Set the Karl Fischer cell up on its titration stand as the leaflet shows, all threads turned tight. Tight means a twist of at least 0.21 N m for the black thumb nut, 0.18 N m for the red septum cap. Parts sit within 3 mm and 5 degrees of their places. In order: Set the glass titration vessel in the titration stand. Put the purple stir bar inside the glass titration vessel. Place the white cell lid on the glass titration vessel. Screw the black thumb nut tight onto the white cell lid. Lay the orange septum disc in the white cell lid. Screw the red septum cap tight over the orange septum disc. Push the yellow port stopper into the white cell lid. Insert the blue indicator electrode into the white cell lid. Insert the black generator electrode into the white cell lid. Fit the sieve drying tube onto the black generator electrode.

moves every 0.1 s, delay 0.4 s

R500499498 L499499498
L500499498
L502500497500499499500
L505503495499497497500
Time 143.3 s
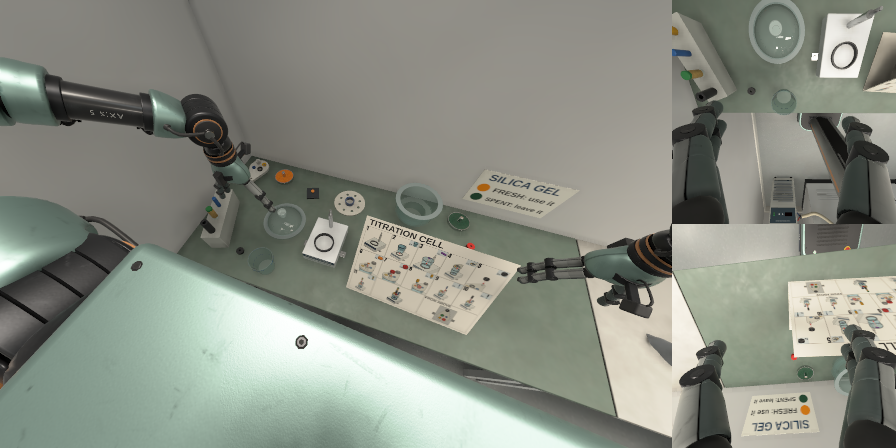C559 R617617282500600500407500537126t500425646i512574647m488574647e621502225 L440624343500600500593500463126t500575645i512426647m488426647e383527302

L509505492497494494500
L513507489496492491500
L517508486495490489500
L521509483494487487500
L525509482492484486500
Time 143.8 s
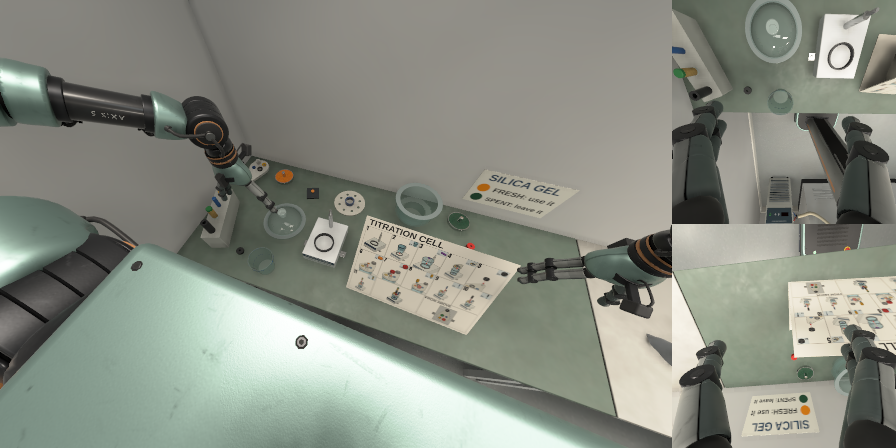C559 R617617282500600500407500537126t500425646i512574647m488574647e621502225 L443626341506600497595494468126t500575645i512426647m488426647e383527302

L529509481491482484500
L532507481489480482500
R500500499 L535504480487477480500
L535501481485475480500e490534487
L537498483482473479500e492531485
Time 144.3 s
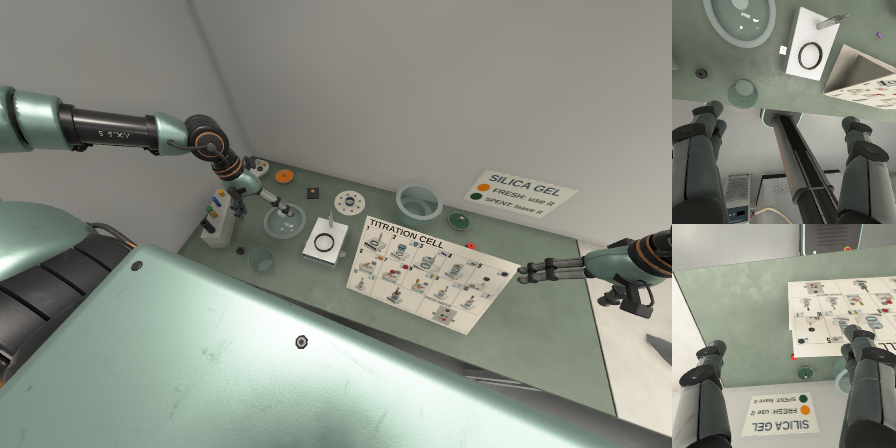C559 R617617282500600500407500537126t500425646i512574647m488574647e621502225 L455630334528595490595471493126t500575645i512426647m488426647e380537300

L536494486480472478500e493533484
L537491489477469477500e493541477
L534488493475467477500e495541475
L529486498473467477500e497540472
L524485502471466476500e499540469
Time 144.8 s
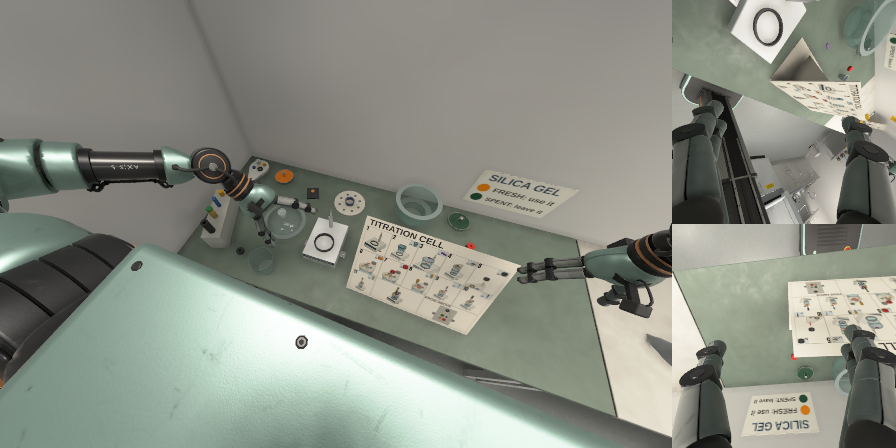C559 R617617282500600500407500537126t500425646i512574647m488574647e621502225 L474630325566574487571445545126t500575645i512426647m488426647e375555293

L519485506468465475500
L512486510466465475500
L506489513465467475500
L499493516464467475500
L493498516463467474500
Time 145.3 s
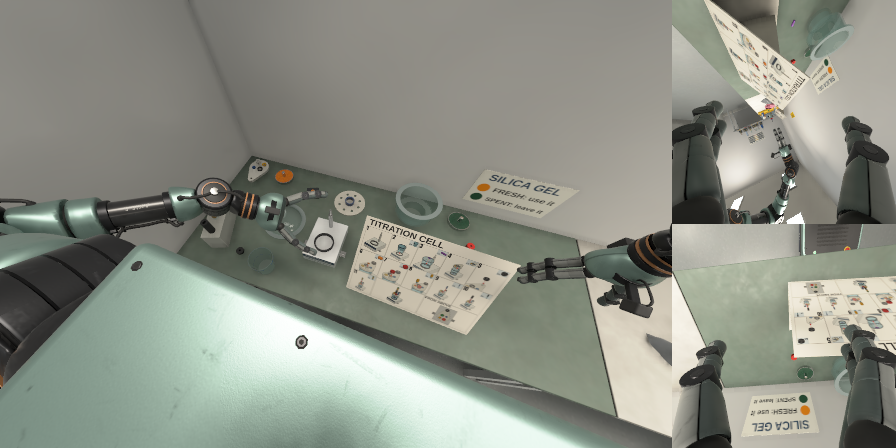C559 R617617282500600500407500537126t500425646i512574647m488574647e621502225 L490622327593534512498472596126t500575645i512426647m488426647e373575278

L487503516462467474500
L483508514463468473500
L479514510463468473500
L477519506463469473500
L475524501463469473500
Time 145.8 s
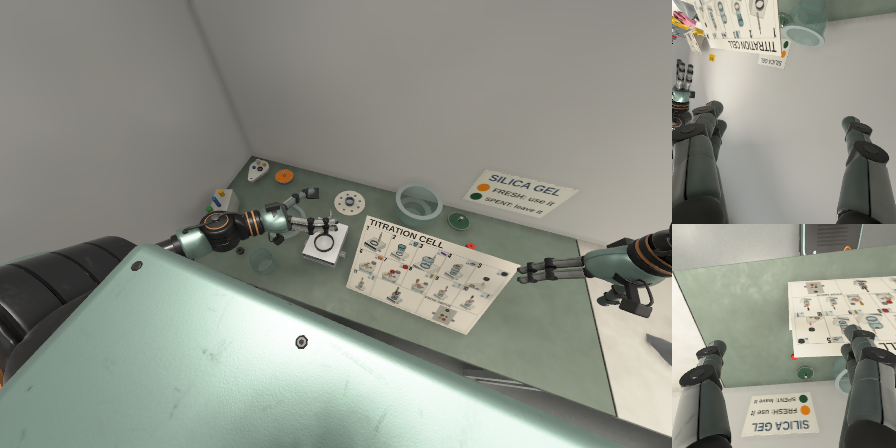C559 R617617282500600500407500537126t500425646i512574647m488574647e621502226 L488620336587514548451539578126t500575645i512426647m488426647e378592258

L475527497465471473500
L476529492467472474500
L478531488468472474500
L481531483470473476500
L484529480473476478500
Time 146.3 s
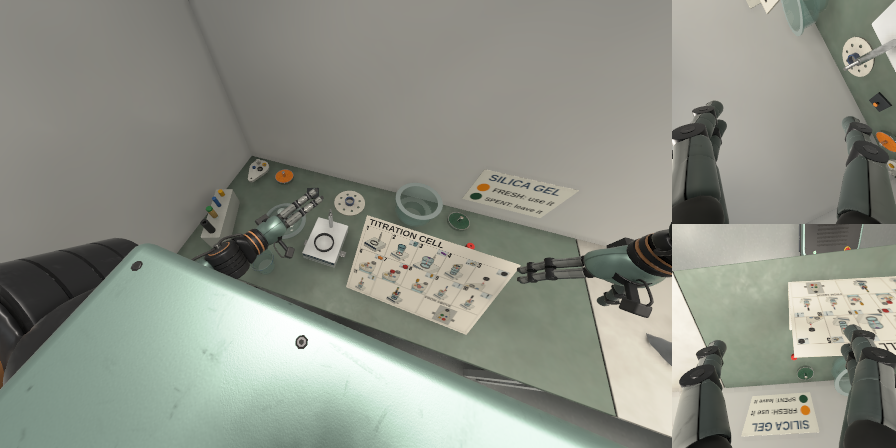C559 R617617282500600500407500537126t500425646i512574647m488574647e621502226 L475632339555523580465594497126t500575645i512426647m488426647e390603236

L487527477475477479500
L490527476476478480500
L493524476478479481500
L496520477481482483500
L497518477482483485500
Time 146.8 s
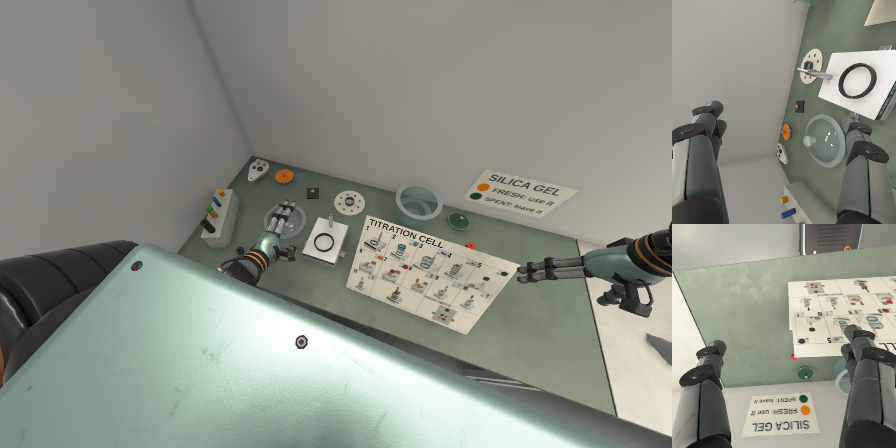C559 R617617282500600500407500537126t500425646i512574647m488574647e621502226 L466649330532548582518582445126t500575645i512426647m488426647e404605218

L498515479484485487500
L500512482487488489500
L500510485490490491500
L500507488492492493500
L500505491494494495500
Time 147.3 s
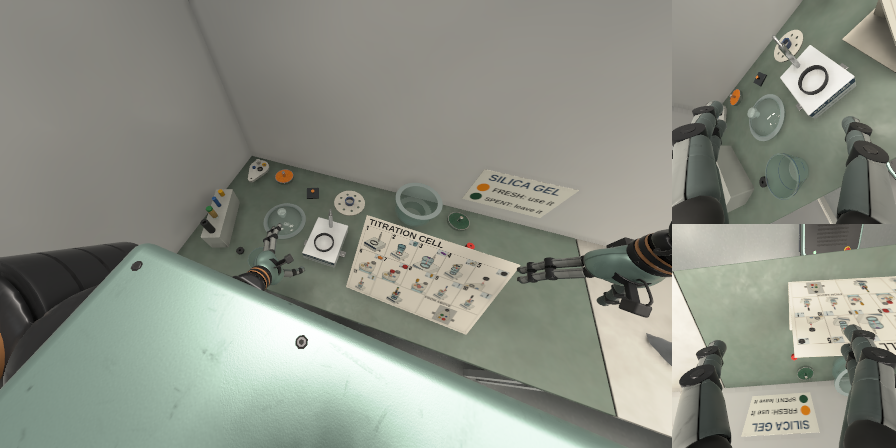C559 R617617282500600500407500537126t500425646i512574647m488574647e620502226 L464659318524565572556552435126t500575645i512426647m488426647e416604207

L500502494496497497500
hold
L499500499
hold
hold
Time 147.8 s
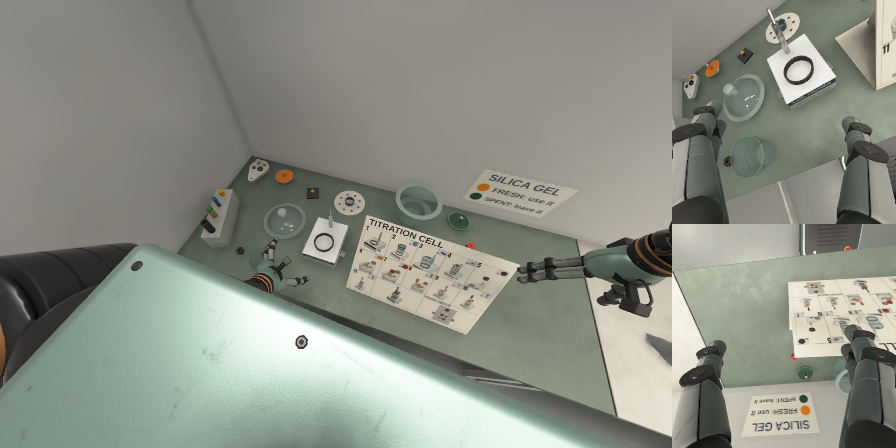C559 R617617282500600500407500537126t500425646i512574647m488574647e620502226 L465662314522571567567539437126t500575645i512426647m488426647e421603203

hold
hold
hold
L498498499
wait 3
L496506504494498502500t500493500i500507500m500507500
L491512508486496505500t500488500i500512500m500512500
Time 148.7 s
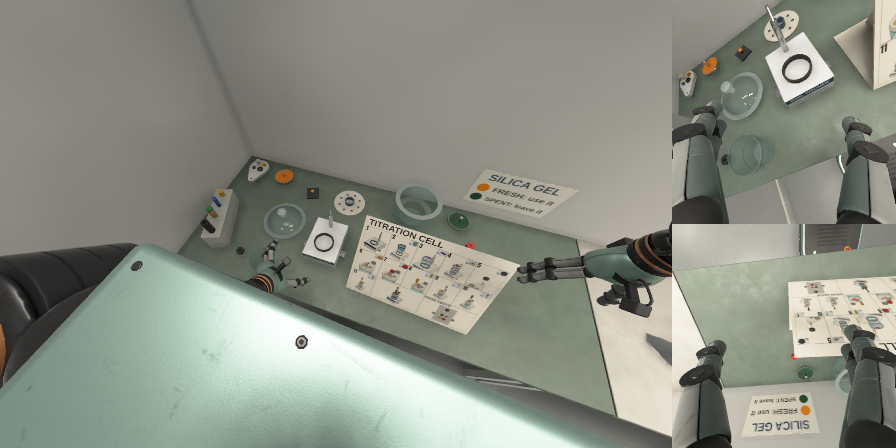C559 R617617282500600500407500537126t500425646i512574647m488574647e620502226 L465662313523571567567538436126t500575645i512426647m488426647e420603203

R499499500 L485515512479493507500t500488500i500511500m500511500
L481515513474491508500t500496501i500502501m500502501
L476514514472490507500t500501500i500502500m500502500
L469513516471488505500t500501500
L462513517472486504500t500499499
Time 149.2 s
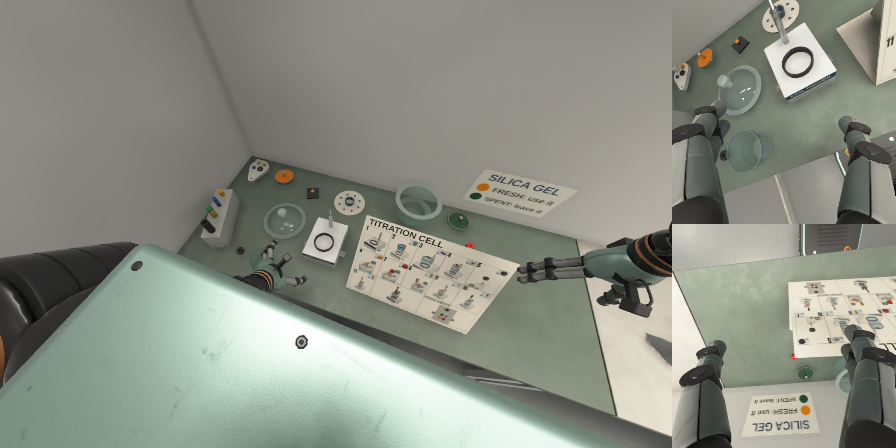C559 R617617282500600500407500537126t500425646i512574647m488574647e620502227 L461666316515582555568531434111t500564646i512437647m488437647e416610214

L458512517477485503500t500497500i500501500m500501500
L457512516482484501500t500487501i500508501m500508501
L466509512489487499500t500499500i500501500m500501500
L475506508493490499500t500494501i500505501m500505501
L487503503497495500500t500505499i500496499m500496499
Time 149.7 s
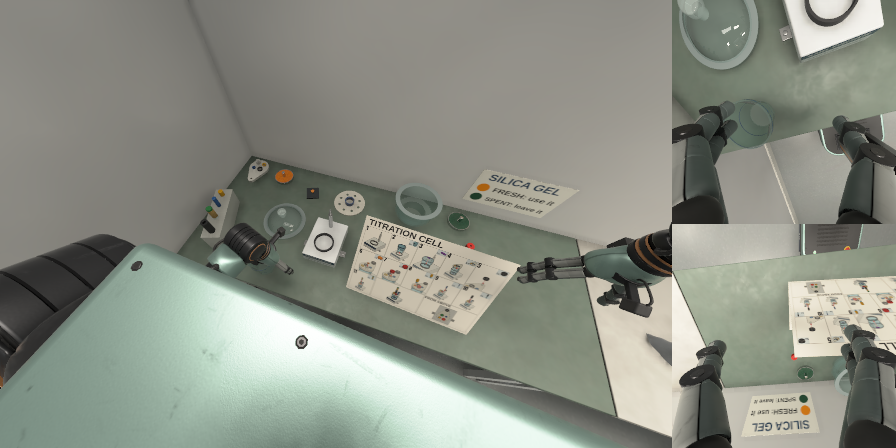C559 R617617282500600500407500537126t500425646i512574647m488574647e621502225 L445674323500599513581507442107t500563646i512439647m488439647e397613252

L495501501499498500500
hold
hold
hold
hold
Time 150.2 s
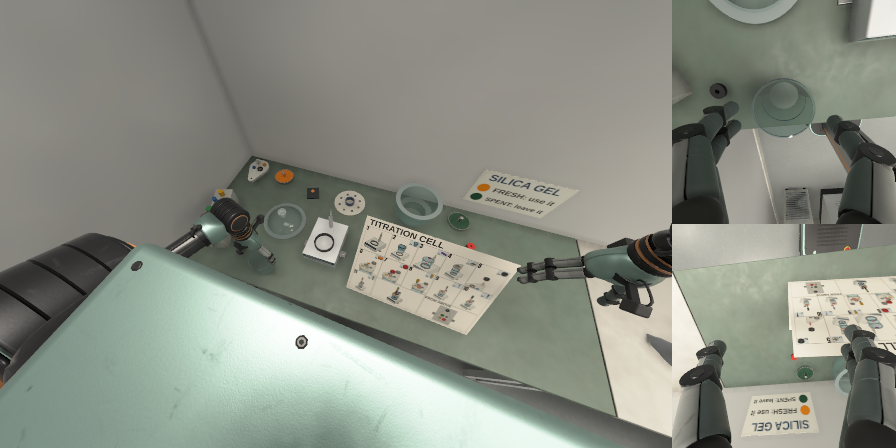C559 R617617282500600500407500537126t500425646i512574647m488574647e621502225 L434677327500600500589500454102t500560646i512441647m488441647e389606263

L500499498
hold
L501499498
hold
hold
hold
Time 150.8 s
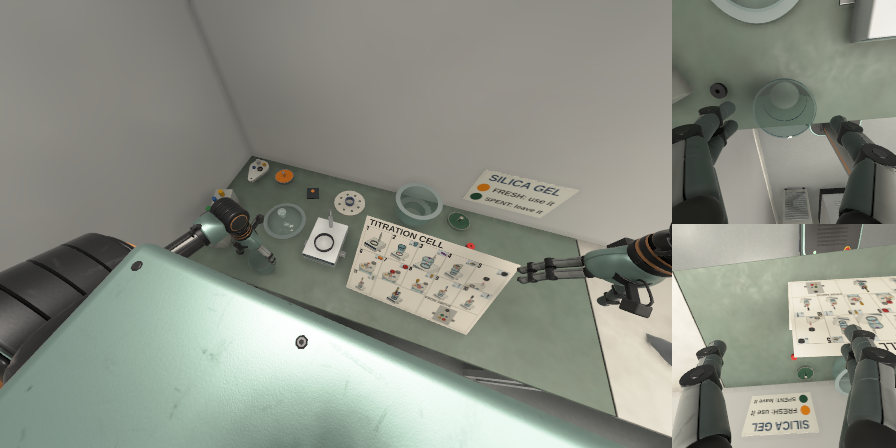C559 R617617282500600500407500537126t500425646i512574647m488574647e621502226 L434677327500600500589500454105t500562646i512439647m488439647e389606263

L498509498
L497518497499500500500
L498524497
L500523499
L500520499
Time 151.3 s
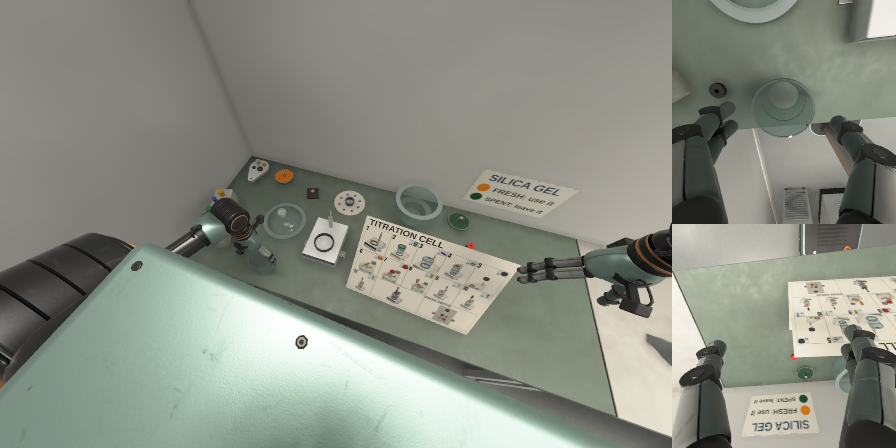C559 R617617282500600500407500537126t500425646i512574647m488574647e621502226 L434680327500600500589500454105t500562646i512439647m488439647e389606262

L500514499
L499507499
L499502499
hold
hold
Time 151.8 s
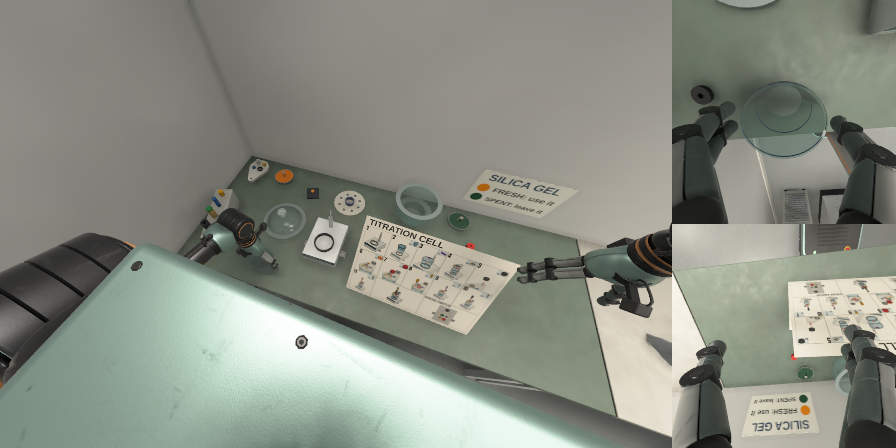C559 R617617282500600500407500537126t500425646i512574647m488574647e621502226 L434690326500600499589500454105t500562646i512439647m488439647e397613259

hold
hold
L500499500
hold
L499499500
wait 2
L500499499t500495500i500504500m500504500
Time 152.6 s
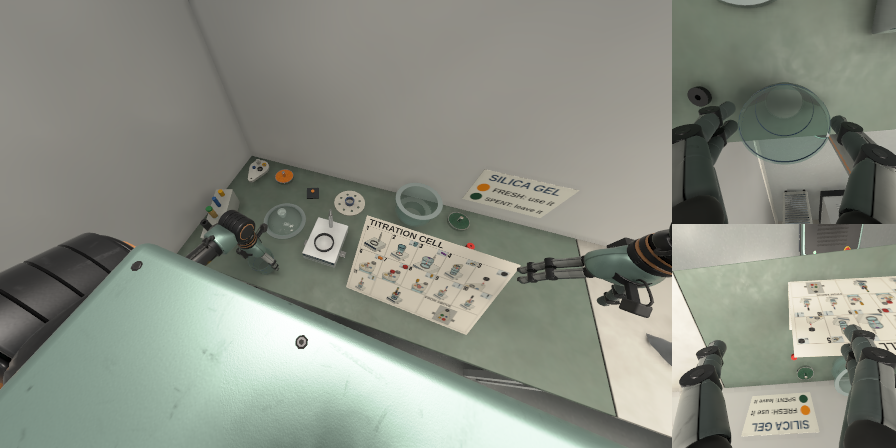C559 R617617282500600500407500537126t500425646i512574647m488574647e621502226 L434690327500600500589500454105t500562646i512439647m488439647e397614258

Lt500494500i500505500m500505500
hold
Li500505500m500505500
Li500505500m500505500
Lt500499500i500505500m500505500
Lt500498500i500505500m500505500
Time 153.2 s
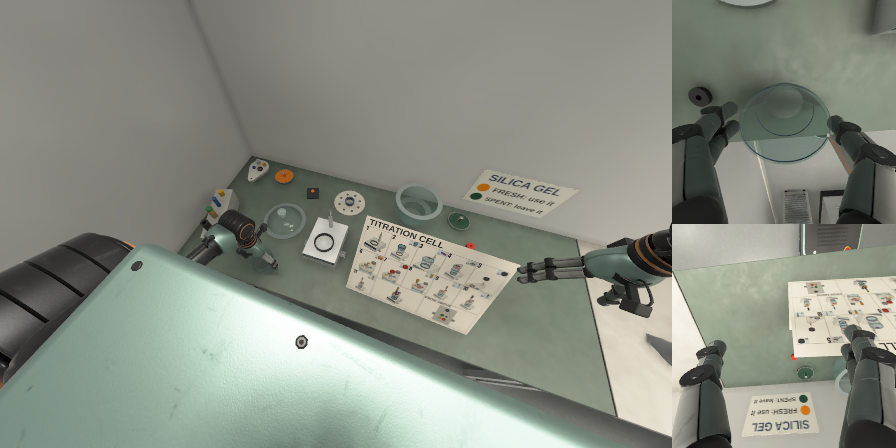C559 R617617282500600500407500537126t500425646i512574647m488574647e621502226 L434690327500600500589500454096t500557646i512443647m488443647e397613259

Lt500497500i500505500m500505500
Lt500496500i500505500m500505500
Lt500496500i500505500m500505500
Lt500496500i500505500m500505500
Lt500497500i500505500m500501500
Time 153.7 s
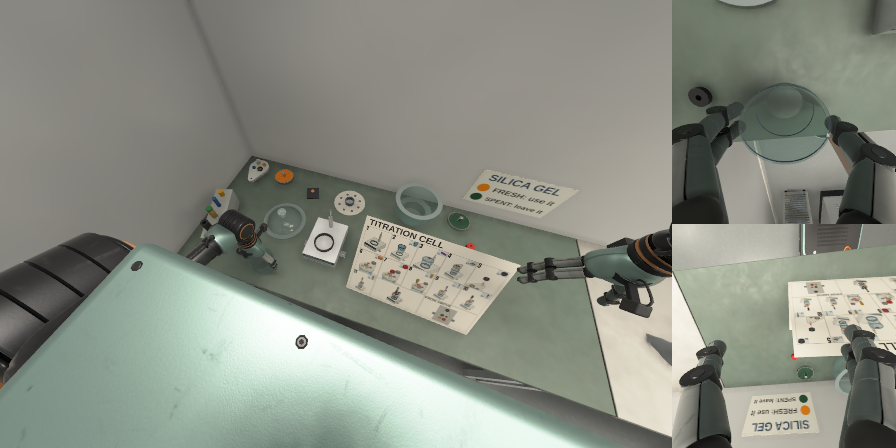C559 R617617282500600500407500537126t500425646i512574647m488574647e621502226 L434690327500600500589500454087t500554646i512450647m488450647e397613259

Lt500501500i500501500
Lt500495500i500503500m500504500
Lt500489500i500507500m500508500
Lt500485500i500511500m500512500
hold
Lt500486499i500513499m500513499
Li500512499
hold
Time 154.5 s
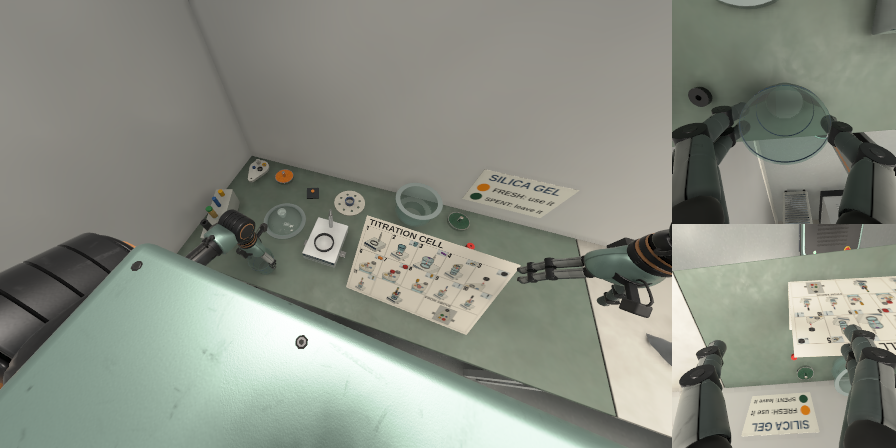C559 R617617282500600500407500537126t500425646i512574647m488574647e621502226 L434690327500600500589500454077t500549645i512455647m488454647e397613259

hold
L500488499
L504476501501500499500
L517469506501501499500
L532469511501502500500
L544472515501503500500
L550476517502503500500
L553479518502503500500
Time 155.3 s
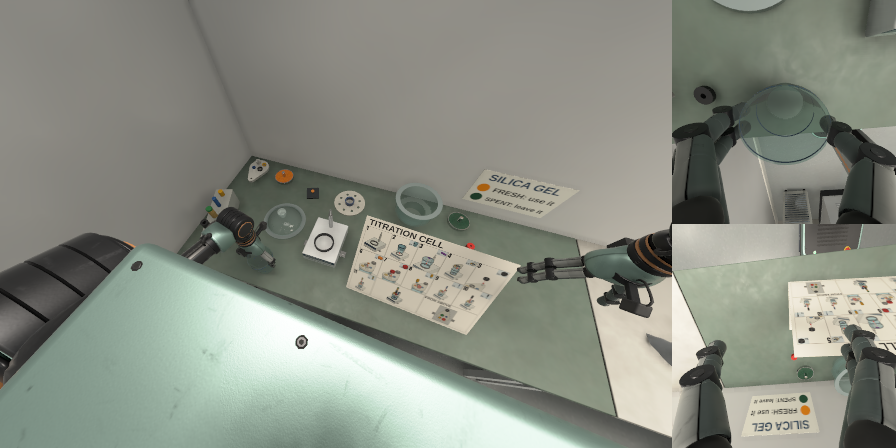C559 R617617282500600500407500537126t500425646i512574647m488574647e621502226 L435684327500600500589500454077t500549645i512455647m488454647e395612260

L552481518502503500500
L551484517501503499500
L552487517501503499500
L550495516500503500500
L546502515498502500500
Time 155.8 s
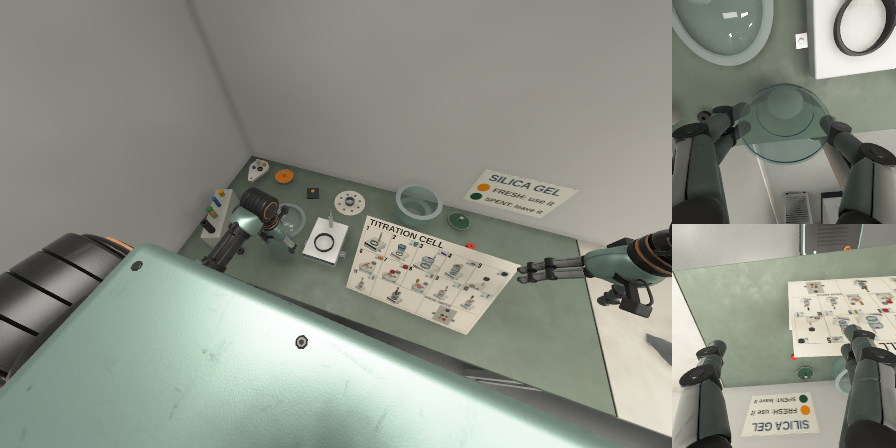C559 R617617282500600500407500537126t500425646i512574647m488574647e620502226 L458672336500600503586501449077t500549645i512455647m488454647e425627265

L538506512498502500500
L524507507498501501500
L511505503
L502501500
hold
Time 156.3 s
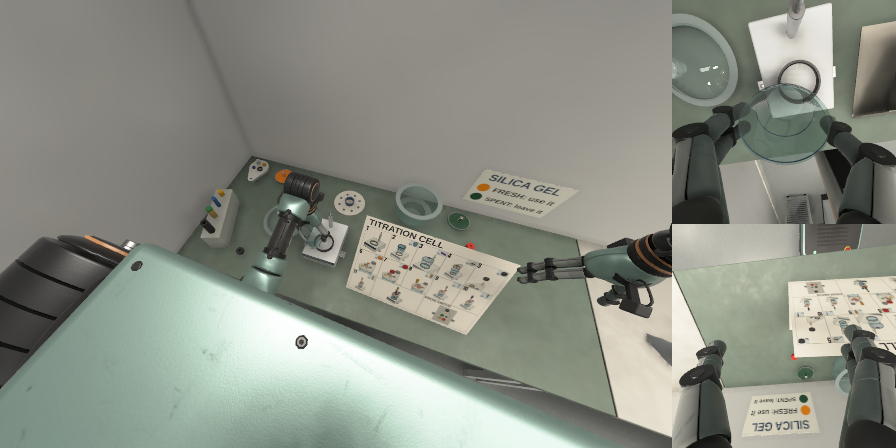C559 R617617282500600500407500537126t500425646i512574647m488574647e620502225 L485669345501600501584500445077t500549645i512455647m488454647e456629272

hold
hold
hold
L499499500
L498499500
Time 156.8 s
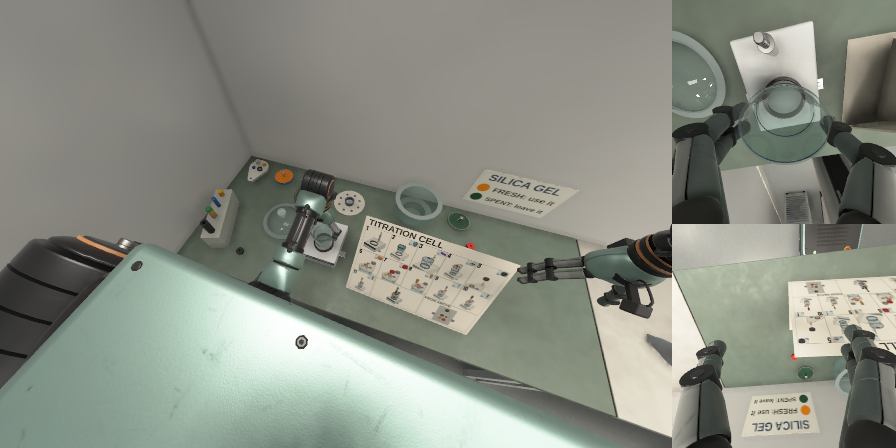C559 R617617282500600500407500537126t500425646i512574647m488574647e621502225 L489671346500600500583500445077t500549645i512455647m488454647e460628273

hold
hold
L499499499
hold
L499501499
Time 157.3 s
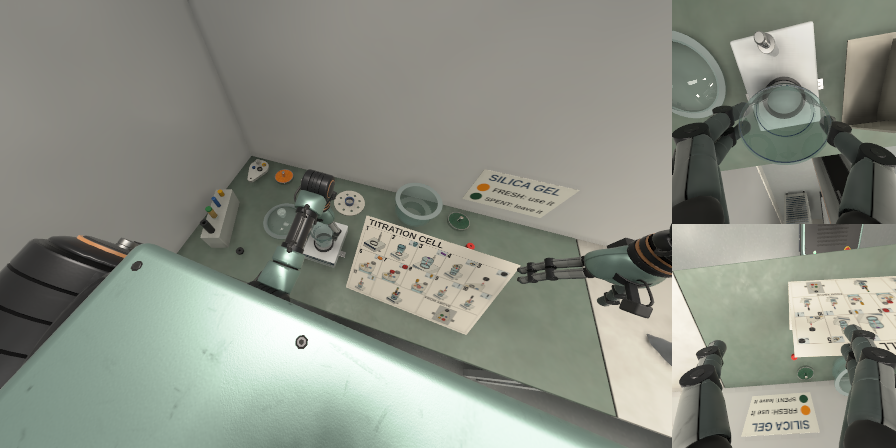C559 R617617282500600500407500537126t500425646i512574647m488574647e620502225 L489671346500600500583500445077t500549645i512455647m488454647e460628273

L499503499500500501500
L499507499
L500509500
L499510500
L499509499
L499508499
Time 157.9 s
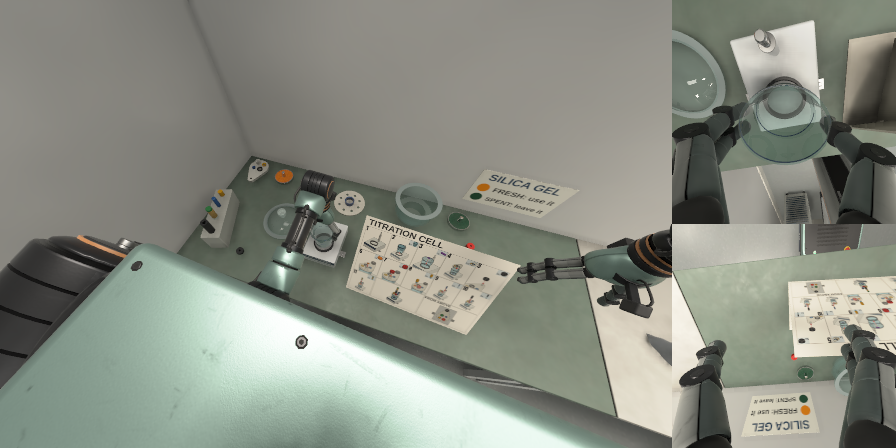C559 R617617282500600500407500537126t500425646i512574647m488574647e620502225 L489672346499600500583501445077t500549645i512455647m488454647e460628273

L499505499
L499503499
hold
hold
hold
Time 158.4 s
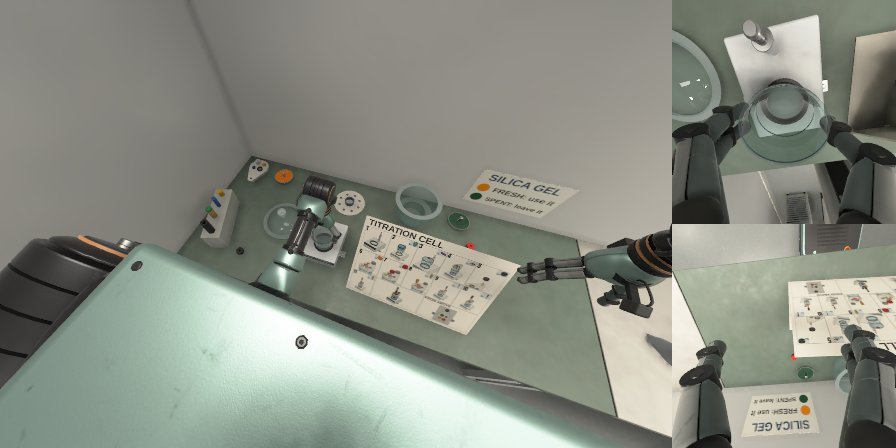C559 R617617282500600500407500537126t500425646i512574647m488574647e621502225 L489677346499600500583501445077t500549645i512455647m488454647e460628272

Lt500489500i500509499m500509499
Lt500496500i500503500m500503500
Lt500501500i500499500m500499500
Lt500502500i500498500m500498500
Lt500503500i500497500m500497500
Lt500504500i500496500m500496500
L498500500t500513500i500487500m500488500
Lt500518500i500484500m500486500
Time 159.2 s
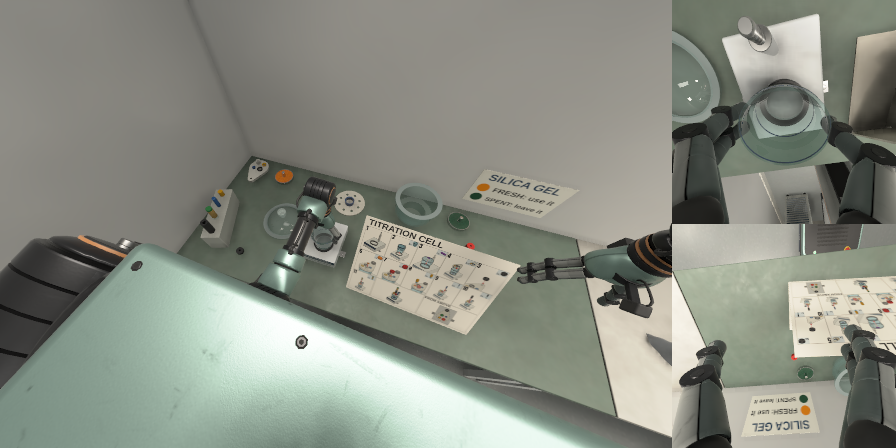C559 R617617282500600500407500537126t500425646i512574647m488574647e620502225 L489678346499600500583501445081t500551645i512453646m488452646e460628272

Lt500517501i500481501m500482501
Lt500512501
Lt500506500
Li500495499m500494499
Lt500499499i500500499m500500499
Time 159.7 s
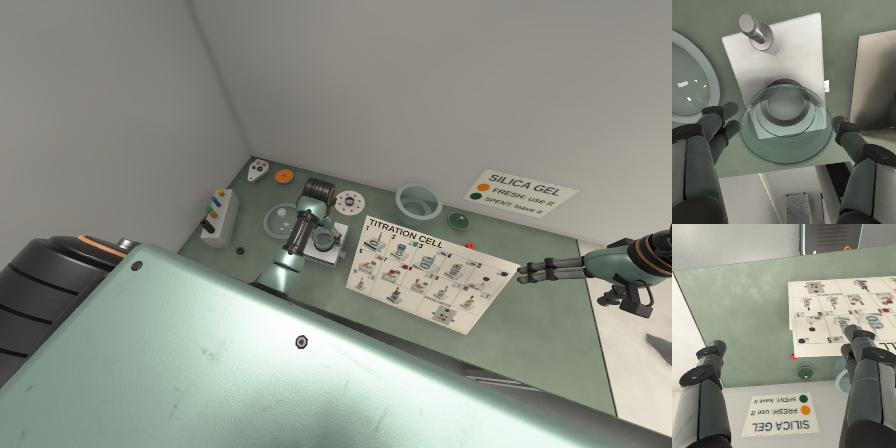C559 R617617282500600500407500537126t500425646i512574647m488574647e620502225 L489678346499600500583501445120t500571646i512433647m488434647e459628272

L499492499t500491499i500509499m500509499
L499483499t500488500i500511500m500511500
L495475495501500499500t500488500i500511500m500511500
L489471489503501498500t500491500i500511500m500511500
L481476476506501497500t500493500i500504500m500504500
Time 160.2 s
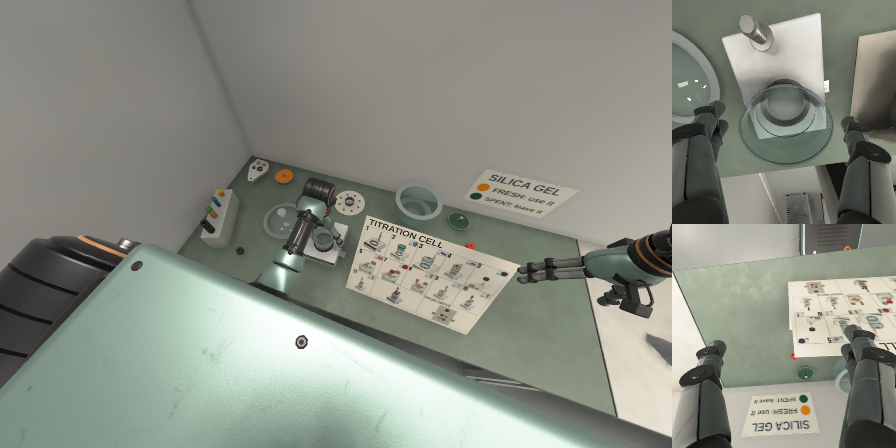C559 R617617282500600500407500537126t500425646i512574647m488574647e620502225 L489677346499600500583501445123t500572646i512431647m488431647e459628272

L475484463508500496500t500495500i500504500m500504500
L474493455509500496500t500501500i500501500m500501500
L474497451511500495500t500499501i500507500m500507500
L479498452512500494500t500499500i500502500m500502500
L483498455513500494500t500496500i500502500m500503500
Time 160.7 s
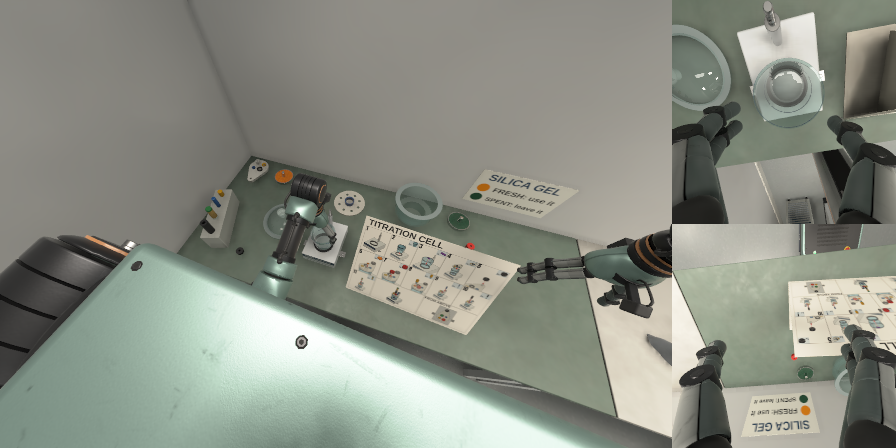C559 R617617282500600500407500537126t500425646i512574647m488574647e620502225 L482666337503600508583502444095t500557646i512444647m488444647e453630261

L488498464511500494500t500487500i500508500m500508500
L492499474509500495500t500500499i500499500m500499500
L496499486505500497500t500501500
hold
Lt500502500
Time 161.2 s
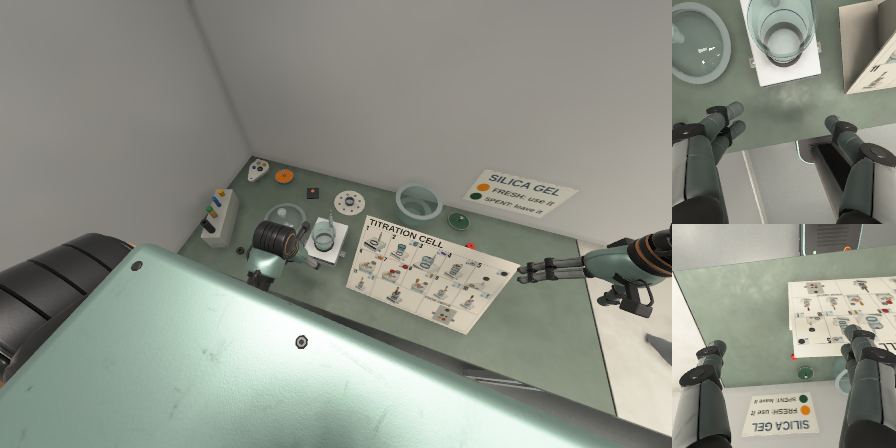C559 R617617282500600500407500537126t500425646i512574647m488574647e621502226 L473664316513595528583505445086t500553646i512449647m488450647e441623225

hold
L499500499
hold
hold
hold
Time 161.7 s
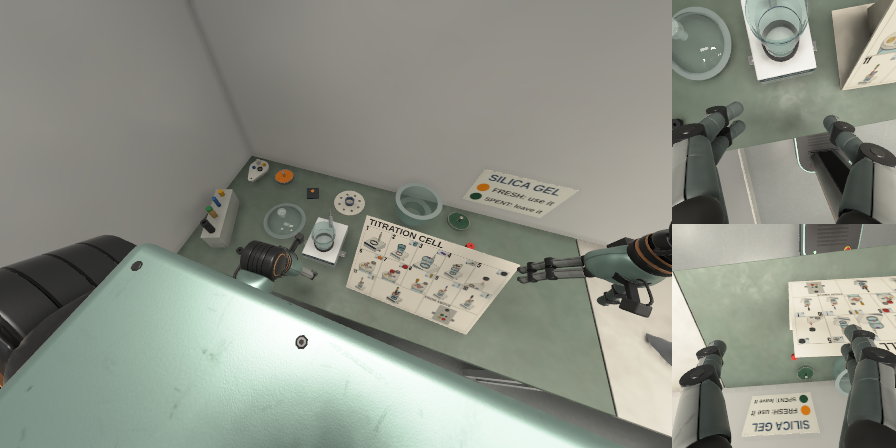C559 R617617282500600500407500537126t500425646i512574647m488574647e620502226 L472664312515593532584505445089t500554646i512448647m488448647e439620218

hold
hold
hold
hold
hold
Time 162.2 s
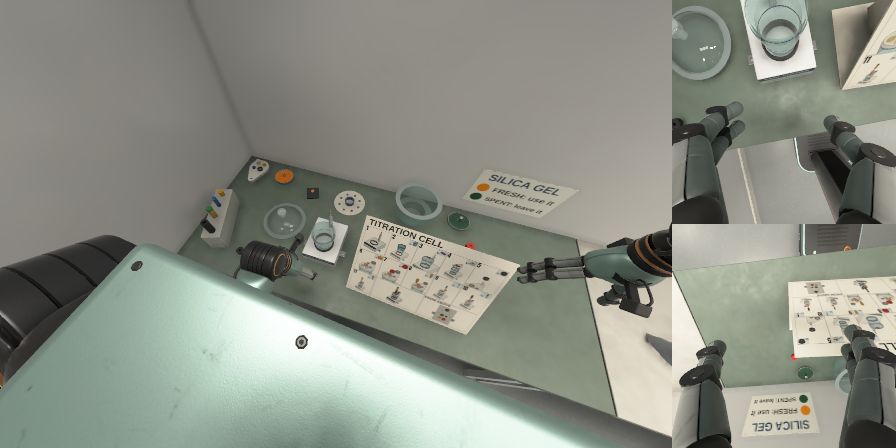C559 R617617282500600500407500537126t500425646i512574647m488574647e620502226 L472664312515593532584505445089t500554646i512448647m488448647e439620219

hold
R498499500
R496500502502500502500
R493501506505500504500
R490501510508500507500
R487501514510501509500
R485500518514501511500
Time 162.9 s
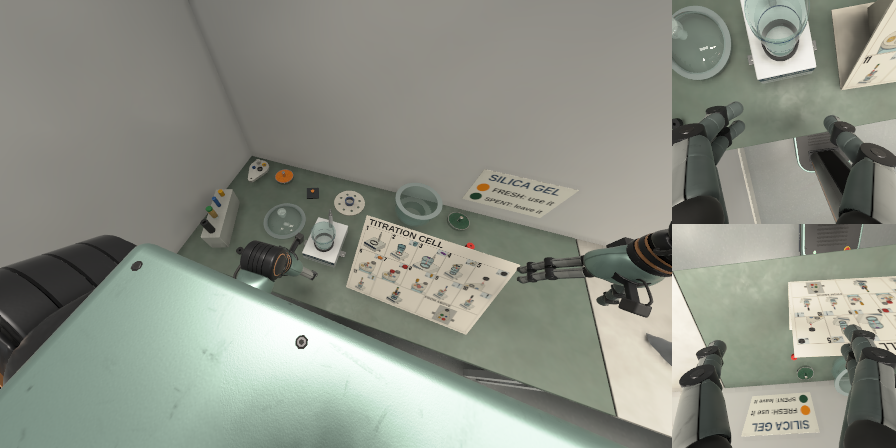C559 R617617283498600502407498537126t500425646i512574647m488574647e621502226 L473664312515593532584505445089t500554646i512448647m488448647e439620218

R484498523517502512500
R485495528520503514500
R488491533523505514500
R493488535526507513500
R500484536528510511500
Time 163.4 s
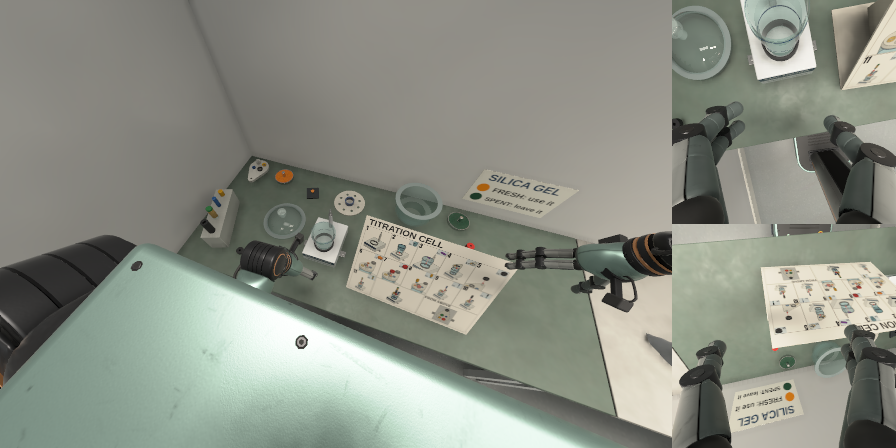C559 R609618293481595525410473535126t500425646i512574647m488574647e625508220 L472664312515593532584505445089t500554646i512448647m488448647e439620218

R509480535528514509500
R519478532528517507500
R529479527527520505500
R539483520525524504500e507545472
R547489510521527502500e503546474
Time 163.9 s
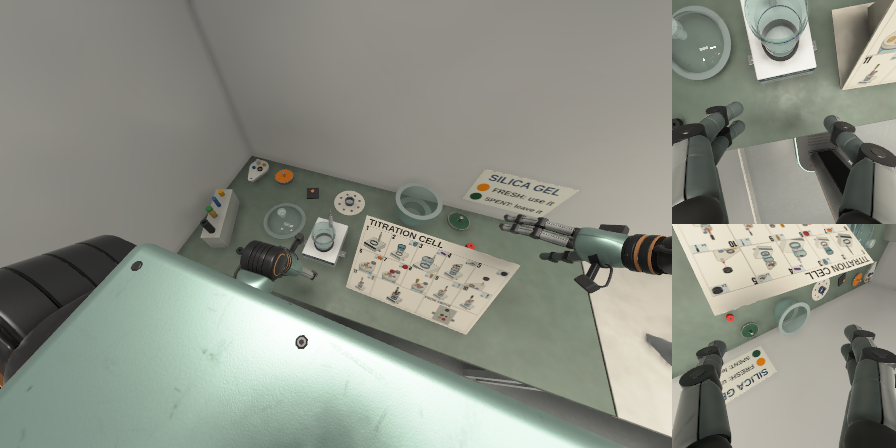C559 R609611310471572563423443529126t500425646i512574647m488574647e632522209 L472664312515593532584505445089t500554646i512448647m488448647e439620218

R554498500516531500500e500547474
R555507489511532499500e497546476
R554518479505533501500e494546478
R553530468500535506500e491545479
R548545456496538516500e489542482
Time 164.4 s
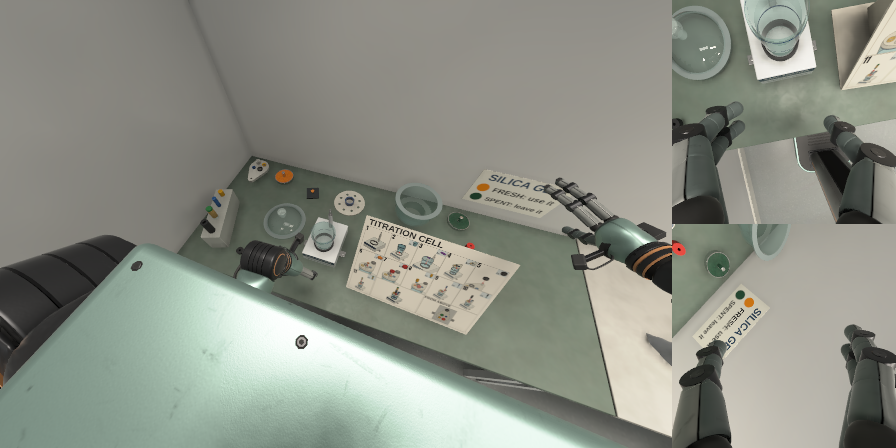C559 R631603320504538592440427533126t500425646i512574647m488574647e635544196 L472664312515593532584505445089t500554646i512448647m488448647e439620219

R539556448496540526500e489536485
R529561445498542533500e488530487
R517558447501540534500e490523490
R508554450502539533500e491518492
R501546455503536529500e492514494
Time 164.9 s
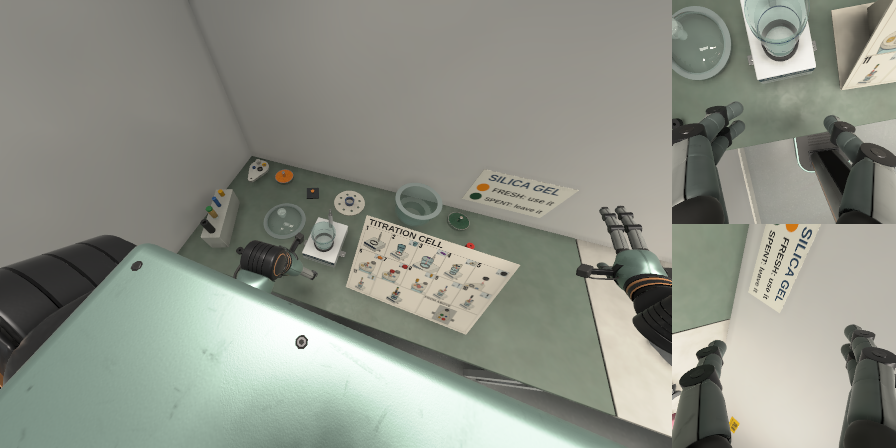C559 R659623302551546573488420559126t500425646i512574647m488574647e630567185 L472664313515593532584505445089t500554646i512448647m488448647e439620219

R496541459502533526500
R493533464501529521500
R492527469501525517500
R492520476501520513500
R492516481500516510500
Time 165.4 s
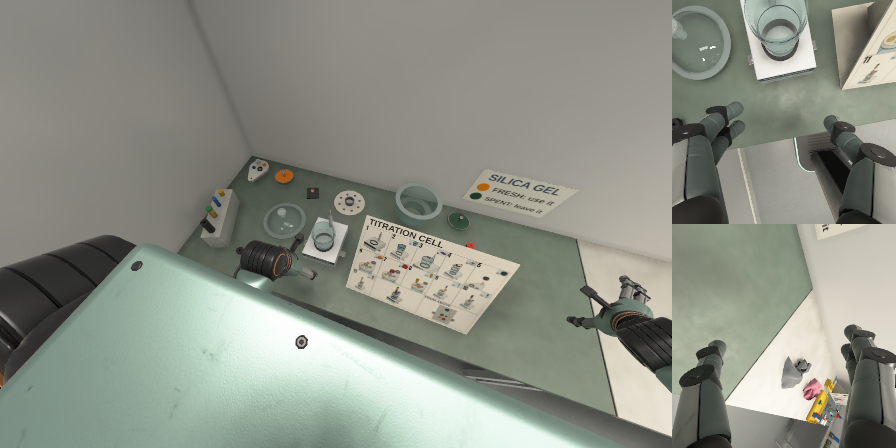C559 R663653274553577536570437534126t500425646i512574647m488574647e625575181 L472664313515593532584505445089t500554646i512448647m488448647e439620219

R493511487500511507500
R496505492500506504500
hold
hold
hold
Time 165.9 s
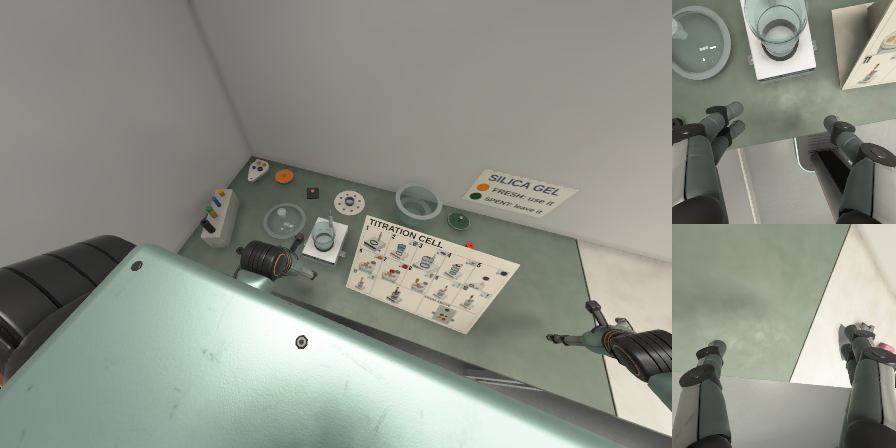C559 R660662264546586522587451510126t500425646i512574647m488574647e623579180 L472664313515593532584505445089t500554646i512448647m488448647e439620219

hold
R498498500
R497497500
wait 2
R500499500500501500500t500501500i500499500m500499500
R507498499499504504500t500509500i500491500m500491500
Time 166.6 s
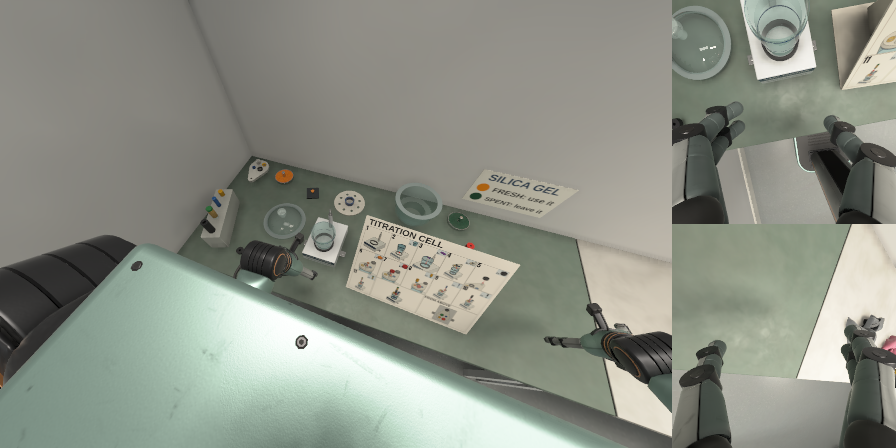C559 R660662263545587521587452509126t500425646i512574647m488574647e624578180 L472664313515593532584505445089t500554646i512448647m488448647e439620219

R515496498499508508500t500512500i500488500m500488500
R522494497499511510500t500511500i500489500m500489500
R523494497500512511500t500508499i500490499m500490499
R520495497500511511500t500507500i500489500m500489500
R516495497499509509500t500506500i500489500m500489500
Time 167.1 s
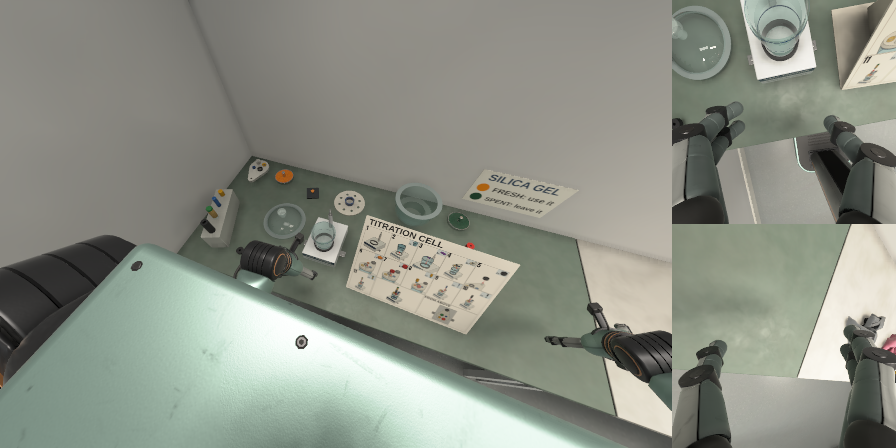C559 R662662263543589519589456506121t500430646i512568647m488568647e625577181 L473664313515593532584505445089t500554646i512448647m488448647e439620219

R508497499499505504500t500506500i500488500m500488500
R502498500500502501500t500507500i500489497m500489497
Rt500508500i500489492m500489492
Rt500508500i500488486m500488486
Rt500509497i500488487m500488487
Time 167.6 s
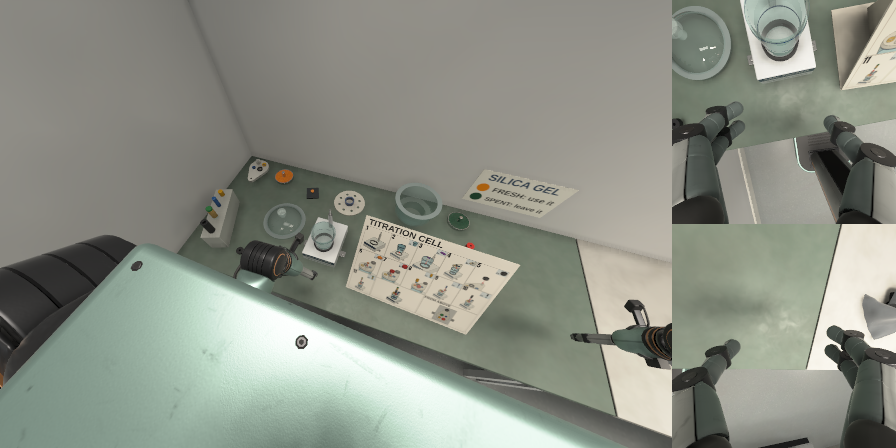C559 R672660261529595511595472490091t500443646i512551647m488551647e626580185 L472664313515593532584505445089t500554646i512448647m488448647e439620219

Rt500509493i500496493m500496493
Rt500509490i500497496m500497496 B500500501
Rt500511487 B499499505
Rt500510495 B498497512
Rt500498502 B496496521
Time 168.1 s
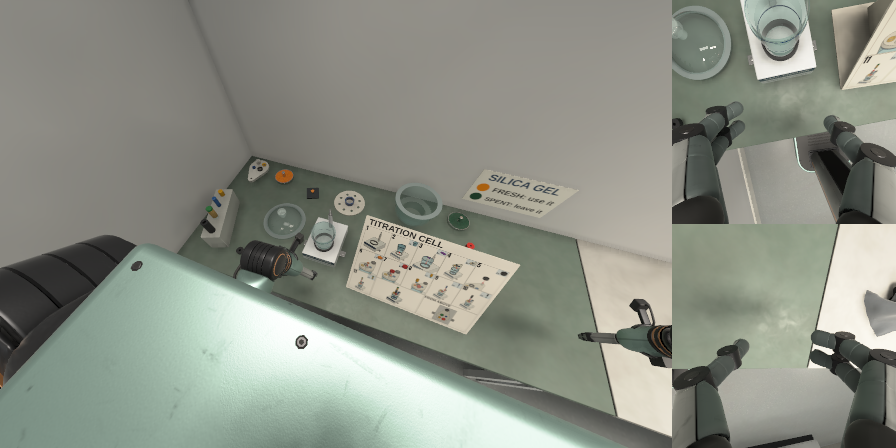C559 R672660262529595511595472489060t500455644i512532633m488532633e626580185 L472664313515593532584505445089t500554646i512448647m488448647e439620219

Rt500499500 B495494529
Rt500501495 B494493536
Rt500504494 B493491543
Rt500504498i500496499m500496499 B492489549
Rt500498501i500499500m500499500 B491487556
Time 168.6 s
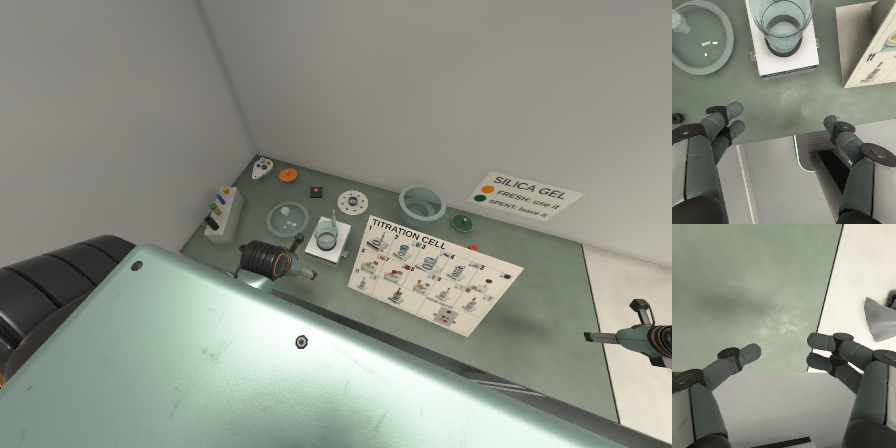C559 R672660261529595511595472489048t500465636i512530631m488530631e626580186 L472664312515593532584505445089t500554646i512448647m488448647e439620217

Rt500501500i500498500m500498500 B490486562
Rt500499499i500501501m500501501 B489486568
Rt500501498 B489485572
Rt500501499 B488484577
Ri500501500m500501500 L498500500 B487483581
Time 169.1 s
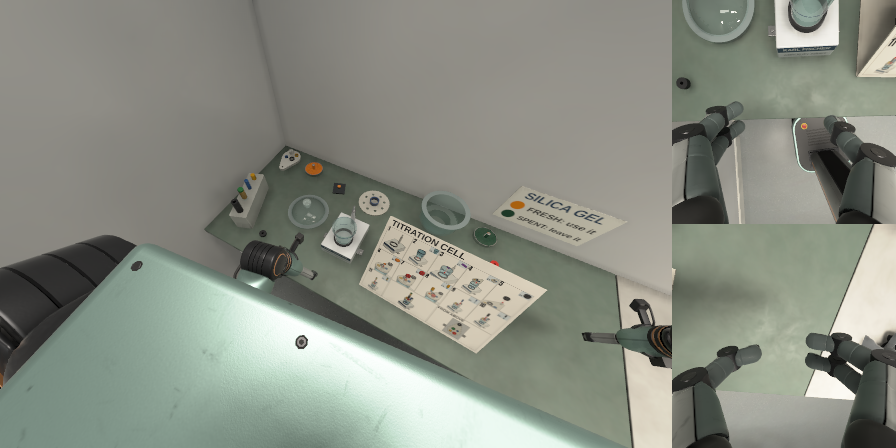C559 R672660261529595511595472489044t500468631i512529630m488529630e627580188 L473664312515593532584505445089t500554646i512448647m488448647e440620216

B487482582
B487481586
B486481587
B486481589
B486481589
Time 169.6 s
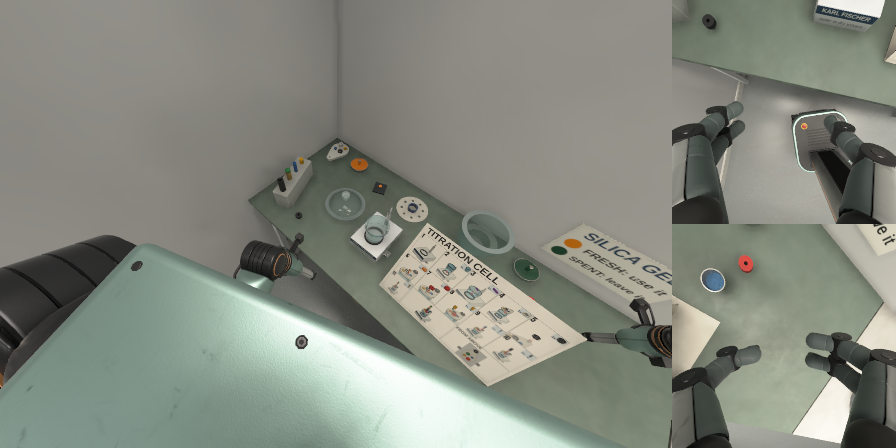C559 R672660261529595511595472489044t500469630i512529631m488530631e627580188 L472664312515593532584505445089t500554646i512448647m488448647e440620216

B487481587
B486481586
B486481586
B487482585
B488483580
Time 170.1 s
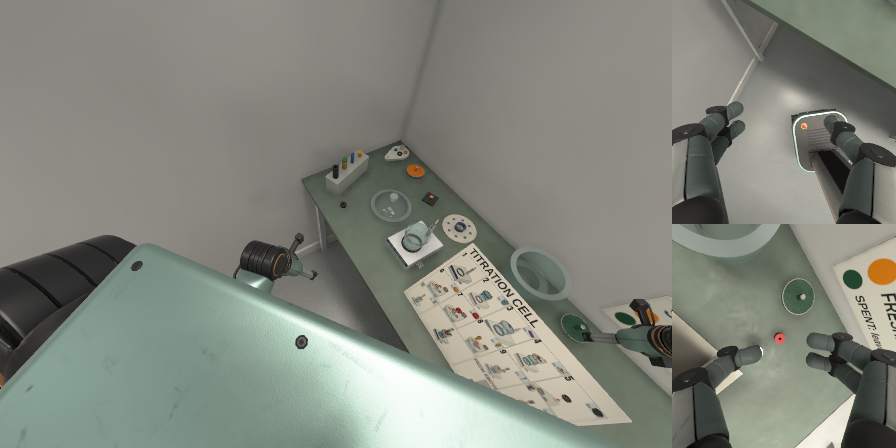C559 R672660262529595511595472489044t500469630i512530631m488530631e626580186 L472664313515593532584505445089t500554646i512448647m488448647e439620219

B488484577
B488484573
B489485568
B490486562
B491488556
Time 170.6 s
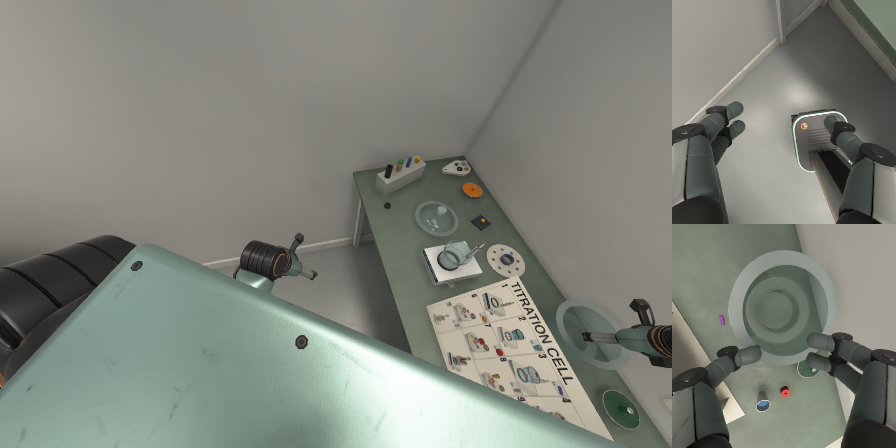C559 R672660262529595511595472489044t500469630i512530631m488530631e627580188 L472664313515593532584505445089t500554646i512448647m488448647e439620217

B492490549
B493491544
B494493536
B496494528
B497496521
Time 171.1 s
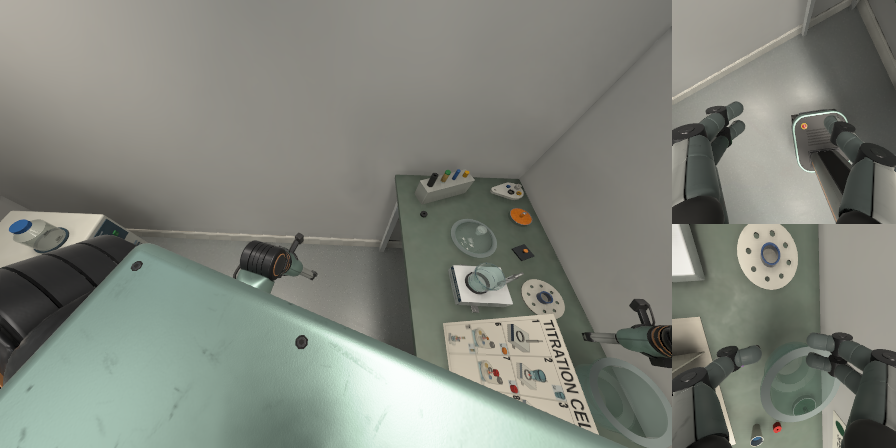C559 R672660262529595511595472489044t500469630i512530631m488530631e626580187 L472664313515593532584505445089t500554646i512448647m488448647e439620218

B498497513
hold
hold
hold
R494506496499502503500
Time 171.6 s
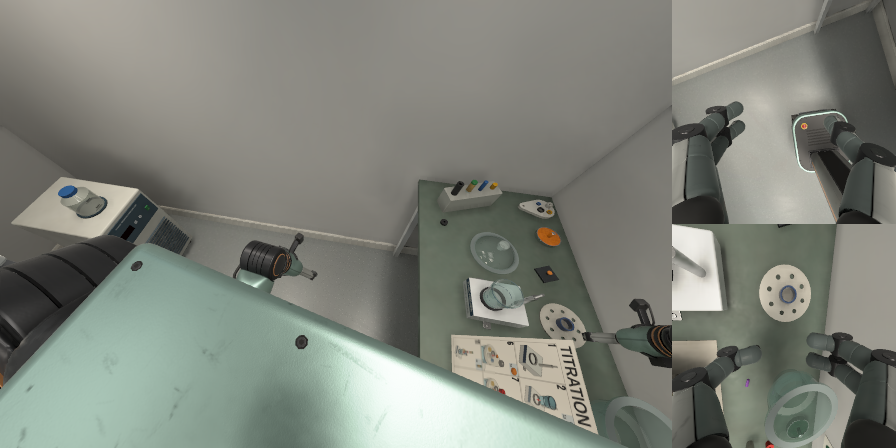C559 R672660262529595511595472489044t500469630i512530631m488530631e626580186 L472664313515593532584505445089t500554646i512448647m488448647e439620219

R490515491499504507500
R484525486498506510500
R481532482497507511500
R477538479497508511500
R477539478497509509500
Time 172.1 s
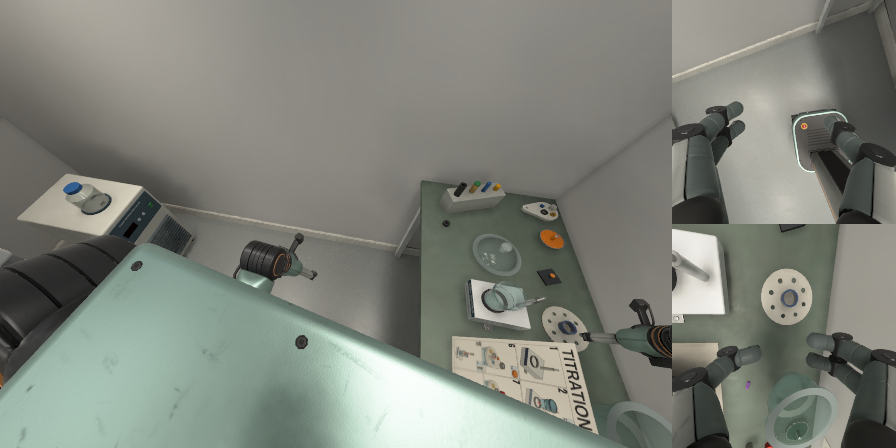C559 R670663260525596510596477486044t500469630i512530631m488530631e625582185 L472664312515593532584505445089t500554646i512448647m488448647e439620219

R476539477498509508500
R476539477498509507500
R479535477499509505500
R482531478499509504500
R487526477499508503500
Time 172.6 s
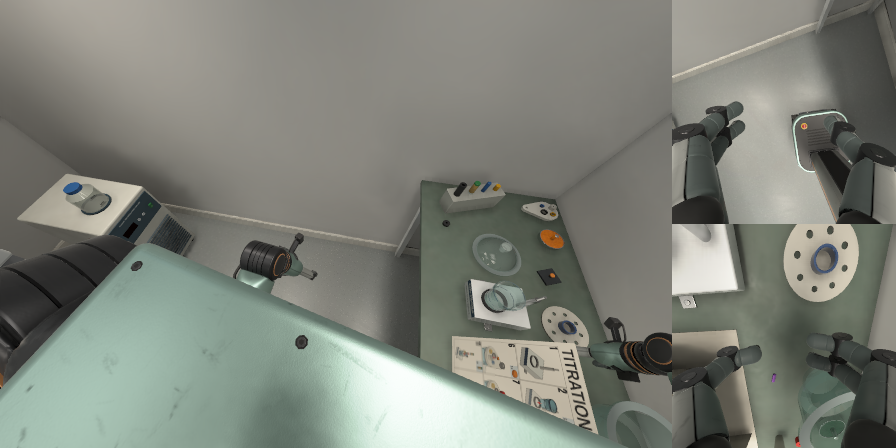C559 R660681251509600503596492474044t500469630i512530631m488530631e617594184 L472664313515593532584505445089t500554646i512448647m488448647e439620219

R491520478499507502500
R494514480499507501500
R495509484500506501500
R497504490
hold
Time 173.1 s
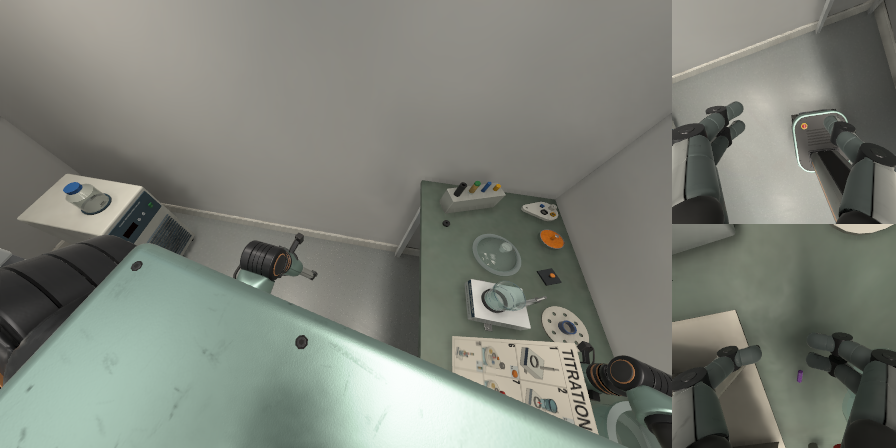C559 R651698238501600500591499459044t500469630i512530631m488530631e610600182 L472664313515593532584505445089t500554646i512448647m488448647e439620219

hold
hold
hold
hold
R499499501
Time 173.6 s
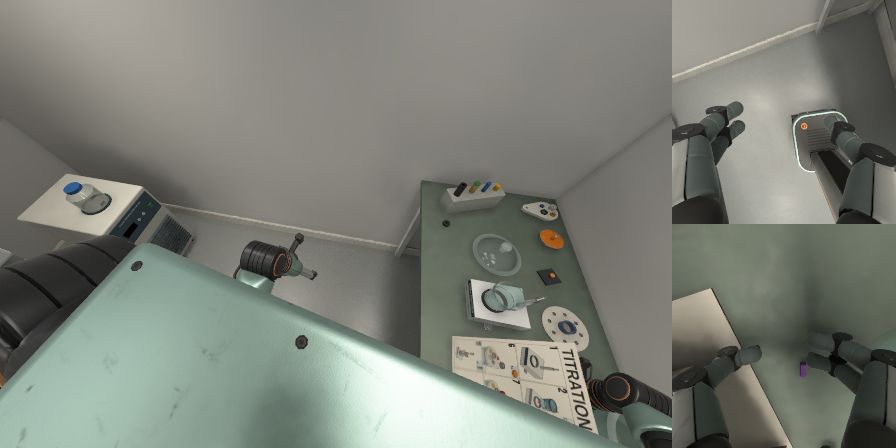C559 R650701233500600500589500455044t500469630i512530631m488530631e610600180 L472664312515593532584505445089t500554646i512448647m488448647e439620219

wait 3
R496501492
R492503483500501500500
R490504476
R490504476500501500500
R492506479
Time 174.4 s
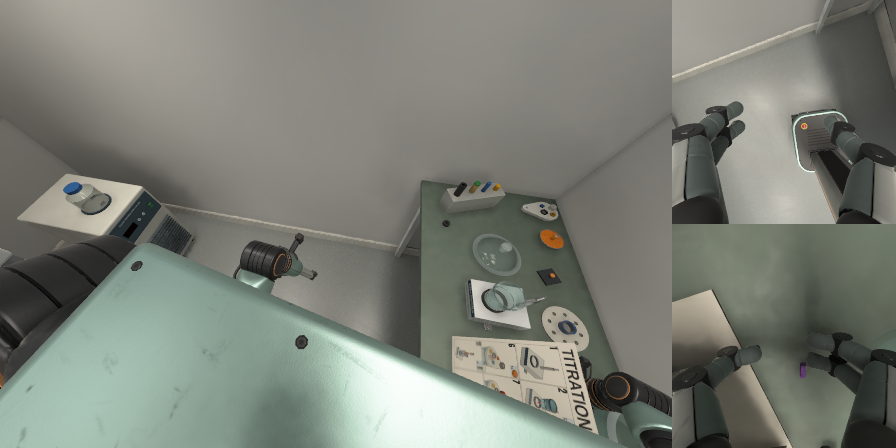C559 R650701234500600500589500455044t500469630i512530631m488530631e610600180 L472664312515593532584505445089t500554646i512448647m488448647e439620219

R495508484
R498509491
R499509497
R499506500
hold
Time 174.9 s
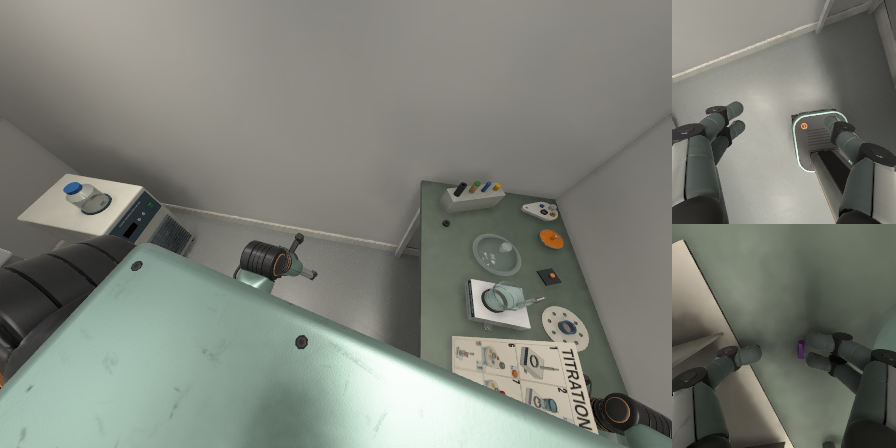C559 R647704223500600500588500453044t500469630i512530631m488530631e609596174 L472664313515593532584505445089t500554646i512448647m488448647e439620219

R499500500
hold
Rt500505500i500496500m500496500
Rt500513500i500488500m500488500
R499500500500501500500
Rt500507500i500493500m500493500
Rt500498499i500500499m500500499
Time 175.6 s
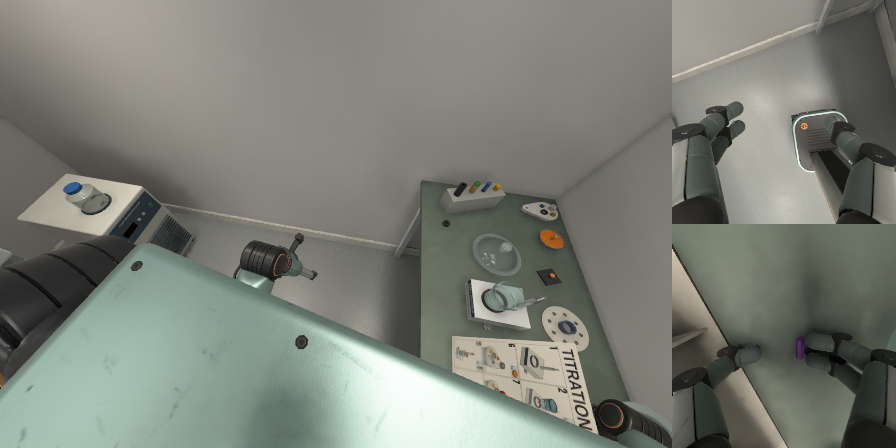C559 R646708221500600500589500454044t500469630i512529630m488530630e607598174 L472664313515593532584505445089t500554646i512448647m488447647e439620219

Rt500499499i500499499m500499499
Rt500502498i500497499m500497499
hold
R499499501t500504499i500496499m500496499
Rt500503499i500497499m500497499
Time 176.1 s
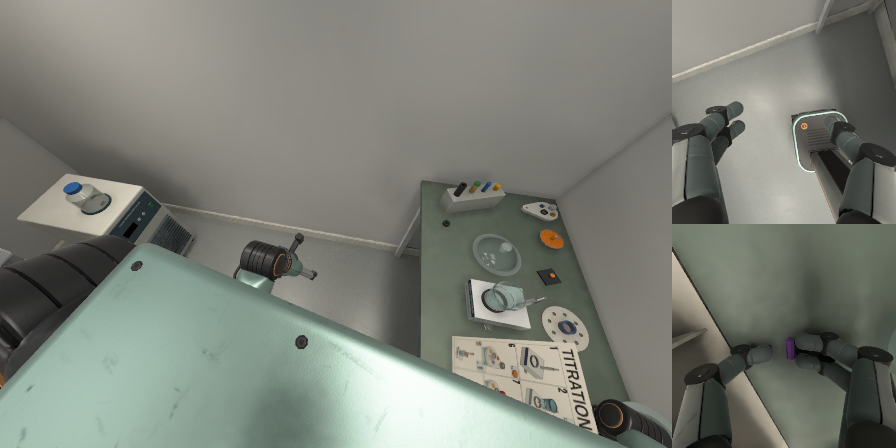C559 R646708221500600500588500453024t500479629i512520630m488520630e607598175 L472664313515593532584505445089t500554646i512448647m488448647e439620219

Rt500499502i500501501m500501501
R499500500t500500501i500500501m500500501
Rt500499501i500501501m500501501
Rt500501500i500499500m500499500
R499499500t500503499i500497500m500497500
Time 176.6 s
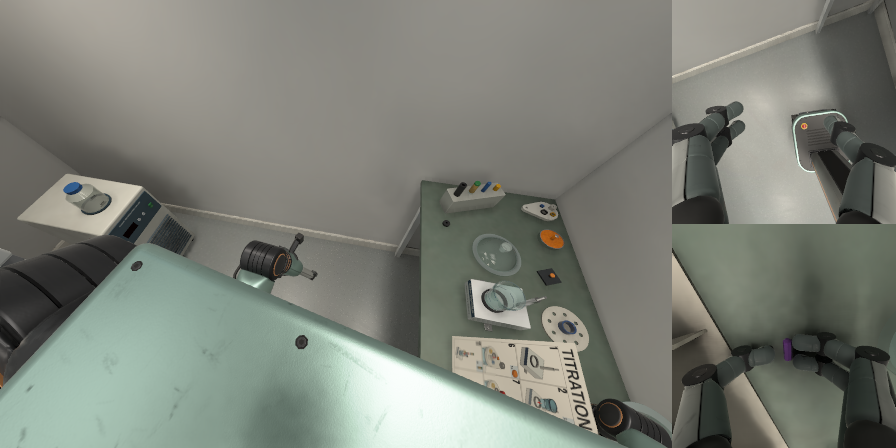C559 R646708222500600500588500453015t500483627i512515629m488515629e607599175 L472664313515593532584505445089t500554646i512448647m488448647e439620219

hold
R500500501
Rt500501500
Ri500499500m500499500
hold
Rt500501500
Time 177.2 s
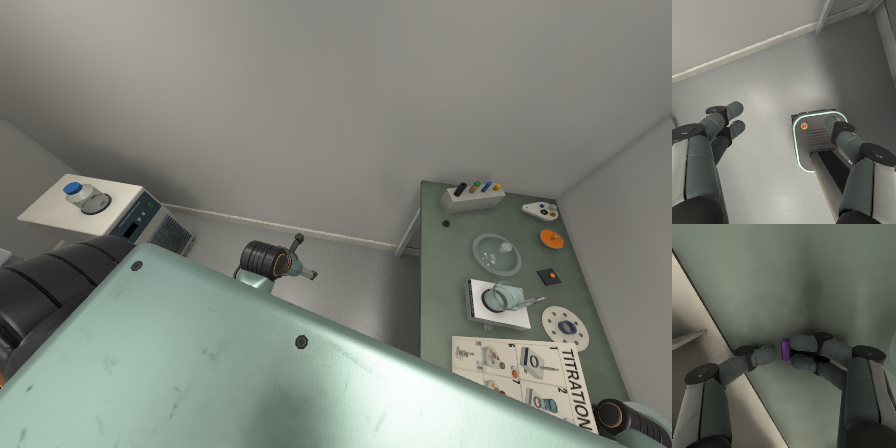C559 R646708222500600500588500453011t500485628i512513629m488513629e607599175 L472664313515593532584505445089t500554646i512448647m488448647e439620219

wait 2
Rm500499501
Ri500499501
hold
Rt500501500
Ri500499500m500499500
hold
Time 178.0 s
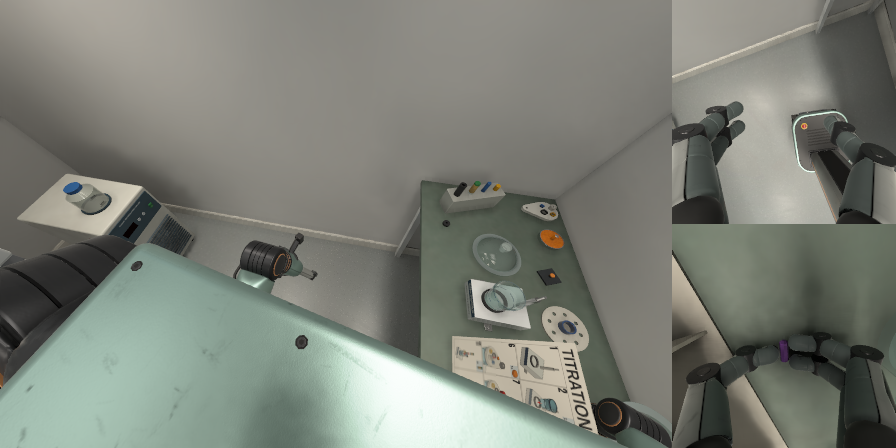C559 R647708222500600500588500453009t500486628i512512629m488512629e607599175 L472664313515593532584505445089t500554646i512448647m488448647e439620219

Rt500501500
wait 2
Rt500501500i500499500m500499500
R498498500
R498496500
R499493500t500501500
R500491500i500499500m500499500
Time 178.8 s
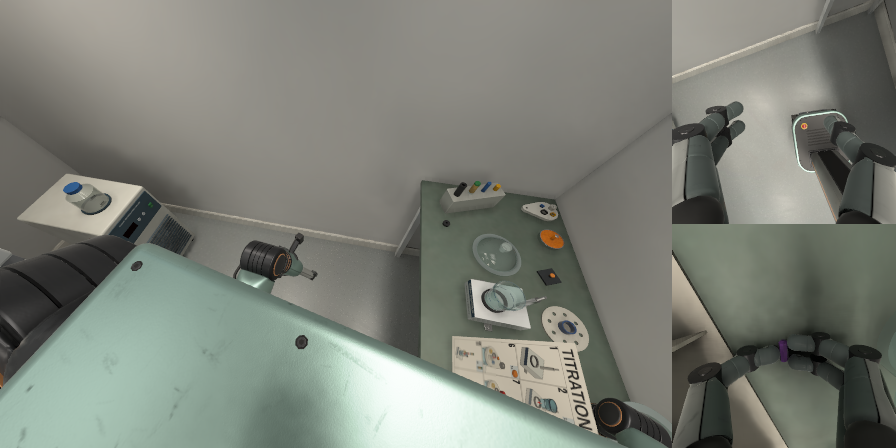C559 R647708222500600500588500453007t500487628i512511629m488511629e607599175 L472664313515593532584505445089t500554646i512448647m488448647e439620219

R500490500
R499489500
R499492501t500502500i500498500
R499496500m500498500
hold
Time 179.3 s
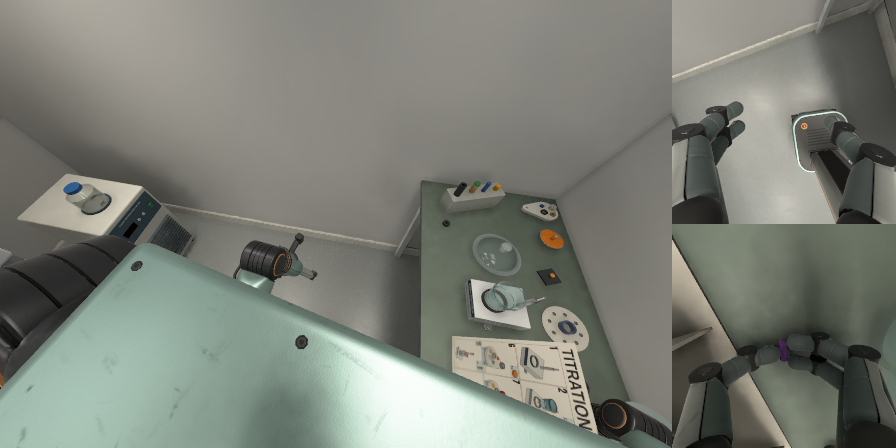C559 R646705222500600500588500453007t500488628i512511630m488511630e609596174 L472664313515593532584505445089t500554646i512448647m488448647e439620219

hold
Rt500502499i500498499m500498499
hold
hold
R499499499
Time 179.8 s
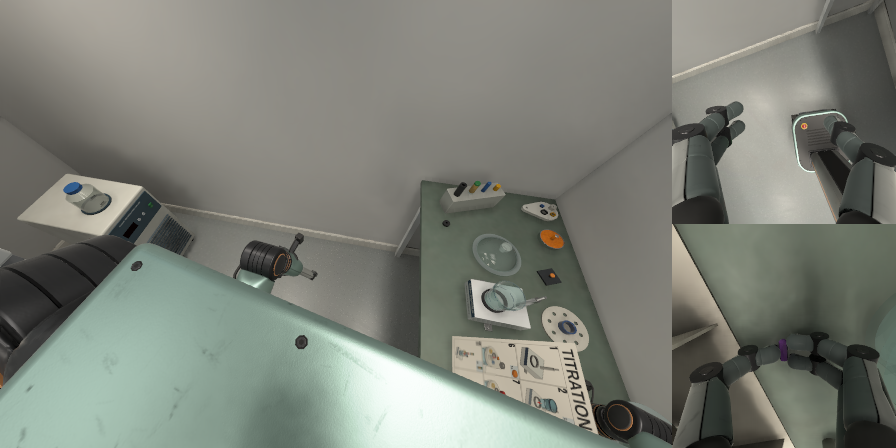C559 R646703222500600500588500453006t500488629i512510630m488511630e610594173 L472664313515593532584505445089t500554646i512448647m488448647e439620219

hold
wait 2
R499493511500502500500
R500486523500504500500
R502480535500504501500
R503477542500503501500
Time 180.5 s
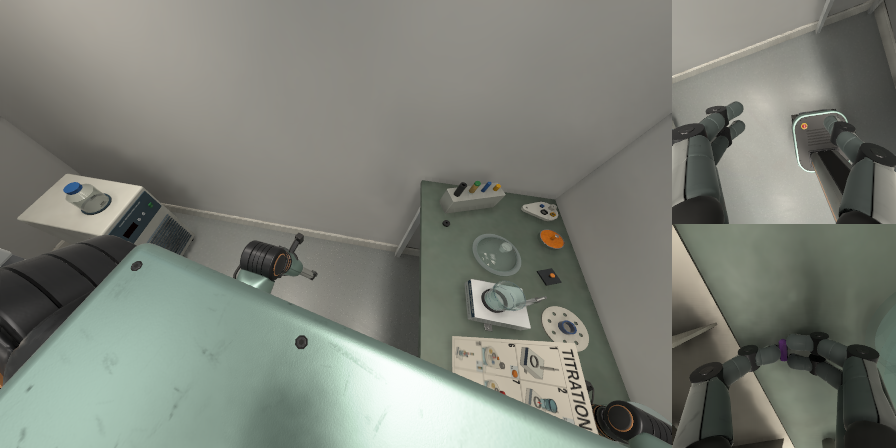C559 R646703221500600500588500453006t500488629i512510630m488510630e610594173 L472664313515593532584505445089t500554646i512448647m488448647e439620219

R502474546500500501500
R500473544500497501500
R499470544500494501500
R497470542499492501500
R495469543499491501500
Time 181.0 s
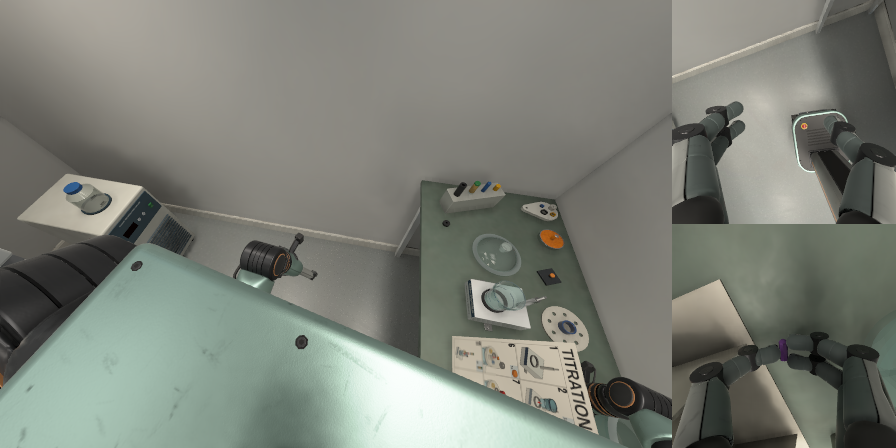C559 R647695236499600500586501448006t500488629i512510630m488510630e612596179 L472664313515593532584505445089t500554646i512448647m488448647e439620219

R493470542500492500500
R489469542500491500500
R484470541500491499500
R478472539501492499500
R474475539501493499500
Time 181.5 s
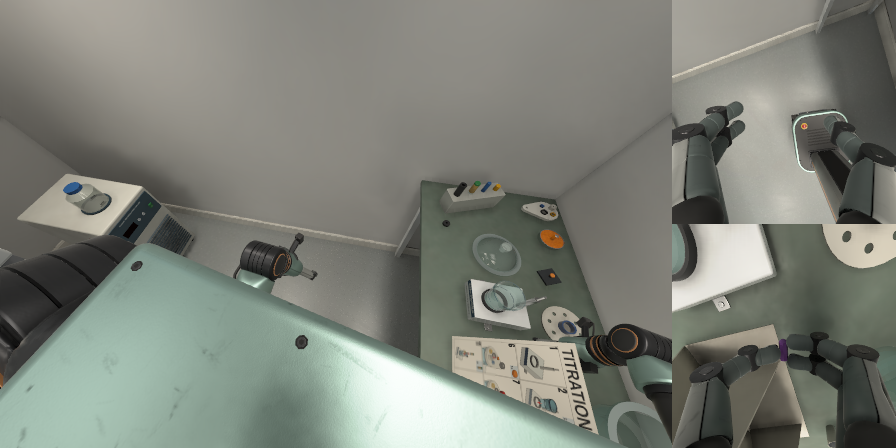C559 R646679261497600499592502460006t500488629i512510630m488510630e613603192 L472664312515593532584505445089t500554646i512448647m488448647e439620219

R473484540501493499500
R475492540501493498500
R481500534501494499500
R488503524500495499500
R494503512
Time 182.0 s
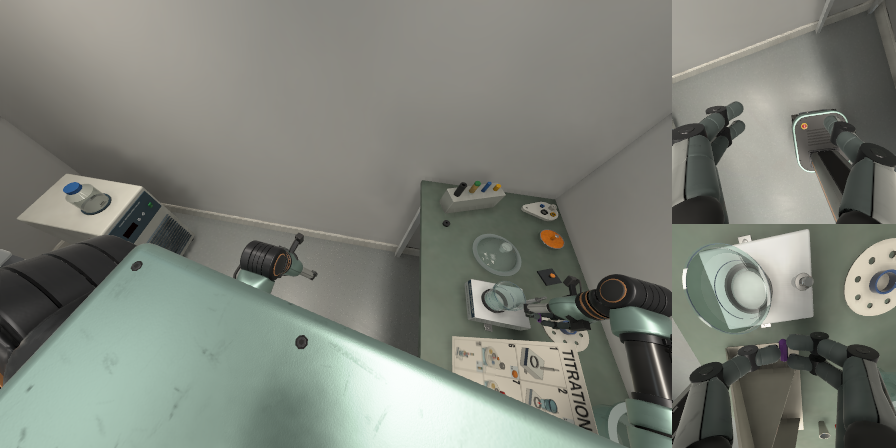C559 R637667279499600499596501472006t500488629i512510630m488510630e606613208 L472664312515593532584505445089t500554646i512448647m488448647e439620219

hold
R499499498501500500500
hold
hold
hold
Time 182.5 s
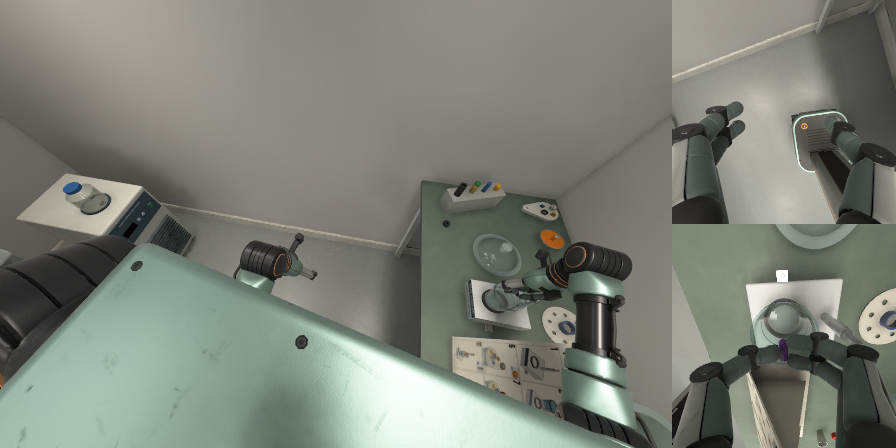C559 R631667292500600500598500480006t500488629i512510630m488510630e599619220 L472664312515593532584505445089t500554646i512448647m488448647e439620218

hold
R500505500
R501511500499500500500
R501515499
R500514500
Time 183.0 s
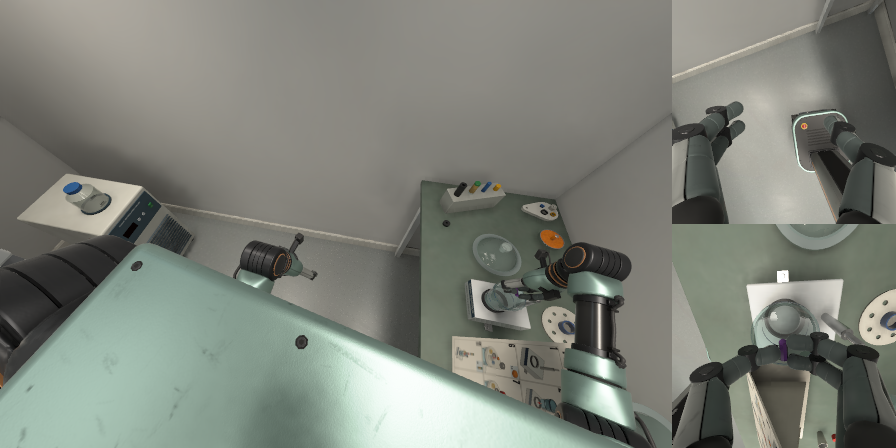C559 R631667292500600501598500480006t500488629i512510630m488510630e599619219 L472664312515593532584505445089t500554646i512448647m488448647e439620218

R499512499
R499508499
hold
R499500499
hold
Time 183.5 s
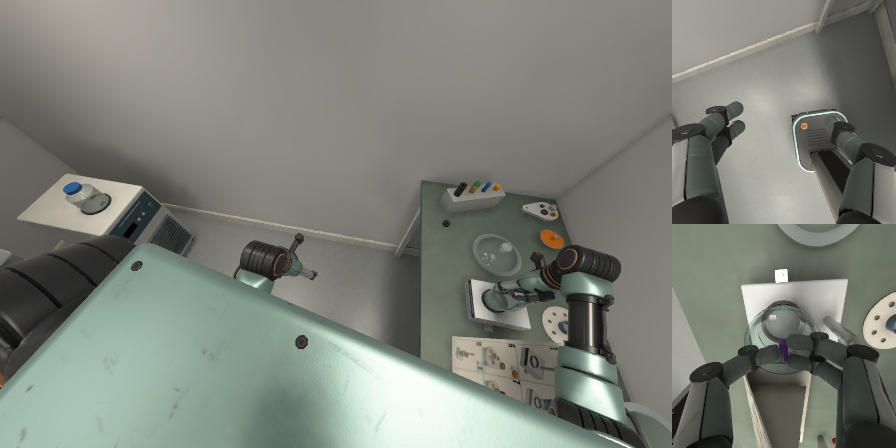C559 R631674292500600500598500480006t500488629i512510630m488510630e597620221 L472664312515593532584505445089t500554646i512448647m488448647e439620218

hold
hold
Rt500501500i500499500m500499500
Rt500499500i500501500m500501500
Rt500498500i500503500m500502500
Rt500497500i500504500m500504500
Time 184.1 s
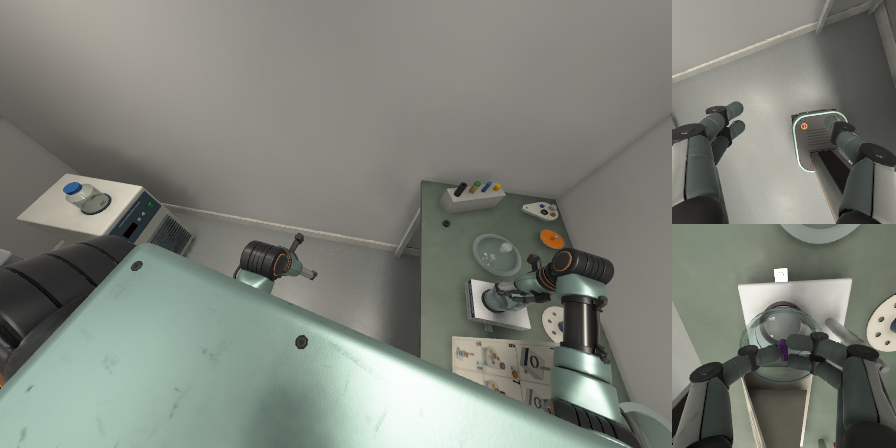C559 R631675292500600500598500480006t500488629i512510630m488510630e597620221 L472664312515593532584505445089t500554646i512448647m488448647e439620219

Ri500503500m500503500
hold
hold
hold
hold
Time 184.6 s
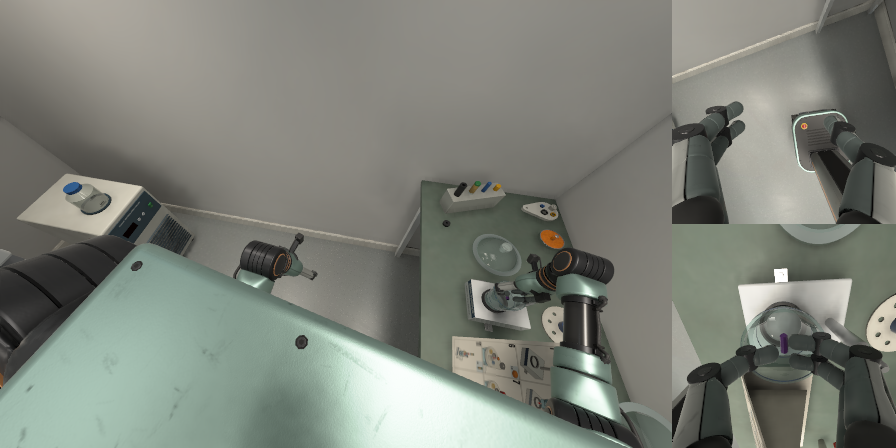C559 R631675292500600500598500480011t500485629i512513630m488513630e597620221 L472664312515593532584505445089t500554646i512448647m488448647e439620219

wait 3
R499499498
Ri500501500
hold
hold
R500488499t500492500i500509500m500509500
R500478500500499500500t500484500i500518500m500515500
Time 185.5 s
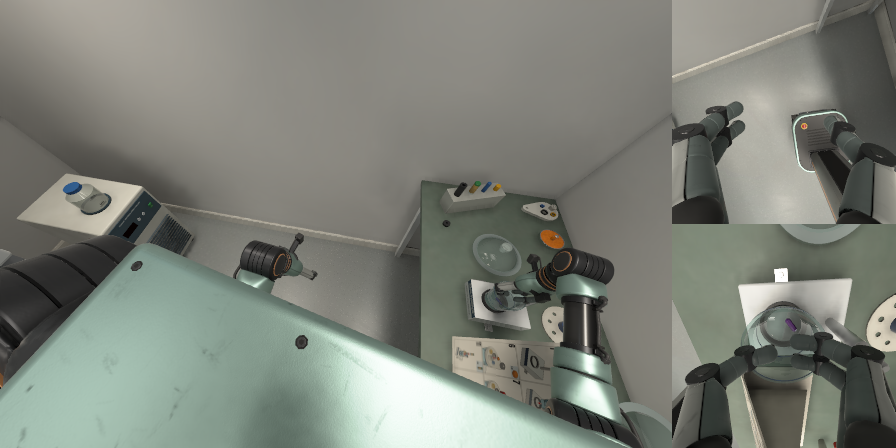C559 R631675292500600500598500480012t500485629i512514630m488514630e597620220 L472664312515593532584505445089t500554646i512448647m488448647e439620218

R499474502501493500500t500480506i500525509m500525509
R498479503501487500500t500478514i500525516m500526516
R499486504500482500500t500478515i500517513m500519513
R500491504500480500500t500484510
R500496504500480500500i500506503m500506503
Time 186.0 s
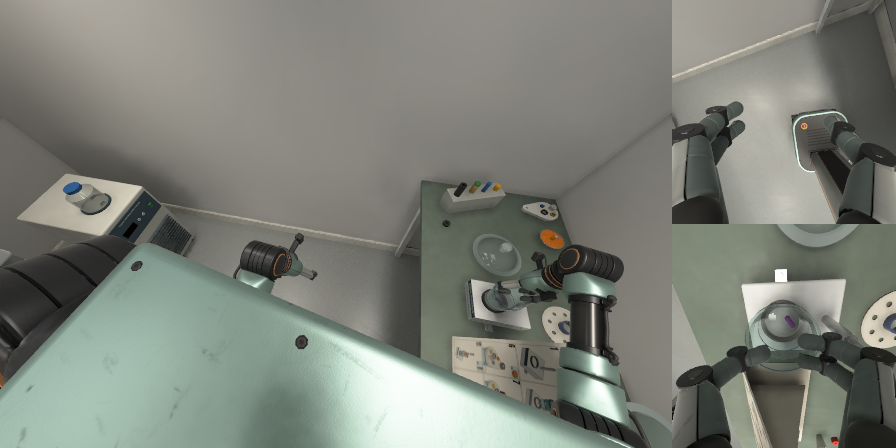C559 R631669292500600500599500484040t500471631i512529632m488527633e599619220 L472664312515593532584505445089t500554646i512448647m488448647e439620218

R501496504500480500500
R501498504500480500500m500503501
R501498504500480500500i500501500
R501499504500480500500
R501499504500480500500
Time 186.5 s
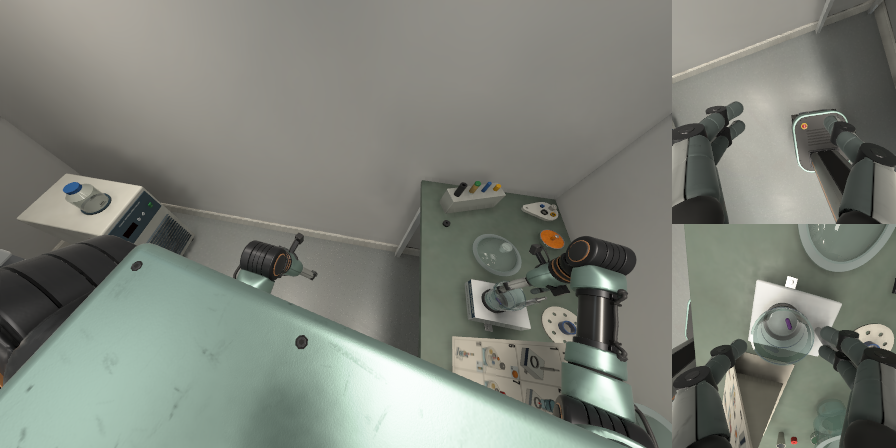C559 R632665295500600500598500518084t500449646i512550647m488550647e599618223 L472664312515593532584505445089t500554646i512448647m488447647e439620218

R502499504500479500500
R502499504500480500500
R502499505500480500500
R501500505501479500500
R501500504501479500500
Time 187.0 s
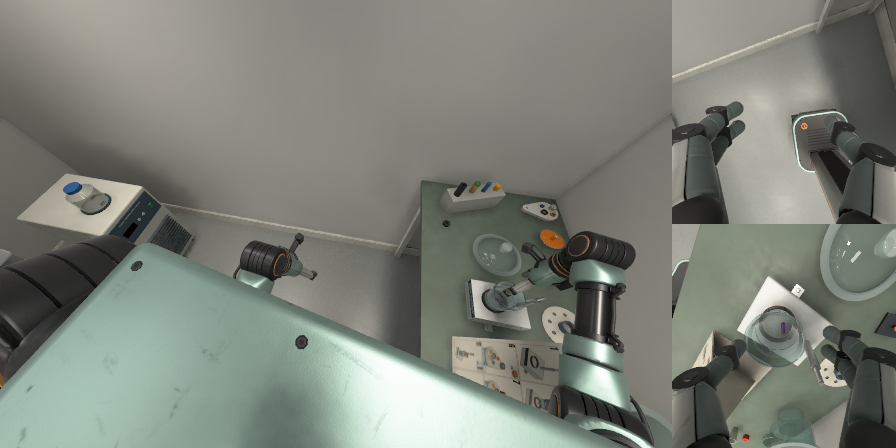C559 R633665297500600500584500555085t500449646i512550647m488550647e599617226 L472664312515593532584505445089t500554646i512448647m488448647e439620218

R501500504500480500500
R502500504500480499500
R501501504500480499500
R501501503500480500500
R501501503500480500500
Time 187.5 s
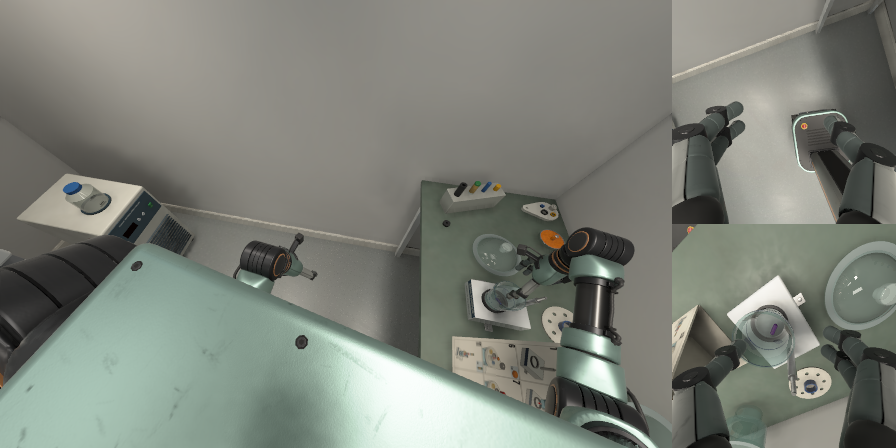C559 R634665300499600500559500581085t500449646i512550647m488550647e599617229 L472664312515593532584505445089t500554646i512448647m488448647e439620218

R501501503500481500500
R501502502500483500500
R500500501501489500500
R499500500
hold
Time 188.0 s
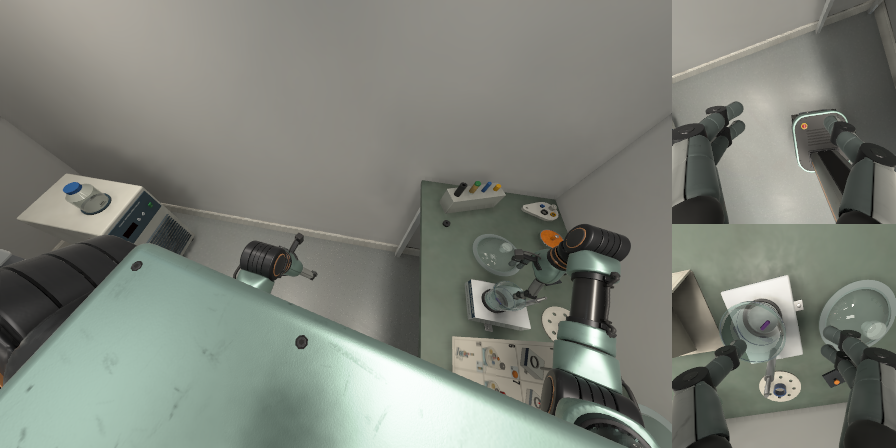C559 R635666302500600500530500595085t500449646i512550647m488550647e599617232 L472664312515593532584505445089t500554646i512448647m488448647e439620218

hold
R502524499
R504547499499501500500
R502549501
R500534505500500499500
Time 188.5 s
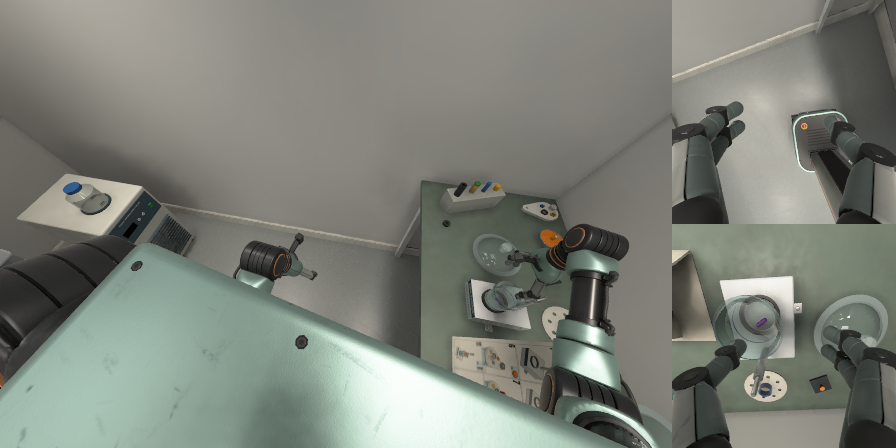C559 R635667302500600500520500598085t500449646i512550647m488550647e599617232 L472664312515593532584505445089t500554646i512448647m488448647e439620218

R499521505
R499512501
R499507499
R499503499
R499501500
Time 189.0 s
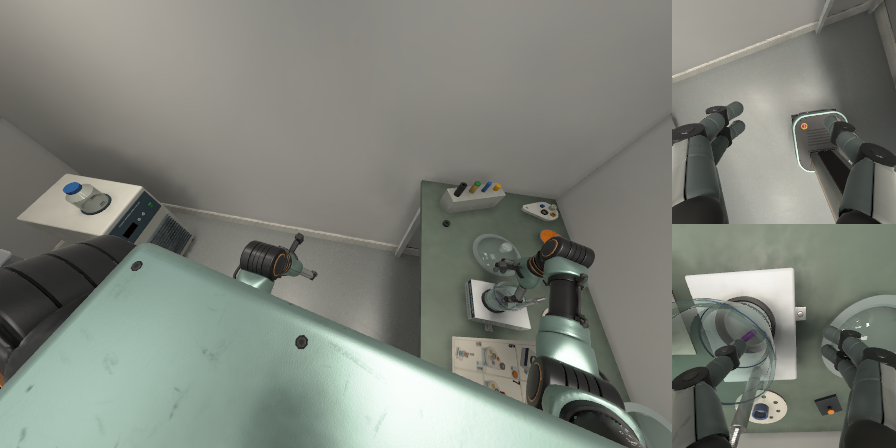C559 R637686304500600499521501598085t500449646i512550647m488550647e595617237 L472664312515593532584505445089t500554646i512448647m488448647e439620218

hold
R498501500
R497500500
R496500500
R496500499
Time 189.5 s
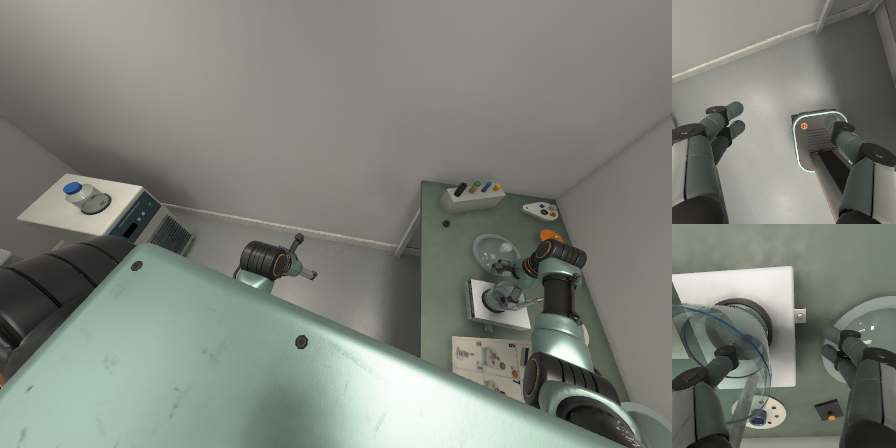C559 R637688304500600499521501598085t500448645i512550647m488550647e595617238 L472664312515593532584505445089t500554646i512448647m488448647e439620218

R495500499
R495500500
R496500500t500501500
R497500500
hold
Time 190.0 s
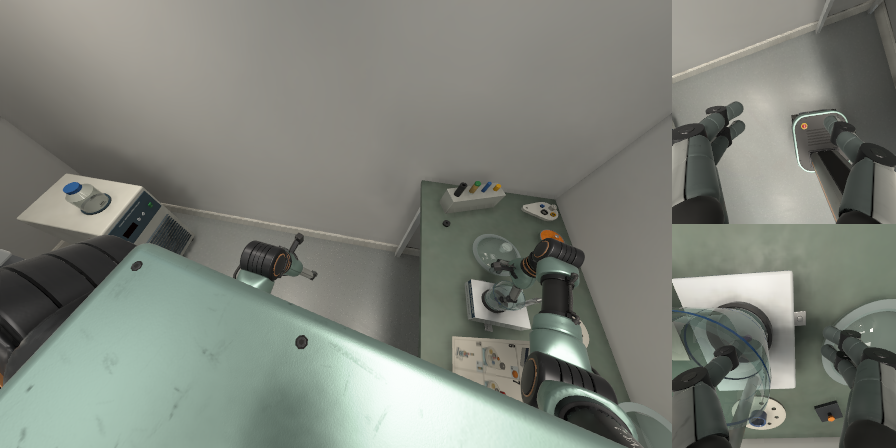C559 R635688304500600499521501598086t500448645i512550647m488550647e594618238 L472664312515593532584505445089t500554646i512448647m488448647e439620218

R498500499
R498498499t500502500
R499494499
R501486496t500501500
R504478493
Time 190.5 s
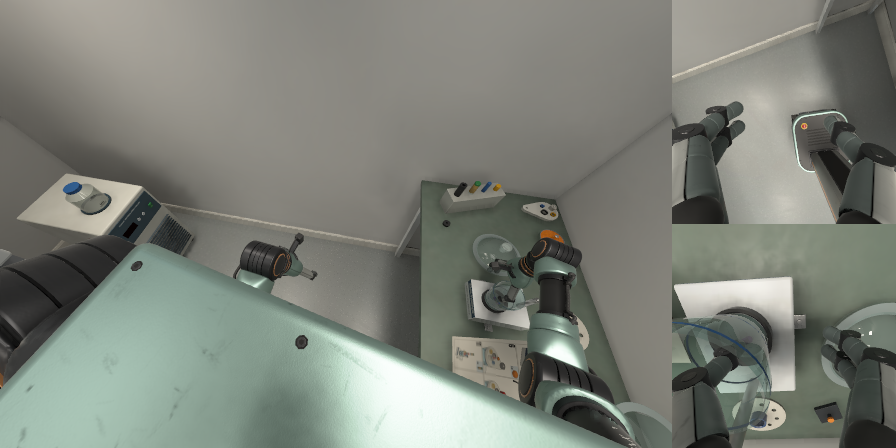C559 R634688305500600499521501598086t500448645i512550647m488550647e593618238 L472664312515593532584505445089t500554646i512448647m488448647e439620218

R506471489t500499500
R507470488
R505480491
R502492496
hold
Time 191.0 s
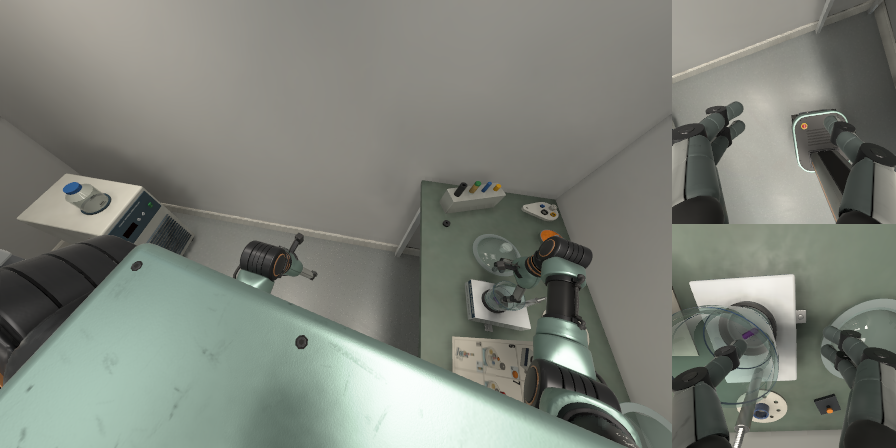C559 R636679301500600500521500598084t500449645i512550647m488550647e595618233 L472664312515593532584505445089t500554646i512448647m488448647e439620218

hold
hold
hold
R500506503
R501515507
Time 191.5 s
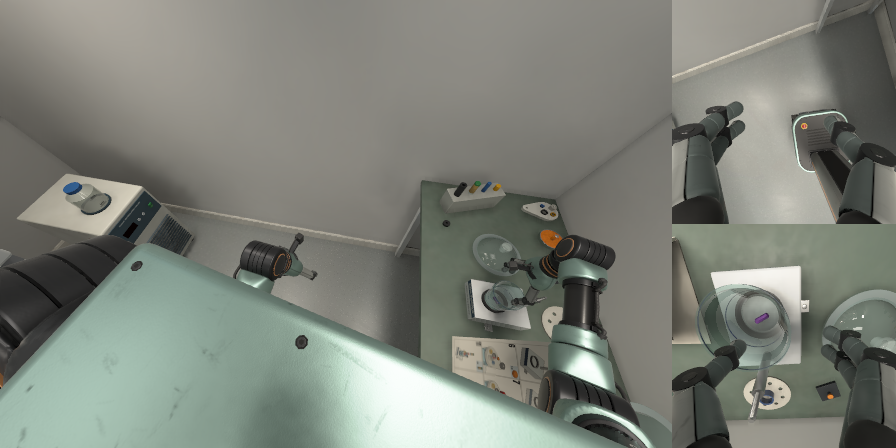C559 R637676300500600500521500598085t500449645i512550647m488550647e598617231 L472664312515593532584505445089t500554646i512448647m488448647e439620218

R501524510
R501526509
R500523505501499500500
R500518501
R499510499
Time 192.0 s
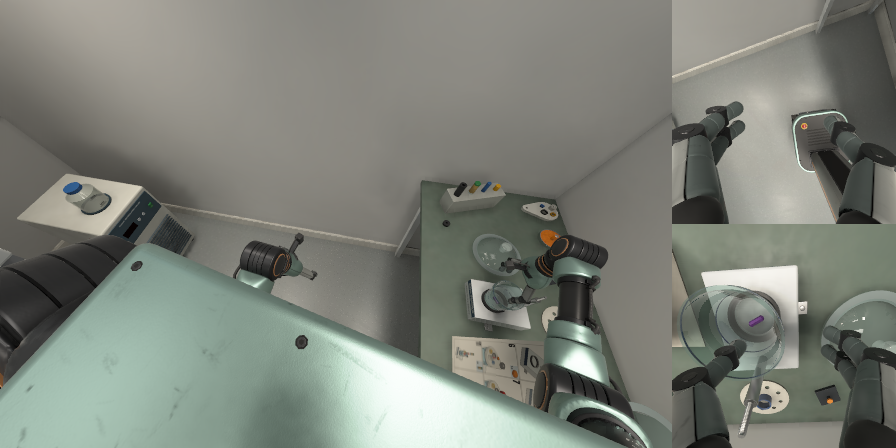C559 R638682303500600499521501598085t500449645i512550647m488550647e597617235 L472664312515593532584505445089t500554646i512448647m488448647e439620219

R498504499
R496501498
R494499498
R495499498
R497498499
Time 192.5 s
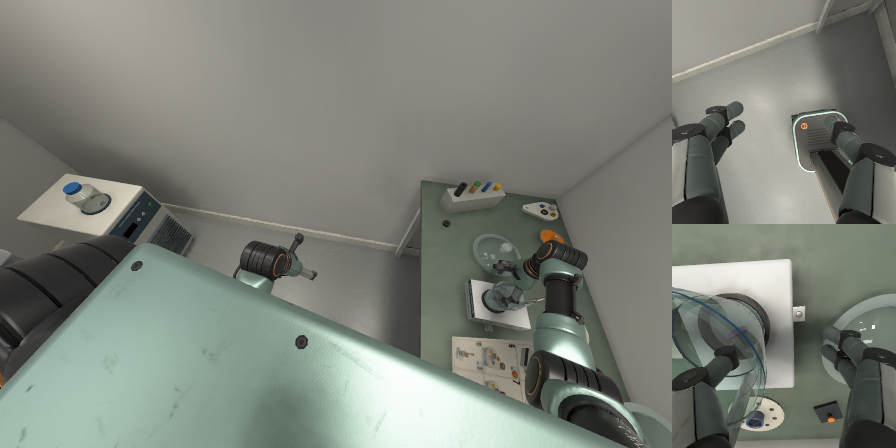C559 R638690304500600500520500598085t500449645i512550647m488550647e595617238 L472664312515593532584505445089t500554646i512448647m488448647e439620218

R499496499
R500492499
R501483497
R500473495
R500468492
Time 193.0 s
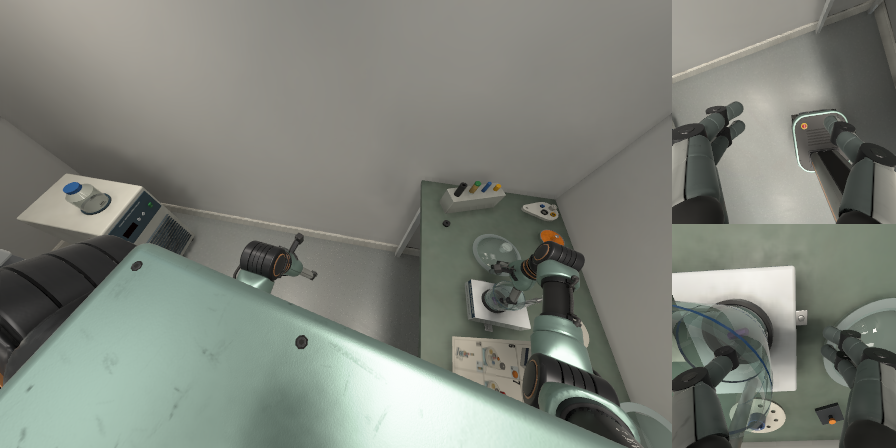C559 R636690304500600500520500598085t500449645i512550647m488550647e594617237 L472664312515593532584505445089t500554646i512448647m488448647e439620218

R501468490
R500480492
hold
hold
hold
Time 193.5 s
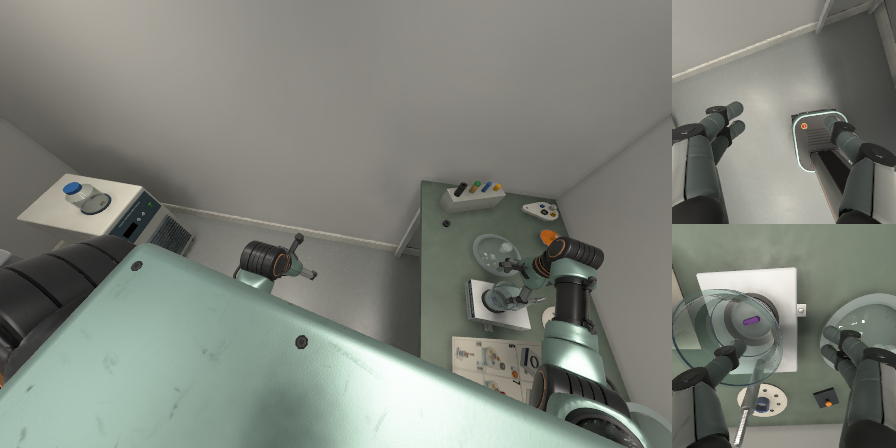C559 R637677301500600500520500598085t500449645i512550647m488550647e597618231 L472664312515593532584505445089t500554646i512448647m488448647e439620218

hold
hold
R492507504
R485515509500501500500
R480523512
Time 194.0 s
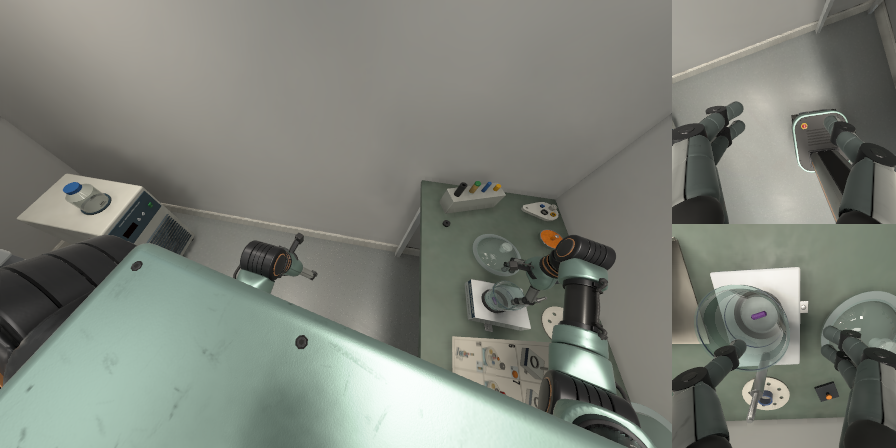C559 R637676300500600500520500598085t500449645i512550647m488550647e598617231 L472664312515593532584505445089t500554646i512448647m488448647e439620218

R482526512
R488523507
R495517502500500499500
R499511499
R500506499
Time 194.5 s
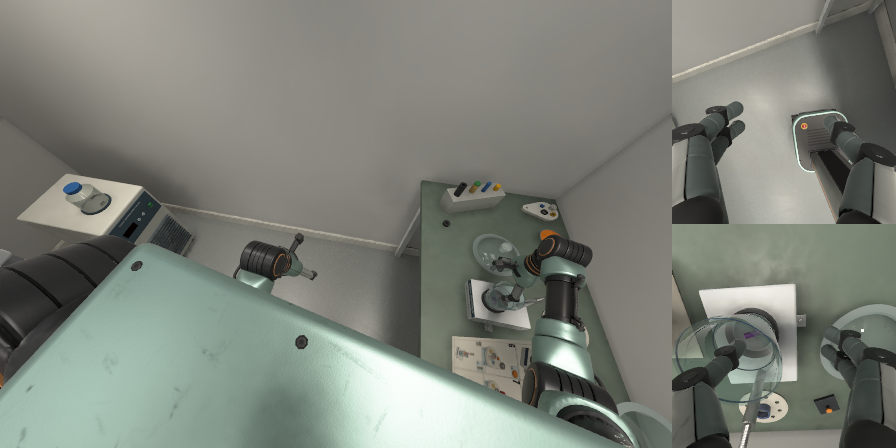C559 R631684305500600500521500598085t500449645i512550647m488550647e592619235 L472664312515593532584505445089t500554646i512448647m488448647e439620218

R504501499
R506499500
R506498500
hold
R500496499
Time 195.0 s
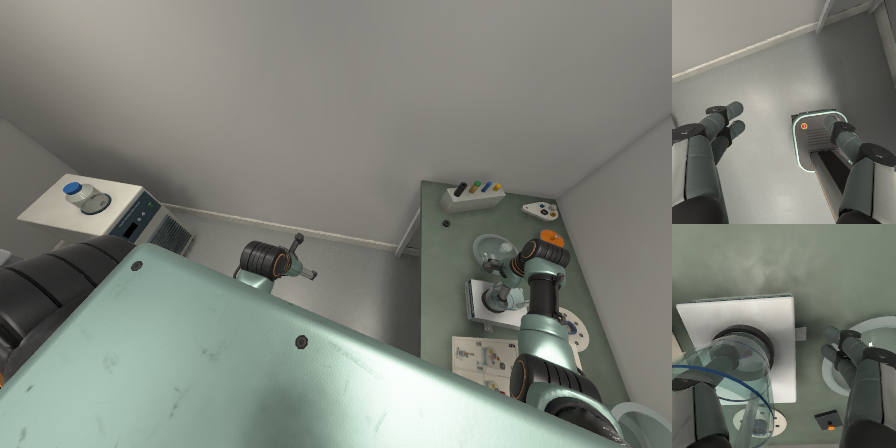C559 R631690305500600500521500598085t500449645i512550647m488550647e591619237 L472664312515593532584505445089t500554646i512448647m488448647e439620218

R499492498
R502482495
R506473492
R512468488
R514469485
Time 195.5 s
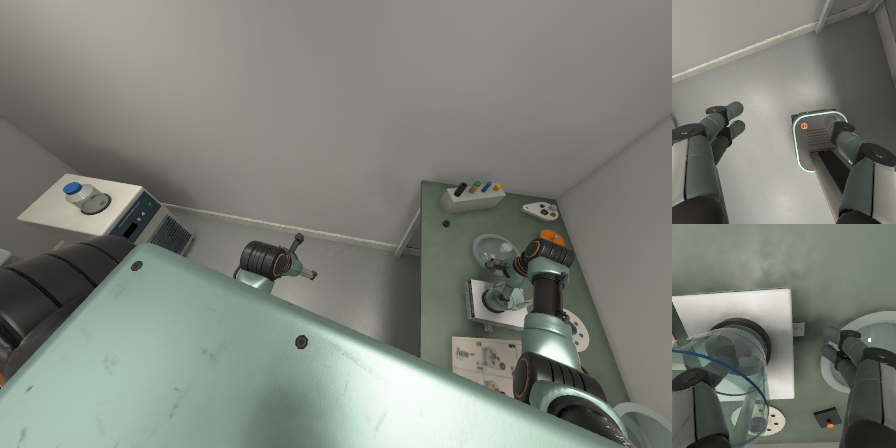C559 R632688305500600500521500598085t500449645i512550647m488550647e592619237 L472664312515593532584505445089t500554646i512448647m488448647e439620218

R510479489
R504491495
hold
hold
hold
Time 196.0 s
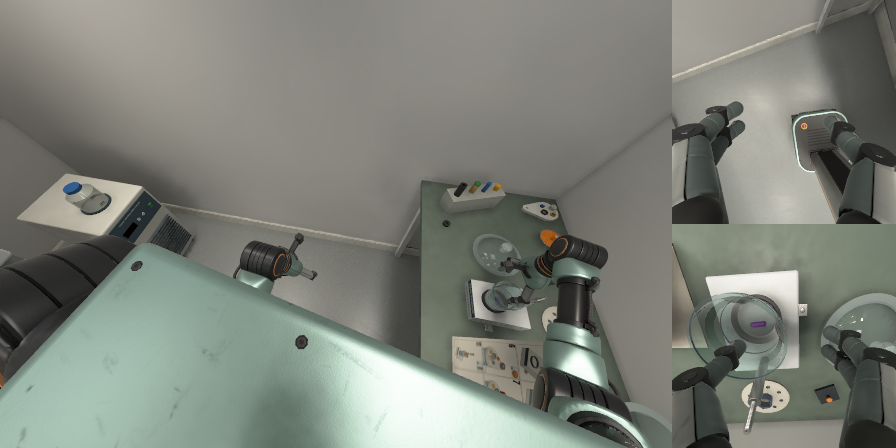C559 R637675300500600500521500598085t500449645i512550647m488550647e597618231 L472664312515593532584505445089t500554646i512448647m488448647e439620219

hold
R500507502
R500516505500499501500
R500524508
R501526508
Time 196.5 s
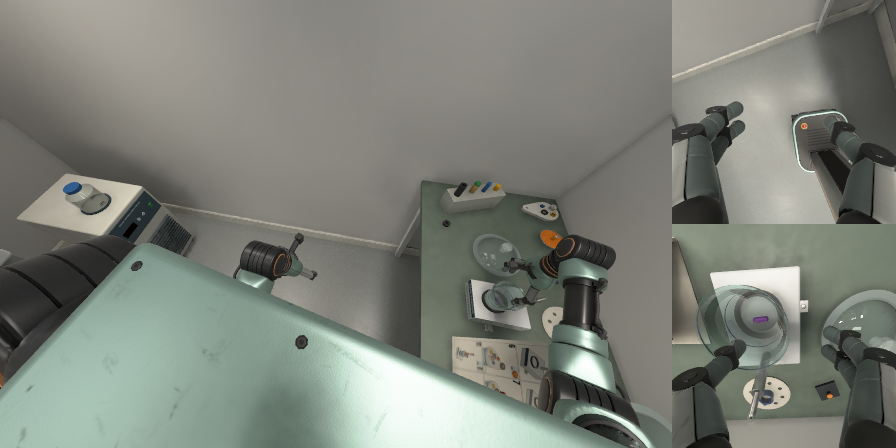C559 R637675300500600500521500598085t500449645i512550647m488550647e598617231 L472664312515593532584505445089t500554646i512448647m488448647e439620218

R500524504
R500518501
R499510499
R499504499
R495501499
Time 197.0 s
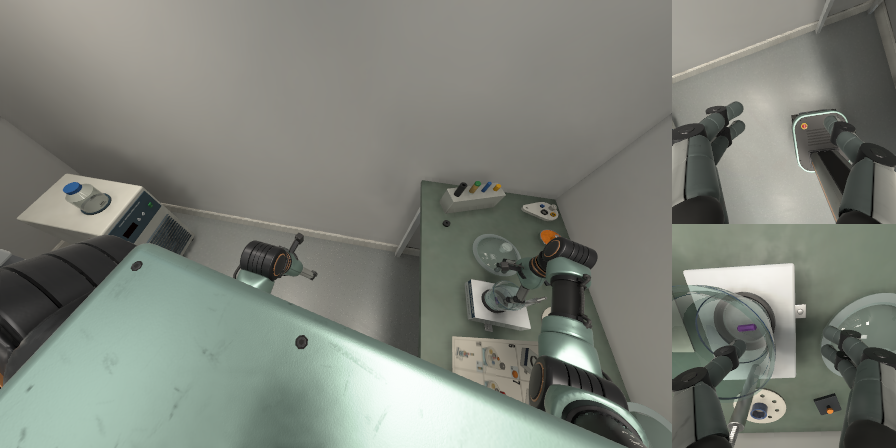C559 R638687303499600500520501598085t500449645i512550647m488550647e596617237 L472664312515593532584505445089t500554646i512448647m488448647e439620218

R493500500
R494499501
R497498500
R499496499
R500492498
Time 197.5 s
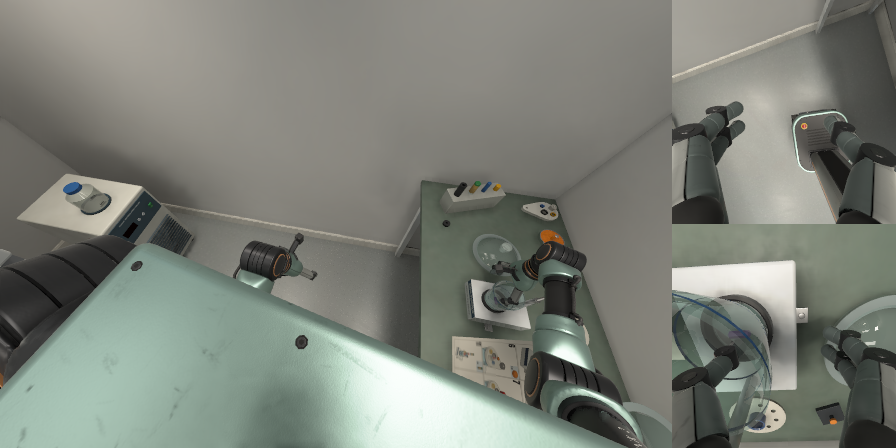C559 R636690304499600500520500598085t500448645i512550647m488550647e595617238 L472664312515593532584505445089t500554646i512448647m488448647e439620218

R501482497
R501473494
R501468491
R501468490
R500480493
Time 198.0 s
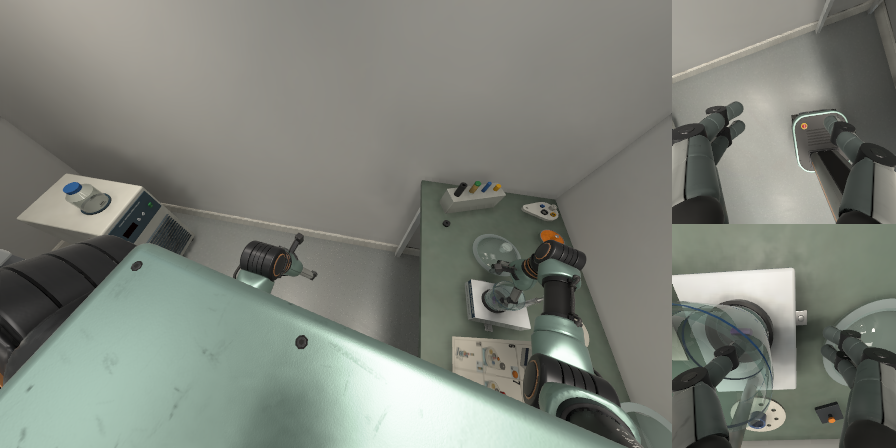C559 R636685303499600500520500598085t500448645i512550647m488550647e595617236 L472664312515593532584505445089t500554646i512448647m488448647e439620218

R500491497
hold
hold
hold
hold
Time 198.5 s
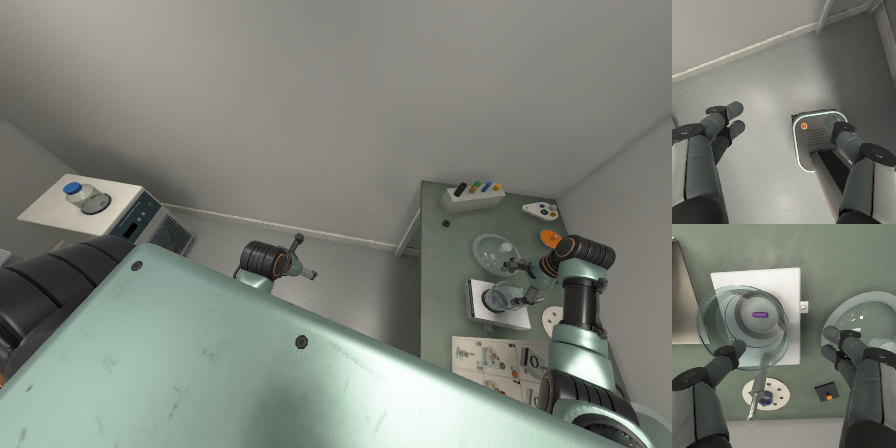C559 R637676300499600500520500598085t500448645i512550647m488550647e598617231 L472664312515593532584505445089t500554646i512448647m488448647e439620219

R492507504500500499500
R485516509
R480524511
R481526511
R487524506
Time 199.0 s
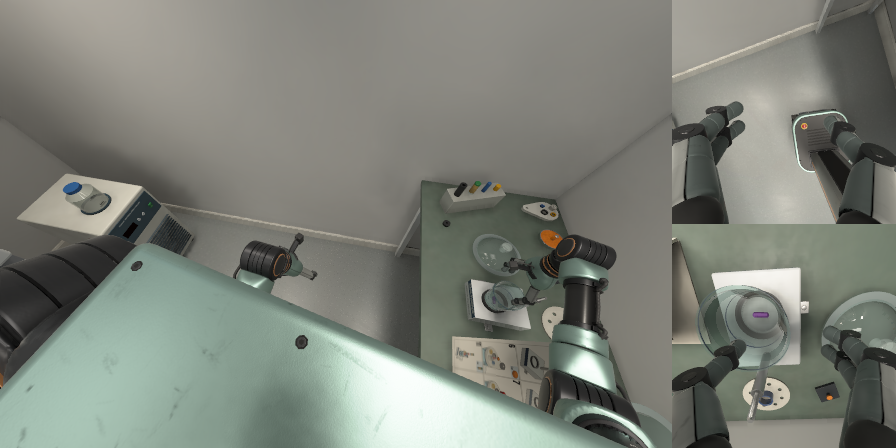C559 R636676301500600500520500598085t500448645i512550647m488550647e597618232 L472664312515593532584505445089t500554646i512448647m488448647e439620218

R495517502
R500510499
R501505499
R501501498
R502499498
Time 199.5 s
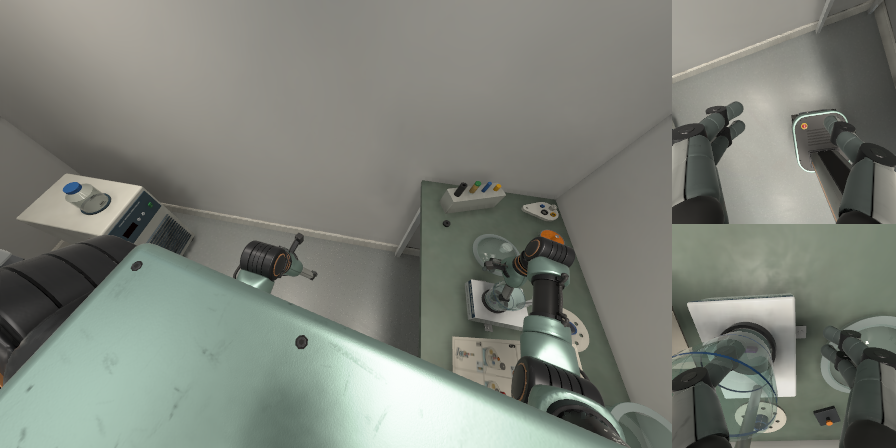C559 R629689305500600499520500598085t500448645i512550647m488550647e590620236 L472664312515593532584505445089t500554646i512448647m488448647e439620218

R502499498
R501499499
R500496500
R500492499
R503482497
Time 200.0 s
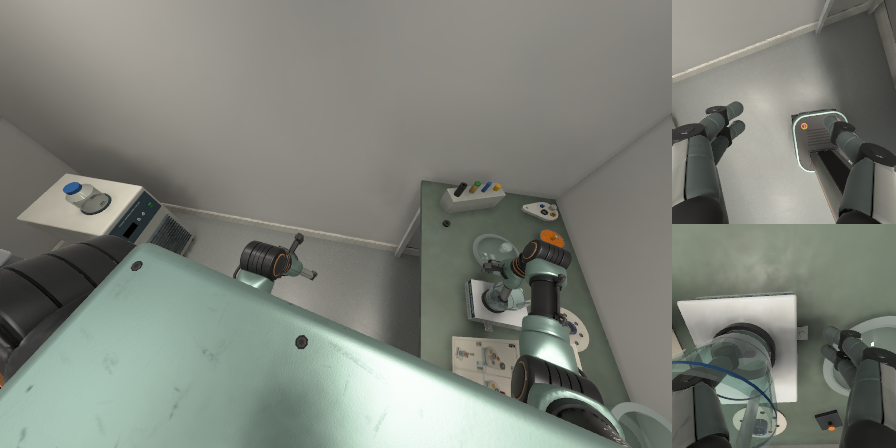C559 R630690305500600500520500598085t500448645i512550647m488550647e591620237 L472664312515593532584505445089t500554646i512448647m488448647e439620218

R508473492
R515467489
R518468487
R512480491
R505491496
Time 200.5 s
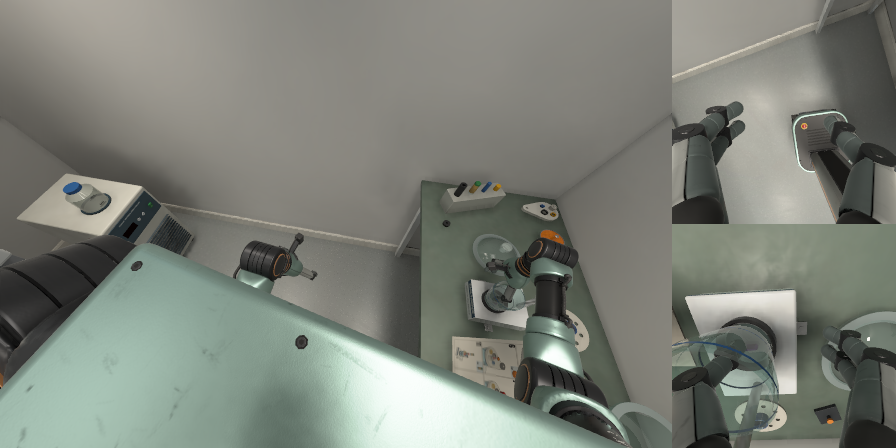C559 R633682303500600500520500598085t500448645i512550647m488550647e593619234 L472664312515593532584505445089t500554646i512448647m488448647e439620218

R499499499500500500500
hold
R498500500
R498507503
R499515506
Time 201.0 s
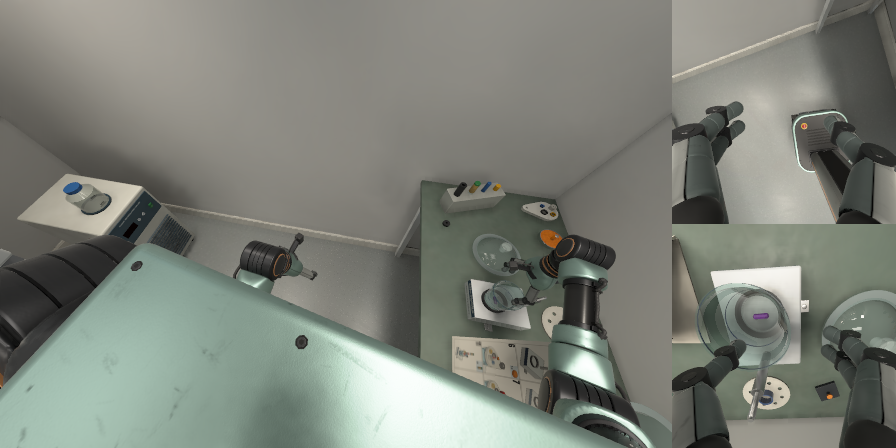C559 R637676300500600500520500598085t500448645i512550647m488550647e598617231 L472664312515593532584505445089t500554646i512448647m488448647e439620218

R499523508
R499526508501501500500
R498524505
R499517501
R499510499
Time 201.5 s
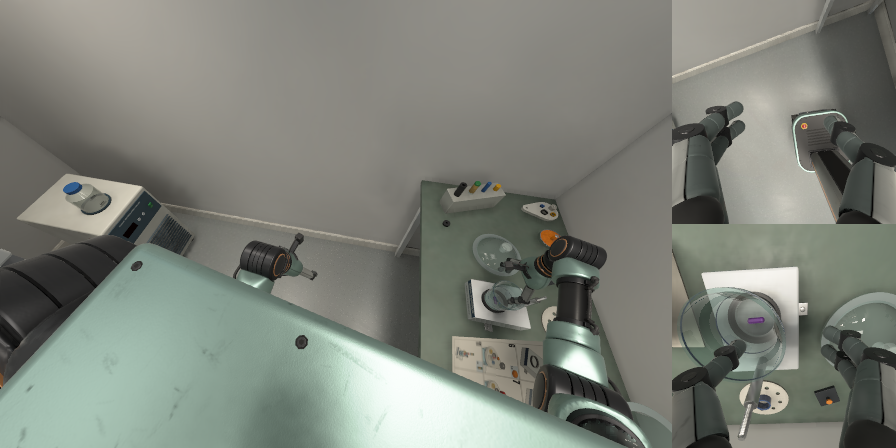C559 R637683303500600500520500598085t500448645i512550647m488550647e596617234 L472664312515593532584505445089t500554646i512448647m488448647e439620218

R499505499
R498501500
R496499500
R496499500
hold
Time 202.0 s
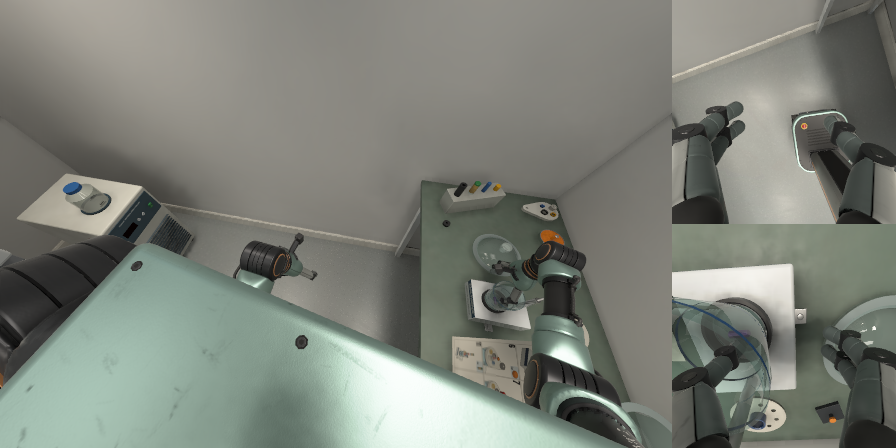C559 R637690304500600501521500598085t500448645i512550647m488550647e595617237 L472664312515593532584505445089t500554646i512448647m488448647e439620218

R499497499
R500492499
R501482497
R501473494
R501468491
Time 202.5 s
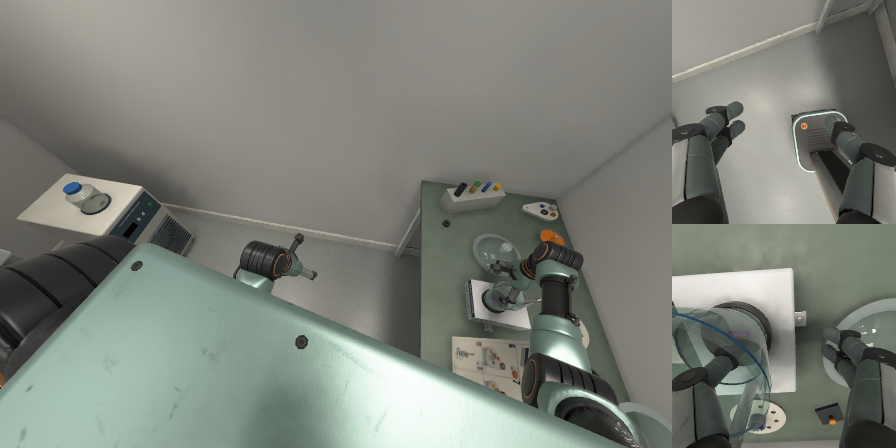C559 R636690304500600501521499598085t500448645i512550647m488550647e594618237 L472664312515593532584505445089t500554646i512448647m488448647e439620218

R501469489
R501479492
R500491496
hold
hold
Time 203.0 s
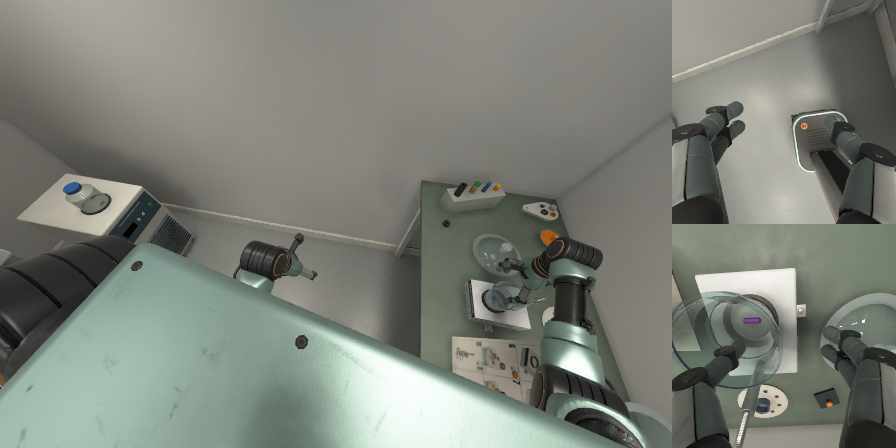C559 R637678301500600501521499598085t500448645i512550647m488550647e597618231 L472664312515593532584505445089t500554646i512448647m488448647e439620218

R492507505499499500500
R484515510
R480523513
R482525512
R488524507
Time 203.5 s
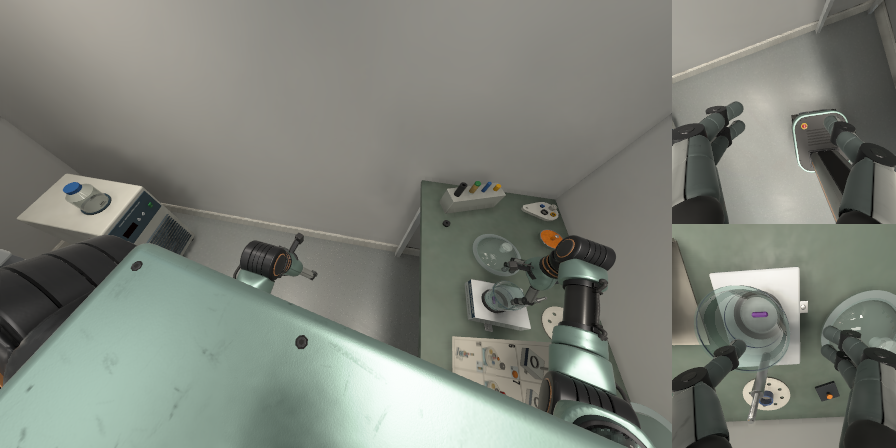C559 R635678302500600500520500598085t500448645i512550647m488550647e597618231 L472664312515593532584505445089t500554646i512448647m488448647e439620219

R495518502
R499511499
R500505499
R502501498
R503499499
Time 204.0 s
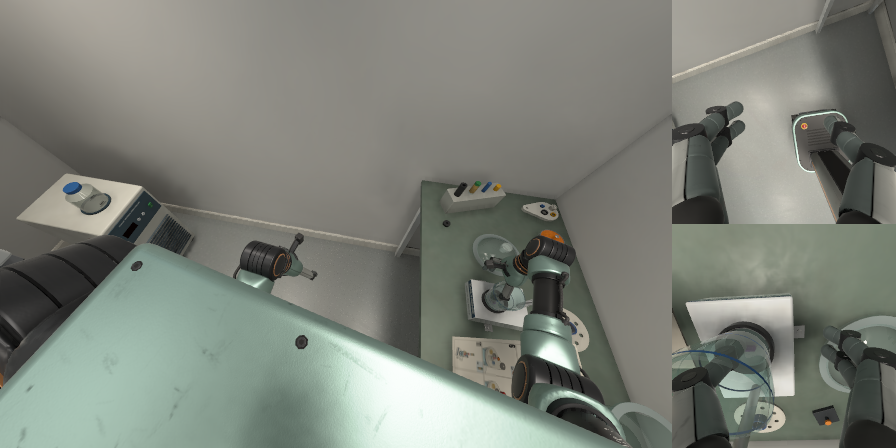C559 R630689305500600499520501598085t500448645i512550647m488550647e591620237 L472664312515593532584505445089t500554646i512448647m488448647e439620218

R503499499
R501498499
R499496499
R499492499
R503482496
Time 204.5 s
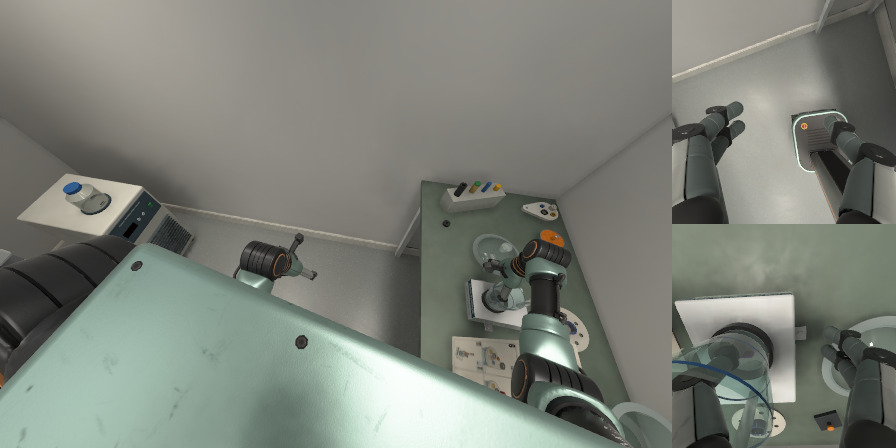C559 R631690305500600500520500598085t500448645i512550647m488550647e591619237 L472664312515593532584505445089t500554646i512448647m488448647e439620218

R508473492
R514468487
R517469485
R513478489
hold
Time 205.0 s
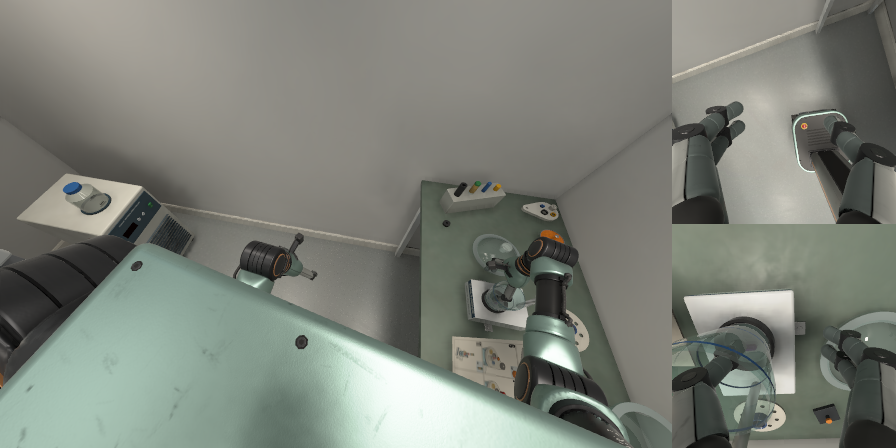C559 R632684304500600500520500598085t500448645i512550647m488550647e593619235 L472664312515593532584505445089t500554646i512448647m488448647e439620218

hold
hold
hold
hold
R500507503
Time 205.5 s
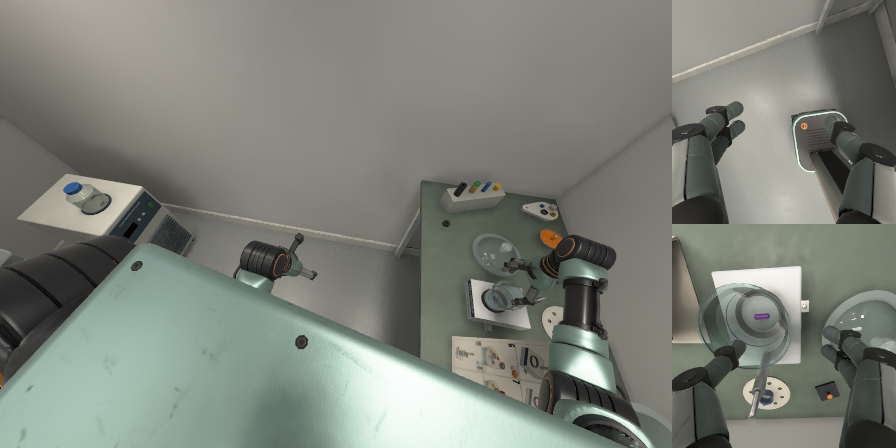C559 R637676300500600500520500598085t500448645i512550647m488550647e598617231 L472664312515593532584505445089t500554646i512448647m488448647e439620219

R500516507
R499524509
R499526508
R499523505501500499500
R499518501
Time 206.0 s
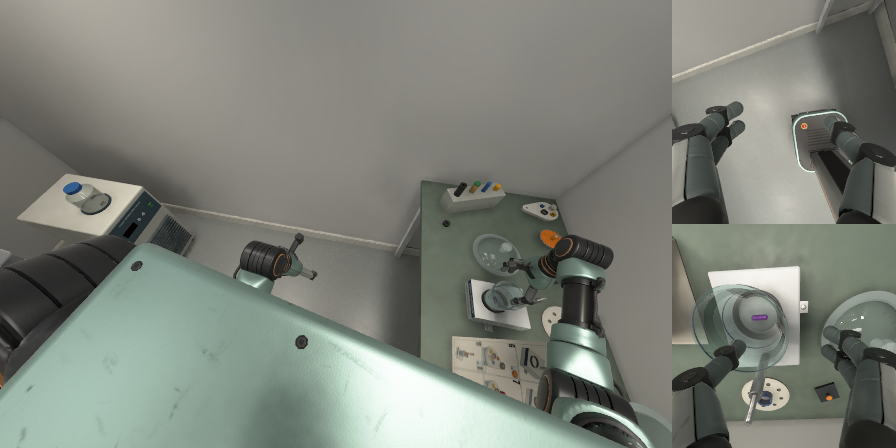C559 R637679302500600500520500598085t500448645i512550647m488550647e597617233 L472664312515593532584505445089t500554646i512448647m488448647e439620219

R499510499
R499505499
R498500500
R496499500
hold
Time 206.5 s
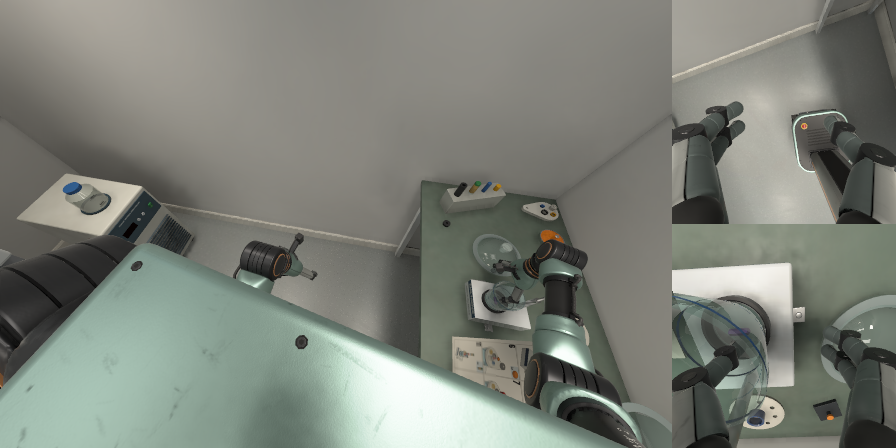C559 R637690304500600500520500598085t500448645i512550647m488550647e595617237 L472664312515593532584505445089t500554646i512448647m488448647e439619218

hold
R499496499
R500492499
R500482497
R500473493
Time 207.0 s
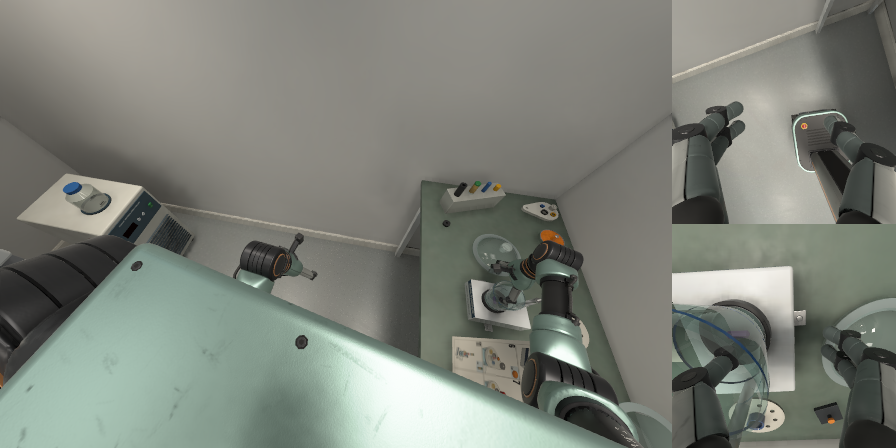C559 R636690304501600500520500598085t500448645i512550647m488550647e594617238 L472664312515593532584505445089t500554646i512448647m488448647e439620218

R501467490
R501469489
R500480492
hold
hold
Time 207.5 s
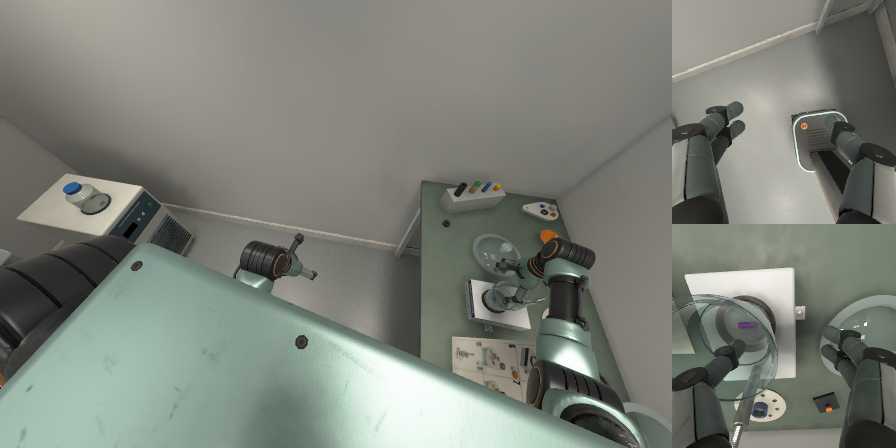C559 R637679301501600501520499598085t500448645i512550647m488550647e596618233 L472664312515593532584505445089t500554646i512448647m488448647e439620218

hold
hold
hold
R495507504
R492515509499500501500
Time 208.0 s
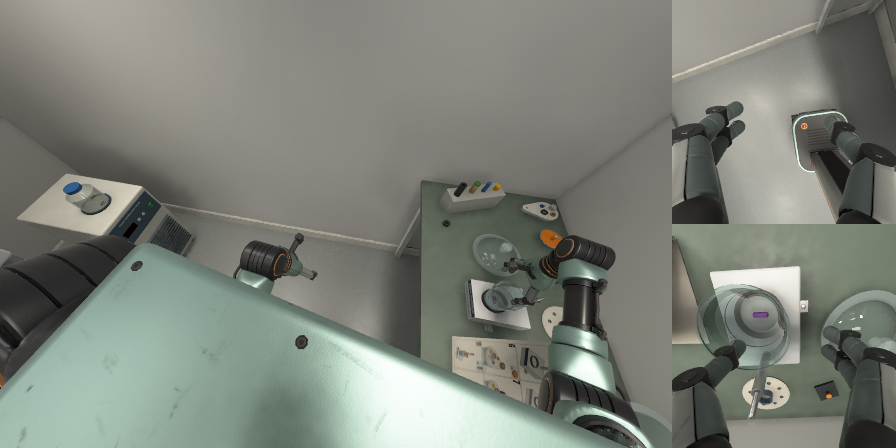C559 R637676300501600500520499598085t500448645i512550647m488550647e598617230 L472664312515593532584505445089t500554646i512448647m488448647e439620218

R490522512
R491523511
R493520506
R497513502
R499507499
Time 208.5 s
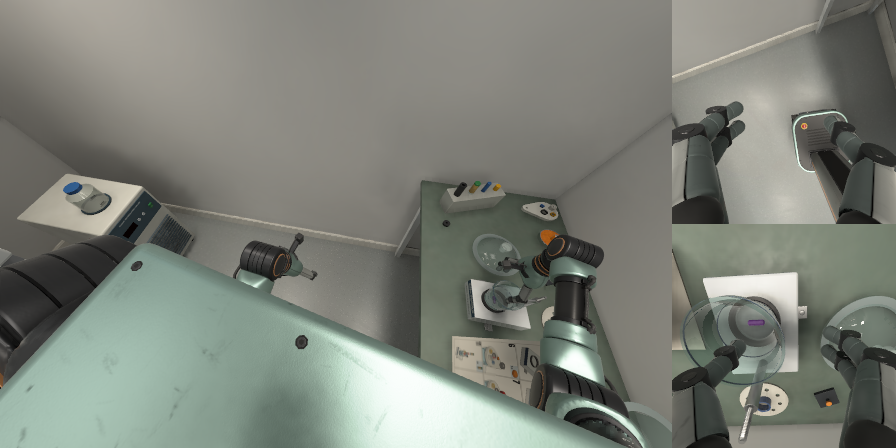C559 R634683304499600499520501598085t500448645i512550647m488550647e595618235 L472664312515593532584505445089t500554646i512448647m488448647e439620218

R499504499
hold
hold
hold
R500500498
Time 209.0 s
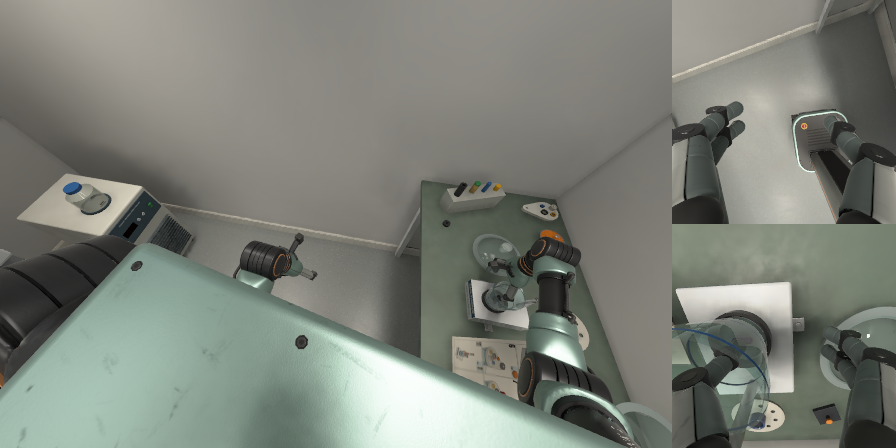C559 R633688305500600499520501598085t500448645i512550647m488550647e593618238 L472664312515593532584505445089t500554646i512448647m488448647e439620218

hold
R501500497
hold
R500499499
R499497499t500500501
R500493499
R502486496
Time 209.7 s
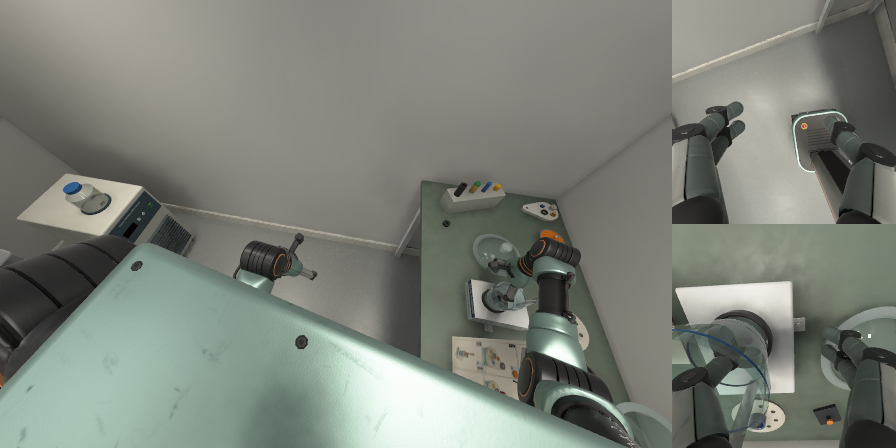C559 R634688305500600499520501598085t500448645i512550647m488550647e593618238 L472664312515593532584505445089t500554646i512448647m488448647e439620218

R504478493
R507471489
R509469488
R506480491t500500499
hold
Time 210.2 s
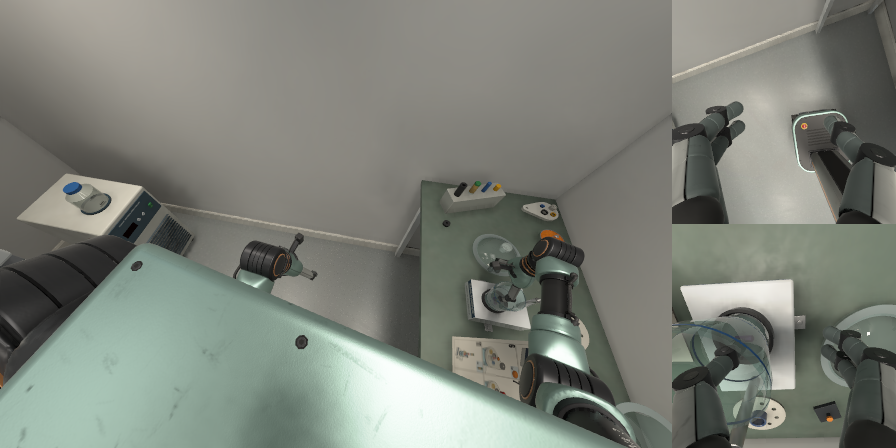C559 R634685304500600499520501598085t500448646i512550647m488550647e594618235 L472664312515593532584505445089t500554646i512448647m488448647e439620218

hold
hold
hold
R499498499
R499493499
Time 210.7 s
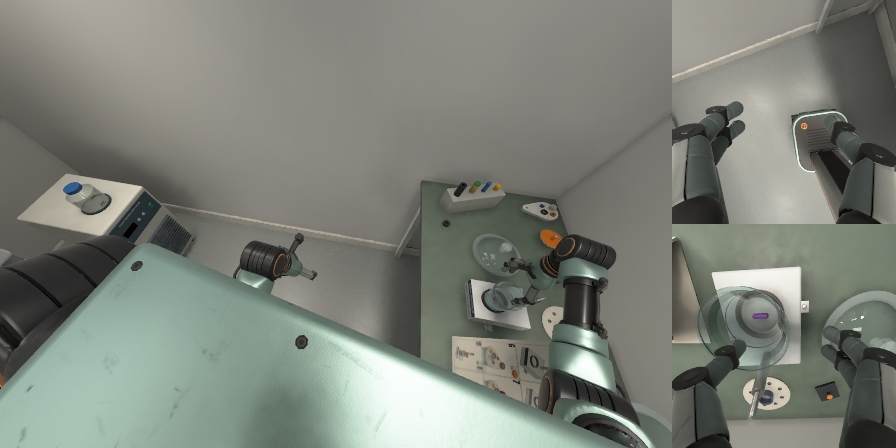C559 R637675300500600500520501598085t500448645i512550647m488550647e598617231 L472664312515593532584505445089t500554646i512448647m488448647e439620219

R500485499
R497475497
R492467492
R484468482
R474476472
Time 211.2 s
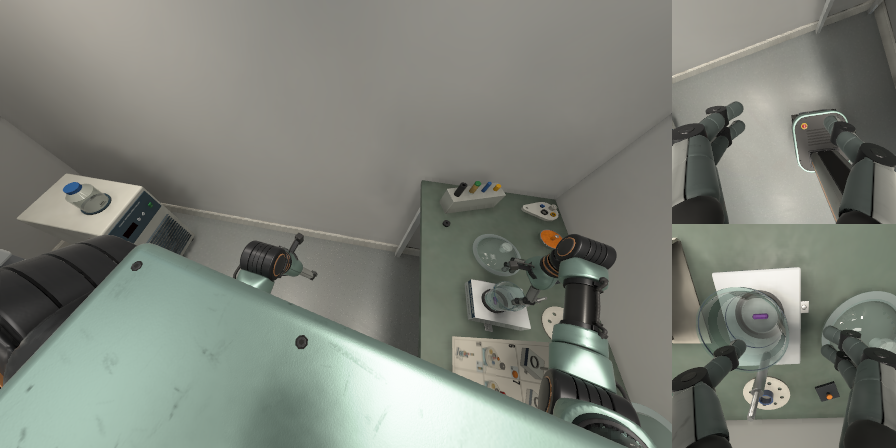C559 R637674300500600500520501598085t500448645i512550647m488550647e598617231 L472664312515593532584505445089t500554646i512448647m488448647e439620218

R467484464500501500500
R464488462
R465490463500500500500
R467492465
R472494471
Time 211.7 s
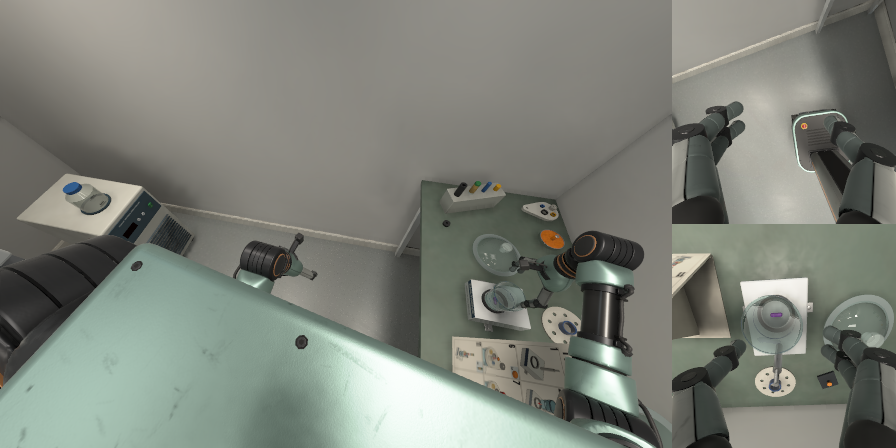C559 R628660290500600500521500598085t500448645i512550647m488550647e600618217 L472664312515593532584505445089t500554646i512448647m488448647e439620218

R479495478
R488497487
R494499494
hold
R499499500
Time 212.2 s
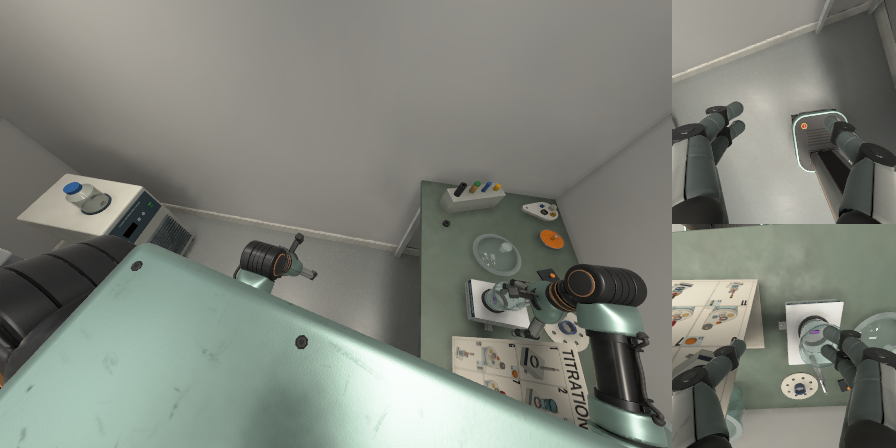C559 R613656274501600500520500598085t500448645i512550647m488550647e602615198 L472664313515593532584505445089t500554646i512448647m488448647e439620219

hold
R496500495 L499499500499505502500t500508500i500492500m500492500
R491503487500502500500 L499497501498515506500t500509500i500491500m500491500
R483507476500503500500 L498496502498526510500
R476510465500504500500 L498495503497536514500
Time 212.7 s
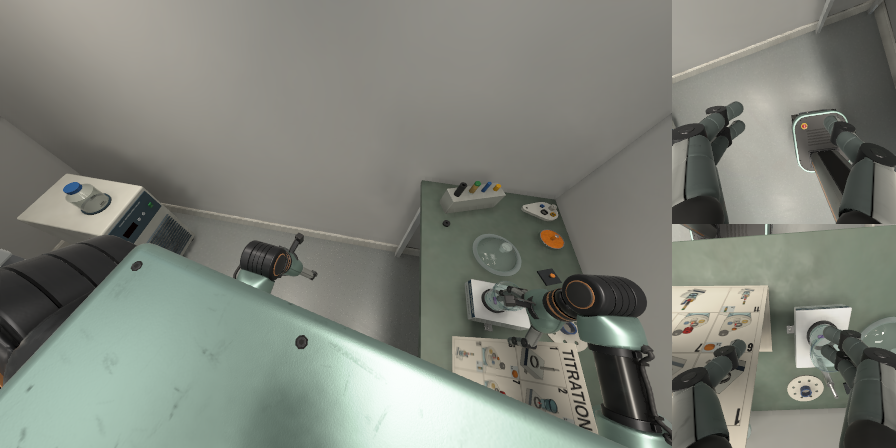C559 R611656273500600500521500598085t500448645i512550647m488550647e602614196 L472664312515593532584505445089t500554646i512448647m488448647e439620219

R470512456500504500500 L498494503496543515500
R466514450500505501500 L499493503497546514500
R465515449500506501500 L499493503498547512500
R463515447500506501500 L499493503499548511500
R466512451500505500500 L499493504500547510500
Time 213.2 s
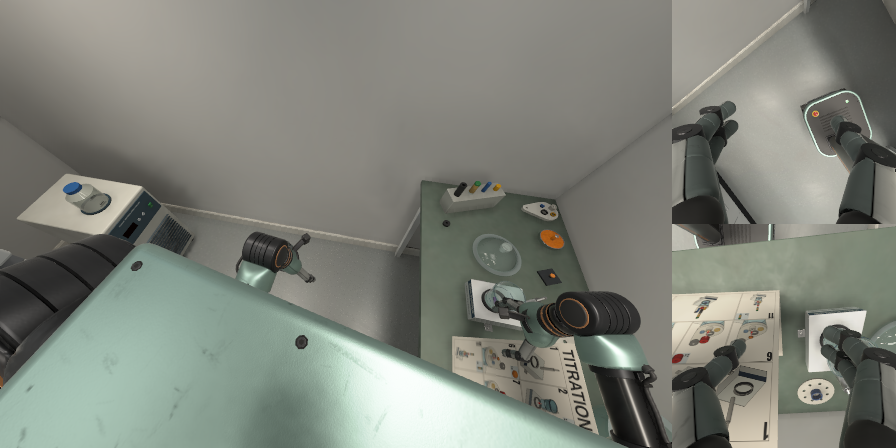C559 R603661259501600500526500597085t500448645i512550647m488550647e603606180 L472662313511597521546514412106t500563646i512439647m488439647e441624228

R470508455500504500500 L499493504501548508500
R477505464500504500500 L500493504501547507500
R483502473 L500494504502546506500
R490500484 L500495504503539505500
L500496503503530504500
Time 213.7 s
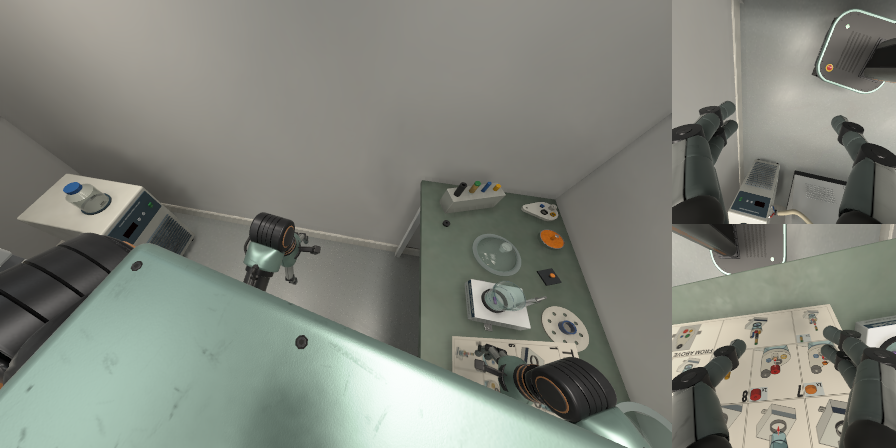C559 R587667236500600500534499594085t500448645i512550647m488550647e604587160 L472659315506599514471515406107t500563646i512439647m488439647e444627237

L500497502502519502500
L500498501501508501500
R500500500500501500500 L499499500
L499500500500500500500
hold
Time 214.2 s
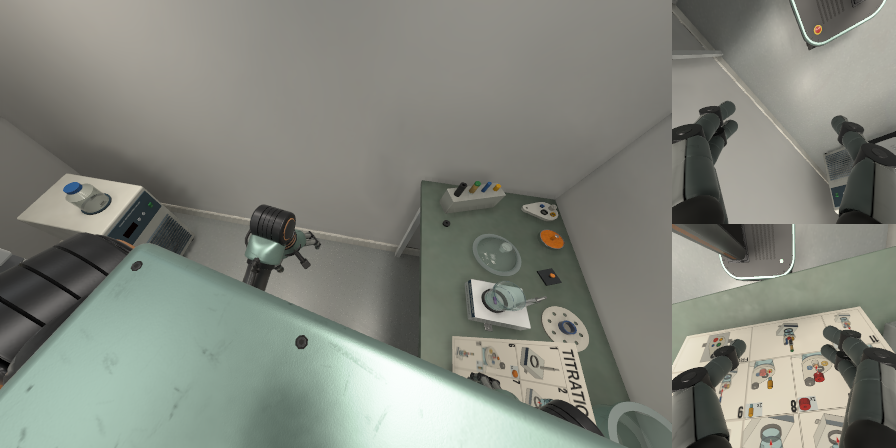C559 R581668227500600501536499593085t500448645i512550647m488550647e604580156 L472657317506599514417512446107t500563646i512439647m488439647e444628239

R499499500
B500501499
B501503495
B503505489
B506508482
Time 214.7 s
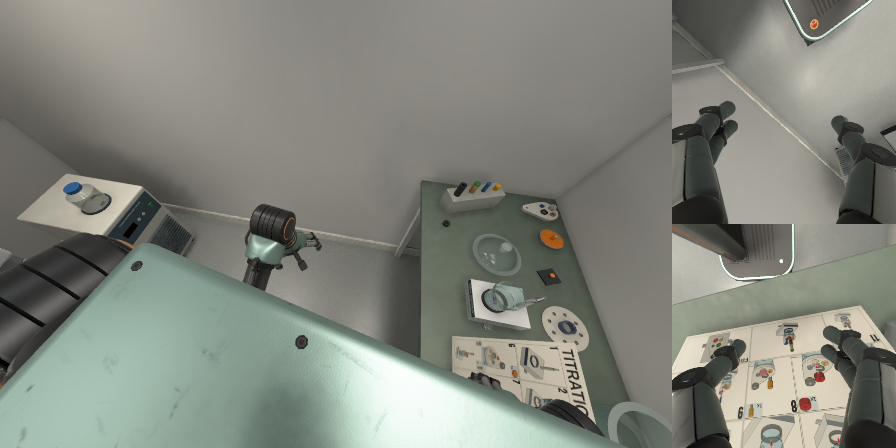C559 R581668227500600501537499593085t500448645i512550647m488550647e604580157 L472657317506599514415512449107t500563646i512439647m488439647e444628239

B507512476
L499500501 B509515470
B510518465
B512520459
B514522454
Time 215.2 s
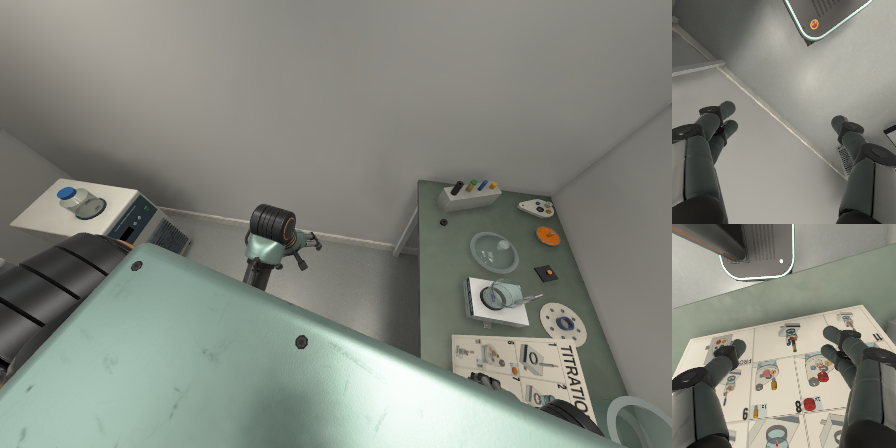C559 R581668227500600501537499593085t500448645i512550647m488550647e603580157 L472657317506599514415512449107t500563646i512439647m488439647e443628241

B516524449
B518527443
B519530438
B520532433
B521533431
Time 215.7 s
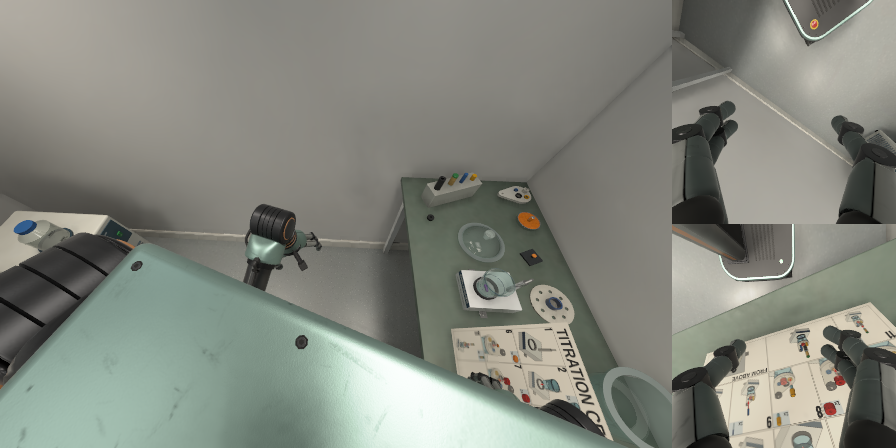C559 R581668227500600501537499593085t500448645i512550647m488550647e602580156 L472657317506599514415512449107t500563646i512439647m488439647e444628242

B523535426
B525537423
B525538421
B526539417
B527540415
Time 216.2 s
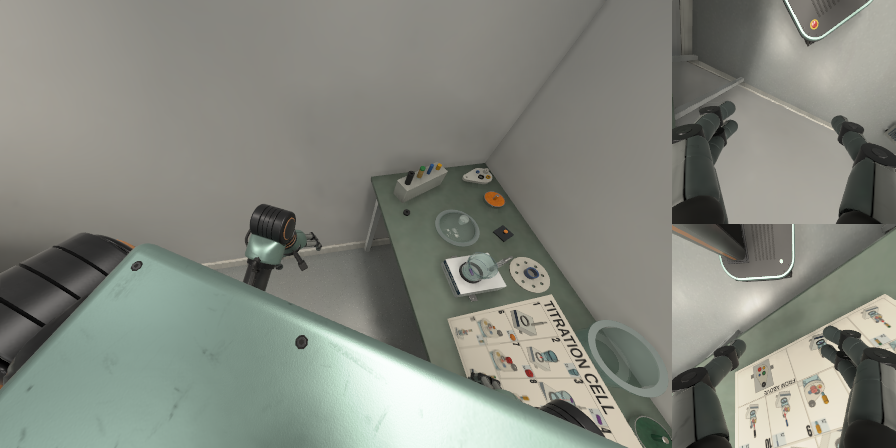C559 R581668227500600501537499593085t500448645i512550647m488550647e601580156 L472657317506599514415512449107t500563646i512439647m488439647e444628243

B528541411
B528542411
B528542411
B529542411
B529542411
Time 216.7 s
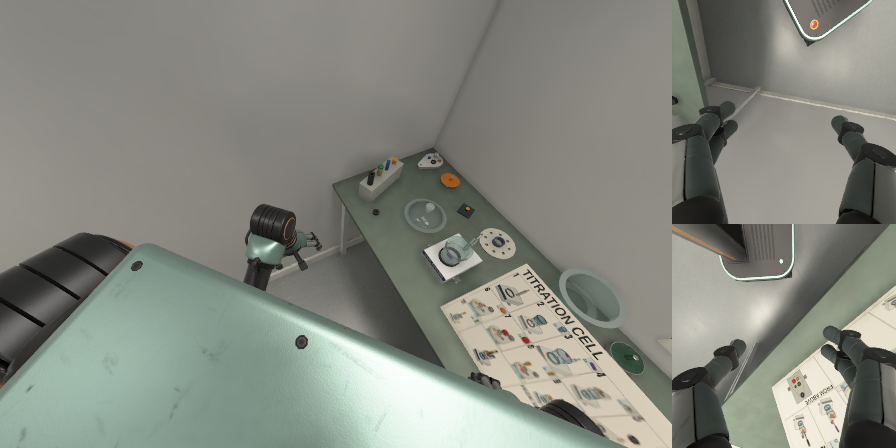C559 R581668227500600501537499593085t500448645i512550647m488550647e601580156 L472657317506599514415512449107t500563646i512439647m488439647e443628244

B529542410
B529543408
B528541412
B528542412
B527540415
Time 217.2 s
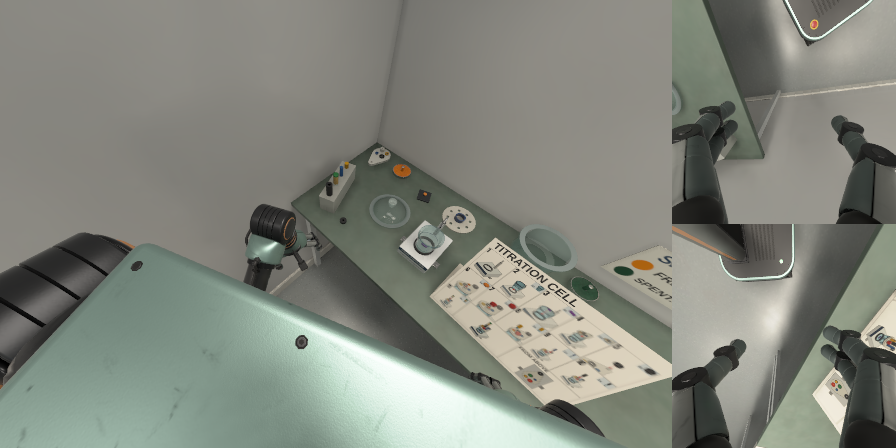C559 R581668227500600501537499593085t500448645i512550647m488550647e601580156 L472657317506599514415512449107t500563646i512439647m488439647e444628244

B526540416
B525538419
B525537421
B524535426
B522533431
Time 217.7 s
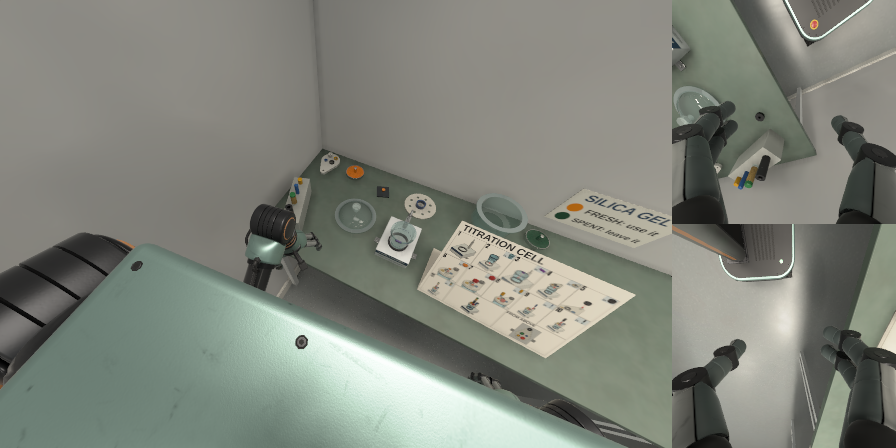C559 R581668227500600501537499593085t500448645i512550647m488550647e602580156 L473657317506599514415512449107t500563646i512439647m488439647e444628243

B520532433
B519529438
B517527443
B516525448
B514523453
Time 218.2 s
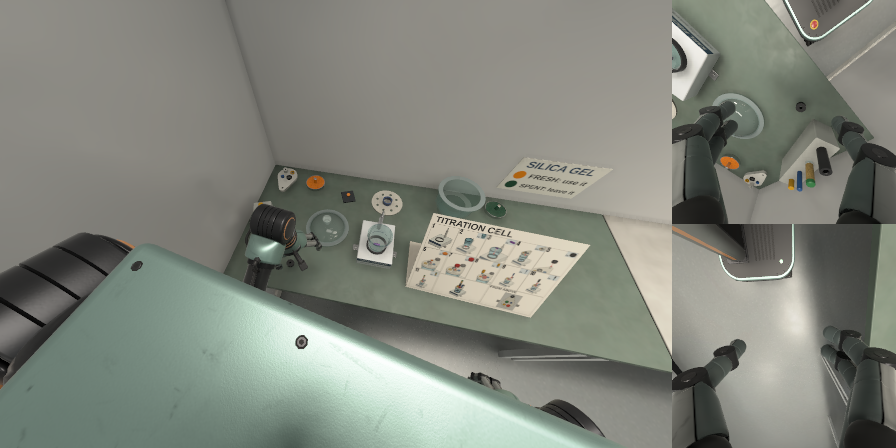C559 R581668227500600501537499593085t500448645i512550647m488550647e602580155 L472657317506599514415512449107t500563646i512439647m488439647e444628242

B513521458
B510517464
B509515469
B507512475
B505509482
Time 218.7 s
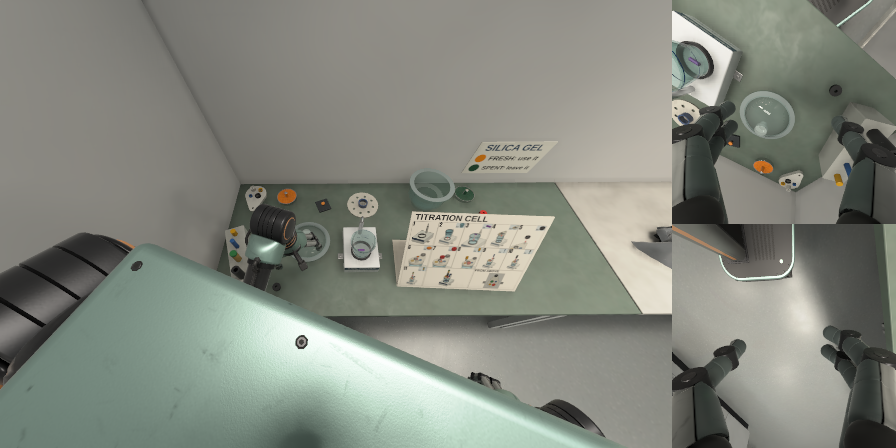C559 R581668227500600501537499593085t500448645i512550647m488550647e603580156 L472657317506599514415512449107t500563646i512439647m488439647e444628241

B503506488
B502503494
hold
hold
hold
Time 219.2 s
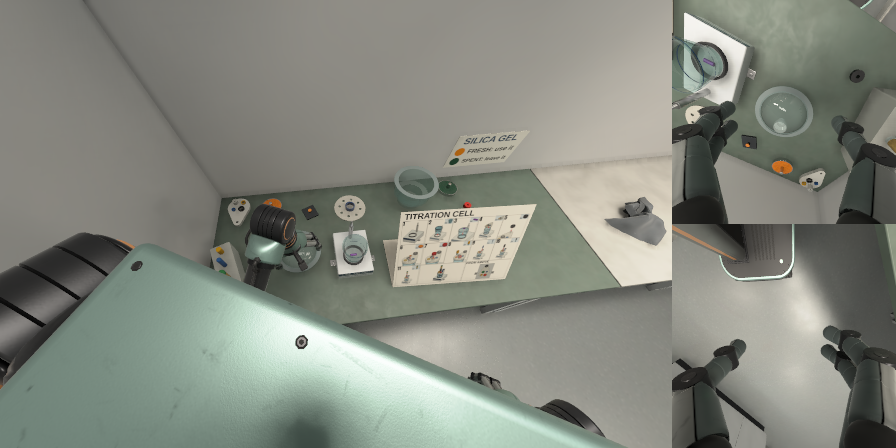C559 R581668226500600501537500593085t500448645i512550647m488550647e604580156 L472657317506599514415512449107t500563646i512439647m488439647e444628239

hold
hold
R499500500 L499501500
R499504500e500505500 L499504500e500505500
R499510500e500511500 L499510500e500511500
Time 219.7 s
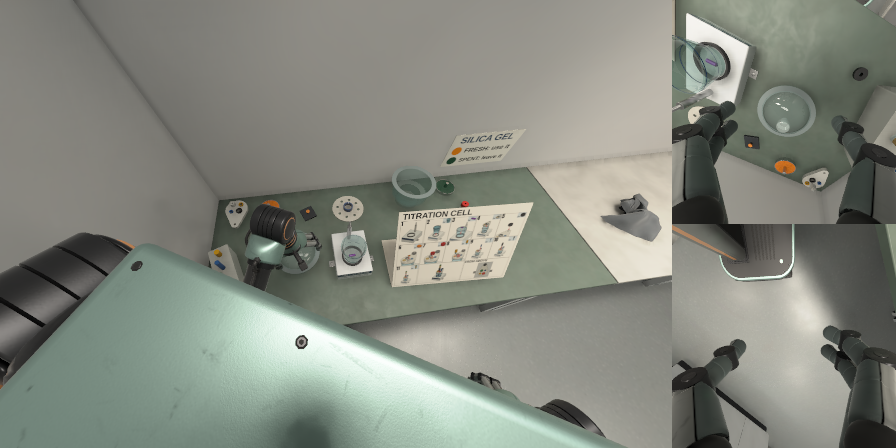C559 R581668227500600501537499593085t500448645i512550647m488550647e604580157 L472657317506599514415512449107t500563646i512439647m488439647e444628239

R499517500e500518500 L499517500e500518500
R499523500e493526497 L500523500e499521499
R499528500e484533494 L499528500e499522498
R499526500e489530496 L499526500e499522499
R499521500e498523499 L499522500e500522500
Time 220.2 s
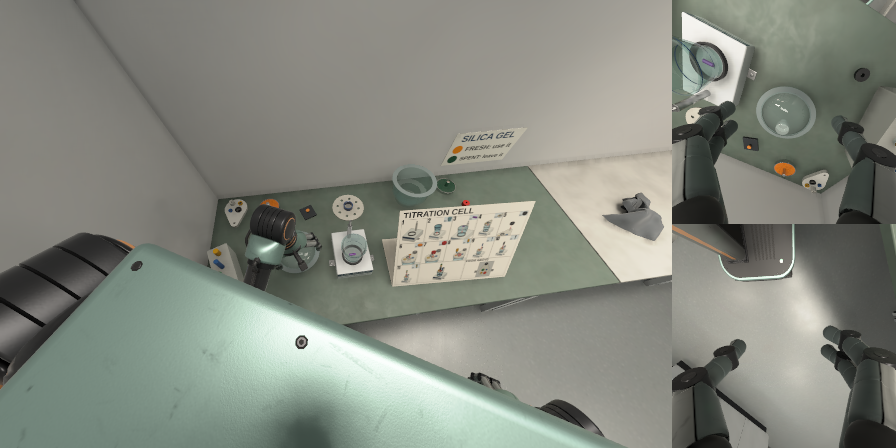C559 R581669227500600501537499593085t500448645i512550647m488550647e604580156 L472657317506599514415512449107t500563646i512439647m488439647e444628239

R499519500e502520501 L499520500e500521500
R500521500e501521500 L500521500e500522500
R500522500e501522500 L499521500e500522500
R499520500e502520501 L499520500e500522500
R499521500e501521500 L499521500e500522500
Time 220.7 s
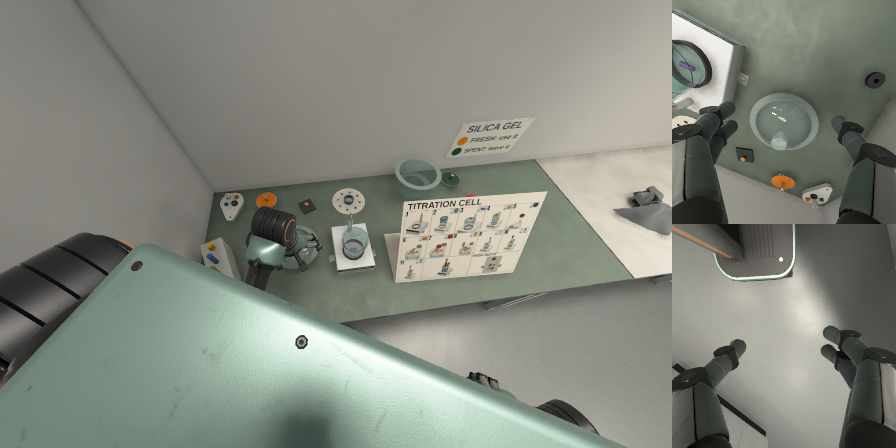C559 R581670227500600501537499593085t500448645i512550647m488550647e600582155 L472659317506599514415512449107t500563646i512439647m488439647e444628239

R499520500e501521500 L499521500e500522500
R499520500e501521500 L499520500e500521500
R499520500e501521500 L499521500e500522500
R499518500e508516503 L500518500e501522501
R500513500e515509506 L500513500e502520502
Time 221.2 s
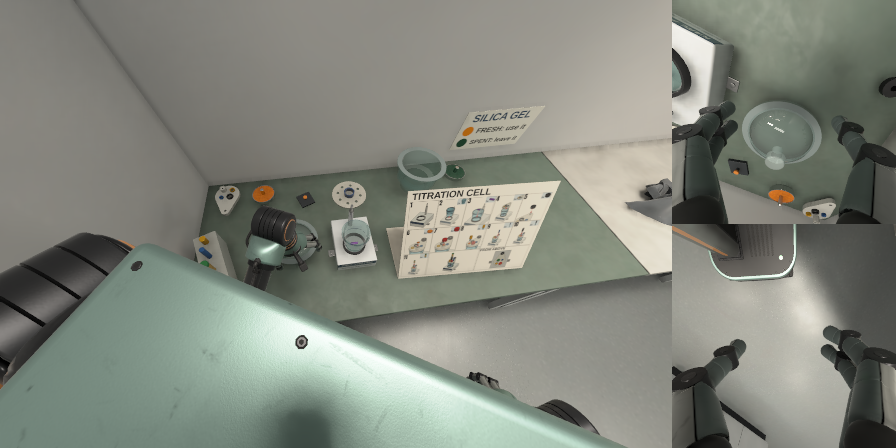C559 R581670227500600501537499593085t500448645i512550647m488550647e600581155 L472658317506599514415512449107t500563646i512439647m488439647e444627239

R500505500e512502505 Le502511502
hold
L499500500
hold
hold
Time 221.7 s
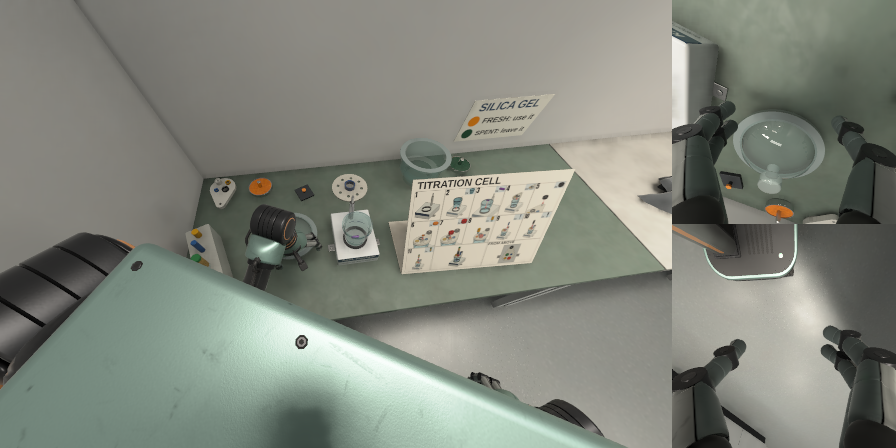C559 R581668227500600500537500593085t500448645i512550647m488550647e605579157 L472656317506599514415512449107t500563646i512439647m488439647e444628239

L493496508502501500500
L486490519504502500500
L479485531505504501500
L475482539505504502500
L473482544503504503500
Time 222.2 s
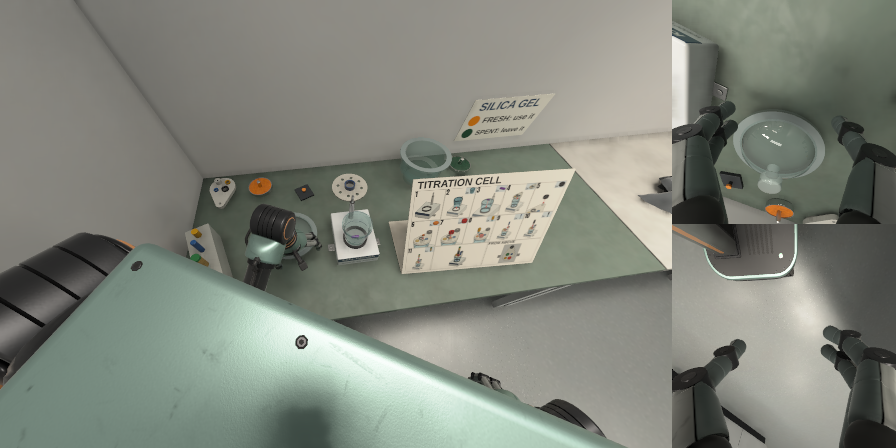C559 R581668227500600501537499593085t500448645i512550647m488550647e604579157 L470656319506599516414513450107t500563646i512439647m488439647e442628241

L472482547500504503500
L471488549496504503500
L470494549494504503500
L469500547493505503500
L467503546493506502500
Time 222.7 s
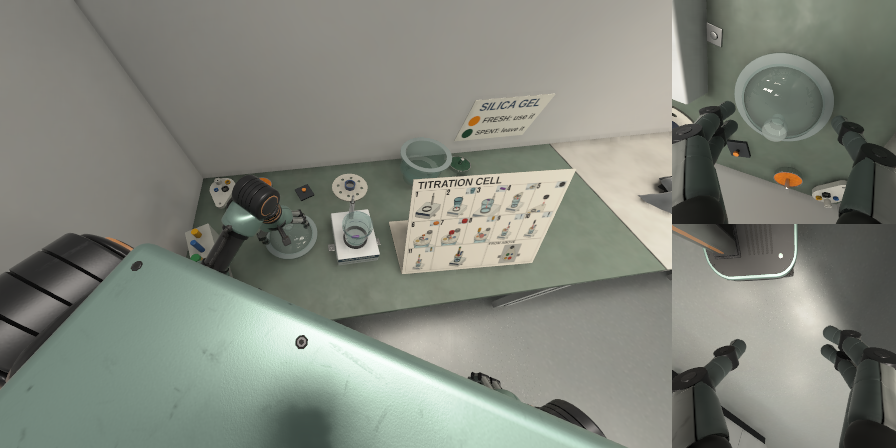C559 R581668227500600501537499593085t500448645i512550647m488550647e605579157 L460648338503598520411512457107t500563646i512439647m488439647e413622269

L463504544493506502500
L461505541494506501500
L458505538495506501500
L454505536496507500500
L452505532497507500500
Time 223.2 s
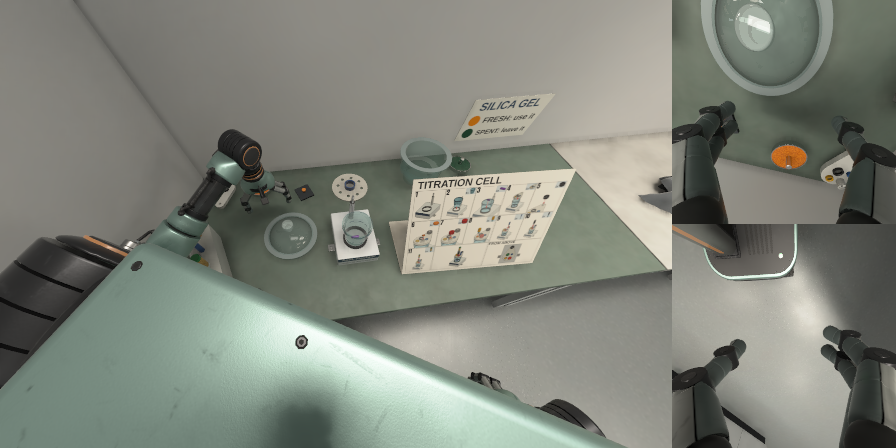C559 R581668227500600501537500593085t500448645i512550647m488550647e605579157 L441648364500600506406502465107t500563646i512439647m488439647e405611291

L450504529499506500500
L450505525500505501500
L448505522500505501500
L449506519500506501500
L452506517501505501500
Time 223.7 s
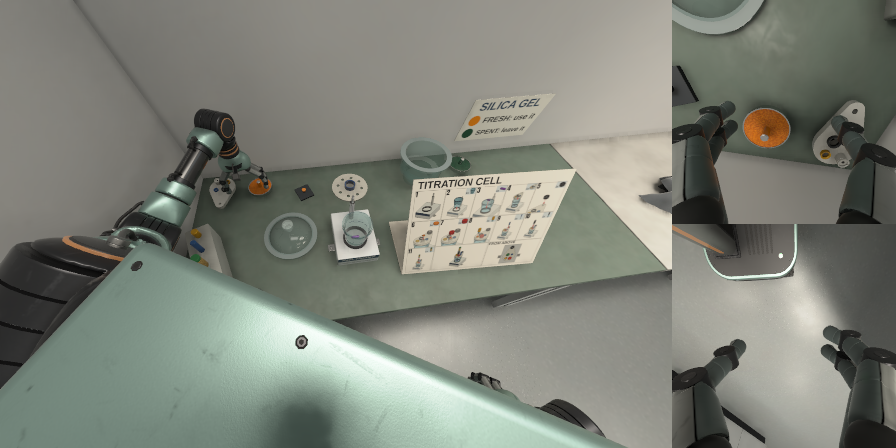C559 R581668226500600501537500593085t500448645i512550647m488550647e605579156 L420650380501600500403501475107t500563646i512439647m488439647e404602303

L462506513501504501500
L474504508501503501500
L487501503
hold
L500499499
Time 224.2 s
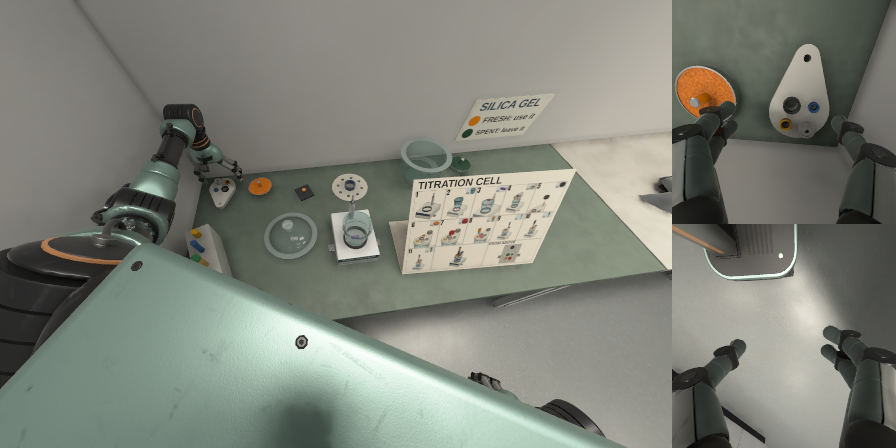C559 R581668226500600500537500593085t500448645i512550647m488550647e605579156 L394654390501600499401501484107t500563646i512439647m488439647e405593311

hold
L501501499
L502508499
L504516498
L504521498
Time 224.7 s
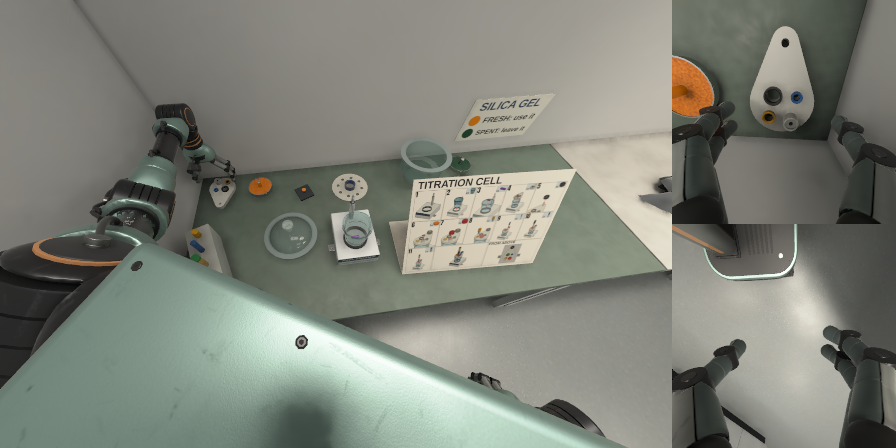C559 R581668226500600501537500593085t500448645i512550647m488550647e605579156 L392654391500600500401500485107t500563646i512439647m488439647e406592313

L501522498
L500519498501501500500
L500514498
L500506499
hold
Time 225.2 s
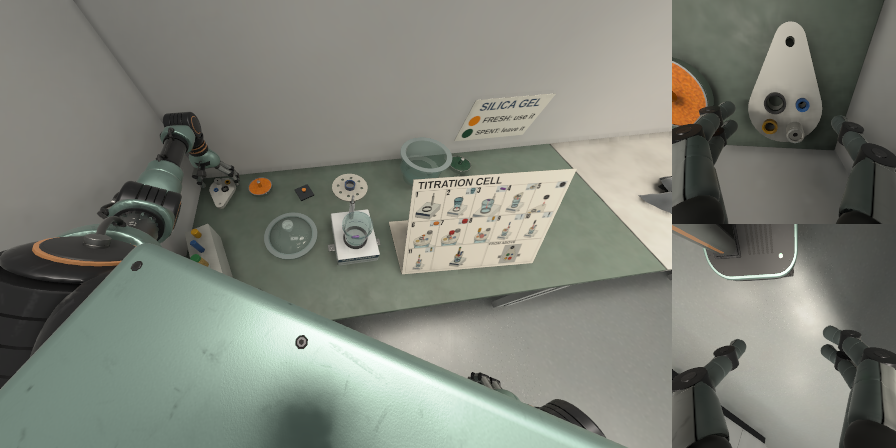C559 R581668226500600500537500593085t500448645i512550647m488550647e605579156 L393663391500600500401500485107t500563646i512439647m488439647e408594314

hold
L500499499
hold
hold
hold
L501498499
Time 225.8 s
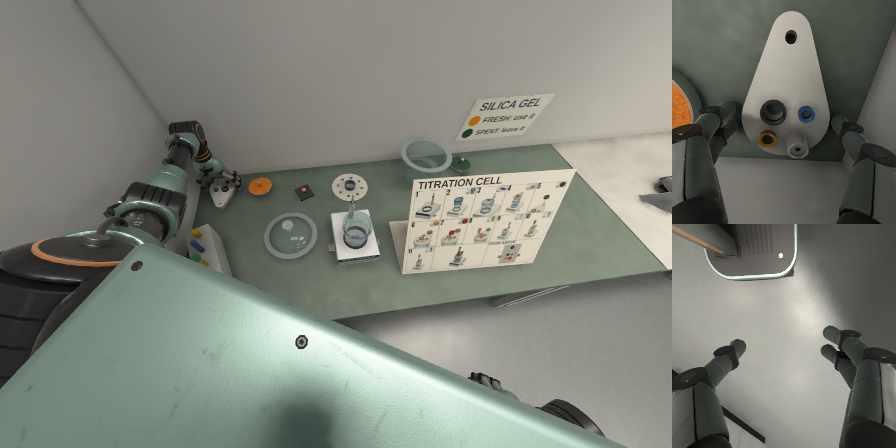C559 R581668226500600500537500593085t500448645i512550647m488550647e605579156 L393667391500600500401500486107t500563646i512439647m488439647e410595314

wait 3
Lt500494500i500504500m500504500
hold
Lm500504500
Li500504500m500504500
L500499499t500501500i500504500m500504500
Lt500503500i500504500m500504500
Li500504500m500504500
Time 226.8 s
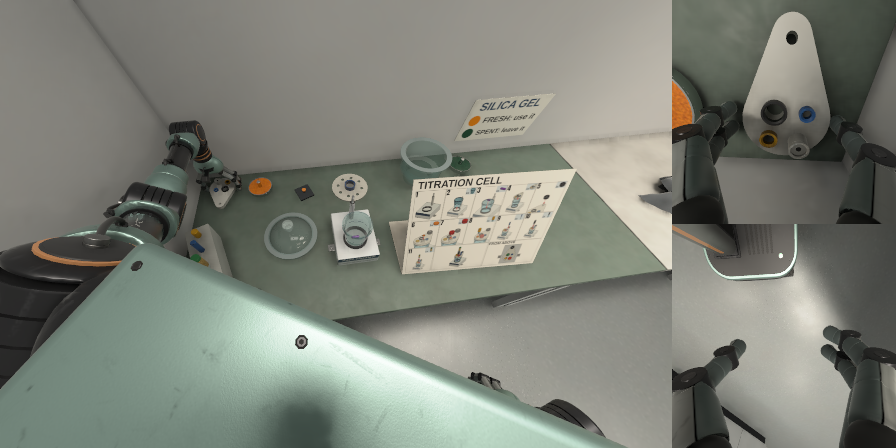C559 R581668226500600500537500593085t500448645i512550647m488550647e605579156 L393666391500600500401500486099t500558646i512442647m488442647e409595314

Li500504500m500505500
Li500504500m500505500
Li500504500m500505500
Li500504500m500500499
Li500504500m500499500
Li500504500
Li500504500
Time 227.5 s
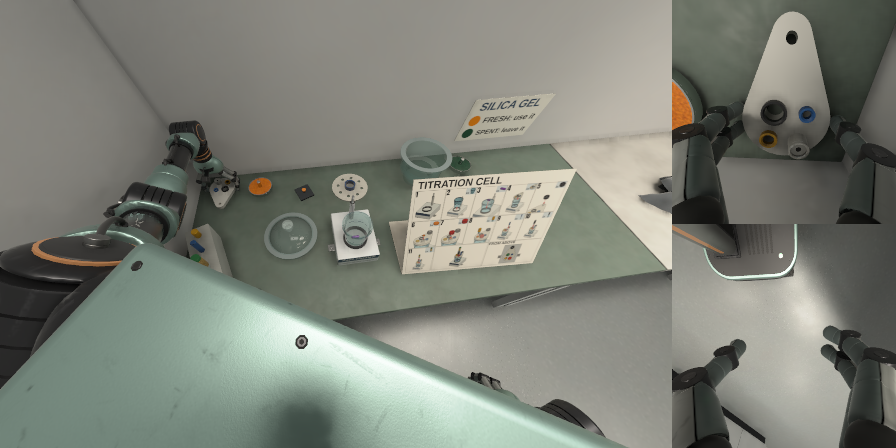C559 R581668226500600500537500593085t500448645i512550647m488550647e605579156 L393666391500600501401500486093t500561646i512450647m488451647e409595314

Lt500487500i500505500m500508500
Lt500478500i500511500m500515500
Lt500471499i500518499m500520499
Lt500474499i500520498
Lt500474499i500522498m500520499
hold
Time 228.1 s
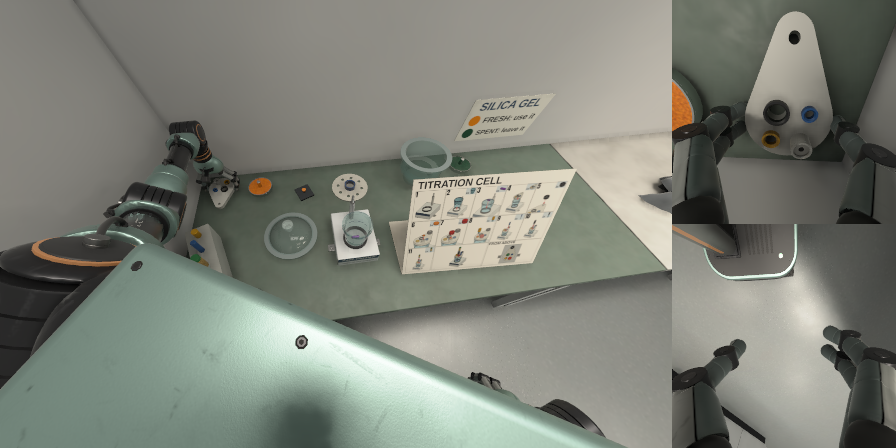C559 R581668226500600500537500593085t500448645i512550647m488550647e605579156 L393667391500600500401500486088t500557646i512452647m488452647e409595314

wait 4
L501498499
hold
hold
hold
L500488498500499500500
L503477498500497501500
L512468497500488501500
L524467495501477500500
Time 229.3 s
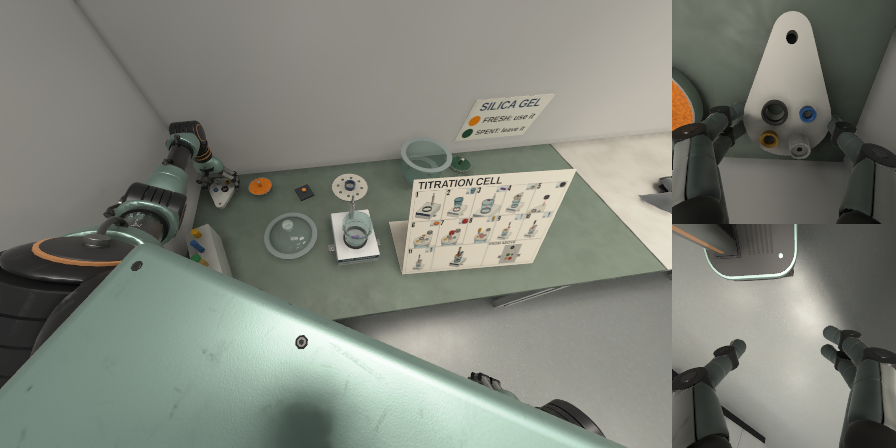C559 R581668226500600500537500593085t500448645i512550647m488550647e605579156 L393667391500600501401500486087t500556645i512453647m488452647e409595313

L531471495501470499500
L533476496501468499500
L527484498500473499500
L518490498500482500500
L509494499500491500500
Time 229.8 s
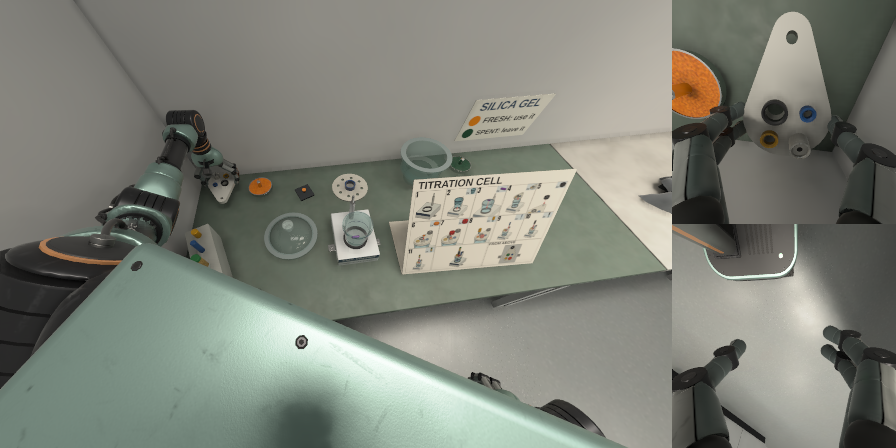C559 R581668226500600500537500593085t500448645i512550647m488550647e605579156 L400655390499600501407500464087t500556645i512453647m488452647e405596309

hold
L500497499500499499500
hold
hold
R500499499
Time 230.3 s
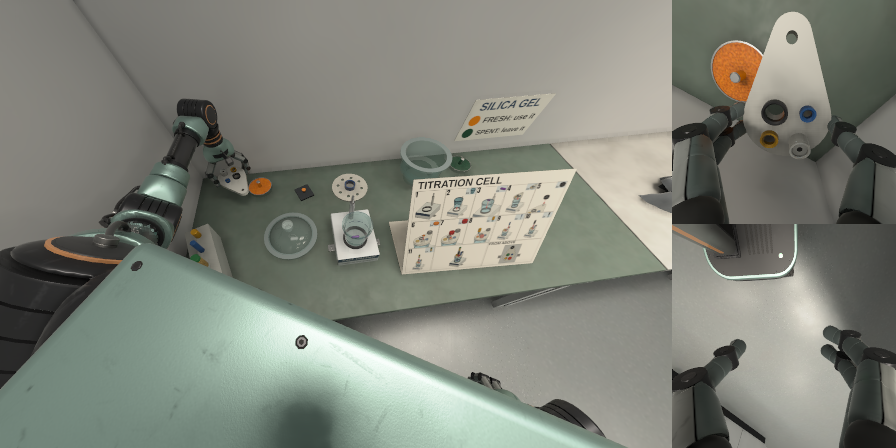C559 R581668226500600500537500593085t500448645i512550647m488550647e605579156 L410649389499600502424500435087t500556645i512453647m488452647e407598309

R500496499e499497500 L500495499e501496501
R500490499e499491499 L500489499e501490501
R500483499e499484499 L500481499e501483501
R500477498e505476503 L500476498e500479501
R500472498e516466509 L500470499e499476501
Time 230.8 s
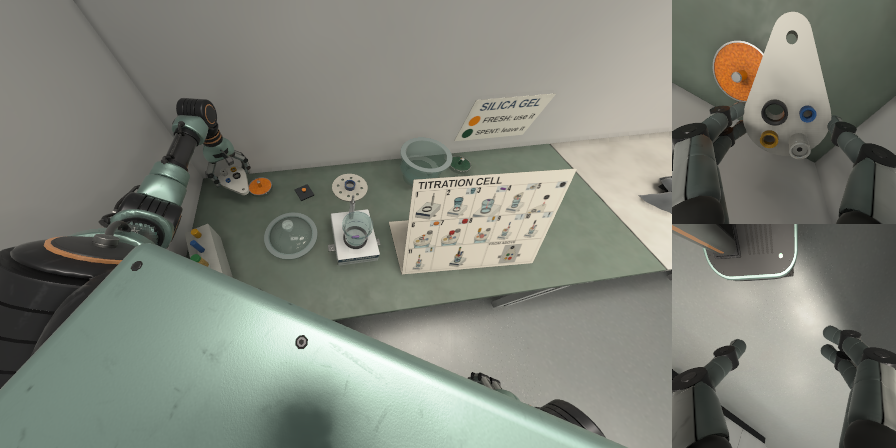C559 R581668226500600500537500593085t500448645i512550647m488550647e605579156 L410649389500600501424501435087t500556645i512453647m488452647e406597309

R501473499e516467509 L500471499e500477501
R501476499e507474504 L500474499e501477501
R500479499e499479499 L501478498e501479500
R500478498e499479499 L500477498e501478501
R500478498e499479499 L500477498e501478501
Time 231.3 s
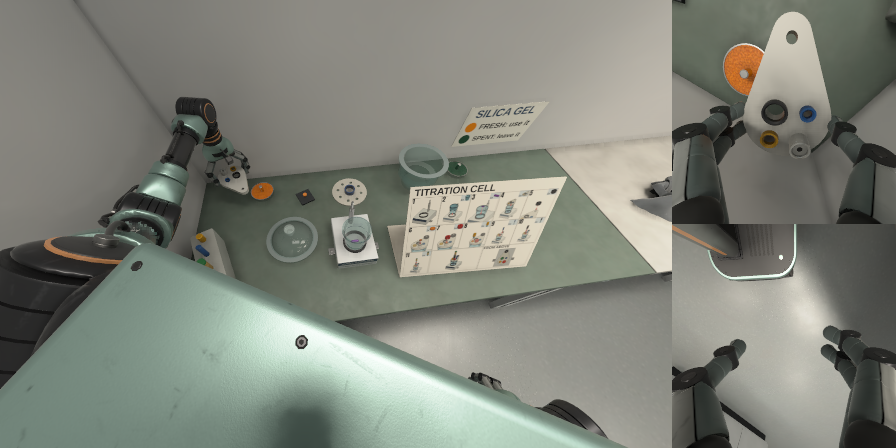C559 R581666226500600501537499593085t500448645i512550647m488550647e610575159 L410647389500600502424501435087t500556645i512453647m488452647e406596309

R500479499e498480499 L500478499e501479501
R500479499e498481499 L500478499e501479501
R501479499e499480500 L500477499e501479501
R501478499e500478500 L500476499e501478501
R500478499e498479499 L500477498e501478501
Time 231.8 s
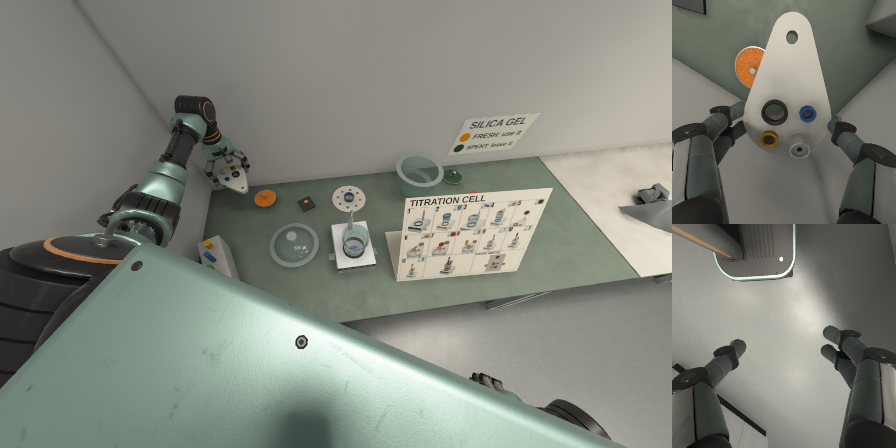C559 R581666226500600500537500593085t500448645i512550647m488550647e610575159 L410647389500600501424501435087t500556645i512453647m488452647e406596309

R500480498e492484496 L500479498e502479500
R500485498e482492490 L500484498e502481500
R500492498e486498493 L500491499e503489501
R500497499
hold
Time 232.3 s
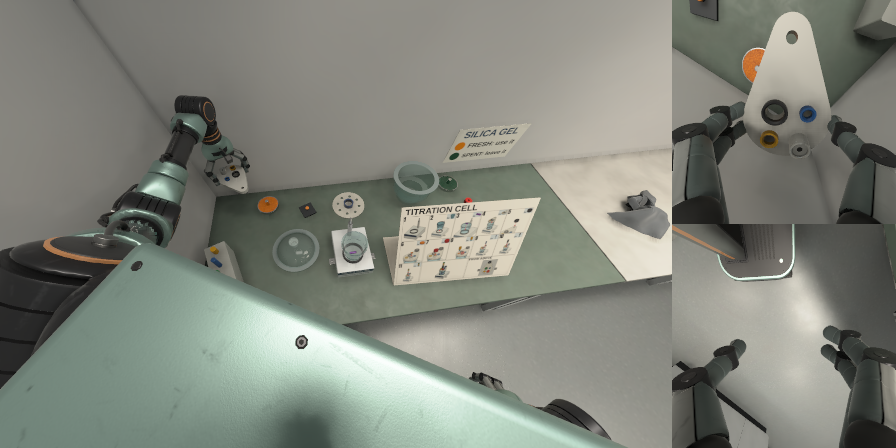C559 R581667226500600501537500593085t500448645i512550647m488550647e608576158 L409648389500600501424501435087t500556645i512453647m488452647e406596309

hold
hold
hold
B497497500
B489490500
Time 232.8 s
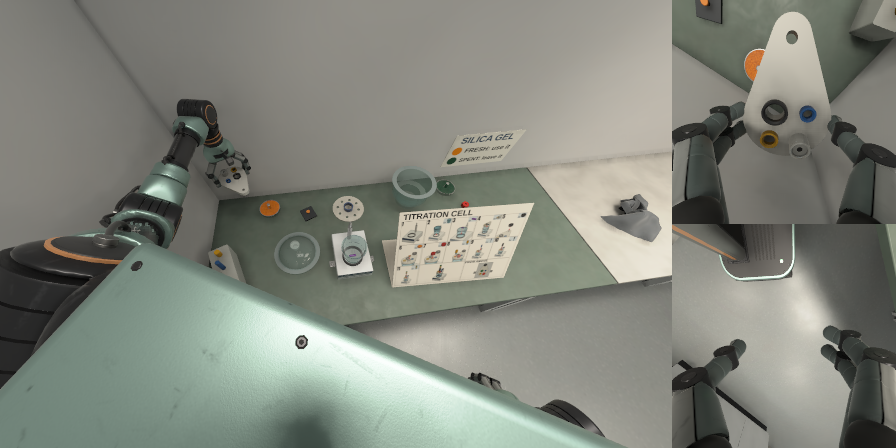C559 R581668226500600500537500593085t500448645i512550647m488550647e605580156 L410649389500600501424501435087t500556645i512453647m488452647e407598309

B478481500
B468472500
B460465500
B454459500
B451456501
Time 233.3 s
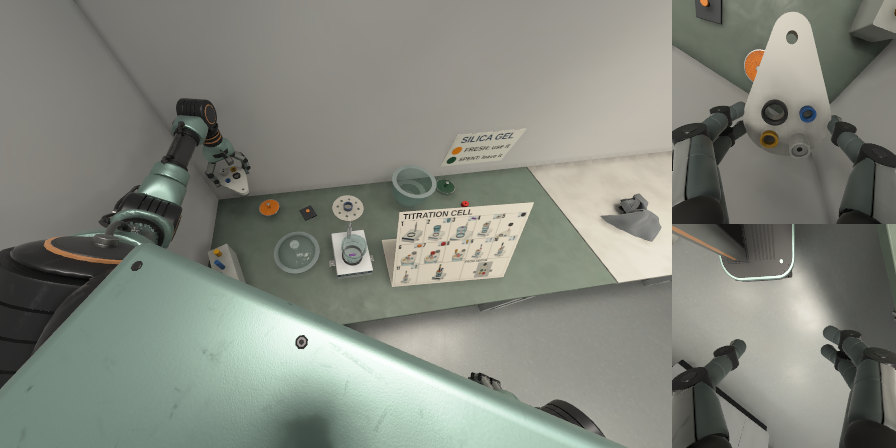C559 R582668225500600500537500593085t500448645i512550647m488550647e606579153 L410650388500600501424501435087t500556645i512453647m488452647e407597306

B451456501
B453458500
B457462500
B464468500
B472476500
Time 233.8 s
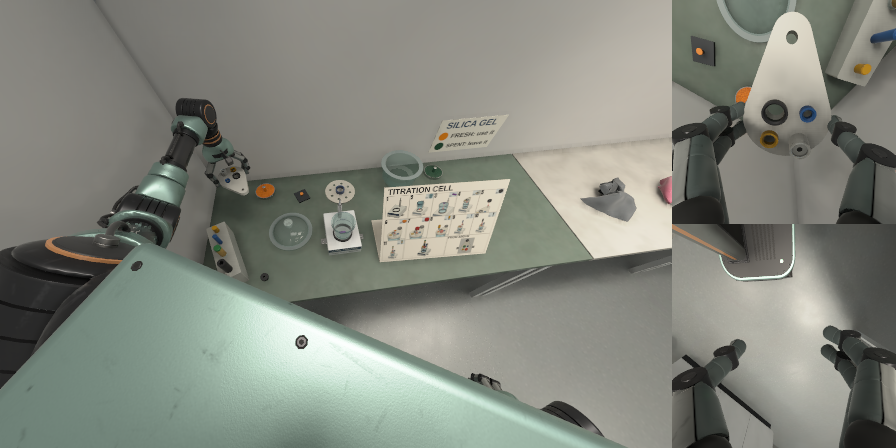C559 R581668226500600501537499593085t500448645i512550647m488550647e605579157 L409649389500600502424501435087t500556645i512453647m488452647e406598309

B482484500
L498501503499500500500
hold
L499502504
hold
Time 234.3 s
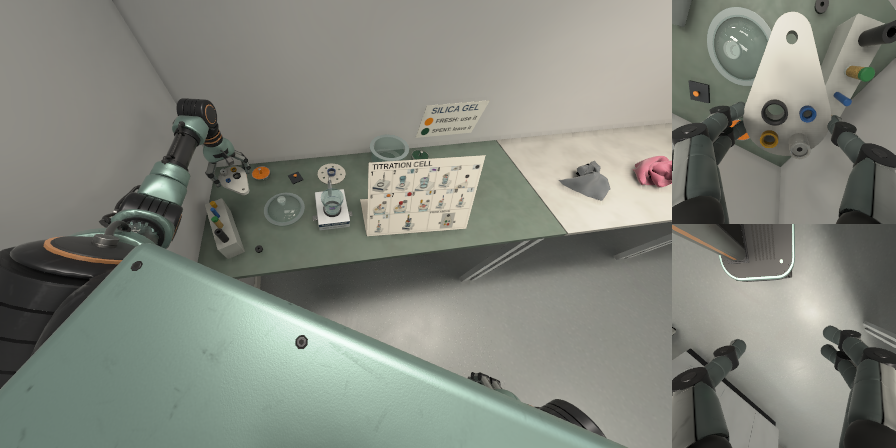C558 R581668227500600501537499593085t500448645i512550647m488550647e604580158 L409648390500600502424501435087t500556645i512453647m488452647e406598311

hold
hold
hold
hold
hold
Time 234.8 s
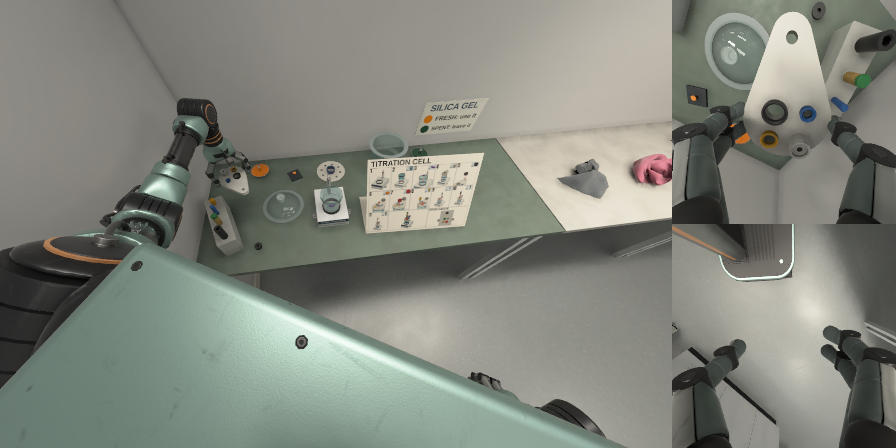C559 R581668226500600500537500593085t500448645i512550647m488550647e605579155 L410650388500600501424500435087t500556645i512453647m488452647e407598308

hold
hold
L509499498500492500500
L520499497500483500500
L533501497500472499500
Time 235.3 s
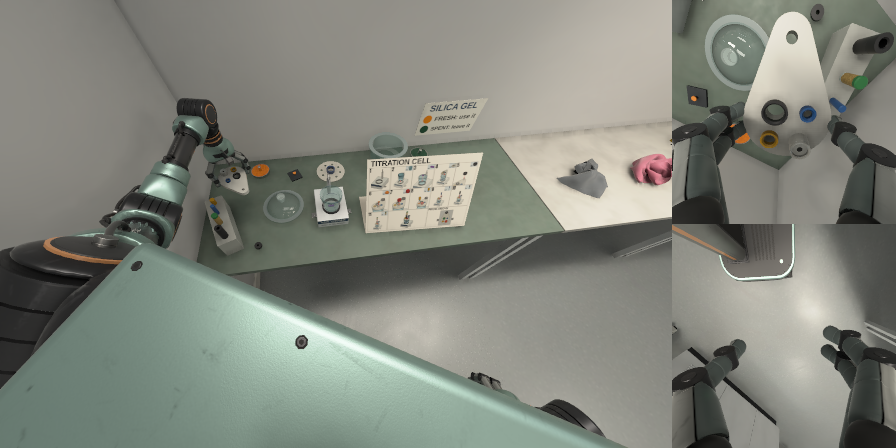C559 R581668226500600500537500593085t500448645i512550647m488550647e605579156 L410649389500600501424500435087t500556645i512453647m488452647e407598309

L543503498500464499500
L551504499500457499500
L555504498500453500500
L558504497500449500500
L557504497500449499500
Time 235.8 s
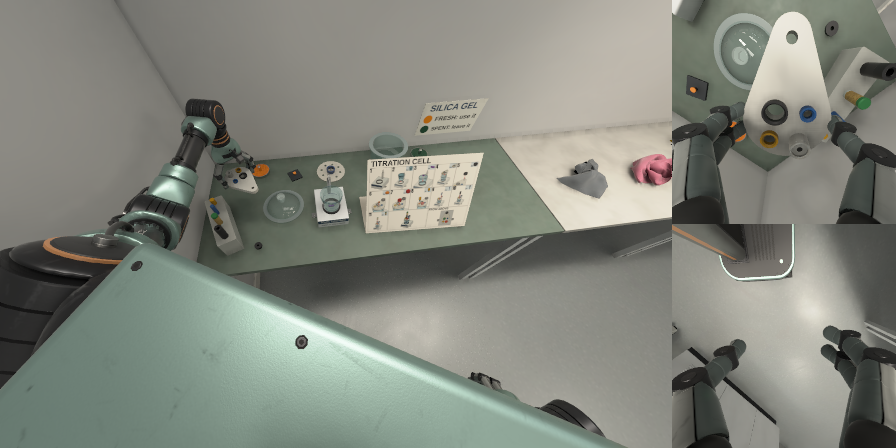C559 R581668226500600501537499593085t500448645i512550647m488550647e605579156 L419650389500600501446501416087t500556645i512453647m488452647e413602310

L557504498500450499500
L558505498500449499500
L557505498500450499500
L556505498500450499500
L556505498500451500500
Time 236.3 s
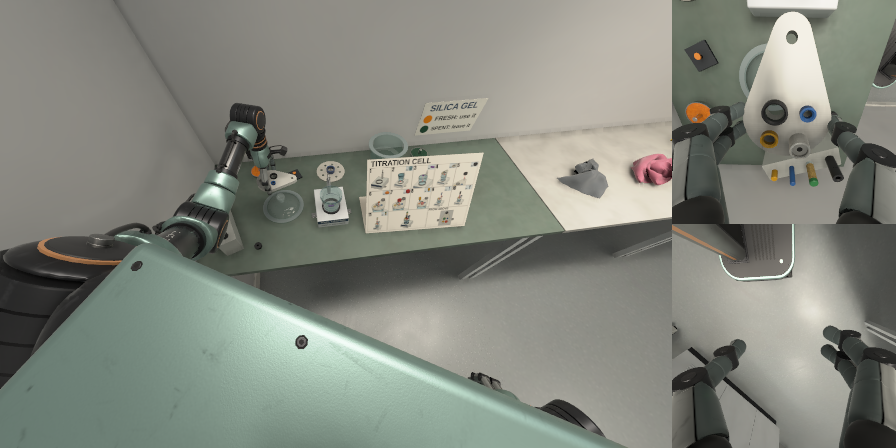C559 R581668226500600500537500593085t500448645i512550647m488550647e605579156 L447653388500600501528501404087t500556645i512453647m488452647e433609311

L556506499500451500500
L550507499500456500500
L543508500500462499500
L530507500501473499500
L519505501501482500500
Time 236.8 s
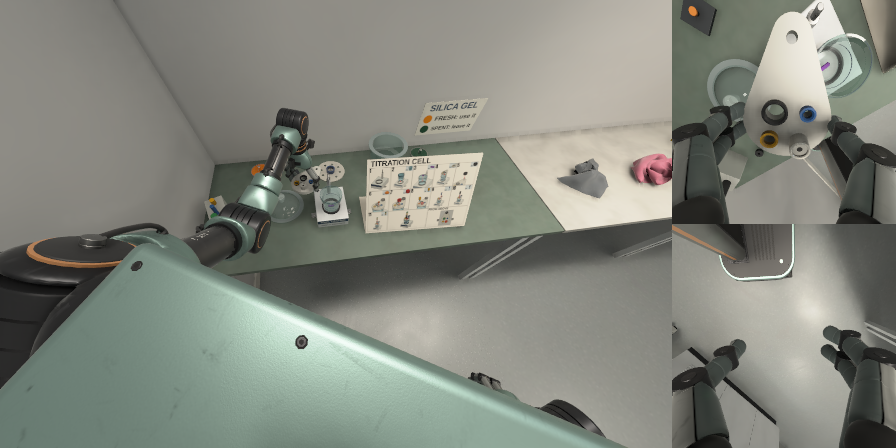C559 R581668226500600500537500593085t500448645i512550647m488550647e605579156 L480657388500600500595500469087t500556645i512453647m488452647e456609312

L509502500500491500500
hold
hold
hold
hold
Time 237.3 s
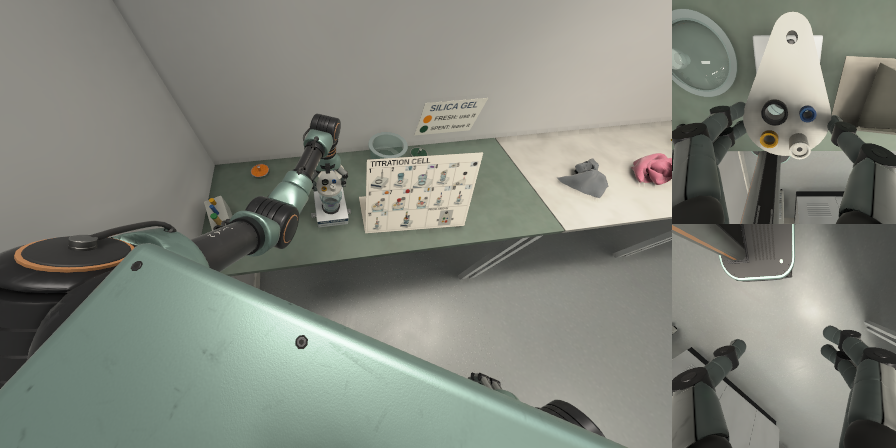C559 R581668226500600501537500593085t500448645i512550647m488550647e604579156 L494661388500600500599500512087t500556645i512453647m488452647e466604314

hold
L498499499
L497499499
hold
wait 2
L499500498501500500500
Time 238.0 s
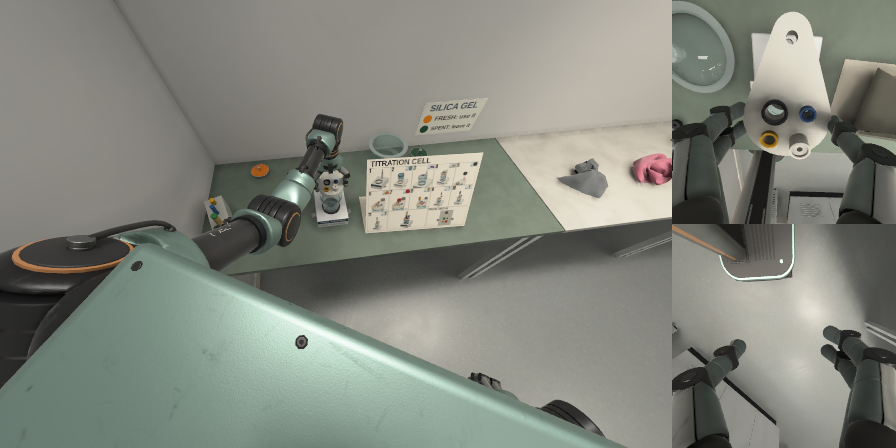C559 R581668226500600500537500593085t500448645i512550647m488550647e604579156 L494661388500600500599500513087t500556645i512453647m488452647e466605314

L499501497502500500500
L499504497
L499505499
L498508499
L499510499
L499511499
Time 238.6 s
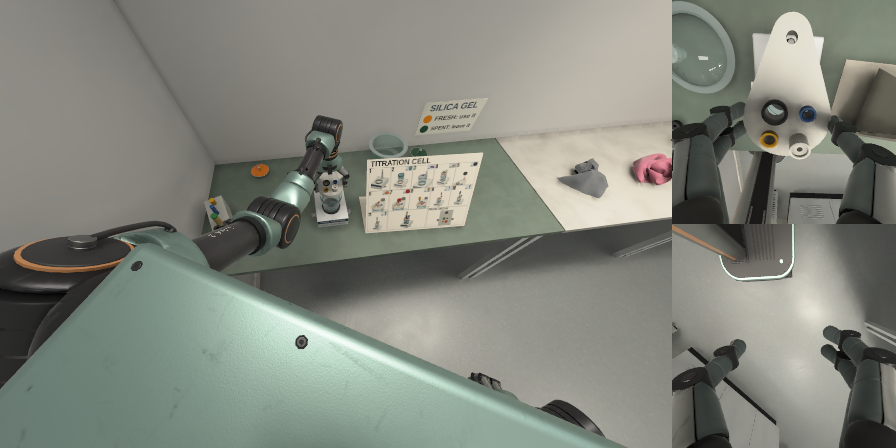C559 R581668226500600501537500593085t500448645i512550647m488550647e604579156 L494662388500600501599500513087t500556645i512453647m488452647e466606312

L499511499
L499509499
L499507499
L499504499
L499502499
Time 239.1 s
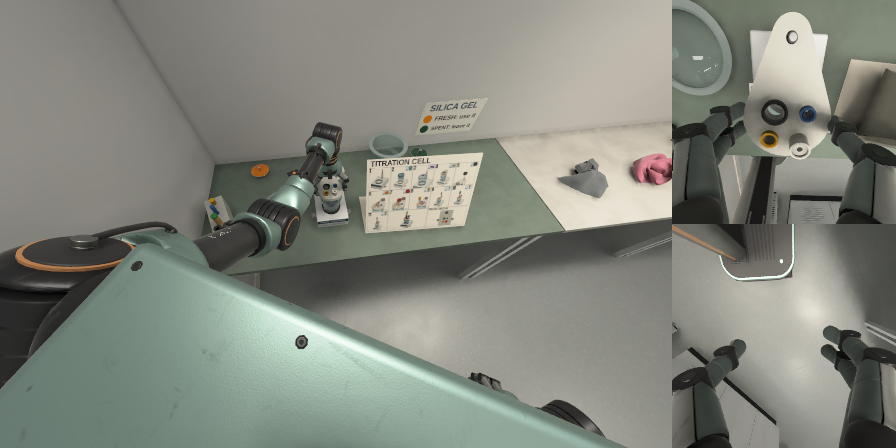C559 R581668226500600500537500593085t500448645i512550647m488550647e605579156 L494667388500600501599500513087t500556645i512453647m488452647e466606312

hold
hold
hold
L499501500t500480500i500515499m500514499
Lt500493501i500506500m500505500
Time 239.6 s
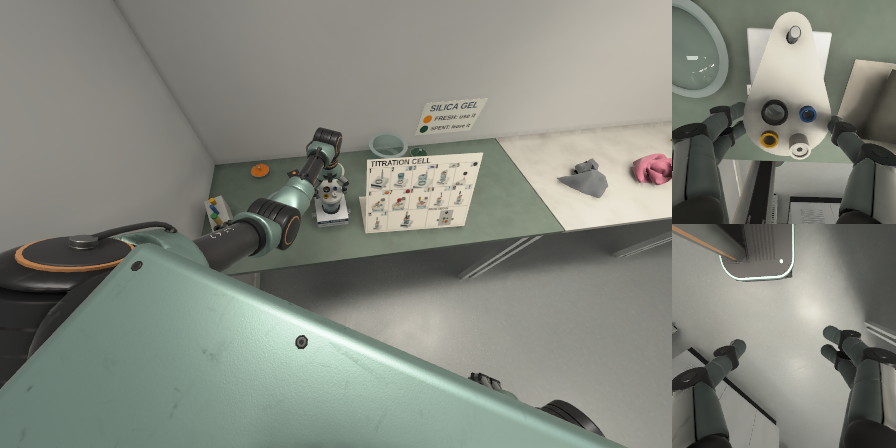C559 R581668226500600501537500593085t500448645i512550647m488550647e604579156 L494671388500600501599500513087t500556645i512453647m488452647e466606313

L499501499t500501500i500499500m500499500
Lt500502500i500498500m500498500
Lt500503500i500497500m500497500
Lt500504500i500496500m500496500
Lt500510499i500487500m500488500
Lt500515499i500480500m500481500
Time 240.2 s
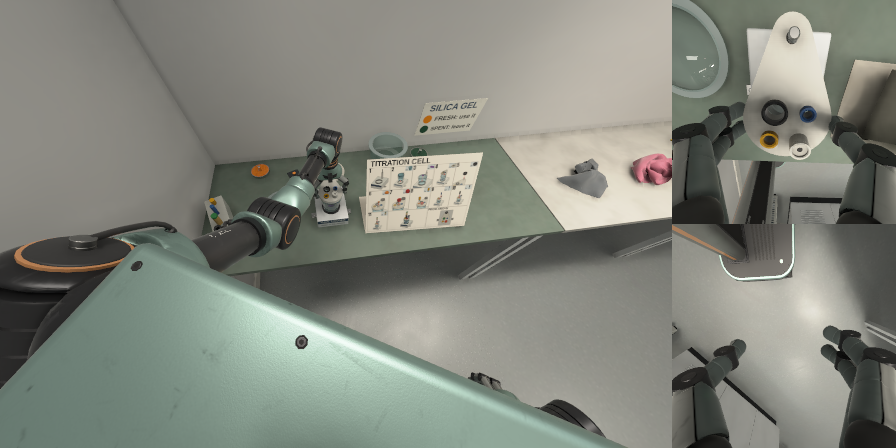C559 R581668226500600501537500593085t500448645i512550647m488550647e604579156 L494671388500600501599500513091t500558645i512451647m488451646e466606313

Lt500510501i500485501m500484501
Lt500506501
Lt500502501i500494500m500494500
hold
Lt500498500i500501499m500501499
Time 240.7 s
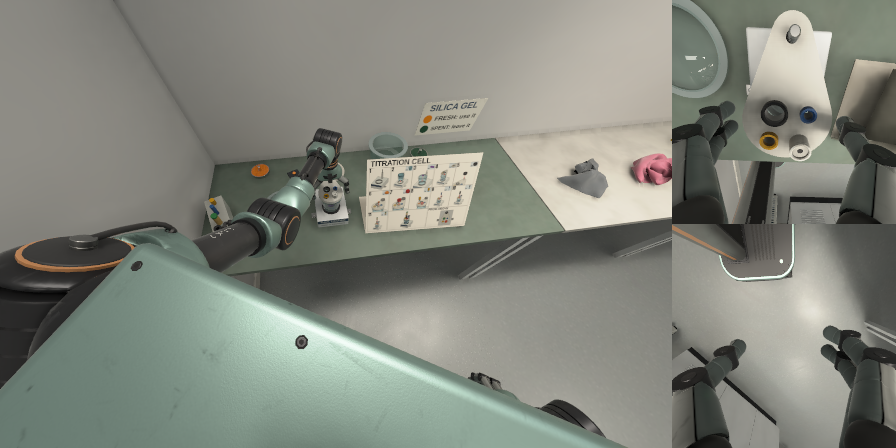C559 R581668226500600501537500593085t500448645i512550647m488550647e605579156 L494671388500600501599500513125t500573645i512431647m488431647e466606313

L499490499t500488500i500511500m500511500
L498479499
L490469495500504499500t500490499i500510499m500511499
L480465490500510499500t500493499i500510499m500510499
L470474484500515500500t500494499i500510499m500511499
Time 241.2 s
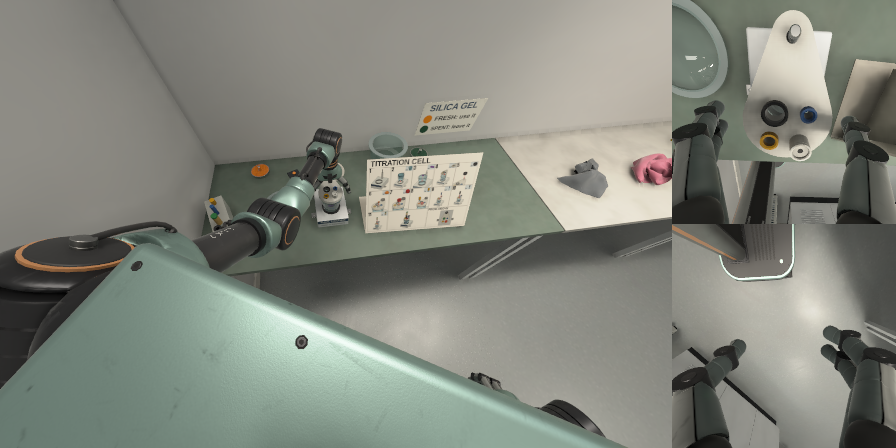C559 R581668226500600501537500593085t500448645i512550647m488550647e605579156 L494670388500600501599500513122t500571646i512431647m488431647e466606313

L463488480499518501500t500494500i500511500m500512500
L461504477499520501500t500494500i500512500m500513500
L460512478499520500500t500493500i500512500m500513500
L461519477499520500500t500492500i500512500m500512500
L461521478499520500500t500491500i500512500m500512500
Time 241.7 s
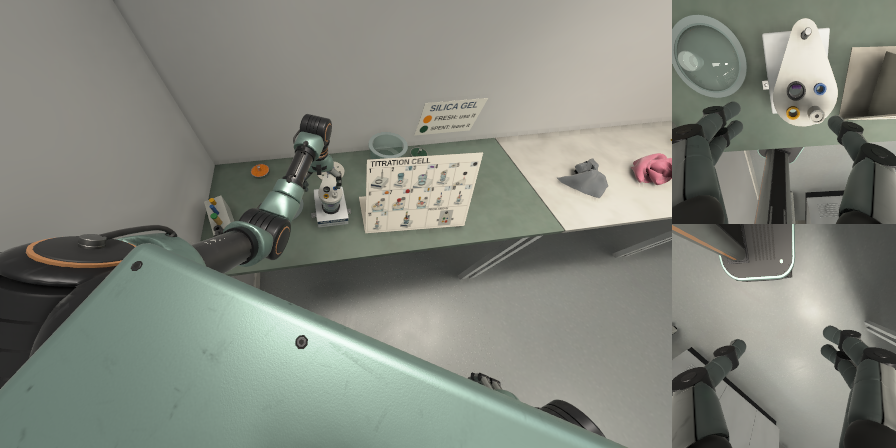C559 R581668226500600501537500593085t500448645i512550647m488550647e604579156 L484657382500600502600500494092t500557645i512448646m488449646e457613308

L462523478500520500500t500491500i500512500m500512500
L461523478500520500500t500491500i500512500m500511500
L460524477500520501500t500491500i500505500m500505500
L461523478500520500500t500488500i500505500m500504500
L462524478499520500500t500488500i500503500
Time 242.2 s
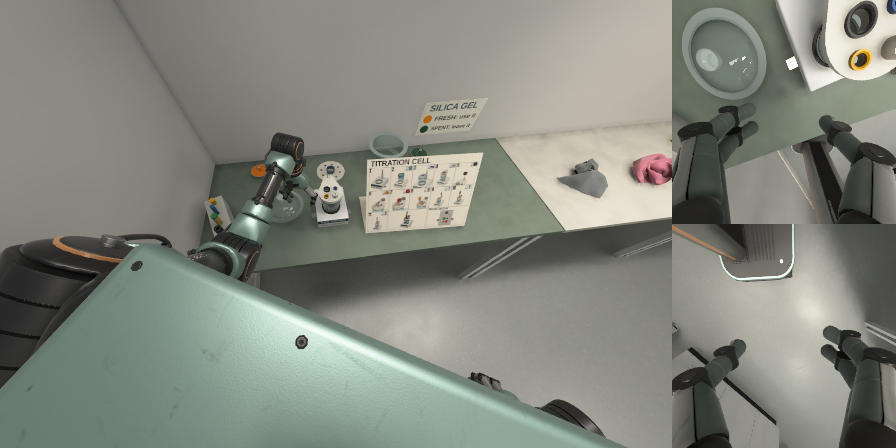C559 R581668226500600500537500593085t500448645i512550647m488550647e605579156 L462668370500600501590500456059t500544646i512467647m488469646e438620296

L461525478499520500500t500498500i500502500m500501500
L462524478500520500500t500494499i500508499m500507499
L461524477500520500500t500495500i500501500m500501500
L462523478500519500500t500492498i500504499m500504499
L464522479500518500500t500499500i500498500m500498500
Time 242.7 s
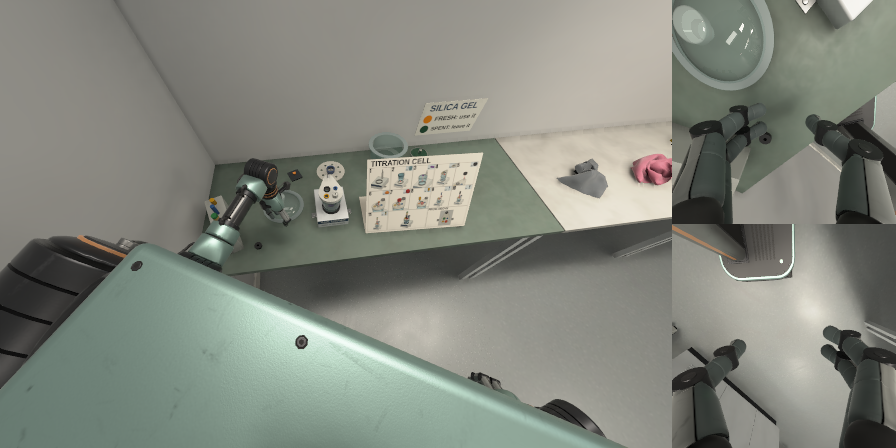C559 R581668227500600500537500593085t500448645i512550647m488550647e605579157 L442681359500600500568500427041t500532646i512473647m488474646e418621285

L469519482500516500500t500500501
L478513487500512500500t500501501m500498501
L488507493500506500500
hold
hold
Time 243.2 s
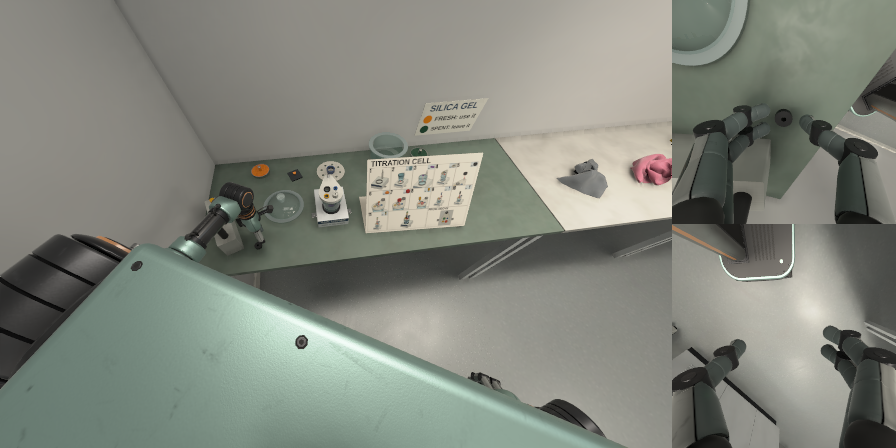C559 R581668227500600501537499593085t500448645i512550647m488550647e605579157 L426691350500600500544500410034t500527645i512476646m488476646e403615276

L501499499500500500500
hold
L501505498
L501513498
L501518498
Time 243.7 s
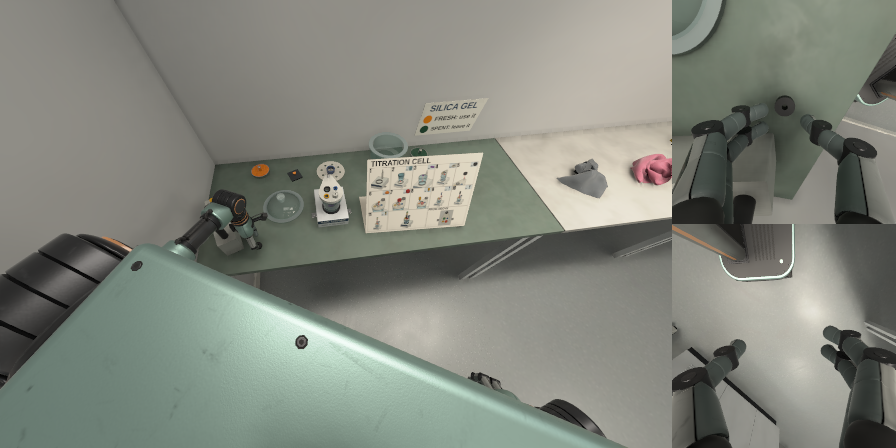C559 R581668227500600501537500593085t500448645i512550647m488550647e605579157 L423693348500600500539500408035t500527646i512475646m488475647e401614274

L501518499
L501516500
L501512500
L500507499
hold
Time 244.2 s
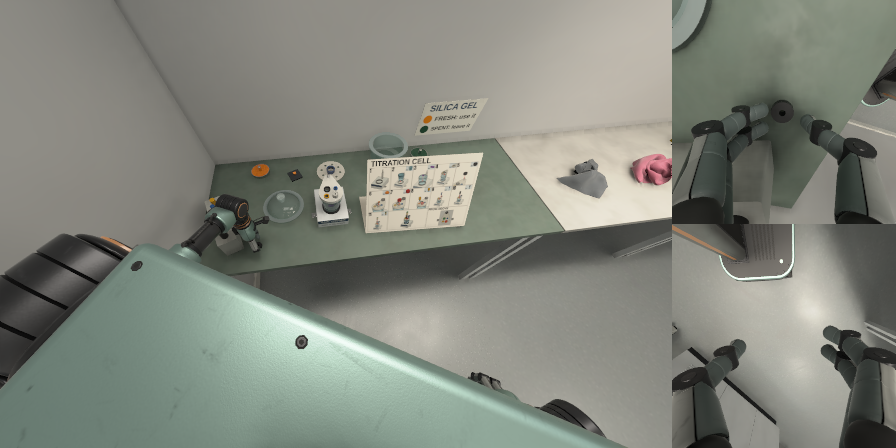C559 R581668227500600501537499593085t500448645i512550647m488550647e605579157 L423700347500600500539500408035t500527646i512475646m488475647e405617274

hold
hold
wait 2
L500499500
hold
hold
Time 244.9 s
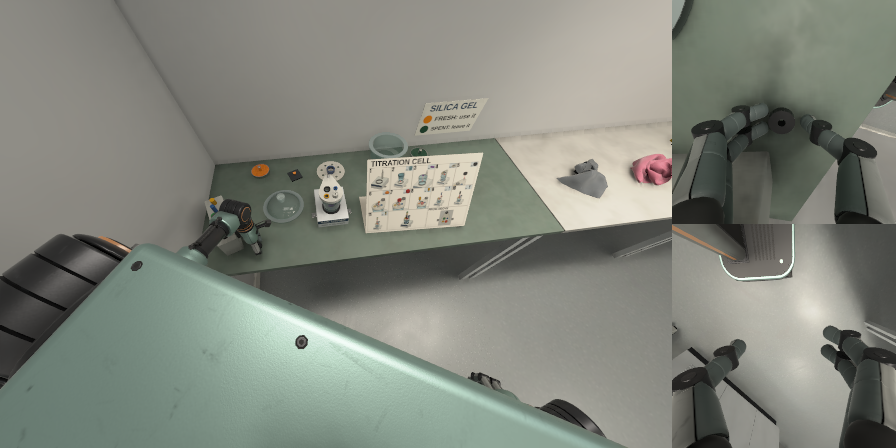C559 R581668227500600501537500593085t500448645i512550647m488550647e605579157 L423703347500600500539500408035t500527646i512475646m488475647e407618274

hold
Lt500495500i500504501m500505500
hold
Lt500495500i500504500m500505500
Lt500495500i500506500m500505500
Lt500495500i500506500m500505500
Lt500499500m500502500
Lt500498499i500501499
L500500500t500495498i500503498m500504498
Lt500492497i500504498m500506498
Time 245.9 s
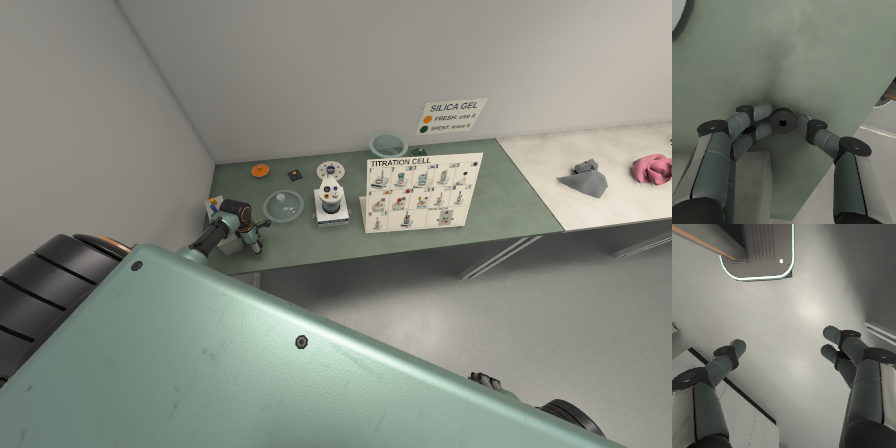C559 R581668227500600501537500593085t500448645i512550647m488550647e605579157 L424703347500600500539500408023t500521646i512481647m488480647e407618275

Lt500494498i500504499m500505498
Lt500494498m500504499
L500499499
hold
Lm500505499
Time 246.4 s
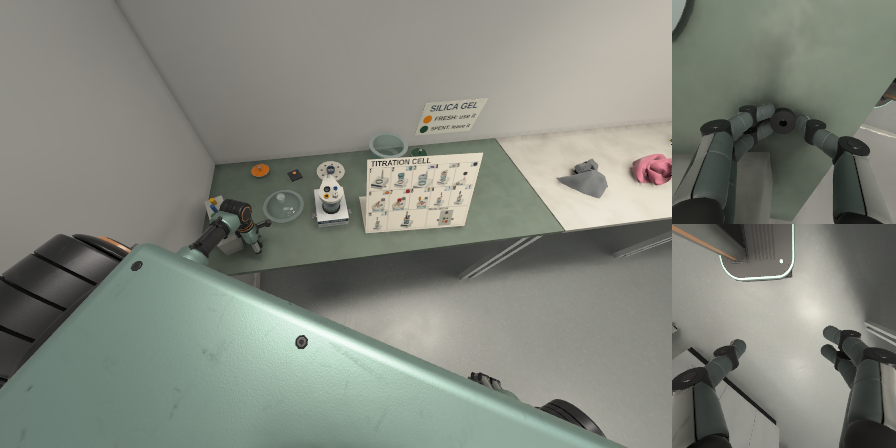C559 R581668227500600501537500593085t500448645i512550647m488550647e605579157 L424703348500600500539500408021t500520645i512482646m488481647e407618275

hold
L500496500t500491498i500506498m500507498
L500486500t500489496i500508497m500509497
L500475501500496500500
L499465505500488500500t500489496i500509497
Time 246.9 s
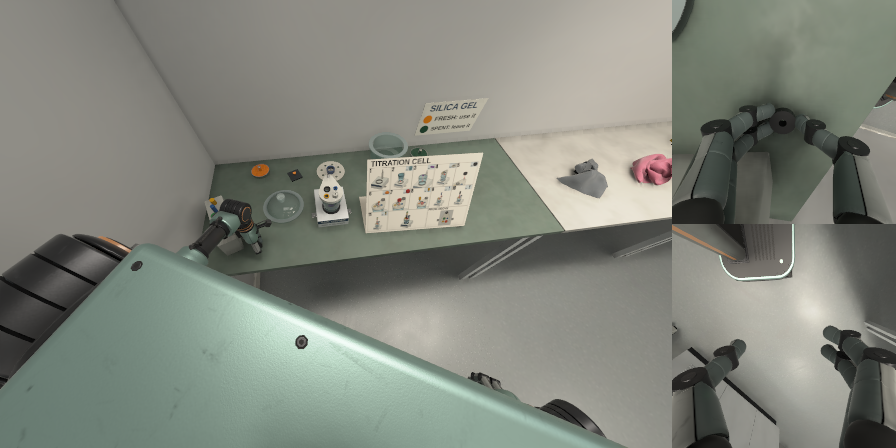C559 R581668227500600501537500593085t500448645i512550647m488550647e605579157 L424703347500600500539500408021t500520645i512482647m488481647e407618275

L499457511499479500500m500510497
L499452517499470500500
L500454519498465500500
L500458518498466500500t500488496m500511496
L500465515498471500500i500510497
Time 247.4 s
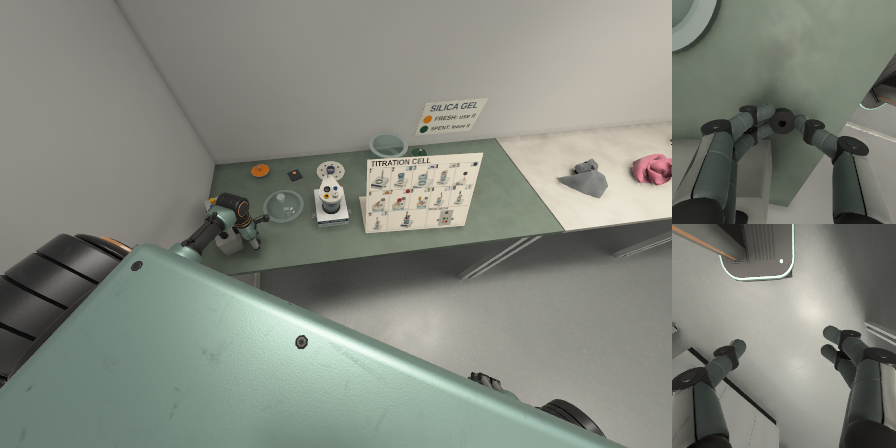C559 R581668227500600501537500593085t500448645i512550647m488550647e605579157 L424692349500600500549500413020t500519645i512482646m488481647e401613276

L499475510498479500500
L499484506499486500500i500509497
L499492502
hold
hold
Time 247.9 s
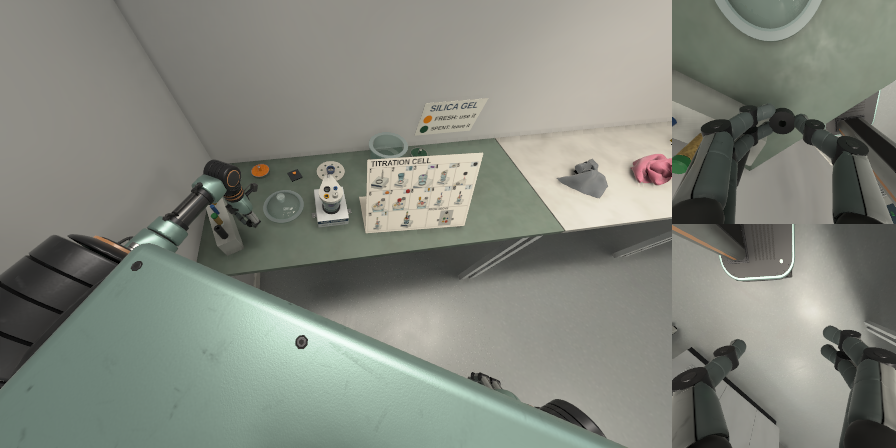C559 R581668226500600500537500593085t500448645i512550647m488550647e605579156 L423672358501600497587498451020t500519645i512483646m488482647e397607285

hold
hold
hold
L501500499
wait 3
B502501498
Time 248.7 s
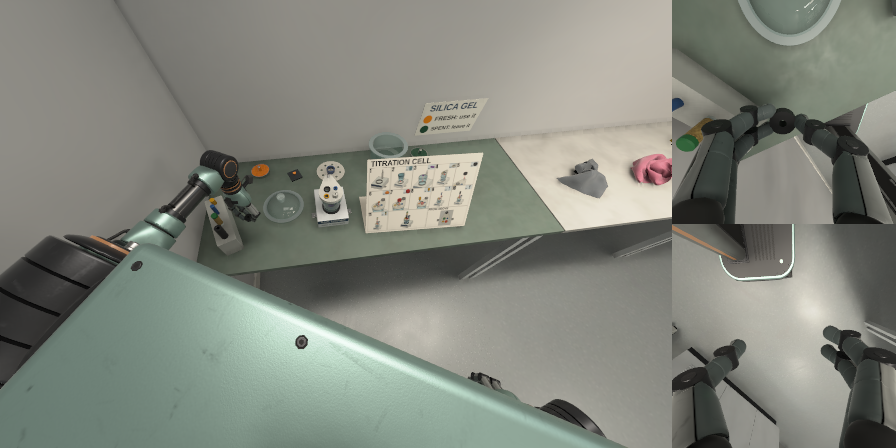C559 R581668227500600501537500593085t500448645i512550647m488550647e605579157 L423669359501600496591498458020t500519645i512483646m488482647e397606286

B510503490
B523507476
B538510462
B550513451
B559515443
B562516440
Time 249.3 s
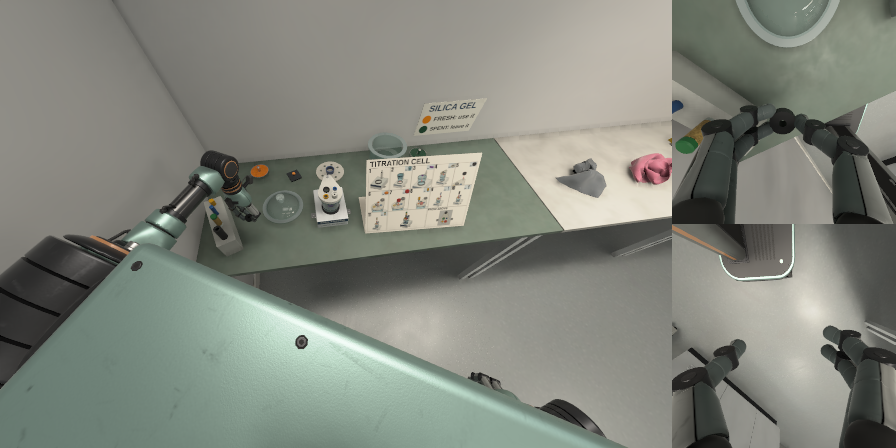C558 R581668227500600501537499593085t500448645i512550647m488550647e605580159 L424669360501600497591498458020t500519645i512483646m488482647e398607291

B562516438
B558515442
L501497496500500500500 B550513449
B539510460
B525507473
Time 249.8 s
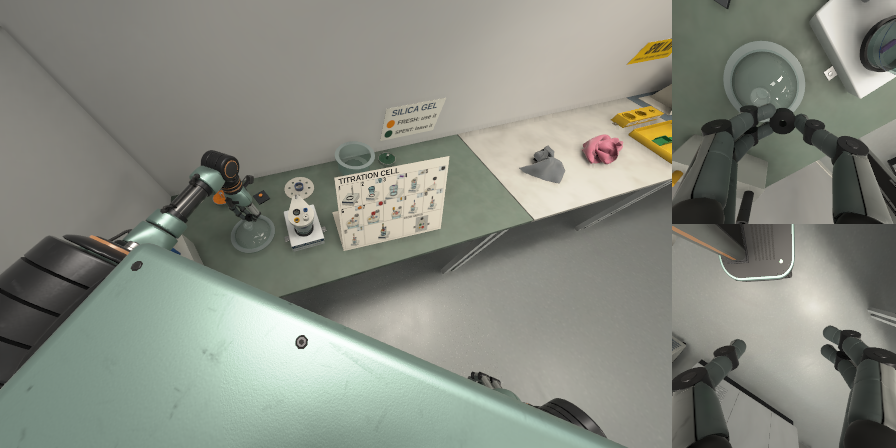C559 R582668226500600500537500593085t500448645i512550647m488550647e604579156 L424669358501600496591497458020t500519645i512483646m488482647e399606290

B512504488
hold
hold
hold
hold
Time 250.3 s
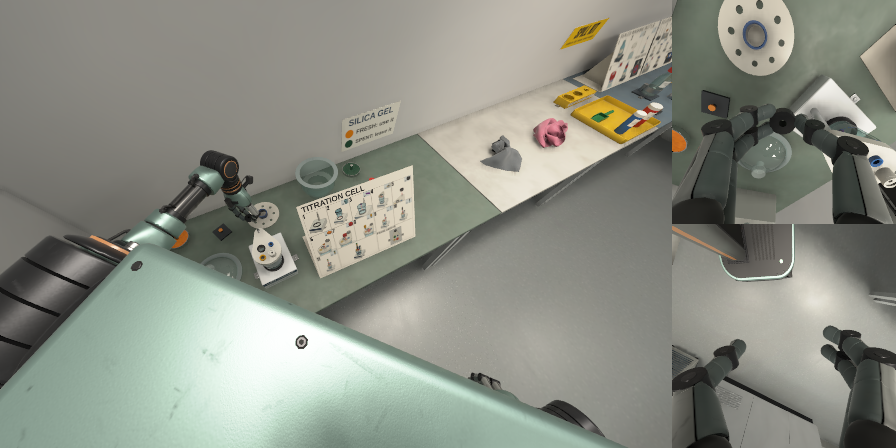C559 R581668225500600500537500593085t500448645i512550647m488550647e604579154 L423669357501600495591497458020t500519645i512483646m488482647e396606283

hold
hold
hold
hold
L499498497
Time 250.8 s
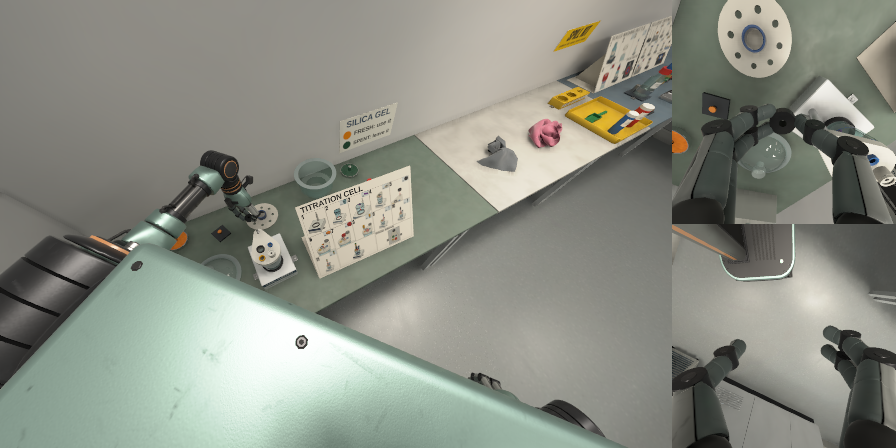C559 R581668227500600501537499593085t500448645i512550647m488550647e605579157 L424669359501600496591497458020t500519645i512483646m488482647e397607287

hold
L502497498500497500500
L505492494501489501500
L509484487501480501500
L512478480502470501500
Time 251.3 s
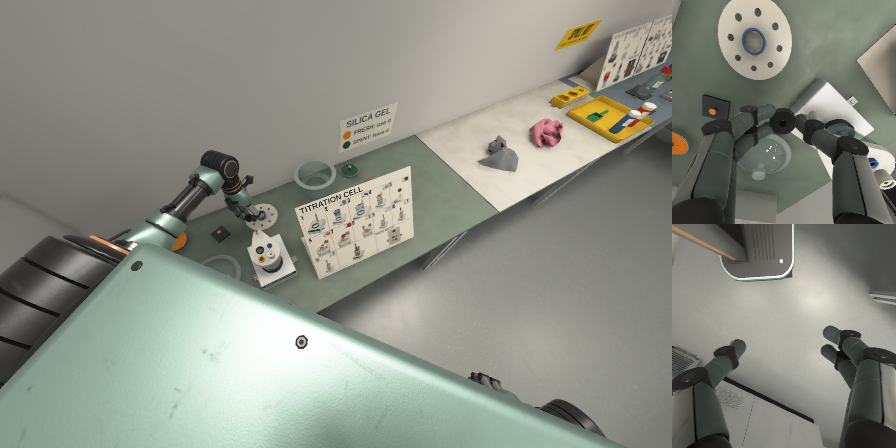C559 R581668227500600501537499593085t500448645i512550647m488550647e605579157 L423669359501600496591497458020t500519645i512483646m488482647e397606286

L515477475502464501500
L516482472502463501500
L515490474501467500500
L511497479500475500500
L507501487500485500500
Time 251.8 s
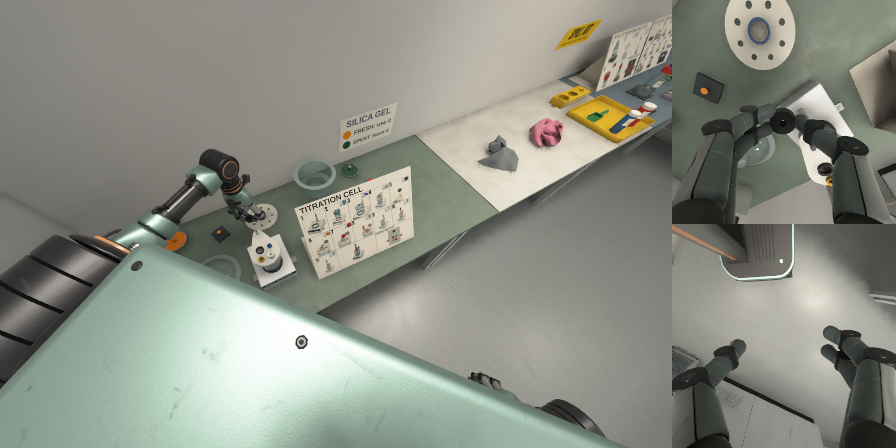C559 R581668227500600500537500593085t500448645i512550647m488550647e605579157 L428661352500600499600500496020t500519645i512483646m488482647e390602283

L503502494
hold
hold
hold
L501501500
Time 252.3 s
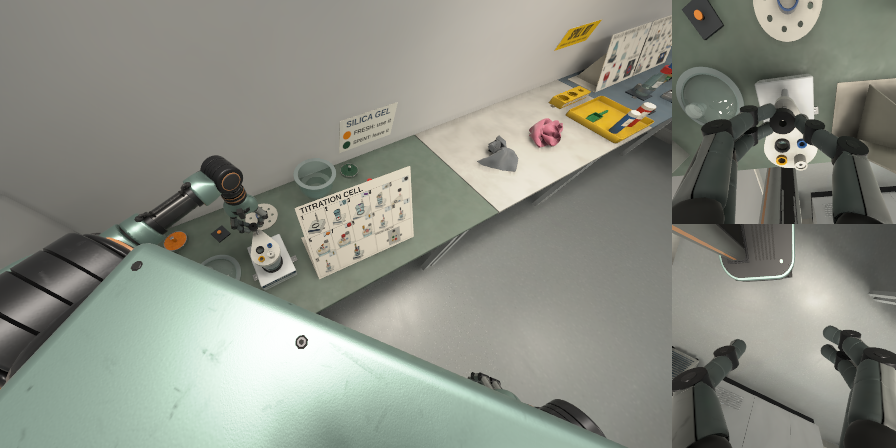C559 R581668227500600501537499593085t500448645i512550647m488550647e605579157 L433659343500600500594500533020t500519645i512483646m488482647e386599279

L502503500500500499500
L502506500
L500507500
L499508500
L500508499
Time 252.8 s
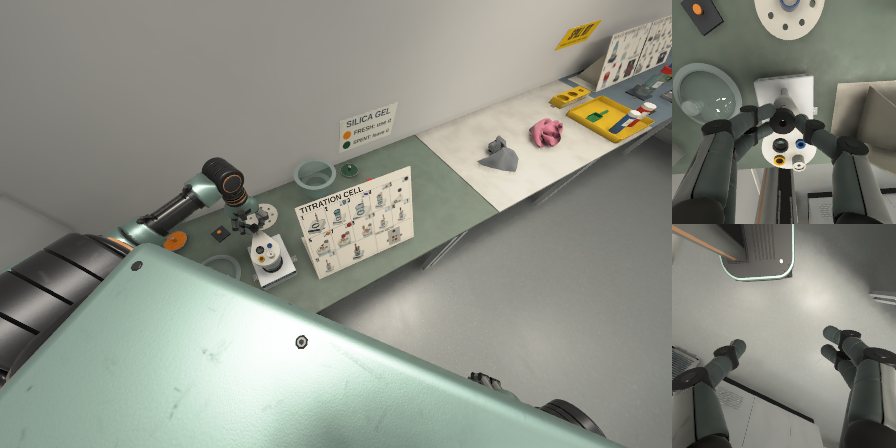C559 R581668227500600501537500593085t500448645i512550647m488550647e605579157 L434661343501600500594499533020t500519645i512483646m488482647e387600279

L500507499
L500506500
L500504499
L500501499
hold
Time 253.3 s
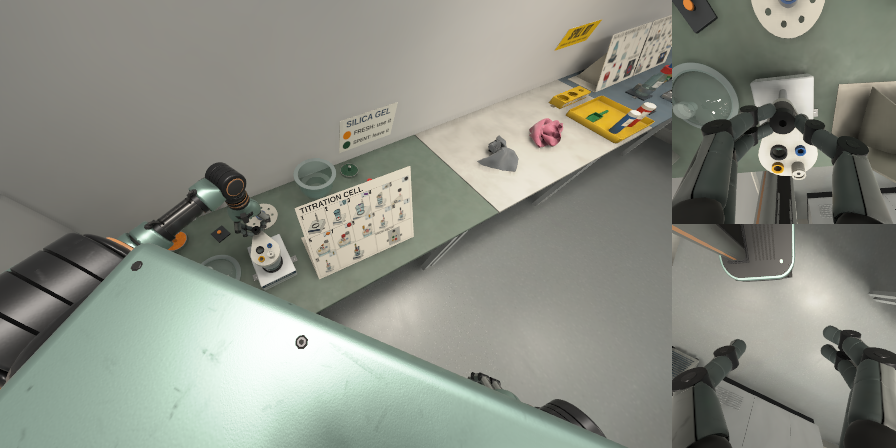C559 R581668227500600501537500593085t500448645i512550647m488550647e605579157 L434664343501600500594499533020t500519645i512483646m488482647e390604277

hold
L500500499500523500500t500485494i500509497m500512496
L501500498500546500500i500510497
L501500498500559500500
L500500498500560500500
L500500498500559500500
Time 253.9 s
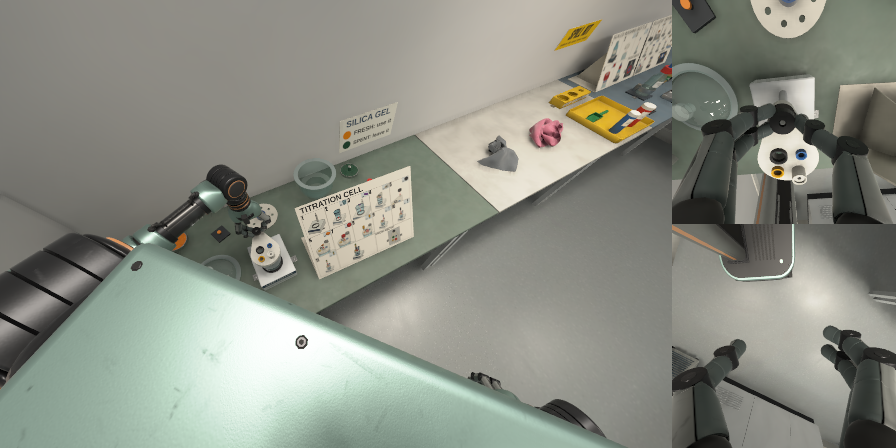C559 R581668227500600501537500593085t500448645i512550647m488550647e605579157 L434665343500600500595500531020t500519645i512483646m488482646e390605277

L499500498500559500500
L499500498500558500500
L499500498500559500500
L498500498500560500500
L498500499500559500500
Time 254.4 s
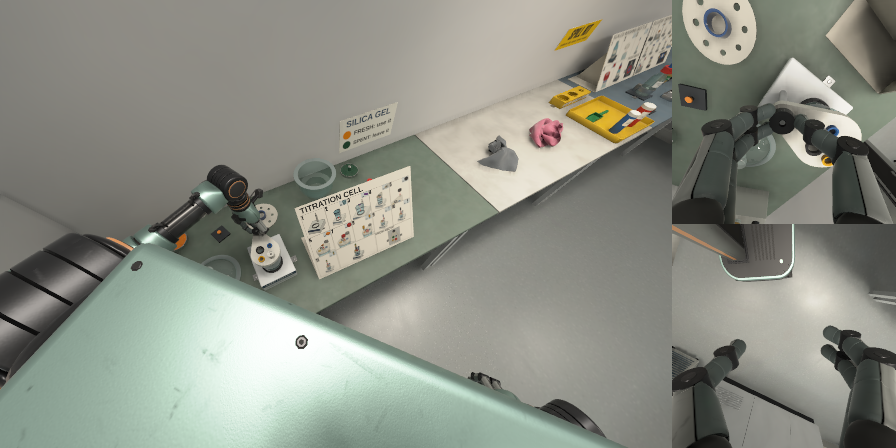C559 R581668227500600501537500593085t500448645i512550647m488550647e605579157 L434666343500600500576500435019t500519645i512483646m488482646e391605276

L498500499500560500500
L498500500500559500500
L498500500500558500500
L498499500500560501500
L499500501500559501500
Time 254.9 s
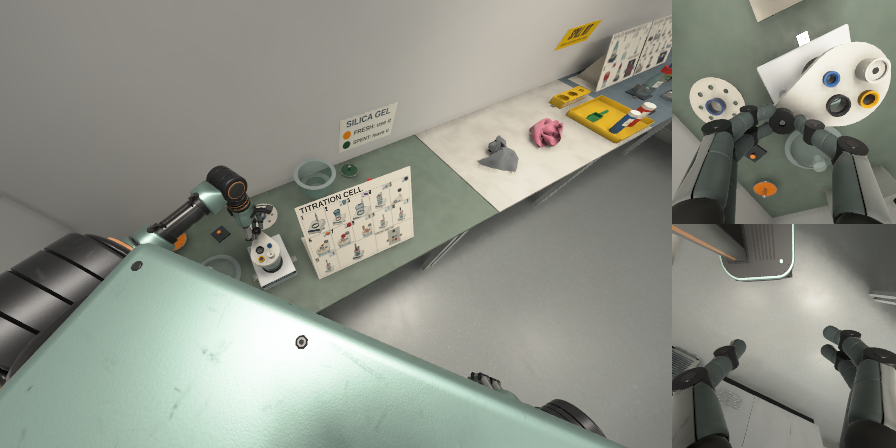C559 R581668227500600501537500593085t500448645i512550647m488550647e605579157 L434666342500600500481500402019t500519645i512483646m488482646e390604276

L499500501500560500500
L499499501500559500500
L499500501500559500500
L500500501500559500500
L500500501500559500500
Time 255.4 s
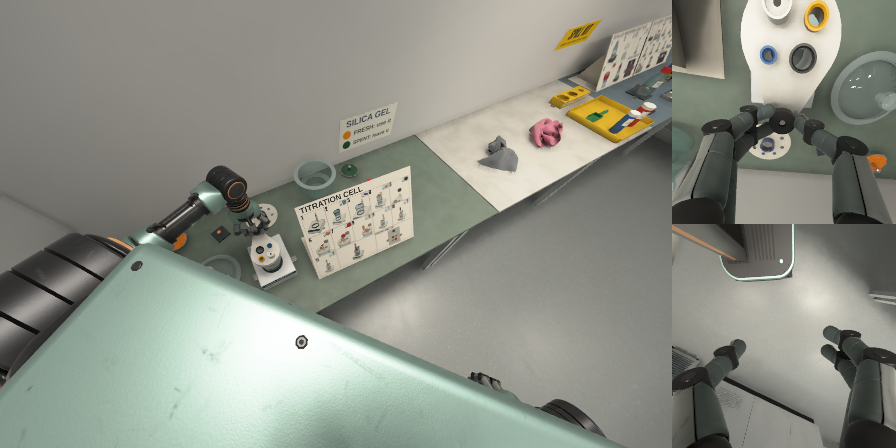C559 R581668227500600501537499593085t500448645i512550647m488550647e605579157 L433666343500600500403500477019t500519645i512483646m488482646e390604276

L501500501500558500500
L501499501500558500500
L501499501500560500500
L501500500501560500500
L502500500501559500500
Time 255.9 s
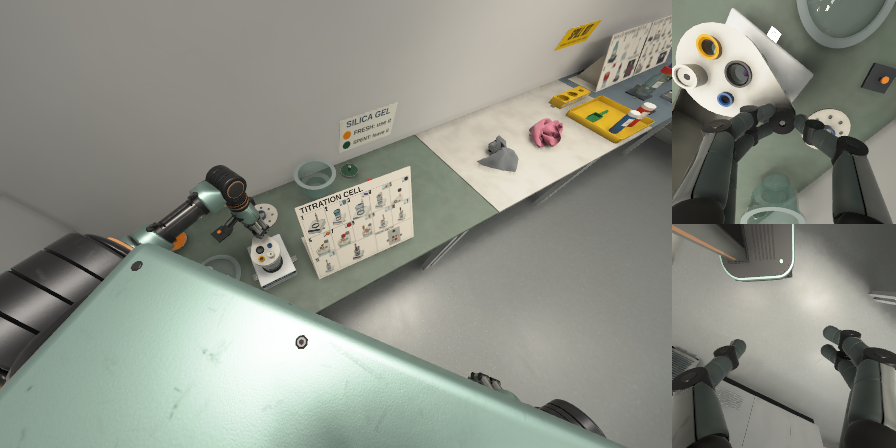C559 R581668227500600501537499593085t500448645i512550647m488550647e605579157 L433666343500600500424500565019t500519645i512483646m488482646e390604277

L501499500500556500500
L501499500500537500500
L501500499500514500500
hold
hold
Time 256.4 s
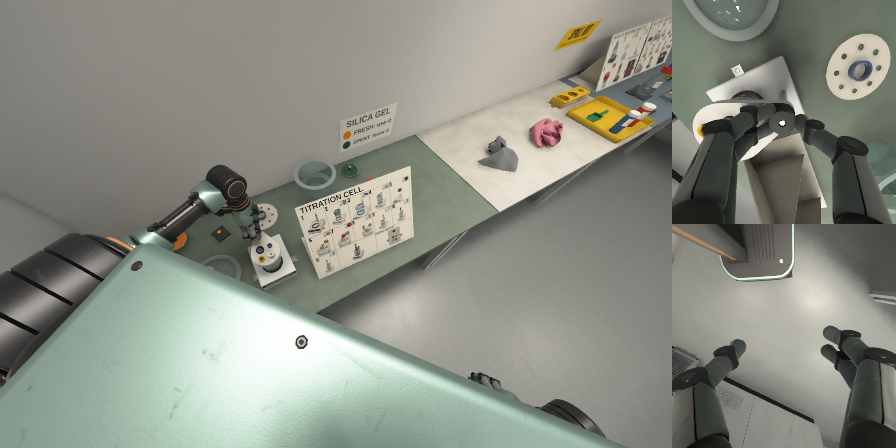C559 R581668227500600501537499593085t500448645i512550647m488550647e605579157 L434666344500600500527500596019t500519645i512483646m488482646e391605277

Lt500489496i500508497m500510496
L501499499500499500500t500496499i500503499m500503499
L501499499500498500500t500501500i500499500m500499500
L501500500500494500500t500502500i500498500m500498500
L500500500501475500500t500503500i500497500m500497500
L499499499501454500500
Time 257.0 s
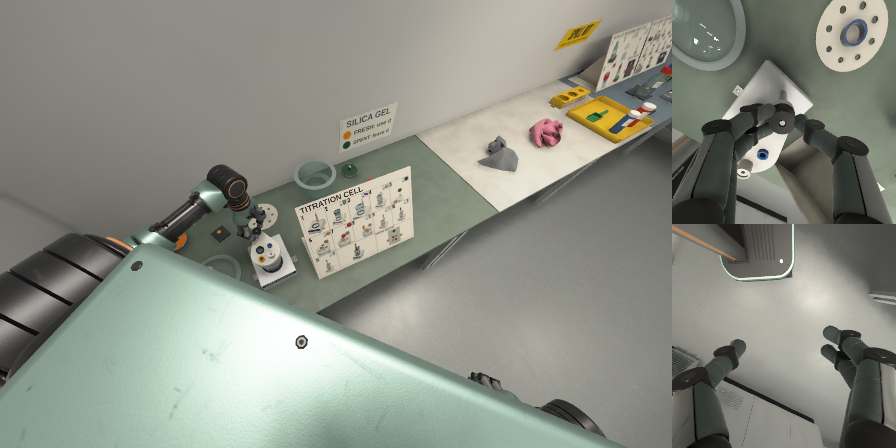C559 R581668227500600501537499593085t500448645i512550647m488550647e605579157 L434666343500600500538500592020t500519645i512482646m488481646e391605277

L499499499500443500500t500501500
L499499499500440500500
L499500499500439500500i500499500
L498499499500439500500t500501500
L499499499500439500500i500499500
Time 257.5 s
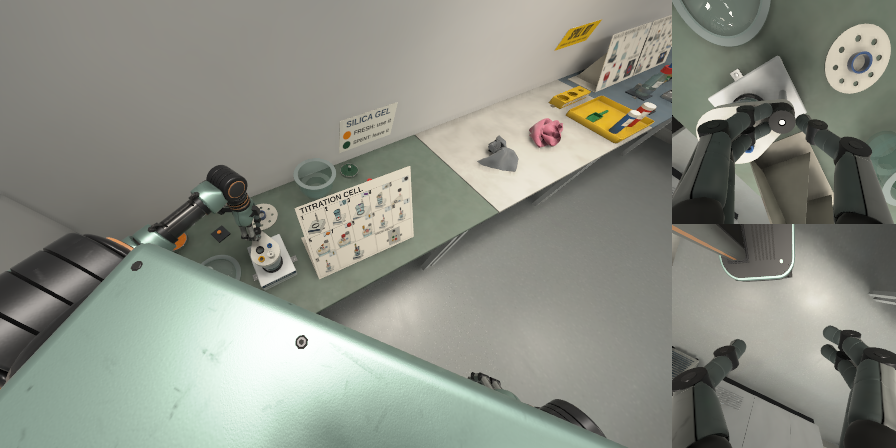C559 R581668227500600501537499593085t500448645i512550647m488550647e605579157 L433666343500600500485500599027t500522645i512479647m488478647e390604277

L499499499500440500500
L500499498500440500500
L500499498500440500500
L500499498500440500500
L500500499500440500500
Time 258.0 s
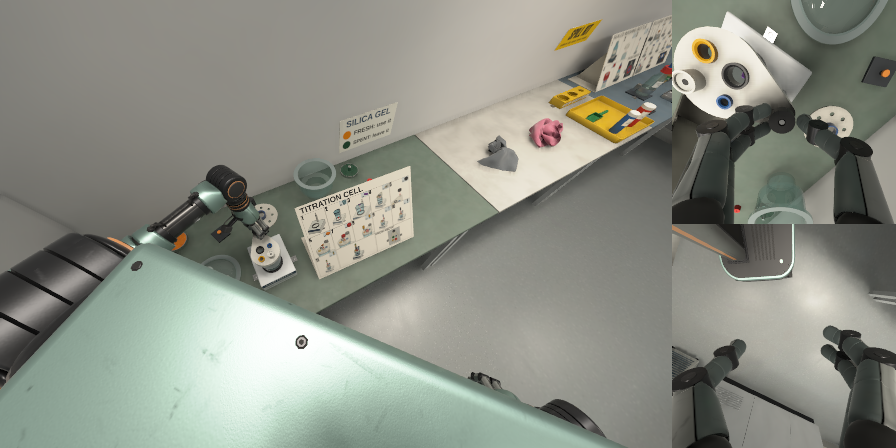C559 R581668227500600501537499593085t500448645i512550647m488550647e605579157 L433666343500600500406500534028t500523645i512478647m488478647e390604276

L500500499500440500500
L501499499500440500500
L501499499500439500500
L501499499501440500500
L500499499500439500500
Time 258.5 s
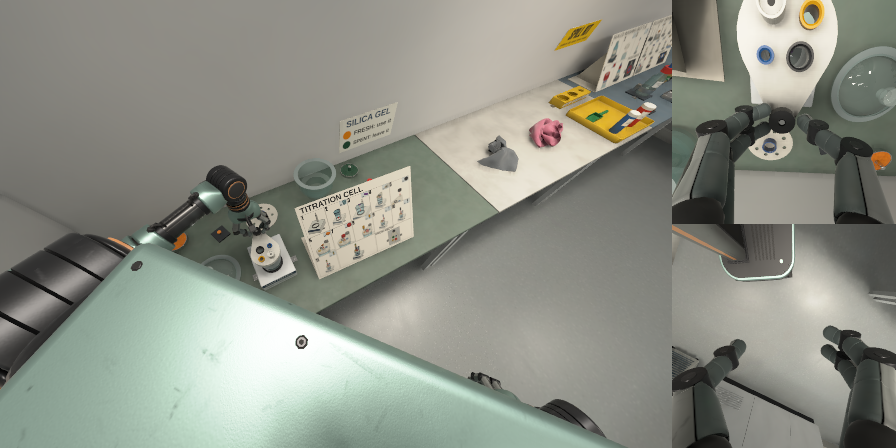C559 R581668227500600501537499593085t500448645i512550647m488550647e605579157 L433666343500600500424499435028t500523645i512478647m488478647e390604276

L500499499500439500500
L501499500500439500500
L501500500500440500500
L501500500500439500500
L501499500500440500500
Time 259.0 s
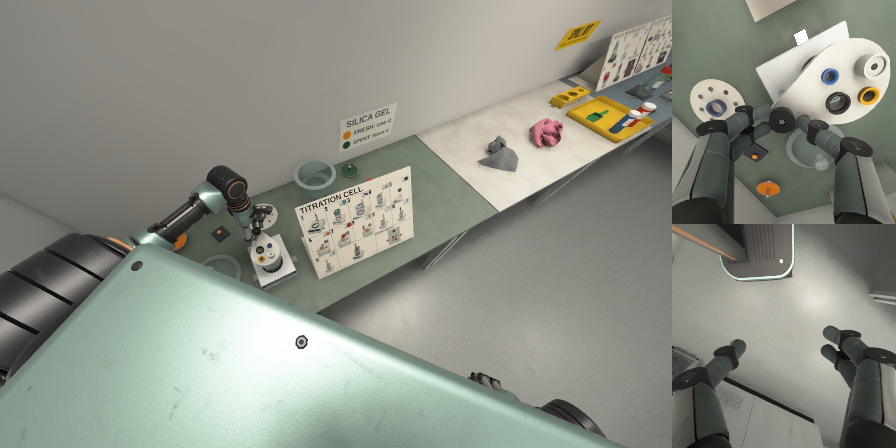C559 R581668227500600501537499593085t500448645i512550647m488550647e605579157 L434665342500600499522499402028t500523645i512478647m488478647e390604276

L500499500500440500500
L500499500500440500500
L500499500500439500500
L500499500500444500500
L500499500500463500500
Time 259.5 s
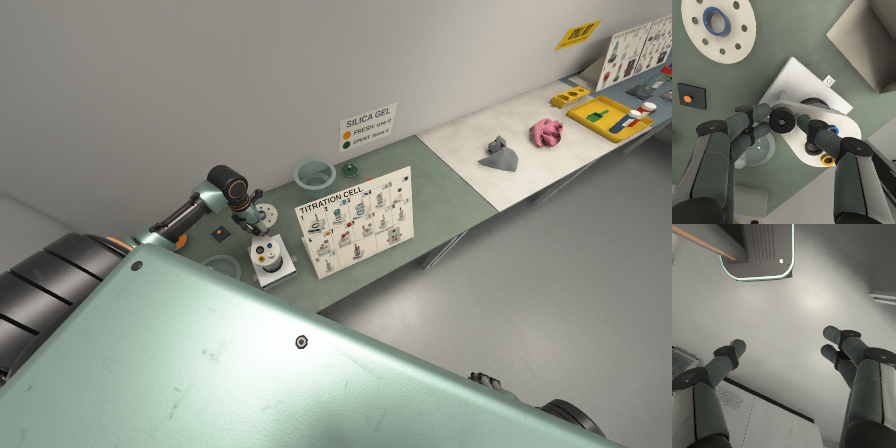C559 R581668227500600501537500593085t500448645i512550647m488550647e605579157 L434666343500600499598499482028t500523645i512478647m488478647e391605277

hold
hold
hold
L499500500t500495500i500505500m500505500
L499500500500501500500
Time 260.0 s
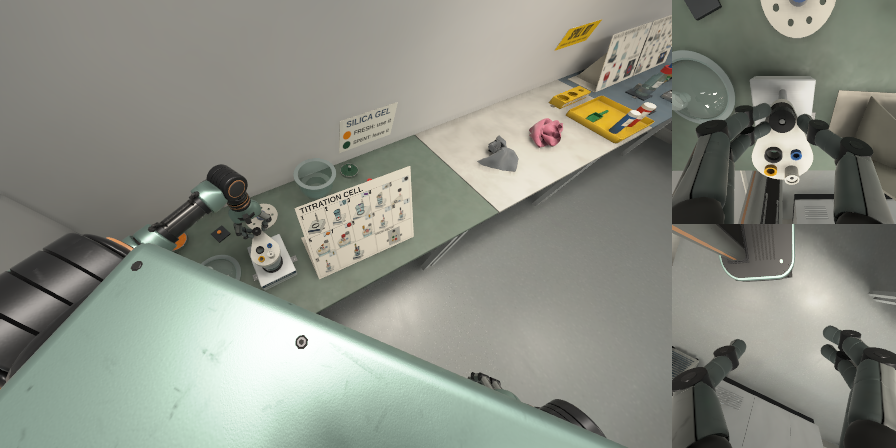C559 R581668227500600501537500593085t500448645i512550647m488550647e605579157 L434665343501600500590500545028t500523645i512478647m488478647e391605277

L500500500500502500500t500495500i500505500m500505500
L500499499500506500500t500501500i500506500m500501500
L500499499501525500500t500495498i500504498m500505498
L500500499501546500500t500489496i500508497m500509497
L500500499500558500500t500488496
L500499498500560500500
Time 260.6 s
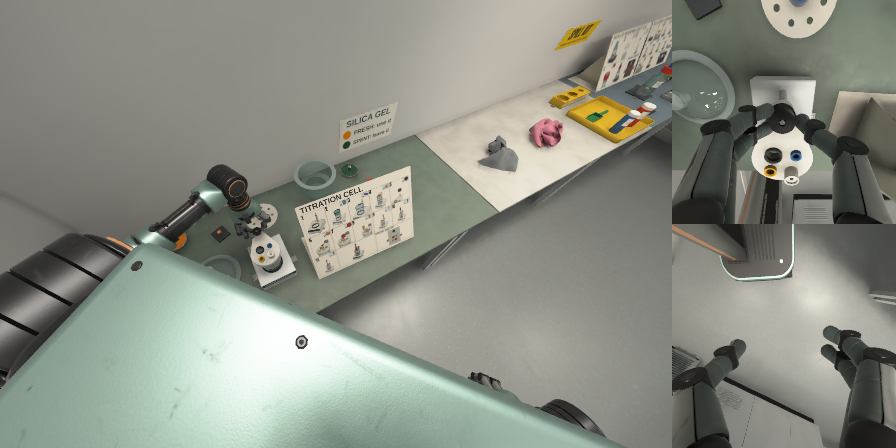C559 R581668227500600501537499593085t500448645i512550647m488550647e605579157 L434666343501600499591500541022t500520646i512481647m488480647e391605277

L500499498500561500500i500508497
L499499498500560500500
L499499499500561500500
L499499499500560500500
L499499499500561500500
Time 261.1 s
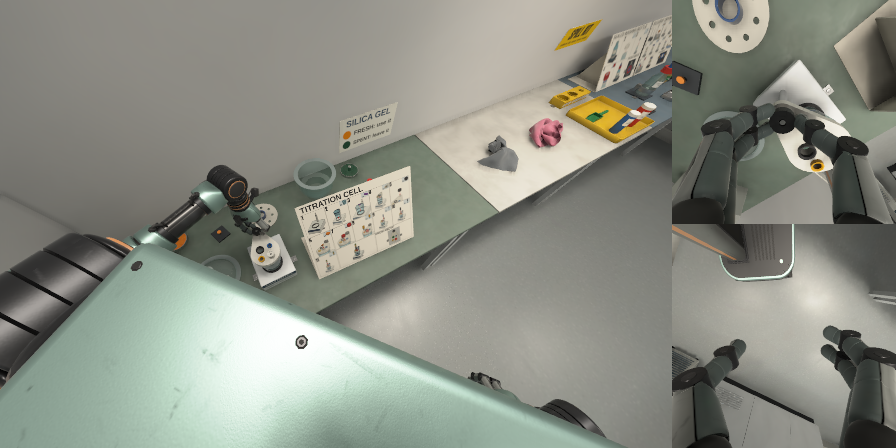C559 R581668227500600501537500593085t500448645i512550647m488550647e605579157 L434666343500600500587500451020t500519645i512482647m488482646e390605276

L499499499500561500500
L498499499500560500500
L498499499500560500500
L499499500500562500500
L499499500500560500500t500488496i500510497m500509497
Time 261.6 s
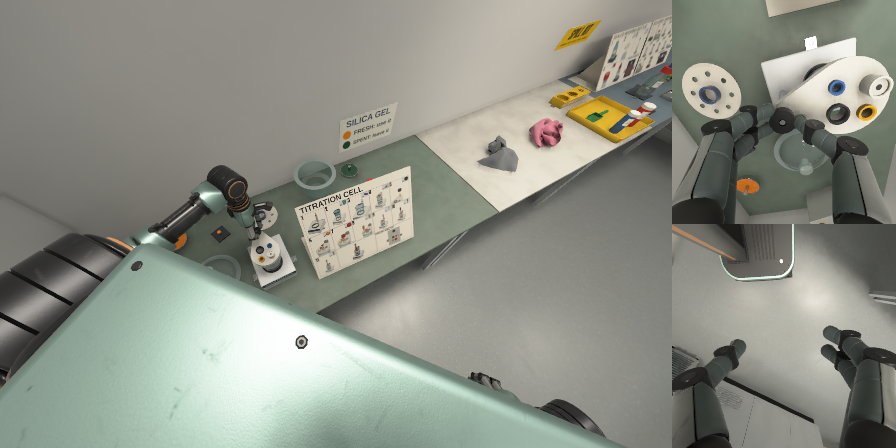C559 R581668227500600501537500593085t500448645i512550647m488550647e605579157 L434666343500600499499499400020t500519645i512482646m488482646e390605276

L499499500500560500500t500490496i500508497m500508497
L499499500500561500500
L499499501500561500500
L499499501500560500500
L500499501500560500500
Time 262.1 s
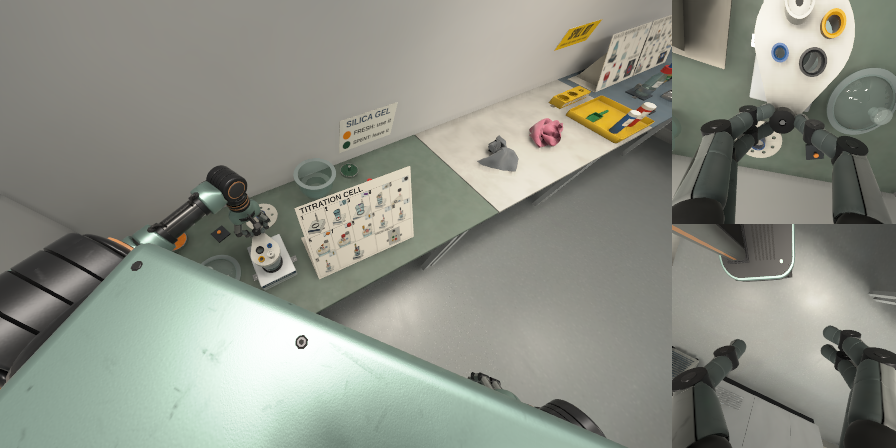C559 R581668227500600501537500593085t500448645i512550647m488550647e605579157 L433666343500600500412500453020t500519645i512482647m488482646e390604276

L500499501500560500500
L500499500500560500500
L500499500500561500500
L501499500500561500500t500490496i500510497
L501499500500560500500
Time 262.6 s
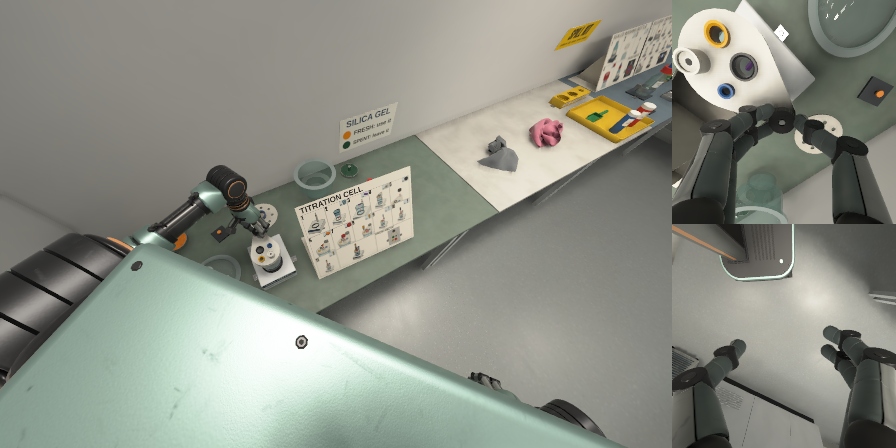C559 R581668227500600501537499593085t500448645i512550647m488550647e605579157 L433666343500600500422500563020t500518645i512482646m488482646e390605277

L501499500500560500500
L501499499500557500500
L500499499500538500500
hold
hold
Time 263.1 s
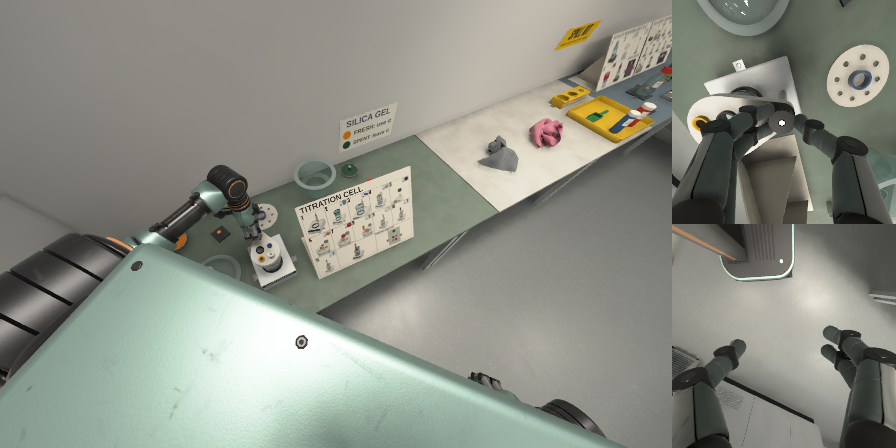C559 R581668227500600501537499593085t500448645i512550647m488550647e605579157 L434666344500600500506500600020t500518645i512482646m488482646e391605277

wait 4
L499498500
hold
hold
Lt500491497i500507498m500507498
L500499500500499500500t500497499i500502499m500502499
Lt500501500i500499500m500499500
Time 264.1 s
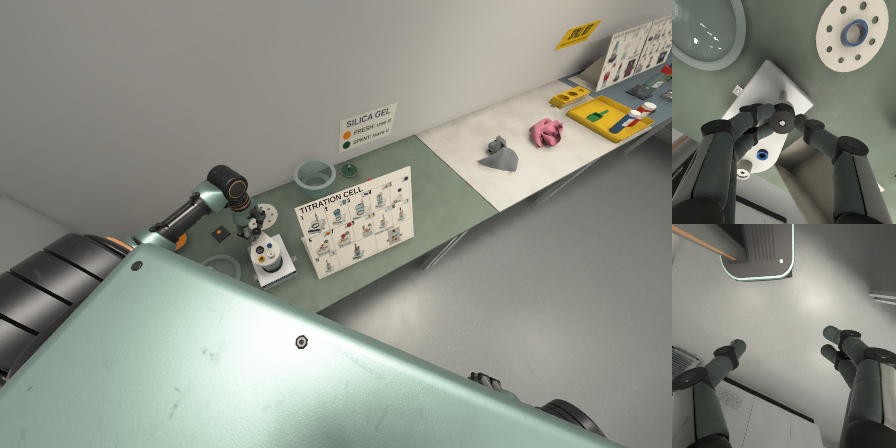C559 R581668227500600501537500593085t500448645i512550647m488550647e605579157 L433666343500600500538500592020t500519645i512482647m488482646e391605277

L499499500501494500500t500502500i500498500m500498500
L499499500501475500500t500503500i500498500m500497500
L499499500500454500500m500498500
L499499499500443499500
L499499499500441499500
L499499499500441500500m500501500
L499499499500440500500
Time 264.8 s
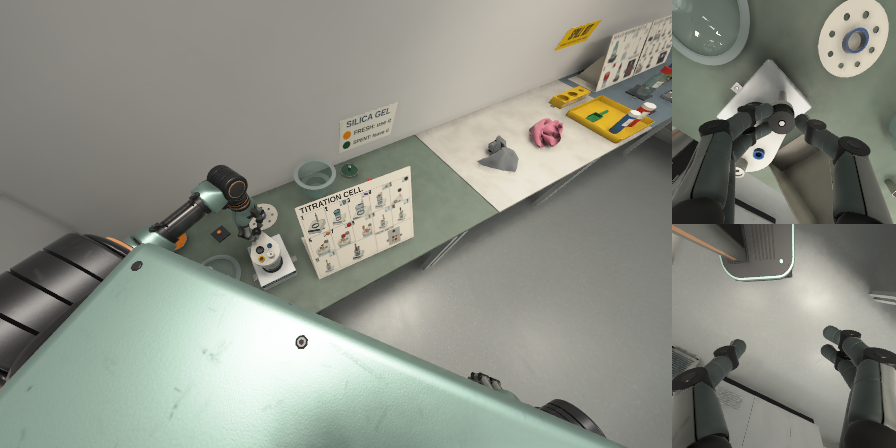C559 R581668227500600501537499593085t500448645i512550647m488550647e605579157 L433666344500600500505500600026t500522645i512479647m488478647e391605277

L500499499500439500500
L499500498500440500500
L500500499500440500500
L499499499500440500500
L500499499500439500500
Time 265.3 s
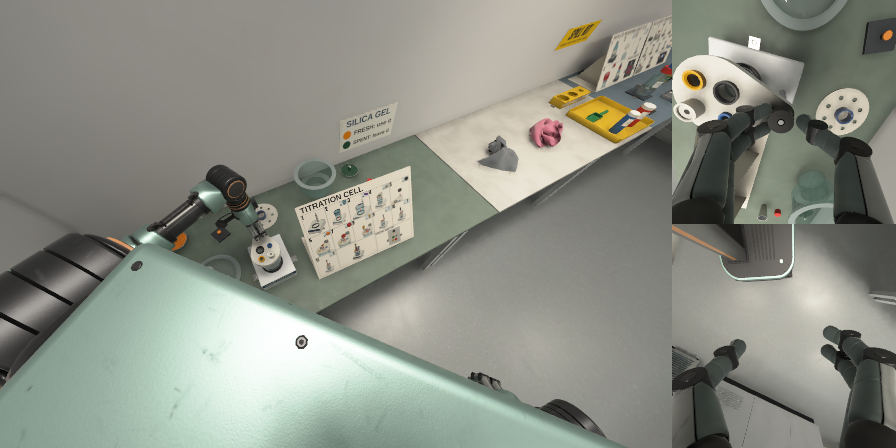C559 R581668227500600501537499593085t500448645i512550647m488550647e605579157 L433666343500600501422500562027t500522645i512479647m488478647e390604277

L500499498500439500500
L501500498500441500500
L500499499500440500500i500499500
L501499499500438500500t500501500
L501499499500439500500m500499500
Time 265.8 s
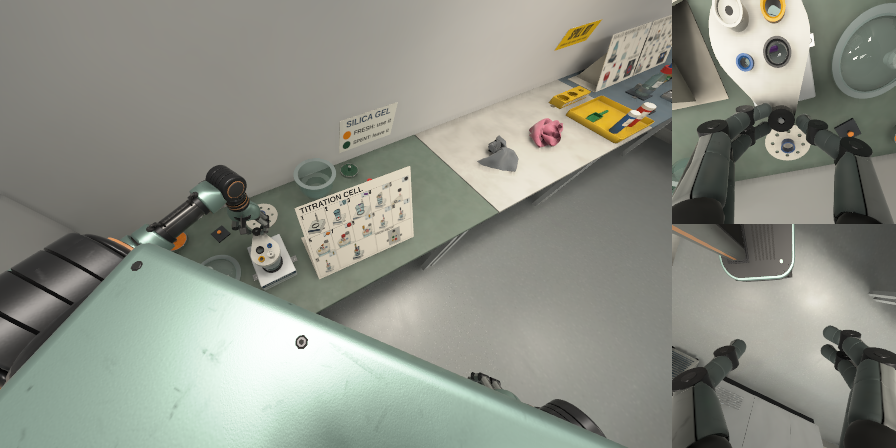C559 R581668227500600501537499593085t500448645i512550647m488550647e605579157 L433666343500600500408500461027t500522645i512478647m488478647e390604276

L501500499500441500500
L500500499500439500500
L500499500500439500500
L501499500500440500500
L501499500501440500500
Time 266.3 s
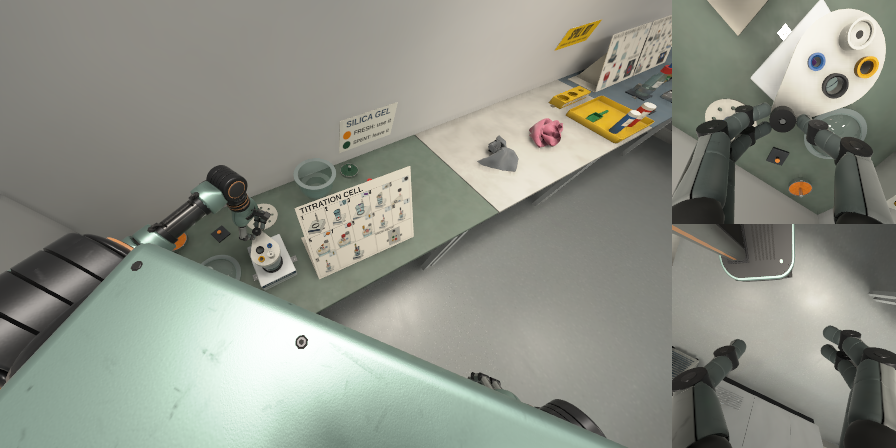C559 R581668227500600501537500593085t500448645i512550647m488550647e605579157 L433666343500600499489499401028t500523645i512478647m488478647e390605276

L501500500501440500500
L500499500500440500500
L500499500500440500500
L500499500500440500500
L500500500500444500500
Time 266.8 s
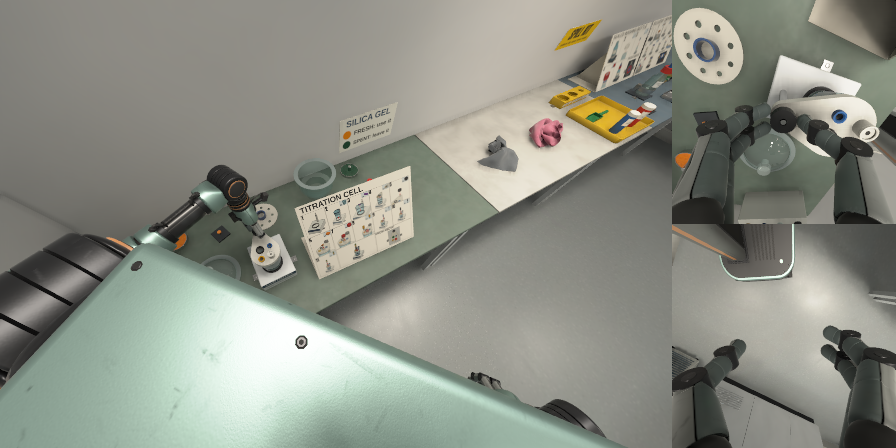C559 R581668227500600501537500593085t500448645i512550647m488550647e605579157 L434666343500600500588500452028t500523645i512478647m488478647e391605276

L500500500500464500500
L500499500500485500500
L500499500500497500500
hold
hold
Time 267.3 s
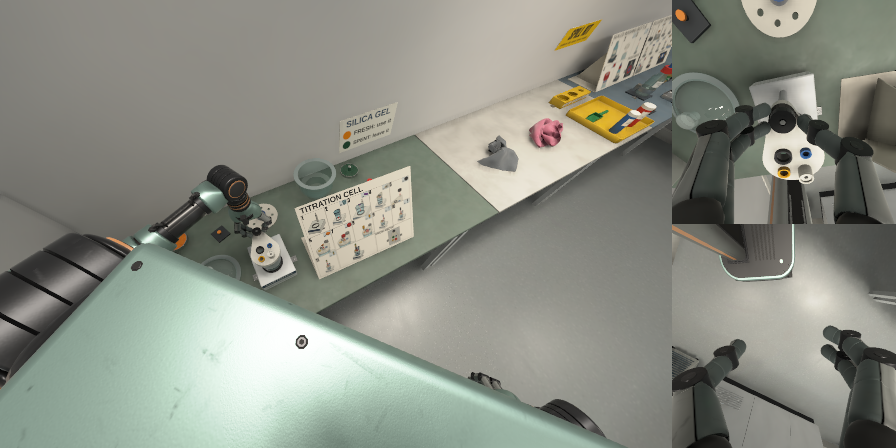C559 R581668227500600501537500593085t500448645i512550647m488550647e605579157 L434666343500600500591500542028t500523645i512478647m488478647e391605276

L500499499500501500500t500496500i500505500m500504500
L500499498500502500500i500506500m500505500
L500499498500502500500t500496500m500505500
L500500499500506500500t500501500i500501500m500505500
L500500499500525500500t500497499i500504499m500503499
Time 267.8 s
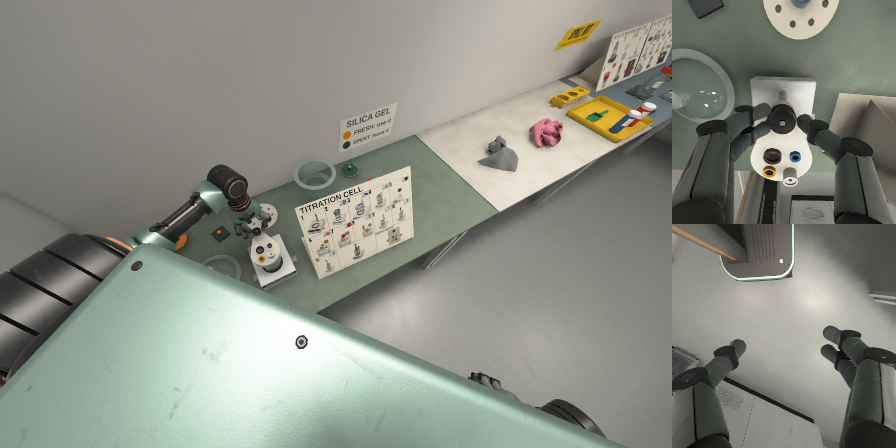C559 R581668227500600501537500593085t500448645i512550647m488550647e605579157 L434666343500600500590500544025t500522645i512479647m488479647e391605277

L501500499500546500500t500491497i500508497m500506498
L501499499500557500500t500488496i500510497m500507497
L500499499500561500500i500509497
L500499499500561500500m500507498
L500499498500561500500i500509497
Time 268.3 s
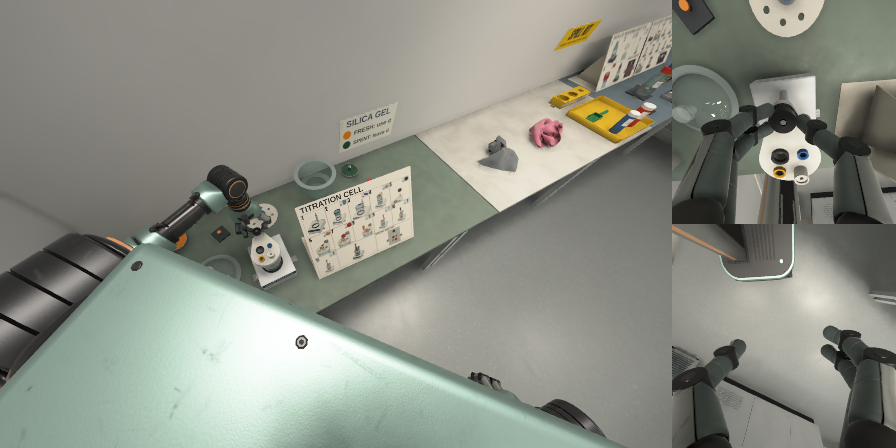C559 R581668227500600501537499593085t500448645i512550647m488550647e605579157 L434666343500600500599500512021t500520645i512482647m488482647e391605277

L499499498500560500500m500507498
L499499499500561499500
L499499499500561500500
L499499499500560500500
L499499499500560500500
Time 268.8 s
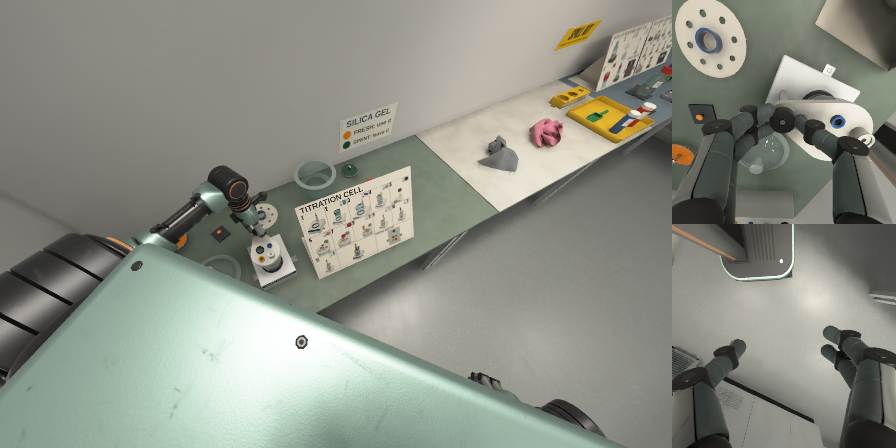C559 R581668227500600501537500593085t500448645i512550647m488550647e605579157 L434666343500600500559500419020t500519645i512482647m488482647e391605276

L499499499500561500500
L499499499500561500500
L499499499500561500500
L499499500500561500500
L499499500500560501500
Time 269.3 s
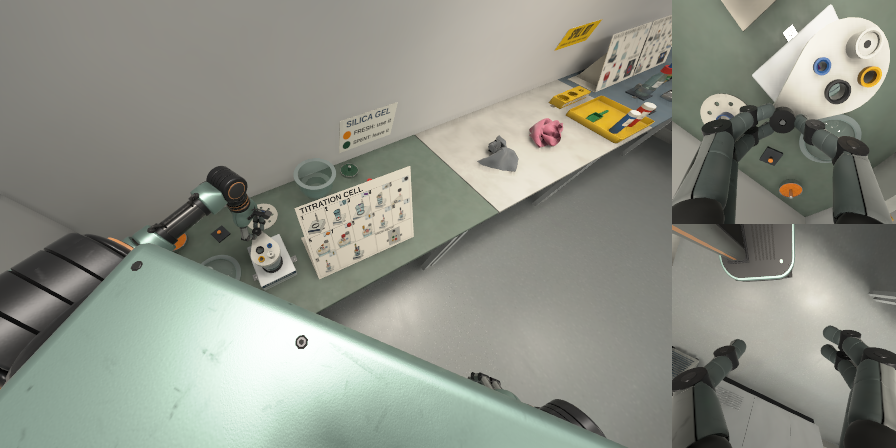C559 R581668227500600500537500593085t500448645i512550647m488550647e605579156 L433666342500600500458500409020t500519645i512482647m488482647e390604276

L499499500500560501500
L499499500500561500500
L499499500500560500500
L499499500500561500500
L500499500500560500500t500489496i500510496m500508497
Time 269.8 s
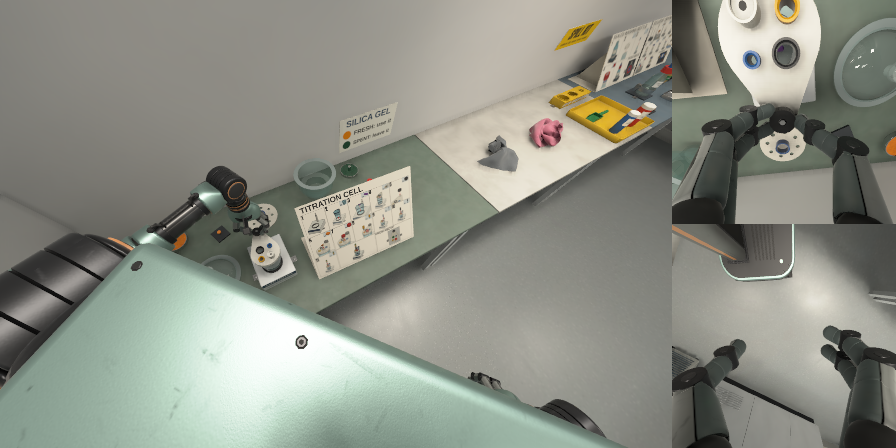C559 R581668227500600501537500593085t500448645i512550647m488550647e605579157 L433666343500600500400500494020t500519645i512482647m488482647e390604276

L500499500500561500500t500488496i500511496m500509497
L500499500500561500500t500486495i500512496m500510496
L500499500500561500500t500490497i500509497m500507498
L500499500501561500500t500490496m500508497
L500499500501557500500t500488496i500511496m500509497
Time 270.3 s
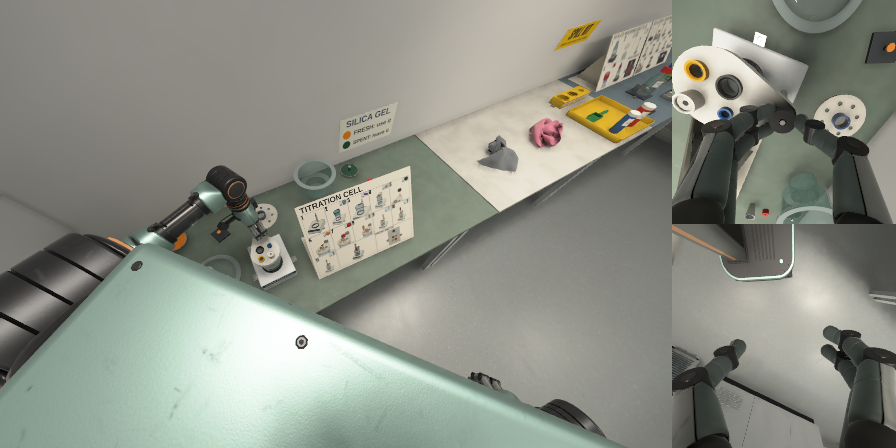C559 R581668227500600501537500593085t500448645i512550647m488550647e605579157 L433666343500600500445500584020t500519645i512482647m488482646e390604276

L500499500501538500500t500486495i500512496m500511496
L500499500500516500500i500513495
L500499500500503500500
hold
Lt500489496i500510497m500508497
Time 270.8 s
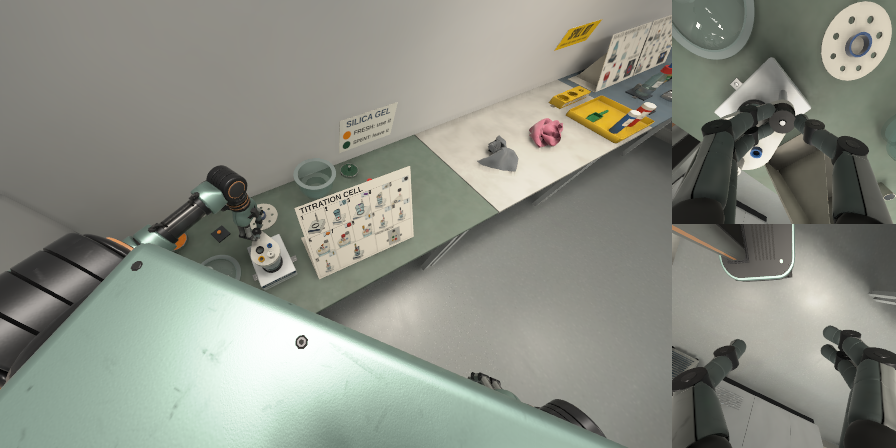C559 R581668227500600501537499593085t500448645i512550647m488550647e605579157 L434666343501600500536500593019t500519645i512482647m488482647e391605277

L500499500500499500500t500496499i500503499m500503499
Lt500501500i500499500m500499500
L499499500500498500500t500502500i500498500m500498500
L499499499500494500500t500503500i500497500m500497500
L499499499500475500500t500503500
L499500499500454500500
L499500499500442500500t500501500i500498500m500499500
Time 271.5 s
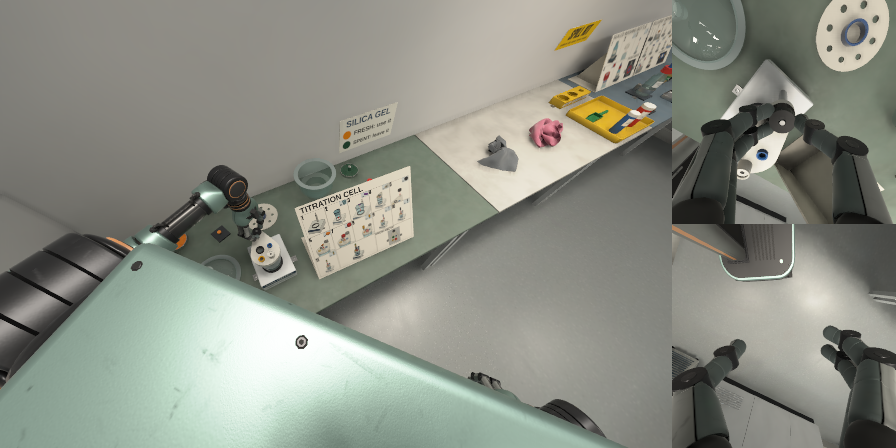C559 R581668227500600501537499593085t500448645i512550647m488550647e605579157 L434666344500600500538500593023t500520645i512480647m488480647e391605277

L499499499500441500500
L499499499500439500500
L499499499500439500500
L499500499500439500500
L500499499500440500500
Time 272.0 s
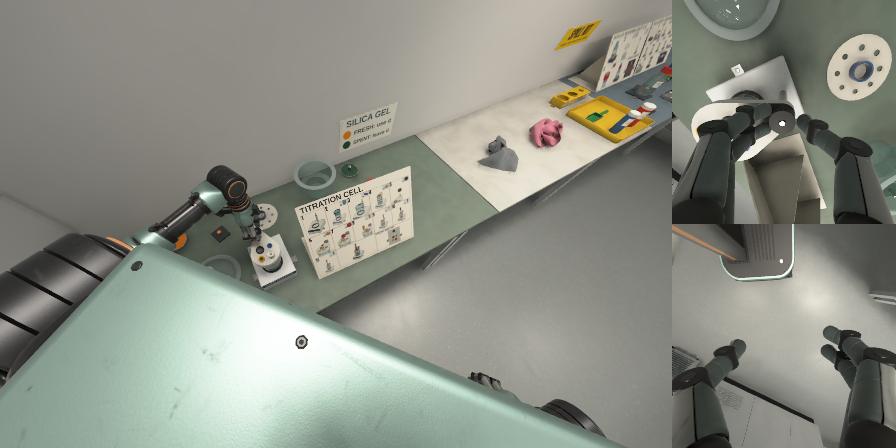C559 R581668227500600501537500593085t500448645i512550647m488550647e605579157 L433666343500600500475500597028t500523645i512478647m488478647e390604276

L500499498500439500500
L500499498500440500500
L500499498500439500500
L500499499500439500500
L500500499500439500500
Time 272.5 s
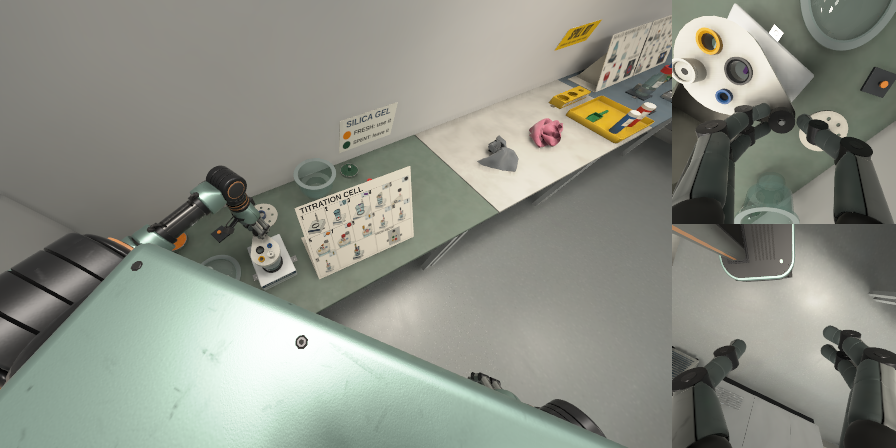C559 R581668227500600501537499593085t500448645i512550647m488550647e605579157 L433666343500600500403500525028t500523645i512477647m488478647e390604276

L500500499500439500500
L501499499500440500500
L501499499500440500500
L501499499500440500500
L501499499500441500500
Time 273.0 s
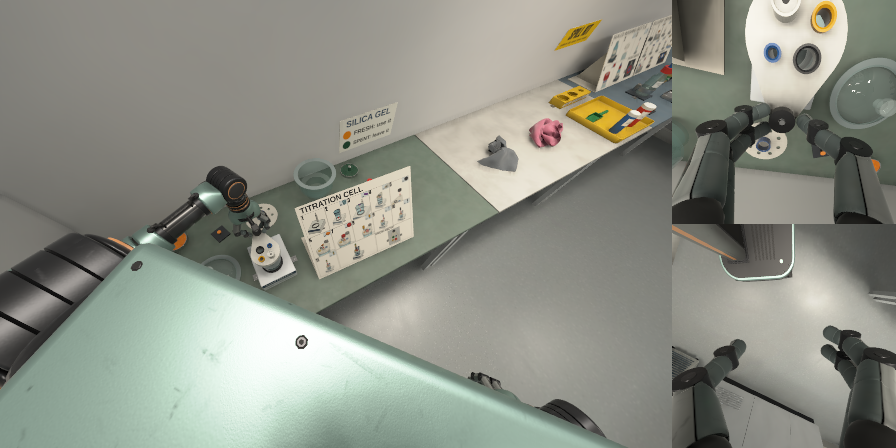C559 R581668227500600501537499593085t500448645i512550647m488550647e605579157 L433666343500600500433500426028t500523645i512477647m488478647e390604276

L501499500500440500500
L501500500500440500500
L501500500500440500500
L500499500500440500500
L500499500500440500500
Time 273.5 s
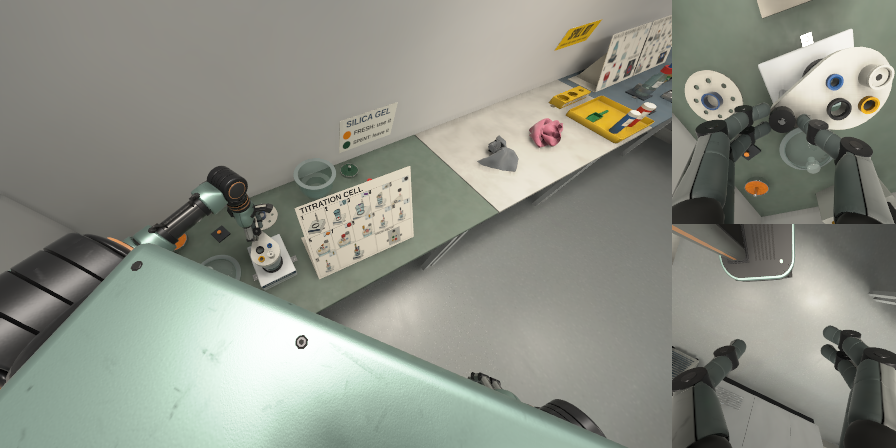C559 R581668227500600501537499593085t500448645i512550647m488550647e605579157 L434666342500600499531499405028t500523646i512477647m488478647e391605276

L500499500500439500500
L500500500500440500500
L500499500500443500500
L500499500500463500500
L500499500500484500500
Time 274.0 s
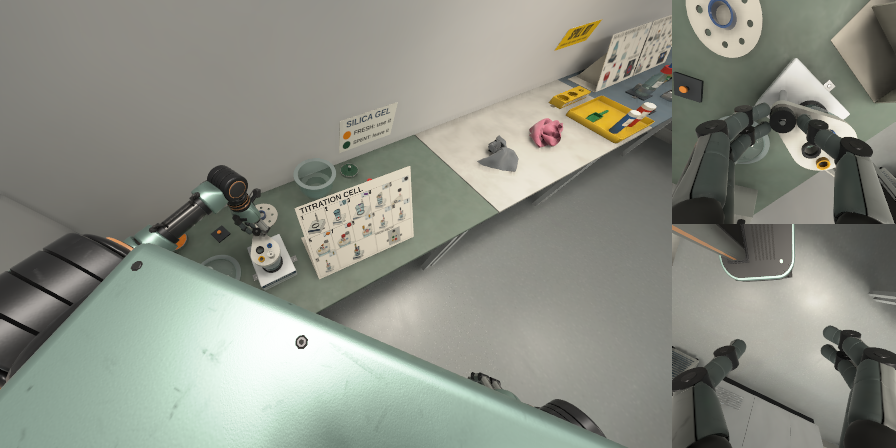C559 R581668227500600501537500593085t500448645i512550647m488550647e605579157 L434666343500600499598499481028t500523645i512477647m488478647e391605276

hold
hold
L500500499500501501500t500496500i500505500m500505500
L500500499500502500500t500495500i500506500
L500499499501502500500t500495500i500506500m500505500
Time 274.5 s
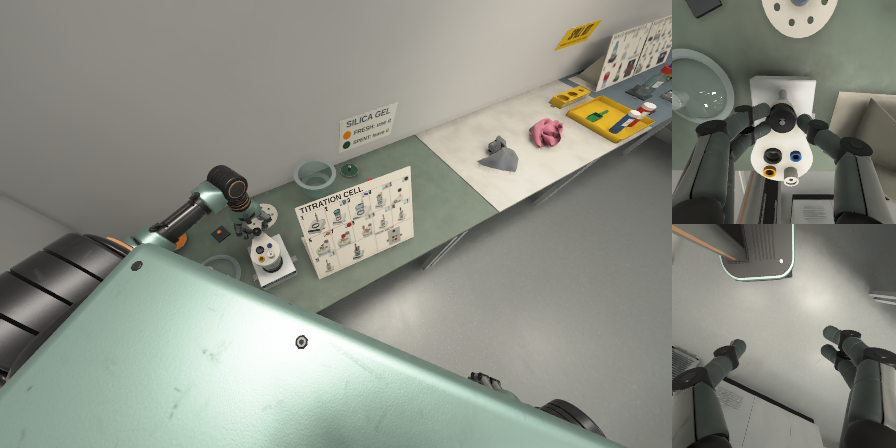C559 R581668227500600501537499593085t500448645i512550647m488550647e605579157 L434666343501600499589499545028t500523645i512477647m488478647e391605276

L499499500501506500500t500499500i500502500m500501500
L500499499500525500500t500494498i500505498m500505498
L500500499500546500500t500488495i500510496m500509497
L500500499500558500500t500484493i500512495m500512495
L500499498500560500500m500511496
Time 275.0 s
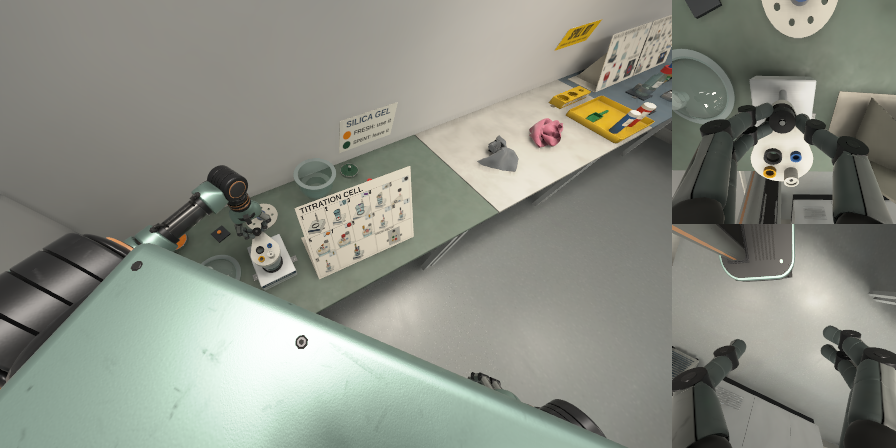C559 R581668227500600501537500593085t500448645i512550647m488550647e605579157 L434666343500600500590500543022t500520646i512480648m488481647e391605276

L500499498500561500500t500485494i500512496m500512496
L499499498500561500500
L499499498500561500500
L499499499500560500500
L499499499500560500500
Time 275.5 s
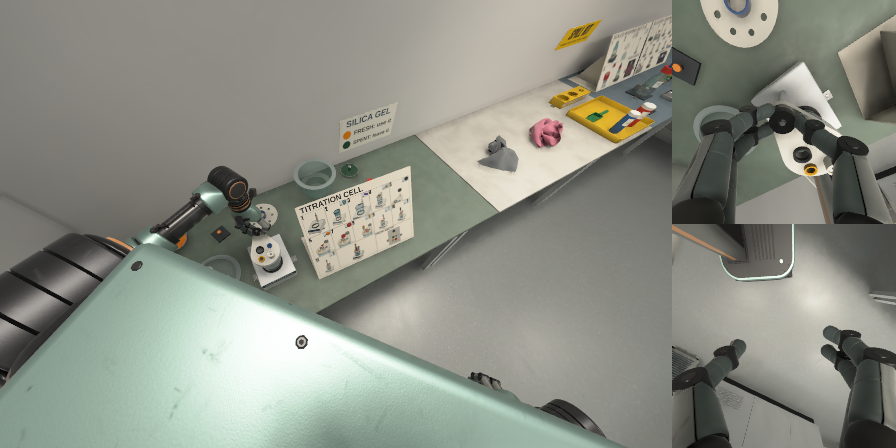C559 R581668227500600501537500593085t500448645i512550647m488550647e605579157 L434666343500600500587500451019t500519645i512482647m488482646e391605276

L499499499500560500500
L499499499500561500500
L499499499500560500500
L499499500500561500500
L499499500500561500500
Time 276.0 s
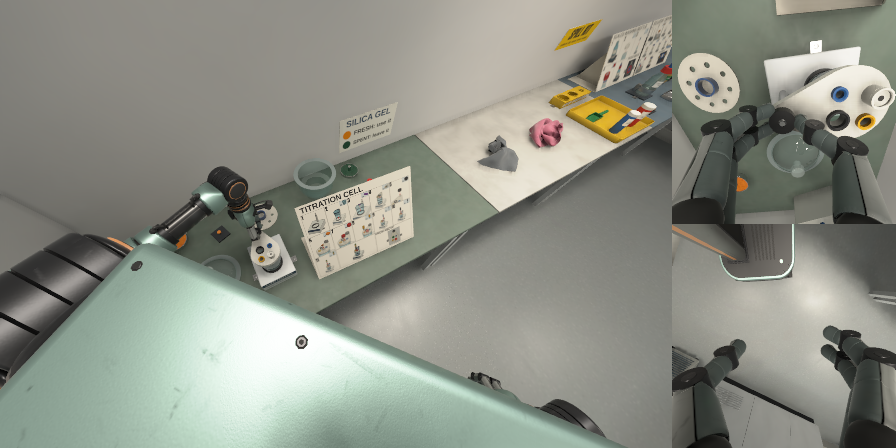C559 R581668227500600501537500593085t500448645i512550647m488550647e605579157 L434666342500600500509500400019t500519645i512482647m488482646e391605276

L499499500500561500500
L499499500500560500500
L499499500500561500500
L499499500500560500500
L500499500500561501500
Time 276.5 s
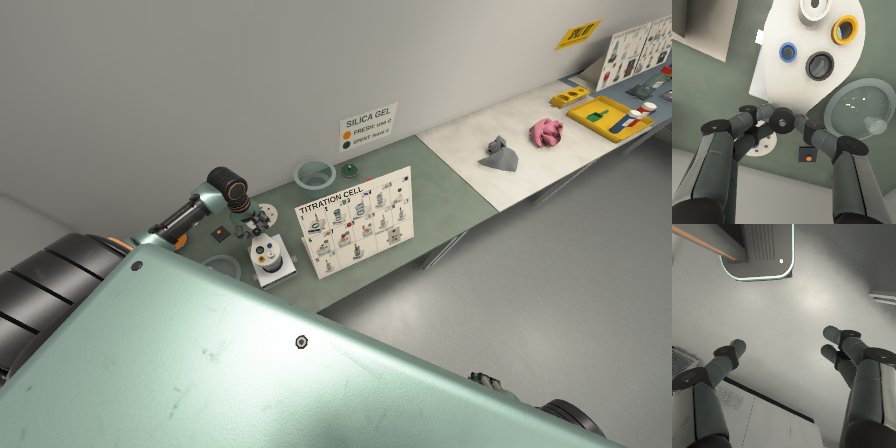C559 R581668227500600501537500593085t500448645i512550647m488550647e605579157 L433667343500600500412500452019t500519645i512482647m488482646e390605276

L500499500500560501500
L500499500500561500500
L500499500500561500500
L500499500500561500500
L501499500500561500500
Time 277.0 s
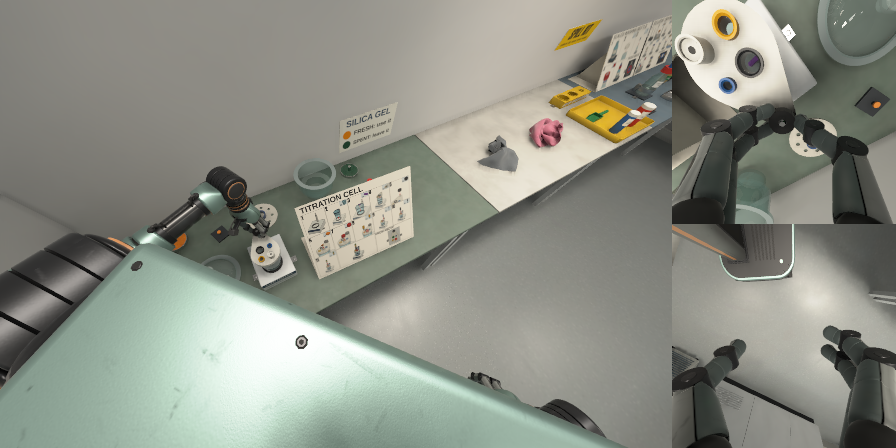C559 R581668227500600501537500593085t500448645i512550647m488550647e605579157 L433667343500600500416499554019t500519645i512482647m488482646e391605276

L501499500500561500500
L501499499500556500500
L500499499500538500500
hold
hold
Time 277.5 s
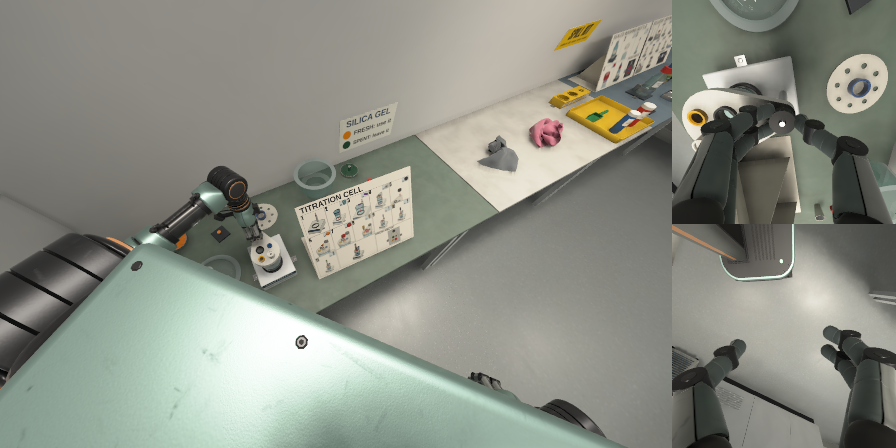C559 R581668227500600501537500593085t500448645i512550647m488550647e605579157 L433667343500600500506500600019t500519645i512482647m488482646e391605276

hold
Lt500492497i500506498m500506498
L500499500500499500500t500499500i500501500m500501500
L500499500500498500500t500502500i500498500m500498500
L500499500501494500500t500503500i500497500m500497500
L499499500501475500500
L499499499500454500500t500502500i500498500m500498500
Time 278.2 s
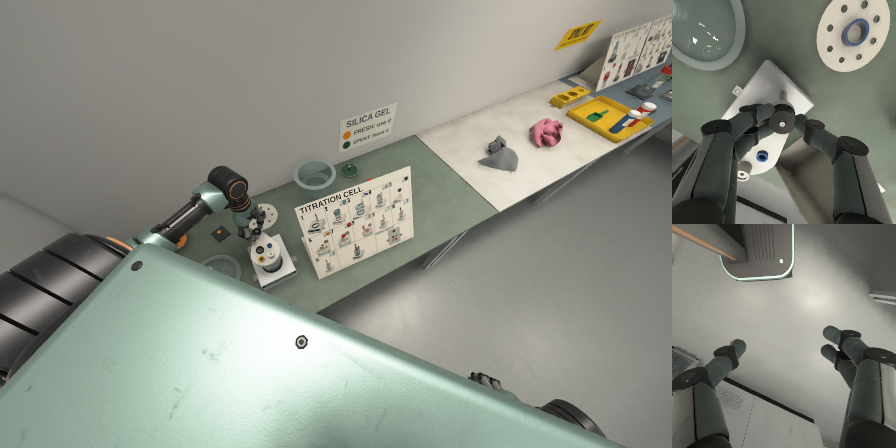C559 R581668227500600501537500593085t500448645i512550647m488550647e605579157 L434667343500600500538500592020t500519645i512482647m488482646e391606276

L499499499500443499500t500501500
L499499499500439500500
L499500499500441500500
L499500499500439500500
L499499498500440500500t500501500
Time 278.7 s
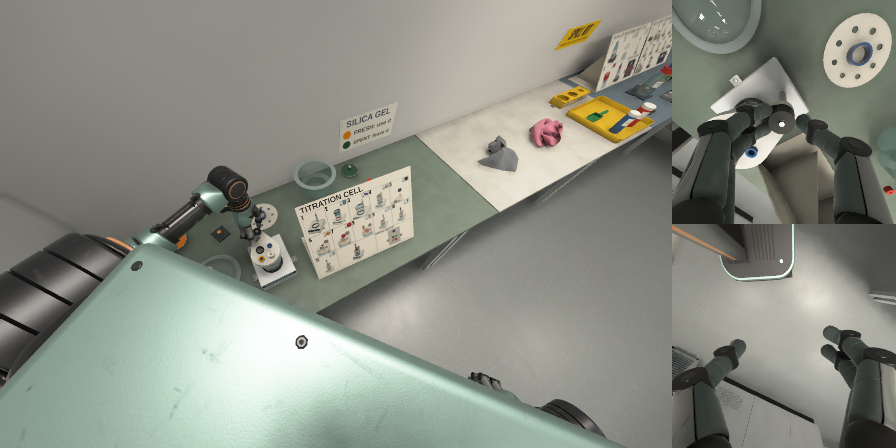C559 R581668227500600501537499593085t500448645i512550647m488550647e605579157 L433666343500600500495500600027t500522645i512478647m488478647e391605276

L500499498500439500500
L500499498500439500500m500499500
L500499499500441500500
L500499499500440500500
L500500499500439500500
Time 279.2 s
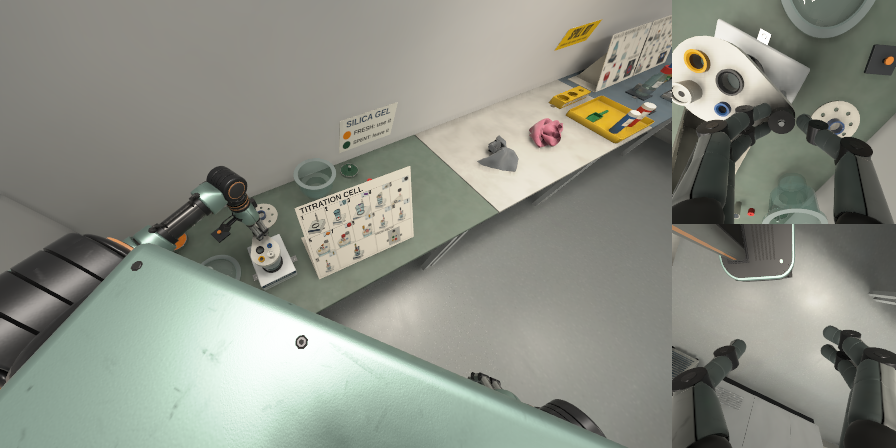C559 R581668227500600501537500593085t500448645i512550647m488550647e605579157 L433666343500600500410500544028t500523645i512478647m488478647e390605276

L500500498500440500500
L501499498500439500500
L501499499501440500500
L501499500501439500500
L501499499500439500500
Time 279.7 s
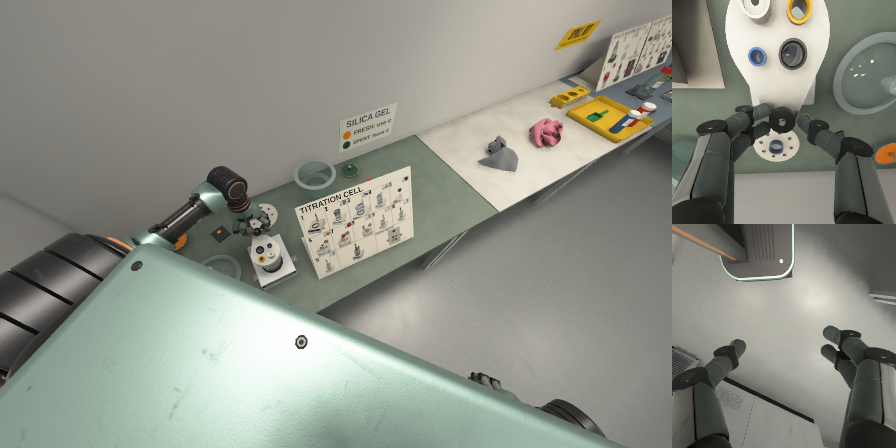C559 R581668227500600501537500593085t500448645i512550647m488550647e605579157 L433667343500600500418499443029t500524645i512478647m488477647e391605276

L501499499500439500500
L501500500500439500500
L501500500500440500500
L500499500500439500500
L500499500500439500500
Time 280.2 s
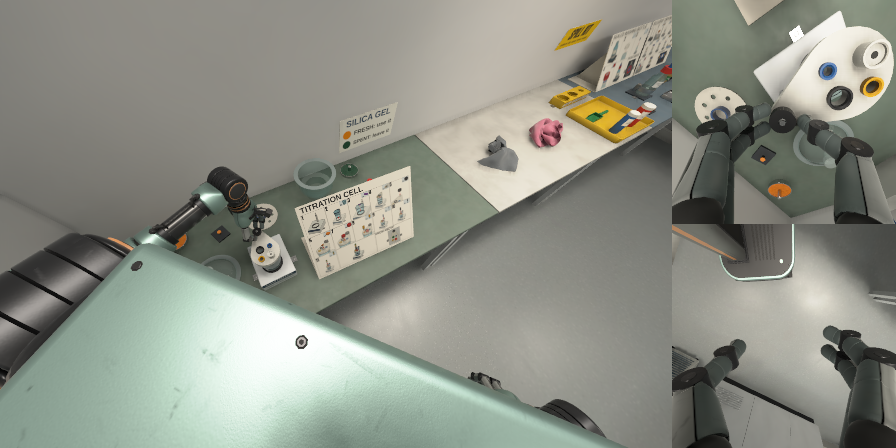C559 R581668227500600501537499593085t500448645i512550647m488550647e605579157 L434666342500600500510500401029t500524645i512478647m488477647e391605276

L500499500500441500500
L500499500500441500500
L500499500501440500500
L500499501501444500500
L500500500500463500500
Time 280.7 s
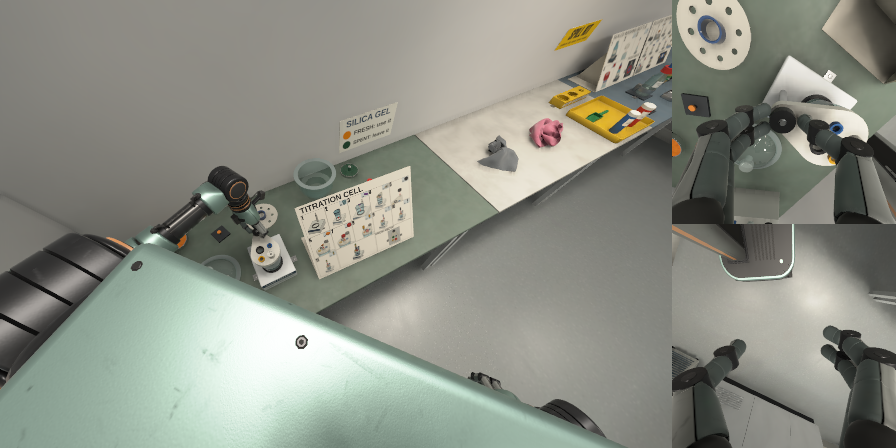C559 R581668227500600501537500593085t500448645i512550647m488550647e605579157 L434667343500600499592500462029t500524645i512478647m488477647e391606276

hold
L500499499500497500500
hold
hold
L500500499500501500500t500496500i500505500m500505500
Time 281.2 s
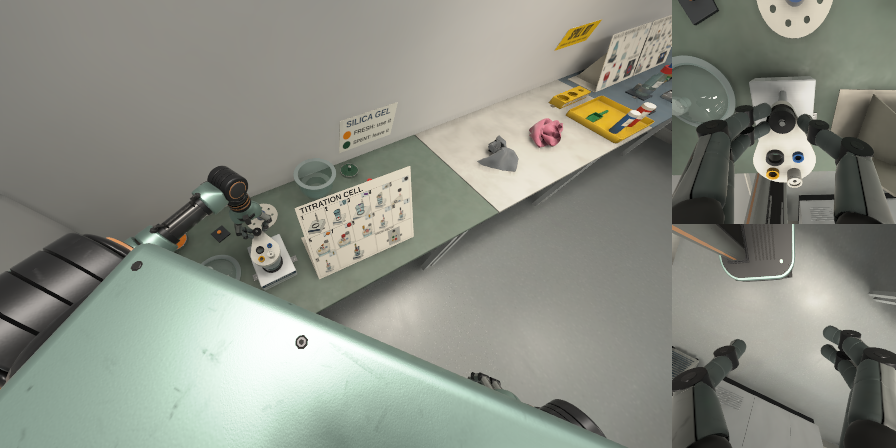C559 R581668227500600501537499593085t500448645i512550647m488550647e605579157 L434667343500600500590500544029t500524645i512478647m488477647e391606276

L500500499500502500500i500506500
L500500500500502500500t500495500m500506500
L500499500500506500500t500498500i500501499m500502499
L500499499500524500500t500492497i500507497m500507497
L500499499500544500500t500484493i500514494m500513495
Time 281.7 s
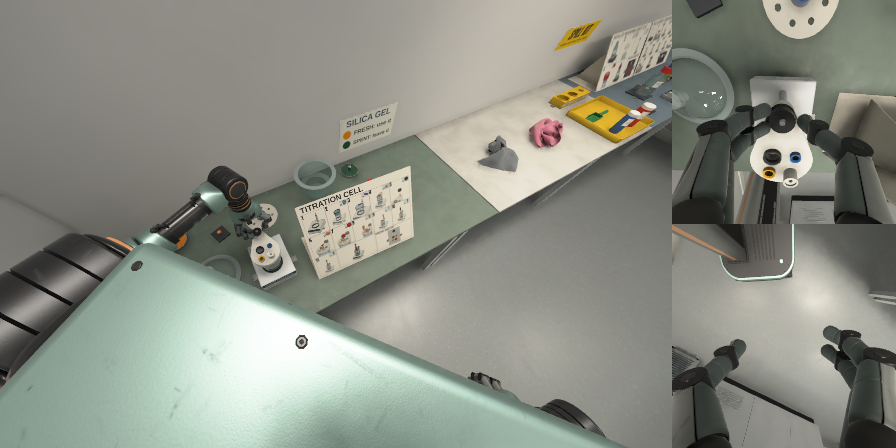C559 R581668227500600501537499593085t500448645i512550647m488550647e605579157 L434667343500600500590500544025t500522645i512480647m488479647e391606276

L500500499500555500500i500514495
L500499499500558500500t500485494
L500499498500559500500
L500499499500559500500
L500499499500559500500
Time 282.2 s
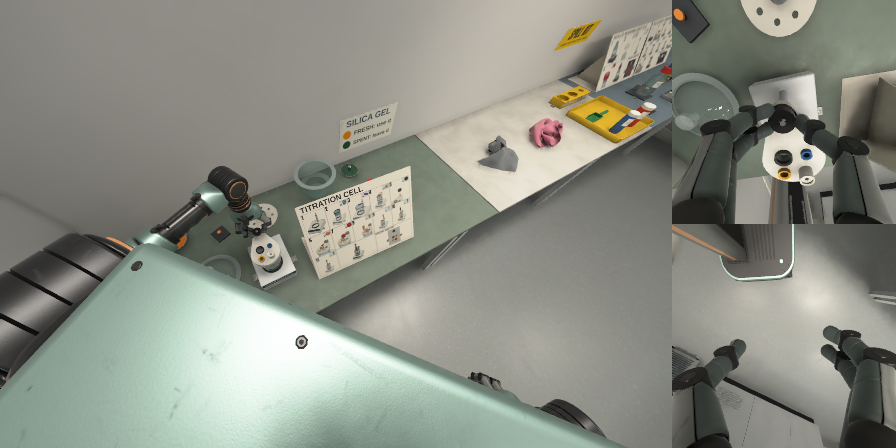C559 R581668227500600501537500593085t500448645i512550647m488550647e605579157 L434667343500600500600500504019t500519645i512482646m488482646e391606276

L499499499500559500500
L499499499500557500500
L499499499500558500500
L499499499500559500500
L499499499500559500500
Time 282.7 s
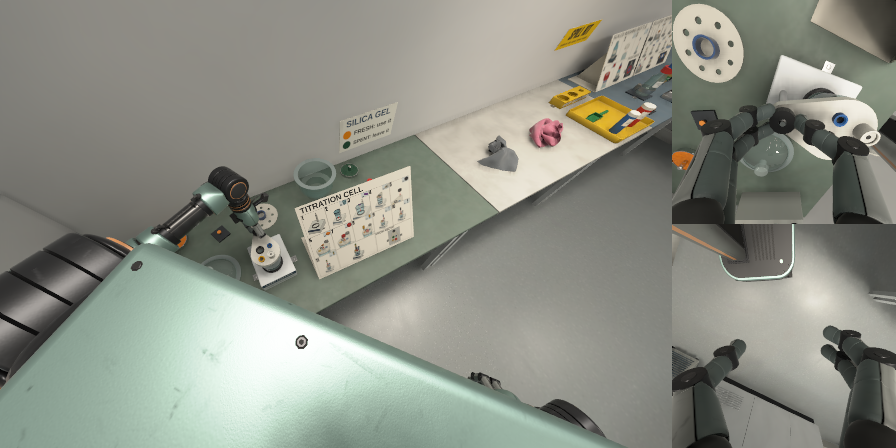C559 R581668227500600501537499593085t500448645i512550647m488550647e605579157 L434667343500600500554500416019t500519645i512483646m488483646e391606276

L499499499500558500500
L499499499500558500500
L499499500499559500500
L499499500499558500500
L499499500500558500500
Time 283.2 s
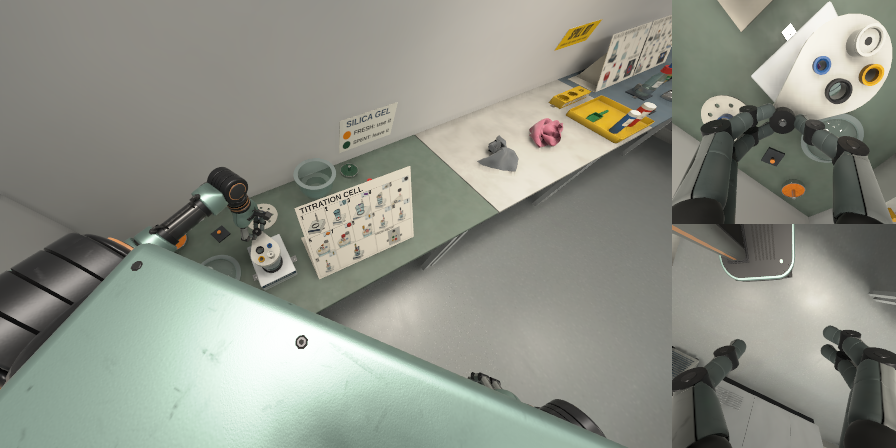C559 R581668227500600501537500593085t500448645i512550647m488550647e605579157 L433667343500600500448500415019t500519645i512483646m488483646e391605276

L499499500501558500500
L499499500500559500500
L500499500500558500500
L500499500500558500500t500484494i500513496m500512496
L500499500501558500500t500485494
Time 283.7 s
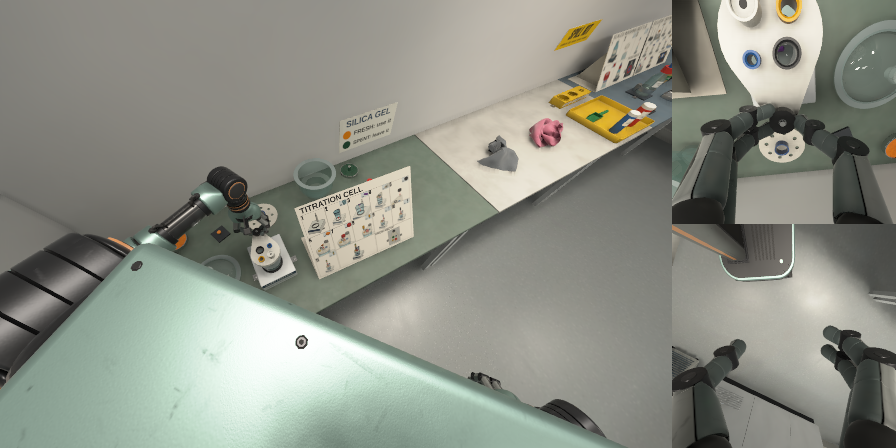C559 R581668227500600501537500593085t500448645i512550647m488550647e605579157 L433667343500600500400500491019t500519645i512482646m488483646e390605276

L500499500500558500500t500484494
L500499500500555501500t500482492i500516494m500514495
L500499499500536501500t500480491i500519493m500515495
L498499499t500479490i500521492m500514494
Lm500511495
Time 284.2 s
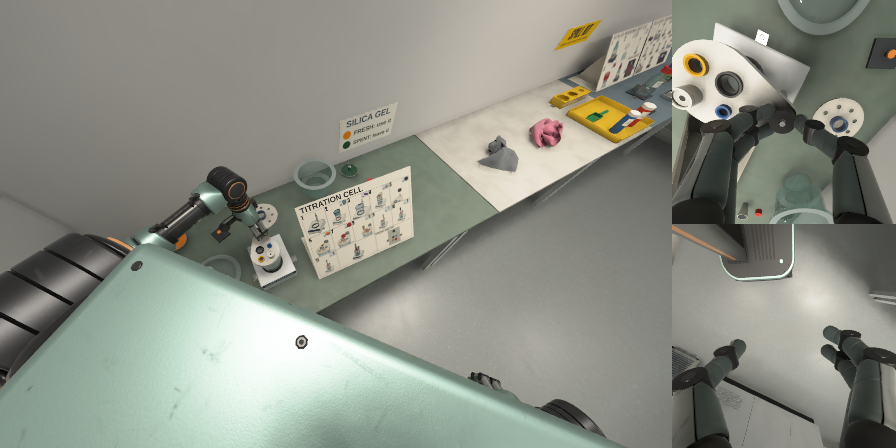C559 R581668227500600501537500593085t500448645i512550647m488550647e605579157 L433667343501600500449500586019t500519645i512481647m488483646e391605276

Li500522491
Lt500484493i500517494m500508497
Lt500495498i500506498m500503499
Lt500501500i500499500m500499500
Lt500502500i500498500m500498500
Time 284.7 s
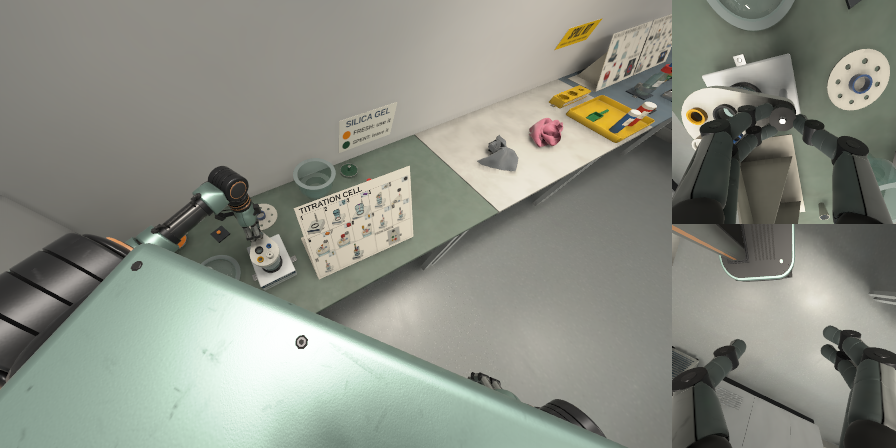C559 R581668227500600501537500593085t500448645i512550647m488550647e605579157 L434667343500600500479500598017t500518644i512480647m488486646e391606276

Lt500503500i500497500m500497500
Lt500503500
L497500499500500500500
Lt500500499m500499499
Lt500499500
hold
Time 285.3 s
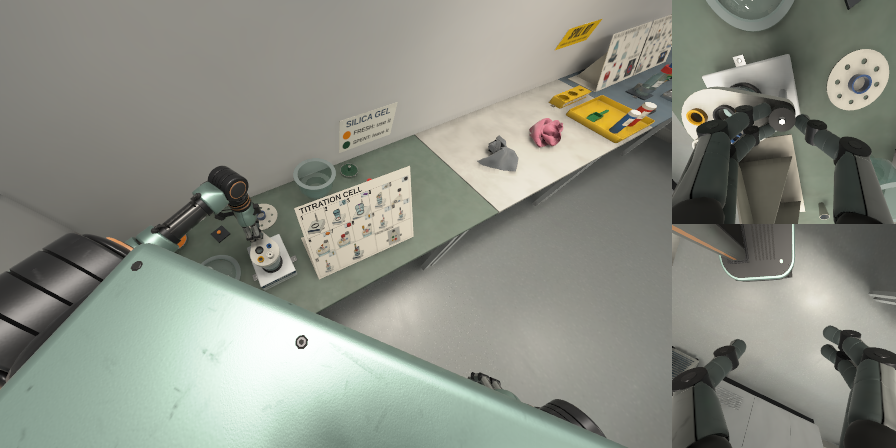C559 R581668227500600501537500593085t500448645i512550647m488550647e605579157 L434667344500600500479500598025t500522645i512477647m488483646e391606276

hold
Lm500502499
hold
Lt500498501i500505500m500498501
L500500499500501500500t500497501i500506500
Lt500497501
L500500500500502500500t500501500i500506499
L500500500500503500500t500499499i500501499
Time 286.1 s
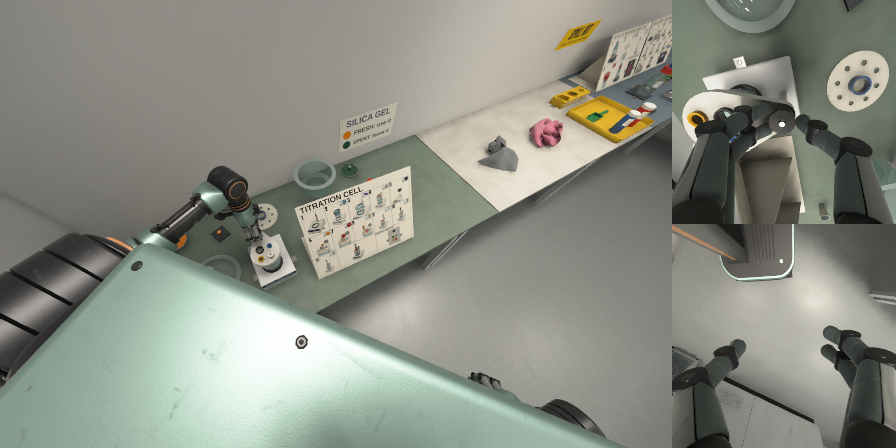C559 R581668227500600501537499593085t500448645i512550647m488550647e605579157 L433667343500600500479500598026t500521645i512477647m488480646e391605276

L500500499501509499500t500490496i500507497m500506498
L500500500501516499500t500482493i500513495m500513496
L500499500500522500500t500485495i500512497m500510497
L501499499500522500500t500485494i500513496m500509497
L501499499500515500500t500484493i500515495m500511496
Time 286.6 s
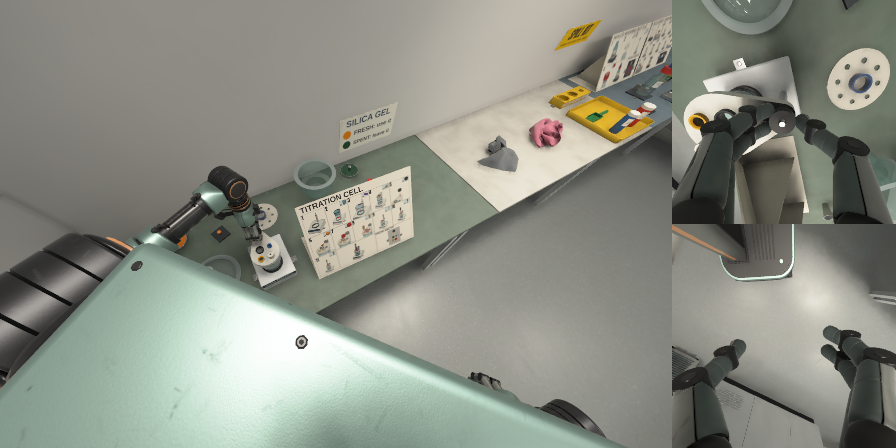C559 R581668227500600501537499593085t500448645i512550647m488550647e605579157 L433667343500600501488499599021t500519645i512481646m488480646e391605276

Lt500481492i500517494m500512496
Lt500479491i500519493m500514495
Lt500478490m500515495
L500499499500502500500
L500499499500509500500
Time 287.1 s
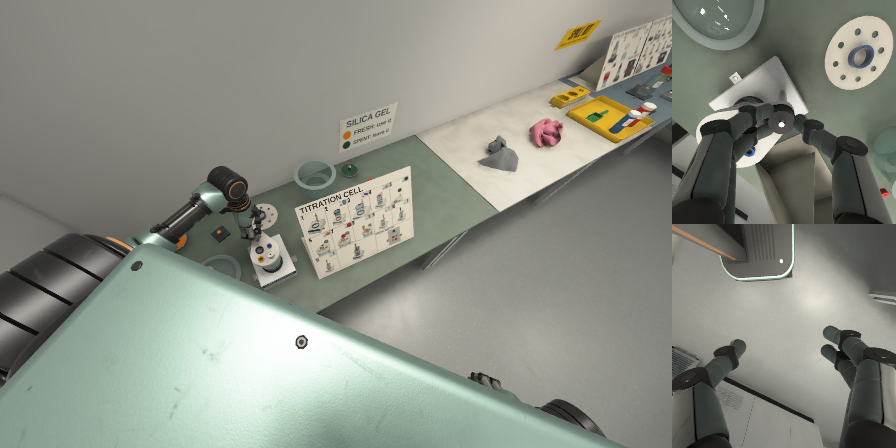C559 R581668227500600501537500593085t500448645i512550647m488550647e605579157 L434667343500600500513500599019t500518645i512481646m488482646e391605276

L500499499500516500500
L500499499500520500500
L499499499501519500500
L498499499501512500500i500520492m500512495
hold
L497500500500502500500
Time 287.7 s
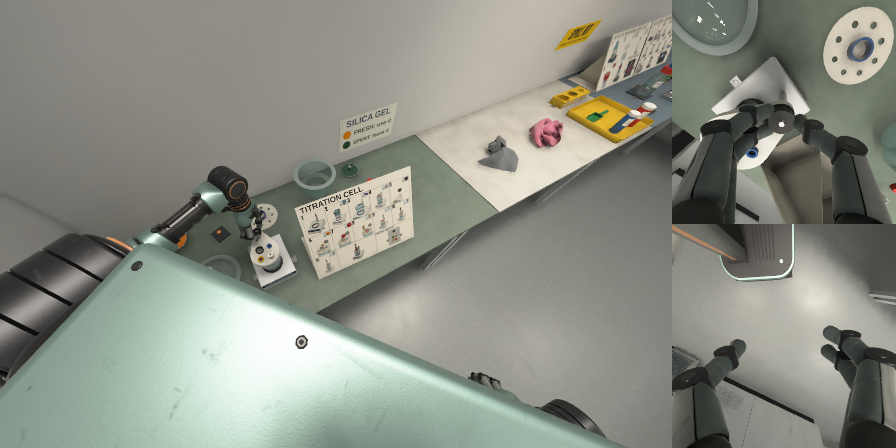C559 R581668227500600501537500593085t500448645i512550647m488550647e605579157 L434667343501600500527500596018t500518645i512481647m488483646e391606276

hold
hold
L497499500500500501500t500483493i500516494m500507497
L497499500500499501500t500494498i500506498m500502499
L497500500500499500500t500501500i500499500m500499500
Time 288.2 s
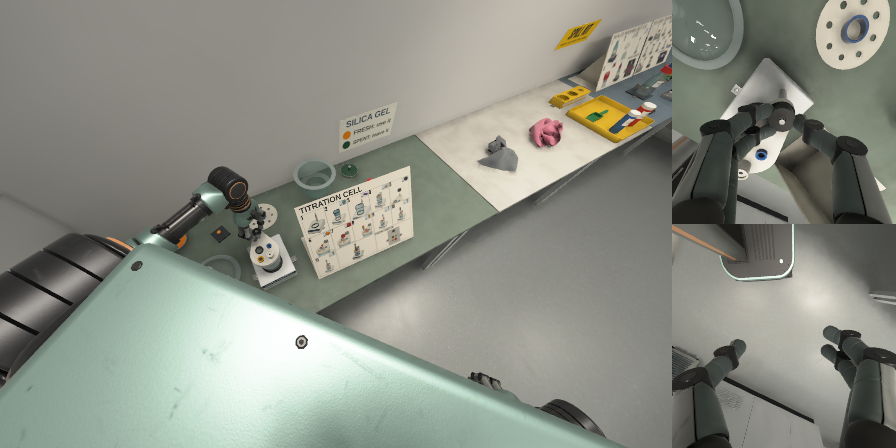C559 R581668227500600501537500593085t500448645i512550647m488550647e605579157 L434667343501600500540500592018t500518645i512481647m488485645e391606276

L497500500500495500500t500502500i500498500m500498500
L497500500500476500500t500503500i500497500m500497500
L497500500500454500500
L497500500500442500500
L498499500500438500500i500498500
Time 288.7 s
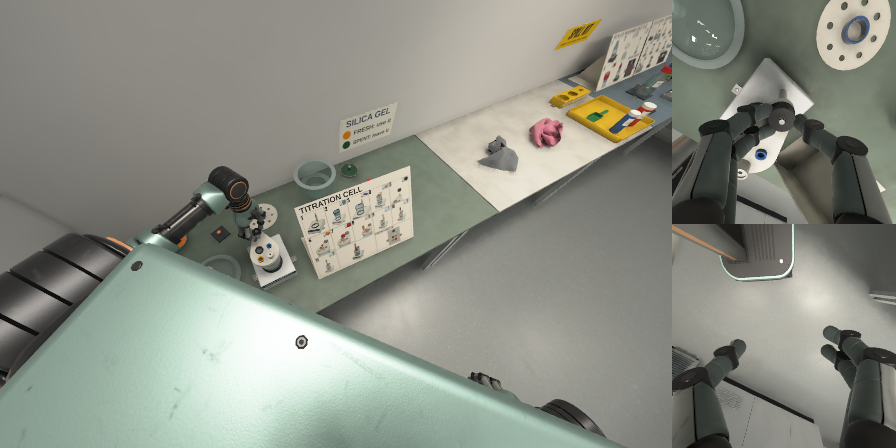C559 R581668227500600501537500593085t500448645i512550647m488550647e605579157 L434667343501600500537500593022t500520645i512479647m488483646e391606276

L499499499500439500500
L500499499500442501500
L500500499500462501500i500500501
L500499500501485500500i500501500m500502499
hold
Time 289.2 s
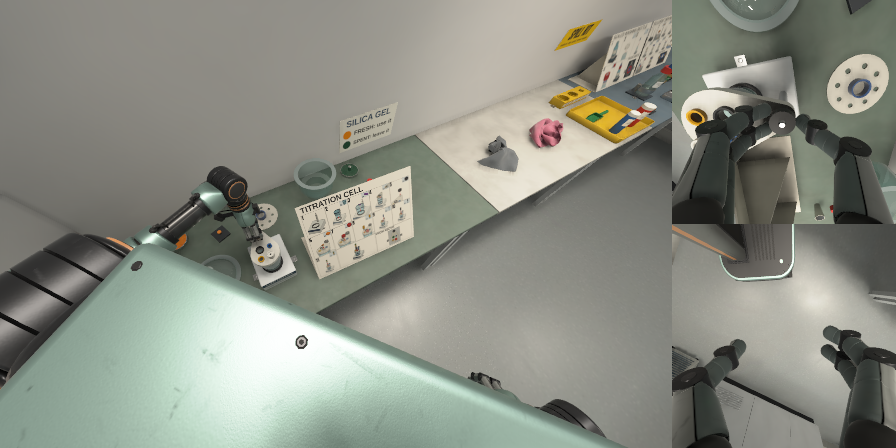C559 R581668227500600501537499593085t500448645i512550647m488550647e605579157 L433667343501600500455500589026t500522645i512477646m488479646e391605276

L499500499500500500500
Lt500497500i500505500m500498501
Lt500496500
L500500500500501500500i500505500
L500500500500502500500t500501500i500502500
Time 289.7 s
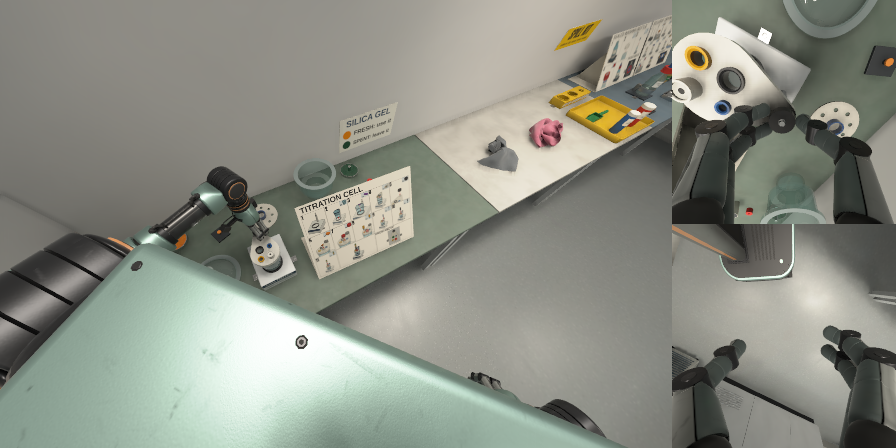C559 R581668227500600501537499593085t500448645i512550647m488550647e605579157 L433667343500600500421500561026t500522645i512477647m488480645e391605276

L500500500500504500500t500492497i500507498m500506499
L500500499500512500500t500483493i500513495m500513496
L500500499500520500500t500477490i500518493m500517494
L499499499500524500500t500478490
L499499499500525500500t500478490i500517493m500516494
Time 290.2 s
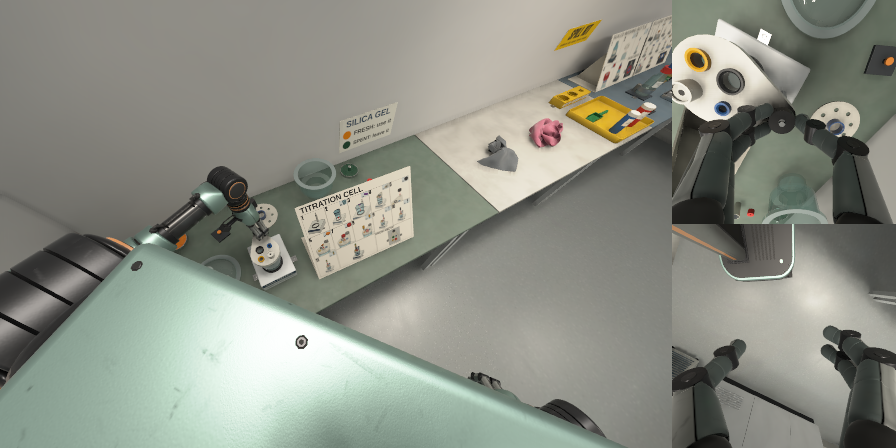C559 R581668227500600501537499593085t500448645i512550647m488550647e605579157 L433667343500600500424500565022t500519645i512481647m488480646e391605276

L499499498500525500500
L498499498500524500500i500518493
L497499498500523500500m500514495
L497499498500520500500
L497499499500513500500
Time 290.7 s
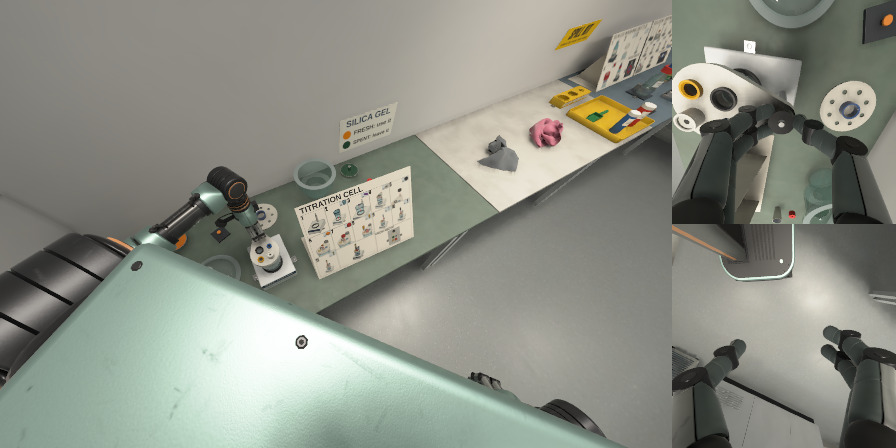C559 R581668226500600500537500593085t500448645i512550647m488550647e605579156 L433667343500600500453500588018t500517645i512482646m488482646e390605276

hold
hold
hold
L498499499500509501500
L498499499500517501500
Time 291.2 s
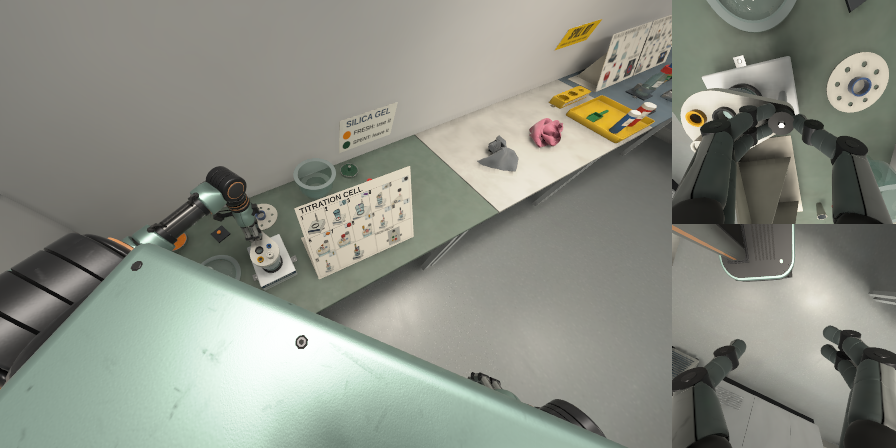C559 R581668227500600500537500593085t500448645i512550647m488550647e605579157 L433667343501600500478500598018t500517645i512483646m488481646e390604276

L498499499500521501500
L498499499500519500500
L499499499501513500500i500515494m500517493
L500499499
L500499499500502500500i500512496m500518493
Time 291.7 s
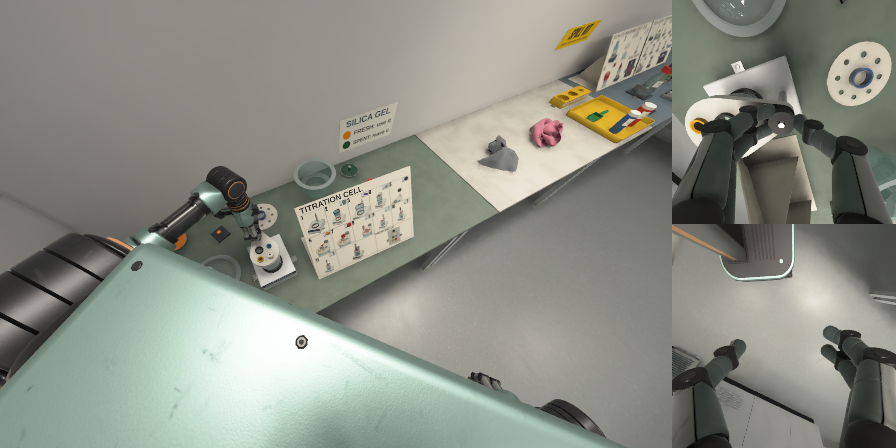C559 R581668227500600500537500593085t500448645i512550647m488550647e605579156 L433667343500600500498500600018t500517645i512485645m488480646e390605276

hold
hold
L501499499t500484493i500508497m500514495
Lt500494498i500503499m500505499
Lt500501500i500499500m500499500
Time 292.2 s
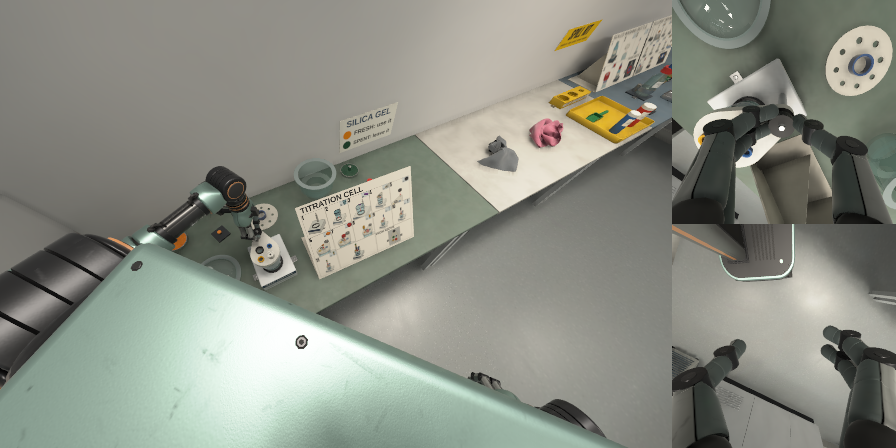C559 R581668227500600501537500593085t500448645i512550647m488550647e605579157 L433667344500600500506500600017t500517645i512486645m488480646e390604276

Lt500502500i500498500m500498500
Lt500503500i500497500m500497500
Lm500497500
Lt500502500
Li500499500
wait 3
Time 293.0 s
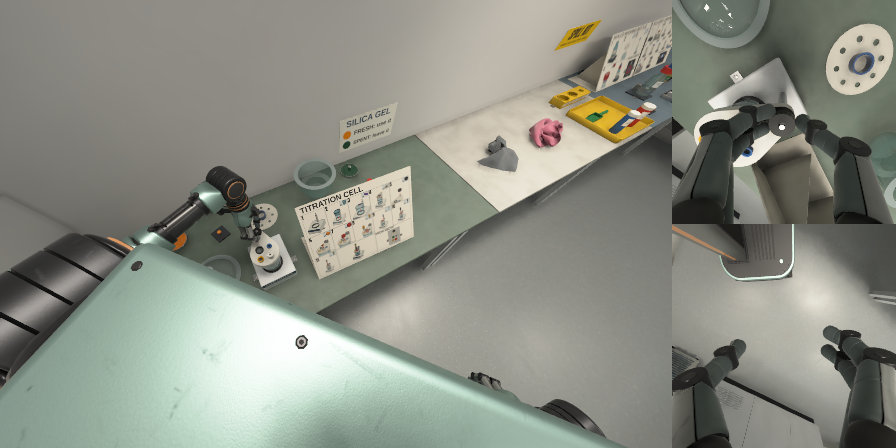C559 R581668227500600501537499593085t500448645i512550647m488550647e605579157 L433667343501600500507500600026t500522645i512482646m488476646e390604276

L502499499
L503499499
Li500499500m500501500
Lm500502500
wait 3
L500489500t500501500i500498500
L497479500500498501500i500498501m500501500
L483477503500490501500i500498501
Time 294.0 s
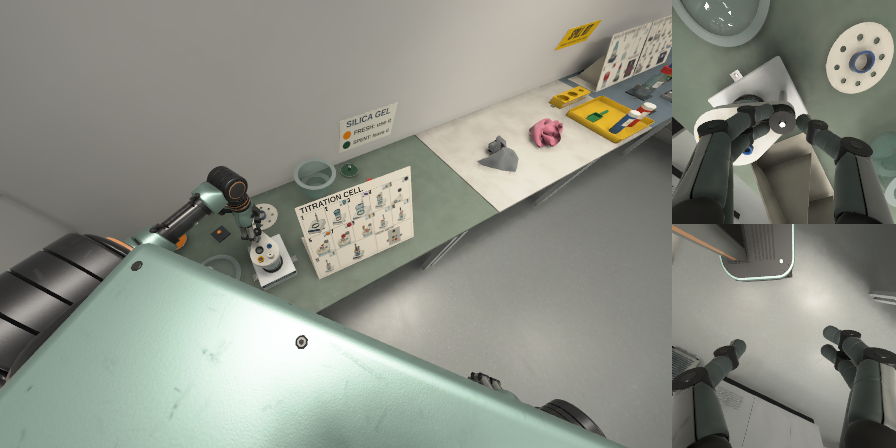C559 R581668227500600501537499593085t500448645i512550647m488550647e605579157 L433667343500600500507500600026t500522645i512480646m488477646e391605276

L468483507500481500500i500499501
L457497512500472500500
L455513514500467500500
L455525515500465499500
L458530516500465500500
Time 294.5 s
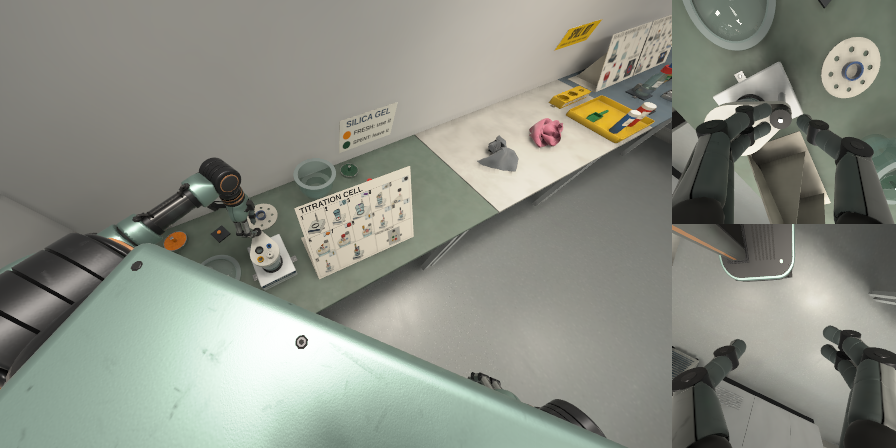C559 R581668227500600501537500593085t500448645i512550647m488550647e605579157 L425659346499600500488500599028t500523645i512478647m488478646e381591281

L459533516500465500500
L461534516501466501500
L460534516501466501500
L460534515501466501500
L464531514500469501500
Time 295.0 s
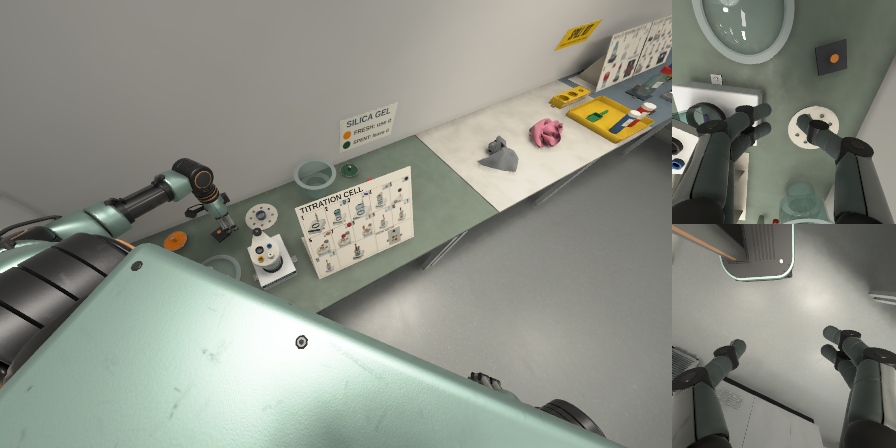C559 R581668227500600501537499593085t500448645i512550647m488550647e605579157 L405671353500600499437501578028t500523645i512478647m488478646e380589282

L468529513500472501500
L477521510501479501500
L484514506501486501500
L492506502
hold
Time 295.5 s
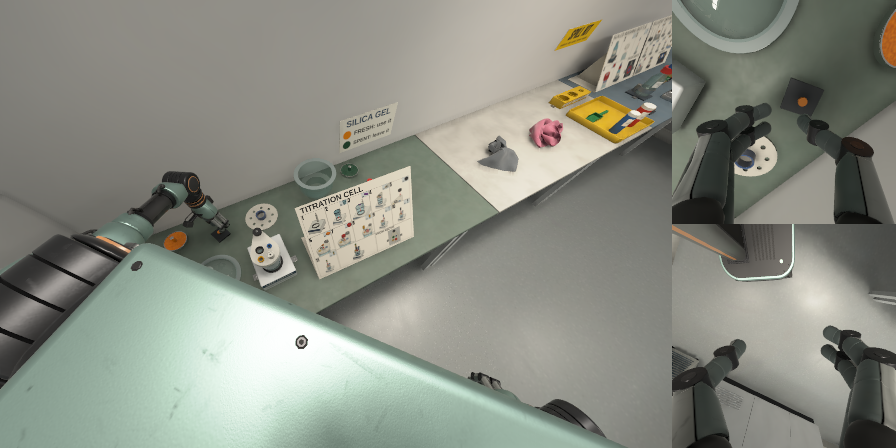C559 R581668227500600501537499593085t500448645i512550647m488550647e605579157 L385688361500600499405501531028t500523645i512478647m488478646e392601287

L500499499500500500500
hold
hold
hold
hold
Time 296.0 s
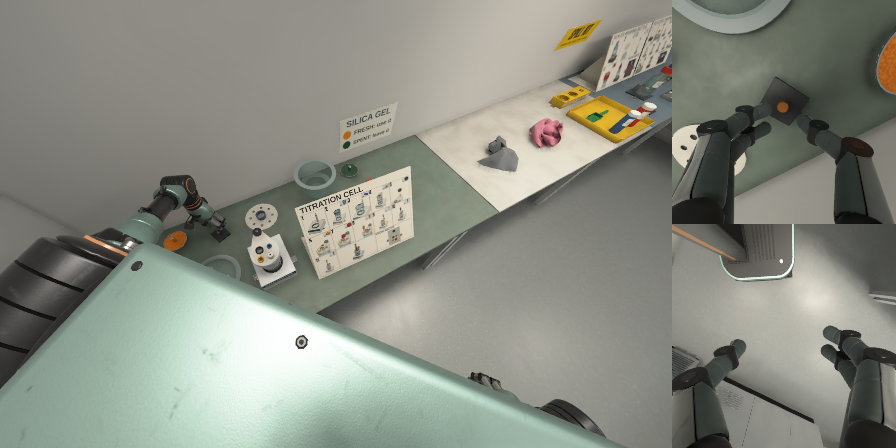C559 R581668227500600501537499593085t500448645i512550647m488550647e605579157 L381692362500600500402500519028t500523645i512478647m488478646e395602291

L500509499
L500519498501500500500
L501521498
L500517498
L500508500
L500503499
hold
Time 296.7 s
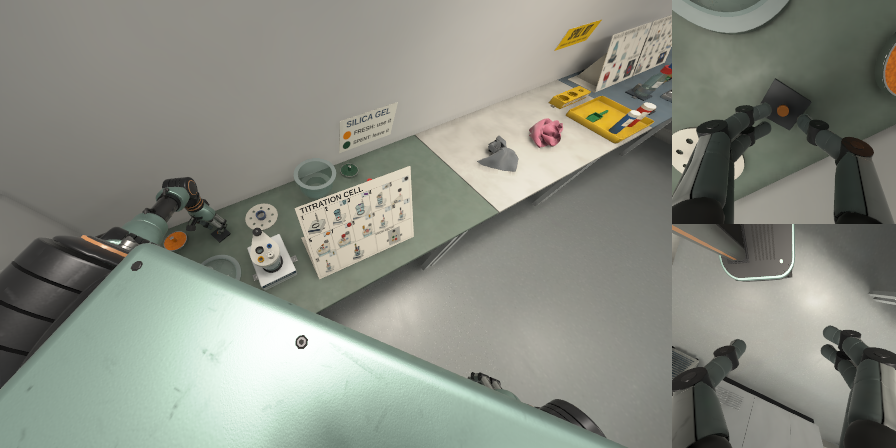C559 R581668227500600501537499593085t500448645i512550647m488550647e605579157 L381697362500600500402500519028t500523645i512478647m488478646e399605293

hold
Lt500496501i500505500m500504501
hold
Lt500496500i500505500m500505500
Lt500494500i500506500m500506500
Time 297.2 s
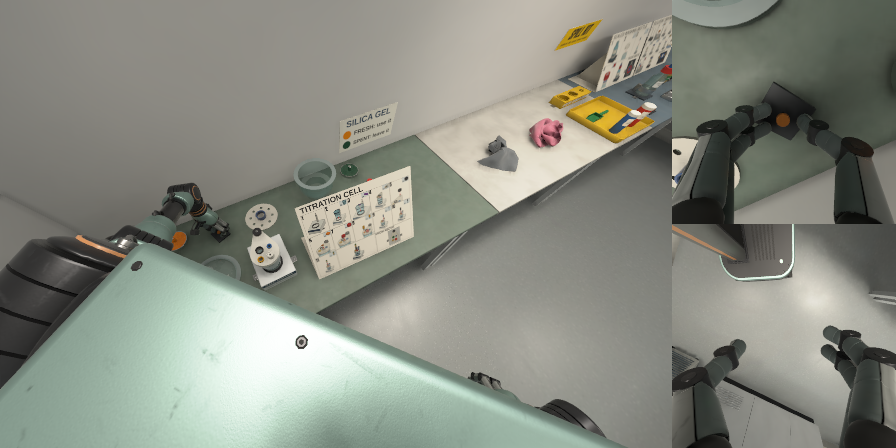C559 R581668227500600501537500593085t500448645i512550647m488550647e605579157 L381701362500600500402500519028t500523645i512478647m488478646e401606294

Lt500494500i500505500m500506500
Lt500495500i500506500m500506500
Lt500494500i500506500m500506500
Lt500494500i500506500m500506500
Lt500499500i500503500m500503500
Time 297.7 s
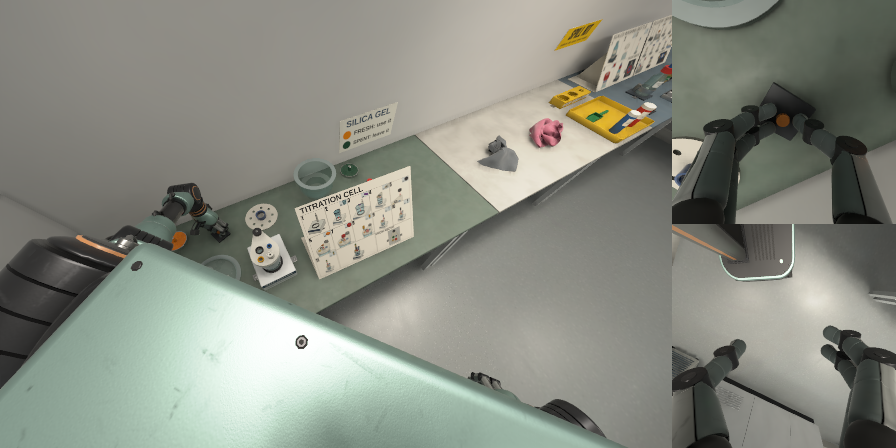C559 R581668227500600501537500593085t500448645i512550647m488550647e605579157 L381701362500600500402500519012t500515646i512486647m488486647e401606294

Lt500496498i500503498m500503498
Lm500503498
hold
hold
hold
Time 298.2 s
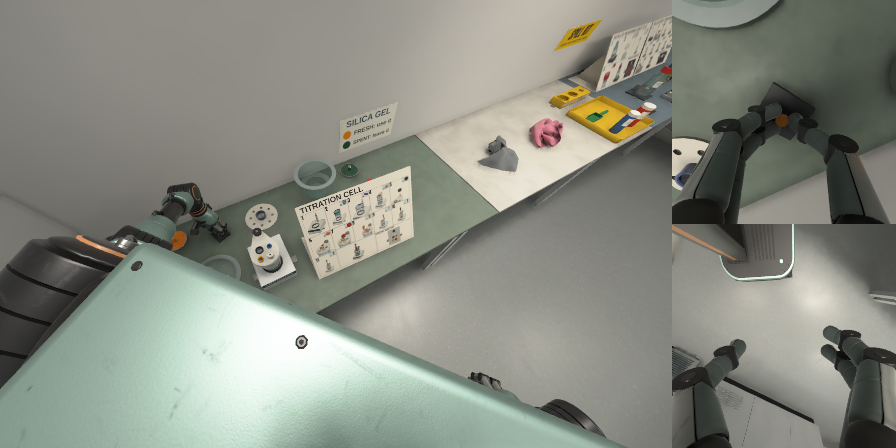C559 R581668227500600501537500593085t500448645i512550647m488550647e605579157 L381701362500600500402500519006t500513646i512490647m488489647e401606294

L500488500
L502477499500498500500
L510467494500493500500
L520464487500488500500
L529463482500483499500
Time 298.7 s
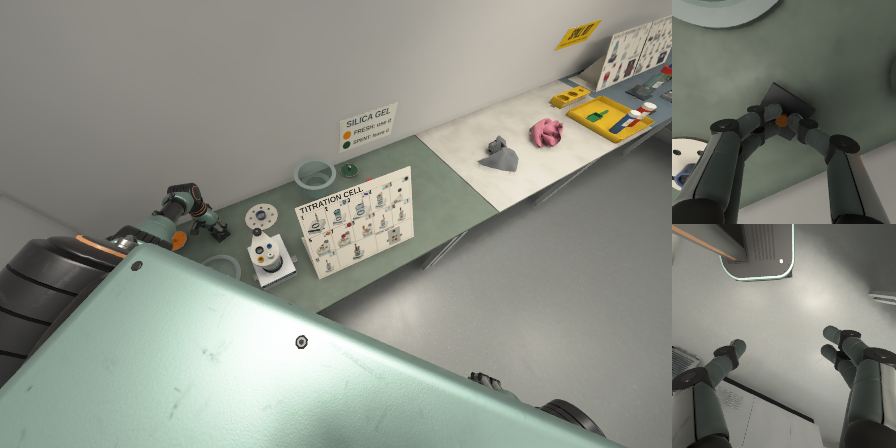C559 R581668226500600500537500593085t500448645i512550647m488550647e605579156 L381700362500600500402500519006t500513646i512489647m488489647e400605293

L535463480499478499500
L539465479498476499500
L540467479499476499500
L541467479499476499500
L540468479498475499500
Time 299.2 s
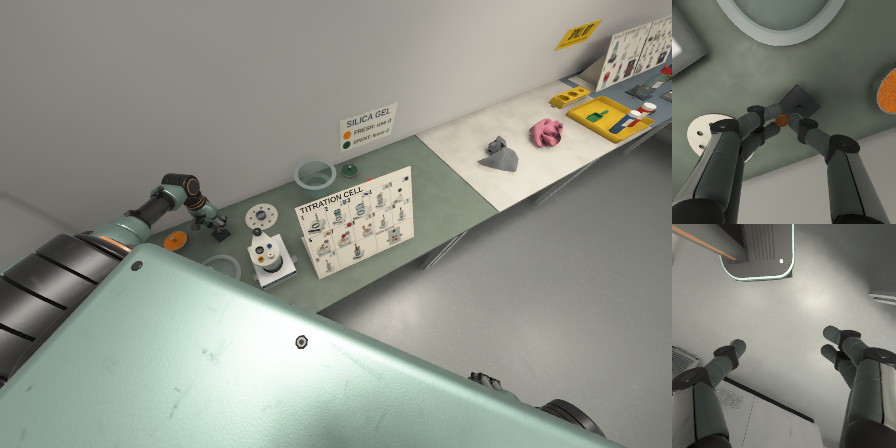C559 R581668227500600501537499593085t500448645i512550647m488550647e605579157 L392682356500600500400500495006t500513646i512489647m488489647e385595282

L540469478498475499500
L541469477498474499500
L542474476498474500500
L545479474499472501500
L546487472500471501500
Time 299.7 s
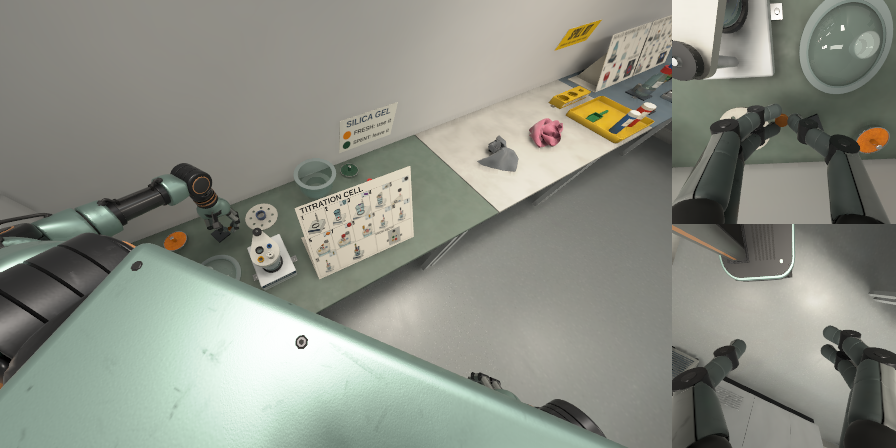C559 R581668227500600501537500593085t500448645i512550647m488550647e605579157 L412666345500600498411499454006t500512646i512489647m488489647e375578282

L544492471502471501500
L542497471502472500500
L538500474502475500500
L529502480501480500500
L521502486501486501500
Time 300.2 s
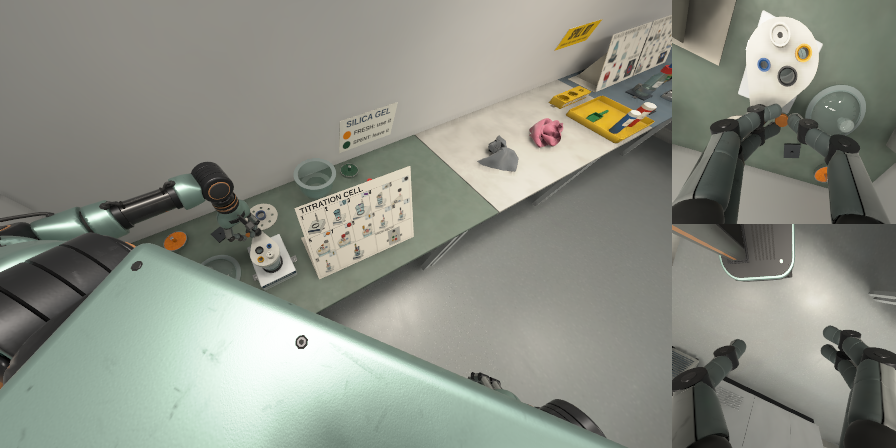C559 R581668227500600500537500593085t500448645i512550647m488550647e605579157 L437656330500600498448499415006t500512646i512489647m488489647e378587278

L510502492500493501500
L504501497
hold
hold
hold
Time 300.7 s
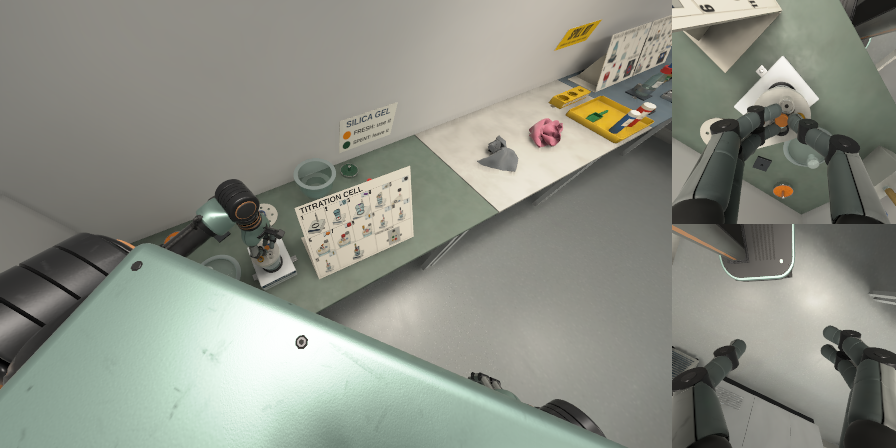C559 R581668227500600501537499593085t500448645i512550647m488550647e605579157 L448657323499600500471500404006t500512646i512489647m488489647e394611266

hold
hold
L500500500
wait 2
Li500502499
hold
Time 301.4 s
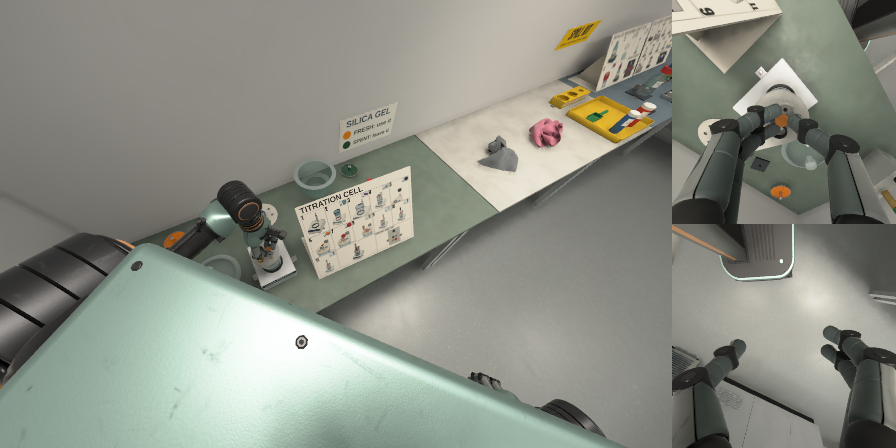C559 R581668227500600501537499593085t500448645i512550647m488550647e605579157 L448658323500600500471500404006t500512646i512489647m488489647e395611265

L499501499
L498505497500500499500
L497508496
L498509497
L500509498
L500507499
L500504500
hold
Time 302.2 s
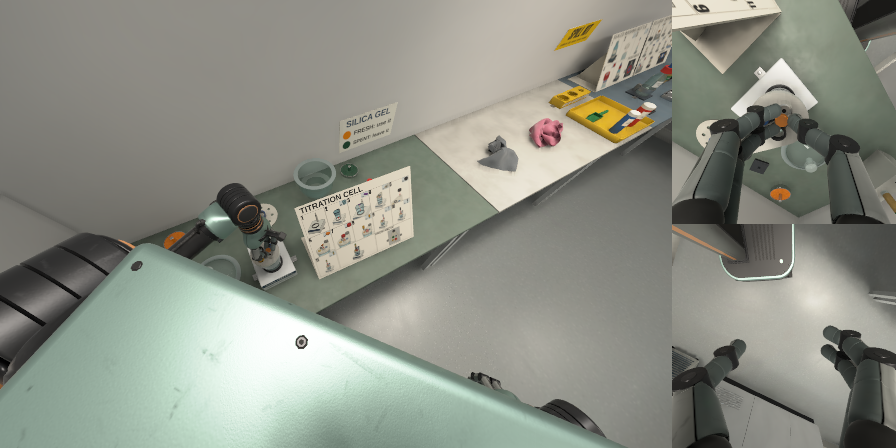C559 R581668227500600501537499593085t500448645i512550647m488550647e605579157 L448660322500600500471500404006t500512646i512489646m488489647e394611264

hold
hold
Lt500498499i500501500m500502499
Lt500499500i500501500m500501500
Lt500501500i500499500m500499500
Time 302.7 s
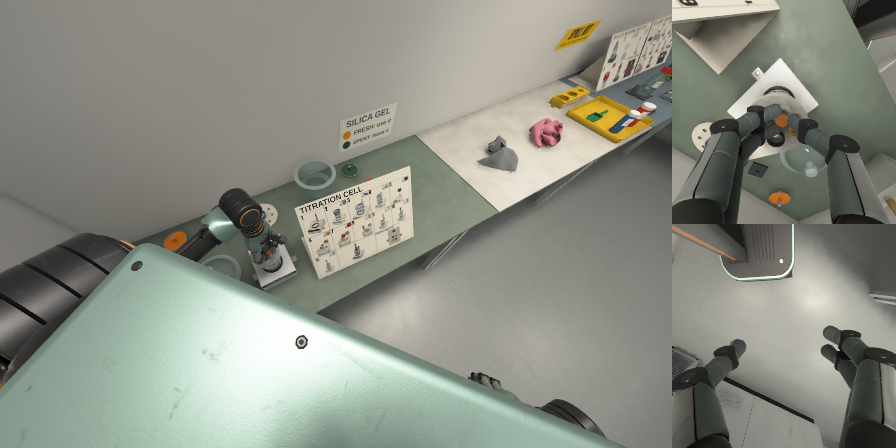C559 R581668227500600501537499593085t500448645i512550647m488550647e605579157 L448663322500600500471500404006t500512646i512489646m488489647e396612262

Lt500503500i500497500m500497500
Lm500496500
Lt500502500i500497500
hold
hold
hold
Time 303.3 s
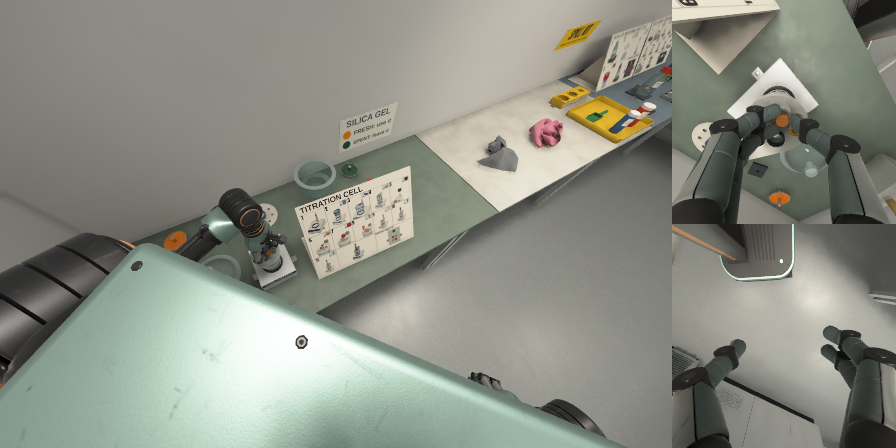C559 R581668227500600501537499593085t500448645i512550647m488550647e605579157 L448662322500600500471500404010t500515646i512488647m488488647e396612262

hold
L500490500t500507500i500493500m500493500
L499481504501498500500t500511500i500489500m500489500
L496480518501489500500
L492487533500479500500
L489496545499472500500
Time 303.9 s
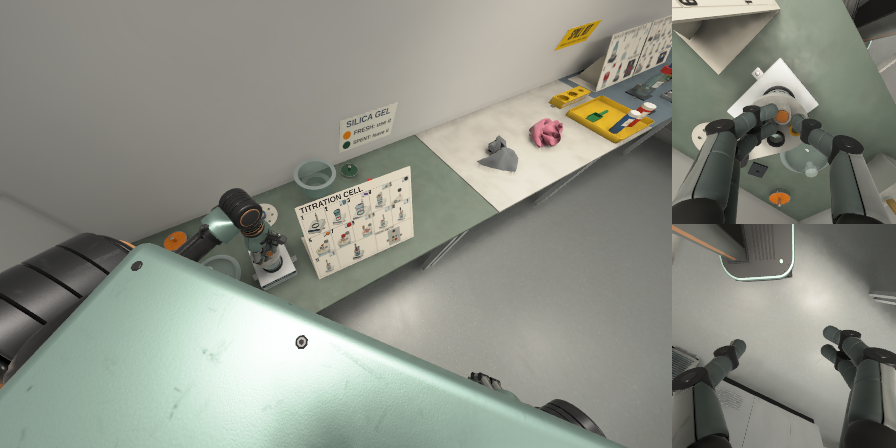C559 R581668227500600501537499593085t500448645i512550647m488550647e605579157 L448661322500600500471500404016t500517646i512484647m488484647e395612263

L488504549499470500500
L488510550500469500500
L487512550500469501500
L487513544500471501500
L488512537501475500500
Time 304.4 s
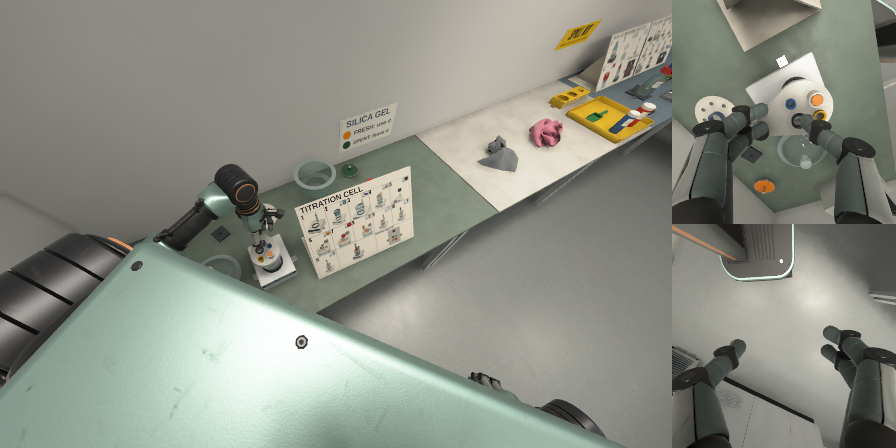C559 R581668227500600501537499593085t500448645i512550647m488550647e605579157 L443657341500600499512499401035t500527646i512474647m488474647e396610276

L489510527501481500500
L492507518501487501500
L496504508501494501500
hold
hold
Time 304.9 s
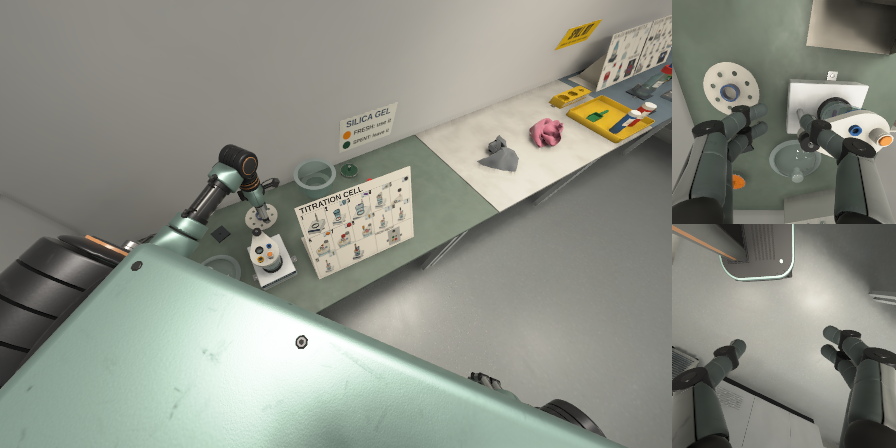C559 R581668226500600501537500593085t500448645i512550647m488550647e605579156 L438663360500600499552499414035t500527646i512474647m488474647e406613288

hold
L499499499
hold
B502499499
L500499499 B508495498
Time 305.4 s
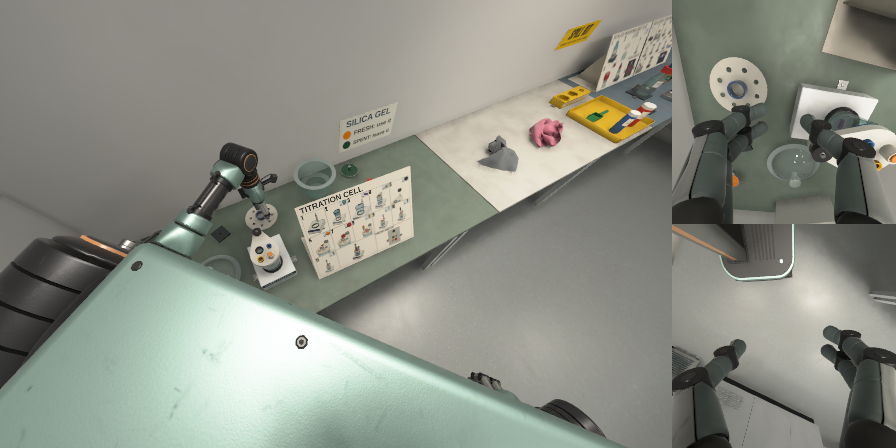C559 R581668227500600501537500593085t500448645i512550647m488550647e605579157 L437664362500600499556500417035t500527646i512474647m488474647e408613289

B517488495
B526482492
B534476489
B542471487
B548466485
B553463483
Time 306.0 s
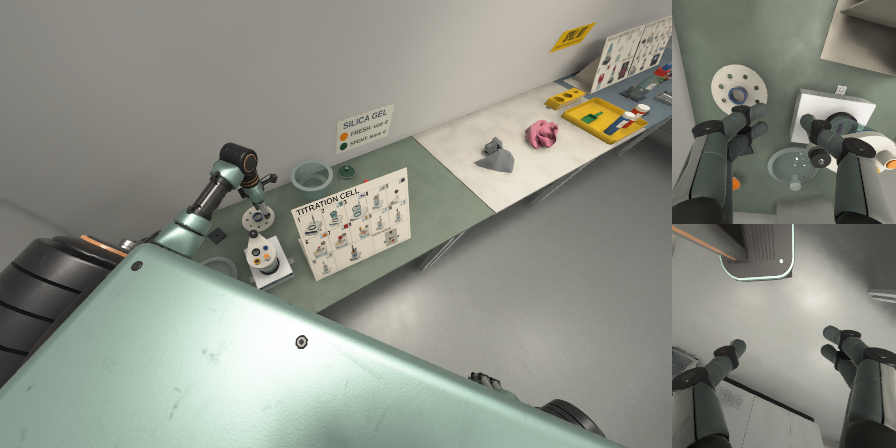C559 R582668227501600501537499593085t500448645i512550647m488550647e607580158 L438664363500600500556500417035t500527646i512474647m488474647e410614290

B555461482
B558459481
B557459482
B557459482
B556460482
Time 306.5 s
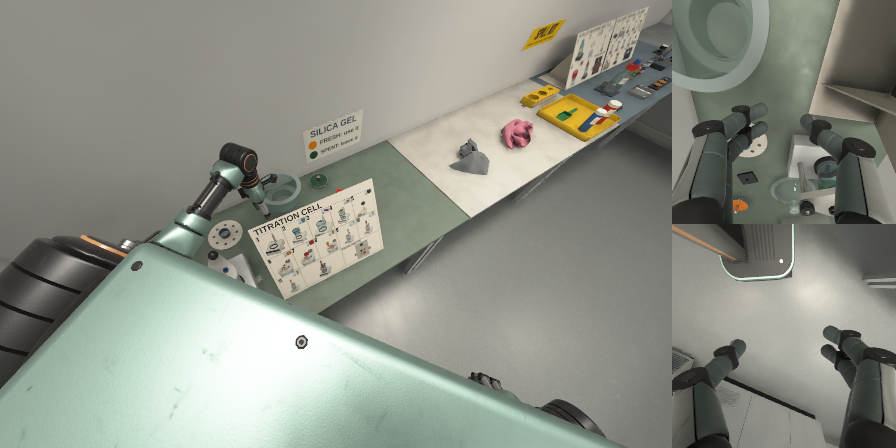C559 R581668227500600501537499593085t500448645i512550647m488550647e603579155 L437664362500600499556500417035t500527646i512474647m488474647e405613287

B552464483
B546469485
B539473488
B531478490
B523483492
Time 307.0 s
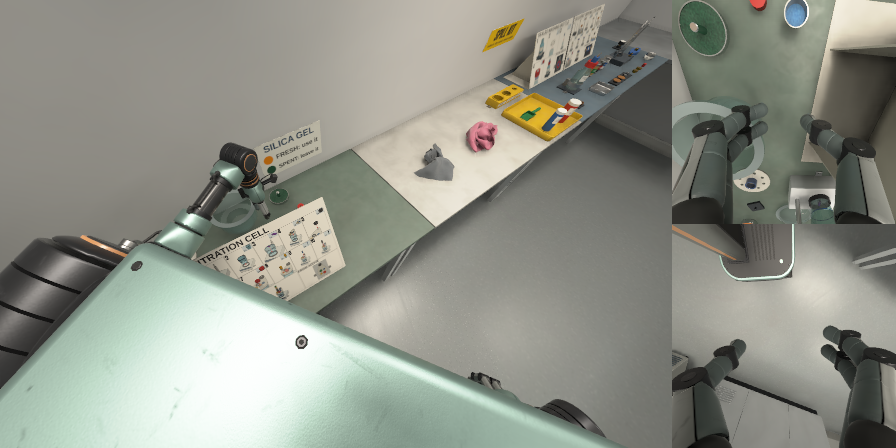C559 R581668226500600500537500593085t500448645i512550647m488550647e602579155 L436664362499600499556500417035t500527646i512474647m488474647e404613286

B514490495
hold
hold
hold
hold
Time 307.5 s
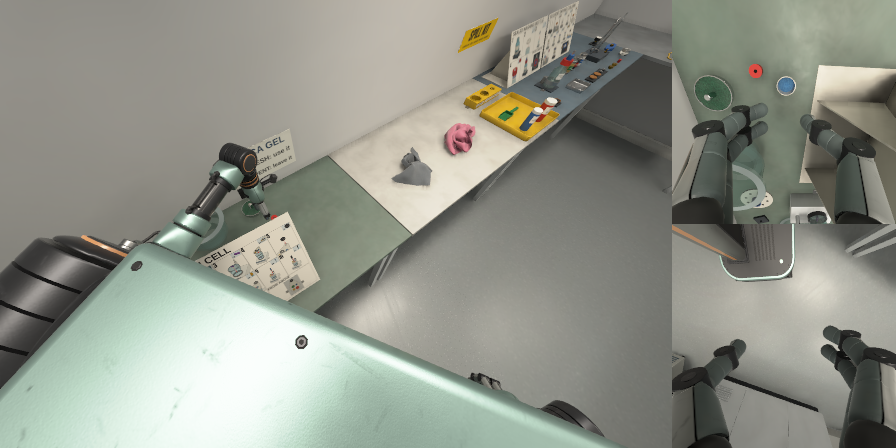C559 R580668226500600501537500593085t500448645i512550647m488550647e603579156 L436664361499600499556500417035t500527646i512474647m488474647e406613288

hold
hold
hold
hold
hold
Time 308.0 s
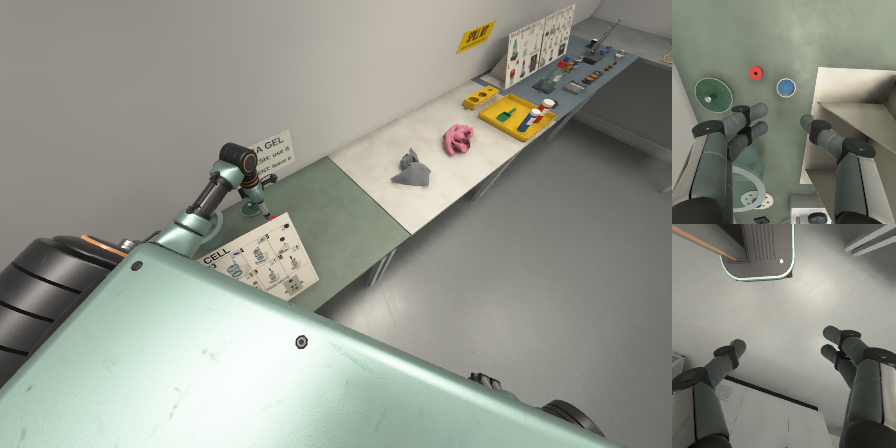C559 R581668227500600501537499593085t500448645i512550647m488550647e605579157 L437664362500600499556500417035t500527646i512474647m488474647e408613289

L499500499500499500500
L498507504500494500500
L498515509500488499500
L497522512501484499500
L496524514501482500500
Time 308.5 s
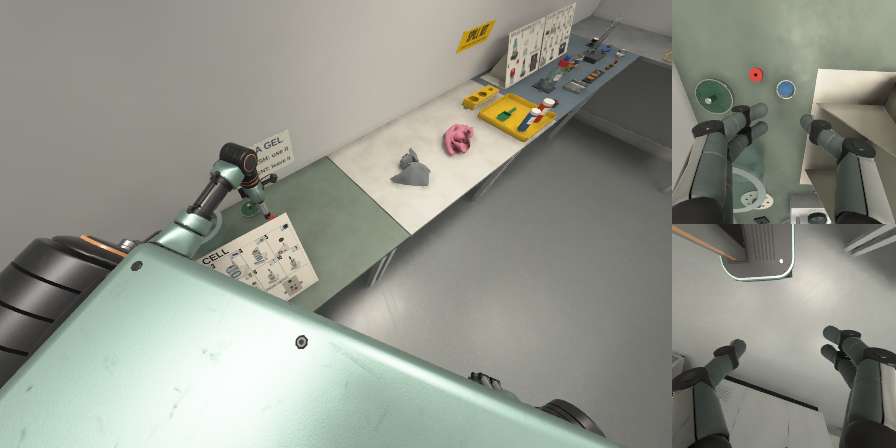C559 R581668227500600501537499593085t500448645i512550647m488550647e605579157 L437665362499600499557500418035t500527646i512474647m488474647e408614289

L496525514500481500500
L496525515501481500500
L497525514501481501500
L497525515501481501500
L497524515501481500500
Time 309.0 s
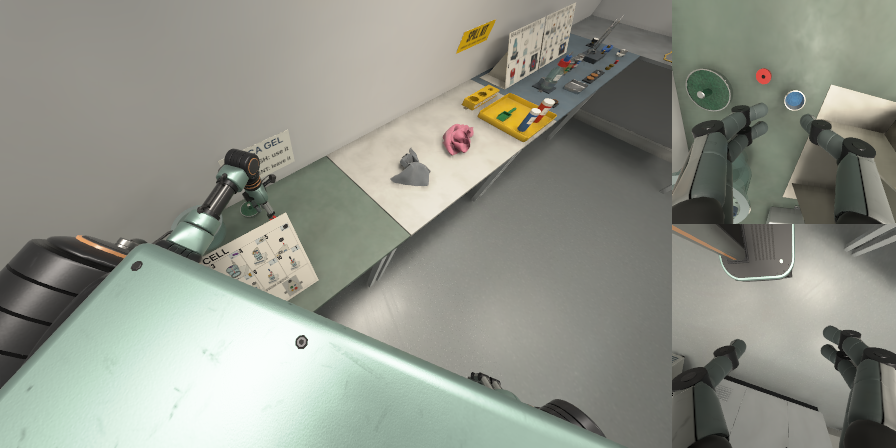C559 R581668227500600501537500593085t500448645i512550647m488550647e605579157 L435675369500600499577499436035t500527646i512474647m488474647e414615292

L496524514501481500500
L496521512500484500500
L497516509500487500500
L499509505
hold
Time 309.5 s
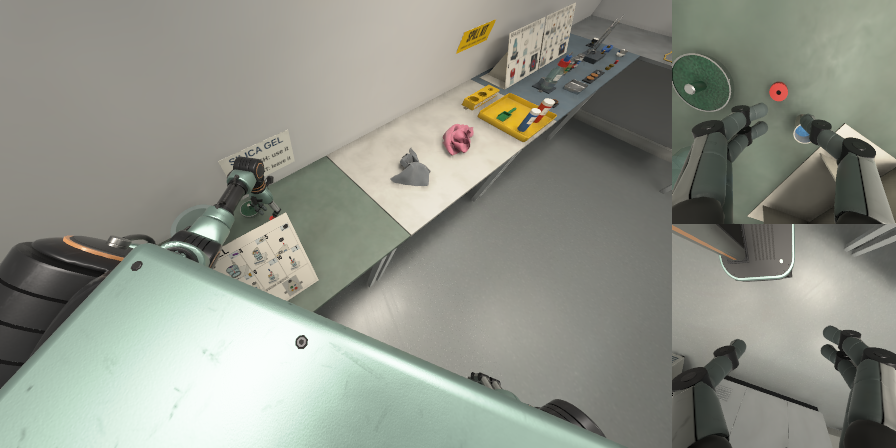C559 R581668226500600501537500593085t500448645i512550647m488550647e605579156 L433690377500600500595500468035t500527646i512474647m488474647e423615299

L499499499501500501500
hold
hold
L501506499500500499500
L502514499
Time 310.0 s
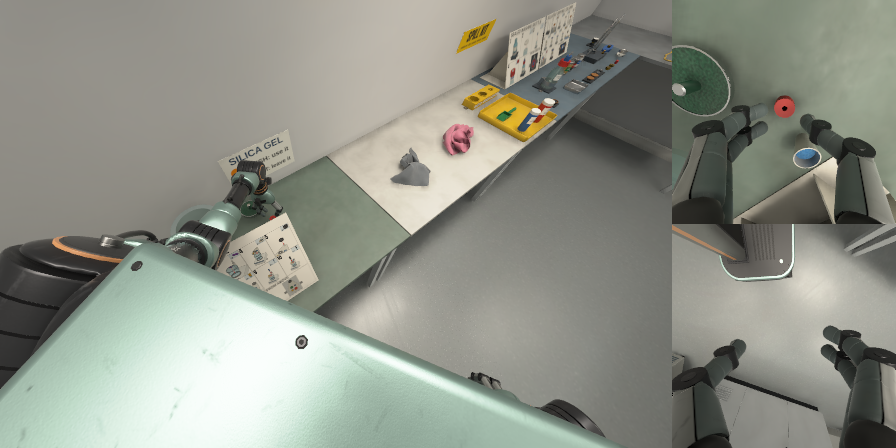C559 R581668226500600501537500593085t500448645i512550647m488550647e605579156 L433693379500600500597500477035t500527646i512474647m488474647e427614303

L502518499
L501518499
L500515499
L500511498
L500505499
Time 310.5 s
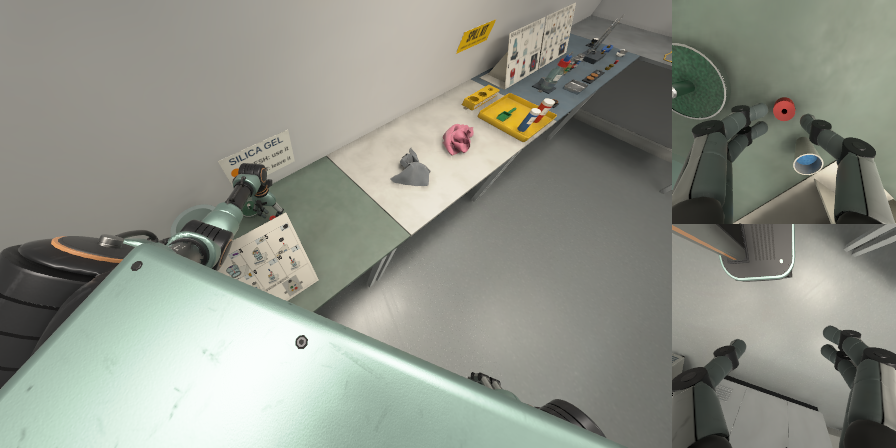C559 R581668226500600500537500593085t500448645i512550647m488550647e605579156 L434699379500600500597500477035t500527646i512474647m488474647e429614304

hold
hold
hold
Lt500494500i500505500m500506500
hold
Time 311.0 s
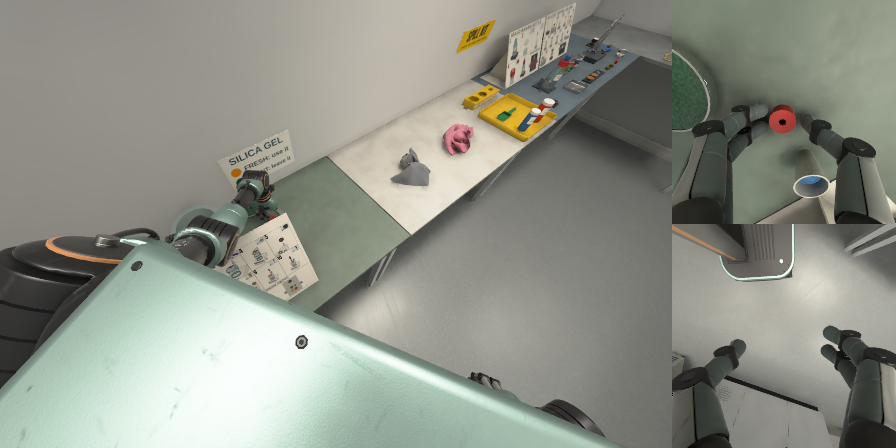C559 R581668226500600501537500593085t500448645i512550647m488550647e605579156 L434703379500600500597500477035t500527646i512474647m488474647e431613306

Lt500494500i500505500m500506500
Lt500494500i500505500m500506500
Lt500494500i500505500m500506500
Lt500499500i500506500m500503500
Lt500496498i500502499m500503499
Lt500492497i500504498m500505498
Lt500489496i500505497m500506497
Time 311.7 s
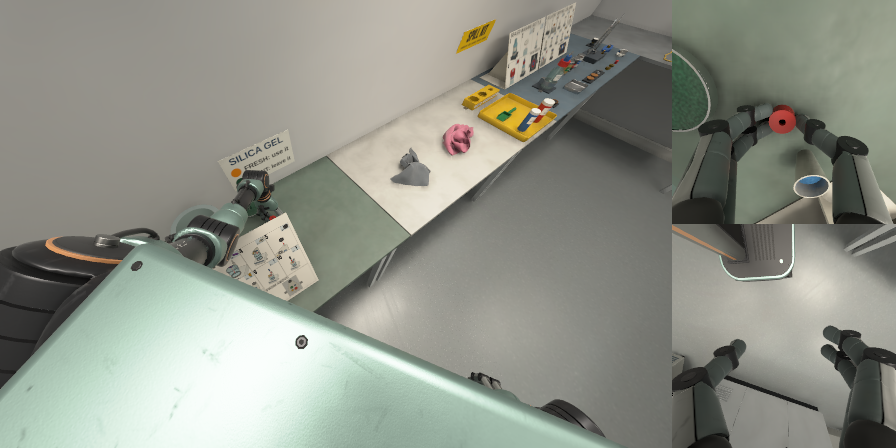C559 R581668226500600501537500593085t500448645i512550647m488550647e605579156 L434703379500600500597500477021t500520647i512480647m488481648e431613306

Lt500491497
Lt500491497i500507498m500507498
hold
Lm500507498
hold
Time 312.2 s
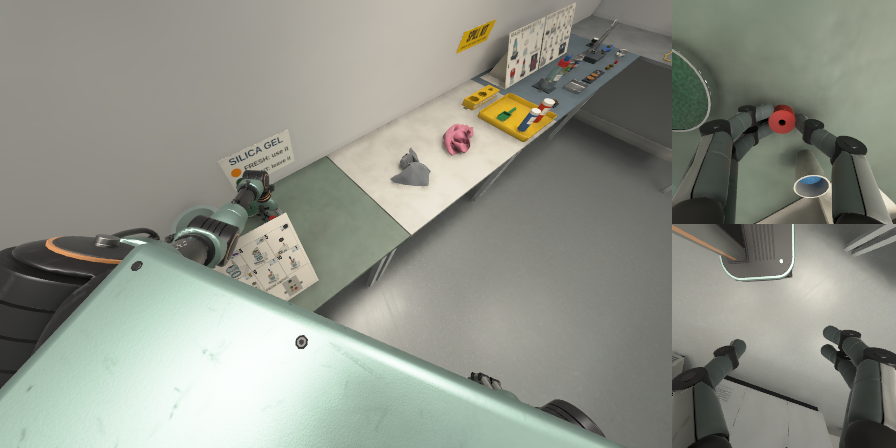C559 R581668226500600501537500593085t500448645i512550647m488550647e605579156 L434703379500600500597500477020t500519646i512481646m488482647e431613306

hold
L500488500t500488495i500509497m500510496
L499477500500498500500t500486495i500510497m500511496
L498466501500493500500
L498459502500487500500t500486495i500511497
L498458504500484500500
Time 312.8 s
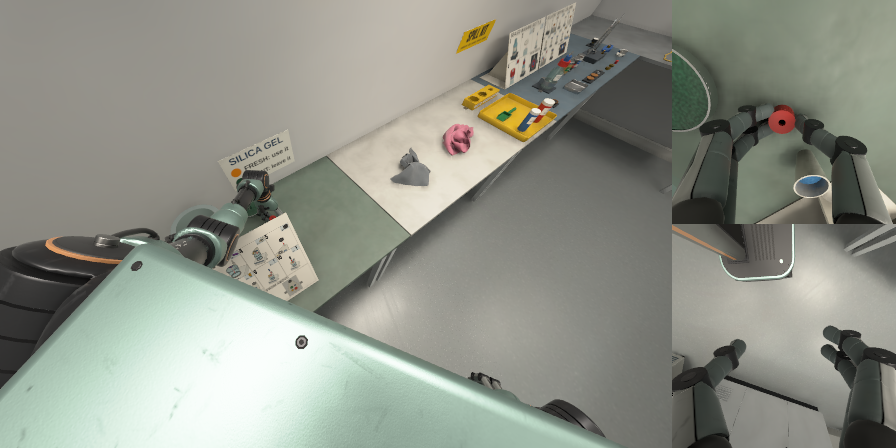C559 R581668226500600501537500593085t500448645i512550647m488550647e605579156 L434703379500600500597500477020t500519646i512481646m488482647e431613305

L497461504499482500500
L498463505499481500500
L498463506500481500500
L498465505500481500500
L497465504500481500500
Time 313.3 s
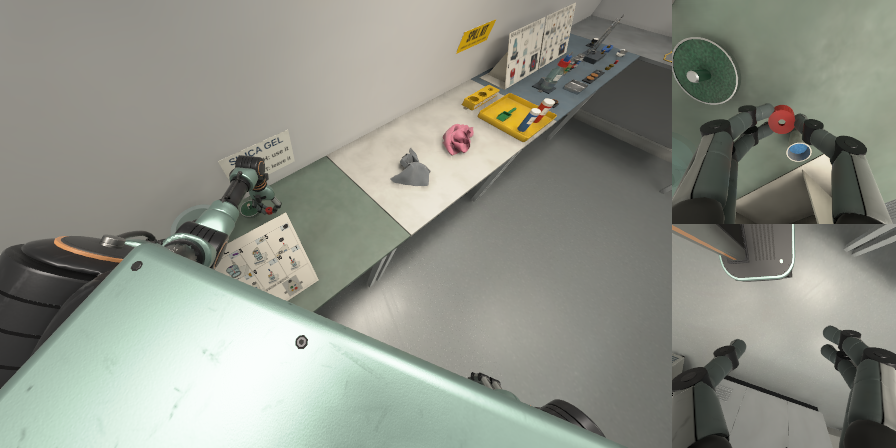C559 R581668227500600500537500593085t500448645i512550647m488550647e605579157 L433683381500600500600500499019t500518646i512481647m488482647e424613303

L497466504499481500500
L498467504499482500500
L498471505500484500500
L499479503500488500500
L499488501500493500500
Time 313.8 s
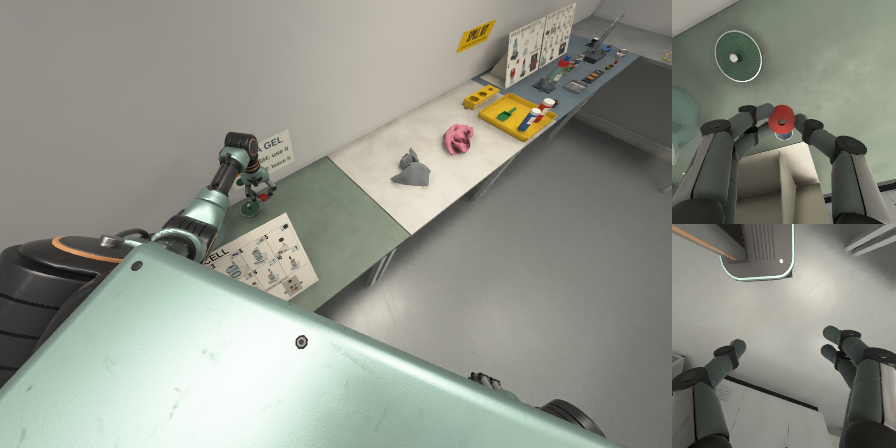C559 R581668226500600500537500593085t500448645i512550647m488550647e605579156 L432667383500600500596500529019t500518646i512481647m488482647e419609305

hold
L499499498
hold
L500499499
B494500506
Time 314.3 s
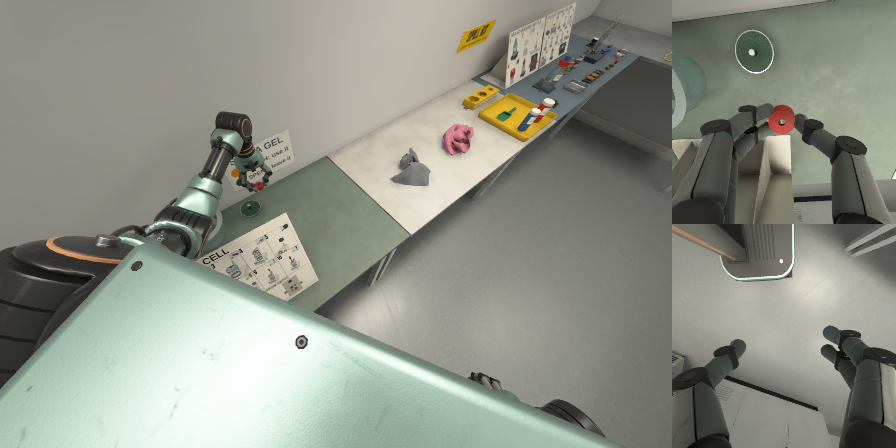C559 R581668226500600500537500593085t500448645i512550647m488550647e605579156 L431656385500600500587500549019t500518646i512481647m488482647e418607307

B483500516
B470500529
B458499539
B448499549
B440498557
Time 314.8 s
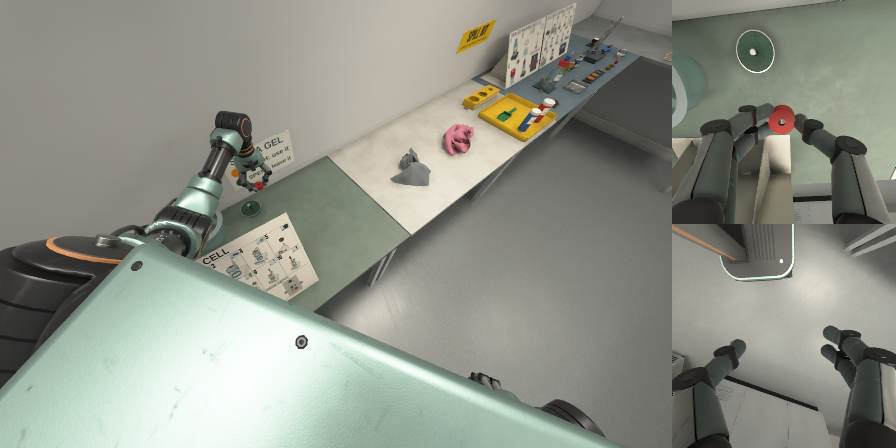C559 R581668226500600500537500593085t500448645i512550647m488550647e604579155 L431657385500600499587501549019t500518646i512481647m488482647e416607304

B435497563
B431496567
B432497566
B433497565
B438497560
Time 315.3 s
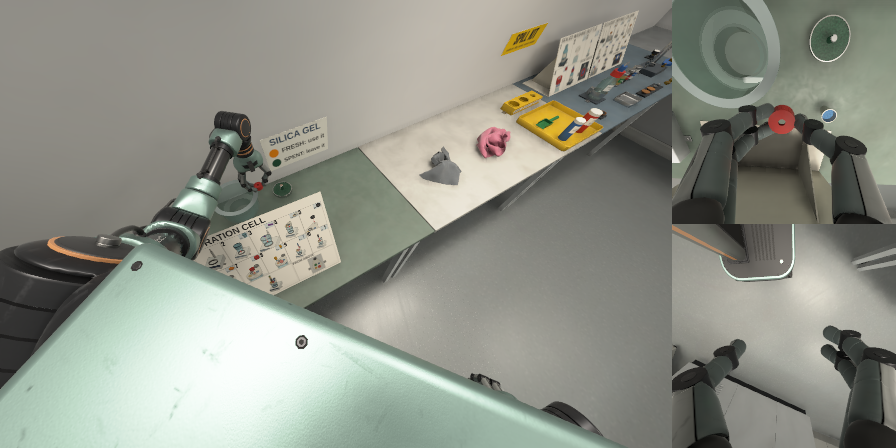C559 R581668226500600500537499593085t500448645i512550647m488550647e605579156 L431656384500600499587501549019t500518646i512481647m488482647e418607307

B445498554
B453499546
B463499536
B475499525
B488500513
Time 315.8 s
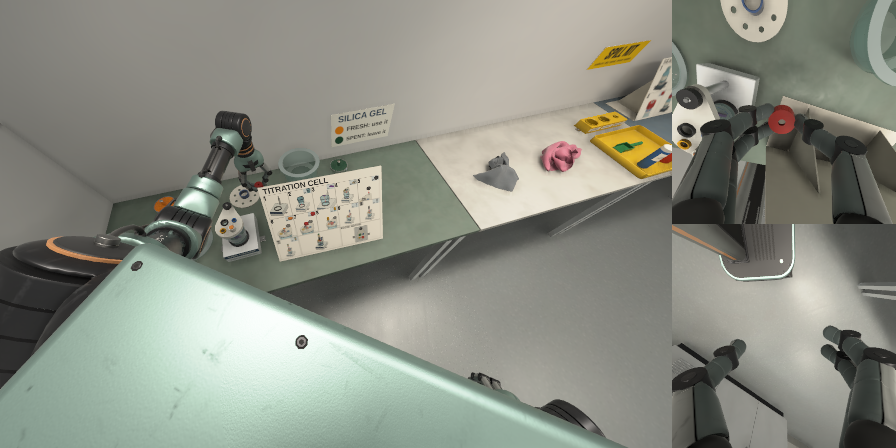C559 R582668227500600501537499593085t500448645i512550647m488550647e606580157 L432656386500600500587500549019t500518646i512481647m488482647e417607305

hold
hold
L501501502499500500500
hold
hold
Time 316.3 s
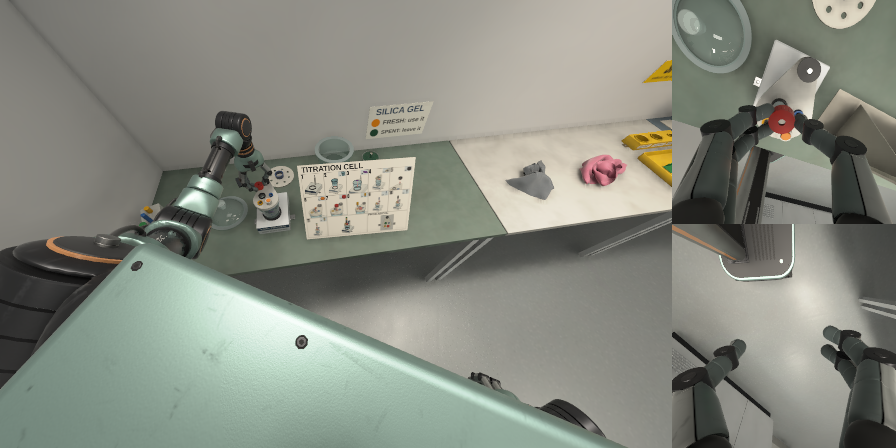C558 R582668227500600501537499593085t500448645i512550647m488550647e605580158 L432656386500600500587500549019t500518646i512481647m488482647e419607309

hold
hold
hold
hold
L504499493500496500500
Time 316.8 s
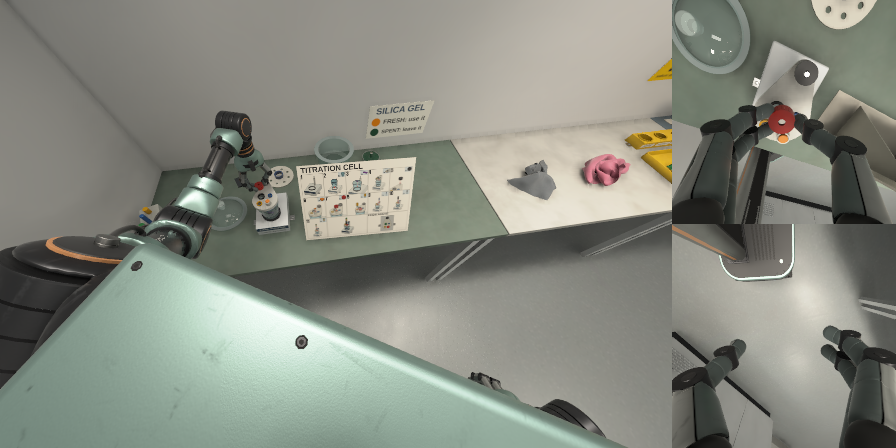C559 R581668226500600500537500593085t500448645i512550647m488550647e605579156 L431656385500600499587500549019t500518646i512481647m488482647e418607307

L508499486500492500500
L513501479501488500500
L515503478501487500500
L514504481501488500500
L510504487500492500500
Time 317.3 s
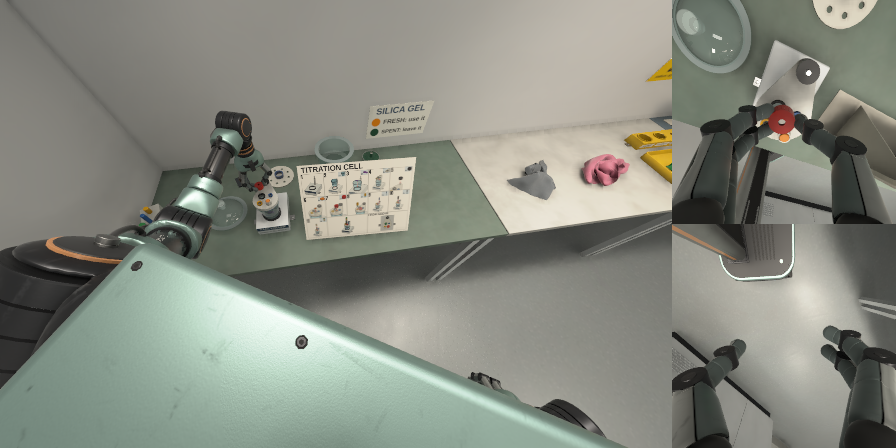C559 R581668226500600500537500593085t500448645i512550647m488550647e605579156 L433656382500600499584501553019t500518646i512481647m488482647e417608305

L505502493500496500500
hold
L499499499
hold
hold
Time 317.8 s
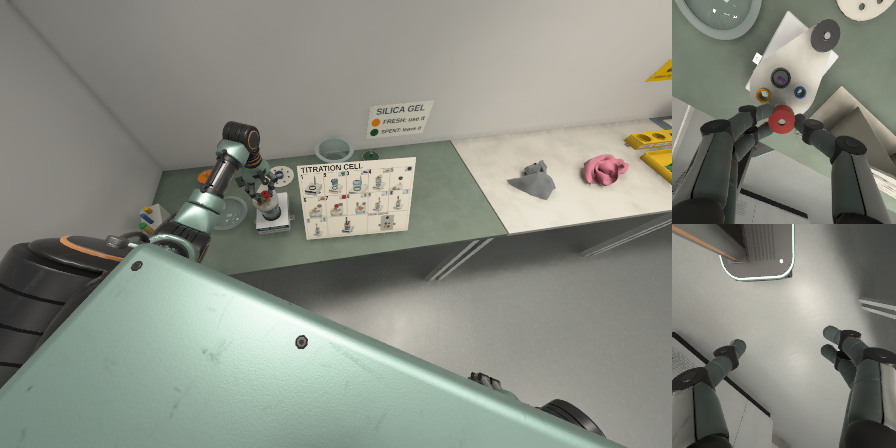C559 R581668227500600501537500593085t500448645i512550647m488550647e605579157 L439658375500600500575500567019t500518646i512481647m488482647e417612300

hold
hold
Lt500487495i500512496
hold
hold
L500501498
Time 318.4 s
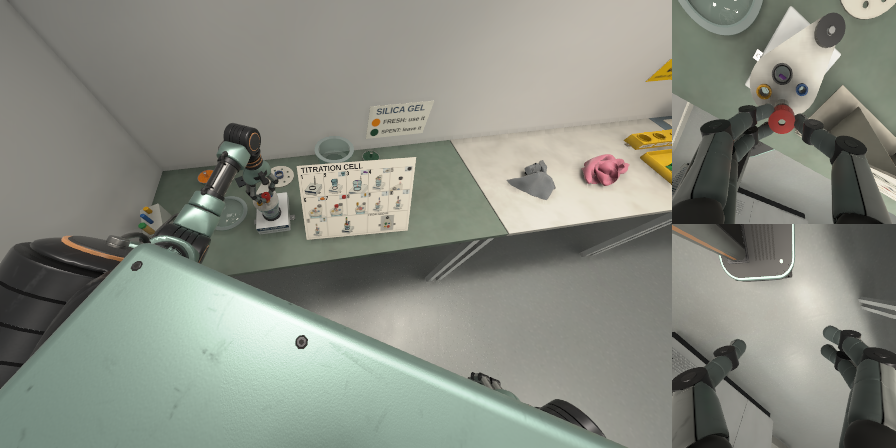C559 R581668226500600500537500593085t500448645i512550647m488550647e605579156 L439658375500600500574500567019t500518646i512481647m488482647e416612300

L500503498
L500506498
L500508498
L500509499
L500507499
L499506499
L499504499
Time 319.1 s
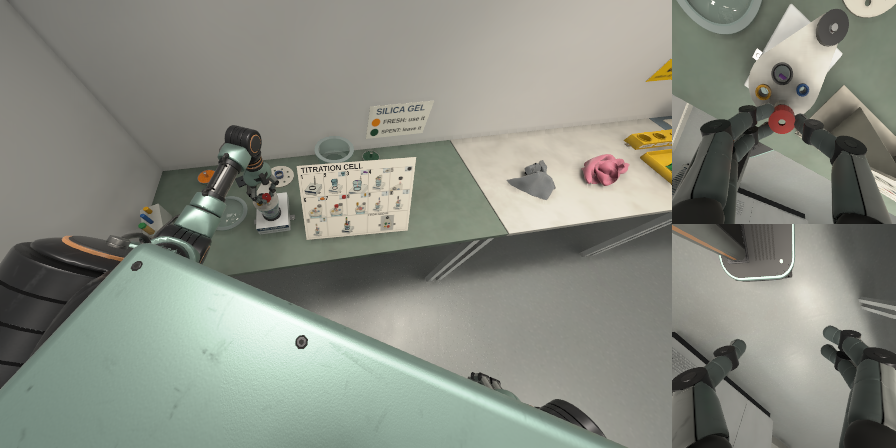C559 R581668227500600501537500593085t500448645i512550647m488550647e605579156 L439661375500600500574500567019t500518646i512481647m488482647e417613299

L500503499
hold
hold
L500501499500523499500t500485494i500513495m500512496
L500501499500547500500
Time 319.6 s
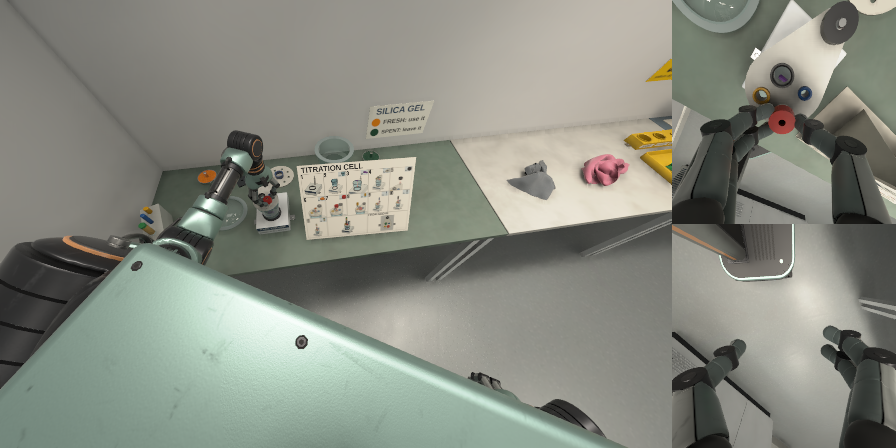C559 R581668227500600501537500593085t500448645i512550647m488550647e605579157 L439664375500600500574500567019t500518646i512482647m488482646e418613299

L499501498500559500500
L500501498500560500500
L499501498500562500500
L499500498500561500500
L499500498499562500500
L499500498499560500500
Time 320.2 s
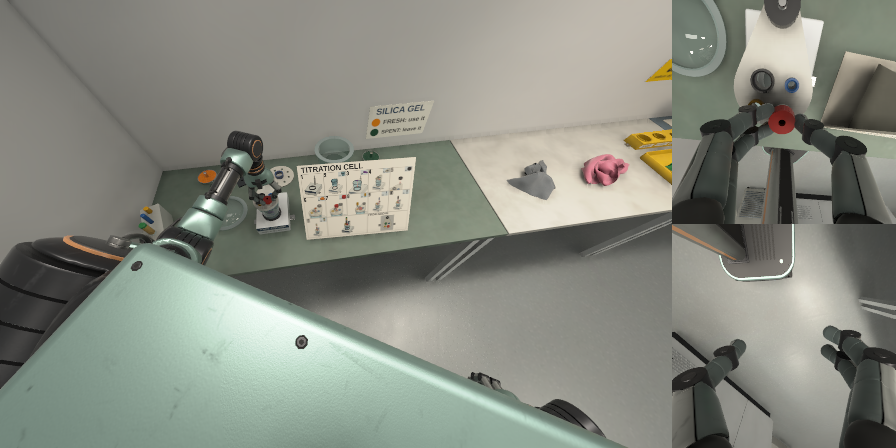C559 R581668227500600501537499593085t500448645i512550647m488550647e605579157 L439664375500600500600500501019t500518645i512482646m488482646e418614299

L499500499500560500500
L499500499500560500500
L499500499500560500500
L499500499500561500500
L499500499500560500500
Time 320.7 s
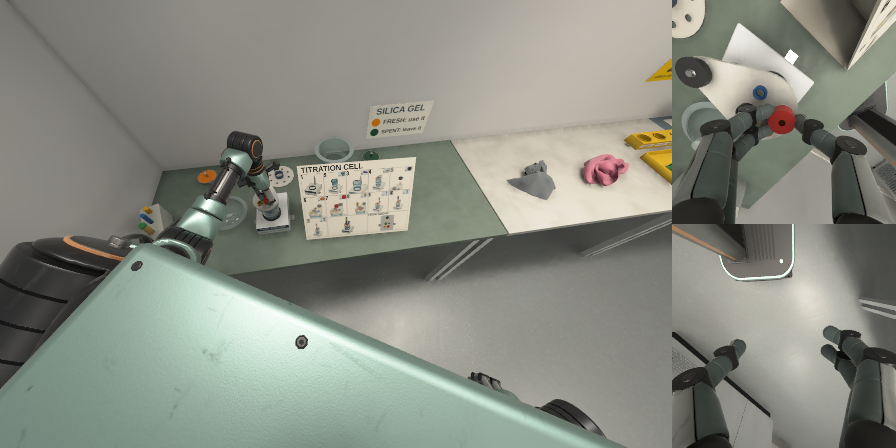C559 R581668227500600500537500593085t500448645i512550647m488550647e605579156 L438664374500600500549500413019t500518645i512482646m488482646e417614298

L499500499500560500500
L499500499499560500500
L499500499499561500500
L499499499500560500500
L499499499500560500500
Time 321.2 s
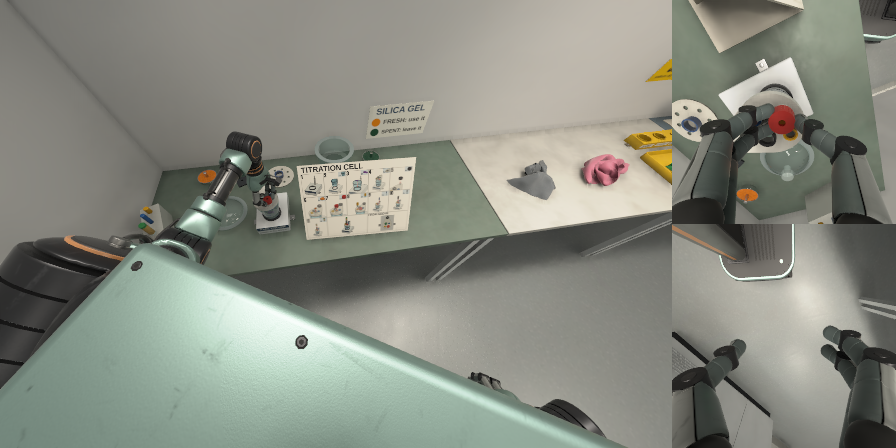C559 R581668227500600500537500593085t500448645i512550647m488550647e605579156 L438664374500600500448500414019t500518645i512482646m488482646e417613298

L499499499500561500500
L500499500500559500500
L500499500500560500500
L500499499500560500500
L500499499500561500500
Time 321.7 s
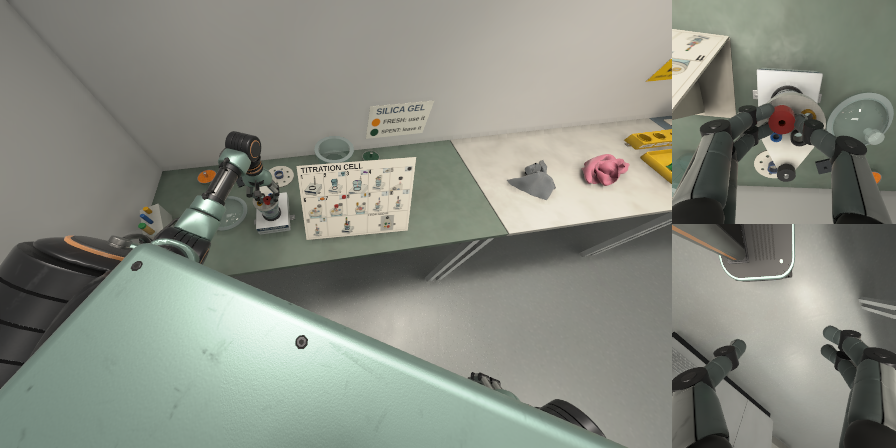C559 R581668226500600500537500593085t500448645i512550647m488550647e605579156 L438664374500600500400500505019t500518645i512482646m488482646e417613298

L500499499500561500500
L500499499500561501500
L500499499500557501500
L500499499500537500500
hold
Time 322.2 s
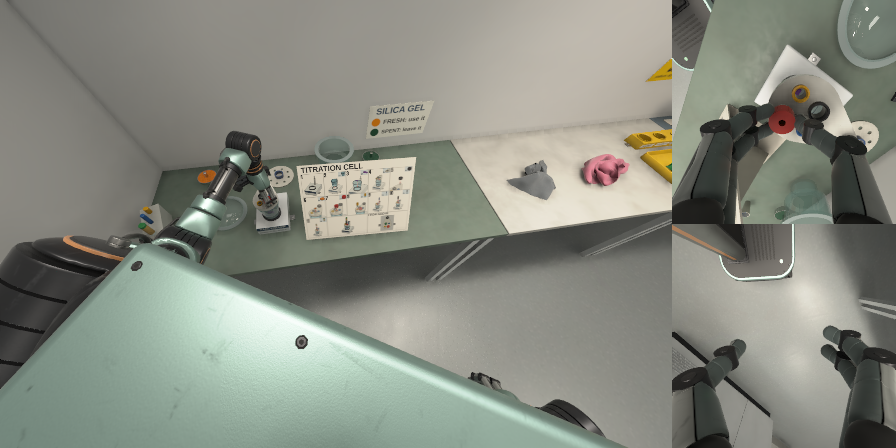C559 R581668226500600500537500593085t500448645i512550647m488550647e605579156 L438664375501600500464500593019t500518645i512482646m488482646e417613298

hold
L499499499501500500500
hold
hold
Lt500488496i500510497m500509497
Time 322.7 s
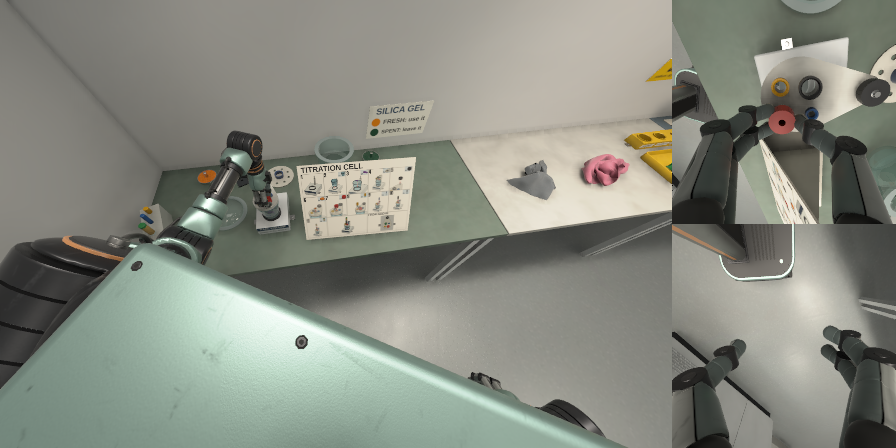C559 R581668226500600500537500593085t500448645i512550647m488550647e605579156 L438664375500600500507500600019t500518645i512482646m488482646e418613299

L499499499500499500500t500496499i500503499m500503499
L499499499500498500500t500501500i500499500m500499500
L499499499500494500500t500502500i500498500m500498500
L498499499500475500500t500503500i500497500m500497500
L498499499500454500500i500497500m500497500
L499499499500442500500t500502500
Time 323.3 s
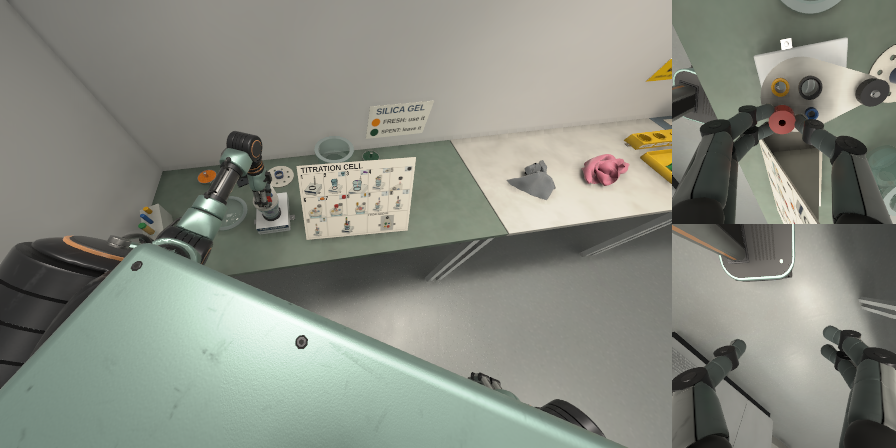C559 R581668226500600501537500593085t500448645i512550647m488550647e605579156 L438664375500600500505500600021t500519646i512481646m488482647e417613298

L499499498500439500500i500499500
L499499498500438500500
L499499498500438500500
L499499498500438500500
L500498498501439500500
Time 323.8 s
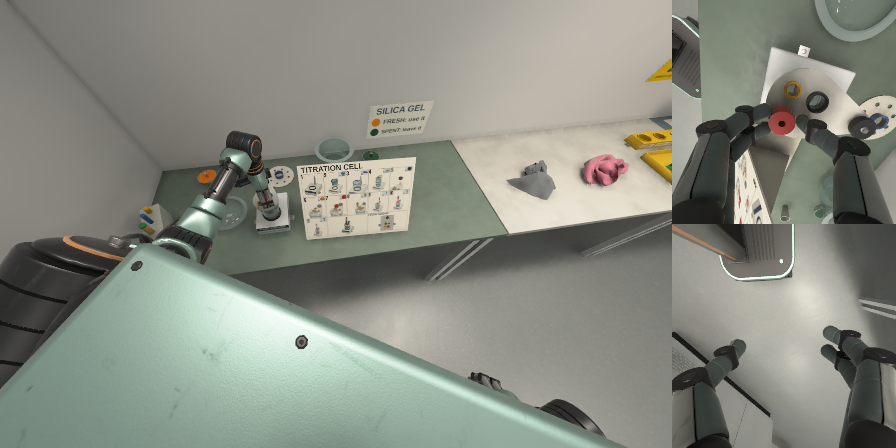C559 R581668227500600500537500593085t500448645i512550647m488550647e605579156 L438664375500600500436500577028t500523646i512478647m488478647e417613299

L500498498501440500500
L500499498500439500500
L500499498500439499500
L501499498500439500500
L500499498500440500500
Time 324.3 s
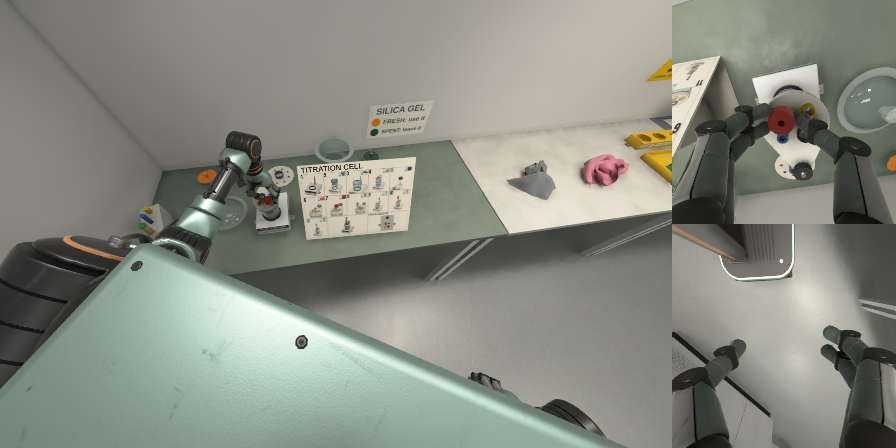C559 R581668227500600500537500593085t500448645i512550647m488550647e605579156 L438664374499600500401500490028t500523646i512478647m488478647e417613298

L501499499500438500500
L501499499501439500500
L501499499501438500500
L501499499500439500500
L500498499500439500500
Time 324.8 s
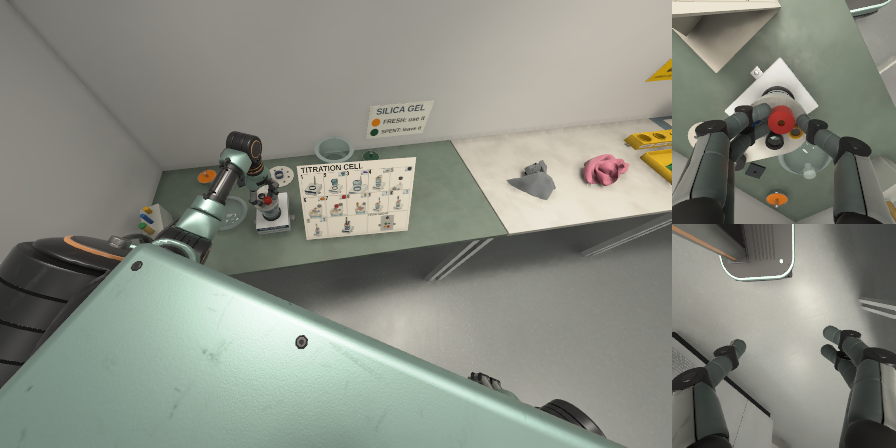C559 R581668227500600500537500593085t500448645i512550647m488550647e605579156 L438664374500600499461499408028t500523646i512478647m488478647e417613298

L500499500500439500500
L500499500500438500500
L501499500500438500500
L500498500501438500500
L500499500501440500500
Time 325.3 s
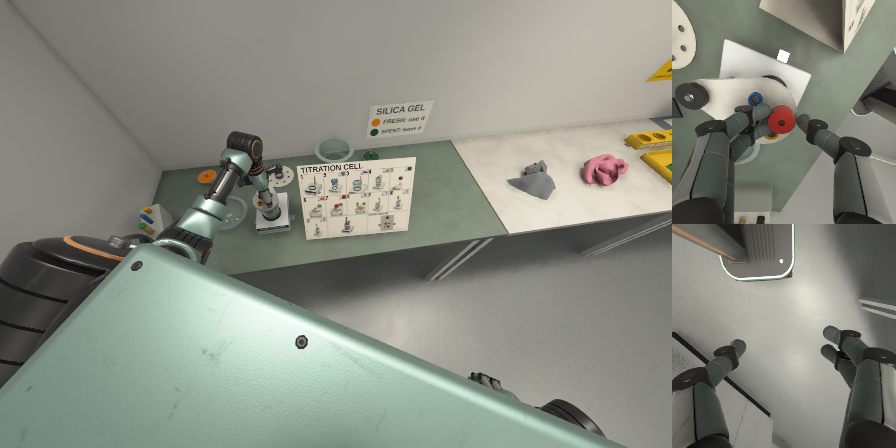C559 R581668227500600500537500593085t500448645i512550647m488550647e605579156 L438664374500600500563500422028t500523646i512478647m488478647e417613298

L499499500500439500500
L499499500500438500500
L499499500500443500500
L499499499500462500500
hold
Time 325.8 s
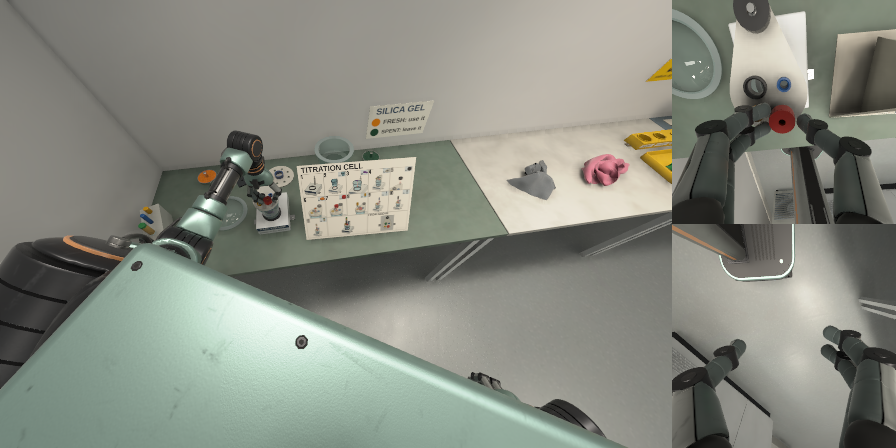C559 R581668227500600500537500593085t500448645i512550647m488550647e605579156 L439664375500600500598500519028t500523646i512478647m488478647e418613299

hold
hold
Lt500494499i500505500m500505500
L500499500500501500500
L500499500500502500500t500494500i500505500m500505500
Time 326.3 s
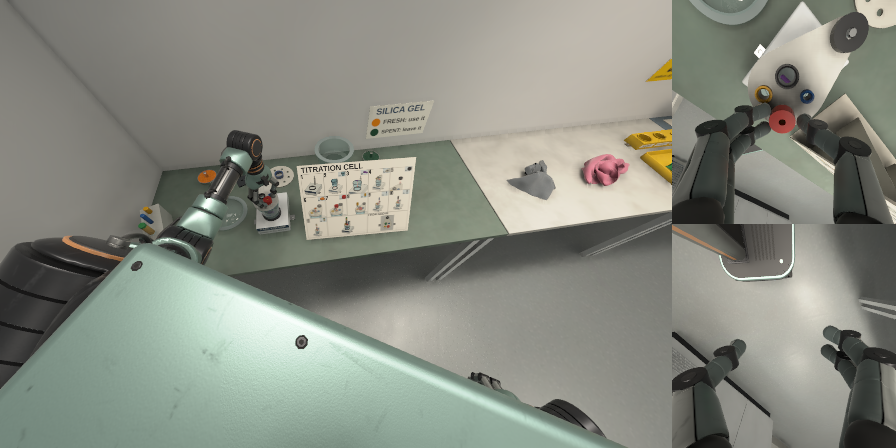C559 R581668227500600500537500593085t500448645i512550647m488550647e605579156 L439664375500600500566500575028t500523646i512478647m488478647e418613299

L500499499500506500500t500499500i500501500m500501500
L500500499501525500500t500494498i500505498m500506498
L500500499500547500500t500488495i500510497m500510497
L500500498500558500500t500484493i500512495m500512495
L500499498500561500500i500512496
L500499498500561500500i500512496m500513496
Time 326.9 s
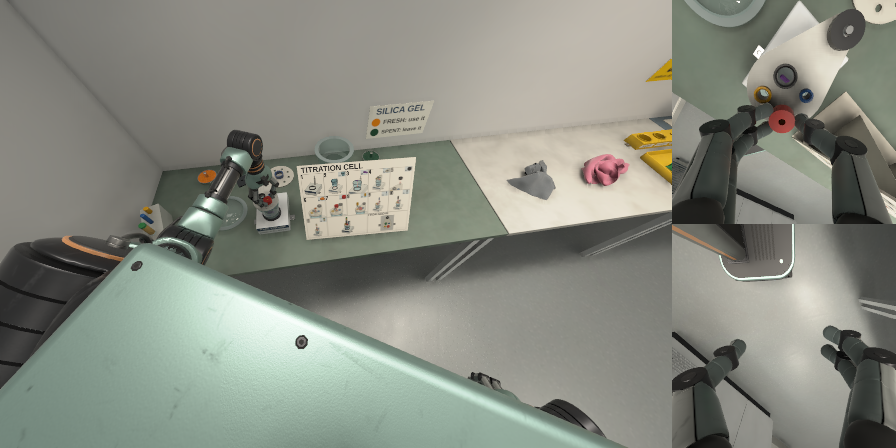C559 R581668227500600501537500593085t500448645i512550647m488550647e605579157 L439664375500600500577500564022t500519646i512480647m488481647e418613299

L499499498500560500500
L499499498500560499500
L499499498500562499500
L499499498500562500500
L499499498500561500500
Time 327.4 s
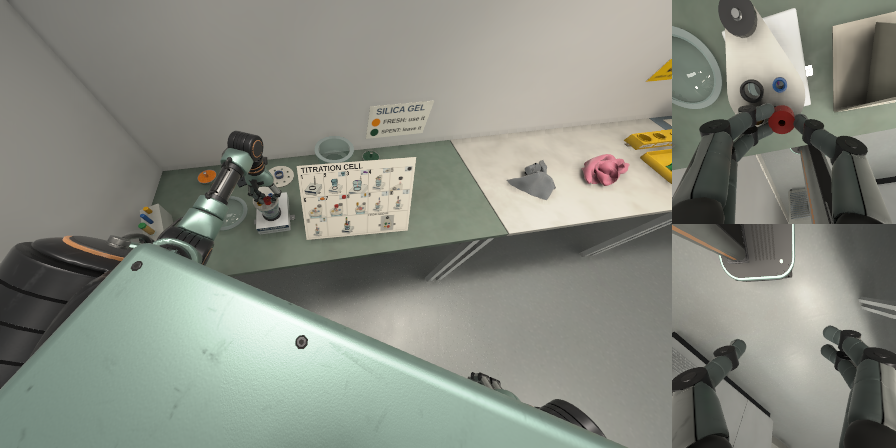C559 R581668227500600500537500593085t500448645i512550647m488550647e605579156 L439664374500600500590500456019t500518645i512481646m488482647e418614298

L498499499500561500500
L498499499500561500500
L498499499500561500500
L498499499500561500500
L498499500500562500500
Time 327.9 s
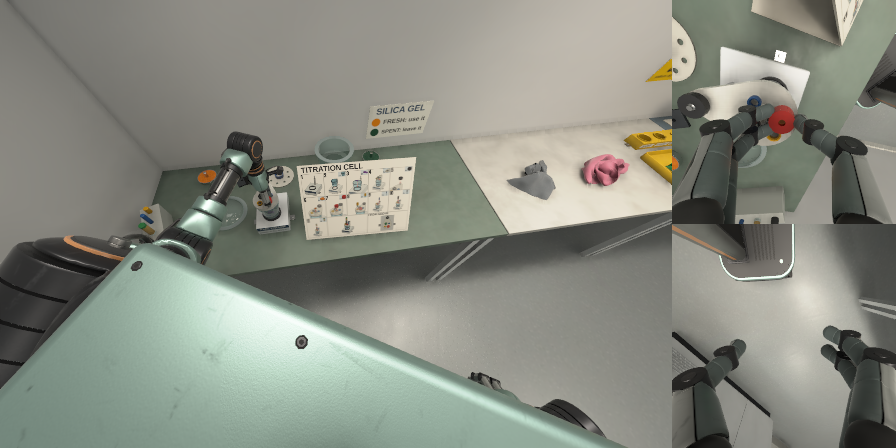C559 R581668226500600500537500593085t500448645i512550647m488550647e605579156 L438664374500600500514500401019t500518645i512482646m488482647e417614298

L499499500500561500500
L499499500500562500500
L499499500500562500500
L499499500500561500500
L500499501500561500500
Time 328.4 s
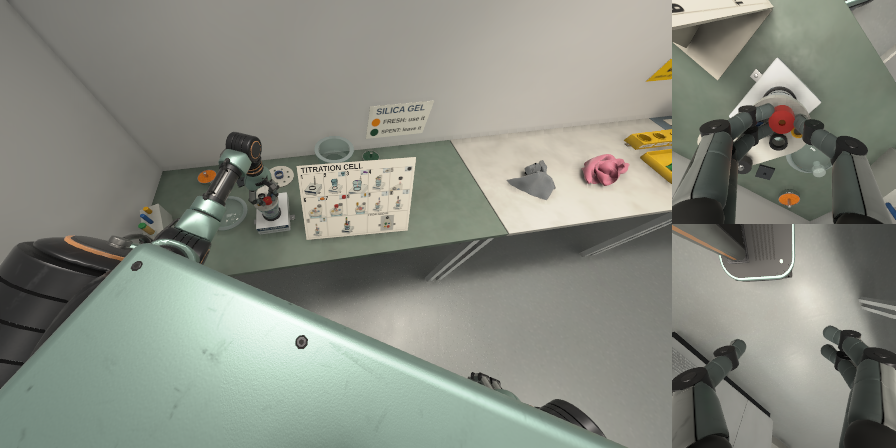C559 R581668227500600500537500593085t500448645i512550647m488550647e605579157 L438664374500600500420500441019t500518645i512482646m488482647e417613298

L500499500500562500500
L500499500500562500500
L500499500500560500500
L501499500500562501500
L501499500501562500500
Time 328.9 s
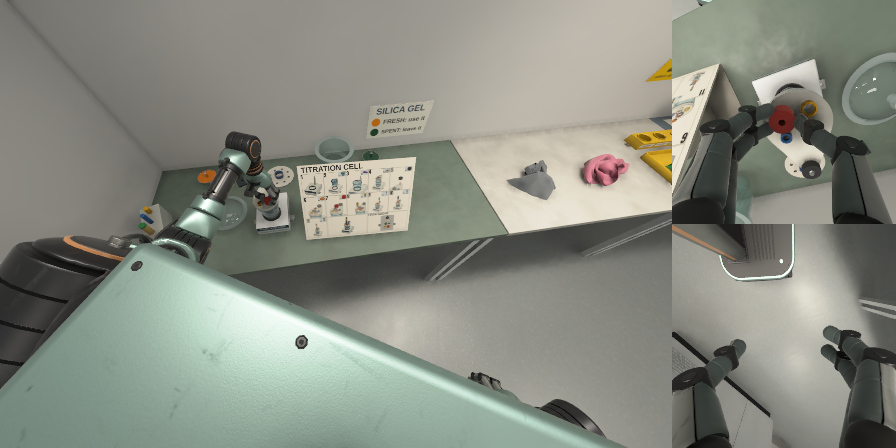C559 R581668227500600501537500593085t500448645i512550647m488550647e605579157 L438664375501600500415500552019t500518645i512482646m488482647e417613298

L501499500501557500500
L500499499500538500500
L500499499500514500500
L500499499500503500500
hold
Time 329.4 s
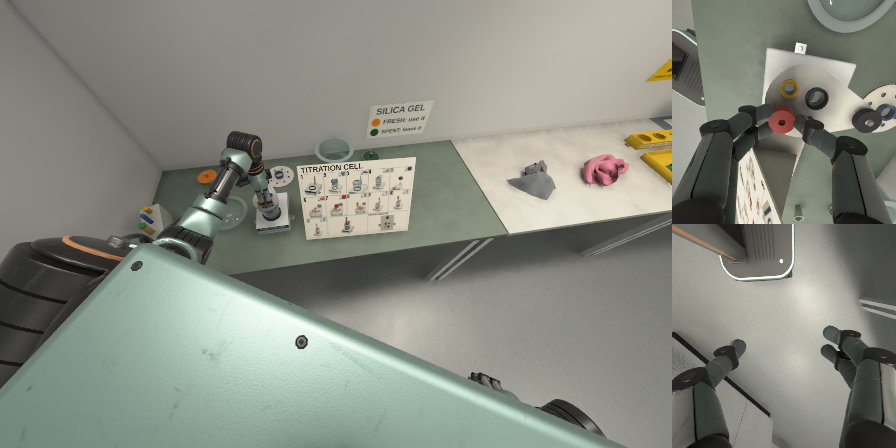C559 R581668227500600501537500593085t500448645i512550647m488550647e605579157 L438665375500600500502500600019t500518645i512481646m488482647e418613299

hold
L500499499500499500500t500489496i500509498m500510497
L500499499500498500500t500496499i500503499m500503499
Lt500501500i500499500m500499500
L499499499501494500500t500502500i500498500m500498500
L499499499501476500500t500503500i500497500m500497500
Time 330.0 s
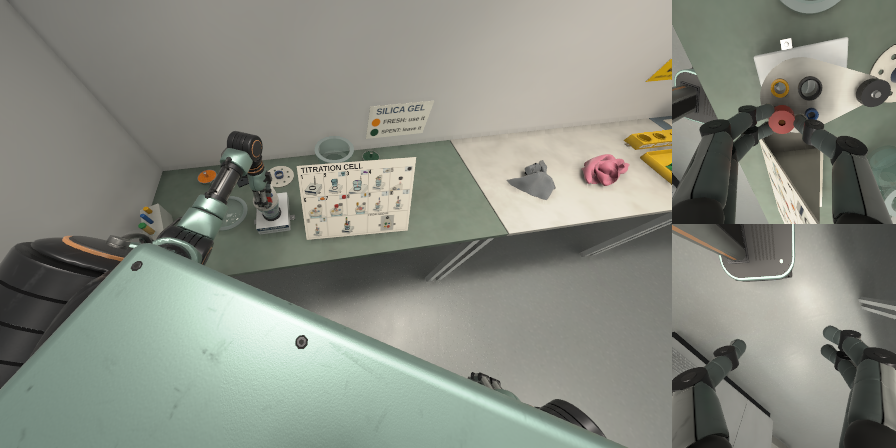C559 R581668227500600500537500593085t500448645i512550647m488550647e605579156 L438665375500600500507500600019t500518645i512481646m488482647e418613299

L499499499500456500500
L499499499500445500500
L498499499500443500500t500501500m500498500
L498499498500442500500t500501500m500499500
L499499498500443500500
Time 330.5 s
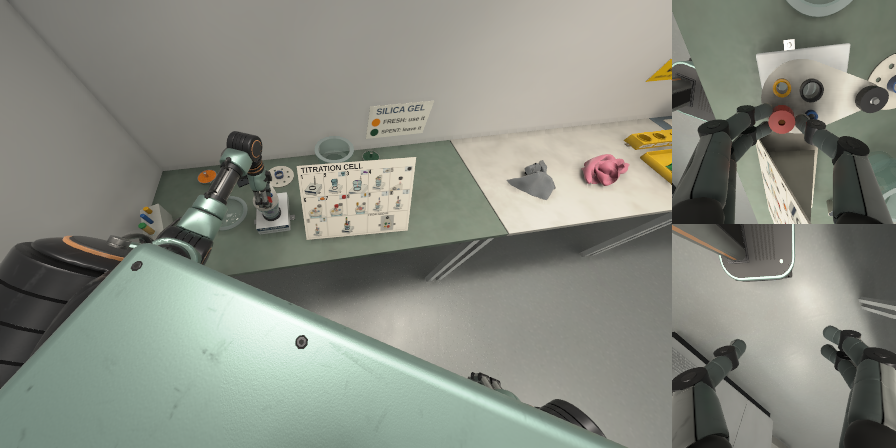C559 R581668227500600501537500593085t500448645i512550647m488550647e605579157 L438664375500600500484500599025t500521646i512479647m488479647e418613299

L499499498500443500500t500501500
L499499498500442500500
L499499497500443500500
L500499497500442500500
L500499498501442500500
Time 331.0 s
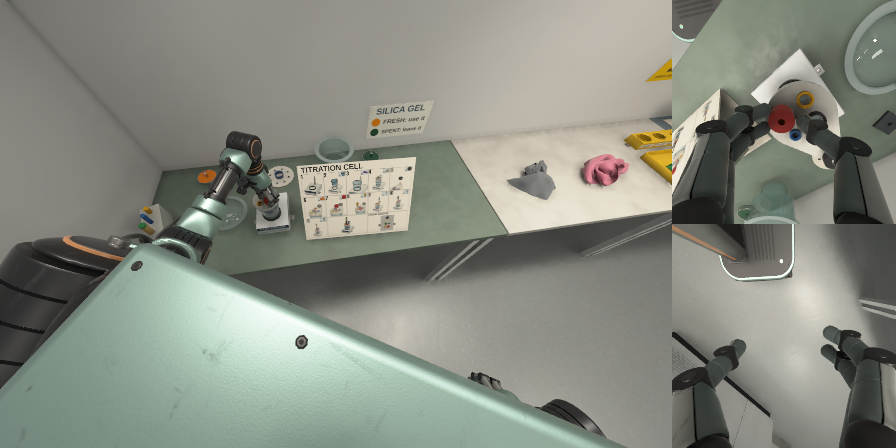C559 R581668227500600500537500593085t500448645i512550647m488550647e605579156 L438664375500600500404500529028t500523646i512478647m488477647e417613298

L501499499501442500500
L501499498500443500500
L501499498500442500500
L501499499500442500500
L501499499501442500500
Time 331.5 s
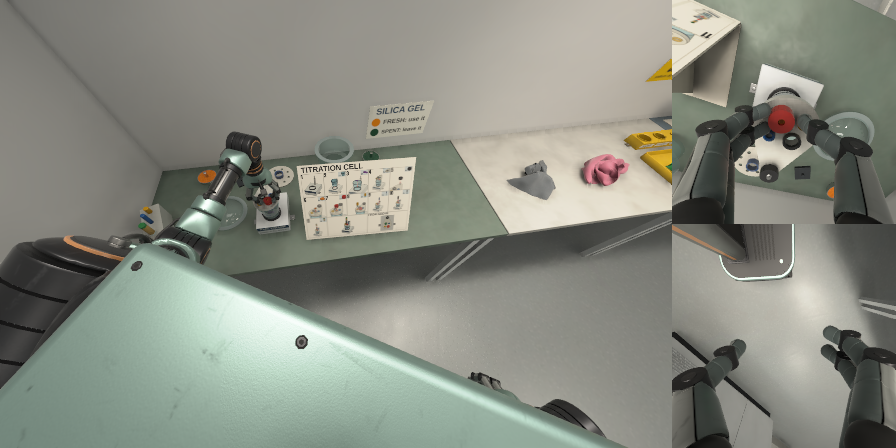C559 R581668227500600500537500593085t500448645i512550647m488550647e605579156 L438665374500600500419500442029t500523646i512478647m488477647e417613298

L500499499501441500500
L500499499500442500500
L500499500500442499500
L501499500500442500500
L500499500500442500500
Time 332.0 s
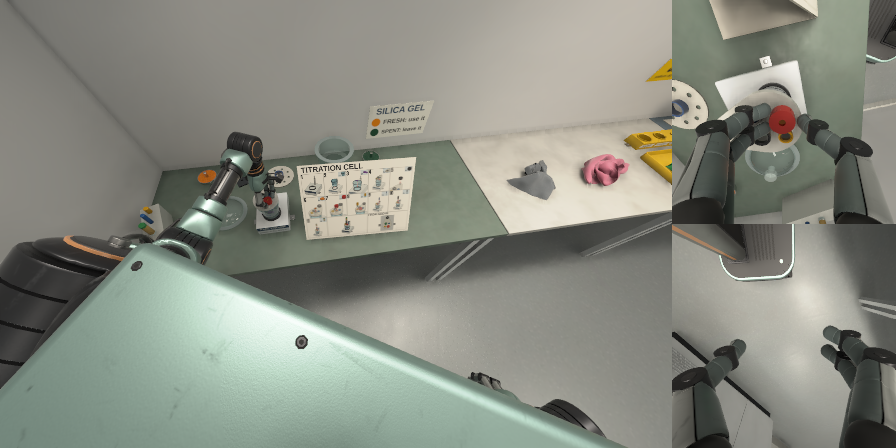C559 R581668226500600500537500593085t500448645i512550647m488550647e605579156 L438665374499600500517500401029t500523646i512478647m488477647e417614298

L501499500500446500500
L500499499501465500500
L500499499501486500500
hold
L499499499500500500500
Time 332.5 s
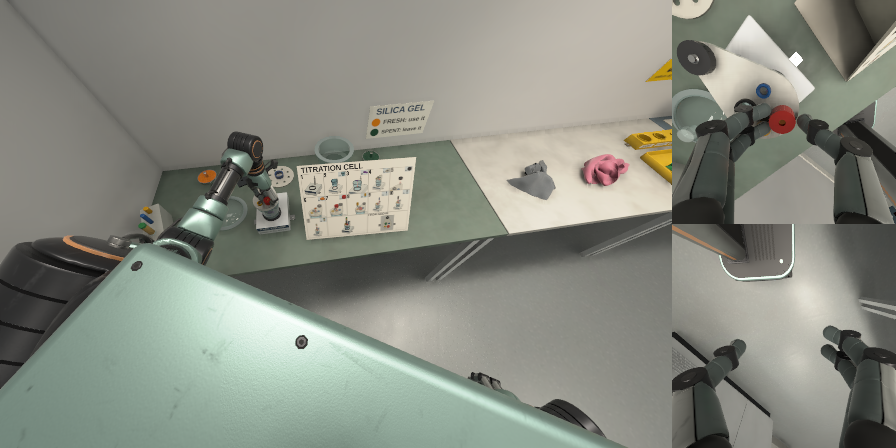C559 R581668226500600500537500593085t500448645i512550647m488550647e605579156 L439664374500600499589500453029t500523646i512478647m488477647e418614298

Lt500495500i500504500m500506500
L500499499500501500500i500505500
Lt500494500i500505500m500506500
L500499499500502500500t500499500i500505500m500501499
L500499498500506500500t500494498i500504499m500506498
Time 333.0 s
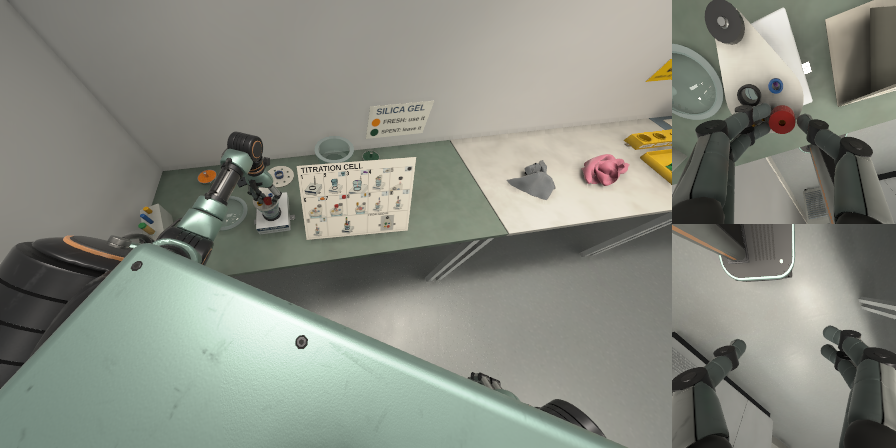C559 R581668226500600500537500593085t500448645i512550647m488550647e605579156 L439665375500600500596500473025t500521646i512479647m488479647e418614298

L499499498500523500500t500486494i500510496m500513495
L499499498500541500500t500478490i500516493m500518493
L499499498500552500500t500483493i500513495m500514495
L499499498500553500500m500514495
L499499498500554500500
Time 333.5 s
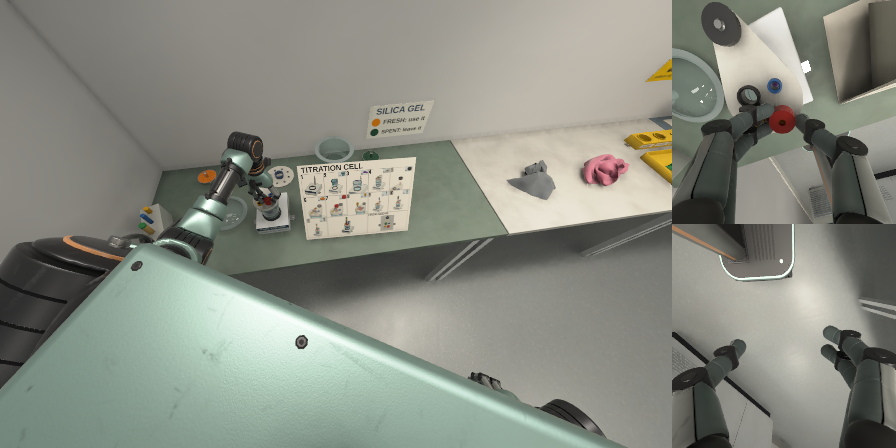C559 R581668226500600500537500593085t500448645i512550647m488550647e605579156 L439665374500600500588500453020t500519645i512482647m488482647e418614298

L499499498500553500500
L499499499500554500500
L499499499500551500500
L499498499500533500500
hold
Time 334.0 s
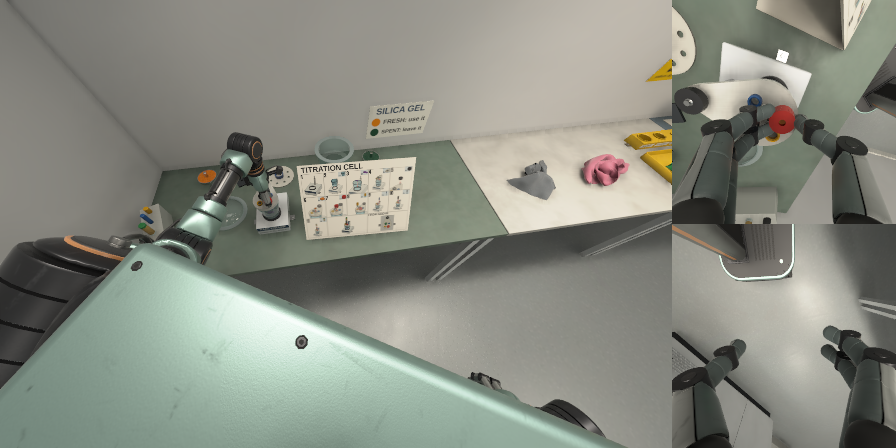C559 R581668226500600501537500593085t500448645i512550647m488550647e605579156 L438665374500600500523500403019t500518645i512482646m488482647e417614298

hold
L499498499500500500500
Lt500481492i500514495m500516495
L500499499
L502498499
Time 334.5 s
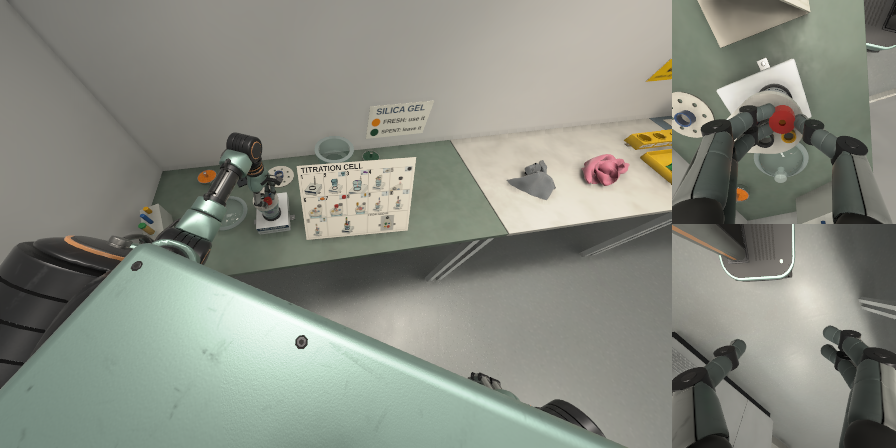C559 R581668226500600500537500593085t500448645i512550647m488550647e605579156 L438665374500600500475500403019t500518645i512482646m488482647e417614298

L504498499
L504499499
Lt500479491i500516494m500517493
L503498499t500477489i500517493m500519492
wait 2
L505498499
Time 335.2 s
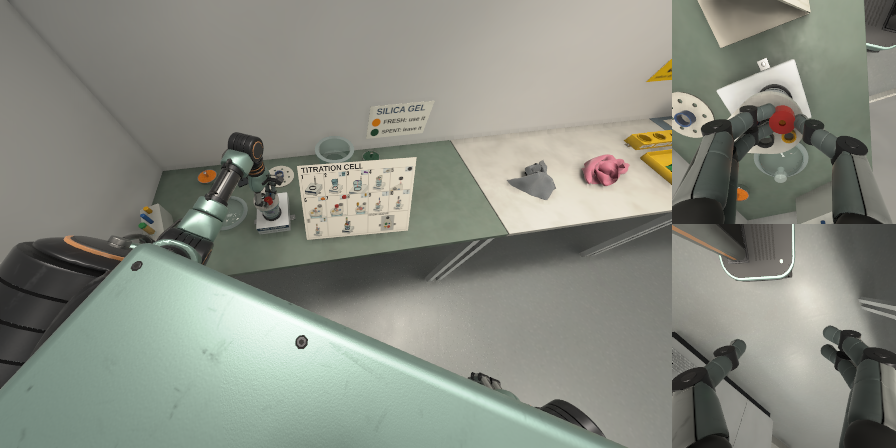C559 R581668226500600500537500593085t500448645i512550647m488550647e605579156 L439665374499600500475500403019t500518645i512483646m488482647e418614298

L506498499
L506498499
L506498499
hold
hold
hold
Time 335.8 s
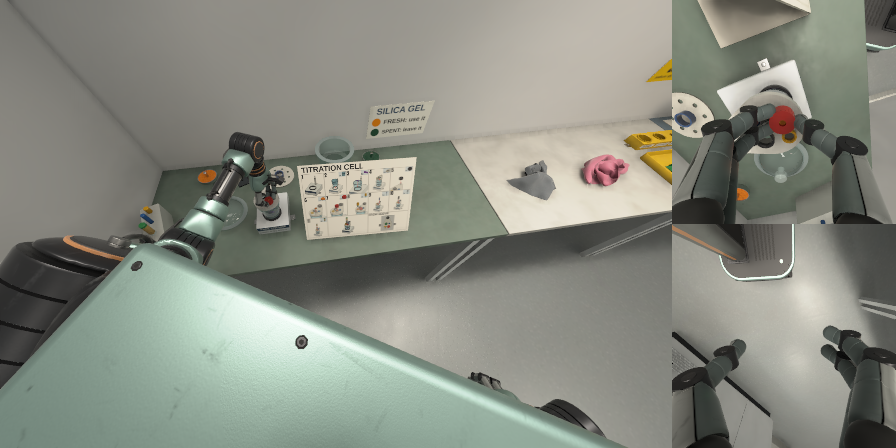C559 R582668226500600500537500593085t500448645i512550647m488550647e605579156 L439665374499600500475500403018t500518645i512483646m488483647e419614298

L501498499500515499500
L497498498500530499500
L497498498500538499500
L498498499500538500500
L499498499500538500500
L500498499500535500500
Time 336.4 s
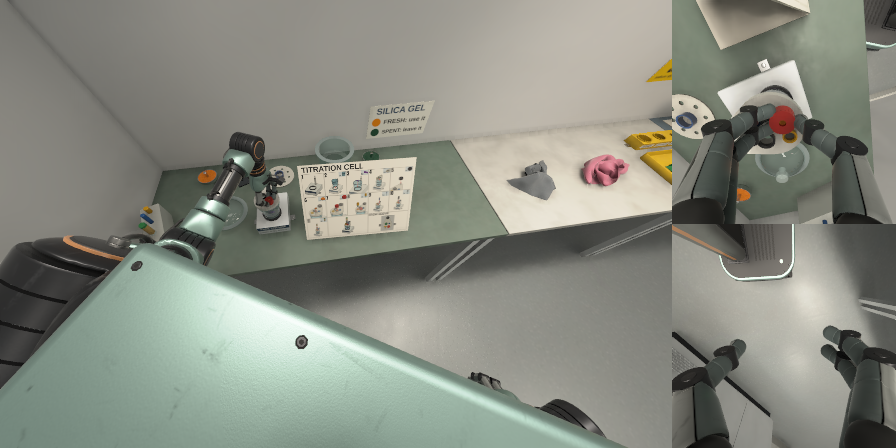C559 R581668226500600500537500593085t500448645i512550647m488550647e605579156 L439665374500600500463500407018t500518645i512483646m488483647e418614298

L500498499500524500500
Li500520492m500516493
Li500521492m500514495
hold
L501498496500501500500
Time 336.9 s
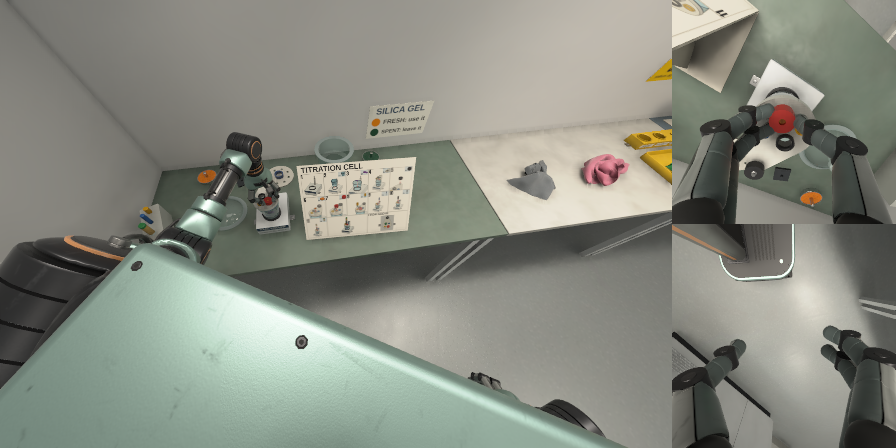C559 R581668226500600500537500593085t500448645i512550647m488550647e605579156 L438665375500600500414500449018t500518645i512480646m488485646e418613298

L501498496500505500500
L502499495500510500500
L502499495500512500500
L502498494499512500500
L502498494499508500500
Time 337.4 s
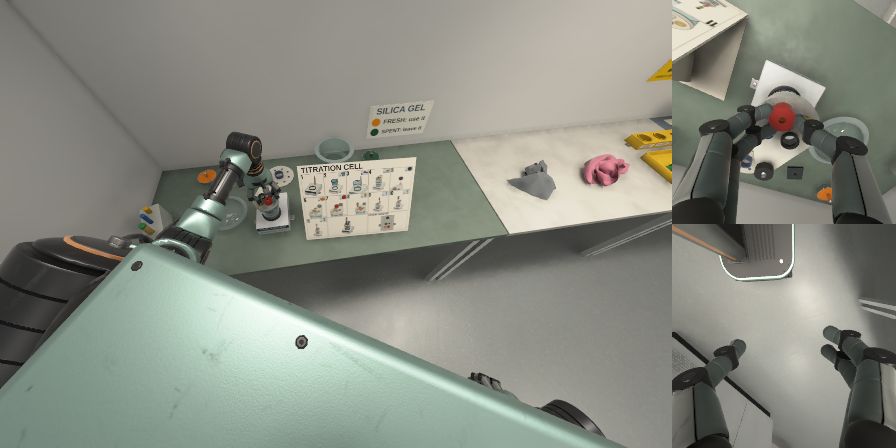C559 R581668226500600500537500593085t500448645i512550647m488550647e605579156 L438665375500600501412500453018t500518645i512480647m488486646e417613297

hold
Lt500478490i500522491m500512495
hold
L502499494499502500500
L502499494499507500500
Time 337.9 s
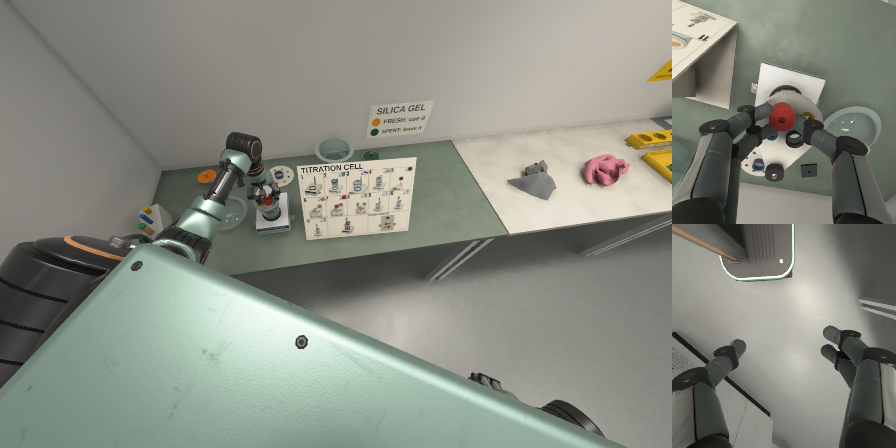C559 R581668226500600500537500593085t500448645i512550647m488550647e605579155 L438665374500600501406500466017t500518645i512480647m488486646e417613297

L502498493499513500500
L502498493499516500500
L502499493499516500500
L502498492499511500500
Li500524490m500508496
hold
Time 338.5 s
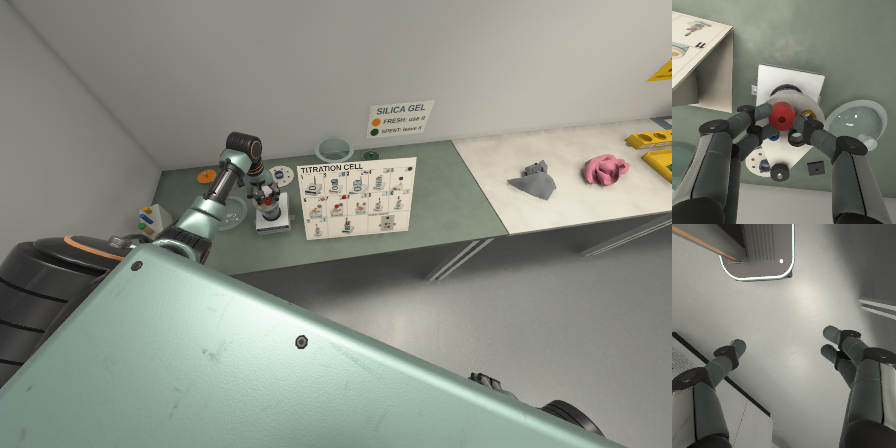C559 R581668226500600500537500593085t500448645i512550647m488550647e605579155 L438665374500600501402500482016t500517645i512480647m488488646e417613296

Li500520493m500512494
hold
hold
L503499491
L504499491
hold
L504498491
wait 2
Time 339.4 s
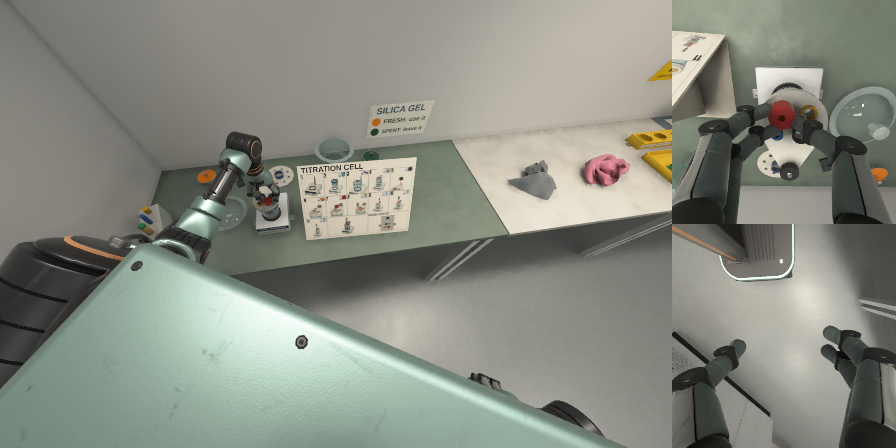C559 R581668226500600500537500593085t500448645i512550647m488550647e605579155 L438665374499600501401500488015t500517645i512479647m488490646e417613296

Lt500489496i500511497m500506497
Lt500499500i500501500m500499500
Lt500501500i500499500m500498500
Lt500502500i500497500m500497500
Lt500503499i500496500m500496500
L503499492t500504500i500496500m500490500
Lt500503500i500499500m500490500
Lt500503500m500491500
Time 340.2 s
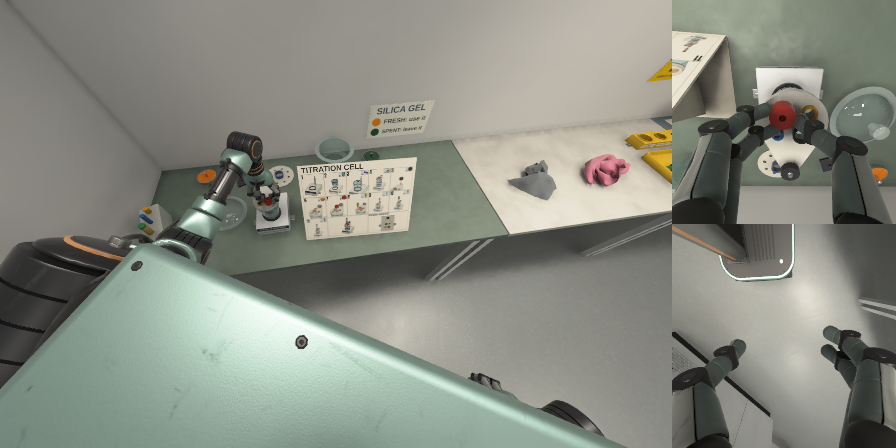C559 R581668226500600500537500593085t500448645i512550647m488550647e605579155 L438665374499600501401500488020t500520646i512478647m488488646e418613297

L498500500t500502500m500496500
L497500501t500500499i500501499
L497500501t500499500m500501500
L498499501
Lm500501500
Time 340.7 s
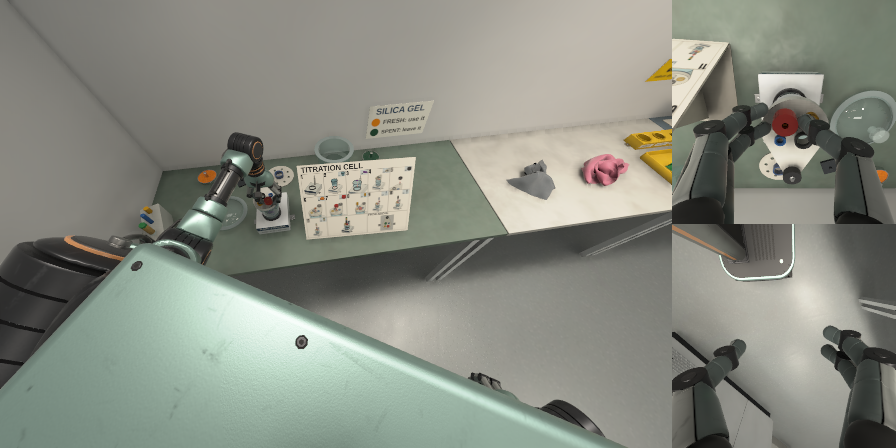C559 R581668227500600501537499593085t500448645i512550647m488550647e605579157 L439664374500600500401500489033t500525646i512475647m488475646e417614298

hold
hold
L499490499
L500481501500500499500t500496499i500502500m500502500
L502475509500496499500t500499500i500501500
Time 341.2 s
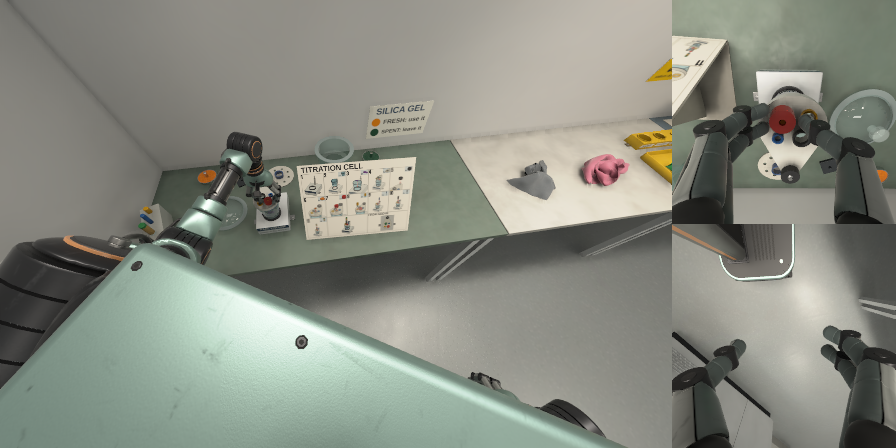C559 R581668226500600501537500593085t500448645i512550647m488550647e605579156 L438665375500600500401500488032t500525645i512476646m488476646e417613298

L505477516498492500500t500497500i500502500
L506482519498491500500t500501500i500500501
L506490516498493500500t500501500
L502495509499495500500
L501498502500498500500
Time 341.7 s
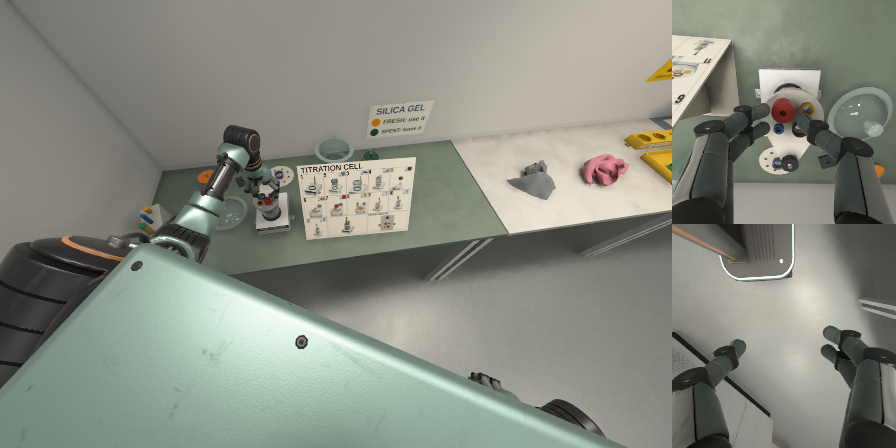C559 R581668227500600501537499593085t500448645i512550647m488550647e605579157 L439658377500600500401500485028t500523645i512477646m488477646e419611303

L499499498
L499499498
hold
hold
B500503502
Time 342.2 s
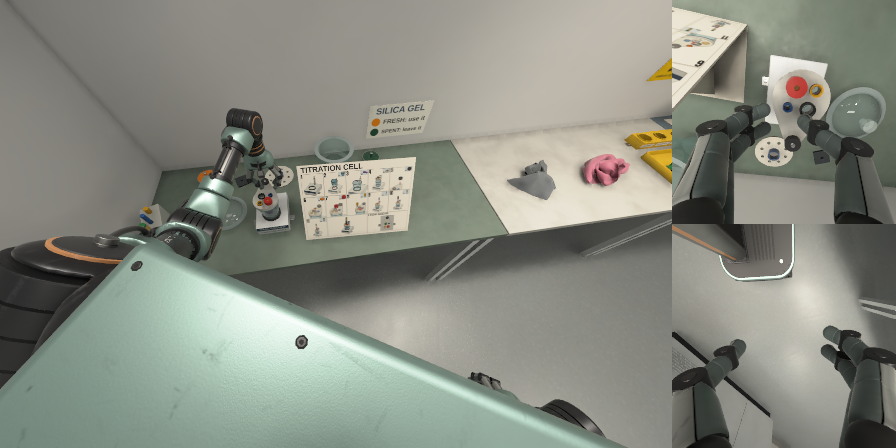C559 R581668226500600501537500593085t500448645i512550647m488550647e605579156 L440654382500600497403500476029t500524645i512477647m488478646e423609307

B501512509
B503525520
B504538530
B504549539
B504558546
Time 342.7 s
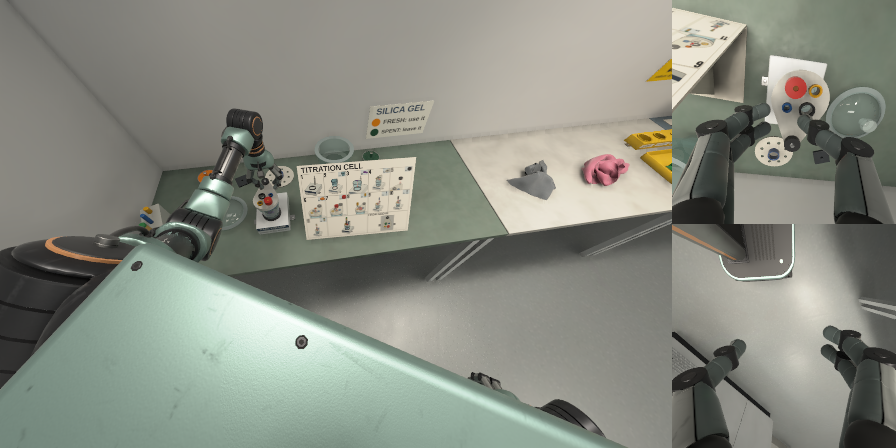C559 R581668227500600501537500593085t500448645i512550647m488550647e604579158 L440654383500600497403500476029t500524645i512477647m488478646e421609308

B504564550
B504566552
B504567553
B504562550
B504558547
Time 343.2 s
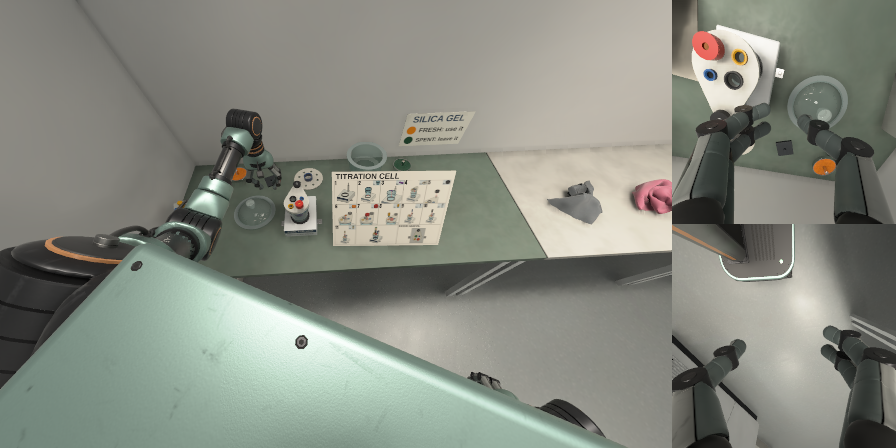C559 R581668226500600500537500593085t500448645i512550647m488550647e604580155 L440654382500600497403500476029t500524645i512477647m488478646e423609307

B504549540
B503537530
B502525520
B501512510
hold
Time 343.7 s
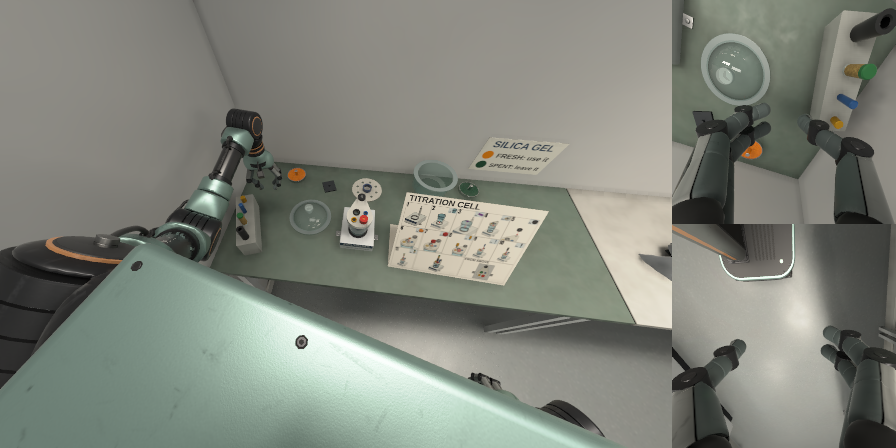C559 R581668226500600500537500593085t500448645i512550647m488550647e604579158 L441654382501600497403500476029t500524645i512477647m488478646e420609307

hold
hold
hold
hold
hold
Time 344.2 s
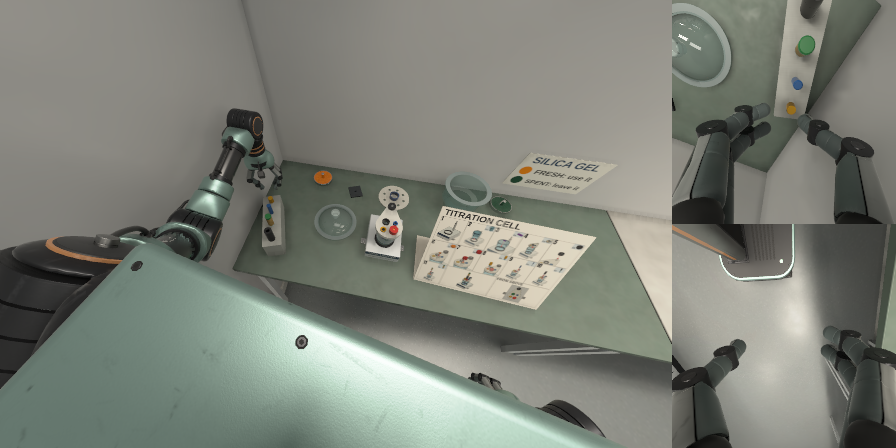C559 R581668226500600500537500593085t500448645i512550647m488550647e605579157 L441654382500600497403500476029t500524645i512477647m488478646e423609308

hold
hold
hold
L498506501501494500500
L494515504501488501500
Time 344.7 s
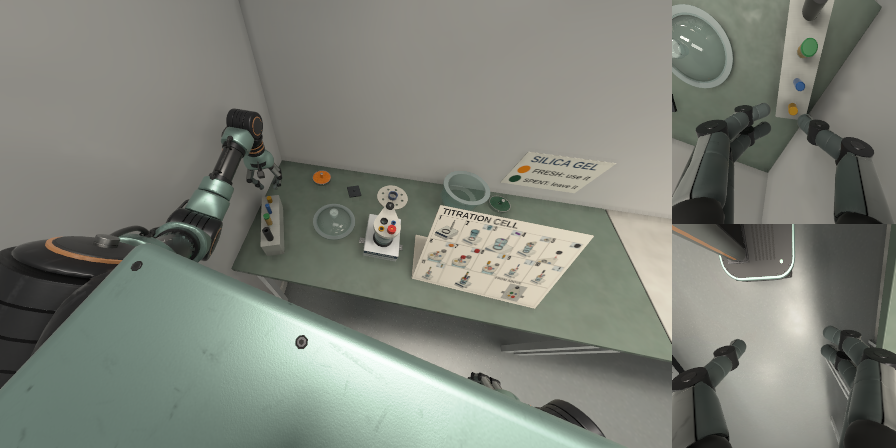C559 R581668226500600500537500593085t500448645i512550647m488550647e605579156 L441654382501600497403500476029t500524645i512477647m488478646e423609307

L491522506501484501500
L491522507501483500500
L491523507501482500500
L491523506502482500500
L492520505502484501500
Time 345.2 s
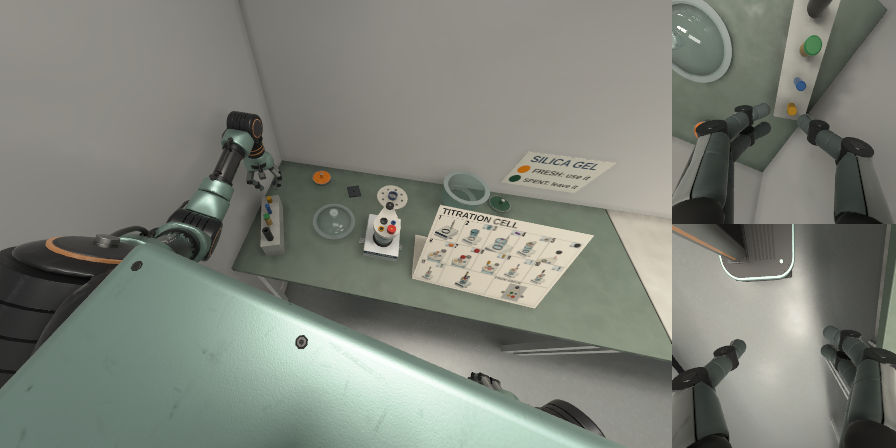C559 R581668226500600501537500593085t500448645i512550647m488550647e605579156 L438659384500600498407499463029t500524645i512477647m488478646e424609308

L493515504501487500500
L497508502
L499502500500498500500
hold
hold
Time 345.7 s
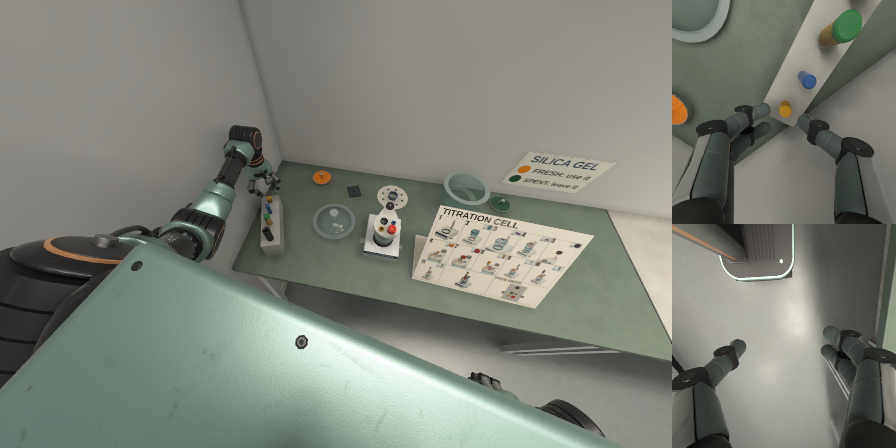C559 R581668226500600501537500593085t500448645i512550647m488550647e605579156 L435670387500600500420500440029t500524645i512477647m488478646e425609309

L498509499501500500500
L496519499
L496523499
L498516500
L500509499
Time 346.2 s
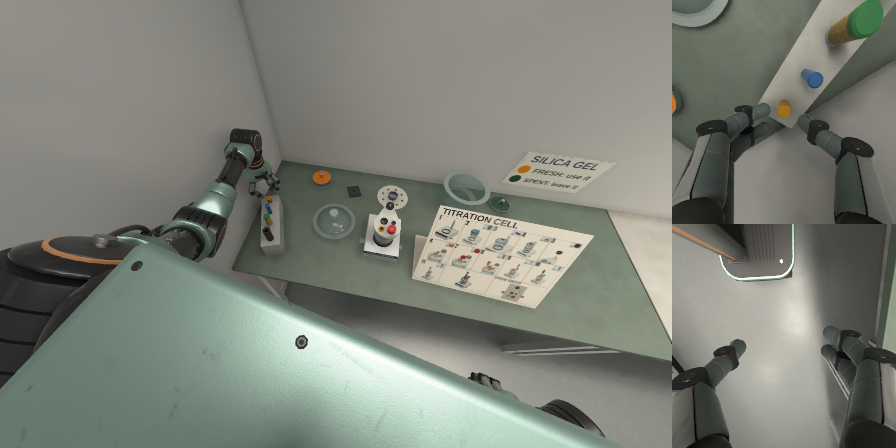C559 R581668226500600501537500593085t500448645i512550647m488550647e605579156 L434672388500600500423500436029t500524645i512477647m488478646e425609309

hold
hold
hold
L499499499t500496500i500506499m500504500
hold
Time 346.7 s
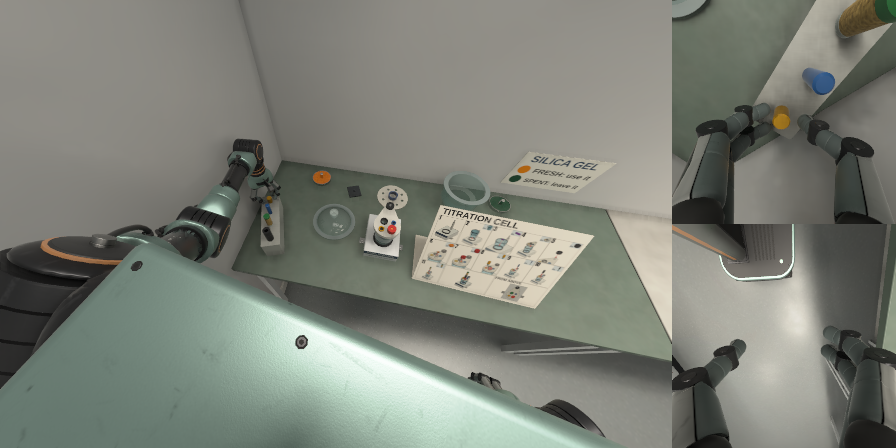C559 R581668226500600500537500593085t500448645i512550647m488550647e605579156 L433680388500600500423500436029t500524645i512477647m488478646e427609309

Lt500496500i500506499m500504500
Lt500496500i500505500m500504500
Lt500496500i500504500m500504500
Lt500496500i500504500m500504500
Lt500496500i500505500m500504500
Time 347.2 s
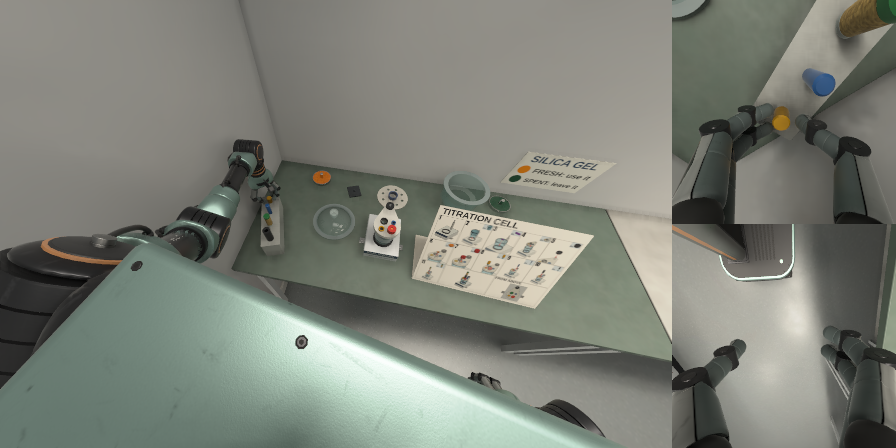C559 R581668226500600500537500593085t500448645i512550647m488550647e605579156 L433680388500600500423500436021t500520645i512482646m488481646e427609309

Lt500496500m500504500
Lt500501500i500499500m500505500
Lt500498499i500502499m500501499
Lt500495498i500504498m500503499
Lt500493498
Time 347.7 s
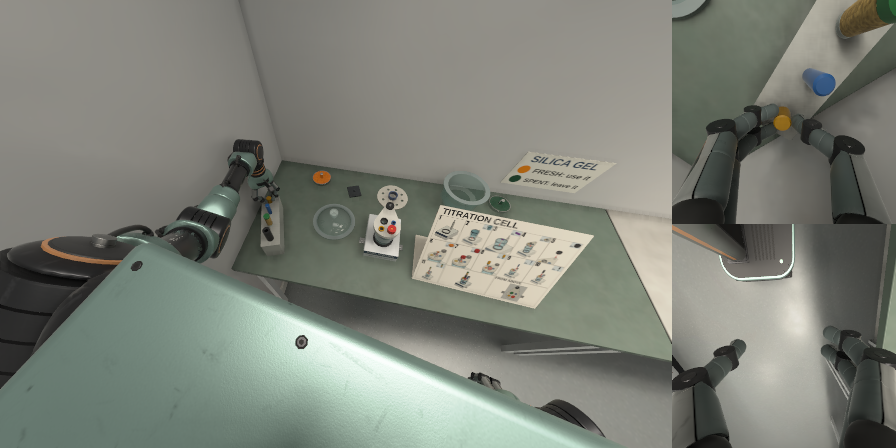C559 R581668226500600501537500593085t500448645i512550647m488550647e605579156 L433680388500600500423500436012t500516646i512487647m488486647e427609309

Lm500503499
Lt500495498i500504499
Lm500504498
hold
hold
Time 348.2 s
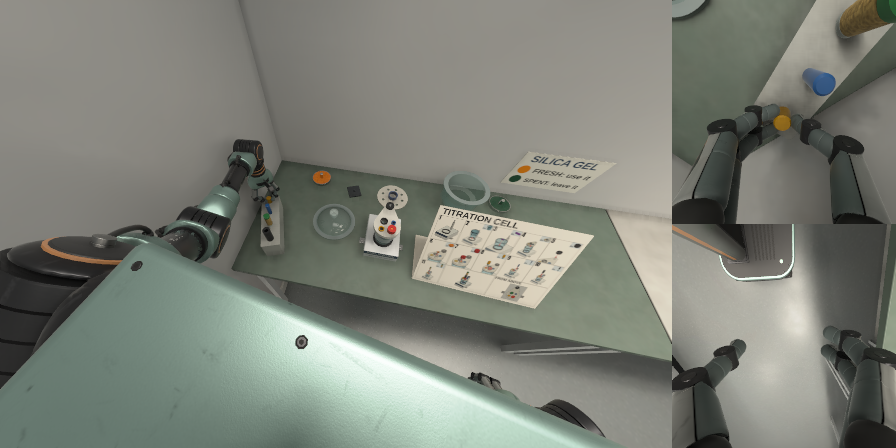C559 R581668226500600501537500593085t500448645i512550647m488550647e605579156 L433680388500600500423500436011t500515645i512487646m488486647e427609309

L500489499t500493497i500506498m500506498
L501479499t500492497i500507498
L507470500500496500500
L513469500500493500500t500492497
L517474500500492500500
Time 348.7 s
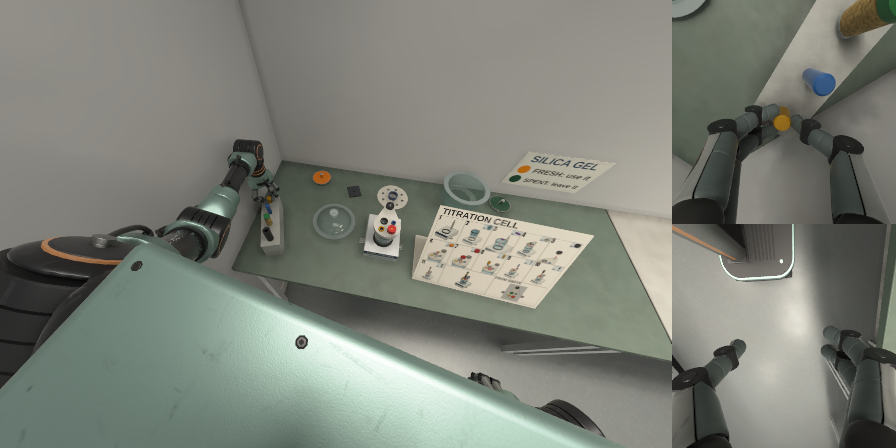C559 R581668226500600500537500593085t500448645i512550647m488550647e605579156 L433677388500600501423500436010t500515645i512487646m488487646e427609309

L516484500500493500500
L510492500
hold
hold
hold
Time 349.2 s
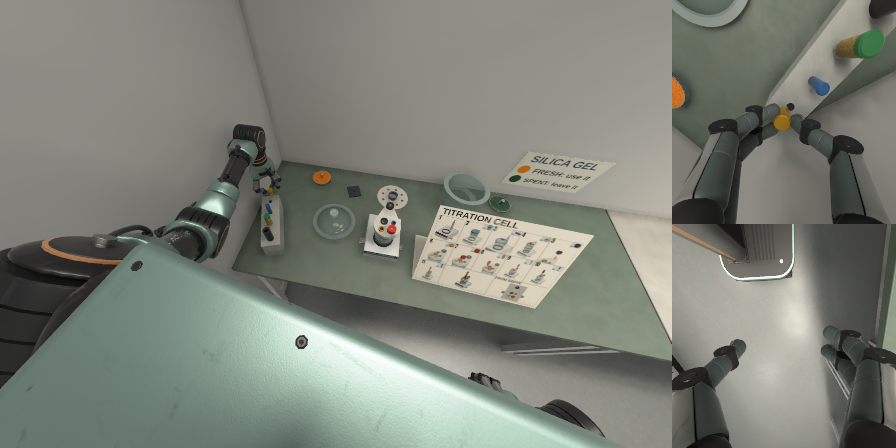C559 R581668226500600500537500593085t500448645i512550647m488550647e605579156 L440666388500600501430500428010t500514645i512488647m488487646e427609309

hold
B499499499
B495492492
B488479478
B479465464
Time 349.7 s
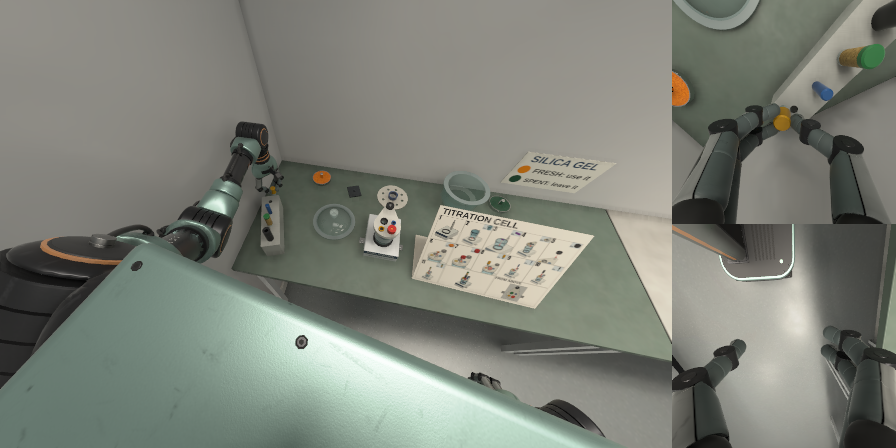C559 R581668226500600501537500593085t500448645i512550647m488550647e605579156 L440666388500600501430500428010t500514645i512488647m488487646e428609309

B473456455
B472455454
B476461460
B484473472
hold
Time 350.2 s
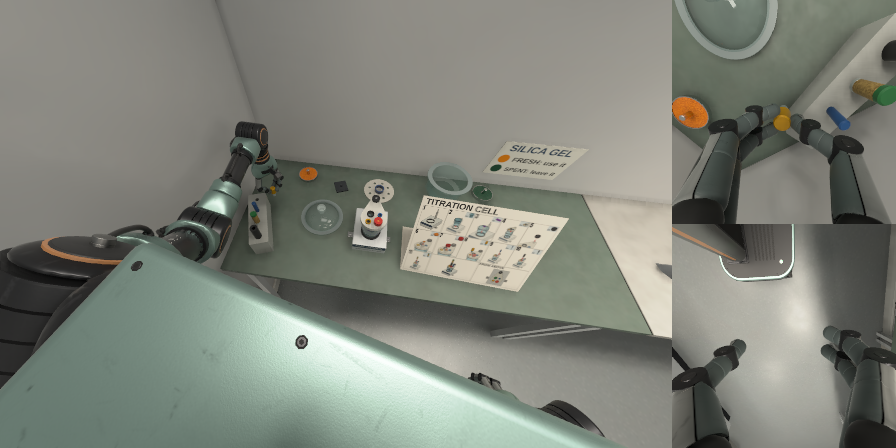C559 R582668225500600500537500593085t500448645i512550647m488550647e607578154 L441666387500600500430500428010t500514645i512488647m488487646e429609307

L491506507499499499500
hold
L499502503
hold
hold
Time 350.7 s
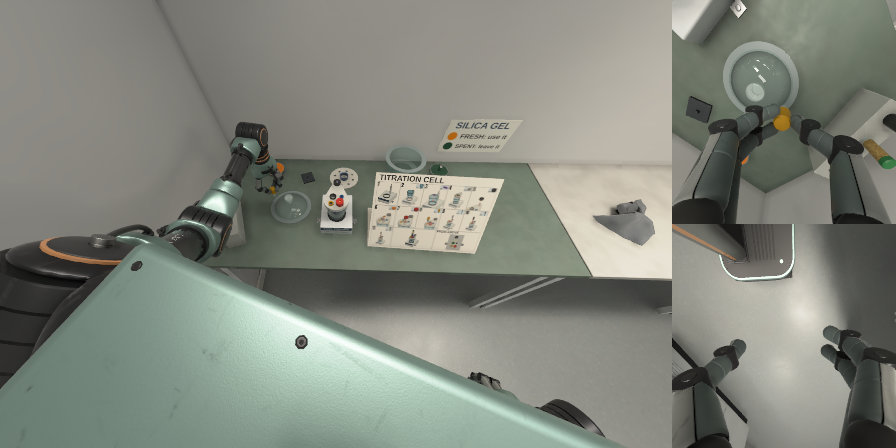C559 R581668227500600501537499593085t500448645i512550647m488550647e604580157 L439666389500600501431500428010t500514645i512488647m488487646e428609310

hold
hold
hold
hold
L501499500500499500500
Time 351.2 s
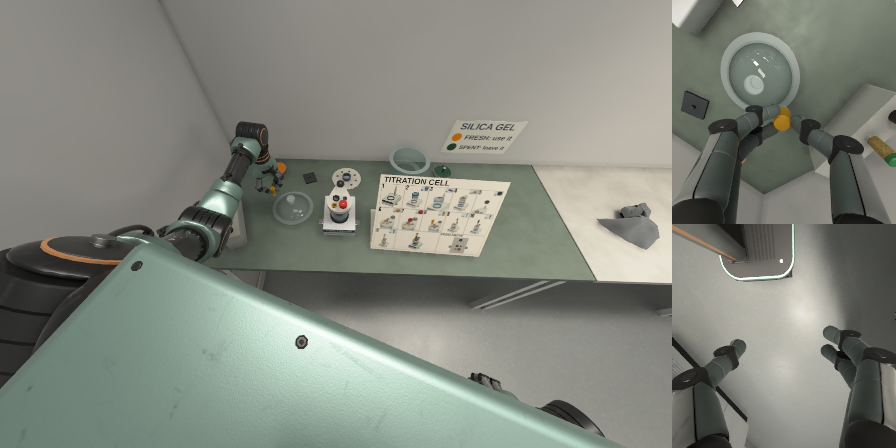C559 R581668227500600501537499593085t500448645i512550647m488550647e604579157 L440665389499600501431500428010t500514645i512488647m488487646e427609310

L510496496500495500500
L521493493500490500500
L530491491501485499500
L535489491501482499500
L538489490500480500500
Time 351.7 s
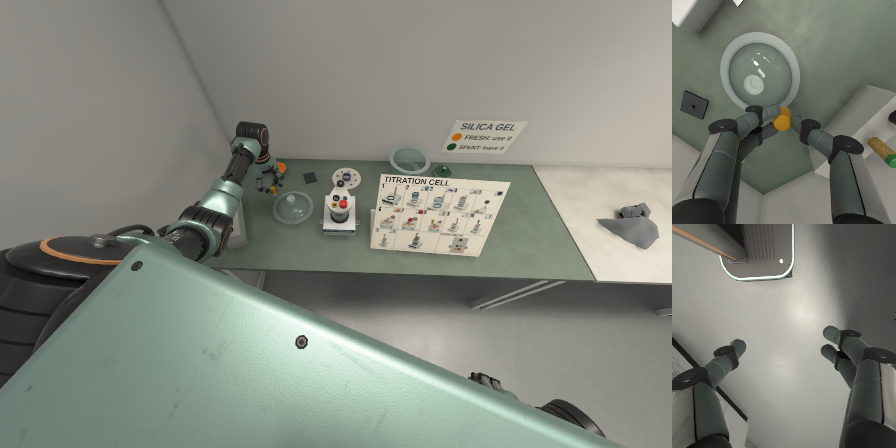C559 R581668226500600500537500593085t500448645i512550647m488550647e605579156 L443665387500600500434500425010t500514645i512488647m488487646e429610309

L538490490500480500500i500507497
L540489490500480499500
L539489490500480499500
L539489490500480499500
L538490490500481500500
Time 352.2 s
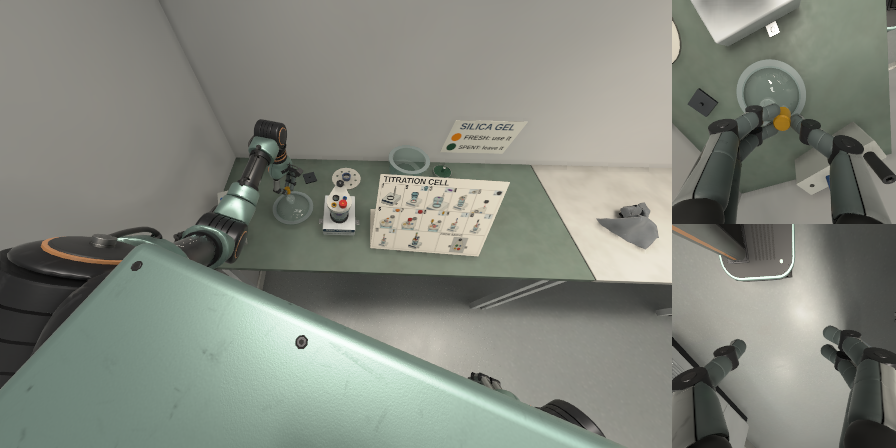C559 R581668226500600500537500593085t500448645i512550647m488550647e605579156 L459661384500600501459501409010t500514645i512488647m488487646e439613307

L539491489500481500500
L539493488500480499500i500508497m500507498
L540496487500481499500t500491497
L539498486499482500500
L531500487499486500500
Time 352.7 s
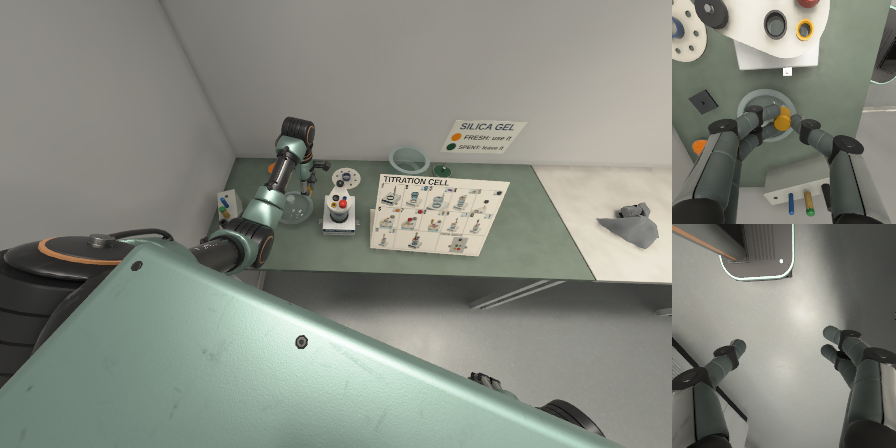C559 R581668226500600501537500593085t500448645i512550647m488550647e605579156 L482656378500600501496501400010t500514645i512488646m488487646e454615305

L522501490499489500500
L510501494
L503500498500498500500
hold
hold
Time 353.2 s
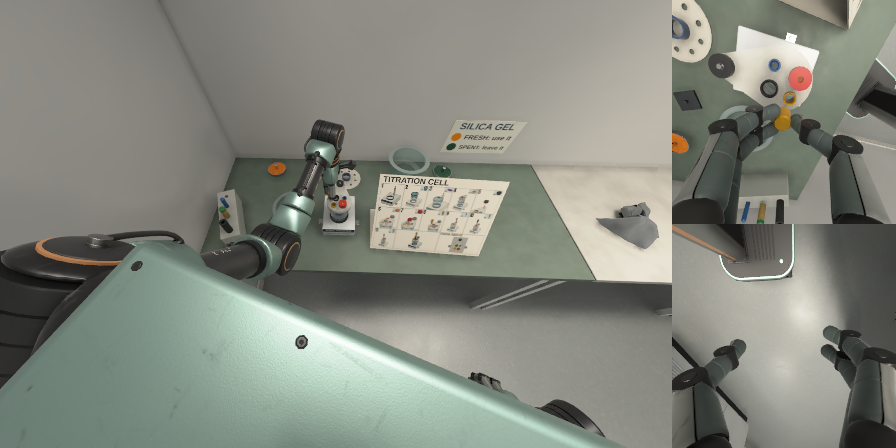C559 R581668226500600501537500593085t500448645i512550647m488550647e604579156 L497655373500600500521500402010t500514645i512488646m488487646e467615301

L498500498502500500500
L498502496503500500500
L498508496503500499500
L498512498
L498514499
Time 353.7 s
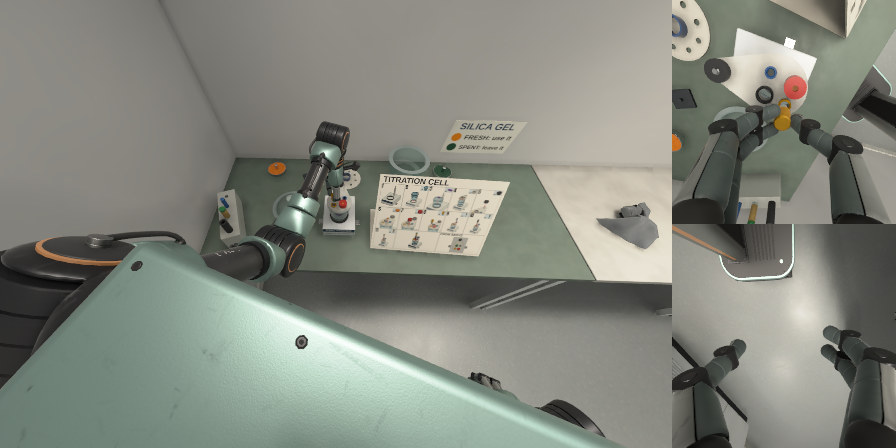C559 R581668226500600500537500593085t500448645i512550647m488550647e605579156 L498656372500600501523501403010t500514645i512488646m488487646e468615300

L499512500
L499510500
L499506499
hold
L499501499t500490496m500508496
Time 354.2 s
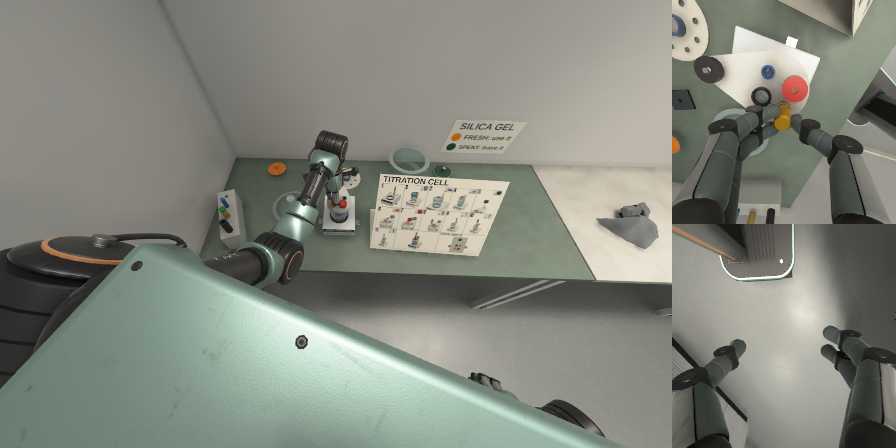C559 R581668226500600501537500593085t500448645i512550647m488550647e605579156 L498662372501600504523503403010t500514645i512488646m488487646e467617298

Lt500489495i500510496
Lm500509496
Lt500492497i500508497m500507498
Lt500497499i500503499m500502499
Lt500501500i500499500m500499500
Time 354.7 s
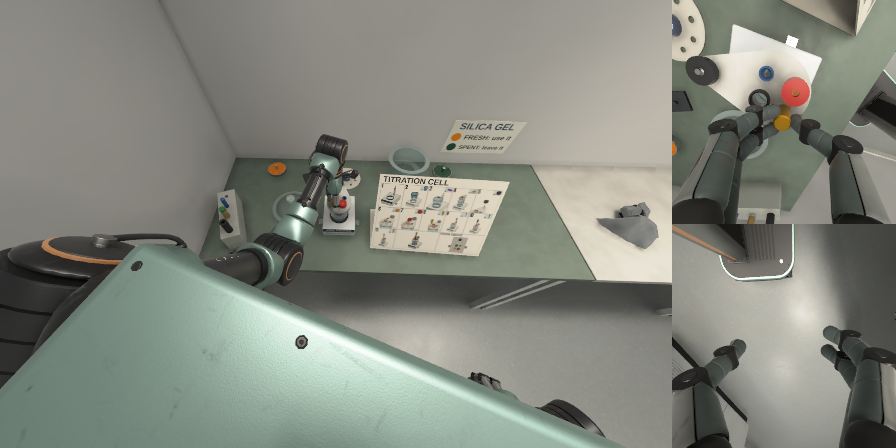C559 R581668227500600501537500593085t500448645i512550647m488550647e604579157 L498663372501600504523503403009t500514645i512488646m488487646e467617298

Lt500502500i500498500m500498500
Lt500503500i500497500m500497500
Lt500504500i500495500m500496500
Lt500506500i500492500m500494500
Lt500504500i500494500
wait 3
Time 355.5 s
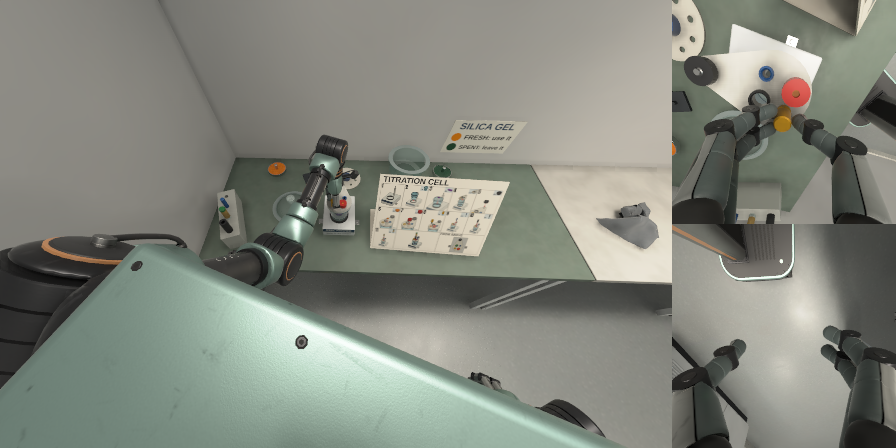C559 R581668226500600501537500593085t500448645i512550647m488550647e604579156 L498664372501600504523503403020t500519645i512483646m488483646e467617297

hold
L499488499
L496478500
L481476503500495499500
L463484506500488499500
L448494508500483500500
L443502508499482500500
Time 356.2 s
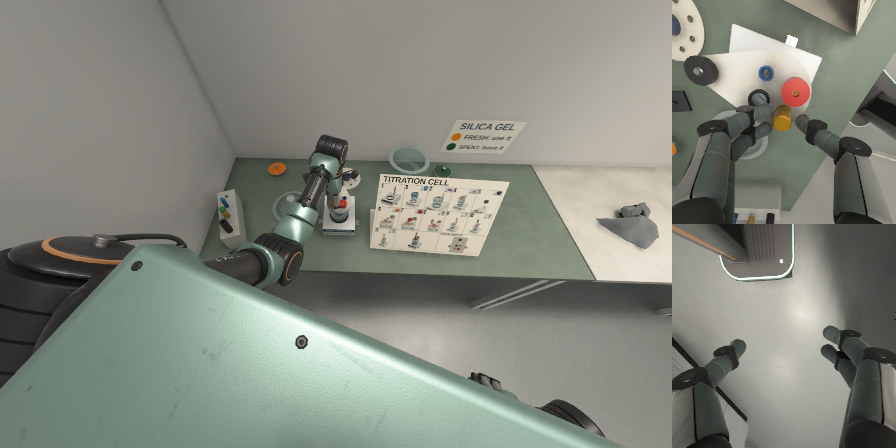C559 R581668226500600501537500593085t500448645i512550647m488550647e604579156 L498659372501600504523504403025t500522645i512479647m488479646e467617298

L441505506498481500500
L441503505498481500500
L442503504499480500500
L442503504499480500500
L441503504499480500500
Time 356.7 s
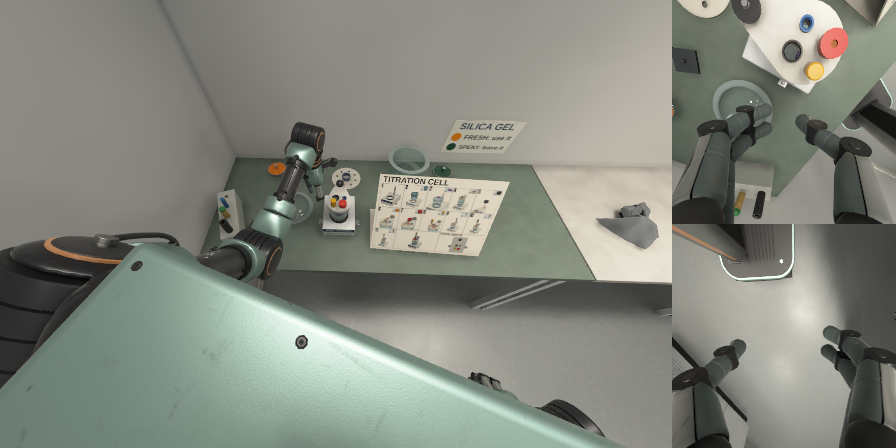C559 R581668226500600501537500593085t500448645i512550647m488550647e605579156 L474657375500600503549502413025t500522645i512479647m488479646e448618301

L441503504499481500500
L441504504499481500500
L443503504500481500500
L443503503500481500500
L443503503500481500500
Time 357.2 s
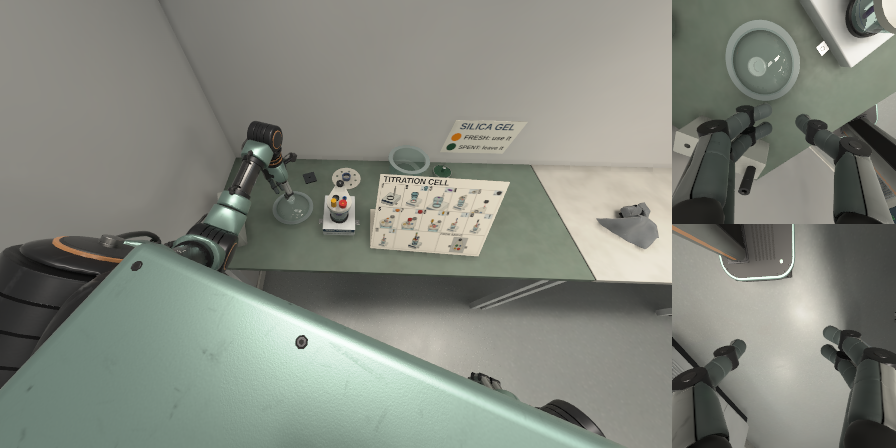C559 R581668226500600501537500593085t500448645i512550647m488550647e605579156 L444659378500600500576500435025t500522645i512479647m488479646e423613302

L444504503500481500500
L442505504500480500500
L447506504500482500500
L450506503500483500500
L462506502501487501500
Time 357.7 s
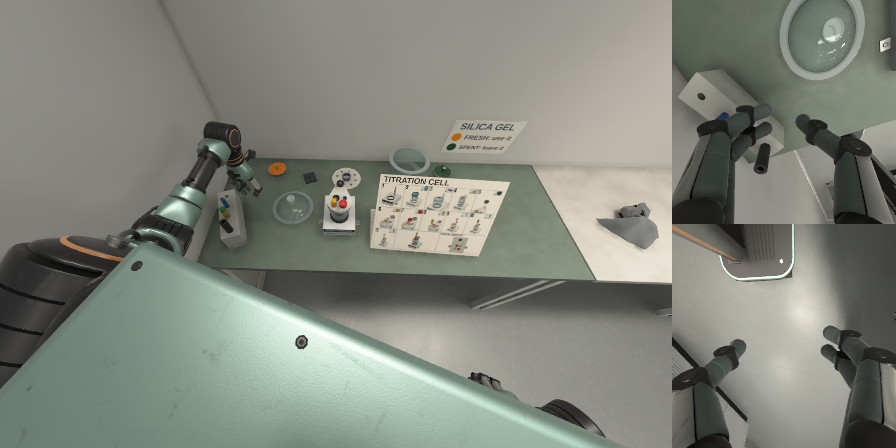C559 R581668226500600501537500593085t500448645i512550647m488550647e605579157 L418661380500600500592500461025t500522645i512479647m488479646e405604302

L474506501501491501500
L488503500
L496500499500499500500
hold
hold
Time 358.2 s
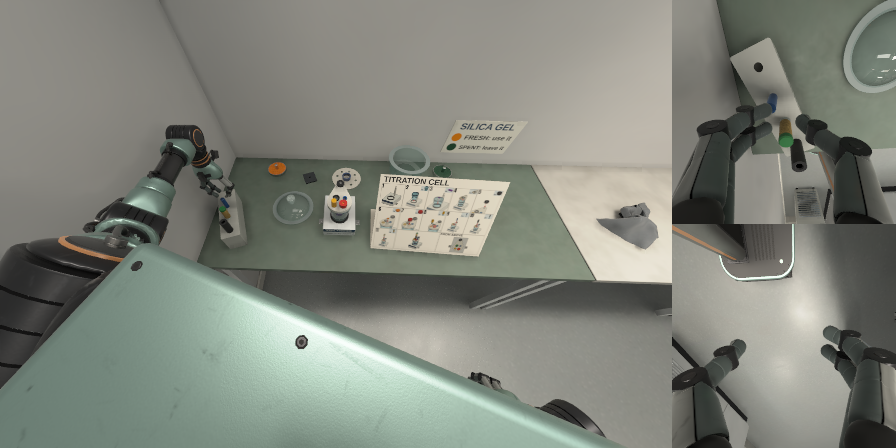C559 R581668226500600500537500593085t500448645i512550647m488550647e605579156 L394664382500600500599500489025t500522645i512479647m488479646e400597303

hold
hold
L501499498
hold
L501499499
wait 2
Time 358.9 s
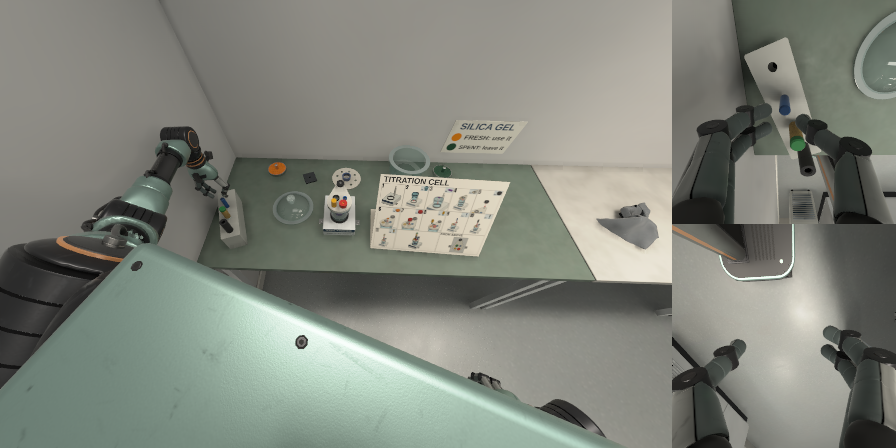C559 R581668226500600500537500593085t500448645i512550647m488550647e605579156 L392665382500600500600500491025t500522645i512479647m488479646e400597304

hold
L502509499
L503519499
L503522499
L501516499501500501500
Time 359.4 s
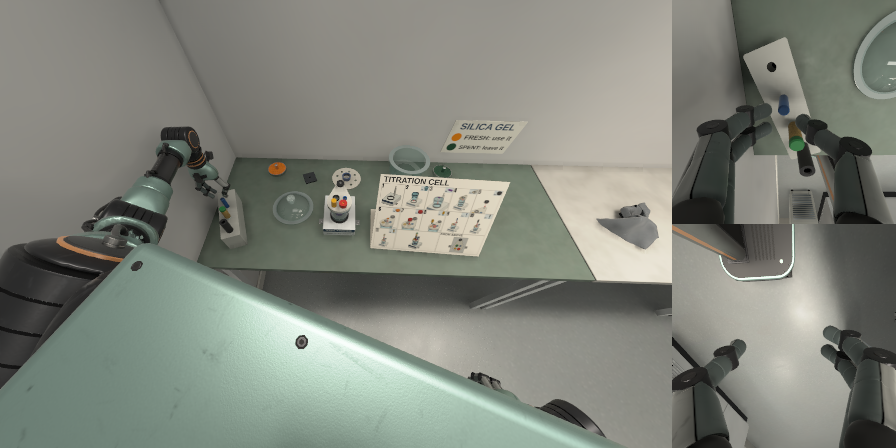C559 R581668226500600500537500593085t500448645i512550647m488550647e605579156 L392665382500600500600500491025t500522645i512479647m488479646e400597304

L500509499
hold
hold
hold
Lt500496500i500505500m500504500
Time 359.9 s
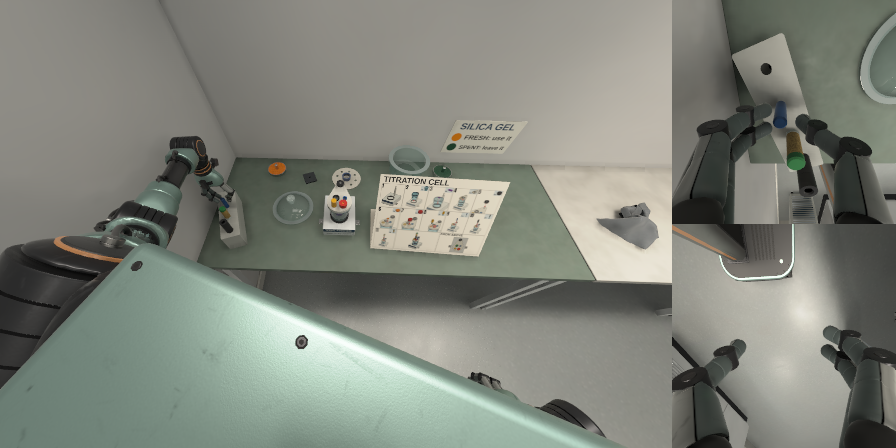C559 R581668226500600500537500593085t500448645i512550647m488550647e605579156 L392674382500600500600500491025t500522645i512479647m488479646e404600305

hold
Lt500496500i500505500
Lt500496500i500505500m500504500
Lt500496500i500505500m500504500
Lt500496500i500505500
Lt500496500i500505500m500504500
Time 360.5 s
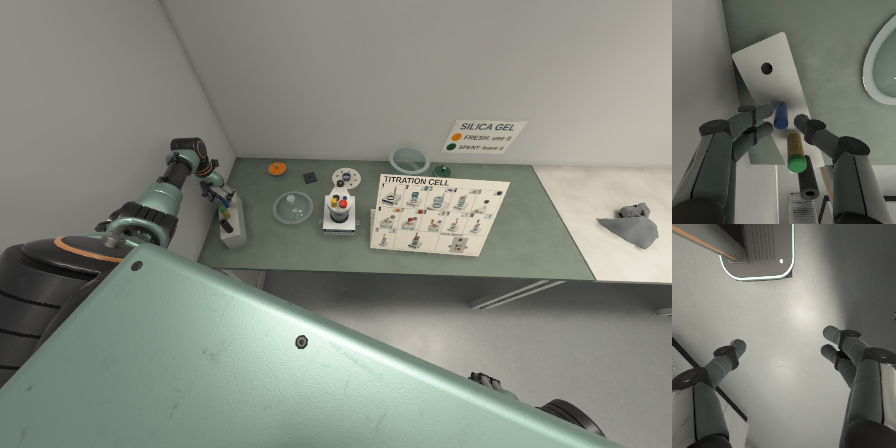C559 R581668226500600500537500593085t500448645i512550647m488550647e605579156 L392674382500600500600500491019t500518645i512483647m488482646e404600305

Lt500496500i500505500m500504500
Lt500501500i500505500m500504500
Lt500498499i500502499m500501499
Lt500495498i500503498m500503499
Lt500491496i500504497m500503498
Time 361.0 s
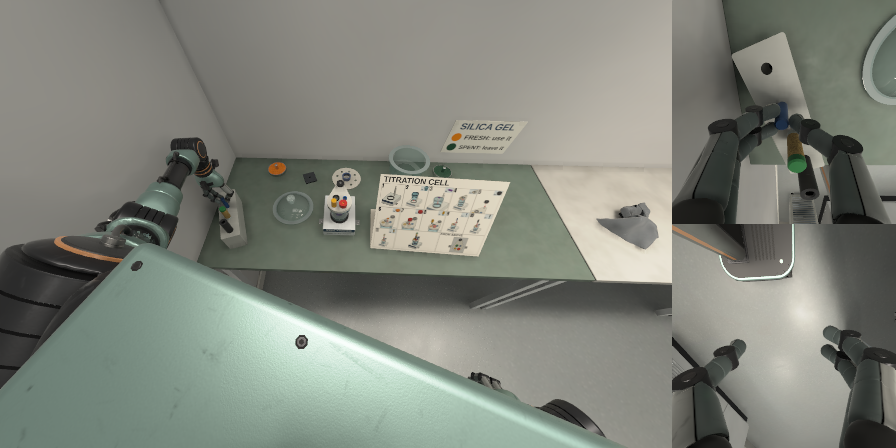C559 R581668227500600500537500593085t500448645i512550647m488550647e605579156 L393674382500600500600500491008t500513645i512489647m488487646e404600305

Lt500492497i500504498
Li500505498m500505498
hold
hold
L501489499t500491496i500508497m500508497
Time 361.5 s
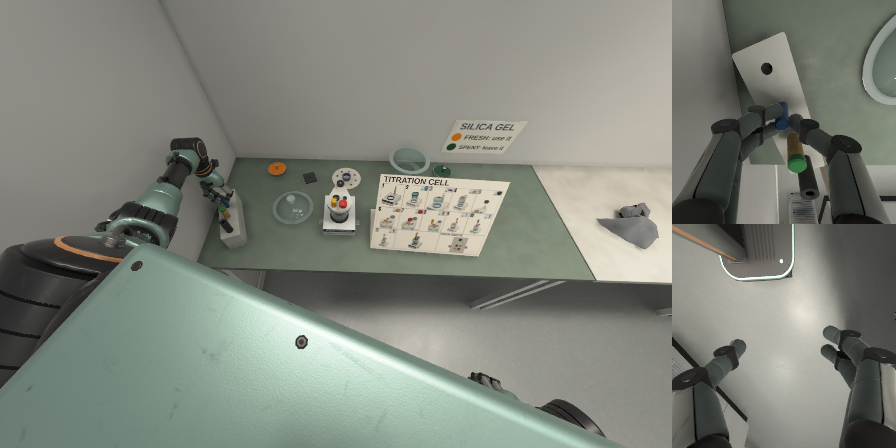C559 R581668226500600500537500593085t500448645i512550647m488550647e605579156 L392674382500600500600500491006t500512645i512490646m488488646e404600305

L501478499t500489496i500509497m500509497
L499467499
L499460498t500489495
L500455499
L501456499
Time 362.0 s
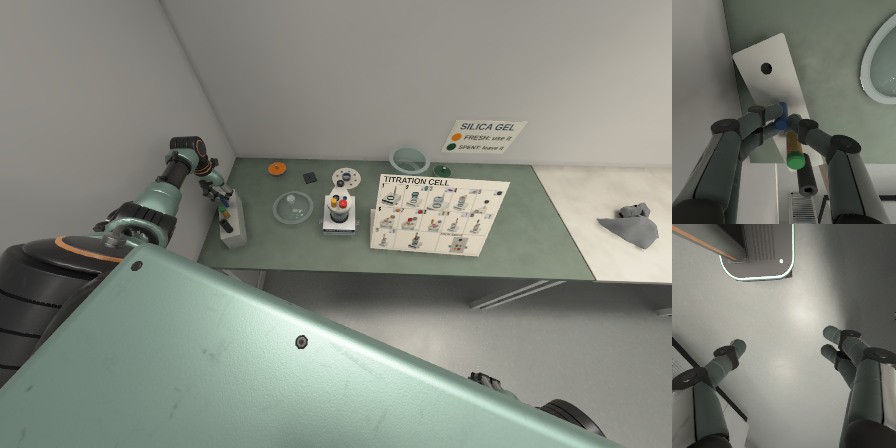C559 R581668226500600500537500593085t500448645i512550647m488550647e605579156 L393669382499600500600501491005t500511645i512491646m488488646e402599304

L506456499500503499500
L511459498501507500500
L514468498501508500500
L512478498501506500500
L507488498
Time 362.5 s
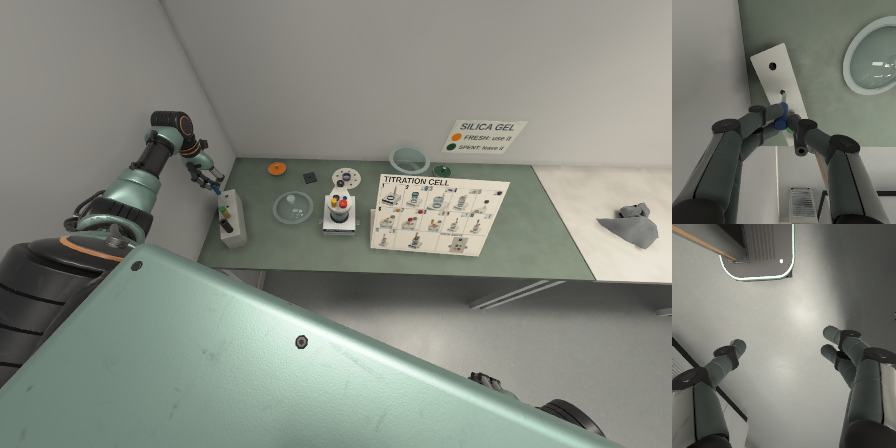C559 R581668227500600500537500593085t500448645i512550647m488550647e605579156 L393649382500600500600500490004t500511645i512491646m488488646e394592302

hold
L500499499500501500500
hold
L500499499500500500500
B500499500
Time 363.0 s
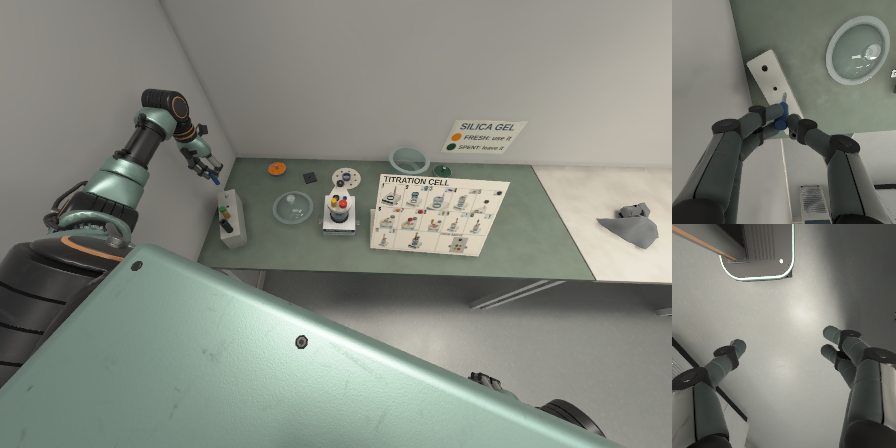C559 R581668227500600501537500593085t500448645i512550647m488550647e605579156 L398639382499600502598501482004t500511644i512491646m488488646e391589302

B504494497
B510484492
B518472486
B524461481
B529452477
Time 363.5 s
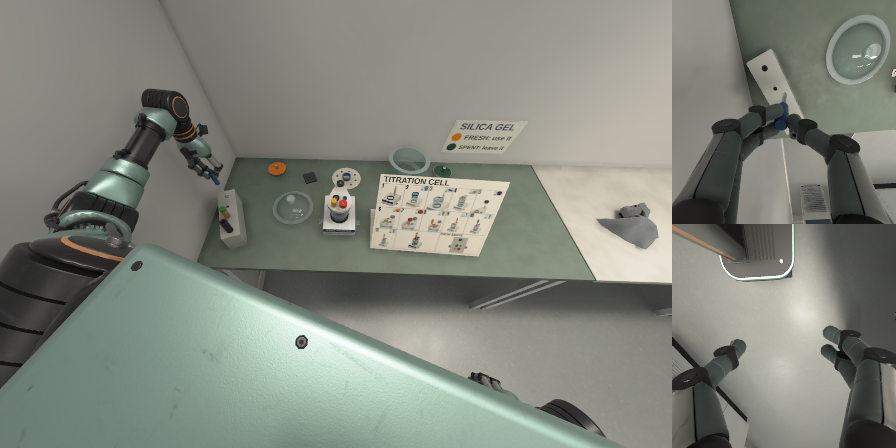C559 R582668227500600501537499593085t500448645i512550647m488550647e606579157 L398640382500600502598501481004t500511644i512491646m488488646e392589302

B532446474
Lt500490496i500509496m500510496 B535443472
B534444472
B532447473
B529452476
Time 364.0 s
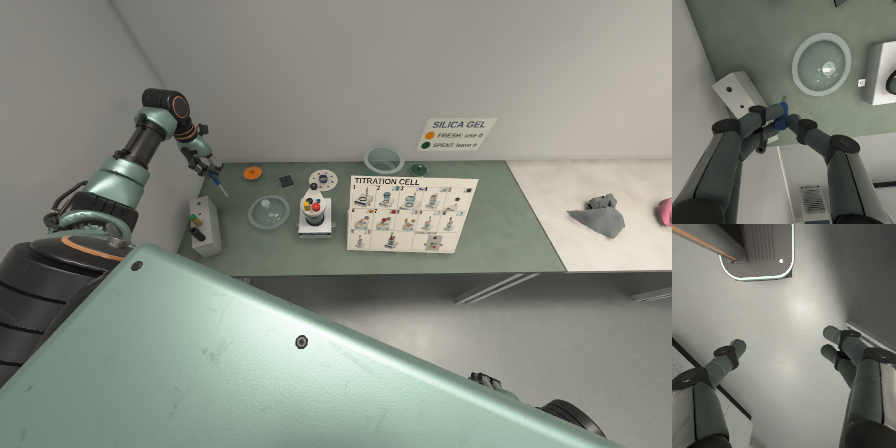C559 R582668226500600500537500593085t500448645i512550647m488550647e606579156 L399639382499600502598501481004t500511644i512491646m488488646e392589301

B525460480
B519469485
B512480490
hold
hold
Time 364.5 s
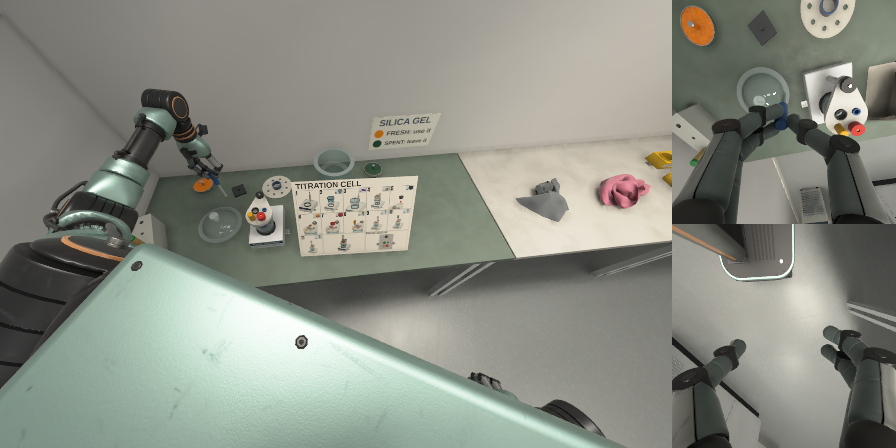C559 R581668226500600501537500593085t500448645i512550647m488550647e604579156 L397639382499600502598501481004t500511645i512491646m488488646e390589301

hold
hold
hold
hold
hold
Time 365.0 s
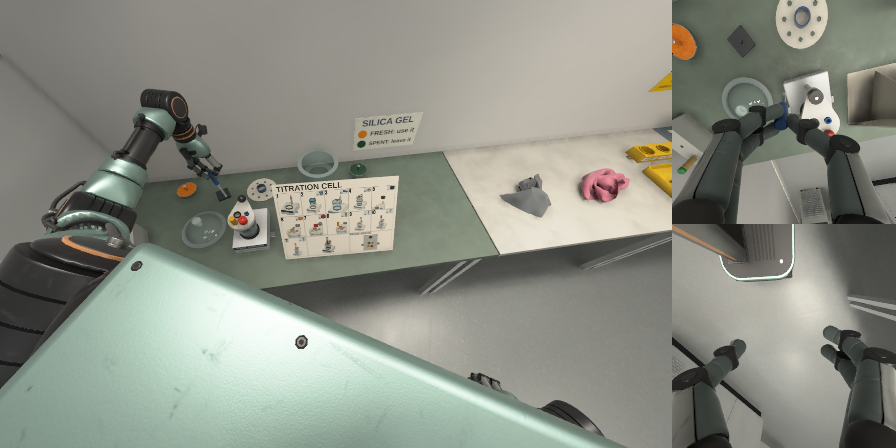C559 R581668226500600501537499593085t500448645i512550647m488550647e605579156 L398639382499600502598501481004t500511645i512491646m488488646e391589302

hold
hold
hold
L500498498
L507493491500503500500
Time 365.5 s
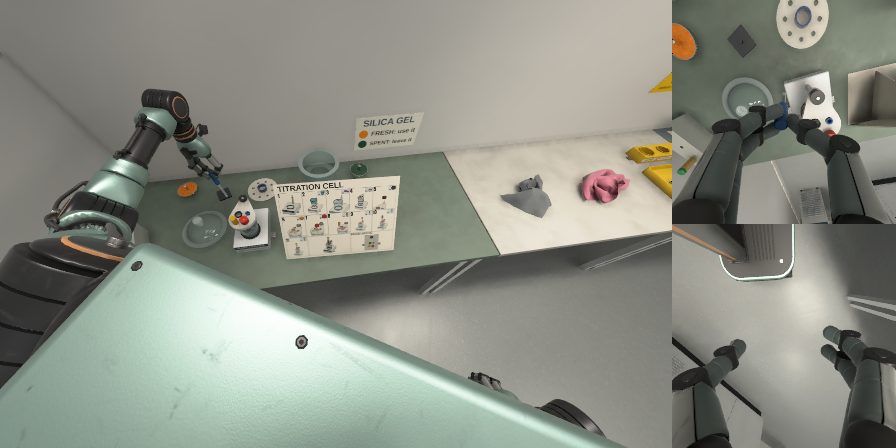C559 R581668226500600500537500593085t500448645i512550647m488550647e604579156 L398639382499600502598501481004t500511645i512491646m488488646e391589302

L514487483499507500500
L523481473499512500500
L531480467499515499500
L538486466499516499500
L541495470499516499500
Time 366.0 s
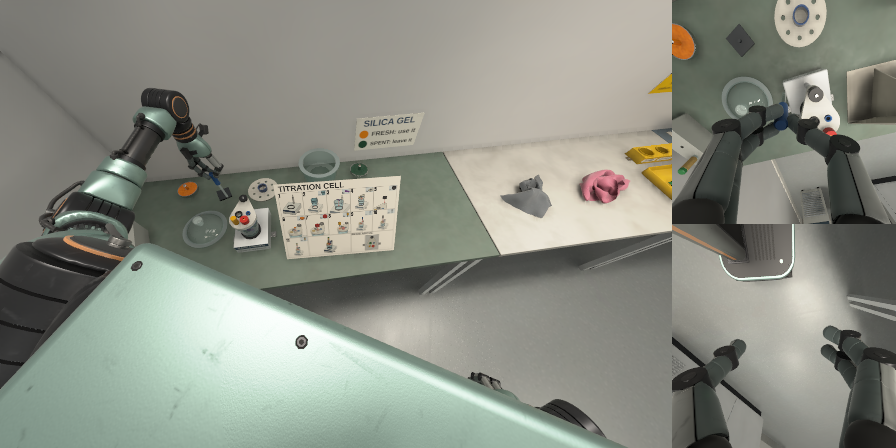C559 R581668226500600500537500593085t500448645i512550647m488550647e605579156 L400637379499600502597501477004t500511645i512491646m488488646e389587299

L535501479499513499500
L524504488499508500500
L513503494500504500500
L505501497
hold
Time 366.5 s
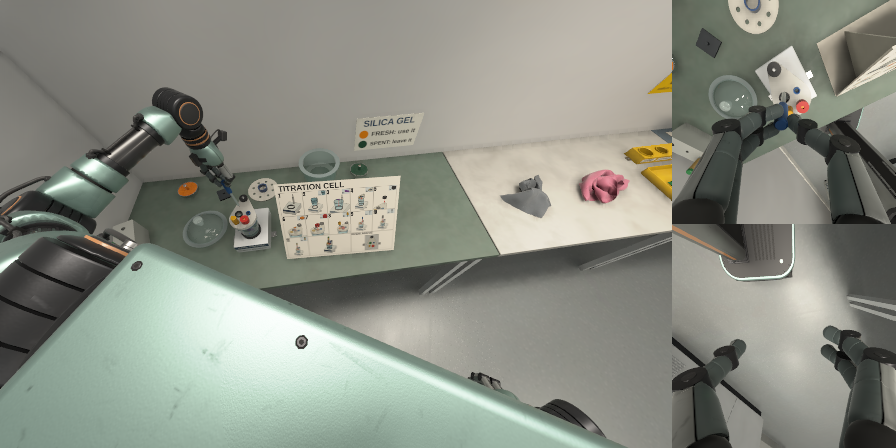C559 R581668227500600501537499593085t500448645i512550647m488550647e605579157 L419633364500600500587500451004t500511645i512491646m488488646e382581294

hold
hold
L501501498501500500500i500508497
L502503497502500501500
L502509497
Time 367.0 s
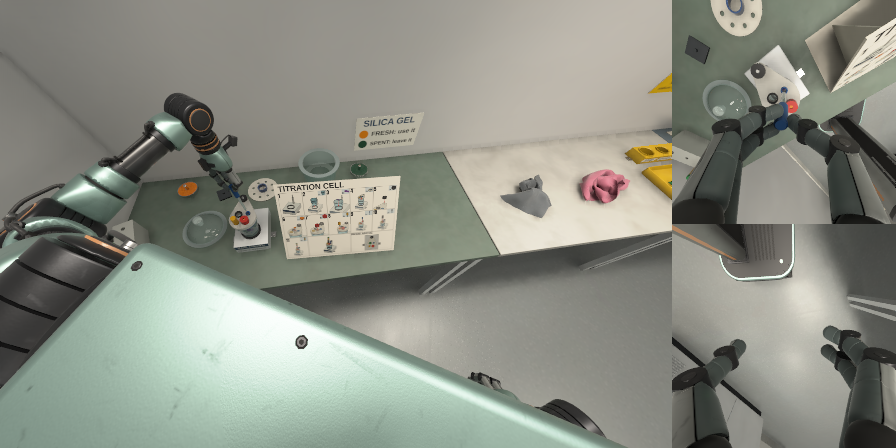C559 R581668227500600501537500593085t500448645i512550647m488550647e605579157 L421633363500600500586500449004t500511645i512491646m488488646e383584294

L501516498
L500526499
L500532499
L500536499
L500534499
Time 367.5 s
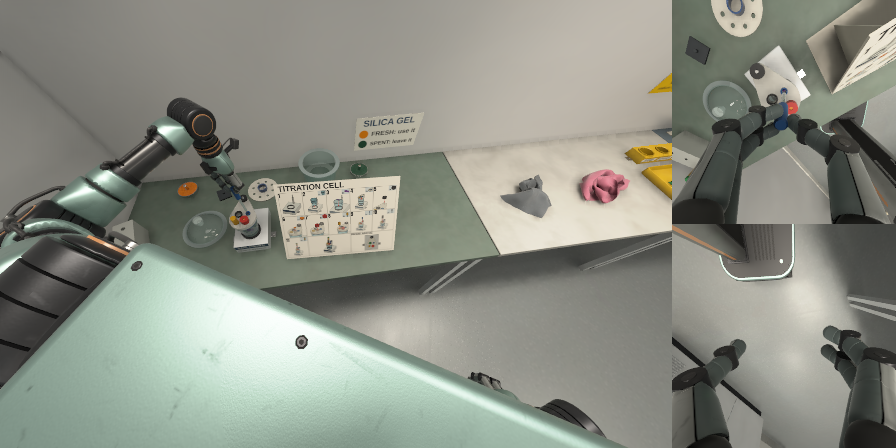C559 R581668227500600501537500593085t500448645i512550647m488550647e605579157 L422638363499600502586502449004t500511645i512491646m488488646e384586293

L500527499
L500519498
L500511499
L500506499
L500502499
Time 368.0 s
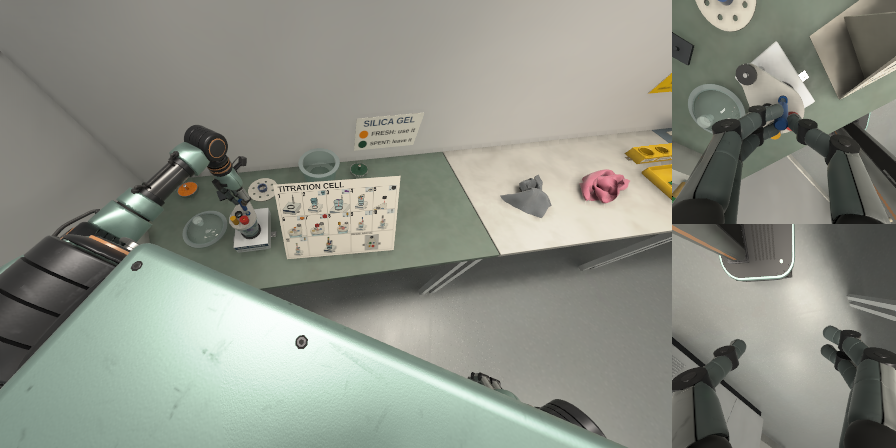C559 R581668227500600501537500593085t500448645i512550647m488550647e605579156 L422654363499600502586502449004t500511645i512491646m488488646e390598289

hold
hold
hold
Lt500495498i500504499m500505498
Lt500501500i500501500m500501500
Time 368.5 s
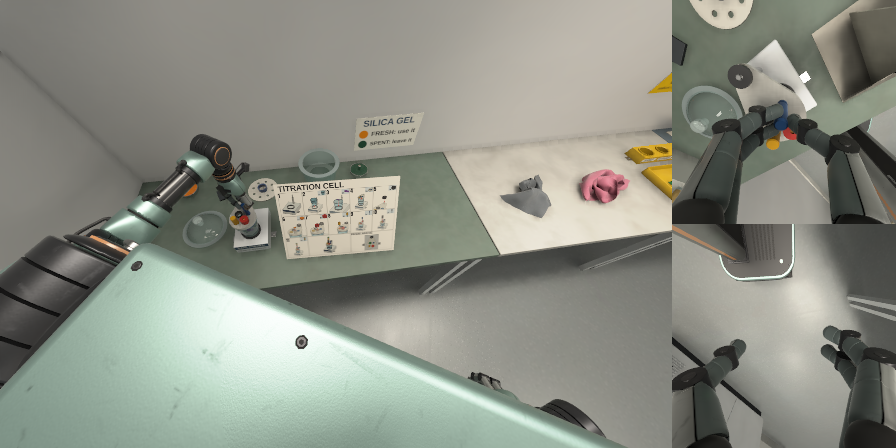C559 R581668227500600501537499593085t500448645i512550647m488550647e605579157 L422657363499600502586502449004t500511645i512491646m488488646e391600289

Lt500502500i500498500m500498500
Lt500503500i500497500m500497500
Lt500503500i500496500m500496500
Lt500507500i500490500m500492500
Li500491500
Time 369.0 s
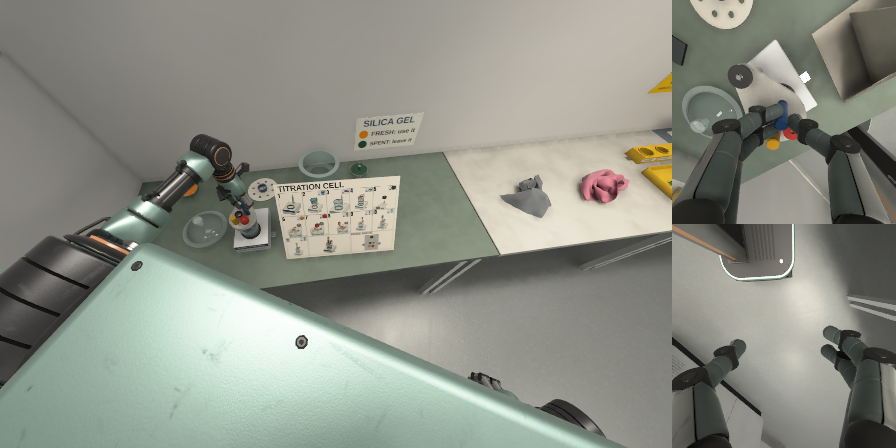C559 R581668227500600501537499593085t500448645i512550647m488550647e605579157 L422657363499600502586502449007t500513645i512491646m488488646e391600288

Lm500496500
Li500497500
hold
hold
hold
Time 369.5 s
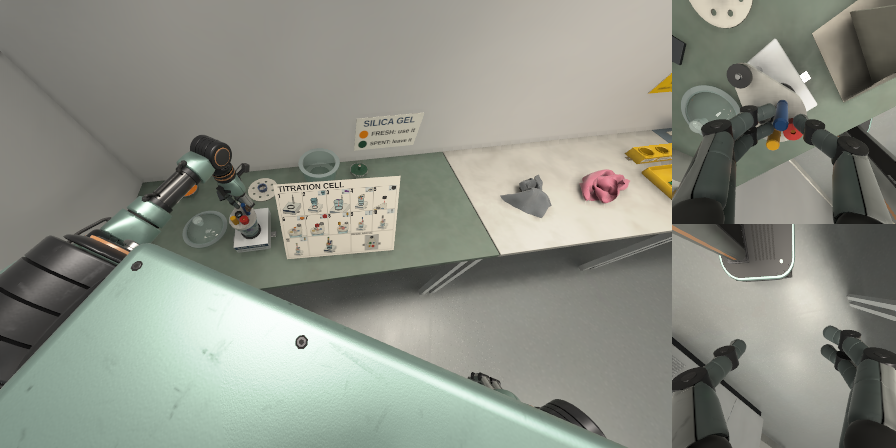C559 R581668227500600501537500593085t500448645i512550647m488550647e605579157 L422658362499600502586502449023t500520645i512480646m488480646e391600288

hold
L500499500
hold
L500499500
hold
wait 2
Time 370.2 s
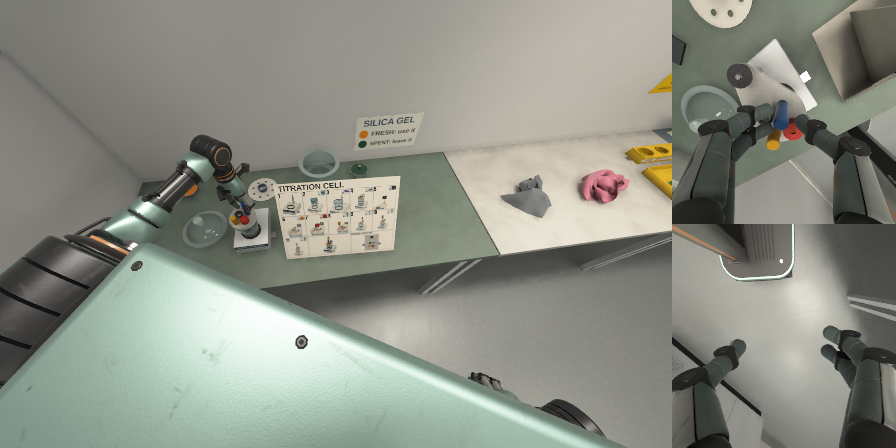C559 R581668227500600501537500593085t500448645i512550647m488550647e605579157 L422658363499600502586502449024t500521645i512480646m488480646e391600288

L500489499t500507500i500494500m500494500
L500479501
L501475512499497500500
L504479523497493499500
L506487527497492499500
L506494523498494500500
L503499511499497500500
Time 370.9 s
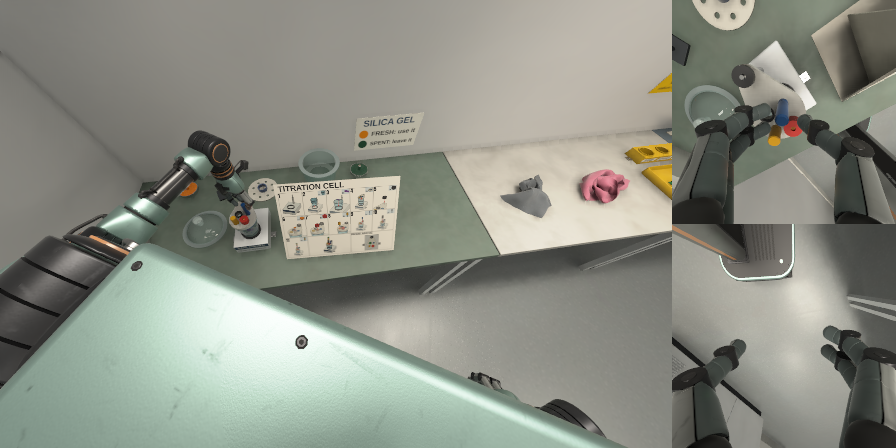C559 R581668227500600501537499593085t500448645i512550647m488550647e605579157 L422651365499600502587502451035t500527645i512475646m488475646e391598291

hold
hold
L499499498
hold
B497506505
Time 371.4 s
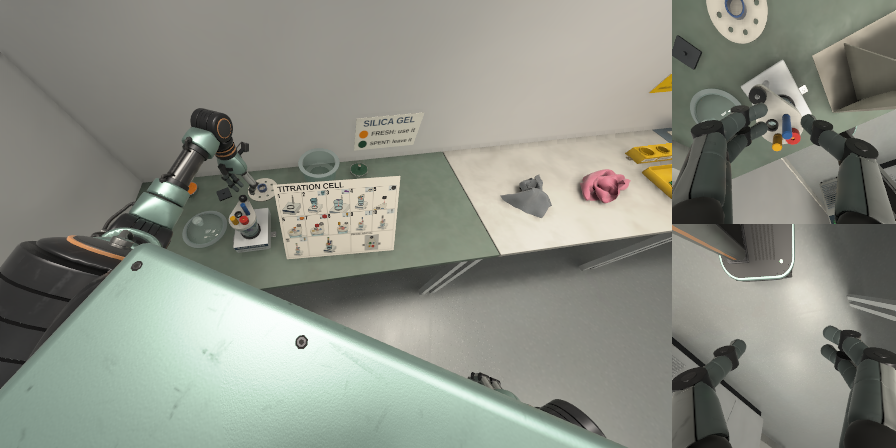C559 R581668226500600500537500593085t500448645i512550647m488550647e605579156 L424648373500600498591499458036t500527645i512474646m488474646e401602299

B491516515
B484529527
B477540536
B472549544
B468554549
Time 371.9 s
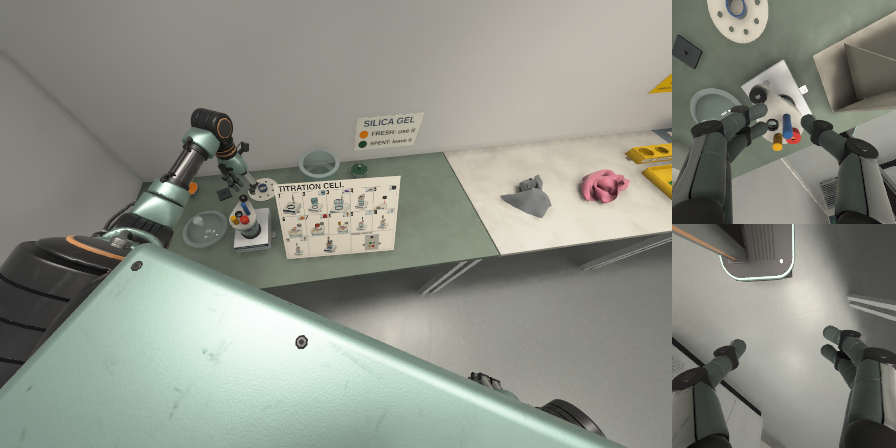C559 R581668226500600500537500593085t500448645i512550647m488550647e602579157 L423648373500600498591500458036t500528645i512474646m488474646e398602298

B466557554
B466556553
B468553550
B471549546
B475543540
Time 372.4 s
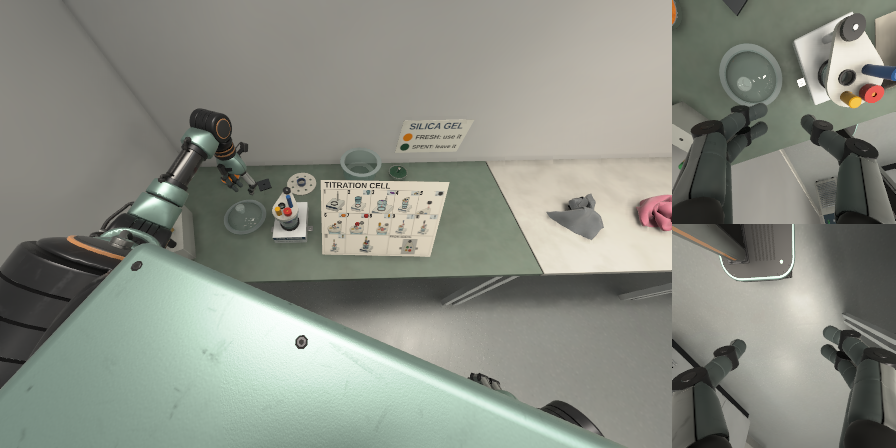C559 R581668226500600500537500593085t500448645i512550647m488550647e603579157 L424648373500600498591499458036t500528645i512474646m488474646e396602296

B481532530
B488521520
B494510510
hold
hold
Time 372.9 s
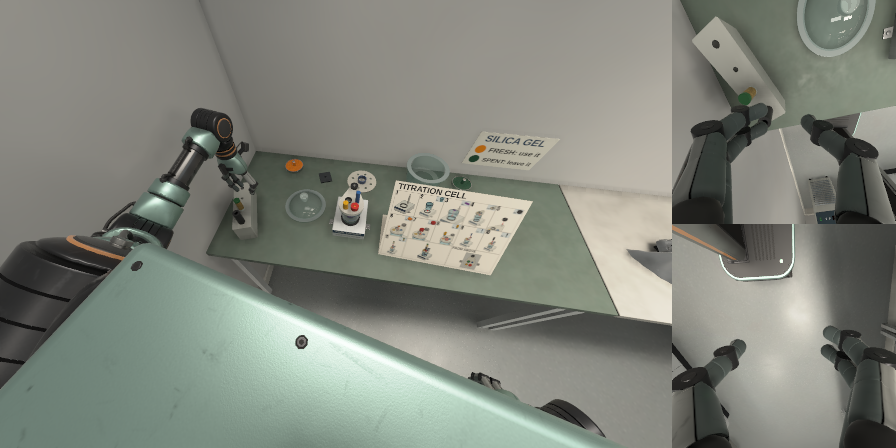C559 R582668227501600500537499593085t500448645i512550647m488550647e607579157 L425648373501600498591498458036t500528645i512474646m488474646e404602299

hold
hold
hold
hold
L499499499
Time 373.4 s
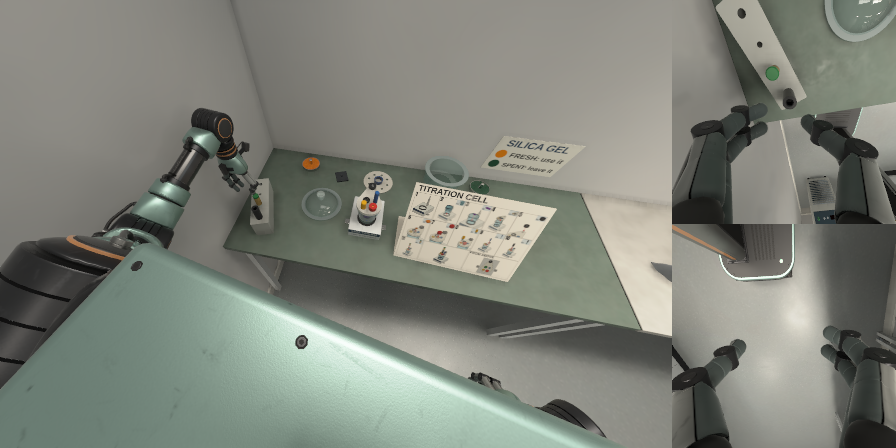C559 R581668226500600500537500593085t500448645i512550647m488550647e604579157 L424648373500600498591499458036t500528645i512474646m488474646e401602299

hold
hold
hold
L500508496500495500500
L501518493501490500500
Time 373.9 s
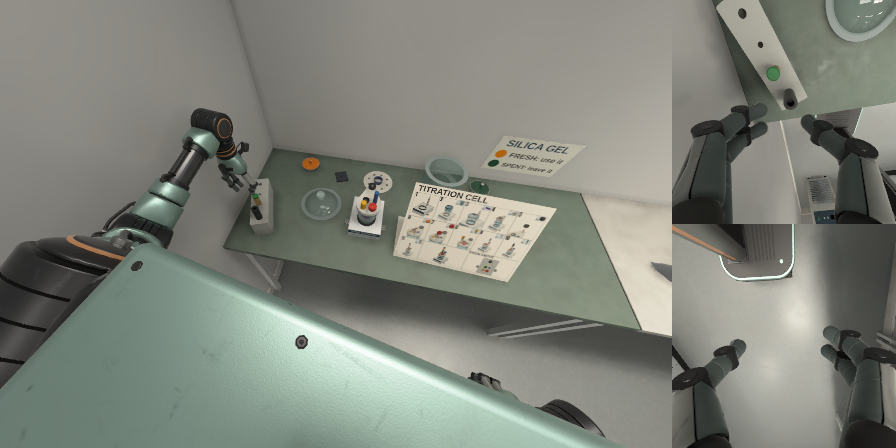C559 R581668227500600501537499593085t500448645i512550647m488550647e605579156 L424648374500600498591499458036t500528645i512474646m488474646e402602299

L503526491501486500500
L504528490501484500500
L504524491501485500500
L503519493501489500500
L501510496501494500500
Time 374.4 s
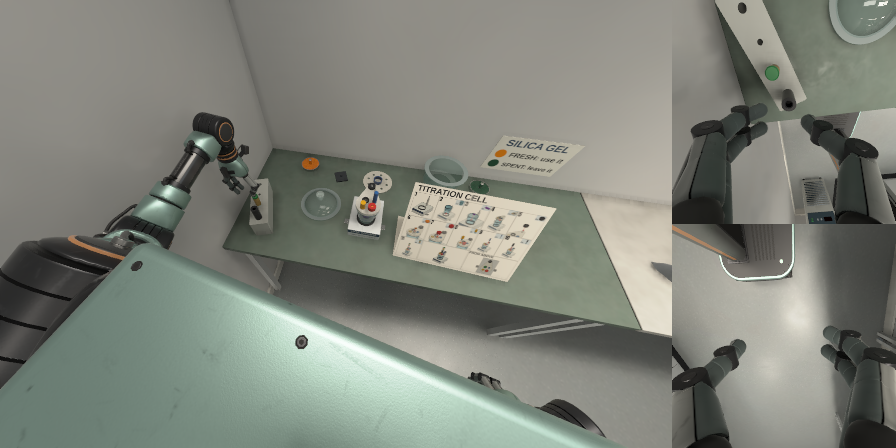C559 R581668227500600500537500593085t500448645i512550647m488550647e605579156 L425655372500600499595499469036t500528645i512474646m488474646e402605296

hold
hold
hold
L500509499
L500518499500500501500
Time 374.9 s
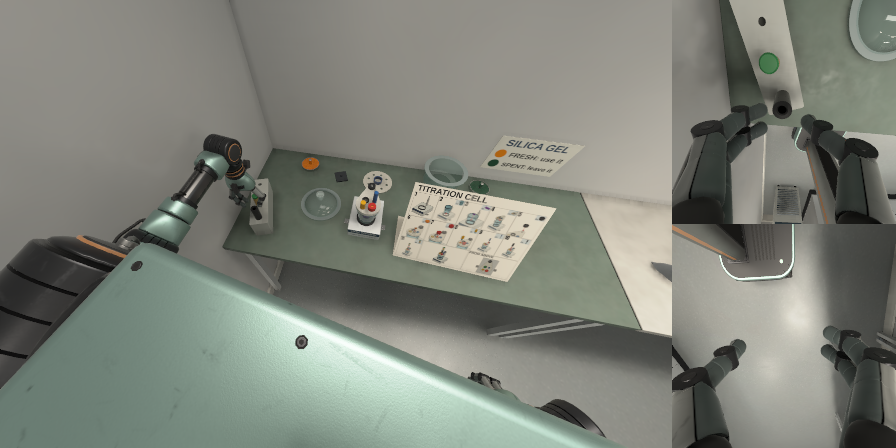C559 R581668227500600501537500593085t500448645i512550647m488550647e605579157 L426663369500600500599500486036t500528645i512474646m488474646e403608293

L500521499
L500516500
L500509500
hold
hold
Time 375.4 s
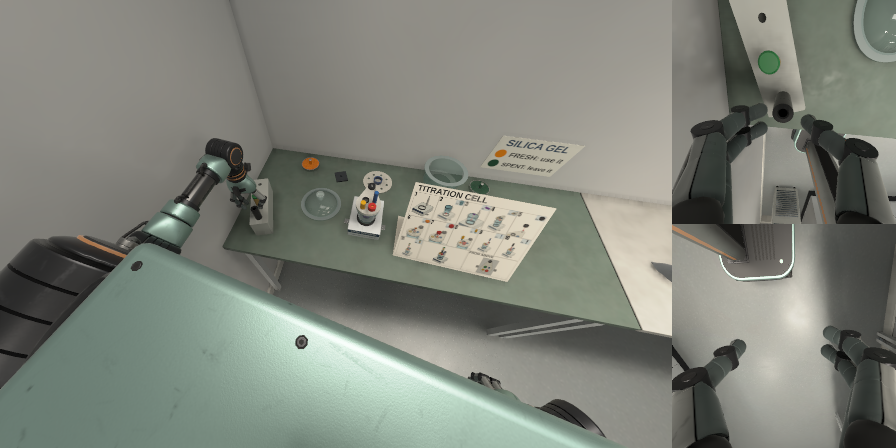C559 R581668227500600501537500593085t500448645i512550647m488550647e605579157 L426668369500600500599500486036t500528645i512474646m488474646e405610292

hold
Lt500496500i500505500m500504500
hold
Lt500496500
Lt500496500i500505500m500504500
Lt500496500i500505500
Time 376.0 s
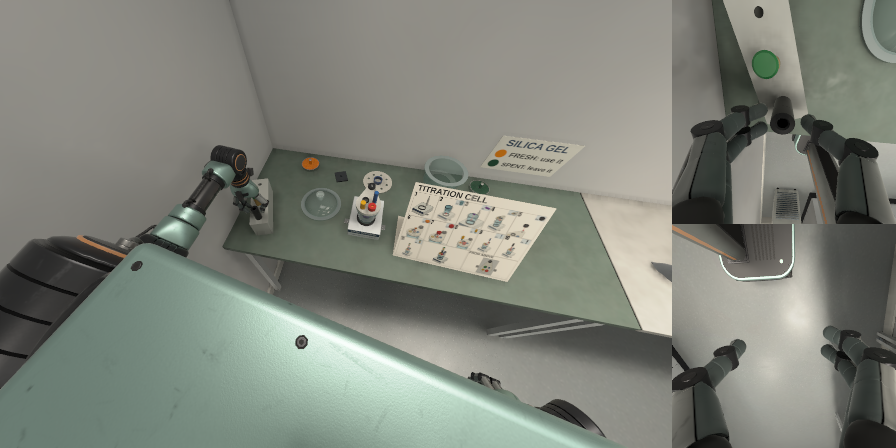C559 R581668227500600501537500593085t500448645i512550647m488550647e605579157 L426671369499600500599501486035t500527645i512475646m488474646e407611292

Lt500496500m500504500
Lt500496500i500505500m500504500
Lt500496500i500505500
Lt500501500i500501500m500504500
Lt500499500i500501499m500499500
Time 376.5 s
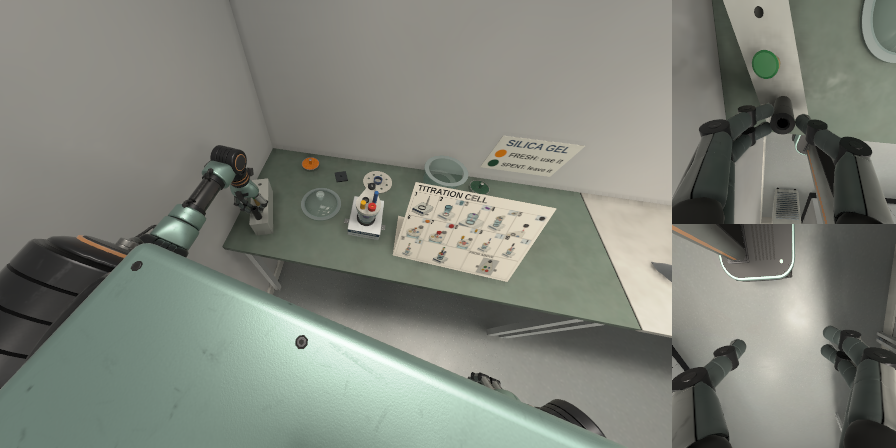C559 R581668227500600500537500593085t500448645i512550647m488550647e605579156 L426671369499600500599501486022t500520645i512482646m488480646e407611292

Lt500496499i500503499m500502500
Lt500492498i500505498m500503499
Lt500494498i500504499m500503499
Li500505499m500504499
hold
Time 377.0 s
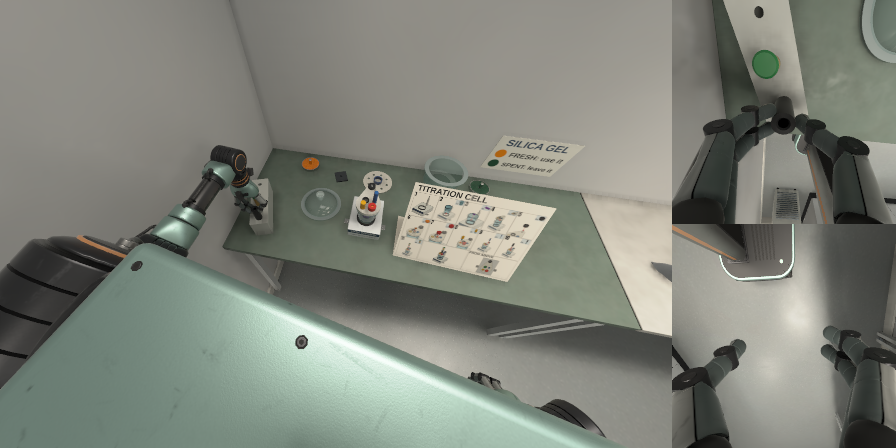C559 R581668227500600501537500593085t500448645i512550647m488550647e605579157 L426671369499600500599501486018t500518645i512484647m488482646e407611292

hold
L500488499t500492497i500507497m500506498
L500476499t500489496i500509497m500508497
L499463499
L500456499500500499500t500489496i500509497m500508497
L505453501500502499500t500487495i500511496m500510497
L512457504500505500500t500486494m500511496
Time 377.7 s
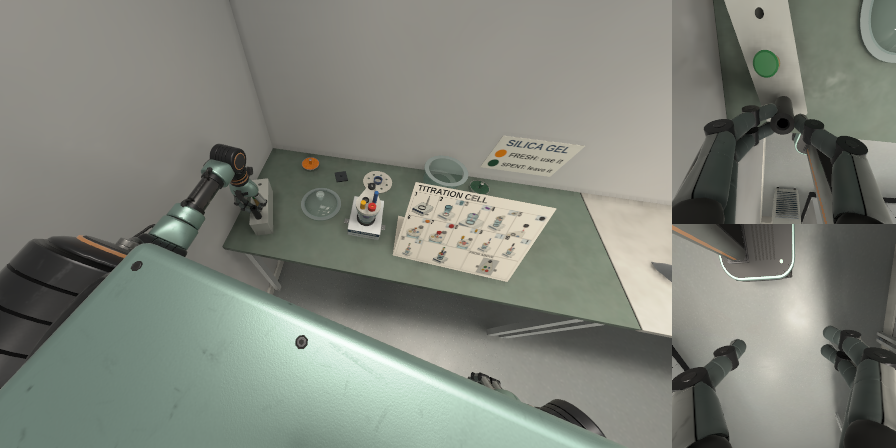C559 R581668226500600500537500593085t500448645i512550647m488550647e605579156 L426667369499600500599501486017t500518645i512485646m488483646e405609292

L528473511501511500500t500485494i500512496
L543489518503516500500m500511496
L551502520503519500500
L553506521503520501500
L554506519503521501500
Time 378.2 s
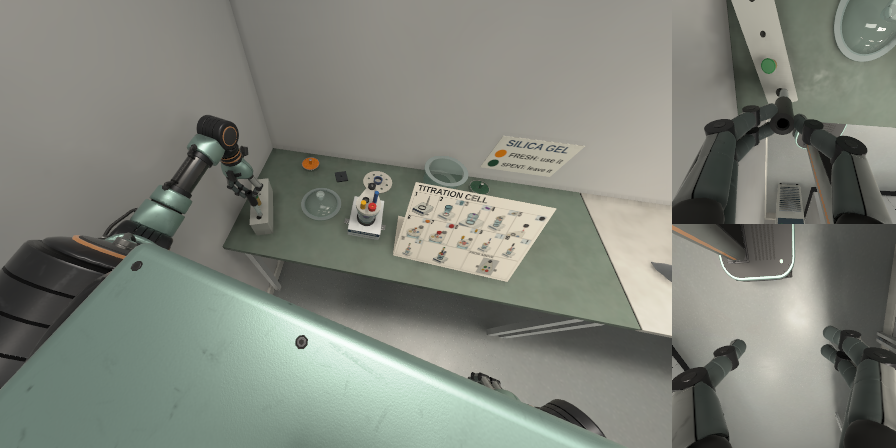C559 R581668227500600501537499593085t500448645i512550647m488550647e605579157 L434647373500600502597500475016t500517645i512485646m488483646e405605298

L555503517502521501500t500487495i500511496m500510497
L555498515501520500500t500489496i500510496m500509497
L555494514500520500500t500487495i500511496m500510497
L556491511500520500500t500489496i500510497m500509497
L557488509500520501500t500490496i500508497m500508497
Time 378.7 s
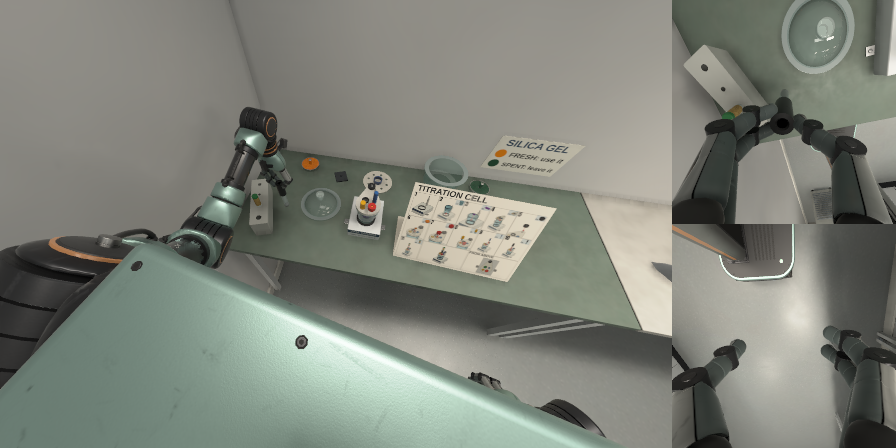C559 R581668226500600500537500593085t500448645i512550647m488550647e605579156 L458649382500600505584502445016t500517645i512485647m488483646e434613306

L555485506500520501500
L554482504500520500500
L552480501499520500500
L553477499499520500500
L551477495500520501500
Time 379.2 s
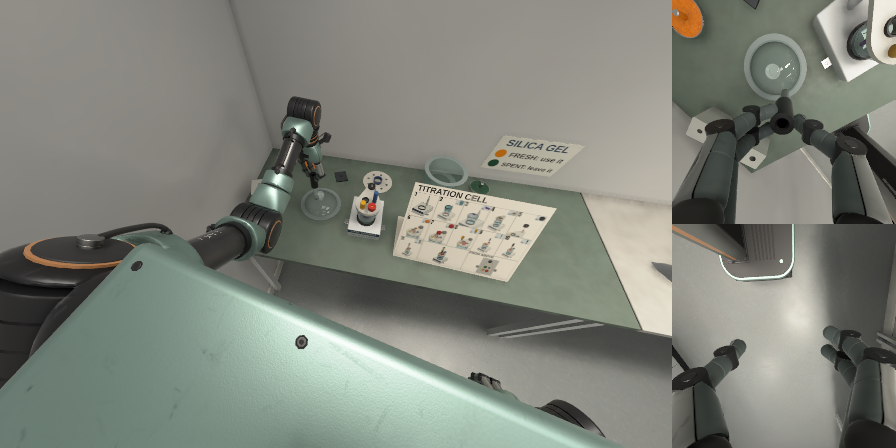C559 R581668226500600500537500593085t500448645i512550647m488550647e604579156 L489644388501600504557503418016t500517645i512485647m488483646e460607313

L550478491500520501500
L545484483499519501500
L540490477498517500500
L529496476498513500500
L518499481499509500500t500489496i500509497
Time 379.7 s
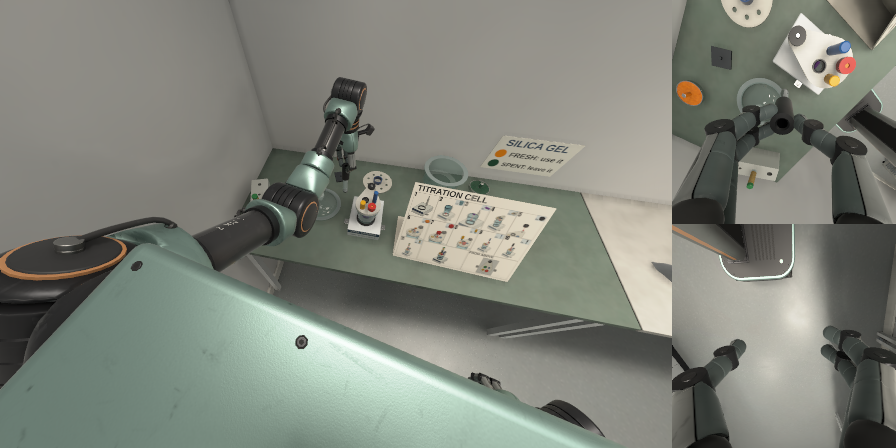C559 R581668226500600501537500593085t500448645i512550647m488550647e604579156 L514635387501600502527502404016t500517645i512485647m488483646e480595316

L507501489t500488495i500511496m500510496
L501500496t500486494i500512495m500511496
L498499500499500500500t500485494
Lm500511496
L498499499500500500500
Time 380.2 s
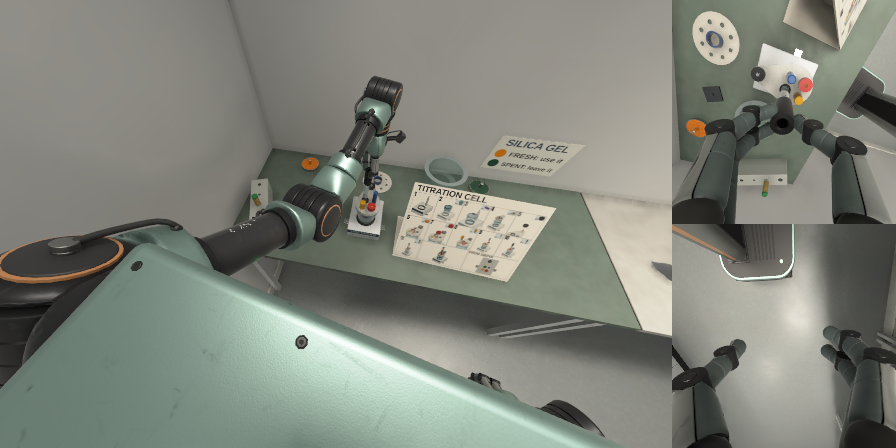C559 R581668226500600501537500593085t500448645i512550647m488550647e604579156 L528633378500600500506500400016t500517645i512485647m488483646e488594311

hold
hold
hold
hold
L498499500
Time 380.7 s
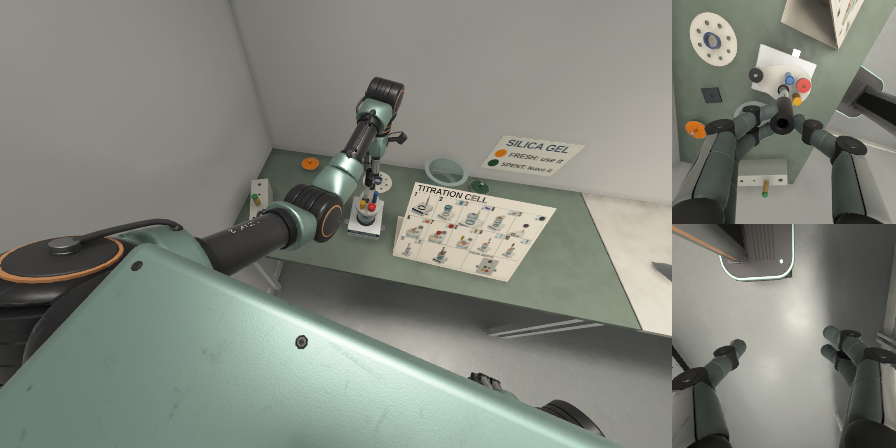C559 R581668226500600501537500593085t500448645i512550647m488550647e604579156 L528633377500600499506499400016t500517645i512485646m488484646e488594311

L497499500
hold
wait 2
L498501498501500499500
L497503498502500499500
L498509498502500499500
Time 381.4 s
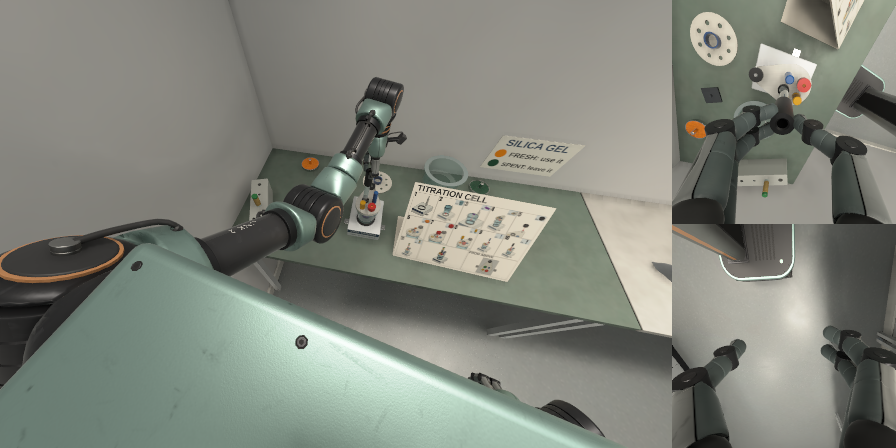C559 R581668226500600501537500593085t500448645i512550647m488550647e604579156 L528633377500600500506500400016t500517645i512485646m488484646e488594311

L499515499
L499525499
L498530500
L498533499
L498530499t500488495i500510496m500510496
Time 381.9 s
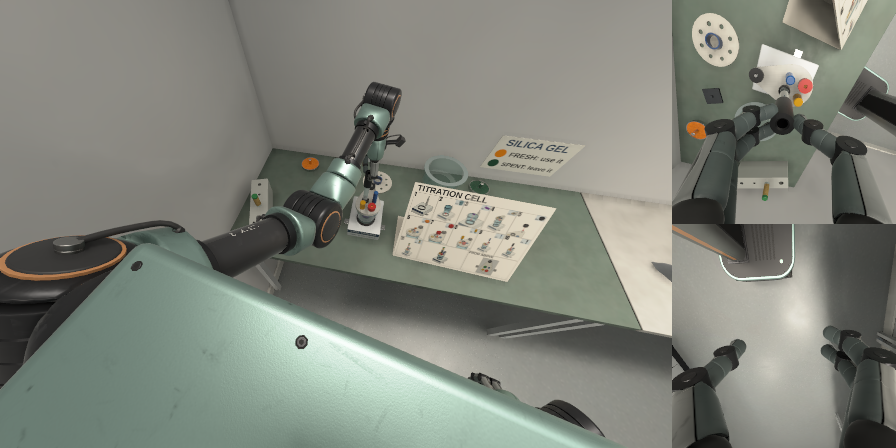C559 R581668226500600501537500593085t500448645i512550647m488550647e604579156 L527638377501600502506502400016t500517645i512485646m488484646e488597309

L498524499t500489496i500509497m500508497
L498516499
L499509499t500490496i500508497
L499506499
hold
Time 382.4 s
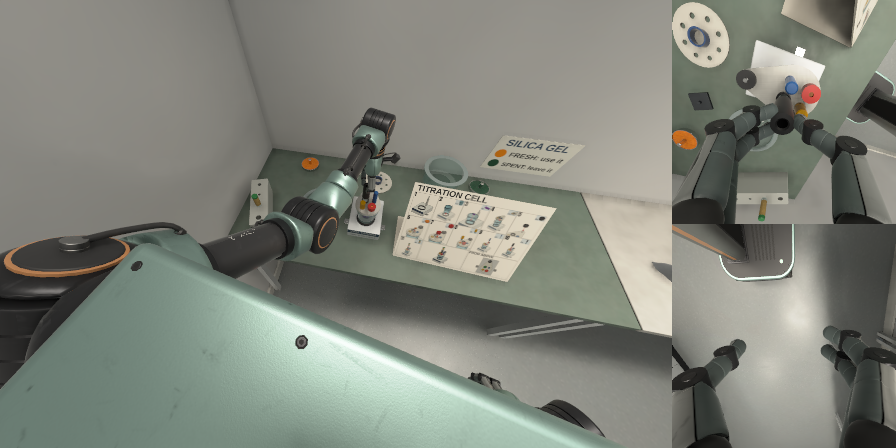C559 R581668226500600501537500593085t500448645i512550647m488550647e604579156 L527652377501600501506501400016t500517645i512485646m488484646e486599308

Lt500488496i500509497m500509497
Lt500487495i500511496m500510496
Lt500485494i500512496m500511496
Lt500489496i500509497m500509497
Lt500496499i500503499m500503499
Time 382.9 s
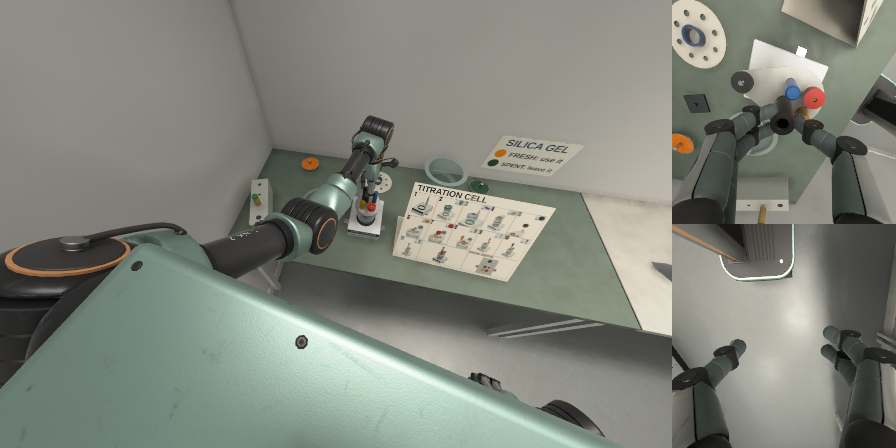C559 R581668226500600501537500593085t500448645i512550647m488550647e604579157 L528655377501600502506502400016t500517645i512485646m488484646e486600308

Lt500501500i500499500m500499500
Lt500502500i500498500m500498500
Lt500503500i500497500m500497500
Lt500504500i500496500m500496500
Lt500506500i500491500m500493500
L498499499i500493500m500495501
hold
Li500499500
hold
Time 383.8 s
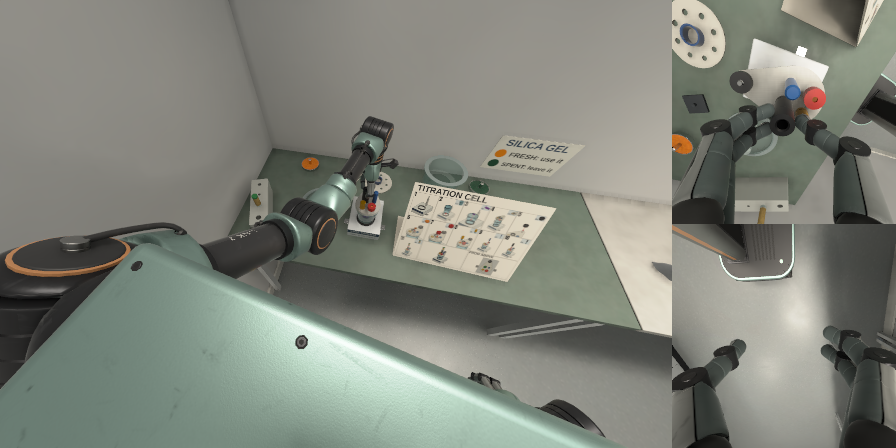C559 R581668226500600501537500593085t500448645i512550647m488550647e604579156 L527655377501600502506502400029t500524645i512478647m488477646e486600308

hold
L499488500
L496478500
L481477502
L463484504
L450494506
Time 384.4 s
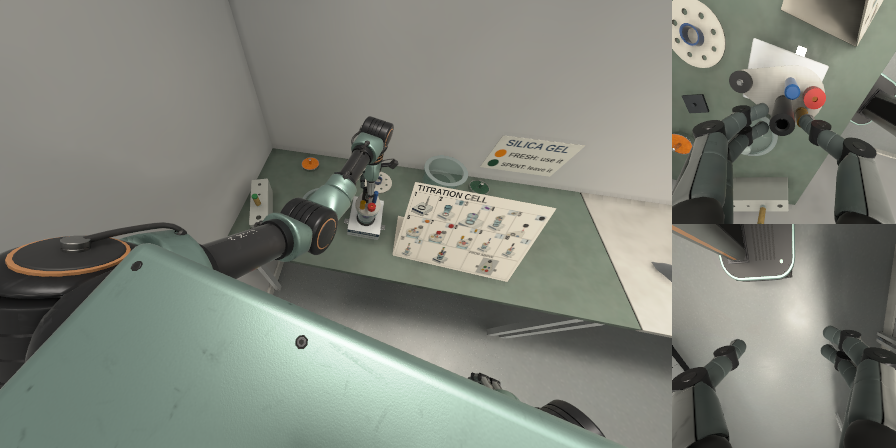C559 R581668226500600500537500593085t500448645i512550647m488550647e604579156 L527652377501600502507502400033t500526645i512475647m488475647e486600308

L444503506
L443509505
L443510505499500501500
L444509504
L443509503
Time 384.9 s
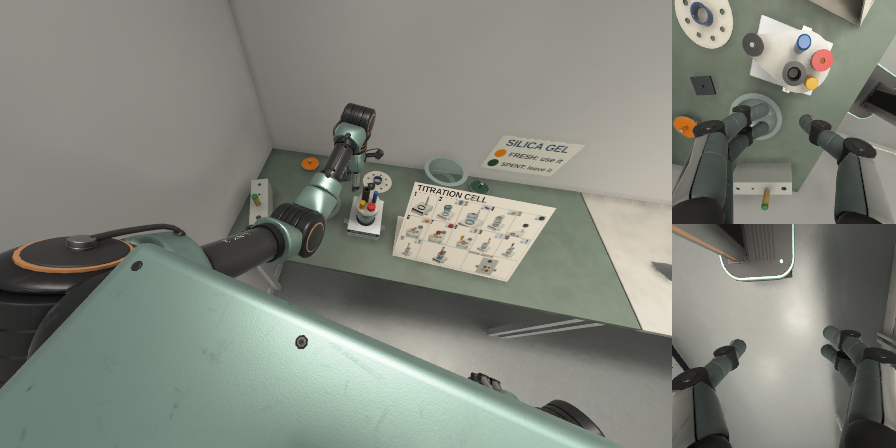C559 R581668226500600501537500593085t500448645i512550647m488550647e604579156 L507649380501600502507502400033t500526645i512475647m488475647e476606308

L443509502
L443508502
L444507502
L443507502
L443508502
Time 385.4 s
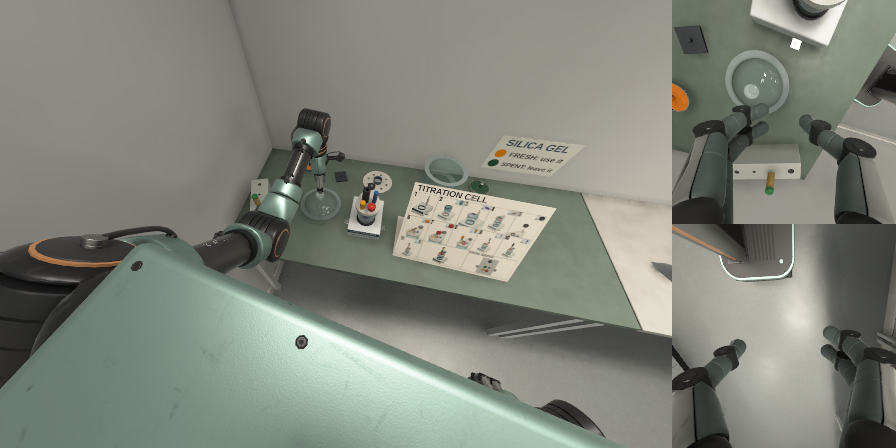C559 R581668226500600501537500593085t500448645i512550647m488550647e604579156 L480653382501600501506501400033t500526645i512475647m488475647e454613308

L444507502
L444507501
L445507501
L445508500499500500500
L449506501
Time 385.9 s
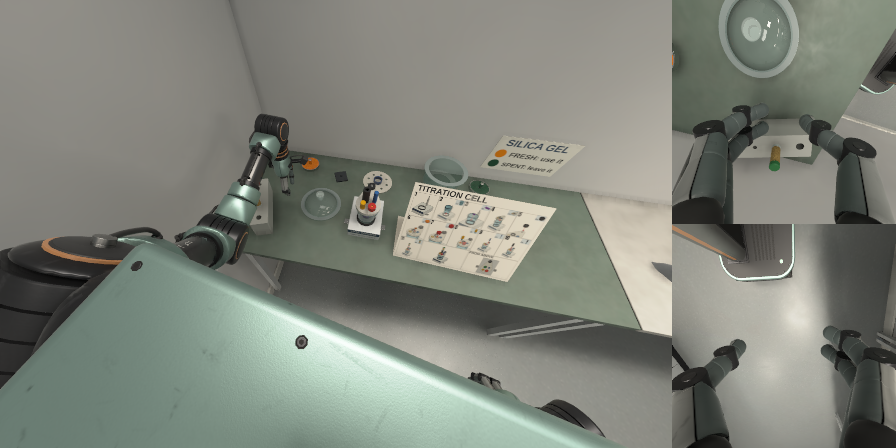C559 R581668226500600501537500593085t500448645i512550647m488550647e605579156 L449658383501600501506501400033t500526645i512475647m488475647e432612307

L461505500
L473503500
L486501499
hold
L500499499
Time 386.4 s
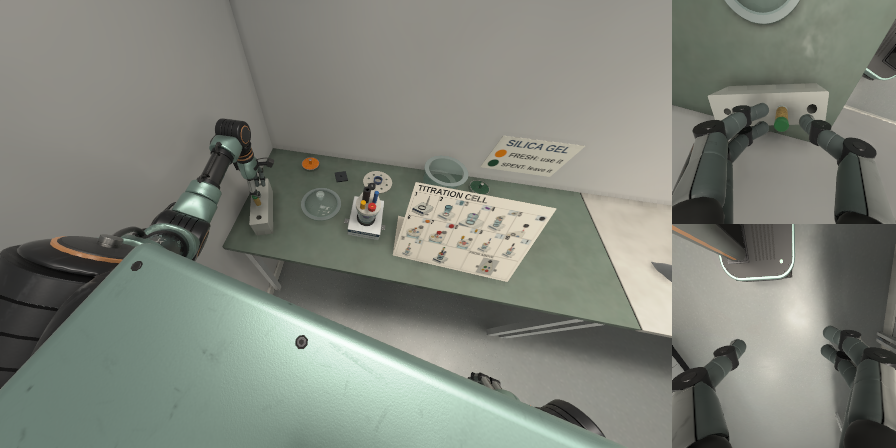C559 R581668226500600501537500593085t500448645i512550647m488550647e605579156 L427661384501600500506500400033t500526645i512475647m488475647e415607305

hold
L500501499
L501509498
L502519496500500501500
L501521497
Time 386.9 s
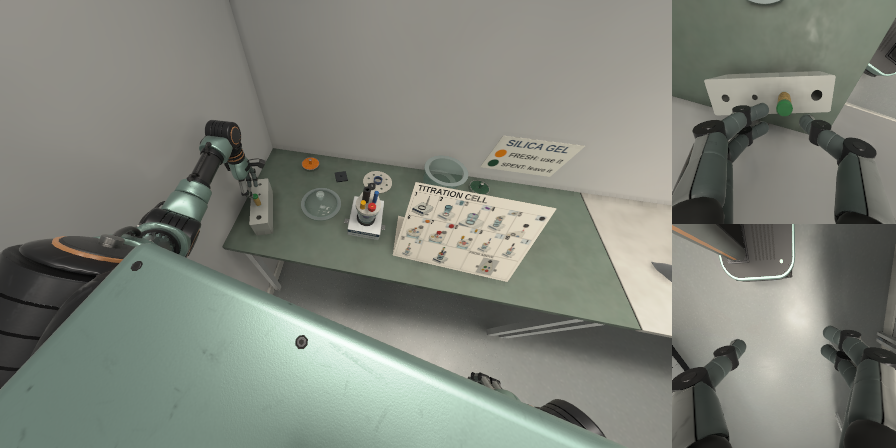C559 R581668226500600500537500593085t500448645i512550647m488550647e605579156 L423662384501600500506500400033t500526645i512475647m488475647e413606305

L500517498
L500509499
hold
hold
hold
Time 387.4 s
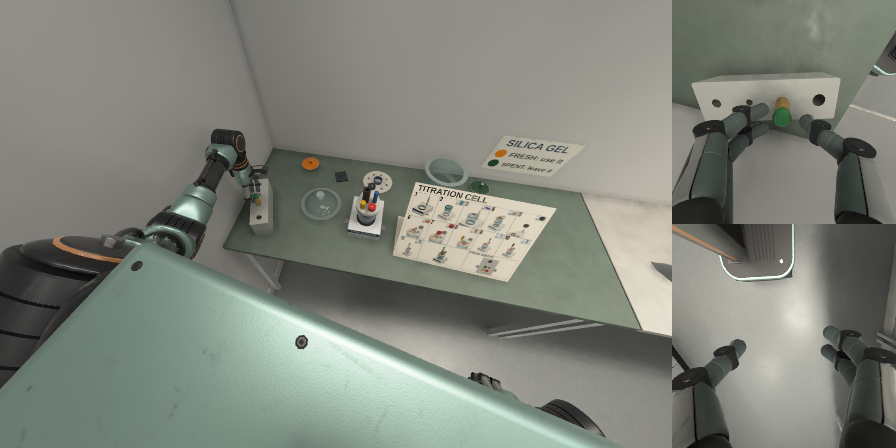C559 R581668226500600500537500593085t500448645i512550647m488550647e605579156 L423670384500600500506500400033t500526645i512475647m488475647e416608305

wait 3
L501498499
L501498499
hold
hold
Lt500496500i500505500m500505500
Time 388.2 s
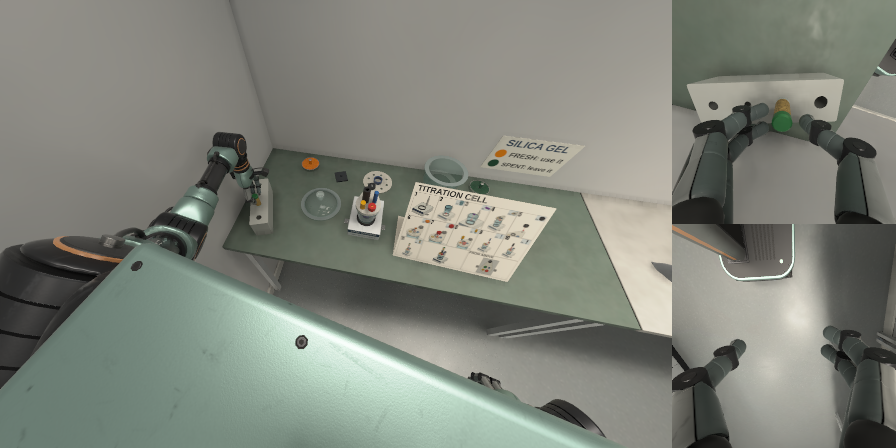C559 R581668226500600500537500593085t500448645i512550647m488550647e605579156 L423671383500600500506500400033t500526645i512475647m488475647e416608304

hold
Lt500496500i500505500m500505500
Lt500496500i500505500m500505500
Lt500496500i500505500m500505500
Lt500496500i500505500m500505500
Lt500496501i500505500m500506500
Lt500501501i500505500m500501500
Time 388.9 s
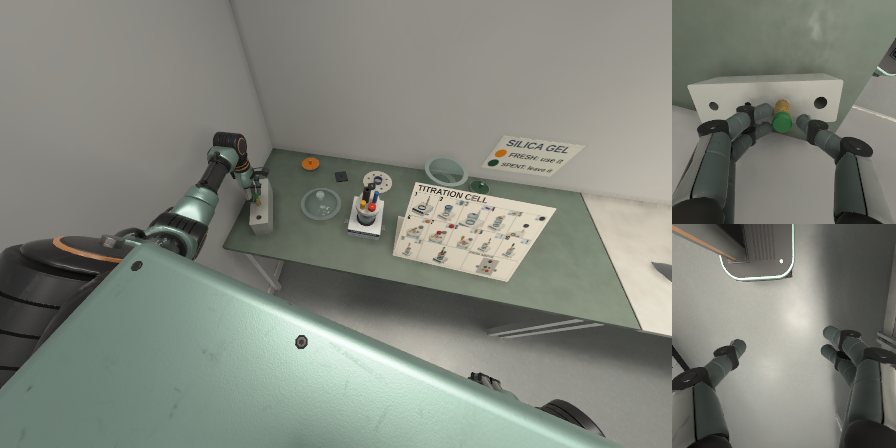C559 R581668226500600500537500593085t500448645i512550647m488550647e605579156 L424671383500600500506500400024t500522645i512480647m488480647e416608304

Lt500501500i500505500
Li500505500
Lt500495499i500501500m500504499
Lt500491497i500502498m500506498
Lt500493498i500501499m500505499
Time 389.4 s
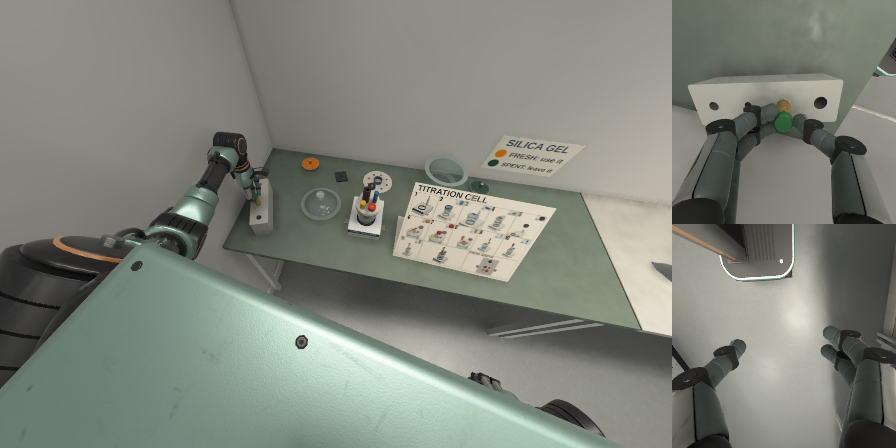C559 R581668226500600501537500593085t500448645i512550647m488550647e605579156 L424670384500600500506500400017t500519646i512487647m488484647e416608304

Lt500494498i500503498m500505498
Lt500494498i500504498m500506498
hold
hold
L500489499t500491497i500505498m500508497
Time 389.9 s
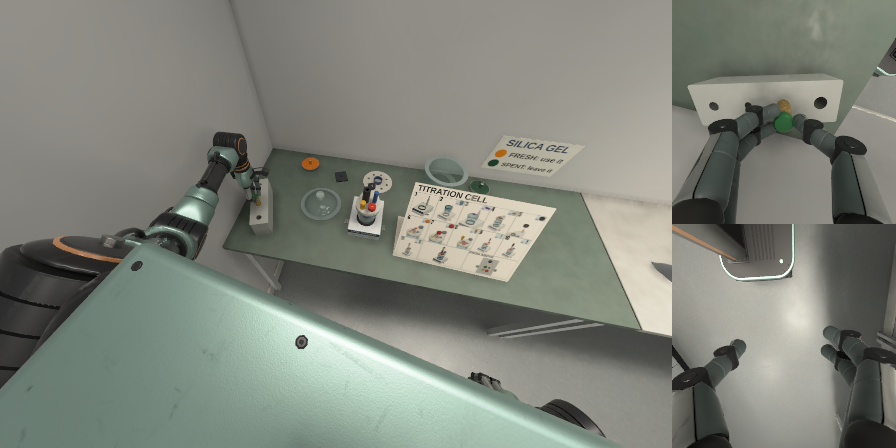C559 R581668226500600500537500593085t500448645i512550647m488550647e605579156 L424671383500600500506500400015t500518645i512487647m488484647e416608304

L502478499i500506498m500509497
L513469501t500490497
L527469502
L541473504501500500500
L548480505
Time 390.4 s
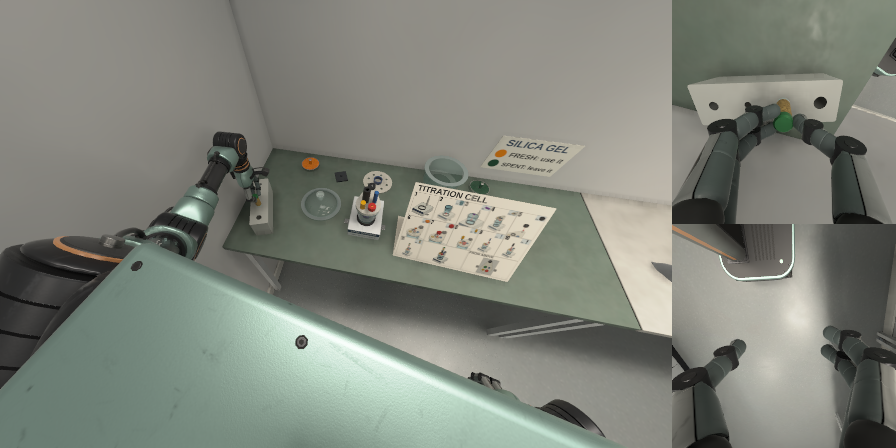C559 R581668226500600500537500593085t500448645i512550647m488550647e605579156 L424668383500600500506500400014t500517645i512488646m488485647e415608304

L553484505
L553486505
L553487505
L553487504501501499500
L554487505
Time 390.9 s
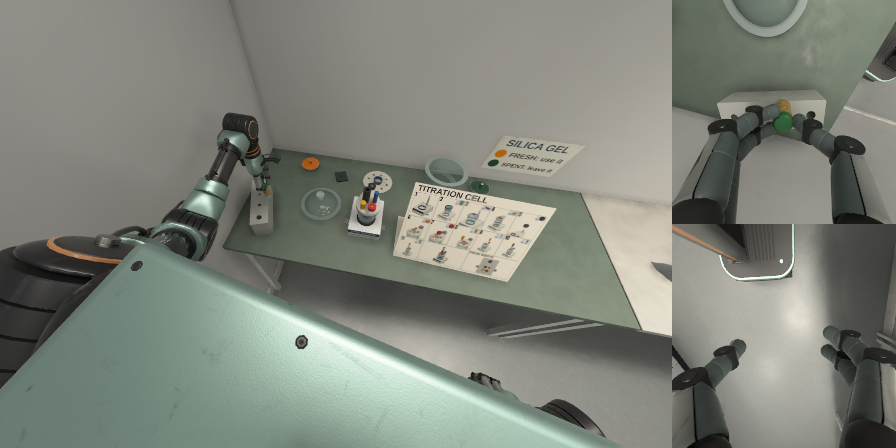C559 R581668226500600500537500593085t500448645i512550647m488550647e605579156 L441655386500600501506501400013t500517646i512488646m488485647e427609309

L553487504
L553486504
L552486503
L552484501
L552482499
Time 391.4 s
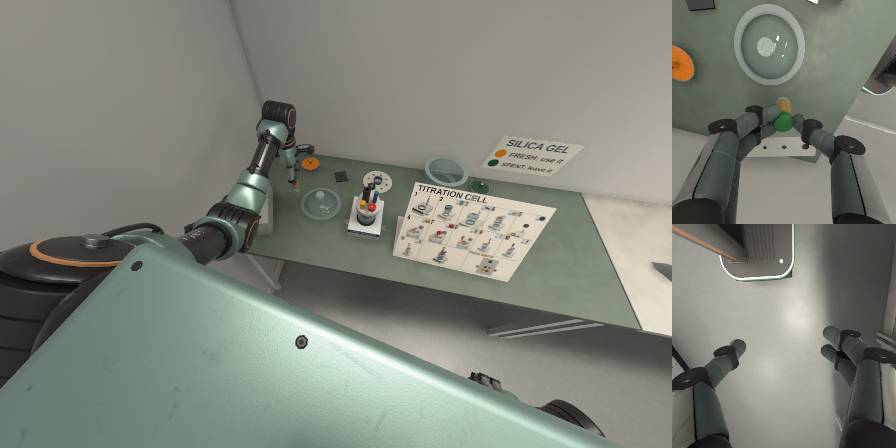C559 R581668226500600501537500593085t500448645i512550647m488550647e605579156 L472648389500600502506502400013t500517646i512488646m488485647e450608314

L552480497
L552479495
L549480492
L548480488
L543483482
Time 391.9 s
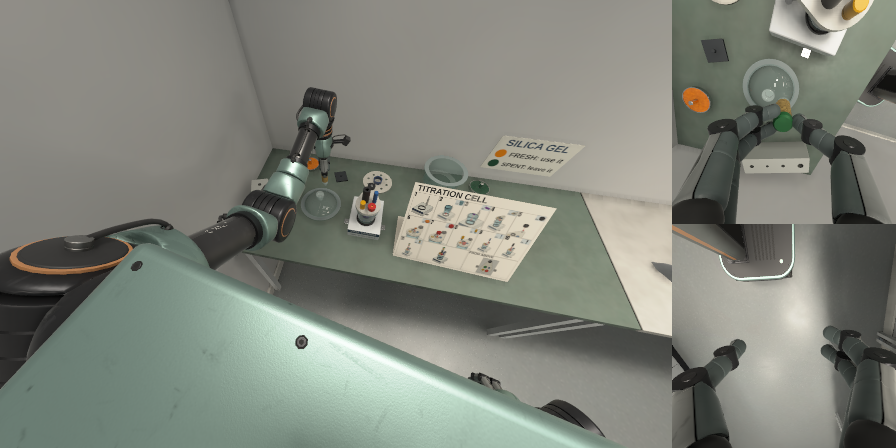C559 R581668226500600501537500593085t500448645i512550647m488550647e605579156 L499640389500600502505502400013t500517646i512488646m488485647e470600316

L538487477
L527492477499500500500
L518496481
L508499489
hold
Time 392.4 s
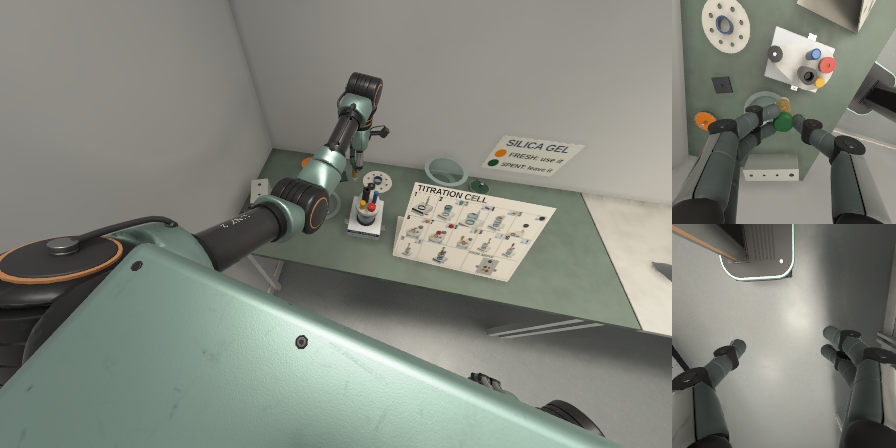C559 R581668226500600501537500593085t500448645i512550647m488550647e604579156 L521632384500600502505502400013t500517646i512488646m488485647e485593314

hold
hold
hold
hold
hold
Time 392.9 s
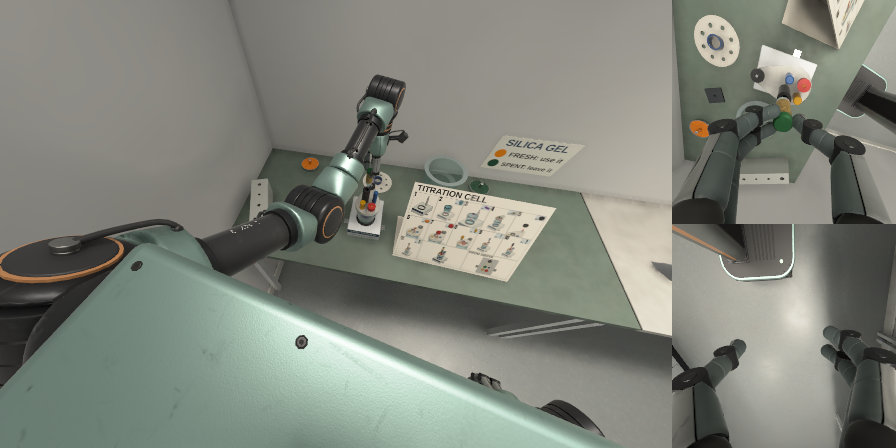C559 R581668226500600501537500593085t500448645i512550647m488550647e604579156 L528631378500600501506501400013t500517646i512488646m488485647e489593311

L498499499
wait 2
L497501499499500501500
L497504499499500502500
L497508499
L498513499
L498514499
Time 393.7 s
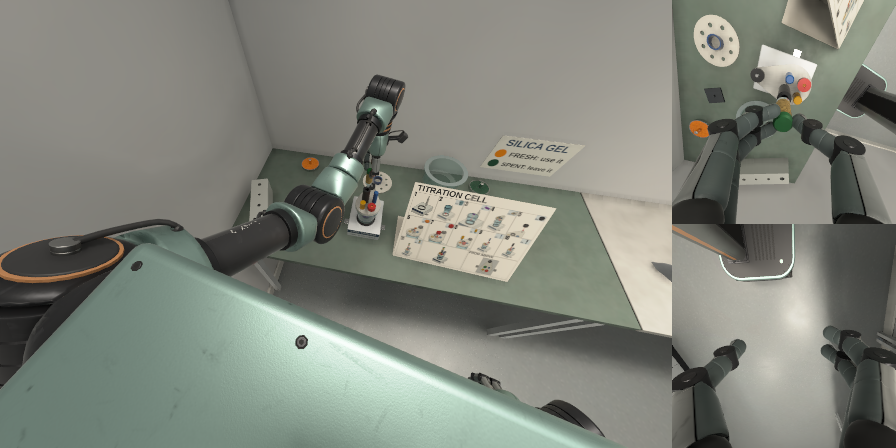C559 R581668226500600501537500593085t500448645i512550647m488550647e604579156 L527632377499600500505500400013t500517646i512488646m488485647e489593311

L499512499
L499508499t500491497m500510496
L499505499
hold
L498501499
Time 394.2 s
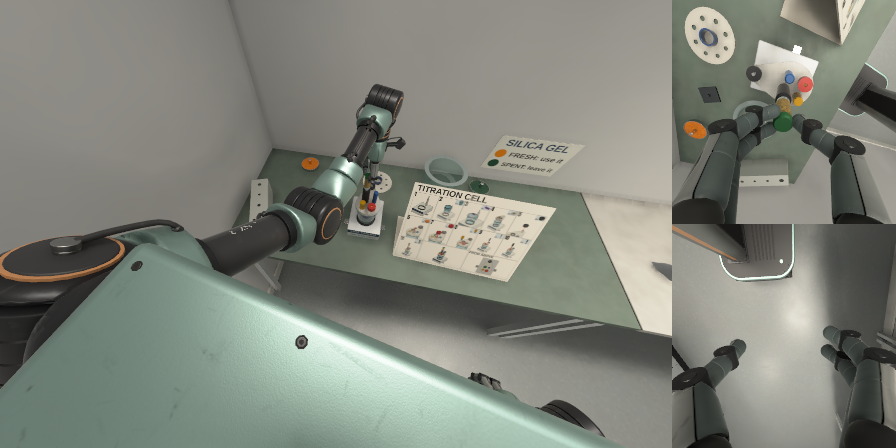C559 R581668226500600501537500593085t500448645i512550647m488550647e604579156 L527637377498600500505500400013t500517646i512488646m488485647e488595310

Lt500490496i500507498m500511496
Lt500489496
Lt500491497i500506498m500509497
Lt500497499i500502499m500503499
Lt500501500i500499500m500499500
Lt500502500i500498500m500498500
Lt500503500i500496500m500497500
Lt500504500i500495500m500496500
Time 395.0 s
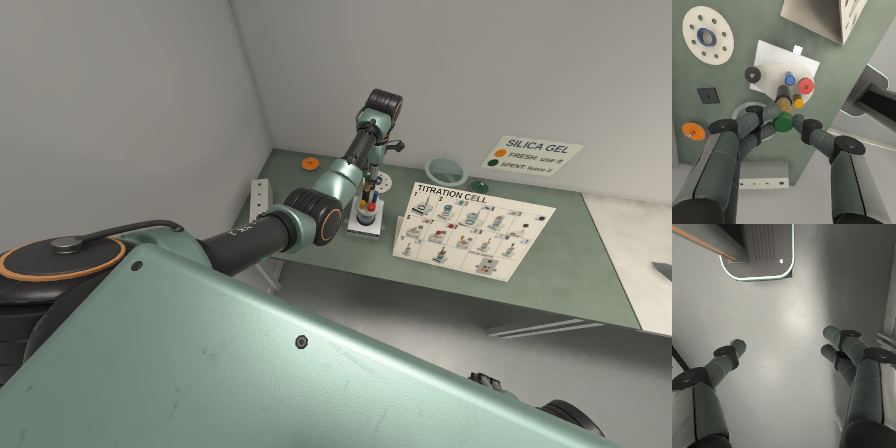C559 R581668226500600501537500593085t500448645i512550647m488550647e604579156 L527639378498600500505500400015t500518646i512488646m488484647e488595310

Lt500506500i500490500m500494500
Lt500504500i500492500
Li500495500
hold
hold
hold
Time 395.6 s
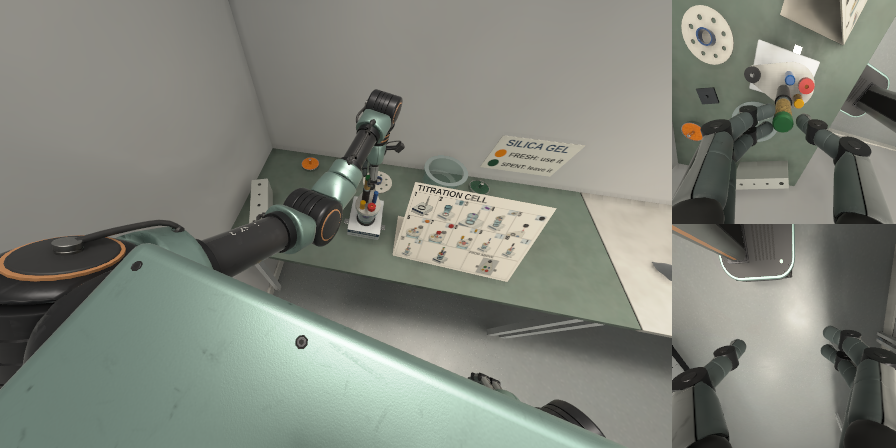C559 R581668226500600501537500593085t500448645i512550647m488550647e604579156 L527639377498600500505500400028t500524646i512479646m488478647e488595310

L499488499
L499477499
L499473500
L498477499
L498486499
hold
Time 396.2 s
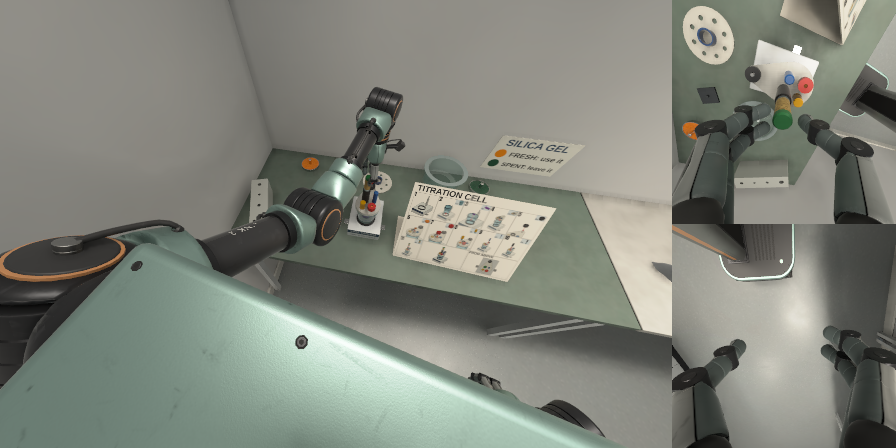C559 R581668226500600501537500593085t500448645i512550647m488550647e604579156 L527635377498600500505500400030t500524646i512477646m488477647e489594310

hold
hold
hold
L491500508500500498500t500504500i500496500m500496500
L482501516501500497500t500512500i500487500m500488500
L471503525504500497500
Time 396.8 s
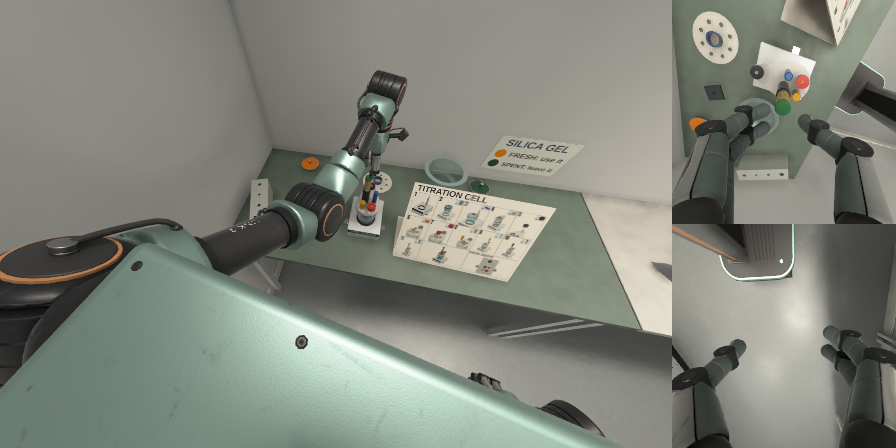C559 R581668226500600501537500593085t500448645i512550647m488550647e604579156 L527629377498600500505500400030t500524646i512477646m488477647e489592311

L462504529506500496500
L453502526507500496500
L449499520508500497500
L450497514510500497500
L453496511510500498500
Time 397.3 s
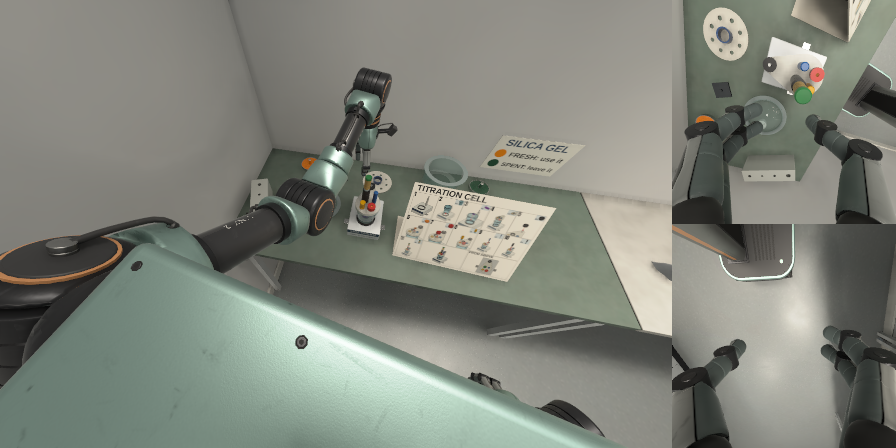C559 R581668226500600501537500593085t500448645i512550647m488550647e604579156 L515630388503600505506505400053t500536646i512465646m488466647e481594316

L464496507508500498500
L475497505506499499500
L487498502
L495499500501500500500
hold
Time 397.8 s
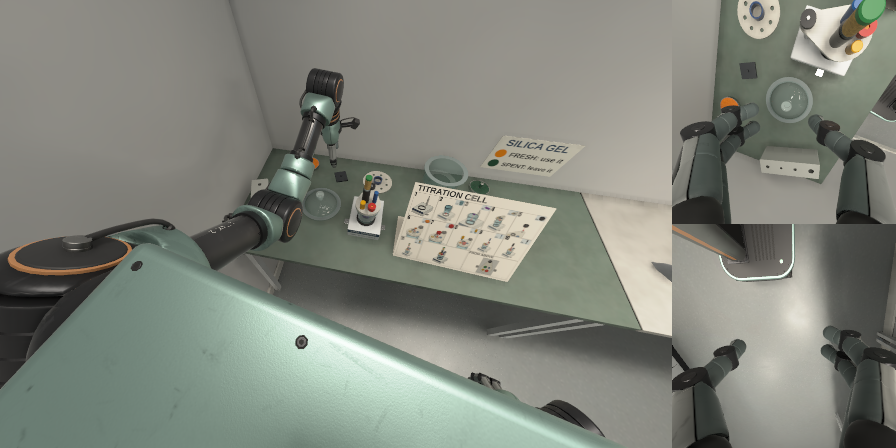C559 R581668226500600501537500593085t500448645i512550647m488550647e605579156 L494629395508598521506520402054t500536646i512465646m488465647e465604315

hold
hold
hold
hold
hold
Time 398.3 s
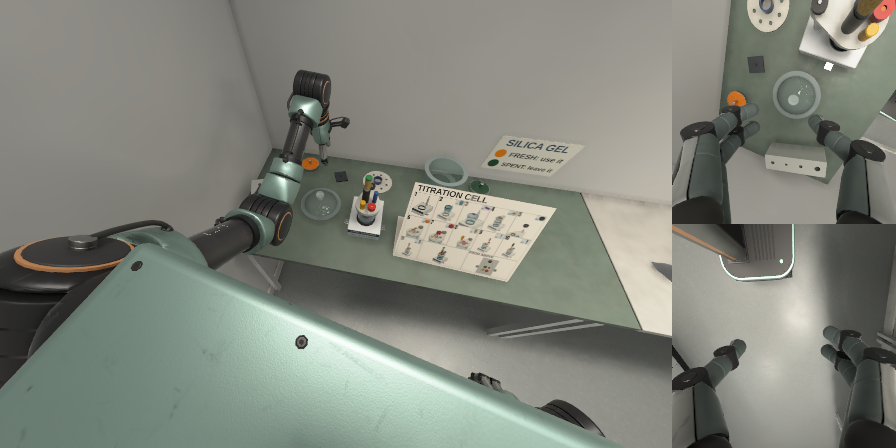C559 R581668226500600501537500593085t500448645i512550647m488550647e604579156 L491629396508597522506522403054t500536646i512465646m488465647e461605315

hold
hold
hold
hold
hold
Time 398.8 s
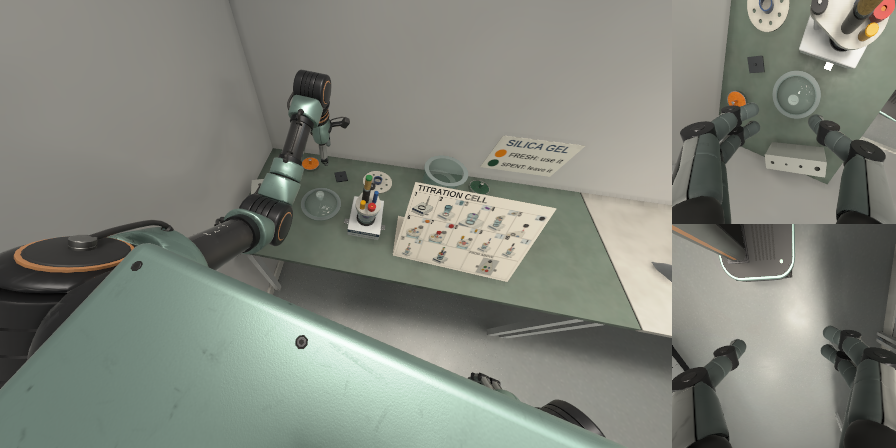C559 R581668226500600501537500593085t500448645i512550647m488550647e605579156 L491629396508597522506522403054t500536646i512465646m488465647e462605315

hold
hold
hold
hold
hold
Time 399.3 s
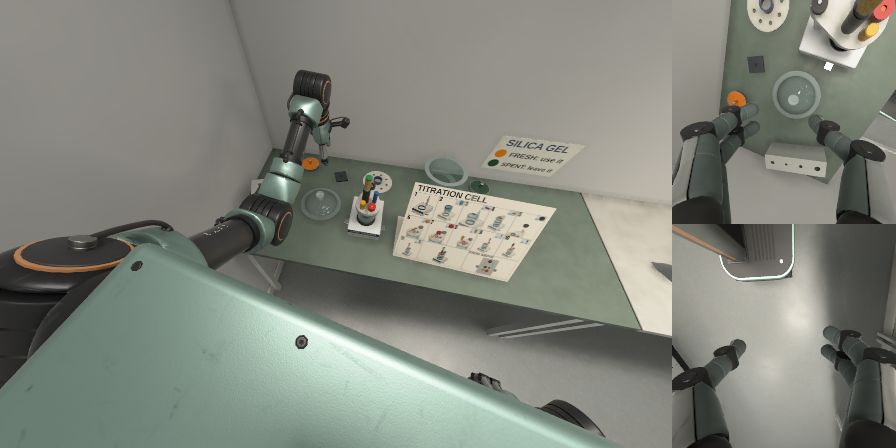C559 R581668226500600501537500593085t500448645i512550647m488550647e605579156 L491629396508597522506522403054t500536646i512465646m488465647e462605315

done
